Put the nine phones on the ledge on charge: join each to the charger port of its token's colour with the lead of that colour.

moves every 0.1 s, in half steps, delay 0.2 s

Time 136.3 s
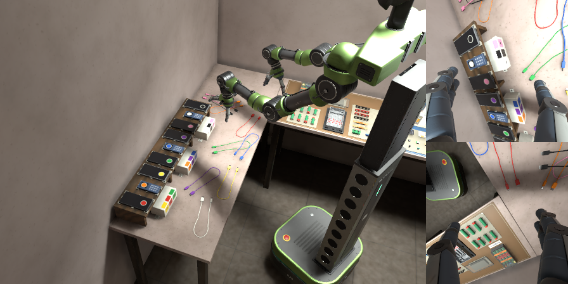C544 R602841715500600500433500574126t500425646i512574647m488574647e649754671 L516838660468588536559548435126t500575645i512426647m488426647e582775587

R506496495 L503498498
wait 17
R505496496501500502500t500501500i500499500m500499500 L500498497501502502500t500499500i500501500m500501500
R502500506500494510500t500509500i500491500m500491500 L493496495507508502500t500491500i500509500m500509500
R502508519500488520500t500512500i500488500m500488500 L486492488512518506500t500488500i500512500m500512500
R504512538503480536500t500511499i500489499m500489499 L476486479520532510500t500489500i500511500m500511500
R508516552506472546500t500510499i500490499m500490499 L470480468524544514500t500489500i500511500m500511500
R518512565512460557500t500511500i500489500m500489500 L466472450530558522500t500489500i500511500m500511500
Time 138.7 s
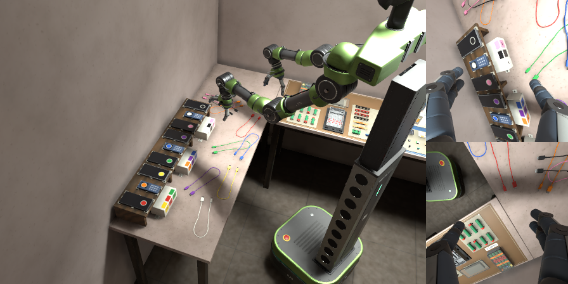C544 R602842717493600500430495571111t500435646i512563647m488563647e650756671 L515837660469586541554552433112t500565646i512436647m488436647e582777586

R526504571519450564500t500512500i500488500m500488500 L468464433531568529500t500489500i500511500m500511500
R546494568525442564500t500512500i500488499m500488499 L476458412527576537500t500489500i500511500m500511500
R561482559533436561500t500512495i500488494m500488494 L487456396519578544500t500489497i500511496m500511496
R581472545539432553500t500512490i500487489m500487489 L500456380511578547500t500489493i500511492m500511492
R597466530545430544500t500513485i500487486m500487486 L513458370503576549500t500488486i500513485m500513485
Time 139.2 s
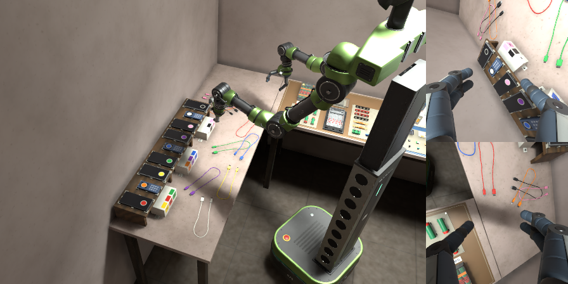C544 R605843731452588500421457543076t500452645i512546646m488546646e666771669 L508830648480569569510572431079t500549646i512453647m488453647e586786571

R617460513549428533500t500512489i500489490m500489490 L524462362495574549500t500488486i500512487m500512487
R630458497553428525500t500511493i500490494m500490494 L534468362489570547500t500489491i500511492m500511492
R638458478552430515500t500501500i500501500m500501500 L541474361482564545500t500493498i500504499m500504499
R639460467551432506500t500511495i500492497m500492497 L545476363478560543500t500494497i500504498m500504498
R638460455549438497500t500504498i500498499m500498499 L551478364472556539500t500496499i500504499m500504499
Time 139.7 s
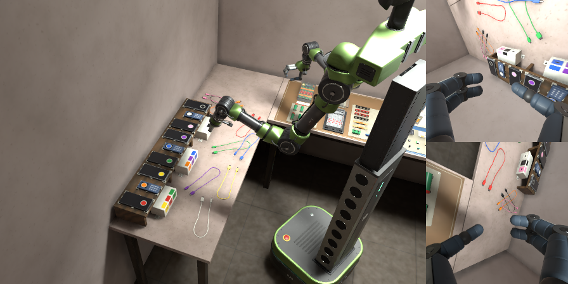C544 R628835736430571495430430483039t500471630i512527631m488527631e687787658 L512822620497566575449564442041t500530630i512472631m488472631e597795554

R635462448547442491500t500511495i500491497m500491497 L552480365470552536500t500493497i500506498m500506498
R631462440543446484500t500499502i500499501m500499501 L556480367468550533500t500487494i500510497m500510497
R630462436542448479500t500503500i500497500m500497500 L559480368463548531500t500498500i500502500m500502500
R628462433539450475500t500496502i500502501m500502501 L561478371462546530500t500504502i500498501m500498501
R625460430536452472500 L564476374461544528500t500507504i500496502m500496502
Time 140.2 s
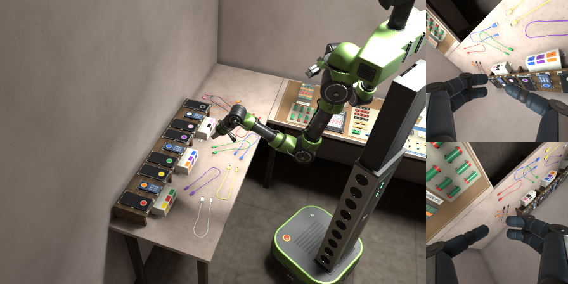C544 R657827726437577491447448433026t500478628i512522630m488522630e701796640 L523818591504580560415534460021t500518626i512480629m488480629e612799544

R622458425534456468500 L561474383460540524500
R618456423531458465500t500499501 L557474394462536520500
R609454425528462465500 L548476412467530516500
R597454432526466465500 L540478428473526514500
R580460440521472468500 L530484448479518509500
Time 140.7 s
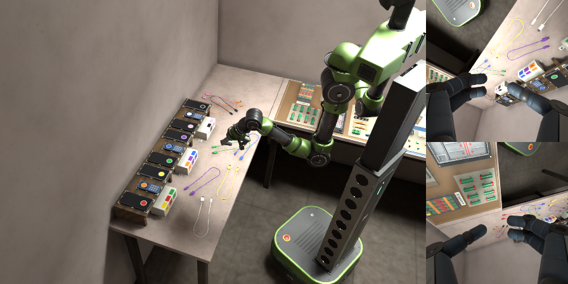C544 R684818711458591495466479408030t500476629i512523630m488523630e706800621 L535813565501594534402508482031t500525630i512477630m488477630e626800540

R563466451517478474500 L522488463485514507500
R547474463512484480500 L513492477
R533480474507490487500 L507496489496504501500t500499500
R519488485504494492500t500503499i500498500m500498500 Lt500497498i500502499m500502499
R509494493t500502500 Lt500499500i500500501m500501500
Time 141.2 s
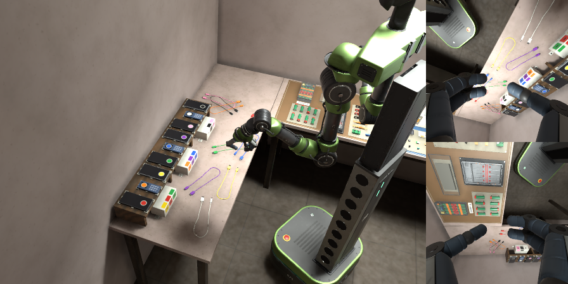C544 R699811700477597503481499402030t500476630i512523630m488523630e707800607 L541810555499598522400500493031t500525630i512477630m488477630e633800540

Rt500504498i500498499m500498499 Lt500496498i500503499m500503499
Rt500500501i500500501m500500501 Lt500494497i500505498m500505498
Rt500499501i500500501m500500501 Lt500499500i500501500m500501500
Lt500502502m500499501
hold
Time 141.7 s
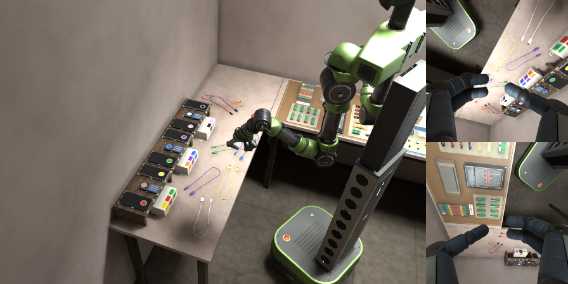C544 R701810699479598504483500401026t500478629i512522630m488522630e706800606 L541810555499598521400501493022t500519627i512480629m488481629e633800540

Lt500502501
hold
hold
hold
hold
R503498498
L503498498
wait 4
B505500505
B514500513
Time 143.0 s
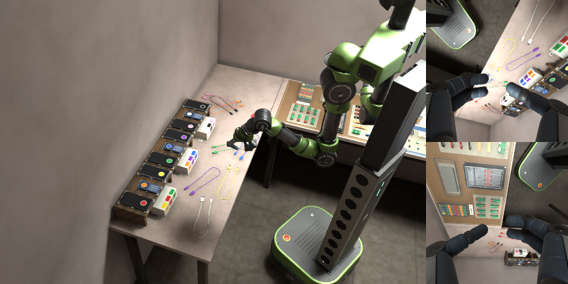C544 R701810699479598504483500401027t500477630i512522631m488522631e706800606 L541810555499598521400501493026t500523629i512479630m488479630e633800540

B525500522
B534500531
L491504507 B542500539
B550500546
B555500550
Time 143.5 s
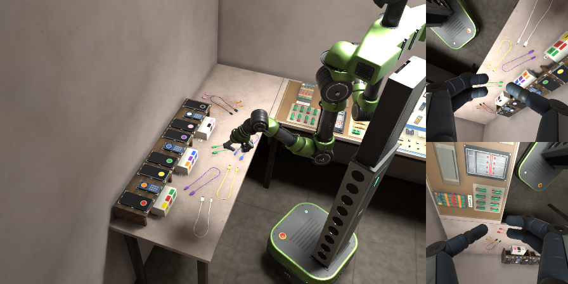C544 R684809708479598502490500400027t500477630i512522631m488522631e698800614 L535810552497598521401500486026t500523629i512479630m488479630e628800544

B559501554
B561501556
B562501557
R499498496 B560501556
B557502554
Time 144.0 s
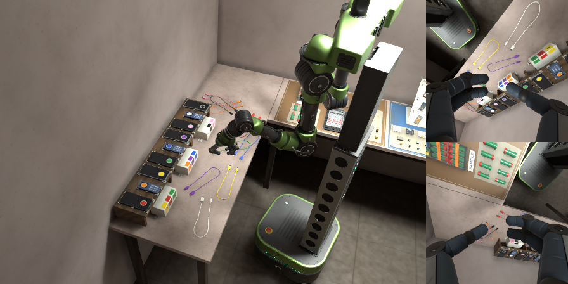C544 R635810728479598498509500400027t500477630i512522631m488522631e668800637 L518810547494598520405500467026t500523629i512479630m488479630e612800555

B553501549
B546500543
B538500536
B530500528
B521500518
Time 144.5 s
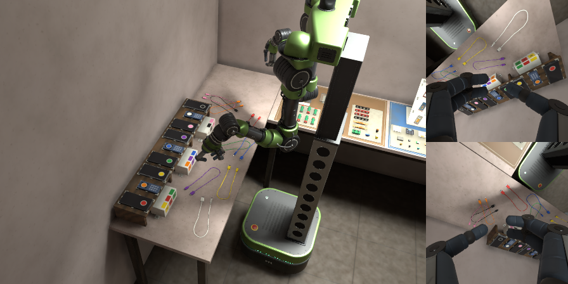C544 R585810736480598494527500404027t500477630i512522631m488522631e633800653 L502810538490598518413501451026t500523629i512479630m488479630e594800563

B510500509
hold
hold
hold
hold
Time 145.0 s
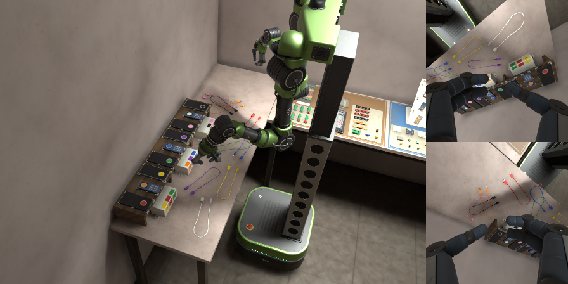C544 R573810737480598493531500405027t500477630i512522631m488522631e622800657 L499810535489598518415501447026t500523629i512479630m488479630e588800565

hold
hold
hold
hold
hold
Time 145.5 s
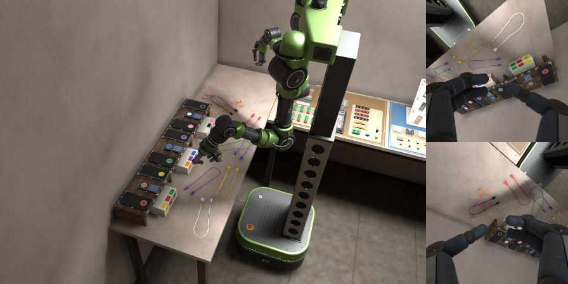C544 R573810737480598493531500405027t500477630i512522631m488522631e622800657 L499810535489598518415501447026t500523629i512479630m488479630e588800564

hold
R502504499 L502504499
R500518500e500518500 L500518500e500518500
R500538500e500536500 L500538500e501536502
R502556499e500550497 L503556500e504550502
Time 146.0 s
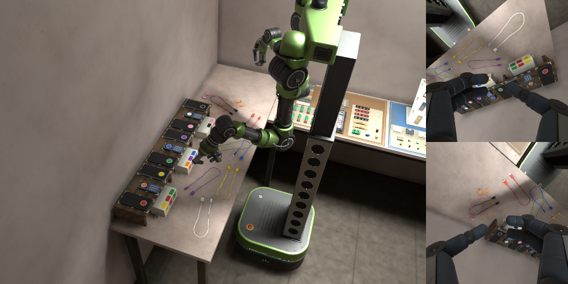C544 R573810737480598494531500405027t500477630i512522631m488522631e622800657 L500810535489598518415500447026t500523629i512479630m488479630e588800564

R502560499e502554496 L503560500e504554502
R503558500e502554496 L503558500e504554502
R503554500e500554500 L502554499e500554500
R503552500e500554500 L502552499e500554500
R502552499e500554500 L502552499e500554500
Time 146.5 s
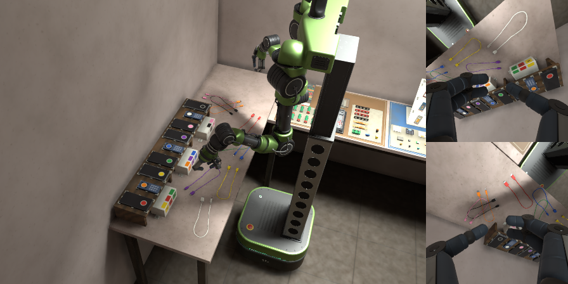C544 R573821737480598493531500405027t500477630i512522631m488522631e622809656 L499821535490598518415501447026t500523629i512479630m488479630e589809565

R502548499e500554503 L502548499e497554500
R502534499e498550507 L502534499e492550496
hold
hold
hold
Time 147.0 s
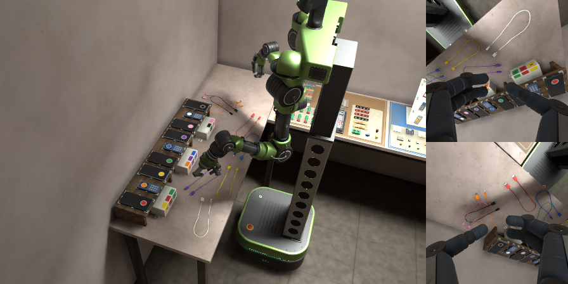C544 R573832737480598494531500405027t500477630i512522631m488522631e622820657 L499832535489598518415500447026t500523629i512479630m488479630e588820565

hold
hold
L496512508500496500500t500499500i500501500
L488522520499488498500t500496498i500503499m500503499
L477538536497478500500t500498499i500501500m500501500
L467550549496468498500t500495498i500504499m500504499
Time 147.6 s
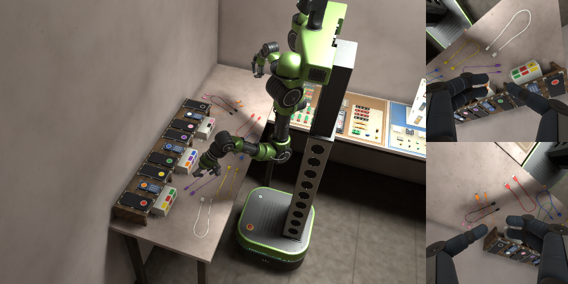C544 R573832737480598494531500405027t500477630i512522631m488522631e622822657 L499833535489598518416501446026t500522629i512479630m488479630e588822564

L458564561493454498500t500499500i500501500m500501500
L450574569492440496500t500501502i500500501m500500501
L445580576491426495500t500502502
L442584578492418493500
L442584578491412492500
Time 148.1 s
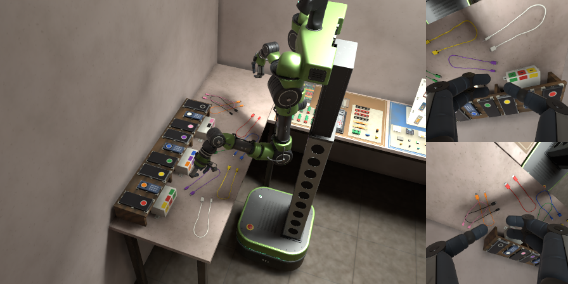C544 R573832737480598493531500405027t500477630i512522631m488522631e622822657 L491846547488599510436500423021t500519629i512482630m488481630e590822562

L444586577493410491500
L447590572494410489500
L453598563497414490500
L464606548499422493500
L476612534502430496500
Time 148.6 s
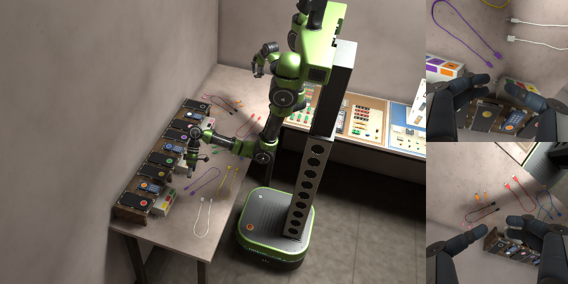C544 R573832737480598494531500405027t500477630i512522631m488522631e622822657 L478865563493600498495498400022t500520630i512481631m488481631e570822563

L488606520502440496500
L495594509501450494500
L497576502501462492500
L500560500499474493500
L500544500
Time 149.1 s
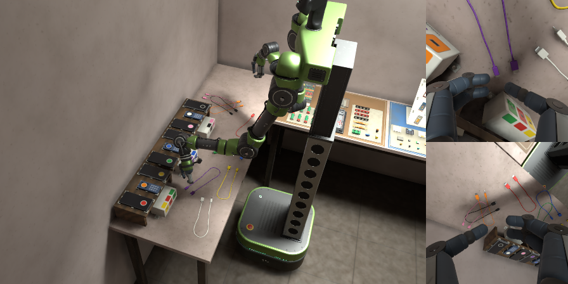C544 R573832737480598493531500405027t500477630i512522631m488522631e622822657 L474887569499600496541496409022t500520630i512481631m488481631e551817568

L502532499502494499500
R503500500 L502518499
hold
hold
hold
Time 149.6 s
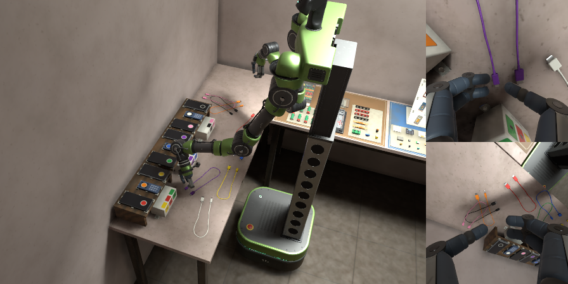C544 R573832737480598493531500405027t500477630i512522631m488522631e622822657 L474896569502600496549496413022t500520630i512481631m488481631e545815569

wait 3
L502504499500498500500
L500512500500496500500
L500518500500492500500
L500522500498490501500
L500524500498490501500
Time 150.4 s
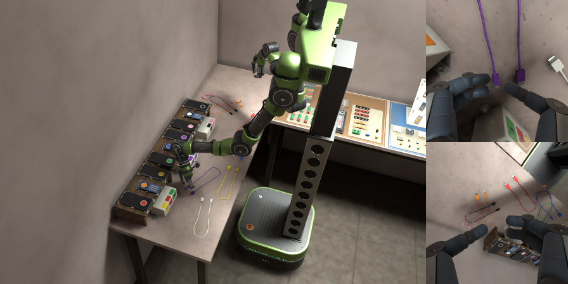C544 R573832737480598493531500405027t500477630i512522631m488522631e622822657 L474897569502600496550496414022t500520630i512481631m488481631e544815569

L500522500
L500518500500496500500
L501514502
L502514499
L502512499
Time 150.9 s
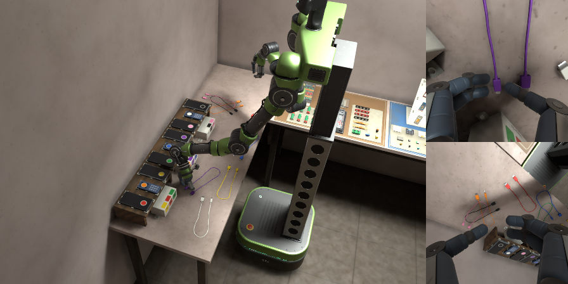C544 R573832737480598493531500405027t500477630i512522631m488522631e622822657 L473902570502600496555495417022t500520630i512481631m488481631e540813570

L502512499
L502510499
L502512499i500499500
Lt500495500i500504500m500505500
hold
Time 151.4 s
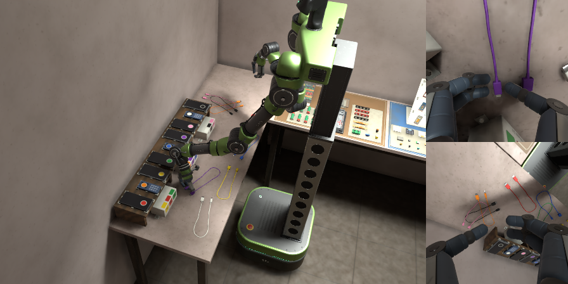C544 R573832737480598493531500405027t500477630i512522631m488522631e622822657 L473903570502600496555495417022t500520629i512482630m488481630e539812570

Li500504501
Lt500496501i500504501m500504501
Li500504501m500504501
Lt500496501i500504501m500504501
L504510499t500501501i500504501m500504501
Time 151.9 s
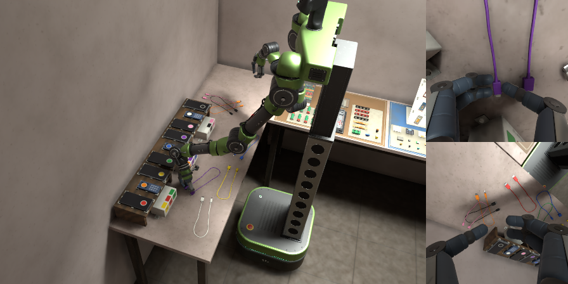C544 R573832737480598493531500405027t500477630i512522631m488522631e622822657 L473904570502600496555495417011t500515628i512487630m488487630e538812570

Lt500500501i500500501m500501500
R500498497 Lt500497499i500501499m500502499
Lt500496499i500502499m500502499
L506508498t500496499
L506502498
L504496499
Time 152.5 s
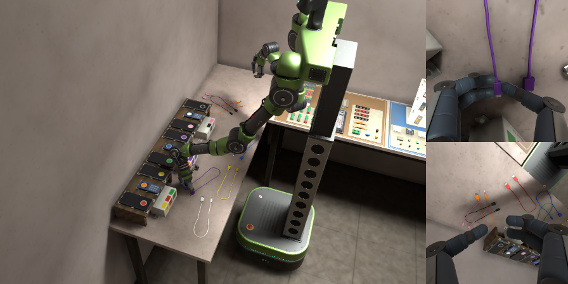C544 R573832737480598493531500405027t500477630i512522631m488522631e622822657 L473904570502600496555495417008t500514628i512489629m488489630e538812570

L504490499
L504482499
L503474498t500498499i500501499m500502499
L502472499
L502470499
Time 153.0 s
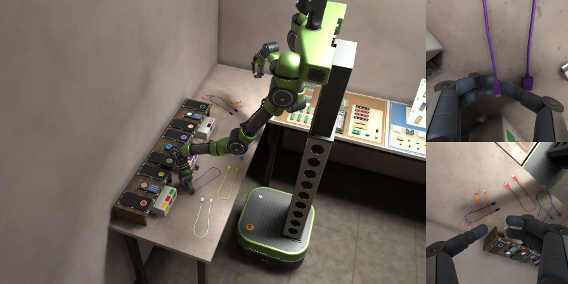C544 R573832737480598493531500405027t500477630i512522631m488522631e622822657 L473903570502600496555495417007t500513629i512489630m488489630e540813570

L503472500
L502474499
L502480499
L500484500
hold
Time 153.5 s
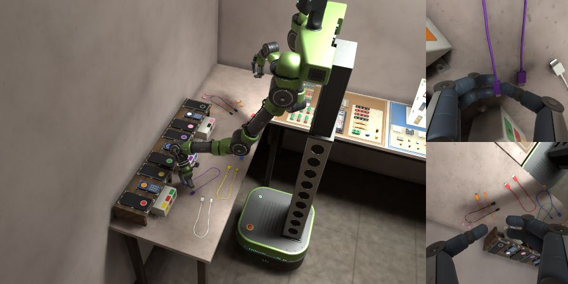C544 R573832737480598493531500405027t500477630i512522631m488522631e622822657 L473897570502600496555495417008t500513629i512489630m488489630e543814569

L503494500
hold
hold
hold
L499488498501506504500
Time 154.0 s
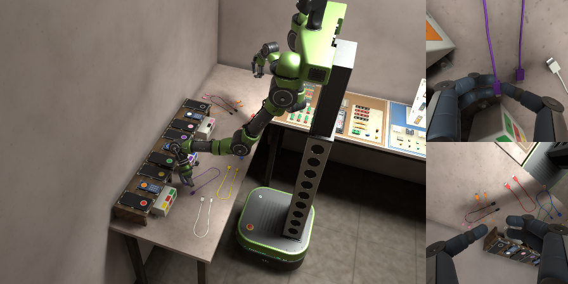C544 R573832737480598493531500405027t500477630i512522631m488522631e622822657 L473895570502600496555495417008t500513629i512489630m488489630e543814569

L496476498501512507500i500501500
L496454498498520514500t500499500
L497434500496528518500
L504406505491538525500
L509384511487544528500
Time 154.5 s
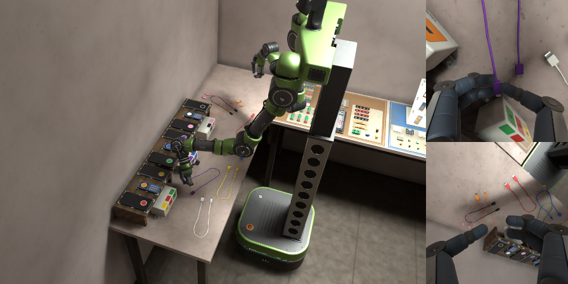C544 R573832737480598493531500405027t500477630i512522631m488522631e622822657 L472890570497600496549498413008t500514629i512489630m488489630e547816569

L516368518481548528500
L521364524477546526500
L528364529476544524500t500498499
L533366535473542524500
L536368540473540524500
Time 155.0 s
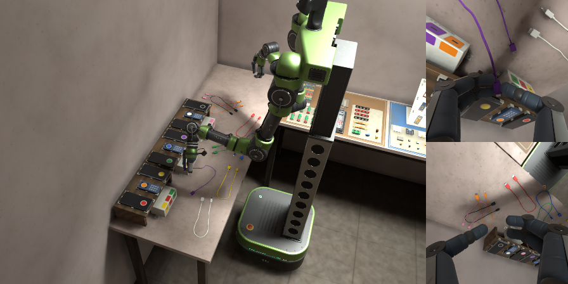C544 R573832737480598493531500405027t500477630i512522631m488522631e622822657 L474865573476596489519493402008t500514629i512489630m488489630e564821567

L541370542472538522500
L543372542473534524500
L545372541474530523500
L544370539477524526500
L541370536479518529500
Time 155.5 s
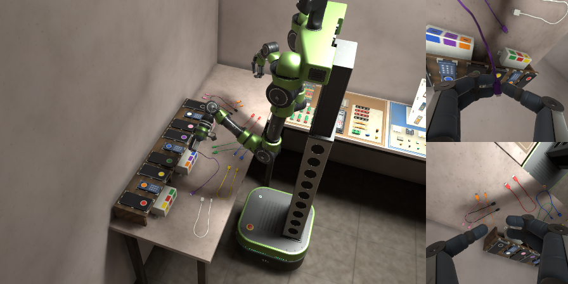C544 R573832737480598493531500405027t500477630i512522631m488522631e622822657 L482836581455587480494475403008t500514629i512489630m488489630e575822565

L539368530485512532500
L537366524489508534500
L532364518493504536500
L528366513495500539500
L525374509498498540500
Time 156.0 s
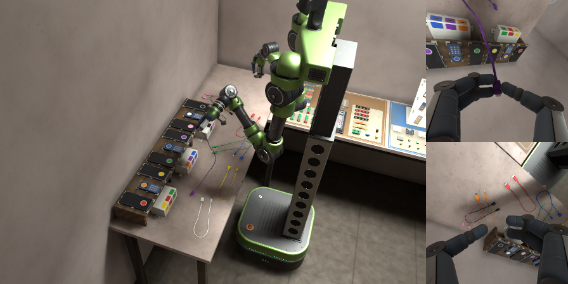C544 R573832737480598493531500405027t500477630i512522631m488522631e622822657 L490808588435572476490461409008t500514629i512489630m488489630e577822565

L524384504500496536500
L520400502502496532500
L517418499503494526500
L513442497503496520500
L510458497501498514500
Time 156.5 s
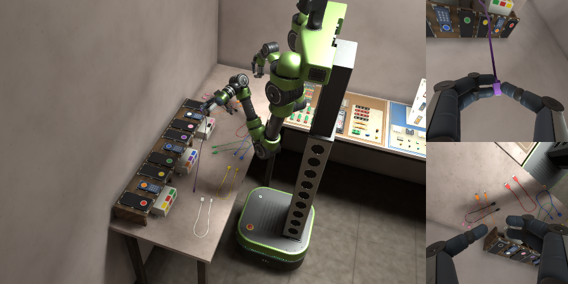C544 R573832737480598493531500405027t500477630i512522631m488522631e622822657 L494783590419553474502459409008t500514629i512489630m488489630e574822570

L508476497
hold
hold
hold
hold
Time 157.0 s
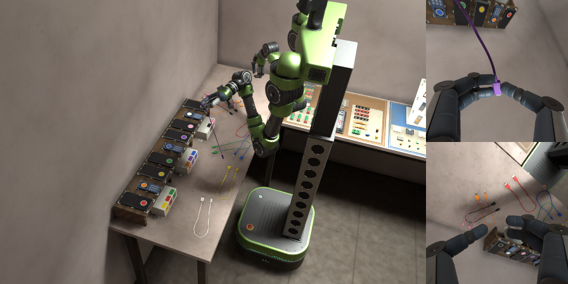C544 R573832737480598493531500405027t500477630i512522631m488522631e622822657 L495775589415546474507460409008t500514629i512489630m488489630e573821573

hold
hold
hold
hold
hold
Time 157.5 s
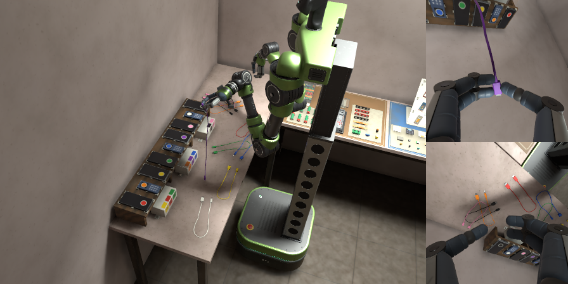C544 R573832737480598493531500405027t500477630i512522631m488522631e622822657 L495775590415546474507460409008t500514629i512489630m488489630e573821573

hold
hold
hold
hold
hold
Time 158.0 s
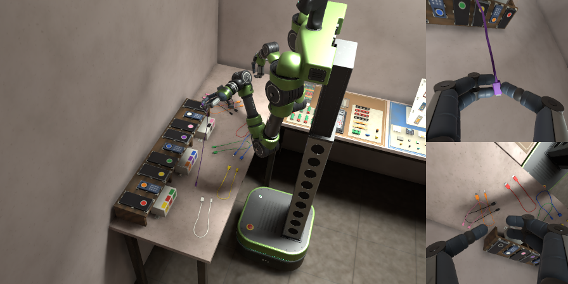C544 R573832737480598493531500405027t500477630i512522631m488522631e622822657 L495776589415546474507460409008t500514629i512489630m488489630e573821573

hold
hold
hold
hold
hold
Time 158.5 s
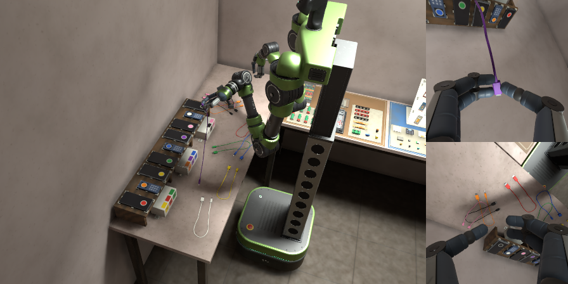C544 R573832737480598493531500405027t500477630i512522631m488522631e622822657 L495776589415546474507460409008t500514629i512489630m488489630e573821573

hold
hold
hold
hold
hold
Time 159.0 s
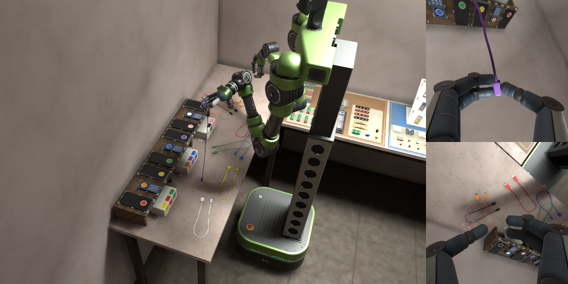C544 R573832737480598493531500405027t500477630i512522631m488522631e622822657 L495776589415546474507460409008t500514629i512489630m488489630e573821573

hold
hold
hold
hold
hold
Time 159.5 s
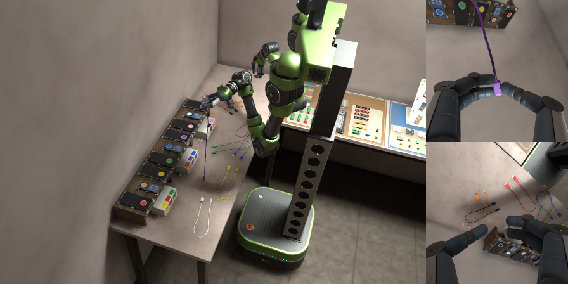C544 R573832737480598493531500405027t500477630i512522631m488522631e622822657 L495776589415546474507460409008t500514629i512489630m488489630e573821573

hold
hold
hold
hold
hold
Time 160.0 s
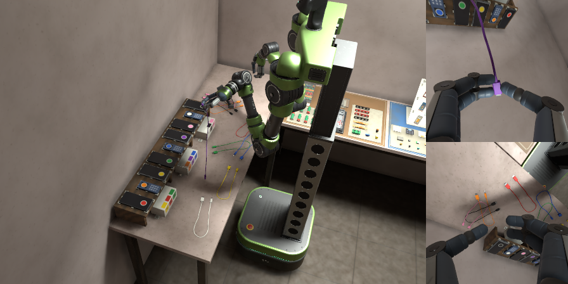C544 R573832737480598493531500405027t500477630i512522631m488522631e622822657 L495776589415546474507460409008t500514629i512489630m488489630e573821573

hold
hold
hold
hold
hold
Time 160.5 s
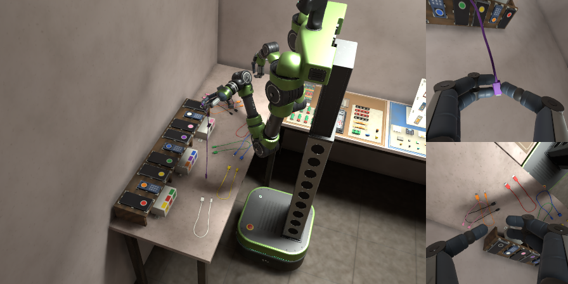C544 R573832737480598493531500405027t500477630i512522631m488522631e622822657 L495776589415546474507460409008t500514629i512489630m488489630e573821573

hold
hold
hold
hold
hold
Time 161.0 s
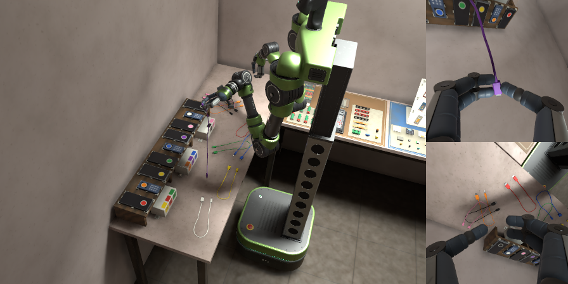C544 R573832737480598493531500405027t500477630i512522631m488522631e622822657 L495776589415546474507460409008t500514629i512489630m488489630e573821573

hold
hold
hold
hold
hold
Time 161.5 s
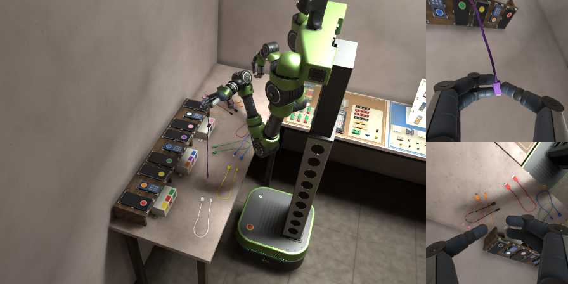C544 R573832737480598493531500405027t500477630i512522631m488522631e622822657 L495776589415546474507460409008t500514629i512489630m488489630e573821573

hold
hold
hold
hold
hold
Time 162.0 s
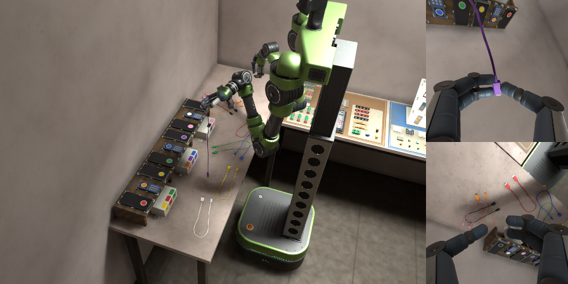C544 R573832737480598493531500405027t500477630i512522631m488522631e622822657 L495776589415546474507460409008t500514629i512489630m488489630e573821573

hold
hold
hold
hold
L500500497500498500500
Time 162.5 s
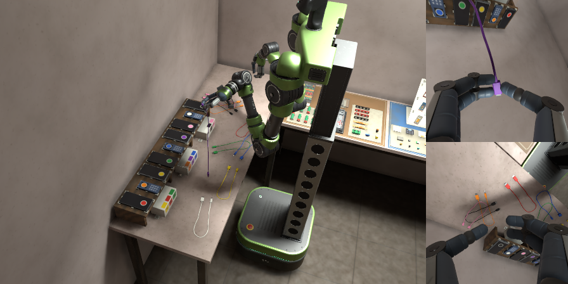C544 R573832737480598493531500405027t500477630i512522631m488522631e622822657 L495776589415546474507460409008t500514629i512489630m488489630e573821573

L496500488499498496500
L488498479497496492500
L480498465495494487500
L474498454492494481500
L470498442491492476500
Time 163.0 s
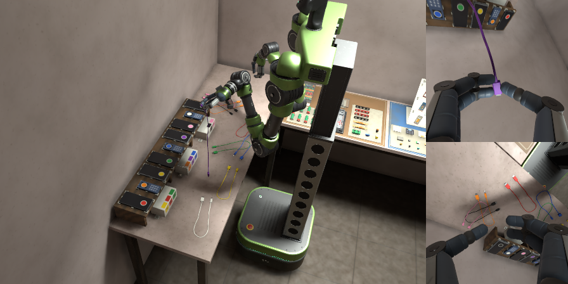C544 R573832737480598493531500405027t500477630i512522631m488522631e622822657 L494776588417548472507459409008t500514629i512489630m488489630e572821573

L468498433491492472500
L463498420488492469500
L460498407487494464500
L454498393488498459500
L451498383487502454500
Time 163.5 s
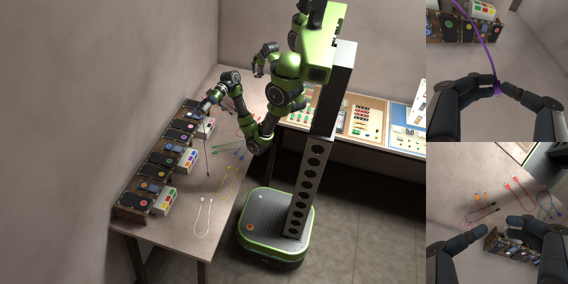C544 R573832737480598493531500405027t500477630i512522631m488522631e622822657 L487776574430561464503451413008t500514629i512489630m488489630e565820576

L448498375486506453500
L447498371486510453500
L448498373485514456500
L452498377486516460500
L457500384488518466500
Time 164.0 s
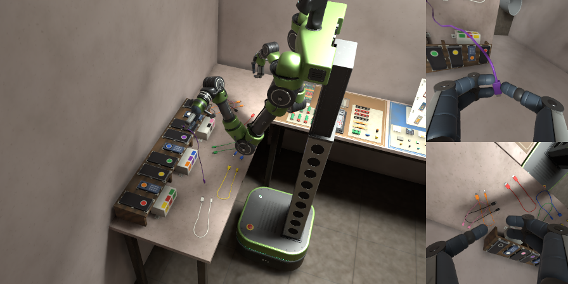C544 R573832737480598493531500405027t500477630i512522631m488522631e622822657 L476776549453578459482446418008t500514629i512489630m488489630e550816573

L462500390492518471500
L473498407494516477500
L479496425495512484500
L486498447496510488500
L490500462498510491500
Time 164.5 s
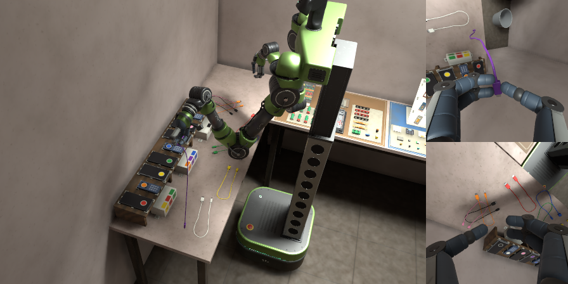C544 R573832737480598493531500405027t500477630i512522631m488522631e622822657 L468776527467584458461447425008t500514629i512489630m488489630e539812562

L495510481504514489500
L496522498509518485500
L501532517513520485500
L504536535515518483500
L510538548516518485500
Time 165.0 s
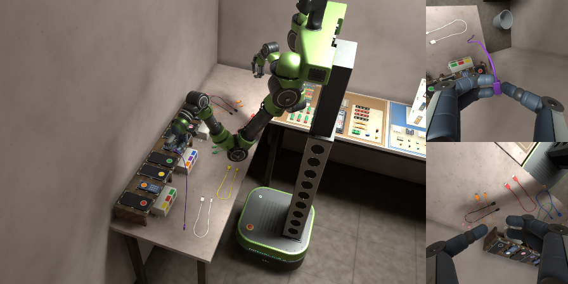C544 R573832737480598493531500405027t500477630i512522631m488522631e622822657 L466779520472588463448453429008t500514629i512489630m488489630e536811557

L513540559518518484500
L518550575521520481500
L523560591524520479500
L526570604526518477500
L525576610526514477500
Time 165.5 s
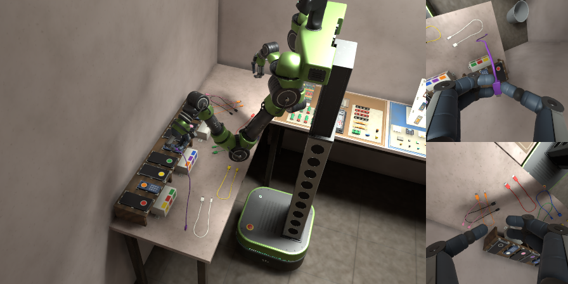C544 R573832737480598494531500405027t500477630i512522631m488522631e622822657 L468788532479595478433470432008t500514629i512489630m488489630e538812558

L523582614524508479500
L522584615521502481500
L521586618518496484500
L520586619516492488500
L520588619514488492500
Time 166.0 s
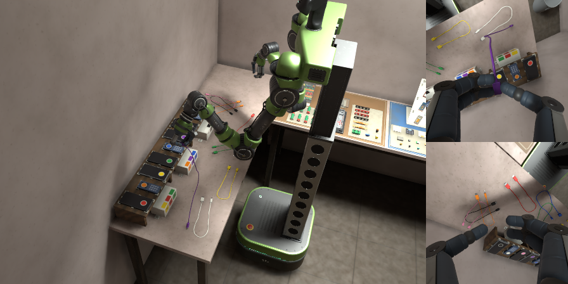C544 R573832737480598494531500405027t500477630i512522631m488522631e622822657 L473806557493600495425492434008t500514629i512489630m488489630e546816564

L520588619512486493500
L521588618509484495500
L524588616506482498500
L530590613503482500500
L536592611498482501500
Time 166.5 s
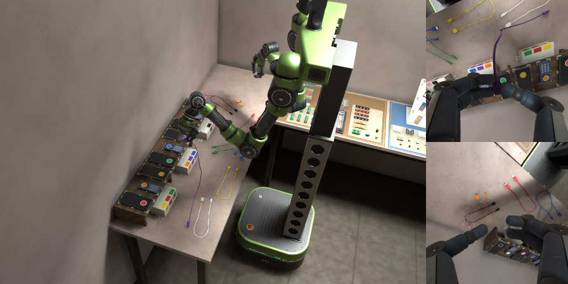C544 R573832737480598494531500405027t500477630i512522631m488522631e622822657 L476823580499600503430502428008t500514629i512489630m488489630e555818569

L541592608497484502500
L544590605497488502500
L545584599498490504500
L544580595498494504500
L543580594498496504500
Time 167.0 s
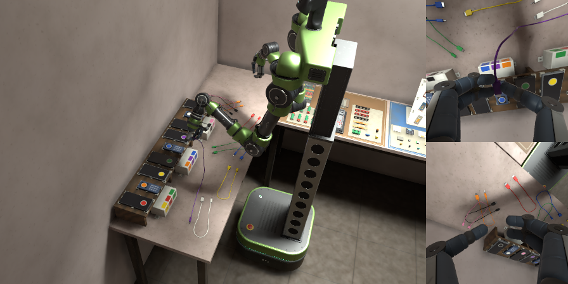C544 R573832737480598493531500405027t500477630i512522631m488522631e622822657 L484845607498600502440500420008t500514629i512489630m488489630e562820573

L539580592498500504500
L526580581
L509580569500502503500
L488572550
L474564535501500504500
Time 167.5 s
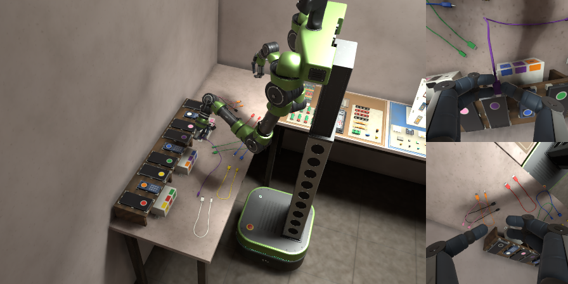C544 R573832737480598493531500405027t500477630i512522631m488522631e622822657 L492862626495600499442497419008t500514629i512489630m488489630e564819578

L464550523
L464540516
L466530512502500503500
L469524509
L477518506
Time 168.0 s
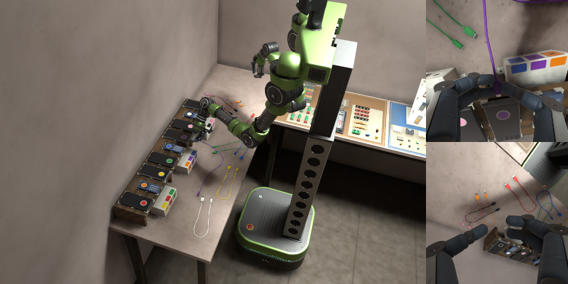C544 R573832737480598493531500405027t500477630i512522631m488522631e622822657 L486875633493600499442495419008t500514629i512489630m488489630e559817584

L482510506
L491504502
L497502500
hold
hold
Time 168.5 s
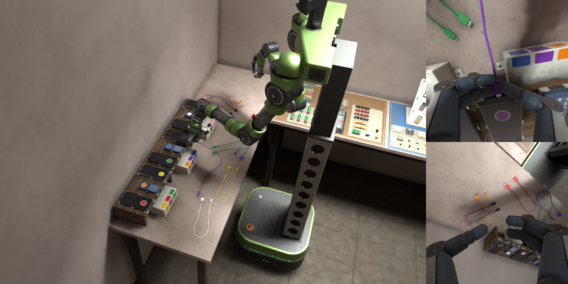C544 R573832737480598493531500405027t500477630i512522631m488522631e622822657 L481878635492600500442495419008t500514629i512489630m488489630e555815587

hold
hold
hold
hold
hold
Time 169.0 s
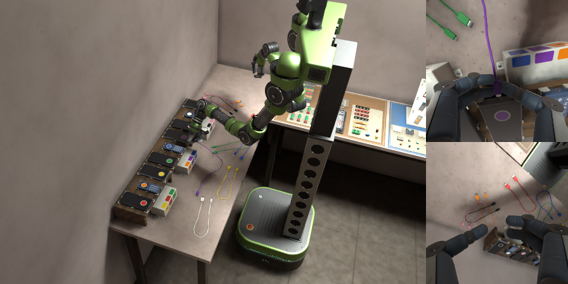C544 R573832737480598493531500405027t500477630i512522631m488522631e622822657 L481878635492600500442495419008t500514629i512489630m488489630e555815587

hold
hold
L500496500498500497500
L498494501497500492500
L497494502494498489500
L496494501494498489500
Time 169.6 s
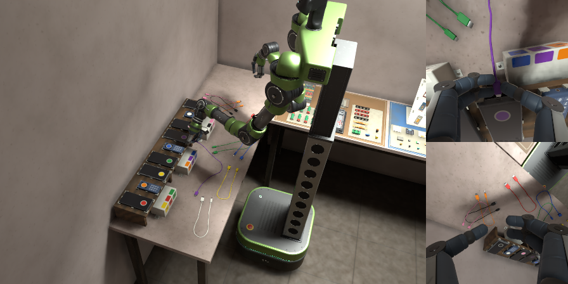C544 R573832737480598493531500405027t500477630i512522631m488522631e622822657 L481878635493600499442495419008t500514629i512489630m488489630e555815587

hold
hold
L503498498499500498500
hold
hold
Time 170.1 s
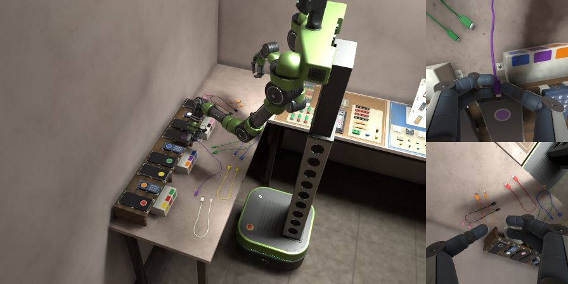C544 R573832737480598493531500405027t500477630i512522631m488522631e622822657 L480877635499600496443496418008t500514629i512489630m488489630e552813590

hold
hold
hold
hold
L499500496
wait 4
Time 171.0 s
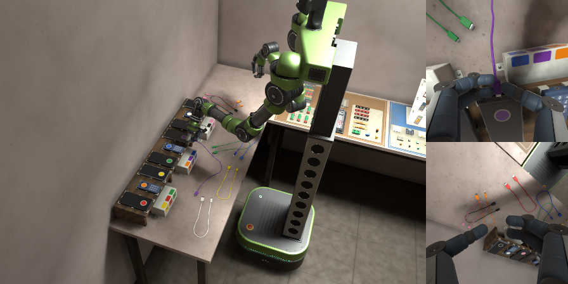C544 R573832737480598493531500405027t500477630i512522631m488522631e622822657 L481877635499600496443496418008t500514629i512489630m488489630e552813591

L500498500502502499500t500497499i500502499
L500498500503502498500t500497498i500503499m500503499
L498498501
hold
L497500500t500497499
L497502500
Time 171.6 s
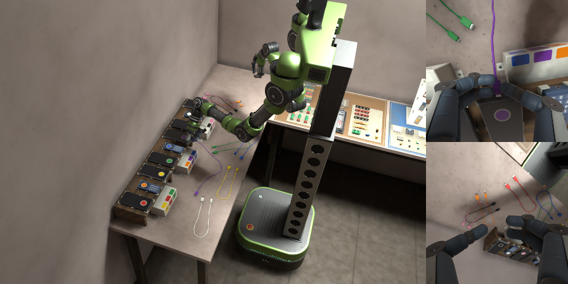C544 R573832737480598493531500405027t500477630i512522631m488522631e622822657 L480877635500600497442498419007t500513628i512489630m488489631e551813590

hold
L497500500
L496500501t500496498i500503498m500504498
L493498501
Lt500495498i500504498m500505498
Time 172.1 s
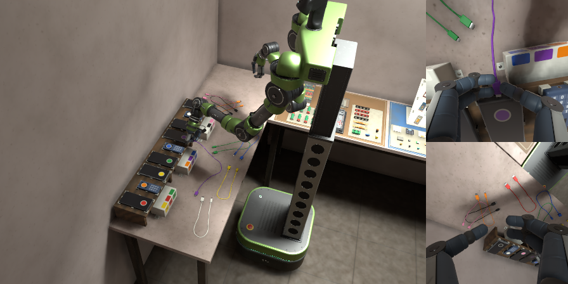C544 R573832737480598493531500405027t500477630i512522631m488522631e622822657 L480878635500600497442498419007t500513629i512489631m488489631e551812591

Lt500496498
hold
hold
hold
L494498502
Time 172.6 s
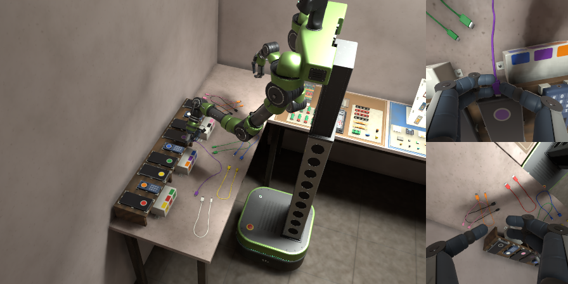C544 R573832737480598493531500405027t500477630i512522631m488522631e622822657 L479878636500600497442498419006t500512628i512489631m488489631e550812591

L492498503
L491498505
L488498504
hold
hold
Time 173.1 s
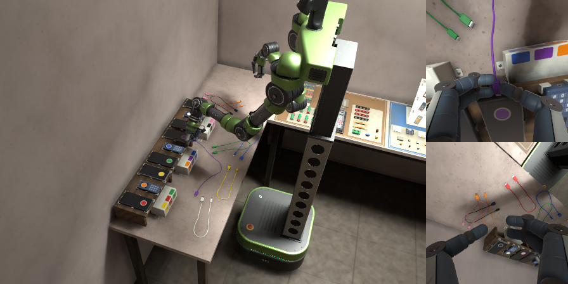C544 R573832737480598493531500405027t500477630i512522631m488522631e622822657 L479878636500600497442498419006t500512628i512489631m488489631e550812592

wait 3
L488496504t500494497i500507497m500507497
L485496507t500493496i500507496m500508496
L483496508
L482496509
L480496510
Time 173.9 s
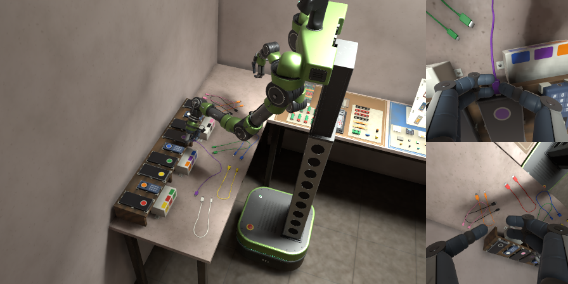C544 R574832737480598493531500405027t500477630i512522631m488522631e622822657 L479878636501600497442498419005t500511628i512488631m488489631e549811592

L479496512i500508496
hold
L479494512
hold
hold
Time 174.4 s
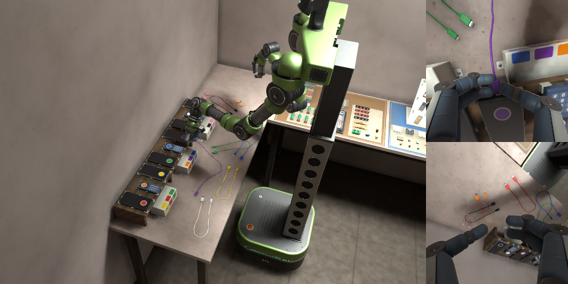C544 R574832737480598494531500405027t500477630i512522631m488522631e622822657 L479878636501600496442498419005t500511627i512488631m488489631e549811593

hold
hold
Lt500498500i500506497m500505498
hold
L481496508501500502500t500497499i500507496m500506497
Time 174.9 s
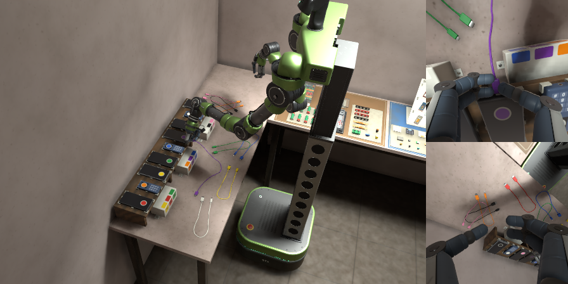C544 R574832737480598494531500405027t500477630i512522631m488522631e622822657 L479878636501600496441498419005t500510627i512488632m488489631e549811593

hold
Lt500499500i500506497m500504498
L485498507
L490500503t500498499i500507496m500505497
L497500500t500499500i500505497m500504498
L499502498
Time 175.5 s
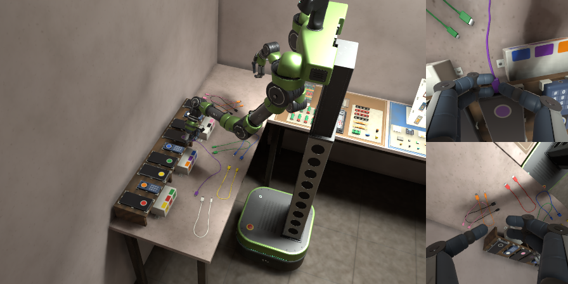C544 R574832737480598494531500405027t500477630i512522631m488522631e622822657 L478877637501600497441498419006t500510627i512487633m488489631e548811593

L502502499
Lt500501501i500503498m500501499
Lt500505502i500498498m500497499
Lt500508502i500495498m500493499
Lt500508502
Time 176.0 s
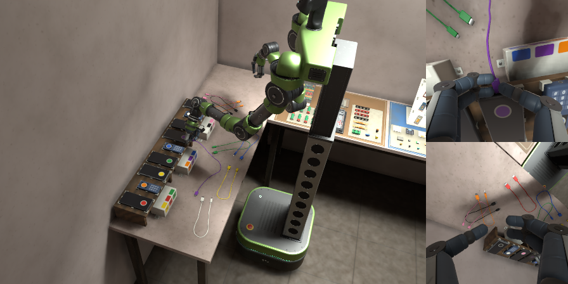C544 R573832737480598493531500405027t500477630i512522631m488522631e622822657 L478877637500600497441498419006t500511627i512487632m488489631e549811592

Lt500506501i500495500
Lt500502500i500497500m500496501
Li500499500m500496502
Li500501500m500496502
L506498498
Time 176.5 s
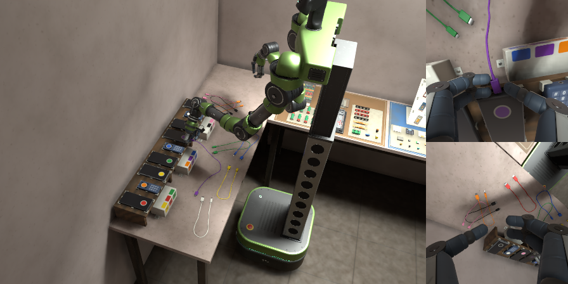C544 R573832737480598493531500405027t500477630i512522631m488522631e622822657 L478878636500600497441498419020t500519629i512481630m488484629e549811592

L509500495t500496500i500504500m500502501
L509500495t500495500i500505500m500504500
Li500505500m500505500
Lt500495500i500505500m500505500
L503498498t500495500i500505500m500505500
Lt500501500i500505500m500505500
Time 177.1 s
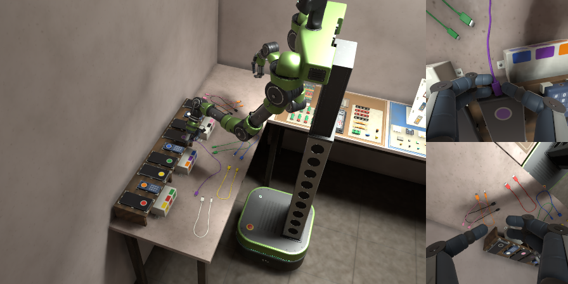C544 R573832737480598493531500405027t500477630i512522631m488522631e622822657 L479878636500600497441498419012t500515629i512486630m488485631e550812591

Lt500501500i500506500m500505500
Li500506499m500500499
Li500506499
Li500507499
Li500504498m500499500
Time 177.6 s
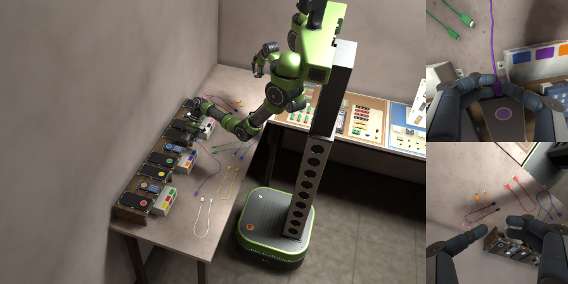C544 R573832737480598493531500405027t500477630i512522631m488522631e622822657 L479878636500600497441498419008t500515630i512491632m488490631e550812591

Lt500495497i500504497m500503499
hold
hold
hold
hold
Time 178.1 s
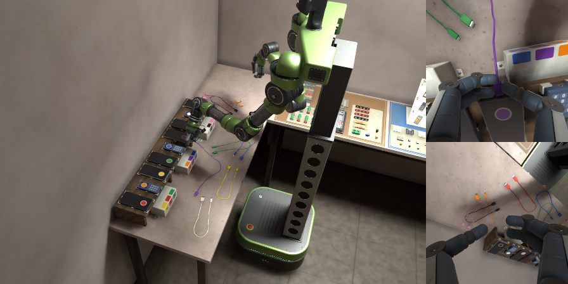C544 R573832737480598493531500405027t500477630i512522631m488522631e622822657 L479878636500600497442498419006t500514629i512492632m488491630e550812591

L497498500
L496498501
L492498503
L491498505
L489496506
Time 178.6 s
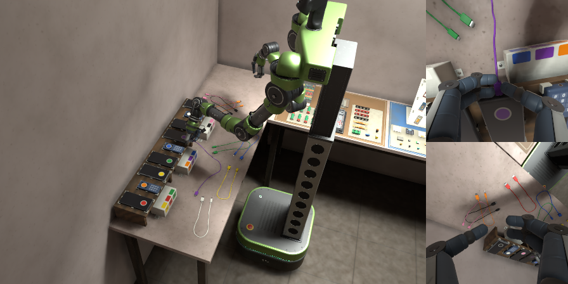C544 R573832737480598493531500405027t500477630i512522631m488522631e622822657 L479878636500600497442498419006t500514629i512492632m488490630e550812591

L489496506
L488496507
L486496508
L485496510
L482496509
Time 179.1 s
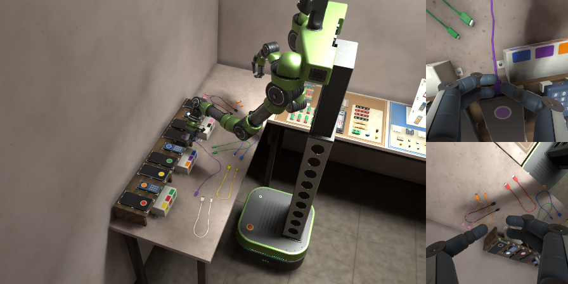C544 R573832737480598493531500405027t500477630i512522631m488522631e622822657 L479878637501600497442498419005t500513628i512491632m488490630e549811592

hold
hold
hold
hold
hold
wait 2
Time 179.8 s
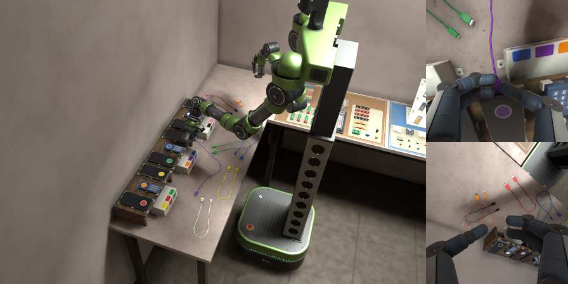C544 R574832737480598494531500405027t500477630i512522631m488522631e622822657 L478877637501600496441498419005t500512628i512490632m488490630e548811593

L491500505
L497500500
L503502498
L508502497
L508502497
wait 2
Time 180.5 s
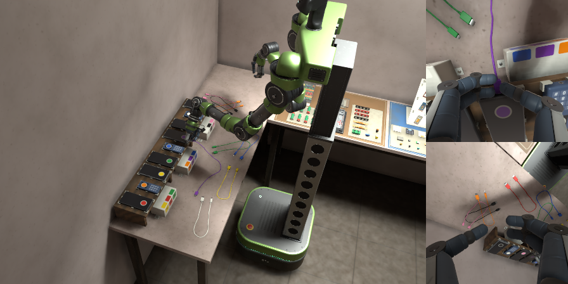C544 R573832737480598493531500405027t500477630i512522631m488522631e622822657 L479877637500600497441498419005t500513628i512491632m488491630e550812592

hold
hold
hold
L500502497
L497502500
L493502501
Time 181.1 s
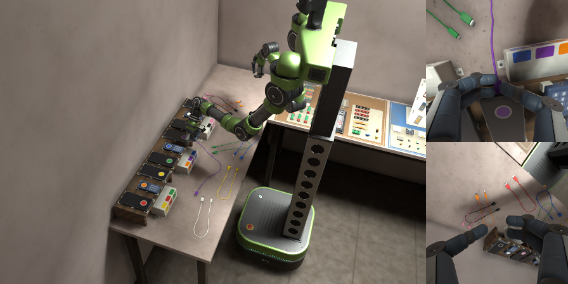C544 R573832737480598493531500405027t500477630i512522631m488522631e622822657 L479877637500600497442498419004t500512628i512492632m488491630e550812592

L490502503
hold
hold
L497500500
L503500498
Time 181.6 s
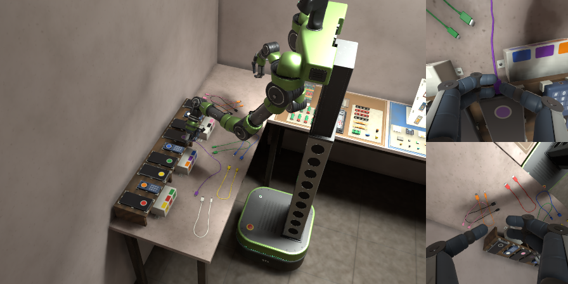C544 R574832737480598493531500405027t500477630i512522631m488522631e622822657 L478877637500600497442498419004t500512627i512491632m488491630e549811592

L505500496t500501501i500501498m500499500
Lt500506501i500494498m500493500
Lt500509502i500489499m500490501
Lt500509502i500488500m500491501
Lt500505501i500493500
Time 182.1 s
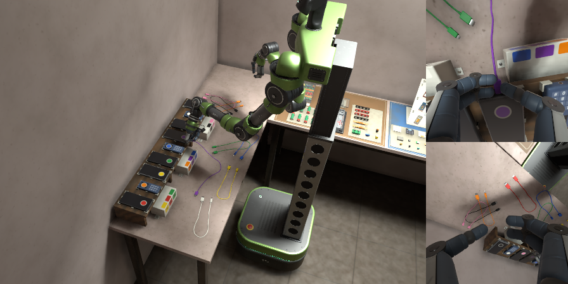C544 R573832737480598493531500405027t500477630i512522631m488522631e622822657 L479877637500600497441498419010t500515628i512489630m488487630e550812592

Li500497500
hold
L502498499
L502494499
L504488499
L508482497
L511474494
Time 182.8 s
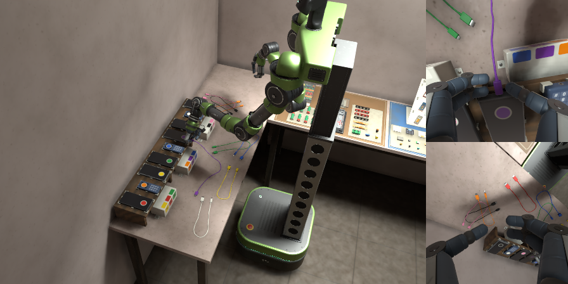C544 R573832737480598493531500405027t500477630i512522631m488522631e622822657 L479877637500600497441498419025t500522630i512480630m488480631e550812592

L512466493
L518460491
L530462487
L543464484501502502500
L554464478504504505500
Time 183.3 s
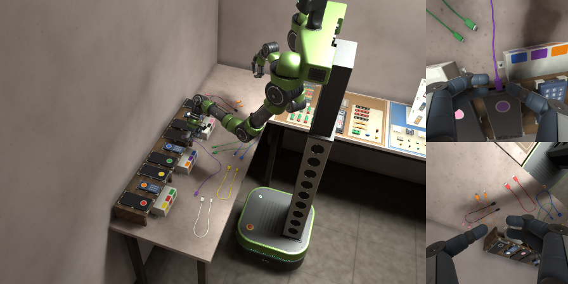C544 R573832737480598493531500405027t500477630i512522631m488522631e622822657 L481872636500600497441498419025t500522630i512480630m488480631e552813590

L560464476505508506500
L561464475505510509500
L556468477505510509500
L545474483505508506500
L533480487504506505500
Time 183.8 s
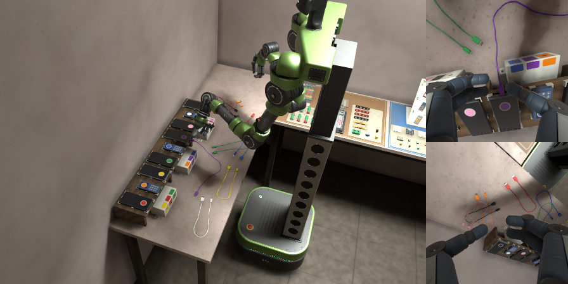C544 R573832737480598493531500405027t500477630i512522631m488522631e622822657 L491864632496600500439497421025t500522630i512480630m488480631e562818582

L521488491
hold
hold
hold
L502498499
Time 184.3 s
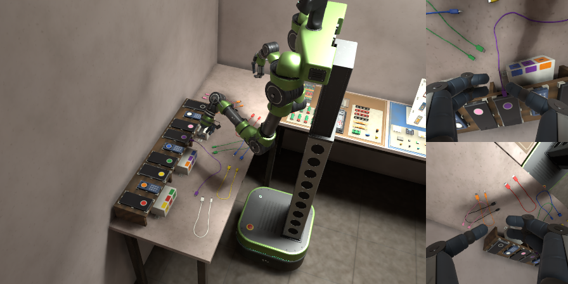C544 R573832737480598493531500405027t500477630i512522631m488522631e622822657 L498860629492600502435497424025t500522630i512480630m488480631e568820576

R502488499e500490500 L500488497e498490501
R502472499e500474500 L500472497e498472501
R502454499e500456500 L500456497e498456501
R503448498e502448499 L502448499e498448501
R502452496e502452499 L502452499e498452501
R502468496e502466499 L502468499e498466501
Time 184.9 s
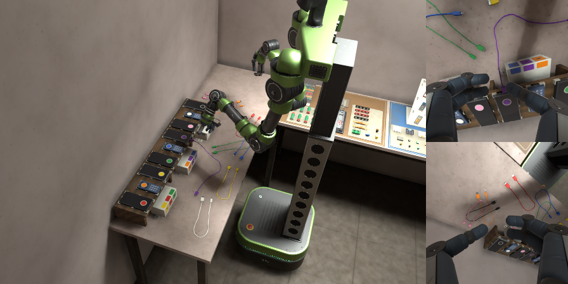C544 R573827737480598493531500405027t500477630i512522631m488522631e622818657 L498855629493600502435497424025t500522630i512480630m488480631e568817576

R500484497
hold
hold
hold
hold
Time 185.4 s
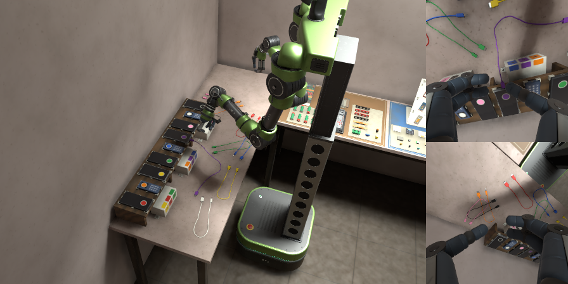C544 R573822737480598493531500405027t500477630i512522631m488522631e622812657 L498850629493600502435497424025t500522630i512480630m488480631e568810576

B500499500
B500490500
B501476499
B501465499
B501464499
B500474499
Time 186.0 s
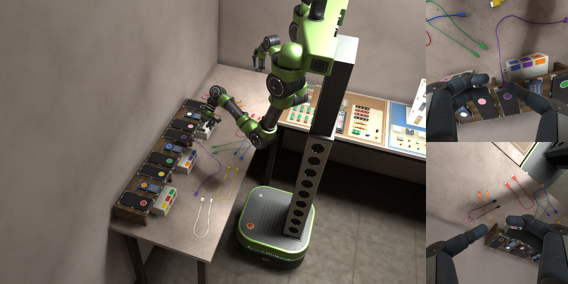C544 R574821739480598494531501405027t500477630i512522631m488522631e623812661 L499850632493600503435498424025t500522630i512480630m488480631e569810580

hold
hold
hold
hold
hold
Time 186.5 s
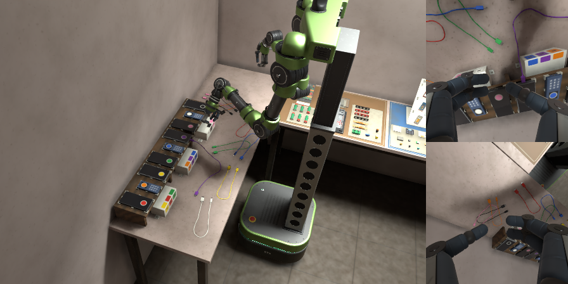C544 R579823753480598493531499405027t500477630i512522631m488522631e627812671 L504850646492600501435496424025t500522630i512480630m488480631e573810590

hold
hold
hold
hold
hold
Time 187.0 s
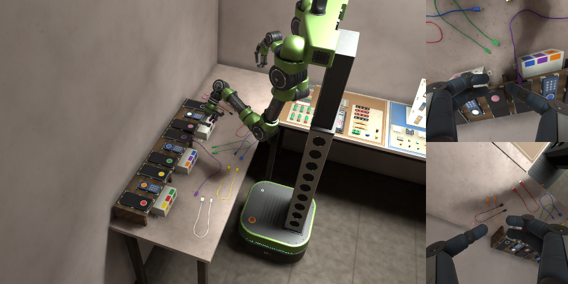C544 R578822751480598493531500405027t500477630i512522631m488522631e627812671 L503850644493600502435497424025t500522630i512480630m488480631e573810590

hold
hold
L499502483500496500500t500501500i500499500m500498499
L494506464500490500500
L490510432500480500500i500499500m500499500
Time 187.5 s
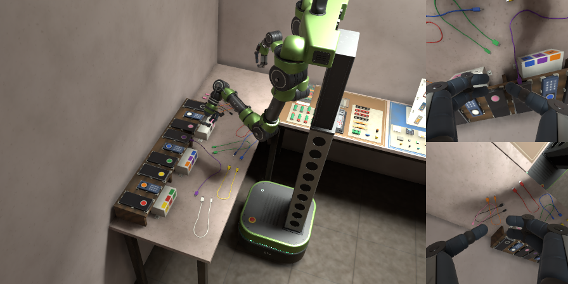C544 R578822751480598494531500405027t500477630i512522631m488522631e627812671 L503850643493600502435497424025t500522630i512480630m488480631e573810590

L484514406499470498500
L480518381497456500500
L475524365497444500500
L475526355500436503500
L474526350501434507500
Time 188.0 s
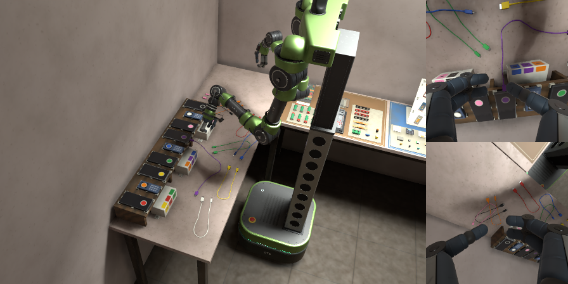C544 R578822751480598493531500405027t500477630i512522631m488522631e627812671 L500853629493600501448497415027t500523630i512479631m488479631e575811585

L476526349503432510500
L476524349504430512500
L476526349504428512500
L474526350504426512500
L475532357505428509500
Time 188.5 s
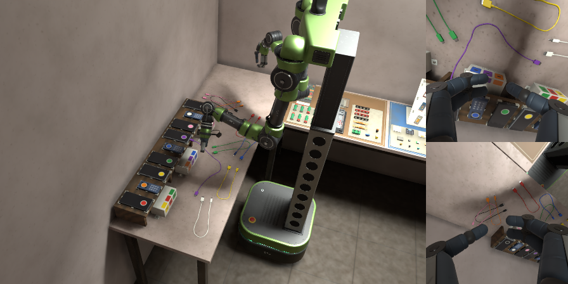C544 R578822751480598493531500405027t500477630i512522631m488522631e627812671 L494858598489599498494498400027t500523630i512479631m488479631e578812578

L477540370505432506500
L482558392506434501500
L485578416506436498500
L490598442505436491500
L493610465506438485500
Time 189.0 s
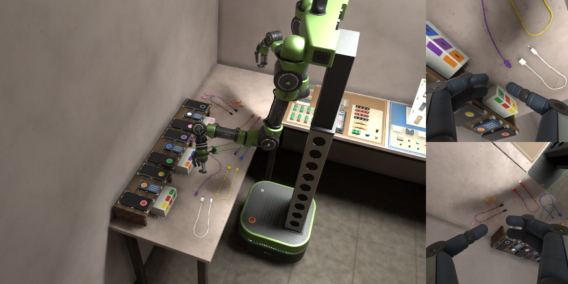C544 R578822751480598494531500405027t500477630i512522631m488522631e627812671 L489866569485599496545503411027t500523630i512479631m488479631e575812576

L496602482505448481500
L498586494502458480500
L499562498501470482500
L500542500500480484500
L503530500500490490500
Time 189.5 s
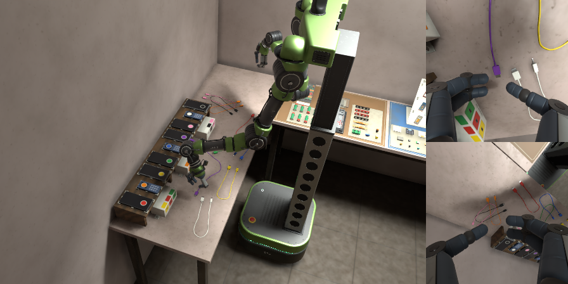C544 R578822751480598494531500405027t500477630i512522631m488522631e627812671 L487888561498600496578499437027t500523630i512479631m488479631e558808575

L504522499
L504514499
L503506500500500500500
hold
hold
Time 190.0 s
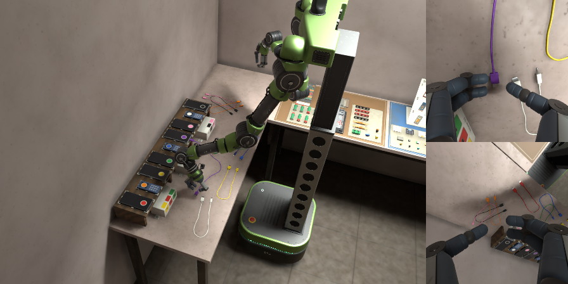C544 R578822751480598494531500405027t500477630i512522631m488522631e627812671 L487895560506600496583493445027t500523630i512479631m488479631e548805574

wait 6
L501498502
hold
hold
hold
L500504500
L501510502
L500518503
L500522503
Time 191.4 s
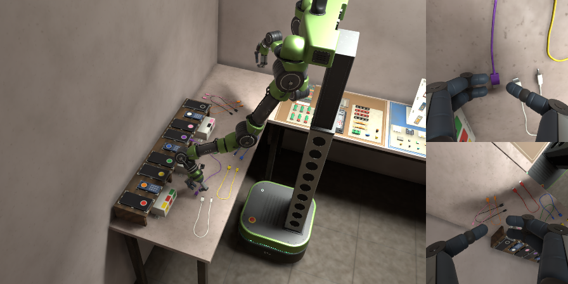C544 R578822751480598494531500405027t500477630i512522631m488522631e627812671 L487896561506600496583493445027t500523630i512479631m488479631e548805574

L500522503
L501520502
L501516502
L503514500
L500512500
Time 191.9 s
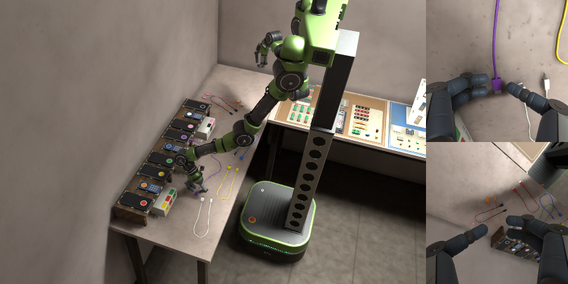C544 R578822751480598494531500405027t500477630i512522631m488522631e627812671 L487900561506600496583493445027t500523630i512479631m488479631e544803574

L500512500
L500512500
L503512500
hold
hold
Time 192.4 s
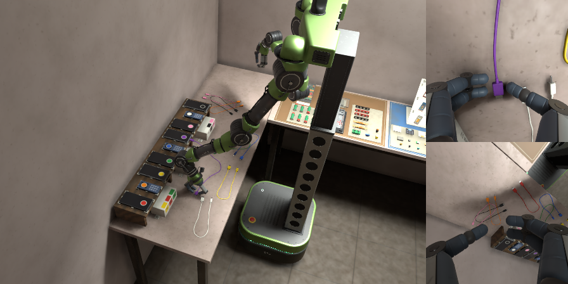C544 R578822751480598494531500405027t500477630i512522631m488522631e627812671 L487903562506600496583493445027t500523630i512479630m488479630e541801574

Lt500495500i500504501m500504501
hold
Lt500495500
Lt500495500i500504501m500504501
Li500504501m500504501
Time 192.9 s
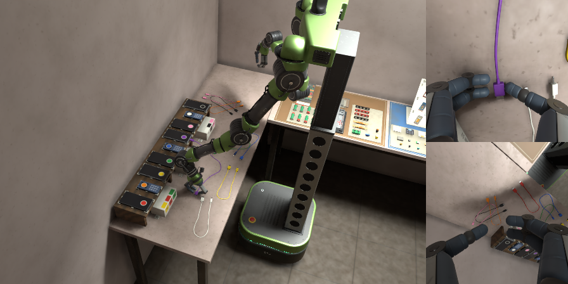C544 R578822751480598494531500405027t500477630i512522631m488522631e627812671 L486903562505600496583494445021t500520629i512482630m488482630e541801574

Lt500496501i500504501m500504501
Lt500501501i500504501m500499501
Li500504501
Li500504500
Li500504501
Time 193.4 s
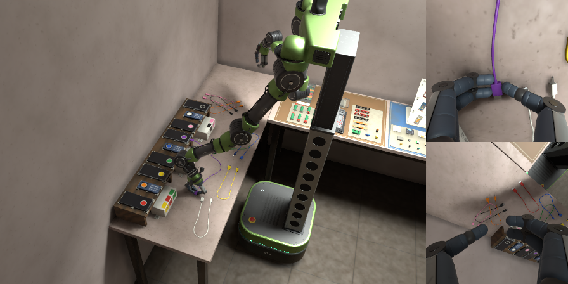C544 R578822751480598494531500405027t500477630i512522631m488522631e627812671 L486903562505600496583493445012t500515629i512487630m488486630e541801574

Li500504501
L506506498502500499500i500504501
Li500505501
hold
Li500505500
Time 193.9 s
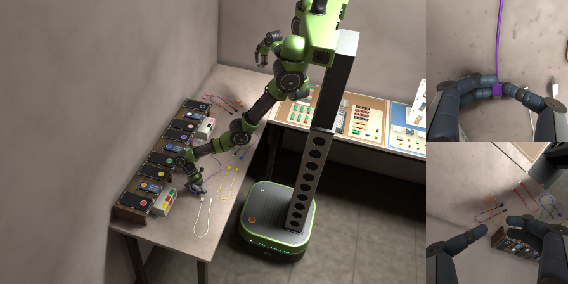C544 R578822751480598494531500405027t500477630i512522631m488522631e627812671 L486903562505600496583493445011t500516629i512492630m488485630e540801574

Li500505500
Li500505500
Li500505500
Lt500498499i500501499m500501500
Lt500496498i500502498m500502499
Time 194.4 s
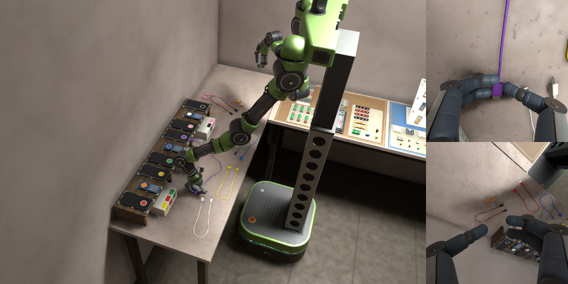C544 R578822751480598493531500405027t500477630i512522631m488522631e627812671 L486903562506600497583493445010t500517629i512494631m488485630e540801574

Lt500495498i500503498m500503499
Lt500495498
L506504498
L506498498
L506492498
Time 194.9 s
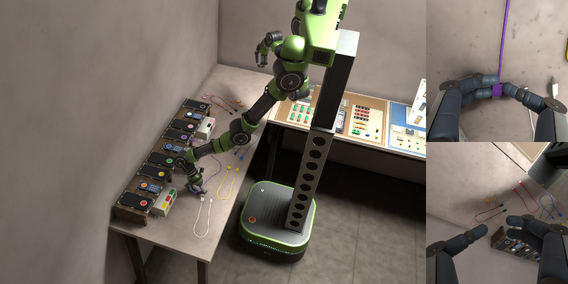C544 R578822751480598494531500405027t500477630i512522631m488522631e627812671 L486904562506600497583493445009t500516629i512494630m488486629e540801574

L504486499
L503480500
L503476500
L503472500
L502470499
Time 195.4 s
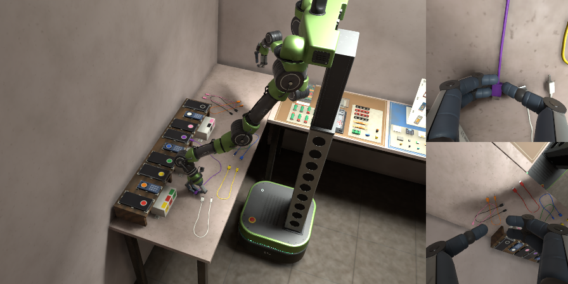C544 R578822751480598494531500405027t500477630i512522631m488522631e627812671 L487902562506600497583493445009t500515628i512494631m488485630e543802574

L502472499
L502474499
L502480499
L503484500
hold
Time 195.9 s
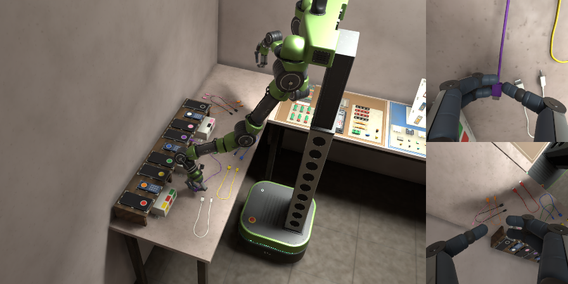C544 R578822751480598494531500405027t500477630i512522631m488522631e627812671 L487896562506600497583493445009t500515628i512494631m488485630e547804574

hold
hold
L502498499
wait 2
L502490499500500503500t500497499
L503480500499504506500t500498499m500502499
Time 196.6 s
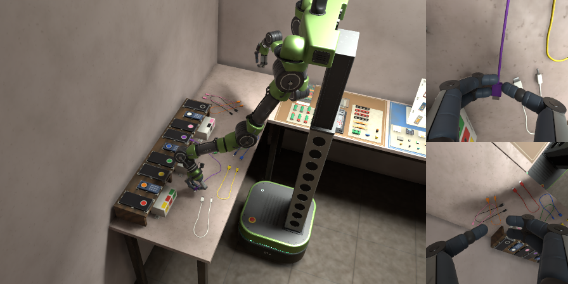C544 R578822751480598494531500405027t500477630i512522631m488522631e627812671 L487894562506600497583493445009t500515628i512494631m488485630e548805574

L503468500501510512500i500504498
L504456502501518517500
L505438503500530520500i500503498
L508420507499540521500
L514412517498548517500
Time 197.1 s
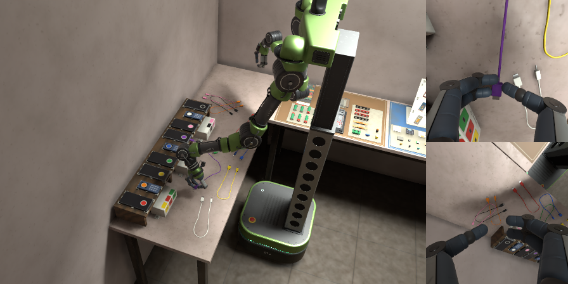C544 R578822751480598494531500405027t500477630i512522631m488522631e627812671 L487890562500600497580498441009t500516628i512494631m488485630e555807575

L519416531499552511500t500498499
L528430549498552504500
L533448565498552501500
L543470584499556493500t500498500
L548490597500560487500
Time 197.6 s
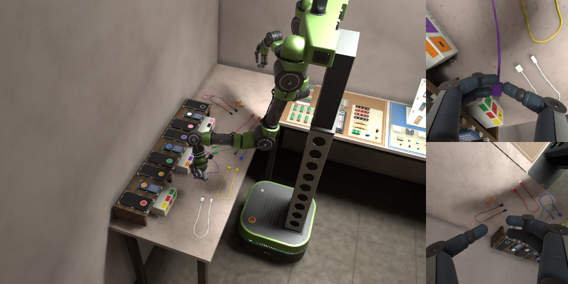C544 R578822751480598494531500405027t500477630i512522631m488522631e627812671 L489873566488599498556505417009t500516628i512494631m488485630e572811576

L552508609502562483500t500499500m500501500
L550520613502564483500
L540532606503562488500
L526542591504560492500t500498499
L505554568508552497500m500502499
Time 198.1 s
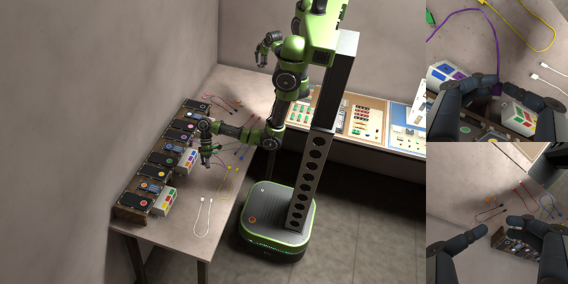C544 R578822751480598494531500405027t500477630i512522631m488522631e627812671 L499871587496600502516502401010t500516629i512494631m488485631e580812577

L484564548507548499500
L462572532507544499500
L447576526504540499500
L443566522504530499500
L446552519503520500500
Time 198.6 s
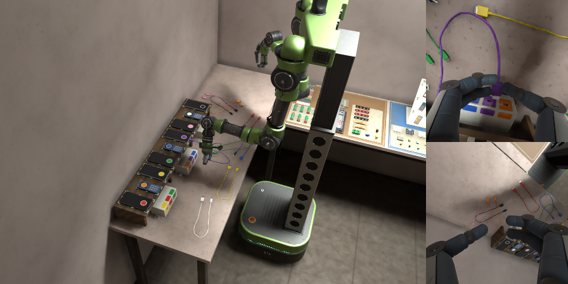C544 R578822751480598494531500405027t500477630i512522631m488522631e627812671 L499883602502600505477505403010t500516629i512494631m488485631e579812578

L458532515
L472520509501504502500
L485508504
hold
hold
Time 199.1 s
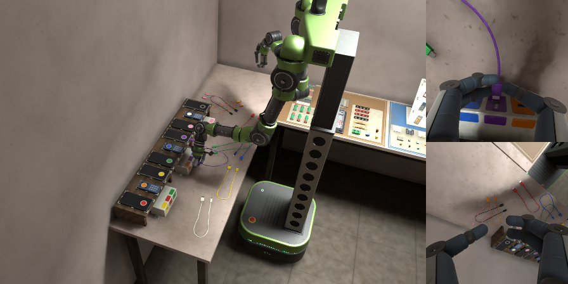C544 R578822751480598494531500405027t500477630i512522631m488522631e627812671 L489894606503600506463507408010t500516629i512494631m488485631e568810583

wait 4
L500498500
L497498500500500503500t500497499i500504498
L496498501498500504500
L494498499497500505500
L496500501m500503499
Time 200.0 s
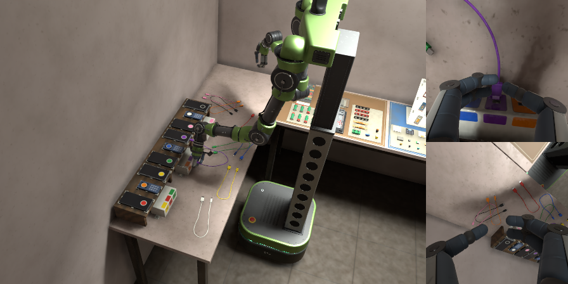C544 R578822751480598494531500405027t500477630i512522631m488522631e627812671 L488894607503600506462507408010t500516629i512494631m488485631e567810584

L496500501
L496500501
L496500501
L497502500
L497502500
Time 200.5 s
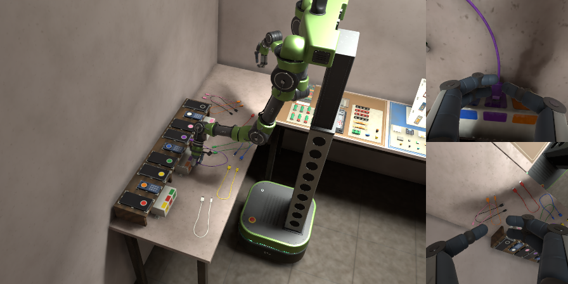C544 R578822751480598494531500405027t500477630i512522631m488522631e627812671 L486894607500600505462505407009t500516629i512494631m488485631e566810584

L496500501
L494498502t500496498i500505497
Lm500504498
hold
Lt500496498
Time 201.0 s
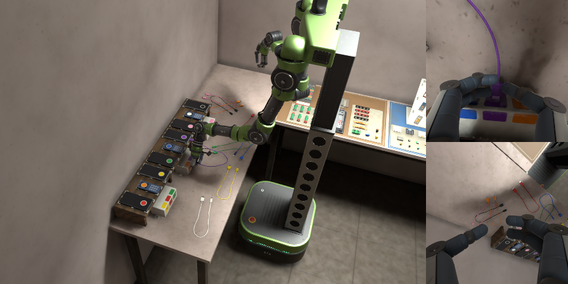C544 R578822751480598494531500405027t500477630i512522631m488522631e627812671 L486894607500600505462505407009t500516629i512494631m488485631e565810585

hold
hold
L494498502
L491498502
L488496504
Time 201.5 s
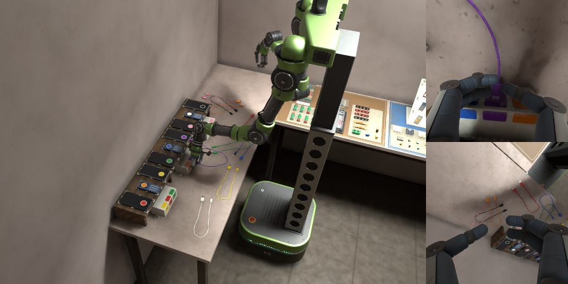C544 R578822751480598494531500405027t500477630i512522631m488522631e627812671 L486894607501600505462505407009t500515628i512494631m488486630e565810585

L487496505
L487496505
L485496507
L484496505
L482496506
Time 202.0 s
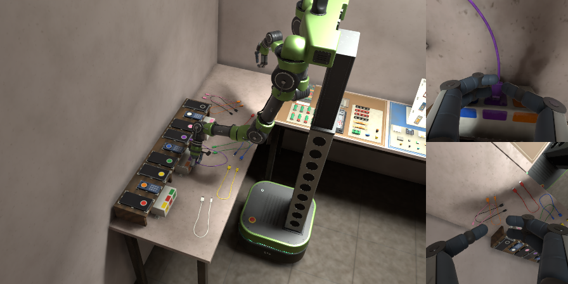C544 R578822751480598494531500405027t500477630i512522631m488522631e627812671 L485894607501600505462505407009t500515628i512494631m488486630e564809585

L484496505
L484496505
hold
L484496505
hold
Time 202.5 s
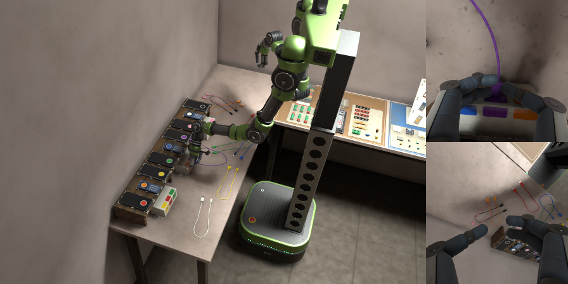C544 R579822751480598494531500405027t500477630i512522631m488522631e627812671 L484894608501600505462505407009t500515628i512494631m488486630e563809586

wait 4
L492498503
L500498503
L504498502
L507498499
L509498498
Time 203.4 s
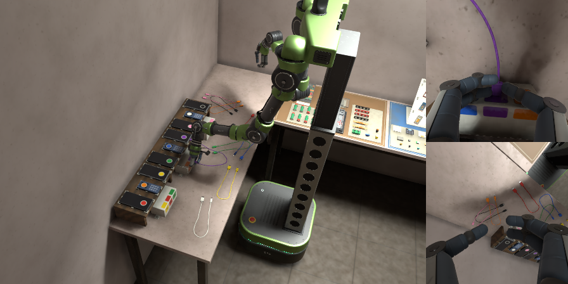C544 R579822751480598494531500405027t500477630i512522631m488522631e627812671 L484894608500600505462505407009t500515628i512494631m488486630e563809586

hold
Lt500497499i500504498m500502499
hold
Lt500496498
Lt500495498m500503499
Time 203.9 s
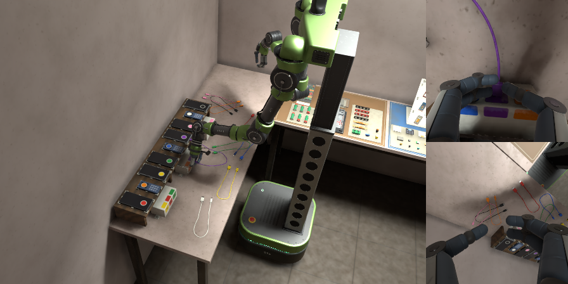C544 R578822751480598494531500405027t500477630i512522631m488522631e627812671 L484894608500600505462505407009t500516629i512494631m488486630e565809585

Li500505497
L504500499
hold
L502500499m500502499
Lt500498498i500500498m500500499
Lt500504500i500490499m500495500
Lt500507500i500485499m500492500
Lt500507501i500485500m500492501
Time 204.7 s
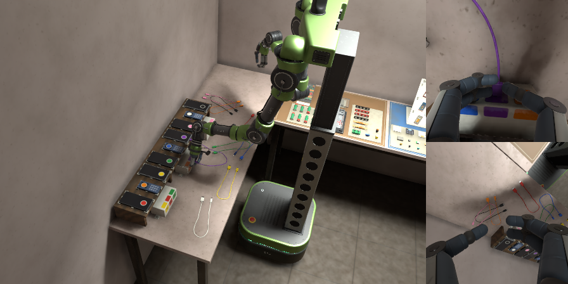C544 R578822751480598494531500405027t500477630i512522631m488522631e627812671 L484894608500600505462505407010t500516629i512493631m488486630e564809585

hold
Li500496500
Li500499500m500499500
hold
L502494499
L504488499
L508480497
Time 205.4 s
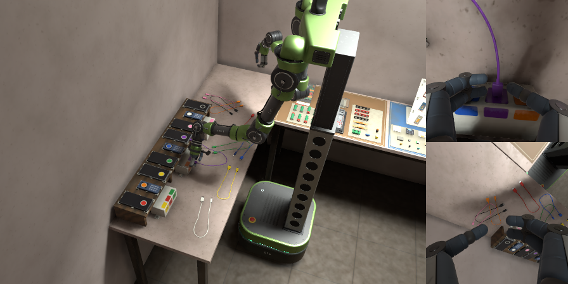C544 R578822751480598494531500405027t500477630i512522631m488522631e627812671 L484894608500600505462505407029t500524629i512478630m488477631e564809585

L510474497
L513466495
L518460494
L515448493
L512434496
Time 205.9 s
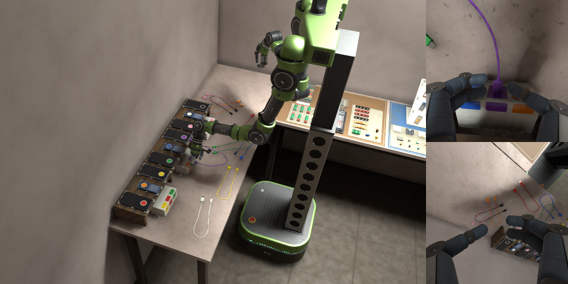C544 R578822751480598494531500405027t500477630i512522631m488522631e627812671 L486890608500600505462505407029t500524629i512478630m488477631e567810584

L509414495
L510400497
L512400496
L510410497
L508428497
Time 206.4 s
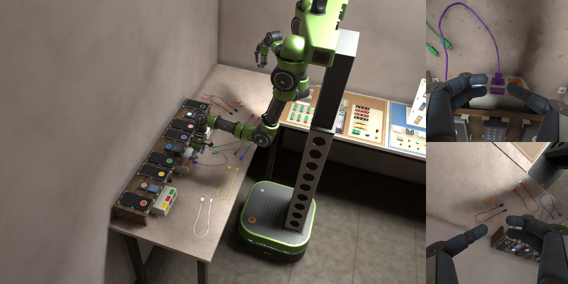C544 R578822751480598494531500405027t500477630i512522631m488522631e627812671 L488875607500600505462505408029t500524629i512478630m488477631e572811582

L505448496
L503470498
hold
hold
L502498499
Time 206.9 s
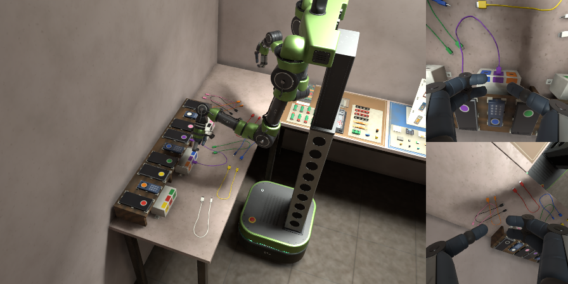C544 R578822751480598494531500405027t500477630i512522631m488522631e627812671 L490860606500600505462505407029t500524629i512478630m488477631e573811581

hold
L502498499
R502488499e500490500 L502488499e498490501
R502472499e500472500 L502472499e498472501
R502454499e500456500 L502454499e498456501
R503448498e500448500 L502448499e500448500
R503452498e502452499 L502454499e500452500
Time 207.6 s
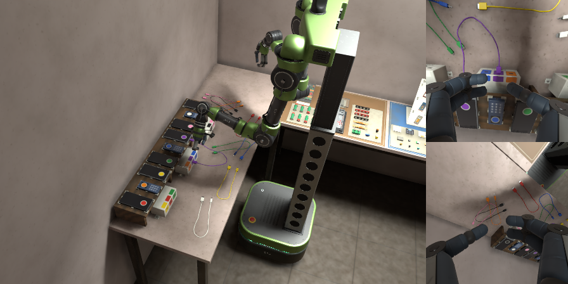C544 R578820751480598494531500405027t500477630i512522631m488522631e627810671 L490858606500600505462505408029t500524629i512478630m488477631e573810581

R503468498e502466499 L502470499e500466500
L502486499
hold
hold
hold
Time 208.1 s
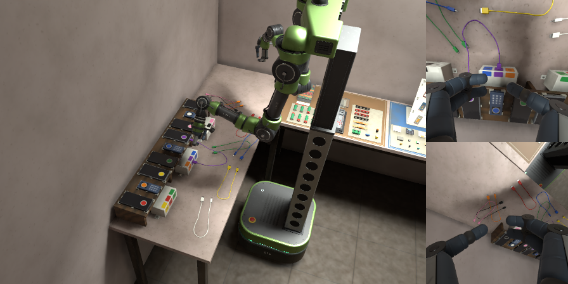C544 R578812751480598494531500405027t500477630i512522631m488522631e627802671 L490850606500600505462505407029t500524629i512478630m488477631e573801581

R502498499 B500506500
R502498499 B500519500
B500532500
B500536501
B500530501
B500515500
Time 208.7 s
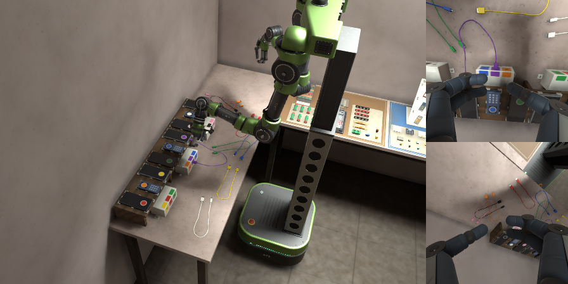C544 R577813748480598493531499405027t500477630i512522631m488522631e625802664 L488850603500600504462504407029t500524629i512478630m488477631e571801575

hold
hold
hold
hold
hold
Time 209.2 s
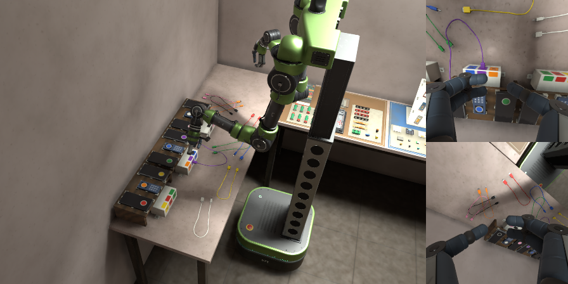C544 R573812737480598494531500405027t500477630i512522631m488522631e621802658 L484850592500600505462505407029t500524629i512478630m488477631e568801567

hold
hold
hold
hold
hold
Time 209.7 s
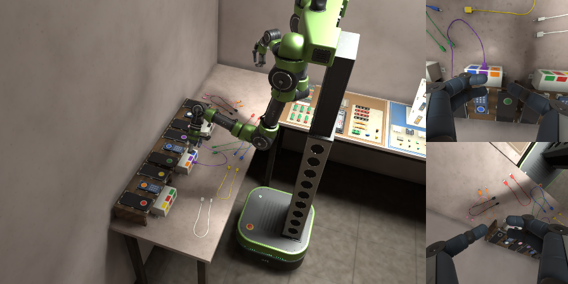C544 R573812736480598494531500405027t500477630i512522631m488522631e622802657 L484850592501600505462505407029t500524629i512478630m488477631e568801568

hold
hold
L515502506500496500500t500499500m500501500
L531506517500492500500t500497499i500502500m500502499
L554512536498486501500t500497500i500503500m500504500
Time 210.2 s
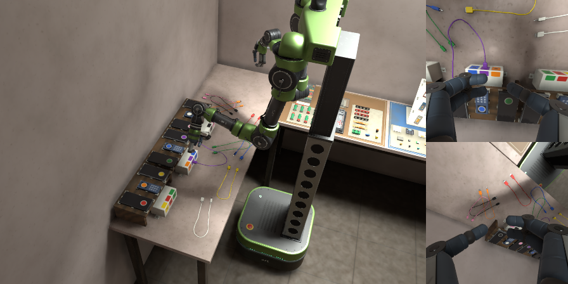C544 R573812738480598493531500405027t500477630i512522631m488522631e622802658 L485850593500600505462505407029t500524629i512478630m488477631e568801568

L572518550500480503500t500499500i500501500m500501500
L595522566505476509500t500497499i500502499m500503499
L609526574514474517500t500499500i500501500m500501500
L620530579523470523500t500498499i500502500m500502499
L624530581533466522500t500500501i500500501m500500501
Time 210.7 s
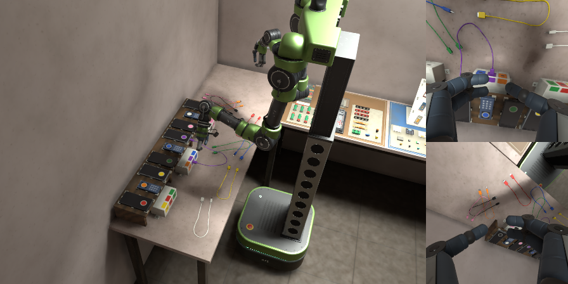C544 R573812737480598494531500405027t500477630i512522631m488522631e622802657 L496853601498600505472504404024t500521629i512480630m488480630e573802566

L624530581541456514500t500498500i500501500m500502500
L623530582547446504500t500500501m500500501
L617532578545436493500t500497499i500503499m500502499
L609536574539430482500t500500501i500501500m500500501
L595546566527430473500m500500501
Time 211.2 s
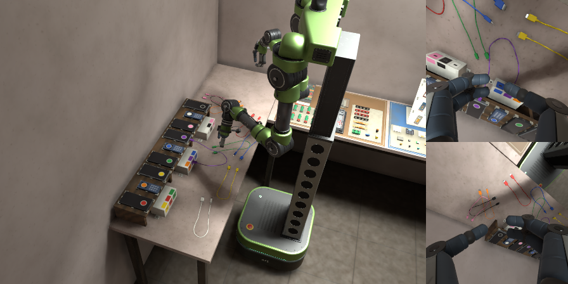C544 R573812737480598494531500405027t500477630i512522631m488522631e622802658 L521859619480595523498523403020t500519629i512481630m488482630e585802555

L580560557513434467500m500500501
L560578544496442465500t500501500
L543592535483450465500m500500499
L524600524474460467500
L510600515468468469500
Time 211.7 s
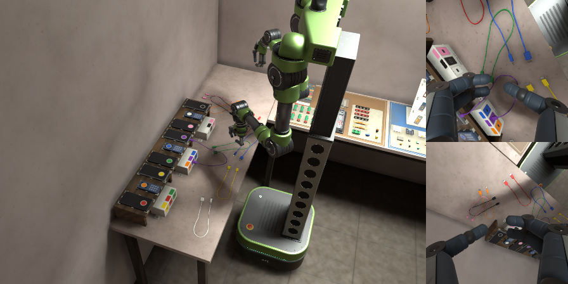C544 R573812737480598494531500405027t500477630i512522631m488522631e622802658 L540870633481594529548534419020t500519630i512482630m488482631e583802556

L502584506467478475500
L500566503470488478500
L500546500476496483500
L500530500482500486500
L500520497488500491500
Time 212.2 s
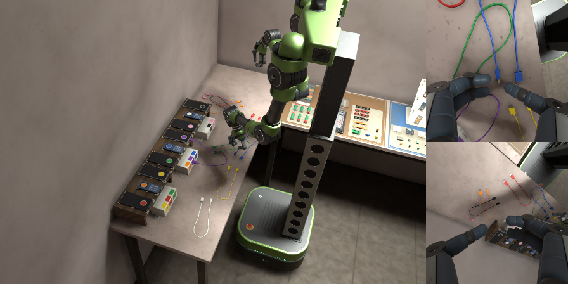C544 R573812738480598493531500405027t500477630i512522631m488522631e622802658 L544890636498600504570505429020t500519630i512482630m488482630e572801576

L500514497493500495500
hold
L502504499
hold
hold
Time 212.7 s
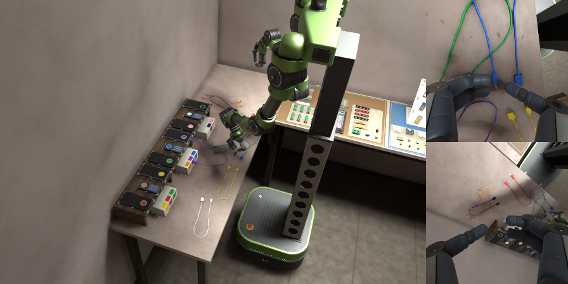C544 R573812738480598493531500405027t500477630i512522631m488522631e622802657 L544895636505600495570494429020t500519630i512482630m488482630e566798586

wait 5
L499500496
hold
hold
hold
L502504499
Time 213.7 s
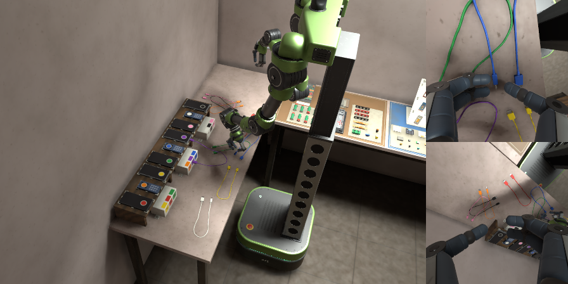C544 R573812737480598493531500405027t500477630i512522631m488522631e622802657 L543896635505600495570493429020t500519630i512482630m488482630e566798586

L500512500
L500518503500498500500
L498522504
L498522501499496498500
L500522500
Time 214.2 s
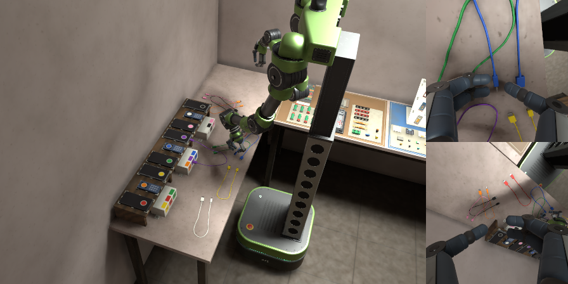C544 R573812737480598493531500405027t500477630i512522631m488522631e622802657 L543897636505600495570493429020t500519630i512482630m488482630e565797587

L500518500
L502514499
L502512499
L502512496
L500512497
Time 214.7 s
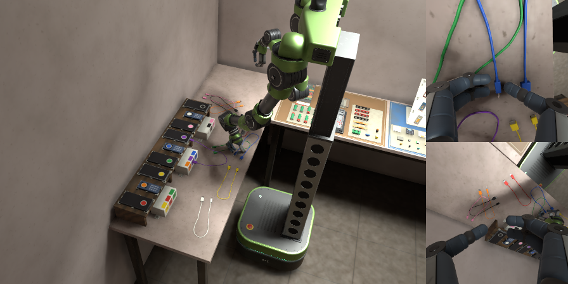C544 R573812738480598493531500405027t500477630i512522631m488522631e622802657 L543902636505600495571492430020t500519630i512482630m488482630e562795592

L500512497
hold
Lt500496500i500503501m500503501
hold
Lt500496500i500503501m500504501
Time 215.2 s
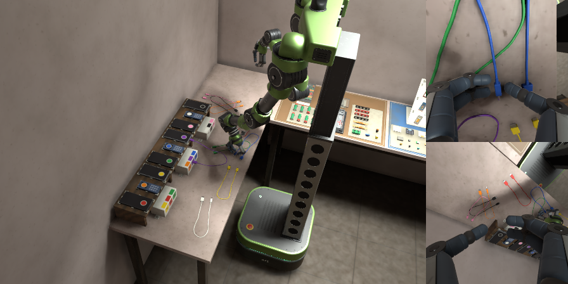C544 R573812737480598494531500405027t500477630i512522631m488522631e622802657 L543904636505600495571493430020t500520629i512483629m488483629e561794594

Lt500496500i500504501m500504501
Lt500496501
Lt500496501i500504501m500504501
Lt500496501i500504501m500504501
L503508495t500496501i500504501m500504501
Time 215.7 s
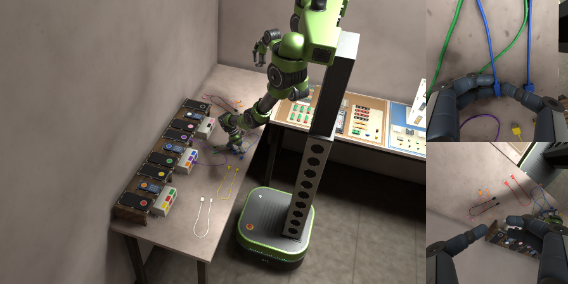C544 R573812738480598493531500405027t500477630i512522631m488522631e622802658 L543904637505600495571493430009t500514629i512487630m488488630e561794594

Lt500501501i500504501m500499501
Li500505500
Li500505500m500498500
Li500505500
hold
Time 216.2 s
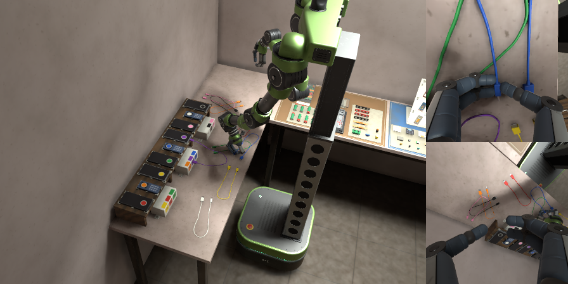C544 R573812737480598493531500405027t500477630i512522631m488522631e622802658 L542903637505600495571493430006t500513629i512491630m488490630e561794595

Li500505501
hold
Lt500499500i500501500m500500501
Lt500497499i500501499m500502500
Lt500495498i500502498m500503499
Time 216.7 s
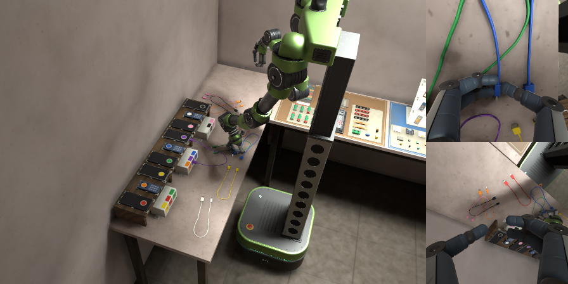C544 R573812737480598493531500405027t500477630i512522631m488522631e622802658 L542903637505600495571493430005t500514629i512494631m488489630e561794595

L505506493t500495498
L505502493i500503499m500503499
L505496493
L505490493
L503484495
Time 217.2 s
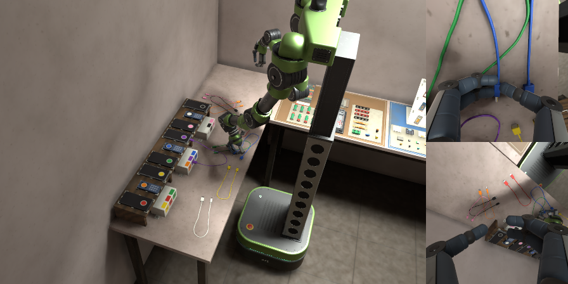C544 R573812738480598493531500405027t500477630i512522631m488522631e622802658 L542904637505600495571493430004t500512628i512493630m488489630e561794594

L502478496
L500474497
L502472496
L502472499
L502474499
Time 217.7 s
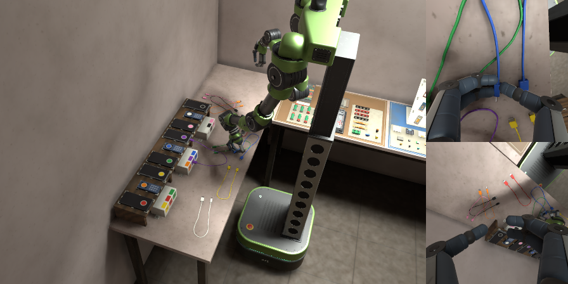C544 R573812737480598493531500405027t500477630i512522631m488522631e622802658 L543900636505600495571492430004t500512628i512493630m488489630e563796591

L500478500
L502482499
L500488497
hold
L502496499
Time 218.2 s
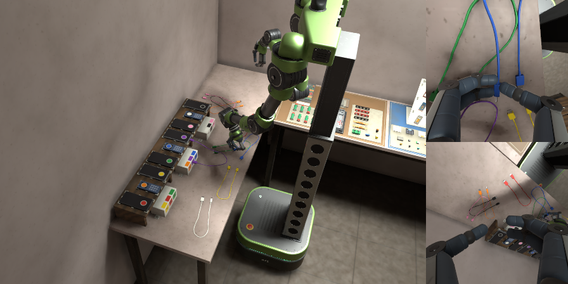C544 R573812737480598493531500405027t500477630i512522631m488522631e622802658 L543895636505600495571492430004t500512628i512493630m488489630e565797587

L502498499
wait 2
L500494500505502506500t500497499m500503499
L501488502507504512500t500498499i500503499
L501476502513508520500
L501460502518512526500i500502499
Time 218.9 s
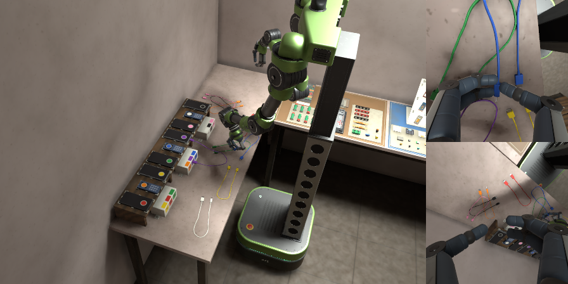C544 R573812738480598493531500405027t500477630i512522631m488522631e622802658 L543894636505600495571493430004t500512628i512493630m488489630e566798586

L502436503523518536500t500498499m500502499
L505414503526526543500
L509392505529538551500
L512376506532550557500
L513366510530560561500
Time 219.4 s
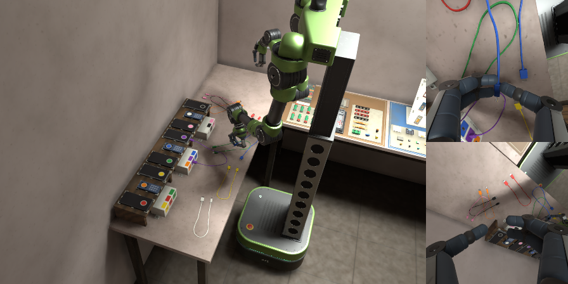C544 R573812737480598493531500405027t500477630i512522631m488522631e622802658 L543884638484598509562517424004t500512629i512493631m488489630e576802571

L515364516527566563500
L517366525522570564500
L519368531519572564500
L522370534515574564500
L524372537512574567500
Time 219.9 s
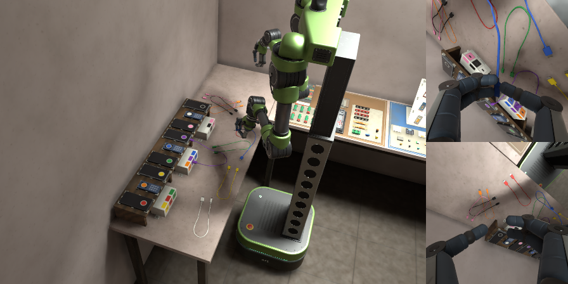C544 R573812737480598493531500405027t500477630i512522631m488522631e622802658 L544859641458582538518549415004t500512629i512493631m488489630e583801548

L528372536509570567500
L533370535506564566500
L533368532507558563500
L533366530505550562500
L531364527504542558500
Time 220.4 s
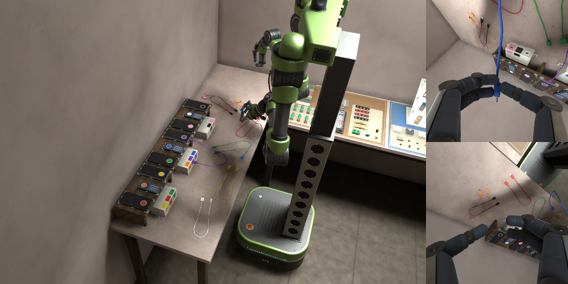C544 R573812737480598493531500405027t500477630i512522631m488522631e622802658 L550828650455553572445547431004t500512629i512493631m488489630e578799536

L531364524504532553500
L530364522505524549500
L530364522506518546500
L529364523506514541500
L527362525507508538500
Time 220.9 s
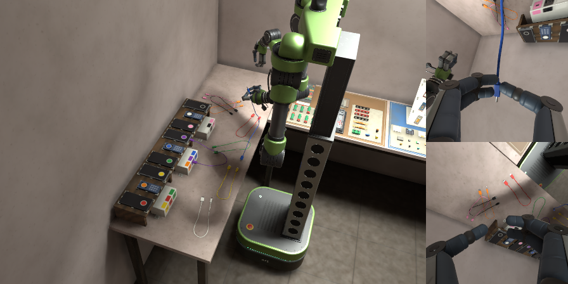C544 R573812737480598494531500405027t500477630i512522631m488522631e622802658 L556799655461533586414519453004t500512629i512493631m488489630e574798535

L522362521507502535500
L514360517507496535500
L500360510510488535500
L491362505512482534500
L483370498513478530500
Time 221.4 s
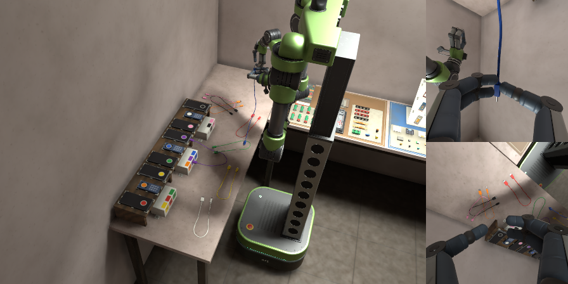C544 R573812737480598494531500405027t500477630i512522631m488522631e622802658 L561769660458519589409495458004t500512629i512493631m488489630e575801547

L478382492513476526500
L477402487510476523500
L478420484510478520500
L485442487507484515500
L489460489506488511500
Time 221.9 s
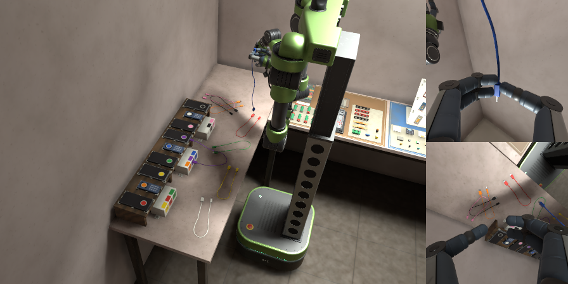C544 R573812737480598493531500405027t500477630i512522631m488522631e622802658 L557742660443502582419480444004t500512629i512493631m488489630e581802564

L495478491
L498490494
hold
hold
hold
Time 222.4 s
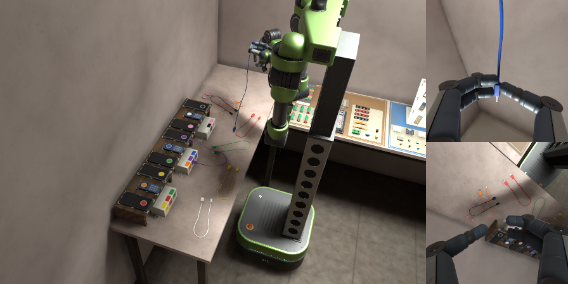C544 R573812737480598493531500405027t500477630i512522631m488522631e622802658 L554733658436494577426477437004t500512629i512493631m488489630e583802569

hold
hold
hold
hold
hold
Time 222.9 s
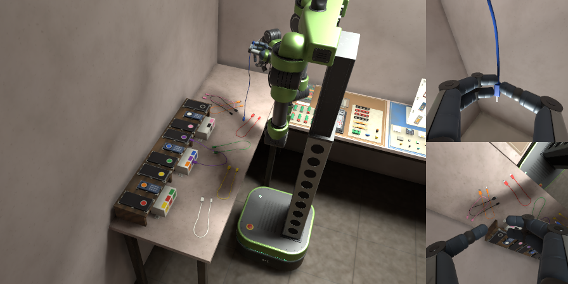C544 R573812737480598493531500405027t500477630i512522631m488522631e622802658 L554733658436494577426477437004t500512629i512493631m488489630e583802569

hold
hold
hold
hold
hold
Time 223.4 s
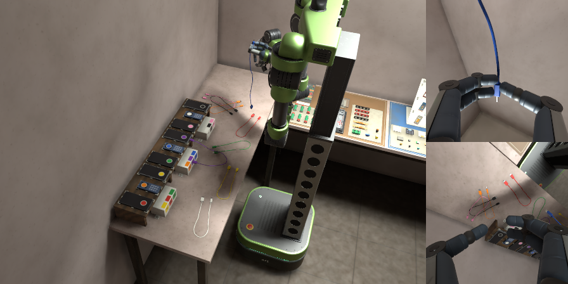C544 R573812737480598493531500405027t500477630i512522631m488522631e622802658 L554733658436494577426477437004t500512629i512493631m488489630e583802569

hold
hold
hold
hold
hold
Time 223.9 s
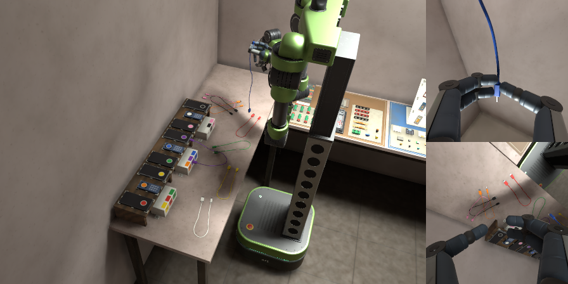C544 R573812737480598493531500405027t500477630i512522631m488522631e622802658 L554733658436494577426477437004t500512629i512493631m488489630e583802569

hold
hold
hold
hold
hold
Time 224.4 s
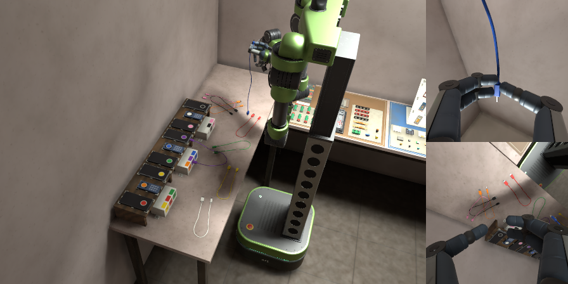C544 R573812737480598493531500405027t500477630i512522631m488522631e622802658 L554733658436494577426477437004t500512629i512493631m488489630e583802569

hold
hold
hold
hold
hold
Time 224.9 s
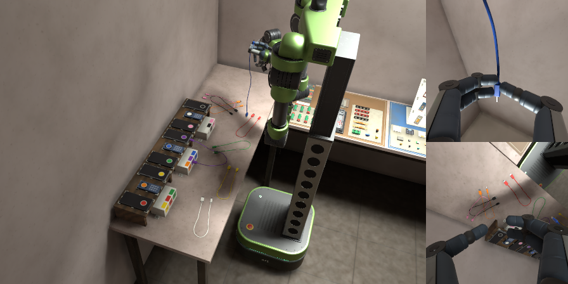C544 R573812737480598493531500405027t500477630i512522631m488522631e622802658 L554733658436494577426477437004t500512629i512493631m488489630e583802569

hold
hold
hold
hold
hold
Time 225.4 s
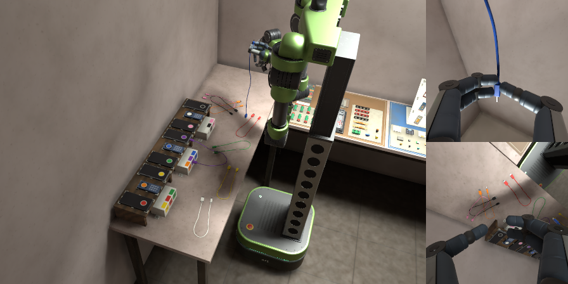C544 R573812737480598493531500405027t500477630i512522631m488522631e622802658 L554733658436494577426477437004t500512629i512493631m488489630e583802569

hold
hold
hold
hold
hold
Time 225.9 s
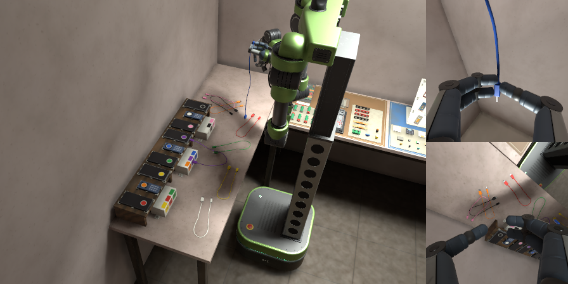C544 R573812737480598493531500405027t500477630i512522631m488522631e622802658 L554733658436494577426477437004t500512629i512493631m488489630e583802569

hold
hold
hold
hold
hold
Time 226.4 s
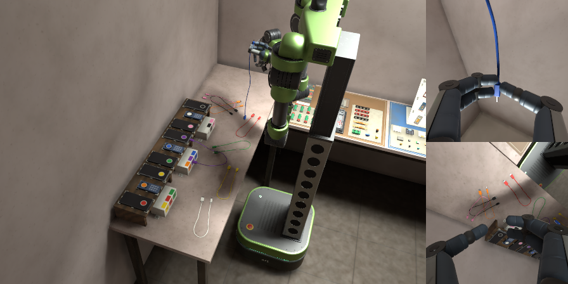C544 R573812737480598493531500405027t500477630i512522631m488522631e622802658 L554733658436494577426477437004t500512629i512493631m488489630e583802569

hold
hold
hold
hold
hold
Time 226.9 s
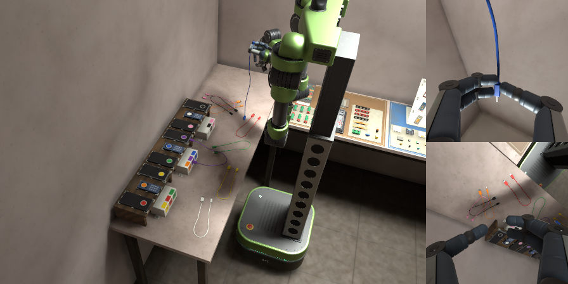C544 R573812737480598493531500405027t500477630i512522631m488522631e622802658 L554733658436494577426477437004t500512629i512493631m488489630e583802569

hold
hold
hold
hold
hold
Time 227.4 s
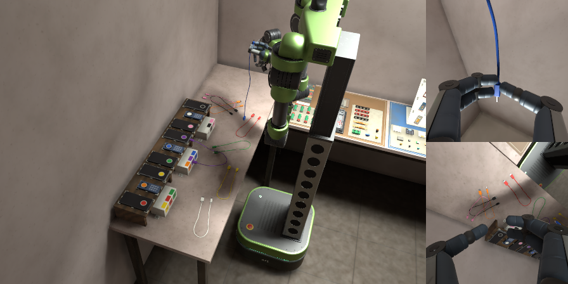C544 R573812737480598493531500405027t500477630i512522631m488522631e622802658 L554733658436494577426477437004t500512629i512493631m488489630e583802569

hold
hold
hold
hold
L500498497498498501500
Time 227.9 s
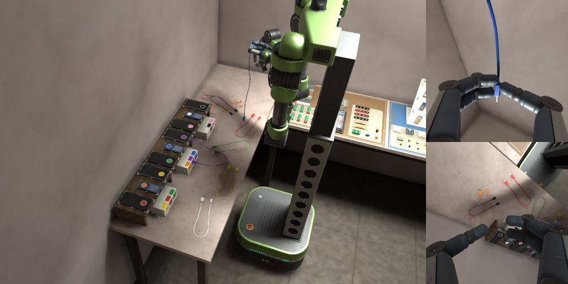C544 R573812737480598493531500405027t500477630i512522631m488522631e622802658 L554733658436494577426477437004t500512629i512493631m488489630e583802569

L495502491494494502500
L490504485488490504500
L483508475482484506500
L476510466476478509500
L468512456472472509500
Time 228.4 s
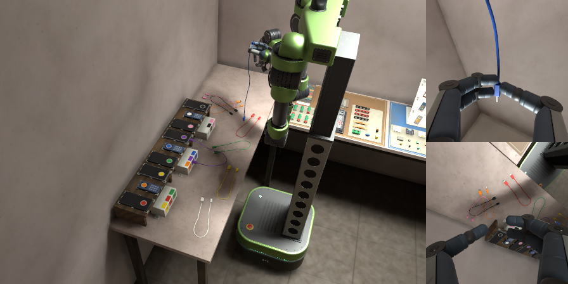C544 R573812737480598493531500405027t500477630i512522631m488522631e622802658 L553734658434496575428474436004t500512629i512493631m488489630e583802569

L463514450468466507500
L456516441464460506500
L451518431460454501500
L441522419459448494500
L433524408460442488500
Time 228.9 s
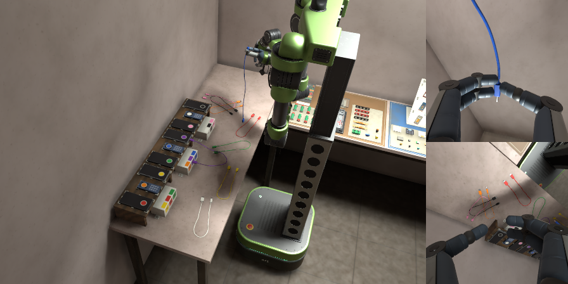C544 R573812737480598493531500405027t500477630i512522631m488522631e622802658 L546737649420506560444456430004t500512629i512493631m488489630e583802569

L425526394464436480500
L420526385469432473500
L416526380474430467500
L415528379477432464500
L417528377483436462500
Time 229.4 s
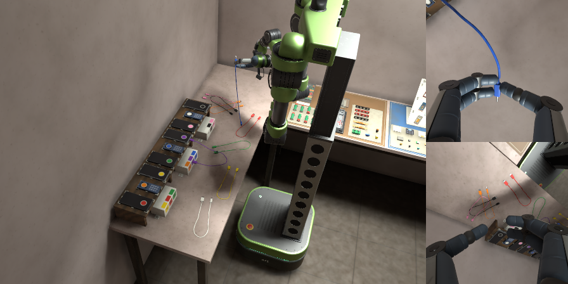C544 R573812737480598493531500405027t500477630i512522631m488522631e622802658 L531742628405527517469439427004t500512629i512493631m488489630e582801573

L418528376488440461500
L418526373492444461500
L422526371495448461500
L423526370498454461500
L425526368500458462500
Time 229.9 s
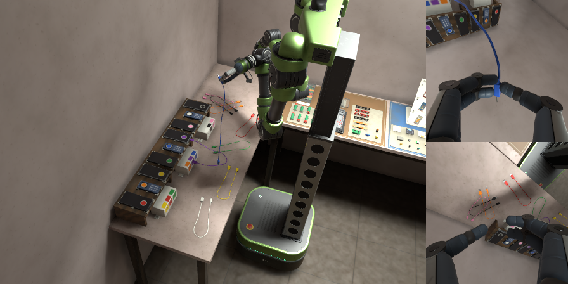C544 R573812738480598493531500405027t500477630i512522631m488522631e622802658 L515749604417549474485436425004t500512629i512493631m488489630e575800580

L425526366503464462500
L425528366504470463500
L428528366507478464500
L428528366508484465500
L429528365510492467500
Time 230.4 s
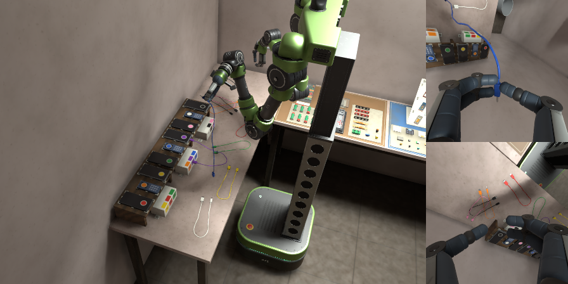C544 R573812737480598493531500405027t500477630i512522631m488522631e622802658 L497756573450571450491439421004t500512629i512493631m488489630e561798580

L429530365511498469500
L431530366512504470500
L431530366513508472500
L432530368515514473500
L432530371516518478500
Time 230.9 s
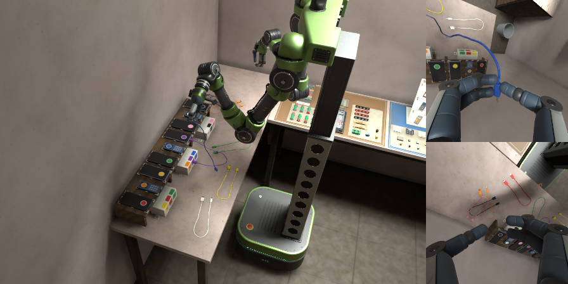C544 R573812737480598493531500405027t500477630i512522631m488522631e622802657 L483763545474584453482448416004t500512629i512493631m488489630e547796571

L435530375515520483500
L438528379513522487500
L444528386513522490500
L447526394512522493500
L458522414511520494500
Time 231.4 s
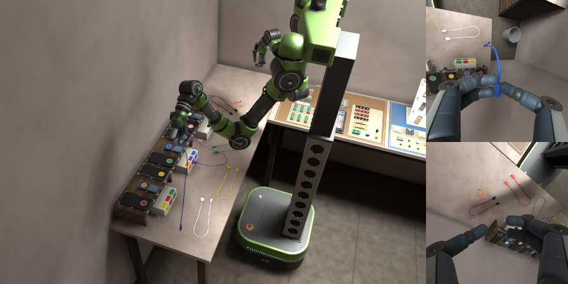C544 R573812737480598493531500405027t500477630i512522631m488522631e622802657 L469770518485592465464462415004t500512629i512493631m488489630e537792557

L467518432509518498500
L477514452507514499500
L486516466507512499500
L489522483509514495500
L493532501514516492500
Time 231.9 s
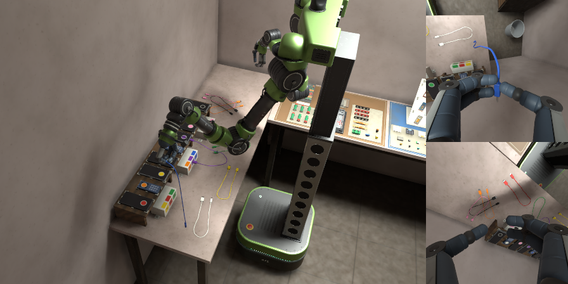C544 R573812737480598494531500405027t500477630i512522631m488522631e622802657 L460775500486596474451471418004t500512629i512493631m488489630e534788547

L498538520517516489500
L503540536519514488500
L507540551520512487500
L513542561520512487500
L518552578523510484500
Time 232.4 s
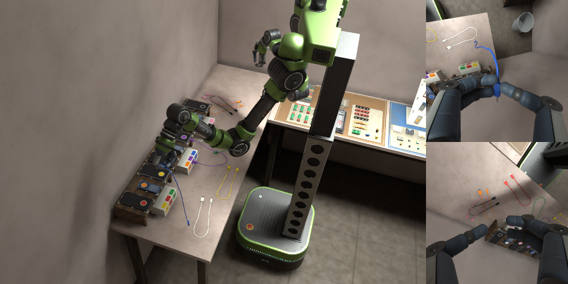C544 R573812737480598494531500405027t500477630i512522631m488522631e622802657 L458782500490598485441482421004t500512629i512493631m488489630e534788544

L522564590524508481500
L523572601524504481500
L524578608522500483500
L523582614519494485500
L522586615516488488500
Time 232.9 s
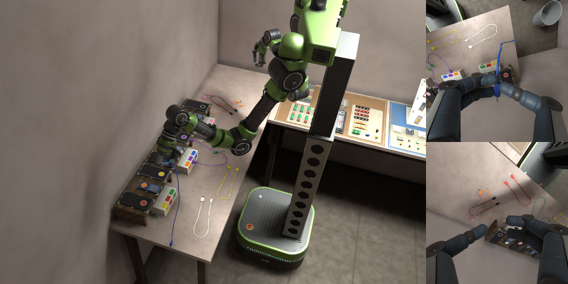C544 R573812737480598494531500405027t500477630i512522631m488522631e622802657 L461792515500600500435500424004t500512629i512493631m488489630e537791549

L523588617511482491500
L522590615508478494500
L523590617503478498500
L523590617500478500500
L527590616497478502500
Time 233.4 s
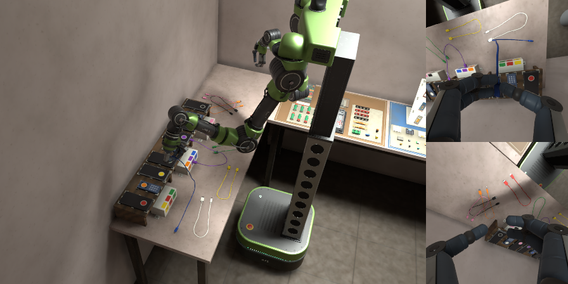C544 R573812737480598494531500405027t500477630i512522631m488522631e622802657 L466812542509599513442516420004t500512629i512493631m488489630e546796558

L530590616494480505500
L538590613491482505500
L544590611489486506500
L550588609489490506500
L553588606491492505500
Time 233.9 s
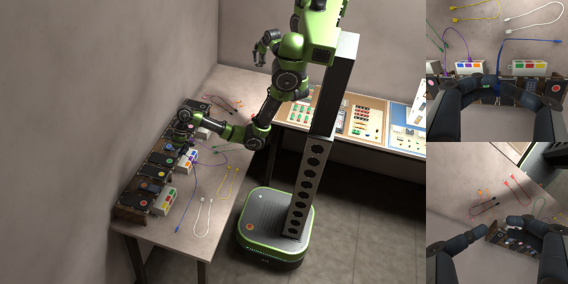C544 R573812737480598494531500405027t500477630i512522631m488522631e622802657 L471832567506599511455512411004t500512629i512493631m488489630e558799565

L552582602491496505500
L550580596492498503500
L546578594494502502500
L539580592496504498500
L523580581496504498500
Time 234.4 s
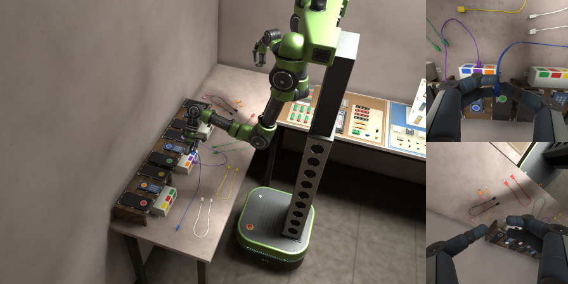C544 R573812737480598494531500405027t500477630i512522631m488522631e622802657 L480849588502600504460504408004t500512629i512493631m488489630e566801568

L503576566497504500500
L485568545
L471558531500502503500
L465548520
L462538517
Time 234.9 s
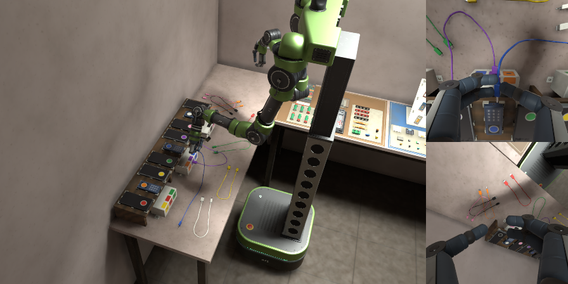C544 R573812737480598494531500405027t500477630i512522631m488522631e622802657 L485868606502600499458500409004t500512629i512493631m488489630e562799574

L466528512502500503500
L472520509
L479514506
L485510504
hold
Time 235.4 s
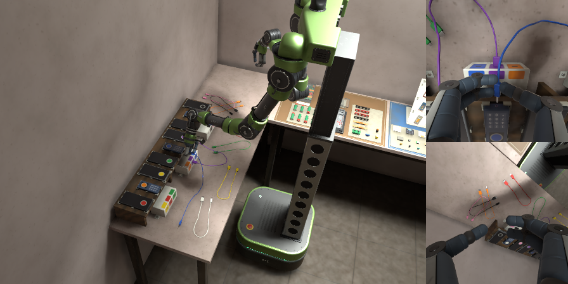C544 R573812737480598494531500405027t500477630i512522631m488522631e622802657 L477876610501600500458500409004t500512629i512493631m488489630e553796580

hold
hold
hold
hold
hold
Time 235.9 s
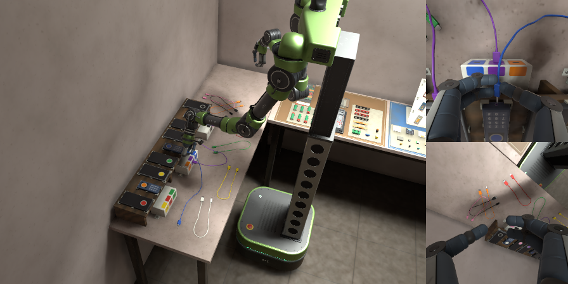C544 R573812737480598493531500405027t500477630i512522631m488522631e622802657 L475878611500600500458500409004t500512629i512493631m488489630e551795581

hold
hold
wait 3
L500498500500502500500t500497498i500503498m500503498
L496498501499504498500t500496498
L494498502
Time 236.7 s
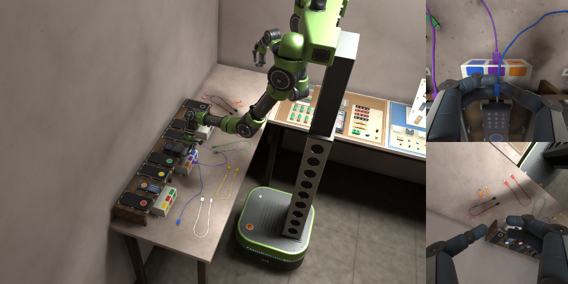C544 R573812737480598493531500405027t500477630i512522631m488522631e622802657 L475878611500600500458500409004t500512629i512493631m488489630e551795581

L494498502498504497500
L496498501
L496498501
L497500500
L497500500
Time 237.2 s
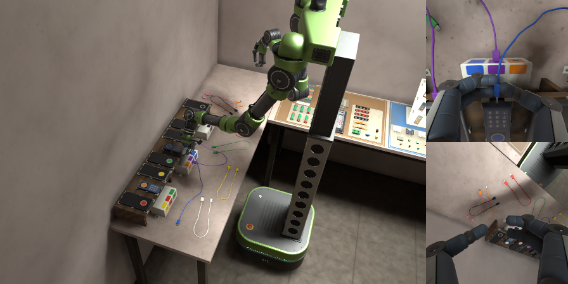C544 R573812737480598493531500405027t500477630i512522631m488522631e622802657 L474878611502600499455500411003t500512628i512493630m488489630e549794582

L497502500
hold
L496500501
L494498502
hold
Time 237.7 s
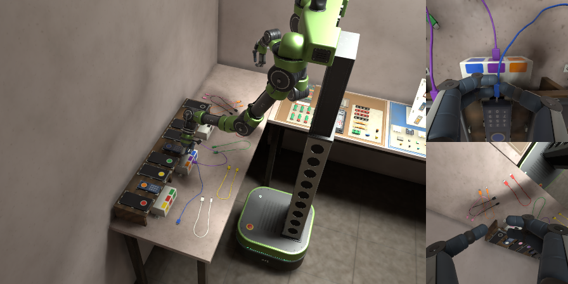C544 R573812737480598494531500405027t500477630i512522631m488522631e622802657 L473878611502600499455500411003t500512628i512493630m488489630e548794583

hold
L497498500
hold
hold
hold
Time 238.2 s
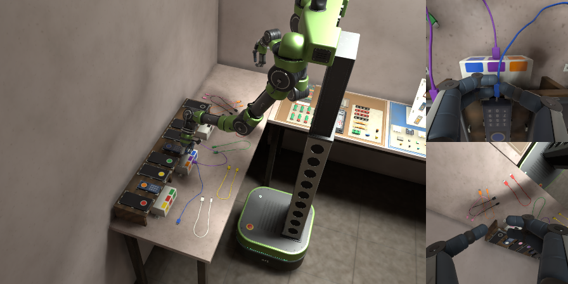C544 R573812737480598494531500405027t500477630i512522631m488522631e622802657 L472878612502600498455500411003t500512628i512493630m488489630e547793583

L496496501
L492496503
L490496503
L490496503
L490496503
L488496504
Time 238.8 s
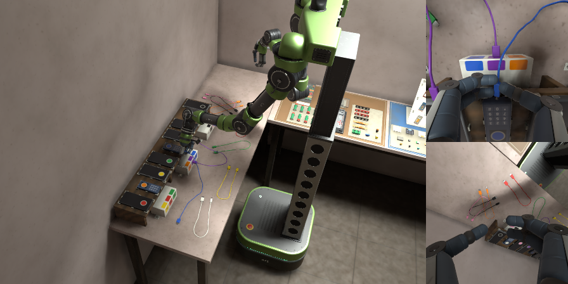C544 R573812737480598494531500405027t500477630i512522631m488522631e622802657 L472878612502600498455500411003t500512628i512493630m488489630e546793584

L487496505
L485496507
L485496507
L484494505
L482494506
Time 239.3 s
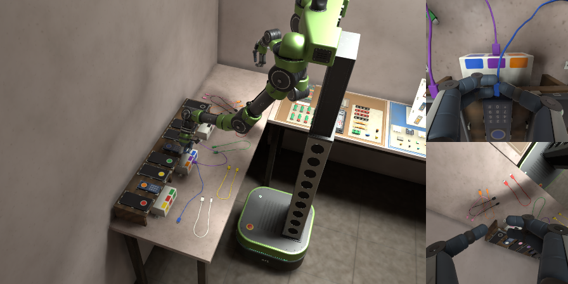C544 R573812737480598494531500405027t500477630i512522631m488522631e622802658 L471878613503600498455500411003t500511628i512493631m488489630e545792585

L481494508
hold
hold
hold
hold
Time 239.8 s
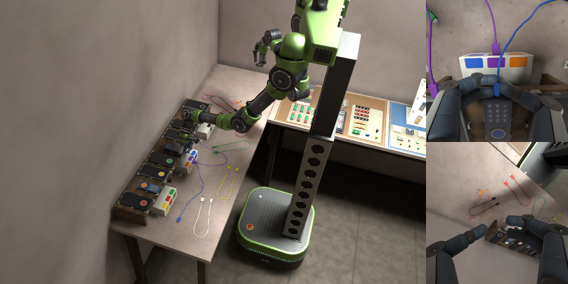C544 R574812737480598494531500405027t500477630i512522631m488522631e622802658 L470878612503600498455500411003t500511628i512493631m488489630e544791585

L483498508501500502500
Lt500498500i500503499m500502501
hold
hold
L490498503
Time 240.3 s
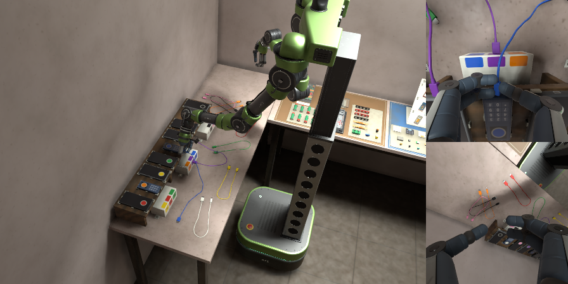C544 R574812737480598494531500405027t500477630i512522631m488522631e622802658 L470877613502600498454500411003t500511629i512493631m488490629e544792585

L496500498
L502500496
L506500495
L506500495
L506500495
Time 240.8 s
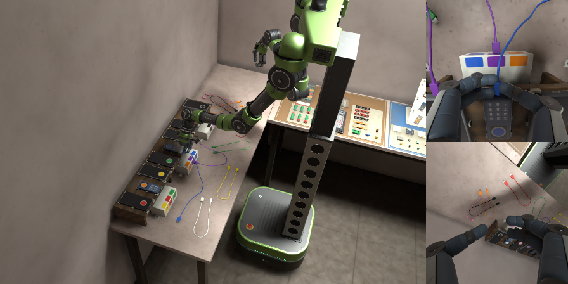C544 R573812737480598493531500405027t500477630i512522631m488522631e622802658 L470877613502600499454500411003t500511629i512493631m488490629e545792585

hold
hold
Lt500497498i500503498
Lm500503499
hold
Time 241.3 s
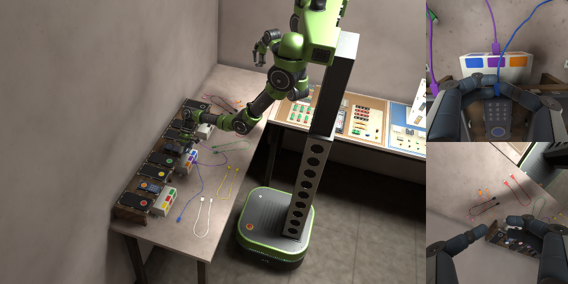C544 R573812737480598493531500405027t500477630i512522631m488522631e622802657 L470877612502600499455500411003t500511629i512493631m488490630e546793584

hold
L502500496t500498499
L500502497m500502499
Lt500501500i500499499m500499500
Lt500505501i500493500m500495501
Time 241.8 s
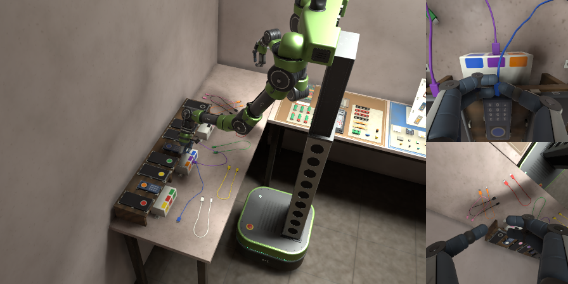C544 R573812737480598493531500405027t500477630i512522631m488522631e622802657 L470877612502600499455500411002t500511629i512493631m488490630e546793584

L500500497t500509501i500489500m500491501
Lt500508501i500489500m500491501
Li500493500m500493500
Li500497500m500497500
hold
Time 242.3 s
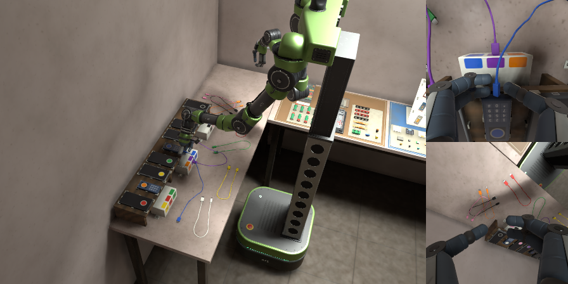C544 R573812737480598494531500405027t500477630i512522631m488522631e622802657 L470878612502600499455500411020t500519630i512483631m488482631e546793584

hold
L503494498
L505488496
L508480497
L512474496m500501500
L513466495
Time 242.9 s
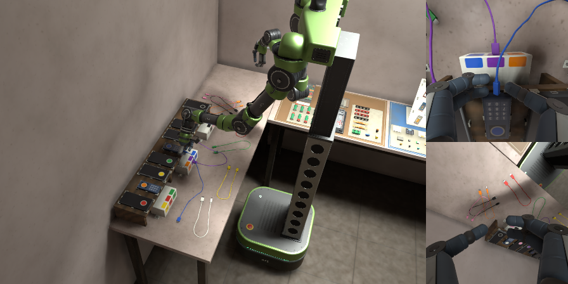C544 R573812737480598493531500405027t500477630i512522631m488522631e622802657 L471876612502600499455500411023t500520630i512481631m488480630e546793584

L518458494t500502500i500497500m500498500
L521448491
L524434489500502500500i500498500
L531412481501508502500
L537394469504512505500
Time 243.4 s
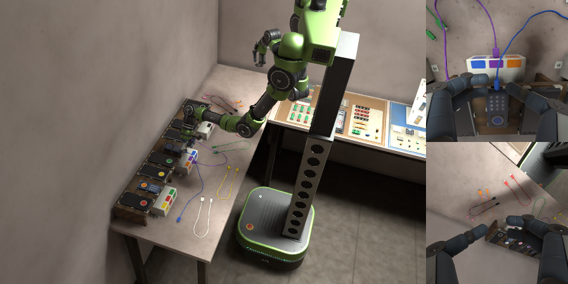C544 R573812737480598493531500405027t500477630i512522631m488522631e622802657 L474868611502600499455500411026t500522630i512479631m488479630e551795581

L541386445505518506500
L545388421505520506500
L543402395505524506500
L542416378506526508500
L539426365507528509500
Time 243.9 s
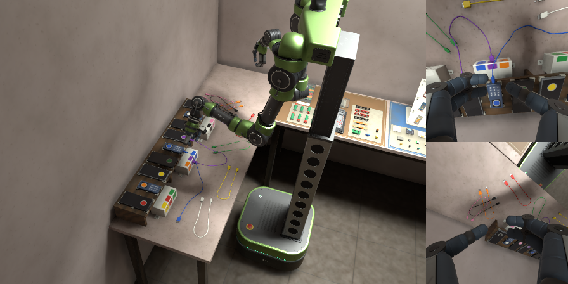C544 R573812737480598493531500405027t500477630i512522631m488522631e622802657 L481846601498600502445500416027t500522630i512479631m488479631e564800572

L539432362507530509500
L538434361507530509500
L538434361507530509500
L538434364507528509500
L538436366507526509500
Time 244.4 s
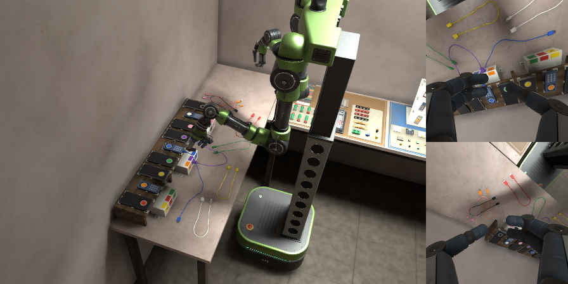C544 R573812737480598494531500405027t500477630i512522631m488522631e622802658 L489831573493599509429501430027t500522630i512479631m488478631e584802561

L534440374506522508500
L531446384505518506500
L526454401502514503500
L523462419501510502500
L517470438501508502500
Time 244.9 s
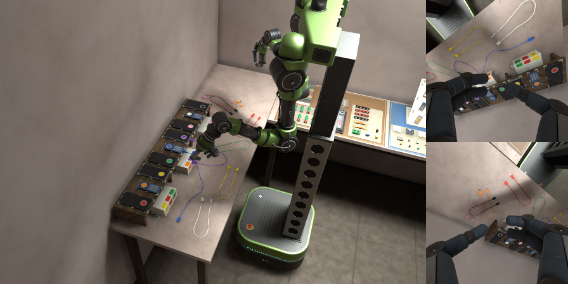C544 R573812737480598494531500405027t500477630i512522631m488522631e622802658 L496818546489598517418501443027t500522630i512479631m488478631e593801564

L513478455
L509486473
hold
hold
hold
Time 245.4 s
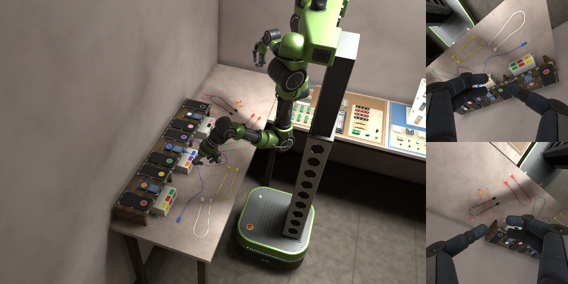C544 R573812737480598494531500405027t500477630i512522631m488522631e622802658 L499812535489598518415500447027t500522630i512479631m488478631e588802565

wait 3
L503500500
hold
hold
B500503500
B500509500
B500519500
B500529500
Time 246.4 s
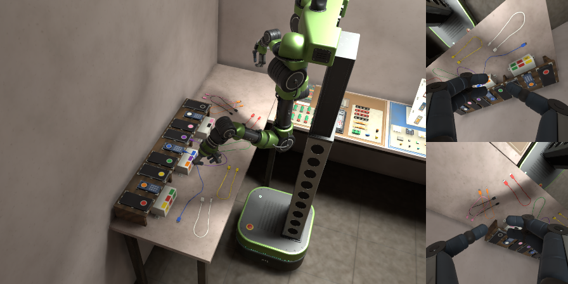C544 R573812737480598493531500405027t500477630i512522631m488522631e622802657 L499812535489598518415500447027t500522630i512479631m488478631e588802565

B500539500
B500547500
B500554500
B500560500
B500564500
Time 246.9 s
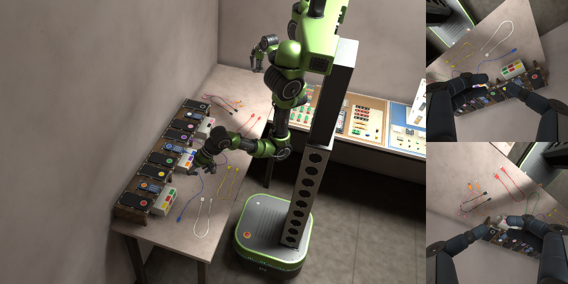C544 R567812719480598493531500405027t500477630i512522631m488522631e616802642 L493812517489598518415500447027t500522630i512479631m488478631e582802550

B501566499
B501566499
B500566500
B500563500
B500559500
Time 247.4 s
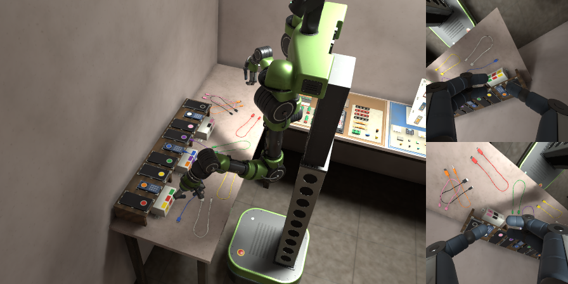C544 R555812688480598494531500405027t500477630i512522631m488522631e605802611 L481813486489598518415500447027t500522630i512479631m488478631e571802519

B500554500
B500548500
B500539500
B500530500
B500520500
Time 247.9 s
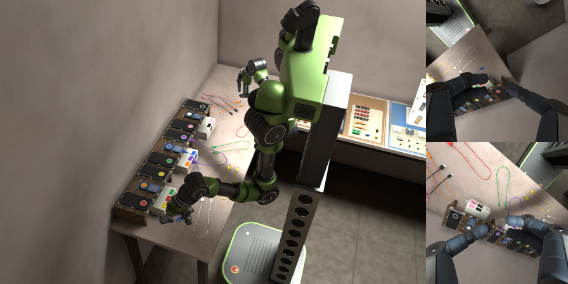C544 R545812660480598494531500405027t500477630i512522631m488522631e594802583 L471813458489598518415500447027t500522630i512479631m488478631e561802490

B500510500
hold
hold
hold
hold
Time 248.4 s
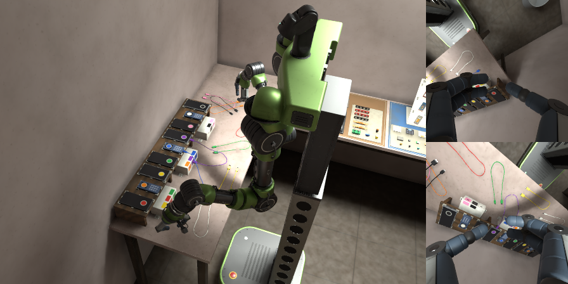C544 R543812654480598494531500405027t500477630i512522631m488522631e591802574 L469813452489598518415500447027t500522630i512479631m488478631e558802482

hold
hold
R500504497 L500506497
R503518500e500518500 L503518500e500518500
R504538502e502536499 L504536502e501536502
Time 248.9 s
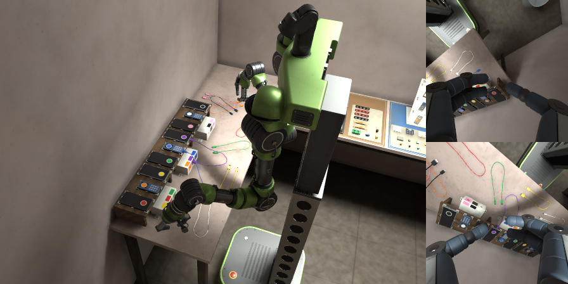C544 R543812654480598494531500405027t500477630i512522631m488522631e591802574 L469813452489598518415500447027t500522630i512479631m488478631e557802482

R503556500e500550497 L504554502e504550502
R502560499e502552496 L503558500e504552502
R502558499e502552496 L502558499e503552500
R502554499e502552499 L500554497e500552500
R503550500e498552501 L502550499e499552498
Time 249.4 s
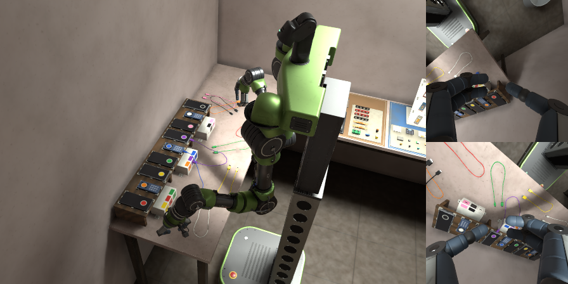C544 R543822654480598493531500405027t500477630i512522631m488522631e592809573 L469822452489598518415500447027t500522630i512479631m488478631e558809482

R503546500e500552503 L502546499e497552500
R503536500e496552508 L502536499e492552496
hold
hold
hold
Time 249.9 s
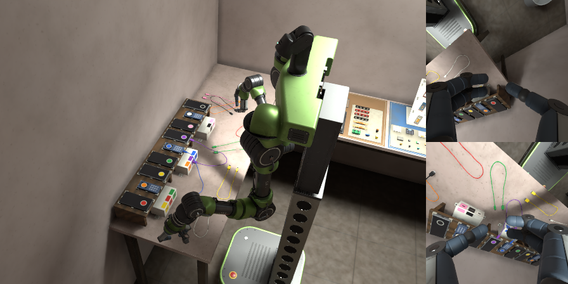C544 R543832654480598494531500405027t500477630i512522631m488522631e591820573 L469832452489598518415500447027t500522630i512479631m488478631e558820482

R502500499
hold
L503500500
R499502496
R492504483500498500500
R481508466500496500500
R467512442502492499500
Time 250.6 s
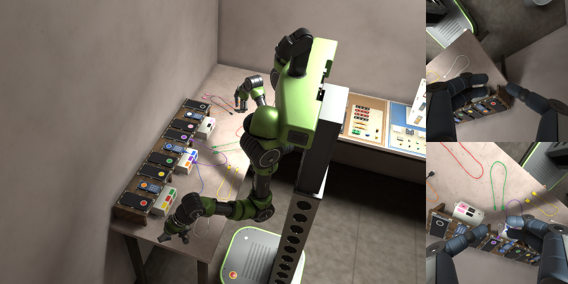C544 R543832654480598494531500405027t500477630i512522631m488522631e591822574 L469832452489598518415500447027t500522630i512479631m488478631e557822482

R452518423502490499500
R438524404502486499500
R425528391502482499500
R420528385503478498500
R422530381503476498500
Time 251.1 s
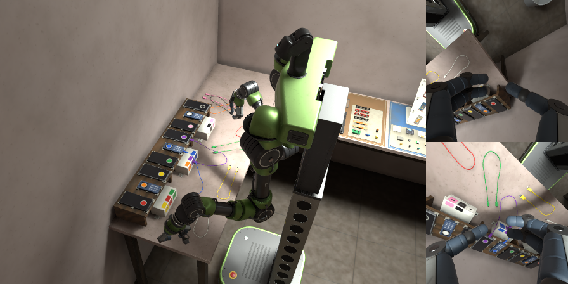C544 R535835642482598493536500407027t500477630i512522631m488522631e598821568 L469832452489598518415500447027t500522630i512479631m488478631e557822482

R425530378503476498500
R427530374502474499500
R432530371503472498500
R435530365503470498500
R438532363503468498500
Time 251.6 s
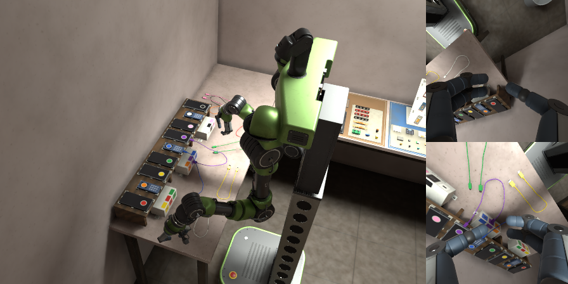C544 R518841616485599494551502414027t500477630i512522631m488522631e608819573 L469832452489598518415500447027t500522630i512479631m488478631e557822482

R438532363503468498500
R437532364503466498500
R432532365503466498500
R429532367503466498500
R428532369504466499500
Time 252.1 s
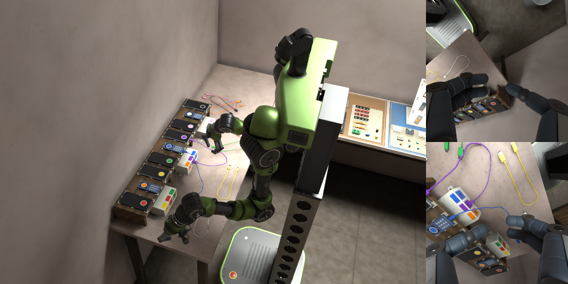C544 R504848588489599495570504428027t500477630i512522631m488522631e604821583 L469832452489598518415500447027t500522630i512479631m488478631e557822482

R428530369504466499500
R425530368504466499500
R425530368504468499500
R426530370504470499500
R426530370504470499500
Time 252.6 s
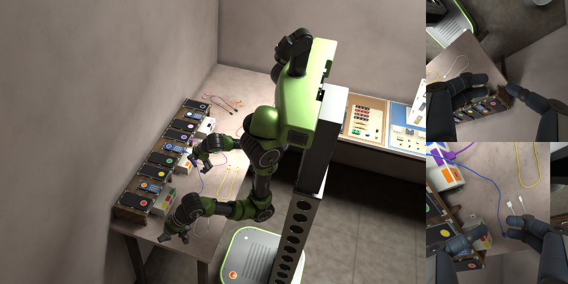C544 R491855562492600496584505446027t500477630i512522631m488522631e587822582 L469833452489598518415500447027t500522630i512479631m488478631e557822482

R428532373503472500500
R433540382503474500500
R440554394503476500500
R453576417503478500500
R465594439501480502500
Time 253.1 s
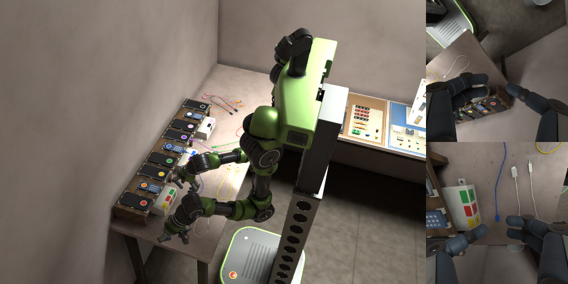C544 R473863532494600499595506468027t500477630i512522631m488522631e568819570 L469833452489598518415500447027t500522630i512479631m488478631e558822482

R480608465501482502500
R490610485501486502500
R498600497501488502500
R501582502
R501558502
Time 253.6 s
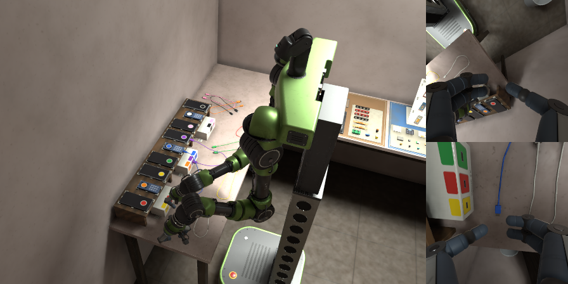C544 R466882519494600501598506482027t500477630i512522631m488522631e558815562 L469833452489598518415500447027t500522630i512479631m488478631e558822482

R501538502498498501500
R502520503
R502508503
hold
hold
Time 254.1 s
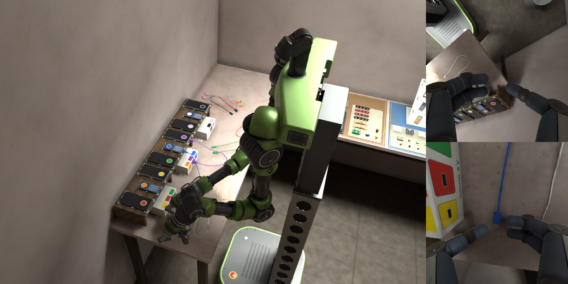C544 R466895519493600501599507486027t500477630i512522631m488522631e556814561 L469833452489598518415500447027t500522630i512479631m488478631e558822482

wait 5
R502498503
hold
hold
R501498502
hold
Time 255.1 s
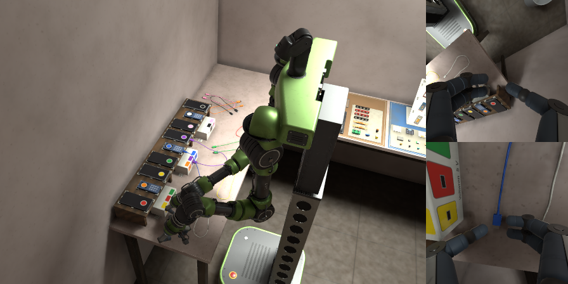C544 R466896519493600501599507486027t500477630i512522631m488522631e556814561 L469833452489598518415500447027t500522630i512479631m488478631e558822482

hold
R501504502
R502512503
R501520504
R501522504501498502500
R501524504
R502522503
R502518503
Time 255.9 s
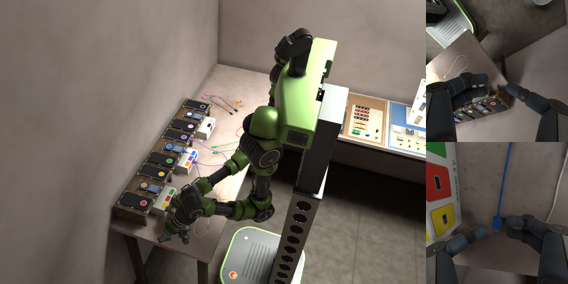C544 R466899520493600501599507486027t500477630i512522631m488522631e555814561 L469833452489598518415500447027t500522630i512479631m488478631e558822482

R503514500
R501512502
R503512500
R503512500
R503512500
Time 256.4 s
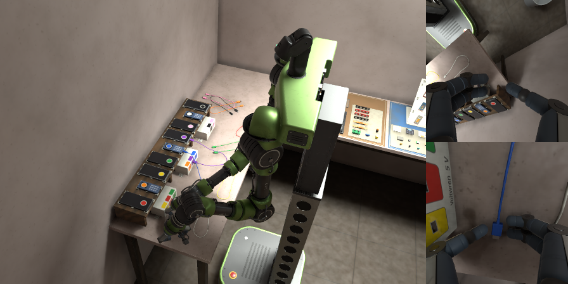C544 R466903520493600501599507487027t500477630i512522631m488522631e553813560 L469833452489598518415500447027t500522630i512479631m488478631e558822482

hold
Rt500505500i500496501m500496501
hold
Rt500505500
Rt500505500i500496501m500496501
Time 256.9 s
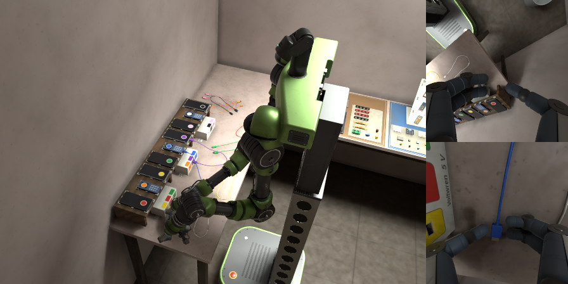C544 R466904520493600501599507487025t500478630i512521630m488521630e552812559 L469832452489598518415500447027t500522630i512479631m488478631e558822482

Rt500505500i500496501m500496501
Rt500505500i500496501m500496501
Rt500504500i500496501m500496501
Rt500499500i500496501m500501501
Ri500496501
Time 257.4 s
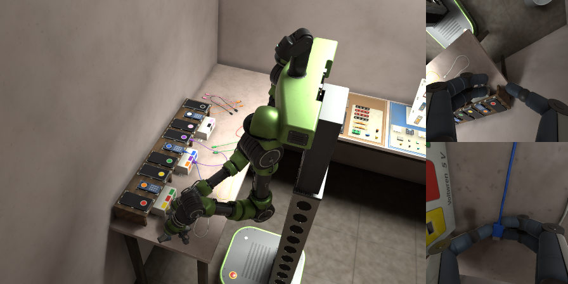C544 R465904519492600501599508487012t500485629i512514630m488515630e552812559 L469833452489598518415500447027t500522630i512479631m488478631e557822482

Ri500496500
Ri500496501
Ri500496501
Rt500499501i500496501
Ri500496501
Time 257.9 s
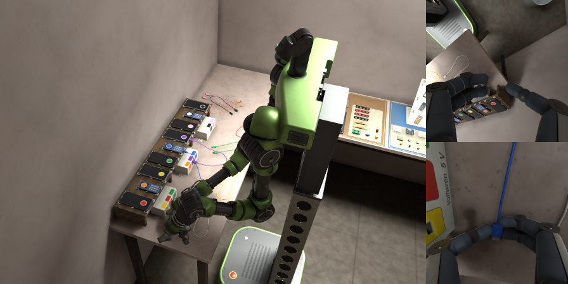C544 R466904519492600501599508487011t500484629i512511630m488514629e552812559 L469833452489598518415500447027t500522630i512479631m488478631e557822482

Ri500496501
Rt500501500i500500501m500501501
Rt500503499i500499499m500499500
Rt500505498i500498499m500497500
R504506505i500497499
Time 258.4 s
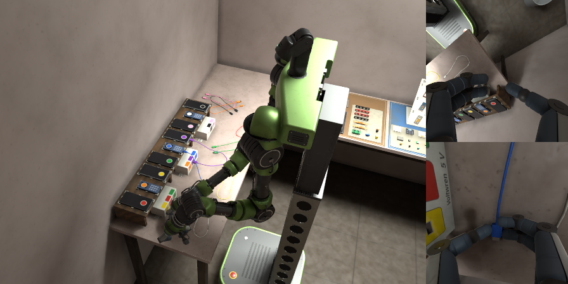C544 R466904519492600501599508487010t500484629i512509630m488514629e552812559 L469833452489598518415500447027t500522630i512479631m488478631e557822482

R504500505m500498500
R504494505
R504488505
R502480503
R503476500 L504498502
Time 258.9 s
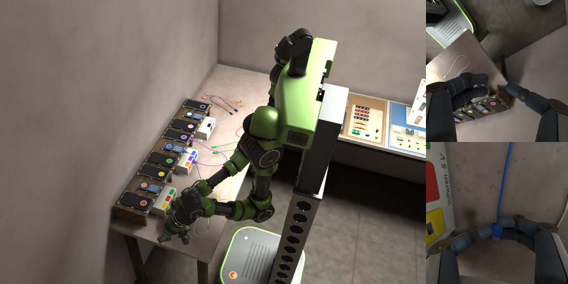C544 R466903520493600501599507487009t500485628i512509630m488514630e553813559 L468833452489598518415500447027t500522630i512479631m488478631e557822482

R503472500t500503499
R503470500t500502499i500497499
R503472500
R501474502
R501480502
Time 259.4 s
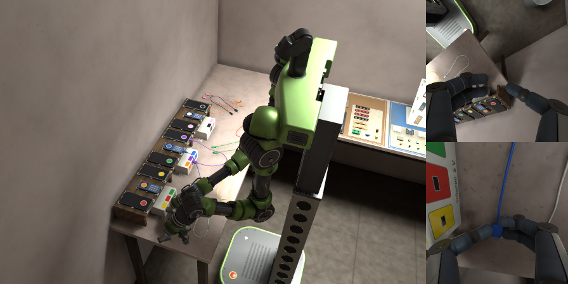C544 R466898520493600501599508487009t500485629i512510630m488514630e555814561 L469833452489598518415500447027t500522630i512479631m488478631e558822482

R501484502
R503490500
hold
hold
hold
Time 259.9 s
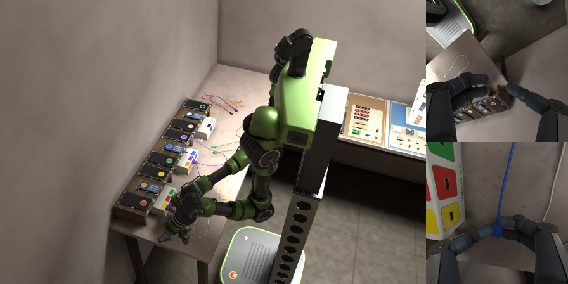C544 R466895520493600501599507487009t500485629i512509631m488514630e556815562 L469833452489598518415500447027t500522630i512479631m488478631e558822482

R501480502
R501460502500502500500i500498499m500499500
R501432502500508500500t500502500
R504410502499516498500t500501500
R506388508499524498500
R511378517500528497500t500502499
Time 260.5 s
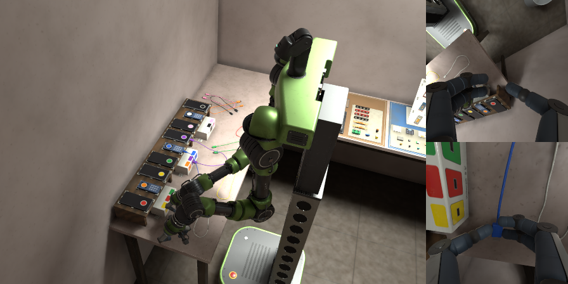C544 R465889520493600501599508485010t500485629i512510631m488514630e558815562 L469833452489598518415500447027t500522630i512479631m488478631e558822482

R520388532500530497500
R532406551500532497500m500498499
R546436578500536497500
R557458602500540497500
R567482621500544497500
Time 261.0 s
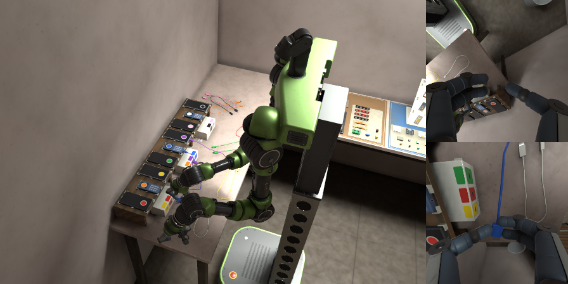C544 R468866524494600502594506466010t500485629i512510631m488514630e561817564 L469833452489598518415500447027t500522630i512479631m488478631e558822482

R573496628499548498500
R575504632499552498500
R576506633500556497500
R576508633500558497500
R576508633500558497500
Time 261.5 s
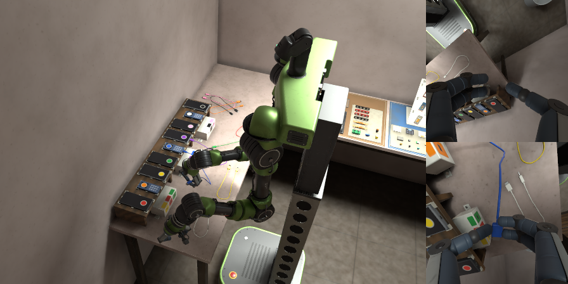C544 R482862549496600502578504438010t500485629i512510631m488514630e574821575 L469833452489598518415500447027t500522630i512479631m488478631e558822482

R578508635500556497500
R576508633499556498500
R576508636499554498500
R574510633500554500500
R566518629502550499500
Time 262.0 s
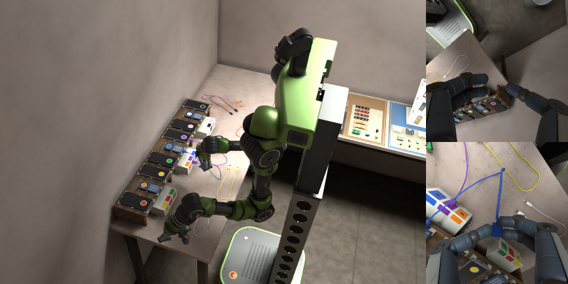C544 R498863577499600502546502411010t500485629i512510631m488514630e589822582 L469833452489598518415500447027t500522630i512479631m488478631e557822482

R553528619502546499500
R532542602500538497500
R508558585500532500500
R479578564500530500500
R456592547500530500500
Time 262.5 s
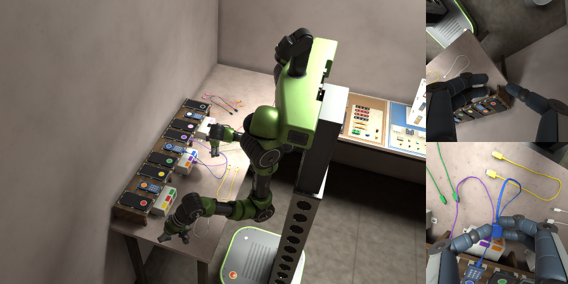C544 R510867603500600501512501401010t500485629i512510631m488514630e598822581 L469833452489598518415500447027t500522630i512479631m488478631e557822482

R440594534500528500500
R434588529500524500500
R436572525501518502500
R443554522501512502500
R457536516
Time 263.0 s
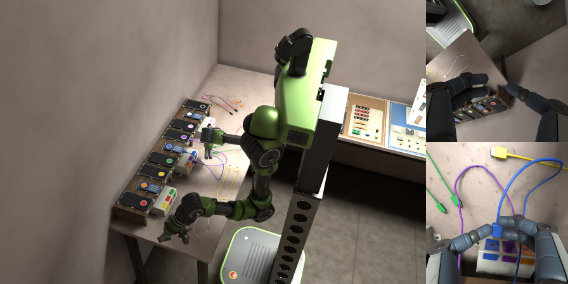C544 R501886614501600500490500400010t500485629i512510631m488514630e584822582 L469833452489598518415500447027t500522630i512479631m488478631e558822482

R471522512
R485510507
hold
hold
hold
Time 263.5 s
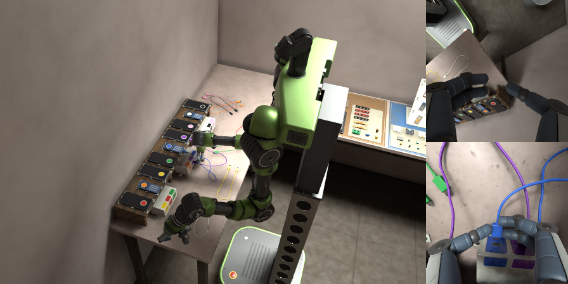C544 R492894617500600500485500401010t500485629i512510631m488514630e573821585 L469833452489598518415500447027t500522630i512479631m488478631e558822482

R500498500500502500500
hold
hold
hold
R498498501501498502500t500504498i500496498m500497499
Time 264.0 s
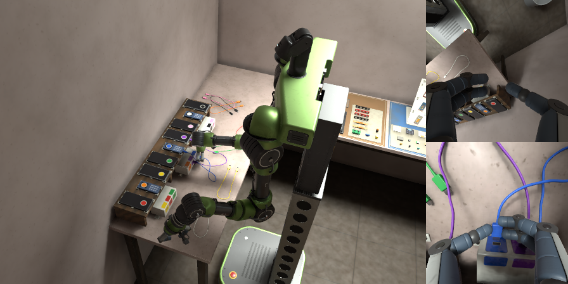C544 R492894617500600500485500401010t500485629i512510631m488514630e572821585 L469833452489598518415500447027t500522630i512479631m488478631e558822482

R496498501
R496498501502498503500
R493498501502498503500t500504498
R493498501
R494500502m500497499
R496502501502500499500
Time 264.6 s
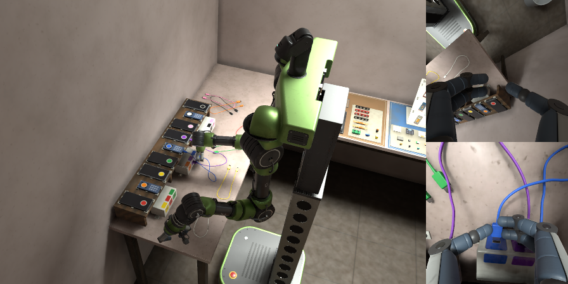C544 R491894618499600501486501401009t500485629i512509631m488513630e573821585 L469833452489598518415500447027t500522630i512479631m488478631e558822482

R498504501
R498504501
R498504501
R496502501
R494502502
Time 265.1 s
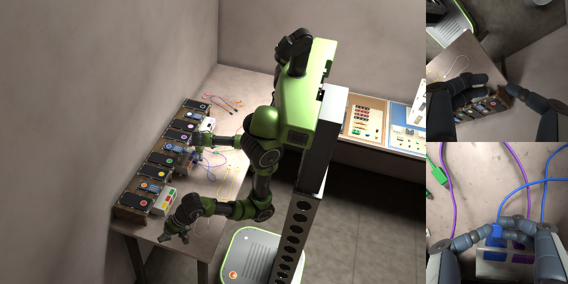C544 R490894618498600502487502401009t500485629i512509630m488513630e572821585 L469833452489598518415500447027t500522630i512479631m488478631e558822482

hold
hold
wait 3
R493502501502510499500m500498499
R490502500502518499500t500503499i500497499
R490502500500518500500t500502499i500498499
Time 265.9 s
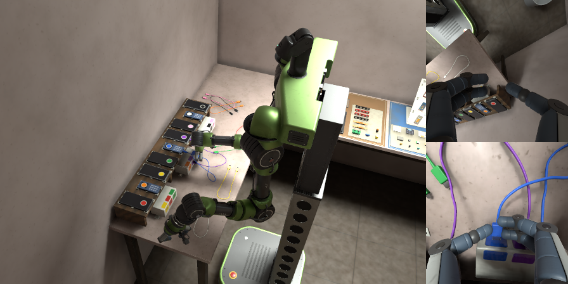C544 R490894618498600502487501401009t500485629i512509630m488513630e571821585 L469833452489598518415500447027t500522630i512479631m488478631e558822482

Rm500499499
R494502502m500499500
hold
hold
R492502503t500504498i500497499m500497499
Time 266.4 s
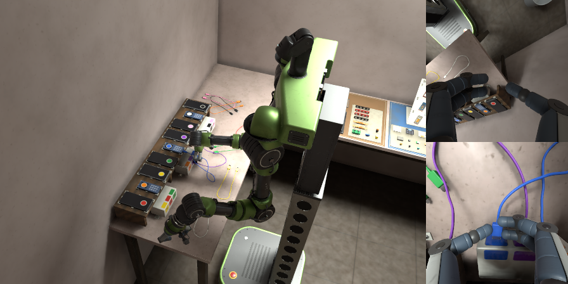C544 R489894618499600501478501402009t500485629i512509630m488514630e569820585 L469833452489598518415500447027t500522630i512479631m488478631e558822482

R488502504t500507496i500494497m500495498
R487502505t500508495i500493496m500494497
R485502507
R483500508i500493497
R481500508
R479500509
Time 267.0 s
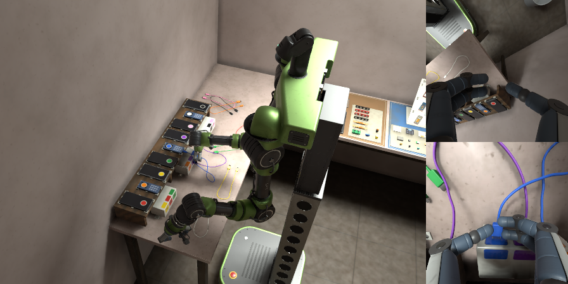C544 R489894618499600501478501402008t500486628i512509630m488514630e568820585 L469832452489598518415500447027t500522630i512479631m488478631e558822482

R477500510
hold
hold
hold
Rt500503499i500495497m500496499
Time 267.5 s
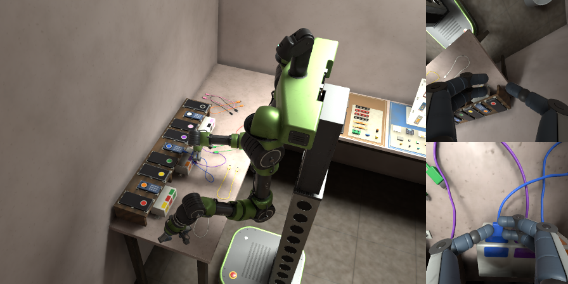C544 R488894618499600501478501402008t500487628i512509631m488514630e567820586 L469832452489598518415500447027t500522630i512479631m488478631e558822482

Rt500501500i500497498m500497499
hold
R484500505
Rm500497500
hold
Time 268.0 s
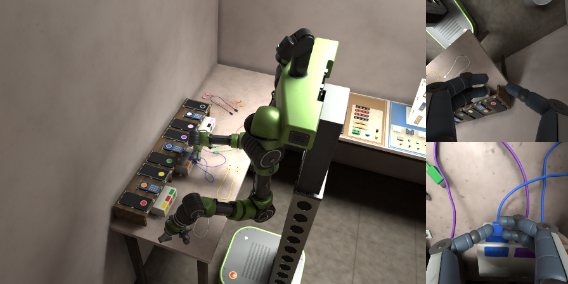C544 R488894618499600501478501402009t500486628i512510631m488514630e567820586 L469832452489598518415500447027t500522630i512479631m488478631e558822482

hold
R491500505
R497500502
R503500500
R507500499
R507500499
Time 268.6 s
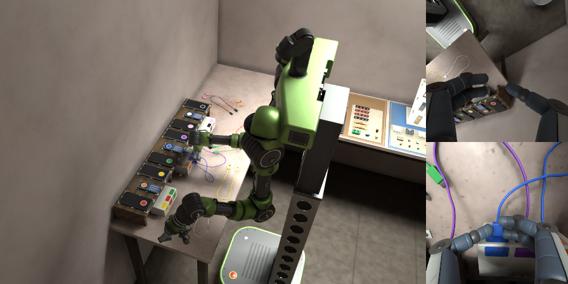C544 R488894618498600501478501402009t500486628i512510631m488515630e567820586 L469832452489598518415500447027t500522630i512479631m488478631e557822482

hold
hold
R503500500502500499500
R498500501
Rt500499500i500501499m500500499
Rt500494501i500508500m500505500
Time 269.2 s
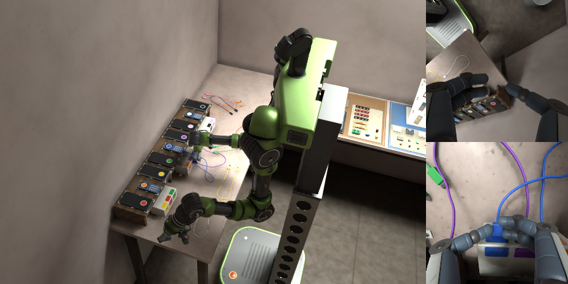C544 R488894618498600502478501402008t500486628i512509631m488514630e568820585 L469833452489598518415500447027t500522630i512479631m488478631e557822482

Rt500491501i500512499m500508500
Rt500491501i500512500m500508501
Rt500493501i500508500m500507501
Rt500496500
Ri500501500m500505501
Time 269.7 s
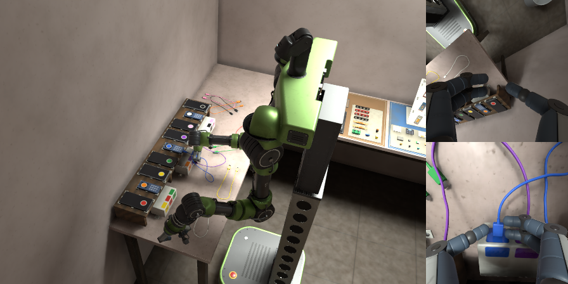C544 R488894619499600502478502402024t500478629i512519630m488520630e568820585 L469833452489598518415500447027t500522630i512479631m488478631e558822482

hold
R503496500
R504490499
R508482497t500501500
R510474497
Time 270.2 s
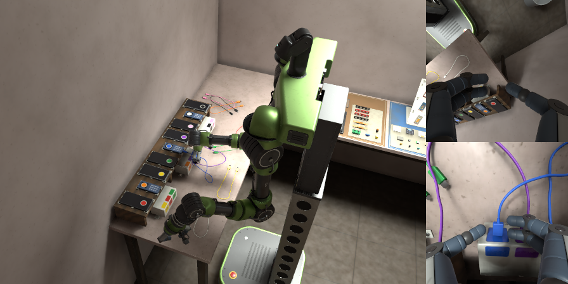C544 R488894619499600502478502402031t500474629i512523631m488523630e568820585 L469833452489598518415500447027t500522630i512479631m488478631e558822482

R515466496t500502500m500499500
R518458494t500502500i500499500m500497500
R518446494t500502499i500498499m500498499
R518428494500498500500t500501500i500499500m500497500
R521404494500492503500t500503499i500498499m500498499
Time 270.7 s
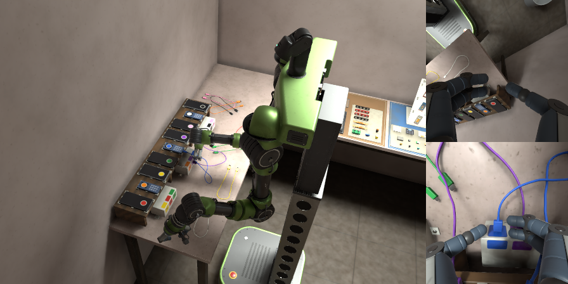C544 R490888618499600502478502402030t500476629i512523631m488524631e571821585 L469833452489598518415500447027t500522630i512479631m488478631e558822482

R525382493501486504500t500500501i500500501m500499500
R531370494501482507500
R537368499501478507500
R548380513501476507500
R558394528501476507500
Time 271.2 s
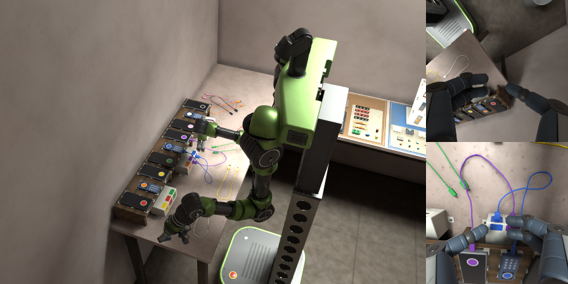C544 R494867617496600502484502401027t500478630i512522631m488522630e578822583 L469833452489598518415500447027t500522630i512479631m488478631e558822482

R573416547499476508500
R585432563499474508500
R599446577497472510500
R608454589499470511500
R609460590500472510500
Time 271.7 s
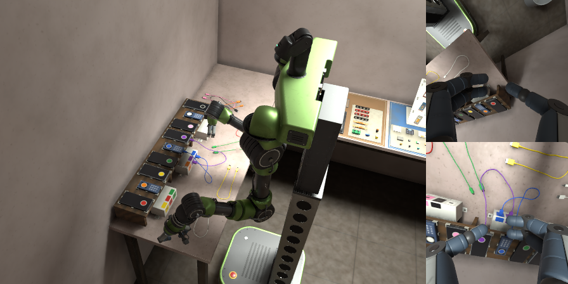C544 R506846623489599500502501400027t500477630i512522631m488522630e589822581 L469833452489598518415500447027t500522630i512479631m488478631e558822482

R605466588500474510500
R595468583501478507500
R589470578499482506500
R577474566501486504500
R567478557500488503500
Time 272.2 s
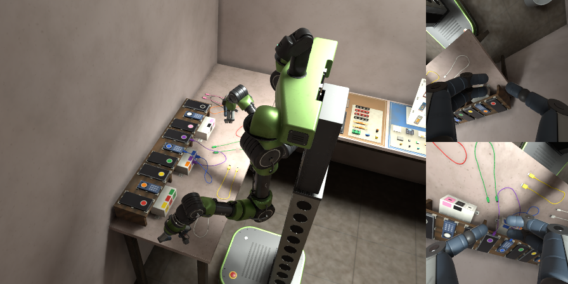C544 R528837641482598496522500403027t500477630i512522631m488522630e597821573 L469833452489598518415500447027t500522630i512479631m488478631e557822482

R553484542
R539488530500496500500
R524492517500498500500
hold
hold
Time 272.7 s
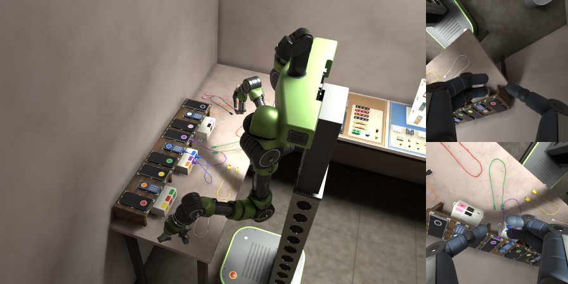C544 R541833653480598494530500405027t500477630i512522631m488522630e592822574 L469833452489598518415500447027t500522630i512479631m488478631e557822482

R502500499
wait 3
R502500499
hold
hold
R502496499 L502494499
R502482499e500482497 L502480499e500482500
R502464499e500464497 L502464499e500464500
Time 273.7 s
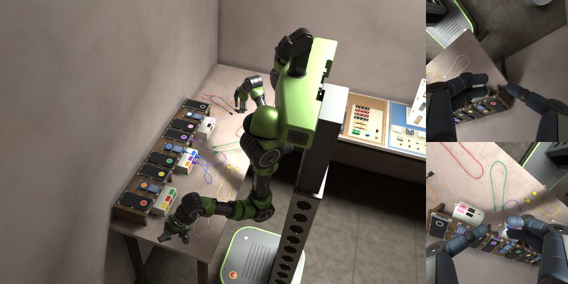C544 R542833654480598493531500405027t500477630i512522631m488522630e591822574 L469833452489598518415500447027t500522630i512479631m488478631e557822482

R502450499e500448497 L502450499e501448502
R503450498e502448496 L503450500e503448500
R503460498e500458497 L503460500e503458500
hold
hold
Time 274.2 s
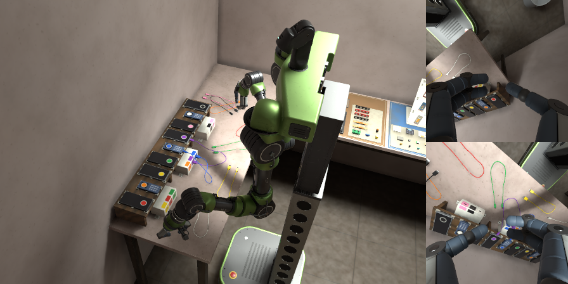C544 R542824654480598494531500405027t500477630i512522631m488522630e591815574 L469824452489598518415500447027t500522630i512479631m488478631e557815482

hold
R501498502
B500497500
B500490500
B500481500
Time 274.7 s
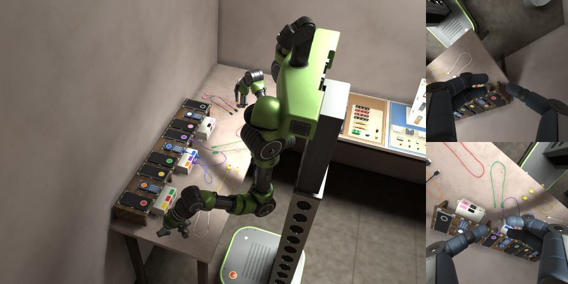C544 R542823654480598494531500405027t500477630i512522631m488522630e591812574 L469823452489598518415500447027t500522630i512479631m488478631e558812482

B500472500
B500464500
B500456500
B500449500
B500443500
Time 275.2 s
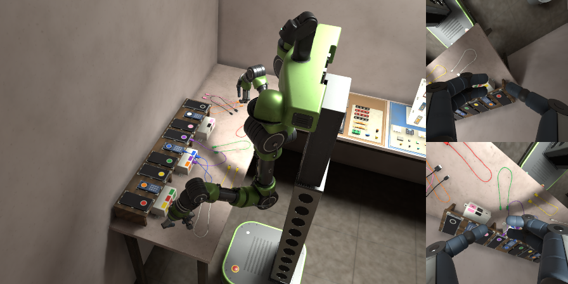C544 R547823666480598494531500405027t500477630i512522631m488522630e595812584 L473823464489598518415500447027t500522630i512479631m488478631e561812492

B500438500
B500435500
B500432499
B500431499
B500430500
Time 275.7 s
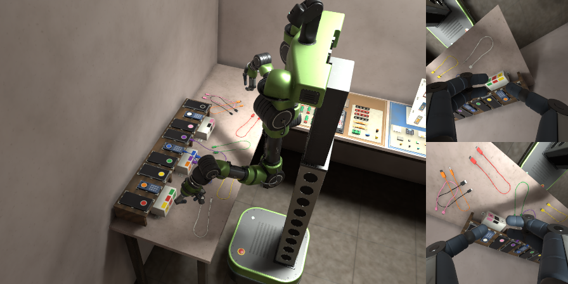C544 R558823696480598494531500405027t500477630i512522631m488522630e605812613 L484823494489598518415500447027t500522630i512479631m488478631e572812520

B500431500
B500433500
B500437500
B500441500
B500447500
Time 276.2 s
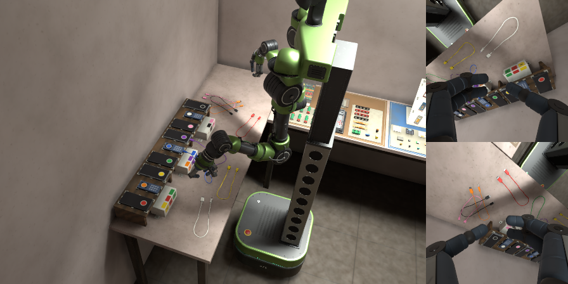C544 R570823730480598493531500405027t500477630i512522631m488522630e618812646 L496822528489598518415500447027t500522630i512479631m488478631e584812554

B500453500
B500460500
B500468499
B500477500
B500486500
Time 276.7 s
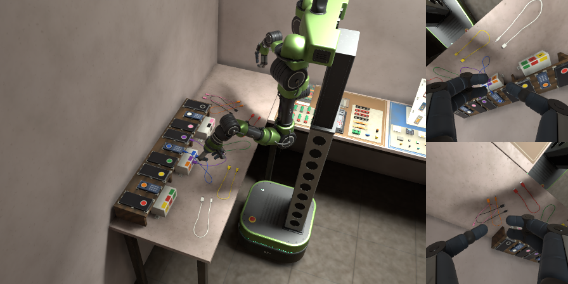C544 R579823754480598493531500405027t500477630i512522631m488522630e627812672 L505822552489598518415500447027t500522630i512479631m488478631e593812579

hold
hold
L500502497t500499500i500501500m500501500 B500500500
L503508513500498500500t500498499
L506514536498494501500t500496498i500503499m500503499
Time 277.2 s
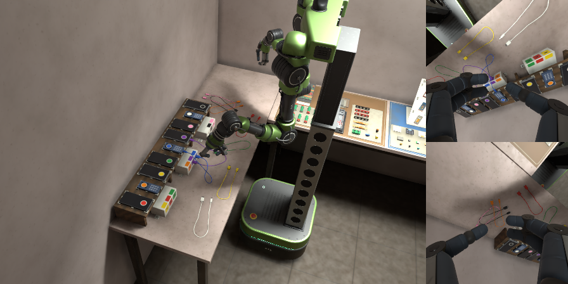C544 R581823758480598493530500405027t500477630i512522631m488522630e630812678 L507823556489598518415500447027t500522630i512479631m488479631e595812586

L508524565497490500500t500499500i500501500m500501500
L507534583497486500500t500497499i500502499m500502499
L508544601496480498500t500501501i500500501m500500501
L508552608496476498500
L509554612496472498500
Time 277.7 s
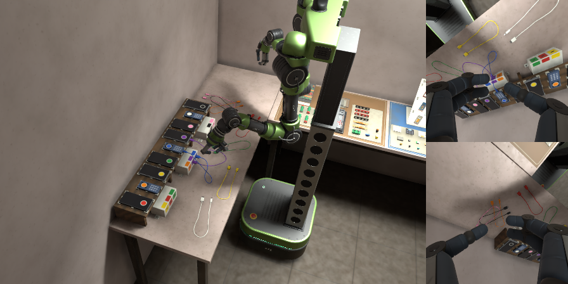C544 R581823758480598493530500405027t500477630i512522631m488522630e630812678 L507827567489598516419500442021t500519629i512481630m488481630e602811586

L509554615496470498500
L509556622495466497500i500500499
L507558629495462497500
L508560636493458495500
L506562640495456494500
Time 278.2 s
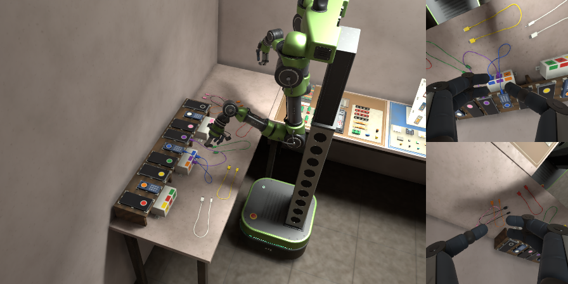C544 R581823758480598494530500405027t500477630i512522631m488522630e630812678 L509839592488599509433499425023t500520629i512481631m488480631e607810578

L508564643496456495500
L508566643500460497500
L511566641507466502500
L511570637512472506500
L511580624514474505500
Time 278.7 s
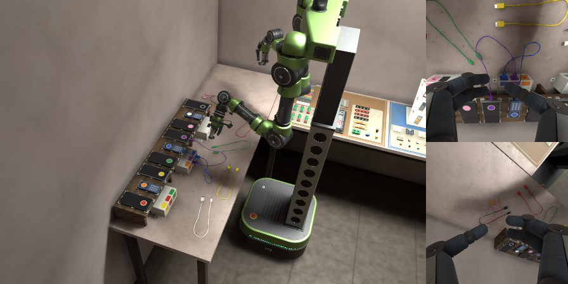C544 R581823758480598494530500405027t500477630i512522631m488522630e630812678 L510853622489599502459497409023t500520630i512481630m488480631e590812580

L509594605513470497500
L505610578506464488500
L501620553499460483500
L499610528490464480500
L500594513486468483500
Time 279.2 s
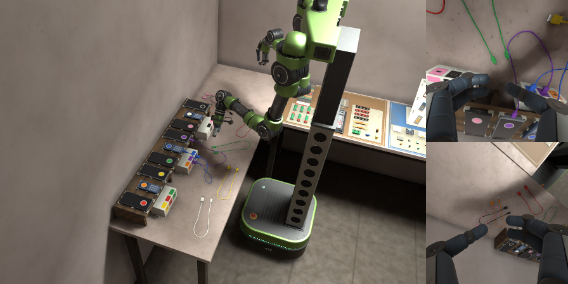C544 R581823758480598494530500405027t500477630i512522631m488522630e630812678 L512873646489599505481502402023t500520630i512481630m488480631e579811593

L501576502489476486500
L503566498494484492500
L502550496
L503536498
L502520499
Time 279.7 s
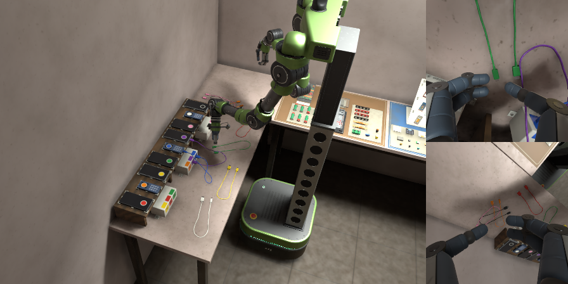C544 R581823758480598493530500405027t500477630i512522631m488522630e630812678 L512892648499600496501496400023t500520630i512481630m488480631e566806607

hold
hold
hold
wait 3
L500504497500496500500
L500512500499494498500
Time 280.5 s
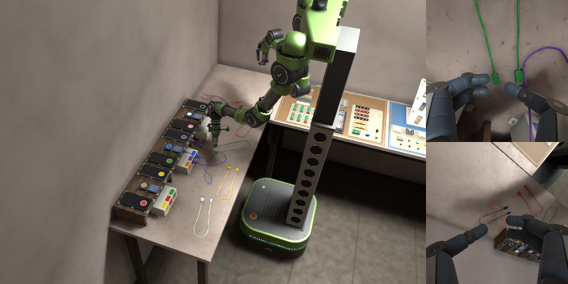C544 R581823758480598493530500405027t500477630i512522631m488522630e630812678 L512896648499600496501496400023t500520630i512481630m488480631e564805609

L500518500499490498500
L500522503500488500500
L500522500500488500500
L500520500
L500516500502496499500
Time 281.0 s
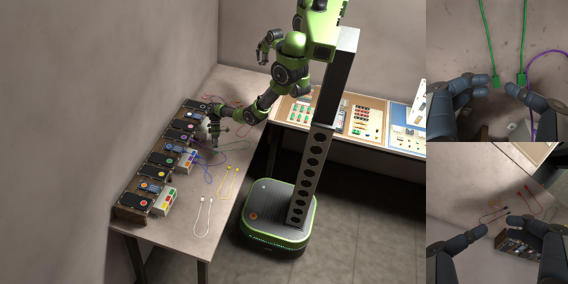C544 R581823758480598493530500405027t500477630i512522631m488522630e630812678 L512899649500600495507495400023t500520630i512481630m488480631e562804611

L502514499
L500512497
L500512497
L500512497
L502512499
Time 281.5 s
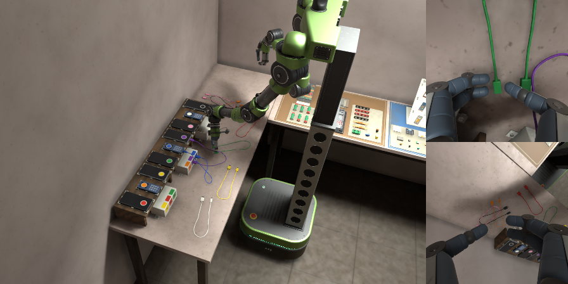C544 R581823758480598493530500405027t500477630i512522631m488522630e630812678 L512903649501600496510496401023t500520630i512481630m488480631e559802614

hold
Lt500496501i500504501m500504501
hold
L502510496i500504501m500504501
Lt500496501i500504501m500504501
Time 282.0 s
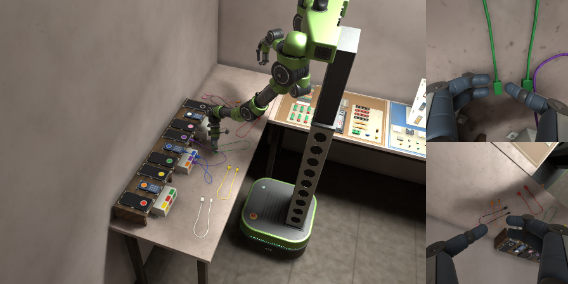C544 R581823758480598493530500405027t500477630i512522631m488522630e630812678 L511903649501600496510496401020t500519629i512482630m488482630e558801616

Lt500496501i500504501m500504501
Lt500496501i500504501m500504501
Lt500496501i500505501m500504501
Lt500501501i500502501m500504501
Lt500499500i500501500m500501500
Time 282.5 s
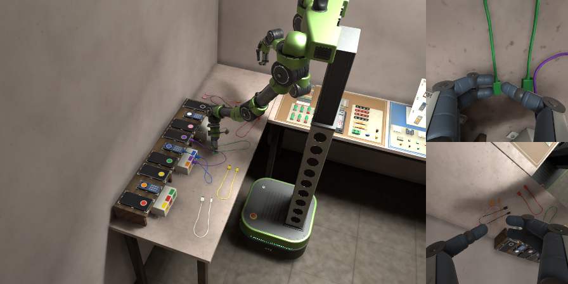C544 R581823758480598493530500405027t500477630i512522631m488522630e630812678 L511903649501600496510496401009t500514629i512488630m488488630e557801616

Lt500497499i500502499m500502499
Lt500495499i500502499m500502499
Lt500496499
L503506495
L503502495
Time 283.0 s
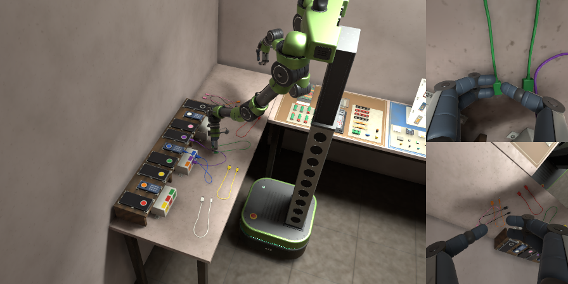C544 R581823758480598493530500405027t500477630i512522631m488522630e630812678 L511904649501600496510496401008t500514628i512489630m488489630e557801616

L503496495
L503488495
L505482496
L503476498t500498499i500502499m500502499
L502472499
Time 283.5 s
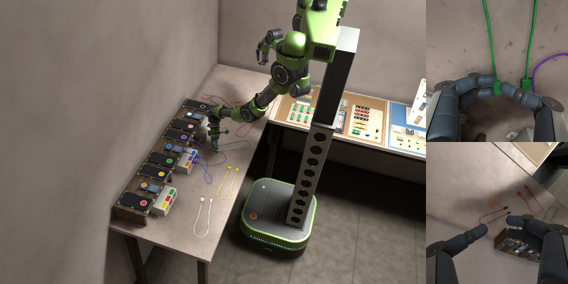C544 R581823759480598493530500405027t500477630i512522631m488522630e630812678 L512903649501600496510496401007t500513629i512489630m488489630e558802614

L502470499
L500472497
L500476497
L499480498
L502484499
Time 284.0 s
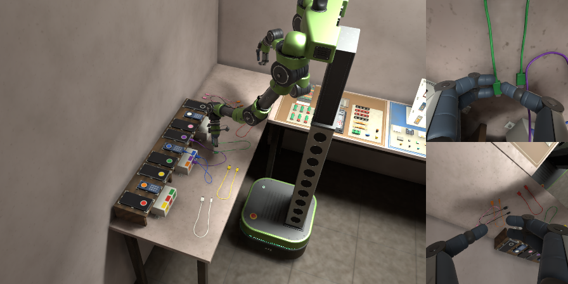C544 R581823758480598493530500405027t500477630i512522631m488522630e630812678 L512897649501600496510496401007t500513629i512489630m488489630e562804611

hold
L502494499
hold
hold
hold
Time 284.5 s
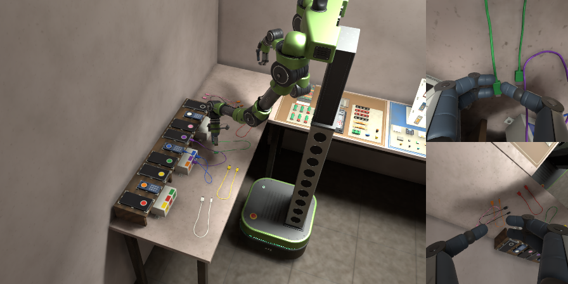C544 R581823758480598493530500405027t500477630i512522631m488522630e630812678 L512895649501600496510496401007t500513629i512489630m488489630e563805610

L499490498503502500500
L497478500508506501500i500501499
L496458498516510500500t500499500
L496440498524514501500
L498418497534520501500
L503398498543526499500
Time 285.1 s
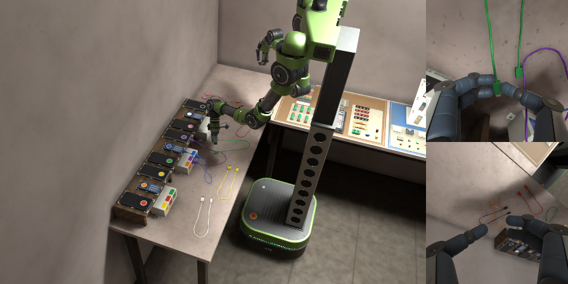C544 R581823758480598493530500405027t500477630i512522631m488522630e630812678 L511890649501600501506501400008t500514629i512489630m488489630e565806607

L510378500549534497500
L518366504553538496500
L525362509553542496500t500498499
L531362511556542497500
L538364513556546497500
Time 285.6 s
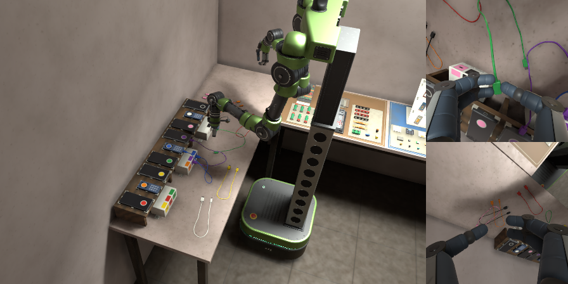C544 R581823758480598493530500405027t500477630i512522631m488522630e630812678 L512867650506594533485534407008t500514629i512489630m488489630e576811593

L542366515556548497500
L549368517556550500500
L552370518555550502500
L552372515553550506500
L551370513553548509500
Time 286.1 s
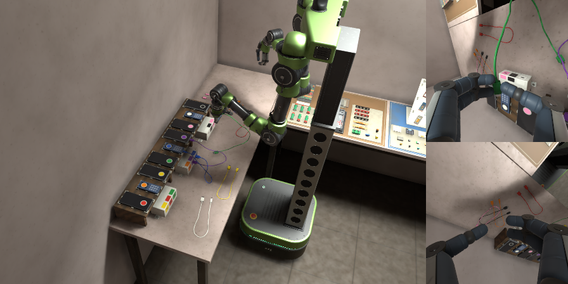C544 R581823758480598493530500405027t500477630i512522631m488522630e630812678 L521837654524574563458566438008t500514629i512489630m488489630e583812585

L547368511551546510500
L543366509551544513500
L538364506550542519500
L535366503549540523500
L531370501545534525500
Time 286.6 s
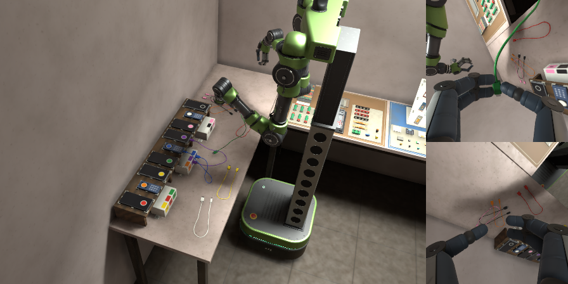C544 R581823758480598493530500405027t500477630i512522631m488522630e630812678 L532809658543550575438577484008t500514629i512489630m488489630e584812584

L526380500540530525500
L522398498534524521500
L518416496528520519500
L515438496521514514500
L510456497516510510500
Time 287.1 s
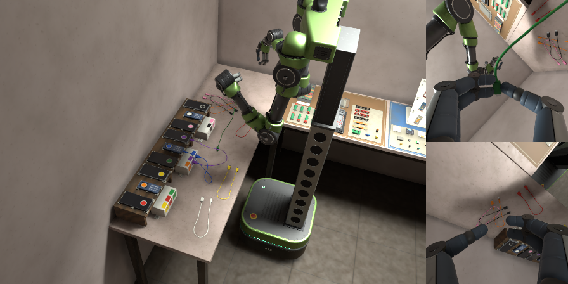C544 R581823758480598493530500405027t500477630i512522631m488522630e630812678 L538783658553536577426564521008t500514629i512489630m488489630e578812587

L508476497i500501500
hold
hold
hold
hold
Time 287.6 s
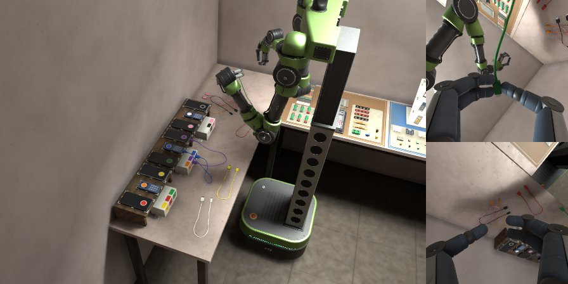C544 R581823758480598493530500405027t500477630i512522631m488522630e630812678 L539776658555533576424557531008t500514629i512489631m488489630e575811587

hold
hold
hold
hold
L502498499
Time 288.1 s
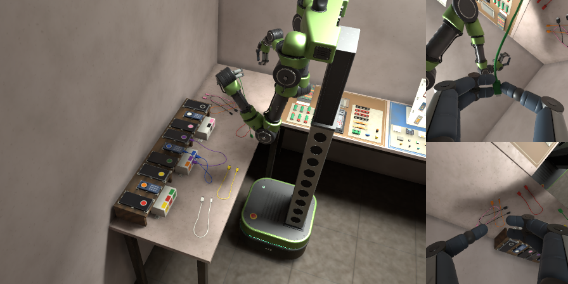C544 R581823758480598493530500405027t500477630i512522631m488522630e630812678 L539776658555533576424557531008t500514629i512489631m488489630e575811587

hold
hold
hold
hold
hold
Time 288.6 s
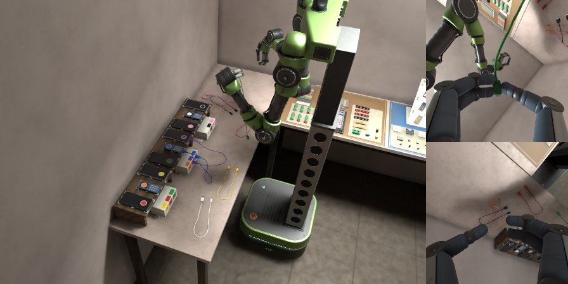C544 R581823758480598493530500405027t500477630i512522631m488522630e630812678 L539776658555533576424557531008t500514629i512489631m488489630e575811587

hold
hold
hold
hold
hold
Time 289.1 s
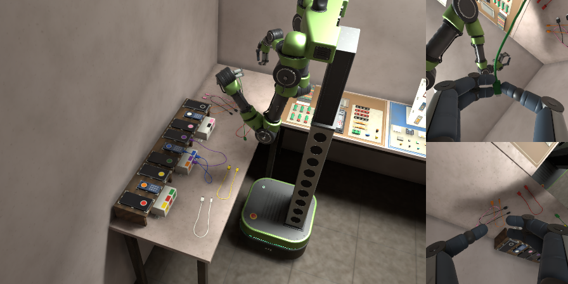C544 R581823758480598494530500405027t500477630i512522631m488522630e630812678 L539776658555533576424557531008t500514629i512489631m488489630e575811588

hold
hold
hold
hold
hold
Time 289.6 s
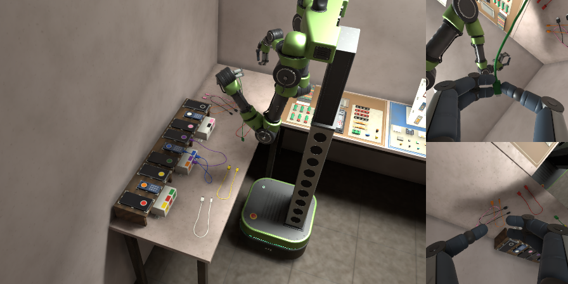C544 R581823758480598493530500405027t500477630i512522631m488522630e630812678 L539776658555533576424557531008t500514629i512489631m488489630e575811588

hold
hold
hold
hold
hold
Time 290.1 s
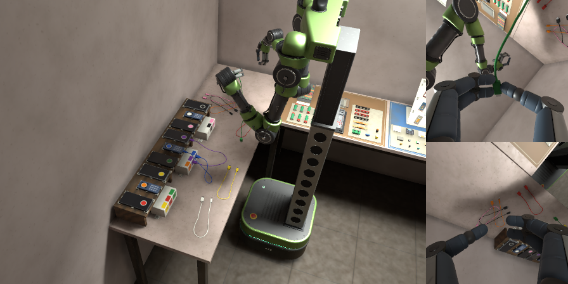C544 R581823758480598493530500405027t500477630i512522631m488522630e630812678 L539776658555533576424557531008t500514629i512489631m488489630e575811588

hold
hold
hold
hold
hold
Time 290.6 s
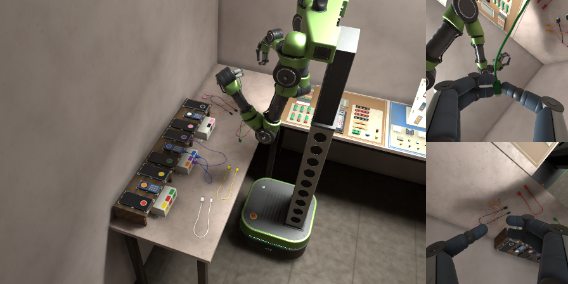C544 R581823758480598493530500405027t500477630i512522631m488522630e630812678 L539776658555533576424557531008t500514629i512489631m488489630e575811588

hold
hold
hold
hold
hold
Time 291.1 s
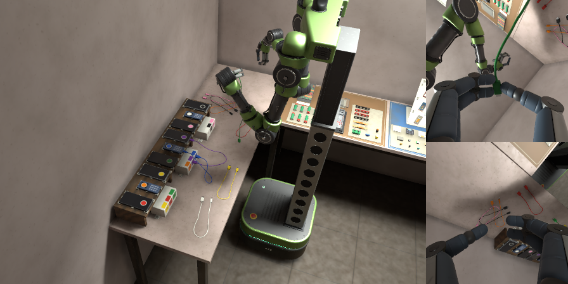C544 R581823758480598493530500405027t500477630i512522631m488522630e630812678 L539776658555533576424557531008t500514629i512489631m488489630e575811588

hold
hold
hold
hold
hold
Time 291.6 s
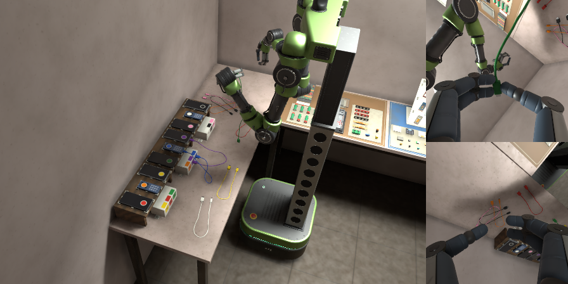C544 R581823758480598493530500405027t500477630i512522631m488522630e630812678 L539776658555533576424557531008t500514629i512489631m488489630e575811588

hold
hold
hold
hold
hold
hold
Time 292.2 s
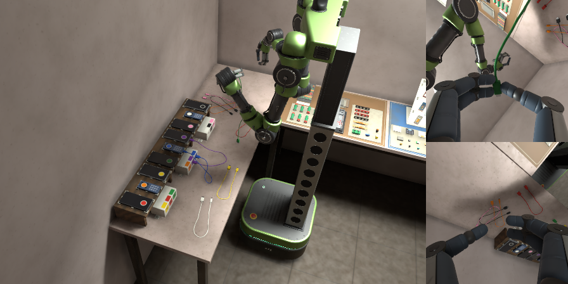C544 R581823758480598493530500405027t500477630i512522631m488522630e630812678 L539776658555533576424557531008t500514629i512489631m488489630e575811588

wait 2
L500500510499496498500
L499500521498492494500
L496500537497486490500
L496500547496482488500
L495502552496480488500
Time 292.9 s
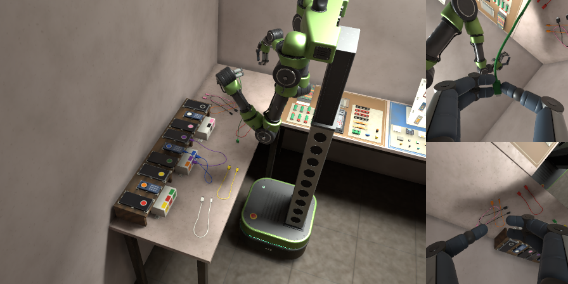C544 R581823758480598494530500405027t500477630i512522631m488522630e630812678 L539776658555533577424558530008t500514629i512489631m488489630e575811588

L496502556496478488500
L496502556497476487500
L494502558497474487500
L496500554499476488500
L496500547498478491500
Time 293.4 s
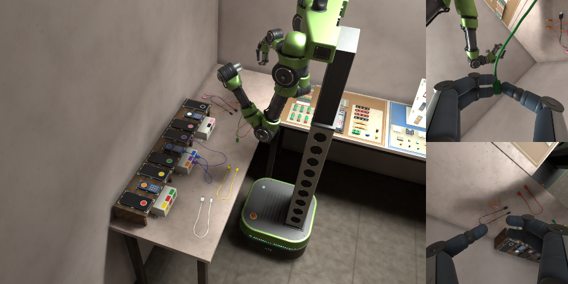C544 R581823758480598494530500405027t500477630i512522631m488522630e630812678 L537776671546530584426566516008t500514629i512489631m488489630e574811590

L495500539497478492500
L493502533495476494500
L487510523493470495500
L480520510491466495500
L477530493486464495500
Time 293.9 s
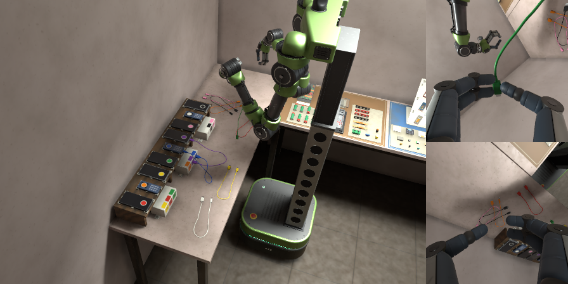C544 R581823758480598493530500405027t500477630i512522631m488522630e630812678 L535777681533529590430571502008t500514629i512489631m488489630e575811593

L474536480483466495500
L473540465482466496500
L469542453480466498500
L461550434474460500500
L451560419470456501500
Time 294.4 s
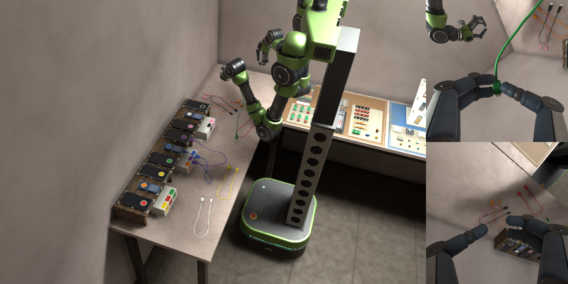C544 R581823758480598493530500405027t500477630i512522631m488522630e630812678 L530783680511538592435573478008t500514629i512489631m488489630e578811591

L446570405466454502500
L444576399463456501500
L440580397460462504500
L437584397458468502500i500502499
L435586398457476503500
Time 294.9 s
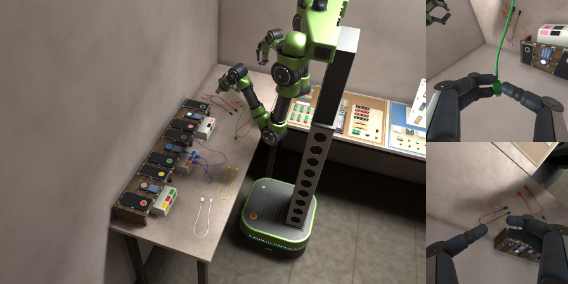C544 R581823758480598493530500405027t500477630i512522631m488522630e630812678 L519797664484556581447564445008t500514629i512489631m488489630e584812585

L435586398456482502500
L434588399456488502500
L434590399454494500500
L435590401455500497500
L438588401455506495500
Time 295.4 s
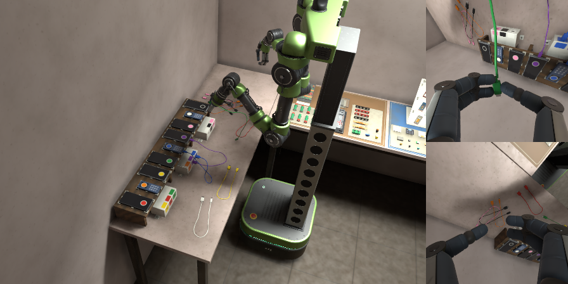C544 R581823758480598493530500405027t500477630i512522631m488522630e630812678 L504815641470577556458542420008t500514629i512489630m488489630e587812583

L443588398455510492500
L449590395457512491500
L453590392457514488500
L458588391459516484500
L459584392462514484500
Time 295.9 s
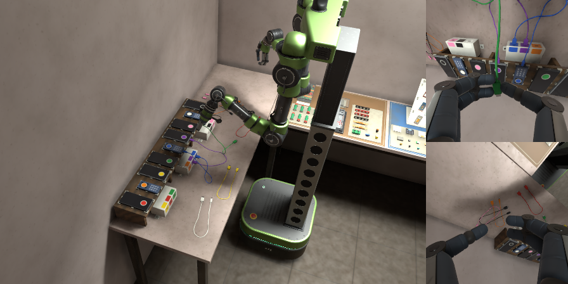C544 R581823758480598493530500405027t500477630i512522631m488522630e630812678 L491835619476592530456517412008t500514629i512489630m488489630e585812584

L461582396466512483500
L461580398469510483500
L462578403472508484500
L459578418477506487500
L456578441484504492500
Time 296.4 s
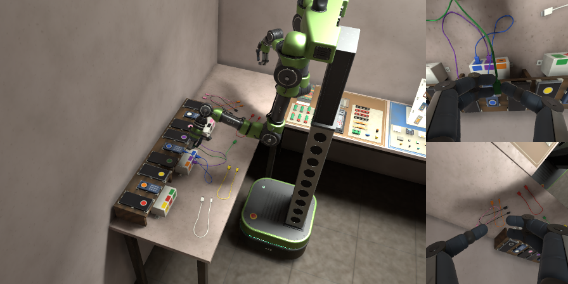C544 R581823758480598493530500405027t500477630i512522631m488522630e630812678 L482854596490599506448499414008t500514629i512489630m488489630e579812585

L454572467492504496500
L456562489498504497500
L458550505500504500500
L461540512
L464532513
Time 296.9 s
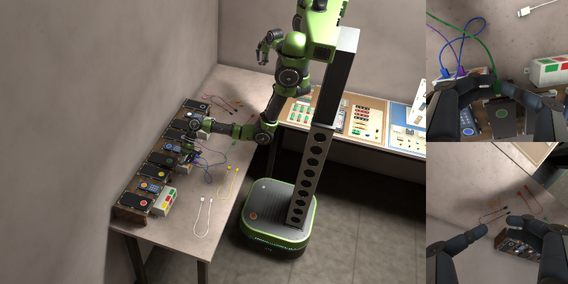C544 R581823758480598494530500405027t500477630i512522631m488522630e630812678 L474869584496600495445494416008t500514629i512489630m488489630e569810586

L469524512501502502500
L476516509
L483510508
L492506503501500502500
hold
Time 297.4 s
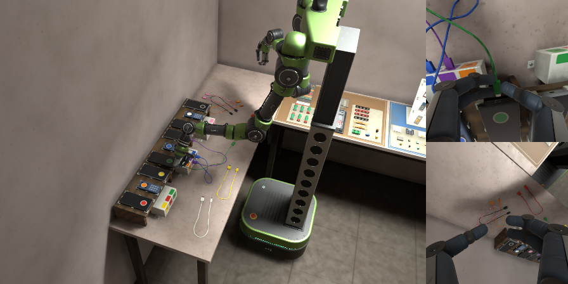C544 R581823758480598494530500405027t500477630i512522631m488522630e630812678 L465877587496600496444494417008t500514629i512489630m488489630e561808587

hold
hold
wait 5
L500498500502500499500
L497496502
L495496504502500496500
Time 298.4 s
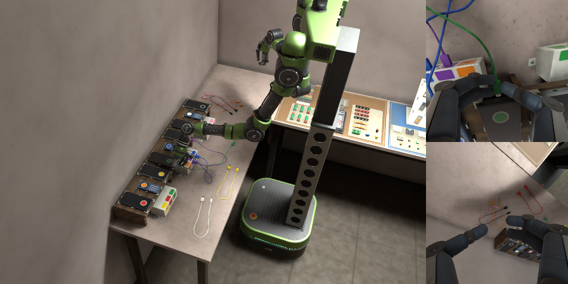C544 R581823758480598494530500405027t500477630i512522631m488522630e630812678 L464878587496600496444494417008t500514629i512489630m488489630e560808588

L495496504
L500496503
hold
hold
hold
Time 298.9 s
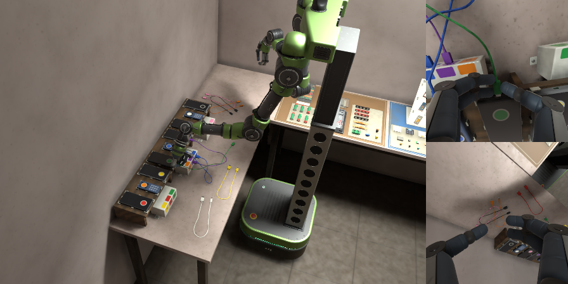C544 R581823758480598494530500405027t500477630i512522631m488522630e630812678 L463877588498600497444496417008t500514629i512489630m488489630e558807588

hold
Lt500497499i500502499
L499500498503502500500t500497498i500503499m500503499
L497500500
L497500500
L498500501t500497499
L498500501
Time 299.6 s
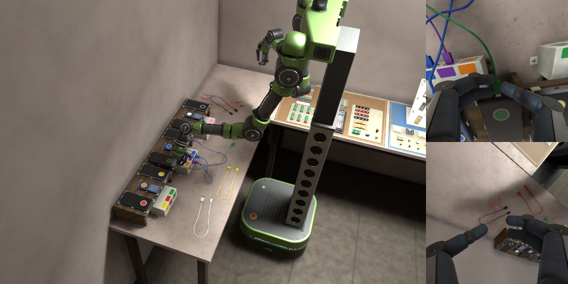C544 R581823758480598494530500405027t500477630i512522631m488522630e630812678 L463877588498600498443497418007t500513629i512489631m488489631e558807588

L498500501
L496500501
L496500501
L494498502
Lt500496498m500504498
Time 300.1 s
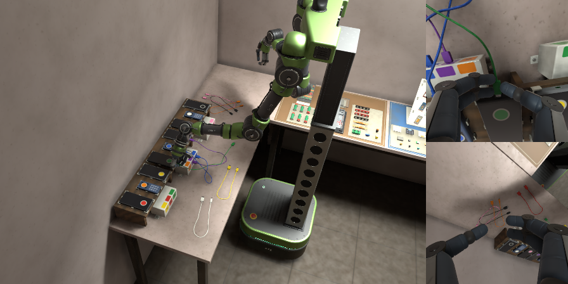C544 R581823758480598494530500405027t500477630i512522631m488522630e630812678 L462878588498600498443497418007t500513629i512489631m488489631e557807588

Li500504498
Lt500495498m500505498
hold
hold
L494498502
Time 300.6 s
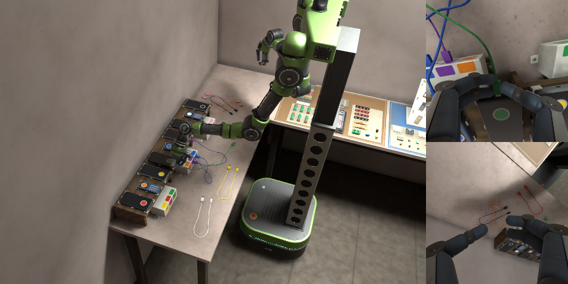C544 R581823758480598494530500405027t500477630i512522631m488522630e630812678 L462878588498600498443497418007t500513629i512489631m488489631e557807588

L492496503
L491496505
L488496504
hold
hold
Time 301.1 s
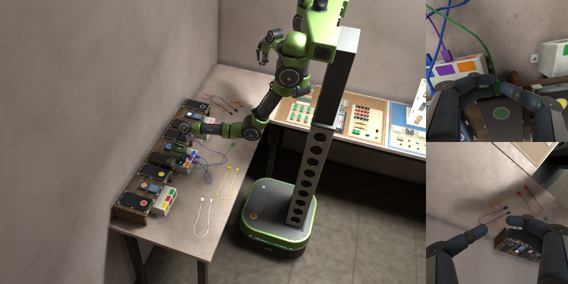C544 R581823758480598494530500405027t500477630i512522631m488522630e630812678 L462878589498600498443497418006t500512629i512489631m488489631e556807588

hold
hold
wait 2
L492496503t500493496i500507496m500507496
L491496505t500492495i500508496m500508496
L489496506
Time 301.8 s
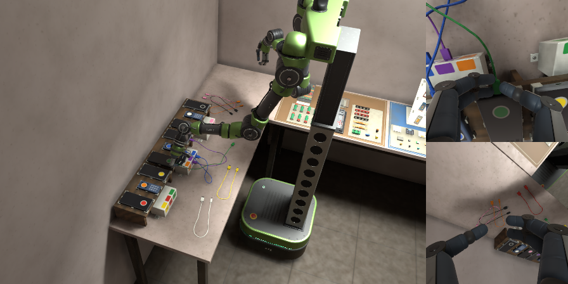C544 R581823758480598494530500405027t500477630i512522631m488522630e630812678 L461878589498600498443497418006t500512629i512489631m488489631e555806588

L488496507
L485494507
L485494507
L485494507
hold
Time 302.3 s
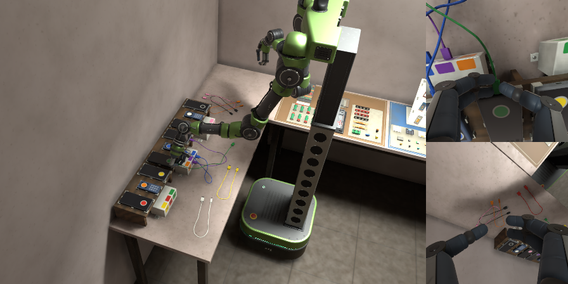C544 R581823758480598494530500405027t500477630i512522631m488522630e630812678 L461878589498600498443497418006t500511628i512489631m488489631e555806589

hold
L485494507
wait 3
L491498502
L498500497
L502500493
L505500493
L506500495
hold
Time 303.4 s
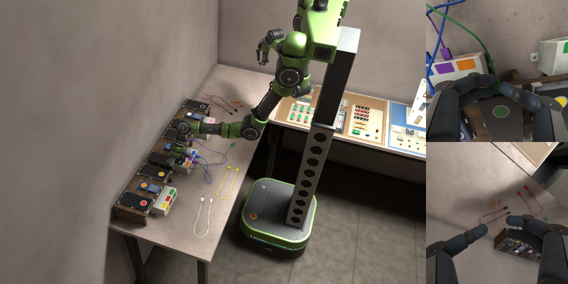C544 R581823758480598494530500405027t500477630i512522631m488522630e630812678 L461878589498600498443497418006t500511628i512489631m488489631e555806589

hold
hold
hold
hold
L502500496
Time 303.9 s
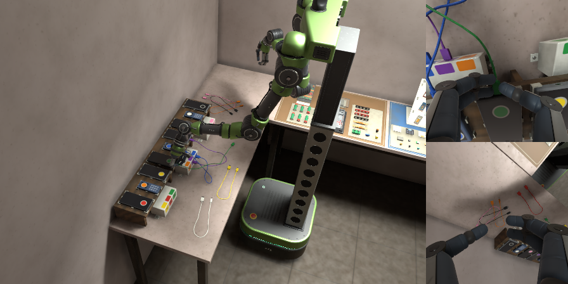C544 R581823758480598493530500405027t500477630i512522631m488522630e630812678 L461878589497600498443497418005t500511628i512490631m488489631e556807588

L500500497t500493496
Lt500497498i500503498m500504497
Lt500504500i500495499m500497499
Lt500509502i500491500m500492500
Lt500510502i500490500m500491500
Lt500507501
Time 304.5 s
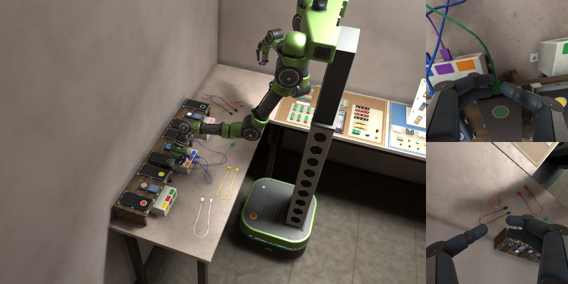C544 R581823758480598493530500405027t500477630i512522631m488522630e630812678 L461878589498600498443497418009t500513628i512487630m488487631e556807588

Lt500503500i500497500m500497500
hold
hold
L502494499
L503488498
L508480497
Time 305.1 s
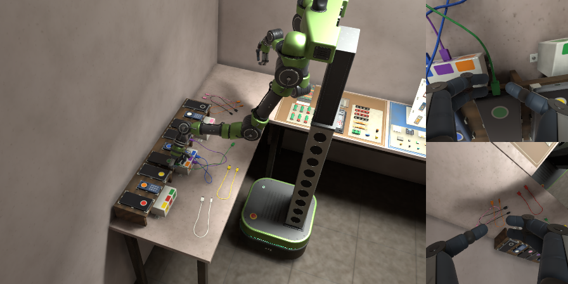C544 R581823758480598494530500405027t500477630i512522631m488522630e630812678 L461878588498600498443497418025t500522629i512479630m488479631e556807588

L510474497
L515466496
L519460492
L531462488
L540464484
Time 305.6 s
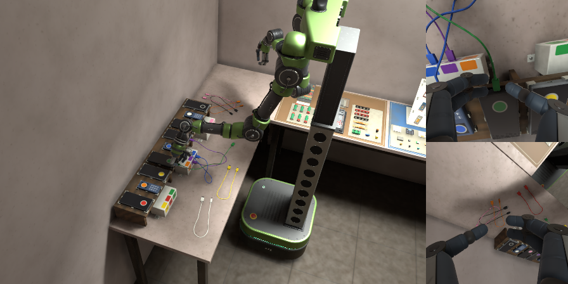C544 R581823758480598494530500405027t500477630i512522631m488522630e630812678 L462873588497600498443497418025t500522629i512479630m488479631e558807588

L555464480
L563462476
L566462477
L557466478
L546472484
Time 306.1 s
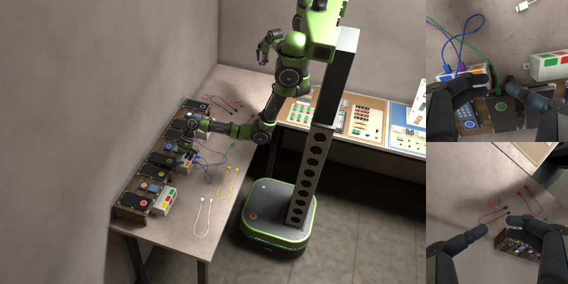C544 R581823758480598494530500405027t500477630i512522631m488522630e630812678 L472865584497600498443497418025t500522629i512479630m488479631e568810586

L533480487
L519488492
hold
hold
hold
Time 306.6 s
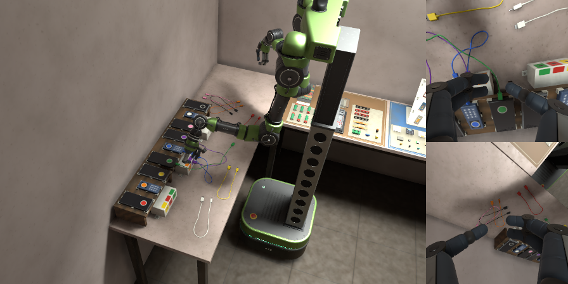C544 R581823758480598494530500405027t500477630i512522631m488522630e630812678 L480860581497600498443497418025t500522629i512479630m488479631e577812584

hold
B500495501
B500490502
B500490502
hold
hold
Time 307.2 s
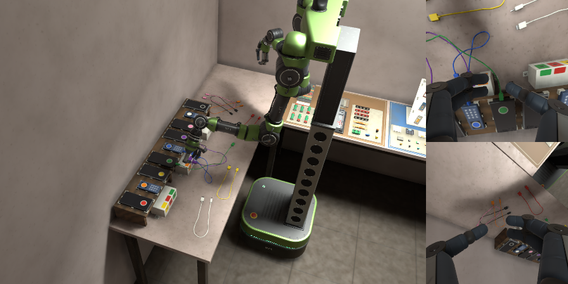C544 R581822760480598494531500405027t500477630i512522631m488522630e630812680 L481861582498600499443497418025t500522629i512479630m488479631e578812586

hold
hold
L512502509500504500500t500501500i500499500m500499500
L525500529500510500500
L545502551500518500500
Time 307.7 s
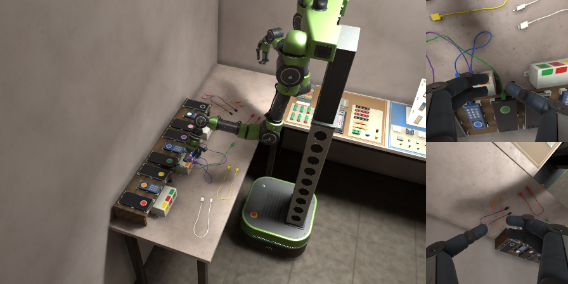C544 R581823760480598494531500405027t500477630i512522631m488522630e630812681 L481860583498600498443497418025t500522629i512479630m488479631e578812587

L559502568500528500500
L575504586498540501500
L585506599498552501500
L594508607500564500500
L595508611501570502500
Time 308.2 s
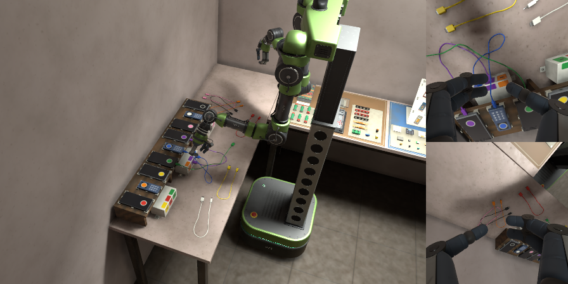C544 R582823761480598493531500405027t500477630i512522631m488522630e630812681 L492861596497600498429496430027t500523630i512478631m488478631e587812585

L596508613501576502500
L597508614501580502500
L597508614500584500500
L599510613502584499500
L596510610502582499500
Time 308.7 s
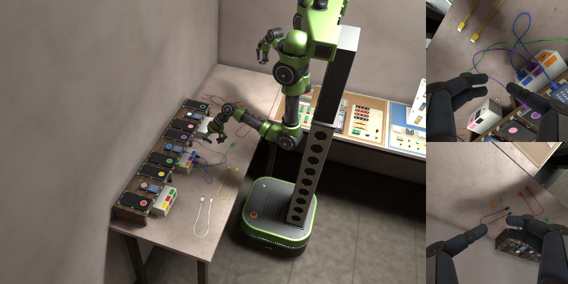C544 R581823761480598493531500405027t500477630i512522631m488522630e630812681 L512863620495600499403495476027t500523630i512478631m488478631e602811577

L593514605503578500500
L582524595503570500500
L571540584503562500500
L556564565502556499500
L541586549502552499500
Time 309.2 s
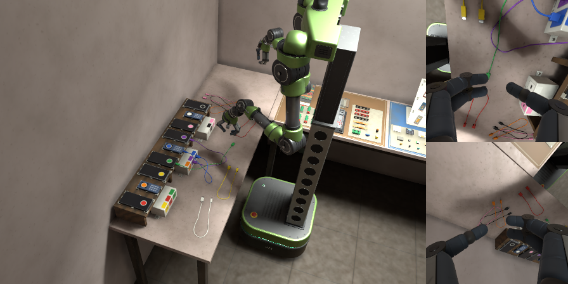C544 R581823761480598493531500405027t500477630i512522631m488522630e630812681 L530865641494600501404494528027t500523630i512478631m488478631e603810567

L525600529503546500500
L513606513503540500500
L505596503503532500500
L502580499503524500500
L502558499
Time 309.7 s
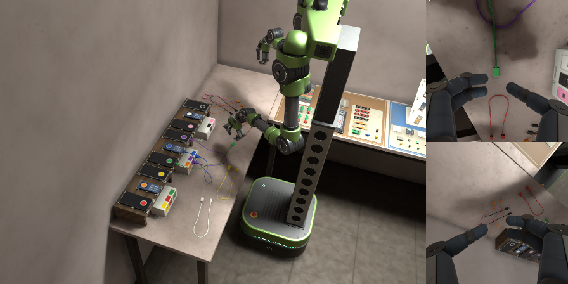C544 R581823761480598493531500405027t500477630i512522631m488522630e630812681 L538885651495600503423494563027t500523630i512478631m488478631e600810567

L502540499
L502522499500502500500
hold
hold
hold
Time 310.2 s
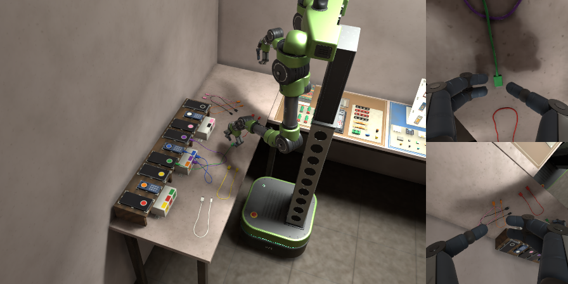C544 R581823761480598493531500405027t500477630i512522631m488522630e630812681 L538896651495600504428494569027t500523630i512478631m488478631e599811570

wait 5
L500498500
hold
hold
L501504502
L501510504
L502518506
L501522504501498502500
L502522503
L501522502
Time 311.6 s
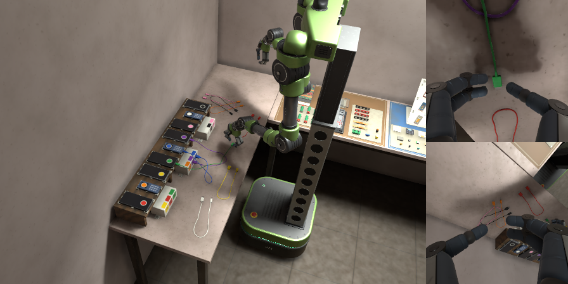C544 R582823761480598493531500405027t500477630i512522631m488522630e630812681 L538897652495600504428494569027t500523630i512478631m488478631e598811571

L501518502
L500514500
L502512499
L500512497
L502514499
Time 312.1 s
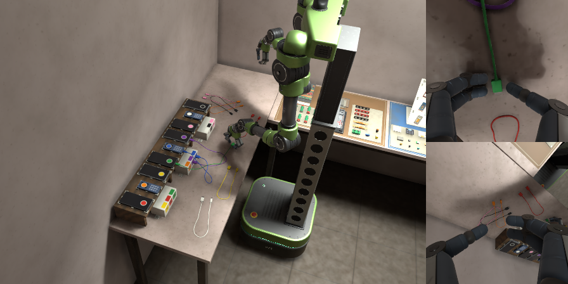C544 R581823761480598493531500405027t500477630i512522631m488522630e630812681 L538902653495600505428493569027t500523630i512478631m488478631e597811573

L502510499
L502510499
Lt500495500i500504501m500504501
hold
Lt500495500
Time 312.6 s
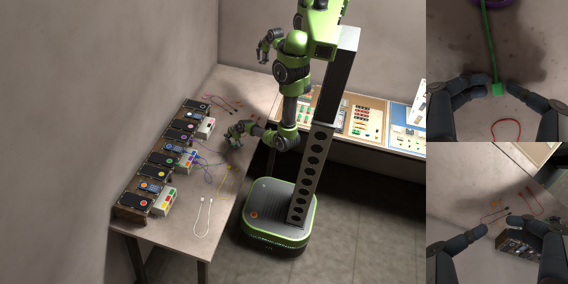C544 R582823761480598493531500405027t500477630i512522631m488522630e630812681 L538903653495600505428493569027t500523629i512479629m488479629e597811573

Lt500495500i500504501m500504501
Lt500495500i500504501m500504501
Lt500496500i500504501m500504501
Lt500496500i500504501m500504501
Lt500501501i500504501m500499501
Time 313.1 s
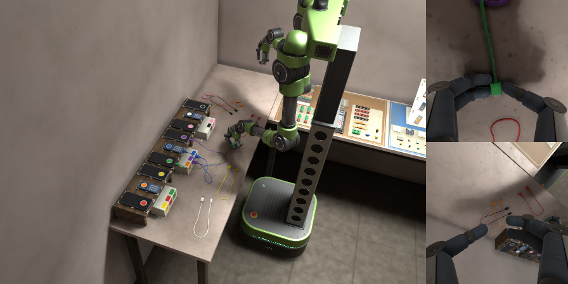C544 R582823761480598493531500405027t500477630i512522631m488522630e630812681 L538903653495600505428493569014t500515629i512484630m488484630e596811573

Li500504501
Lt500501500i500505500
hold
Li500505500
hold
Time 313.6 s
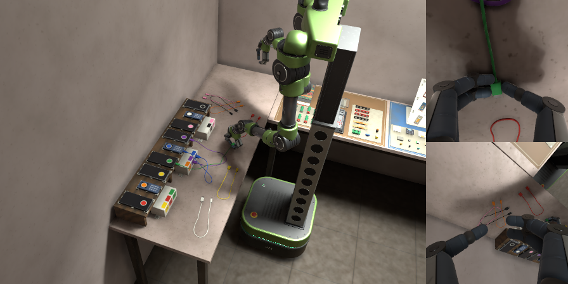C544 R582823761480598493531500405027t500477630i512522631m488522630e630812681 L538903653494600505428492569011t500515629i512488630m488485630e597811573

hold
Li500505500
Li500500501m500499501
Lt500498499i500501499m500501500
Lt500496498i500503499m500502500
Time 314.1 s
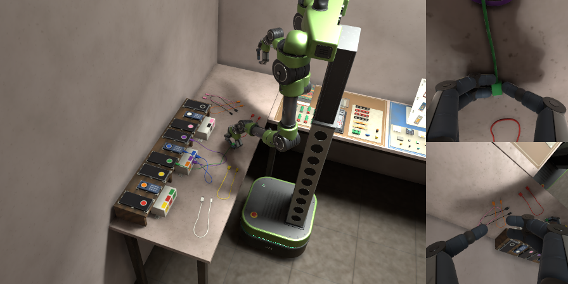C544 R582823761480598493531500405027t500477630i512522631m488522630e630812681 L538903653494600505428492569011t500516629i512490630m488485630e597811573

L500504497t500495498i500503499
L502500496
L500494497m500502500
L502488496
L500480497
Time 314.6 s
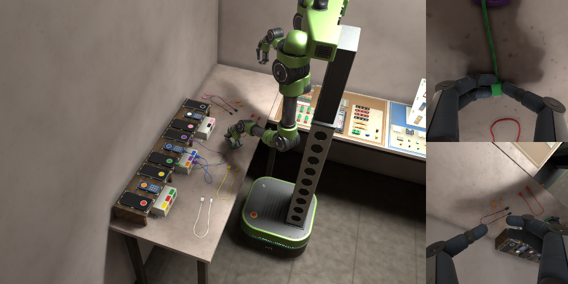C544 R582823761480598493531500405027t500477630i512522631m488522630e630812681 L538903653495600505428493569010t500515629i512490630m488486630e596811573

L502476499
L502472499t500497499
L502472499t500498499
L502472499
L500474500
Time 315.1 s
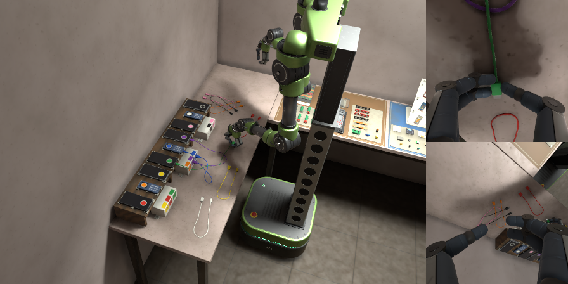C544 R581823761480598493531500405027t500477630i512522631m488522630e630812681 L538900653495600505428493569010t500514629i512490631m488485630e598811572

L502480499
L502484499
L502490499
hold
hold
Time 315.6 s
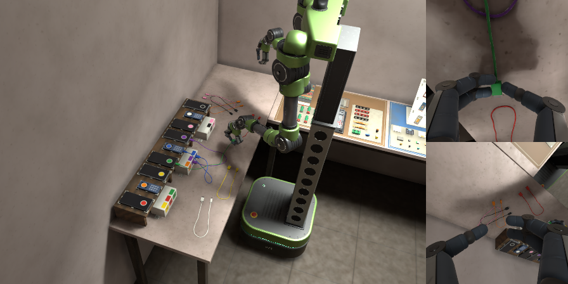C544 R581823761480598493531500405027t500477630i512522631m488522630e630812681 L538895653495600505428493569010t500515629i512490631m488486630e599811570

hold
L502482499500498500500i500503499m500502499
L502462499500496500500t500498499i500502499
L502432499502492499500m500501499
L500408497502486499500m500501500
L498388491499478498500
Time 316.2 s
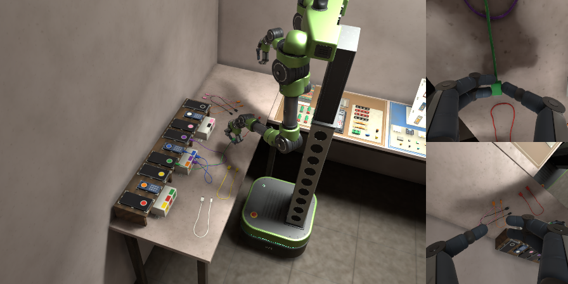C544 R581823761480598493531500405027t500477630i512522631m488522630e630812681 L538892653495600505427493568010t500515629i512490631m488486630e599810569

L494380482499474498500
L484388464499472498500
L476408443499470498500
L461436418499466498500
L447460400499462498500
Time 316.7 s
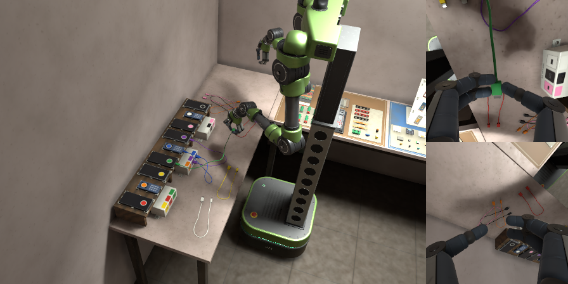C544 R582823761480598493531500405027t500477630i512522631m488522630e630812681 L537870650495600504418493557010t500515629i512490631m488485631e601809566

L425482388499458498500
L410496388499456498500
L401504387499454498500
L401506384500452500500
L413506375500452500500
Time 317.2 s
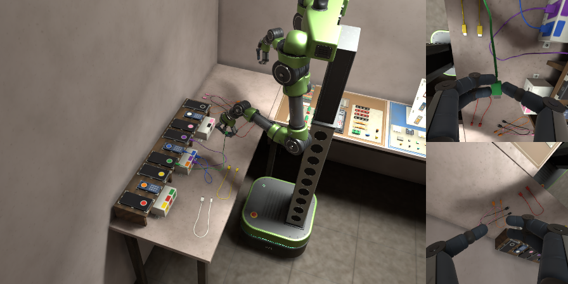C544 R582823761480598493531500405027t500477630i512522631m488522630e630812681 L524861630496600503405495531010t500515629i512490631m488485631e610808568

L429506365500450500500
L448506355499448498500
L463506349499448498500
L472506347500446500500
L477506345500446500500
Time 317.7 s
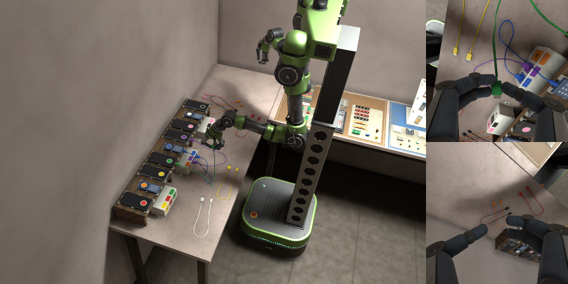C544 R581823761480598493531500405027t500477630i512522631m488522630e630812681 L507862603497600503400497496010t500515629i512490631m488485631e610810579

L476508346500444500500
L472508347499446498500
L460508351499446498500
L452510355500448497500
L442518368500452500500
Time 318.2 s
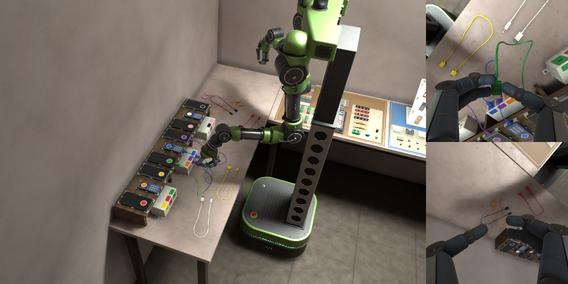C544 R582823761480598493531500405027t500477630i512522631m488522630e630812681 L501863571497600503410498457010t500515629i512490631m488485631e605811587

L437528381500458500500
L435544411500464500500
L433560441500468500500
L432580475500470500500
L430594502500472500500
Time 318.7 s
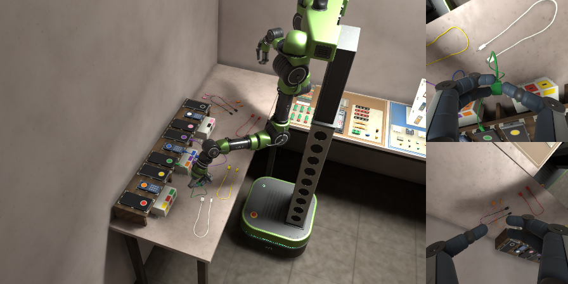C544 R581823761480598493531500405027t500477630i512522631m488522630e630812681 L489868544497600503429500429010t500515629i512490631m488485631e585812584

L430594517498474501500
L430584524498478501500
L437566524498484501500
L448546521
L462528517
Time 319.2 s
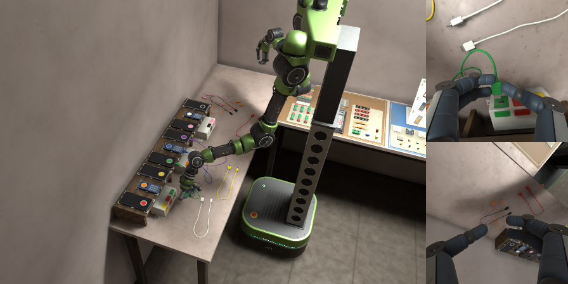C544 R581823761480598493531500405027t500477630i512522631m488522630e630812681 L474887543497600503445501416010t500515629i512490631m488485631e566809579

L475516510
L487508505501500502500
hold
hold
L503498500
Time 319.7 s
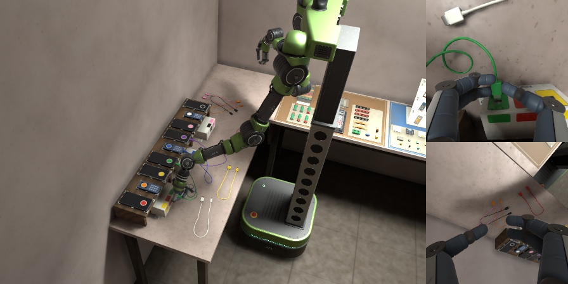C544 R581823761480598493531500405027t500477630i512522631m488522630e630812681 L465894546496600503449500414010t500515629i512490631m488485631e555806577

hold
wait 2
L498496501496500495500
L494494502492502493500t500497499i500503499m500502499
L491494502
L496498501
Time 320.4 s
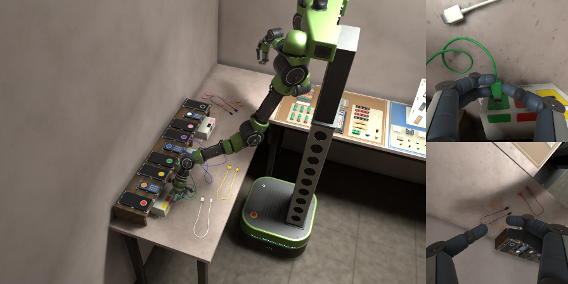C544 R581823761480598493531500405027t500477630i512522631m488522630e630812681 L465894546497600502449500414010t500515629i512490631m488485631e554805577

L496500501499500498500
hold
L498500501
L498500501
L495500504
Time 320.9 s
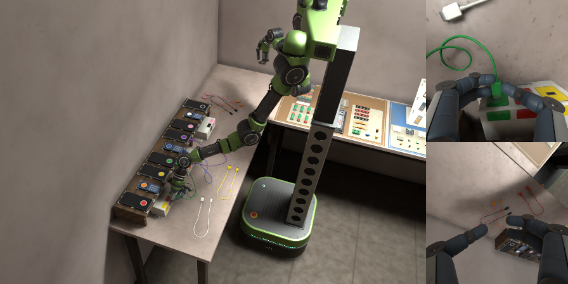C544 R581823761480598493531500405027t500477630i512522631m488522630e630812681 L464894546500600500448499415010t500515629i512490631m488485630e551804577

L495498504
Lt500497498i500504498m500503499
L496496501t500496498
hold
Li500505497
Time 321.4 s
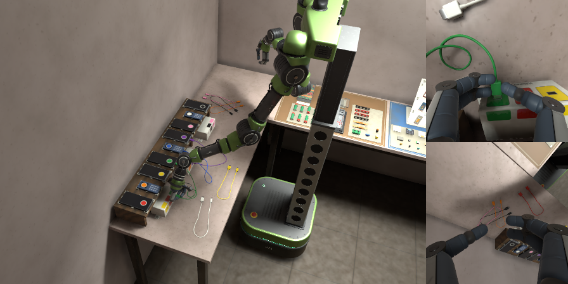C544 R581823761480598493531500405027t500477630i512522631m488522630e630812681 L463894547500600500448499415010t500514629i512489631m488486630e550804577

hold
Lm500504498
hold
hold
L497498502500490500500i500504498m500503499
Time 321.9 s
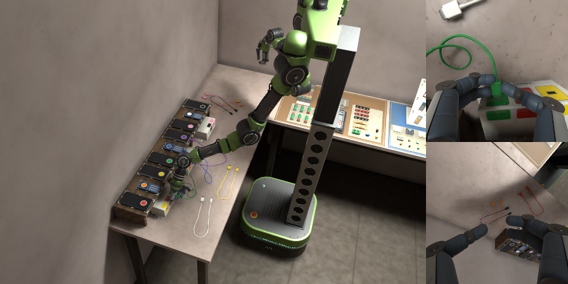C544 R581823761480598493531500405027t500477630i512522631m488522630e630812681 L463894547500600500448500415009t500514629i512490631m488486630e550804577

L495496504500482500500t500498499m500502499
L494496505500482500500i500503498
L492496503i500503499
hold
Lt500499500m500502500
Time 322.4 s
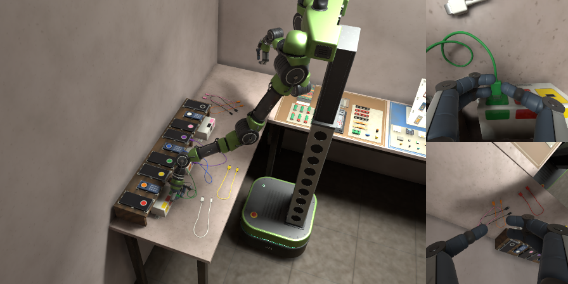C544 R582823761480598493531500405027t500477630i512522631m488522630e630812681 L463894547500600500455500411010t500514629i512489631m488485630e549803577

L493496501
hold
Lm500502499
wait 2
L491496502t500497498i500504497m500503498
L487496503t500494496i500507496m500506497
L484496502t500492495i500508496m500507497
L481494502
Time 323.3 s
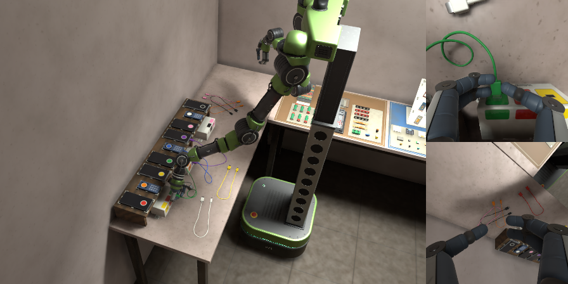C544 R582823761480598493531500405027t500477630i512522631m488522630e630812681 L463894547500600500456500410010t500515629i512489631m488485631e548803577

L481494502
L480492503
L477492503
L475492504
hold
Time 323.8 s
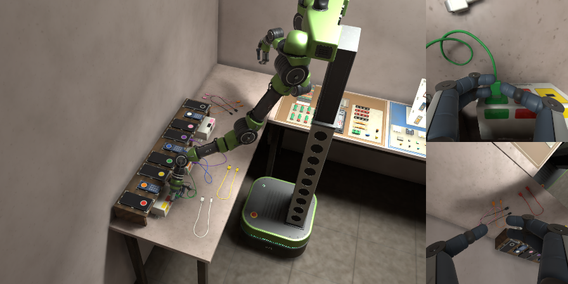C544 R582823761480598493531500405027t500477630i512522631m488522630e630812681 L463894547501600500456500410009t500513628i512489631m488485630e546802577

L475492504
hold
hold
hold
hold
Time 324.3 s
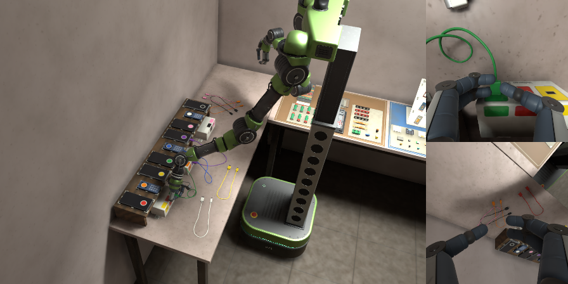C544 R582823761480598493531500405027t500477630i512522631m488522630e630812681 L461894547501600499456500410008t500513628i512490631m488485631e545801577

hold
L490496503
L497498502
L503498500
L506498498
hold
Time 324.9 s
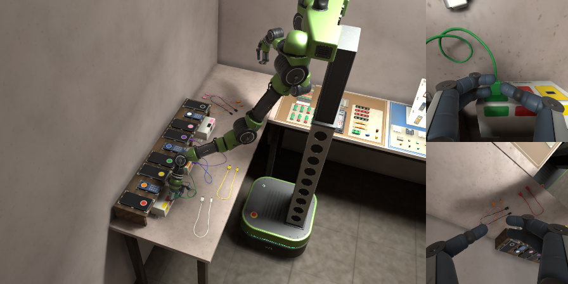C544 R582823761480598494531500405027t500477630i512522631m488522630e630812681 L461894547500600500455500410008t500513628i512490631m488485631e546802577

L504498499
hold
Lt500494497m500506497
Lt500496498i500505497m500505498
Lt500495498
Lt500494497i500506497m500506497
Lt500492496i500507496m500507497
L502498499
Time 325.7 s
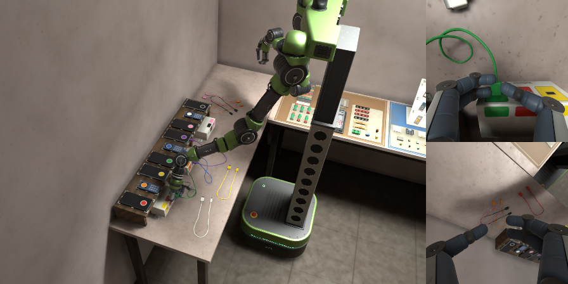C544 R581823761480598493531500405027t500477630i512522631m488522630e630812681 L462894547500600500456500410009t500514628i512490631m488486631e547802577

L500498500t500493496
Lt500497498i500502498m500503498
L500498500t500505500i500494499m500497499
Lt500510501i500488500m500493500
Lt500510502i500488500m500492500
Li500489500
Lt500502501i500495500m500497500
Li500499500
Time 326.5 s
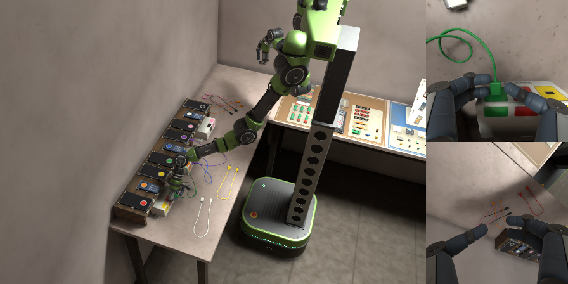C544 R581823761480598493531500405027t500477630i512522631m488522630e630812681 L461894547500600500456500410024t500521629i512481631m488480630e547802577

hold
L503494500
L504488499
L507480499
L510474497
L515466496
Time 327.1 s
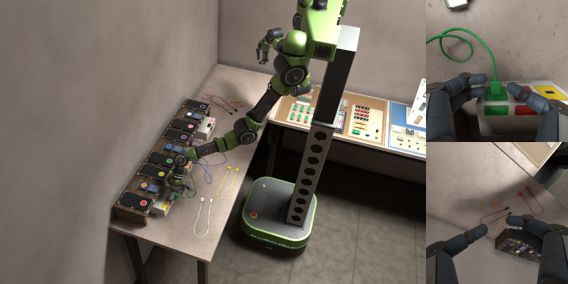C544 R581823761480598493531500405027t500477630i512522631m488522630e630812681 L462893547500600500456500410029t500523630i512477630m488477630e547802577

L518458494t500499499
L518446494501502502500t500499500i500501500m500501500
L518436494501504502500
L518414494502508503500i500501500
L522394493502514503500m500501500
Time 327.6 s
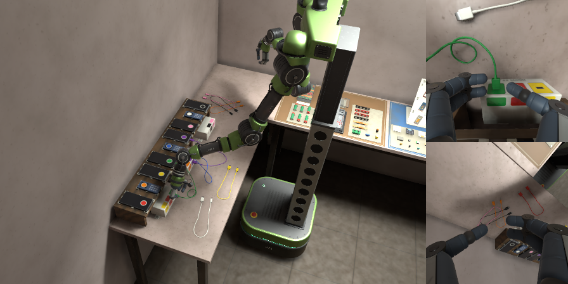C544 R581823761480598493531500405027t500477630i512522631m488522630e630812681 L464886546500600500456500410029t500523629i512477630m488477630e554805578

L527376492505520506500
L533368494505526509500
L543368499507528509500
L555374505506532508500
L571384516509532508500
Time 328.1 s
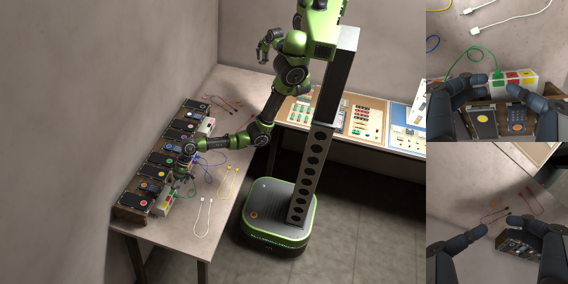C544 R581823761480598493531500405027t500477630i512522631m488522630e630812681 L469864545496600502446500416027t500522630i512478630m488478630e565809579

L585396525509534508500
L598408535509534508500
L608416540509532508500
L606424541509530505500
L599432539508524504500
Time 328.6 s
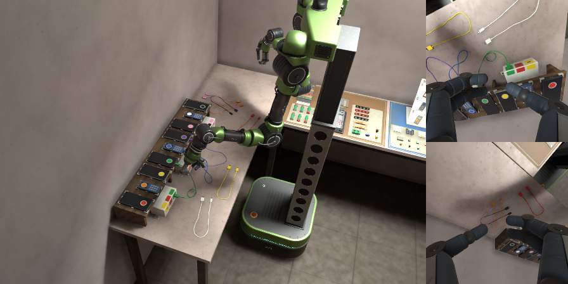C544 R581823761480598493531500405027t500477630i512522631m488522630e630812681 L483840549490599509428499431027t500522630i512478630m488478630e579812582

L583444534507520502500
L569456527507514502500
L552466520504510502500
L538476513503506500500
L522486508
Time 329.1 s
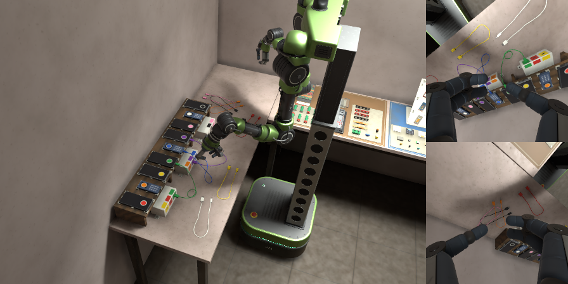C544 R582823761480598493531500405027t500477630i512522631m488522630e630812681 L503826557489598516417499445027t500522630i512478630m488478630e594812587

hold
hold
hold
R502498499 L502498499
R502488499e500490500 L502488499e499490498
R502472499e500474500 L502472499e500474500
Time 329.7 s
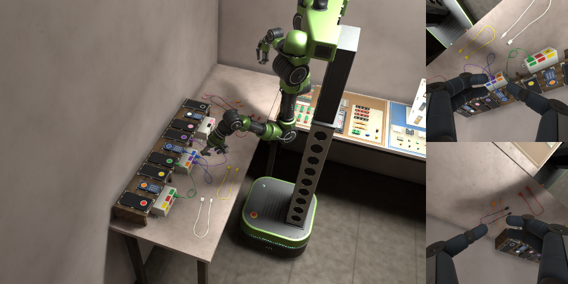C544 R581823761480598493531500405027t500477630i512522631m488522630e630812681 L508823559489598518415500447027t500522630i512478630m488478630e597812589

R503456500e500458500 L502456499e500458500
R503450500e500450500 L502448499e500450500
R503454500e502450499 L503452500e501450502
R502468499e502464499 L503468500e503464500
hold
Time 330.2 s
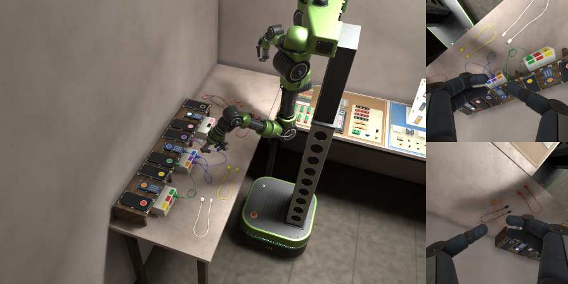C544 R581817761480598493531500405027t500477630i512522631m488522630e630806681 L508816559489598518415500447027t500522630i512478630m488478630e596806588

hold
L502498499
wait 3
B500501500
B500506500
B500514500
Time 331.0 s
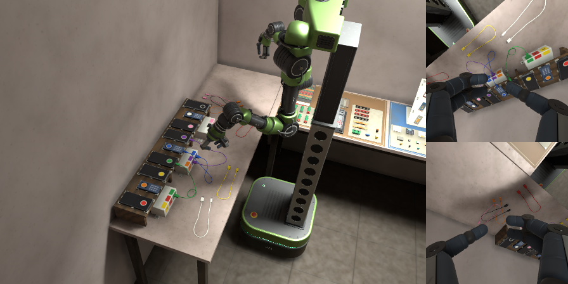C544 R581813761480598493531500405027t500477630i512522631m488522630e630802681 L508812559489598518415500447027t500522630i512478630m488478630e597802589

B500522500
B500530501
B500536501
B500543501
B500548501
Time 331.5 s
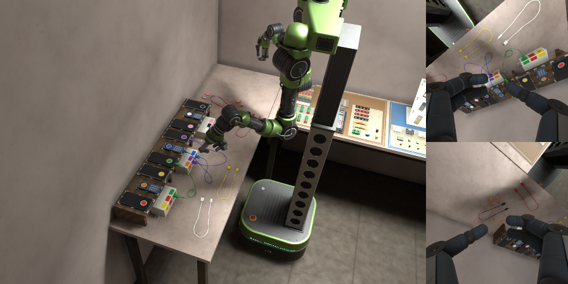C544 R579813754480598493531500405027t500477630i512522631m488522630e628802673 L505812552489598517415500447027t500522630i512478630m488478630e594802581

B500553501
B500557501
B500562501
B500565501
B500568501
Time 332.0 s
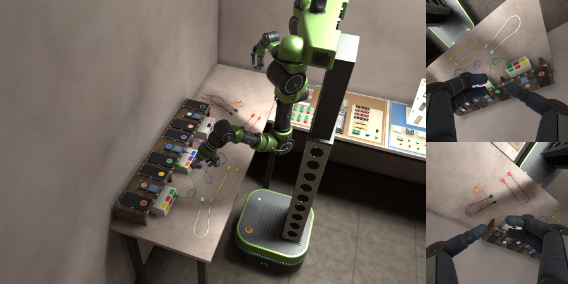C544 R569813729480598493531500405027t500477630i512522631m488522630e619802649 L497812527489598517415500447027t500522630i512478630m488478630e585802556

B500570501
B501571501
B501571501
B500570502
B499569502
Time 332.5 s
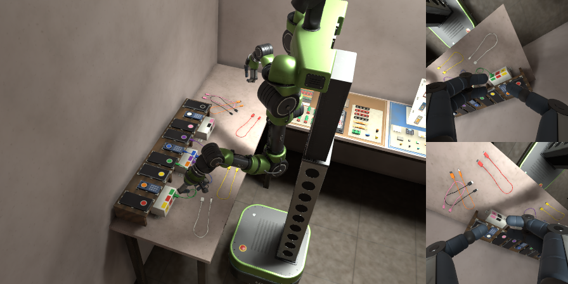C544 R558813698480598493532500405027t500477630i512522631m488522630e606802615 L486812496489598517416500446027t500522630i512478630m488478630e573802523

B500567501
B500564501
B500561501
B500556501
B501552501
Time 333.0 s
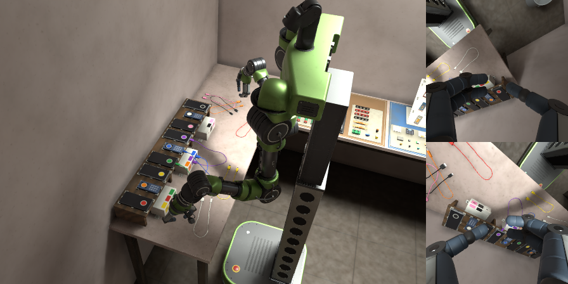C544 R544813661480598493532500405027t500477630i512522631m488522630e594802582 L473813458489598518416500446027t500522630i512478630m488478630e562802489

B500546501
B500540501
B500533500
B500527500
B500520500
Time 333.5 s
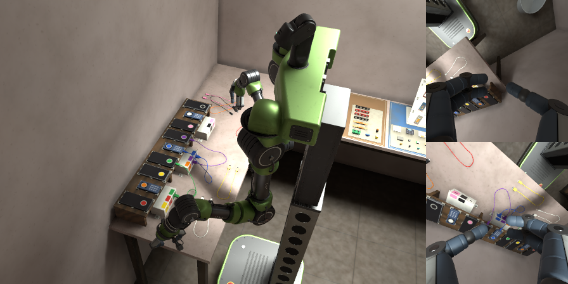C544 R535813636481598493532500405027t500477630i512522631m488522630e585802557 L464813433489598518416500446027t500522630i512478630m488478630e553802464

B500512501
hold
hold
hold
hold
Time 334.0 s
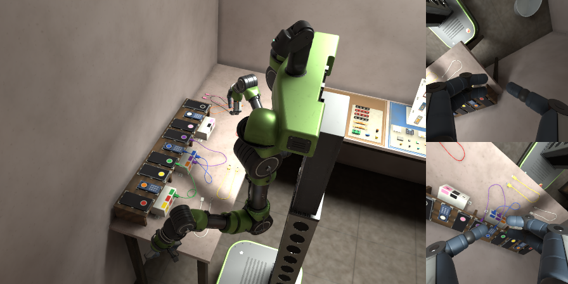C544 R532812627481598493533500405027t500477630i512522631m488522630e582802549 L462813424489598518416500445027t500522630i512478630m488478630e550802456

hold
hold
R495506484500504500500
R488516471502508499500
R477530454502516499500
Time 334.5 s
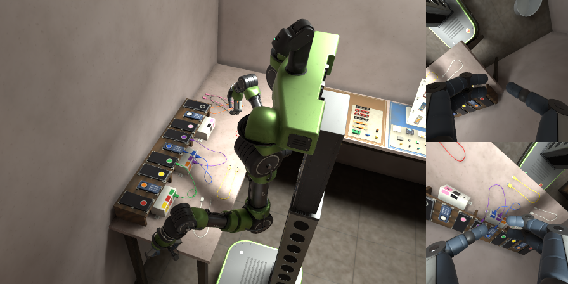C544 R532813628480598493533500405027t500477630i512522631m488522630e582802549 L462812425489598517416500445027t500522630i512478630m488478630e550802456

R467540442502522499500
R457548432502528499500
R451552424502532496500
R449554418502538496500
R452554413502542496500
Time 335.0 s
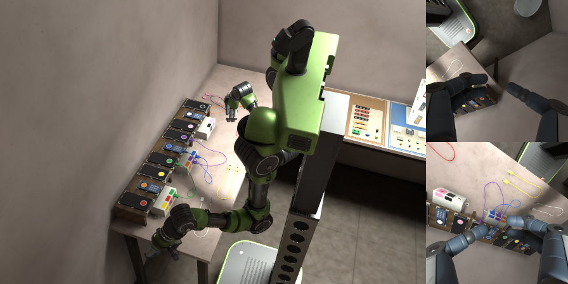C544 R526819618481598496521500402027t500477630i512522631m488522630e590800542 L462812425489598517416500445027t500522630i512478630m488478630e550802456

R457556409502548496500
R460558404502552496500
R463564394501558494500
R464566386499564496500
R463570382499558506500
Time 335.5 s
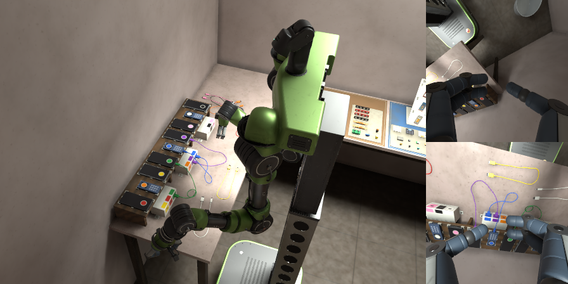C544 R516831600485599503489502401027t500477630i512522631m488522630e599800548 L462812424489598517416500445027t500522630i512478630m488478630e550802456

R461572378498550520500
R457574381492544532500
R456576382481546538500
R456578385469554535500
R452580387458564528500
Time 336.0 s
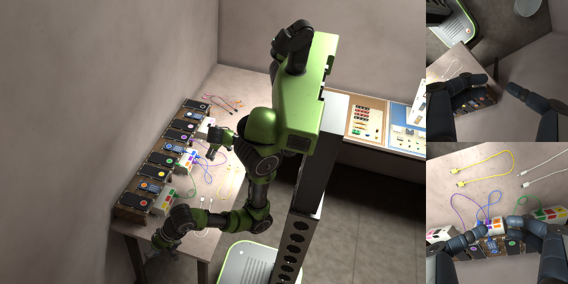C544 R507847575480598510451499413027t500477630i512522631m488522630e596801557 L462813424489598517416500445027t500522630i512478630m488478630e550802456

R455590398456574515500
R459602412457578501500
R469616435465576484500
R477622457475570471500
R484614477483556462500
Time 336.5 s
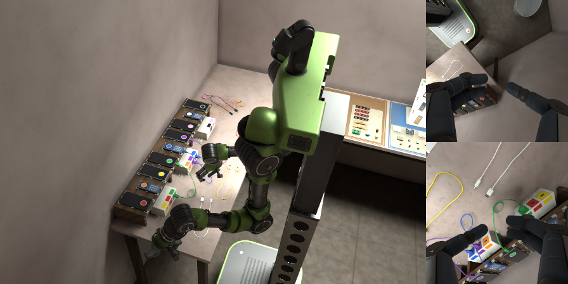C544 R498865552466594501420472448027t500477630i512522631m488522630e587802558 L462812424489598517416500445027t500522630i512478630m488478630e550802456

R490600490491542459500
R495578497496528462500
R497558500498518466500
R500538500501508472500
R501524502501504479500
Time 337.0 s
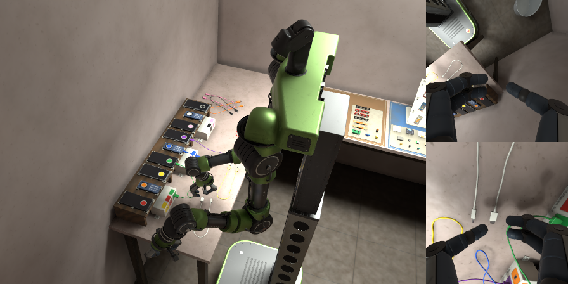C544 R494889547491600500401491487027t500477630i512522631m488522630e562801555 L462813424489598517416500445027t500522630i512478630m488478630e550802456

R503516500502500486500
R503510500501500492500
R501506502
R501502502
hold
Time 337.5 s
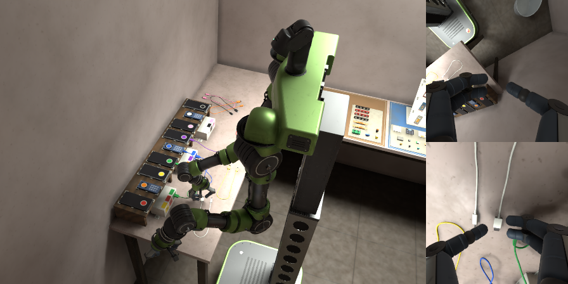C544 R495895547506600501401506490027t500477630i512522631m488522630e548797553 L462813424489598517416500445027t500522630i512478630m488478630e550802456

hold
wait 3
R502506503500502500500
R502512503
R502520506500504500500
R502522506500504500500
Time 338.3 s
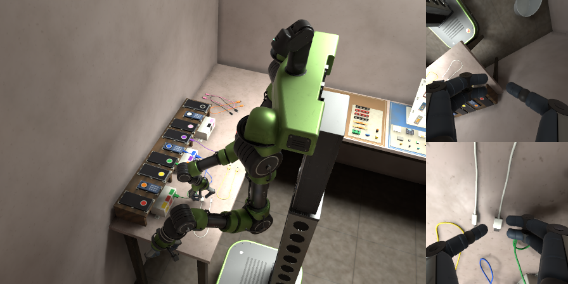C544 R495896547507600501401507491027t500477630i512522631m488522630e547797553 L462813424489598517416500445027t500522630i512478630m488478630e550802456

R502524506500504500500
R501522504500504500500
R501518502
R501516502
R501512502
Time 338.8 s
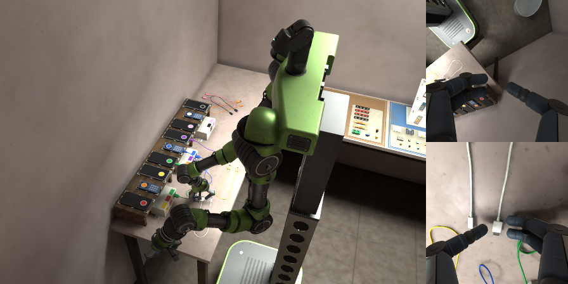C544 R495900548507600500400507493027t500477630i512522631m488522630e542795553 L462813424489598517416500445027t500522630i512478630m488478630e550802456

R503514500
R503512500
R500510500
R503508500m500500501
Rt500505500i500497501m500497501
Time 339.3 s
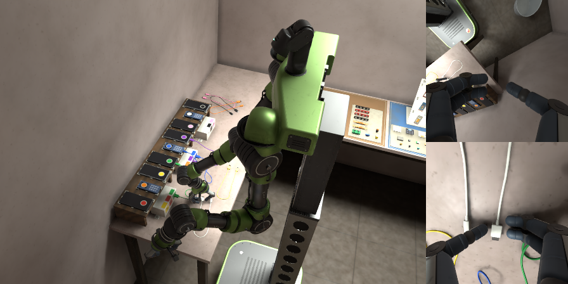C544 R494903548507600500400507494027t500477630i512521630m488521630e538793553 L462812424489598517416500445027t500522630i512478630m488478630e550802456

R506508501i500496501m500496501
Rt500505500
Rt500505500i500496501m500496501
Ri500496501m500496501
Rt500504500i500496501m500496501
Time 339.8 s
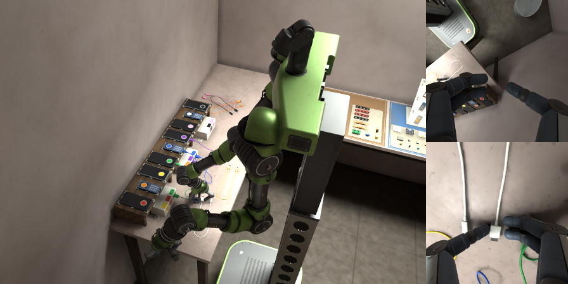C544 R494904548507600500400507494019t500481629i512517630m488518629e537793553 L462813424489598517416500445027t500522630i512478630m488478630e550802456

Rt500504501i500496501m500496501
Rt500499501i500496501m500501501
Ri500496501
Ri500496501
Ri500496501
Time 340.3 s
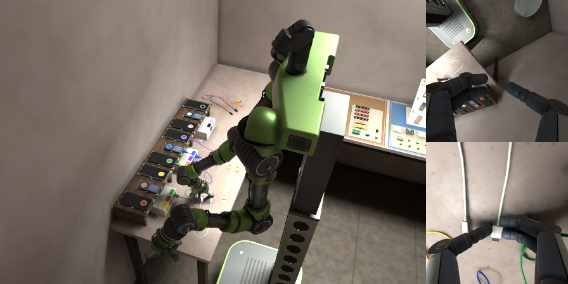C544 R494904548507600500400507494011t500484629i512512630m488514630e537793553 L462813424489598517416500445027t500522630i512478630m488478630e550802456

Ri500496501
Ri500496501
Ri500496501
Ri500496500
Ri500495500
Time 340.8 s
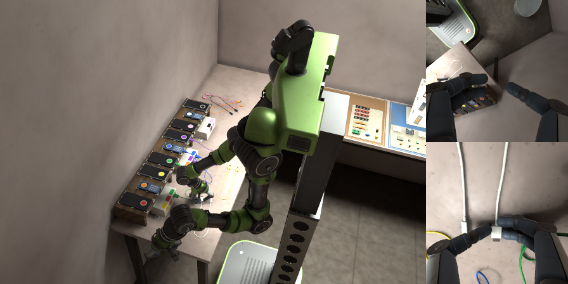C544 R494904548507600500400507494010t500483629i512508630m488514629e537793553 L462813424489598517416500445027t500522630i512478630m488478630e550802456

hold
hold
Rt500501500i500499500m500500501
Rt500503499i500498499m500499500
R508506501t500505498i500497498m500497499
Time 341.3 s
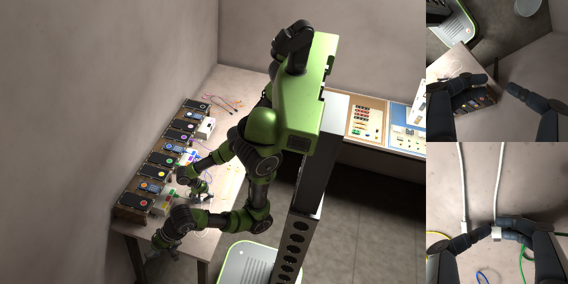C544 R494904548507600500400507494010t500483629i512506630m488514630e537793553 L462813424489598517416500445027t500522630i512478630m488478630e550802456

R508502501
R508496501
R507490502m500498500
R506484501
R503478500
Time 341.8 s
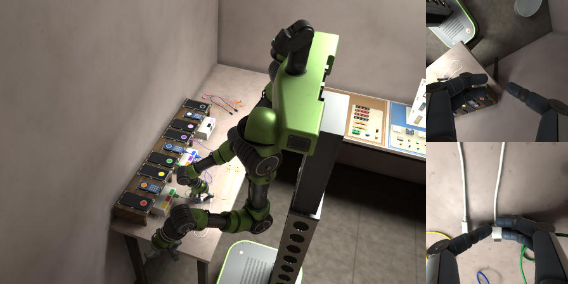C544 R494904548507600500400507494009t500484628i512506630m488514629e538793553 L462813424489598517416500445027t500522630i512478630m488478630e550802456

R502474499m500497499
R503472500
R501470502
R503474500
R501476502
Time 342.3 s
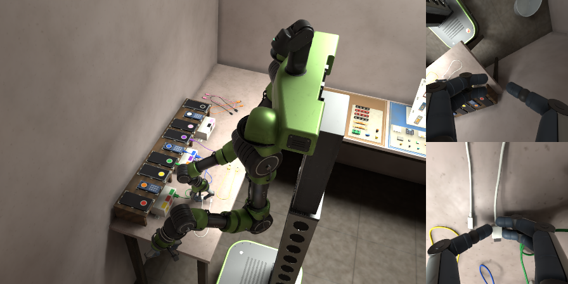C544 R494899548507600500400507494009t500485628i512507630m488514630e543795553 L462812424489598517416500445027t500522630i512478630m488478630e550802456

R503482500
R503488500
hold
R500496500
hold
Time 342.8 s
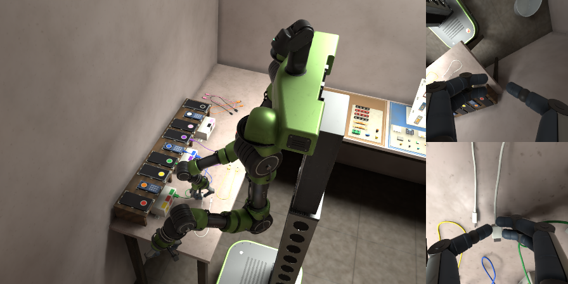C544 R495895548507600500400507494008t500485628i512507630m488514630e547797554 L462812424489598517416500445027t500522630i512478630m488478630e550802456

hold
hold
R501496502499498506500
R500490503499498511500t500502499i500496499
R500480503496494521500i500497499m500498499
R500468503497492528500
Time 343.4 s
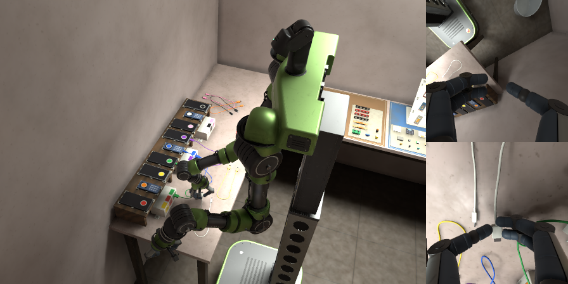C544 R494894548506600500400506493009t500485628i512507630m488514630e548797554 L462813424489598517416500445027t500522630i512478630m488478630e550802456

R501448502496488537500
R503428500495486542500
R503402498492480545500
R503384495490474546500
R501370489491468543500
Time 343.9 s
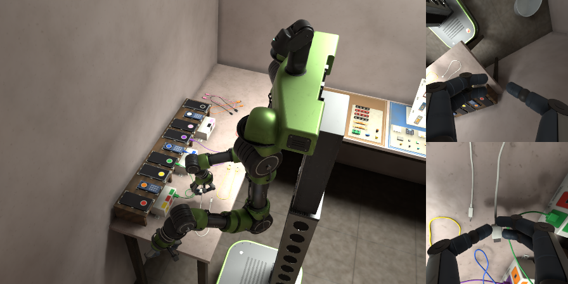C544 R493884548483598496403482486009t500484628i512507631m488514630e566801555 L462812424489598517416500445027t500522630i512478630m488478630e550802456

R499366483489464541500t500501500
R494364477488462540500
R492366471486458537500
R490368465483456536500
R489372457482454535500
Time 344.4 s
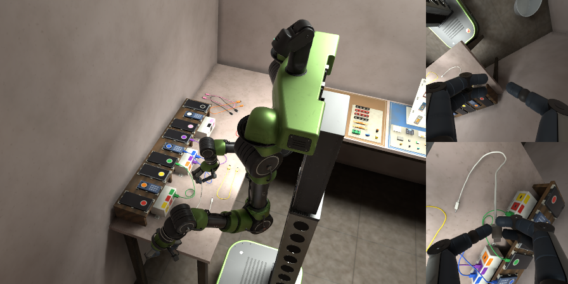C544 R492857544456588481419452467009t500484629i512507631m488514630e587802557 L462812424489598517416500445027t500522630i512478630m488478630e550802456

R487374451480452533500
R488374449479450532500
R486376447478450533500
R488376449479452534500
R489374450478454537500
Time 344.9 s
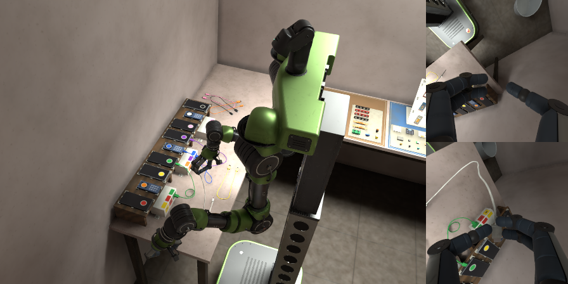C544 R489829534448571453448430452009t500484629i512507631m488514630e592801557 L462812424489598517416500445027t500522630i512478630m488478630e550802456

R490372455481454538500
R491372459482456539500
R490372465484458541500
R492378471485462540500
R493388475487466538500
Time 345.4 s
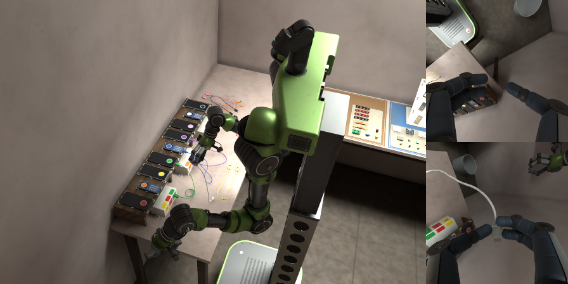C544 R487804524452551429482415451009t500484629i512507631m488514630e586802557 L462812424489598517416500445027t500522630i512478630m488478630e550802456

R495404481490474533500
R497422487492478529500
R500442490494484522500
R501458494495490517500
R502476496
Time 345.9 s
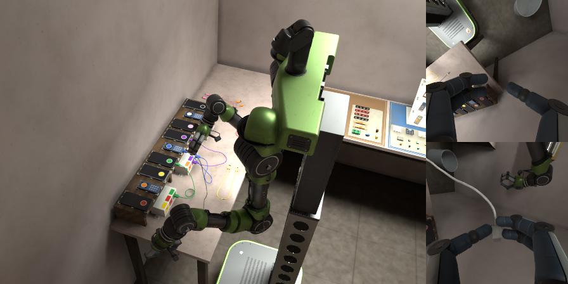C544 R485780519460531414519411459009t500484629i512507631m488514630e577802557 L462813424489598517416500445027t500522630i512478630m488478630e550802456

R503488498498498504500
hold
R503500500
hold
hold
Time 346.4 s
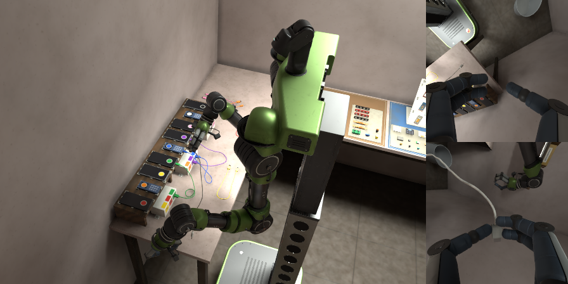C544 R485775518461528412525411461009t500484629i512507631m488514630e574802557 L462812424489598517416500445027t500522630i512478630m488478630e550802456

hold
hold
hold
hold
hold
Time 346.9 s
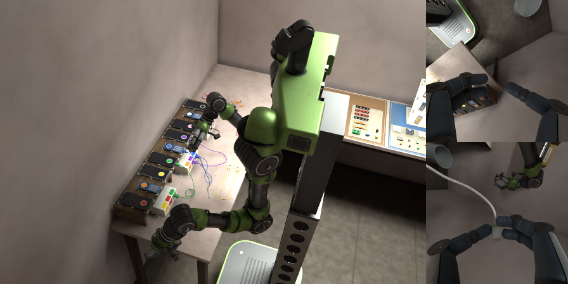C544 R485776518461528412525411461009t500484629i512507631m488514630e574802557 L462812424489598517416500445027t500522630i512478630m488478630e550802456

hold
hold
hold
hold
hold
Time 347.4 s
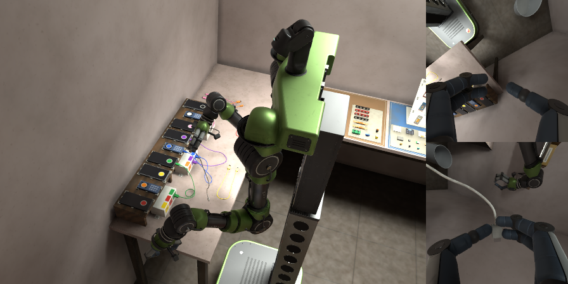C544 R485776518461528412525411461009t500484629i512507631m488514630e574802557 L462812424489598517416500445027t500522630i512478630m488478630e550802456

hold
hold
hold
hold
hold
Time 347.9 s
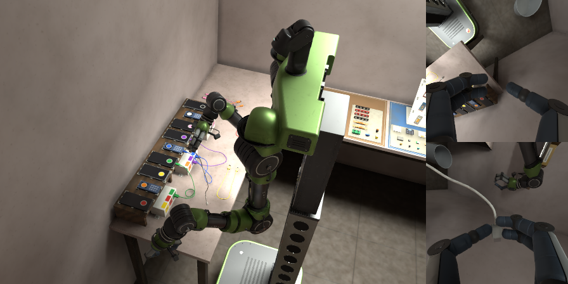C544 R485776518461528412525411461009t500484629i512507631m488514630e574802557 L462812424489598517416500445027t500522630i512478630m488478630e550802456

hold
hold
hold
B500499500
B500490499
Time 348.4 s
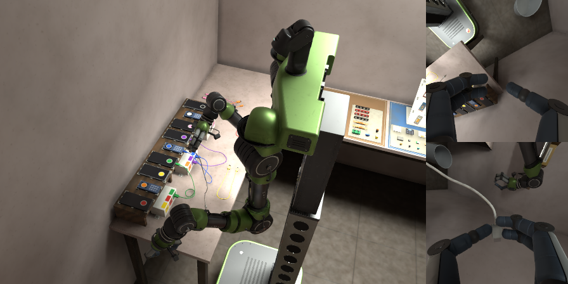C544 R485776518461528412525411461009t500484629i512507631m488514630e574802557 L462812424489598517416500445027t500522630i512478630m488478630e550802456

B501475497
B502461495
B502455494
B502458494
B501470496
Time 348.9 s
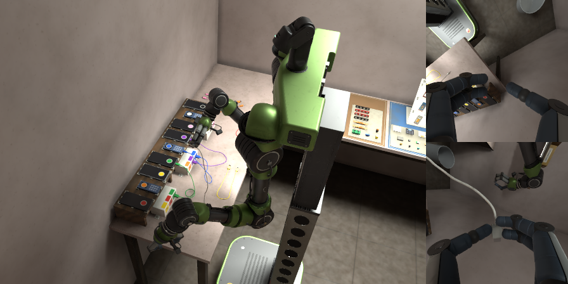C544 R488776528461528413524412460009t500484629i512507631m488514630e578802565 L464813435489598518416500446027t500522630i512478630m488478630e553802464

B501487498
hold
hold
hold
hold
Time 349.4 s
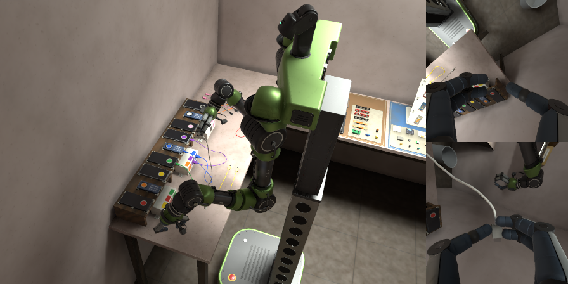C544 R491776541460528413524411461009t500484629i512507631m488514630e582802578 L467812448489598517415500447027t500522630i512478630m488478630e555802477

hold
hold
hold
hold
hold
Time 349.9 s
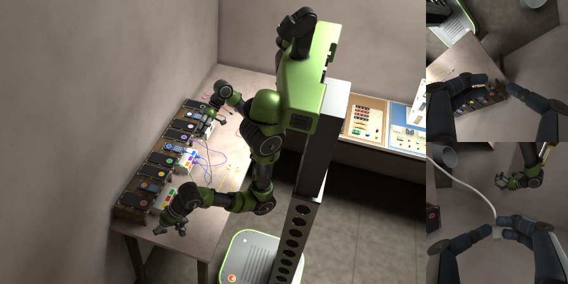C544 R491776541459527413524411461009t500484629i512507631m488514630e582802577 L467812448489598517415500447027t500522630i512478630m488478630e556802477

hold
hold
hold
hold
hold
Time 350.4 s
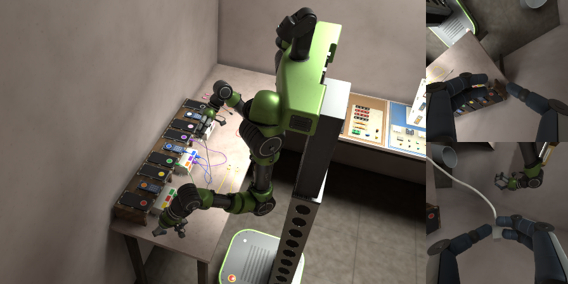C544 R491776540460528413524411460009t500484629i512507631m488514630e582802577 L466813447489598518415500447027t500522630i512478630m488478630e555802477

hold
R500498497
R493498495500504500500
R485498491498508501500
R479500489497512500500
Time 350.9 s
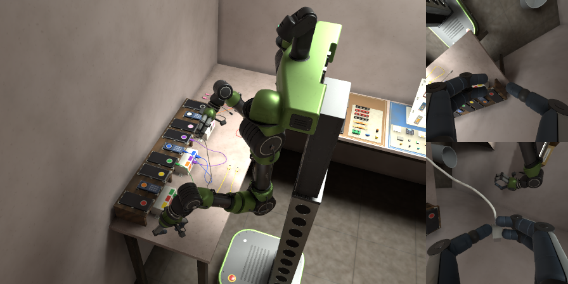C544 R491776540460528413524411461009t500484629i512507631m488514630e582802577 L466813447489598518415500447027t500522630i512478630m488478630e555802477

R479500489497512500500
R484500492
R492498496500506500500
R493500498500506500500
R492504499502510499500
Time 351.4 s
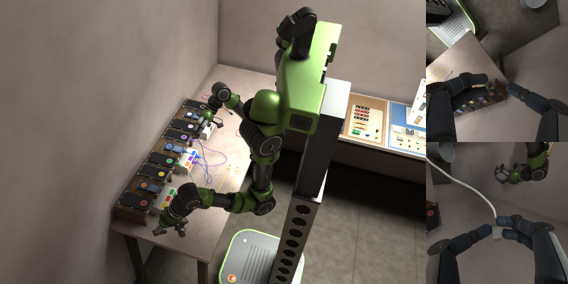C544 R486776538454527415521411460009t500484629i512507631m488514630e581802577 L466812447489598518415500447027t500522630i512478630m488478630e555802477

R488516507503518495500
R486530518507526492500
R491538530510528490500
R500540538511526489500
R509540547513526487500
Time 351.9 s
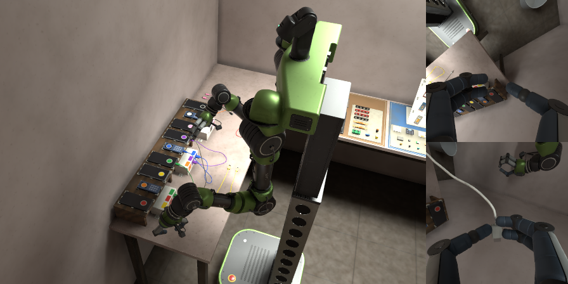C544 R483779540445531422513411456009t500484629i512507631m488514630e581802577 L466812447489598518415500447027t500522630i512478630m488478630e556802477

R515542554515526486500
R524552570520528484500
R529562586525530480500
R536572601528530478500
R537578608530528477500
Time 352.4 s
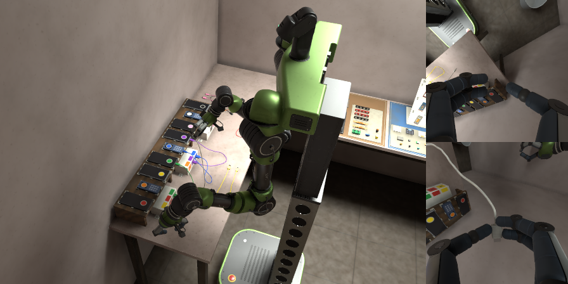C544 R485789552435545438495416445009t500484629i512507631m488514630e588802577 L466813447489598518415500447027t500522630i512478630m488478630e555802477

R536584611529524475500
R534586611529520475500
R532588612529514475500
R530588613529510475500
R529590615527506476500
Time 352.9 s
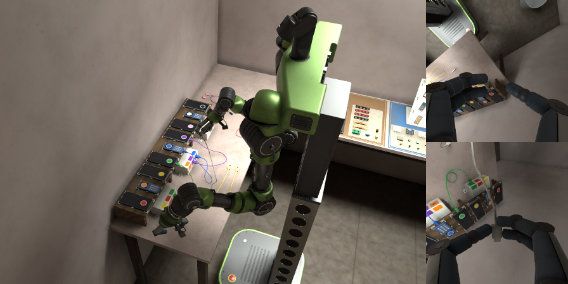C544 R492807575436566462470432433009t500484629i512507631m488514630e596802576 L466812447489598518415500447027t500522630i512478630m488478630e555802477

R529592615526502475500
R526592614524496476500
R526592614523492477500
R526592614523488477500
R528592613520486477500
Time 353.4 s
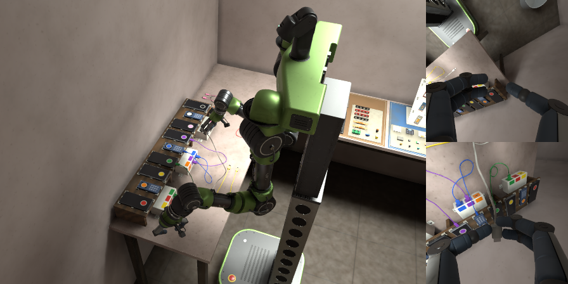C544 R498827600449583477459452422009t500484629i512507631m488514630e597802573 L466812447489598518415500447027t500522630i512478630m488478630e555802477

R532592612519484475500
R535592610516482475500
R541594608514478476500
R547592605511478476500
R552590602510478474500
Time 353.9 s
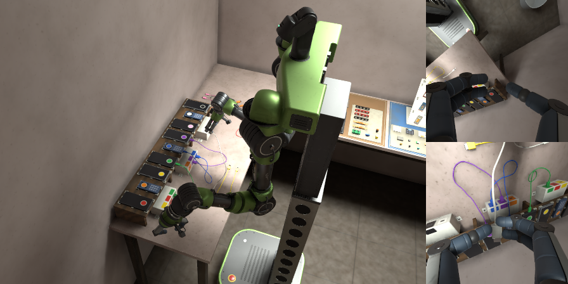C544 R505847624466593483461470413009t500484629i512507631m488514630e591802574 L466812447489598518415500447027t500522630i512478630m488478630e555802477

R552586599510480474500
R551584595509482475500
R549582591507484477500
R543580591506486478500
R536580588507488479500
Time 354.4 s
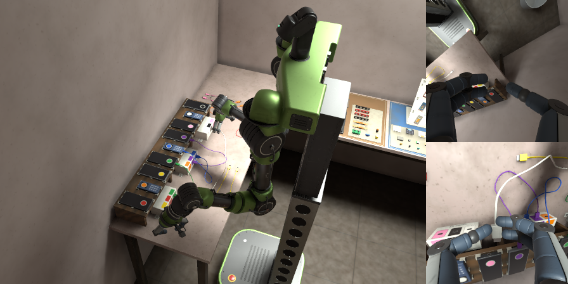C544 R516867646487598485471482406009t500484629i512507631m488514630e583802579 L466812447489598518415500447027t500522630i512478630m488478630e556802477

R518578575503492485500
R499574557503494490500
R480564539500494497500
R468554527
R464542518
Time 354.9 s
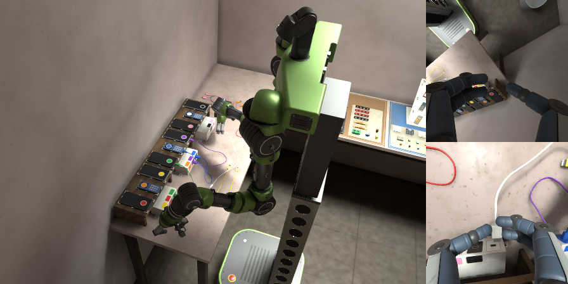C544 R521884662500599486476487404009t500484629i512507631m488514630e573800591 L466812447489598518415500447027t500522630i512478630m488478630e556802477

R464534516502498503500
R467524510
R473518508
R481512505500500503500
R487508503
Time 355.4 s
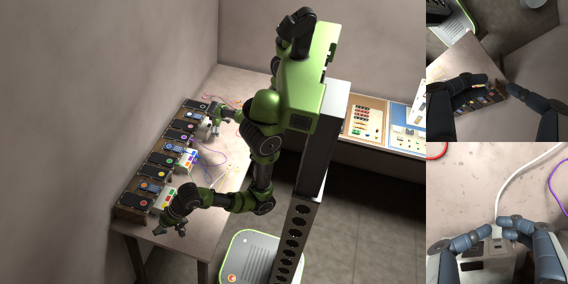C544 R513893666499599487478487403009t500484629i512507631m488514630e564797600 L466812447489598518415500447027t500522630i512478630m488478630e556802477

hold
hold
hold
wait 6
R497498500503502498500t500503499
R494498499506504495500
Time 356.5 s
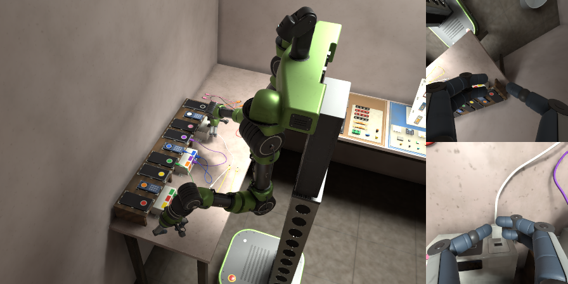C544 R511894666498599486478486403009t500484629i512507631m488514630e561795602 L466812447489598518415500447027t500522630i512478630m488478630e556802477

R492498499508506494500
R493498498508506494500
R493498501
R496498501503502498500
R497500500
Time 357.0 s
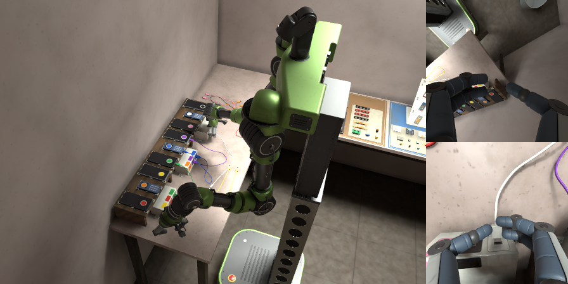C544 R509894667501600491475491404009t500484629i512507631m488514630e559795603 L466812447489598518415500447027t500522630i512478630m488478630e556802477

R497500500
R497502500
Ri500496498
R496500501
R494498502
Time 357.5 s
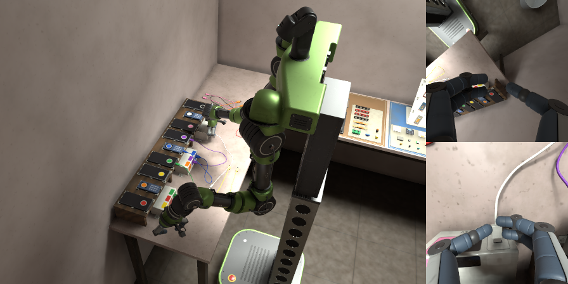C544 R508894667502600492474492404009t500484629i512507631m488514630e557794603 L467812447489598518415500447027t500522630i512478630m488478630e556802477

R494496502m500497499
Rt500504498
Ri500495497m500496499
hold
hold
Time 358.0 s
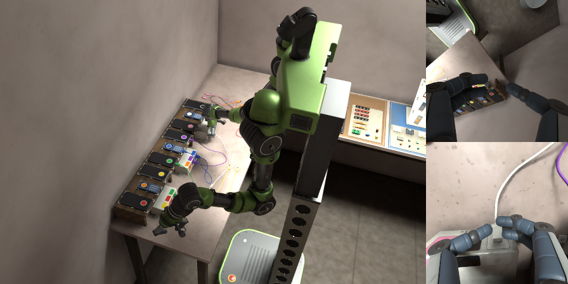C544 R508894667502600491474492404009t500485629i512507632m488514630e557794604 L467812447489598518415500447027t500522630i512478630m488478630e556802477

R494496505
R491496505
R488496507
R485496507
R483494508501500502500
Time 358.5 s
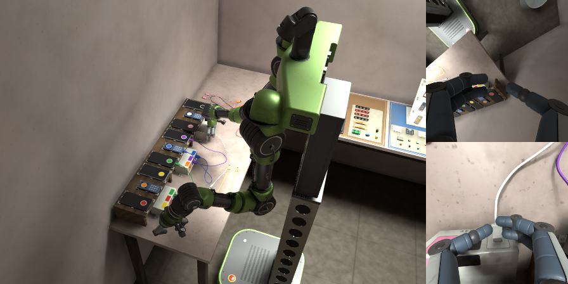C544 R508894667502600491474492404008t500485628i512507631m488514631e556793604 L467812447489598518415500447027t500522630i512478630m488478630e556802477

R482494509
R480494510
R479494512
hold
R480492510
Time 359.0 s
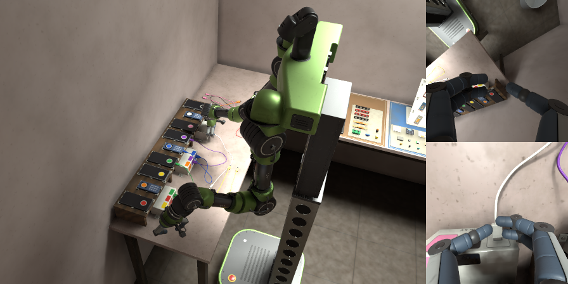C544 R507894667502600491474492404008t500485628i512507631m488514631e555792605 L467812447489598518415500447027t500522630i512478630m488478630e556802477

hold
hold
hold
hold
hold
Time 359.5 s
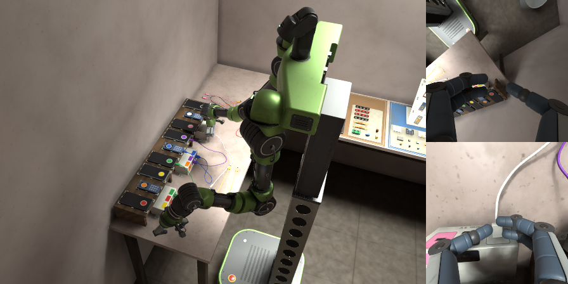C544 R506894667502600491474492404008t500485628i512507631m488514631e554792606 L467812447489598518415500447027t500522630i512478630m488478630e556802477

R494496505
R500498503
R506498501
R510498500
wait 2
R507500499
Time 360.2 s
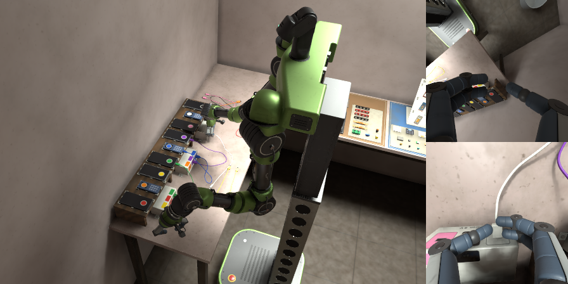C544 R506894667502600492474493404008t500485628i512507631m488514631e555793605 L466812447489598518415500447027t500522630i512478630m488478630e555802477

hold
hold
hold
R506500501
R504500502m500496498
Rt500501499i500500498m500499498
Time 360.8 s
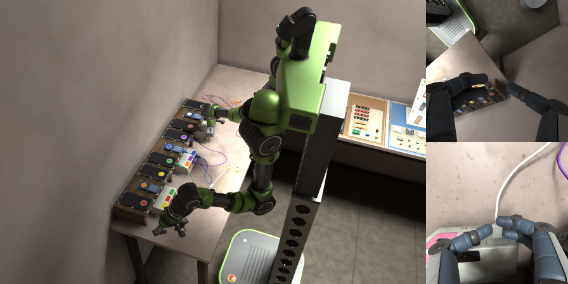C544 R506894667501600492474493404008t500485628i512507631m488514631e556793604 L466812447489598518415500447027t500522630i512478630m488478630e556802477

R504500502t500495500i500509499m500504499
Rt500492501i500515500m500507500
Rt500492501i500515500m500507500
Ri500509500
hold
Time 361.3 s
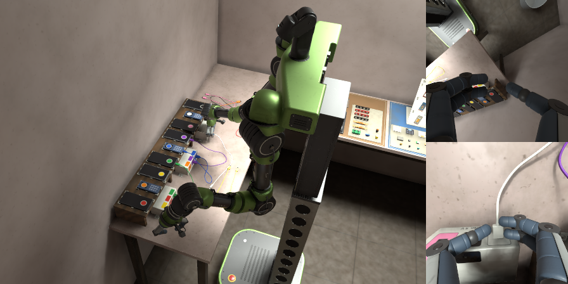C544 R507894668502600492474493404018t500481629i512514630m488518630e556793605 L466812447489598518415500447027t500522630i512478630m488478630e556802477

hold
hold
R503494498
R505488496
R508480497
R509474495
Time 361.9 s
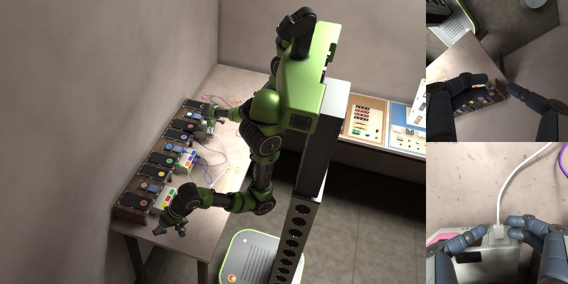C544 R507894668502600492474493404029t500476629i512523630m488523631e556793605 L466812447489598518415500447027t500522630i512478630m488478630e556802477

R513466495
R518458494t500504500i500496500m500496500
R516446495500496500500t500502500i500499500m500499500
R512436493500490500500t500504498i500497499m500497499
R510418484503484500500t500501500i500499500m500499500
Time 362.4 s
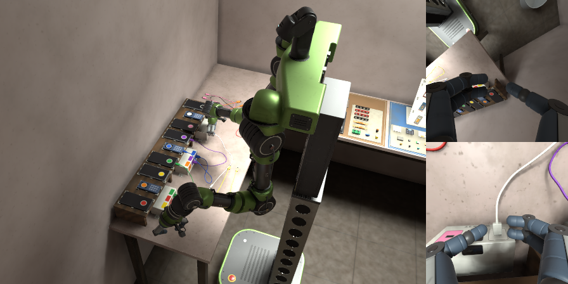C544 R509888667502600492474493404028t500477629i512522630m488522631e561796601 L466812447489598518415500447027t500522630i512478630m488478630e556802477

R509408470503478500500t500502499i500498499m500498499
R509410447503472500500t500501501i500498500m500498500
R506424424503468500500t500501500i500499500m500499500
R503448394503460500500t500500501i500499501m500499501
R499470369503454500500t500501500i500499500m500499500
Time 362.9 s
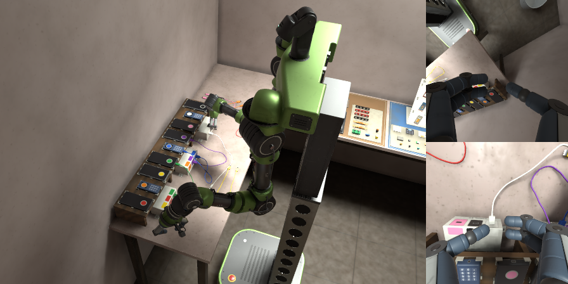C544 R511872663502600494486494401022t500480628i512519630m488519630e570800591 L466812447489598518415500447027t500522630i512478630m488478630e556802477

R496488353504446502500t500499500i500501500m500500501
R497496347504442502500t500500501i500499500m500499500
R497500344505440503500
R498500342504438505500
R498500342504438505500
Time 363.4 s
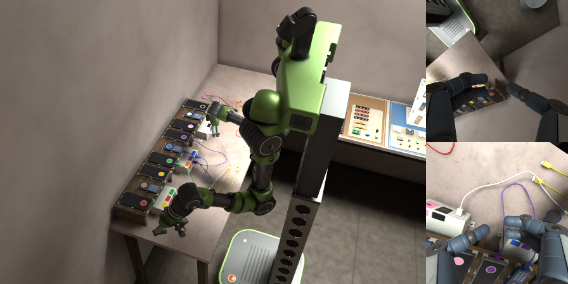C544 R510865636503600498520498402021t500480629i512519630m488519631e587802576 L466812447489598518415500447027t500522630i512478630m488478630e556802477

R498500342501436504500
R497502344501438504500
R497504347502440506500
R497514357501446507500
R497530373499452506500
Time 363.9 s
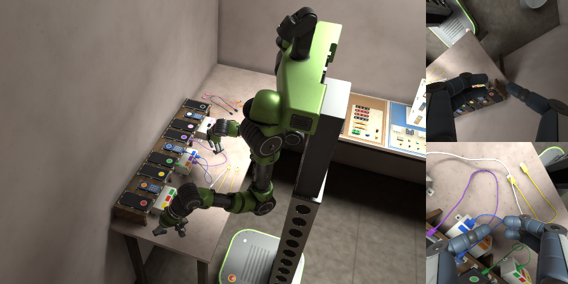C544 R510865603501600503561502421020t500481630i512518630m488518631e605800574 L466812447489598518415500447027t500522630i512478630m488478630e555802477

R499556399498458504500
R499578424498462504500
R500600452498466504500
R499610473500470503500
R501602489500476503500
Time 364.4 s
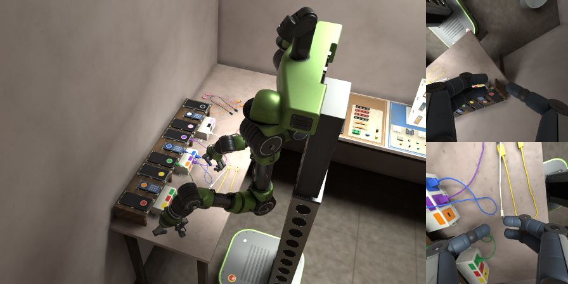C544 R509872578496600504585505447020t500481630i512518630m488518631e609799581 L466812447489598518415500447027t500522630i512478630m488478630e555802477

R502586496498482501500
R503562500498488501500
R503544500
hold
R502510499
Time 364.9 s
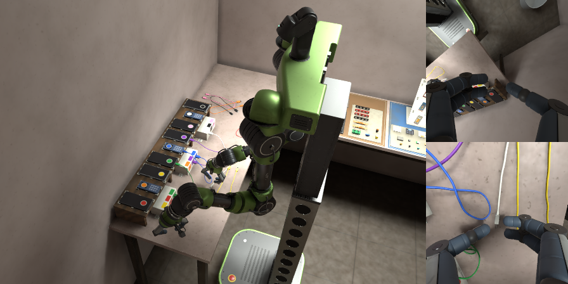C544 R509893574494600503593506463020t500481630i512518630m488518631e604800580 L466812447489598518415500447027t500522630i512478630m488478630e556802477

hold
hold
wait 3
R500504500t500502499m500499500
R499510498t500504498i500498500m500497499
R497518500t500502499i500499500m500499500
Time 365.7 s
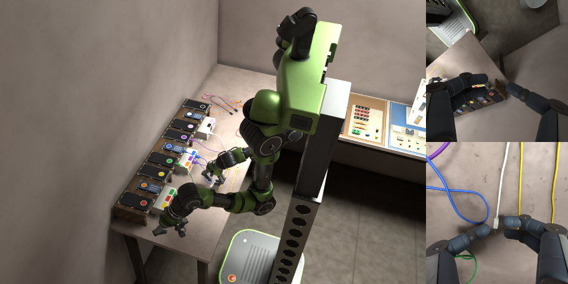C544 R509896574494600502593506464020t500481630i512518630m488518631e603801580 L466812447489598518415500447027t500522630i512478630m488478630e556802477

R499522498t500503499i500498499m500498499
R499524498500502503500t500500501i500499501m500500501
R499522498
R499518498t500499501i500500501
R500516500500500500500
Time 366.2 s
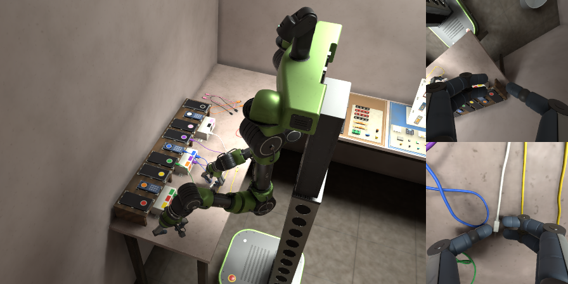C544 R508899574494600502593506463015t500484629i512516630m488516630e601801580 L466812447489598518415500447027t500522630i512478630m488478630e555802477

R500514500
R503514500
R503512500
R503510500
hold
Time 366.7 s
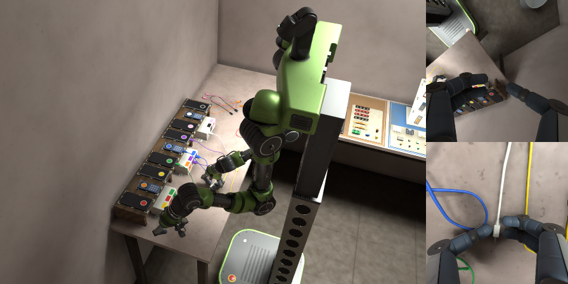C544 R508903574493600503593507463015t500483630i512516631m488516631e599801579 L466812447489598518415500447027t500522630i512478630m488478630e556802477

R501508502t500504500i500496500m500496500
Rt500505500
Ri500496501m500496501
Rt500504501i500496501m500496501
Rt500504501i500496501m500496501
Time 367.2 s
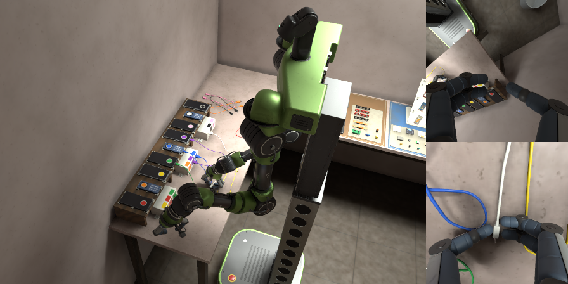C544 R508904574493600502593507463010t500486629i512513630m488513630e598801579 L467812447489598518415500447027t500522630i512478630m488478630e556802477

Rt500499501i500496501m500501501
Ri500495500
Ri500495500
Rt500499500i500495500
Ri500495500
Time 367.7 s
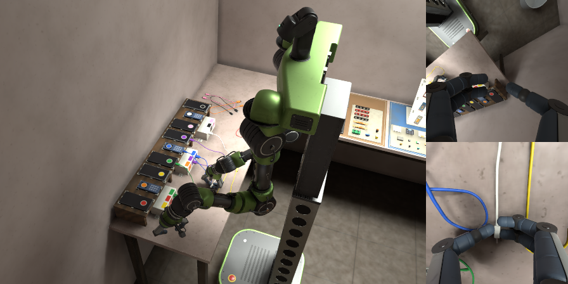C544 R507904574493600503593508463005t500487629i512508630m488511630e598801579 L467812447489598518415500447027t500522630i512478630m488478630e556802477

Ri500495500
hold
Ri500495501
Rt500501500i500499500m500499500
Rt500503499i500498499m500498500
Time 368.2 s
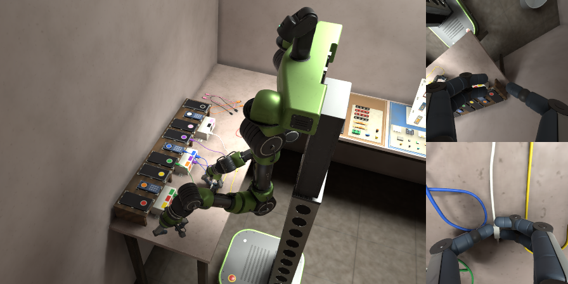C544 R508904574493600503593507463004t500486629i512505630m488511630e598801579 L467812447489598518415500447027t500522630i512478630m488478630e556802477

Rt500505498i500497498m500497499
hold
R501502502
R501496502
R501490502
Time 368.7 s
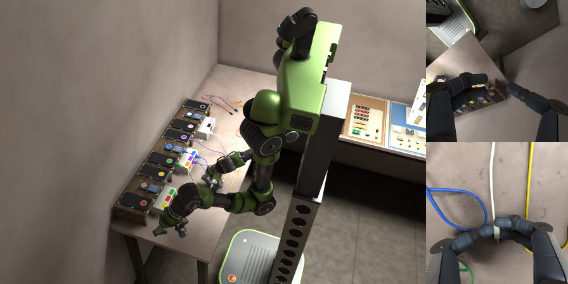C544 R508904574493600503593507463003t500487628i512504630m488510630e598801579 L467812447489598518415500447027t500522630i512478630m488478630e556802477

R501484502
R503478500
R503474500t500502499i500497498m500498499
R503472500
R503470500
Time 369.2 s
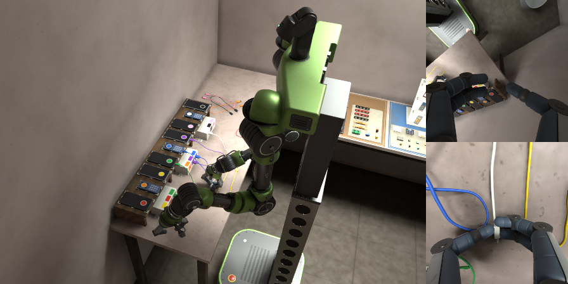C544 R508902574493600503593507463003t500487628i512505631m488511630e599801580 L466812447489598518415500447027t500522630i512478630m488478630e555802477

R503474500
R500476500
R500482500
R500488500
R502492499
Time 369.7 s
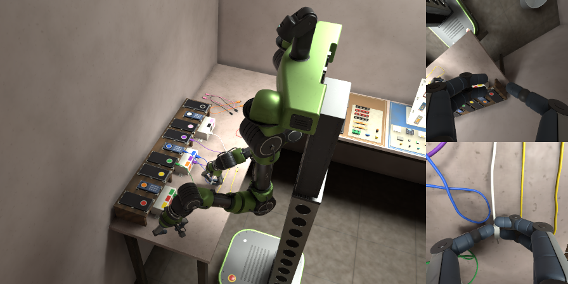C544 R508896574493600502593507463003t500487629i512505631m488511630e603801580 L466812447489598518415500447027t500522630i512478630m488478630e555802477

hold
hold
hold
R501484502
R501464502500502500500i500498499
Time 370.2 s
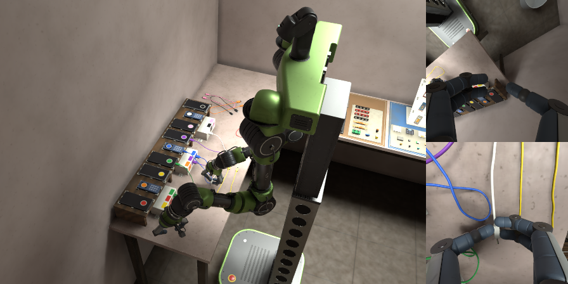C544 R508894574493600503593507463003t500487629i512505631m488511630e603800580 L466812447489598518415500447027t500522630i512478630m488478630e555802477

R501434502500508500500t500502500
R503412500500516500500t500501500m500499500
R504392505499522498500
R504382515499528498500
R507388535499530498500t500502499m500498499
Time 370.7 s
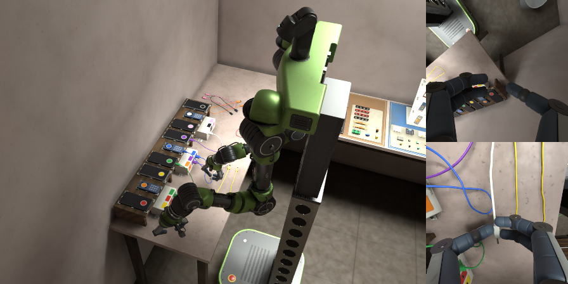C544 R508883574493600503590507458004t500487629i512505631m488511631e607800581 L466812447489598518415500447027t500522630i512478630m488478630e555802477

R512406557500532497500
R516434582500534497500
R519458605500538497500
R523480627500542497500
R523494640499548498500
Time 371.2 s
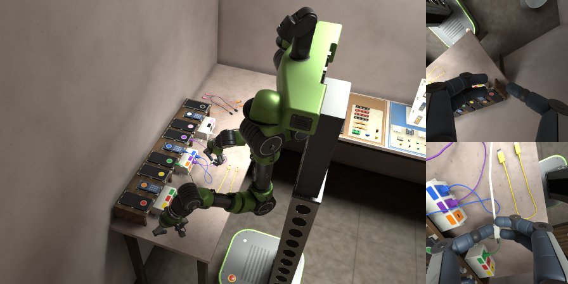C544 R510863585495600503578506438004t500487629i512505631m488511631e611799580 L466812447489598518415500447027t500522630i512478630m488478630e555802477

R526504647499552498500
R526508647500554497500
R528508649500554497500
R528508649500554497500
R529508650500554497500
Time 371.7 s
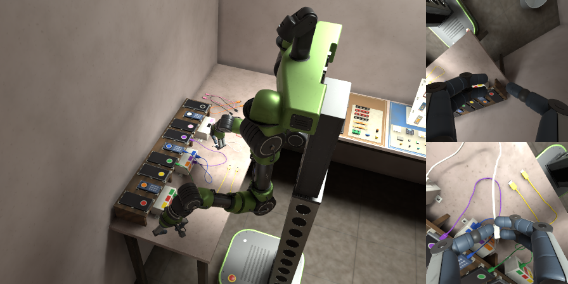C544 R514862614498600502551503414004t500487629i512505631m488511631e607799570 L467812447489598518415500447027t500522630i512478630m488478630e555802477

R529508650500554497500
R529508650500554500500
R526508650500552500500
R521510646500548500500
R512512638500544497500
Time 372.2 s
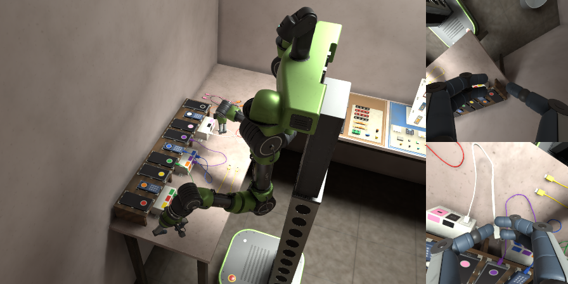C544 R520864646500600501514501401004t500487629i512505631m488511631e591802572 L466812447489598518415500447027t500522630i512478630m488478630e555802477

R497518622500538497500
R479522600502530499500
R457530575500524500500
R441536551500522500500
R430538537500520500500
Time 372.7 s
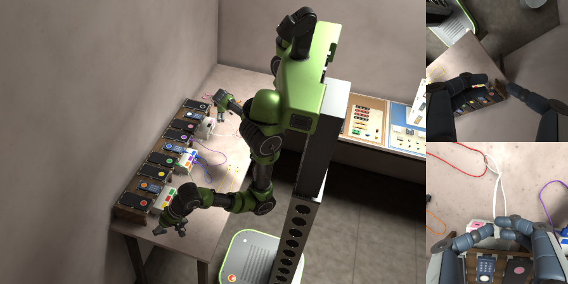C544 R520868672501600500485500401004t500487629i512505631m488511631e575801589 L466812447489598518415500447027t500522630i512478630m488478630e556802477

R427538530500518500500
R434532523
R448526518501506502500
R465518510
R478510507
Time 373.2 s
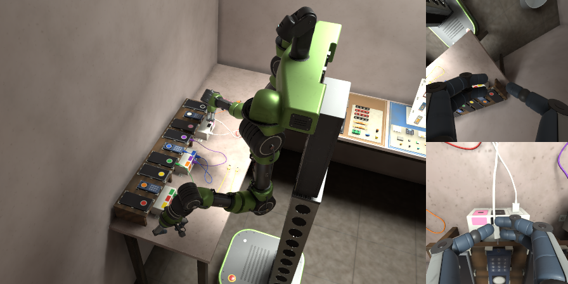C544 R506876680501600499473499404004t500487629i512505631m488511631e559794604 L466812447489598518415500447027t500522630i512478630m488478630e556802477

R490504503
hold
hold
hold
hold
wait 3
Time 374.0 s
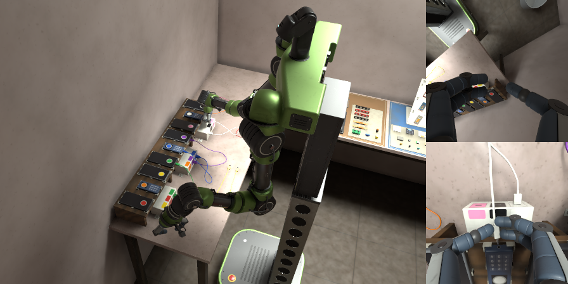C544 R502878682500600500472500404004t500487629i512505631m488511631e554791608 L466812447489598518415500447027t500522630i512478630m488478630e556802477

R499498498500502497500
R494498499t500503499i500497498
R493496501500504497500m500497499
R493496501
R494498499499502498500
R494498499
R496498501i500496498
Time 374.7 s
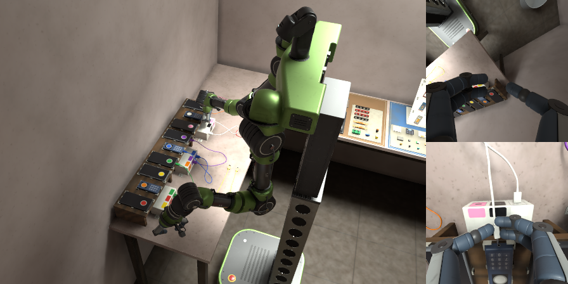C544 R501878682502600500470500404003t500487629i512505631m488511631e552790609 L466812447489598518415500447027t500522630i512478630m488478630e556802477

R497500500
R497502500
R497502500
R496500501
R494498502
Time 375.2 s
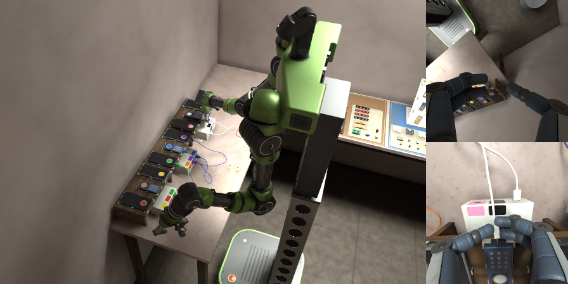C544 R499878682502600499470500405003t500487629i512505631m488511631e550789611 L466812447489598518415500447027t500522630i512478630m488478630e556802477

R494496502
Rt500504498m500497498
hold
Rt500505498i500495497m500496498
hold
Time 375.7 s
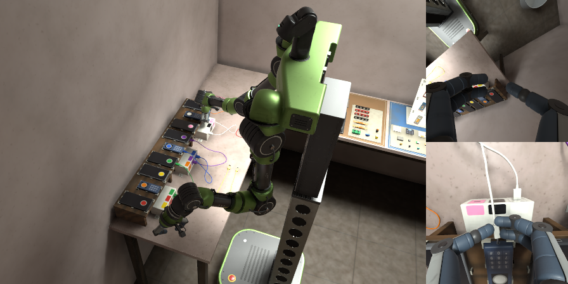C544 R499878682503600499470500405003t500487629i512505631m488511631e549788611 L467812447489598518415500447027t500522630i512478630m488478630e556802477

hold
R494496502
R492496503
R489494506
R487494505
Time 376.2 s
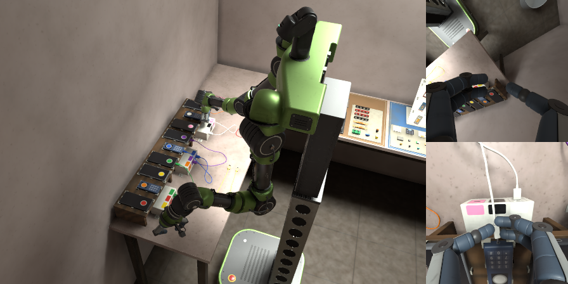C544 R499878682503600499470500405003t500488629i512505631m488511631e549788611 L467812447489598518415500447027t500522630i512478630m488478630e556802477

R485494507
R484494505
R483494508
R483494508
R482494509
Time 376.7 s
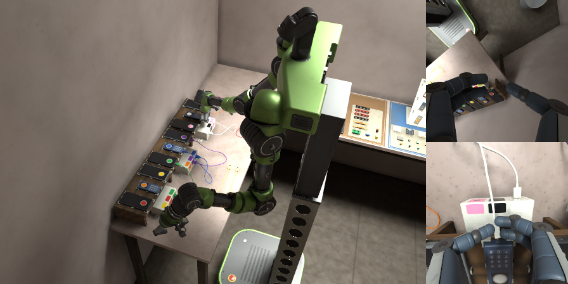C544 R498878683503600499470500405002t500488629i512505631m488511631e548787613 L467812447489598518415500447027t500522630i512478630m488478630e556802477

R480492510
R477492510
R476492511
hold
hold
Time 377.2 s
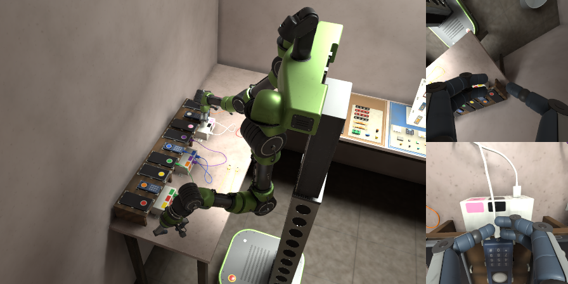C544 R497878683503600499470500405002t500488629i512505631m488511631e547786614 L467812447489598518415500447027t500522630i512478630m488478630e556802477

hold
hold
hold
R479494512
hold
hold
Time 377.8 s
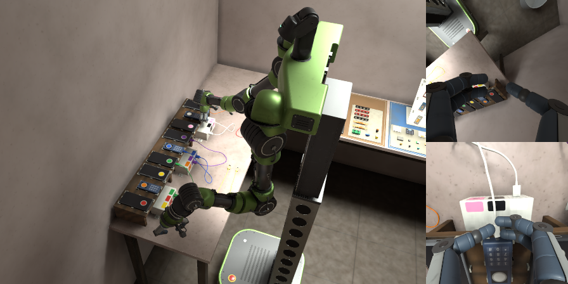C544 R497878683503600499470500405002t500489629i512506632m488511631e546785614 L467812447489598518415500447027t500522630i512478630m488478630e556802477

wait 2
R489496509
R498498504
R502498503
R502498503
R501498502t500501499i500498498m500498498
Rt500497500i500506499m500502499
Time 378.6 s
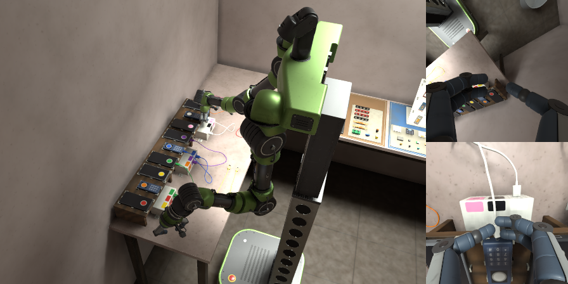C544 R497878683502600499470500404002t500489629i512505631m488511631e548787613 L467812447489598518415500447027t500522630i512478630m488478630e556802477

Rt500494501i500510499m500505499
Rt500494501i500511500m500505500
Ri500509501m500504500
Rm500502500
Ri500501500
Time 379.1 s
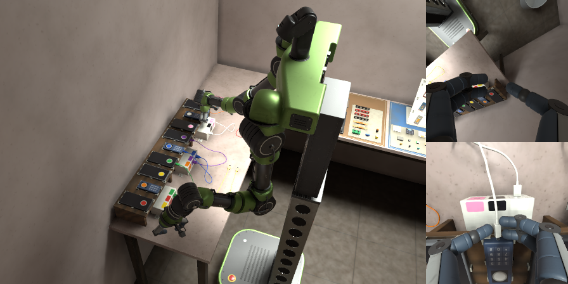C544 R497878683502600499470500404013t500484629i512514630m488515631e548787612 L466812447489598518415500447027t500522630i512478630m488478630e556802477

Ri500499500
R506498498
R510498497t500504500i500496500m500496500
Rt500505500i500495500m500495500
Rt500505500i500495500m500495500
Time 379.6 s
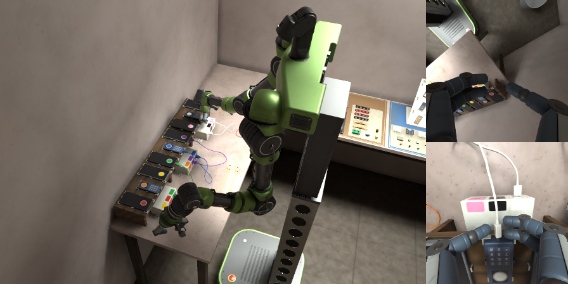C544 R498878683502600499470500405017t500482629i512517631m488517631e548787612 L467812447489598518415500447027t500522630i512478630m488478630e556802477

Rt500505500i500495500m500500499
Rt500505500i500495500m500501500
Rt500505500i500495500
Rt500499500i500494500
Ri500494499
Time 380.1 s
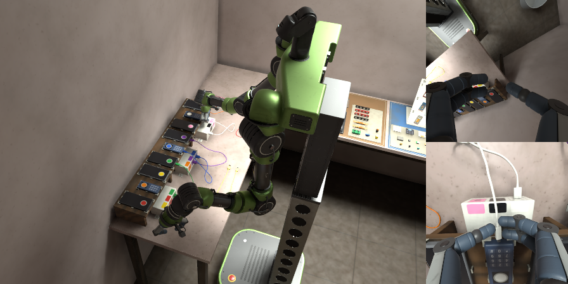C544 R498878683502600499470500405005t500490630i512510631m488515631e549788612 L466812447489598518415500447027t500522630i512478630m488478630e556802477

Ri500493499
Ri500493499
R502500499t500502499i500498498m500499499
Rt500505498i500497497m500497499
Rt500507496i500495496m500496498
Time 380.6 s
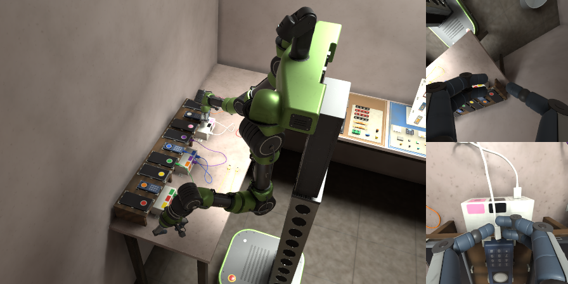C544 R498878683502600499470500405006t500487630i512506633m488515631e549788612 L466812447489598518415500447027t500522630i512478630m488478630e556802477

Rt500506497
hold
Rm500497499
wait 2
R500498500t500507496i500493496m500495498
R497498502t500508495i500492495m500494497
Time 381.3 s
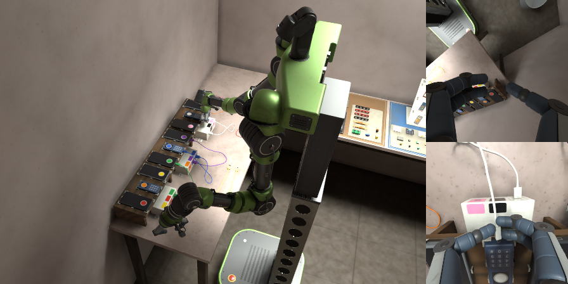C544 R498878683502600499470500405003t500490629i512507632m488513630e549788612 L466812447489598518415500447027t500522630i512478630m488478630e556802477

R492496503i500491495
R491496505t500508495
R488496504
R487496505
R485494507
R482494509
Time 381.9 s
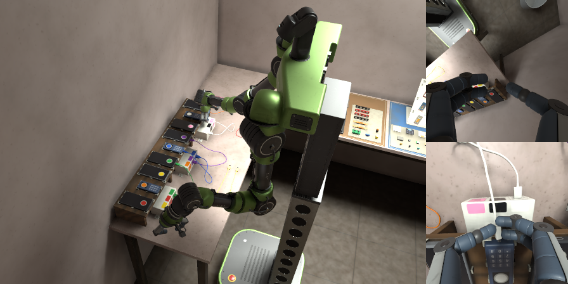C544 R498878683503600499470500405002t500490628i512506631m488513630e548787613 L467812447489598518415500447027t500522630i512478630m488478630e556802477

R480494510
R479494512
R480494510
R479492512
R477492513
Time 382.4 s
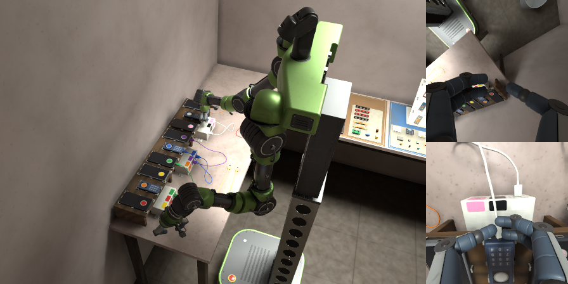C544 R497878683503600499470500405001t500492627i512506631m488513630e546785614 L467812447489598518415500447027t500522630i512478630m488478630e556802477

hold
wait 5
R476492511
R473492514
R470492513
R468490515
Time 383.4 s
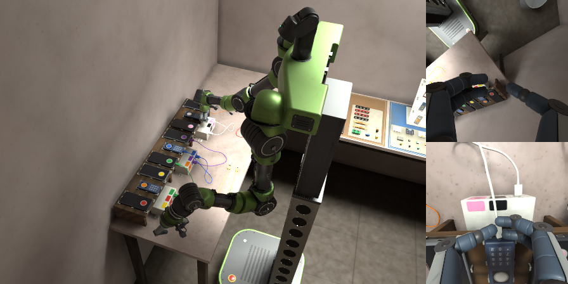C544 R497878684503600499470500405001t500492627i512506631m488514630e546784615 L467812447489598518415500447027t500522630i512478630m488478630e556802477

hold
hold
hold
hold
hold
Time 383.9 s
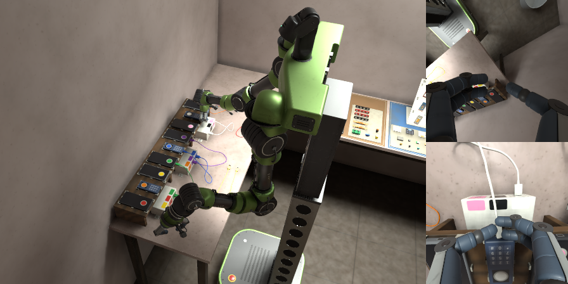C544 R497878684503600499471499404000t500492627i512506631m488513629e545784615 L467812447489598518415500447027t500522630i512478630m488478630e556802477

hold
hold
R488496507t500505497i500493495m500496499
R498498504t500502500i500495497m500498501
R507498502t500501500i500496497m500499501
R510498500
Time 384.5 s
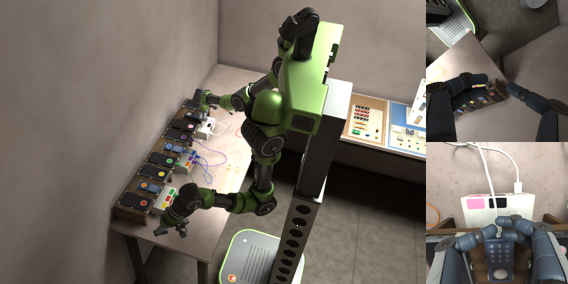C544 R496878684503600499470499404000t500492627i512506632m488512628e545784615 L467812447489598518415500447027t500522630i512478630m488478630e556802477

hold
hold
hold
hold
hold
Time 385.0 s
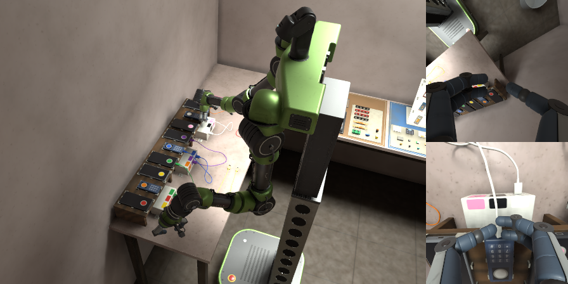C544 R496878684502600499471500404001t500491628i512507632m488513629e548787613 L466813447489598518415500447027t500522630i512478630m488478630e555802477

hold
R501500502
R500500503
R495498504
R492498506
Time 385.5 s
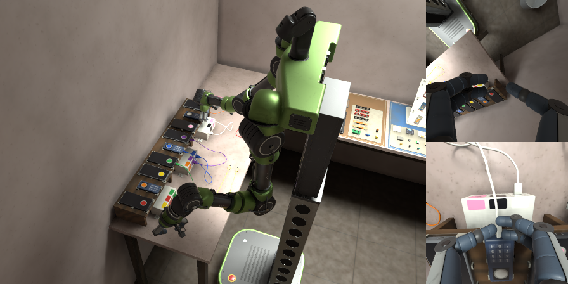C544 R497877684502600499470500405001t500491628i512507632m488513629e548786613 L466812447489598518415500447027t500522630i512478630m488478630e556802477

R492498506
hold
R500498503
R506498501
R507498502t500498500i500499498m500500501
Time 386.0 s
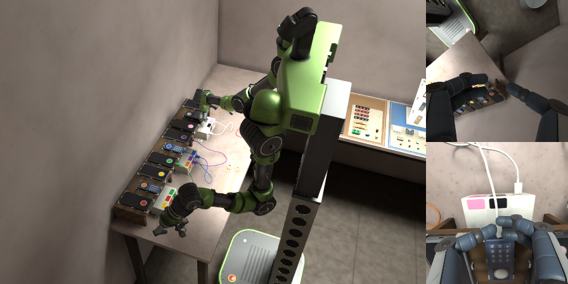C544 R496877684502600499470500405001t500491628i512507632m488513629e546785614 L467812447489598518415500447027t500522630i512478630m488478630e556802477

Rt500493501i500507498m500503501
R506498501t500489501i500511498m500505501
Ri500511499m500505502
Ri500509500m500506502
R503500498i500504500
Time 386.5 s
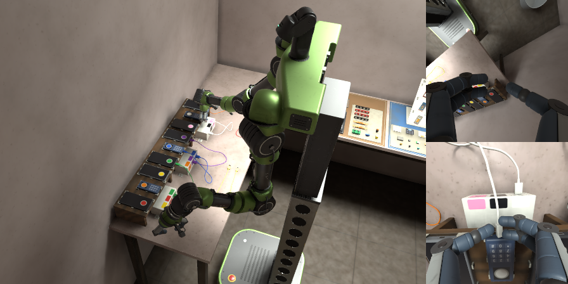C544 R496877684502600499470500405011t500485629i512513631m488515629e547786613 L466812447489598518415500447027t500522630i512478630m488478630e556802477

Ri500501500m500506502
Ri500499500
R503494495m500506503
R506490495m500507503
R508482494
R511472494m500503501
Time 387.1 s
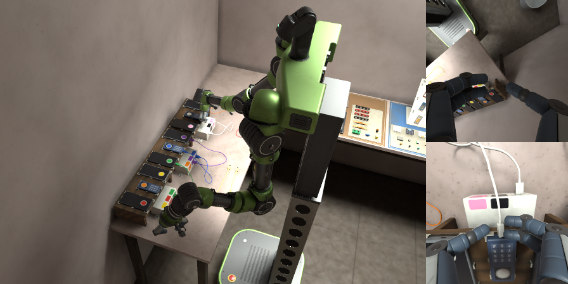C544 R497877685502600499470500405021t500480629i512519631m488517629e547786613 L466812448489598518415500447027t500522630i512478630m488478630e556802477

R512464493m500498499
R518460491t500497500i500502500m500499499
R519452492
R522444493500498500500i500502500
R525428490501494502500
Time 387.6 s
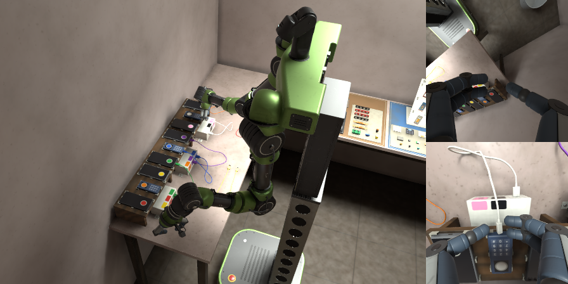C544 R499872683502600499470500405024t500480629i512519631m488521631e552790610 L467812447489598518415500447027t500522630i512478630m488478630e556802477

R532414485501488504500
R541402475501480507500
R552396466502474509500
R564394455501468512500
R574396445503464513500
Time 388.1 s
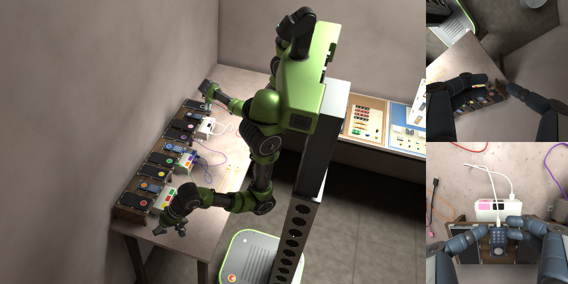C544 R504856681500600500476500403027t500477629i512521631m488522631e561795602 L466812447489598518415500447027t500522630i512478630m488478630e556802477

R581402434501462514500
R584408426500460516500
R586412425498460514500
R586414425498460514500
R580420430497466512500
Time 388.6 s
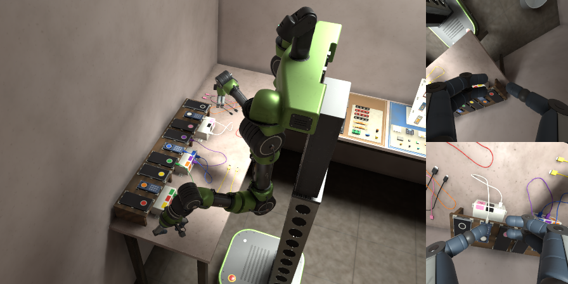C544 R519835669490600500501500400027t500477629i512521631m488522631e578801587 L467812447489598518415500447027t500522630i512478630m488478630e556802477

R573426435496470511500
R561438445496478508500
R553448454497482505500
R540462466
R529472475498492501500
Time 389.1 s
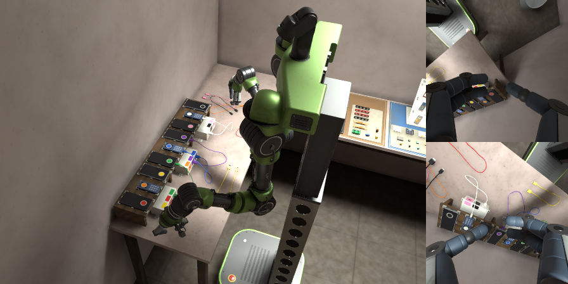C544 R535818655482598495526500403027t500477629i512521631m488522631e588802573 L466812447489598518415500447027t500522630i512478630m488478630e555802477

R517484486
hold
hold
hold
hold
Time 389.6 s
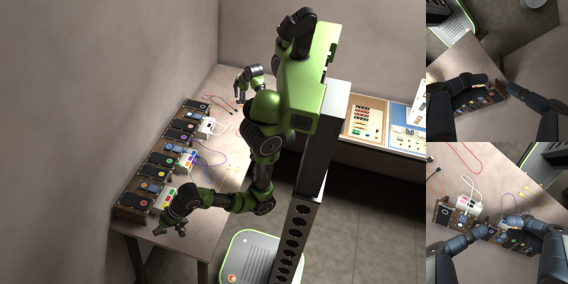C544 R541812649480598494531500405027t500477629i512521631m488522631e589802570 L466812447489598518415500447027t500522630i512478630m488478630e555802477

B500497500
B500491500
B500481500
B500470500
B500459500
B500451500
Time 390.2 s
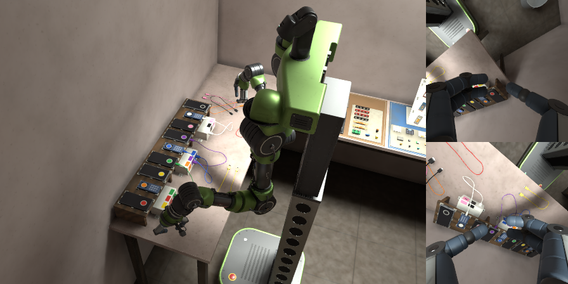C544 R542812652481598494531500405027t500477629i512521631m488522631e590802573 L467813449489598518415500447027t500522630i512478630m488478630e557802480

B500444500
B500439501
B500436501
B500435500
B500435500
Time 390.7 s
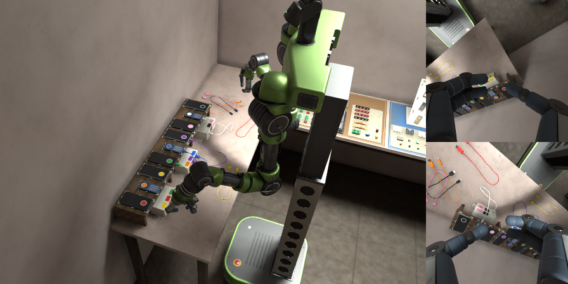C544 R551813678481598493531500405027t500477629i512521631m488522631e599802598 L477812475489598518415500447027t500522630i512478630m488478630e566802505

B500436500
B500439500
B500444500
B500450500
B500458500
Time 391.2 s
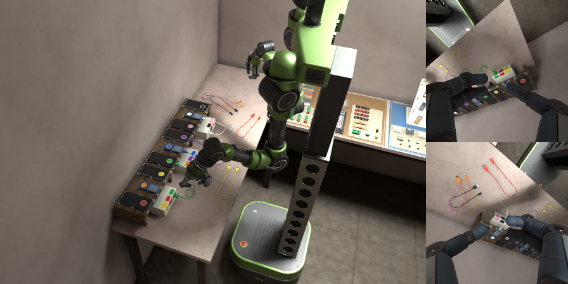C544 R562813709481598493531500405027t500477629i512521631m488522631e611802629 L488812507489598517415500447027t500522630i512478630m488478630e577802536

B500468500
B500479501
B500489500
hold
hold
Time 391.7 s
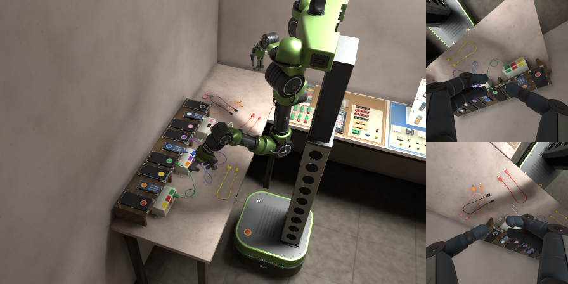C544 R569813729480598493532499405027t500477629i512521631m488522631e618802648 L496812526489598517415500447027t500522630i512478630m488478630e584802555

hold
hold
hold
L505498506t500499499
L510508515500502500500t500498499m500501500
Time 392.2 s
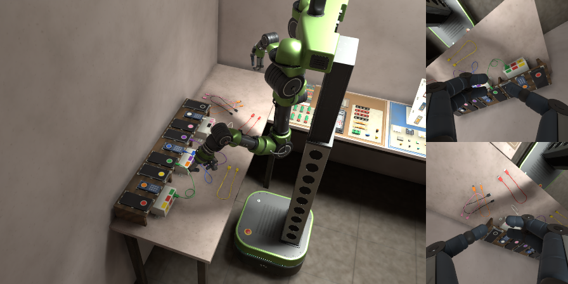C544 R569812728481598493531500405027t500477629i512521631m488522631e618802649 L495813526489598518415500447027t500522630i512478630m488478630e584802556

L514520527500506500500t500495498i500503499m500503499
L513532543497510500500t500499500i500501500m500501500
L508540555497512500500t500496498i500503499m500503499
L498542562497514500500t500500501i500500501m500501500
L489544564497516500500t500501501i500501501m500500501
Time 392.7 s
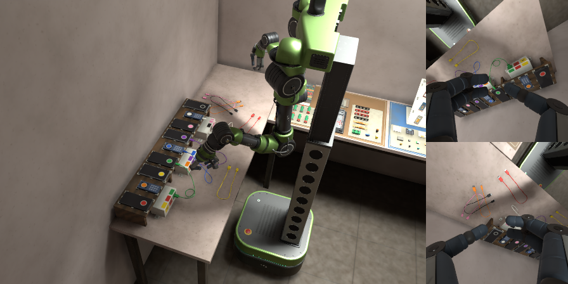C544 R569813729481598493531500405027t500477629i512521631m488522631e618802649 L497814529489598518414500449023t500519628i512479630m488480630e589801557

L482548575497520500500
L482556590496524498500
L487564610494530499500
L496568625493534501500
L506568635494536502500
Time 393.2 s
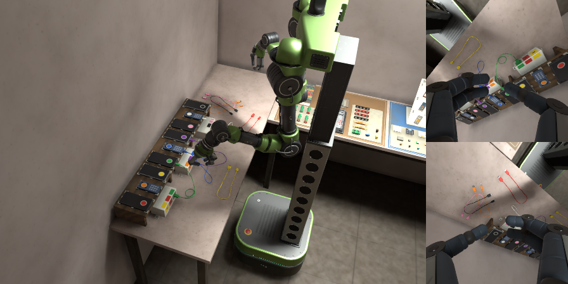C544 R570813729481598493531500405027t500477629i512521631m488522631e618802649 L495825545493599516408499461022t500520629i512480631m488480631e595800555

L516568637494538502500
L534564634496536501500
L550562626496536501500
L573556606496532501500
L595552583496530501500
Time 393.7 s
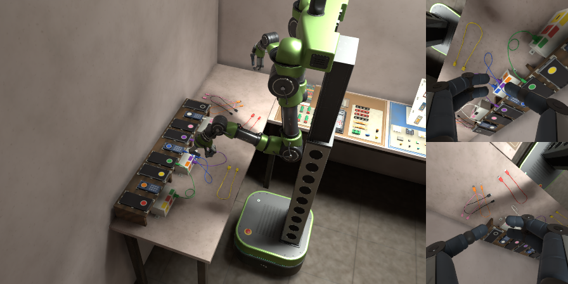C544 R570813729481598493531500405027t500477629i512521631m488522631e618802649 L496840573496599511401498486022t500520629i512481631m488480631e597800547

L619546554496528501500
L636544533496526501500
L642544519497526502500
L635548513498526501500
L614558520498526501500
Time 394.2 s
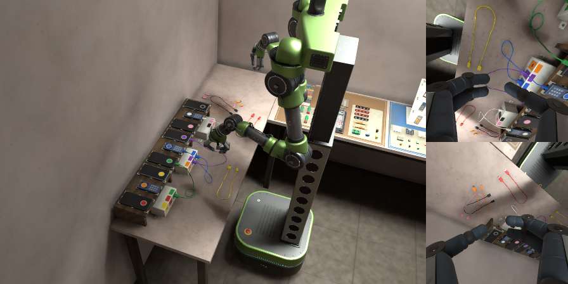C544 R569813729481598493531500405027t500477629i512521631m488522631e618802649 L516851591498600507400497509022t500520629i512481631m488480631e603796532

L590572534496528501500
L563596545494530502500
L544616547494532502500
L527626535496528501500
L516622520496524501500
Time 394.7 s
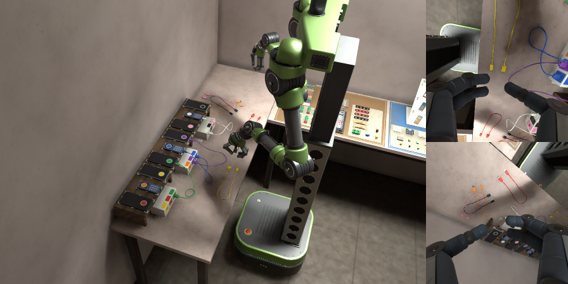C544 R570812728481598493531500405027t500477629i512521631m488522631e618802649 L539865596497600504404496529022t500520629i512481631m488480631e596792514

L509606508498518501500
L504586502498514501500
L503562498
L500542497500504500500
L500522497
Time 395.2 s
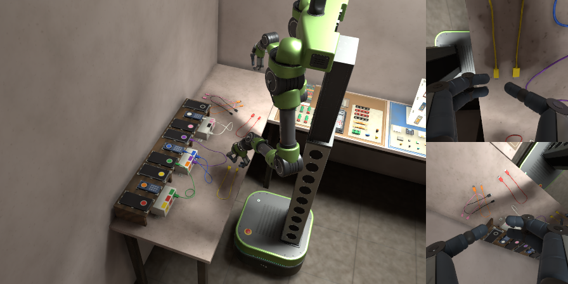C544 R570812729481598493531500405027t500477629i512521631m488522631e618802649 L543890601496600502411496545022t500520629i512481631m488480631e589796521

L500510500
hold
hold
hold
hold
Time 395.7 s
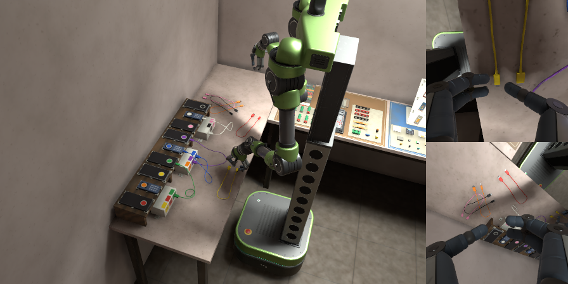C544 R570812729481598493531500405027t500477629i512521631m488522631e618802649 L543895601496600502411496546022t500520629i512481631m488480631e588797523

hold
hold
hold
L500500497
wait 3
L500506500500502500500
L501512502502504499500
L502518503503506500500
L502522503503508500500
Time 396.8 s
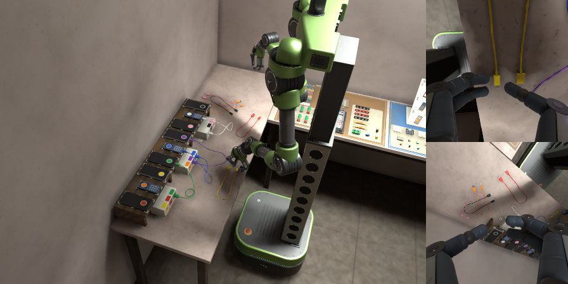C544 R570812729481598493531500405027t500477629i512521631m488522631e618802649 L543896601496600502411496546022t500520629i512481631m488480631e589797523

L503522500500508500500
L503522500
L502518499500502500500
L500516500
L500514500
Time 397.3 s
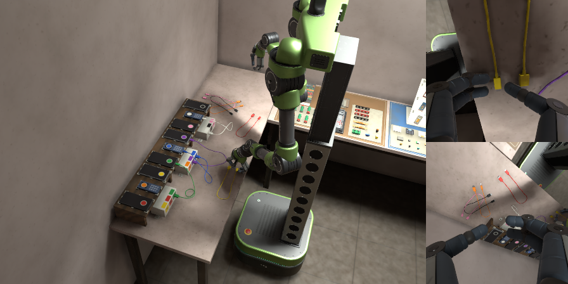C544 R570812729481598493531500405027t500477629i512521631m488522631e618802649 L543900601496600502414496551022t500520629i512481631m488480631e588797525

L500512500
L502512499
L502512499
hold
hold
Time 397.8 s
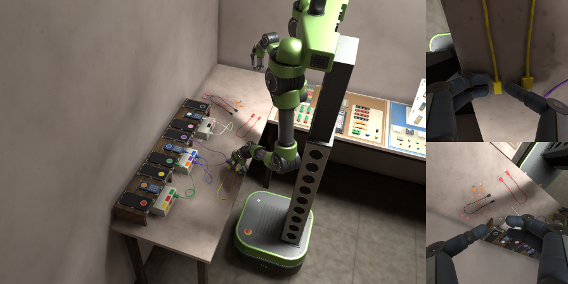C544 R570812729481598493531500405027t500477629i512521631m488522631e618802649 L543903601496600503414495551022t500520629i512481631m488480631e587798526

Lt500496501i500504501m500504501
hold
Lt500496501i500504501m500504501
Lt500495500i500505500m500505500
Li500505500m500505500
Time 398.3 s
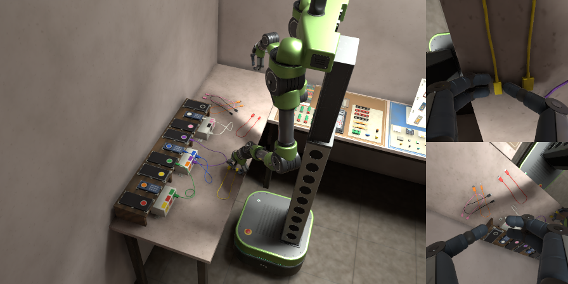C544 R570812728481598493531500405027t500477629i512521631m488522631e618802649 L543903602496600503414495551017t500518629i512483630m488483630e587798527

Lt500496500i500505500m500505500
Lt500501501i500499501m500504501
Lt500500501i500499500m500499500
Lt500497499i500502499m500501499
Lt500496498i500503499m500502499
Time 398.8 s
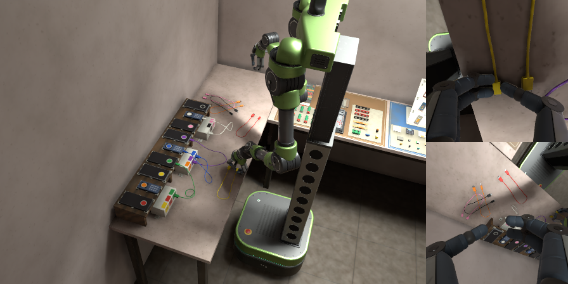C544 R570813729481598493531500405027t500477629i512521631m488522631e618802649 L543903602496600503414495551008t500514629i512488630m488489630e587798527

L502504496
L502498496
L502492496
L500486497
L500480500
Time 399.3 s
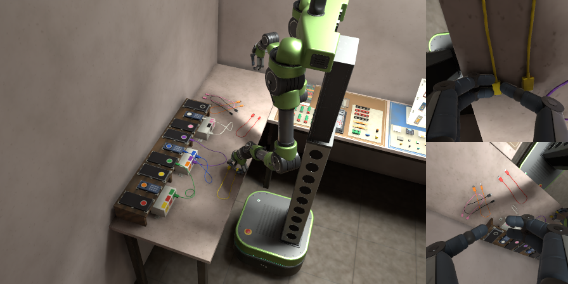C544 R570813729481598493531500405027t500477629i512521631m488522631e618802649 L543904602496600503414495551007t500513628i512489630m488489630e587798527

L502476499t500498499i500501499m500502499
L502474499
L502472499
L500472500
L500474500
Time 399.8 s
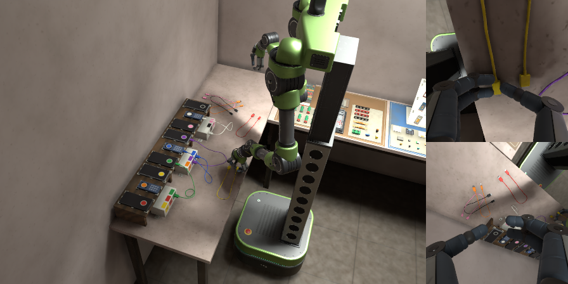C544 R570812729481598493531500405027t500477629i512521631m488522631e618802649 L543900601496600503414495551008t500513628i512488630m488489630e588797524

L500480500
L500484500
hold
hold
L502498499
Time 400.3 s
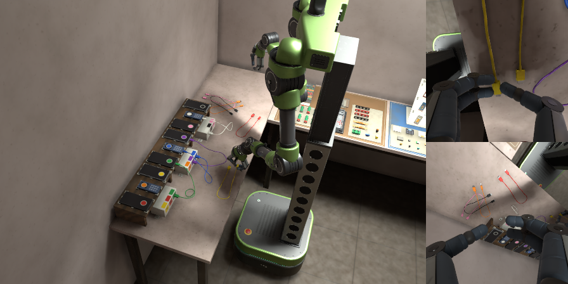C544 R570812729481598493531500405027t500477629i512521631m488522631e618802649 L543895601496600503414495551008t500513628i512488630m488489630e589796522

hold
hold
L501484502501500502500t500499500m500501499
L501464502501498504500
L503438500502494506500i500501500
L503418500502490509500
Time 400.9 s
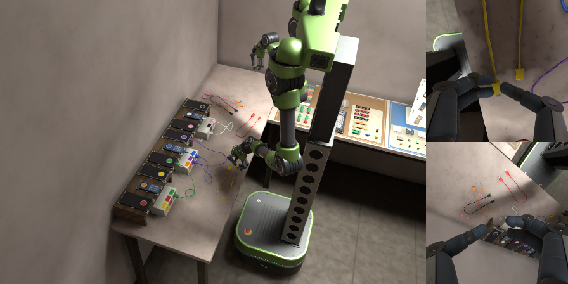C544 R570812729481598493531500405027t500477629i512521631m488522631e618802649 L543893602496600503414495551008t500513629i512488630m488488630e589796522

L502396499504486512500
L498380497505482513500m500501500
L491370492508476517500
L486366488508470519500
L481366482507468522500i500502499m500502499
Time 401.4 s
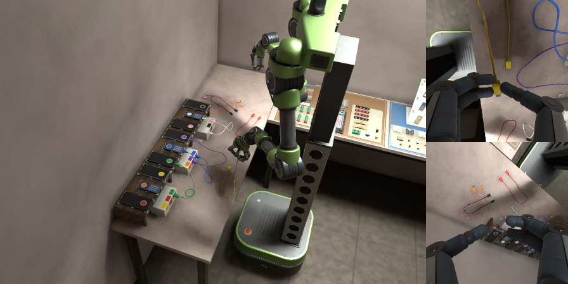C544 R570812729481598493531500405027t500477629i512521631m488522631e618802649 L543873601488599505410487542008t500513629i512488630m488488630e588793513

L475366481507466525500
L470370475507466528500
L466372473507466532500
L463374468506468536500
L461374467504468540500
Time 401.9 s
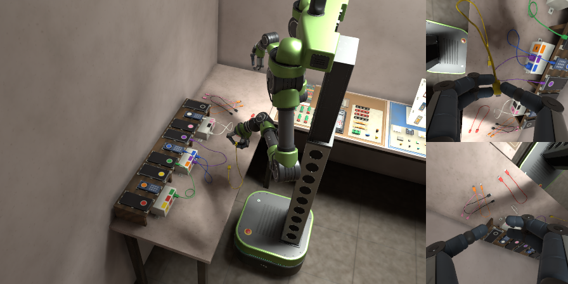C544 R570812729481598493531500405027t500477629i512521631m488522631e618802649 L537844597470595506407469519008t500513629i512488630m488488630e584790506

L461376467502470544500
L464376467503470546500
L465376469504470548500
L469374471505472549500
L474372477508472552500
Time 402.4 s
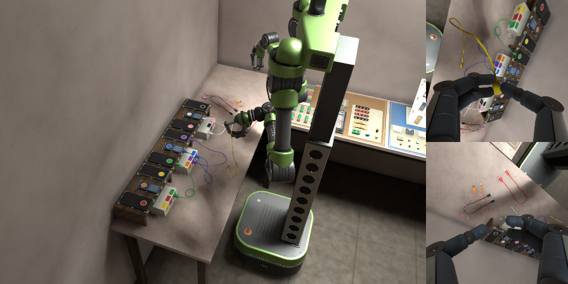C544 R570812729481598493531500405027t500477629i512521631m488522631e618802649 L529817590442582499418442498008t500513629i512488630m488488630e579790505

L481372482509474554500
L489378486511478553500
L494390489511480550500
L499406493511484543500
L502424493510486535500
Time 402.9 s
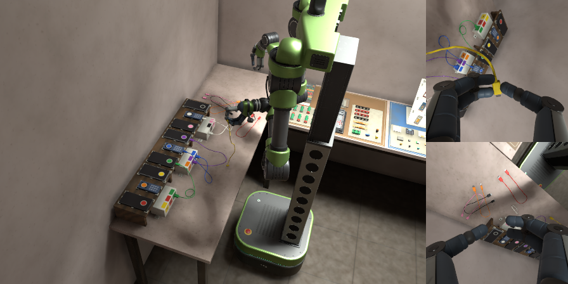C544 R570812729481598493531500405027t500477629i512521631m488522631e618802649 L523790586418556491446418480008t500513629i512488630m488488630e575792510

L506444495507490525500
L505460496505494519500
L503478498
hold
hold
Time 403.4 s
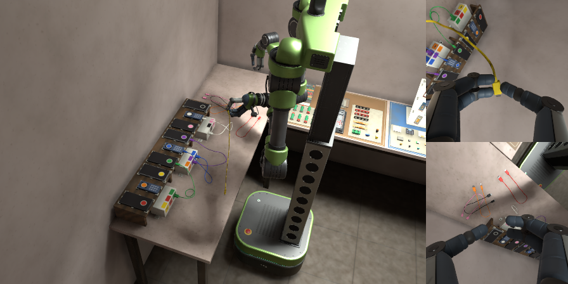C544 R570812729481598493531500405027t500477629i512521631m488522631e618802649 L523776584408538487467410471008t500513629i512488630m488488630e573794514

hold
hold
hold
hold
hold
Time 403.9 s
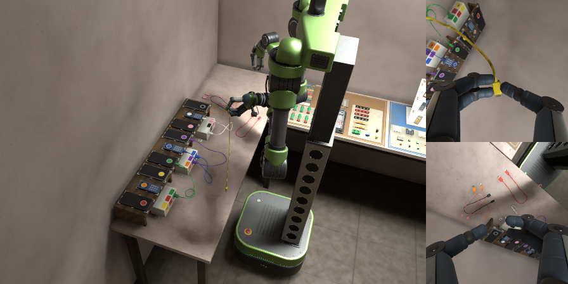C544 R570812729481598493531500405027t500477629i512521631m488522631e618802649 L523775584408537487468410471008t500513629i512488630m488488630e573794514

hold
hold
hold
hold
hold
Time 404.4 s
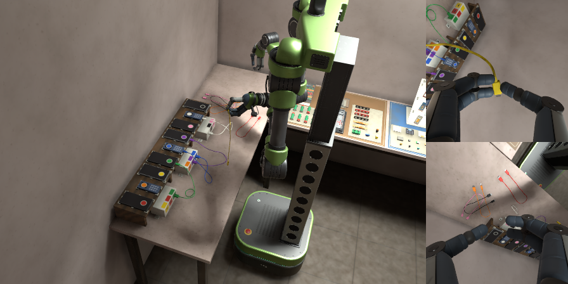C544 R570812729481598493531500405027t500477629i512521631m488522631e618802649 L523775584408537487468410471008t500513629i512488630m488488630e573794514

hold
hold
hold
hold
hold
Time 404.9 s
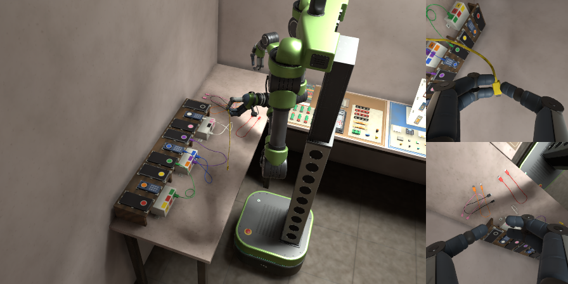C544 R570812729481598493531500405027t500477629i512521631m488522631e618802649 L523775584408537487468410471008t500513629i512488630m488488630e573794514

hold
hold
hold
hold
hold
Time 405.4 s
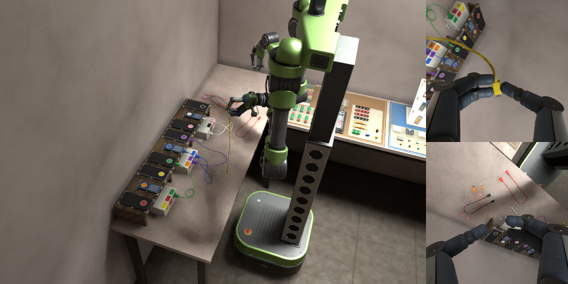C544 R570812729481598493531500405027t500477629i512521631m488522631e618802649 L523775584408537487468410471008t500513629i512488630m488488630e573794514

hold
hold
hold
hold
hold
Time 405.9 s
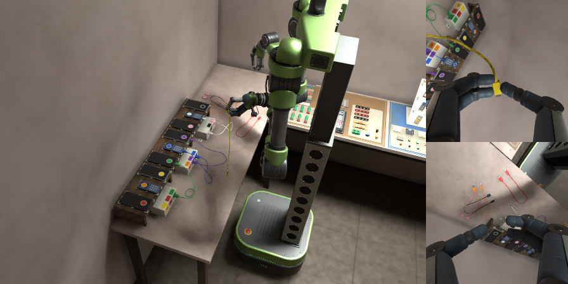C544 R570812729481598493531500405027t500477629i512521631m488522631e618802649 L523775584408537487468410471008t500513629i512488630m488488630e573794514

hold
hold
hold
hold
hold
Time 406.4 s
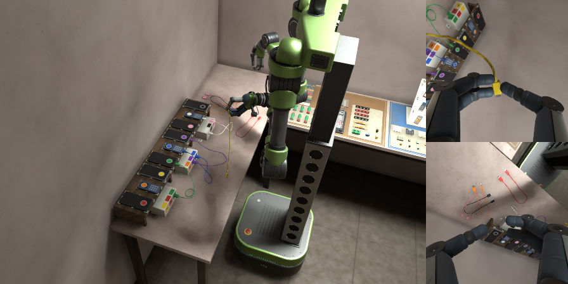C544 R570812729481598493531500405027t500477629i512521631m488522631e618802649 L523775584408537487468410471008t500513629i512488630m488488630e573794514

hold
hold
hold
hold
hold
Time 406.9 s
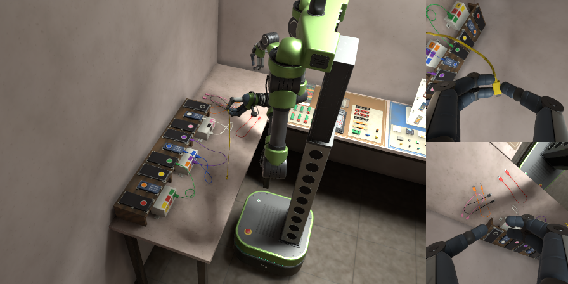C544 R570812729481598493531500405027t500477629i512521631m488522631e618802649 L523775584408537487468410471008t500513629i512488630m488488630e573794514

hold
hold
hold
hold
hold
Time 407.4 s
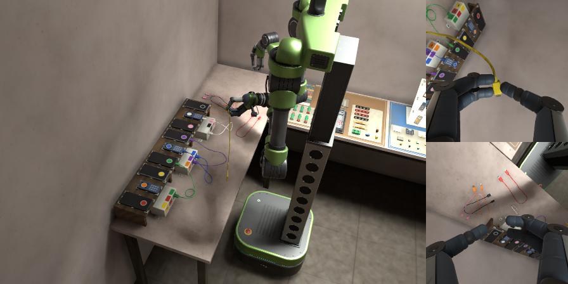C544 R570812729481598493531500405027t500477629i512521631m488522631e618802649 L523775584408537487468410471008t500513629i512488630m488488630e573794514

hold
hold
hold
hold
hold
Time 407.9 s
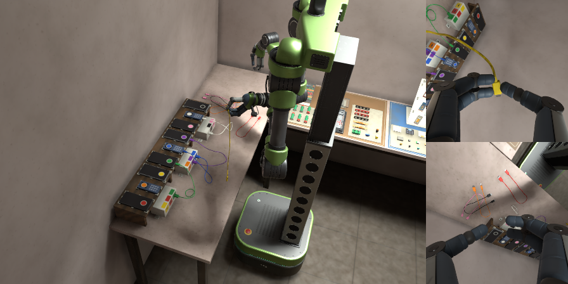C544 R570812729481598493531500405027t500477629i512521631m488522631e618802649 L523775584408537487468410471008t500513629i512488630m488488630e573794514

hold
hold
hold
hold
hold
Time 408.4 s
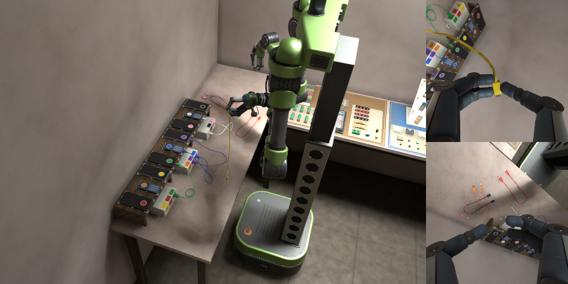C544 R570812729481598493531500405027t500477629i512521631m488522631e618802649 L523775584408537487468410471008t500513629i512488630m488488630e573794514

hold
hold
hold
hold
hold
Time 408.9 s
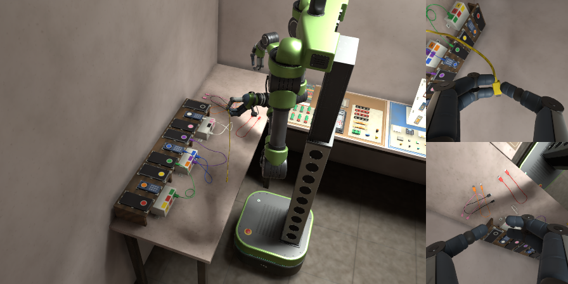C544 R570812729481598493531500405027t500477629i512521631m488522631e618802649 L523775584408537487468410471008t500513629i512488630m488488630e573794514

hold
hold
L506498508504502499500
L510498520508504497500
L516500533512508496500
L519500544516510495500
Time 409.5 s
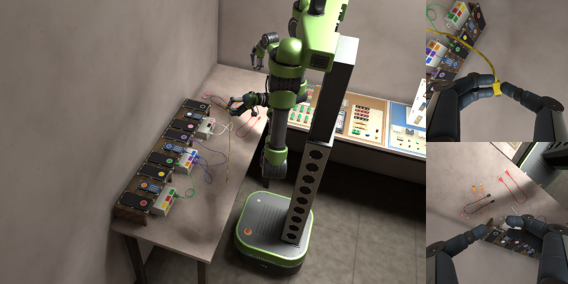C544 R570812729481598493531500405027t500477629i512521631m488522631e618802649 L524775585408537488468410470008t500513629i512488630m488488630e573794514

L524500553519512492500
L527500557521514491500
L535500567524518489500
L539500576526520487500
L545500584526522485500
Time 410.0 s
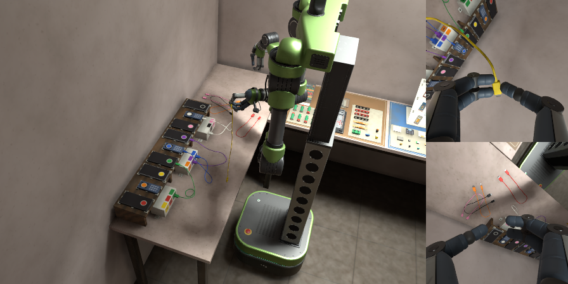C544 R570812729481598493531500405027t500477629i512521631m488522631e618802649 L528775596410543500461416462008t500513629i512488630m488488630e571797522

L549500589526524485500
L553500593523526484500
L553500590523526484500
L547500580519522488500
L538500564515516490500
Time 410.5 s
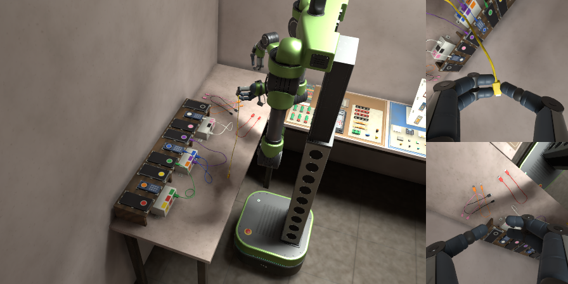C544 R570813729481598493531500405027t500477629i512521631m488522631e618802649 L538776615417550524445429455008t500513629i512488630m488488630e572801535

L527498547512512493500
L517500535508508494500
L509508524
L498520514499500496500
L488530497492494496500
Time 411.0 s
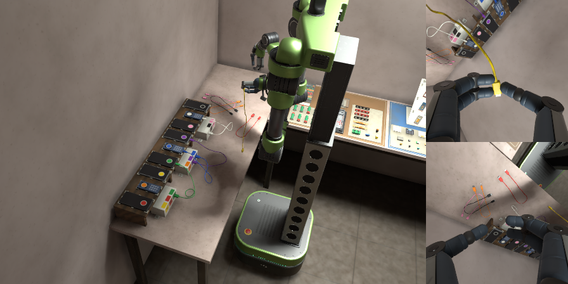C544 R570813729481598493531500405027t500477629i512521631m488522631e618802649 L545776628423552537436438455008t500513629i512488630m488488630e574802545

L477534480488488497500
L467538468483482498500
L459544458482478499500
L448554447476472499500
L438562434470468498500
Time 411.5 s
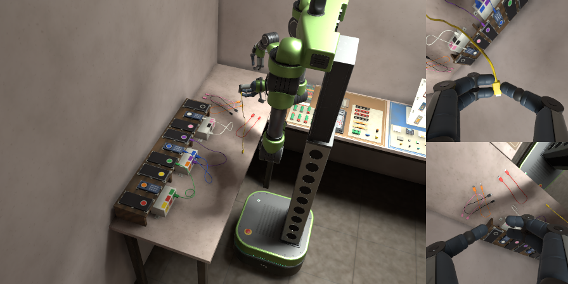C544 R570813729481598493531500405027t500477629i512521631m488522631e618802649 L540783626422556528438436455008t500513629i512488630m488488630e574802545

L428570424466464496500
L423574418465462494500
L418578412467458490500
L416582406469458486500
L415584401474456483500
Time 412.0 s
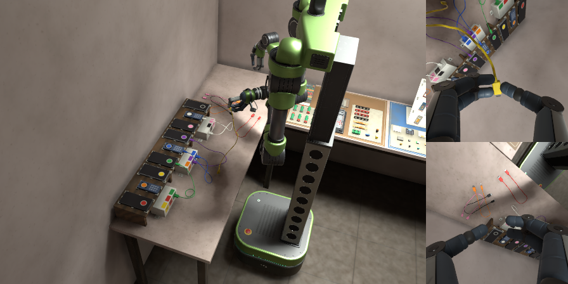C544 R570813729481598493531500405027t500477629i512521631m488522631e618802649 L526797611421561495447427456008t500513629i512488630m488488630e576801539

L415584399478456482500
L415582399482458481500
L415582399490460480500
L415584399494462479500
L416584396500464480500
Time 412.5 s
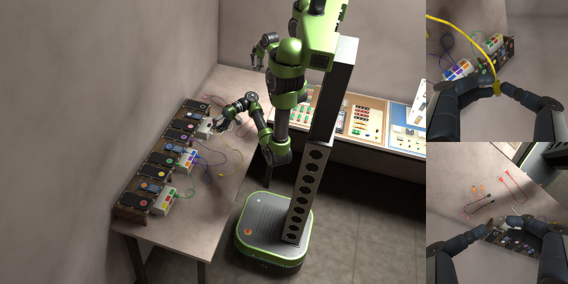C544 R570813729481598493531500405027t500477629i512521631m488522631e618802649 L507815589437566460452426454008t500513629i512488630m488488630e581801539

L417584395505466481500
L420582395512468483500
L425582391515470483500
L428582389517472486500
L434584384519474485500
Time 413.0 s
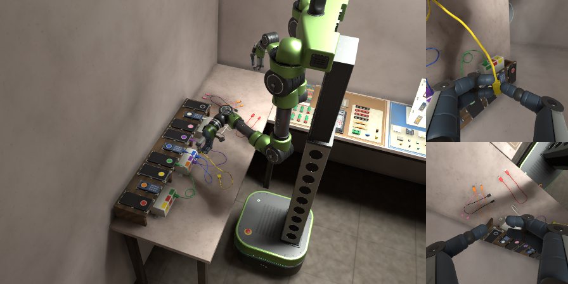C544 R569813729481598493531500405027t500477629i512521631m488522631e618802649 L490834566460575448455434440008t500513629i512488630m488488630e583802545

L440584384521476488500
L447580387521478488500
L453574395521482491500
L458570401521486491500
L460568404522488493500
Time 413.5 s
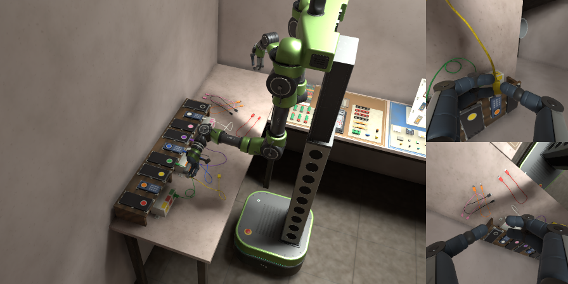C544 R569813729481598493531500405027t500477629i512521631m488522631e618802649 L477852542478586453462448423008t500513629i512488630m488488630e578802552

L463566407522490496500
L465562416522494496500
L469550451523500497500
L471534492523506497500
L481516540523512497500
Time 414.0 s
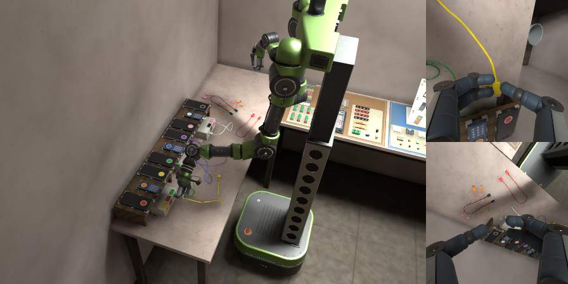C544 R569812729481598493531500405027t500477629i512521631m488522631e618802649 L470866524486593465466462414008t500513629i512488630m488488630e568802553

L488498573521516494500
L498484595518518491500
L506476605516518488500
L509474612513520485500
L509476615512520486500
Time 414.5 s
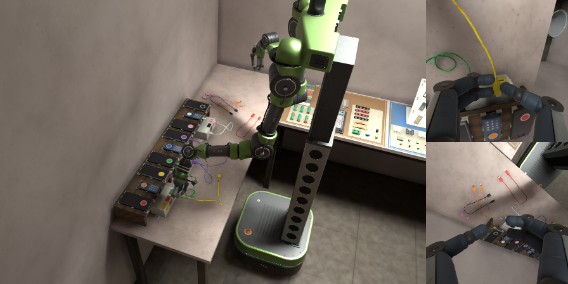C544 R569812729481598493531500405027t500477629i512521631m488522631e618802649 L466869534489598482456479413008t500513629i512488630m488488630e565801553

L501490608510518487500
L492508593510516490500
L480524572508512494500
L471534551506508498500
L468538533
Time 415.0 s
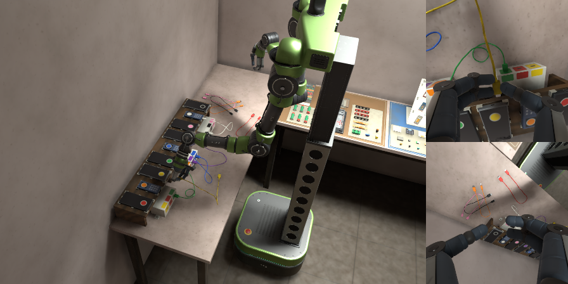C544 R569813729481598493531500405027t500477629i512521631m488522631e618802649 L466867557497599490443490418008t500513629i512488630m488488630e562801556

L463536521503502500500
L466530514
L467524510501502502500
L477518506
L482512504
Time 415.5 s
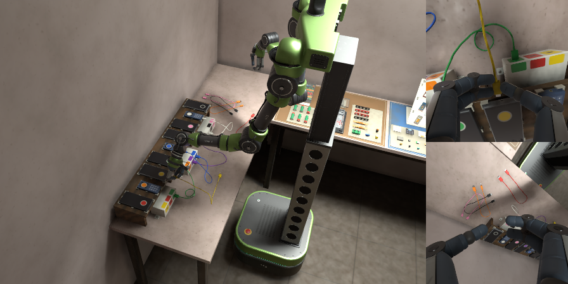C544 R569812729481598493531500405027t500477629i512521631m488522631e618802649 L460875563497600493441492420008t500513629i512488630m488488630e552799559

L491506502501500502500
hold
hold
hold
hold
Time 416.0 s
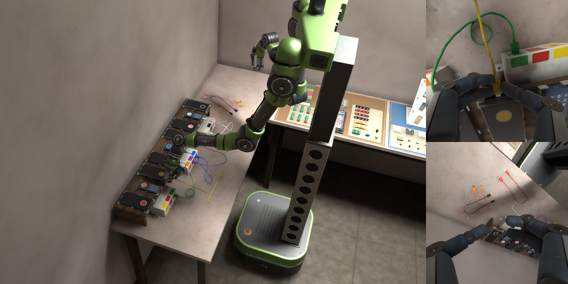C544 R569812729481598493531500405027t500477629i512521631m488522631e618802649 L456877565496600493441492420008t500513629i512488630m488488630e548797560

hold
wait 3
L499498498
L494498499499498498500
hold
hold
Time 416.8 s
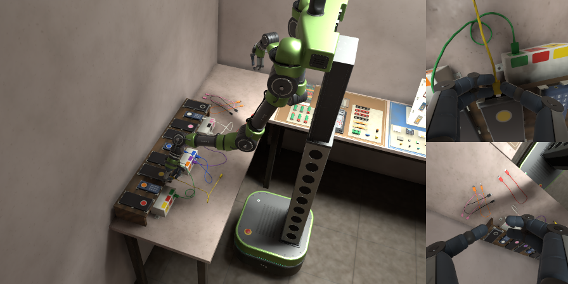C544 R569812729481598493531500405027t500477629i512521631m488522631e618802649 L455877564496600493441492420008t500513629i512488630m488488630e548797560

hold
hold
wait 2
L500498500t500498499
L498498501502498499500t500497499i500502499m500502499
hold
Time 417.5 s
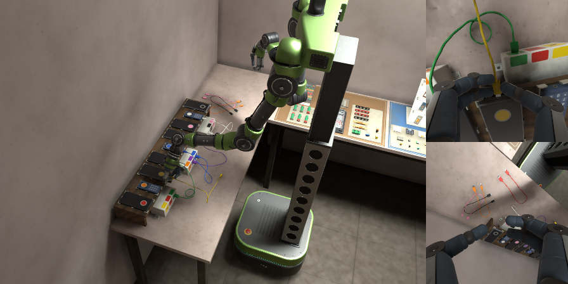C544 R570812729481598493531500405027t500477629i512521631m488522631e618802649 L455877564497600493441492419008t500513629i512488630m488488630e546797561

L498498501i500503499
L498500501m500503499
L498500501
L498502501t500498499
L497502500t500498499i500502499m500502499
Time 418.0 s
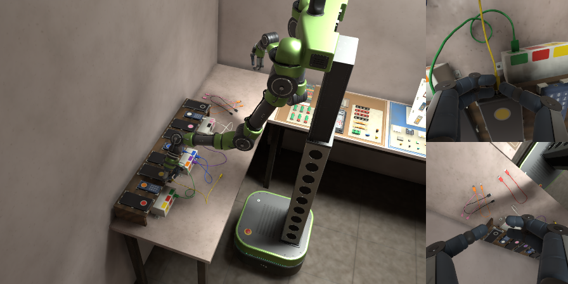C544 R569813729481598493531500405027t500477629i512521631m488522631e618802649 L454877565498600493442493419004t500511628i512490630m488490630e545796561

L497500500t500497502i500504501m500504501
L496498501
Lt500497501i500504501m500503501
Lt500499500i500501500m500501500
Lt500497498i500502499m500502499
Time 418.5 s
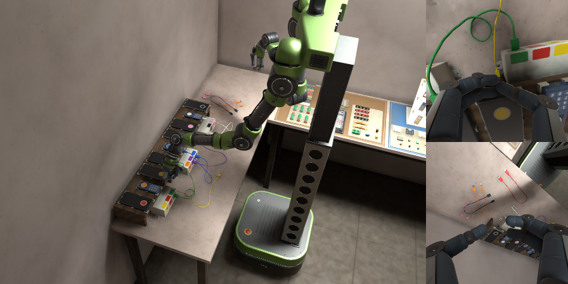C544 R569813729481598493531500405027t500477629i512521631m488522631e618802649 L453878565498600493442493419000t500508629i512494630m488494630e544796561

Lt500495497i500503498m500504498
Lt500495497i500504498
L504498499t500498498i500501499m500501499
L508498497t500506500i500493500m500493500
L512494496t500515502i500485501m500485501
L515486493t500517502i500484501m500484501
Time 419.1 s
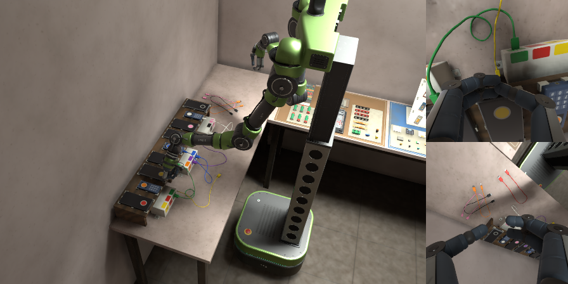C544 R569812729481598493531500405027t500477629i512521631m488522631e618802649 L453877565498600493442493419000t500505628i512496630m488496629e544796561

L519478492i500488501m500488501
L524470491
L524464491
L521460491
L515466493
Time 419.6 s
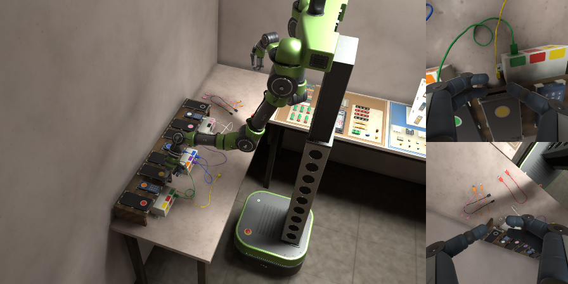C544 R569812729481598493531500405027t500477629i512521631m488522631e618802649 L457874564498600493442493419027t500523630i512479631m488479631e548798560

hold
hold
hold
L502498499
hold
hold
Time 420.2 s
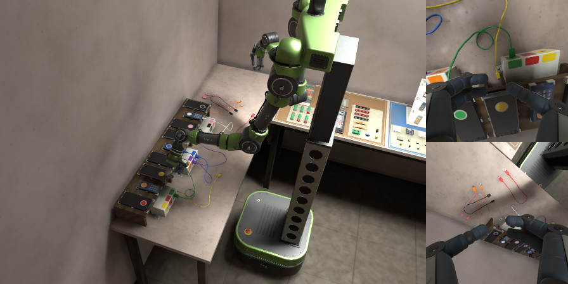C544 R569813729481598493531500405027t500477629i512521631m488522631e618802649 L459869563498600493442493419027t500523630i512478631m488478631e553799559

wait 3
L516490495
L534478488
L554464481
L564456475
L560460476
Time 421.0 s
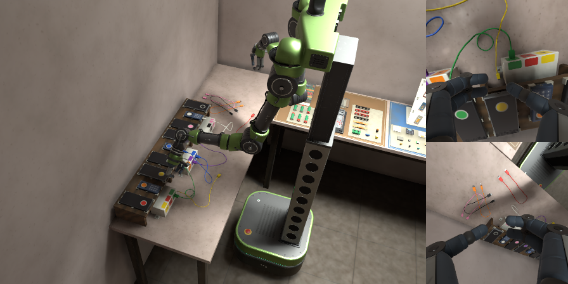C544 R569813729481598493531500405027t500477629i512521631m488522631e618802649 L461868563498600493442493419027t500523630i512478631m488478631e555800558

L549468482
L528482491
hold
hold
hold
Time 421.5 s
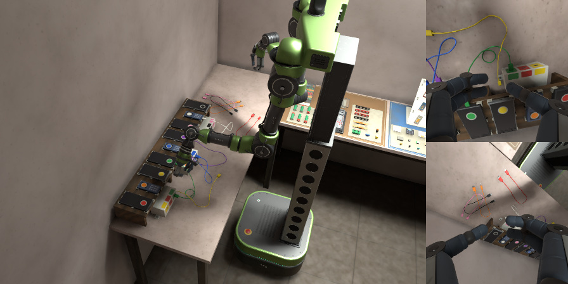C544 R570812728481598493531500405027t500477629i512521631m488522631e618802649 L472860558497600493442493419027t500523630i512478631m488478631e567802555

hold
L503498498
hold
B500504500
B500515500
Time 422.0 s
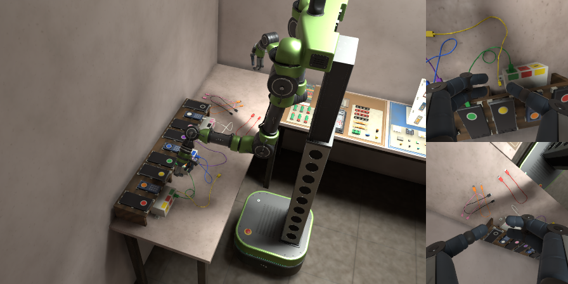C544 R569813729481598493531500405027t500477629i512521631m488522631e618802649 L472860559498600493442493419027t500523630i512478631m488478631e567802555

B500531499
B499545499
B499552499
B499551499
B500544499
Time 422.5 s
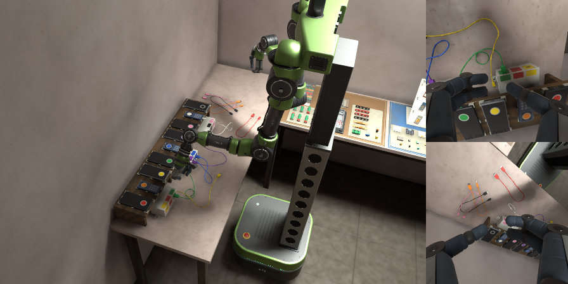C544 R567813720480598493531499405027t500477629i512521631m488522631e615802638 L469859550497600492442492419027t500523630i512478631m488478631e563802544

B500531500
B500514500
hold
hold
hold
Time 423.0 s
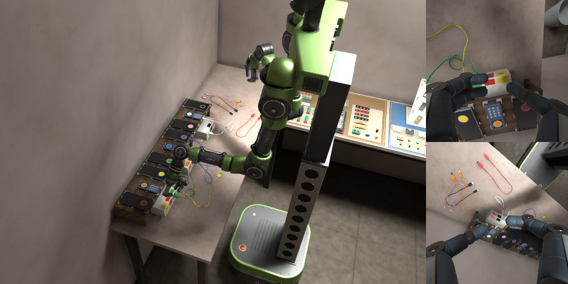C544 R559812698481598494531500405027t500477629i512521631m488522631e608802620 L461861528498600494442494419027t500523630i512478631m488478631e557802526

hold
hold
hold
hold
hold
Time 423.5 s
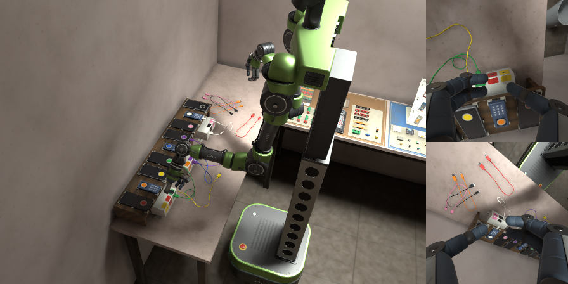C544 R560813701480598493531500405027t500477629i512521631m488522631e608802621 L462860531498600493442493419027t500523630i512478631m488478631e557802527

hold
hold
hold
hold
L513500510500504500500
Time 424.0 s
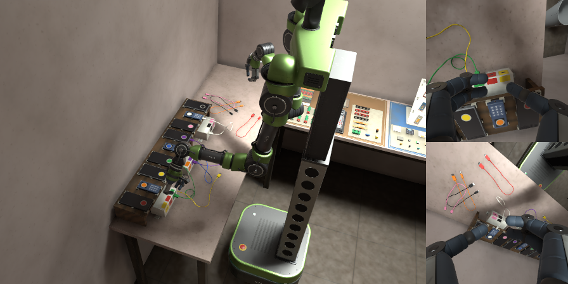C544 R560813701481598493531500405027t500477629i512521631m488522631e608802620 L462860531498600493442493419027t500523630i512478631m488478631e557802526

L528502526500510500500
L548504549500522500500
L566504568501534502500
L583506587501548502500
L596508600501560502500
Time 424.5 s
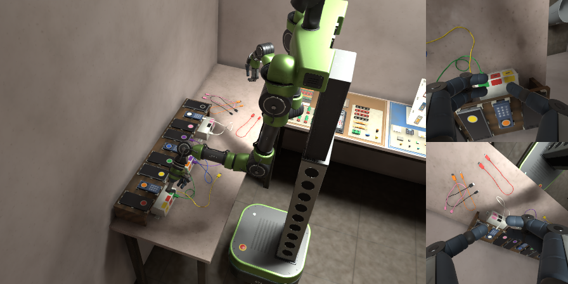C544 R560812700481598493531500405027t500477629i512521631m488522631e608802620 L465860534497600493437493422027t500523630i512478631m488478631e561802526

L602510608502574499500
L606510610502582499500
L606510610502588499500
L606510610504590499500
L605510608504590499500
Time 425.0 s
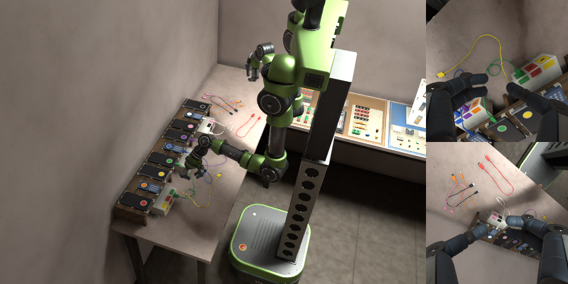C544 R560813700481598493531500405027t500477629i512521631m488522631e608802620 L485862556494600495410493458027t500523630i512478631m488478631e576802518

L601512606504588499500
L591522596503580498500
L579536585503572498500
L563560567503564498500
L549582550503558498500
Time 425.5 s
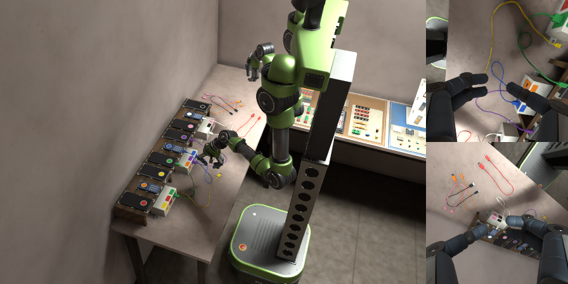C544 R560812700481598493531500405027t500477629i512521631m488522631e608802620 L506865578493600500402493520027t500523630i512478631m488478631e580800507

L531600529502554499500
L517608515502548499500
L507602505503538500500
L501586502503528500500
L500562500503516500500
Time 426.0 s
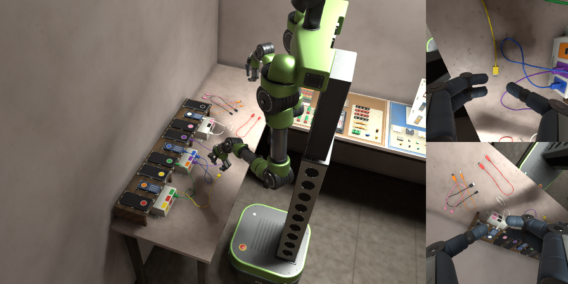C544 R560813700481598493531500405027t500477629i512521631m488522631e608802620 L516882589494600503420494560027t500523630i512478631m488478631e577800507

L500542500
L502522499
hold
hold
hold
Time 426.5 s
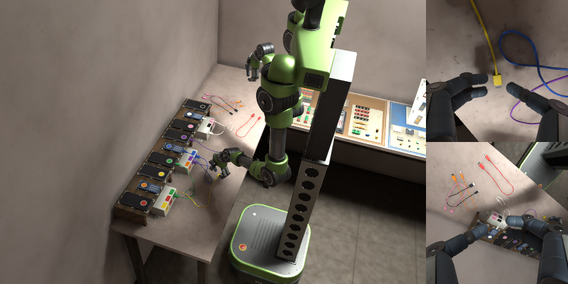C544 R560813700481598493531500405027t500477629i512521631m488522631e608802620 L516895589495600505428493569027t500523630i512478631m488478631e575801511

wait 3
L502506499
L501512502
L501520502
L501522502
L501524502
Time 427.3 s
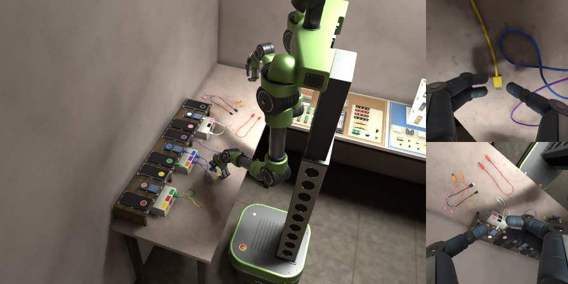C544 R560813700481598493531500405027t500477629i512521631m488522631e608802620 L516897590495600505428493569027t500523630i512478631m488478631e575801512

L503522500
L500518500
L502514499
L500512500
L502514499
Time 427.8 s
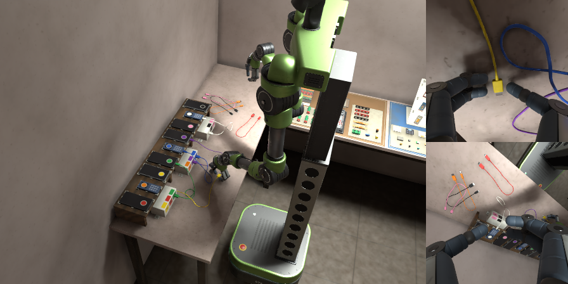C544 R560813700481598493531500405027t500477629i512521631m488522631e608802620 L516902590495600505428493569027t500523630i512478631m488478631e573801514

L502512499
L502512499
hold
Lt500496500i500503501m500503501
Lt500495500i500504501m500504501
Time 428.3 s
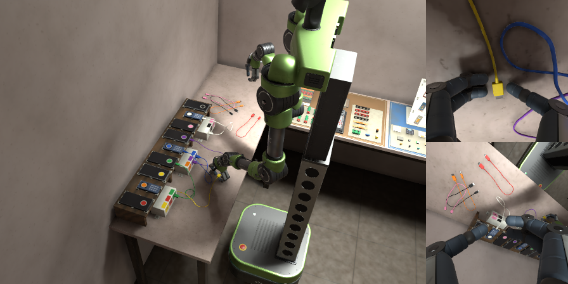C544 R560812700480598493531500405027t500477629i512521631m488522631e608802620 L516903590495600505428493569027t500523629i512479629m488479629e572802515

hold
Lt500495500i500504501m500504501
Li500503501m500503501
Lt500496500i500503501m500503501
Lt500496501i500503502m500503502
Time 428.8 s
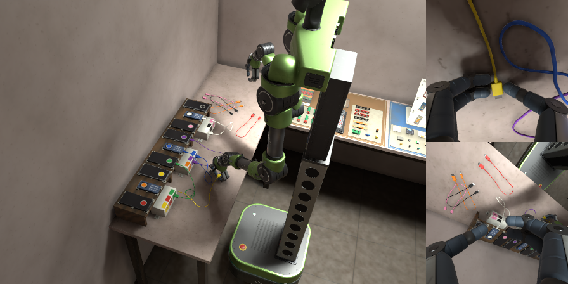C544 R560813700481598493531500405027t500477629i512521631m488522631e608802620 L516904590495600505428493569017t500517629i512484629m488484629e572802516

Lt500496501i500503501m500503501
Lt500501501i500504501m500498501
Lt500502500i500504500
Li500504500
Li500504501
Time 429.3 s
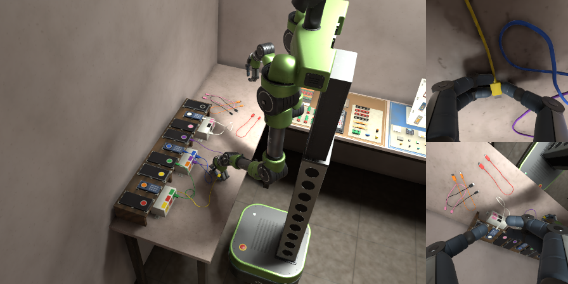C544 R560812700480598493531500405027t500477629i512521631m488522631e608802620 L516903590495600505428492569011t500515629i512487630m488485630e572802516

Li500504501
Li500504501
Li500504501
Li500504501
Li500504501
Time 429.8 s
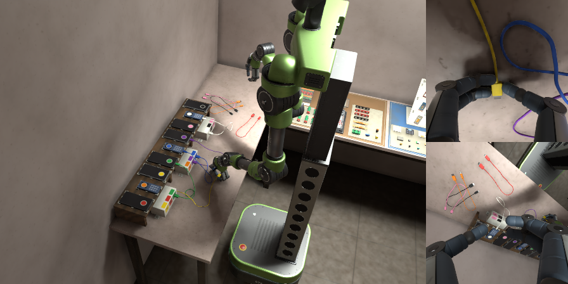C544 R560812700480598493531500405027t500477629i512521631m488522631e608802620 L516904590495600505428493569011t500516629i512491630m488485629e572802516

Li500504501
Li500504501
Li500504501
Lt500499500i500501500m500500501
Lt500497499i500502499m500502500
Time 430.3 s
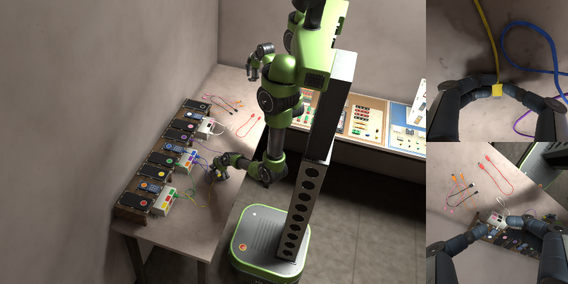C544 R560812700480598493531500405027t500477629i512521631m488522631e608802620 L516904590495600505428493569011t500517629i512492630m488485629e572802516

Lt500495498i500503499
L500504497i500503499
L500498497
L500492497m500502500
L500484497
L500478497i500504498
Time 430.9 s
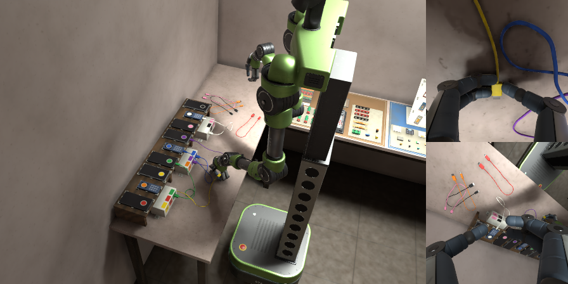C544 R560813700481598493531500405027t500477629i512521631m488522631e608802620 L516903590495600505428493569009t500515628i512492630m488485630e572802516

L502474499t500498499i500503498m500502499
L503472498
L502470499
L502474499
L502478499
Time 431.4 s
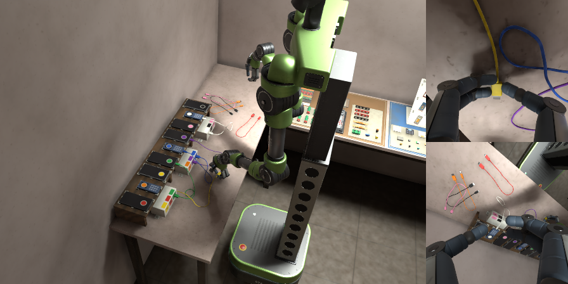C544 R560812700481598493531500405027t500477629i512521631m488522631e608802620 L516899590495600505428493569010t500515628i512492631m488485630e574801513

L502482499
L502486499
hold
hold
hold
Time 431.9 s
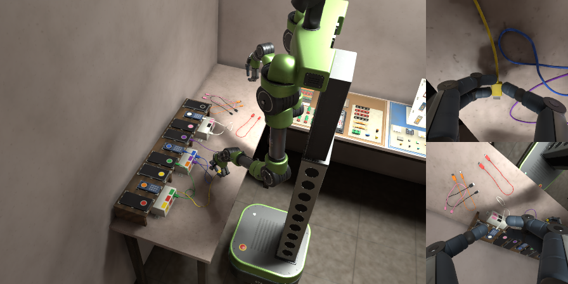C544 R560812700481598493531500405027t500477629i512521631m488522631e608802620 L516895590495600505428493569010t500515628i512492630m488485630e575801511

L499484498500496500500
L500464497501494502500t500498500i500503499m500501500
L499438493502490503500t500499500
L499418488505486506500i500502499
L496396482506478508500
L491382476506472511500
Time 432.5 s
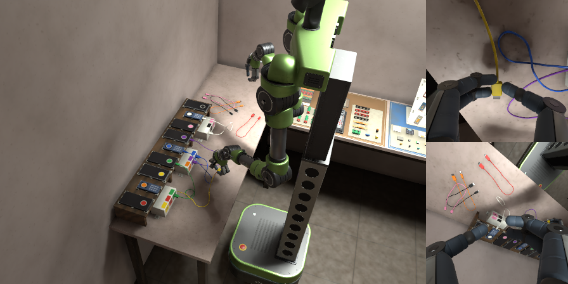C544 R560813701481598493531500405027t500477629i512521631m488522631e608802620 L516890590494600505426492567010t500516629i512492631m488485630e576800509

L484372467507466512500
L478372462507462512500
L470374455508458514500t500498499i500503499
L466376450508456517500
L461380447507454522500
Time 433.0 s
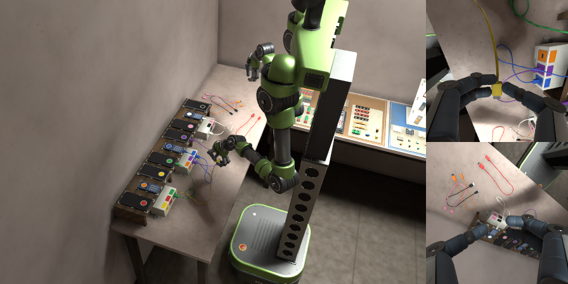C544 R560812700481598493531500405027t500477629i512521631m488522631e608802620 L513865584486599508415483550010t500516629i512492631m488485630e582798499

L458382444507454525500
L456386443505456529500
L454386442505458532500
L454386445503462536500
L455386446501464537500
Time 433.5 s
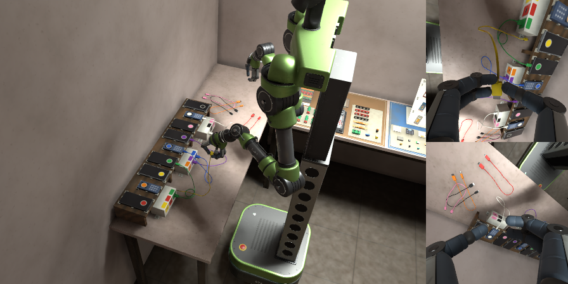C544 R560812700481598493531500405027t500477629i512521631m488522631e608802620 L505839573468595507407467519010t500516629i512492631m488485630e586795494

L458384449498466540500
L459382451498468542500
L463378456495472545500
L466376460495474545500
L473374468494476548500
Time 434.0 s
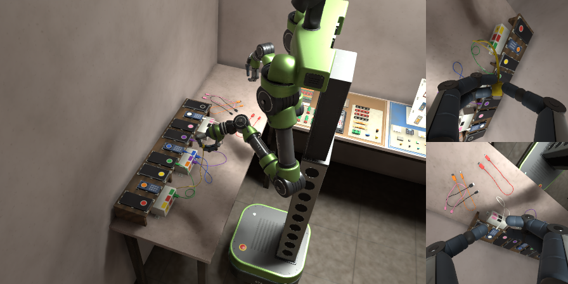C544 R560812700481598493531500405027t500477629i512521631m488522631e608802620 L494814562443582496418443495010t500516629i512492631m488485630e586795493

L476374473493478549500
L481372479493480549500
L485372484493482549500
L493378491493484546500
L498388494493484543500
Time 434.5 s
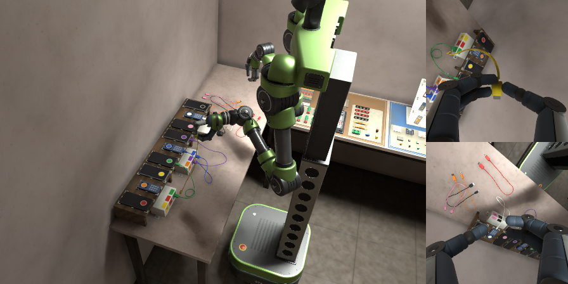C544 R560812700481598493531500405027t500477629i512521631m488522631e608802620 L488787554421558481444419485010t500516629i512492631m488485630e582797496

L502406496496488537500
L505422496496490531500
L506444498497492522500
L506460498497494515500
L503478498
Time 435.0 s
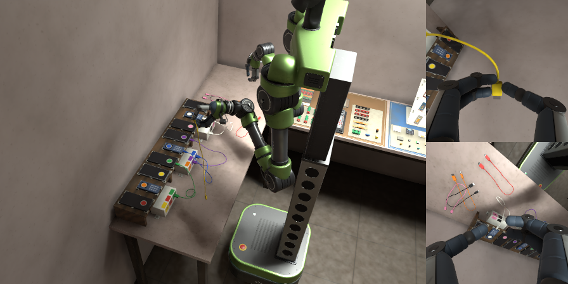C544 R560813700481598493531500405027t500477629i512521631m488522631e608802620 L486763553410532471472405484010t500516629i512492631m488485630e578799503

L503490498
hold
hold
hold
hold
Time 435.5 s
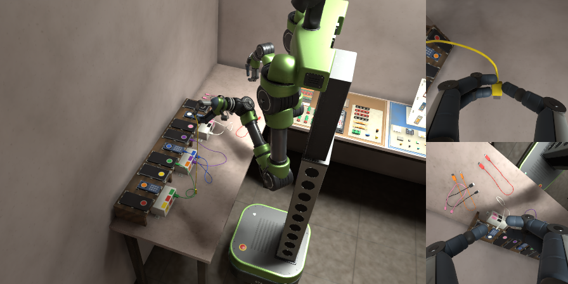C544 R560813700481598493531500405027t500477629i512521631m488522631e608802620 L487758553409525468479403485010t500516629i512492631m488485630e576800504

hold
hold
hold
hold
hold
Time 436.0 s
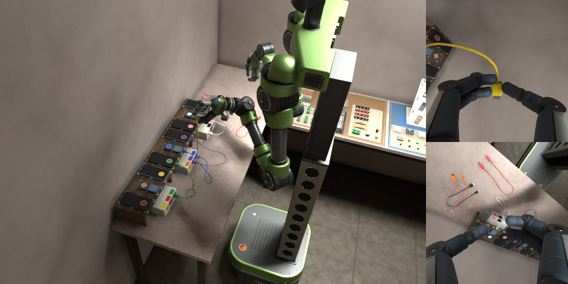C544 R560813700481598493531500405027t500477629i512521631m488522631e608802620 L487758553409525468479403485010t500516629i512492631m488485630e576800504

hold
hold
hold
hold
hold
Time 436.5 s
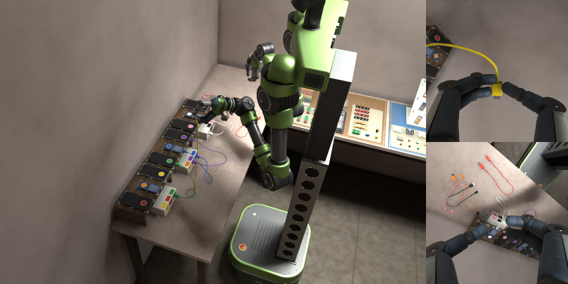C544 R560813700481598493531500405027t500477629i512521631m488522631e608802620 L487758553409525468478404485010t500516629i512492631m488485630e576800504

hold
hold
hold
hold
hold
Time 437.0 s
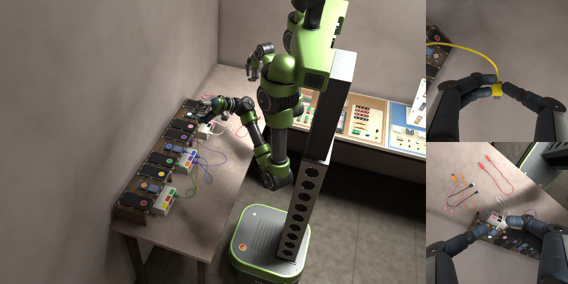C544 R560813700481598493531500405027t500477629i512521631m488522631e608802620 L487758553409525468478404485010t500516629i512492631m488485630e576800504

hold
hold
hold
hold
hold
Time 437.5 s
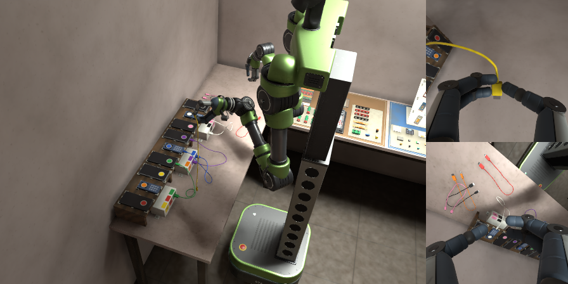C544 R560813700481598493531500405027t500477629i512521631m488522631e608802620 L487758553409525468478404485010t500516629i512492631m488485630e576800504

hold
hold
hold
hold
hold
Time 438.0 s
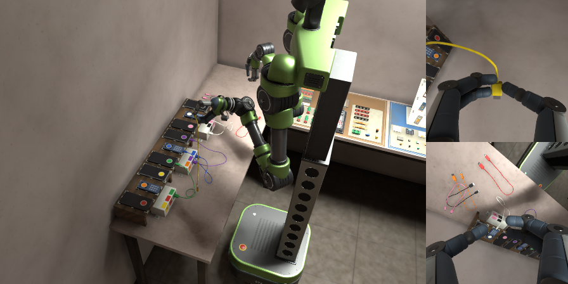C544 R560813700481598493531500405027t500477629i512521631m488522631e608802620 L487758553409525468478404485010t500516629i512492631m488485630e576800504

hold
hold
hold
hold
hold
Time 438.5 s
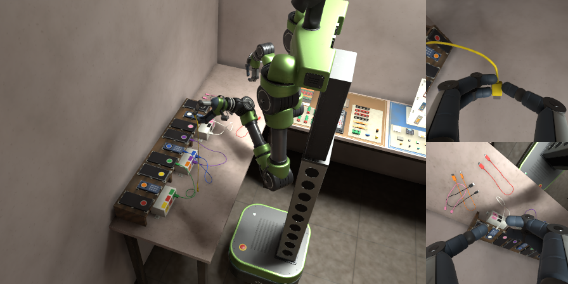C544 R560813700481598493531500405027t500477629i512521631m488522631e608802620 L487758553409525468478404485010t500516629i512492631m488485630e576800504

hold
hold
hold
L506500508506502501500
L512502519510504500500
L521506530517508499500
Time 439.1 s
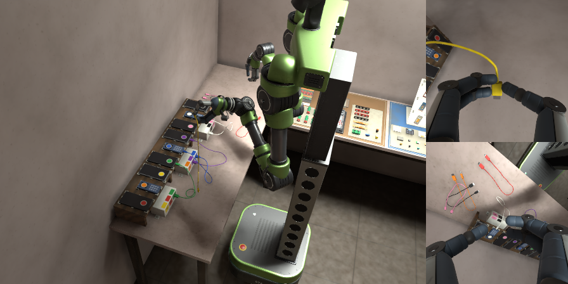C544 R560813700481598493531500405027t500477629i512521631m488522631e608802620 L487758553409525468478404485010t500516629i512492631m488485630e576800504

L525508539522510498500
L531508547525512496500
L536510553528514496500
L545512564532518493500
L554514575538520490500
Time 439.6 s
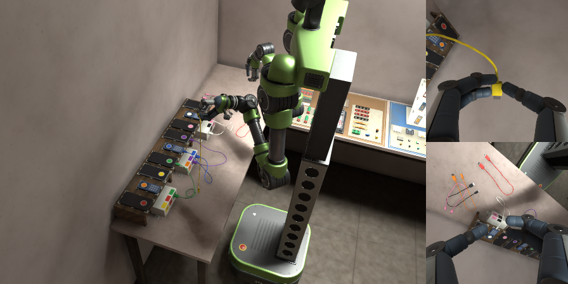C544 R560812700481598493531500405027t500477629i512521631m488522631e608802620 L491759559407529476477406475010t500516629i512492631m488485630e573800506

L564516585544524485500
L571520594549526482500
L576522600554530478500
L580522605556532474500
L581522607555534470500
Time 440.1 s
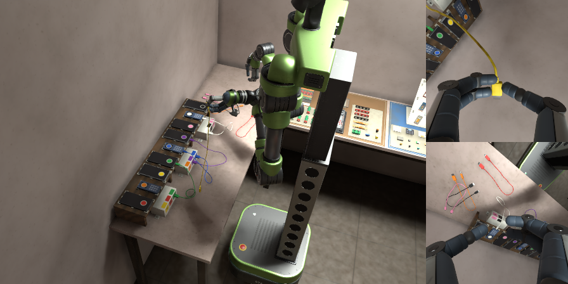C544 R560813700481598493531500405027t500477629i512521631m488522631e608802620 L502763576408540501464419454010t500516629i512492631m488485630e568801512

L580522605552534466500
L577522605548534465500
L574524604546534464500
L570524603542532462500
L568522599537530463500
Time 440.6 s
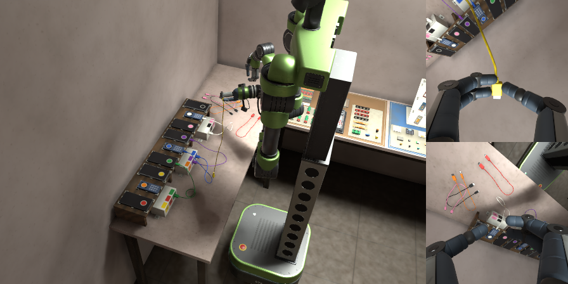C544 R560813700481598493531500405027t500477629i512521631m488522631e608802620 L519768600423550539437451439010t500516629i512492631m488485630e566802522

L563520593534526463500
L559518586531524465500
L549518569525518470500
L537514550520514477500
L524514534514510482500
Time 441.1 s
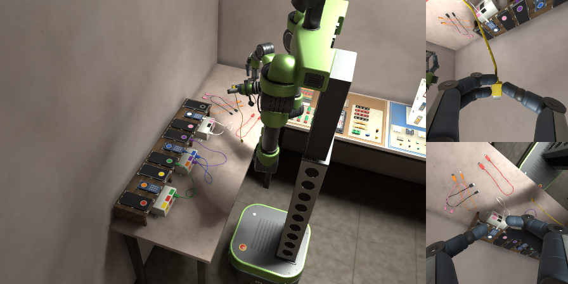C544 R560813701481598493531500405027t500477629i512521631m488522631e608802620 L534773623448552568417488446010t500516629i512492631m488485630e567802529

L516516523509506483500
L507524512506500482500
L496532501504496482500
L485538487498492484500
L476540473495488487500
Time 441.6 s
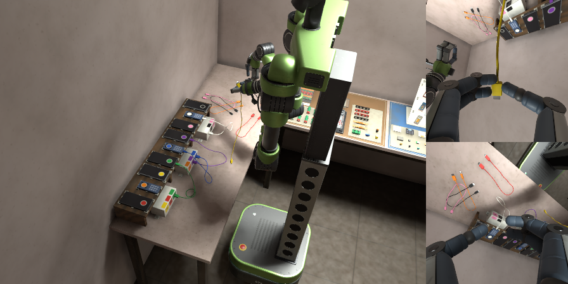C544 R560813701481598493531500405027t500477629i512521631m488522631e608802620 L539777631460551576413505451010t500516629i512492631m488485630e567802532

L469542461491484489500
L463544453489482489500
L453554440484480490500
L446564428480480488500
L439572418477478487500
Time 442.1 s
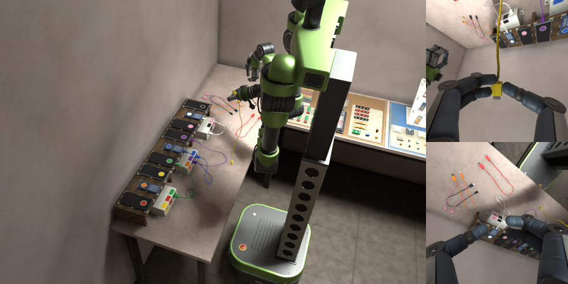C544 R560813701481598493531500405027t500477629i512521631m488522631e608802620 L534786626460558571419513443010t500516629i512492631m488485630e567802527

L438578414473478485500
L434582412470480485500
L431586409469480483500
L429586406469482483500
L430588405471480482500
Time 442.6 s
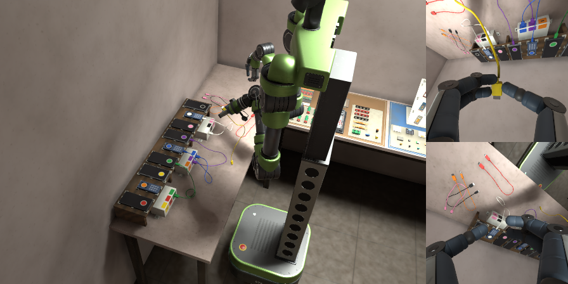C544 R560813700481598493531500405027t500477629i512521631m488522631e608802620 L521802610457573553430510430010t500516629i512492631m488485630e567802518

L430586405471482482500
L430588405472482481500
L429588403474484480500
L431588402478486479500
L431586402480488478500
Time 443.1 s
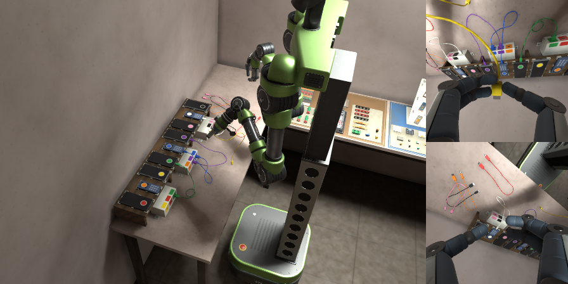C544 R560813700481598493531500405027t500477629i512521631m488522631e608802620 L505821589463588530440502420010t500516629i512492631m488485630e571801513

L433586402483488478500
L435586401484490480500
L440588397487492480500
L446588392490492480500
L451588389491492479500
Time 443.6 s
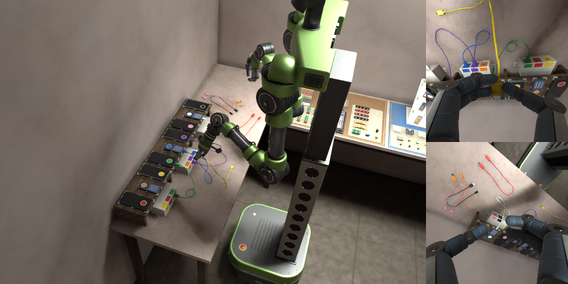C544 R560813700481598493531500405027t500477629i512521631m488522631e608802620 L491841568476596514448500414010t500516629i512492631m488485630e574802516

L456588389492494481500
L459586390492496481500
L463584394493496485500
L464580399495496487500
L465578403493496488500
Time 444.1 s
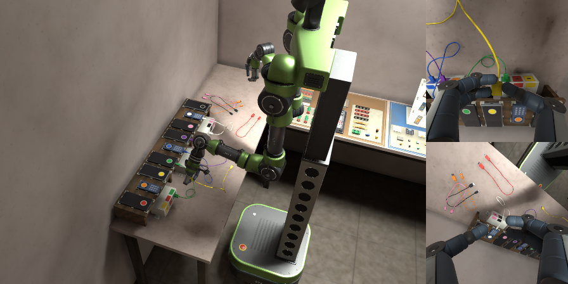C544 R560813700481598493531500405027t500477629i512521631m488522631e608802620 L481860545492599507452503412010t500516629i512492631m488485630e572802521

L464578409491496489500
L460578427494498492500
L456578451499500496500
L454568477
L453558496503502500500
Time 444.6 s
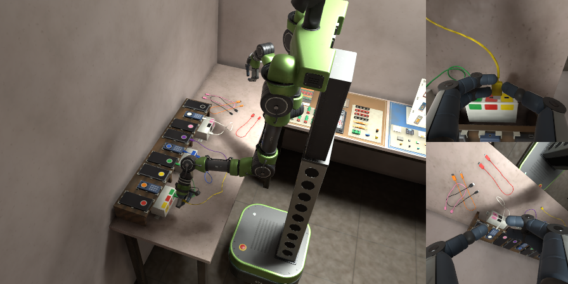C544 R560813700481598493531500405027t500477629i512521631m488522631e608802620 L473878525502600503455504411010t500516629i512492631m488485630e563802525

L455546507504502502500
L459538512504502502500
L466530512504502502500
L473522511
L481514508
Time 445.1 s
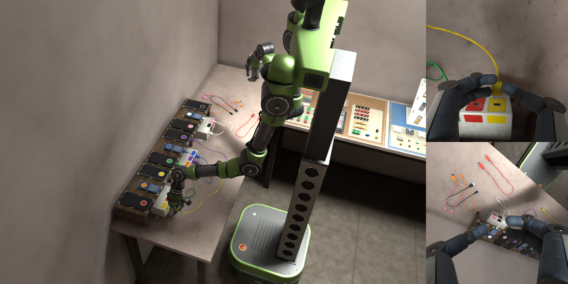C544 R560812700481598493531500405027t500477629i512521631m488522631e608802620 L463891523503600505455506411010t500516629i512492631m488485630e549800526

L485508507
L492504503501500502500
hold
hold
hold
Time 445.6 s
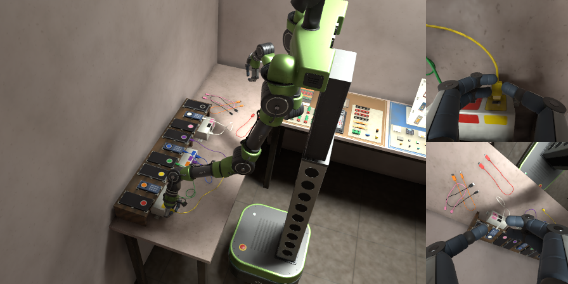C544 R560812700481598493531500405027t500477629i512521631m488522631e608802620 L458894525503600506454507412010t500516629i512492631m488485630e542799527

hold
hold
hold
hold
hold
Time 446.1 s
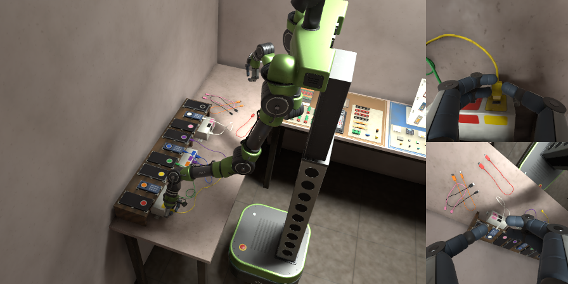C544 R560812700481598493531500405027t500477629i512521631m488522631e608802620 L458894525502600507454507412010t500516629i512492631m488485630e542799527

hold
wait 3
L500498503499500498500t500497499i500503498
L497496502496500495500m500502499
L494494505497500492500
L492494503497500492500
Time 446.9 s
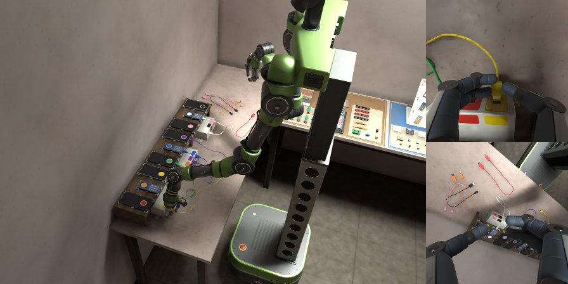C544 R560812700481598493531500405027t500477629i512521631m488522631e608802620 L458894525503600506454507412010t500515629i512492631m488485630e542799527

L495496504
L496498501
L497500500
L497502500
L498502501
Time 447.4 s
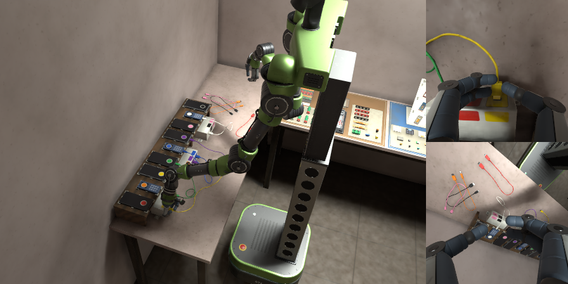C544 R560813700481598493531500405027t500477629i512521631m488522631e608802620 L457894526507600505454507411010t500515629i512492631m488485630e538798528

L497502502
L497500502
L494498502
Lt500497498i500504498m500502499
Lt500496498m500503499
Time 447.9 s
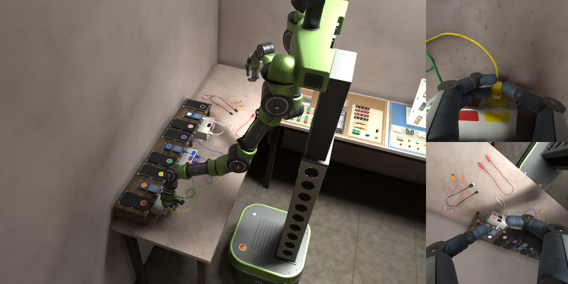C544 R560812700481598493531500405027t500477629i512521631m488522631e608802620 L456894526507600505454507411010t500515629i512492631m488485630e536797528

Li500505497
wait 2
L494496502
L491496502
L490496503
L488496504
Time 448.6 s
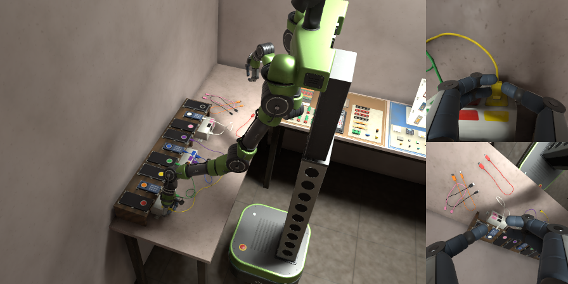C544 R560812700481598493531500405027t500477629i512521631m488522631e608802620 L456894526507600505454507411009t500515629i512492631m488486630e536797528

L485496504
L485496504
L484496505
L481496505
L479494506
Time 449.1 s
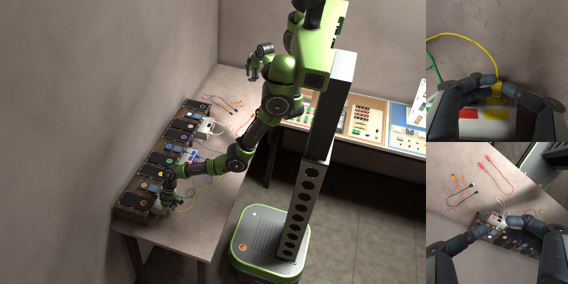C544 R560812700481598493531500405027t500477629i512521631m488522631e608802620 L455894526507600504454507411009t500515628i512492631m488485630e534796529

L481496505
hold
hold
hold
hold
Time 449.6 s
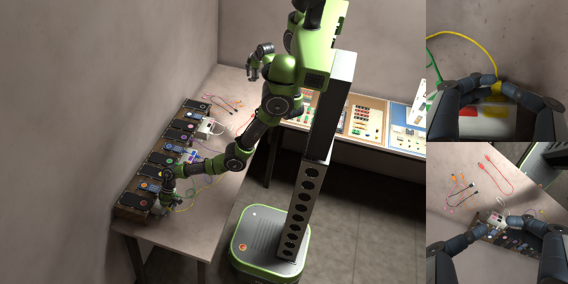C544 R560812700480598493531500405027t500477629i512521631m488522631e608802620 L454894526507600504454507411009t500514628i512491631m488485630e533796529

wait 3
L491496502
L497498500
L503498498
L508498497
L508498497
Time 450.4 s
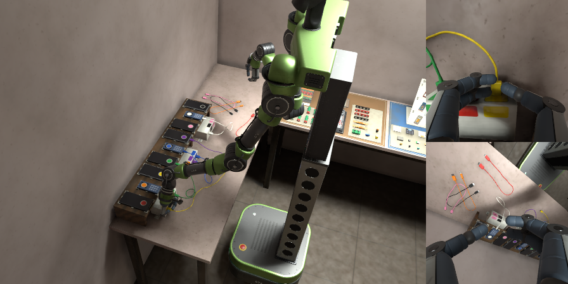C544 R560812700480598493531500405027t500477629i512521631m488522631e608802620 L454894526507600505454507411009t500514628i512491631m488485630e533796529

hold
Lt500498499i500504498m500502499
hold
Lt500497499i500505498
Lm500503499
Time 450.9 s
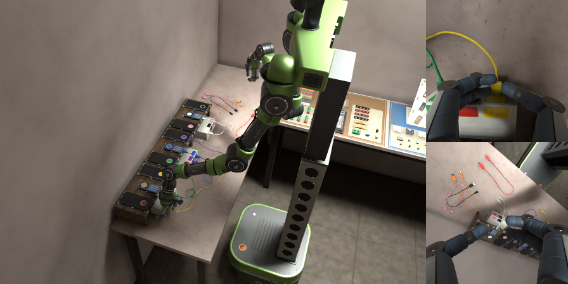C544 R560813700481598493531500405027t500477629i512521631m488522631e608802620 L454894526506600505454507411009t500515629i512491631m488486630e535797529

Lt500496498i500505497
hold
L503500498
L502500499i500505497
Lt500499499i500501498m500500499
Lt500505500i500492499m500496500
Lt500508501i500487499m500492500
Lt500509501i500487499
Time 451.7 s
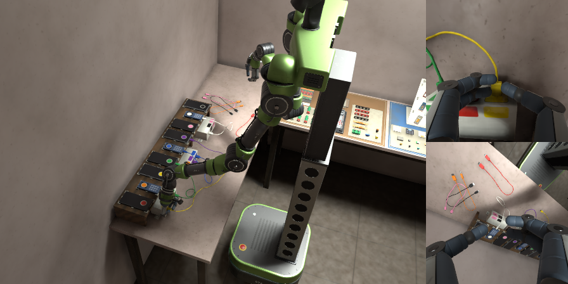C544 R560812700481598493531500405027t500477629i512521631m488522631e608802620 L454894526507600505454507411010t500515628i512491631m488485630e534797529

Lt500505501i500492500
hold
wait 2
L502494499
L504488499
L508480497
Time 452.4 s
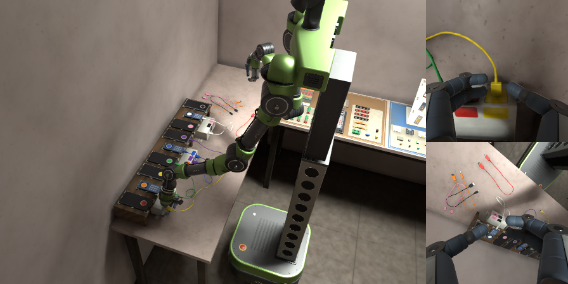C544 R560813700481598493531500405027t500477629i512521631m488522631e608802620 L454894526507600505454507411029t500524630i512478630m488478630e534797529

L509474495
L513466495
L518458494500502500500t500497500i500503500m500503500
L516446495500506500500t500498499i500501500m500501500
L516434498500510500500t500497500i500502500m500503500
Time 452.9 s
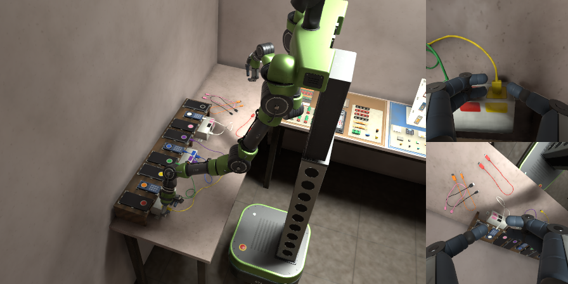C544 R560812700481598493531500405027t500477629i512521631m488522631e608802620 L456890526507600505454507411029t500524630i512478630m488478630e538798528

L521416504498518501500t500498499m500501500
L530406515498524501500t500499500m500501500
L546412533498530501500t500498500i500501500m500501500
L559426553498534501500t500500501
L578452576498540501500
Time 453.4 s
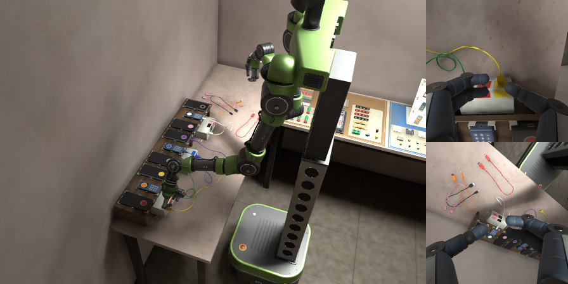C544 R560812700481598493531500405027t500477629i512521631m488522631e608802620 L459877526506600504448506415023t500520629i512480630m488480630e549801527

L591472596498546501500t500501500
L598488609500552503500
L602496613500558503500
L603500615501562504500
L604502617501564504500
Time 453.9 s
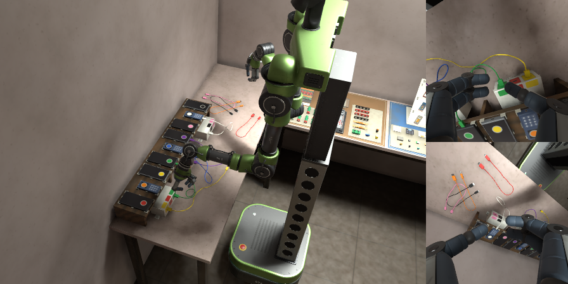C544 R560812700481598493531500405027t500477629i512521631m488522631e608802620 L473865540505600500426504433022t500520630i512481630m488481630e567802524

L603500615502564503500
L603500615502564503500
L603500615502566503500
L604502617502566503500
L604502617504564502500
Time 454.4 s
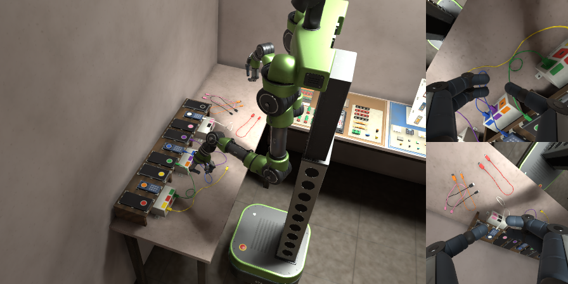C544 R560813700481598493531500405027t500477629i512521631m488522631e608802620 L497865567501600498403501477023t500520629i512481630m488481630e577801515

L602504613504560502500
L594514604504554502500
L584530594504548502500
L568556574504542499500
L552578556504536499500
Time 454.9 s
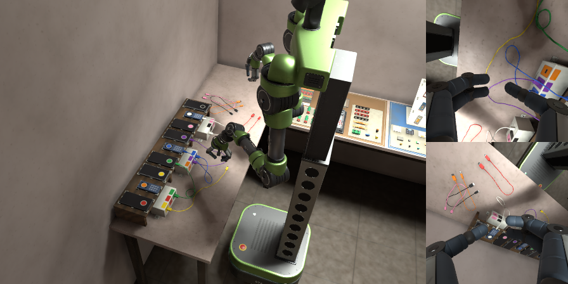C544 R560813700481598493531500405027t500477629i512521631m488522631e608802620 L518865591497600499403498522023t500520629i512481630m488481630e573801510

L532600534504532499500
L518608519503530500500
L507602505503526500500
L503586500503520500500
L502562499
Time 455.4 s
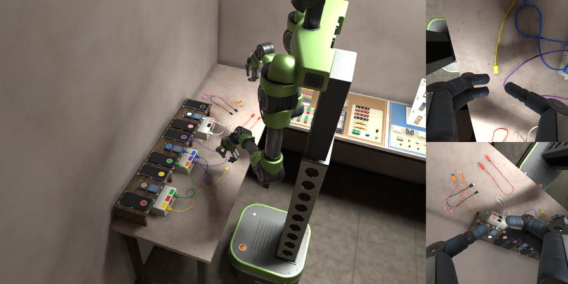C544 R560813701481598493531500405027t500477629i512521631m488522631e608802620 L528882603497600501412497548023t500520629i512481630m488481630e569802515

L503542498
L502522499
hold
hold
hold
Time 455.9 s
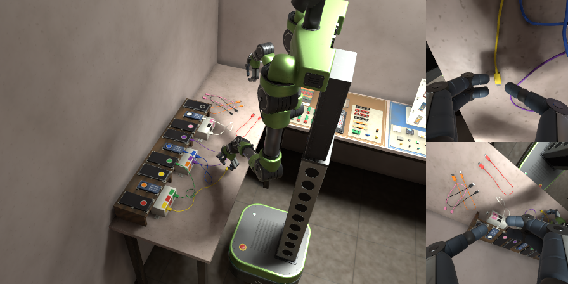C544 R560813700481598493531500405027t500477629i512521631m488522631e608802620 L528895603497600502417496555023t500520629i512481630m488481630e568802518

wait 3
L502504499
L502512499
L500518500
L500522500
L500522500
L502522499500498500500
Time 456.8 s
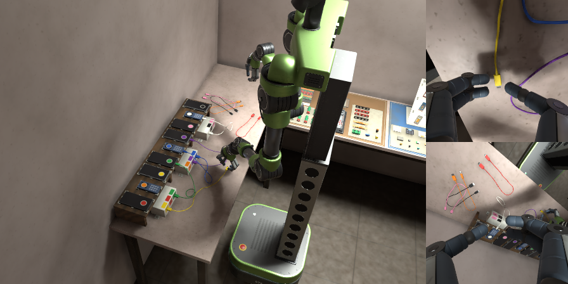C544 R560813700481598493531500405027t500477629i512521631m488522631e608802620 L528897603497600503417496555023t500520629i512481630m488481630e568802519

L501518502
L501514502
L502514499
L500514497
L500514497
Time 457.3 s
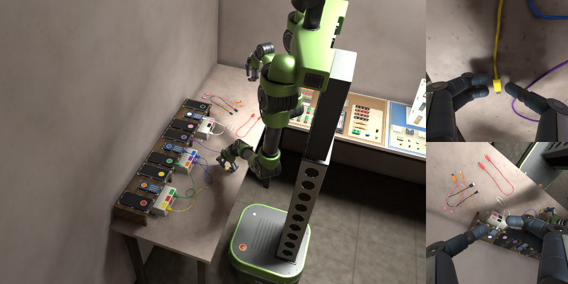C544 R560813700481598493531500405027t500477629i512521631m488522631e608802620 L528902604497600502416496554023t500520629i512481630m488481630e567802522

L502510499
L502508499
Lt500497501i500503501m500503501
Lt500496501i500504501m500504501
Lm500504501
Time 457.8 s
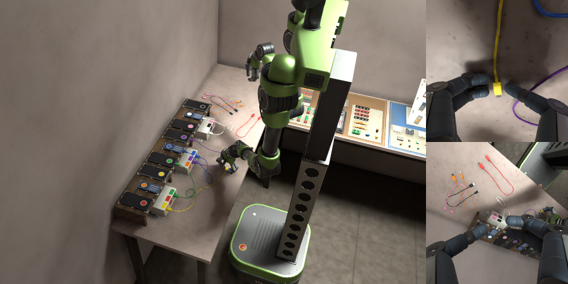C544 R560812700481598493531500405027t500477629i512521631m488522631e608802620 L528904604496600502416496554022t500520629i512481630m488481630e567802523

Lt500496501i500504501m500504501
Lt500496501i500504501m500504501
Lt500496501i500504501m500504501
Lt500496500i500505500m500505500
Lt500501500i500499500m500505500
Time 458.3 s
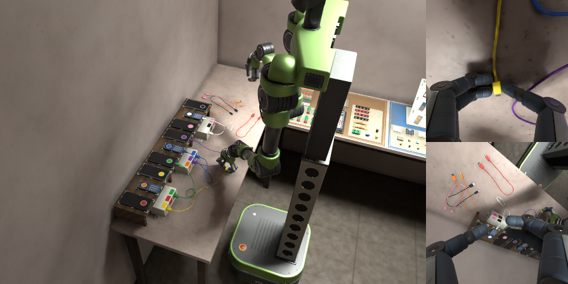C544 R560813700481598493531500405027t500477629i512521631m488522631e608802620 L528903604496600503416495554012t500515629i512486630m488486630e567802523

Lt500499499i500501499m500501499
Lt500497499i500502499m500501499
Lt500496498
L502502496t500496499
L503498495
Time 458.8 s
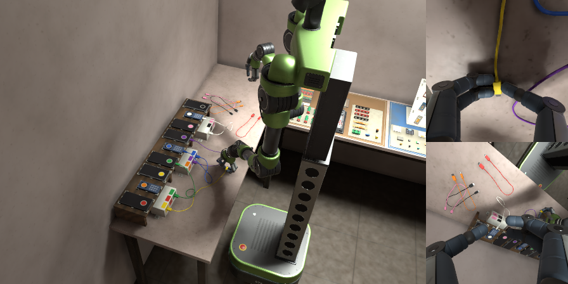C544 R560813700481598493531500405027t500477629i512521631m488522631e608802620 L528904604496600503416495554009t500514628i512487630m488489630e567802523

L502490496
L502484496
L502476499i500504499m500502499
L500474497t500498499i500503499
L502472499
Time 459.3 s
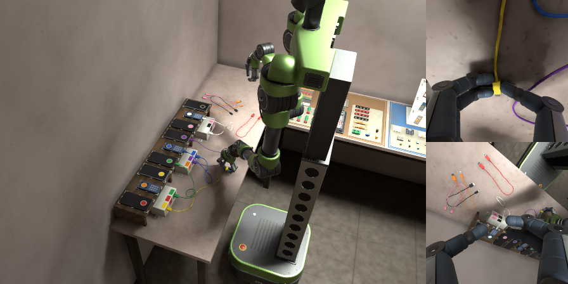C544 R560813701481598493531500405027t500477629i512521631m488522631e608802620 L528902604497600502416496554009t500513629i512487631m488488631e567802522

L502472499
L502474499
L502476499
L500482497
L500486500
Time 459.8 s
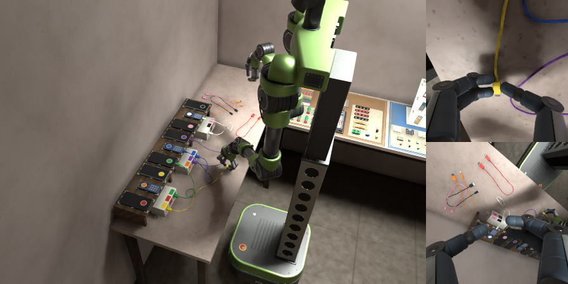C544 R560812701481598493531500405027t500477629i512521631m488522631e608802620 L528897604497600502416496554009t500513629i512487631m488488631e568802519

hold
L502496499
hold
hold
hold
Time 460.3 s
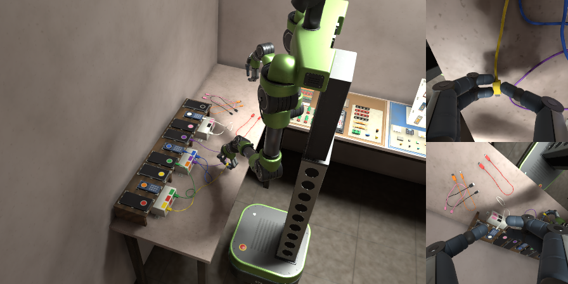C544 R560813700481598493531500405027t500477629i512521631m488522631e608802620 L528894604497600502416496554009t500513629i512487631m488488631e568802518

L502482499
L500462500500496500500t500499500
L500432500500488500500m500501499
L499410498500478500500
L497392492500468500500
L490384487500460500500
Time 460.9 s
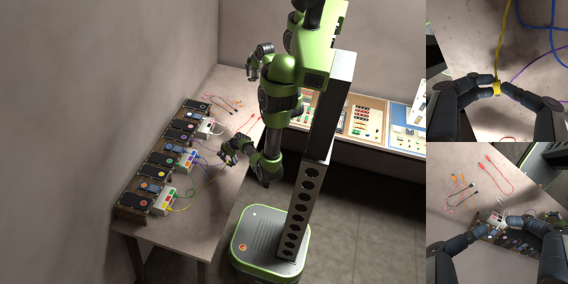C544 R560813700481598493531500405027t500477629i512521631m488522631e608802620 L528887604497600502414496551009t500514629i512487631m488488630e569802516

L476392473500456500500
L461408460499454498500t500498499m500502500
L442436439499450498500
L425460427500446500500
L410484411500438500500
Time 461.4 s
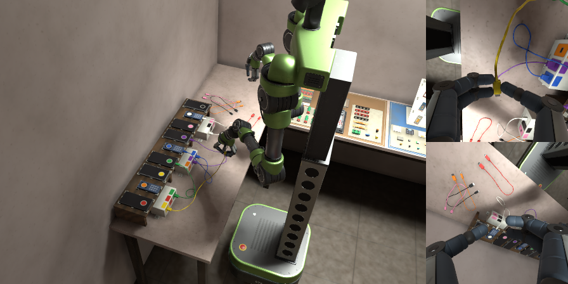C544 R560813701481598493531500405027t500477629i512521631m488522631e608802620 L523865599497600502403496523009t500514629i512488631m488488630e570801513

L399498401500432500500
L395508395500426500500
L392512391500424500500
L390512393500426500500
L389514397498428501500
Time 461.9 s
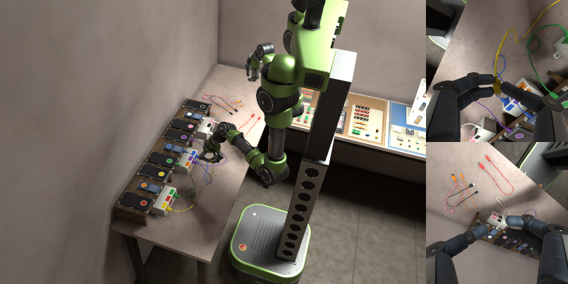C544 R560812700481598493531500405027t500477629i512521631m488522631e608802620 L503862580497600501403498476009t500514629i512488631m488489631e574801514

L387518408498434501500
L388524425498440501500
L396530455498450501500
L402534482500458503500
L409540508500466503500
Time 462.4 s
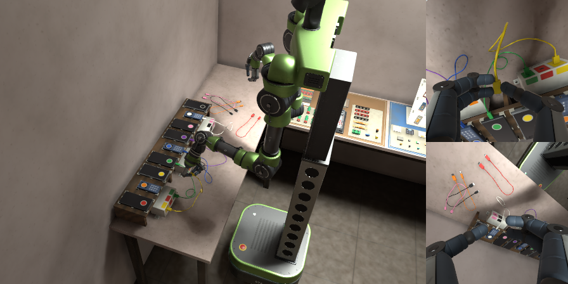C544 R560813700481598493531500405027t500477629i512521631m488522631e608802620 L480866560498600500427499432009t500514629i512488631m488489631e567802523

L413542522500470503500
L426538525500478500500
L437532524500486500500
L456522515
L472514509
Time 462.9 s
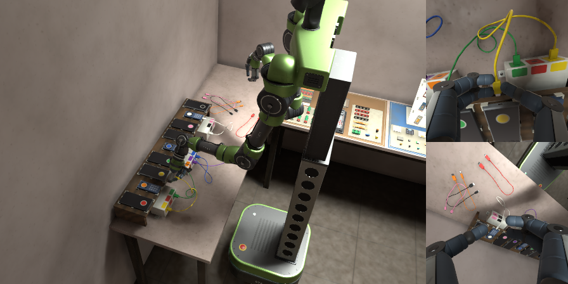C544 R560813700481598493531500405027t500477629i512521631m488522631e608802620 L461875562498600500444498417009t500514629i512488631m488489631e547800535

L485508504m500501499
hold
L500500500
hold
hold
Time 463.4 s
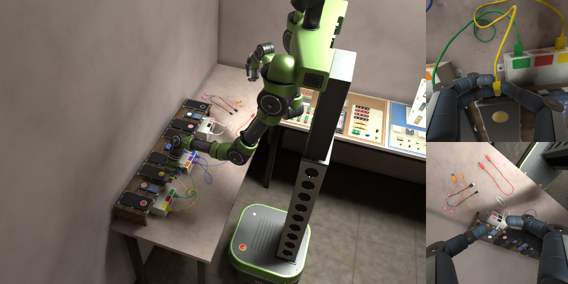C544 R560812700481598493531500405027t500477629i512521631m488522631e608802620 L456878564498600500446498416009t500514629i512488630m488489630e539797539

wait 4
L500498500499498498500
L498496501496498498500
L494496502496498498500
L494496502496498498500
hold
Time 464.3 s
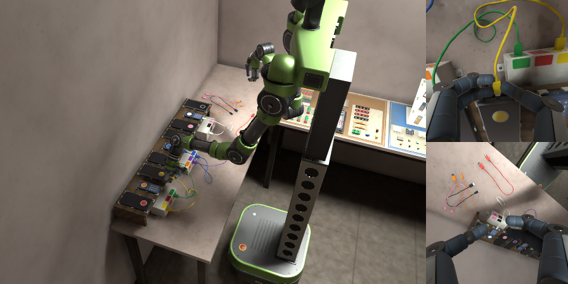C544 R560812700481598493531500405027t500477629i512521631m488522631e608802620 L455877564498600498446498416009t500514629i512488630m488489630e538797540

hold
L502498499499500498500
hold
hold
hold
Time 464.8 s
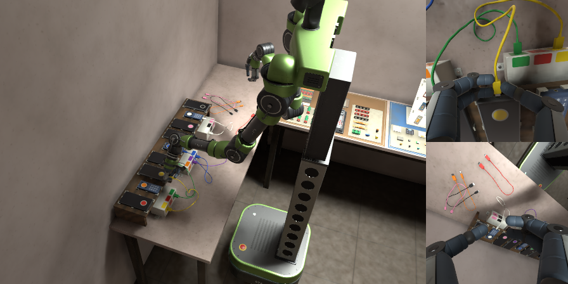C544 R560813700481598493531500405027t500477629i512521631m488522631e608802620 L455877565499600497447497415009t500514629i512488630m488489630e536796541

L500500500498500501500t500497499
Lt500496498m500502499
L498500501498502501500i500503499
L497500500m500503499
L497500500
L497500500
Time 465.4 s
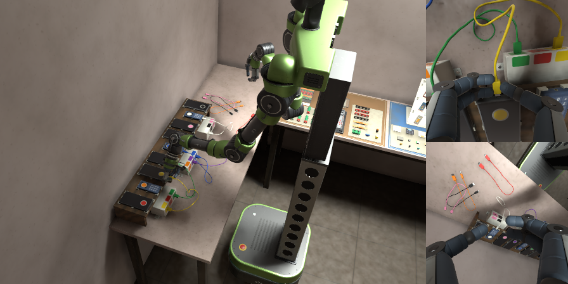C544 R560813700481598493531500405027t500477629i512521631m488522631e608802620 L454877565499600496447496416008t500513629i512488630m488488630e536795541

L497502500
L496502501
L496500501
L494498502t500496498i500503498
Li500504498m500504499
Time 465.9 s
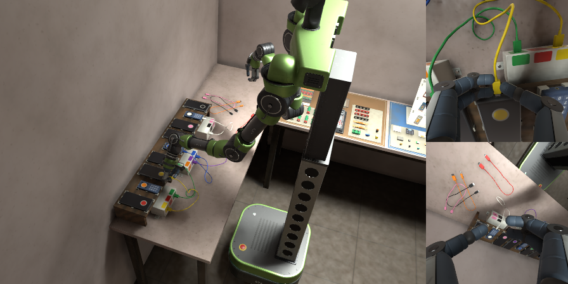C544 R560813700481598493531500405027t500477629i512521631m488522631e608802620 L454878565499600495446496416008t500513629i512488631m488489631e535795542

Lt500495497m500504498
L496498501500500500500i500505497
hold
Lt500496498
hold
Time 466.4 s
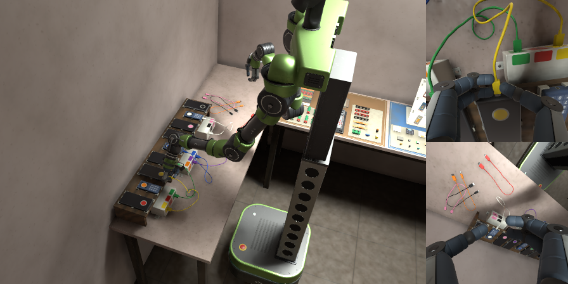C544 R560812700481598493531500405027t500477629i512521631m488522631e608802620 L453878565499600495446496416007t500512628i512488631m488489631e534795542

hold
L494496502
L492496503
L490494503
L488494504
hold
L490496503
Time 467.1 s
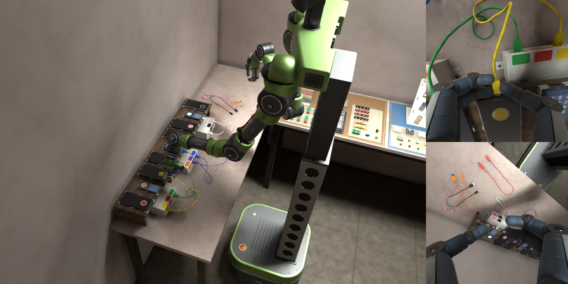C544 R560812700481598493531500405027t500477629i512521631m488522631e608802620 L453878565500600495446496416007t500512628i512488631m488489631e534794543

hold
hold
hold
L488496504t500494497i500507497m500506497
L487494505t500493496m500507496
L484494505
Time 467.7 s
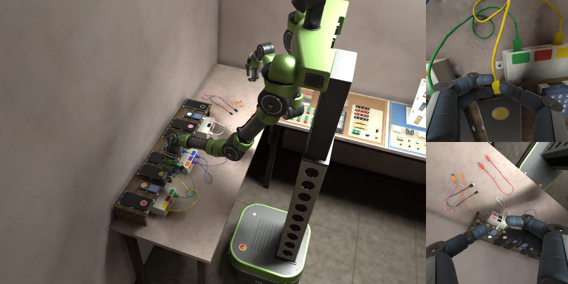C544 R560812700480598493531500405027t500477629i512521631m488522631e608802620 L453878565500600495446496416007t500512628i512487631m488488631e533794543

L482494506i500508496
L481492508
L482494506
hold
hold
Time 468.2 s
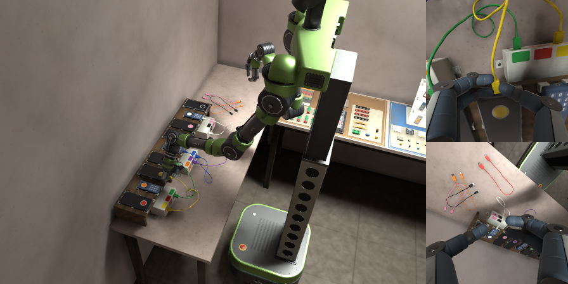C544 R560812700480598493531500405027t500477629i512521631m488522631e608802620 L452877566500600495446496416006t500511628i512487631m488488631e532794543

hold
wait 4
L490496503
L497498500
L503498498
L508498497
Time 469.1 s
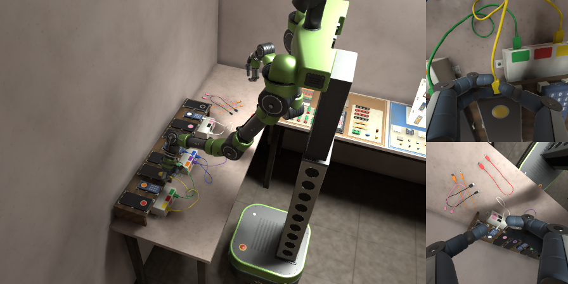C544 R560812700480598493531500405027t500477629i512521631m488522631e608802620 L452877566500600495446496416006t500511628i512487631m488488631e532794543

L508498497
L508498497
Lt500496498i500505497m500505497
hold
Lt500495497m500506497
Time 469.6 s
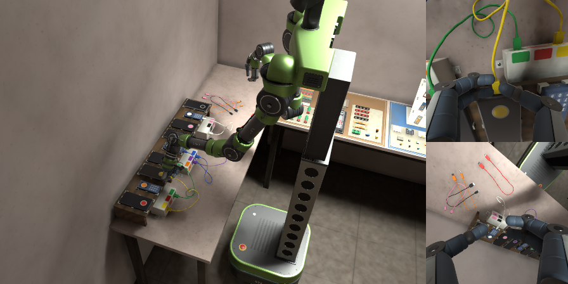C544 R560813701481598493531500405027t500477629i512521631m488522631e608802620 L452877566499600495446496416006t500511628i512488631m488488631e534795542

Lt500494497i500506497m500507497
Lt500493496m500507496
hold
L502500499
L497500500
L494500502
L490498503t500496499i500504498m500505498
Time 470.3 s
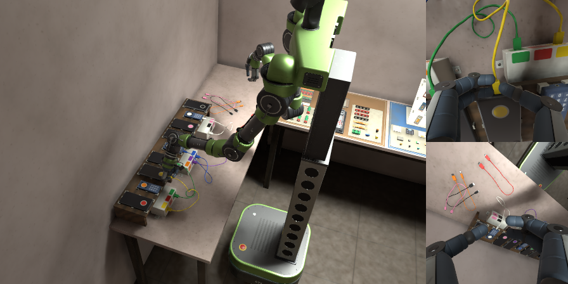C544 R560813700481598493531500405027t500477629i512521631m488522631e608802620 L452877566499600495446496416005t500511628i512489630m488489631e534795542

hold
Lt500495498i500505497m500506497
L499498498t500494497i500506497m500507497
L503498498t500493496i500506496m500507496
L505500496t500497498i500503497m500503497
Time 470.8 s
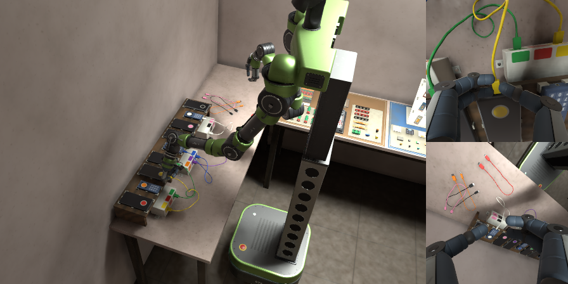C544 R560812700480598493531500405027t500477629i512521631m488522631e608802620 L452877566500600495446496416006t500511628i512488631m488488631e533794543

Lt500505500i500496499m500497499
Lt500510502i500492500m500492500
L504498499t500510502i500492500m500491500
hold
Li500497500m500497500
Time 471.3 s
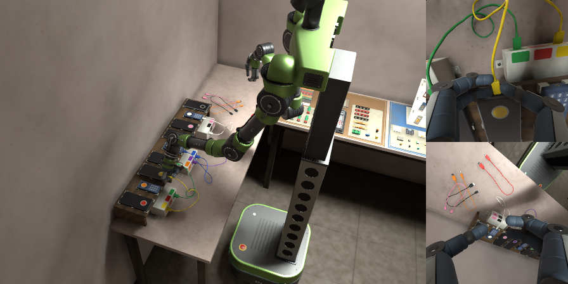C544 R560813700481598493531500405027t500477629i512521631m488522631e608802620 L452878566499600495446496416013t500515628i512485630m488486630e534794543

Lt500501500
hold
L502494499
L503488498
L508480497
L511474494
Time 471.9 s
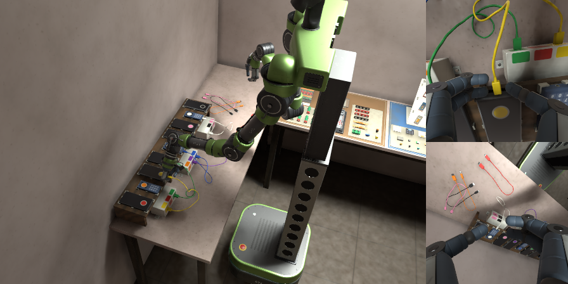C544 R560813700481598493531500405027t500477629i512521631m488522631e608802620 L453877566499600495446496416025t500522630i512479630m488479630e534794543

L515466493
L517460492t500501500i500499500m500499500
L521448491
L523436490500502500500
L530418484501506502500
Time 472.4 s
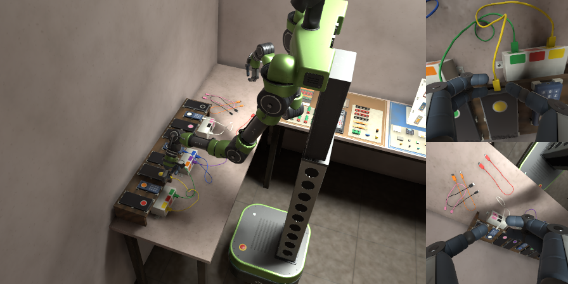C544 R560813700481598493531500405027t500477629i512521631m488522631e608802620 L455872565499600495446496416026t500522630i512479630m488479630e538796540

L536402474502508503500
L542394457507512505500
L545392437507516505500
L547402415508520507500
L547412397508522507500
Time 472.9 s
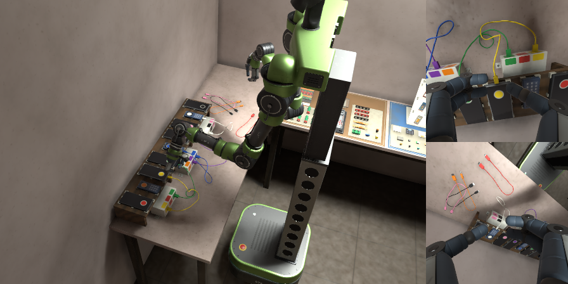C544 R560813700481598493531500405027t500477629i512521631m488522631e608802620 L461854561497600497443496418027t500523630i512478630m488479630e548800534

L547422385509524508500
L546428377511524507500
L547430375511526507500
L547432375511524507500
L548432376508524507500
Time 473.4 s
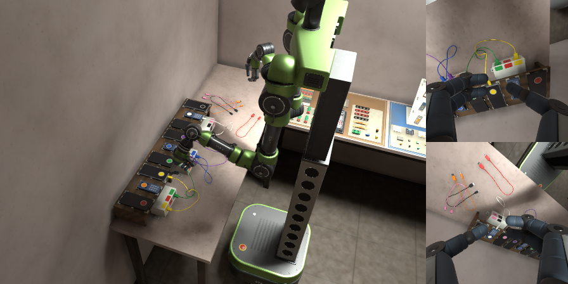C544 R560812700481598493531500405027t500477629i512521631m488522631e608802620 L470835540492600505430498428027t500523630i512478630m488479630e566802524

L546434380508522507500
L544438387507520505500
L538444399505516503500
L533454413504512502500
L527462428504508502500
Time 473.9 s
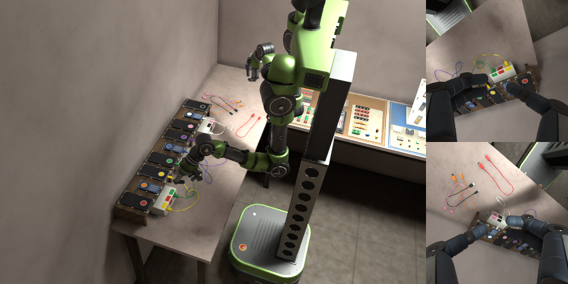C544 R560812700481598493531500405027t500477629i512521631m488522631e608802620 L480821514489598514419500441027t500523630i512478630m488479630e578801525

L521470446503506500500
L515478460
L510486477500502500500
L506494488
hold
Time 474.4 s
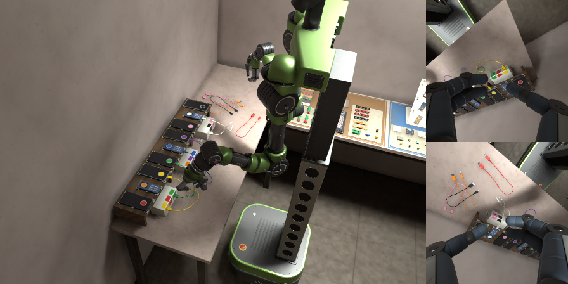C544 R560812700481598493531500405027t500477629i512521631m488522631e608802620 L485813500489598518415500447027t500523630i512478630m488479630e575802528

hold
hold
B500504500
B500516500
B501530500
B501537500
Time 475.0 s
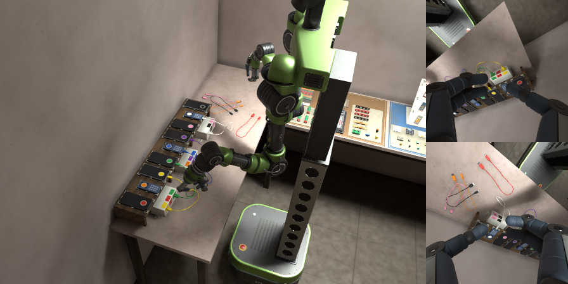C544 R560813700481598493531500405027t500477629i512521631m488522631e608802620 L485812498489598518415500447027t500523630i512478630m488479630e574802527

B501533501
B500520501
hold
hold
hold
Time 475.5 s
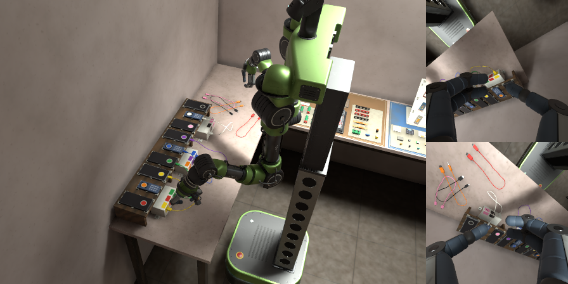C544 R553811683481598494531500405027t500477629i512521631m488522631e602802606 L479814481489598519415501447027t500523630i512478630m488479630e569802513

hold
hold
hold
hold
hold
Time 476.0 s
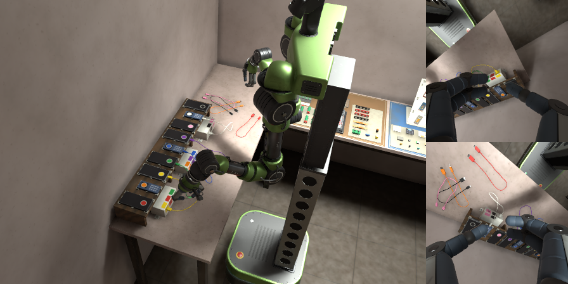C544 R555813688480598493531499405027t500477629i512521631m488522631e603802607 L481812486489598517415500447027t500523630i512478630m488479630e569802514

hold
hold
hold
hold
R500500497 L500502497
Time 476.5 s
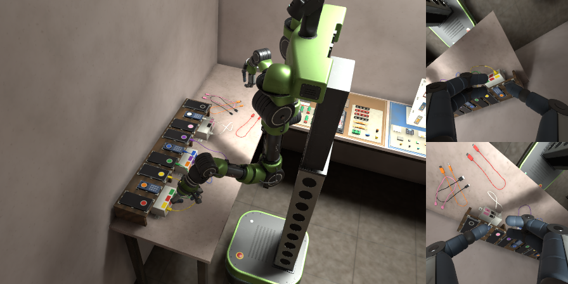C544 R554812686481598493531500405027t500477629i512521631m488522631e602802606 L480813484489598518415500447027t500523630i512478630m488479630e569802513

R502510496e500512500 L502512496e500512500
R500526497e500528500 L502528499e500528500
R502546499e500544497 L503546500e501544502
R503560500e503550495 L503560500e504550502
R503562500e503552495 L503560500e504552502
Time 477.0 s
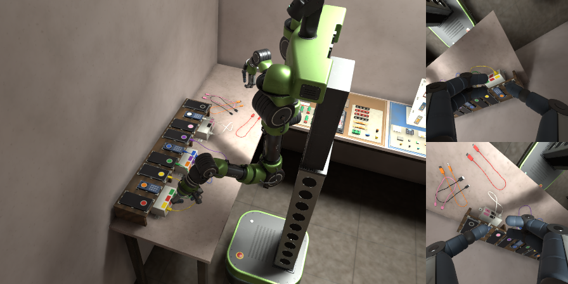C544 R554814686481598493531500405027t500477629i512521631m488522631e603803606 L480814484489598518415500447027t500523630i512478630m488479630e569803514

R503558500e502552496 L502558499e504552502
R502550499e500552500 L500550497e500552500
R502548499e498552501 L502548499e499552498
R502540499e497552505 L502540499e493554498
R503526500e496542508 L502526499e492542496
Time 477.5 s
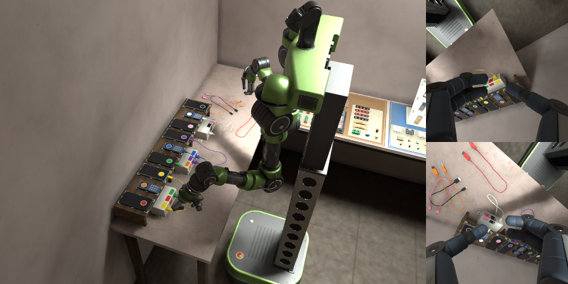C544 R554827686481598493531500405027t500477629i512521631m488522631e603814605 L480827484489598518415500447027t500523630i512478630m488479630e570814514

hold
hold
R502500499
L503502500
hold
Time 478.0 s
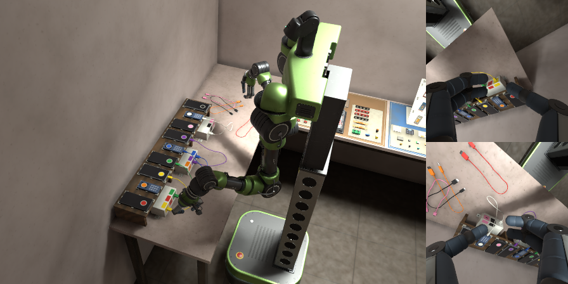C544 R554832686481598493531500405027t500477629i512521631m488522631e602822607 L480832484489598518415500447027t500523630i512478630m488479630e569822513

hold
R506510508500506500500
R514522517502514499500
R522540531503532498500
R529552543502548496500
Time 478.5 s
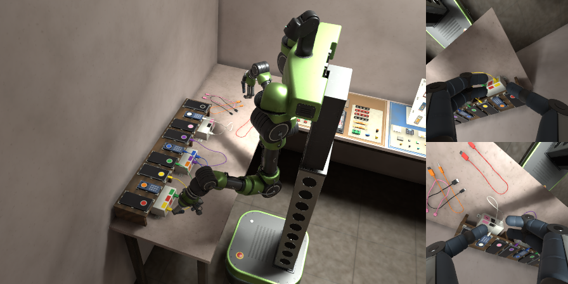C544 R555833687481598494530500404027t500477629i512521631m488522631e602822606 L480833484489598518415500447027t500523630i512478630m488479630e569822514

R535564554502566493500
R537570560502580493500
R535572561503590490500
R534570560503594490500
R533566558501596489500
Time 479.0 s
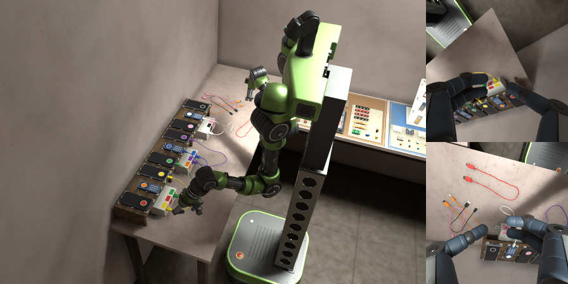C544 R561846697483599502487500401027t500477629i512521631m488522631e603822606 L480833484489598518415500447027t500523630i512478630m488479630e569822514

R532564557500596490500
R533564555499598488500
R532564554497598490500
R529568551495596491500
R526574546494596492500
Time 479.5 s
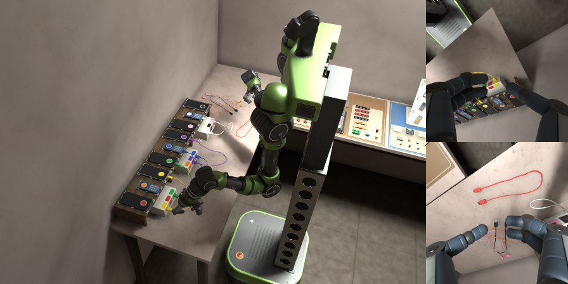C544 R568860710496599509426503433027t500477629i512521631m488522631e598822616 L480833484489598518415500447027t500523630i512478630m488479630e569822514

R524584540492596493500
R520590535493594495500
R515594526492586496500
R511592517493576498500
R508580507494560499500
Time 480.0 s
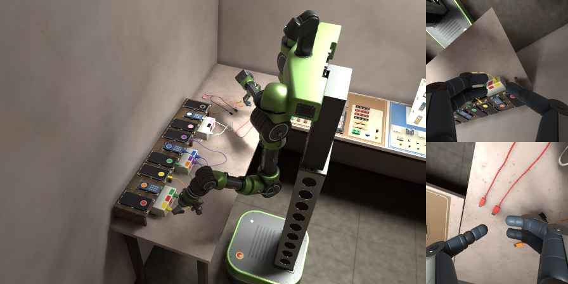C544 R573878719505600503400505497027t500477629i512521631m488522631e589819636 L480833484489598518415500447027t500523630i512478630m488479630e569822514

R506568501497544500500
R503552498499526498500
R503538498
R502522499500504500500
R502512499
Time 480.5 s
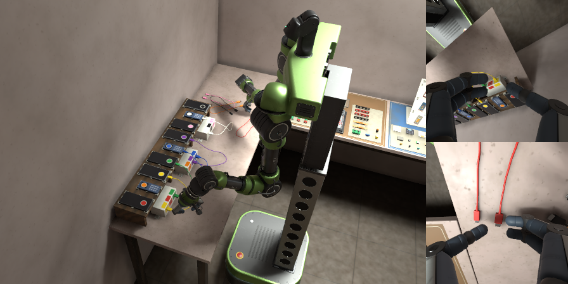C544 R574894721507600498406508533027t500477629i512521631m488522631e584813651 L480832484489598518415500447027t500523630i512478630m488479630e569822514

hold
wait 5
R500498497
R500496497
hold
hold
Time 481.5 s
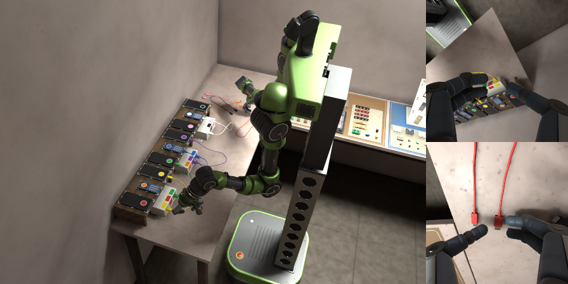C544 R574896721507600497406507534027t500477629i512521631m488522631e584812653 L480832484489598518415500447027t500523630i512478630m488479630e569822514

R500498497
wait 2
R500504497
R499512498
R499518498501498502500
R500522500
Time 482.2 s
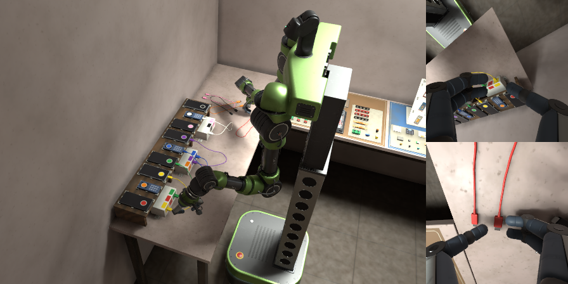C544 R574896720507600497406508534027t500477629i512521631m488522631e584813652 L480832484489598518415500447027t500523630i512478630m488479630e569822514

R502522499
R500520500500498500500
R500518497
R500514497
R502512499
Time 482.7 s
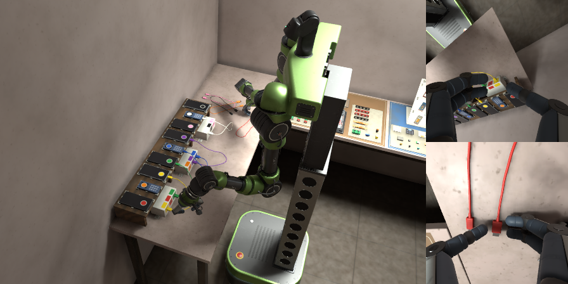C544 R574901721507600498406507533027t500477629i512521631m488522631e583812654 L480832484489598518415500447027t500523630i512478630m488479630e569822514

R502512499
R502512499
R502510499
R503510498
hold
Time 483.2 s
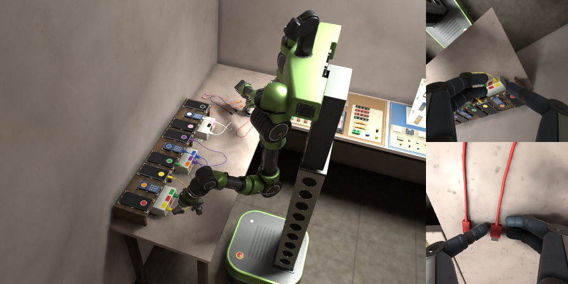C544 R574904721507600498406507533026t500477629i512521630m488521630e582811656 L480833484489598518415500447027t500523630i512478630m488479630e569822514

R503508498t500505500i500497501m500496501
hold
Ri500496501
Rt500504500i500496501m500496501
Rt500504500m500496501
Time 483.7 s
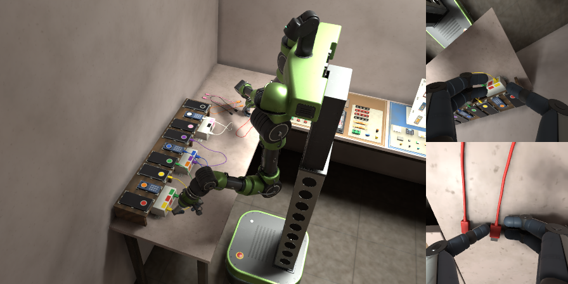C544 R573904721506600498406507533020t500481629i512518629m488518629e582810656 L480833484489598518415500447027t500523630i512478630m488479630e569822514

Rt500504501i500496501
Rt500504501m500496501
Rt500499501i500496501m500501501
Ri500496501
Ri500496500
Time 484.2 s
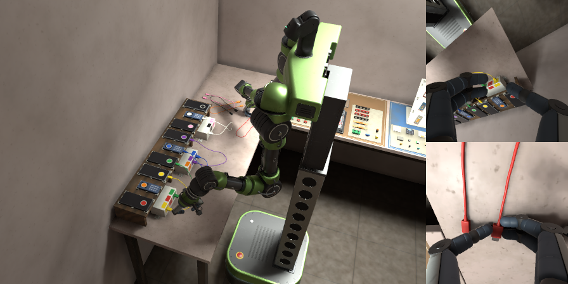C544 R574904721507600498406507533012t500485629i512513630m488514630e582810657 L480833484489598518415500447027t500523630i512478630m488479630e569822514

Ri500496501
Ri500496501
Ri500496501
Ri500496501
Ri500495501
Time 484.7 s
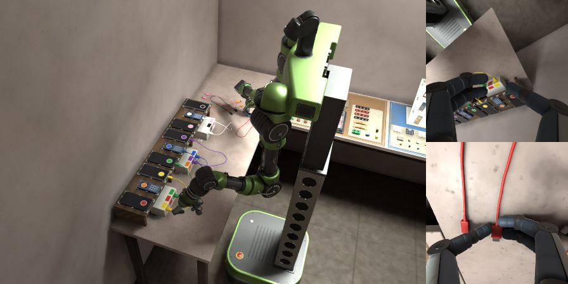C544 R573904721507600498406507533011t500484629i512509630m488514630e582810657 L480833484489598518415500447027t500523630i512478630m488479630e569822514

hold
Ri500495500
Ri500495500
Ri500495500
Rt500501500i500499500m500500501
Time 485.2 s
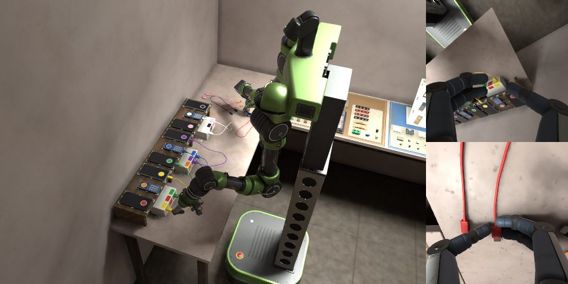C544 R573904721506600498406507533010t500483629i512506631m488514630e582810657 L480833484489598518415500447027t500523630i512478630m488479630e569822514

Rt500503499i500498499m500498500
Rt500505498i500497498m500497499
R505506493
R503502495
R503494495
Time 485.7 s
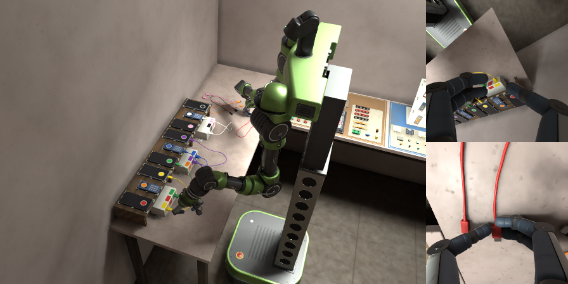C544 R573904721507600498406507533009t500484629i512506630m488514630e582810657 L480833484489598518415500447027t500523630i512478630m488479630e569822514

R503488495
R503480495
R502474499t500504498
R502472499
R502472499
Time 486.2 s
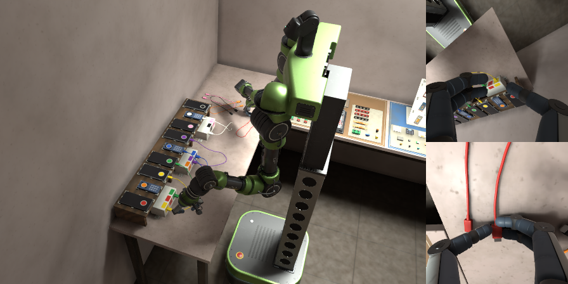C544 R574902721507600498406507533009t500484629i512506631m488514630e583811655 L480832484489598518415500447027t500523630i512478630m488479630e569822514

R502472499
R502474499
R502478499
R502484499
R502490499
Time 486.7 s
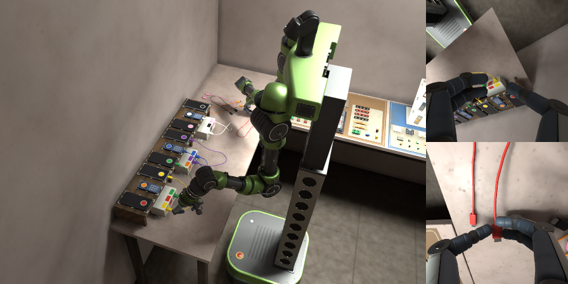C544 R574896721507600498406507533008t500485628i512506631m488514630e584813652 L480832484489598518415500447027t500523630i512478630m488479630e569822514

hold
hold
hold
R502484499503496500500t500503499
R500468500504490499500
R498444501510480497500t500502499i500497498m500498499
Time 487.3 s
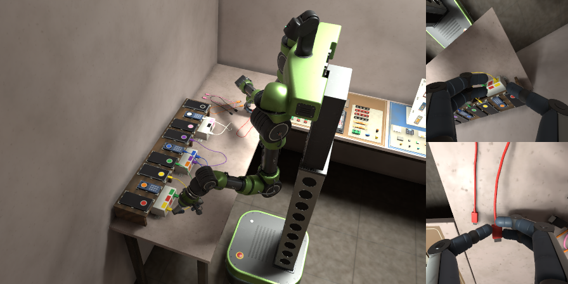C544 R574895721507600498406507533008t500485628i512506631m488514630e584813652 L480832484489598518415500447027t500523630i512478630m488479630e569822514

R497422502515472493500
R493398498521460488500
R488380494525454483500
R480370485526450477500
R476366479526452472500i500497499
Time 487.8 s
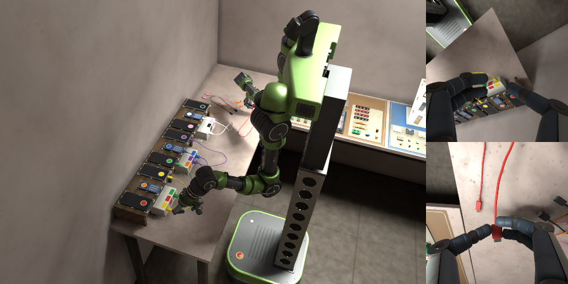C544 R573883722509599507402508519009t500484629i512506631m488514630e586817643 L480832484489598518415500447027t500523630i512478630m488479630e569822514

R471366472525456470500t500502500
R467368468525460470500
R465370462525464470500
R465372459528468471500t500502499
R465372456529474472500
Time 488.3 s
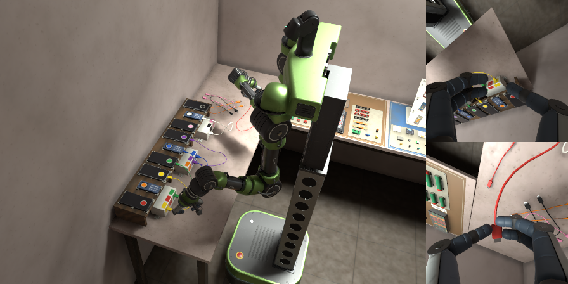C544 R568854718521593531404526488009t500484629i512506631m488514630e588820629 L480833484489598518415500447027t500523630i512478630m488479630e569822514

R468372456529478475500
R471370457530484479500
R475370459532488483500
R481370459534494488500
R485370461538498493500
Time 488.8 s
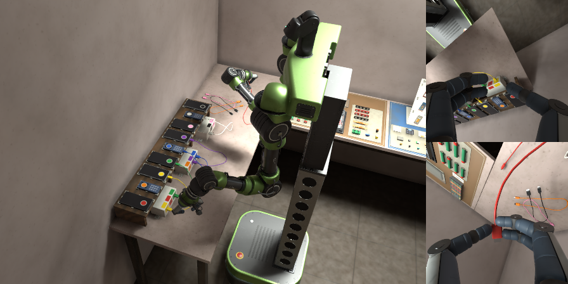C544 R561827710530579553415547478009t500484629i512506632m488514630e590821622 L480833484489598518415500447027t500523630i512478630m488479630e569822514

R490368465539500498500
R493368468538502500500
R496376472537504504500
R500388477535504506500
R502406480531504507500
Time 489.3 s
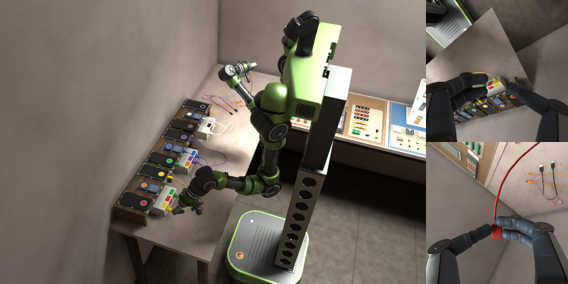C544 R558798702532560573418556490009t500484629i512506632m488514630e587821621 L480833484489598518415500447027t500523630i512478630m488479630e569822514

R505422483525504506500
R507442487519504505500
R507460489512502503500
R505478493507502502500
R503490498
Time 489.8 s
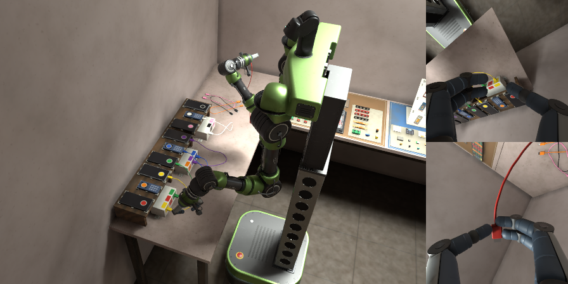C544 R558778698532545583415553504009t500484629i512506632m488514630e582820623 L480833484489598518415500447027t500523630i512478630m488479630e569822514

hold
hold
hold
hold
hold
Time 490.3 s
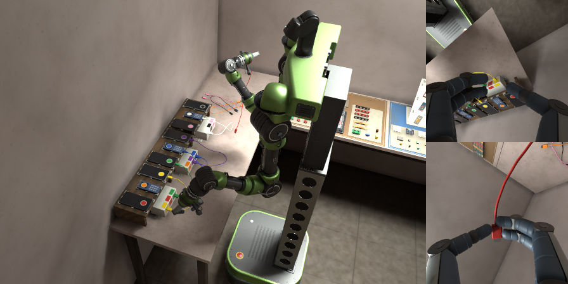C544 R558775697532543584415552506009t500484629i512506632m488514630e581820623 L480833484489598518415500447027t500523630i512478630m488479630e569822514

hold
R503500500
hold
hold
hold
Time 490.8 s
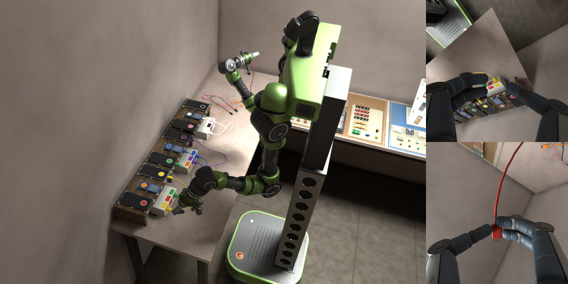C544 R558775697532543584415552506009t500484629i512506632m488514630e581820623 L480833484489598518415500447027t500523630i512478630m488479630e569822514

hold
hold
hold
hold
hold
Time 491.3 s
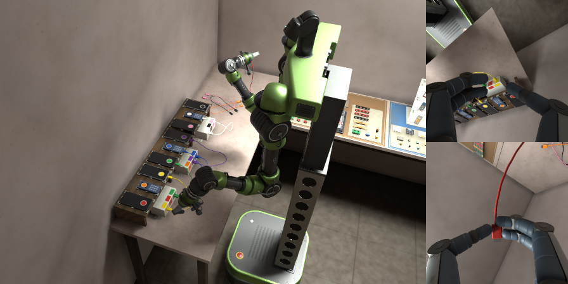C544 R558776698532543584415552506009t500484629i512506632m488514630e581820623 L480833484489598518415500447027t500523630i512478630m488479630e569822514

hold
hold
hold
hold
hold
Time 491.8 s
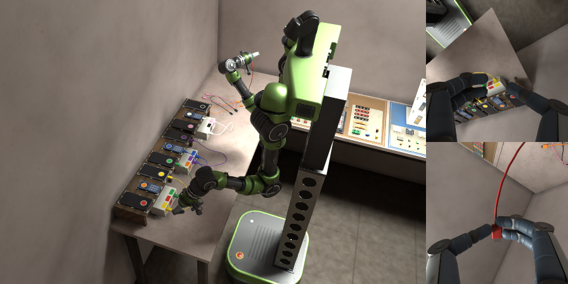C544 R558776698532543584415552506009t500484629i512506632m488514630e581820623 L480833484489598518415500447027t500523630i512478630m488479630e569822514

hold
hold
hold
hold
hold
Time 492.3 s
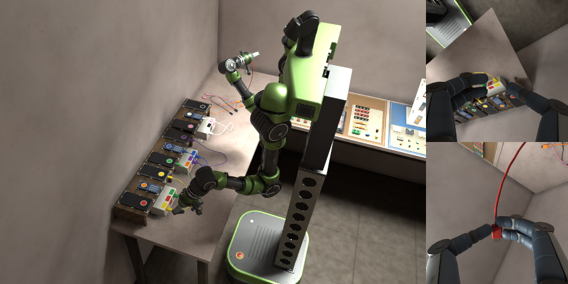C544 R558776698532543584415552506009t500484629i512506632m488514630e581820623 L480833484489598518415500447027t500523630i512478630m488479630e569822514

hold
B500505500
B500516500
R502498496 B500529500
B500541500
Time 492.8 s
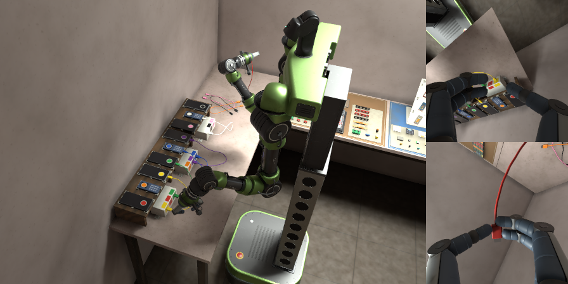C544 R558776697532543584415552506009t500484629i512506632m488514630e580820623 L480832484489598518415500447027t500523630i512478630m488479630e569822513

B500550501
B500558501
B499562500
B499563500
B500561500
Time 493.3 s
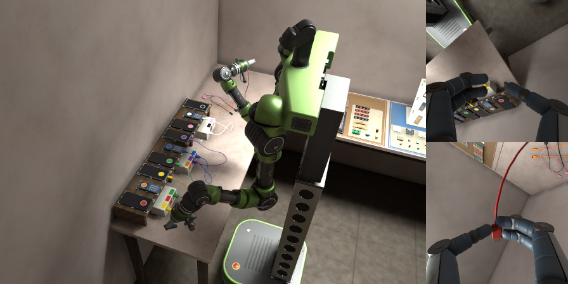C544 R550775676532543584415552506009t500484629i512506632m488514630e573820602 L472833463489598518415500447027t500523630i512478630m488479630e561822493

B500556501
B500548501
B500539501
B500527500
B500514500
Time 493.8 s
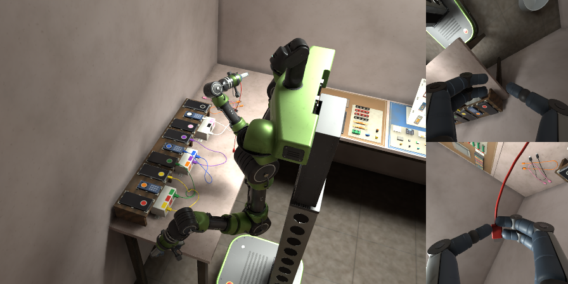C544 R539775647532543584415552506009t500484629i512506632m488514630e563820573 L462833433489598518415501447027t500523630i512478630m488479630e551822464

hold
hold
hold
hold
hold
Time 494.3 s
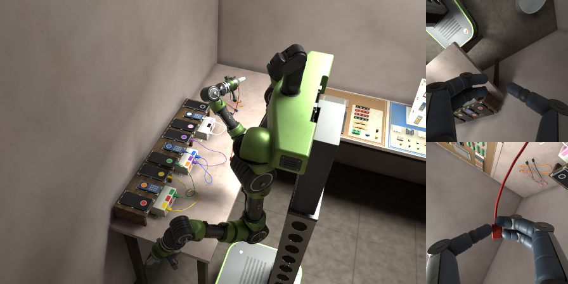C544 R537776641532543584415552506009t500484629i512506632m488514630e560820567 L460832427489598518415500447027t500523630i512478630m488479630e549822457

hold
hold
hold
hold
hold
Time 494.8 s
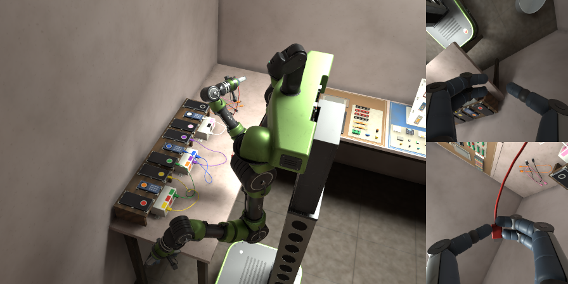C544 R537775640532543584415552506009t500484629i512506632m488514630e560820567 L460833427489598518415500447027t500523630i512478630m488479630e549822457

hold
hold
hold
R514498499498500497500
R527500502495500494500
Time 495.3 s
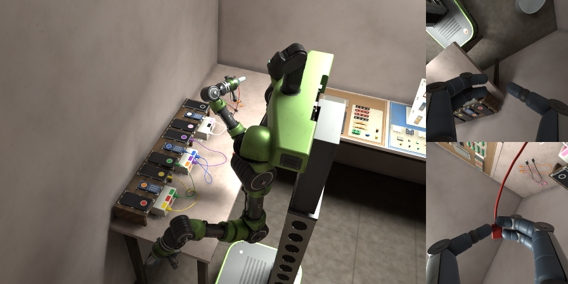C544 R537776641532543584415552506009t500484629i512506632m488514630e560820567 L460833427489598518415500447027t500523630i512478630m488479630e549822457

R535500503493500491500
R535502503491498489500
R527500502
R517500499
R514502499496500495500
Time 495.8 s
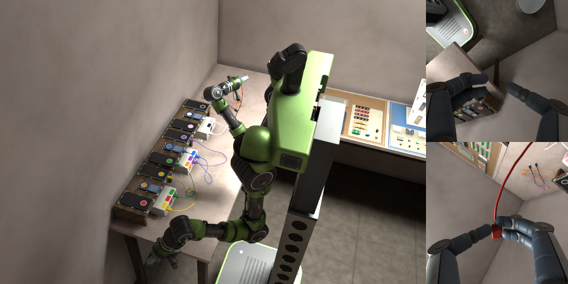C544 R542776641534545583417556503009t500484629i512506632m488514630e563820566 L460833427489598518415500447027t500523630i512478630m488479630e549822457

R519506498492498493500
R525516493483492488500
R526524487478488484500
R515530480473484485500
R499534476475482487500
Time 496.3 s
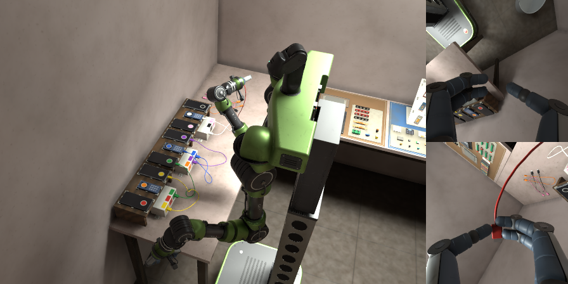C544 R545777641534547581420560499009t500484629i512506632m488514630e566821565 L460833427489598518415500447027t500523630i512478630m488479630e549822457

R484536470474478490500
R472540464471474489500
R456550451466466489500
R444560435459458486500
R434572419456452483500
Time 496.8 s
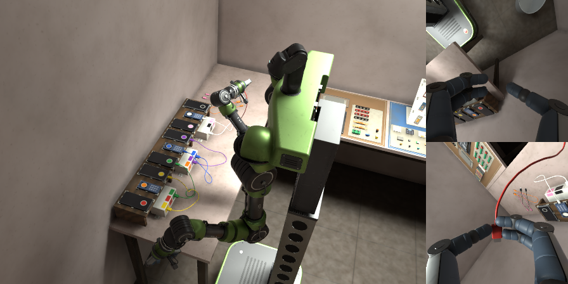C544 R544785636529560575429566475009t500484629i512506632m488514630e572822561 L460833427489598518415500447027t500523630i512478630m488479630e549822457

R430576410455446482500
R429580403458444482500
R428582399458442485500
R430584397462444487500
R430584397464446490500
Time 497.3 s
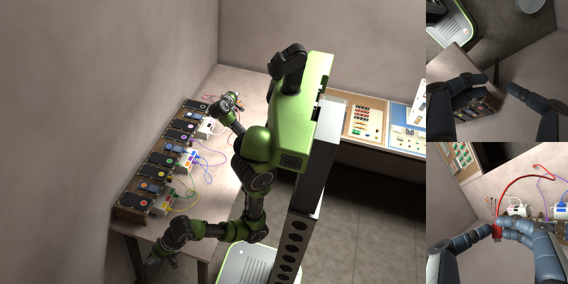C544 R530800619513578561453559435009t500484629i512506632m488514630e578822557 L460833427489598518415500447027t500523630i512478630m488479630e549822457

R431584399468450495500
R431584399469454499500
R432586401468460502500
R432588401468468505500
R431588399468476507500
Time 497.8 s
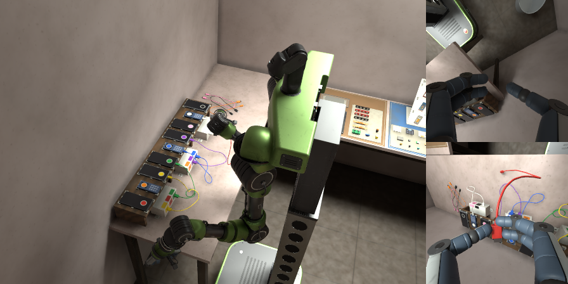C544 R514818597499590543488542410009t500484629i512506632m488514630e585822557 L460833427489598518415500447027t500523630i512478630m488479630e549822457

R431590399467482510500
R432592401469490512500
R433594402469496512500
R438594404469504509500
R442596406469508506500
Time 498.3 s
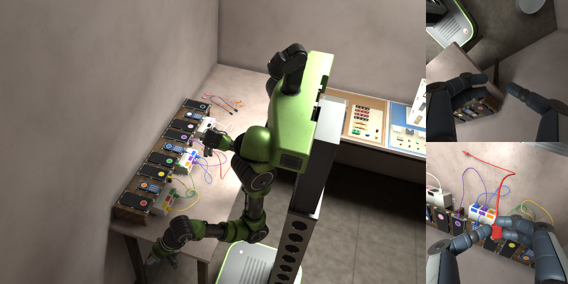C544 R499838575489597521504521402009t500484629i512506632m488514630e584822558 L460833427489598518415500447027t500523630i512478630m488479630e549822457

R448596408470512503500
R453596407472516499500
R457594409473518495500
R457590412477520493500
R458586414481522489500
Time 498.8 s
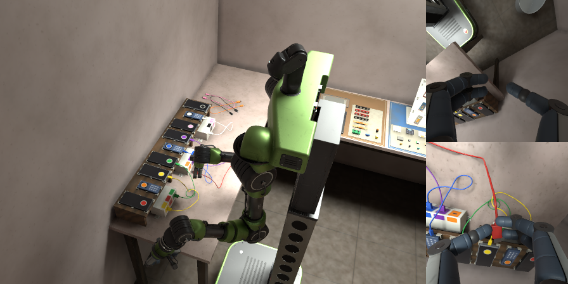C544 R487859554487599500498500400009t500484629i512506632m488514630e576822557 L460833427489598518415500447027t500523630i512478630m488479630e549822457

R457584419485522487500
R455582436490522485500
R454580457495520487500
R452570481499518488500
R453560499501514492500
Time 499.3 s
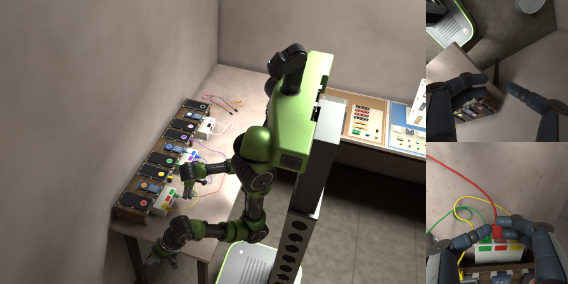C544 R477878536494599489482488402009t500484629i512506632m488514630e560820551 L460833427489598518415500447027t500523630i512478630m488479630e549822457

R456546509
R461536512502504499500
R468526515
R475520514503502500500
R482514509
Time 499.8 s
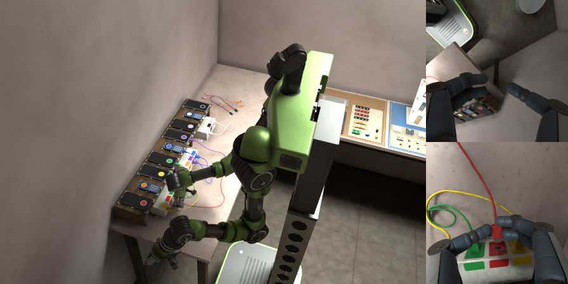C544 R467891534500599490472490405009t500484629i512506632m488514630e544815547 L460833427489598518415500447027t500523630i512478630m488479630e549822457

R487508505
R494504505
hold
hold
hold
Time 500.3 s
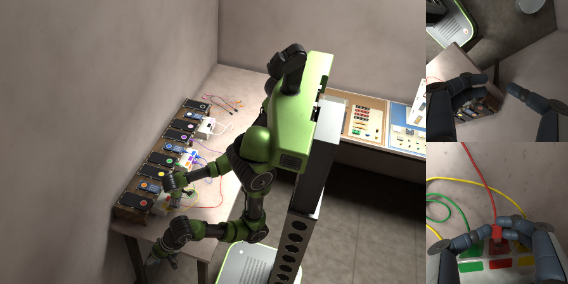C544 R463894536500600491471491405009t500484629i512506632m488514630e538812546 L460833427489598518415500447027t500523630i512478630m488479630e549822457

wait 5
R498498501499500498500t500504498i500496497m500497499
R496496501499498496500i500495497
R493496501499498493500m500496499
R494496499499498493500t500504498
R496496501
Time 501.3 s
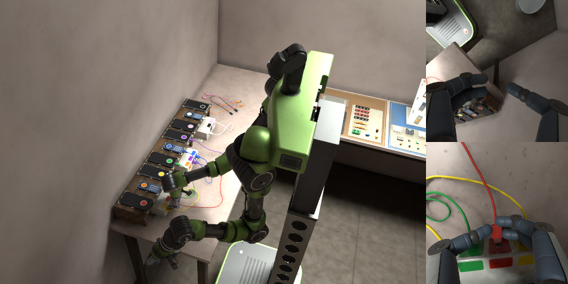C544 R462894536501600491471491405008t500485629i512506631m488514630e537812546 L460833427489598518415500447027t500523630i512478630m488479630e549822457

R496498501
R497500502
R497502502
hold
R498502504
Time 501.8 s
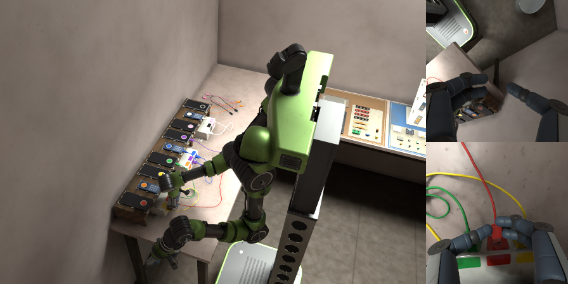C544 R461894536504599490472492404008t500485628i512506631m488514631e533810545 L460833427489598518415500447027t500523630i512478630m488479630e549822457

R495502504
R495500504
hold
R497500502
hold
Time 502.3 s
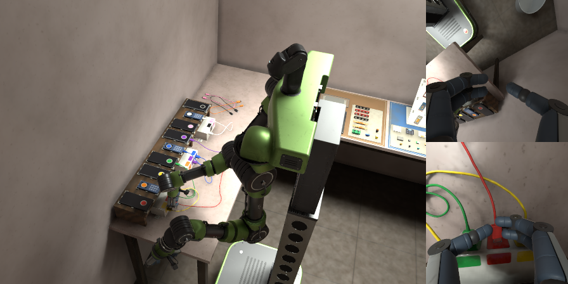C544 R460894536504599490472492404008t500485628i512506631m488514631e532809545 L460833427489598518415500447027t500523630i512478630m488479630e549822457

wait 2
R501500502
R504500502499500498500
R505500503491500502500
R505500503485500504500
R502500503487500505500
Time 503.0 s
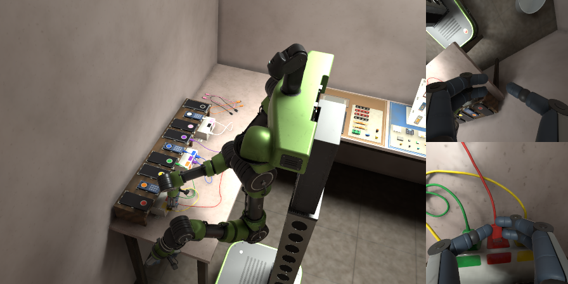C544 R460894536504599490472491404008t500485628i512506631m488514631e533809545 L460833427489598518415500447027t500523630i512478630m488479630e549822457

hold
R498498504
R497500502
hold
R497500502
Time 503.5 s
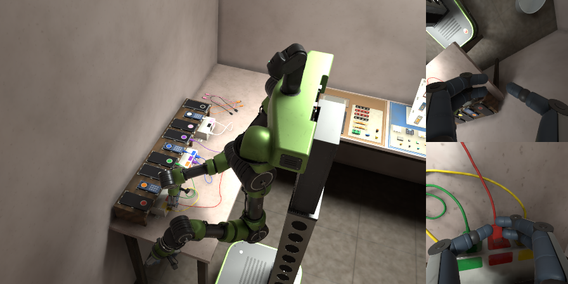C544 R460894537502599483472484405007t500485628i512506631m488515631e535811548 L460833427489598518415500447027t500523630i512478630m488479630e549822457

hold
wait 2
R495498504
R492498503
R490496503
R488496504
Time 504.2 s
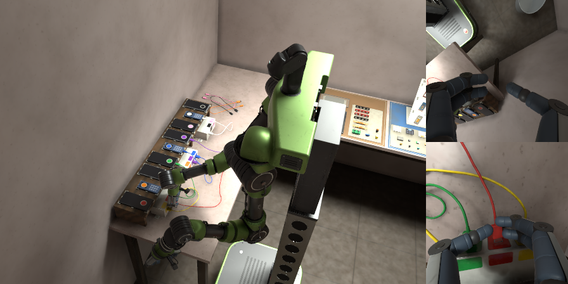C544 R460894537502599483472484405007t500486628i512506631m488515631e535811547 L460833427489598518415500447027t500523630i512478630m488479630e549822457

R487496505
R484496505
R482496506
R479494506
R477494506
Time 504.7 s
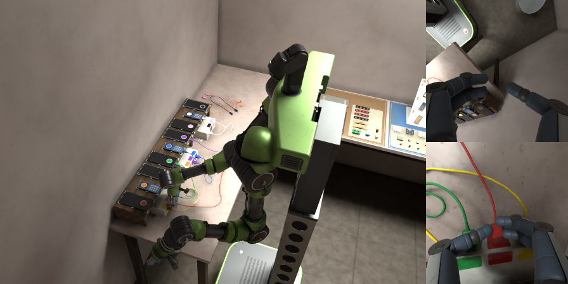C544 R460894537502599483472484405008t500485628i512506631m488515631e534810547 L460833427489598518415500447027t500523630i512478630m488479630e549822457

R475494507
hold
R475494507
hold
Rt500502499i500498499m500497498
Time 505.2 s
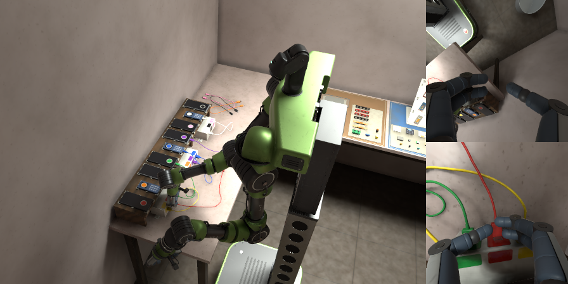C544 R458894537502599483472484405006t500486628i512505630m488514631e533810547 L461832427489598518415500447027t500523630i512478630m488479630e549822457

Rt500502500
hold
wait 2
R494500505
R498500504
R502500503
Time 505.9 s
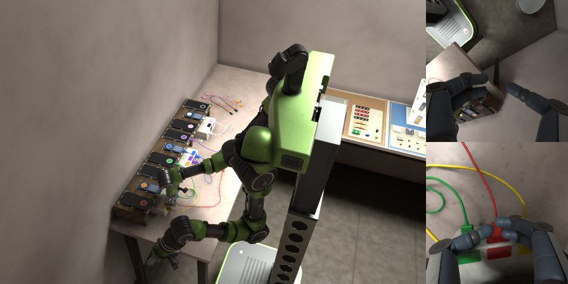C544 R458894537502599483473484405006t500486628i512505630m488514631e532809547 L460833427489598518415500447027t500523630i512478630m488479630e549822457

hold
Rt500499500i500502500m500499499
Rt500496501i500510501m500503500
Rt500493501i500515501m500505500
R503500500t500493501i500515501m500505499
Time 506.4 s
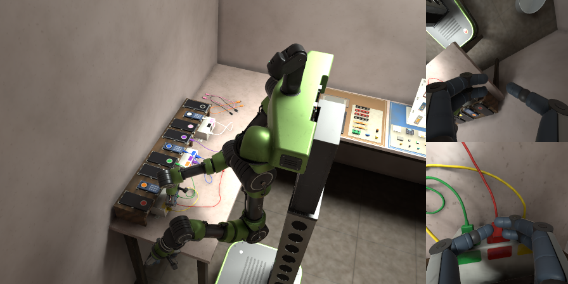C544 R458894537502599483473484405006t500486628i512505630m488515631e533810547 L460833427489598518415500447027t500523630i512478630m488479630e549822457

Rt500496501i500512501m500505500
Rt500496501i500504500m500504500
Rm500503500
Ri500498500
R506500501t500497501
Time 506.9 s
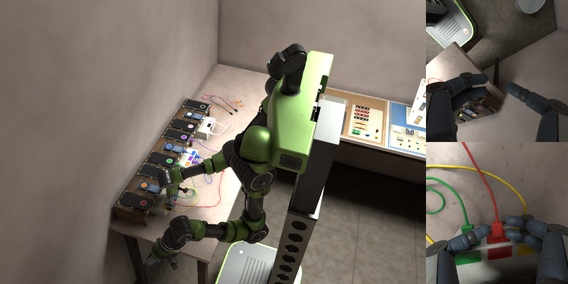C544 R458894537502599483472484405023t500481629i512522631m488520630e533810547 L460833427489598518415500447027t500523630i512478630m488479630e549822457

R510500500t500502501i500496500m500497500
Rt500504501i500495500m500496500
Ri500495500m500496500
Rt500505500i500495500m500496500
R503498500t500505500i500495500m500496500
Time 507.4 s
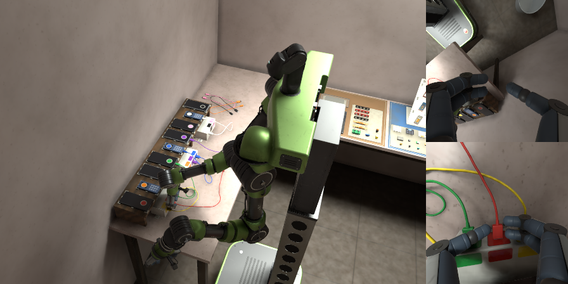C544 R459894537502599483472484405018t500483629i512517630m488518630e534811547 L460833427489598518415500447027t500523630i512478630m488479630e549822457

Rt500505500i500495500m500496500
Rt500499500i500495500m500501500
Ri500495500m500501500
Rt500499499i500495500
Ri500495500
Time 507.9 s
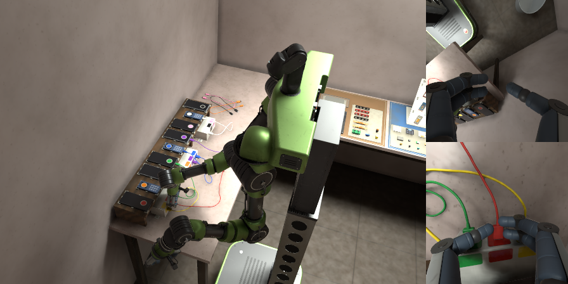C544 R459894537502599483472484405010t500486630i512510631m488517631e534811548 L460833427489598518415500447027t500523630i512478630m488479630e549822457

Ri500495500
Ri500495500
Ri500494499
Rt500502499i500498498m500498499
Rt500504498i500497497m500497499
Rt500506497i500496496m500496498
Ri500495497m500497499
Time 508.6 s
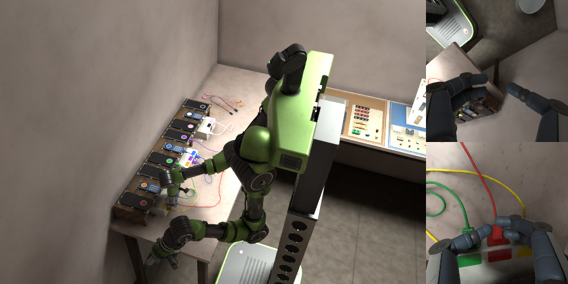C544 R459894537502599483472484405009t500485629i512505632m488516630e534811547 L460833427489598518415500447027t500523630i512478630m488479630e549822457

Rt500503499i500496498m500499500
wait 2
R498500501
R494498502m500498499
R491498502
R490498503
R487496503
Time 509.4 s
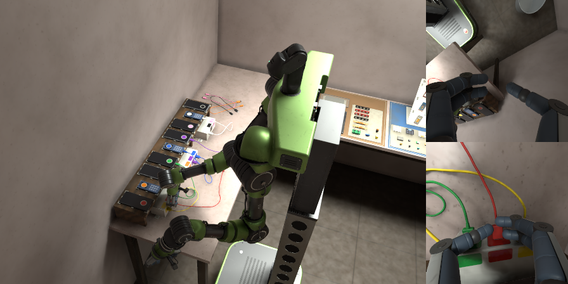C544 R459894537502598483472484405007t500486629i512506631m488515630e534811547 L460833427489598518415500447027t500523630i512478630m488479630e549822457

R487498503
R486498501
R484496502
hold
hold
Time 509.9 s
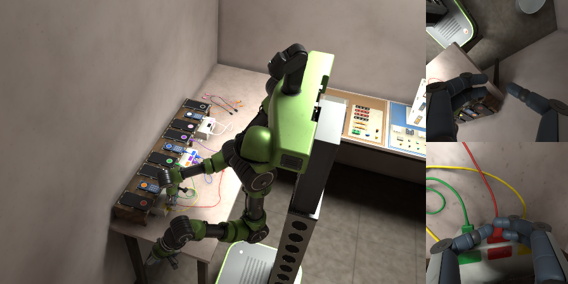C544 R458894537502599483472484405005t500486629i512502629m488515630e532809547 L460833427489598518415500447027t500523630i512478630m488479630e549822457

hold
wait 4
R492498503
R500500503
R505500503
R510500500
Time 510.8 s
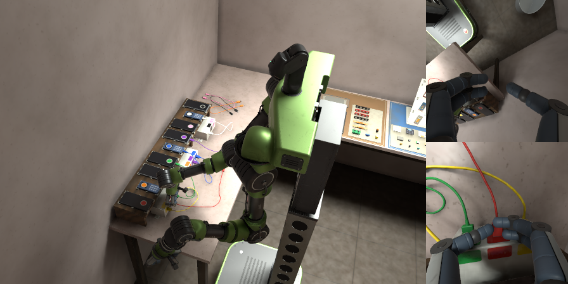C544 R458894537502599483472484405005t500486629i512502629m488515630e532809547 L460832427489598518415500447027t500523630i512478630m488479630e549822457

hold
hold
R507500499t500503499
hold
hold
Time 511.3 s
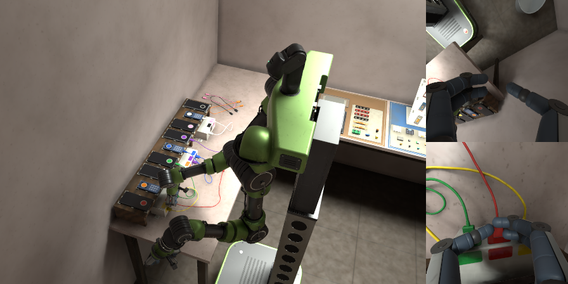C544 R459894537501599483472484405004t500487629i512502629m488515630e534811548 L460833427489598518415500447027t500523630i512478630m488479630e549822457

Ri500499500m500497500
hold
hold
R507502499
R509502498
hold
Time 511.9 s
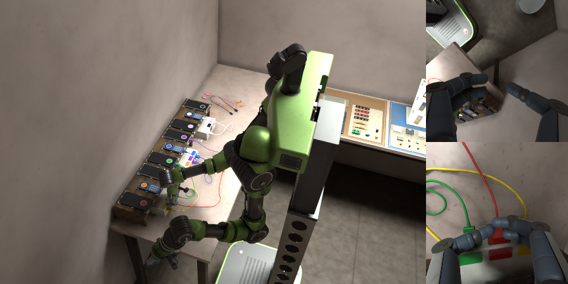C544 R459893537502599483472484405002t500488629i512501629m488515630e534811548 L460833427489598518415500447027t500523630i512478630m488479630e549822457

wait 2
R504502502
Rt500499500i500505501m500499500
R504504502t500494501i500513502m500503500
R504508502t500498502i500502502m500500501
R504508502t500501500i500498500m500499500
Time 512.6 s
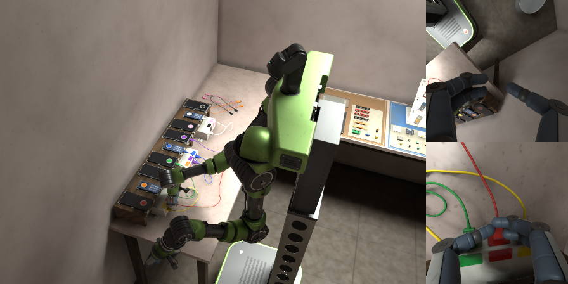C544 R460893537502599483472484405003t500489628i512502629m488515630e535811548 L460833427489598518415500447027t500523630i512478630m488479630e549822457

Rt500505498i500493498m500497499
Rt500505498i500494498m500496499
Rt500505498i500494498
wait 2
R500502503
R495502504i500494497
R494502505
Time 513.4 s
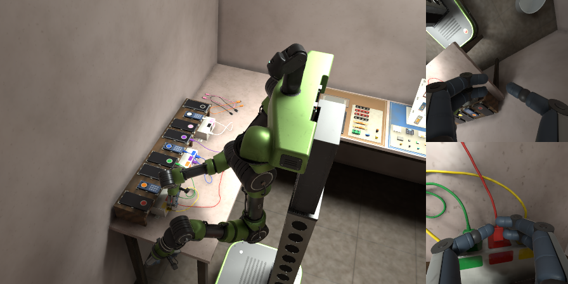C544 R460894537502598483472484405006t500487629i512506631m488516630e535811548 L460833427489598518415500447027t500523630i512478630m488479630e549822457

R491500505
R488500504
R487500505
R484498505
R482498506
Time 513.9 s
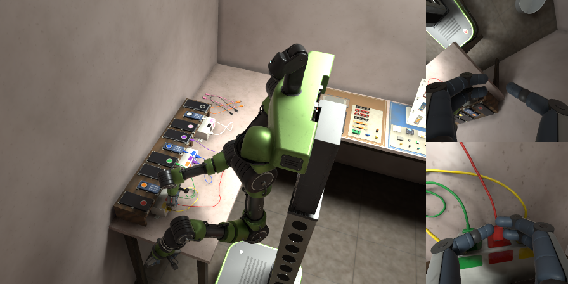C544 R460894537502598483472484405006t500487629i512506631m488516630e534810547 L460833427489598518415500447027t500523630i512478630m488479630e549822457

R479498506
R478498507
R481498505
hold
hold
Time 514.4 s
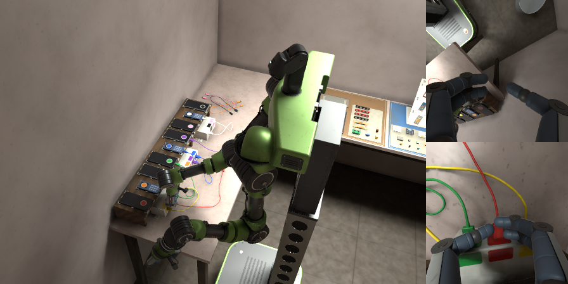C544 R459894537503598483472484405006t500487629i512504630m488516630e532809547 L460832427489598518415500447027t500523630i512478630m488479630e549822457

hold
hold
hold
hold
R492500503
R500500503
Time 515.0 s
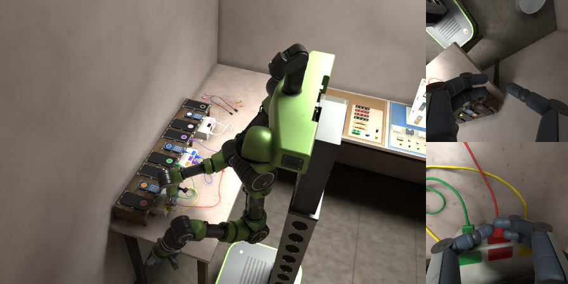C544 R458894537502599483472484405005t500487629i512503628m488516630e532809547 L460832427489598518415500447027t500523630i512478630m488479630e549822457

R505500503
R510500500
hold
hold
hold
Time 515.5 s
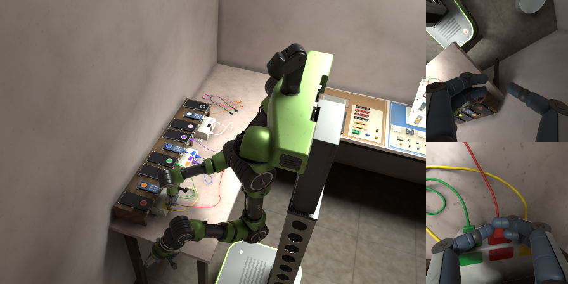C544 R459894537502599483472484405003t500488629i512501628m488516631e534810548 L460833427489598518415500447027t500523630i512478630m488479630e549822457

hold
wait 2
R503500500
hold
Rt500500499i500505502m500498499
R503500500t500493500i500515503m500503500
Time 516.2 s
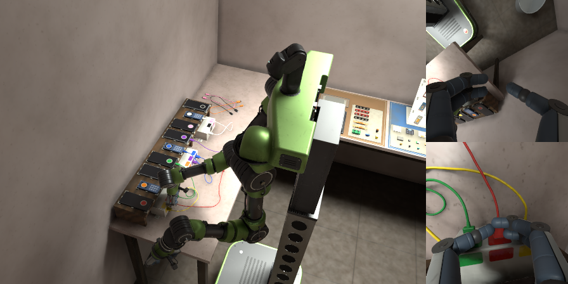C544 R459894537502599483472484405003t500488629i512501628m488516631e534811548 L460833427489598518415500447027t500523630i512478630m488479630e549822457

Rt500489501i500515502m500506500
Rt500489501i500519501m500506500
hold
Rt500493501i500507500
Rt500493501
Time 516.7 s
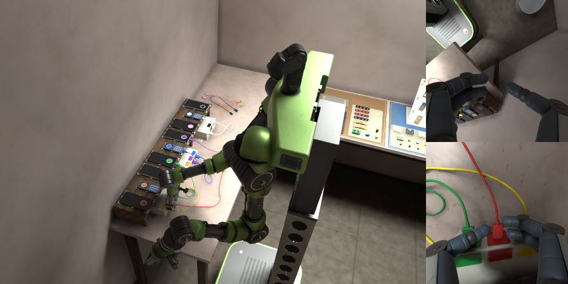C544 R459894537502599483472484405023t500480629i512519630m488522631e534810547 L460833427489598518415500447027t500523630i512478630m488479630e549822457

hold
R504496505t500494502
R507492505t500494503
R510484503t500494503
R511476501
R516466498
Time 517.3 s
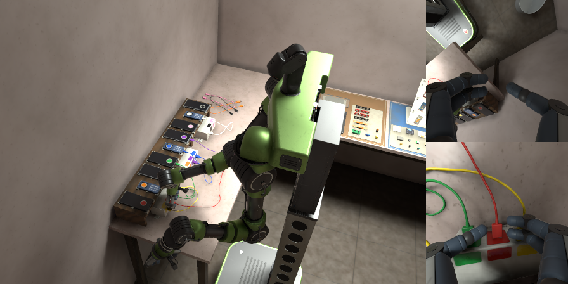C544 R459893537502599483472484405029t500476629i512523630m488523631e534811547 L460833427489598518415500447027t500523630i512478630m488479630e549822457

R518462496t500500501
R515472496t500503499
Rt500504499
R503494500
Rt500502499
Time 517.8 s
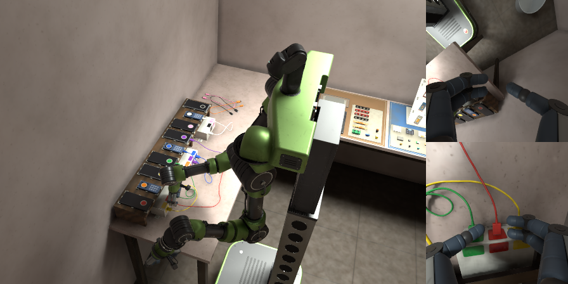C544 R462887536502599483472484405033t500473631i512523630m488523631e539813548 L460833427489598518415500447027t500523630i512478630m488479630e549822457

hold
hold
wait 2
R506482501t500501500i500499500m500499500
R509464498t500504498i500497499m500497499
R513438497499496506500t500501500i500499500m500499500
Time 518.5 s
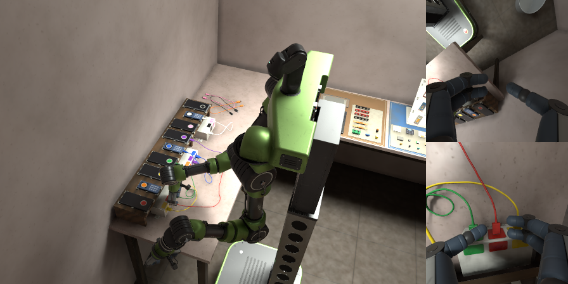C544 R462887536502599483472484405029t500476629i512523630m488523631e539813548 L460833427489598518415500447027t500523630i512478630m488479630e549822457

R516420495500492510500
R522400496500482520500
R526388495501476530500
R535380503503470533500
R543380512507470532500
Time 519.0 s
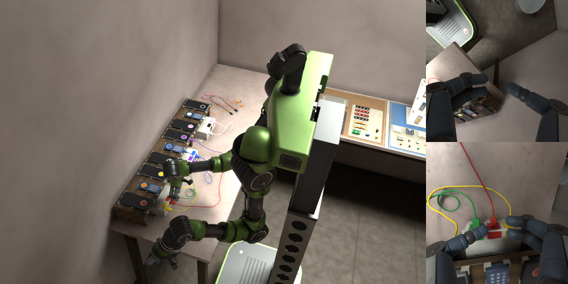C544 R464874536497598483477483404026t500478629i512521630m488522630e545816549 L460833427489598518415500447027t500523630i512478630m488479630e549822457

R552392533513474526500
R559412556514478517500
R569436581515484506500
R577456602513490497500
R583470615513494490500
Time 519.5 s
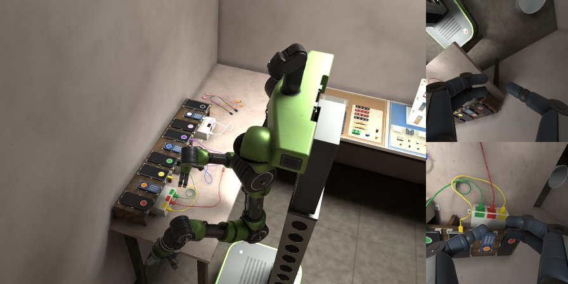C544 R472850540479597486500486401027t500478629i512521630m488522631e563821553 L460833427489598518415500447027t500523630i512478630m488479630e549822457

R583476623509496485500
R585478624505498483500
R585480624502498483500
R586482626503492490500
R587482625504486499500
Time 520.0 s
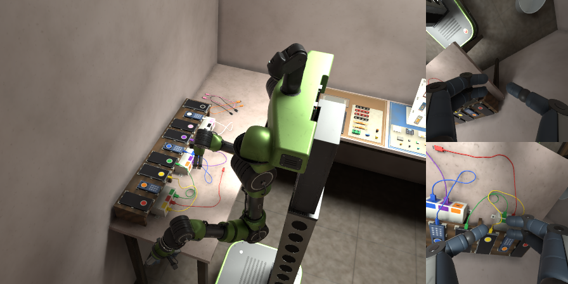C544 R489843564486599492505493400027t500478629i512521630m488522631e576822557 L460833427489598518415500447027t500523630i512478630m488479630e549822457

R587480625505482506500
R588480622506480508500
R583480618506482511500
R579482614505484509500
R575484609505486509500
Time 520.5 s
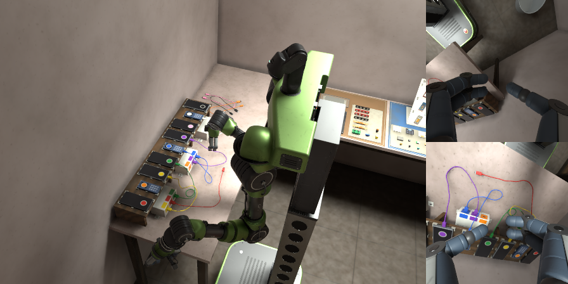C544 R507839590488599492515494401027t500478629i512521630m488522631e590822554 L460833427489598518415500447027t500523630i512478630m488479630e549822457

R573484606505486506500
R569486601505488506500
R566484593505490506500
R557486582504492505500
R550488570502494503500
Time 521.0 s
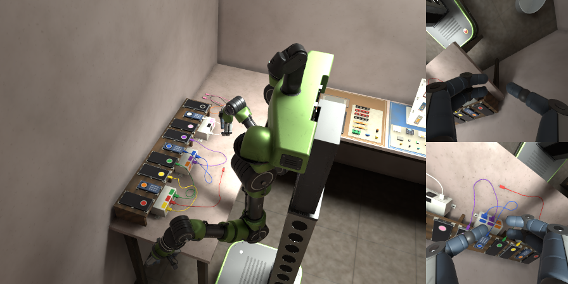C544 R523835613483598493526497403027t500478629i512521630m488522631e589821546 L460833427489598518415500447027t500523630i512478630m488479630e549822457

R540492555501496502500
R529494541501496502500
R519496524
hold
hold
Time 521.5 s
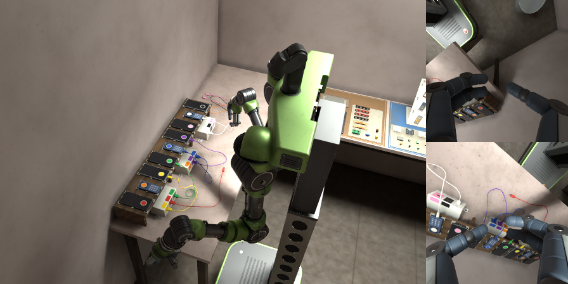C544 R533833628480598493531499405027t500478629i512521630m488522631e583822549 L460833427489598518415500447027t500523630i512478630m488479630e549822457

hold
hold
B500493500
B500482500
B500468500
B500457499
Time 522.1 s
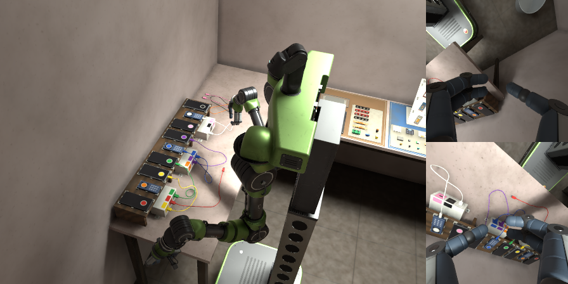C544 R534833629480598493531500405027t500478629i512521630m488522631e582822550 L460833427489598518415500447027t500523630i512478630m488479630e549822458

B500447499
B500440499
B500436499
B500437499
B500440499
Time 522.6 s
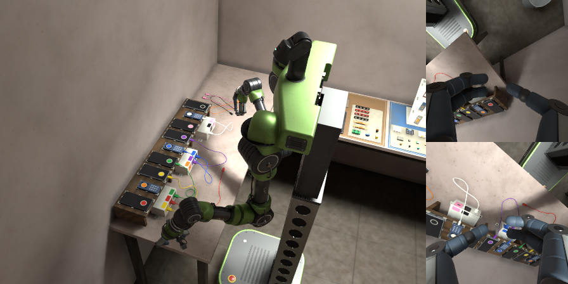C544 R542833652480598493531500405027t500478629i512521630m488522631e590822572 L468832450489598518415500447027t500523630i512478630m488479630e557822480

B500446499
B500453499
B500464500
B500476500
B500489500
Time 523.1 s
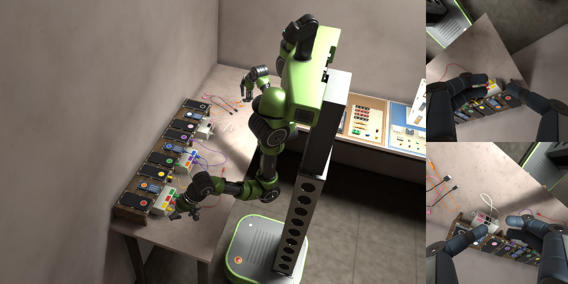C544 R553833681480598493531499405027t500478629i512521630m488522631e601822600 L478832479489598518415500447027t500523630i512478630m488479630e567822508

hold
hold
hold
hold
hold
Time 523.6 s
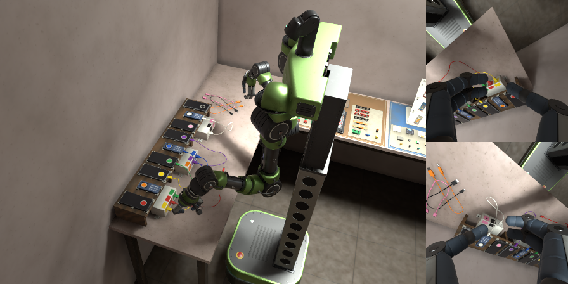C544 R555833686480598493531500405027t500478629i512521630m488522631e603822606 L480833484489598518415500447027t500523630i512478630m488479630e569822514

hold
hold
hold
hold
L507504515500502500500t500499500i500501500m500501500
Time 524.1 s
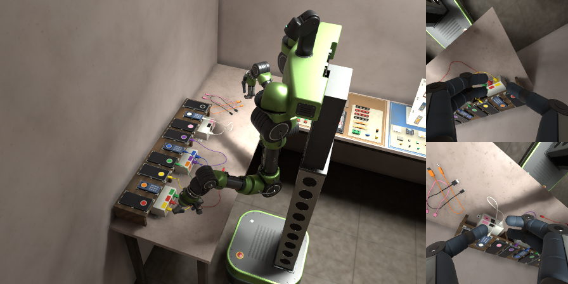C544 R555833687480598493531500405027t500478629i512521630m488522631e603822606 L480832485489598518415500447027t500523630i512478630m488479630e569822514

L512508534500504500500t500496498i500503499m500503499
L517516563497508500500t500498499i500501500m500501500
L515522584497512500500t500495498i500503499m500503499
L511526601497516500500t500499500i500501500m500501500
L506530612497518500500t500497499i500503499m500503499
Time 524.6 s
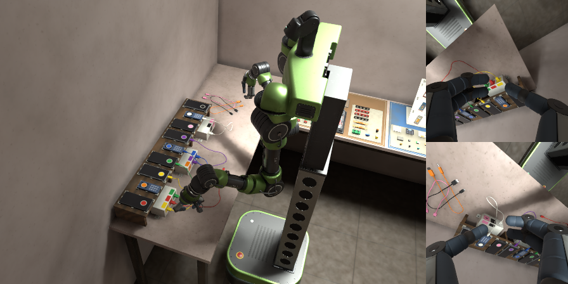C544 R555833686480598493531500405027t500478629i512521630m488522631e603822606 L481834489490598518414500449023t500520628i512480630m488480630e573821515

L503532624497522500500t500502502i500500501m500500501
L505534636497524500500i500499501m500499501
L514534644496528498500
L525534645494528499500t500501500
L544534641494530499500
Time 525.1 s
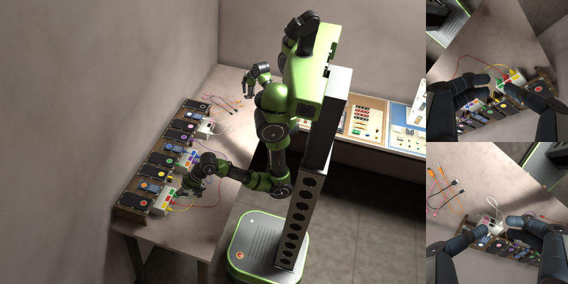C544 R555833686480598493531500405027t500478629i512521630m488522631e603822606 L483840514493598516408499461021t500519629i512481630m488481630e582820510

L564534633496530501500
L587534617496532501500
L603534605496532501500
L602534601496534501500
L591536606494534499500
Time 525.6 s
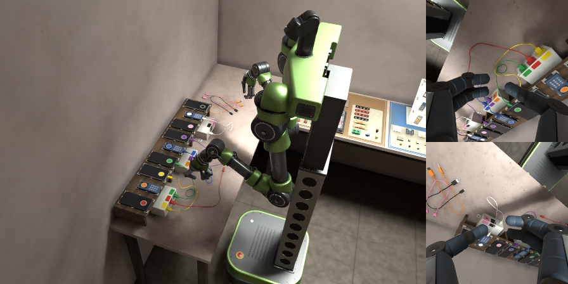C544 R555833686480598493531500405027t500478629i512521630m488522631e603822606 L492848544496599512402498482022t500520629i512481631m488481631e583819497

L575538619494536499500
L564540630494536499500
L556540639496536501500
L554540640496534501500
L551548633496532501500
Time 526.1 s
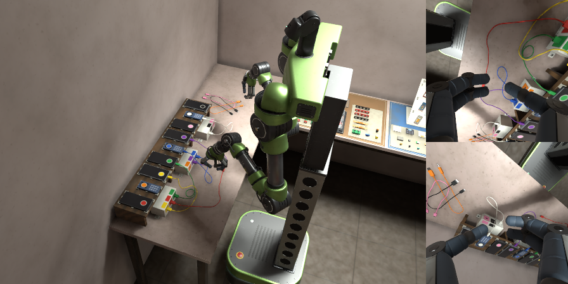C544 R555833686480598493531500405027t500478629i512521630m488522631e603822606 L511856567497600507400497508023t500520629i512481631m488481631e574819490

L547560621496530501500
L538580597496526501500
L530598573496524501500
L517610545498520501500
L509614521498518501500
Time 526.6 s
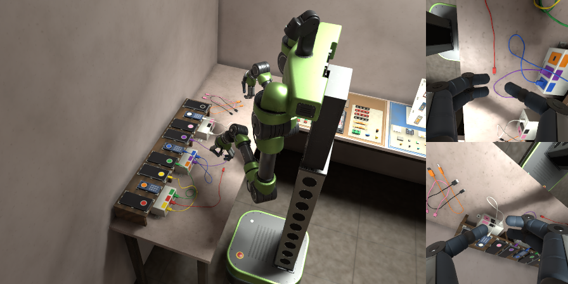C544 R555833687480598493531500405027t500478629i512521630m488522631e603822606 L521868595497600503405496531023t500520629i512481631m488481631e563822505

L502602506500514500500
L502586499500510500500
L500562497
L500542497
L500522497
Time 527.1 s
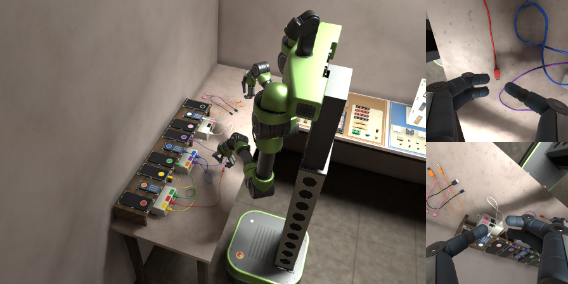C544 R555833686480598493531500405027t500478629i512521630m488522631e603822606 L524890601497600502410496543023t500520629i512481631m488481631e561822509

hold
hold
hold
hold
hold
hold
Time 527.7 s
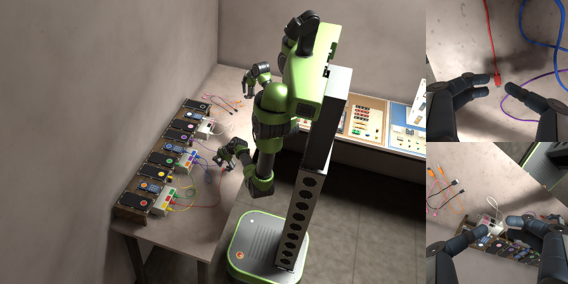C544 R555833686480598493531500405027t500478629i512521630m488522631e603822606 L523896601497600502410496544023t500520629i512481631m488481631e561822510

L501506502
L501512502
L500518503
L501522502
L500522500
L502522499501498502500
L502518499
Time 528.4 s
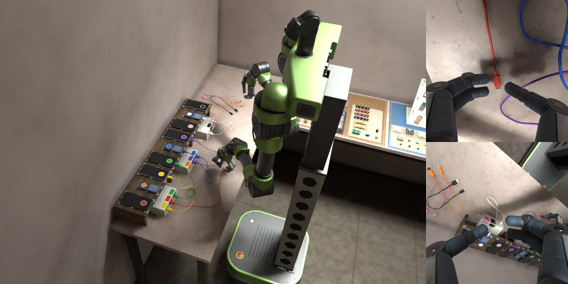C544 R555833686480598493531500405027t500478629i512521630m488522631e603822606 L523898601497600502410496544023t500520629i512481631m488481631e561822511

L502516499
L502512499500500500500
L502512499
L502512499
L500510500
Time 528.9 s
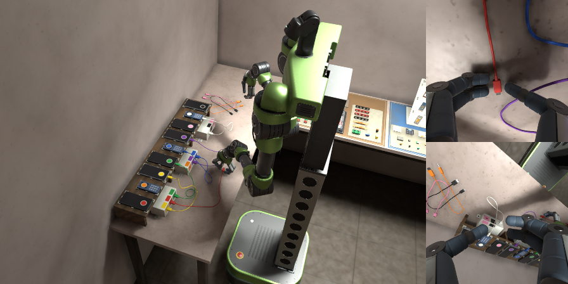C544 R555833686480598493531500405027t500478629i512521630m488522631e603822606 L523903601496600502410495543023t500520629i512481631m488481631e561822512

L500510497
Lt500496501i500504501m500504501
hold
L500510497t500496501i500504501m500504501
Lt500496500i500504500m500505500
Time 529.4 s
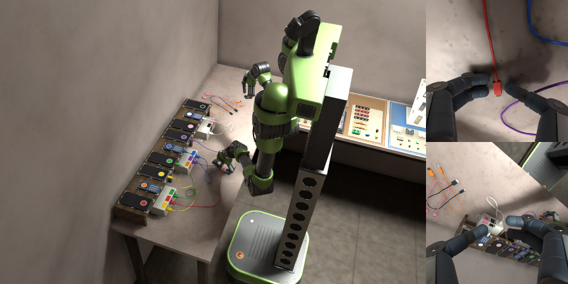C544 R555833686480598493531500405027t500478629i512521630m488522631e603822606 L523903601496600502410495543021t500520629i512481630m488481630e561822513

L502510496t500496500i500505500m500505500
Lt500496501
Lt500499501i500504501m500504501
Lt500501500i500500501m500500501
Lt500499499i500501499m500501499
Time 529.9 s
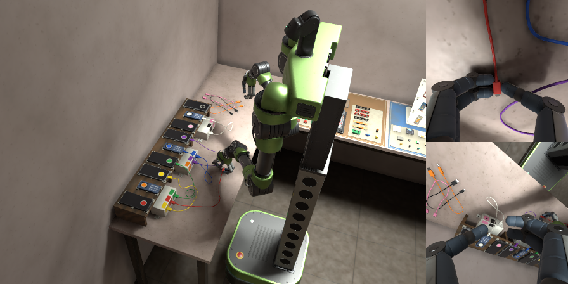C544 R555833686480598493531500405027t500478629i512521630m488522631e603822606 L523904602496600503410495543009t500514629i512487630m488488630e561822513

Lt500497498i500501499m500501499
L502506496
L502500496
L502494496
L502488496
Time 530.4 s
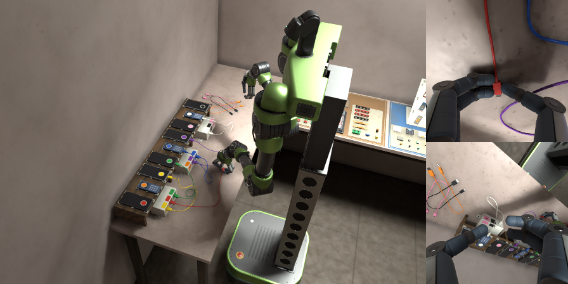C544 R555833686480598493531500405027t500478629i512521630m488522631e603822606 L523904602496600502410495543008t500514628i512488629m488489629e561822513

L500480497t500498500
L502476499i500501500m500501500
L502472499
L502472499
L500472497
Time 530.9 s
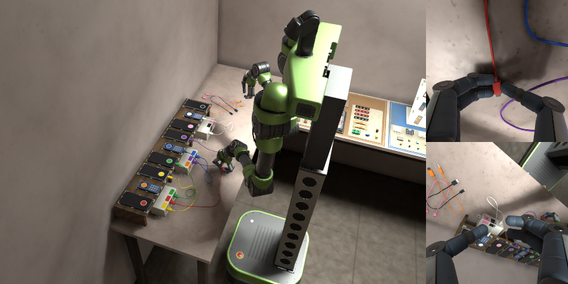C544 R555833686480598493531500405027t500478629i512521630m488522631e603822606 L523901601496600502410496543008t500514628i512488630m488489630e561822512

L500474497
L500480497
L502484499
L502490499
hold
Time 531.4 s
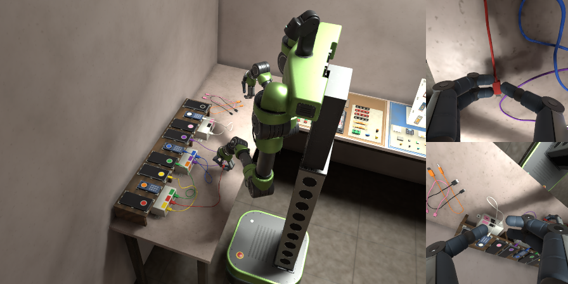C544 R555833686480598493531500405027t500478629i512521630m488522631e603822606 L523896601496600502410496543008t500514628i512488630m488489630e561822510

hold
hold
L502482499
L502460499500498500500
L502430499500492500500t500499500
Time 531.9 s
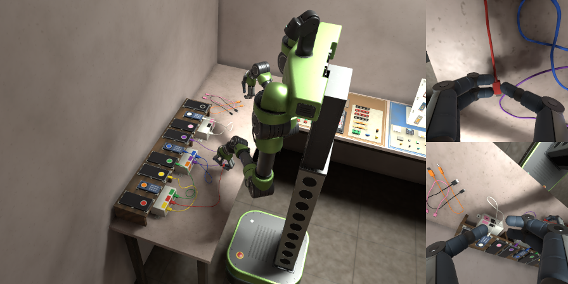C544 R555833686480598493531500405027t500478629i512521630m488522631e603822606 L523894601496600502410496543008t500514628i512488630m488489630e561822510

L500408497500486500500
L497388492500480500500
L489380483500476500500
L478390466500474500500
L466408448500472500500
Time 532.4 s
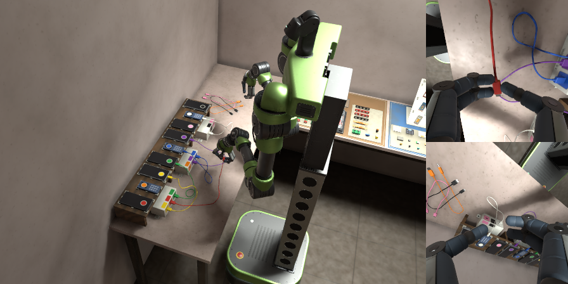C544 R555833686480598493531500405027t500478629i512521630m488522631e603822606 L523877601496600502406496535009t500514629i512488630m488489630e561822509

L451436421499468498500t500498499
L438460401499464498500
L427484384499460498500
L421498376498456501500
L417504372498452501500
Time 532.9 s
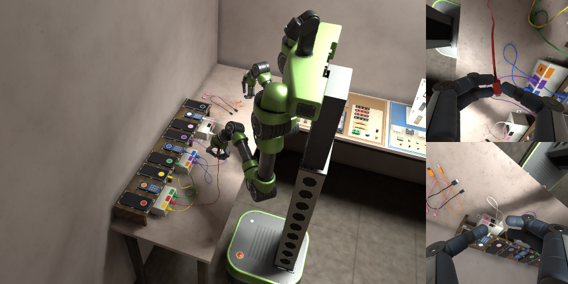C544 R555833686480598493531500405027t500478629i512521630m488522631e603822606 L513861587497600501401497513009t500514629i512488630m488489630e563822505

L416506370498452501500
L416506370500450500500
L416508370500450500500
L416508370498450501500
L416508370498450501500
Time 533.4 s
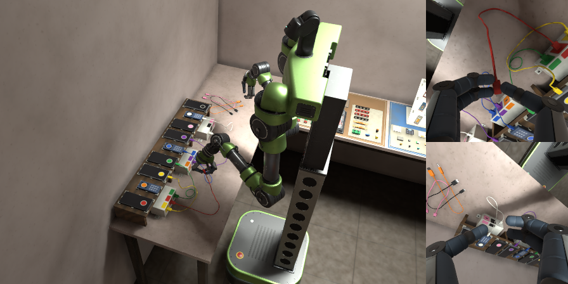C544 R555833686480598493531500405027t500478629i512521630m488522631e603822606 L497862562497600501402497482009t500514629i512488630m488489630e570821499

L416508370498450501500
L416508370498452501500
L414508371500454503500
L413508375500456503500
L410512388498460501500
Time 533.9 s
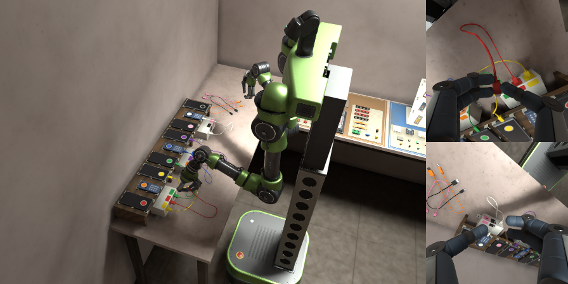C544 R555833686480598493531500405027t500478629i512521630m488522631e603822606 L478864532498600500417498444009t500514629i512488630m488489630e571822505

L409518406498466501500
L411524438498472501500
L414532468498478501500
L414538501498480501500
L415542518498482501500
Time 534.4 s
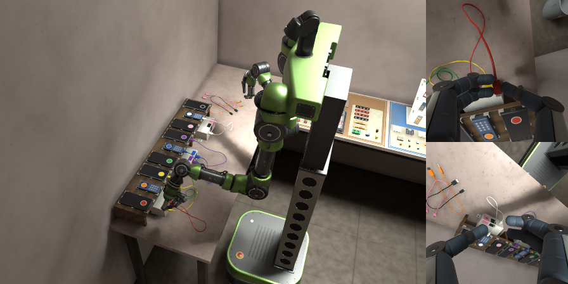C544 R555833686480598493531500405027t500478629i512521630m488522631e603822606 L461867513498600500433498426009t500514629i512488630m488489630e558822511

L421540526498486501500
L431536526500490503500
L449526519
L467518513501498502500
L484508505
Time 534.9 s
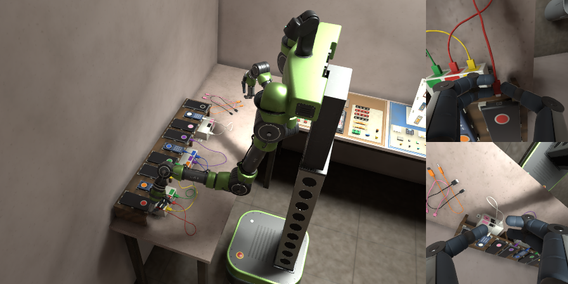C544 R555833686480598493531500405027t500478629i512521630m488522631e603822606 L442876516498600499443498418009t500514629i512488630m488489630e539820514

L494502502i500501500m500501500
hold
hold
hold
hold
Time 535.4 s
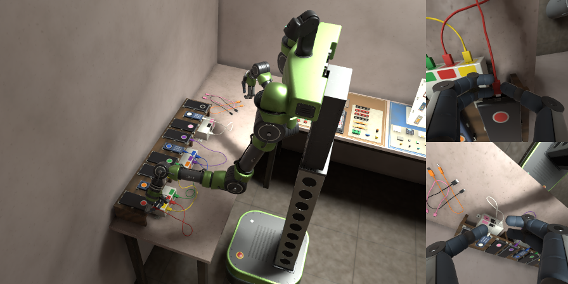C544 R555833686480598493531500405027t500478629i512521630m488522631e603822606 L438878517497600499444498417009t500514629i512487631m488488631e535818515

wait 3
L500498500499500498500
L497496502498500497500
L495494504495502497500
L495494504495502497500
hold
L500496500499500498500
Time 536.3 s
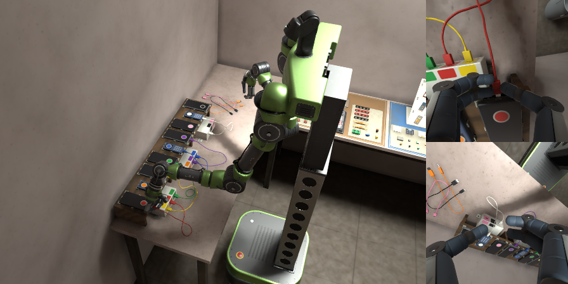C544 R555833686480598493531500405027t500478629i512521630m488522631e603822606 L438878517499600497443497418009t500514629i512487631m488488631e533818516

hold
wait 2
L500500500t500497498i500503499m500502499
L500500500500502497500t500496498
L498500501
L498500501t500497499m500503499
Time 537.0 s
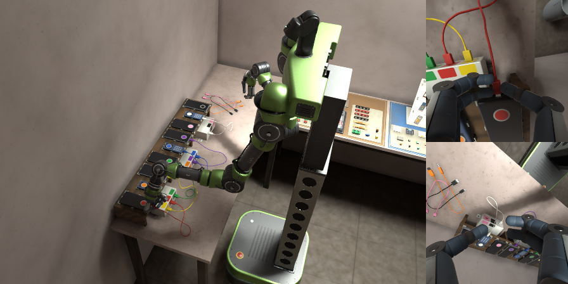C544 R555833686480598493531500405027t500478629i512521630m488522631e603822606 L437877518500600496443497418009t500514629i512488631m488488631e532817516

L498500501
L498500501
L498500501
L496500501
L496500501
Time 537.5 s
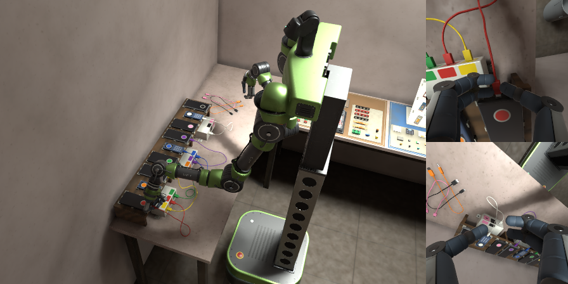C544 R555833686480598493531500405027t500478629i512521630m488522631e603822606 L437878518501600497442498418007t500513629i512488631m488489631e531817517

L494498502t500497498i500503498m500504498
Lt500496498i500504498
L496498501
Lt500496498
hold
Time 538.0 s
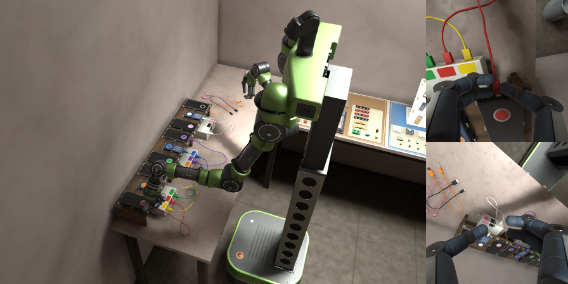C544 R555833686480598493531500405027t500478629i512521630m488522631e603822606 L436878518501600496442498418007t500512628i512488631m488489631e530817517

hold
L494498502
L492498503
L488496504
L488496504
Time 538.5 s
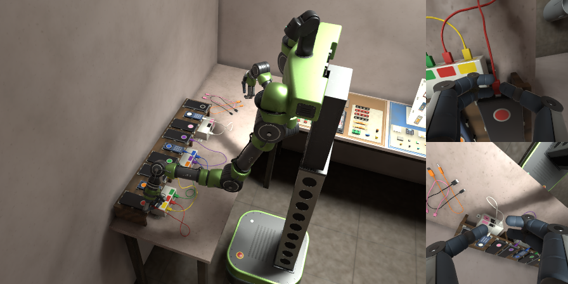C544 R555833686480598493531500405027t500478629i512521630m488522631e603822606 L436878518501600496442498418007t500512628i512488631m488489631e530817517

L488496504
hold
hold
hold
hold
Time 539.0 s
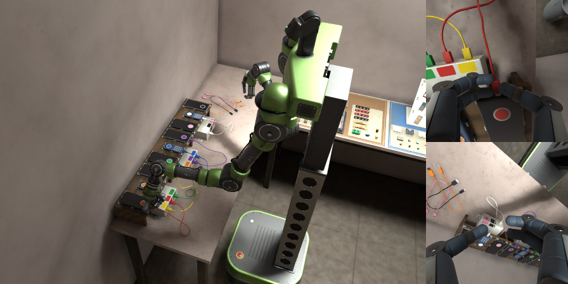C544 R555833686480598493531500405027t500478629i512521630m488522631e603822606 L436878518502600496442498418007t500512628i512487631m488488631e529816517

hold
hold
hold
L487496503
L484496502t500494497i500508496m500507497
L482494504m500507496
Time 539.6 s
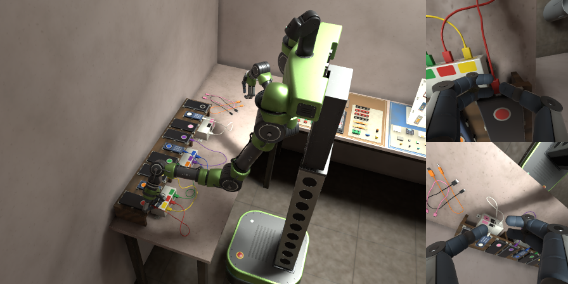C544 R555833686480598493531500405027t500478629i512521630m488522631e603822606 L436878519502600496442498418007t500511628i512486631m488488631e529816517

L481494505i500509495
L479494506t500494497m500508496
L477494506
hold
hold
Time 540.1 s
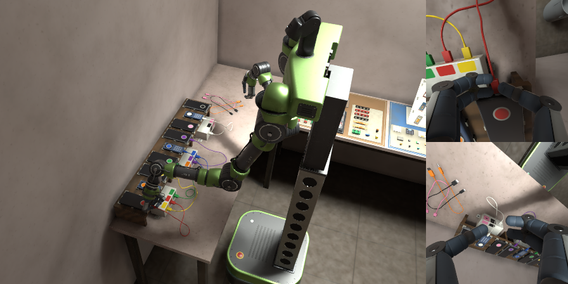C544 R556833686480598493531500405027t500478629i512521630m488522631e603822606 L435878518502600496442498418006t500510627i512486632m488488631e528816517

hold
hold
hold
hold
hold
L478494504
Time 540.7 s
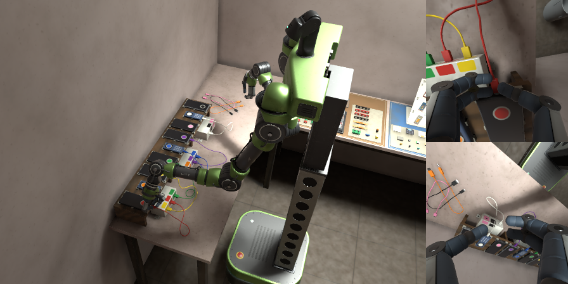C544 R556833686480598493531500405027t500478629i512521630m488522631e603822606 L435878519502600496442498419006t500509627i512485632m488487631e528816517

L477494506
L474494505
L472492507
hold
hold
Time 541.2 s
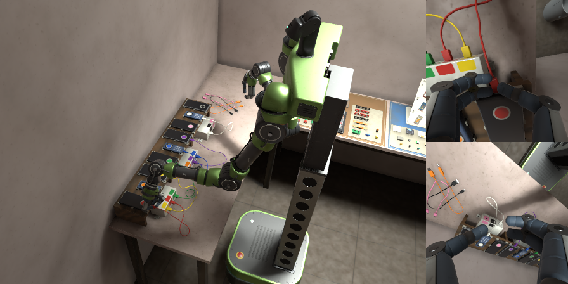C544 R556833686480598493531500405027t500478629i512521630m488522631e603822606 L435878519502600496442498419006t500509627i512484633m488487631e527816517

L475496504i500512494
hold
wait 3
L487498503
L496500498
L500500497
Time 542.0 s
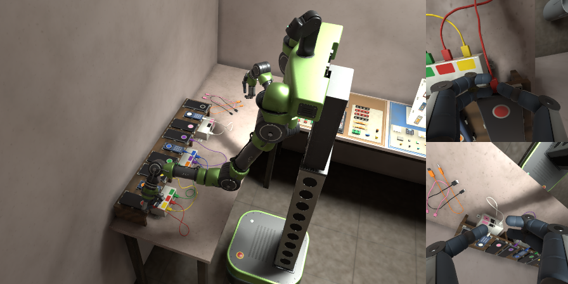C544 R556833686480598493531500405027t500478629i512521630m488522631e603822606 L434877519502600496441498419006t500508627i512484633m488487632e527815517

L500500497
Lt500499499i500508495m500506496
Lt500505501i500501497m500500498
Lt500509503i500497498m500495499
Lt500510504i500496499m500494500
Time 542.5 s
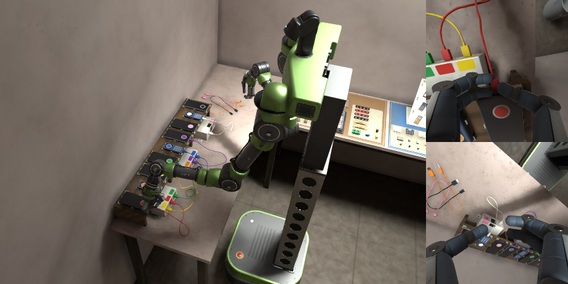C544 R555833687480598493531500405027t500478629i512521630m488522631e603822606 L435878519501600497442498419005t500509627i512485632m488488631e529816517

Lt500507502m500494500
Lt500503500
Lm500497500
L502498499
L506498498i500500499
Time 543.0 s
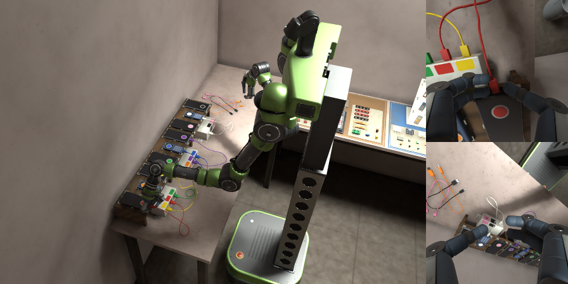C544 R555833686480598493531500405027t500478629i512521630m488522631e603822606 L434878518501600497442498418020t500518629i512482631m488482630e529816517

L512500496t500497501m500503501
L512500496t500496501m500504501
Lt500495500m500505500
Lt500495500i500500501m500506500
Lt500494500m500506500
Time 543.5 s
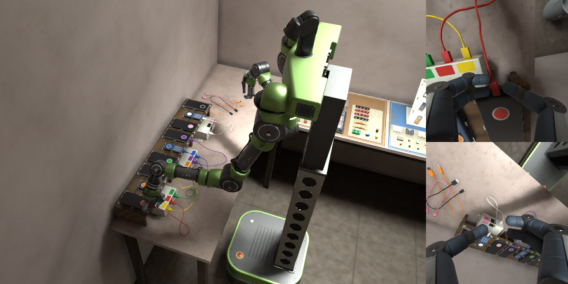C544 R555833686480598493531500405027t500478629i512521630m488522631e603822606 L436878518501600497442498418017t500516630i512482630m488483631e530817517

Lt500495500m500500499
Lt500495500m500499499
Lt500497498i500503499m500504498
Lt500496496i500505498m500508497
Lt500499497i500503498m500507497
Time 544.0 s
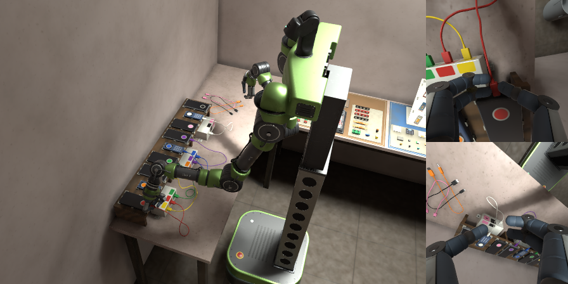C544 R555833686480598493531500405027t500478629i512521630m488522631e603822606 L436878518501600496442498418009t500510630i512482631m488485631e530817517

Lt500497498i500502499m500506498
Lm500506498
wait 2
L499498498
L496498501
L493498501
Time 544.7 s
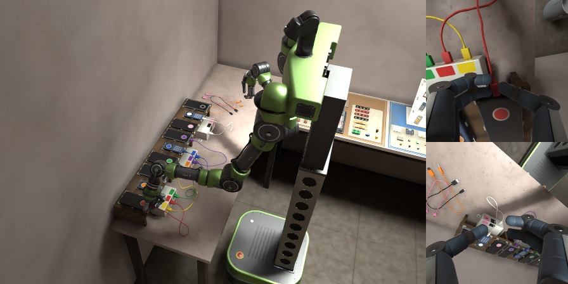C544 R555833686480598493531500405027t500478629i512521630m488522631e603822606 L436878518501600497442498418007t500510629i512485630m488486631e530817517

L491496502t500496497i500502499m500507497
L490496503t500495497i500503499
L488496501m500508496
L488496504t500494497i500504499m500509496
L487496503t500494496i500505498m500510495
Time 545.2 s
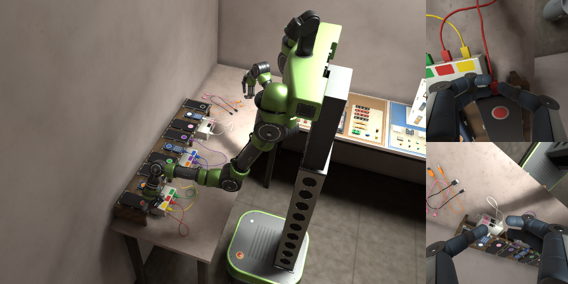C544 R555833686480598493531500405027t500478629i512521630m488522631e603822606 L435877518501600496442498418006t500508628i512485630m488486632e529816517

L485496504t500494496
L484496505
L481496505
L479496506
hold
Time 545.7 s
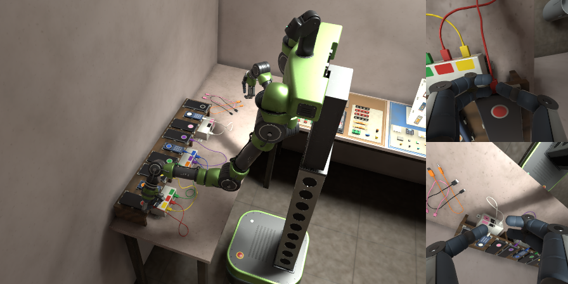C544 R555833686480598493531500405027t500478629i512521630m488522631e603822606 L434877518502600496442498418005t500507627i512485630m488486632e528816517

hold
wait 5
L488498501
L496500498
L502500496
L506500495
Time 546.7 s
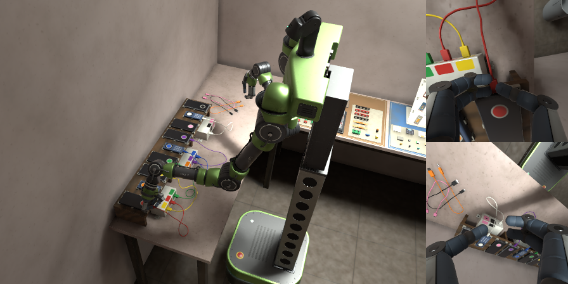C544 R556833686480598493531500405027t500478629i512521630m488522631e603822606 L434877518502600496442498419005t500507627i512484630m488485632e527816517

L506500495
hold
hold
hold
hold
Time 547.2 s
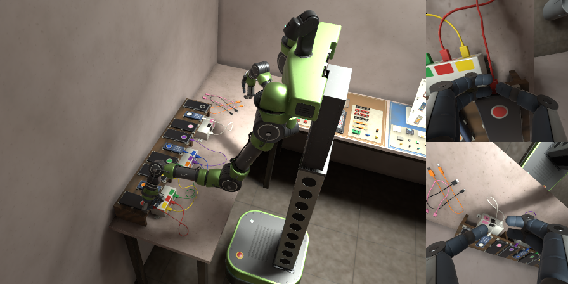C544 R555833687480598493531500405027t500478629i512521630m488522631e603822606 L435877518501600497442498419004t500507627i512486630m488485632e529816517

hold
L502500499
L497500500
L493500501
L490500503
L490500503
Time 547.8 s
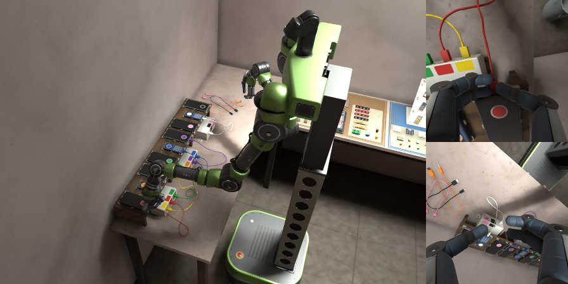C544 R555833686480598493531500405027t500478629i512521630m488522631e603822606 L435877518501600496442498418004t500507627i512486630m488485632e529816517

L491500502
L497500500
L502500496t500495498
L503500498t500500499i500502499m500507496
L503500498t500508502i500497500m500500498
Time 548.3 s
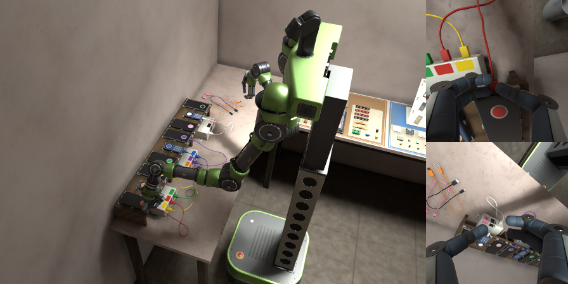C544 R555833686480598493531500405027t500478629i512521630m488522631e603822606 L435877518501600496442498418004t500507626i512486630m488485632e528816517

Lt500514503i500494501m500495499
Lt500515503m500494499
Lt500509502i500495501m500494499
Lm500497500
Li500499500m500499500
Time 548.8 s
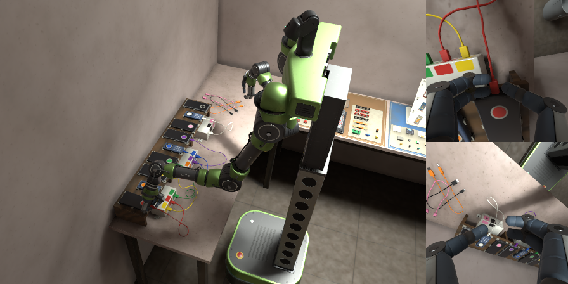C544 R555833686480598493531500405027t500478629i512521630m488522631e603822606 L435877518501600496442498418020t500518629i512481630m488482631e529816517

hold
L502494499
L503488498
L508480497
L512474496
L516468495
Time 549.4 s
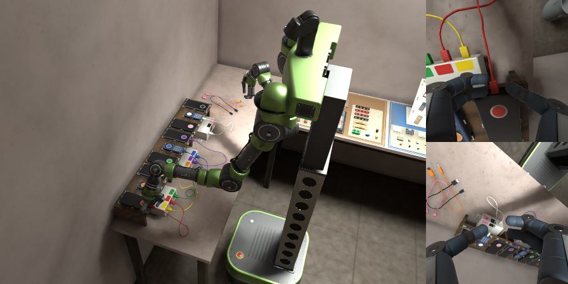C544 R555833686480598493531500405027t500478629i512521630m488522631e603822606 L435877517501600497442498418026t500522630i512479631m488479631e529816517

L518460494t500501500i500499500m500499500
L519446492501500502500
L524434491501502502500
L532420485502508503500
L541410481504512505500
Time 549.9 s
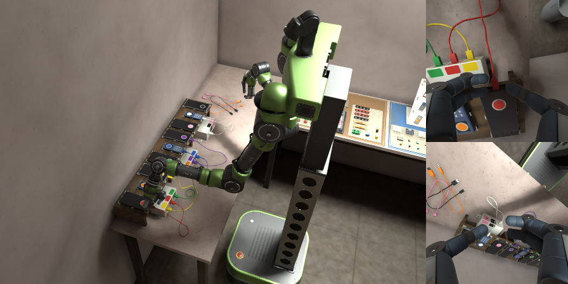C544 R555833686480598493531500405027t500478629i512521630m488522631e603822606 L437871517501600497442498418026t500522630i512479631m488479631e532817516

L552408469508516507500
L562412459509520508500
L573422448509524508500
L582432439512526509500
L592442426512528509500
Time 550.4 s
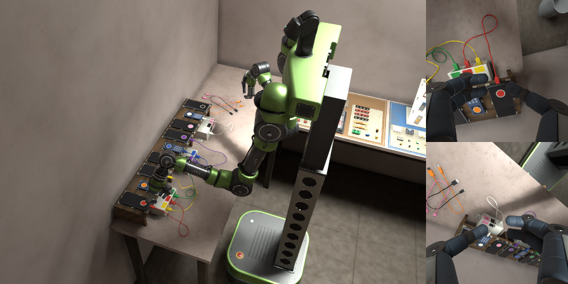C544 R555833686480598493531500405027t500478629i512521630m488522631e603822606 L445853513497600500437498423027t500523630i512478631m488478631e542820513

L600450417515528509500
L601456415512528509500
L596460422512524509500
L582466433509520505500
L568472444508514504500
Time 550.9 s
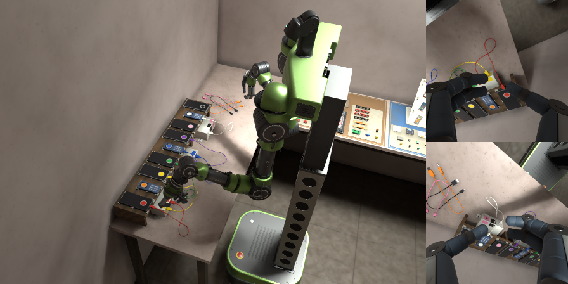C544 R555833686480598493531500405027t500478629i512521630m488522631e603822606 L465839496491599511421500438027t500523630i512478631m488478631e561822510

L551478458504510502500
L537484469
L522492483
hold
hold
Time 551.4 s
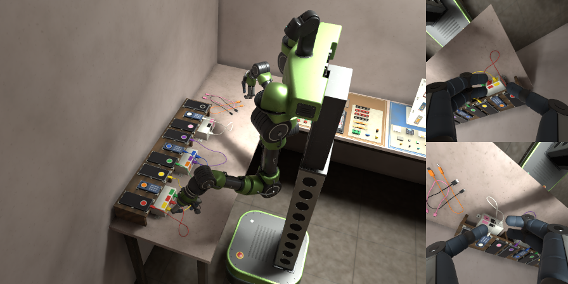C544 R555833686480598493531500405027t500478629i512521630m488522631e603822606 L479833485489598518415500447027t500523630i512478631m488478631e569822514

hold
hold
B501497500
B503489500
B506476500
L502496506500500500500 B509464500
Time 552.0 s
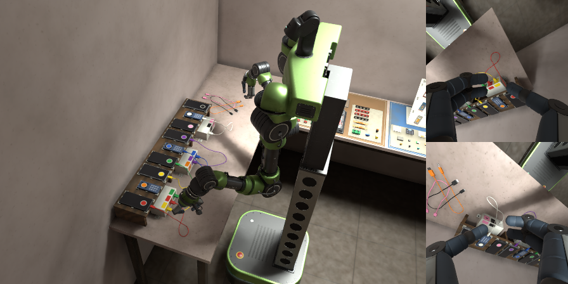C544 R555832687480598494531500405027t500478629i512521630m488522631e603822606 L480833485489598517415500447027t500523630i512478631m488478631e569822514

L504494512 B513453500
B515445500
B517439501
B517436501
B517436500
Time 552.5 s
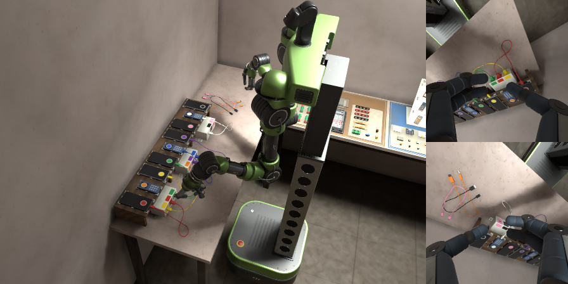C544 R557833710480598493531500405027t500478629i512521630m488522631e605822627 L483833508489598518415500447027t500523630i512478631m488478631e571822534

B516438500
B515443500
B513451500
B511460500
B508471500
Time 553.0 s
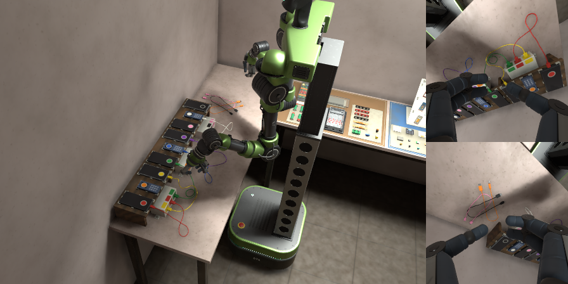C544 R560833744480598493531499405027t500478629i512521630m488522631e608822660 L486832541489598517415500447027t500523630i512478631m488478631e574822568

B504484500
hold
hold
hold
hold
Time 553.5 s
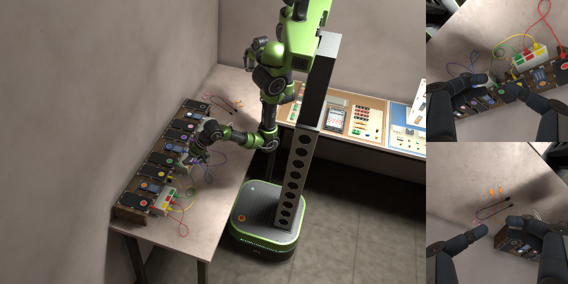C544 R561833754480598493531499405027t500478629i512521630m488522631e610822673 L487832552489598517415500447027t500523630i512478631m488478631e575822581

hold
hold
hold
hold
hold
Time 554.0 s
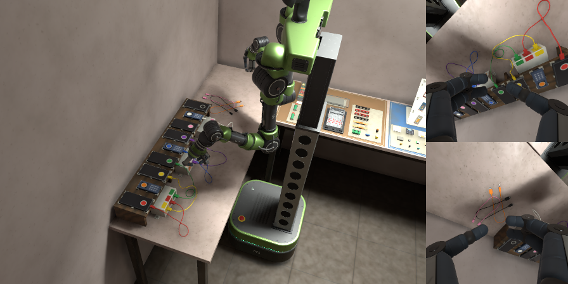C544 R561833754480598493531500405027t500478629i512521630m488522631e609822673 L487833552489598517415500447027t500523630i512478631m488478631e575822581

hold
R502508499e500510500 L502508499e500510500
R503526500e500526500 L503524500e500526500
R503544500e500542500 L503542500e500542500
R503550500e500552500 L503550500e500552500
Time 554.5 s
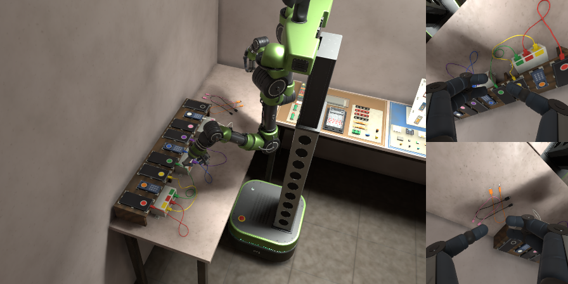C544 R561833753480598493531500405027t500478629i512521630m488522631e609822673 L487833551489598518415500447027t500523630i512478631m488478631e576822581

R502546499e498550501 L502546499e499550498
R502530499e500536503 L502532499e499534498
hold
hold
hold
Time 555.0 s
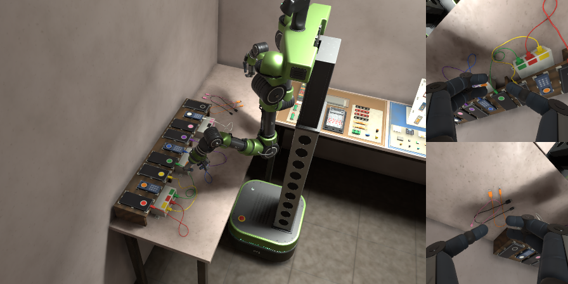C544 R561843753480598493531500405027t500478629i512521630m488522631e609831673 L487842551489598518415500447027t500523630i512478631m488478631e576831581

R484506502500502500500
R465514507502504499500
R434524513503508498500
R411532519502512496500
R384540524503518495500
R369546527505524493500
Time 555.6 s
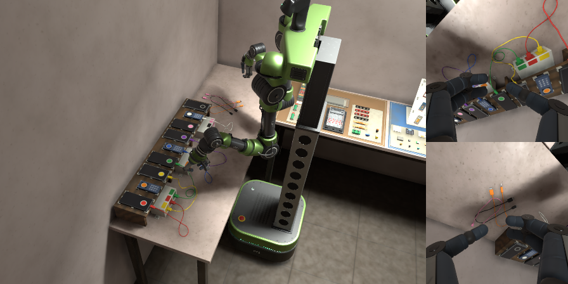C544 R556845755481598494529500404027t500478629i512521630m488522631e609832675 L487843551489598518415500447027t500523630i512478631m488478631e576832581

R357548528507528492500
R354550528507532489500
R353548529507532489500
R357550528507532489500
R369554527505530491500
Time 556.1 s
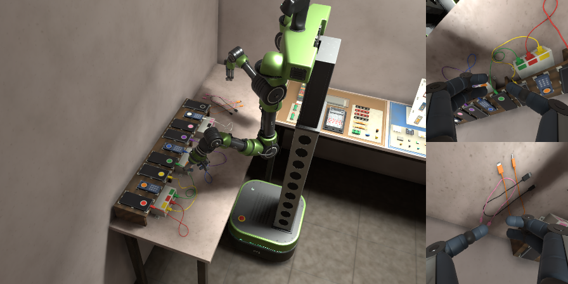C544 R529855761487599500512502401027t500478629i512521630m488522631e597832689 L487843551489598518415500447027t500523630i512478631m488478631e576832581

R386562523505528491500
R408578519504526492500
R431592513502524493500
R456606509502522493500
R475612504502518493500
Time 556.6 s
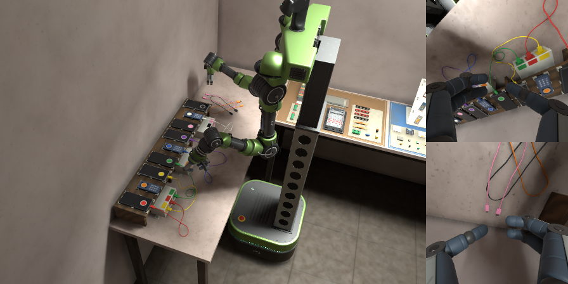C544 R501868766496600506490505401027t500478629i512521630m488522631e575825700 L487843551489598518415500447027t500523630i512478631m488478631e576832581

R490606500501514494500
R499590498500510497500
R503564498
R503542498500504500500
R503522498
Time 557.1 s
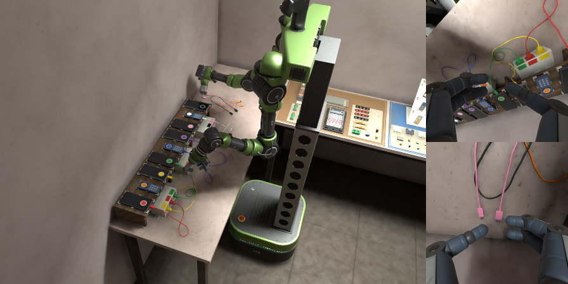C544 R495890768502600507477507403027t500478629i512521630m488522631e564819705 L487843551489598518415500447027t500523630i512478631m488478631e576832581

R502510499
hold
hold
hold
hold
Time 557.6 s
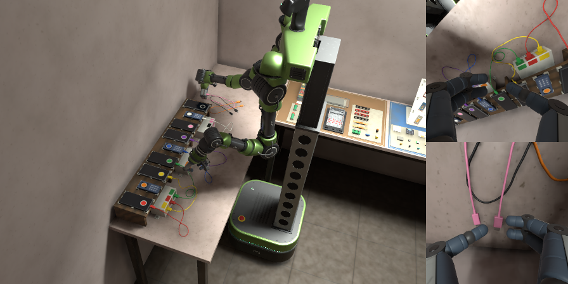C544 R495896767502600507476507403027t500478629i512521630m488522631e562818706 L487843551489598518415500447027t500523630i512478631m488478631e576832581

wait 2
R500504500
R500512500
R497520500
R497526500501502502500
R497526500
R500526500
R500520500
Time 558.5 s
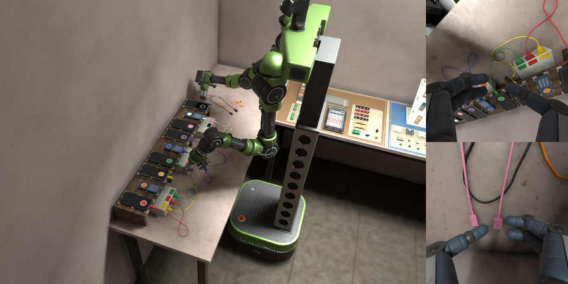C544 R494899768502600507475507403027t500478629i512521630m488522631e561817707 L487843551489598518415500447027t500523630i512478631m488478631e576832581

R502516499
R502514499
R502512499
R502514499
R503518500t500504500i500497501m500497501
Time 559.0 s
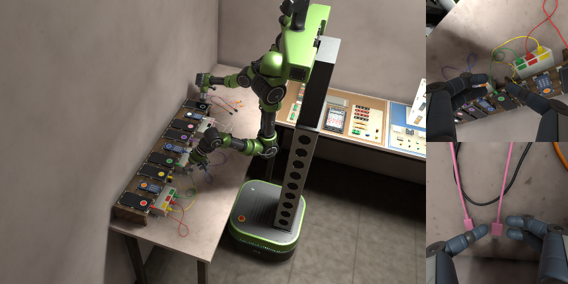C544 R494903768501600507475507404026t500478629i512521630m488521630e558815708 L487843551489598518415500447027t500523630i512478631m488478631e576832581

hold
Rt500504501i500497502m500497502
Rt500504501i500497502m500497502
Rt500504501i500497502m500497502 L500498503
Rt500504501i500497502m500497502
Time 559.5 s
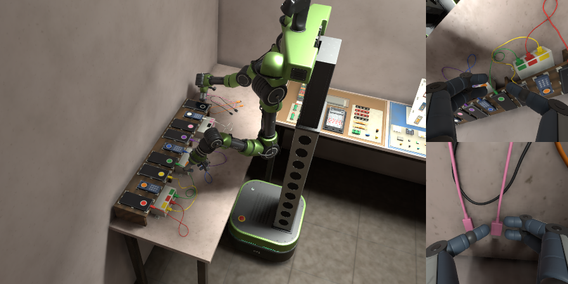C544 R494904768501600507475507404020t500481629i512518629m488518629e557814709 L487843551489598518415500447027t500523630i512478631m488478631e576832581

Rt500499500i500502501m500496501
Rm500496501
Rm500496501
Ri500502502m500502501
Rt500501500i500501502m500501501
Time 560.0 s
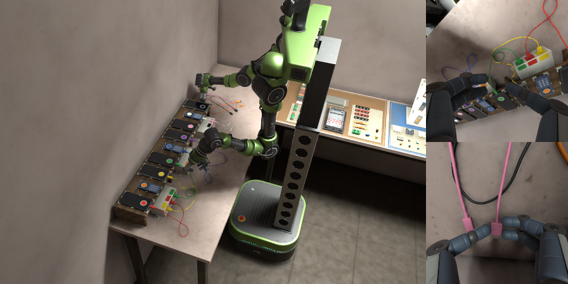C544 R493904768501600508475507404015t500482628i512516629m488513629e557814709 L487843551489598518415500447027t500523630i512478631m488478631e576832581

Rt500504499i500499501m500499500
hold
R508510497
R509504498
R509498498
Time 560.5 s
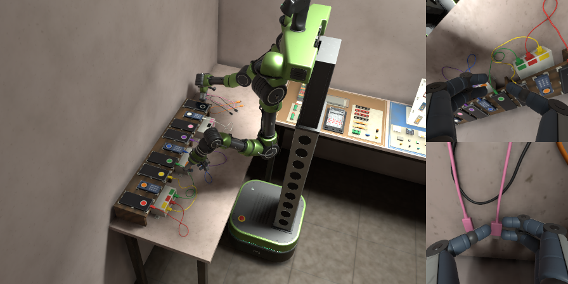C544 R493904768501600507475507404014t500483628i512516628m488512628e557814709 L487843551489598518415500447027t500523630i512478631m488478631e575832581

R509492498
R506484498
R503476498i500498500m500498500
R502470499
R503470498t500501500
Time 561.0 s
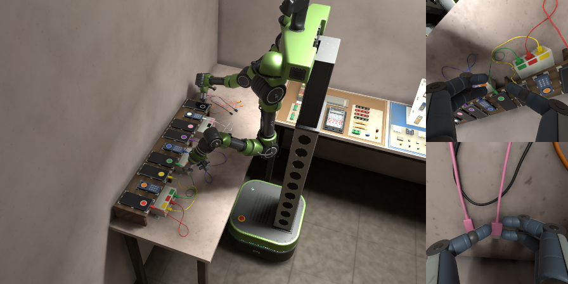C544 R494903768501600507475507404014t500484628i512516630m488513629e559815708 L486843551489598518415500447027t500523630i512478631m488478631e576832581

R503472500
R502476499
R502480499t500502499
R502486499
hold
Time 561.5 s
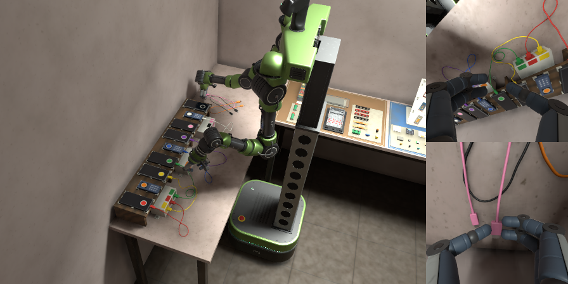C544 R494897768501600507475507404014t500483629i512516630m488513630e561817706 L487843551489598518415500447027t500523630i512478631m488478631e576832581

hold
hold
R506510501
R507522499500498500500
R510532500
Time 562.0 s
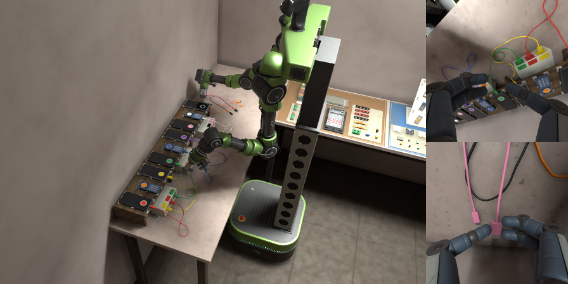C544 R494896768501600507475507404014t500483629i512516630m488513630e562818706 L487843551489598518415500447027t500523630i512478631m488478631e576832581

R507534499
R504530499
R503520500t500502500
R500510500t500501500i500499500m500499500
Rt500499500i500501500m500501500
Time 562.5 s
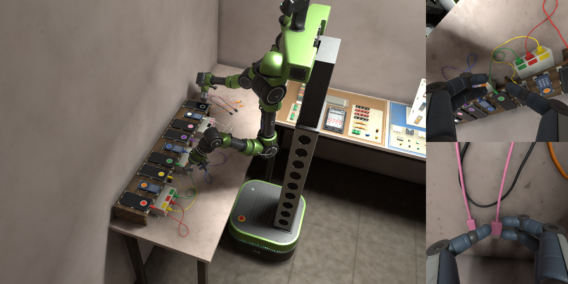C544 R495902768502600507476507403014t500483629i512516630m488513630e561817707 L487843551489598518415500447027t500523630i512478631m488478631e576832581

R502500499t500498500i500502500m500502500
Rt500496500i500504500m500504500
Rt500496500i500504500m500504500
Rm500506500
Rm500505500
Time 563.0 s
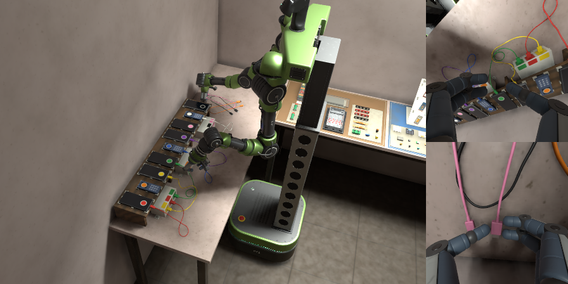C544 R495903768501600507476507403019t500480629i512518630m488515630e560816707 L487843551489598518415500447027t500523630i512478631m488478631e576832581

Ri500501500
R502494499
R502490499
R502482499
R503474500
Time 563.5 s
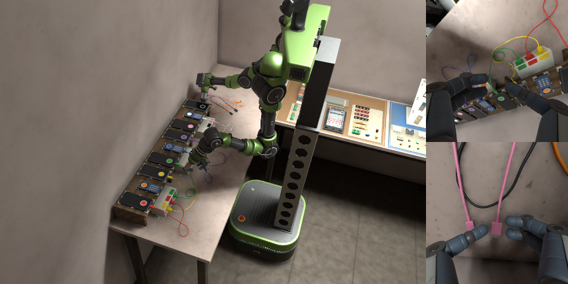C544 R495903768501600507476507403025t500478629i512521630m488521630e560816707 L487843551489598518415500447027t500523630i512478631m488478631e576832581

R503468500
R503468500
R502474499
R502480499i500501501
R502488499
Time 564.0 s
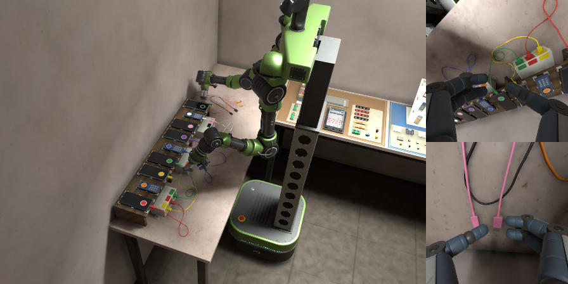C544 R495898768501600507476507403026t500478629i512521630m488521630e562818706 L487843551489598518415500447027t500523630i512478631m488478631e576832581

hold
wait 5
R503504498
R504510499
R506518498
R506522498499498498500
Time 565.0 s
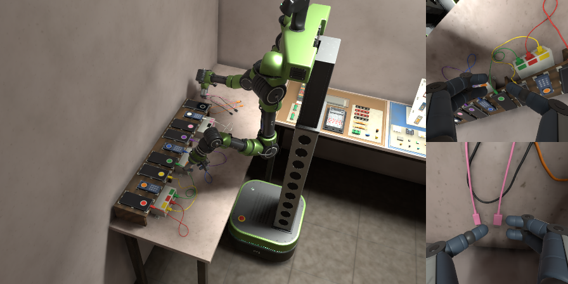C544 R495896768501600507476507403026t500478629i512521631m488521630e563818706 L487843551489598518415500447027t500523630i512478631m488478631e576832581

R506522498
R506520498
R504518499
R502514499
R502514499
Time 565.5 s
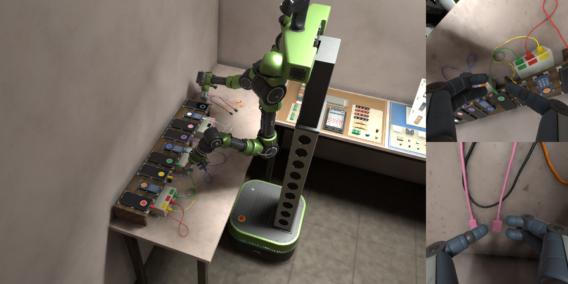C544 R496901767502600506476507403026t500478629i512521631m488521630e562818706 L487843551489598518415500447027t500523630i512478631m488478631e576832581

R502512499
R502512499
R503510500
R503510500m500501501
Rt500504500i500497501m500497501
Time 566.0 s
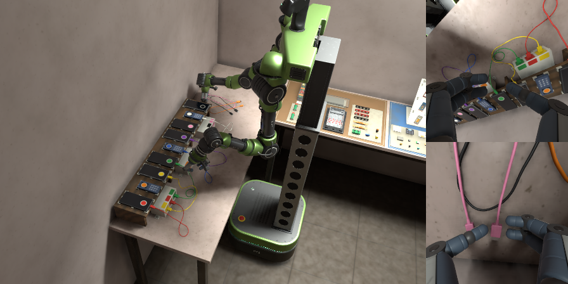C544 R496904767502600506477507403026t500478629i512521630m488521630e561817707 L487843551489598518415500447027t500523630i512478631m488478631e576832581

Ri500496501
Rt500504500m500496501
Rt500504500i500496501m500496501
Rt500504501
Rt500504501i500497501m500497501
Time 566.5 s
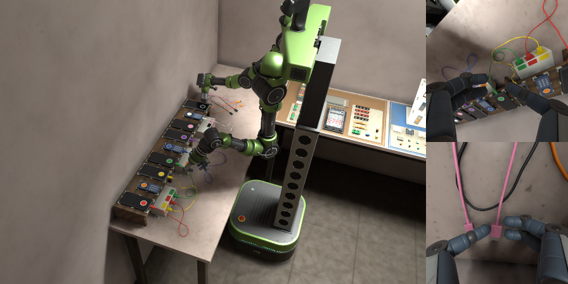C544 R496904767502600506477507403019t500481629i512518629m488518629e560816707 L487843551489598518415500447027t500523630i512478631m488478631e576832581

Rt500504501i500496501m500497501
Rt500499501i500496501m500501501
Ri500496501
Ri500496500
Ri500496501
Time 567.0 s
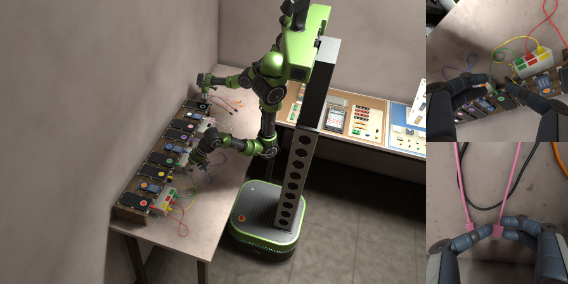C544 R496904768502600507476507403012t500485629i512513630m488515630e560816707 L487843551489598518415500447027t500523630i512478631m488478631e576832581

Ri500496501
Ri500496501
Ri500495500
hold
Ri500495500
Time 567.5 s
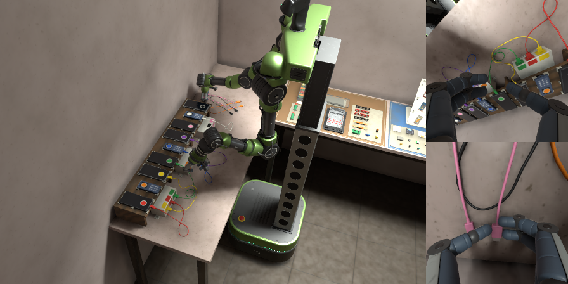C544 R496904767502600507476507403011t500484629i512510630m488515630e560816707 L487843551489598518415500447027t500523630i512478631m488478631e576832581

hold
Ri500495500
Ri500495500
hold
Ri500495500
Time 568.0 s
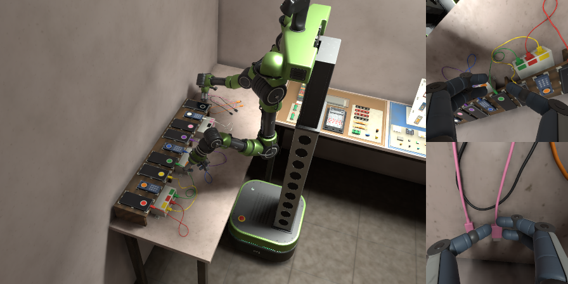C544 R496904767502600507476507403010t500484629i512507630m488515630e560816707 L487843551489598518415500447027t500523630i512478631m488478631e576832581

Ri500499500m500501501
Rt500503499i500498499m500499500
Rt500505498i500497498m500497499
Ri500496498
R504504499
R504498499t500504498
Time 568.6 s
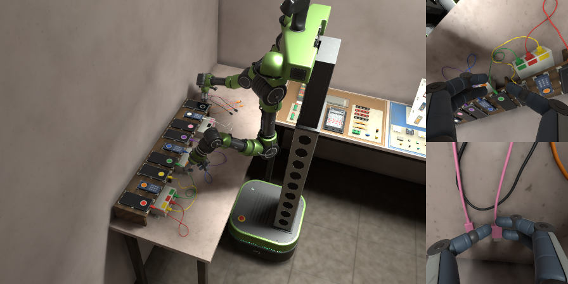C544 R496904767502600507476507403009t500484629i512506630m488514629e560816707 L487843551489598518415500447027t500523630i512478631m488478631e576832581

R504492499
R504484499
R504478499
R503472498
R503472498
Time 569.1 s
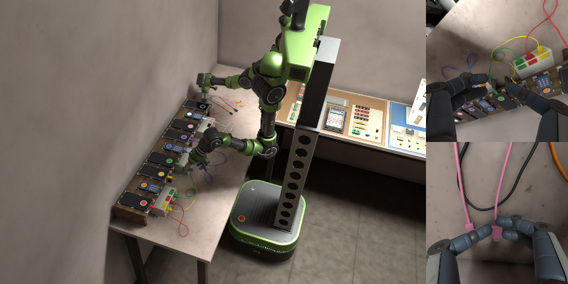C544 R496903767502600506476507403008t500484628i512506631m488514630e561817707 L486843551489598518415500447027t500523630i512478631m488478631e576832581

R502470499
R500472500
R501476502
R503482500
R503488500
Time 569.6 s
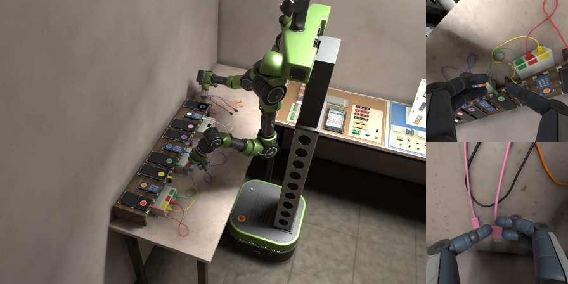C544 R496897767502600507476507403008t500484628i512506631m488514630e563819705 L487843551489598518415500447027t500523630i512478631m488478631e576832581

R502492499
hold
hold
hold
hold
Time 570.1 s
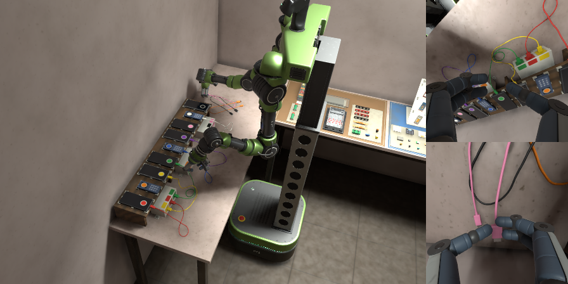C544 R496895767502600506476507403008t500484628i512506631m488514630e564819705 L487843551489598518415500447027t500523630i512478631m488478631e576832581

R503482498506504501500
R506462495511506501500t500503499i500497498m500498499
R514434492518510504500
R520412487525516509500t500502500i500497499m500499500
R532392483534524514500
R544378478540532522500t500502499
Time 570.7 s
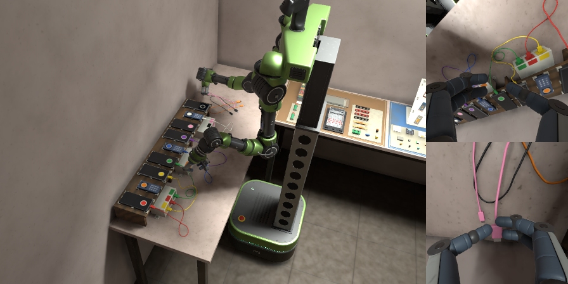C544 R497888767501599513473513405009t500484629i512506631m488514630e566821703 L487843551489598518415500447027t500523630i512478631m488478631e576832581

R559374474546540530500
R572376472548544536500
R584384467549546540500
R591392467548544541500
R598398463546540540500
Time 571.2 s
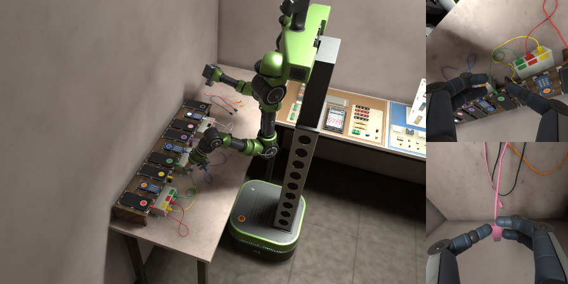C544 R508862762490589544445532423009t500484629i512506631m488515630e581828692 L487843551489598518415500447027t500523630i512478631m488478631e576832581

R601402464547536537500
R604404461544530534500
R603406463542526528500
R600402465540522522500
R595398469539520518500
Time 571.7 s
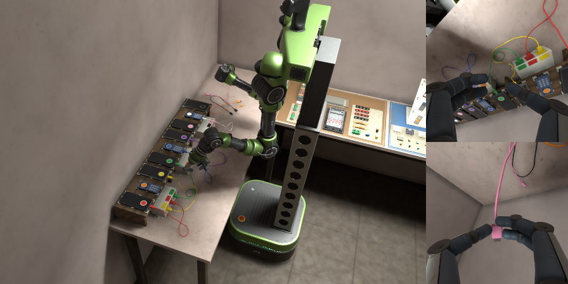C544 R528840755483565574419533452009t500484629i512506631m488515630e601832683 L487843551489598518415500447027t500523630i512478631m488478631e576832581

R586390473538516513500
R576382476536514510500
R565376479535514506500
R555370482532516505500
R546368484529518505500
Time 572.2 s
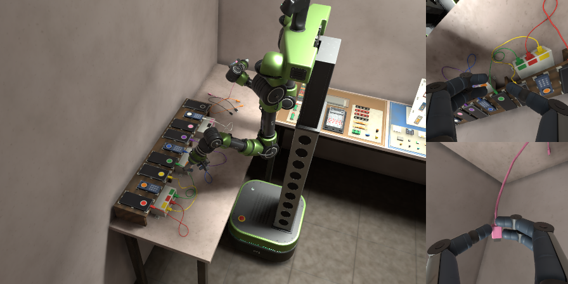C544 R547816749487541591410534472009t500484629i512506631m488515630e616832679 L487843551489598518415500447027t500523630i512478631m488478631e575832581

R539364485528522506500
R533364484524526511500
R530362484522530516500
R527362479520534520500
R523362477520534522500
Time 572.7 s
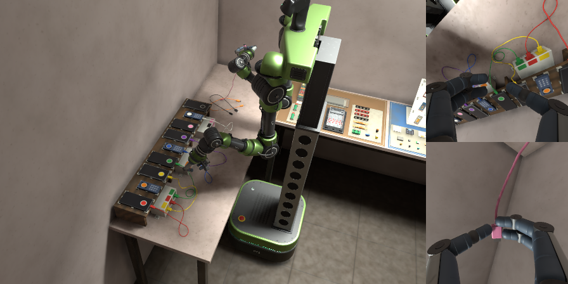C544 R556787746500521598406532493009t500484629i512506631m488515630e610832681 L487843551489598518415500447027t500523630i512478631m488478631e575832581

R520370477517532522500
R517380479516528520500
R516398482514524517500
R518416484511520514500
R516438488509514511500
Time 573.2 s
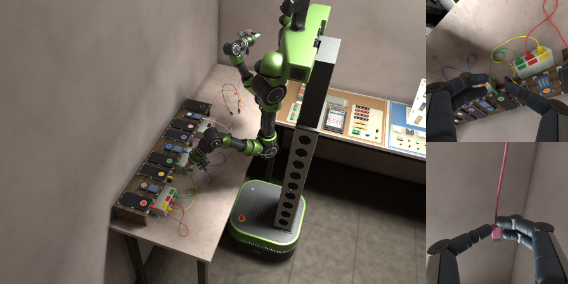C544 R560759741520511597403517518009t500484629i512506631m488515630e582829684 L486843551489598518415500447027t500523630i512478631m488478631e575832581

R514458492506510508500
R509476495
hold
hold
hold
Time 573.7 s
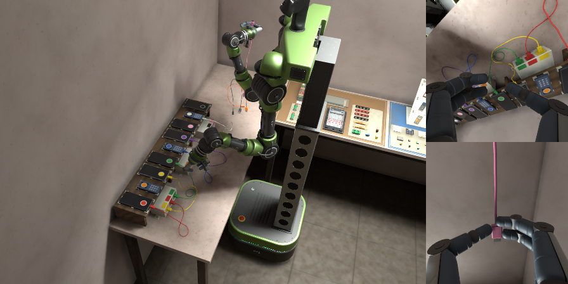C544 R563748739528508596404509527009t500484629i512506631m488515630e567824686 L487843551489598518415500447027t500523630i512478631m488478631e576832581

hold
hold
hold
hold
hold
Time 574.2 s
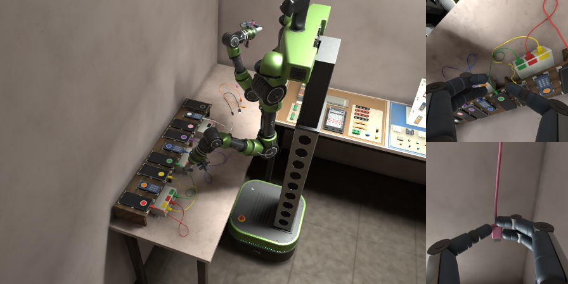C544 R563748739528507596404509527009t500484629i512506631m488515630e566824686 L487843551489598518415500447027t500523630i512478631m488478631e576832581

hold
hold
hold
hold
hold
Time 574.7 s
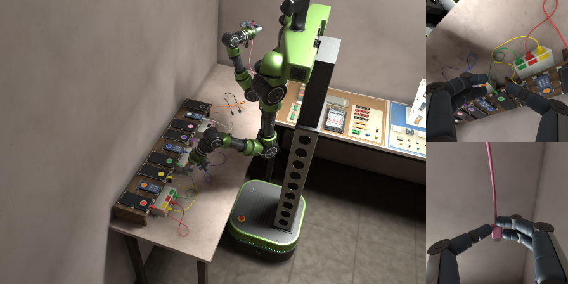C544 R563748739528507596404509527009t500484629i512506631m488515630e566824686 L487843551489598518415500447027t500523630i512478631m488478631e576832581

hold
hold
hold
hold
hold
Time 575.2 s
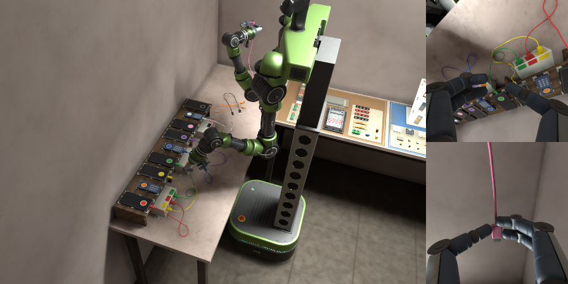C544 R563748739528507596404509527009t500484629i512506631m488515630e566824686 L487843551489598518415500447027t500523630i512478631m488478631e576832581

hold
hold
hold
hold
B500501500
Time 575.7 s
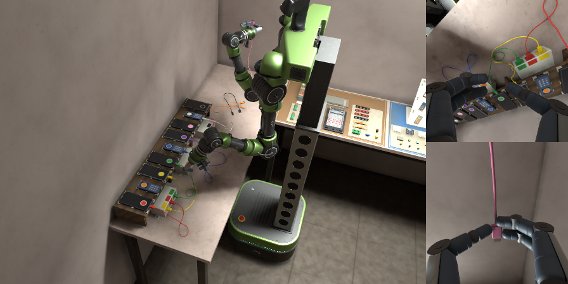C544 R562748739528507596404509527009t500484629i512506631m488515630e566824686 L487843551489598518415500447027t500523630i512478631m488478631e576832581

B499507500
B496517500
B494529500
B492539500
B490547500
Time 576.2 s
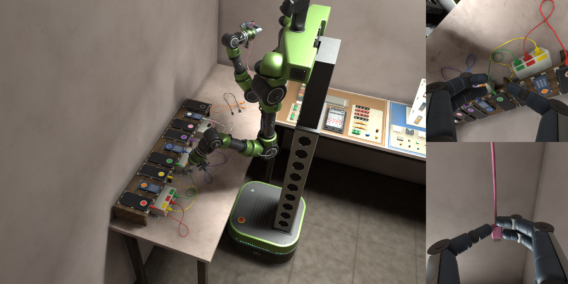C544 R562749737528508596404509527009t500484629i512506631m488515630e566824683 L486842548489598517415500447027t500523630i512478631m488478631e575832578

B489554501
B488559501
B487563500
B486565500
B486566500
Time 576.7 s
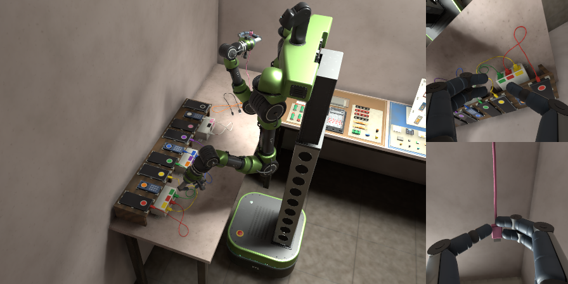C544 R558748711528507596404509527009t500484629i512506631m488515630e562824658 L482843523489598517415500447027t500523630i512478631m488478631e571832553

B487565501
B488563500
B488558500
B489551500
B491543501
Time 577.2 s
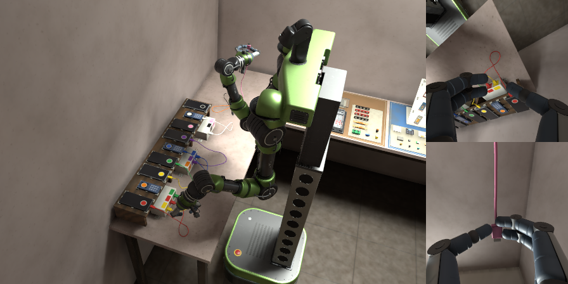C544 R552748673528507596404509527009t500484629i512506631m488515630e557824623 L477843485489598518415500447027t500523630i512478631m488478631e566832518

B493535501
B495525500
B497514500
hold
hold
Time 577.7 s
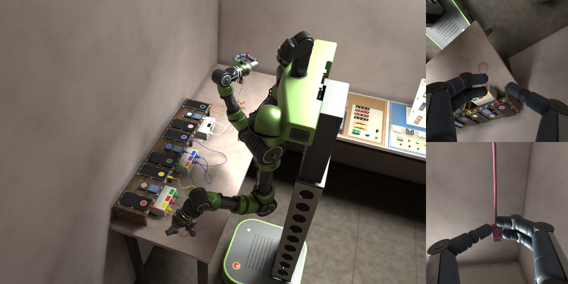C544 R549748653528507596404509527009t500484629i512506631m488515630e554824602 L474843465489598518415500447027t500523630i512478631m488478631e563832497

hold
hold
hold
hold
hold
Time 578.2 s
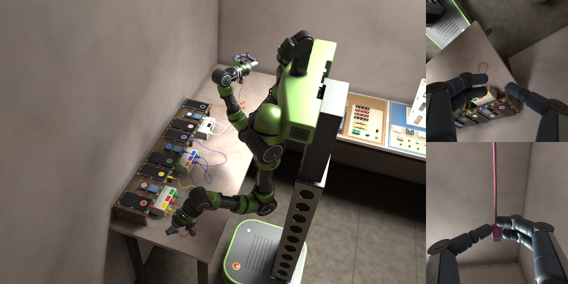C544 R550749655528508596404509527009t500484629i512506631m488515630e554824601 L474843466489598517415500447027t500523630i512478631m488478631e563832496

hold
hold
hold
hold
hold
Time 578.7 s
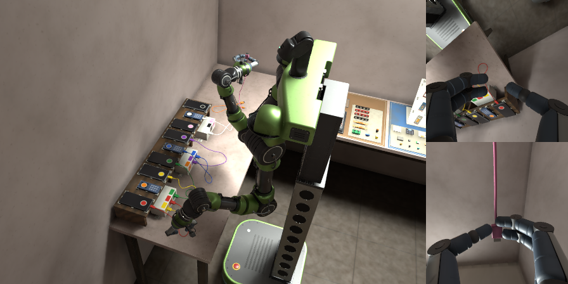C544 R549748654528507596404509527009t500484629i512506631m488515630e553824600 L474843465489598518415500447027t500523630i512478631m488478631e563832496

hold
R499502488499498498500
R494506477496494498500
R488510461493492495500
R485514451492488493500
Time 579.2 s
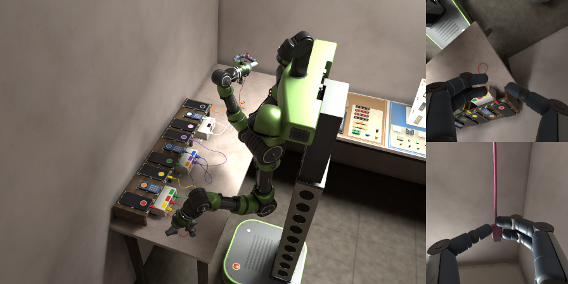C544 R549748653527508596404510526009t500484629i512506631m488515630e554824600 L474843465489598518415500447027t500523630i512478631m488478631e563832496

R483516442491486492500
R482518435491484489500
R479522425490480487500
R478524413492474486500
R474528399493464485500
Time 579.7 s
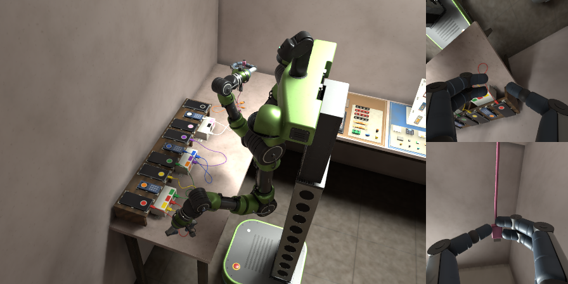C544 R545752641518512598403517516009t500484629i512506631m488515630e556825594 L474843465489598518415500447027t500523630i512478631m488478631e563832496

R472532387495454484500
R472536377496444482500
R473538371501434482500
R474538370505426483500
R473538371508422484500
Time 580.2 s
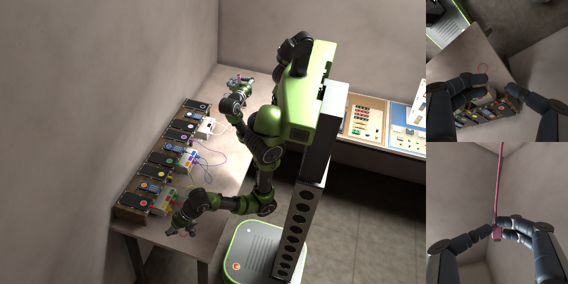C544 R538759618489515598405529485009t500484629i512506631m488515630e566828583 L474843465489598518415500447027t500523630i512478631m488478631e563832496

R474538373512418486500
R474538373512414486500
R477538373513412487500
R480536374510414487500
R483532378509420488500
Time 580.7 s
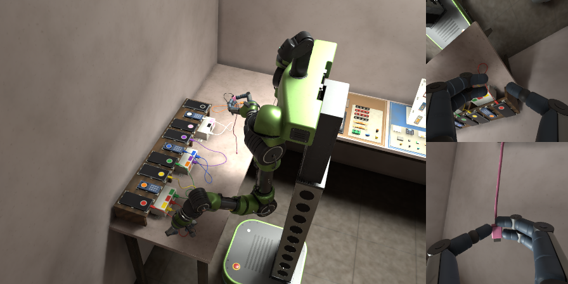C544 R530767590437513577433541438009t500484629i512506631m488515630e584831583 L474843465489598518415500447027t500523630i512478631m488478631e563832496

R487530383506428488500
R490526403504442489500
R495522425504456492500
R498520448504470492500
R497522464504478492500
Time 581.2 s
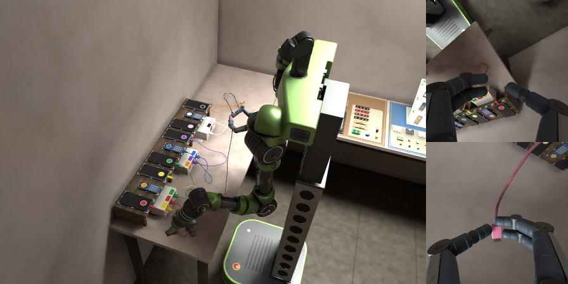C544 R526773564408516536476550416009t500484629i512506631m488515630e591832589 L474843465489598518415500447027t500523630i512478631m488478631e563832496

R496530478509486488500
R495538491512492486500
R496542508513500485500
R497540525513508485500
R496540541515514483500
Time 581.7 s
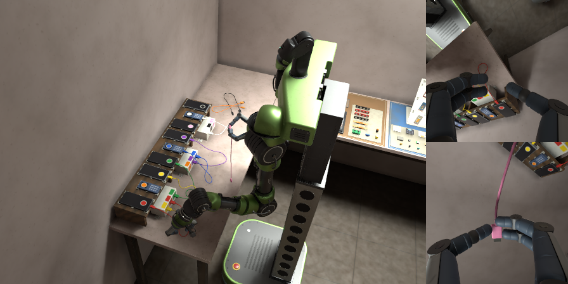C544 R525779557405521524491555417009t500484629i512506631m488515630e592832593 L474843465489598518415500447027t500523630i512478631m488478631e563832496

R495542552516520482500
R493552569520530477500
R491564586525538470500
R489572600526544465500
R487578607526546459500
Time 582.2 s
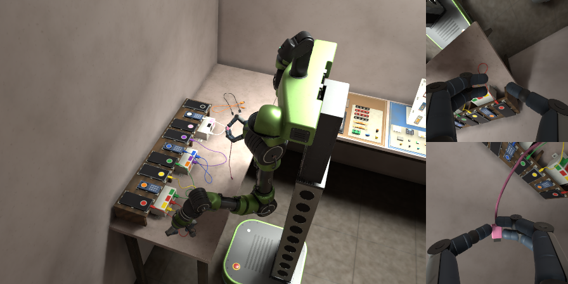C544 R523790568414531540489567426009t500484629i512506631m488515630e594832599 L474843465489598518415500447027t500523630i512478631m488478631e563832496

R488580614522548457500
R489582618518548455500
R492584623510548454500
R495584626501548453500
R497584629493546455500
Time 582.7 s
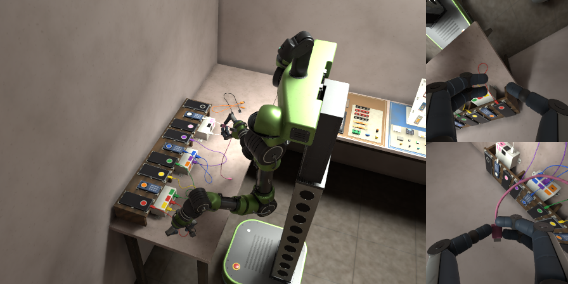C544 R521807592445543572490582443009t500484629i512506631m488515630e599832604 L474843465489598518415500447027t500523630i512478631m488478631e563832496

R497582629486544460500
R500582630478542466500
R502582628471538472500
R506582628466536479500
R508580626460534485500
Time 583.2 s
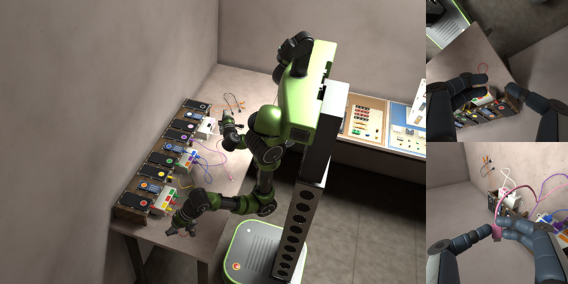C544 R521826620487560579496579439009t500484629i512506631m488515630e602832601 L474843465489598518415500447027t500523630i512478631m488478631e563832496

R510580627457532493500
R513580627453530499500
R520582626451528505500
R525582625449526509500
R531584623450522514500
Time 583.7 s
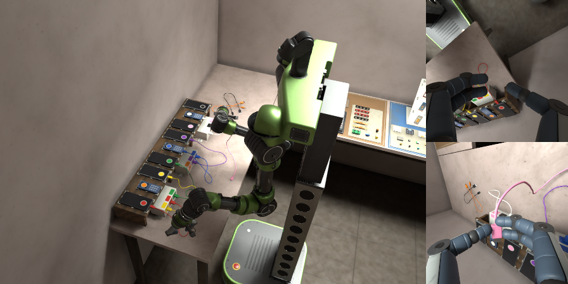C544 R523844647511582557485558420009t500484629i512506631m488515630e598832596 L474843465489598518415500447027t500523630i512478631m488478631e563832496

R535582620451518515500
R538580613454512516500
R537578606457508516500
R535578602461504512500
R531578601466500512500
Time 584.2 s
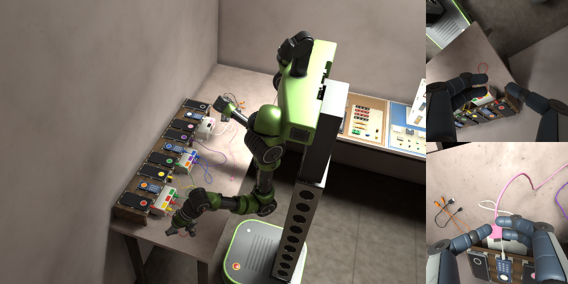C544 R530863672510597521469523408009t500484629i512506631m488515630e591832597 L474843465489598518415500447027t500523630i512478631m488478631e563832496

R519578592472496509500
R503578579476492509500
R484574558482490506500
R469564542487492505500
R461552528494494505500
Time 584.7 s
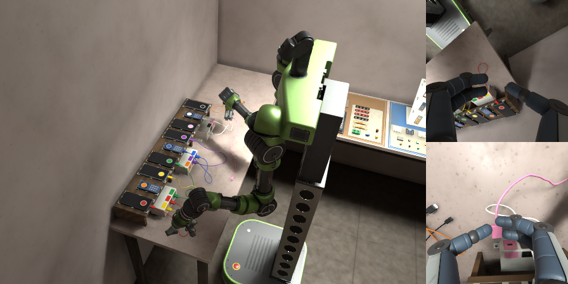C544 R535881690503600497469498405009t500484629i512506631m488515630e583831607 L474843466489598518415500447027t500523630i512478631m488478631e563832496

R460540521495496504500
R463532514498496504500
R467524510
R475518507
R482512504
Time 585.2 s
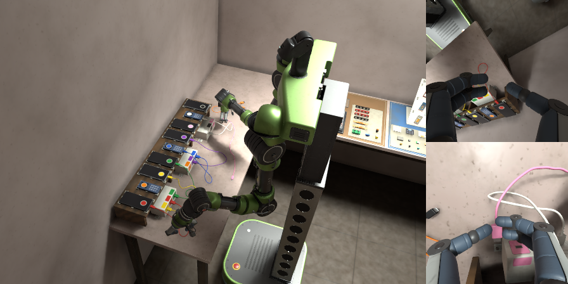C544 R527891696501600491473492404009t500484629i512506631m488515630e576828616 L474843466489598518415500447027t500523630i512478631m488478631e563832496

R485506491
R484504480
R483502468
R482502464
R483502465
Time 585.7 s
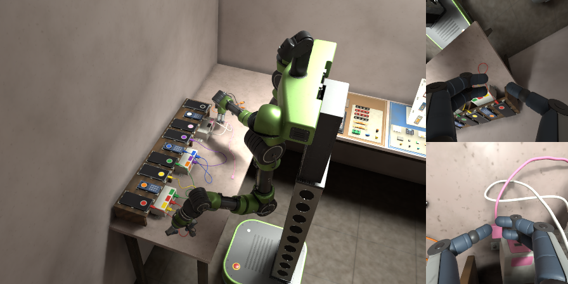C544 R522894695500600491474492404009t500484629i512506631m488515630e574828618 L474843466489598517415500447027t500523630i512478631m488478631e563832496

R484502470
R487500477
R490500485498500501500
R495500491
hold
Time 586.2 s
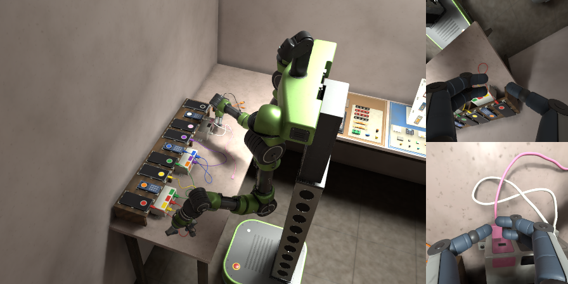C544 R519894689500600492474492404009t500484629i512506631m488515630e574828615 L474843466489598517415500447027t500523630i512478631m488478631e563832496

hold
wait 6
R499498498t500503499
R498496497m500498499
R496496498
R496496498502498499500
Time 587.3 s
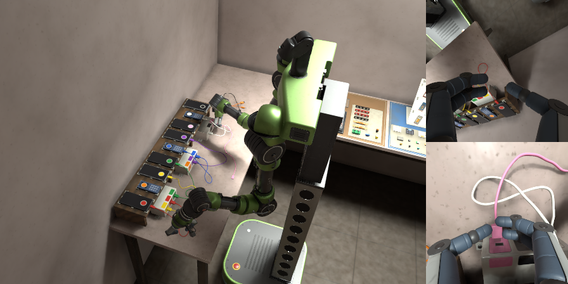C544 R518894688500600491474491404009t500484629i512506631m488515630e574828615 L474843466489598517415500447027t500523630i512478631m488478631e563832496

R496496498
R494498499
hold
R497502502
R498502501
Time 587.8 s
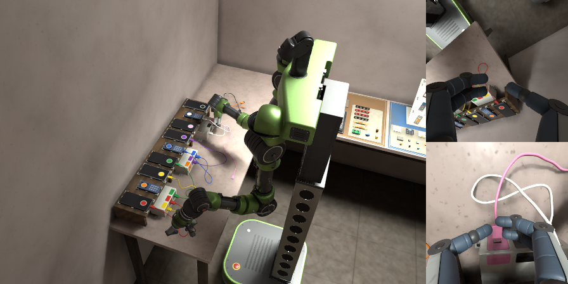C544 R517894688500600491475492404009t500484629i512506631m488515630e573828615 L474843466489598518415500447027t500523630i512478631m488478631e563832496

R498502501
R496498501
hold
R496496501
Ri500496498
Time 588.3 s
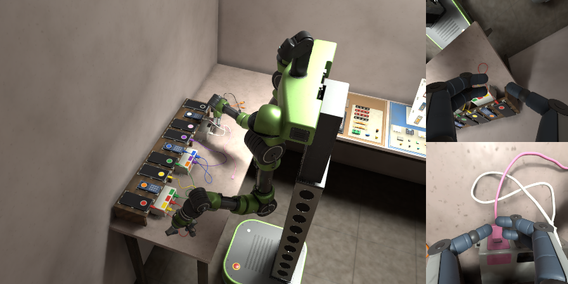C544 R516894688500600491475492404009t500484629i512506631m488515630e573828616 L474843466489598518415500447027t500523630i512478631m488478631e563832496

Rt500504498m500497499
Ri500495497
hold
Rt500504498
hold
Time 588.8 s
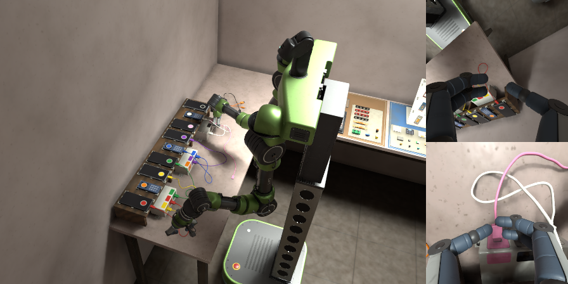C544 R516894688500600491475492404008t500485629i512506631m488514630e572828616 L474843466489598518415500447027t500523630i512478631m488478631e563832496

hold
R494498502
R492498503
R490498503
R488496504
R487496505
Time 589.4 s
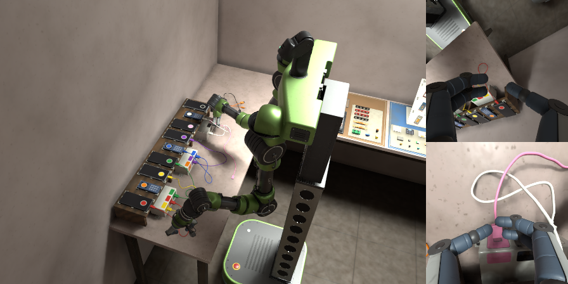C544 R515894688501600491475492404008t500485629i512506631m488514630e572828616 L474843465489598518415500447027t500523630i512478631m488478631e563832496

R485496507
R483496508
R482496509
R481496508
R479496509
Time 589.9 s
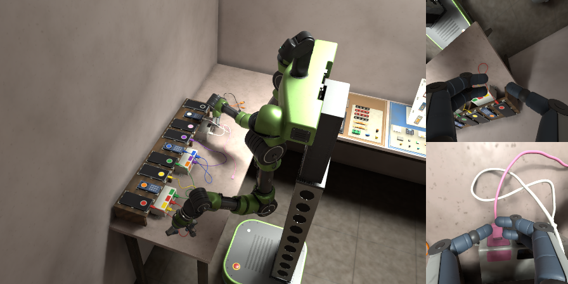C544 R515894688501600491475492404008t500485628i512506631m488515630e571827617 L474843465489598518415500447027t500523630i512478631m488478631e563832496

hold
hold
hold
hold
hold
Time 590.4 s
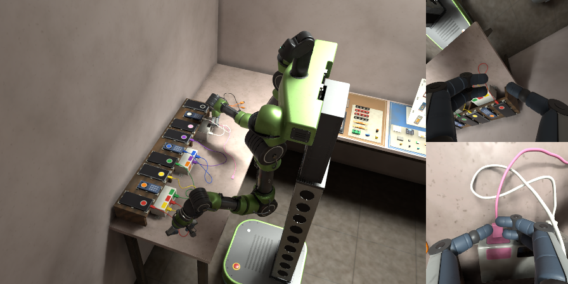C544 R514894689501600491475491404008t500485628i512506631m488515631e570827618 L474843465489598518415500447027t500523630i512478631m488478631e563832496

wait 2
R494498505
R500500503
R506500501
R508500501
R508500501
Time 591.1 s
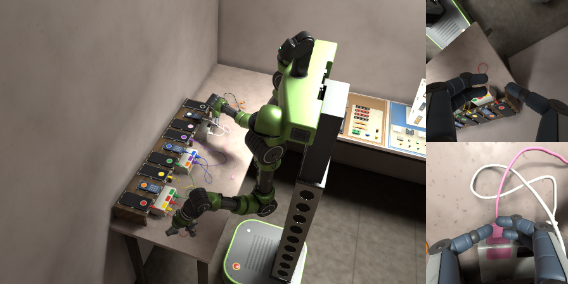C544 R514894689500600491475492404008t500485628i512506631m488515631e570827617 L474843465489598518415500447027t500523630i512478631m488478631e563832496

R507498499
R507498499
hold
hold
R503498500
R501500502
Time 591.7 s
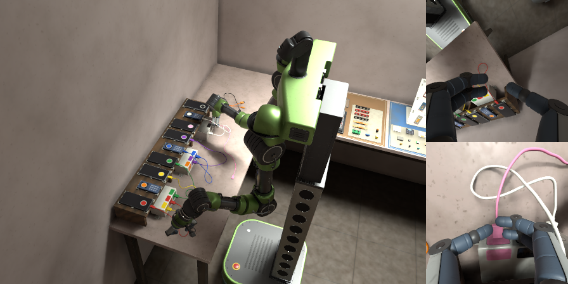C544 R514894689500600491475492404008t500485628i512506631m488515631e571827617 L474843465489598518415500447027t500523630i512478631m488478631e563832496

Rt500500499i500500499m500499499
Rt500495501i500510500m500504500
Rt500492501i500515499m500507500
Rt500492501i500515500m500507500
Ri500513500
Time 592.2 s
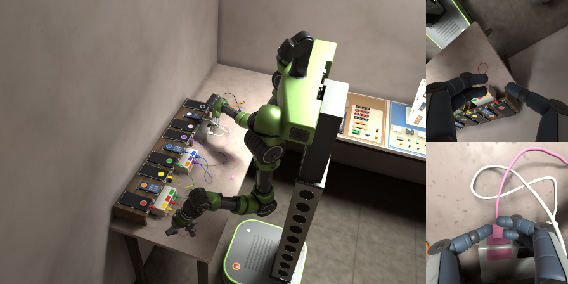C544 R514894689500600491475492404011t500484628i512508631m488516631e571827617 L474843465489598518415500447027t500523630i512478631m488478631e563832496

R502498499i500505500m500502500
Ri500501500
hold
R503494498i500499500
R504488499
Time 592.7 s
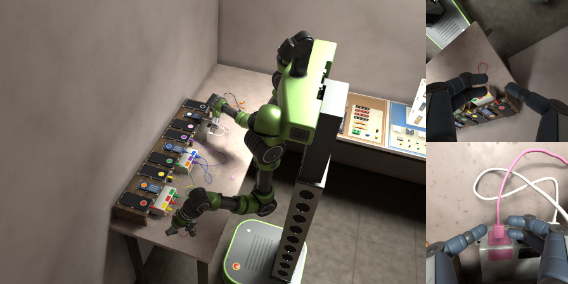C544 R514894689500600491475492404029t500476629i512523630m488523631e571827617 L474843466489598518415500447027t500523630i512478631m488478631e563832496

R508480497
R510474497
R515466493
R518458494t500503500i500497500m500497500
R515444493501494502500t500502499i500499499m500498499
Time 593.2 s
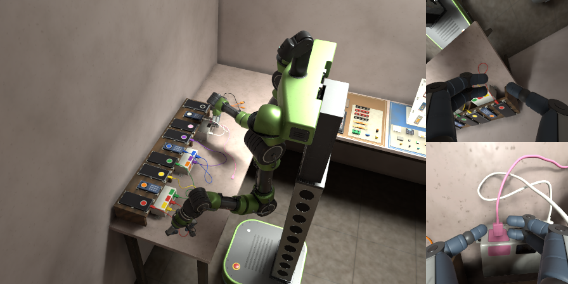C544 R515891689500600491475492404029t500476629i512523630m488523631e572828616 L474843466489598517415500447027t500523630i512478631m488478631e563832496

R514428492501488502500t500503500i500497500m500497500
R514412482501478502500t500502500i500499500m500499500
R517402466500472500500i500498501
R520410441502466499500t500502500i500499500m500499500
R523428416502462499500t500500501
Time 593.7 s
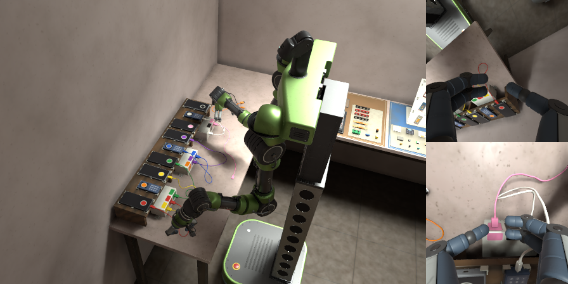C544 R518877687500600492482492402023t500479629i512520630m488520630e575829613 L474843466489598517415500447027t500523630i512478631m488478631e563832496

R525454389503454500500t500499500
R526476368504446502500t500499500
R528490354504438502500
R524496349504432502500m500501500
R508498351502428503500
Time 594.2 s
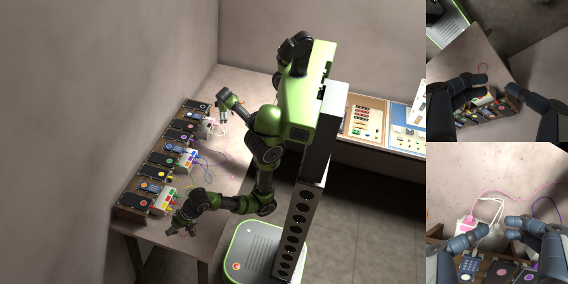C544 R523865666502600496515495401022t500479629i512519630m488519630e587832601 L474843466489598517415500447027t500523630i512478631m488478631e563832496

R490500358502426503500
R475502362502426503500
R472502364501428504500
R488502362501434504500
R513500360499438506500
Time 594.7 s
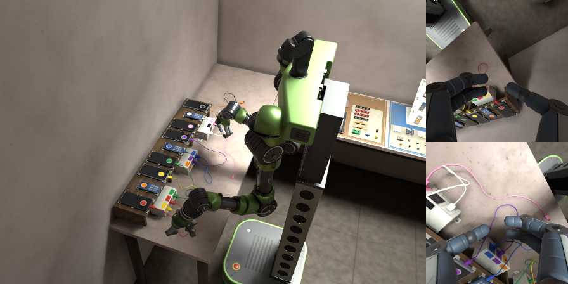C544 R522865635502600501563499423023t500479629i512519630m488520630e608831589 L474843465489598518415500447027t500523630i512478631m488478631e563832496

R545502360500444503500
R568506366498448504500
R572516378498454504500
R566532393498456504500
R549554413497460502500
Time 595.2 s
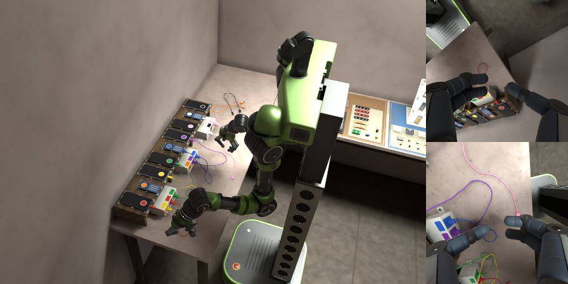C544 R528865606499600502590502457023t500479629i512519630m488520630e627826593 L474843465489598518415500447027t500523630i512478631m488478631e563832496

R532578434498462501500
R518598458498464501500
R509608475498466501500
R506602488497472502500
R503588495497480502500
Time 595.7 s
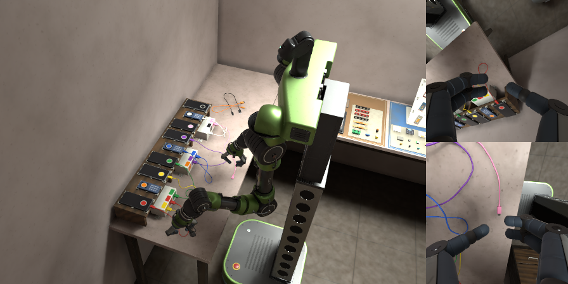C544 R537879590497600501599503485023t500479629i512519630m488520630e639819607 L474843465489598518415500447027t500523630i512478631m488478631e563832496

R502564499
R500544500
R501522502501498502500
R501510502
hold
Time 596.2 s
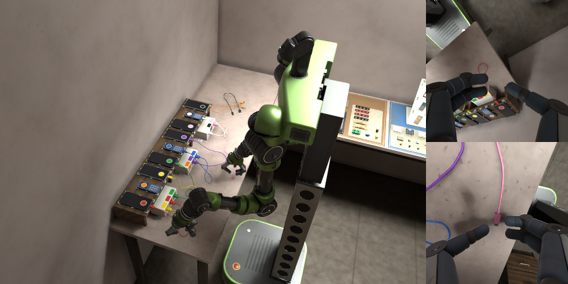C544 R537895589496600500600504496023t500479629i512519630m488520630e639820605 L474843465489598518415500447027t500523630i512478631m488478631e563832496

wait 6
R500500500
hold
hold
R500504500500502500500
R501512502
R501518502500504500500
R501522502499506498500
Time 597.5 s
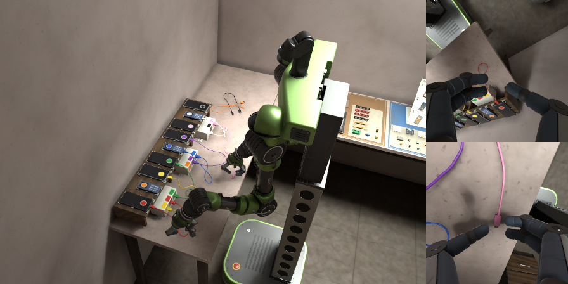C544 R537896590496600500600504496023t500479629i512519630m488520630e639820605 L474843465489598518415500447027t500523630i512478631m488478631e563832496

R501524502
R501522502500504500500
R500518500
R500516500
R500514500
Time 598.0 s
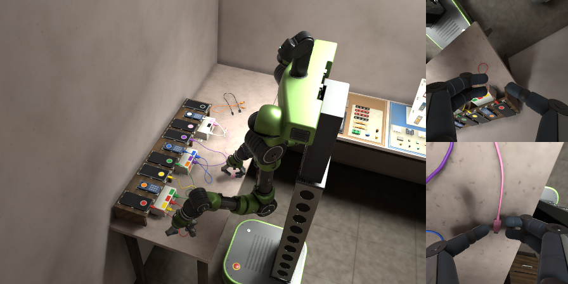C544 R537901590496600500600504493023t500479629i512519630m488520630e638820605 L474843465489598518415500447027t500523630i512478631m488478631e563832496

R503514500
R503512500
R502510499
R502510499
Ri500500501m500499501
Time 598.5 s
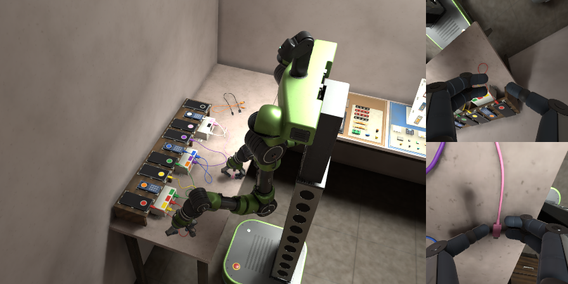C544 R537904590496600501600504493022t500480629i512519630m488520630e637821605 L474843465489598518415500447027t500523630i512478631m488478631e563832496

Rt500504501i500496501m500496501
hold
Ri500496501m500496501
Rt500504501i500496501m500496501
Rt500504501i500496501m500496501
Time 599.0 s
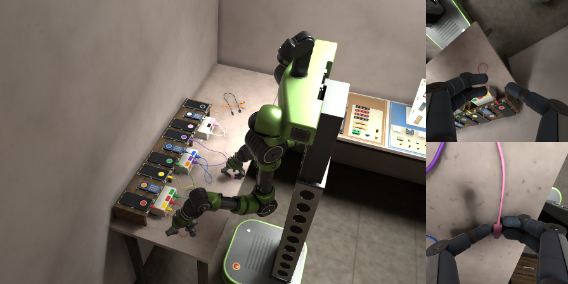C544 R537904590495600500600505493016t500483629i512516630m488517630e636821605 L474843465489598518415500447027t500523630i512478631m488478631e563832496

Rt500504501i500496501m500496501
Rt500504501i500495501m500495501
Rt500499500i500495500m500495500
Rt500499500i500495500m500501500
R504510502i500495500
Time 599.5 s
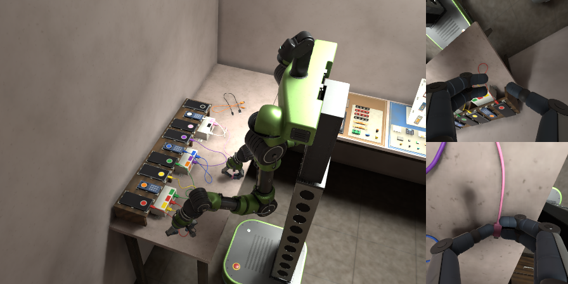C544 R536903590495600500600505493007t500487629i512511631m488512631e636821605 L474843465489598518415500447027t500523630i512478631m488478631e563832496

Rt500499501i500495500
Ri500495500
Ri500495500
Ri500495500
Ri500495500
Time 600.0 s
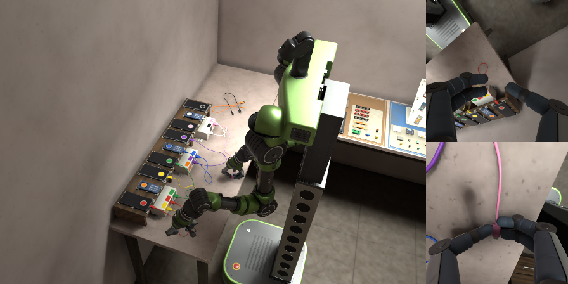C544 R537904590496600501600505493007t500485629i512508631m488512630e637821605 L474843465489598518415500447027t500523630i512478631m488478631e563832496

Ri500499499m500499500
Rt500502499i500498499m500498499
Rt500504498i500497498m500497499
R501506502
R503500500t500503499
R503494500
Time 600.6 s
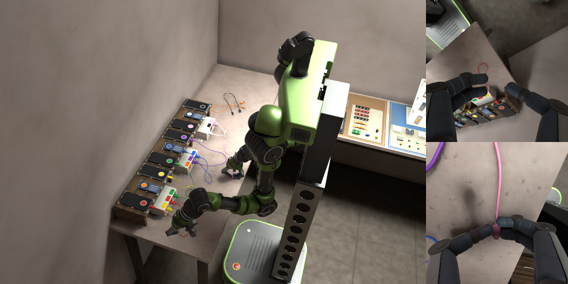C544 R537904590496600501600505493006t500486628i512507630m488511629e637821605 L474843465489598518415500447027t500523630i512478631m488478631e563832496

R503488500
R501480502
R501476502t500502500i500497499m500499500
R503474500
R502472499
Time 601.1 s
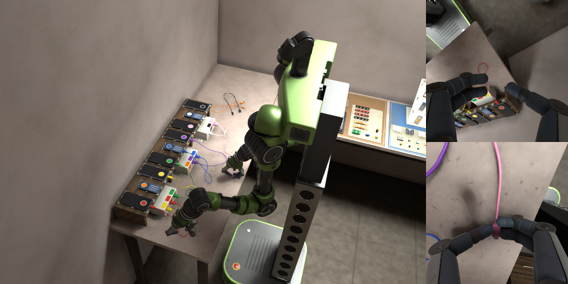C544 R537902590496600500600504493006t500485628i512508630m488511630e637821605 L474843465489598518415500447027t500523630i512478631m488478631e563832496

R500472500
R500474500
R500480500
R500486500
R500490500
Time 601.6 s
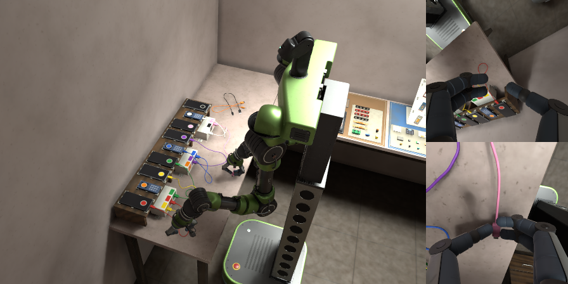C544 R537896590496600500600504493007t500485629i512508631m488511630e639820605 L474843465489598518415500447027t500523630i512478631m488478631e563832496

hold
hold
hold
R502484499500502500500
R502464499500504500500
R502436499500512500500
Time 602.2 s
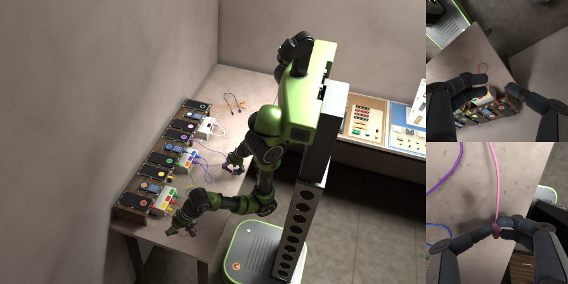C544 R537894590496600500600504493007t500485629i512508631m488511630e639820605 L474843465489598518415500447027t500523630i512478631m488478631e563832496

R501416502500522500500t500502499
R499398506500532500500
R496388511500540500500
R490394526500546500500
R483408544500548500500
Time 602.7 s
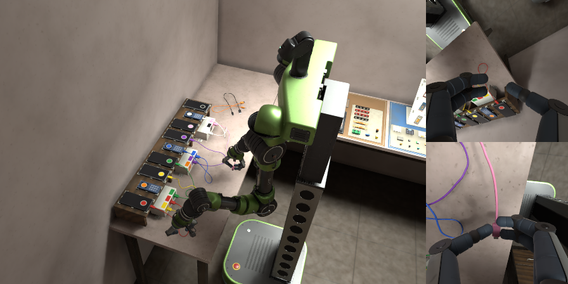C544 R537881590496600501598504482007t500485629i512508631m488511630e640819608 L474843465489598518415500447027t500523630i512478631m488478631e563832496

R476432567500550500500
R468454586500554500500
R461476606502562499500
R454494620502568499500
R452504629502574499500
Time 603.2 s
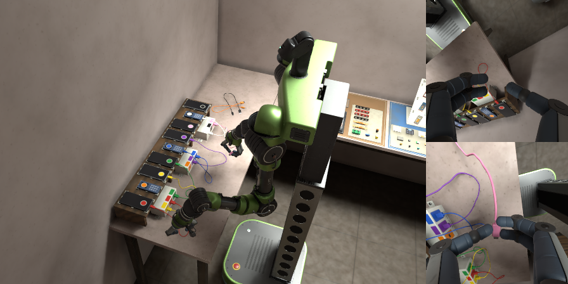C544 R533863600496600501586504449007t500485629i512507631m488511630e635822601 L474843465489598518415500447027t500523630i512478631m488478631e563832496

R449510636503578500500
R448512638503580500500
R446514639503578500500
R441518632503574500500
R434522623503568500500
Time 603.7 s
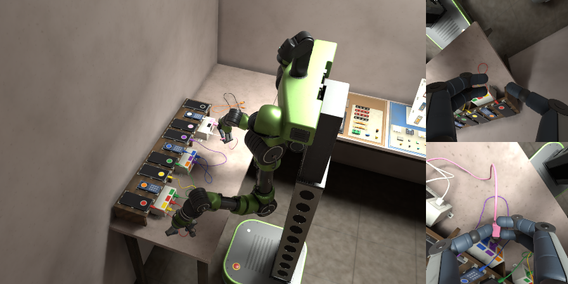C544 R523863627498600503547504412007t500485629i512507631m488511630e613830591 L474843465489598518415500447027t500523630i512478631m488478631e563832496

R428528600503558500500
R422534576502548499500
R418540554502540499500
R417544540502534499500
R424540529501526502500
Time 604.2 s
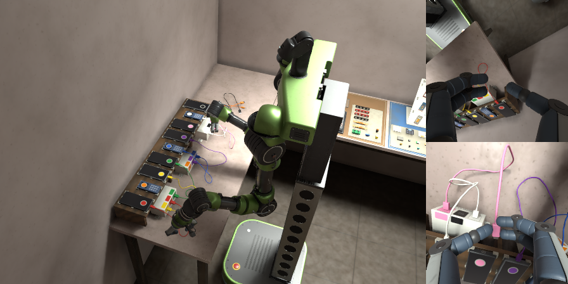C544 R508868651500600504500504400007t500485629i512507631m488511630e586832599 L474843466489598518415500447027t500523630i512478631m488478631e563832496

R436534522501516502500
R454524516501508502500
R469516512
R484508505
hold
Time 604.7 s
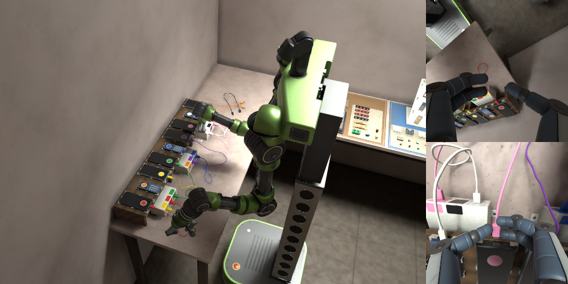C544 R494876658501600504483504402007t500485629i512507631m488511630e569829606 L474843465489598518415500447027t500523630i512478631m488478631e563832496

R500500500
hold
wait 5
R497498500
R494496499499502498500
hold
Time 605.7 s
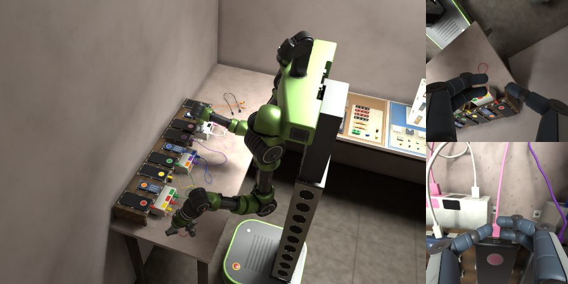C544 R490878659500600505482505402007t500485629i512507631m488511630e567828606 L474843465489598518415500447027t500523630i512478631m488478631e563832496

hold
hold
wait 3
R500498500
Rt500503498i500496498m500498499
R498500501t500504498
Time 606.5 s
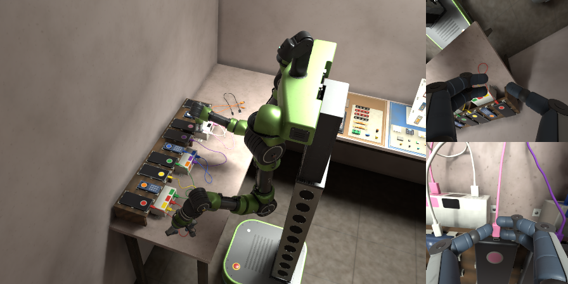C544 R490878659501600504481504402007t500485629i512507631m488511630e566828607 L474843465489598518415500447027t500523630i512478631m488478631e563832496

R498500501
R498500501
R498500501
R496502501
hold
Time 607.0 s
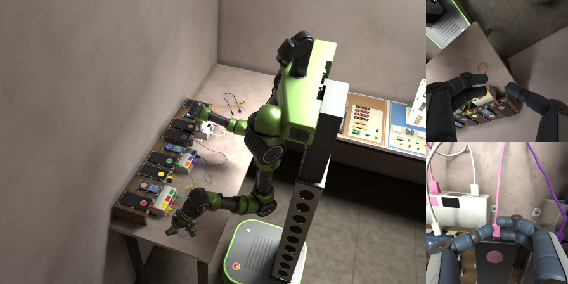C544 R489878659501600504481504402005t500486629i512507631m488511630e565827607 L474843465489598518415500447027t500523630i512478631m488478631e563832496

R496500501
R494498502t500502499
hold
hold
hold
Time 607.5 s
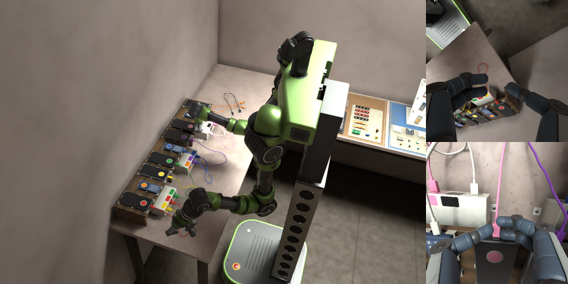C544 R488878659501600504481504402005t500486628i512507631m488511630e564827607 L474843465489598518415500447027t500523630i512478631m488478631e563832496

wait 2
R494498502
R492498503
R488498504
R488498504
R488498504
Rt500504499i500495498m500497499
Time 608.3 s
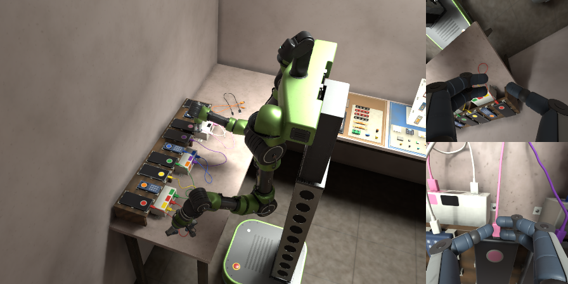C544 R488878660502600504481504402005t500486628i512507631m488511630e564827608 L474843465489598518415500447027t500523630i512478631m488478631e563832496

hold
hold
hold
R492498503t500502499i500496498m500498499
R490498503
R487498503
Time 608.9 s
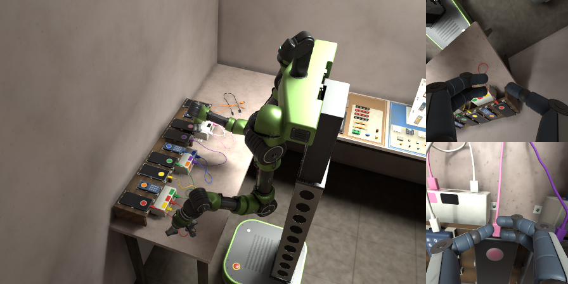C544 R487878660501600504481504402005t500487629i512508631m488511630e563827608 L474843465489598518415500447027t500523630i512478631m488478631e563832496

R485498504
R484498505
R482496504
hold
R482498504
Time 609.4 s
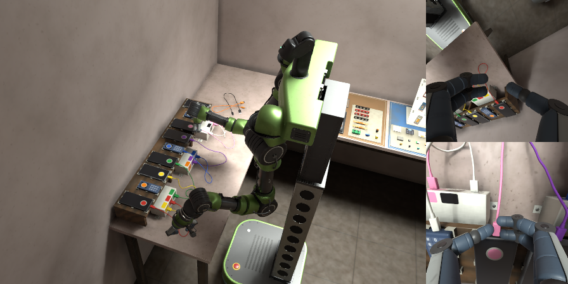C544 R487878660502600504481504402005t500487628i512508632m488511630e562826608 L475843465489598518415500447027t500523630i512478631m488478631e563832496

hold
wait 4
R491498505
R498500504
R504500502
R508500501
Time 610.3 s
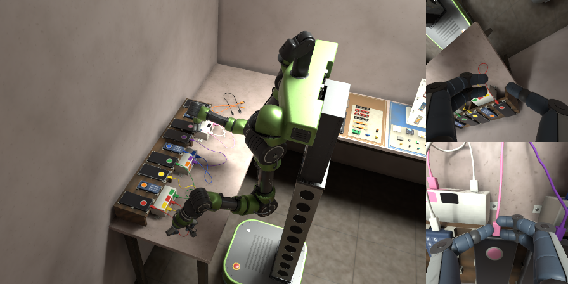C544 R487878660502600504481504402005t500487629i512508632m488511630e562826608 L475843465489598518415500447027t500523630i512478631m488478631e563832496

hold
hold
R504500499
hold
hold
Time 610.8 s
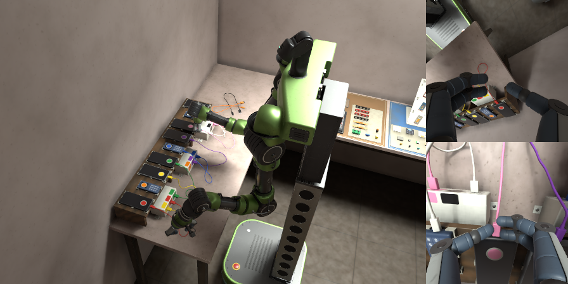C544 R487878660501600504481504402005t500487629i512508631m488511630e563827608 L474843465489598518415500447027t500523630i512478631m488478631e563832496

hold
R501500502
R497500502
R494500505
R489500506
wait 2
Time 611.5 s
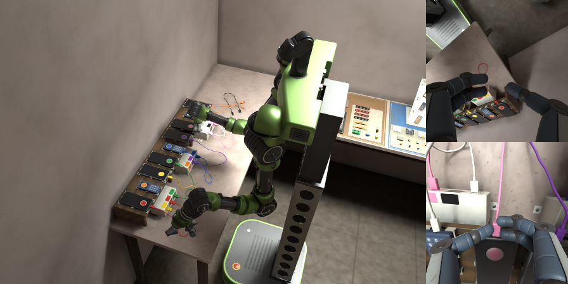C544 R487878660502600504481504402005t500487628i512508631m488511630e563827608 L474843465489598518415500447027t500523630i512478631m488478631e563832496

R500500503t500503498i500494497m500497498
R504500502
R506500501t500501499i500499498m500500499
Rt500495501i500507499m500505500
Rt500492502i500512500m500509501
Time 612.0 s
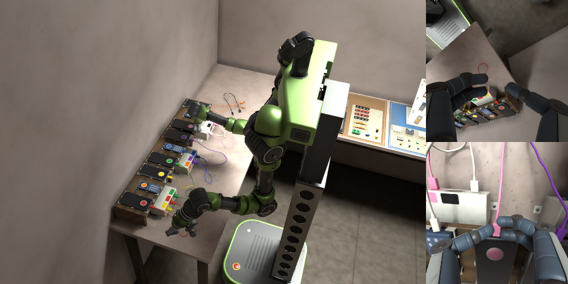C544 R487878660501600504481504402005t500487628i512508631m488511630e563827608 L474843465489598518415500447027t500523630i512478631m488478631e563832496

Rt500492502i500512500m500509501
Rt500495501m500505501
R502498499i500503500m500503500
hold
hold
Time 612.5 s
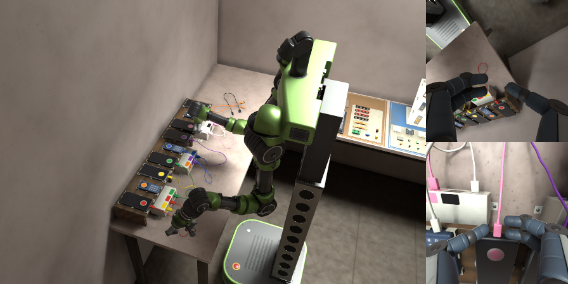C544 R487878660501600504481504402023t500479630i512520631m488519631e563827608 L474843466489598518415500447027t500523630i512478631m488478631e563832496

R502494499
R504488499
R508480497
R510474497
R515466496
R519462492
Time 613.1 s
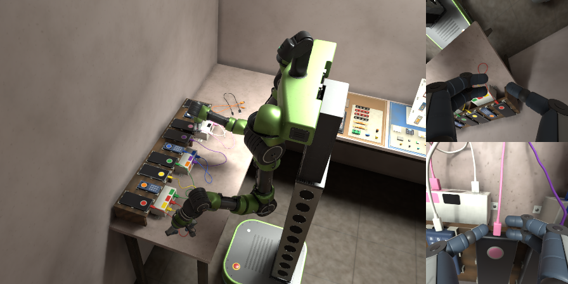C544 R488876660501600504481504402025t500478630i512521631m488521630e564827608 L474843465489598518415500447027t500523630i512478631m488478631e563832496

R530462489
R542464485
R554464481
R562460479
R561462477
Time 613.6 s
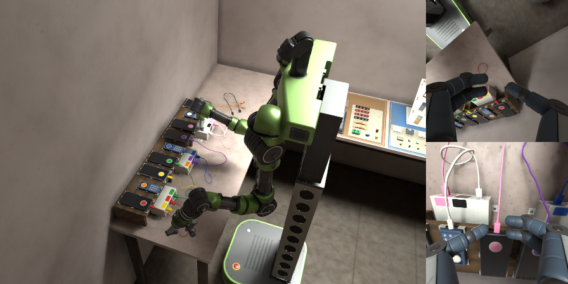C544 R492869658501600504481504402025t500478630i512521631m488521630e567828606 L474843465489598518415500447027t500523630i512478631m488478631e563832496

R556466481
R543474484
R534480488
hold
R510494497
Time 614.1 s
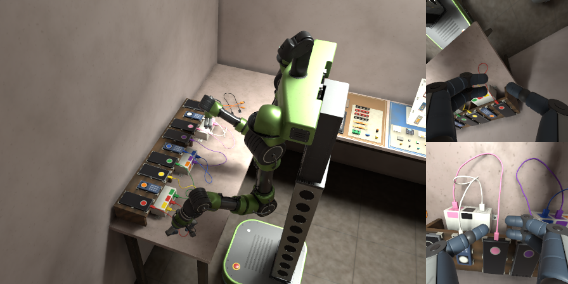C544 R504861654501600504481504402025t500478630i512521631m488521630e577831602 L474843465489598518415500447027t500523630i512478631m488478631e563832496

hold
hold
hold
R502494499 L503494500
R502482499e498484501 L503482500e500484500
R502464499e498466501 L502464499e499466498
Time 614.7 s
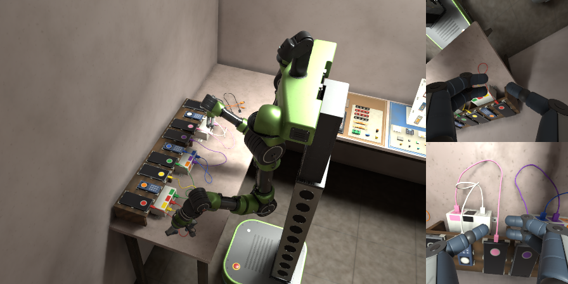C544 R506860653501600504481504402025t500478630i512521631m488521630e579831602 L474843465489598518415500447027t500523630i512478631m488478631e563832496

R501448502e498450501 L502446499e497452500
R503436500e497446502 L502436499e493448498
R503438500e497446502 L503438500e495448497
R502442499e498448501 L503442500e496448498
R500450500e498448501 L503448500e500448500
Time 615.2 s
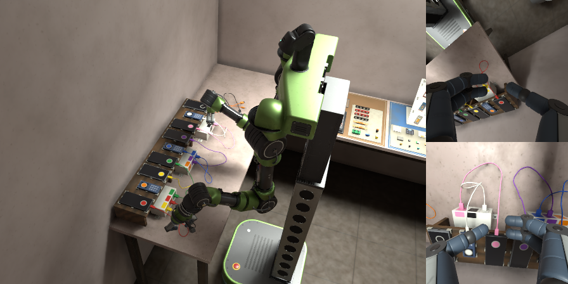C544 R507851653501600504481504402025t500478630i512521631m488521630e578824602 L474833465489598518415500447027t500523630i512478631m488478631e562825495

R500456500e500448500 L502456499e504448502
R503470500e503456500 L502470499e508456504
hold
hold
hold
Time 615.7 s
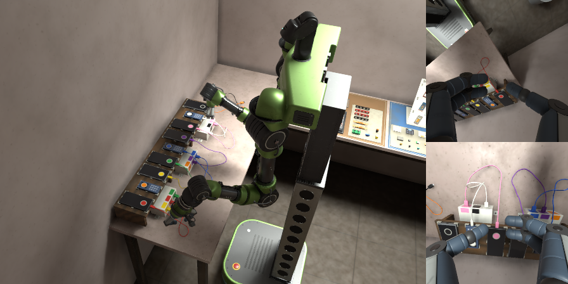C544 R506842653501600504481504402025t500478630i512521631m488521630e578813602 L474824465489598518415500447027t500523630i512478631m488478631e562814495

hold
hold
B500497500
B500490500
B500479500
R504500505498500501500 B500468500
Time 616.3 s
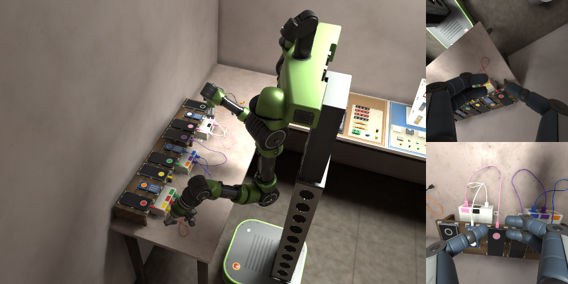C544 R507841653501600504481504402025t500478630i512521631m488521630e579812602 L474824466489598518415500447027t500523630i512478631m488478631e563813496

B500459500
B500451499
R504500505 B500443499
B500438500
B500434500
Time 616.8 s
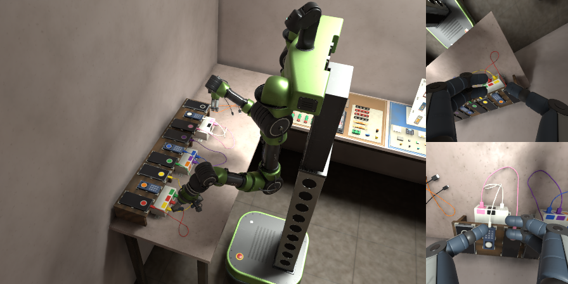C544 R514841672501600504481504402025t500478630i512521631m488521630e585812618 L481824485489598518415500447027t500523630i512478631m488478631e569813512

B500433499
B500432499
B500433500
B500435500
B500440499
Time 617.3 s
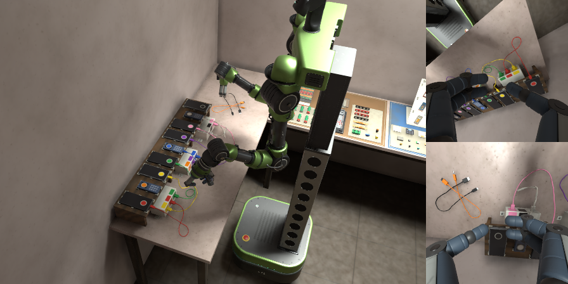C544 R526841705501600504481504402025t500478630i512521631m488521630e596812650 L493824518489598518415500447027t500523630i512478631m488478631e580813544

B500447499
B500455500
B500463500
B500473500
B500483500
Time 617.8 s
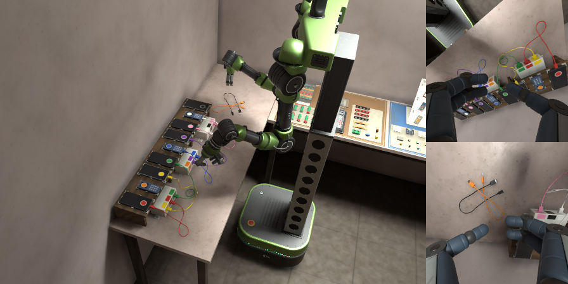C544 R536842733501600503481503402025t500478630i512521631m488521630e607812678 L503824545489598517415500447027t500523630i512478631m488478631e591813572

hold
hold
hold
hold
hold
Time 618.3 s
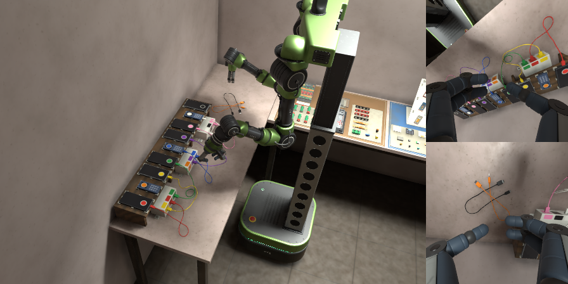C544 R538841738501600504481504402025t500478630i512521631m488521630e610812686 L505824550489598517415500447027t500523630i512478631m488478631e593813580

hold
R509510508500512500500t500498500i500502500m500502500
R515522513500524500500
R522536518500542500500i500502500
R527544522501558502500
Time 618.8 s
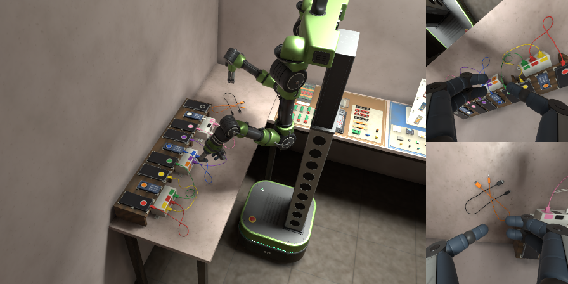C544 R538842738501600503478504403027t500477630i512521631m488522630e610812686 L505824550489598518415500447027t500523630i512478631m488478631e594813580

R533552525502574506500
R536556530507584512500
R539560530510588523500
R541558529513588533500
R540556525511586540500
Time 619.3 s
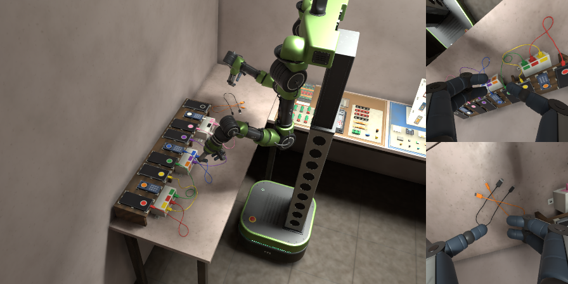C544 R544853743499600505435503424029t500476630i512523631m488523631e609812688 L504824550489598518415500447027t500523630i512478631m488478631e594813580

R537550524509586544500
R532546521503588543500
R529542521498590542500
R525540519492590539500
R522538518488590537500
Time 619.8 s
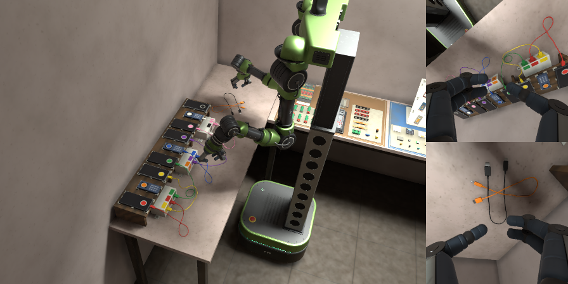C544 R551864749477595519404481478029t500476630i512523631m488523631e616813685 L505824550489598518415500447027t500523630i512478631m488478631e594813580

R521538517485592532500
R521540514481592528500
R518540514479592522500
R517542512475592517500
R515542513471592512500
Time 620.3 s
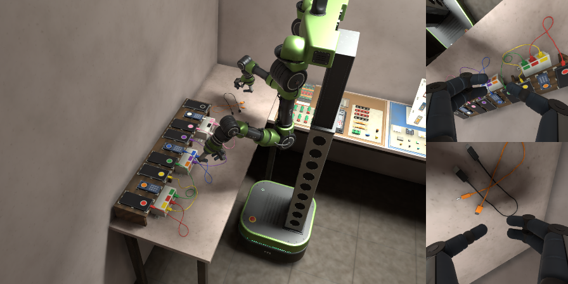C544 R555873753470591528420460544029t500476630i512523631m488523631e619813684 L505824550489598518415500447027t500523630i512478631m488478631e593813580

R514546515467592506500
R512552516460588498500
R511558514456582489500
R509558511455568485500
R506552508458550482500
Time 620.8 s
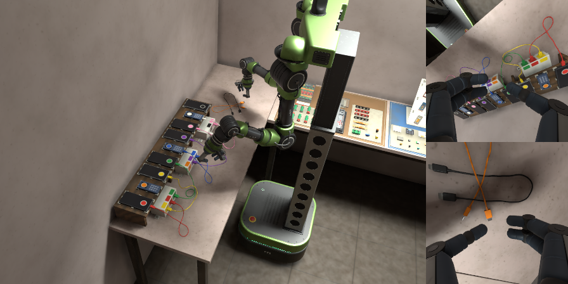C544 R558883756484596522469474591029t500476630i512523631m488523631e615812691 L505824550489598518415500447027t500523630i512478631m488478631e593813580

R504542505466532483500
R502530503475516487500
R503524500484506492500
R502518499
R502512499
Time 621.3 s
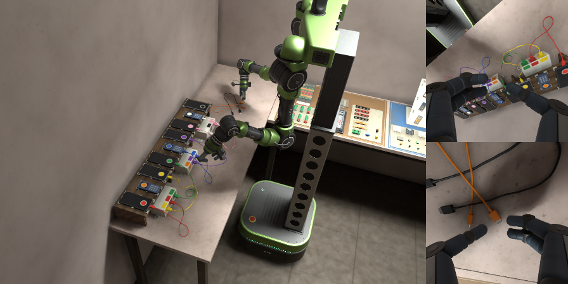C544 R559894757499600499497501600029t500476630i512523631m488523631e605807707 L505824550489598518415500447027t500523630i512478631m488478631e594813580

hold
hold
R502500499
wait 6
R500498497
hold
hold
R502498499
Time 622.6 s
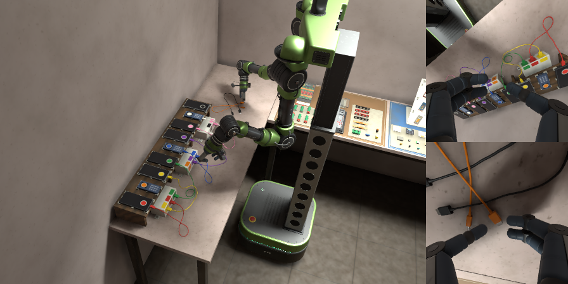C544 R559896757500600497497503600029t500476630i512523631m488523631e603806711 L505824550489598518415500447027t500523630i512478631m488478631e594813580

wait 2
R502504499
R502510496
R501518494
R501520494
R500522497
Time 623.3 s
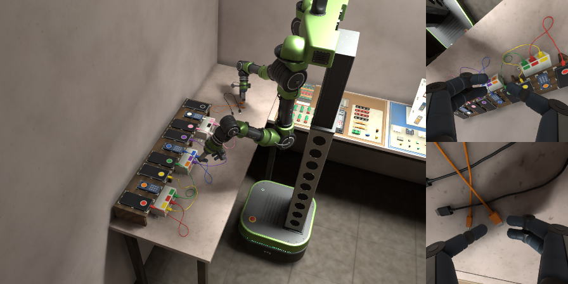C544 R559897756500600497497503600029t500476630i512523631m488523631e603806711 L505824550489598518415500447027t500523630i512478631m488478631e594813580

R502520499
R502516499
R500512500
R502512499
R502512499
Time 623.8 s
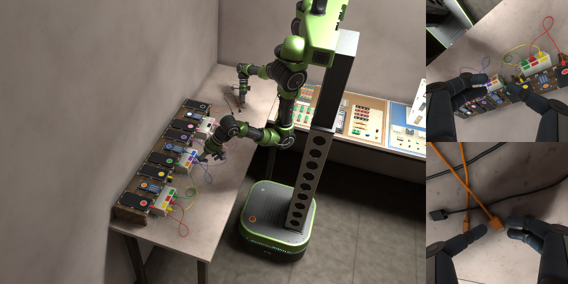C544 R559902756500600497497503600029t500476630i512523631m488523631e601805713 L505824550489598518415500447027t500523630i512478631m488478631e594813580

R502512499
R502510499
R502508499
Rt500499500
Rt500504500i500495500m500495500
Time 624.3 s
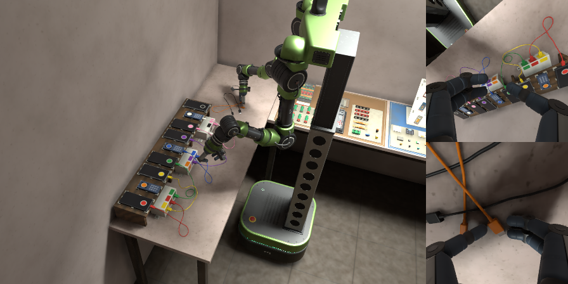C544 R559904756500600497497503600029t500476629i512523630m488523630e600804715 L505824550489598518415500447027t500523630i512478631m488478631e594813580

hold
hold
Rt500504501i500496501m500496501
Rt500504501i500496501m500496501
Rt500504501i500496501m500496501
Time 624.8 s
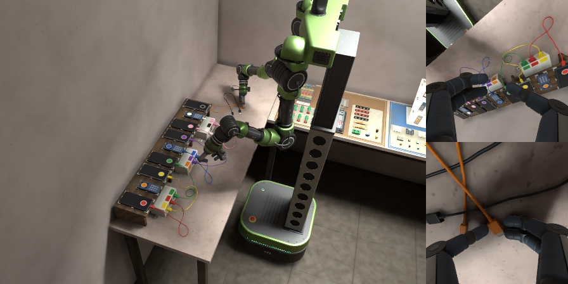C544 R559904756500600496497504600022t500479629i512518630m488518630e600803715 L505824550489598518415500447027t500523630i512478631m488478631e593813580

Rt500504500i500495500m500498500
Rt500499500i500495500m500501500
Ri500495500
Rt500500501i500501500m500499500
Rt500502500i500501500m500498500
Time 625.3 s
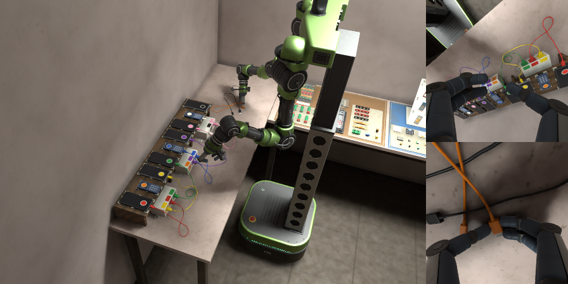C544 R559904756500600497497503600014t500482628i512512630m488516630e600803715 L505824550489598518415500447027t500523630i512478631m488478631e593813580

Rt500504499i500499499m500497499
R503502498
R502496499
R502488499m500498500
R502478499
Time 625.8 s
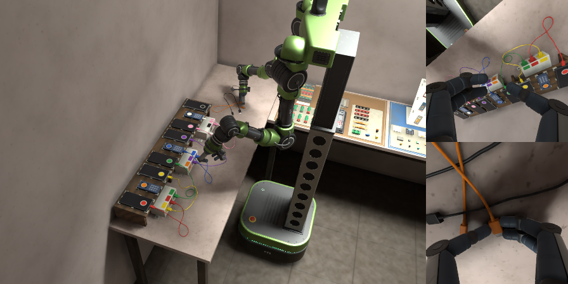C544 R559904756500600497497503600013t500483628i512512630m488515630e600803715 L505824550489598518415500447027t500523630i512478631m488478631e594813580

R502472499t500501500i500499500
R503472498
R503474498
R502478499t500502499
R502484499
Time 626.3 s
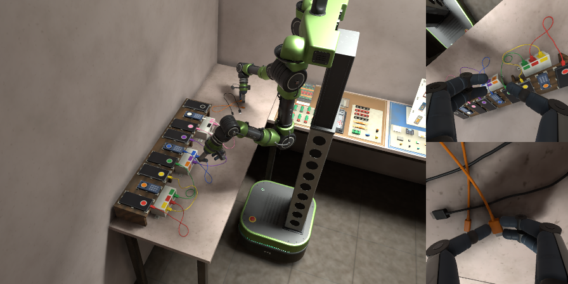C544 R559899756500600497497503600014t500483629i512512630m488515630e602805712 L505824550489598518415500447027t500523630i512478631m488478631e594813580

hold
hold
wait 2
R502486499
R502472499503504500500
R502460499508510504500
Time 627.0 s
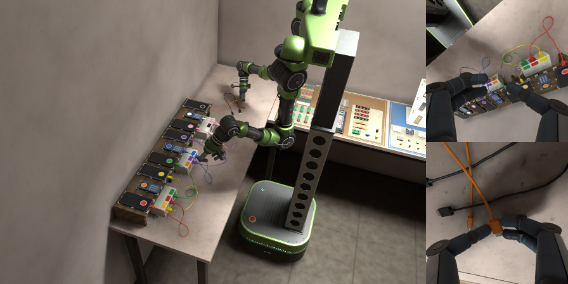C544 R559897756500600497497503600014t500483629i512512630m488515630e603806711 L505824550489598518415500447027t500523630i512478631m488478631e594813580

R503452498513518507500
R505436493516530510500
R507424489515538513500
R513420477510542513500i500498499
R520430461505542509500t500503499
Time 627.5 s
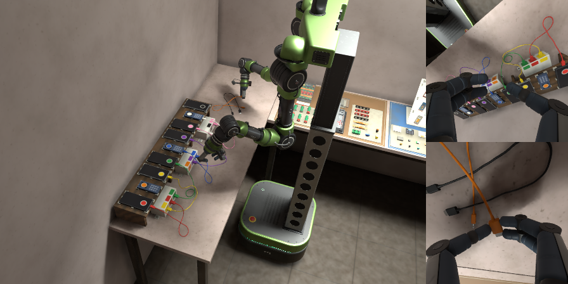C544 R559889756497600503507497600014t500483629i512512630m488515630e609809703 L505824550489598517415500447027t500523630i512478631m488478631e594813580

R533450441495540504500i500497499m500497499
R542472424486540498500
R551490406479542493500t500503499
R557502394478544492500
R557514397484544492500t500502499i500498499m500499499
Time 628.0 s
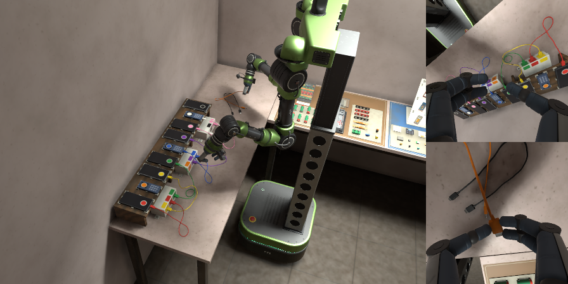C544 R564876747494600507536496593013t500483629i512512630m488515630e619813687 L505824550489598518415500447027t500523630i512478631m488478631e593813580

R552526408492544496500
R540546428497544500500
R531566445500542500500
R518584468500538500500
R510596484500534500500
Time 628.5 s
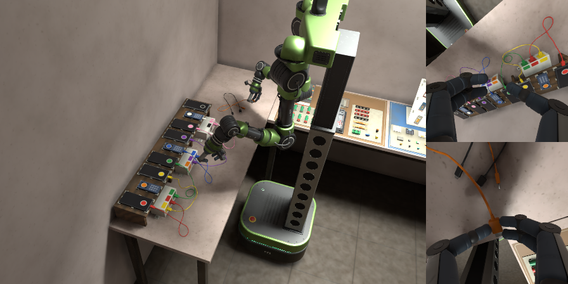C544 R575879727498600498564503576013t500483629i512512630m488515630e631813668 L505824550489598518415500447027t500523630i512478631m488478631e593813580

R505592496500524500500
R503580500500516500500t500503499m500498500
R501556502501508502500i500497499
R502538499i500498499
R502520499t500501500i500499500m500499500
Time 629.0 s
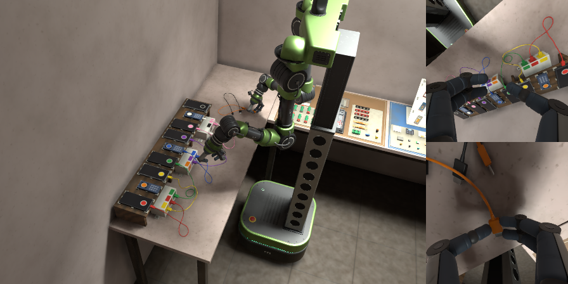C544 R577898723498600498580503560013t500483629i512512630m488515630e632812665 L505824550489598518415500447027t500523630i512478631m488478631e593813580

Rt500499500i500501500m500501499
Rt500497500i500502500m500502499
Rt500496500i500504500m500504500
Rt500495500i500505500m500505500
Rt500494500i500510500m500507500
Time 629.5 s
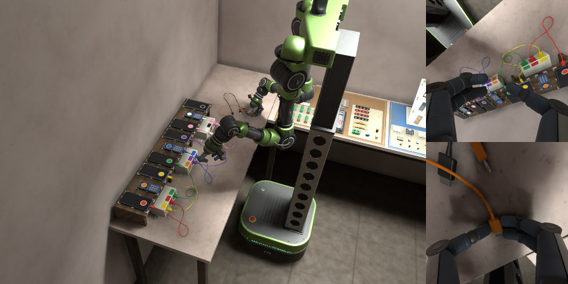C544 R577903723497600498581503559015t500482629i512513631m488516630e632812666 L505824550489598518415500447027t500523630i512478631m488478631e593813580

Rt500496500i500508500
hold
Rm500502501
hold
R502496499
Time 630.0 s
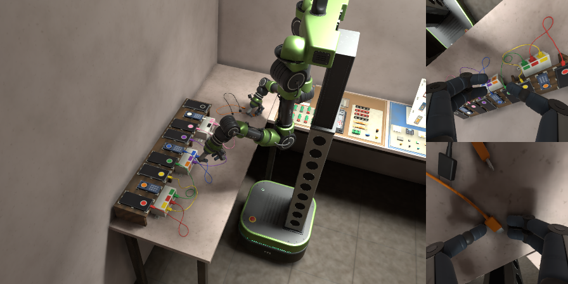C544 R577903723497600498581503559031t500475629i512524631m488523630e632812666 L505824550489598518415500447027t500523630i512478631m488478631e593813580

R502490499
R502482499
R503476500
R501472502
R502472499500498500500m500499500
R500478500500488500500t500502499i500498499m500498499
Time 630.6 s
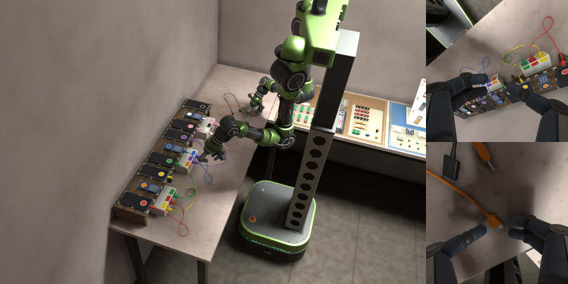C544 R577901723497600498581503559031t500475629i512524631m488524631e632812665 L505824550489598518415500447027t500523630i512478631m488478631e593813580

R498486501498474501500t500502501i500498500m500498500
R495492504498456501500t500502499i500498499m500498499
R495496504497442502500t500501500i500499500m500499500
R495496504497434502500
R496496501496432501500t500500501
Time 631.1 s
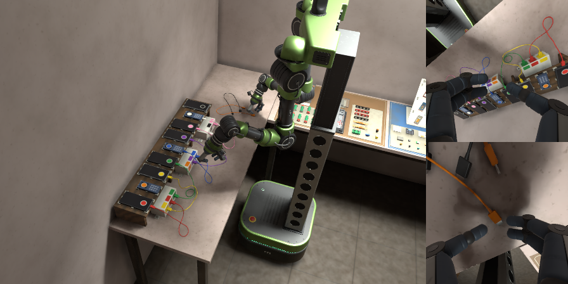C544 R577897723497600498575504566028t500477629i512522630m488522631e632812666 L505824550489598518415500447027t500523630i512478631m488478631e593813580

R496496501496440501500
R497496500497450500500
R498498501498464501500
R498498501498476501500
R500498500498486501500
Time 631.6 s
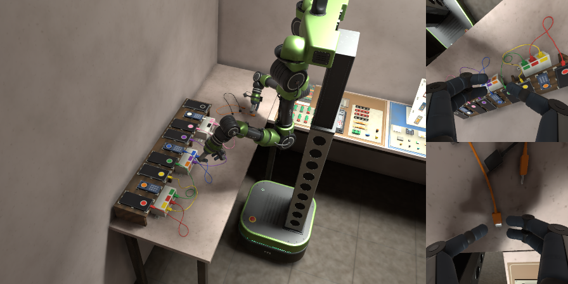C544 R576896723498600494538506592027t500477630i512522630m488522630e627813675 L505824550489598518415500447027t500523630i512478631m488478631e593813580

hold
hold
hold
hold
hold
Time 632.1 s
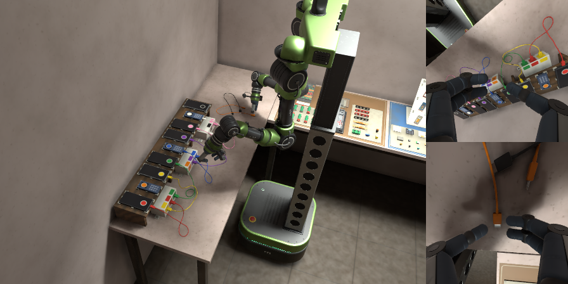C544 R575896723498600493524507597027t500477630i512522630m488522630e626813677 L505824550489598518415500447027t500523630i512478631m488478631e593813580

hold
R498506501500496500500
R496512501500490500500
R494518502500484500500
R496520501500480500500
R497522500500482500500
R497522500500488500500
R498518501
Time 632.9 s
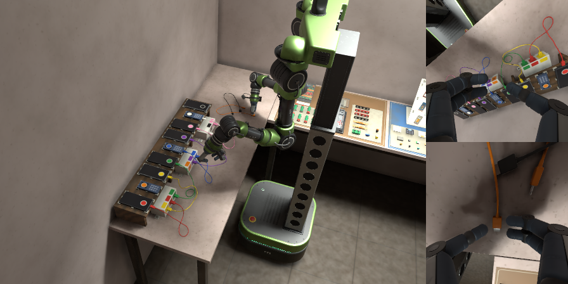C544 R574898724499600493517507598027t500477630i512522630m488522630e624813679 L505824550489598518415500447027t500523630i512478631m488478631e593813580

R500516500
R502514499
R502514499
R503512500
R503510500
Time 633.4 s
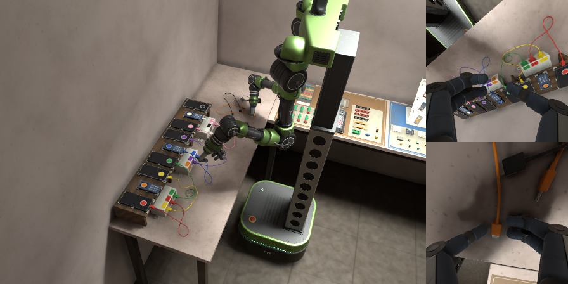C544 R574903724499600493511507599027t500477630i512522630m488522630e623813681 L505824550489598518415500447027t500523630i512478631m488478631e593813580

R502510499500498500500
Rt500504500i500497501m500497501
Rt500505500i500496501m500496501
hold
Rt500504500i500496501m500496501
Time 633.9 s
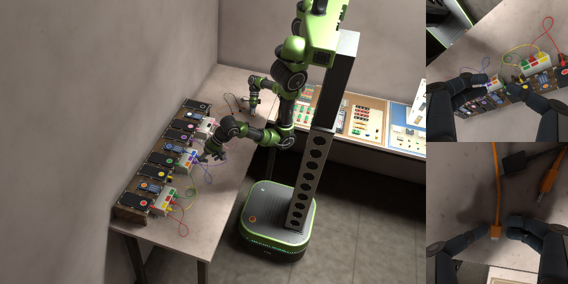C544 R574904724499600494511507599026t500478629i512521629m488521629e622813682 L505824550489598518415500447027t500523630i512478631m488478631e593813580

Rt500504500i500496501m500496501
hold
Rt500504501i500496501m500496501
Rt500504501
Rt500499501i500496501m500502501
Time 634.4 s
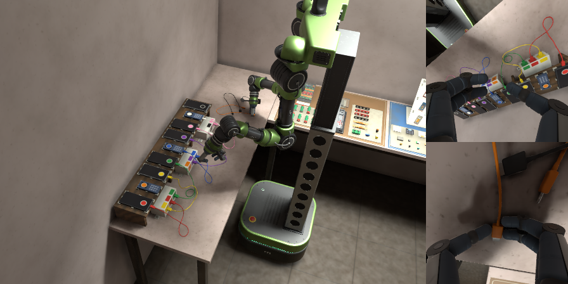C544 R574904724499600493510507599014t500484628i512515629m488515629e622813682 L505824550489598518415500447027t500523630i512478631m488478631e593813580

Ri500496501
Ri500496501
Rt500498501i500496501
R503508498i500496501
Ri500496501
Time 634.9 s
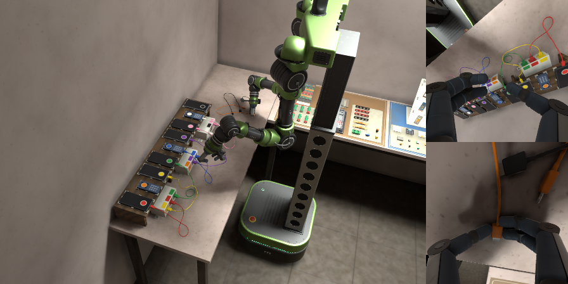C544 R574904724499600493510507599011t500484629i512511630m488515629e622813682 L505824550489598518415500447027t500523630i512478631m488478631e593813580

Ri500496501
Ri500496501
Ri500496501m500501501
Ri500495500
hold
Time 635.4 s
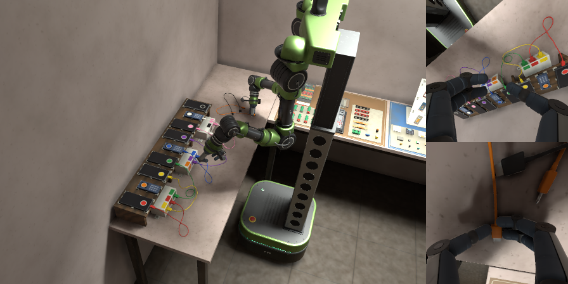C544 R574904724499600493510507599010t500483629i512507630m488515629e622813682 L505824550489598518415500447027t500523630i512478631m488478631e593813580

Rt500501500i500499500m500500501
Rt500503499i500499499m500499500
Rt500504498i500497498m500497499
hold
R502502496m500498500
R503496498
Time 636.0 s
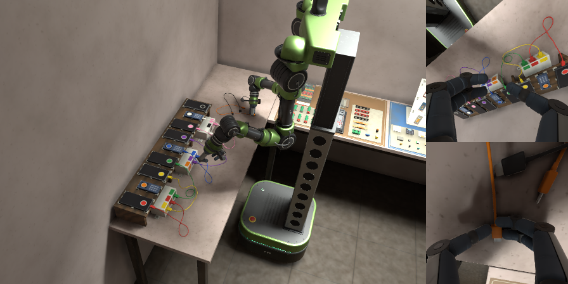C544 R574904724499600493510507599009t500484628i512506630m488514629e622813682 L505824550489598518415500447027t500523630i512478631m488478631e593813580

R503490498
R503484498
R502478499
R502474499
R502472499
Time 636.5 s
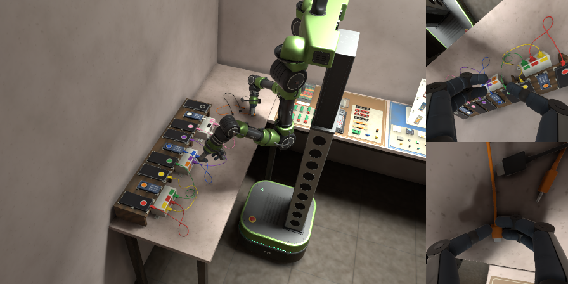C544 R574903724500600493510507599009t500484628i512506630m488514630e623814681 L505824550489598518415500447027t500523630i512478631m488478631e593813580

R502472499
R502474499
R503476500
R503482500
R501488502
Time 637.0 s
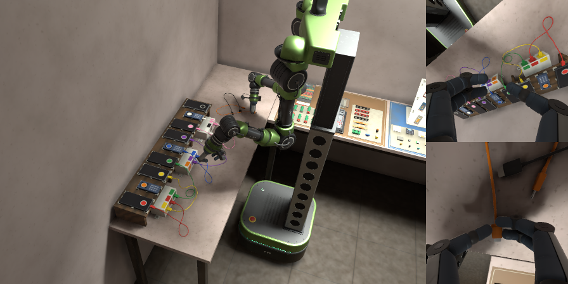C544 R574897724499600493511507599009t500484628i512506630m488514630e624813680 L505824550489598518415500447027t500523630i512478631m488478631e593813580

R500494500
R502496499
hold
hold
hold
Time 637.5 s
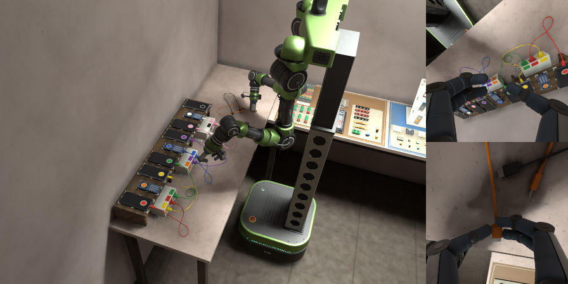C544 R574895724500600493511507599009t500484628i512506630m488514630e624813679 L505824550489598518415500447027t500523630i512478631m488478631e593813580

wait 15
R501488502510498500500
R501474502519494498500i500497499
R502450503533486500500t500502500m500499500
R504428505546478500500i500498499
R501406514557464498500
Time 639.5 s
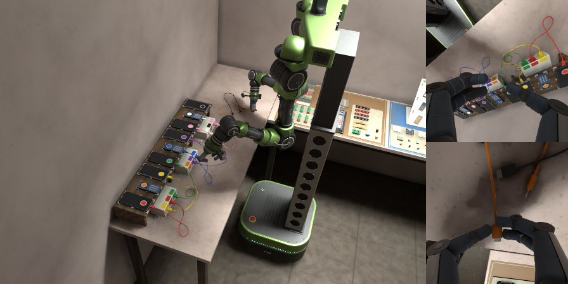C544 R574892724500600500509500600009t500484628i512506631m488514630e626813677 L504824550489598518415500447027t500523630i512478631m488478631e593813580

R497394525566450494500
R486390541569438491500t500501500i500498499
R478390553570434488500
R468390560568432483500
R464386561567432478500t500502499i500497499
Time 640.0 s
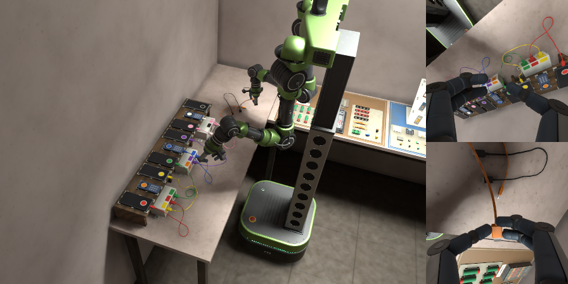C544 R573872730496591542476458588010t500484629i512507631m488515630e637812669 L505824550489598518415500447027t500523630i512478631m488478631e593813580

R463382557565432472500
R465378550565434467500
R469376542563438461500
R473372534564440455500
R479368522562446449500
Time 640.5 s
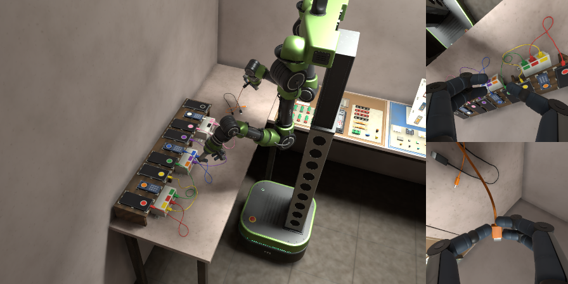C544 R564846743479564574433436537009t500484629i512506631m488515630e641811671 L505824550489598518415500447027t500523630i512478631m488478631e593813580

R484364512561450445500
R488362501558460444500
R490360497555468447500
R491360492547478453500
R490360490542486459500
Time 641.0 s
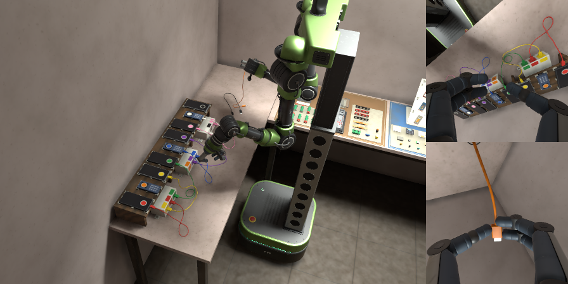C544 R560817747468539586409463482009t500484629i512506631m488515630e642811675 L505824550489598518415500447027t500523630i512478631m488478631e593813580

R490360487537492469500
R492360486533498477500
R493358485529504485500
R495360487524506491500
R499368488520508497500
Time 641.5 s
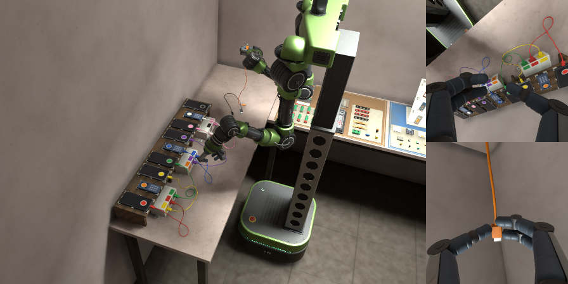C544 R557787745468522592405495468009t500484629i512506631m488515630e636813678 L505824550489598518415500447027t500523630i512478631m488478631e593813580

R501378489517510499500
R507396489514510502500
R508416491512508503500
R511438494510506503500
R509456495507504502500
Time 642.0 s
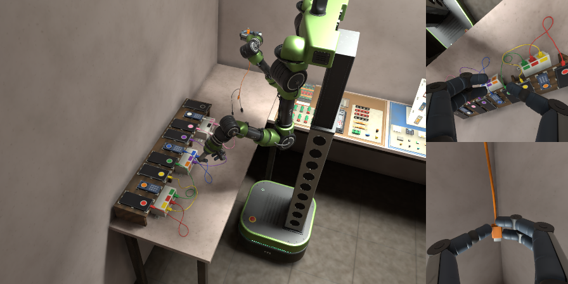C544 R557760742474511596404502474009t500484629i512506631m488515630e619813680 L504824550489598518415500447027t500523630i512478631m488478631e593813580

hold
R504488499
hold
hold
hold
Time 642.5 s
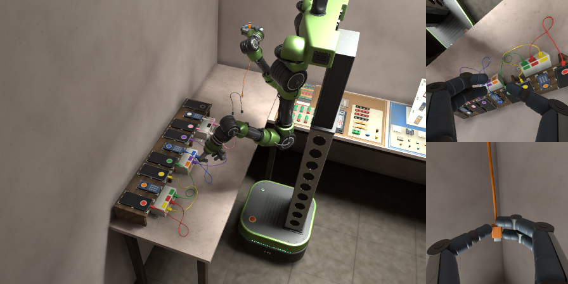C544 R558753741476507597403502476009t500484629i512506631m488515630e612813680 L505824550489598518415500447027t500523630i512478631m488478631e594813580

hold
hold
hold
R503500500
hold
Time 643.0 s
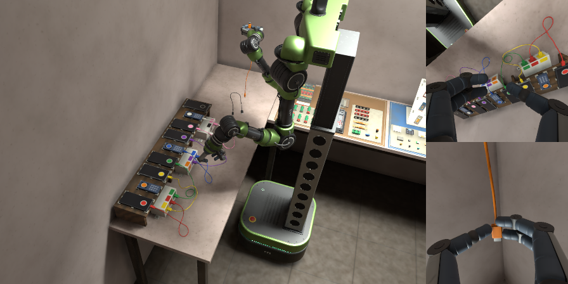C544 R558753741476507597403502476009t500484629i512506631m488515630e612813680 L505824550489598518415500447027t500523630i512478631m488478631e593813580

hold
hold
hold
hold
hold
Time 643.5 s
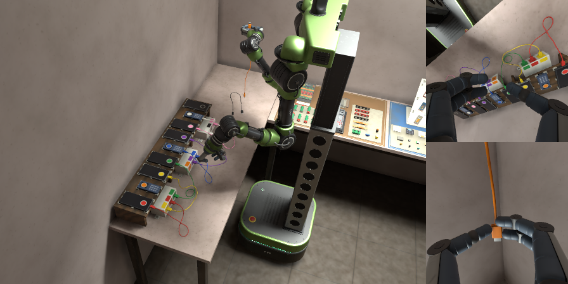C544 R558753742476507597403502476009t500484629i512506631m488515630e612813680 L505824550489598518415500447027t500523630i512478631m488478631e593813580

hold
hold
hold
hold
hold
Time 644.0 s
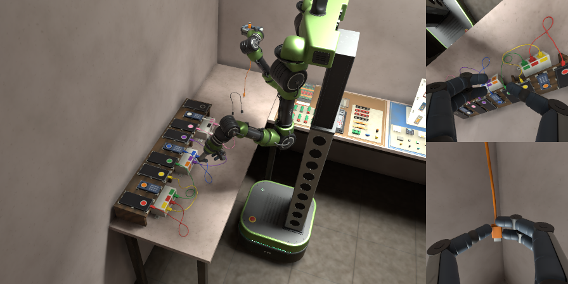C544 R558753742476507597403502476009t500484629i512506631m488515630e612813680 L505824550489598518415500447027t500523630i512478631m488478631e593813580

hold
B500501500
B500505500
R504500499 B500513500
B500524500
B500534500
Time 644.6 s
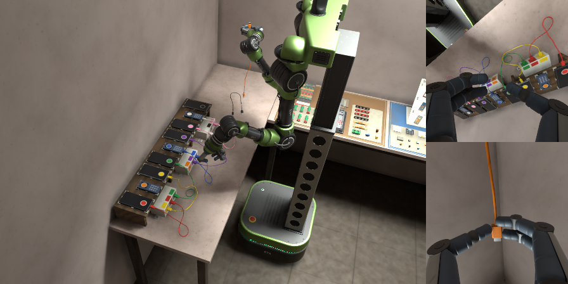C544 R558753741476507597403502476009t500484629i512506631m488515630e612813680 L504824550489598517415500447027t500523630i512478631m488478631e593813579

B500543501
B500551501
B500557500
R502498499 B500561500
B500564501
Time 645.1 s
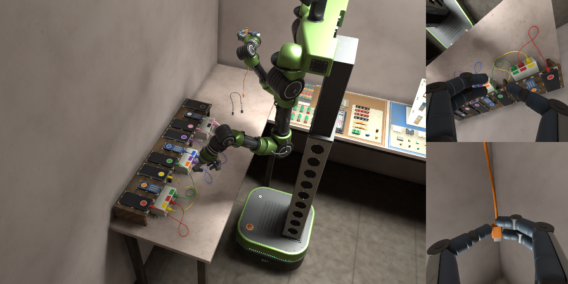C544 R551753724476507597403502476009t500484629i512506631m488515630e606813662 L498824532489598517415500447027t500523630i512478631m488478631e587813562

B500565501
B500565500
B500563500
B500559501
B500553501
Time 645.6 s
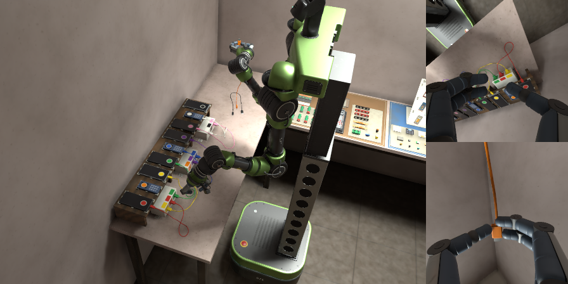C544 R540753692476507597403502476009t500484629i512506631m488515630e594813631 L487824500489598518415500447027t500523630i512478631m488478631e576813531

B500546500
B500538500
B500529500
B500518500
B500508500
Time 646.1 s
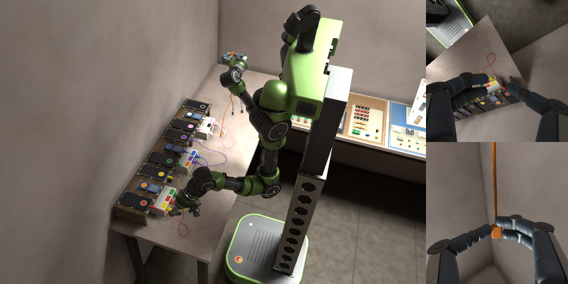C544 R530753666476507597403502476009t500484629i512506631m488515630e585813606 L477824475489598518415500447027t500523630i512478631m488478631e567813506

hold
hold
hold
hold
hold
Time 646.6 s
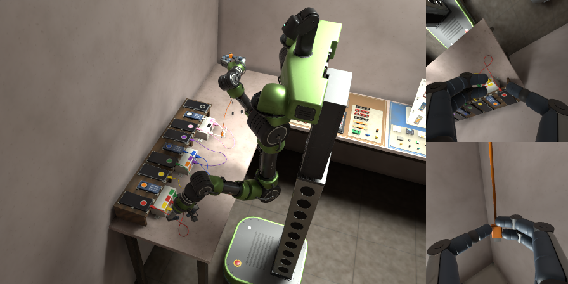C544 R529753663476507597403502476009t500484629i512506631m488515630e584813602 L476824471489598517415500447027t500523630i512478631m488478631e565813501

hold
hold
hold
hold
hold
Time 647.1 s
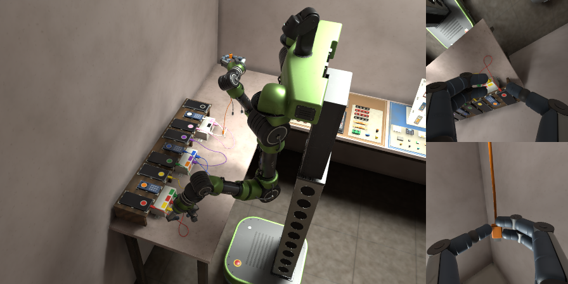C544 R528753662476507597403502476009t500484629i512506631m488515630e583813602 L476824470489598518415500447027t500523630i512478631m488478631e565813501

hold
hold
R503500500
R508504507498502494500
R515508516496504485500
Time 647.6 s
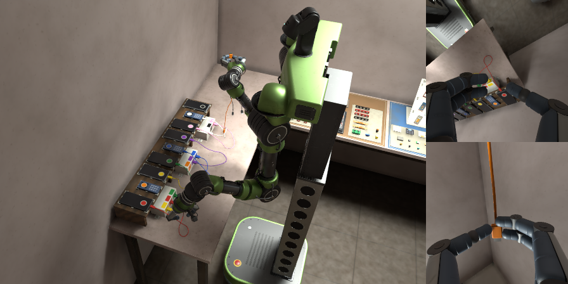C544 R529753663476507597403502476009t500484629i512506631m488515630e583813602 L476824471489598518415500447027t500523630i512478631m488478631e565813501

R525514526494508477500
R533518532492510471500
R540522538488512466500
R548526541486514460500
R557530547483516455500
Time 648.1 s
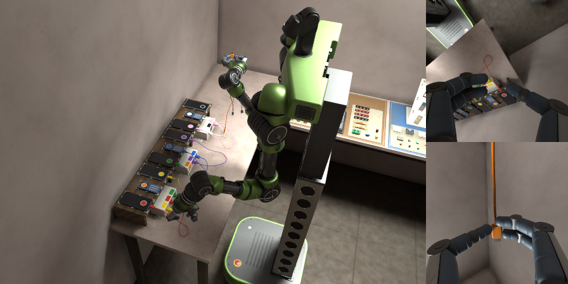C544 R532755666480513597403512479009t500484629i512506631m488515630e585813602 L476824471489598518415500447027t500523630i512478631m488478631e565813501

R569534553479518450500
R580538557474518447500
R587542559471518444500
R590542556470518445500
R586542552469516451500
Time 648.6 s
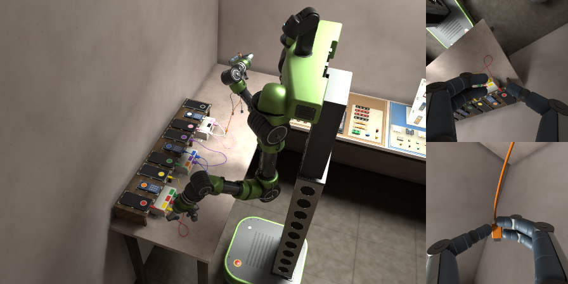C544 R544763677499530596410542486009t500484629i512506631m488515630e589813603 L476824471489598518415500447027t500523630i512478631m488478631e565813501

R575536540472512458500
R561532529475508469500
R548526519480506475500
R537526512480504480500
R529532505477500480500
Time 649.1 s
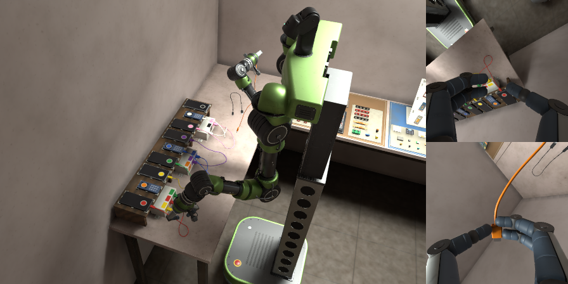C544 R560771686520545587427566483009t500484629i512506631m488515630e593813602 L476824471489598518415500447027t500523630i512478631m488478631e565813501

R520538500474496483500
R508540491473492485500
R495538484474490490500
R483538475472486494500
R473540468471484495500
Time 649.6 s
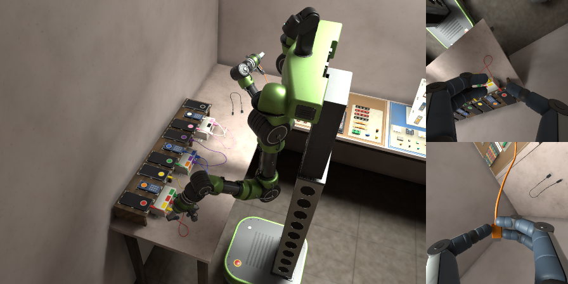C544 R567779688528557577438573470009t500484629i512506631m488515630e596813600 L476824471489598518415500447027t500523630i512478631m488478631e565813501

R460550452465478494500
R448560437461472495500
R438570421457466493500
R434574412455464495500
R430578407457462493500
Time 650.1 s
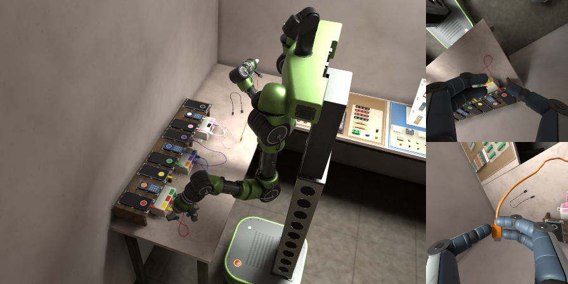C544 R560790680522572566448566446009t500484629i512506631m488515630e598813599 L476824471489598517415500447027t500523630i512478631m488478631e565813501

R430582405458462495500
R430584405462464497500
R430584405464466500500
R430586405467470500500
R430586405468472502500
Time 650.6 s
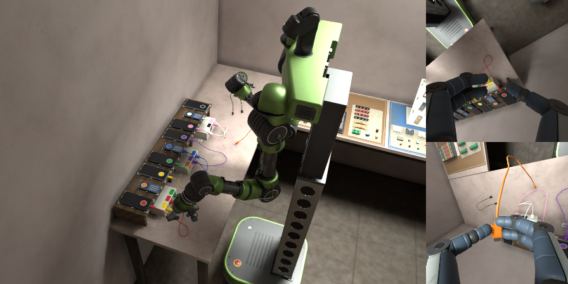C544 R545807660511588546469547417009t500484629i512506631m488515630e602813599 L476824471489598518415500447027t500523630i512478631m488478631e565813501

R430588405472476504500
R429588403475480507500
R428590404476484509500
R428590404477488510500
R430592405477494510500
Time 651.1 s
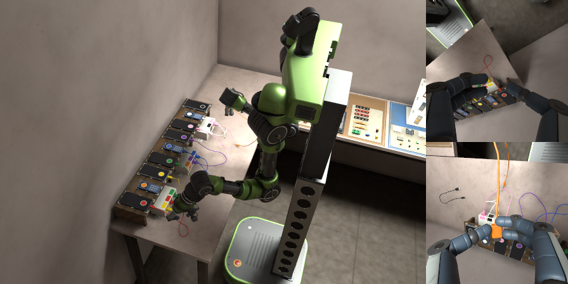C544 R529826639503596527487528405009t500484629i512506631m488515630e603813601 L476824471489598518415500447027t500523630i512478631m488478631e565813501

R433592405480498510500
R438594404482502509500
R445596404481504508500
R450594404482508506500
R454594406482512504500
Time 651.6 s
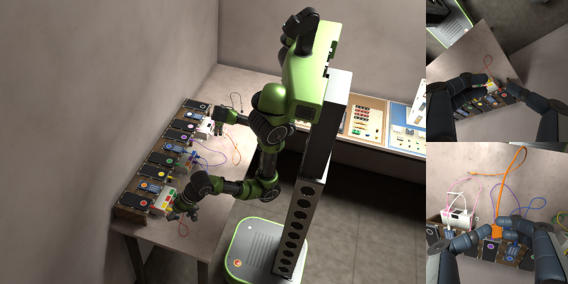C544 R514846618496599513491513401009t500484629i512506631m488515630e598813602 L476824471489598517415500447027t500523630i512478631m488478631e565813501

R457590409483514501500
R458588411485516497500
R461584414488516494500
R460582420489516493500
R458582436492516493500
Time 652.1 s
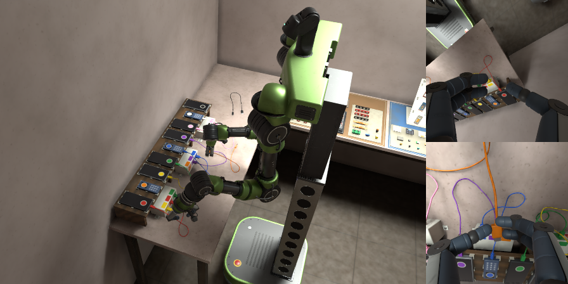C544 R504866598495600502483501401009t500484629i512506631m488515630e587813599 L476824471489598517415500447027t500523630i512478631m488478631e565813501

R452578459495514494500
R451570483498510497500
R453560499500506500500
R457548511501504502500
R461536512
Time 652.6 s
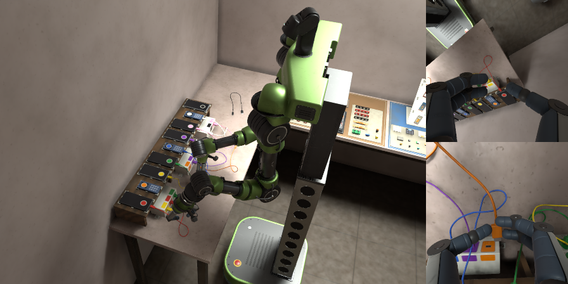C544 R494884585501600497472498404009t500484629i512506631m488515630e570810594 L476824471489598518415500447027t500523630i512478631m488478631e565813501

R467526513
R474520513
R483514511
R487508510
R495506517
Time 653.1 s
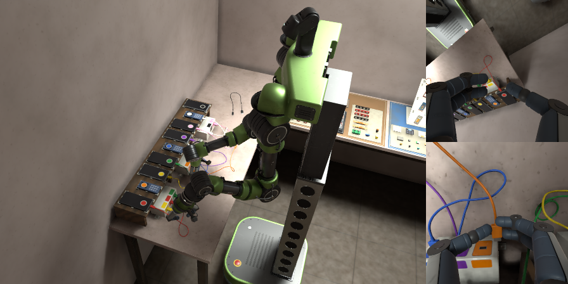C544 R486892587500600498471498404009t500484629i512506631m488515630e559806592 L476824471489598518415500447027t500523630i512478631m488478631e565813501

R503504526
R506504533
R506502536
R505502532
R504502525
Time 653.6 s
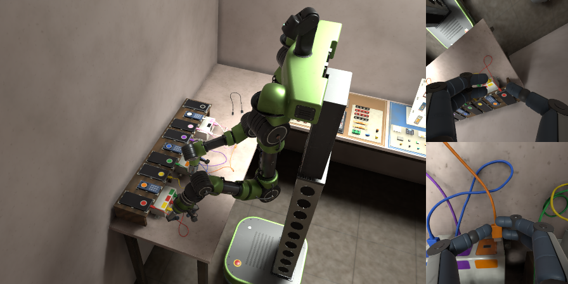C544 R484894591500600498471498404009t500484629i512506631m488515630e557805593 L476824471489598518415500447027t500523630i512478631m488478631e565813501

hold
hold
hold
hold
hold
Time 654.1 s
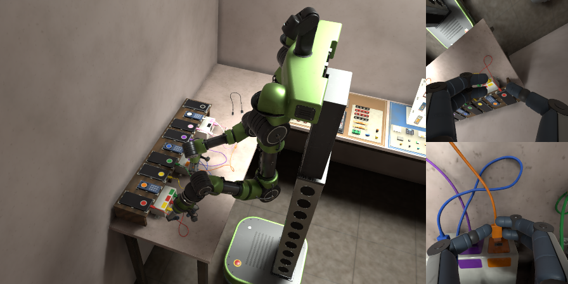C544 R484894596500600498471498404009t500484629i512506631m488515630e558806594 L476824471489598518415500447027t500523630i512478631m488478631e565813501

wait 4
R498498501497500502500t500503499i500497498m500498499
R497496502495500504500
R495496504494500505500
R495496504492500503500
R495498504
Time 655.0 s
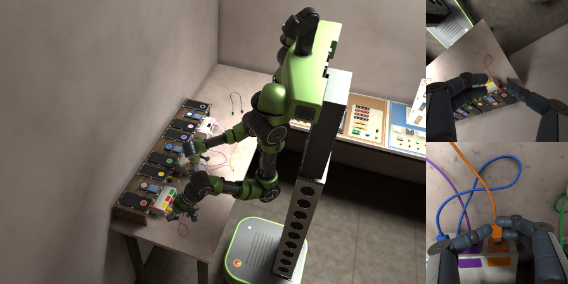C544 R484894596499600496471496404009t500484629i512506631m488515630e558806595 L476824471489598518415500447027t500523630i512478631m488478631e565813501

R497500502
R497500502
R497500502
R497500502
R497500502
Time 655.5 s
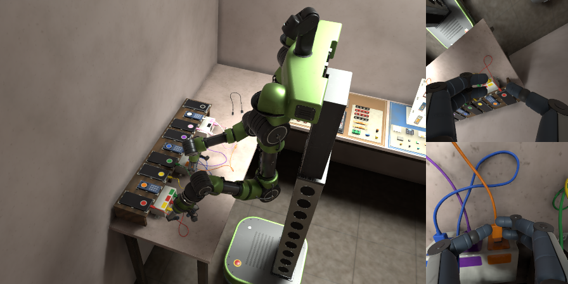C544 R483894596498600494471493405009t500484629i512506631m488515630e558806595 L476824471489598518415500447027t500523630i512478631m488478631e565813501

R497500502
R495498504m500497499
Rt500503499i500496498
R497498502t500504498
hold
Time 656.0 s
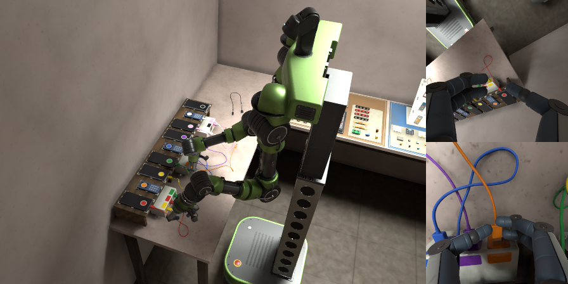C544 R482894596498600494471493405009t500484629i512506631m488515630e557806595 L476824471489598518415500447027t500523630i512478631m488478631e565813501

Rm500496498
hold
hold
hold
hold
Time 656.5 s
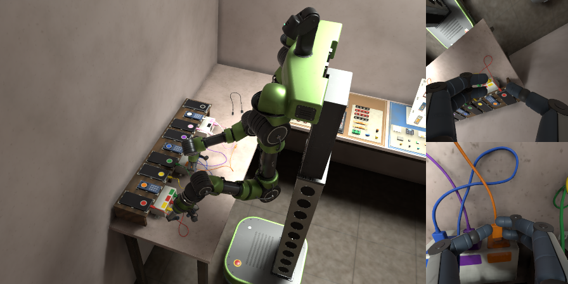C544 R482894596498600494471493405008t500485628i512506631m488515630e557805595 L476824471489598518415500447027t500523630i512478631m488478631e565813501

R497498502
R492498503
R490498503
R488496504
R487496503
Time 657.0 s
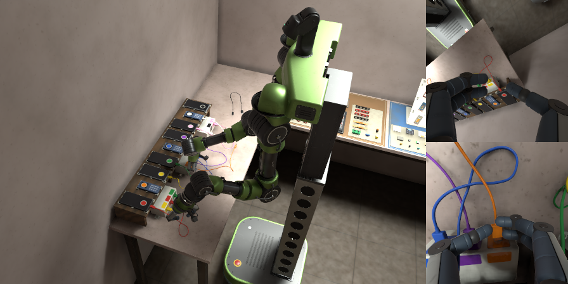C544 R482894597498600494471493405008t500485628i512506631m488515630e557805595 L476824471489598518415500447027t500523630i512478631m488478631e565813501

R485496504
R482496504
R482496504
R485496504
R484496505
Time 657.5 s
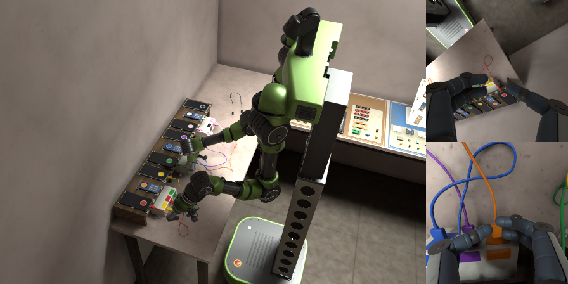C544 R480894597498600494471493405008t500485628i512506631m488514630e555804595 L476824471489598518415500447027t500523630i512478631m488478631e565813501

hold
hold
hold
hold
hold
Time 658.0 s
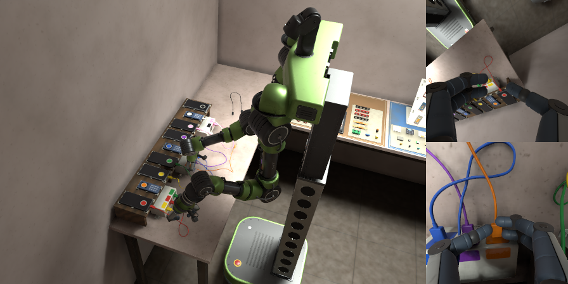C544 R480894597499600494471493405008t500485628i512506631m488514630e554804595 L477824470489598518415500447027t500523630i512478631m488478631e565813501

hold
hold
hold
hold
hold
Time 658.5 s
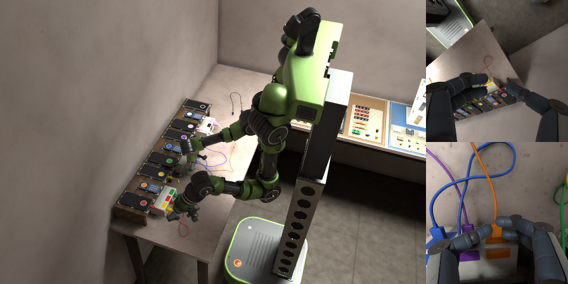C544 R480894597499600494471493405008t500485628i512506631m488514630e554804595 L477824470489598518415500447027t500523630i512478631m488478631e565813501

R492498503
R501500504
R507500502
R510500500
hold
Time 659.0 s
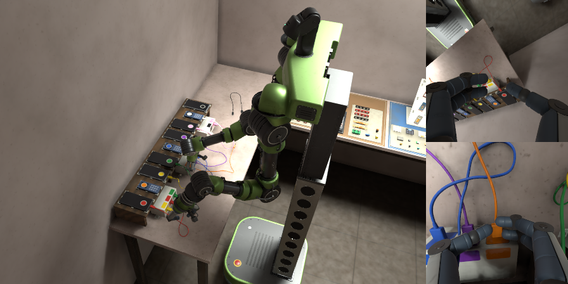C544 R480894597498600494471493405008t500485628i512506631m488514630e555804595 L476824470489598518415500447027t500523630i512478631m488478631e565813501

hold
hold
R504500502
R502500503m500497499
Rt500501499i500501498m500500499
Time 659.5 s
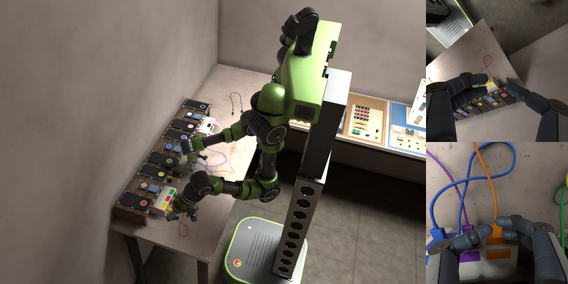C544 R480894597498600494471493405008t500485628i512506631m488514630e556805595 L476824471489598518415500447027t500523630i512478631m488478631e565813501

Rt500496500i500510499m500505500
Rt500492501i500515500m500508501
Rt500492501i500515500
hold
Rt500496501i500504500m500502500
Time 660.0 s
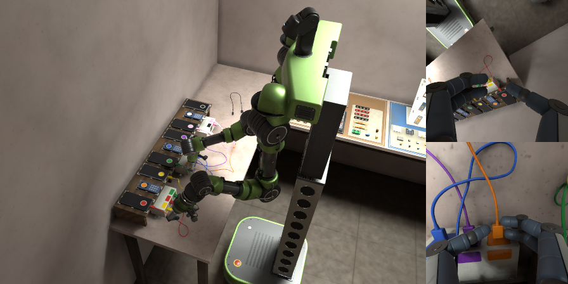C544 R481894597498600494471493405021t500480629i512517630m488520630e556805595 L476824471489598518415500447027t500523630i512478631m488478631e565813501

hold
hold
R503494500
R506488501
R507482499
R510474497
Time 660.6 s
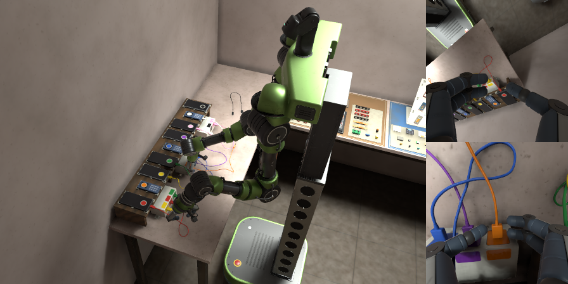C544 R481894597498600494471493405029t500476629i512523630m488522631e556805595 L476824471489598518415500447027t500523630i512478631m488478631e565813501

R515466496t500501500
R519458495
R519446495t500503498i500498499m500498499
R519430495501498502500t500501500i500500501m500499500
R518406494501494502500t500502499i500499500m500498499
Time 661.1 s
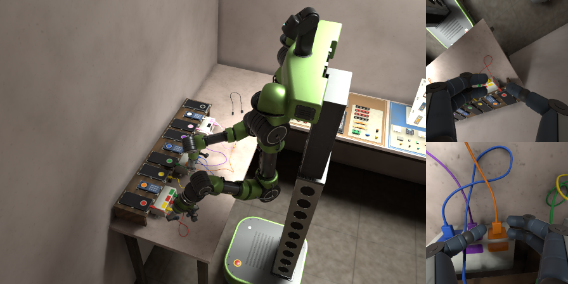C544 R482888596498600494471493405030t500476630i512523630m488523631e561807596 L476824471489598518415500447027t500523630i512478631m488478631e565813501

R523384494502490503500t500504498i500497499m500497499
R530370497502482509500t500501500i500499500m500500501
R537364502502476516500t500499501m500501501
R548374519505474516500
R556386540505476513500
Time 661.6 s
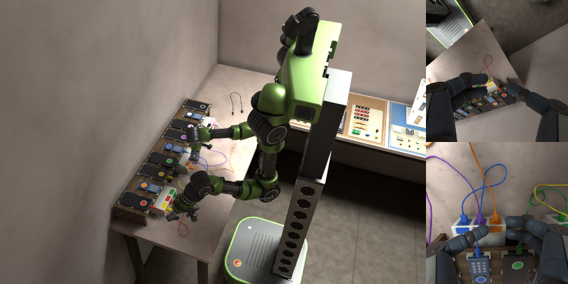C544 R486868595495600495476494403024t500479628i512521630m488520630e570810597 L476824471489598518415500447027t500523630i512478631m488478631e565813501

R569410568505480506500
R577428592504484499500
R585446609505486496500
R590456618503484498500
R592462621503480500500
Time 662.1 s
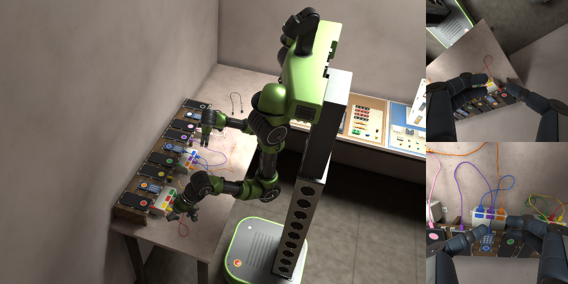C544 R498845604488599496493495400026t500477629i512521631m488521631e586813600 L476824471489598518415500447027t500523630i512478631m488478631e565813501

R592464621504478505500
R592464621503476508500
R593464618505476509500
R590466615503478508500
R585468611503480508500
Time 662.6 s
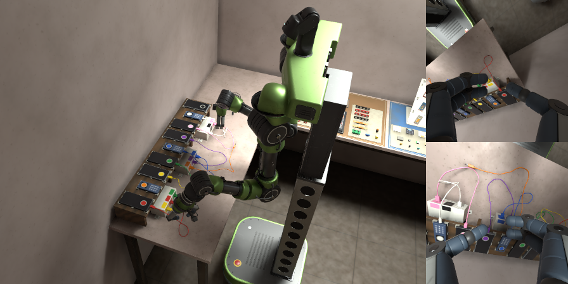C544 R517837630488599495507496400026t500477629i512521631m488521631e604813599 L476824471489598518415500447027t500523630i512478631m488478631e565813501

R581468607503482508500
R577470602503484508500
R574470597502486506500
R570472593502488503500
R563476583502490503500
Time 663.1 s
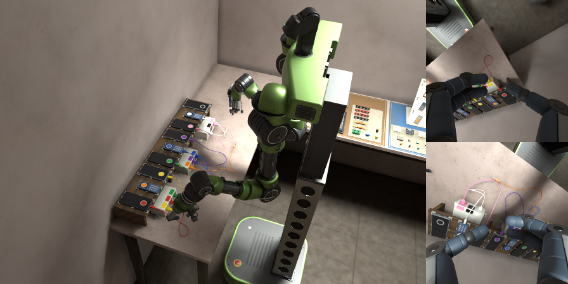C544 R535830653483598494523498403026t500477629i512521631m488521631e608812590 L476824471489598518415500447027t500523630i512478631m488478631e565813501

R554480572502492503500
R542484554501494502500
R531486539
R520492522
hold
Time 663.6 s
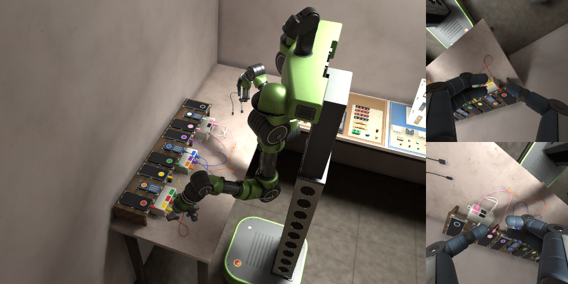C544 R547825669480598493529500404026t500477629i512521631m488521631e600813592 L476824471489598518415500447027t500523630i512478631m488478631e565813501

hold
hold
B500499500
B500493500
B500480500
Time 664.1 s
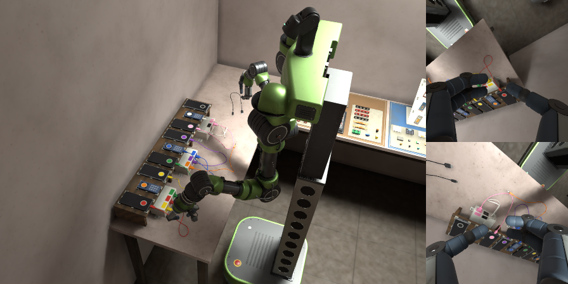C544 R550824673480598494530500405026t500477629i512521631m488521631e598813594 L476824471489598518415500447027t500523630i512478631m488478631e565813501

B500465500
R506504511498498501500 B500453499
B500445499
B501441499
B501441500
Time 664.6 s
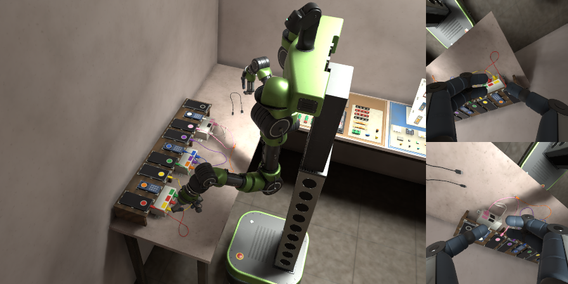C544 R555824687480598494531500405026t500477629i512521631m488521631e603813606 L481824485489598518415500447027t500523630i512478631m488478631e569813513

B500445499
B500453499
B500465499
B500479500
hold
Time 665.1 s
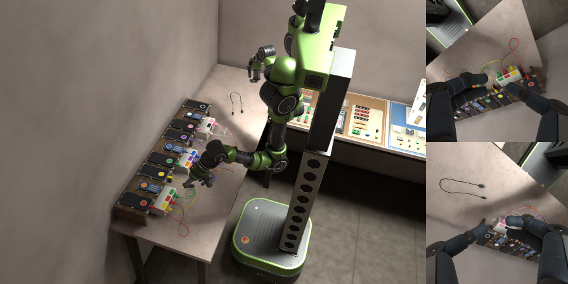C544 R565824716480598493531499405026t500477629i512521631m488521631e613813633 L491823513489598517415500447027t500523630i512478631m488478631e579813540

hold
hold
hold
hold
hold
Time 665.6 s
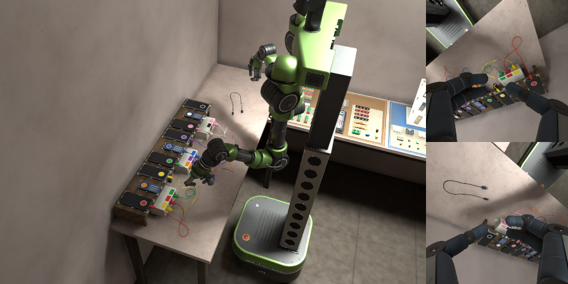C544 R566823717480598494531500405026t500477629i512521631m488521631e615813638 L491824515489598518415500447027t500523630i512478631m488478631e580813545

hold
hold
hold
hold
hold
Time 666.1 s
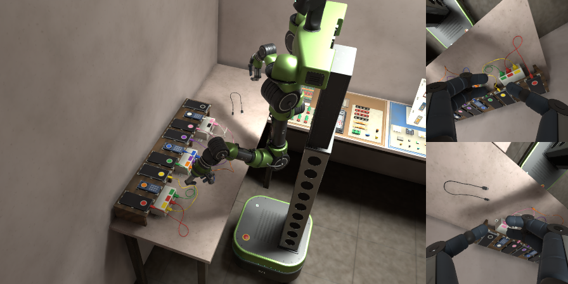C544 R566824718480598493531500405026t500477629i512521631m488521631e614813638 L492824516489598517415500447027t500523630i512478631m488478631e581813545

hold
L508504517500502500500t500498500i500502500m500502500
L513510536500504500500t500498499i500501500m500501500
L514520563497506500500t500495498i500503499m500503499
L511528585497510500500t500499500i500501500m500501500
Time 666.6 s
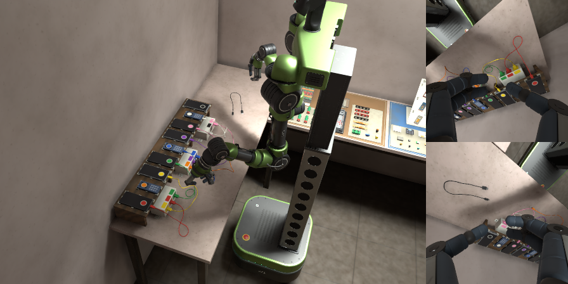C544 R566824718480598493531500405026t500477629i512521631m488521631e614813638 L492824517489598518415500447026t500522630i512479631m488479631e581813546

L506536608497514500500t500496499i500503499m500503499
L501540624497518500500t500498500i500503500m500503500
L501542637497520500500t500498499i500502499m500502499
L505542643496522498500t500495498i500504499m500504499
L518544646496522498500t500499500i500501500m500501500
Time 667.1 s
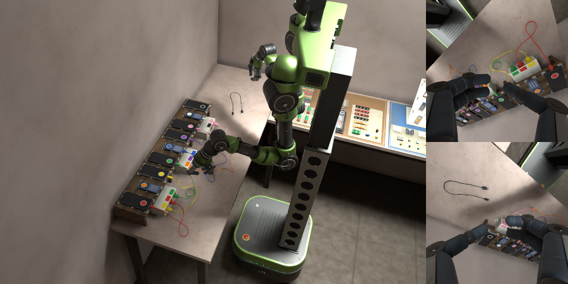C544 R566824718480598493531500405026t500477629i512521631m488521631e614813638 L493830535491598516411500454019t500518629i512482630m488482630e592812545

L530542645494524499500t500497499i500502499m500502499
L552542637496526501500t500502502i500499501m500499501
L573542628496526501500
L594542614497526500500
L607542601496526498500
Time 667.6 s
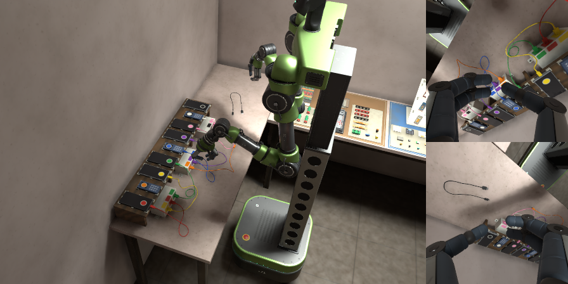C544 R566824718480598493531500405026t500477629i512521631m488521631e614813638 L499840568495599512404498472015t500516628i512484630m488484630e594811534

L603544599496528498500t500501500
L590546608494530499500
L573548623494532499500
L562548634494532499500
L557548641494530499500
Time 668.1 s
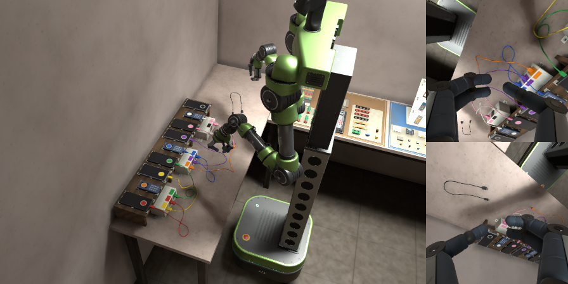C544 R566824718480598493531500405026t500477629i512521631m488521631e615813638 L519850591497600508400497492017t500518629i512483630m488484630e591809520

L554548640494528499500
L552554635496528501500
L549564624496526501500
L540584603496524501500
L530602578497520500500
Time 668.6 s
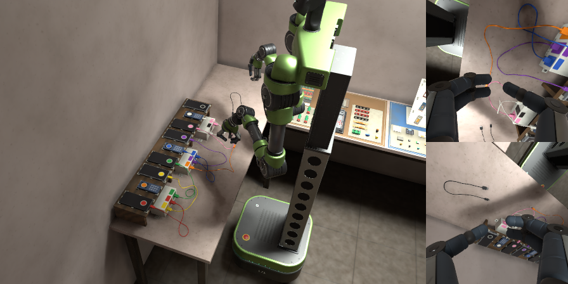C544 R566824718480598493531500405026t500477629i512521631m488521631e614813638 L531861620497600504401497514017t500518629i512483630m488484630e576813532

L518616549497518500500
L510618525498516501500
L503608508498512501500
L502588499500508500500
L500564497
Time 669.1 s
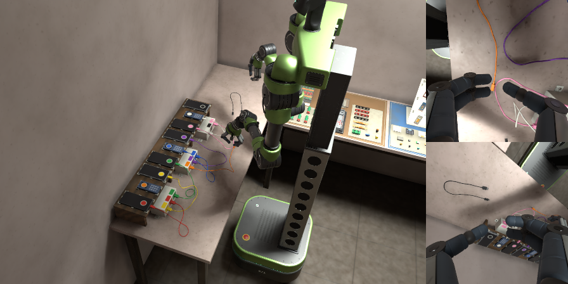C544 R566824718480598493531500405026t500477629i512521631m488521631e615813638 L536884634496600501404496528017t500518629i512483630m488484630e572813545

L500542497
L502522499
L502510499
hold
hold
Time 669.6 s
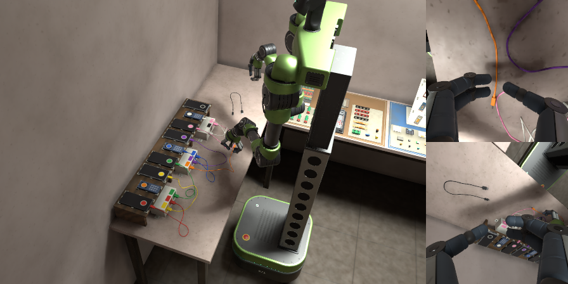C544 R566824718480598493531500405026t500477629i512521631m488521631e614813638 L536895634497600501405497531017t500518629i512483630m488484630e572813548

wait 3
L500504497
L500512497
L503518498
L503522498
L503522498
L502522499
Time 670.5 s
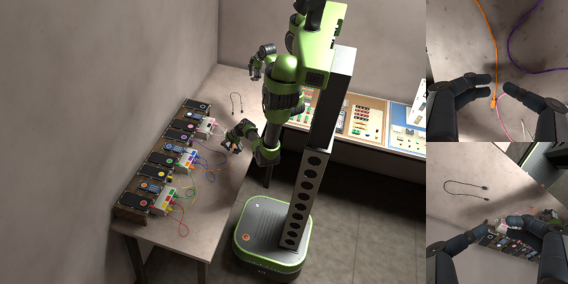C544 R566824718480598493531500405026t500477629i512521631m488521631e614813638 L536897634497600501405497531017t500518629i512483630m488484630e571813549

L502518499
L502514499
L500512497
L502512499
L500512497
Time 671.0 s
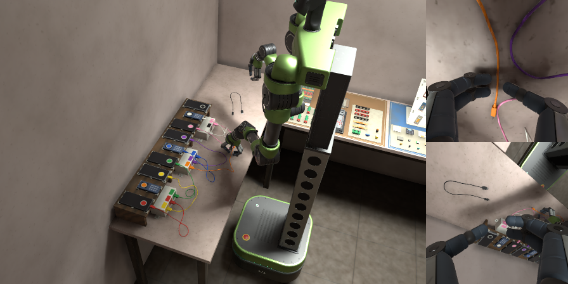C544 R566824718480598493531500405026t500477629i512521631m488521631e614813638 L536902634497600501405497531017t500518629i512483630m488484630e571813550

L502510499
hold
hold
Lt500497501i500504501m500504501
Lt500496501
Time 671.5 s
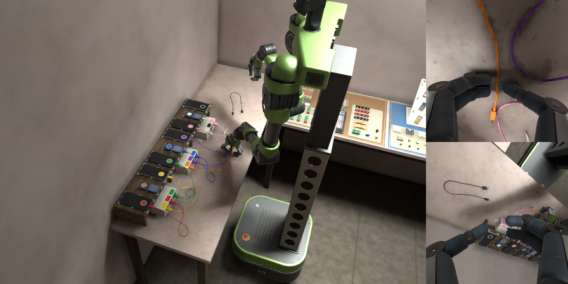C544 R566824718480598493531500405026t500477629i512521631m488521631e614813638 L536903634497600501405496531017t500517629i512483630m488484630e571813551

Li500505501m500504501
Lt500496501i500505500m500505500
Lt500496501i500505500m500505500
Lt500496501i500505500m500505500
Lt500496501i500505500m500505500
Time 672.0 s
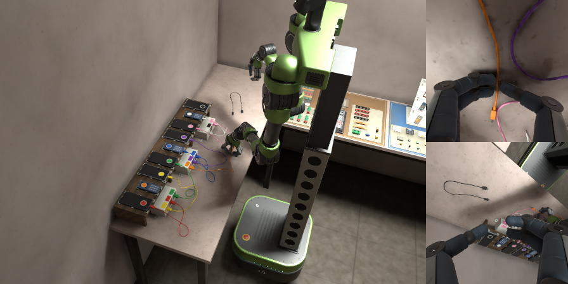C544 R566824718480598493531500405026t500477629i512521631m488521631e615813638 L536903635497600501405496531006t500512629i512489630m488489630e571813551

Lt500496501i500505500m500505500
Lt500496501i500505500m500505500
Lt500496501i500505500m500505500
Lt500496501i500505500m500505500
Lt500499500i500502499m500502499
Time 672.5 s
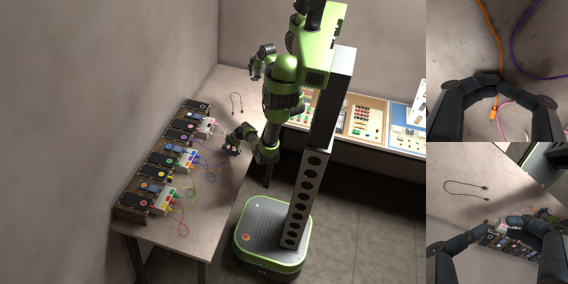C544 R566824718480598493531500405026t500477629i512521631m488521631e614813638 L536903635496600501405496531000t500507629i512495631m488495631e571813551

Lt500496497i500504497m500504497
Lt500495497i500505497m500505497
hold
L502502493
L502496493500502500500
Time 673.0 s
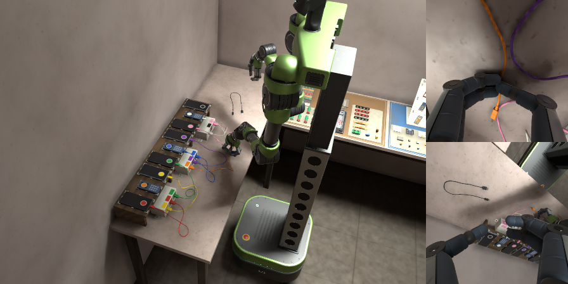C544 R566824718480598493531500405026t500477629i512521631m488521631e614813638 L536903635497600501405496531000t500507629i512497631m488497631e571813551

L502482493500504500500
L501468494500506500500
L502460493500508500500
L507460487500510500500
L515472470500514500500
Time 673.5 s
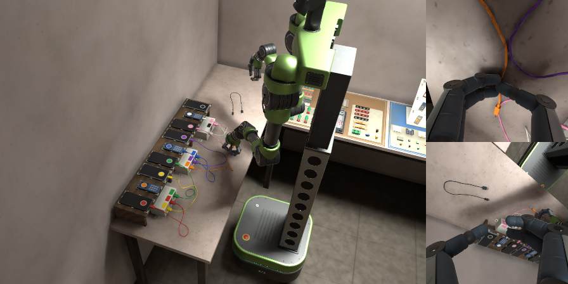C544 R566824718480598493531500405026t500477629i512521631m488521631e614813638 L536900634497600501406496533000t500507630i512497631m488497631e571813549

L522482457500516500500
L527492443500520500500
L529498437500520500500
L527504441500520500500
L523512451500516500500
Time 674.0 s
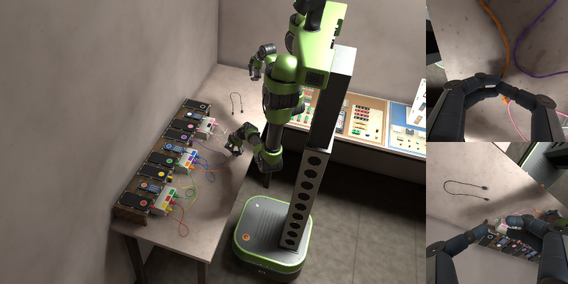C544 R566824718480598493531500405026t500477629i512521631m488521631e614813638 L540895627497600502410496543000t500506629i512497631m488497631e573813539

L515524470500514500500
L509534483500510500500
L504534492500508500500
L502526496
L502516499t500500498i500499498m500499498
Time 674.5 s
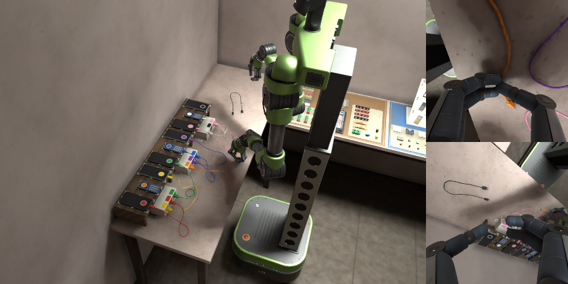C544 R566824718480598493531500405026t500477629i512521631m488521631e614813638 L544900619497600502415497553000t500506629i512497631m488497631e575813530

Lt500508499i500490499m500490499
Lt500513500i500485499m500485499
Lt500513501i500486500m500486500
hold
hold
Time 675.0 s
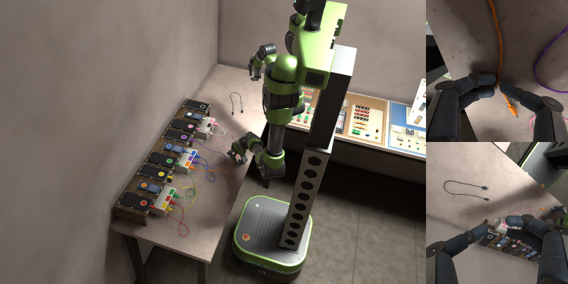C544 R566824718480598493531500405026t500477629i512521631m488521631e614813638 L544903619497600502416496554011t500515629i512487630m488487630e575813530

Lt500501500
L502498499
L502494499
L502488499
L500476500
L499464498
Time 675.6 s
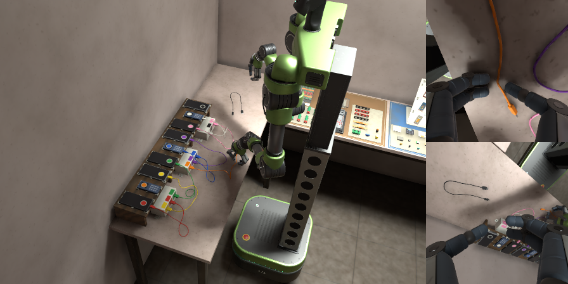C544 R566824718480598493531500405026t500477629i512521631m488521631e614813638 L544902619497600502416496554023t500521629i512481630m488481630e575813530

L500450500
L502442499
L502444499
L502452499500502500500
L502468499
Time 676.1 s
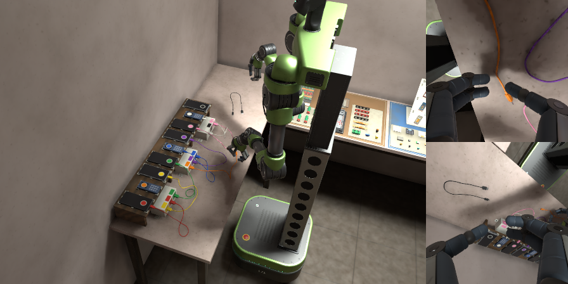C544 R566824718480598493531500405026t500477629i512521631m488521631e614813638 L544893619497600502416496554023t500521629i512481630m488481630e575812528

hold
hold
hold
hold
L501486502500494500500t500499499i500501500m500501500
L501476504501490502500t500496498i500502499m500502499
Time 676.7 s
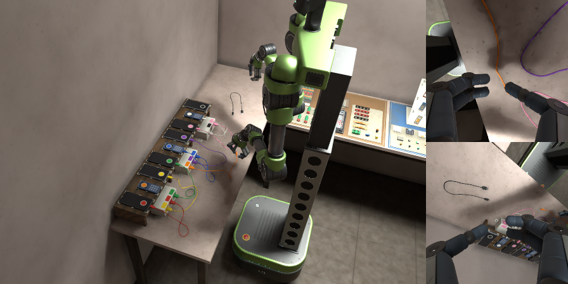C544 R566824718480598493531500405026t500477629i512521631m488521631e614813638 L544888619497600502416496555023t500521629i512481630m488481630e576812526

L501472514501484502500t500499500i500501500m500501500
L500482526501480502500t500498499i500502499m500502499
L501496540501472502500t500501501i500500501m500500501
L503512549501466502500
L503524549501464504500
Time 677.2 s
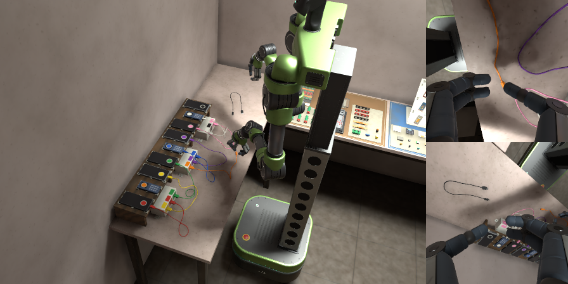C544 R566824718480598493531500405026t500477629i512521631m488521631e614813638 L544884622496600502412495546019t500519628i512483630m488483630e575812528

L502532542501466504500
L502540532501470504500
L500544520501478502500
L500538510501486502500
L501530502500494500500
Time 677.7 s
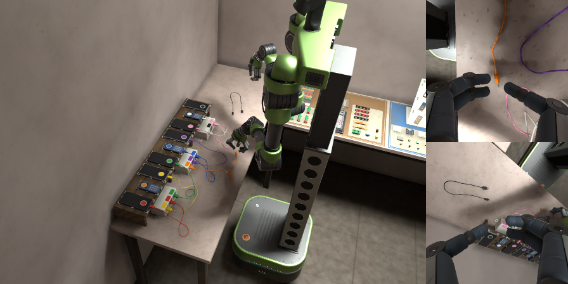C544 R566824718480598493531500405026t500477629i512521631m488521631e614813638 L544891631493600501403493523020t500519629i512482631m488482631e573813542

L503516500
hold
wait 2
L500500497
hold
hold
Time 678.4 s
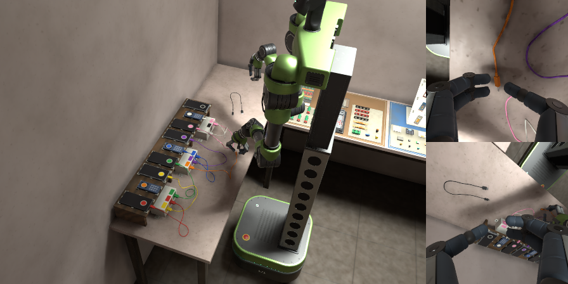C544 R566824718480598493531500405026t500477629i512521631m488521631e614813638 L544895632493600501402493519020t500519629i512482631m488482631e572813546

hold
L502504499
L500512500
L501518502
L500522503
L501522502
L500520500
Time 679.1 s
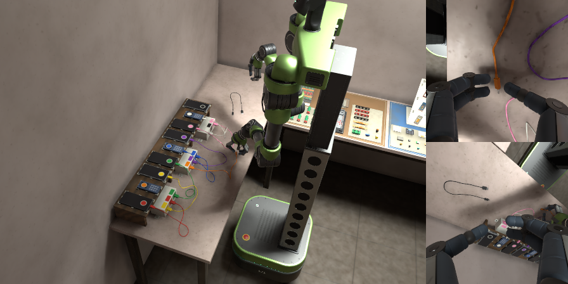C544 R566824718480598493531500405026t500477629i512521631m488521631e614813638 L544898632493600501402493519020t500519629i512482631m488482631e572813547

L500518497
L502514499
L502514499
L502512499
L502512499
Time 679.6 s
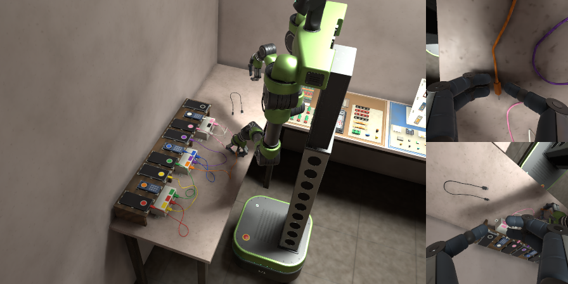C544 R566824718480598493531500405026t500477629i512521631m488521631e614813638 L544902632493600501402493519020t500519629i512482631m488482631e572813549

L500512497
hold
L499508498t500496501i500503501m500503501
Li500504501m500504501
Lt500495500
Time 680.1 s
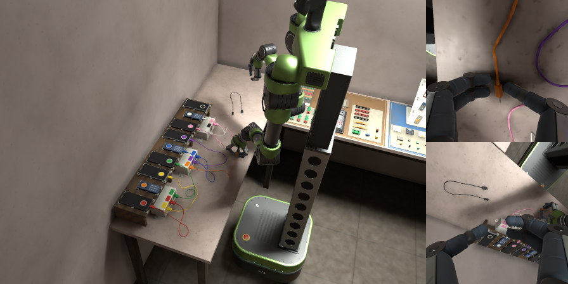C544 R566824718480598493531500405026t500477629i512521631m488521631e615813638 L544903632493600501402493519019t500519629i512483630m488483630e572813550

Lt500495500i500504501m500504501
Li500504501m500504501
Lt500496501i500504501m500504501
Lt500501501i500504501m500499501
Li500505500
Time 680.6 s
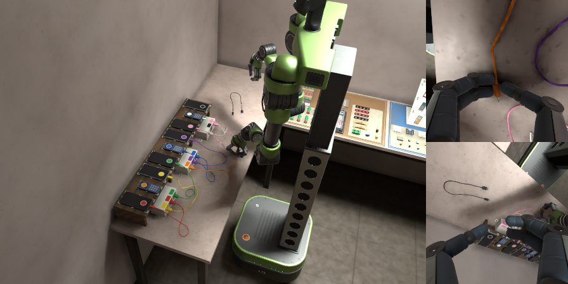C544 R566824718480598493531500405026t500477629i512521631m488521631e615813638 L544903633493600502402493519008t500513629i512488630m488488630e572813550

Li500505500
Li500505500
Li500505500
Li500505500
Li500505500
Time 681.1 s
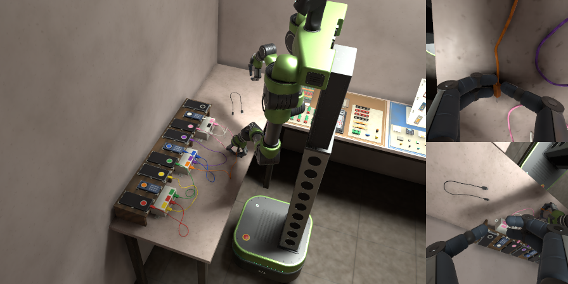C544 R566824718480598493531500405026t500477629i512521631m488521631e615813638 L544903633493600501402493519007t500514629i512492630m488488630e572813550

Li500505500
Lt500498499i500501499m500501500
Lt500496498i500502498m500502499
Lt500495498i500503498m500503499
L499502496
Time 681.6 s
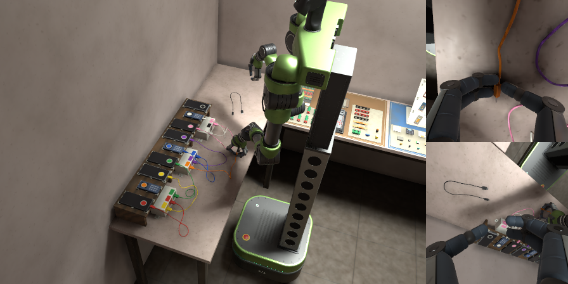C544 R566824718480598493531500405026t500477629i512521631m488521631e615813638 L544903633493600501402493519006t500514629i512494630m488488630e572813550

L500496497
L500490497
L500484497
L500478497m500503499
L502474496
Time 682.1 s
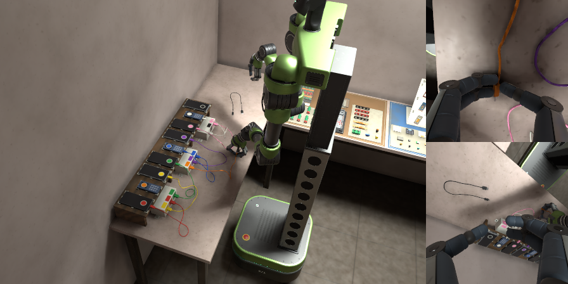C544 R566824718480598493531500405026t500477629i512521631m488521631e614813638 L544903633493600501402493519004t500512628i512493631m488489630e572813550

L502472499
L502472499i500505498
L502474499
L500476497
L500482497
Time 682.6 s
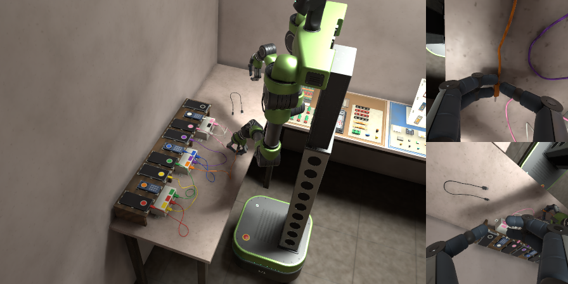C544 R566824718480598493531500405026t500477629i512521631m488521631e614813638 L544897632493600501402493519004t500512628i512493631m488489630e572813548

L502486499t500496498
L502492499
hold
Lt500497499
hold
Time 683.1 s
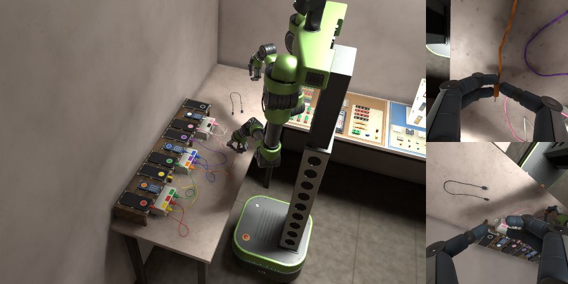C544 R566824718480598493531500405026t500477629i512521631m488521631e614813638 L544894632493600501402493519003t500512628i512494631m488489630e572813546

Lm500504498
L500496497m500503498
L500482497500498500500t500498500m500503499
L502462499500496500500i500504498
L502434499500492500500t500499500
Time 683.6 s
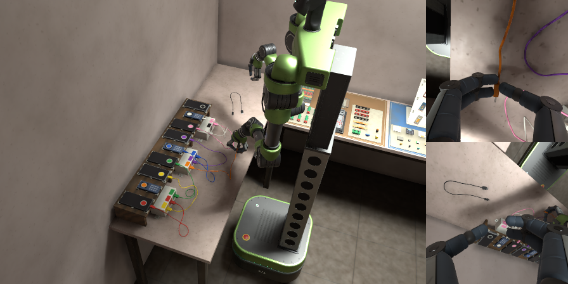C544 R566824718480598493531500405026t500477629i512521631m488521631e614813638 L544894632493600501402493519003t500511628i512494632m488489630e572813546

L500410497500488500500
L497390492500482500500
L490380485500478500500m500502499
L480390468499476498500
L466408448499476498500
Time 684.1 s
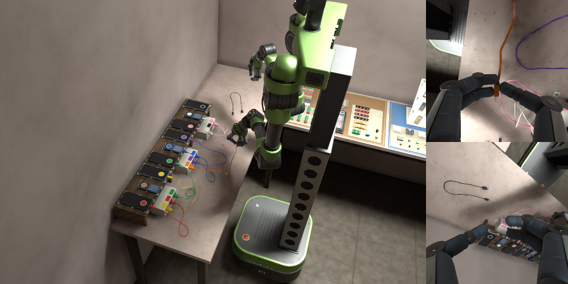C544 R566824718480598493531500405026t500477629i512521631m488521631e614813638 L543877632493600501401493511003t500512628i512494632m488489631e573813544

L448436424499472498500
L435458404499468498500i500503498
L424482387499464498500
L418496379499462498500
L414504374499458498500
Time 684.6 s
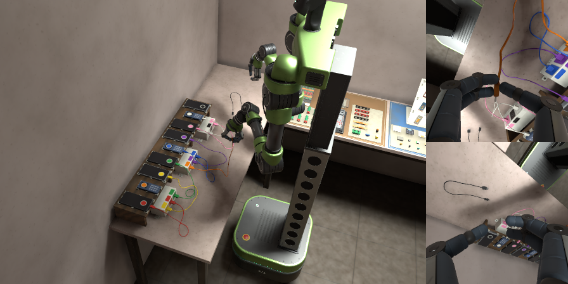C544 R566824718480598493531500405026t500477629i512521631m488521631e614813638 L534861618495600500401495491003t500512628i512494632m488489631e574813538

L414504374499456498500
L414506374499456498500
L414506374498454501500
L414508374498454501500
L413506373498454501500
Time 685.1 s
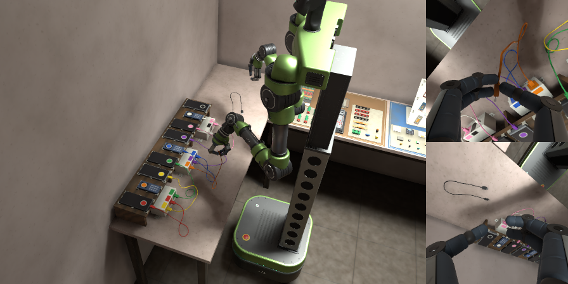C544 R566824718480598493531500405026t500477629i512521631m488521631e614813638 L515862592498600498408497461003t500512628i512494632m488489631e581812529

L413506373499454498500
L411506374499456498500
L411506374500456500500
L411508374498458501500
L411508374498460501500
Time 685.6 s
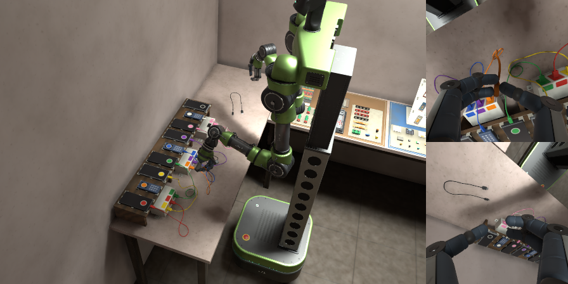C544 R566824718480598493531500405026t500477629i512521631m488521631e614813638 L499863568500600498424499435003t500512628i512494632m488489631e585812534

L409508378497462500500
L406512390499466498500
L407518410500470500500
L410524444500474500500
L413530474498478501500
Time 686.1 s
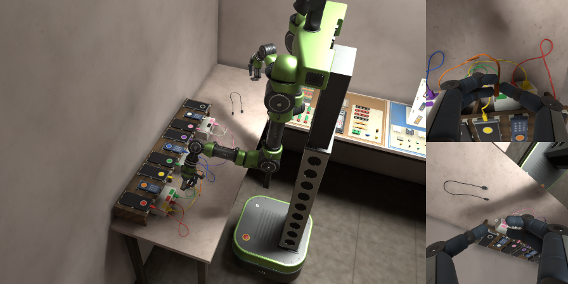C544 R566824718480598493531500405026t500477629i512521631m488521631e614813638 L478865540502600499448500414003t500512628i512494632m488489631e573813542

L413536502498482501500
L414542519498484501500
L421540526
L436534525500492500500
L454524519
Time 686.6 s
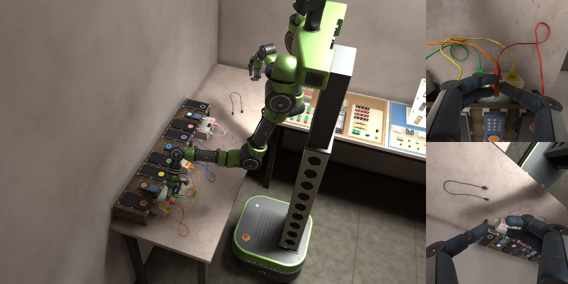C544 R566824718480598493531500405026t500477629i512521631m488521631e615813638 L458873537502600499462500408003t500512628i512494632m488489631e552811544

L469516512
L485508507
hold
hold
hold
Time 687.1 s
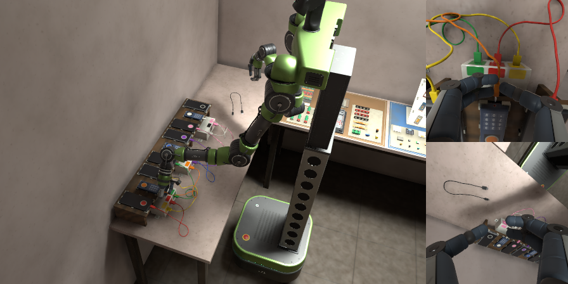C544 R566824718480598493531500405026t500477629i512521631m488521631e615813638 L450878540503600499464500407003t500512628i512494632m488489631e540807546

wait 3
L497498500t500497499i500505497m500503498
L496496501501502502500m500504498
L493496501501504502500t500496498
L493496501
L494496502498504501500
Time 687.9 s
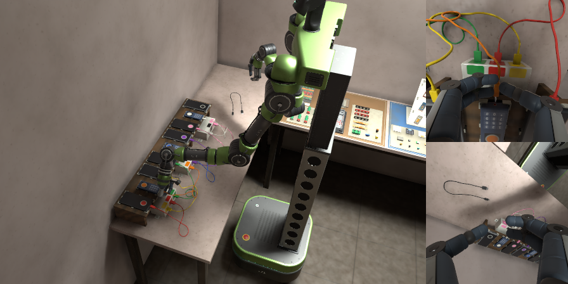C544 R566824718480598493531500405026t500477629i512521631m488521631e615813638 L449878540502600499464500407003t500512628i512494632m488489631e539807546

L496498501
L497500502
L497500500500500500500
L498502501
L498502501
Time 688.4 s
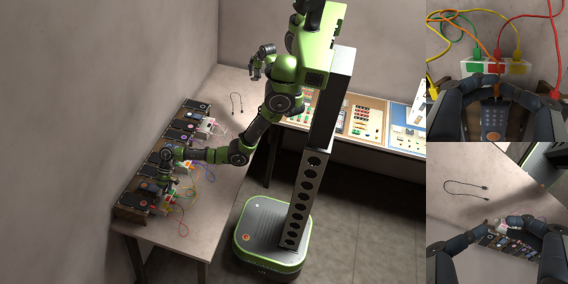C544 R566824718480598493531500405026t500477629i512521631m488521631e615813638 L448877541501600499462499408002t500511628i512494632m488489631e538807546

L497500502
L494498502
hold
L496496501
hold
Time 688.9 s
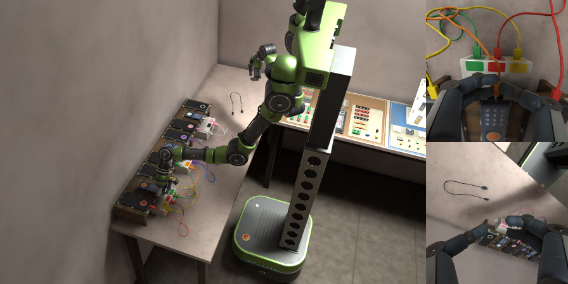C544 R566824718480598493531500405026t500477629i512521631m488521631e615813638 L447878541502600499462500408002t500511628i512494632m488489631e537806547

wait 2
L496496501
L491496502
L490496503
L488496504
L490496503
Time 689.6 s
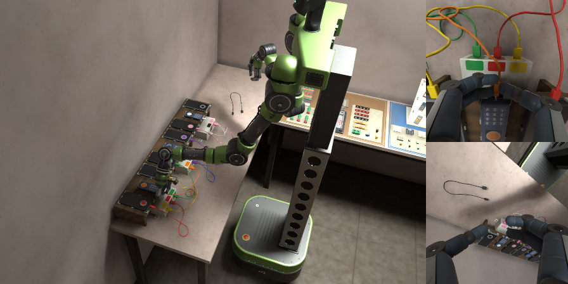C544 R566824718480598493531500405026t500477629i512521631m488521631e615813638 L446878541502600499462500408002t500511628i512494632m488489631e536806547

L490496503
L487496503
L485496504
L484494505
L481494505
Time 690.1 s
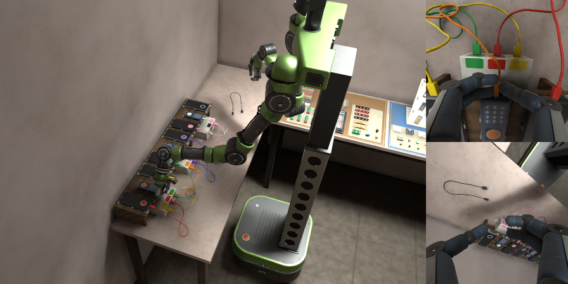C544 R566824718480598493531500405026t500477629i512521631m488521631e615813638 L445878541502600499462500408002t500511628i512494632m488489631e535805547

L479494506
L478494504
hold
hold
hold
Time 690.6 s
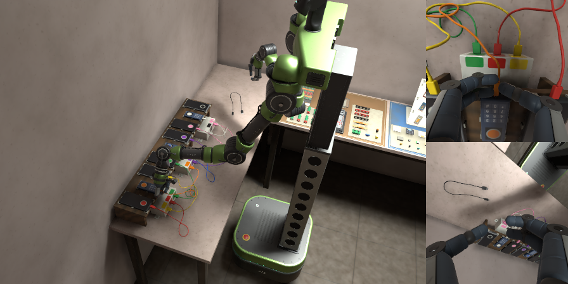C544 R567824718480598493531500405026t500477629i512521631m488521631e615813638 L445878542503600499462500408002t500511628i512494632m488489631e533805547

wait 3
L479494506
hold
hold
L476494509t500495498i500507496m500506497
L476494511t500493497i500508495m500507496
Lt500493496
Li500508495
L481498508
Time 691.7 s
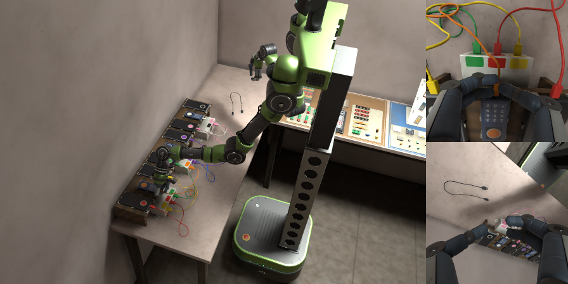C544 R567824718480598493531500405026t500477629i512521631m488521631e614813638 L445877542502600499462500408001t500510628i512494631m488490630e533805547

hold
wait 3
L491498505
L498498501
L504498499
L509498498
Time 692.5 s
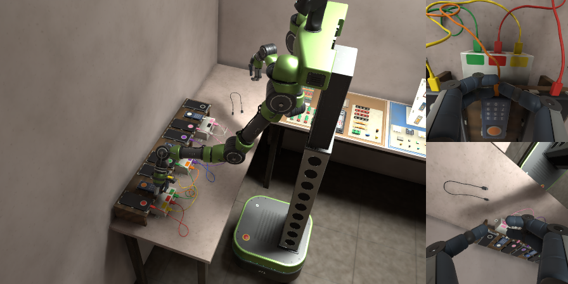C544 R567824718480598493531500405026t500477629i512521631m488521631e614813638 L444877542502600499462500408001t500510627i512494631m488490630e533804547

hold
hold
hold
hold
hold
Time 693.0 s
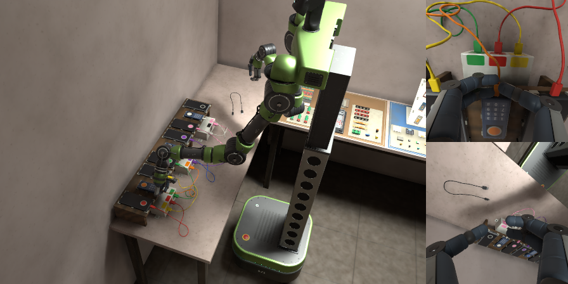C544 R566824718480598493531500405026t500477629i512521631m488521631e614813638 L444877542502600499462500408001t500510627i512494631m488490630e535805547

hold
L503500500
hold
L502500499t500497498i500503497m500503497
Lt500504501i500494499m500496499
Lt500509502i500488500m500491500
L503498500t500509502i500487500m500491501
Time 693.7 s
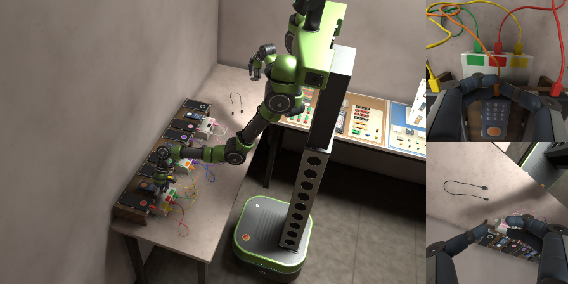C544 R566824718480598493531500405026t500477629i512521631m488521631e615813638 L444877542502600499462500408002t500511628i512494631m488490630e535805547

Lm500490501
Li500496500m500489502
Lm500489503
L504494505m500488503
L505490503m500487504
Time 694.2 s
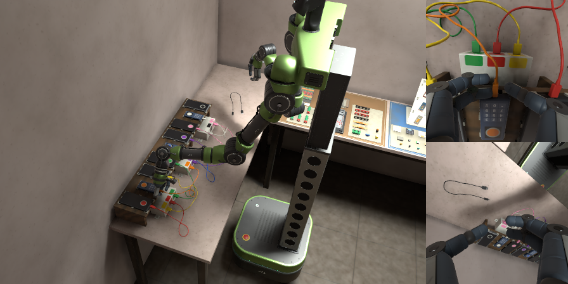C544 R566824717480598494531500405026t500477629i512521631m488521631e615813638 L444877541502600499462500407019t500520629i512481631m488487628e535805547

R504502502500502500500 L507484505m500486504
R502510503500512500500 L508478501m500493502
R498520504500524500500 L510474497m500503500
R495534507502542499500 L512468493m500507499
R493542508502558499500 L517460492t500502500i500498500m500504499
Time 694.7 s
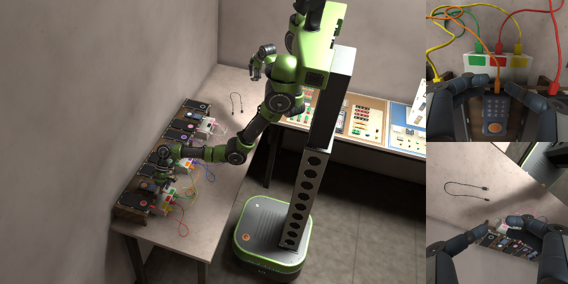C544 R566824718480598494529500404026t500477629i512521631m488521631e615813637 L445875542502600499462500408026t500520629i512481631m488474632e535806547

R495550509502576496500 L521448491
R494552512502588496500 L525436490501504502500t500502500
R494552512501596494500 L533418487502512503500
R493550513502598496500 L542404482504520505500
R493548513501600494500 L556398474505528509500
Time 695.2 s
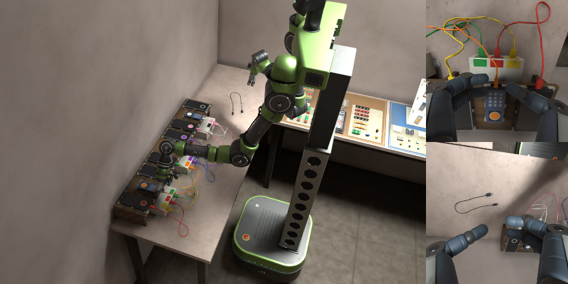C544 R565835720482598504478500402026t500477629i512521631m488521631e617813636 L449864540501600499461500408026t500522630i512479631m488479631e540808546

R491546512502600496500 L567400465506534511500
R493544511504598502500 L581408454507538512500
R495546509509594508500 L590414447509542511500
R496548511518590519500 L603422440510544513500
R496550508525586531500 L607428436511544511500
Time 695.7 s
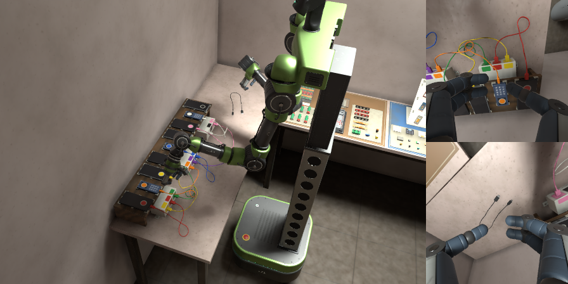C544 R563845723491598515419502442026t500477629i512521631m488521631e612813644 L462844534494600504441500419027t500523630i512479631m488479631e556812543

R498548507523584543500 L603434437510540510500
R498546507519582551500 L594440442509536508500
R497540510511582553500 L580450450508528507500
R499536508504584553500 L568458460505520503500
R499530508496584554500 L551468471504514502500
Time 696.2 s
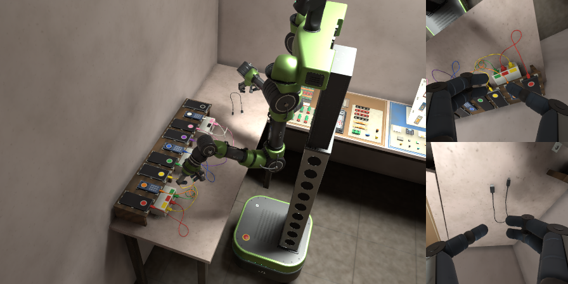C544 R561855725482591537402480500026t500477629i512521631m488521631e613813643 L483829521489598514420500440027t500523630i512479631m488479631e577813543

R498528507491586553500 L537478479
R498528507487586548500 L523488487
R499526506481586543500 L512494493500502500500
R498526507475588540500
R498524507470588536500
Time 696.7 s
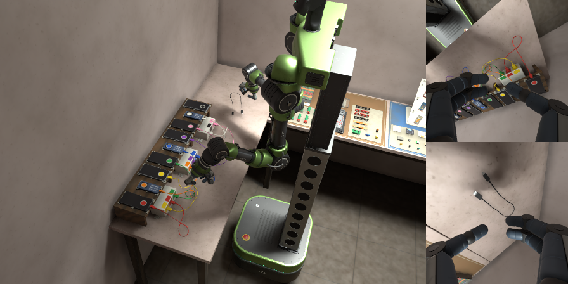C544 R560862727476585548434450556026t500477629i512521631m488521631e614813642 L492824516489598517415500447027t500523630i512479631m488479631e581813545

R496526508466588532500
R496526508461586525500
R496528511456586519500
R496530511451584515500
R495534514445582508500
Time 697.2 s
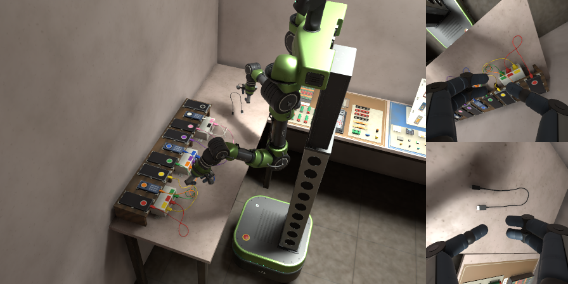C544 R560868729485590540496459591026t500477629i512521631m488521631e610813647 L492824516489598517415500447027t500523630i512479631m488479631e581813546

R495538514441578503500
R494544515441574496500
R497548515445574495500
R495552514462580500500
R497552510481588502500
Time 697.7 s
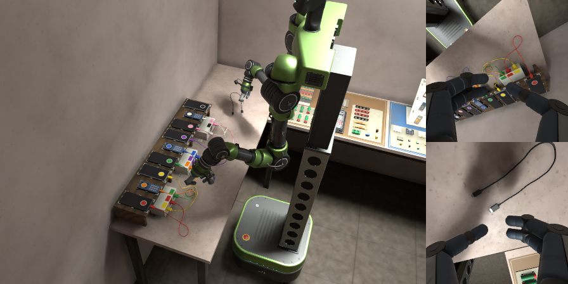C544 R558877731497600506552497586027t500477629i512521631m488521631e604812662 L492824516489598517415500447027t500523630i512479631m488479631e581813546

R498554504495588504500
R500552503502584503500 L502500496
R501548502505570503500
R500544500505556503500
R500538500504536502500
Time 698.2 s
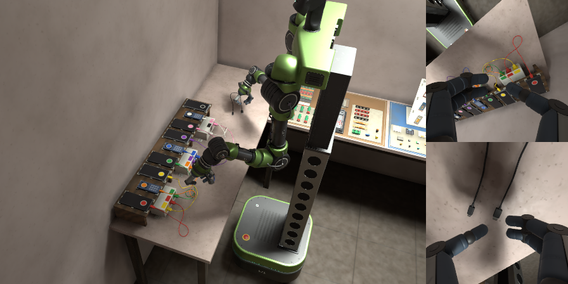C544 R557889733495600495592507539027t500477629i512521631m488521631e604811665 L492824516489598517415500447027t500523630i512479631m488479631e581813546

R500532500
R501518502
hold
R502500499
hold
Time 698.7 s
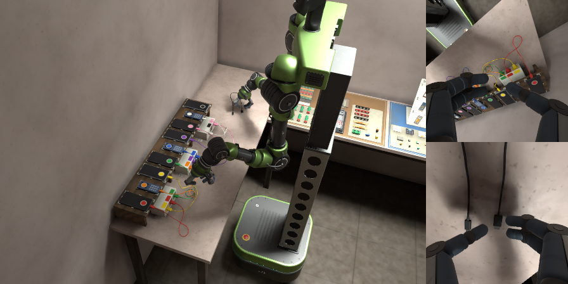C544 R557896733493600498598507519027t500477629i512521631m488521631e605812661 L492824516489598517415500447027t500523630i512479631m488479631e581813545

hold
hold
hold
R502506499
R502512499
R502518499
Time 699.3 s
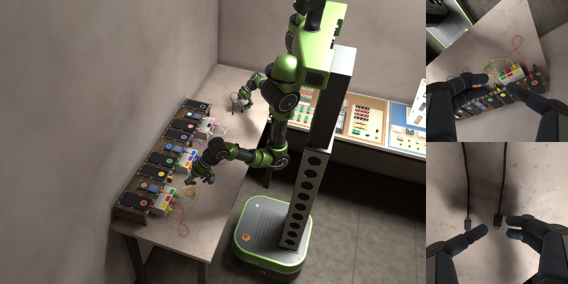C544 R557896733493600498598507520027t500477629i512521631m488521631e605812661 L492824516489598517415500447027t500523630i512479631m488479631e581813546

R502522499502498499500
R501522502
R502522499
R502518499
R502514499
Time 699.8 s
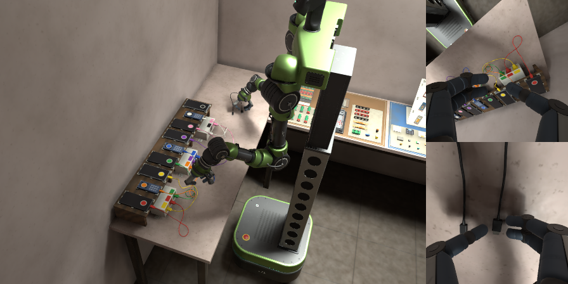C544 R557900733494600499598507521027t500477629i512521631m488521631e605812663 L492824516489598517415500447027t500523630i512479631m488479631e581813546

R502512499
R502512499
R502512499
R500510500
R500510500
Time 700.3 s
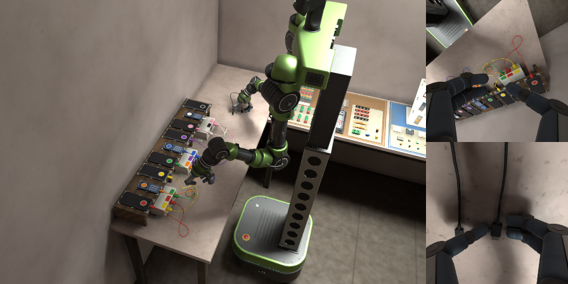C544 R557903733494600499598506521026t500477629i512521630m488521630e604811664 L492824516489598517415500447027t500523630i512479631m488479631e581813546

Rt500504500i500497501m500497501
Rt500505500i500496501m500496501
hold
Rt500504500i500496501m500496501
Rt500504501i500496501m500496501
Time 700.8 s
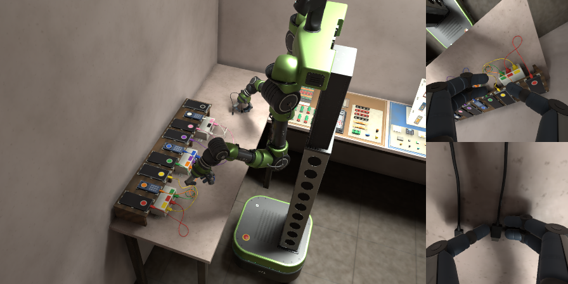C544 R557904734494600499598506521020t500481629i512518630m488518630e604811665 L492824516489598518415500447027t500523630i512479631m488479631e581813546

Rt500504501i500496501m500496501
Rt500504501i500496501m500496501
Rt500499501i500496501m500501501
Rt500499500i500495500
Ri500495500
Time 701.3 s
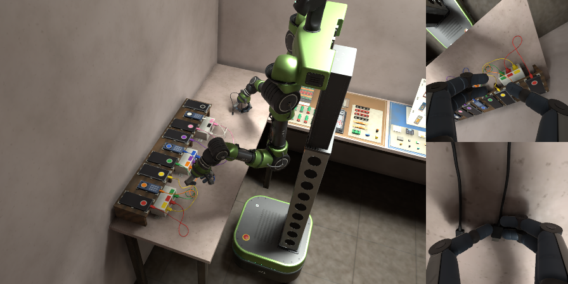C544 R557903734493600499598507521011t500485629i512513630m488514630e604811665 L492824516489598518415500447027t500523630i512479631m488479631e581813546

Ri500495500
hold
Ri500495501
hold
Ri500495501
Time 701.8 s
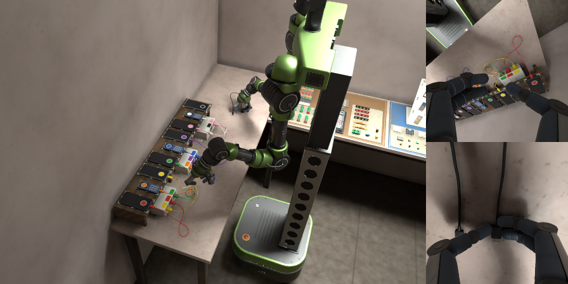C544 R557904734494600499598507521010t500484629i512509630m488514630e604811665 L492824516489598518415500447027t500523630i512479631m488479631e581813546

Rt500500501i500495500
Ri500495500
Ri500499500m500501501
Rt500502499i500498499m500499500
Rt500504498i500497498m500497499
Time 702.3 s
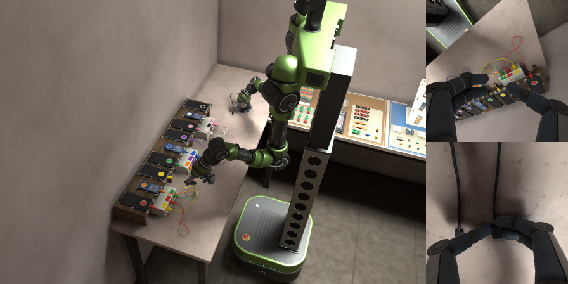C544 R557904734493600499598507521009t500483629i512506631m488514630e604811665 L492824516489598518415500447027t500523630i512479631m488479631e581813546

R502508496t500505498i500496498
R502504496
R502498496
R502492496
R502484496
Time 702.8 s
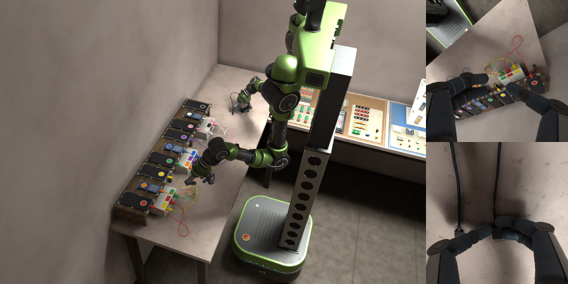C544 R557904734494600499598506521009t500484629i512506630m488514629e604811665 L492824516489598517415500447027t500523630i512479631m488479631e581813546

R500478497
R502474499
R502472499
R502470499
R502472499
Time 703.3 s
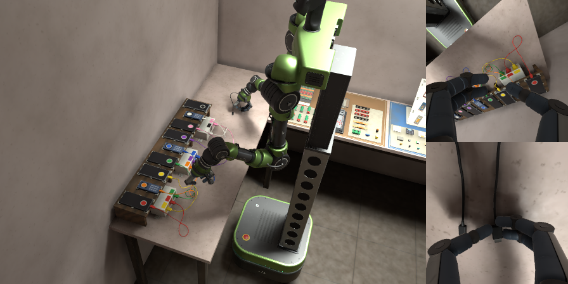C544 R557900733494600499598507521008t500485629i512506631m488515630e605812663 L492824516489598517415500447027t500523630i512479631m488479631e581813546

R502476499
R502482499
R502488499
R502492499
hold
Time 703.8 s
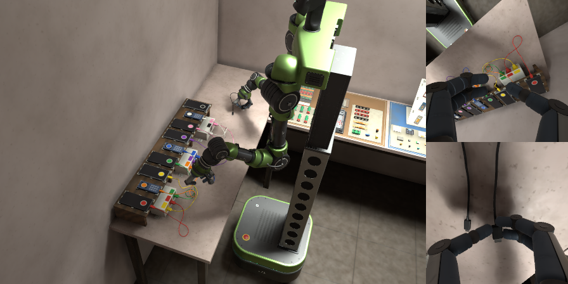C544 R557895733494600499598506521008t500485629i512506631m488515630e605812661 L492824516489598517415500447027t500523630i512479631m488479631e581813546

hold
hold
R502482496497500502500t500503499i500496498
R502464493494502505500
R506436488491502507500t500502499i500497498m500498499
R508416481487504510500
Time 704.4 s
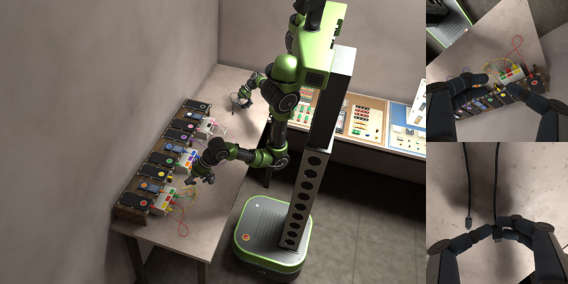C544 R557893733493600498598507520009t500485629i512506631m488515630e606812661 L492824516489598517415500447027t500523630i512479631m488479631e581813546

R512394473484504515500
R514378469479506519500
R516370462476508521500
R516366459473510521500
R517366454473510524500
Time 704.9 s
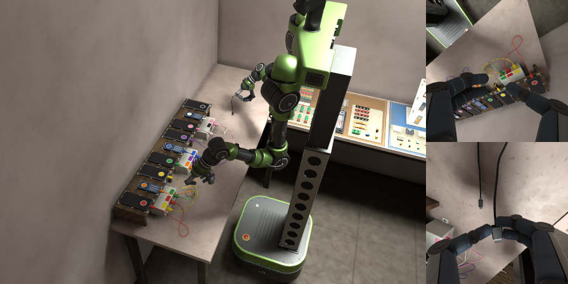C544 R559873728483598488597519516009t500484629i512506631m488515630e608813656 L492824516489598517415500447027t500523630i512479631m488479631e581813546

R517366454473508524500
R519366452476506524500
R520368454477504526500
R519366457480502526500
R518364461484502528500
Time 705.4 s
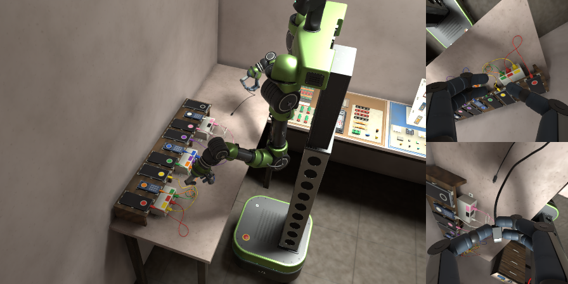C544 R562844719466590472593537505009t500484629i512506631m488515630e610813651 L492824516489598517415500447027t500523630i512479631m488479631e581813546

R517362466488500527500
R516362472492500529500
R514360479498500530500
R512360483502500532500
R510358487505500532500
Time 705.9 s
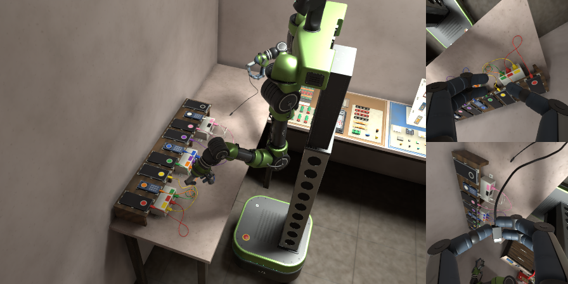C544 R565815711449578465584555500009t500484629i512506631m488515630e611813650 L492824516489598517415500447027t500523630i512479631m488479631e581813546

R510358490507500532500
R508358491512500534500
R508360491514500534500
R507368492515502532500
R505378491515500529500
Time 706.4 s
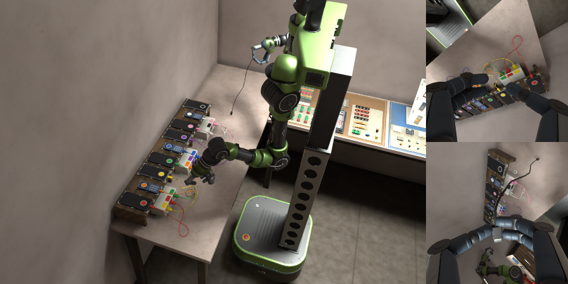C544 R566785709432567470569572503009t500484629i512506631m488515630e612813657 L492824516489598517415500447027t500523630i512479631m488479631e581813546

R507396489513500526500
R506414488510498523500
R504438489508500517500
R504456492504500512500
R502476493
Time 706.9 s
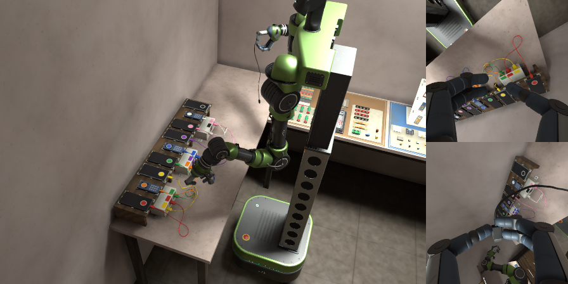C544 R567764707421556476556582510009t500484629i512506631m488515630e614811666 L492824516489598517415500447027t500523630i512479631m488479631e581813546

hold
R502496499501498502500
hold
hold
hold
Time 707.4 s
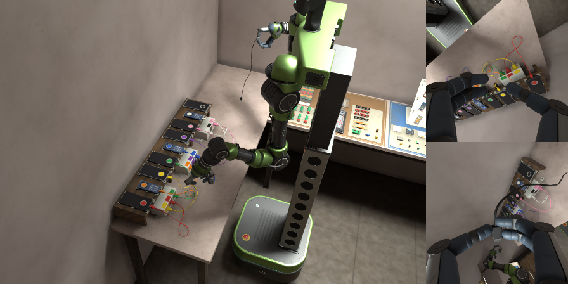C544 R567758706418553477551585512009t500484629i512507631m488515630e614811668 L492824516489598517415500447027t500523630i512479631m488479631e581813546

hold
hold
hold
hold
hold
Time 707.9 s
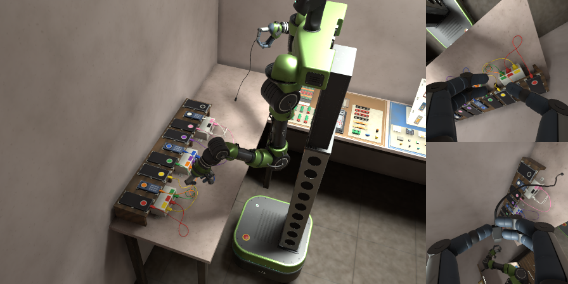C544 R567758706418553477551585513009t500484629i512507631m488515630e614811668 L492824516489598517415500447027t500523630i512479631m488479631e581813546

hold
hold
hold
hold
hold
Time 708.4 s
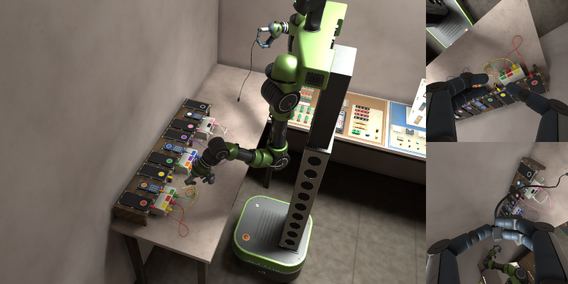C544 R567758706418553477551585513009t500484629i512507631m488515630e614811668 L492824516489598517415500447027t500523630i512479631m488479631e581813546

hold
hold
hold
hold
hold
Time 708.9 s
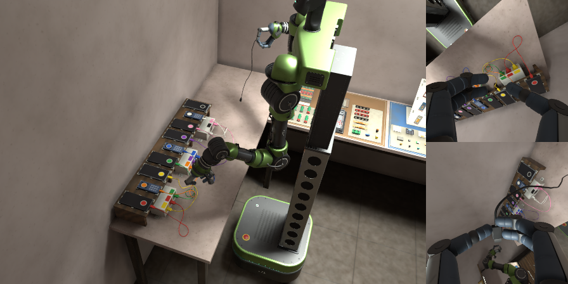C544 R567758706418553477551585513009t500484629i512506631m488515630e614811668 L492824516489598517415500447027t500523630i512479631m488479631e581813546

hold
hold
hold
hold
hold
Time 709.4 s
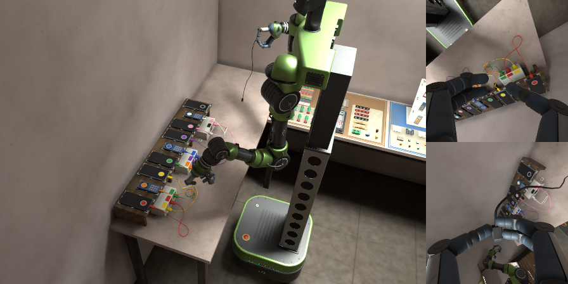C544 R567758706418553477551585513009t500484629i512506631m488515630e614811668 L492824516489598517415500447027t500523630i512479631m488479631e581813546

hold
hold
hold
hold
hold
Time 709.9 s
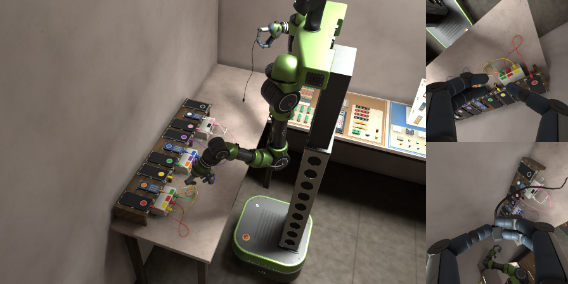C544 R567758706418553477551585513009t500484629i512507631m488515630e614811668 L492824516489598517415500447027t500523630i512479631m488479631e581813546

hold
hold
hold
hold
hold
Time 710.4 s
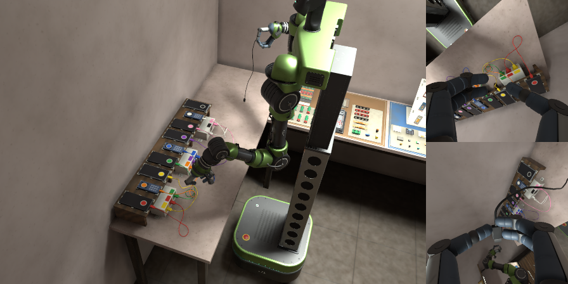C544 R567758706418553477551585513009t500484629i512507631m488515630e614811668 L492824516489598517415500447027t500523630i512479631m488479631e581813546

hold
hold
hold
hold
hold
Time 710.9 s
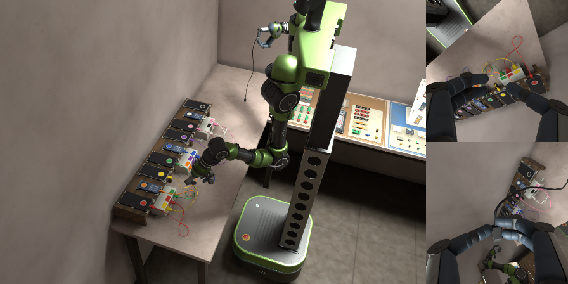C544 R567758706418553477551585513009t500484629i512507631m488515630e614811668 L492824516489598517415500447027t500523630i512479631m488479631e581813546

hold
hold
hold
hold
hold
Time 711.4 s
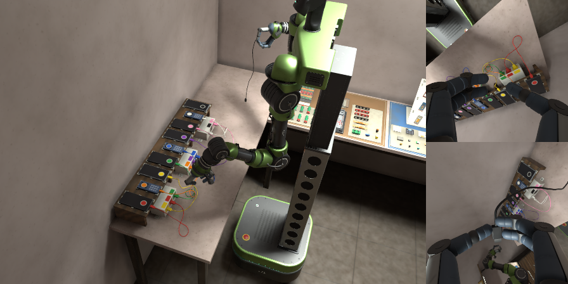C544 R567758706418553477551585513009t500484629i512507631m488515630e614811668 L492824516489598517415500447027t500523630i512479631m488479631e581813546

hold
hold
hold
hold
hold
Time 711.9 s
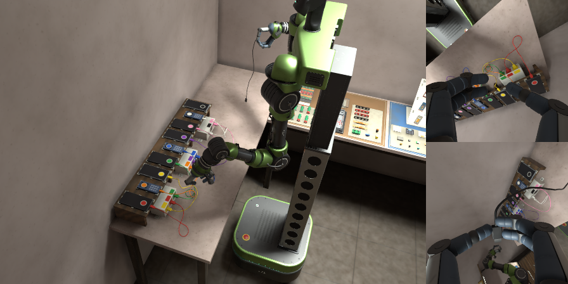C544 R567758706418553477551585513009t500484629i512506631m488515630e614811668 L492824516489598517415500447027t500523630i512479631m488479631e581813546

hold
hold
hold
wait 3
R503500500497504505500
R502500503492506509500
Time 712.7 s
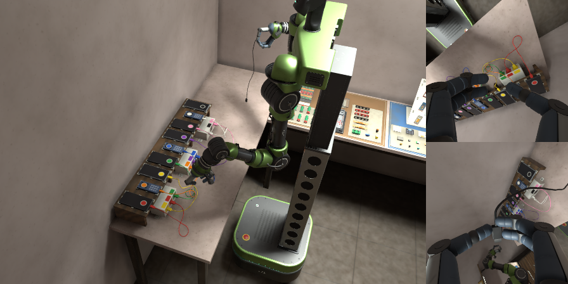C544 R567758706418553477551585513009t500484629i512507631m488515630e614811668 L492824516489598517415500447027t500523630i512479631m488479631e581813546

R506502508488512517500
R507504512483516524500
R510508520479522532500
R513510526477526536500
R515512529480532536500
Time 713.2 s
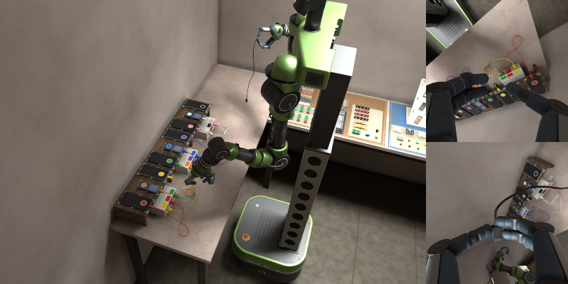C544 R567758708413544479544589504009t500484629i512507631m488515630e614812662 L492824516489598517415500447027t500523630i512479631m488479631e581813546

R515510529486534534500
R515510529496538531500
R512512531510540523500
R511514537529546511500
R509518544548552496500
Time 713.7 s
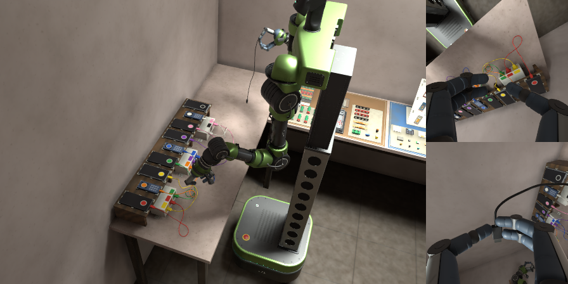C544 R570760715401517498517598486009t500484629i512506631m488515630e611813644 L492824516489598517415500447027t500523630i512479631m488479631e581813546

R509520551567556478500
R510522555577556462500
R514520557583550450500
R519518556585544443500
R523510556586538438500
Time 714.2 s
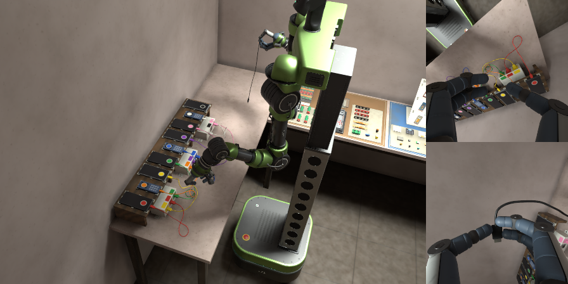C544 R572764726411517542527594519009t500484629i512506631m488515630e608813633 L492824516489598517415500447027t500523630i512479631m488479631e581813546

R526506553585534436500
R529500551583528435500
R530496545582524433500
R529492541581518431500
R528490536580514430500
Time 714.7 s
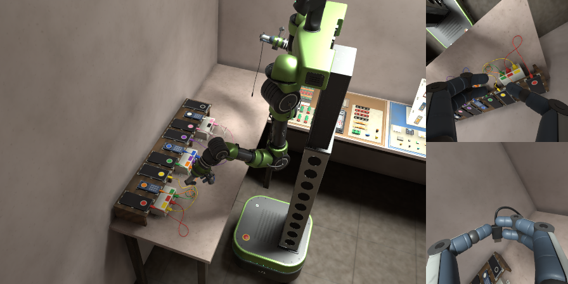C544 R577767738433517572568553551009t500484629i512506631m488515630e608813636 L492824516489598517415500447027t500523630i512479631m488479631e581813546

R527488532576510428500
R526488530574508426500
R525490526573504425500
R524492524572500423500
R524496521568496421500
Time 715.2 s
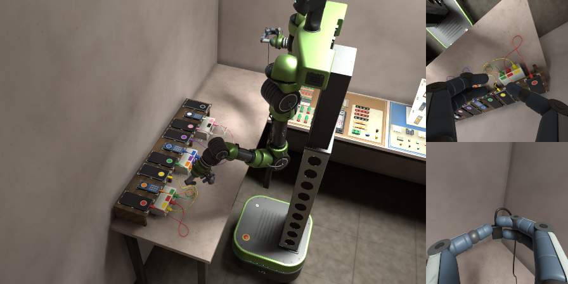C544 R583764747446499584581473551009t500484629i512506631m488515630e610813643 L492824516489598517415500447027t500523630i512479631m488479631e581813546

R524498521564494419500
R527502522560492417500
R529506523557490417500
R531510524555486414500
R531512527552482411500
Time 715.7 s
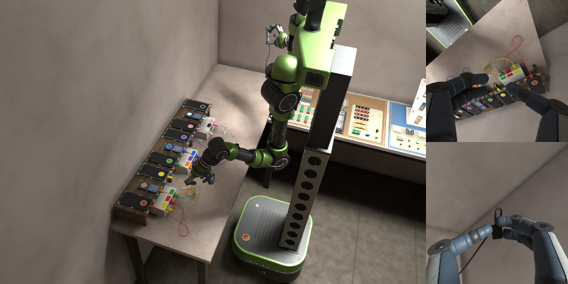C544 R588764752440491579545414524009t500484629i512506631m488515630e613813651 L492824516489598517415500447027t500523630i512479631m488479631e581813546

R533512532550478408500
R532512541548472409500
R531510549545468411500
R527510557541466419500
R524508557535468434500
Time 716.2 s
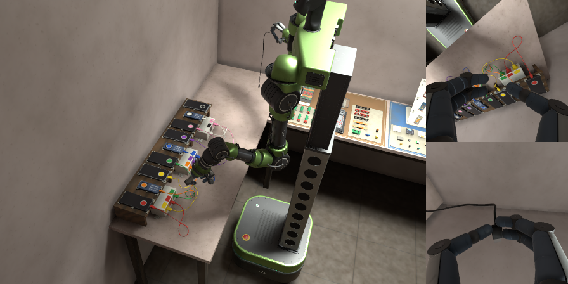C544 R594766758428505569486401492009t500484629i512506631m488515630e616812664 L492824516489598517415500447027t500523630i512479631m488479631e581813546

R520508555527474451500
R520508548521478468500
R520508545517484479500
R522508544515486486500
R523508543513490490500
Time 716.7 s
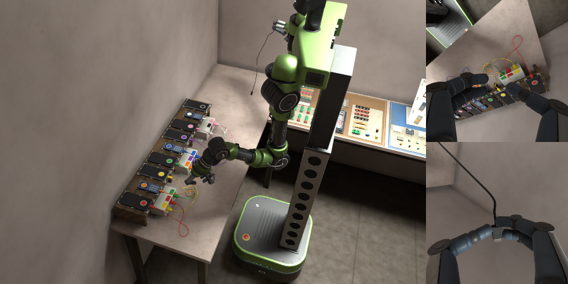C544 R599769771420525555449423461009t500484629i512506631m488515630e620807678 L492824516489598517415500447027t500523630i512479631m488479631e581813546

R524508537511492494500
R522508531509494498500
R517504522507496499500
R511502514506498501500
R508500507
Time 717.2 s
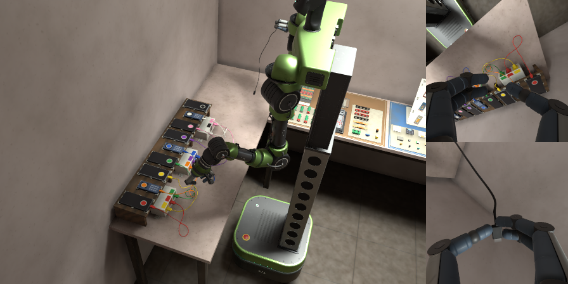C544 R603771779418525551448430451009t500484629i512506631m488515630e622805683 L492824516489598517415500447027t500523630i512479631m488479631e581813546

hold
hold
hold
hold
hold
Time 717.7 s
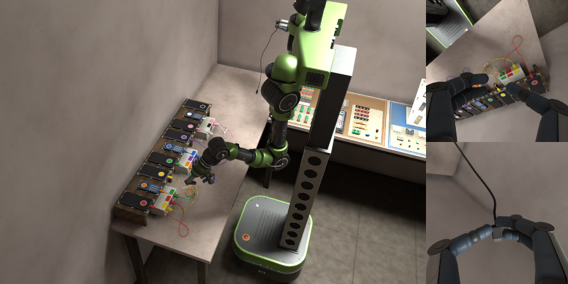C544 R604772781417524551449431449009t500484629i512506631m488515630e623805683 L492824516489598517415500447027t500523630i512479631m488479631e581813546

R499498496
R499496496
hold
hold
hold
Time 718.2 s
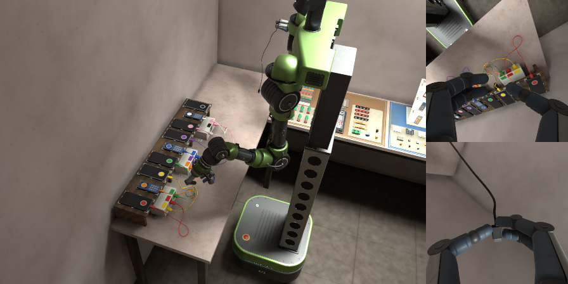C544 R604772781417524551449431449009t500484629i512506631m488515630e623805683 L492824516489598517415500447027t500523630i512479631m488479631e581813546

hold
hold
hold
R497504492500496497500
R490510487499490493500
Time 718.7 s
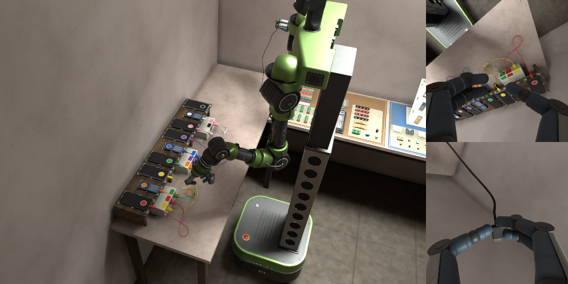C544 R604772781417524551449431449009t500484629i512506631m488515630e623805683 L492824516489598517415500447027t500523630i512479631m488479631e581813546

R481518482500484487500
R473524478499480483500
R465532472498474478500
R457540465497468477500
R452548459497462474500
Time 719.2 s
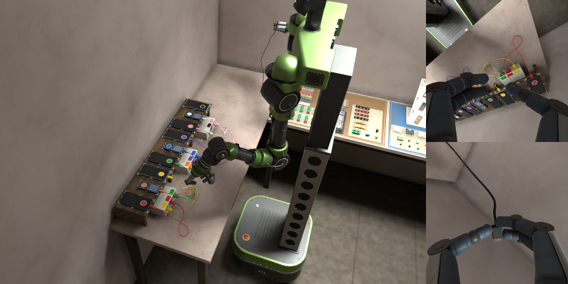C544 R601775778415531543449435445009t500484629i512506631m488515630e622805683 L492824516489598517415500447027t500523630i512479631m488479631e581813546

R445556452495458471500
R437564443495454468500
R430572433493452465500
R425582427492452463500
R420588421489454463500
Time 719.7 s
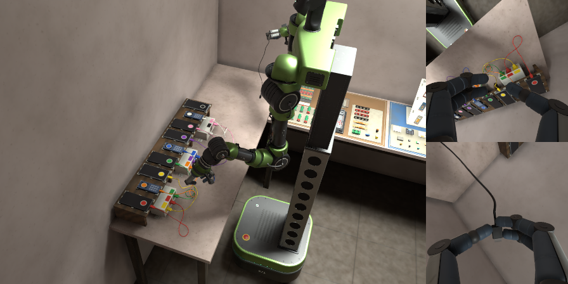C544 R589788768415549516454443432009t500484629i512506631m488515630e618806683 L492824516489598517415500447027t500523630i512479631m488479631e581813546

R419592419486460463500
R419594416484466464500
R422596414486472463500
R424596412489478463500
R424598412492482463500
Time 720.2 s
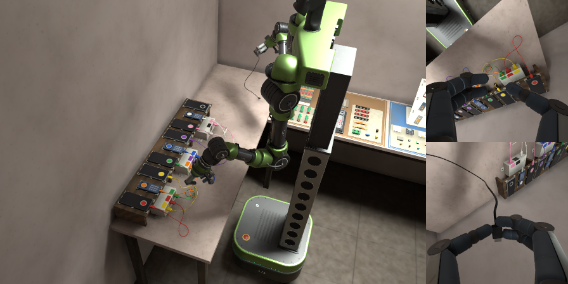C544 R574806753429569489461448424009t500484629i512506631m488515630e610808676 L492824516489598517415500447027t500523630i512479631m488479631e581813546

R425598411494486464500
R427598410500488464500
R430598407503488465500
R436598405507488464500
R442600400508486465500
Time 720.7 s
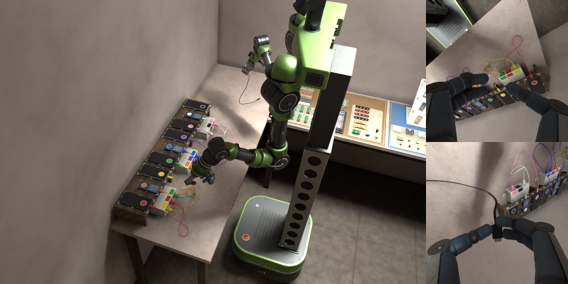C544 R556830732455586476457455421009t500484629i512506631m488515630e604812662 L492824516489598517415500447027t500523630i512479631m488479631e581813546

R449602395513484467500
R453602392515482470500
R459598395516480475500
R462596400517478479500
R464594406515478483500
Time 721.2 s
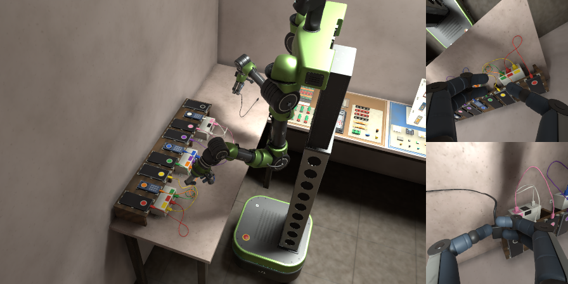C544 R544852710481596480458473414009t500484629i512506631m488515630e607813649 L492824516489598517415500447027t500523630i512479631m488479631e581813546

R464592412513480487500
R460592427509484493500
R457588445508488497500
R455580472507492499500
R455570492507496502500
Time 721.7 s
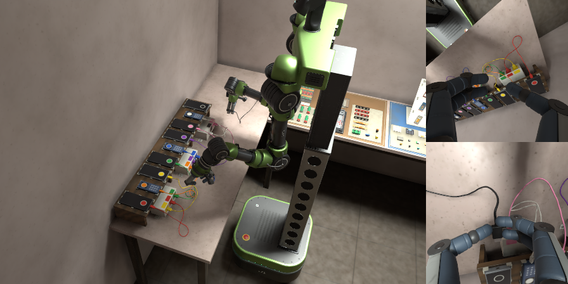C544 R537870693494599487468486406009t500484629i512506631m488515630e612813645 L492824516489598517415500447027t500523630i512479631m488479631e581813546

R457556506
R460544511502500503500
R464532513
R469524512
R475516510501500502500
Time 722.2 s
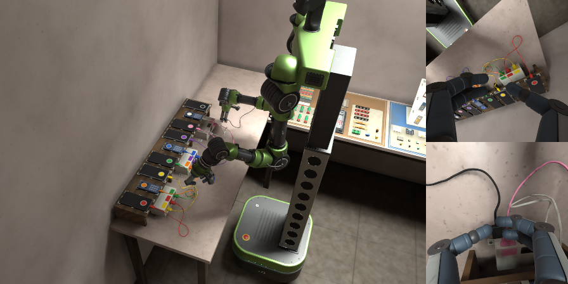C544 R527886691494599491471490405009t500484629i512506631m488515630e605813648 L492824516489598517415500447027t500523630i512479631m488479631e581813546

R482512504
R486506488
R487502470
R484500457
R482500451
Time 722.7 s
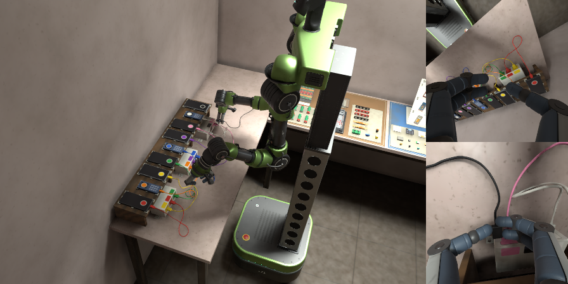C544 R521889691494599492471490405009t500484629i512506631m488515630e599813650 L492824516489598517415500447027t500523630i512479631m488479631e581813546

R481504449
R482506451
R482512458
R486514466
R486518475
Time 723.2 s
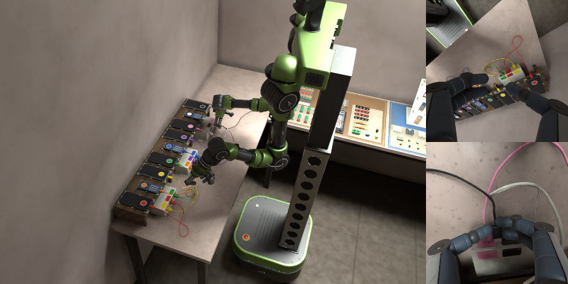C544 R517890681494600492471491405009t500484629i512506631m488515630e598812649 L492824516489598517415500447027t500523630i512479631m488479631e581813546

R490518485
R491516492
R495512497
R496506501
hold
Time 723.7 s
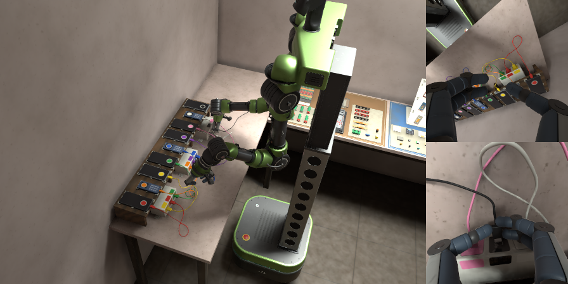C544 R514894677494599492471491405009t500484629i512506631m488515630e594812649 L492824516489598517415500447027t500523630i512479631m488479631e581813546

R501500502
hold
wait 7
R502500503
hold
hold
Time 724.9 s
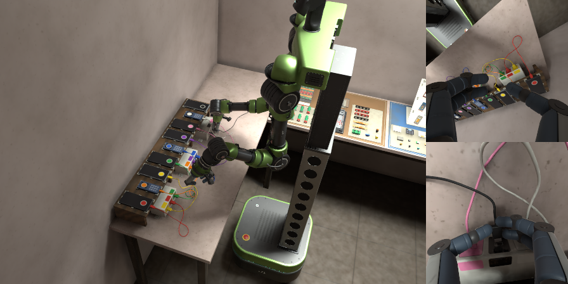C544 R514895677494599492471490405009t500484629i512506631m488515630e593812649 L492824516489598517415500447027t500523630i512479631m488479631e581813546

hold
R502500499
hold
hold
R500498500t500504499i500496498m500496499
R497498500501500502500t500504498i500495497
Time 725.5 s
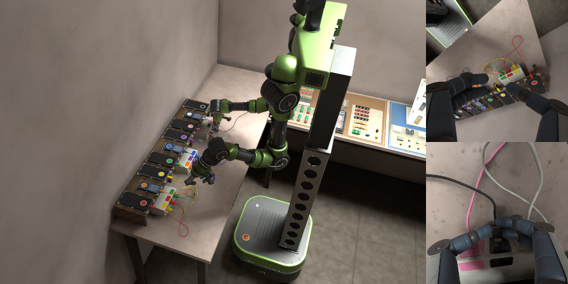C544 R514895677494599492471490405009t500484629i512506631m488515630e593812649 L492824516489598517415500447027t500523630i512479631m488479631e581813546

R496498501
R494498499m500496498
R496498501
R496498501
R497500502
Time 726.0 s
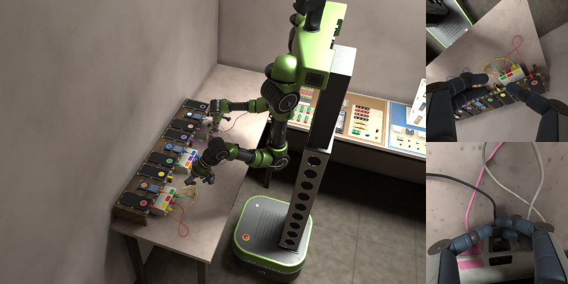C544 R513895677493599492471491405008t500485628i512506631m488514631e593812649 L492824516489598517415500447027t500523630i512479631m488479631e581813546

R497502502
hold
R497502502
R494500502
hold
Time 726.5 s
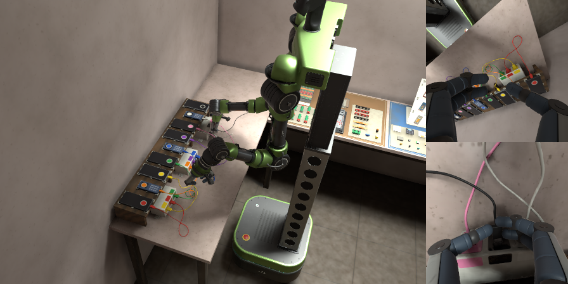C544 R512895677493599492471491405008t500485628i512506631m488514631e592811649 L492824516489598517415500447027t500523630i512479631m488479631e581813546

R494500502
R494500502
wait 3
R492498503
R490498503
R488498504
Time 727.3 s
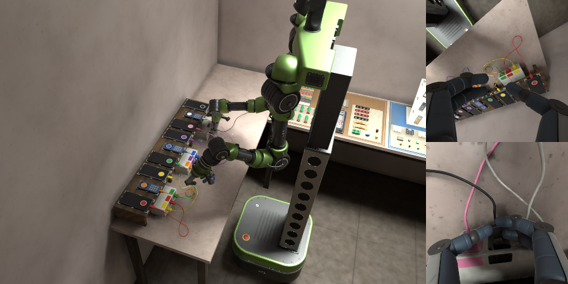C544 R512895677493599492471491405008t500485628i512506631m488514631e591811649 L492824516489598518415500447027t500523630i512479631m488479631e581813546

R485498504
R484498505
R482498506
R482498506
R479498506
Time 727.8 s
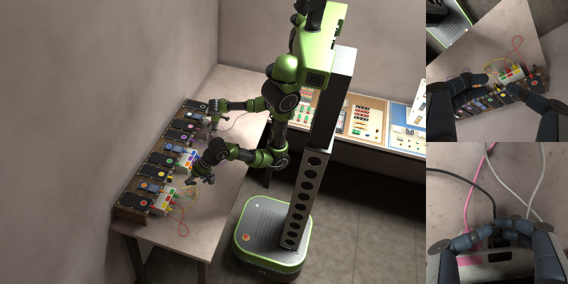C544 R511895678493599492471491405008t500485628i512505630m488515631e590811650 L492824516489598518415500447027t500523630i512479631m488479631e581813546

R478496507500500503500
R476496509
hold
hold
hold
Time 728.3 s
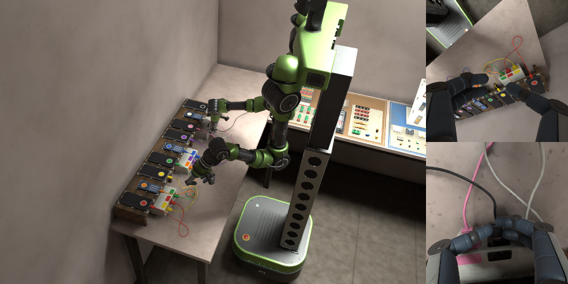C544 R510894678493599492471490405008t500485628i512505630m488515630e589811650 L492824516489598518415500447027t500523630i512479631m488479631e581813545

hold
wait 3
R491498505
R498500504
R504500502
R507500499500500500500
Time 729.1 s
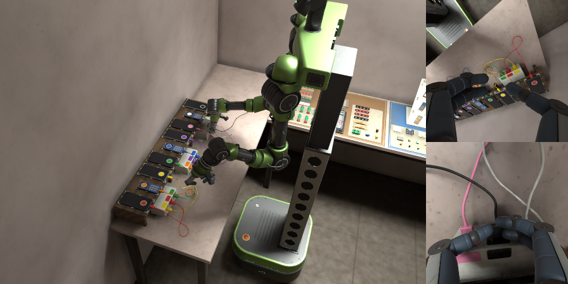C544 R510894678493599492471490405008t500485628i512506630m488515630e589811650 L492824516489598518415500447027t500523630i512479631m488479631e581813546

R507500499
hold
hold
hold
R503500500
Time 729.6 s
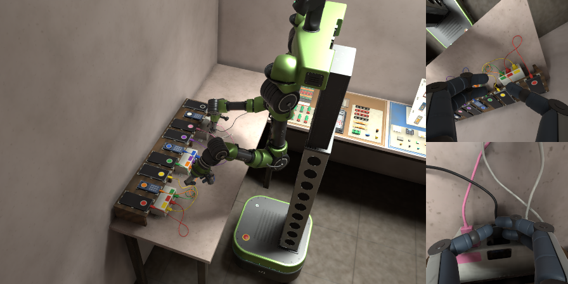C544 R510894678492599492471490405008t500485628i512506630m488515631e590811650 L491824516489598517415500447027t500523630i512479631m488479631e581813546

R501500502t500503499
Rt500501500i500501500m500499499
Rt500495501i500510501m500504500
Rt500492501i500516500m500507500
Rt500491501i500516500m500507500
Rt500494501i500512500
Rt500495501i500505500
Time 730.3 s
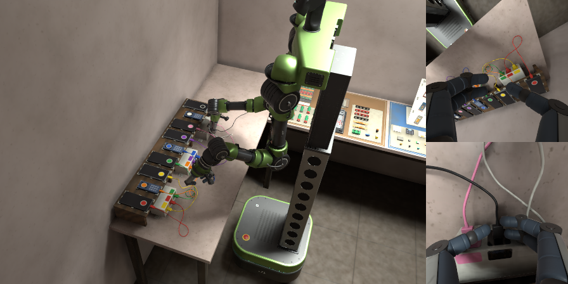C544 R510894678493599492471490405020t500481629i512516630m488519631e590811650 L492824516489598517415500447027t500523630i512479631m488479631e581813546

R501500502t500495501i500501500m500501500
Rt500495502i500499500
R504496502
R506490501
R508482501t500496502
R510476500
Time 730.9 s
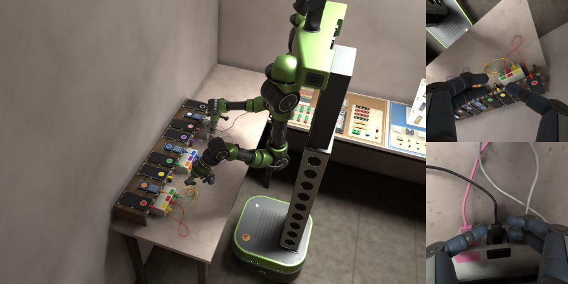C544 R510894678493599492471491405029t500477629i512523630m488522631e590811650 L492824516489598518415500447027t500523630i512479631m488479631e581813546

R513466497t500499500
R515458493t500502499
R515446493t500503499
R511436494
R508414497
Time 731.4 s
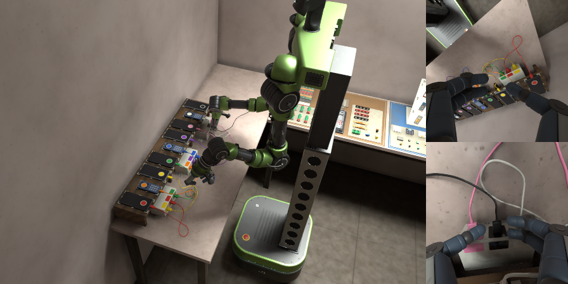C544 R512888677492599492471490405031t500475630i512523630m488523631e594812649 L492824516489598517415500447027t500523630i512479631m488479631e581813546

R510398497
R510386497501498502500
R510386497
R509398498
R509414498
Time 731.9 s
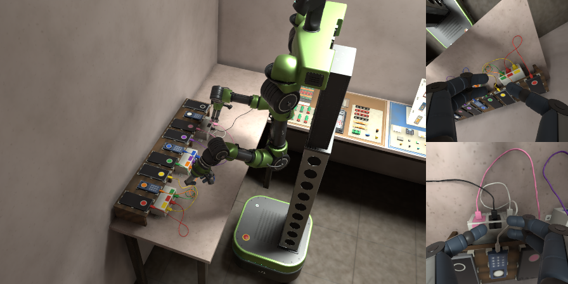C544 R514868677492599493472491404029t500476630i512523630m488523631e598813648 L492824516489598517415500447027t500523630i512479631m488479631e581813546

R506434498
R504452499
R504472499
hold
R503496500
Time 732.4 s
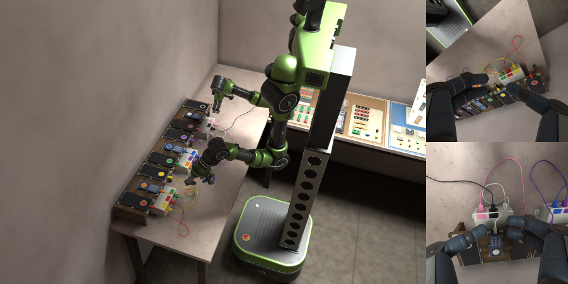C544 R515852676492599493472491404029t500476630i512523630m488523631e598813648 L492824516489598517415500447027t500523630i512479631m488479631e581813546

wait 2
R502504499 L503504500
R502518499e500518500 L503516500e499518498
R502534499e500536500 L503534500e497536500
R503546500e500550500 L502546499e496552498
R501542502e500548500 L500542500e496548498
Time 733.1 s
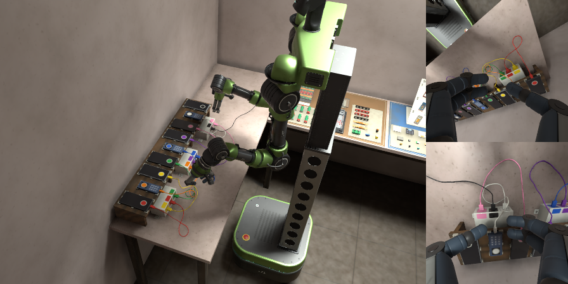C544 R515852676492599493472491404029t500476630i512523630m488523631e598813648 L492825516489598517415500447027t500523630i512479631m488479631e581813546

R501530502e500534500 L502528499e496534498
L503512500
hold
L503500500
hold
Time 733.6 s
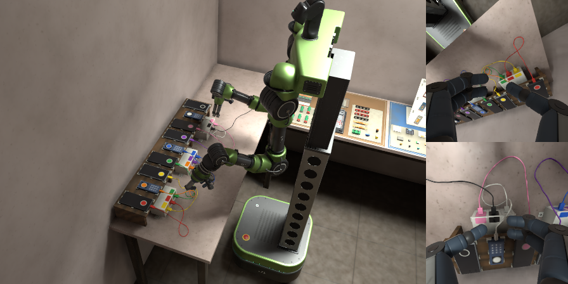C544 R515860676492599493472491404029t500476630i512523630m488523631e598821648 L492832516489598517415500447027t500523630i512479631m488479631e581822545

hold
R504500502t500501500m500499500
R513500513500502500500
R527500527500508500500t500503498i500498499m500497499
R547502550500514500500t500501500i500499500m500499500
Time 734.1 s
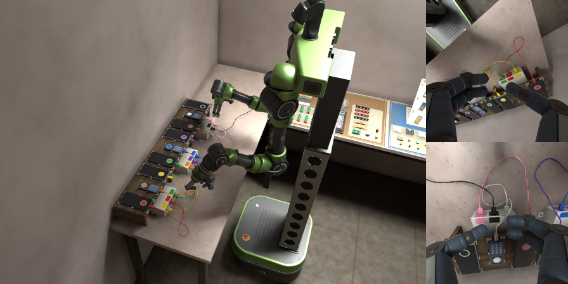C544 R515860676492599493472491404028t500477630i512523630m488522631e598821648 L492832516489598517415500447027t500523630i512479631m488479631e581822545

R565504566502522499500t500503499i500498500m500498500
R582506588503532498500t500501501i500498501
R592506601503542498500t500501500i500499500
R601506609505550496500i500498500
R603506612503556495500i500499500
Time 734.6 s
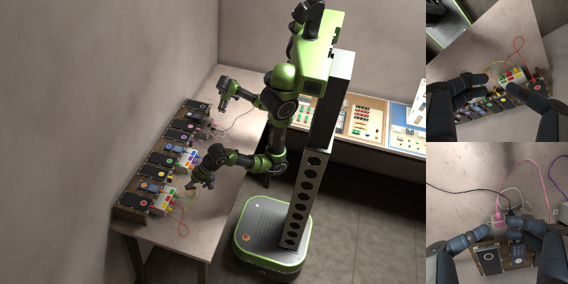C544 R527861689491599494458491410023t500479629i512521631m488520630e603822648 L492832516489598518415500447027t500523630i512479631m488479631e581822545

R604506614503560495500
R604506614503564495500
R604506614506564495500
R604506614508564494500
R604506614509562495500
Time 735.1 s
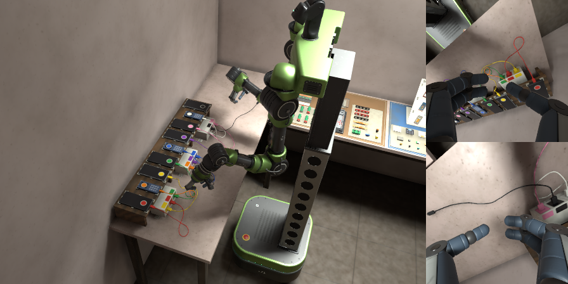C544 R548862714493600499424494435023t500480629i512520630m488520630e606822649 L492832516489598518415500447027t500523630i512479631m488479631e581822545

R603506615510560497500
R603508615509558498500
R600510612509556498500
R592522601503554498500
R579540588499552496500
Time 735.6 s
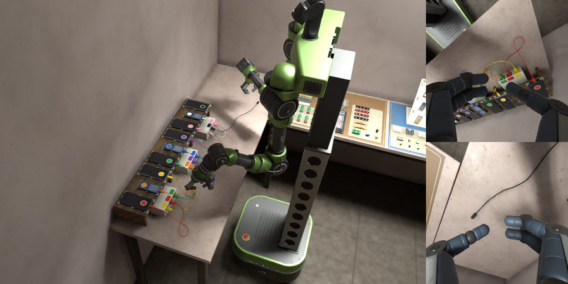C544 R570864738496600507404498474023t500480629i512520630m488520630e603821657 L492832516489598518415500447027t500523630i512479631m488479631e581822545

R560564567493550495500
R544586549491548495500
R525598529488544494500
R514598515489538496500
R505588503492530496500
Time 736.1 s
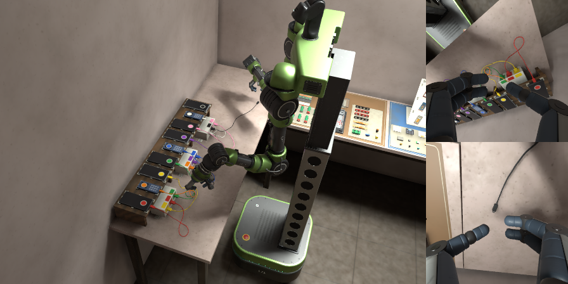C544 R584874753501600505400501508023t500480629i512520630m488520630e599818673 L492832516489598517415500447027t500523630i512479631m488479631e581822545

R503576498498520497500
R500556497
R500538497500506500500
R500520497501502502500
hold
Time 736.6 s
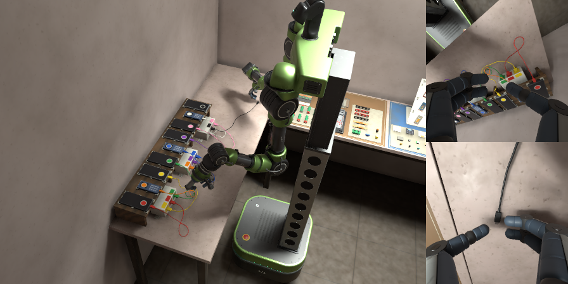C544 R586894755504600499404505529023t500480629i512520630m488520630e596813684 L492832516489598517415500447027t500523630i512479631m488479631e581822545

hold
hold
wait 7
R500504497
R500510497500502500500
R500518497499504498500
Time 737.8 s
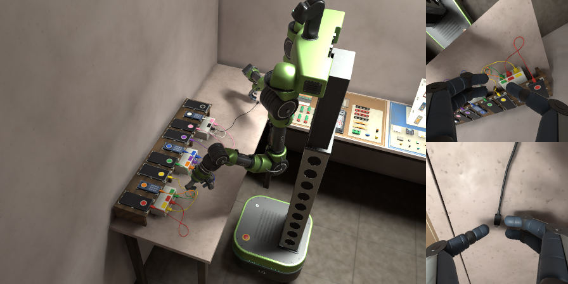C544 R585896755504600499404504529023t500480629i512520630m488520630e596813684 L492832516489598517415500447027t500523630i512479631m488479631e581822545

R499520498
R499522498500504500500
R500522497
R500518497
R502514499
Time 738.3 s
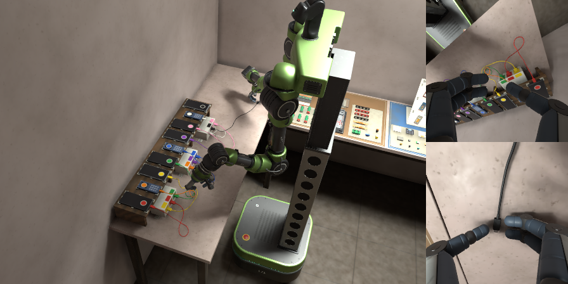C544 R585900755504600499405505531023t500480629i512520630m488520630e595811687 L492832516489598517415500447027t500523630i512479631m488479631e581822545

R502512499
R502512499
R502512499
R502510499
Rt500500501
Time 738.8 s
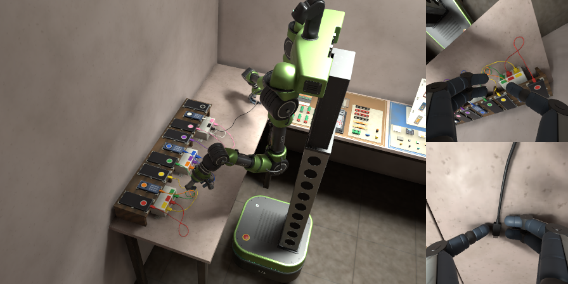C544 R585903755504600499405504532023t500480629i512520630m488520630e594810689 L492832516489598517415500447027t500523630i512479631m488479631e581822545

Rm500500501
Rt500504501i500496501m500496501
hold
Rt500504501i500496501m500495501
Rt500504500i500495500m500495500
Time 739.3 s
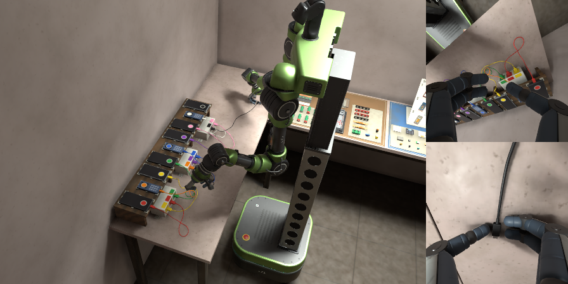C544 R585904755504600499405504532019t500481629i512518630m488518630e594810690 L492833516489598518415500447027t500523630i512479631m488479631e581822545

Rt500504500i500495500m500495500
Rt500504500i500495500m500495500
R500506497t500504501i500499501m500496501
Rt500499500m500501500
Rt500502499i500498499m500498499
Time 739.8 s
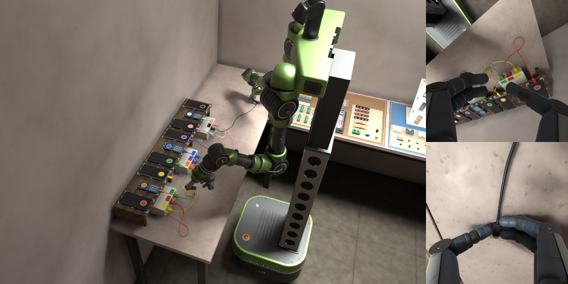C544 R585904755504600499405504532008t500486629i512512630m488511630e594810690 L492833516489598517415500447027t500523630i512479631m488479631e581822545

Rt500504498i500497498m500497498
R500504497i500497499m500497499
R502498496
R502492496
R502486496
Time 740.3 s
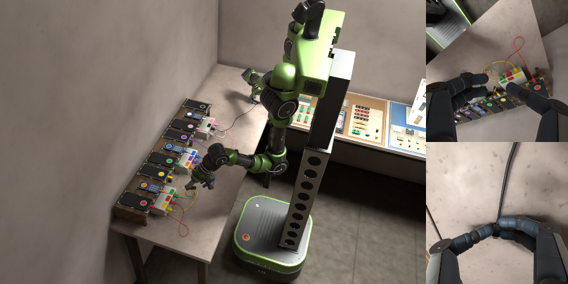C544 R585904755504600499405504532007t500486628i512511630m488511630e594810690 L492832516489598517415500447027t500523630i512479631m488479631e581822545

R502480499t500503499
R502474499t500502499i500498499m500498499
R502472499
R500470497
R502472499
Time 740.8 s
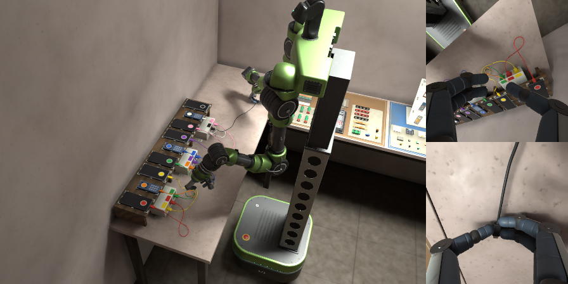C544 R585901755504600499405504532007t500487628i512511630m488511630e595811687 L492832516489598517415500447027t500523630i512479631m488479631e581822545

R500474497
R502478499
R502484499
R500488500
R502494499
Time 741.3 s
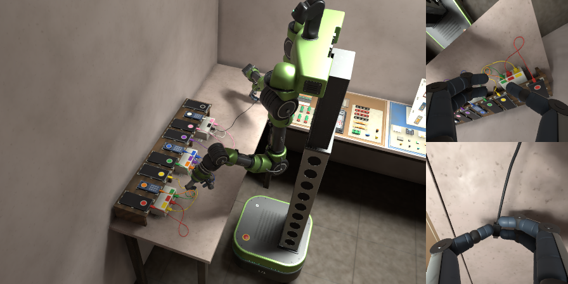C544 R585895755504600499405504532007t500487628i512511630m488511630e596812685 L492832516489598517415500447027t500523630i512479631m488479631e581822545

hold
hold
R497486492
R490472487500496500500t500501500i500499500
R483456478503488500500
R478446469505478503500
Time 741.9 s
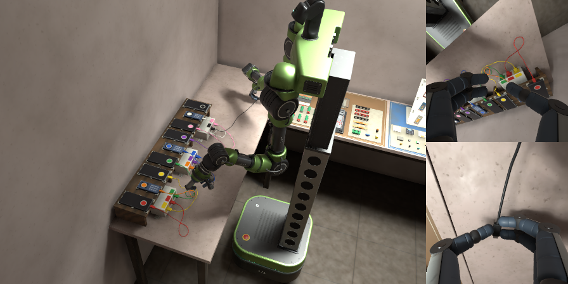C544 R585894755504600499405504532007t500487628i512511630m488511630e596813684 L492832516489598517415500447027t500523630i512479631m488479631e581822545

R465434456509462505500
R450426440511448504500
R434426425508436501500
R418432412504430499500
R406446406495426497500t500502499
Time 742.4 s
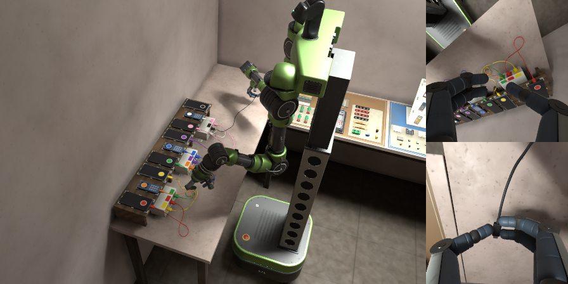C544 R579882748502600504401501513008t500486629i512511630m488511630e598818671 L492832516489598517415500447027t500523630i512479631m488479631e581822545

R399460401491424495500
R397470401492420496500
R397474398496414498500
R397474398498410501500
R397476401498408504500
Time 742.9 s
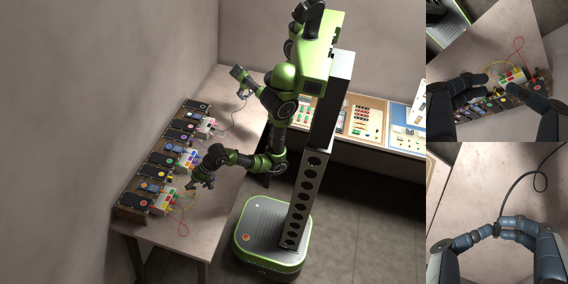C544 R559871728502600503409503460008t500486629i512511630m488511630e601821656 L492832516489598517415500447027t500523630i512479631m488479631e581822545

R392484407498412504500
R390494418498418504500
R391508438498430504500
R396522462498440504500
R401534484497450502500
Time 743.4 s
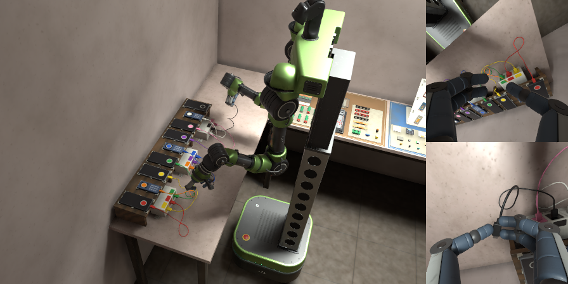C544 R536867708500600503452502412008t500486629i512511631m488511630e603822650 L492832516489598517415500447027t500523630i512479631m488479631e581822545

R406540500498458501500
R416540510500470503500
R431534513500482503500
R451526513500490503500
R467516510
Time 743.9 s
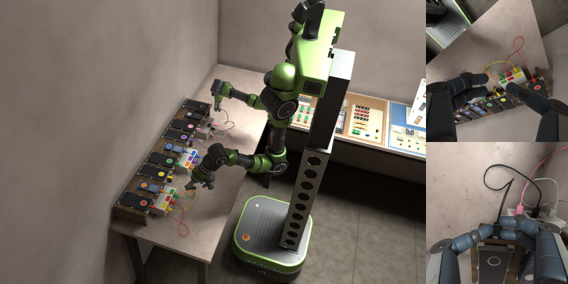C544 R515874704498600501487501401008t500486629i512511631m488511630e593820653 L492832516489598517415500447027t500523630i512479631m488479631e581822545

hold
R495502504
hold
hold
hold
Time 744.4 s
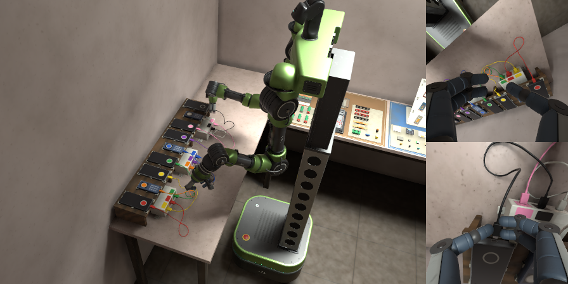C544 R507878706497600501492501400008t500486629i512511631m488511630e588819655 L492832516489598517415500447027t500523630i512479631m488479631e581822546

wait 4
R497498500503500498500
R496496501506498495500
R496496501506498495500
R498498501505500496500
hold
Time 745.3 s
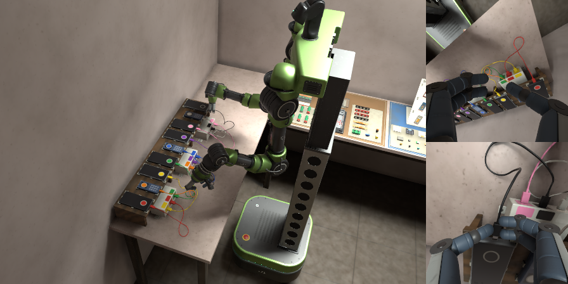C544 R507877706499600503492503400008t500486629i512511631m488511630e587819655 L492832516489598517415500447027t500523630i512479631m488479631e581822546

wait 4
R503500500
hold
hold
R503500500497498500500t500503499i500498499m500497499
R501500502i500497499
R498498501497498500500
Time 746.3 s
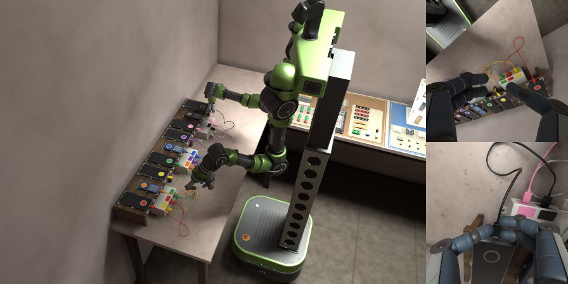C544 R507877706500600505492505400008t500486629i512511631m488511630e586818655 L492832516489598517415500447027t500523630i512479631m488479631e581822545

R498498501497500500500t500503498
R498500501
R498502501
hold
R496500501
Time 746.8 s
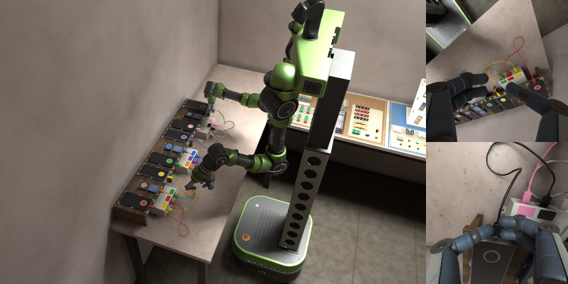C544 R506878706500600502493502400007t500487629i512511631m488511631e585818656 L492832516489598517415500447027t500523630i512479631m488479631e581822546

hold
R494498502
Rt500504498i500497498m500496498
Ri500496498
Rt500505498m500495498
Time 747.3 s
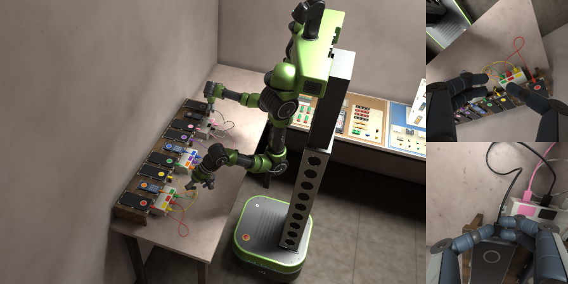C544 R506878707501600502493502400007t500487628i512511631m488511631e584818656 L492832516489598517415500447027t500523630i512479631m488479631e581822546

hold
Rt500504498
hold
hold
R494498502
R491498502
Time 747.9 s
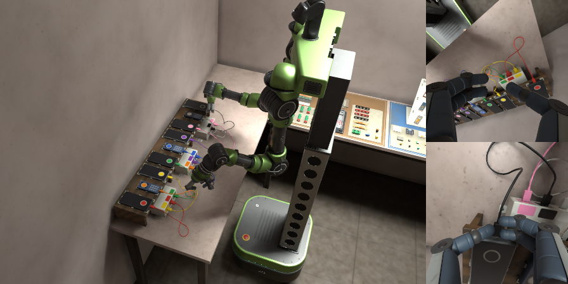C544 R506878707501600502493502400006t500488628i512511631m488511631e584818656 L492832516489598517415500447027t500523630i512479631m488479631e581822545

R490496503
R488496504
R488496504
hold
hold
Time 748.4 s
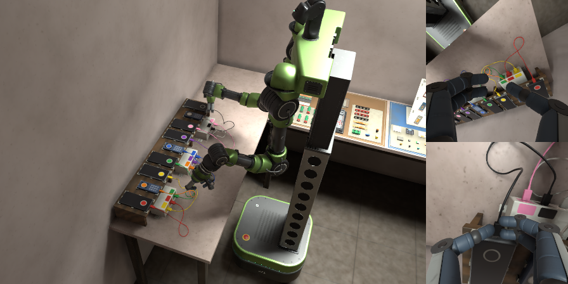C544 R505878707501600502493502400006t500488628i512512631m488511631e583818656 L492832516489598518415500447027t500523630i512479631m488479631e581822545

hold
hold
R488496504t500506496i500493496m500493496
R487496505t500507496i500492496
R484496505
R482494506
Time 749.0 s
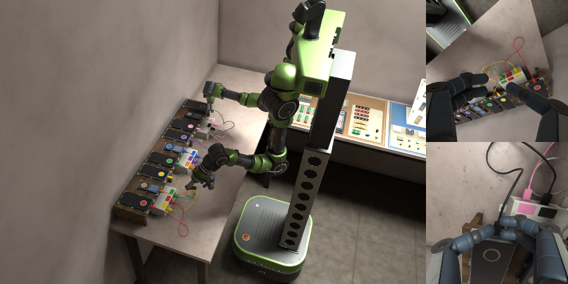C544 R505878707501600502493502400006t500488628i512512631m488511631e583817656 L492832516489598518415500447027t500523630i512479631m488479631e581822545

R481494508
R478494507
Rm500492496
R478494507
hold
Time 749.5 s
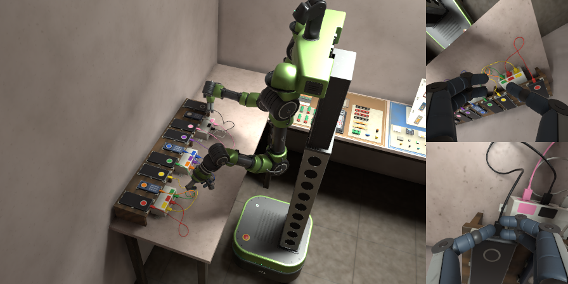C544 R505878707501600502493502400006t500489627i512513631m488511631e582817657 L492832516489598518415499447027t500523630i512479631m488479631e581822545

hold
hold
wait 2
R476494509
R473492511
hold
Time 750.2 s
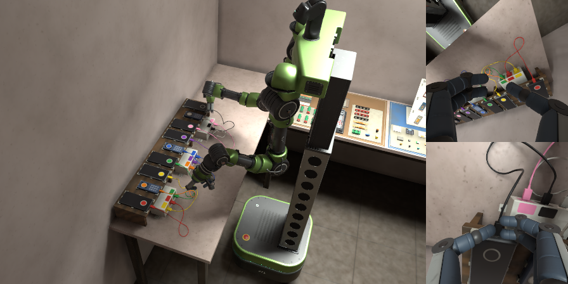C544 R505878707501600502493502400005t500489627i512513632m488511631e582817657 L492832516489598518415499447027t500523630i512479631m488479631e581822545

hold
Rt500503499i500492496m500493496
Rt500501501i500494497m500495498
Rt500499501
hold
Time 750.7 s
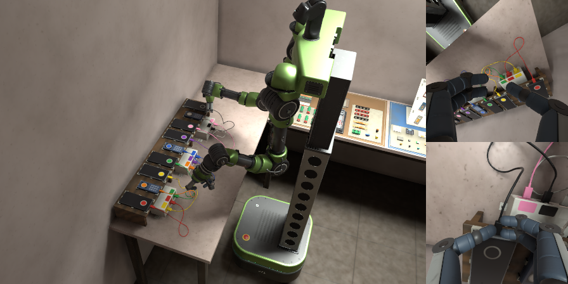C544 R504877707501600502493502400005t500490626i512513632m488512632e581817657 L492832516489598518415499447027t500523630i512479631m488479631e581822545

hold
Rt500501501m500495497
Rt500501500
Rt500502500i500493496m500494497
Rt500502499i500492496
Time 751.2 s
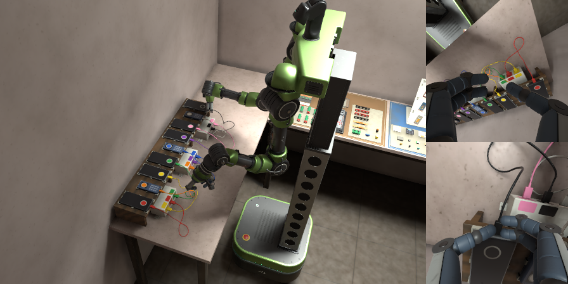C544 R504877707501600502493502400006t500490627i512514632m488512632e581817657 L492832516489598518415499447027t500523630i512479631m488479631e581822545

R488498504t500503499m500493496
R496498501
R500500500t500504498i500491495
R502500499t500502499i500493496m500494496
Rt500501500i500495497m500496497
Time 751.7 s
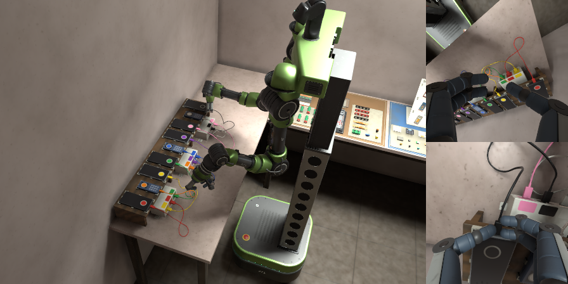C544 R504877707501600502493502400005t500490627i512513632m488512632e582817657 L492832516489598518415500447027t500523630i512479631m488479631e581822545

Rt500496502i500500498m500501498
Rt500492503i500504499m500505499
Rt500491503i500505499m500506500
Rt500493502i500506500
Rt500497500m500503500
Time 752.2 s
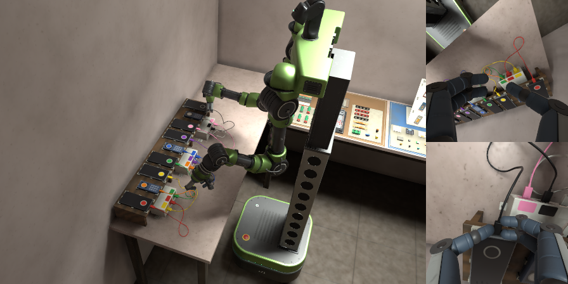C544 R504877707500600502493502400012t500485629i512514631m488514630e583817657 L492832516489598517415500447027t500523630i512479631m488479631e581822545

R503498500i500501500
hold
R507498499
R510500497t500502500i500497500m500498500
R512500496t500505500i500495500m500495500
Ri500495500
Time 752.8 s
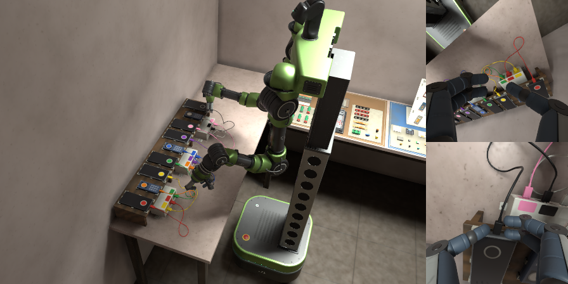C544 R504877707500600502493502400020t500481629i512518631m488518631e583817657 L492832516489598517415500447027t500523630i512479631m488479631e581822546

Rt500505500i500495500m500495500
Rt500505500i500495500m500495500
Rt500505500i500495500m500495500
Rt500499500i500494499m500499500
Ri500494499
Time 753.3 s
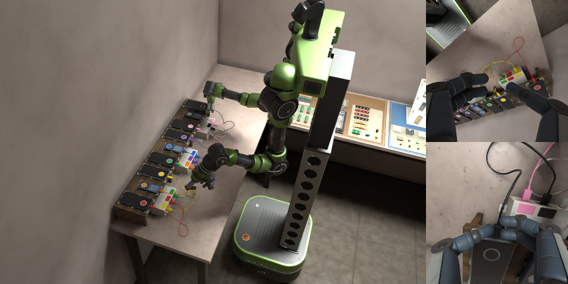C544 R505877707500600502493502400007t500487630i512512631m488512631e584818656 L492832516489598517415500447027t500523630i512479631m488479631e581822546

Rt500499499i500493498m500500499
Ri500493499
Rt500504498i500497497m500497498
Rt500505498i500497497
hold
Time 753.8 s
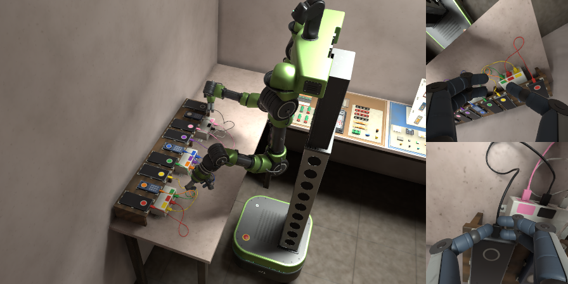C544 R505877706500600502493502400007t500485630i512509633m488511630e584818656 L492832516489598517415500447027t500523630i512479631m488479631e581822545

hold
Rt500504498i500495497m500497499
hold
Rt500505497m500496498
hold
Rt500504498m500497499
hold
Rt500503499i500496498
R498498501
R495498504
R491498505
R489498506
R487496505
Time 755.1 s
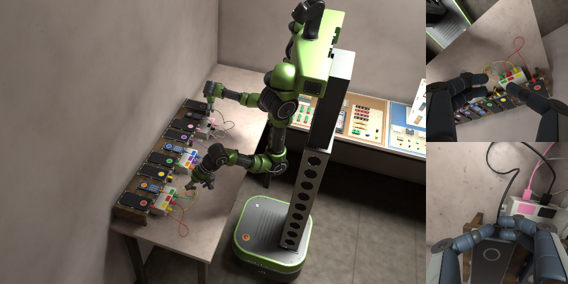C544 R505877707500600502493502400006t500487629i512510632m488511630e584818656 L492832516489598517415500447027t500523630i512479631m488479631e581822545

R488498504
R487496505
R485496507
R482496509
R479496509
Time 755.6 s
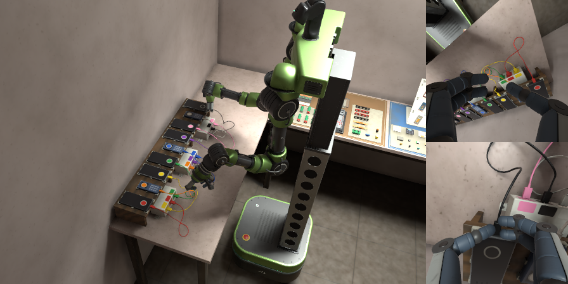C544 R504877707501600502493502400004t500489628i512510632m488511631e582817657 L492832516489598518415500447027t500523630i512479631m488479631e581822545

R479496509i500494497
Rt500502499m500495498
hold
Rt500503498i500492496
Rm500494497
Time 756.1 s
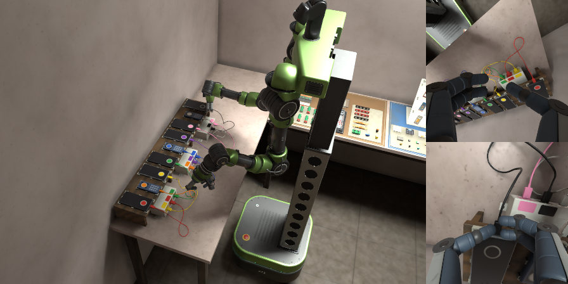C544 R504877707501600502493502400004t500490628i512511632m488512631e581817657 L492832516489598518415499447027t500523630i512479631m488479631e581822545

Rt500503498
Ri500491495m500493497
Rt500504498
Rm500492496
Rt500505497i500490494
hold
hold
R487498505
R496498501
R503498500
R508500497
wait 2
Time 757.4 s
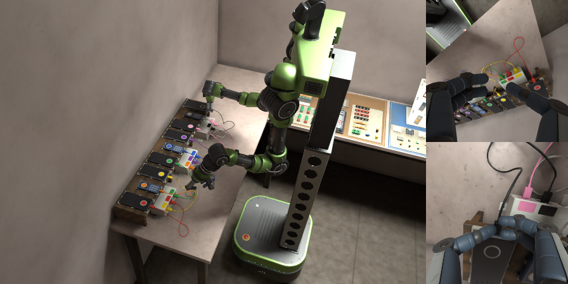C544 R504877707500600502493502400004t500490627i512511632m488511631e583817657 L492832516489598517415500447027t500523630i512479631m488479631e581822545

R506500498
hold
hold
hold
R501500502
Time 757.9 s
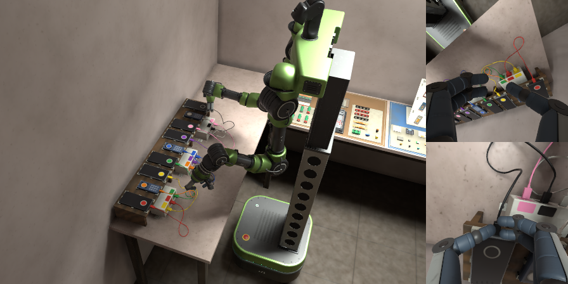C544 R504877707500600503493503400003t500489628i512509632m488510631e584818656 L492832516489598517415500447027t500523630i512479631m488479631e581822546

R497500502
R494500505
R491500505
R491500505
hold
R497500502
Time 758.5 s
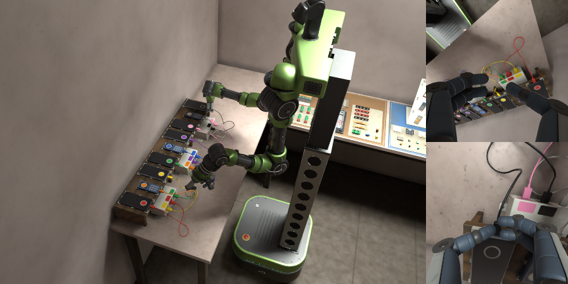C544 R504877707501600502492502400003t500490627i512509632m488511631e583817657 L492832516489598518415500447027t500523630i512479631m488479631e581822546

R503498500i500492495
R506498501t500502498i500496496m500497497
Rt500495501i500505498m500504499
Rt500490502i500510499m500509500
R503498500t500489503i500511500m500510501
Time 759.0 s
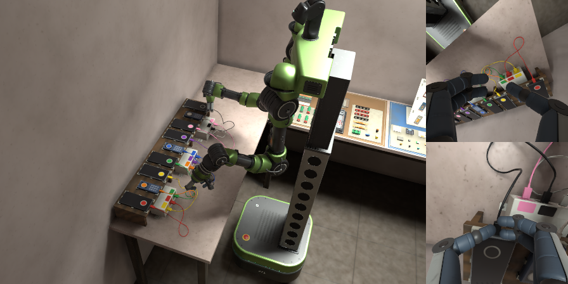C544 R504877707500600502492502400003t500489627i512509631m488511631e583818656 L492833516489598517415500447027t500523630i512479631m488479631e581822545

Rm500507501
Ri500503500m500503500
Rt500499500
hold
R502494499
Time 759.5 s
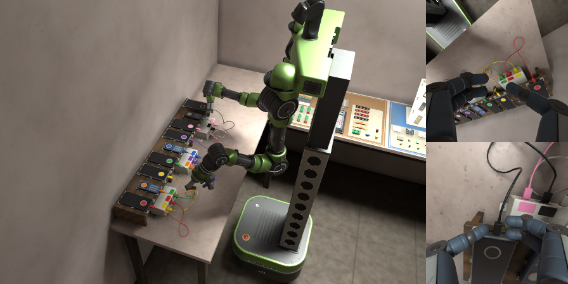C544 R505877707500600502493502400025t500478630i512520631m488520631e583818656 L492832516489598517415500447027t500523630i512479631m488479631e581822546

R504488499
R508480497
R512474496
R515468496
R516464495
R513472495
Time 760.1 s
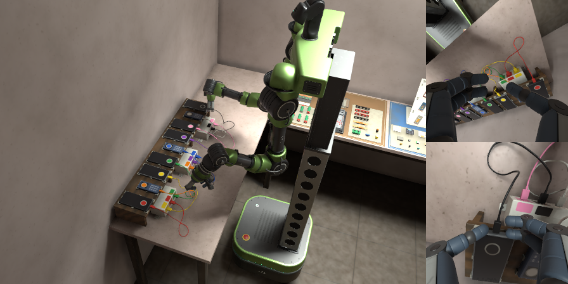C544 R506874707500600502493502400025t500478630i512520630m488520631e584818656 L492832516489598517415500447027t500523630i512479631m488479631e581822546

R508484497
R504494499
hold
hold
hold
R506484498t500499500i500501500m500501500
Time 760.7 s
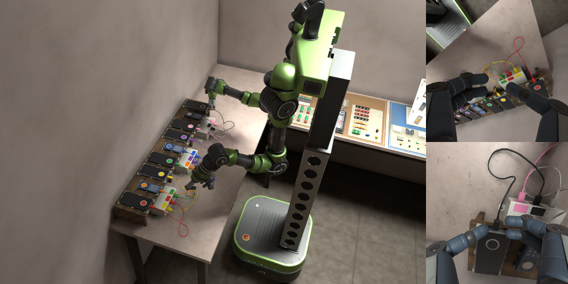C544 R507869706500600502493502400025t500478630i512520630m488520631e586819655 L492832516489598517415500447027t500523630i512479631m488479631e581822545

R512466496
R522442493500496503500
R532424493501492504500
R550412496501488507500
R567408501499484508500
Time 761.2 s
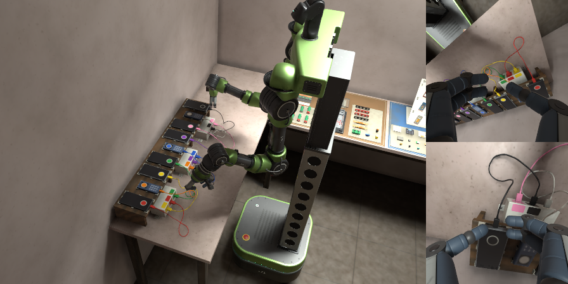C544 R509863705500600502494502400026t500478630i512521631m488521631e587819655 L492832516489598517415500447027t500523630i512479631m488479631e581822546

R586414509497482510500
R599424516499478511500
R614440522497476512500
R623452531497474512500
R630458533495474514500
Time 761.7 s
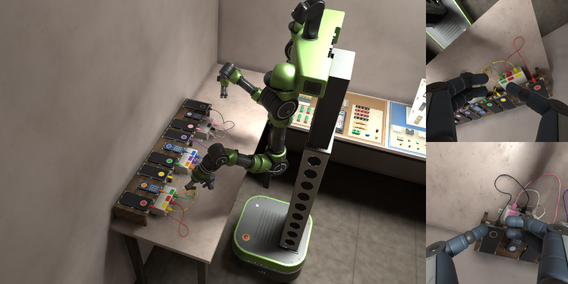C544 R525845707492600501506502400026t500478630i512521631m488521631e600822651 L492832516489598518415500447027t500523630i512479631m488479631e581822546

R631460534497476512500
R624464532497478512500
R612468529497482510500
R594474526498486507500
R577478521498490504500
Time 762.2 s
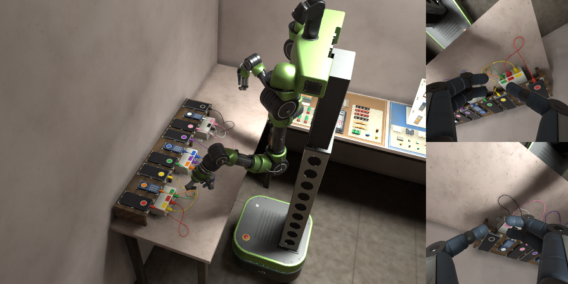C544 R552837714482598496524500403026t500478630i512521631m488521631e614822642 L492832516489598517415500447027t500523630i512479631m488479631e581822545

R558484516498492501500
R541488511
R525494506
hold
R504498499500500500500
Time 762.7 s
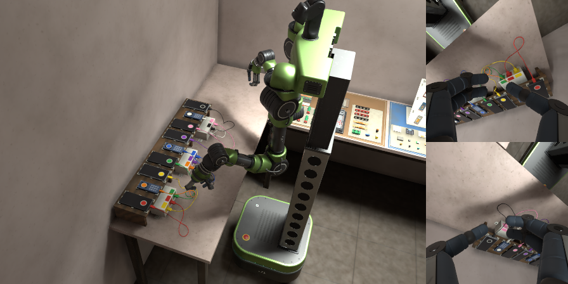C544 R565833717480598493531500405026t500478630i512521631m488521631e615822638 L492832516489598517415500447027t500523630i512479631m488479631e581822545

hold
hold
hold
R503500500
hold
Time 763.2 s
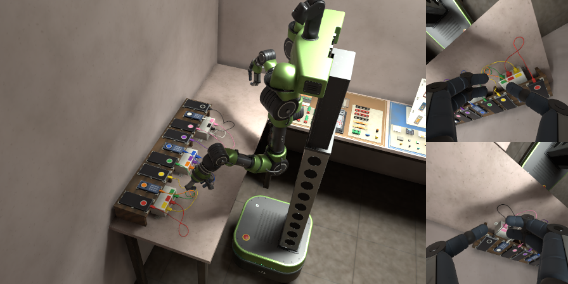C544 R566832717480598493531500405026t500478630i512521631m488521631e615822638 L492832516489598517415500447027t500523630i512479631m488479631e581822545

hold
hold
hold
hold
hold
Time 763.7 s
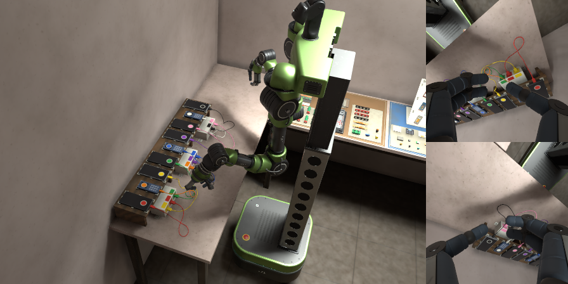C544 R566833718480598493531500405026t500478630i512521631m488521631e615822638 L492832516489598517415500447027t500523630i512479631m488479631e581822545

done
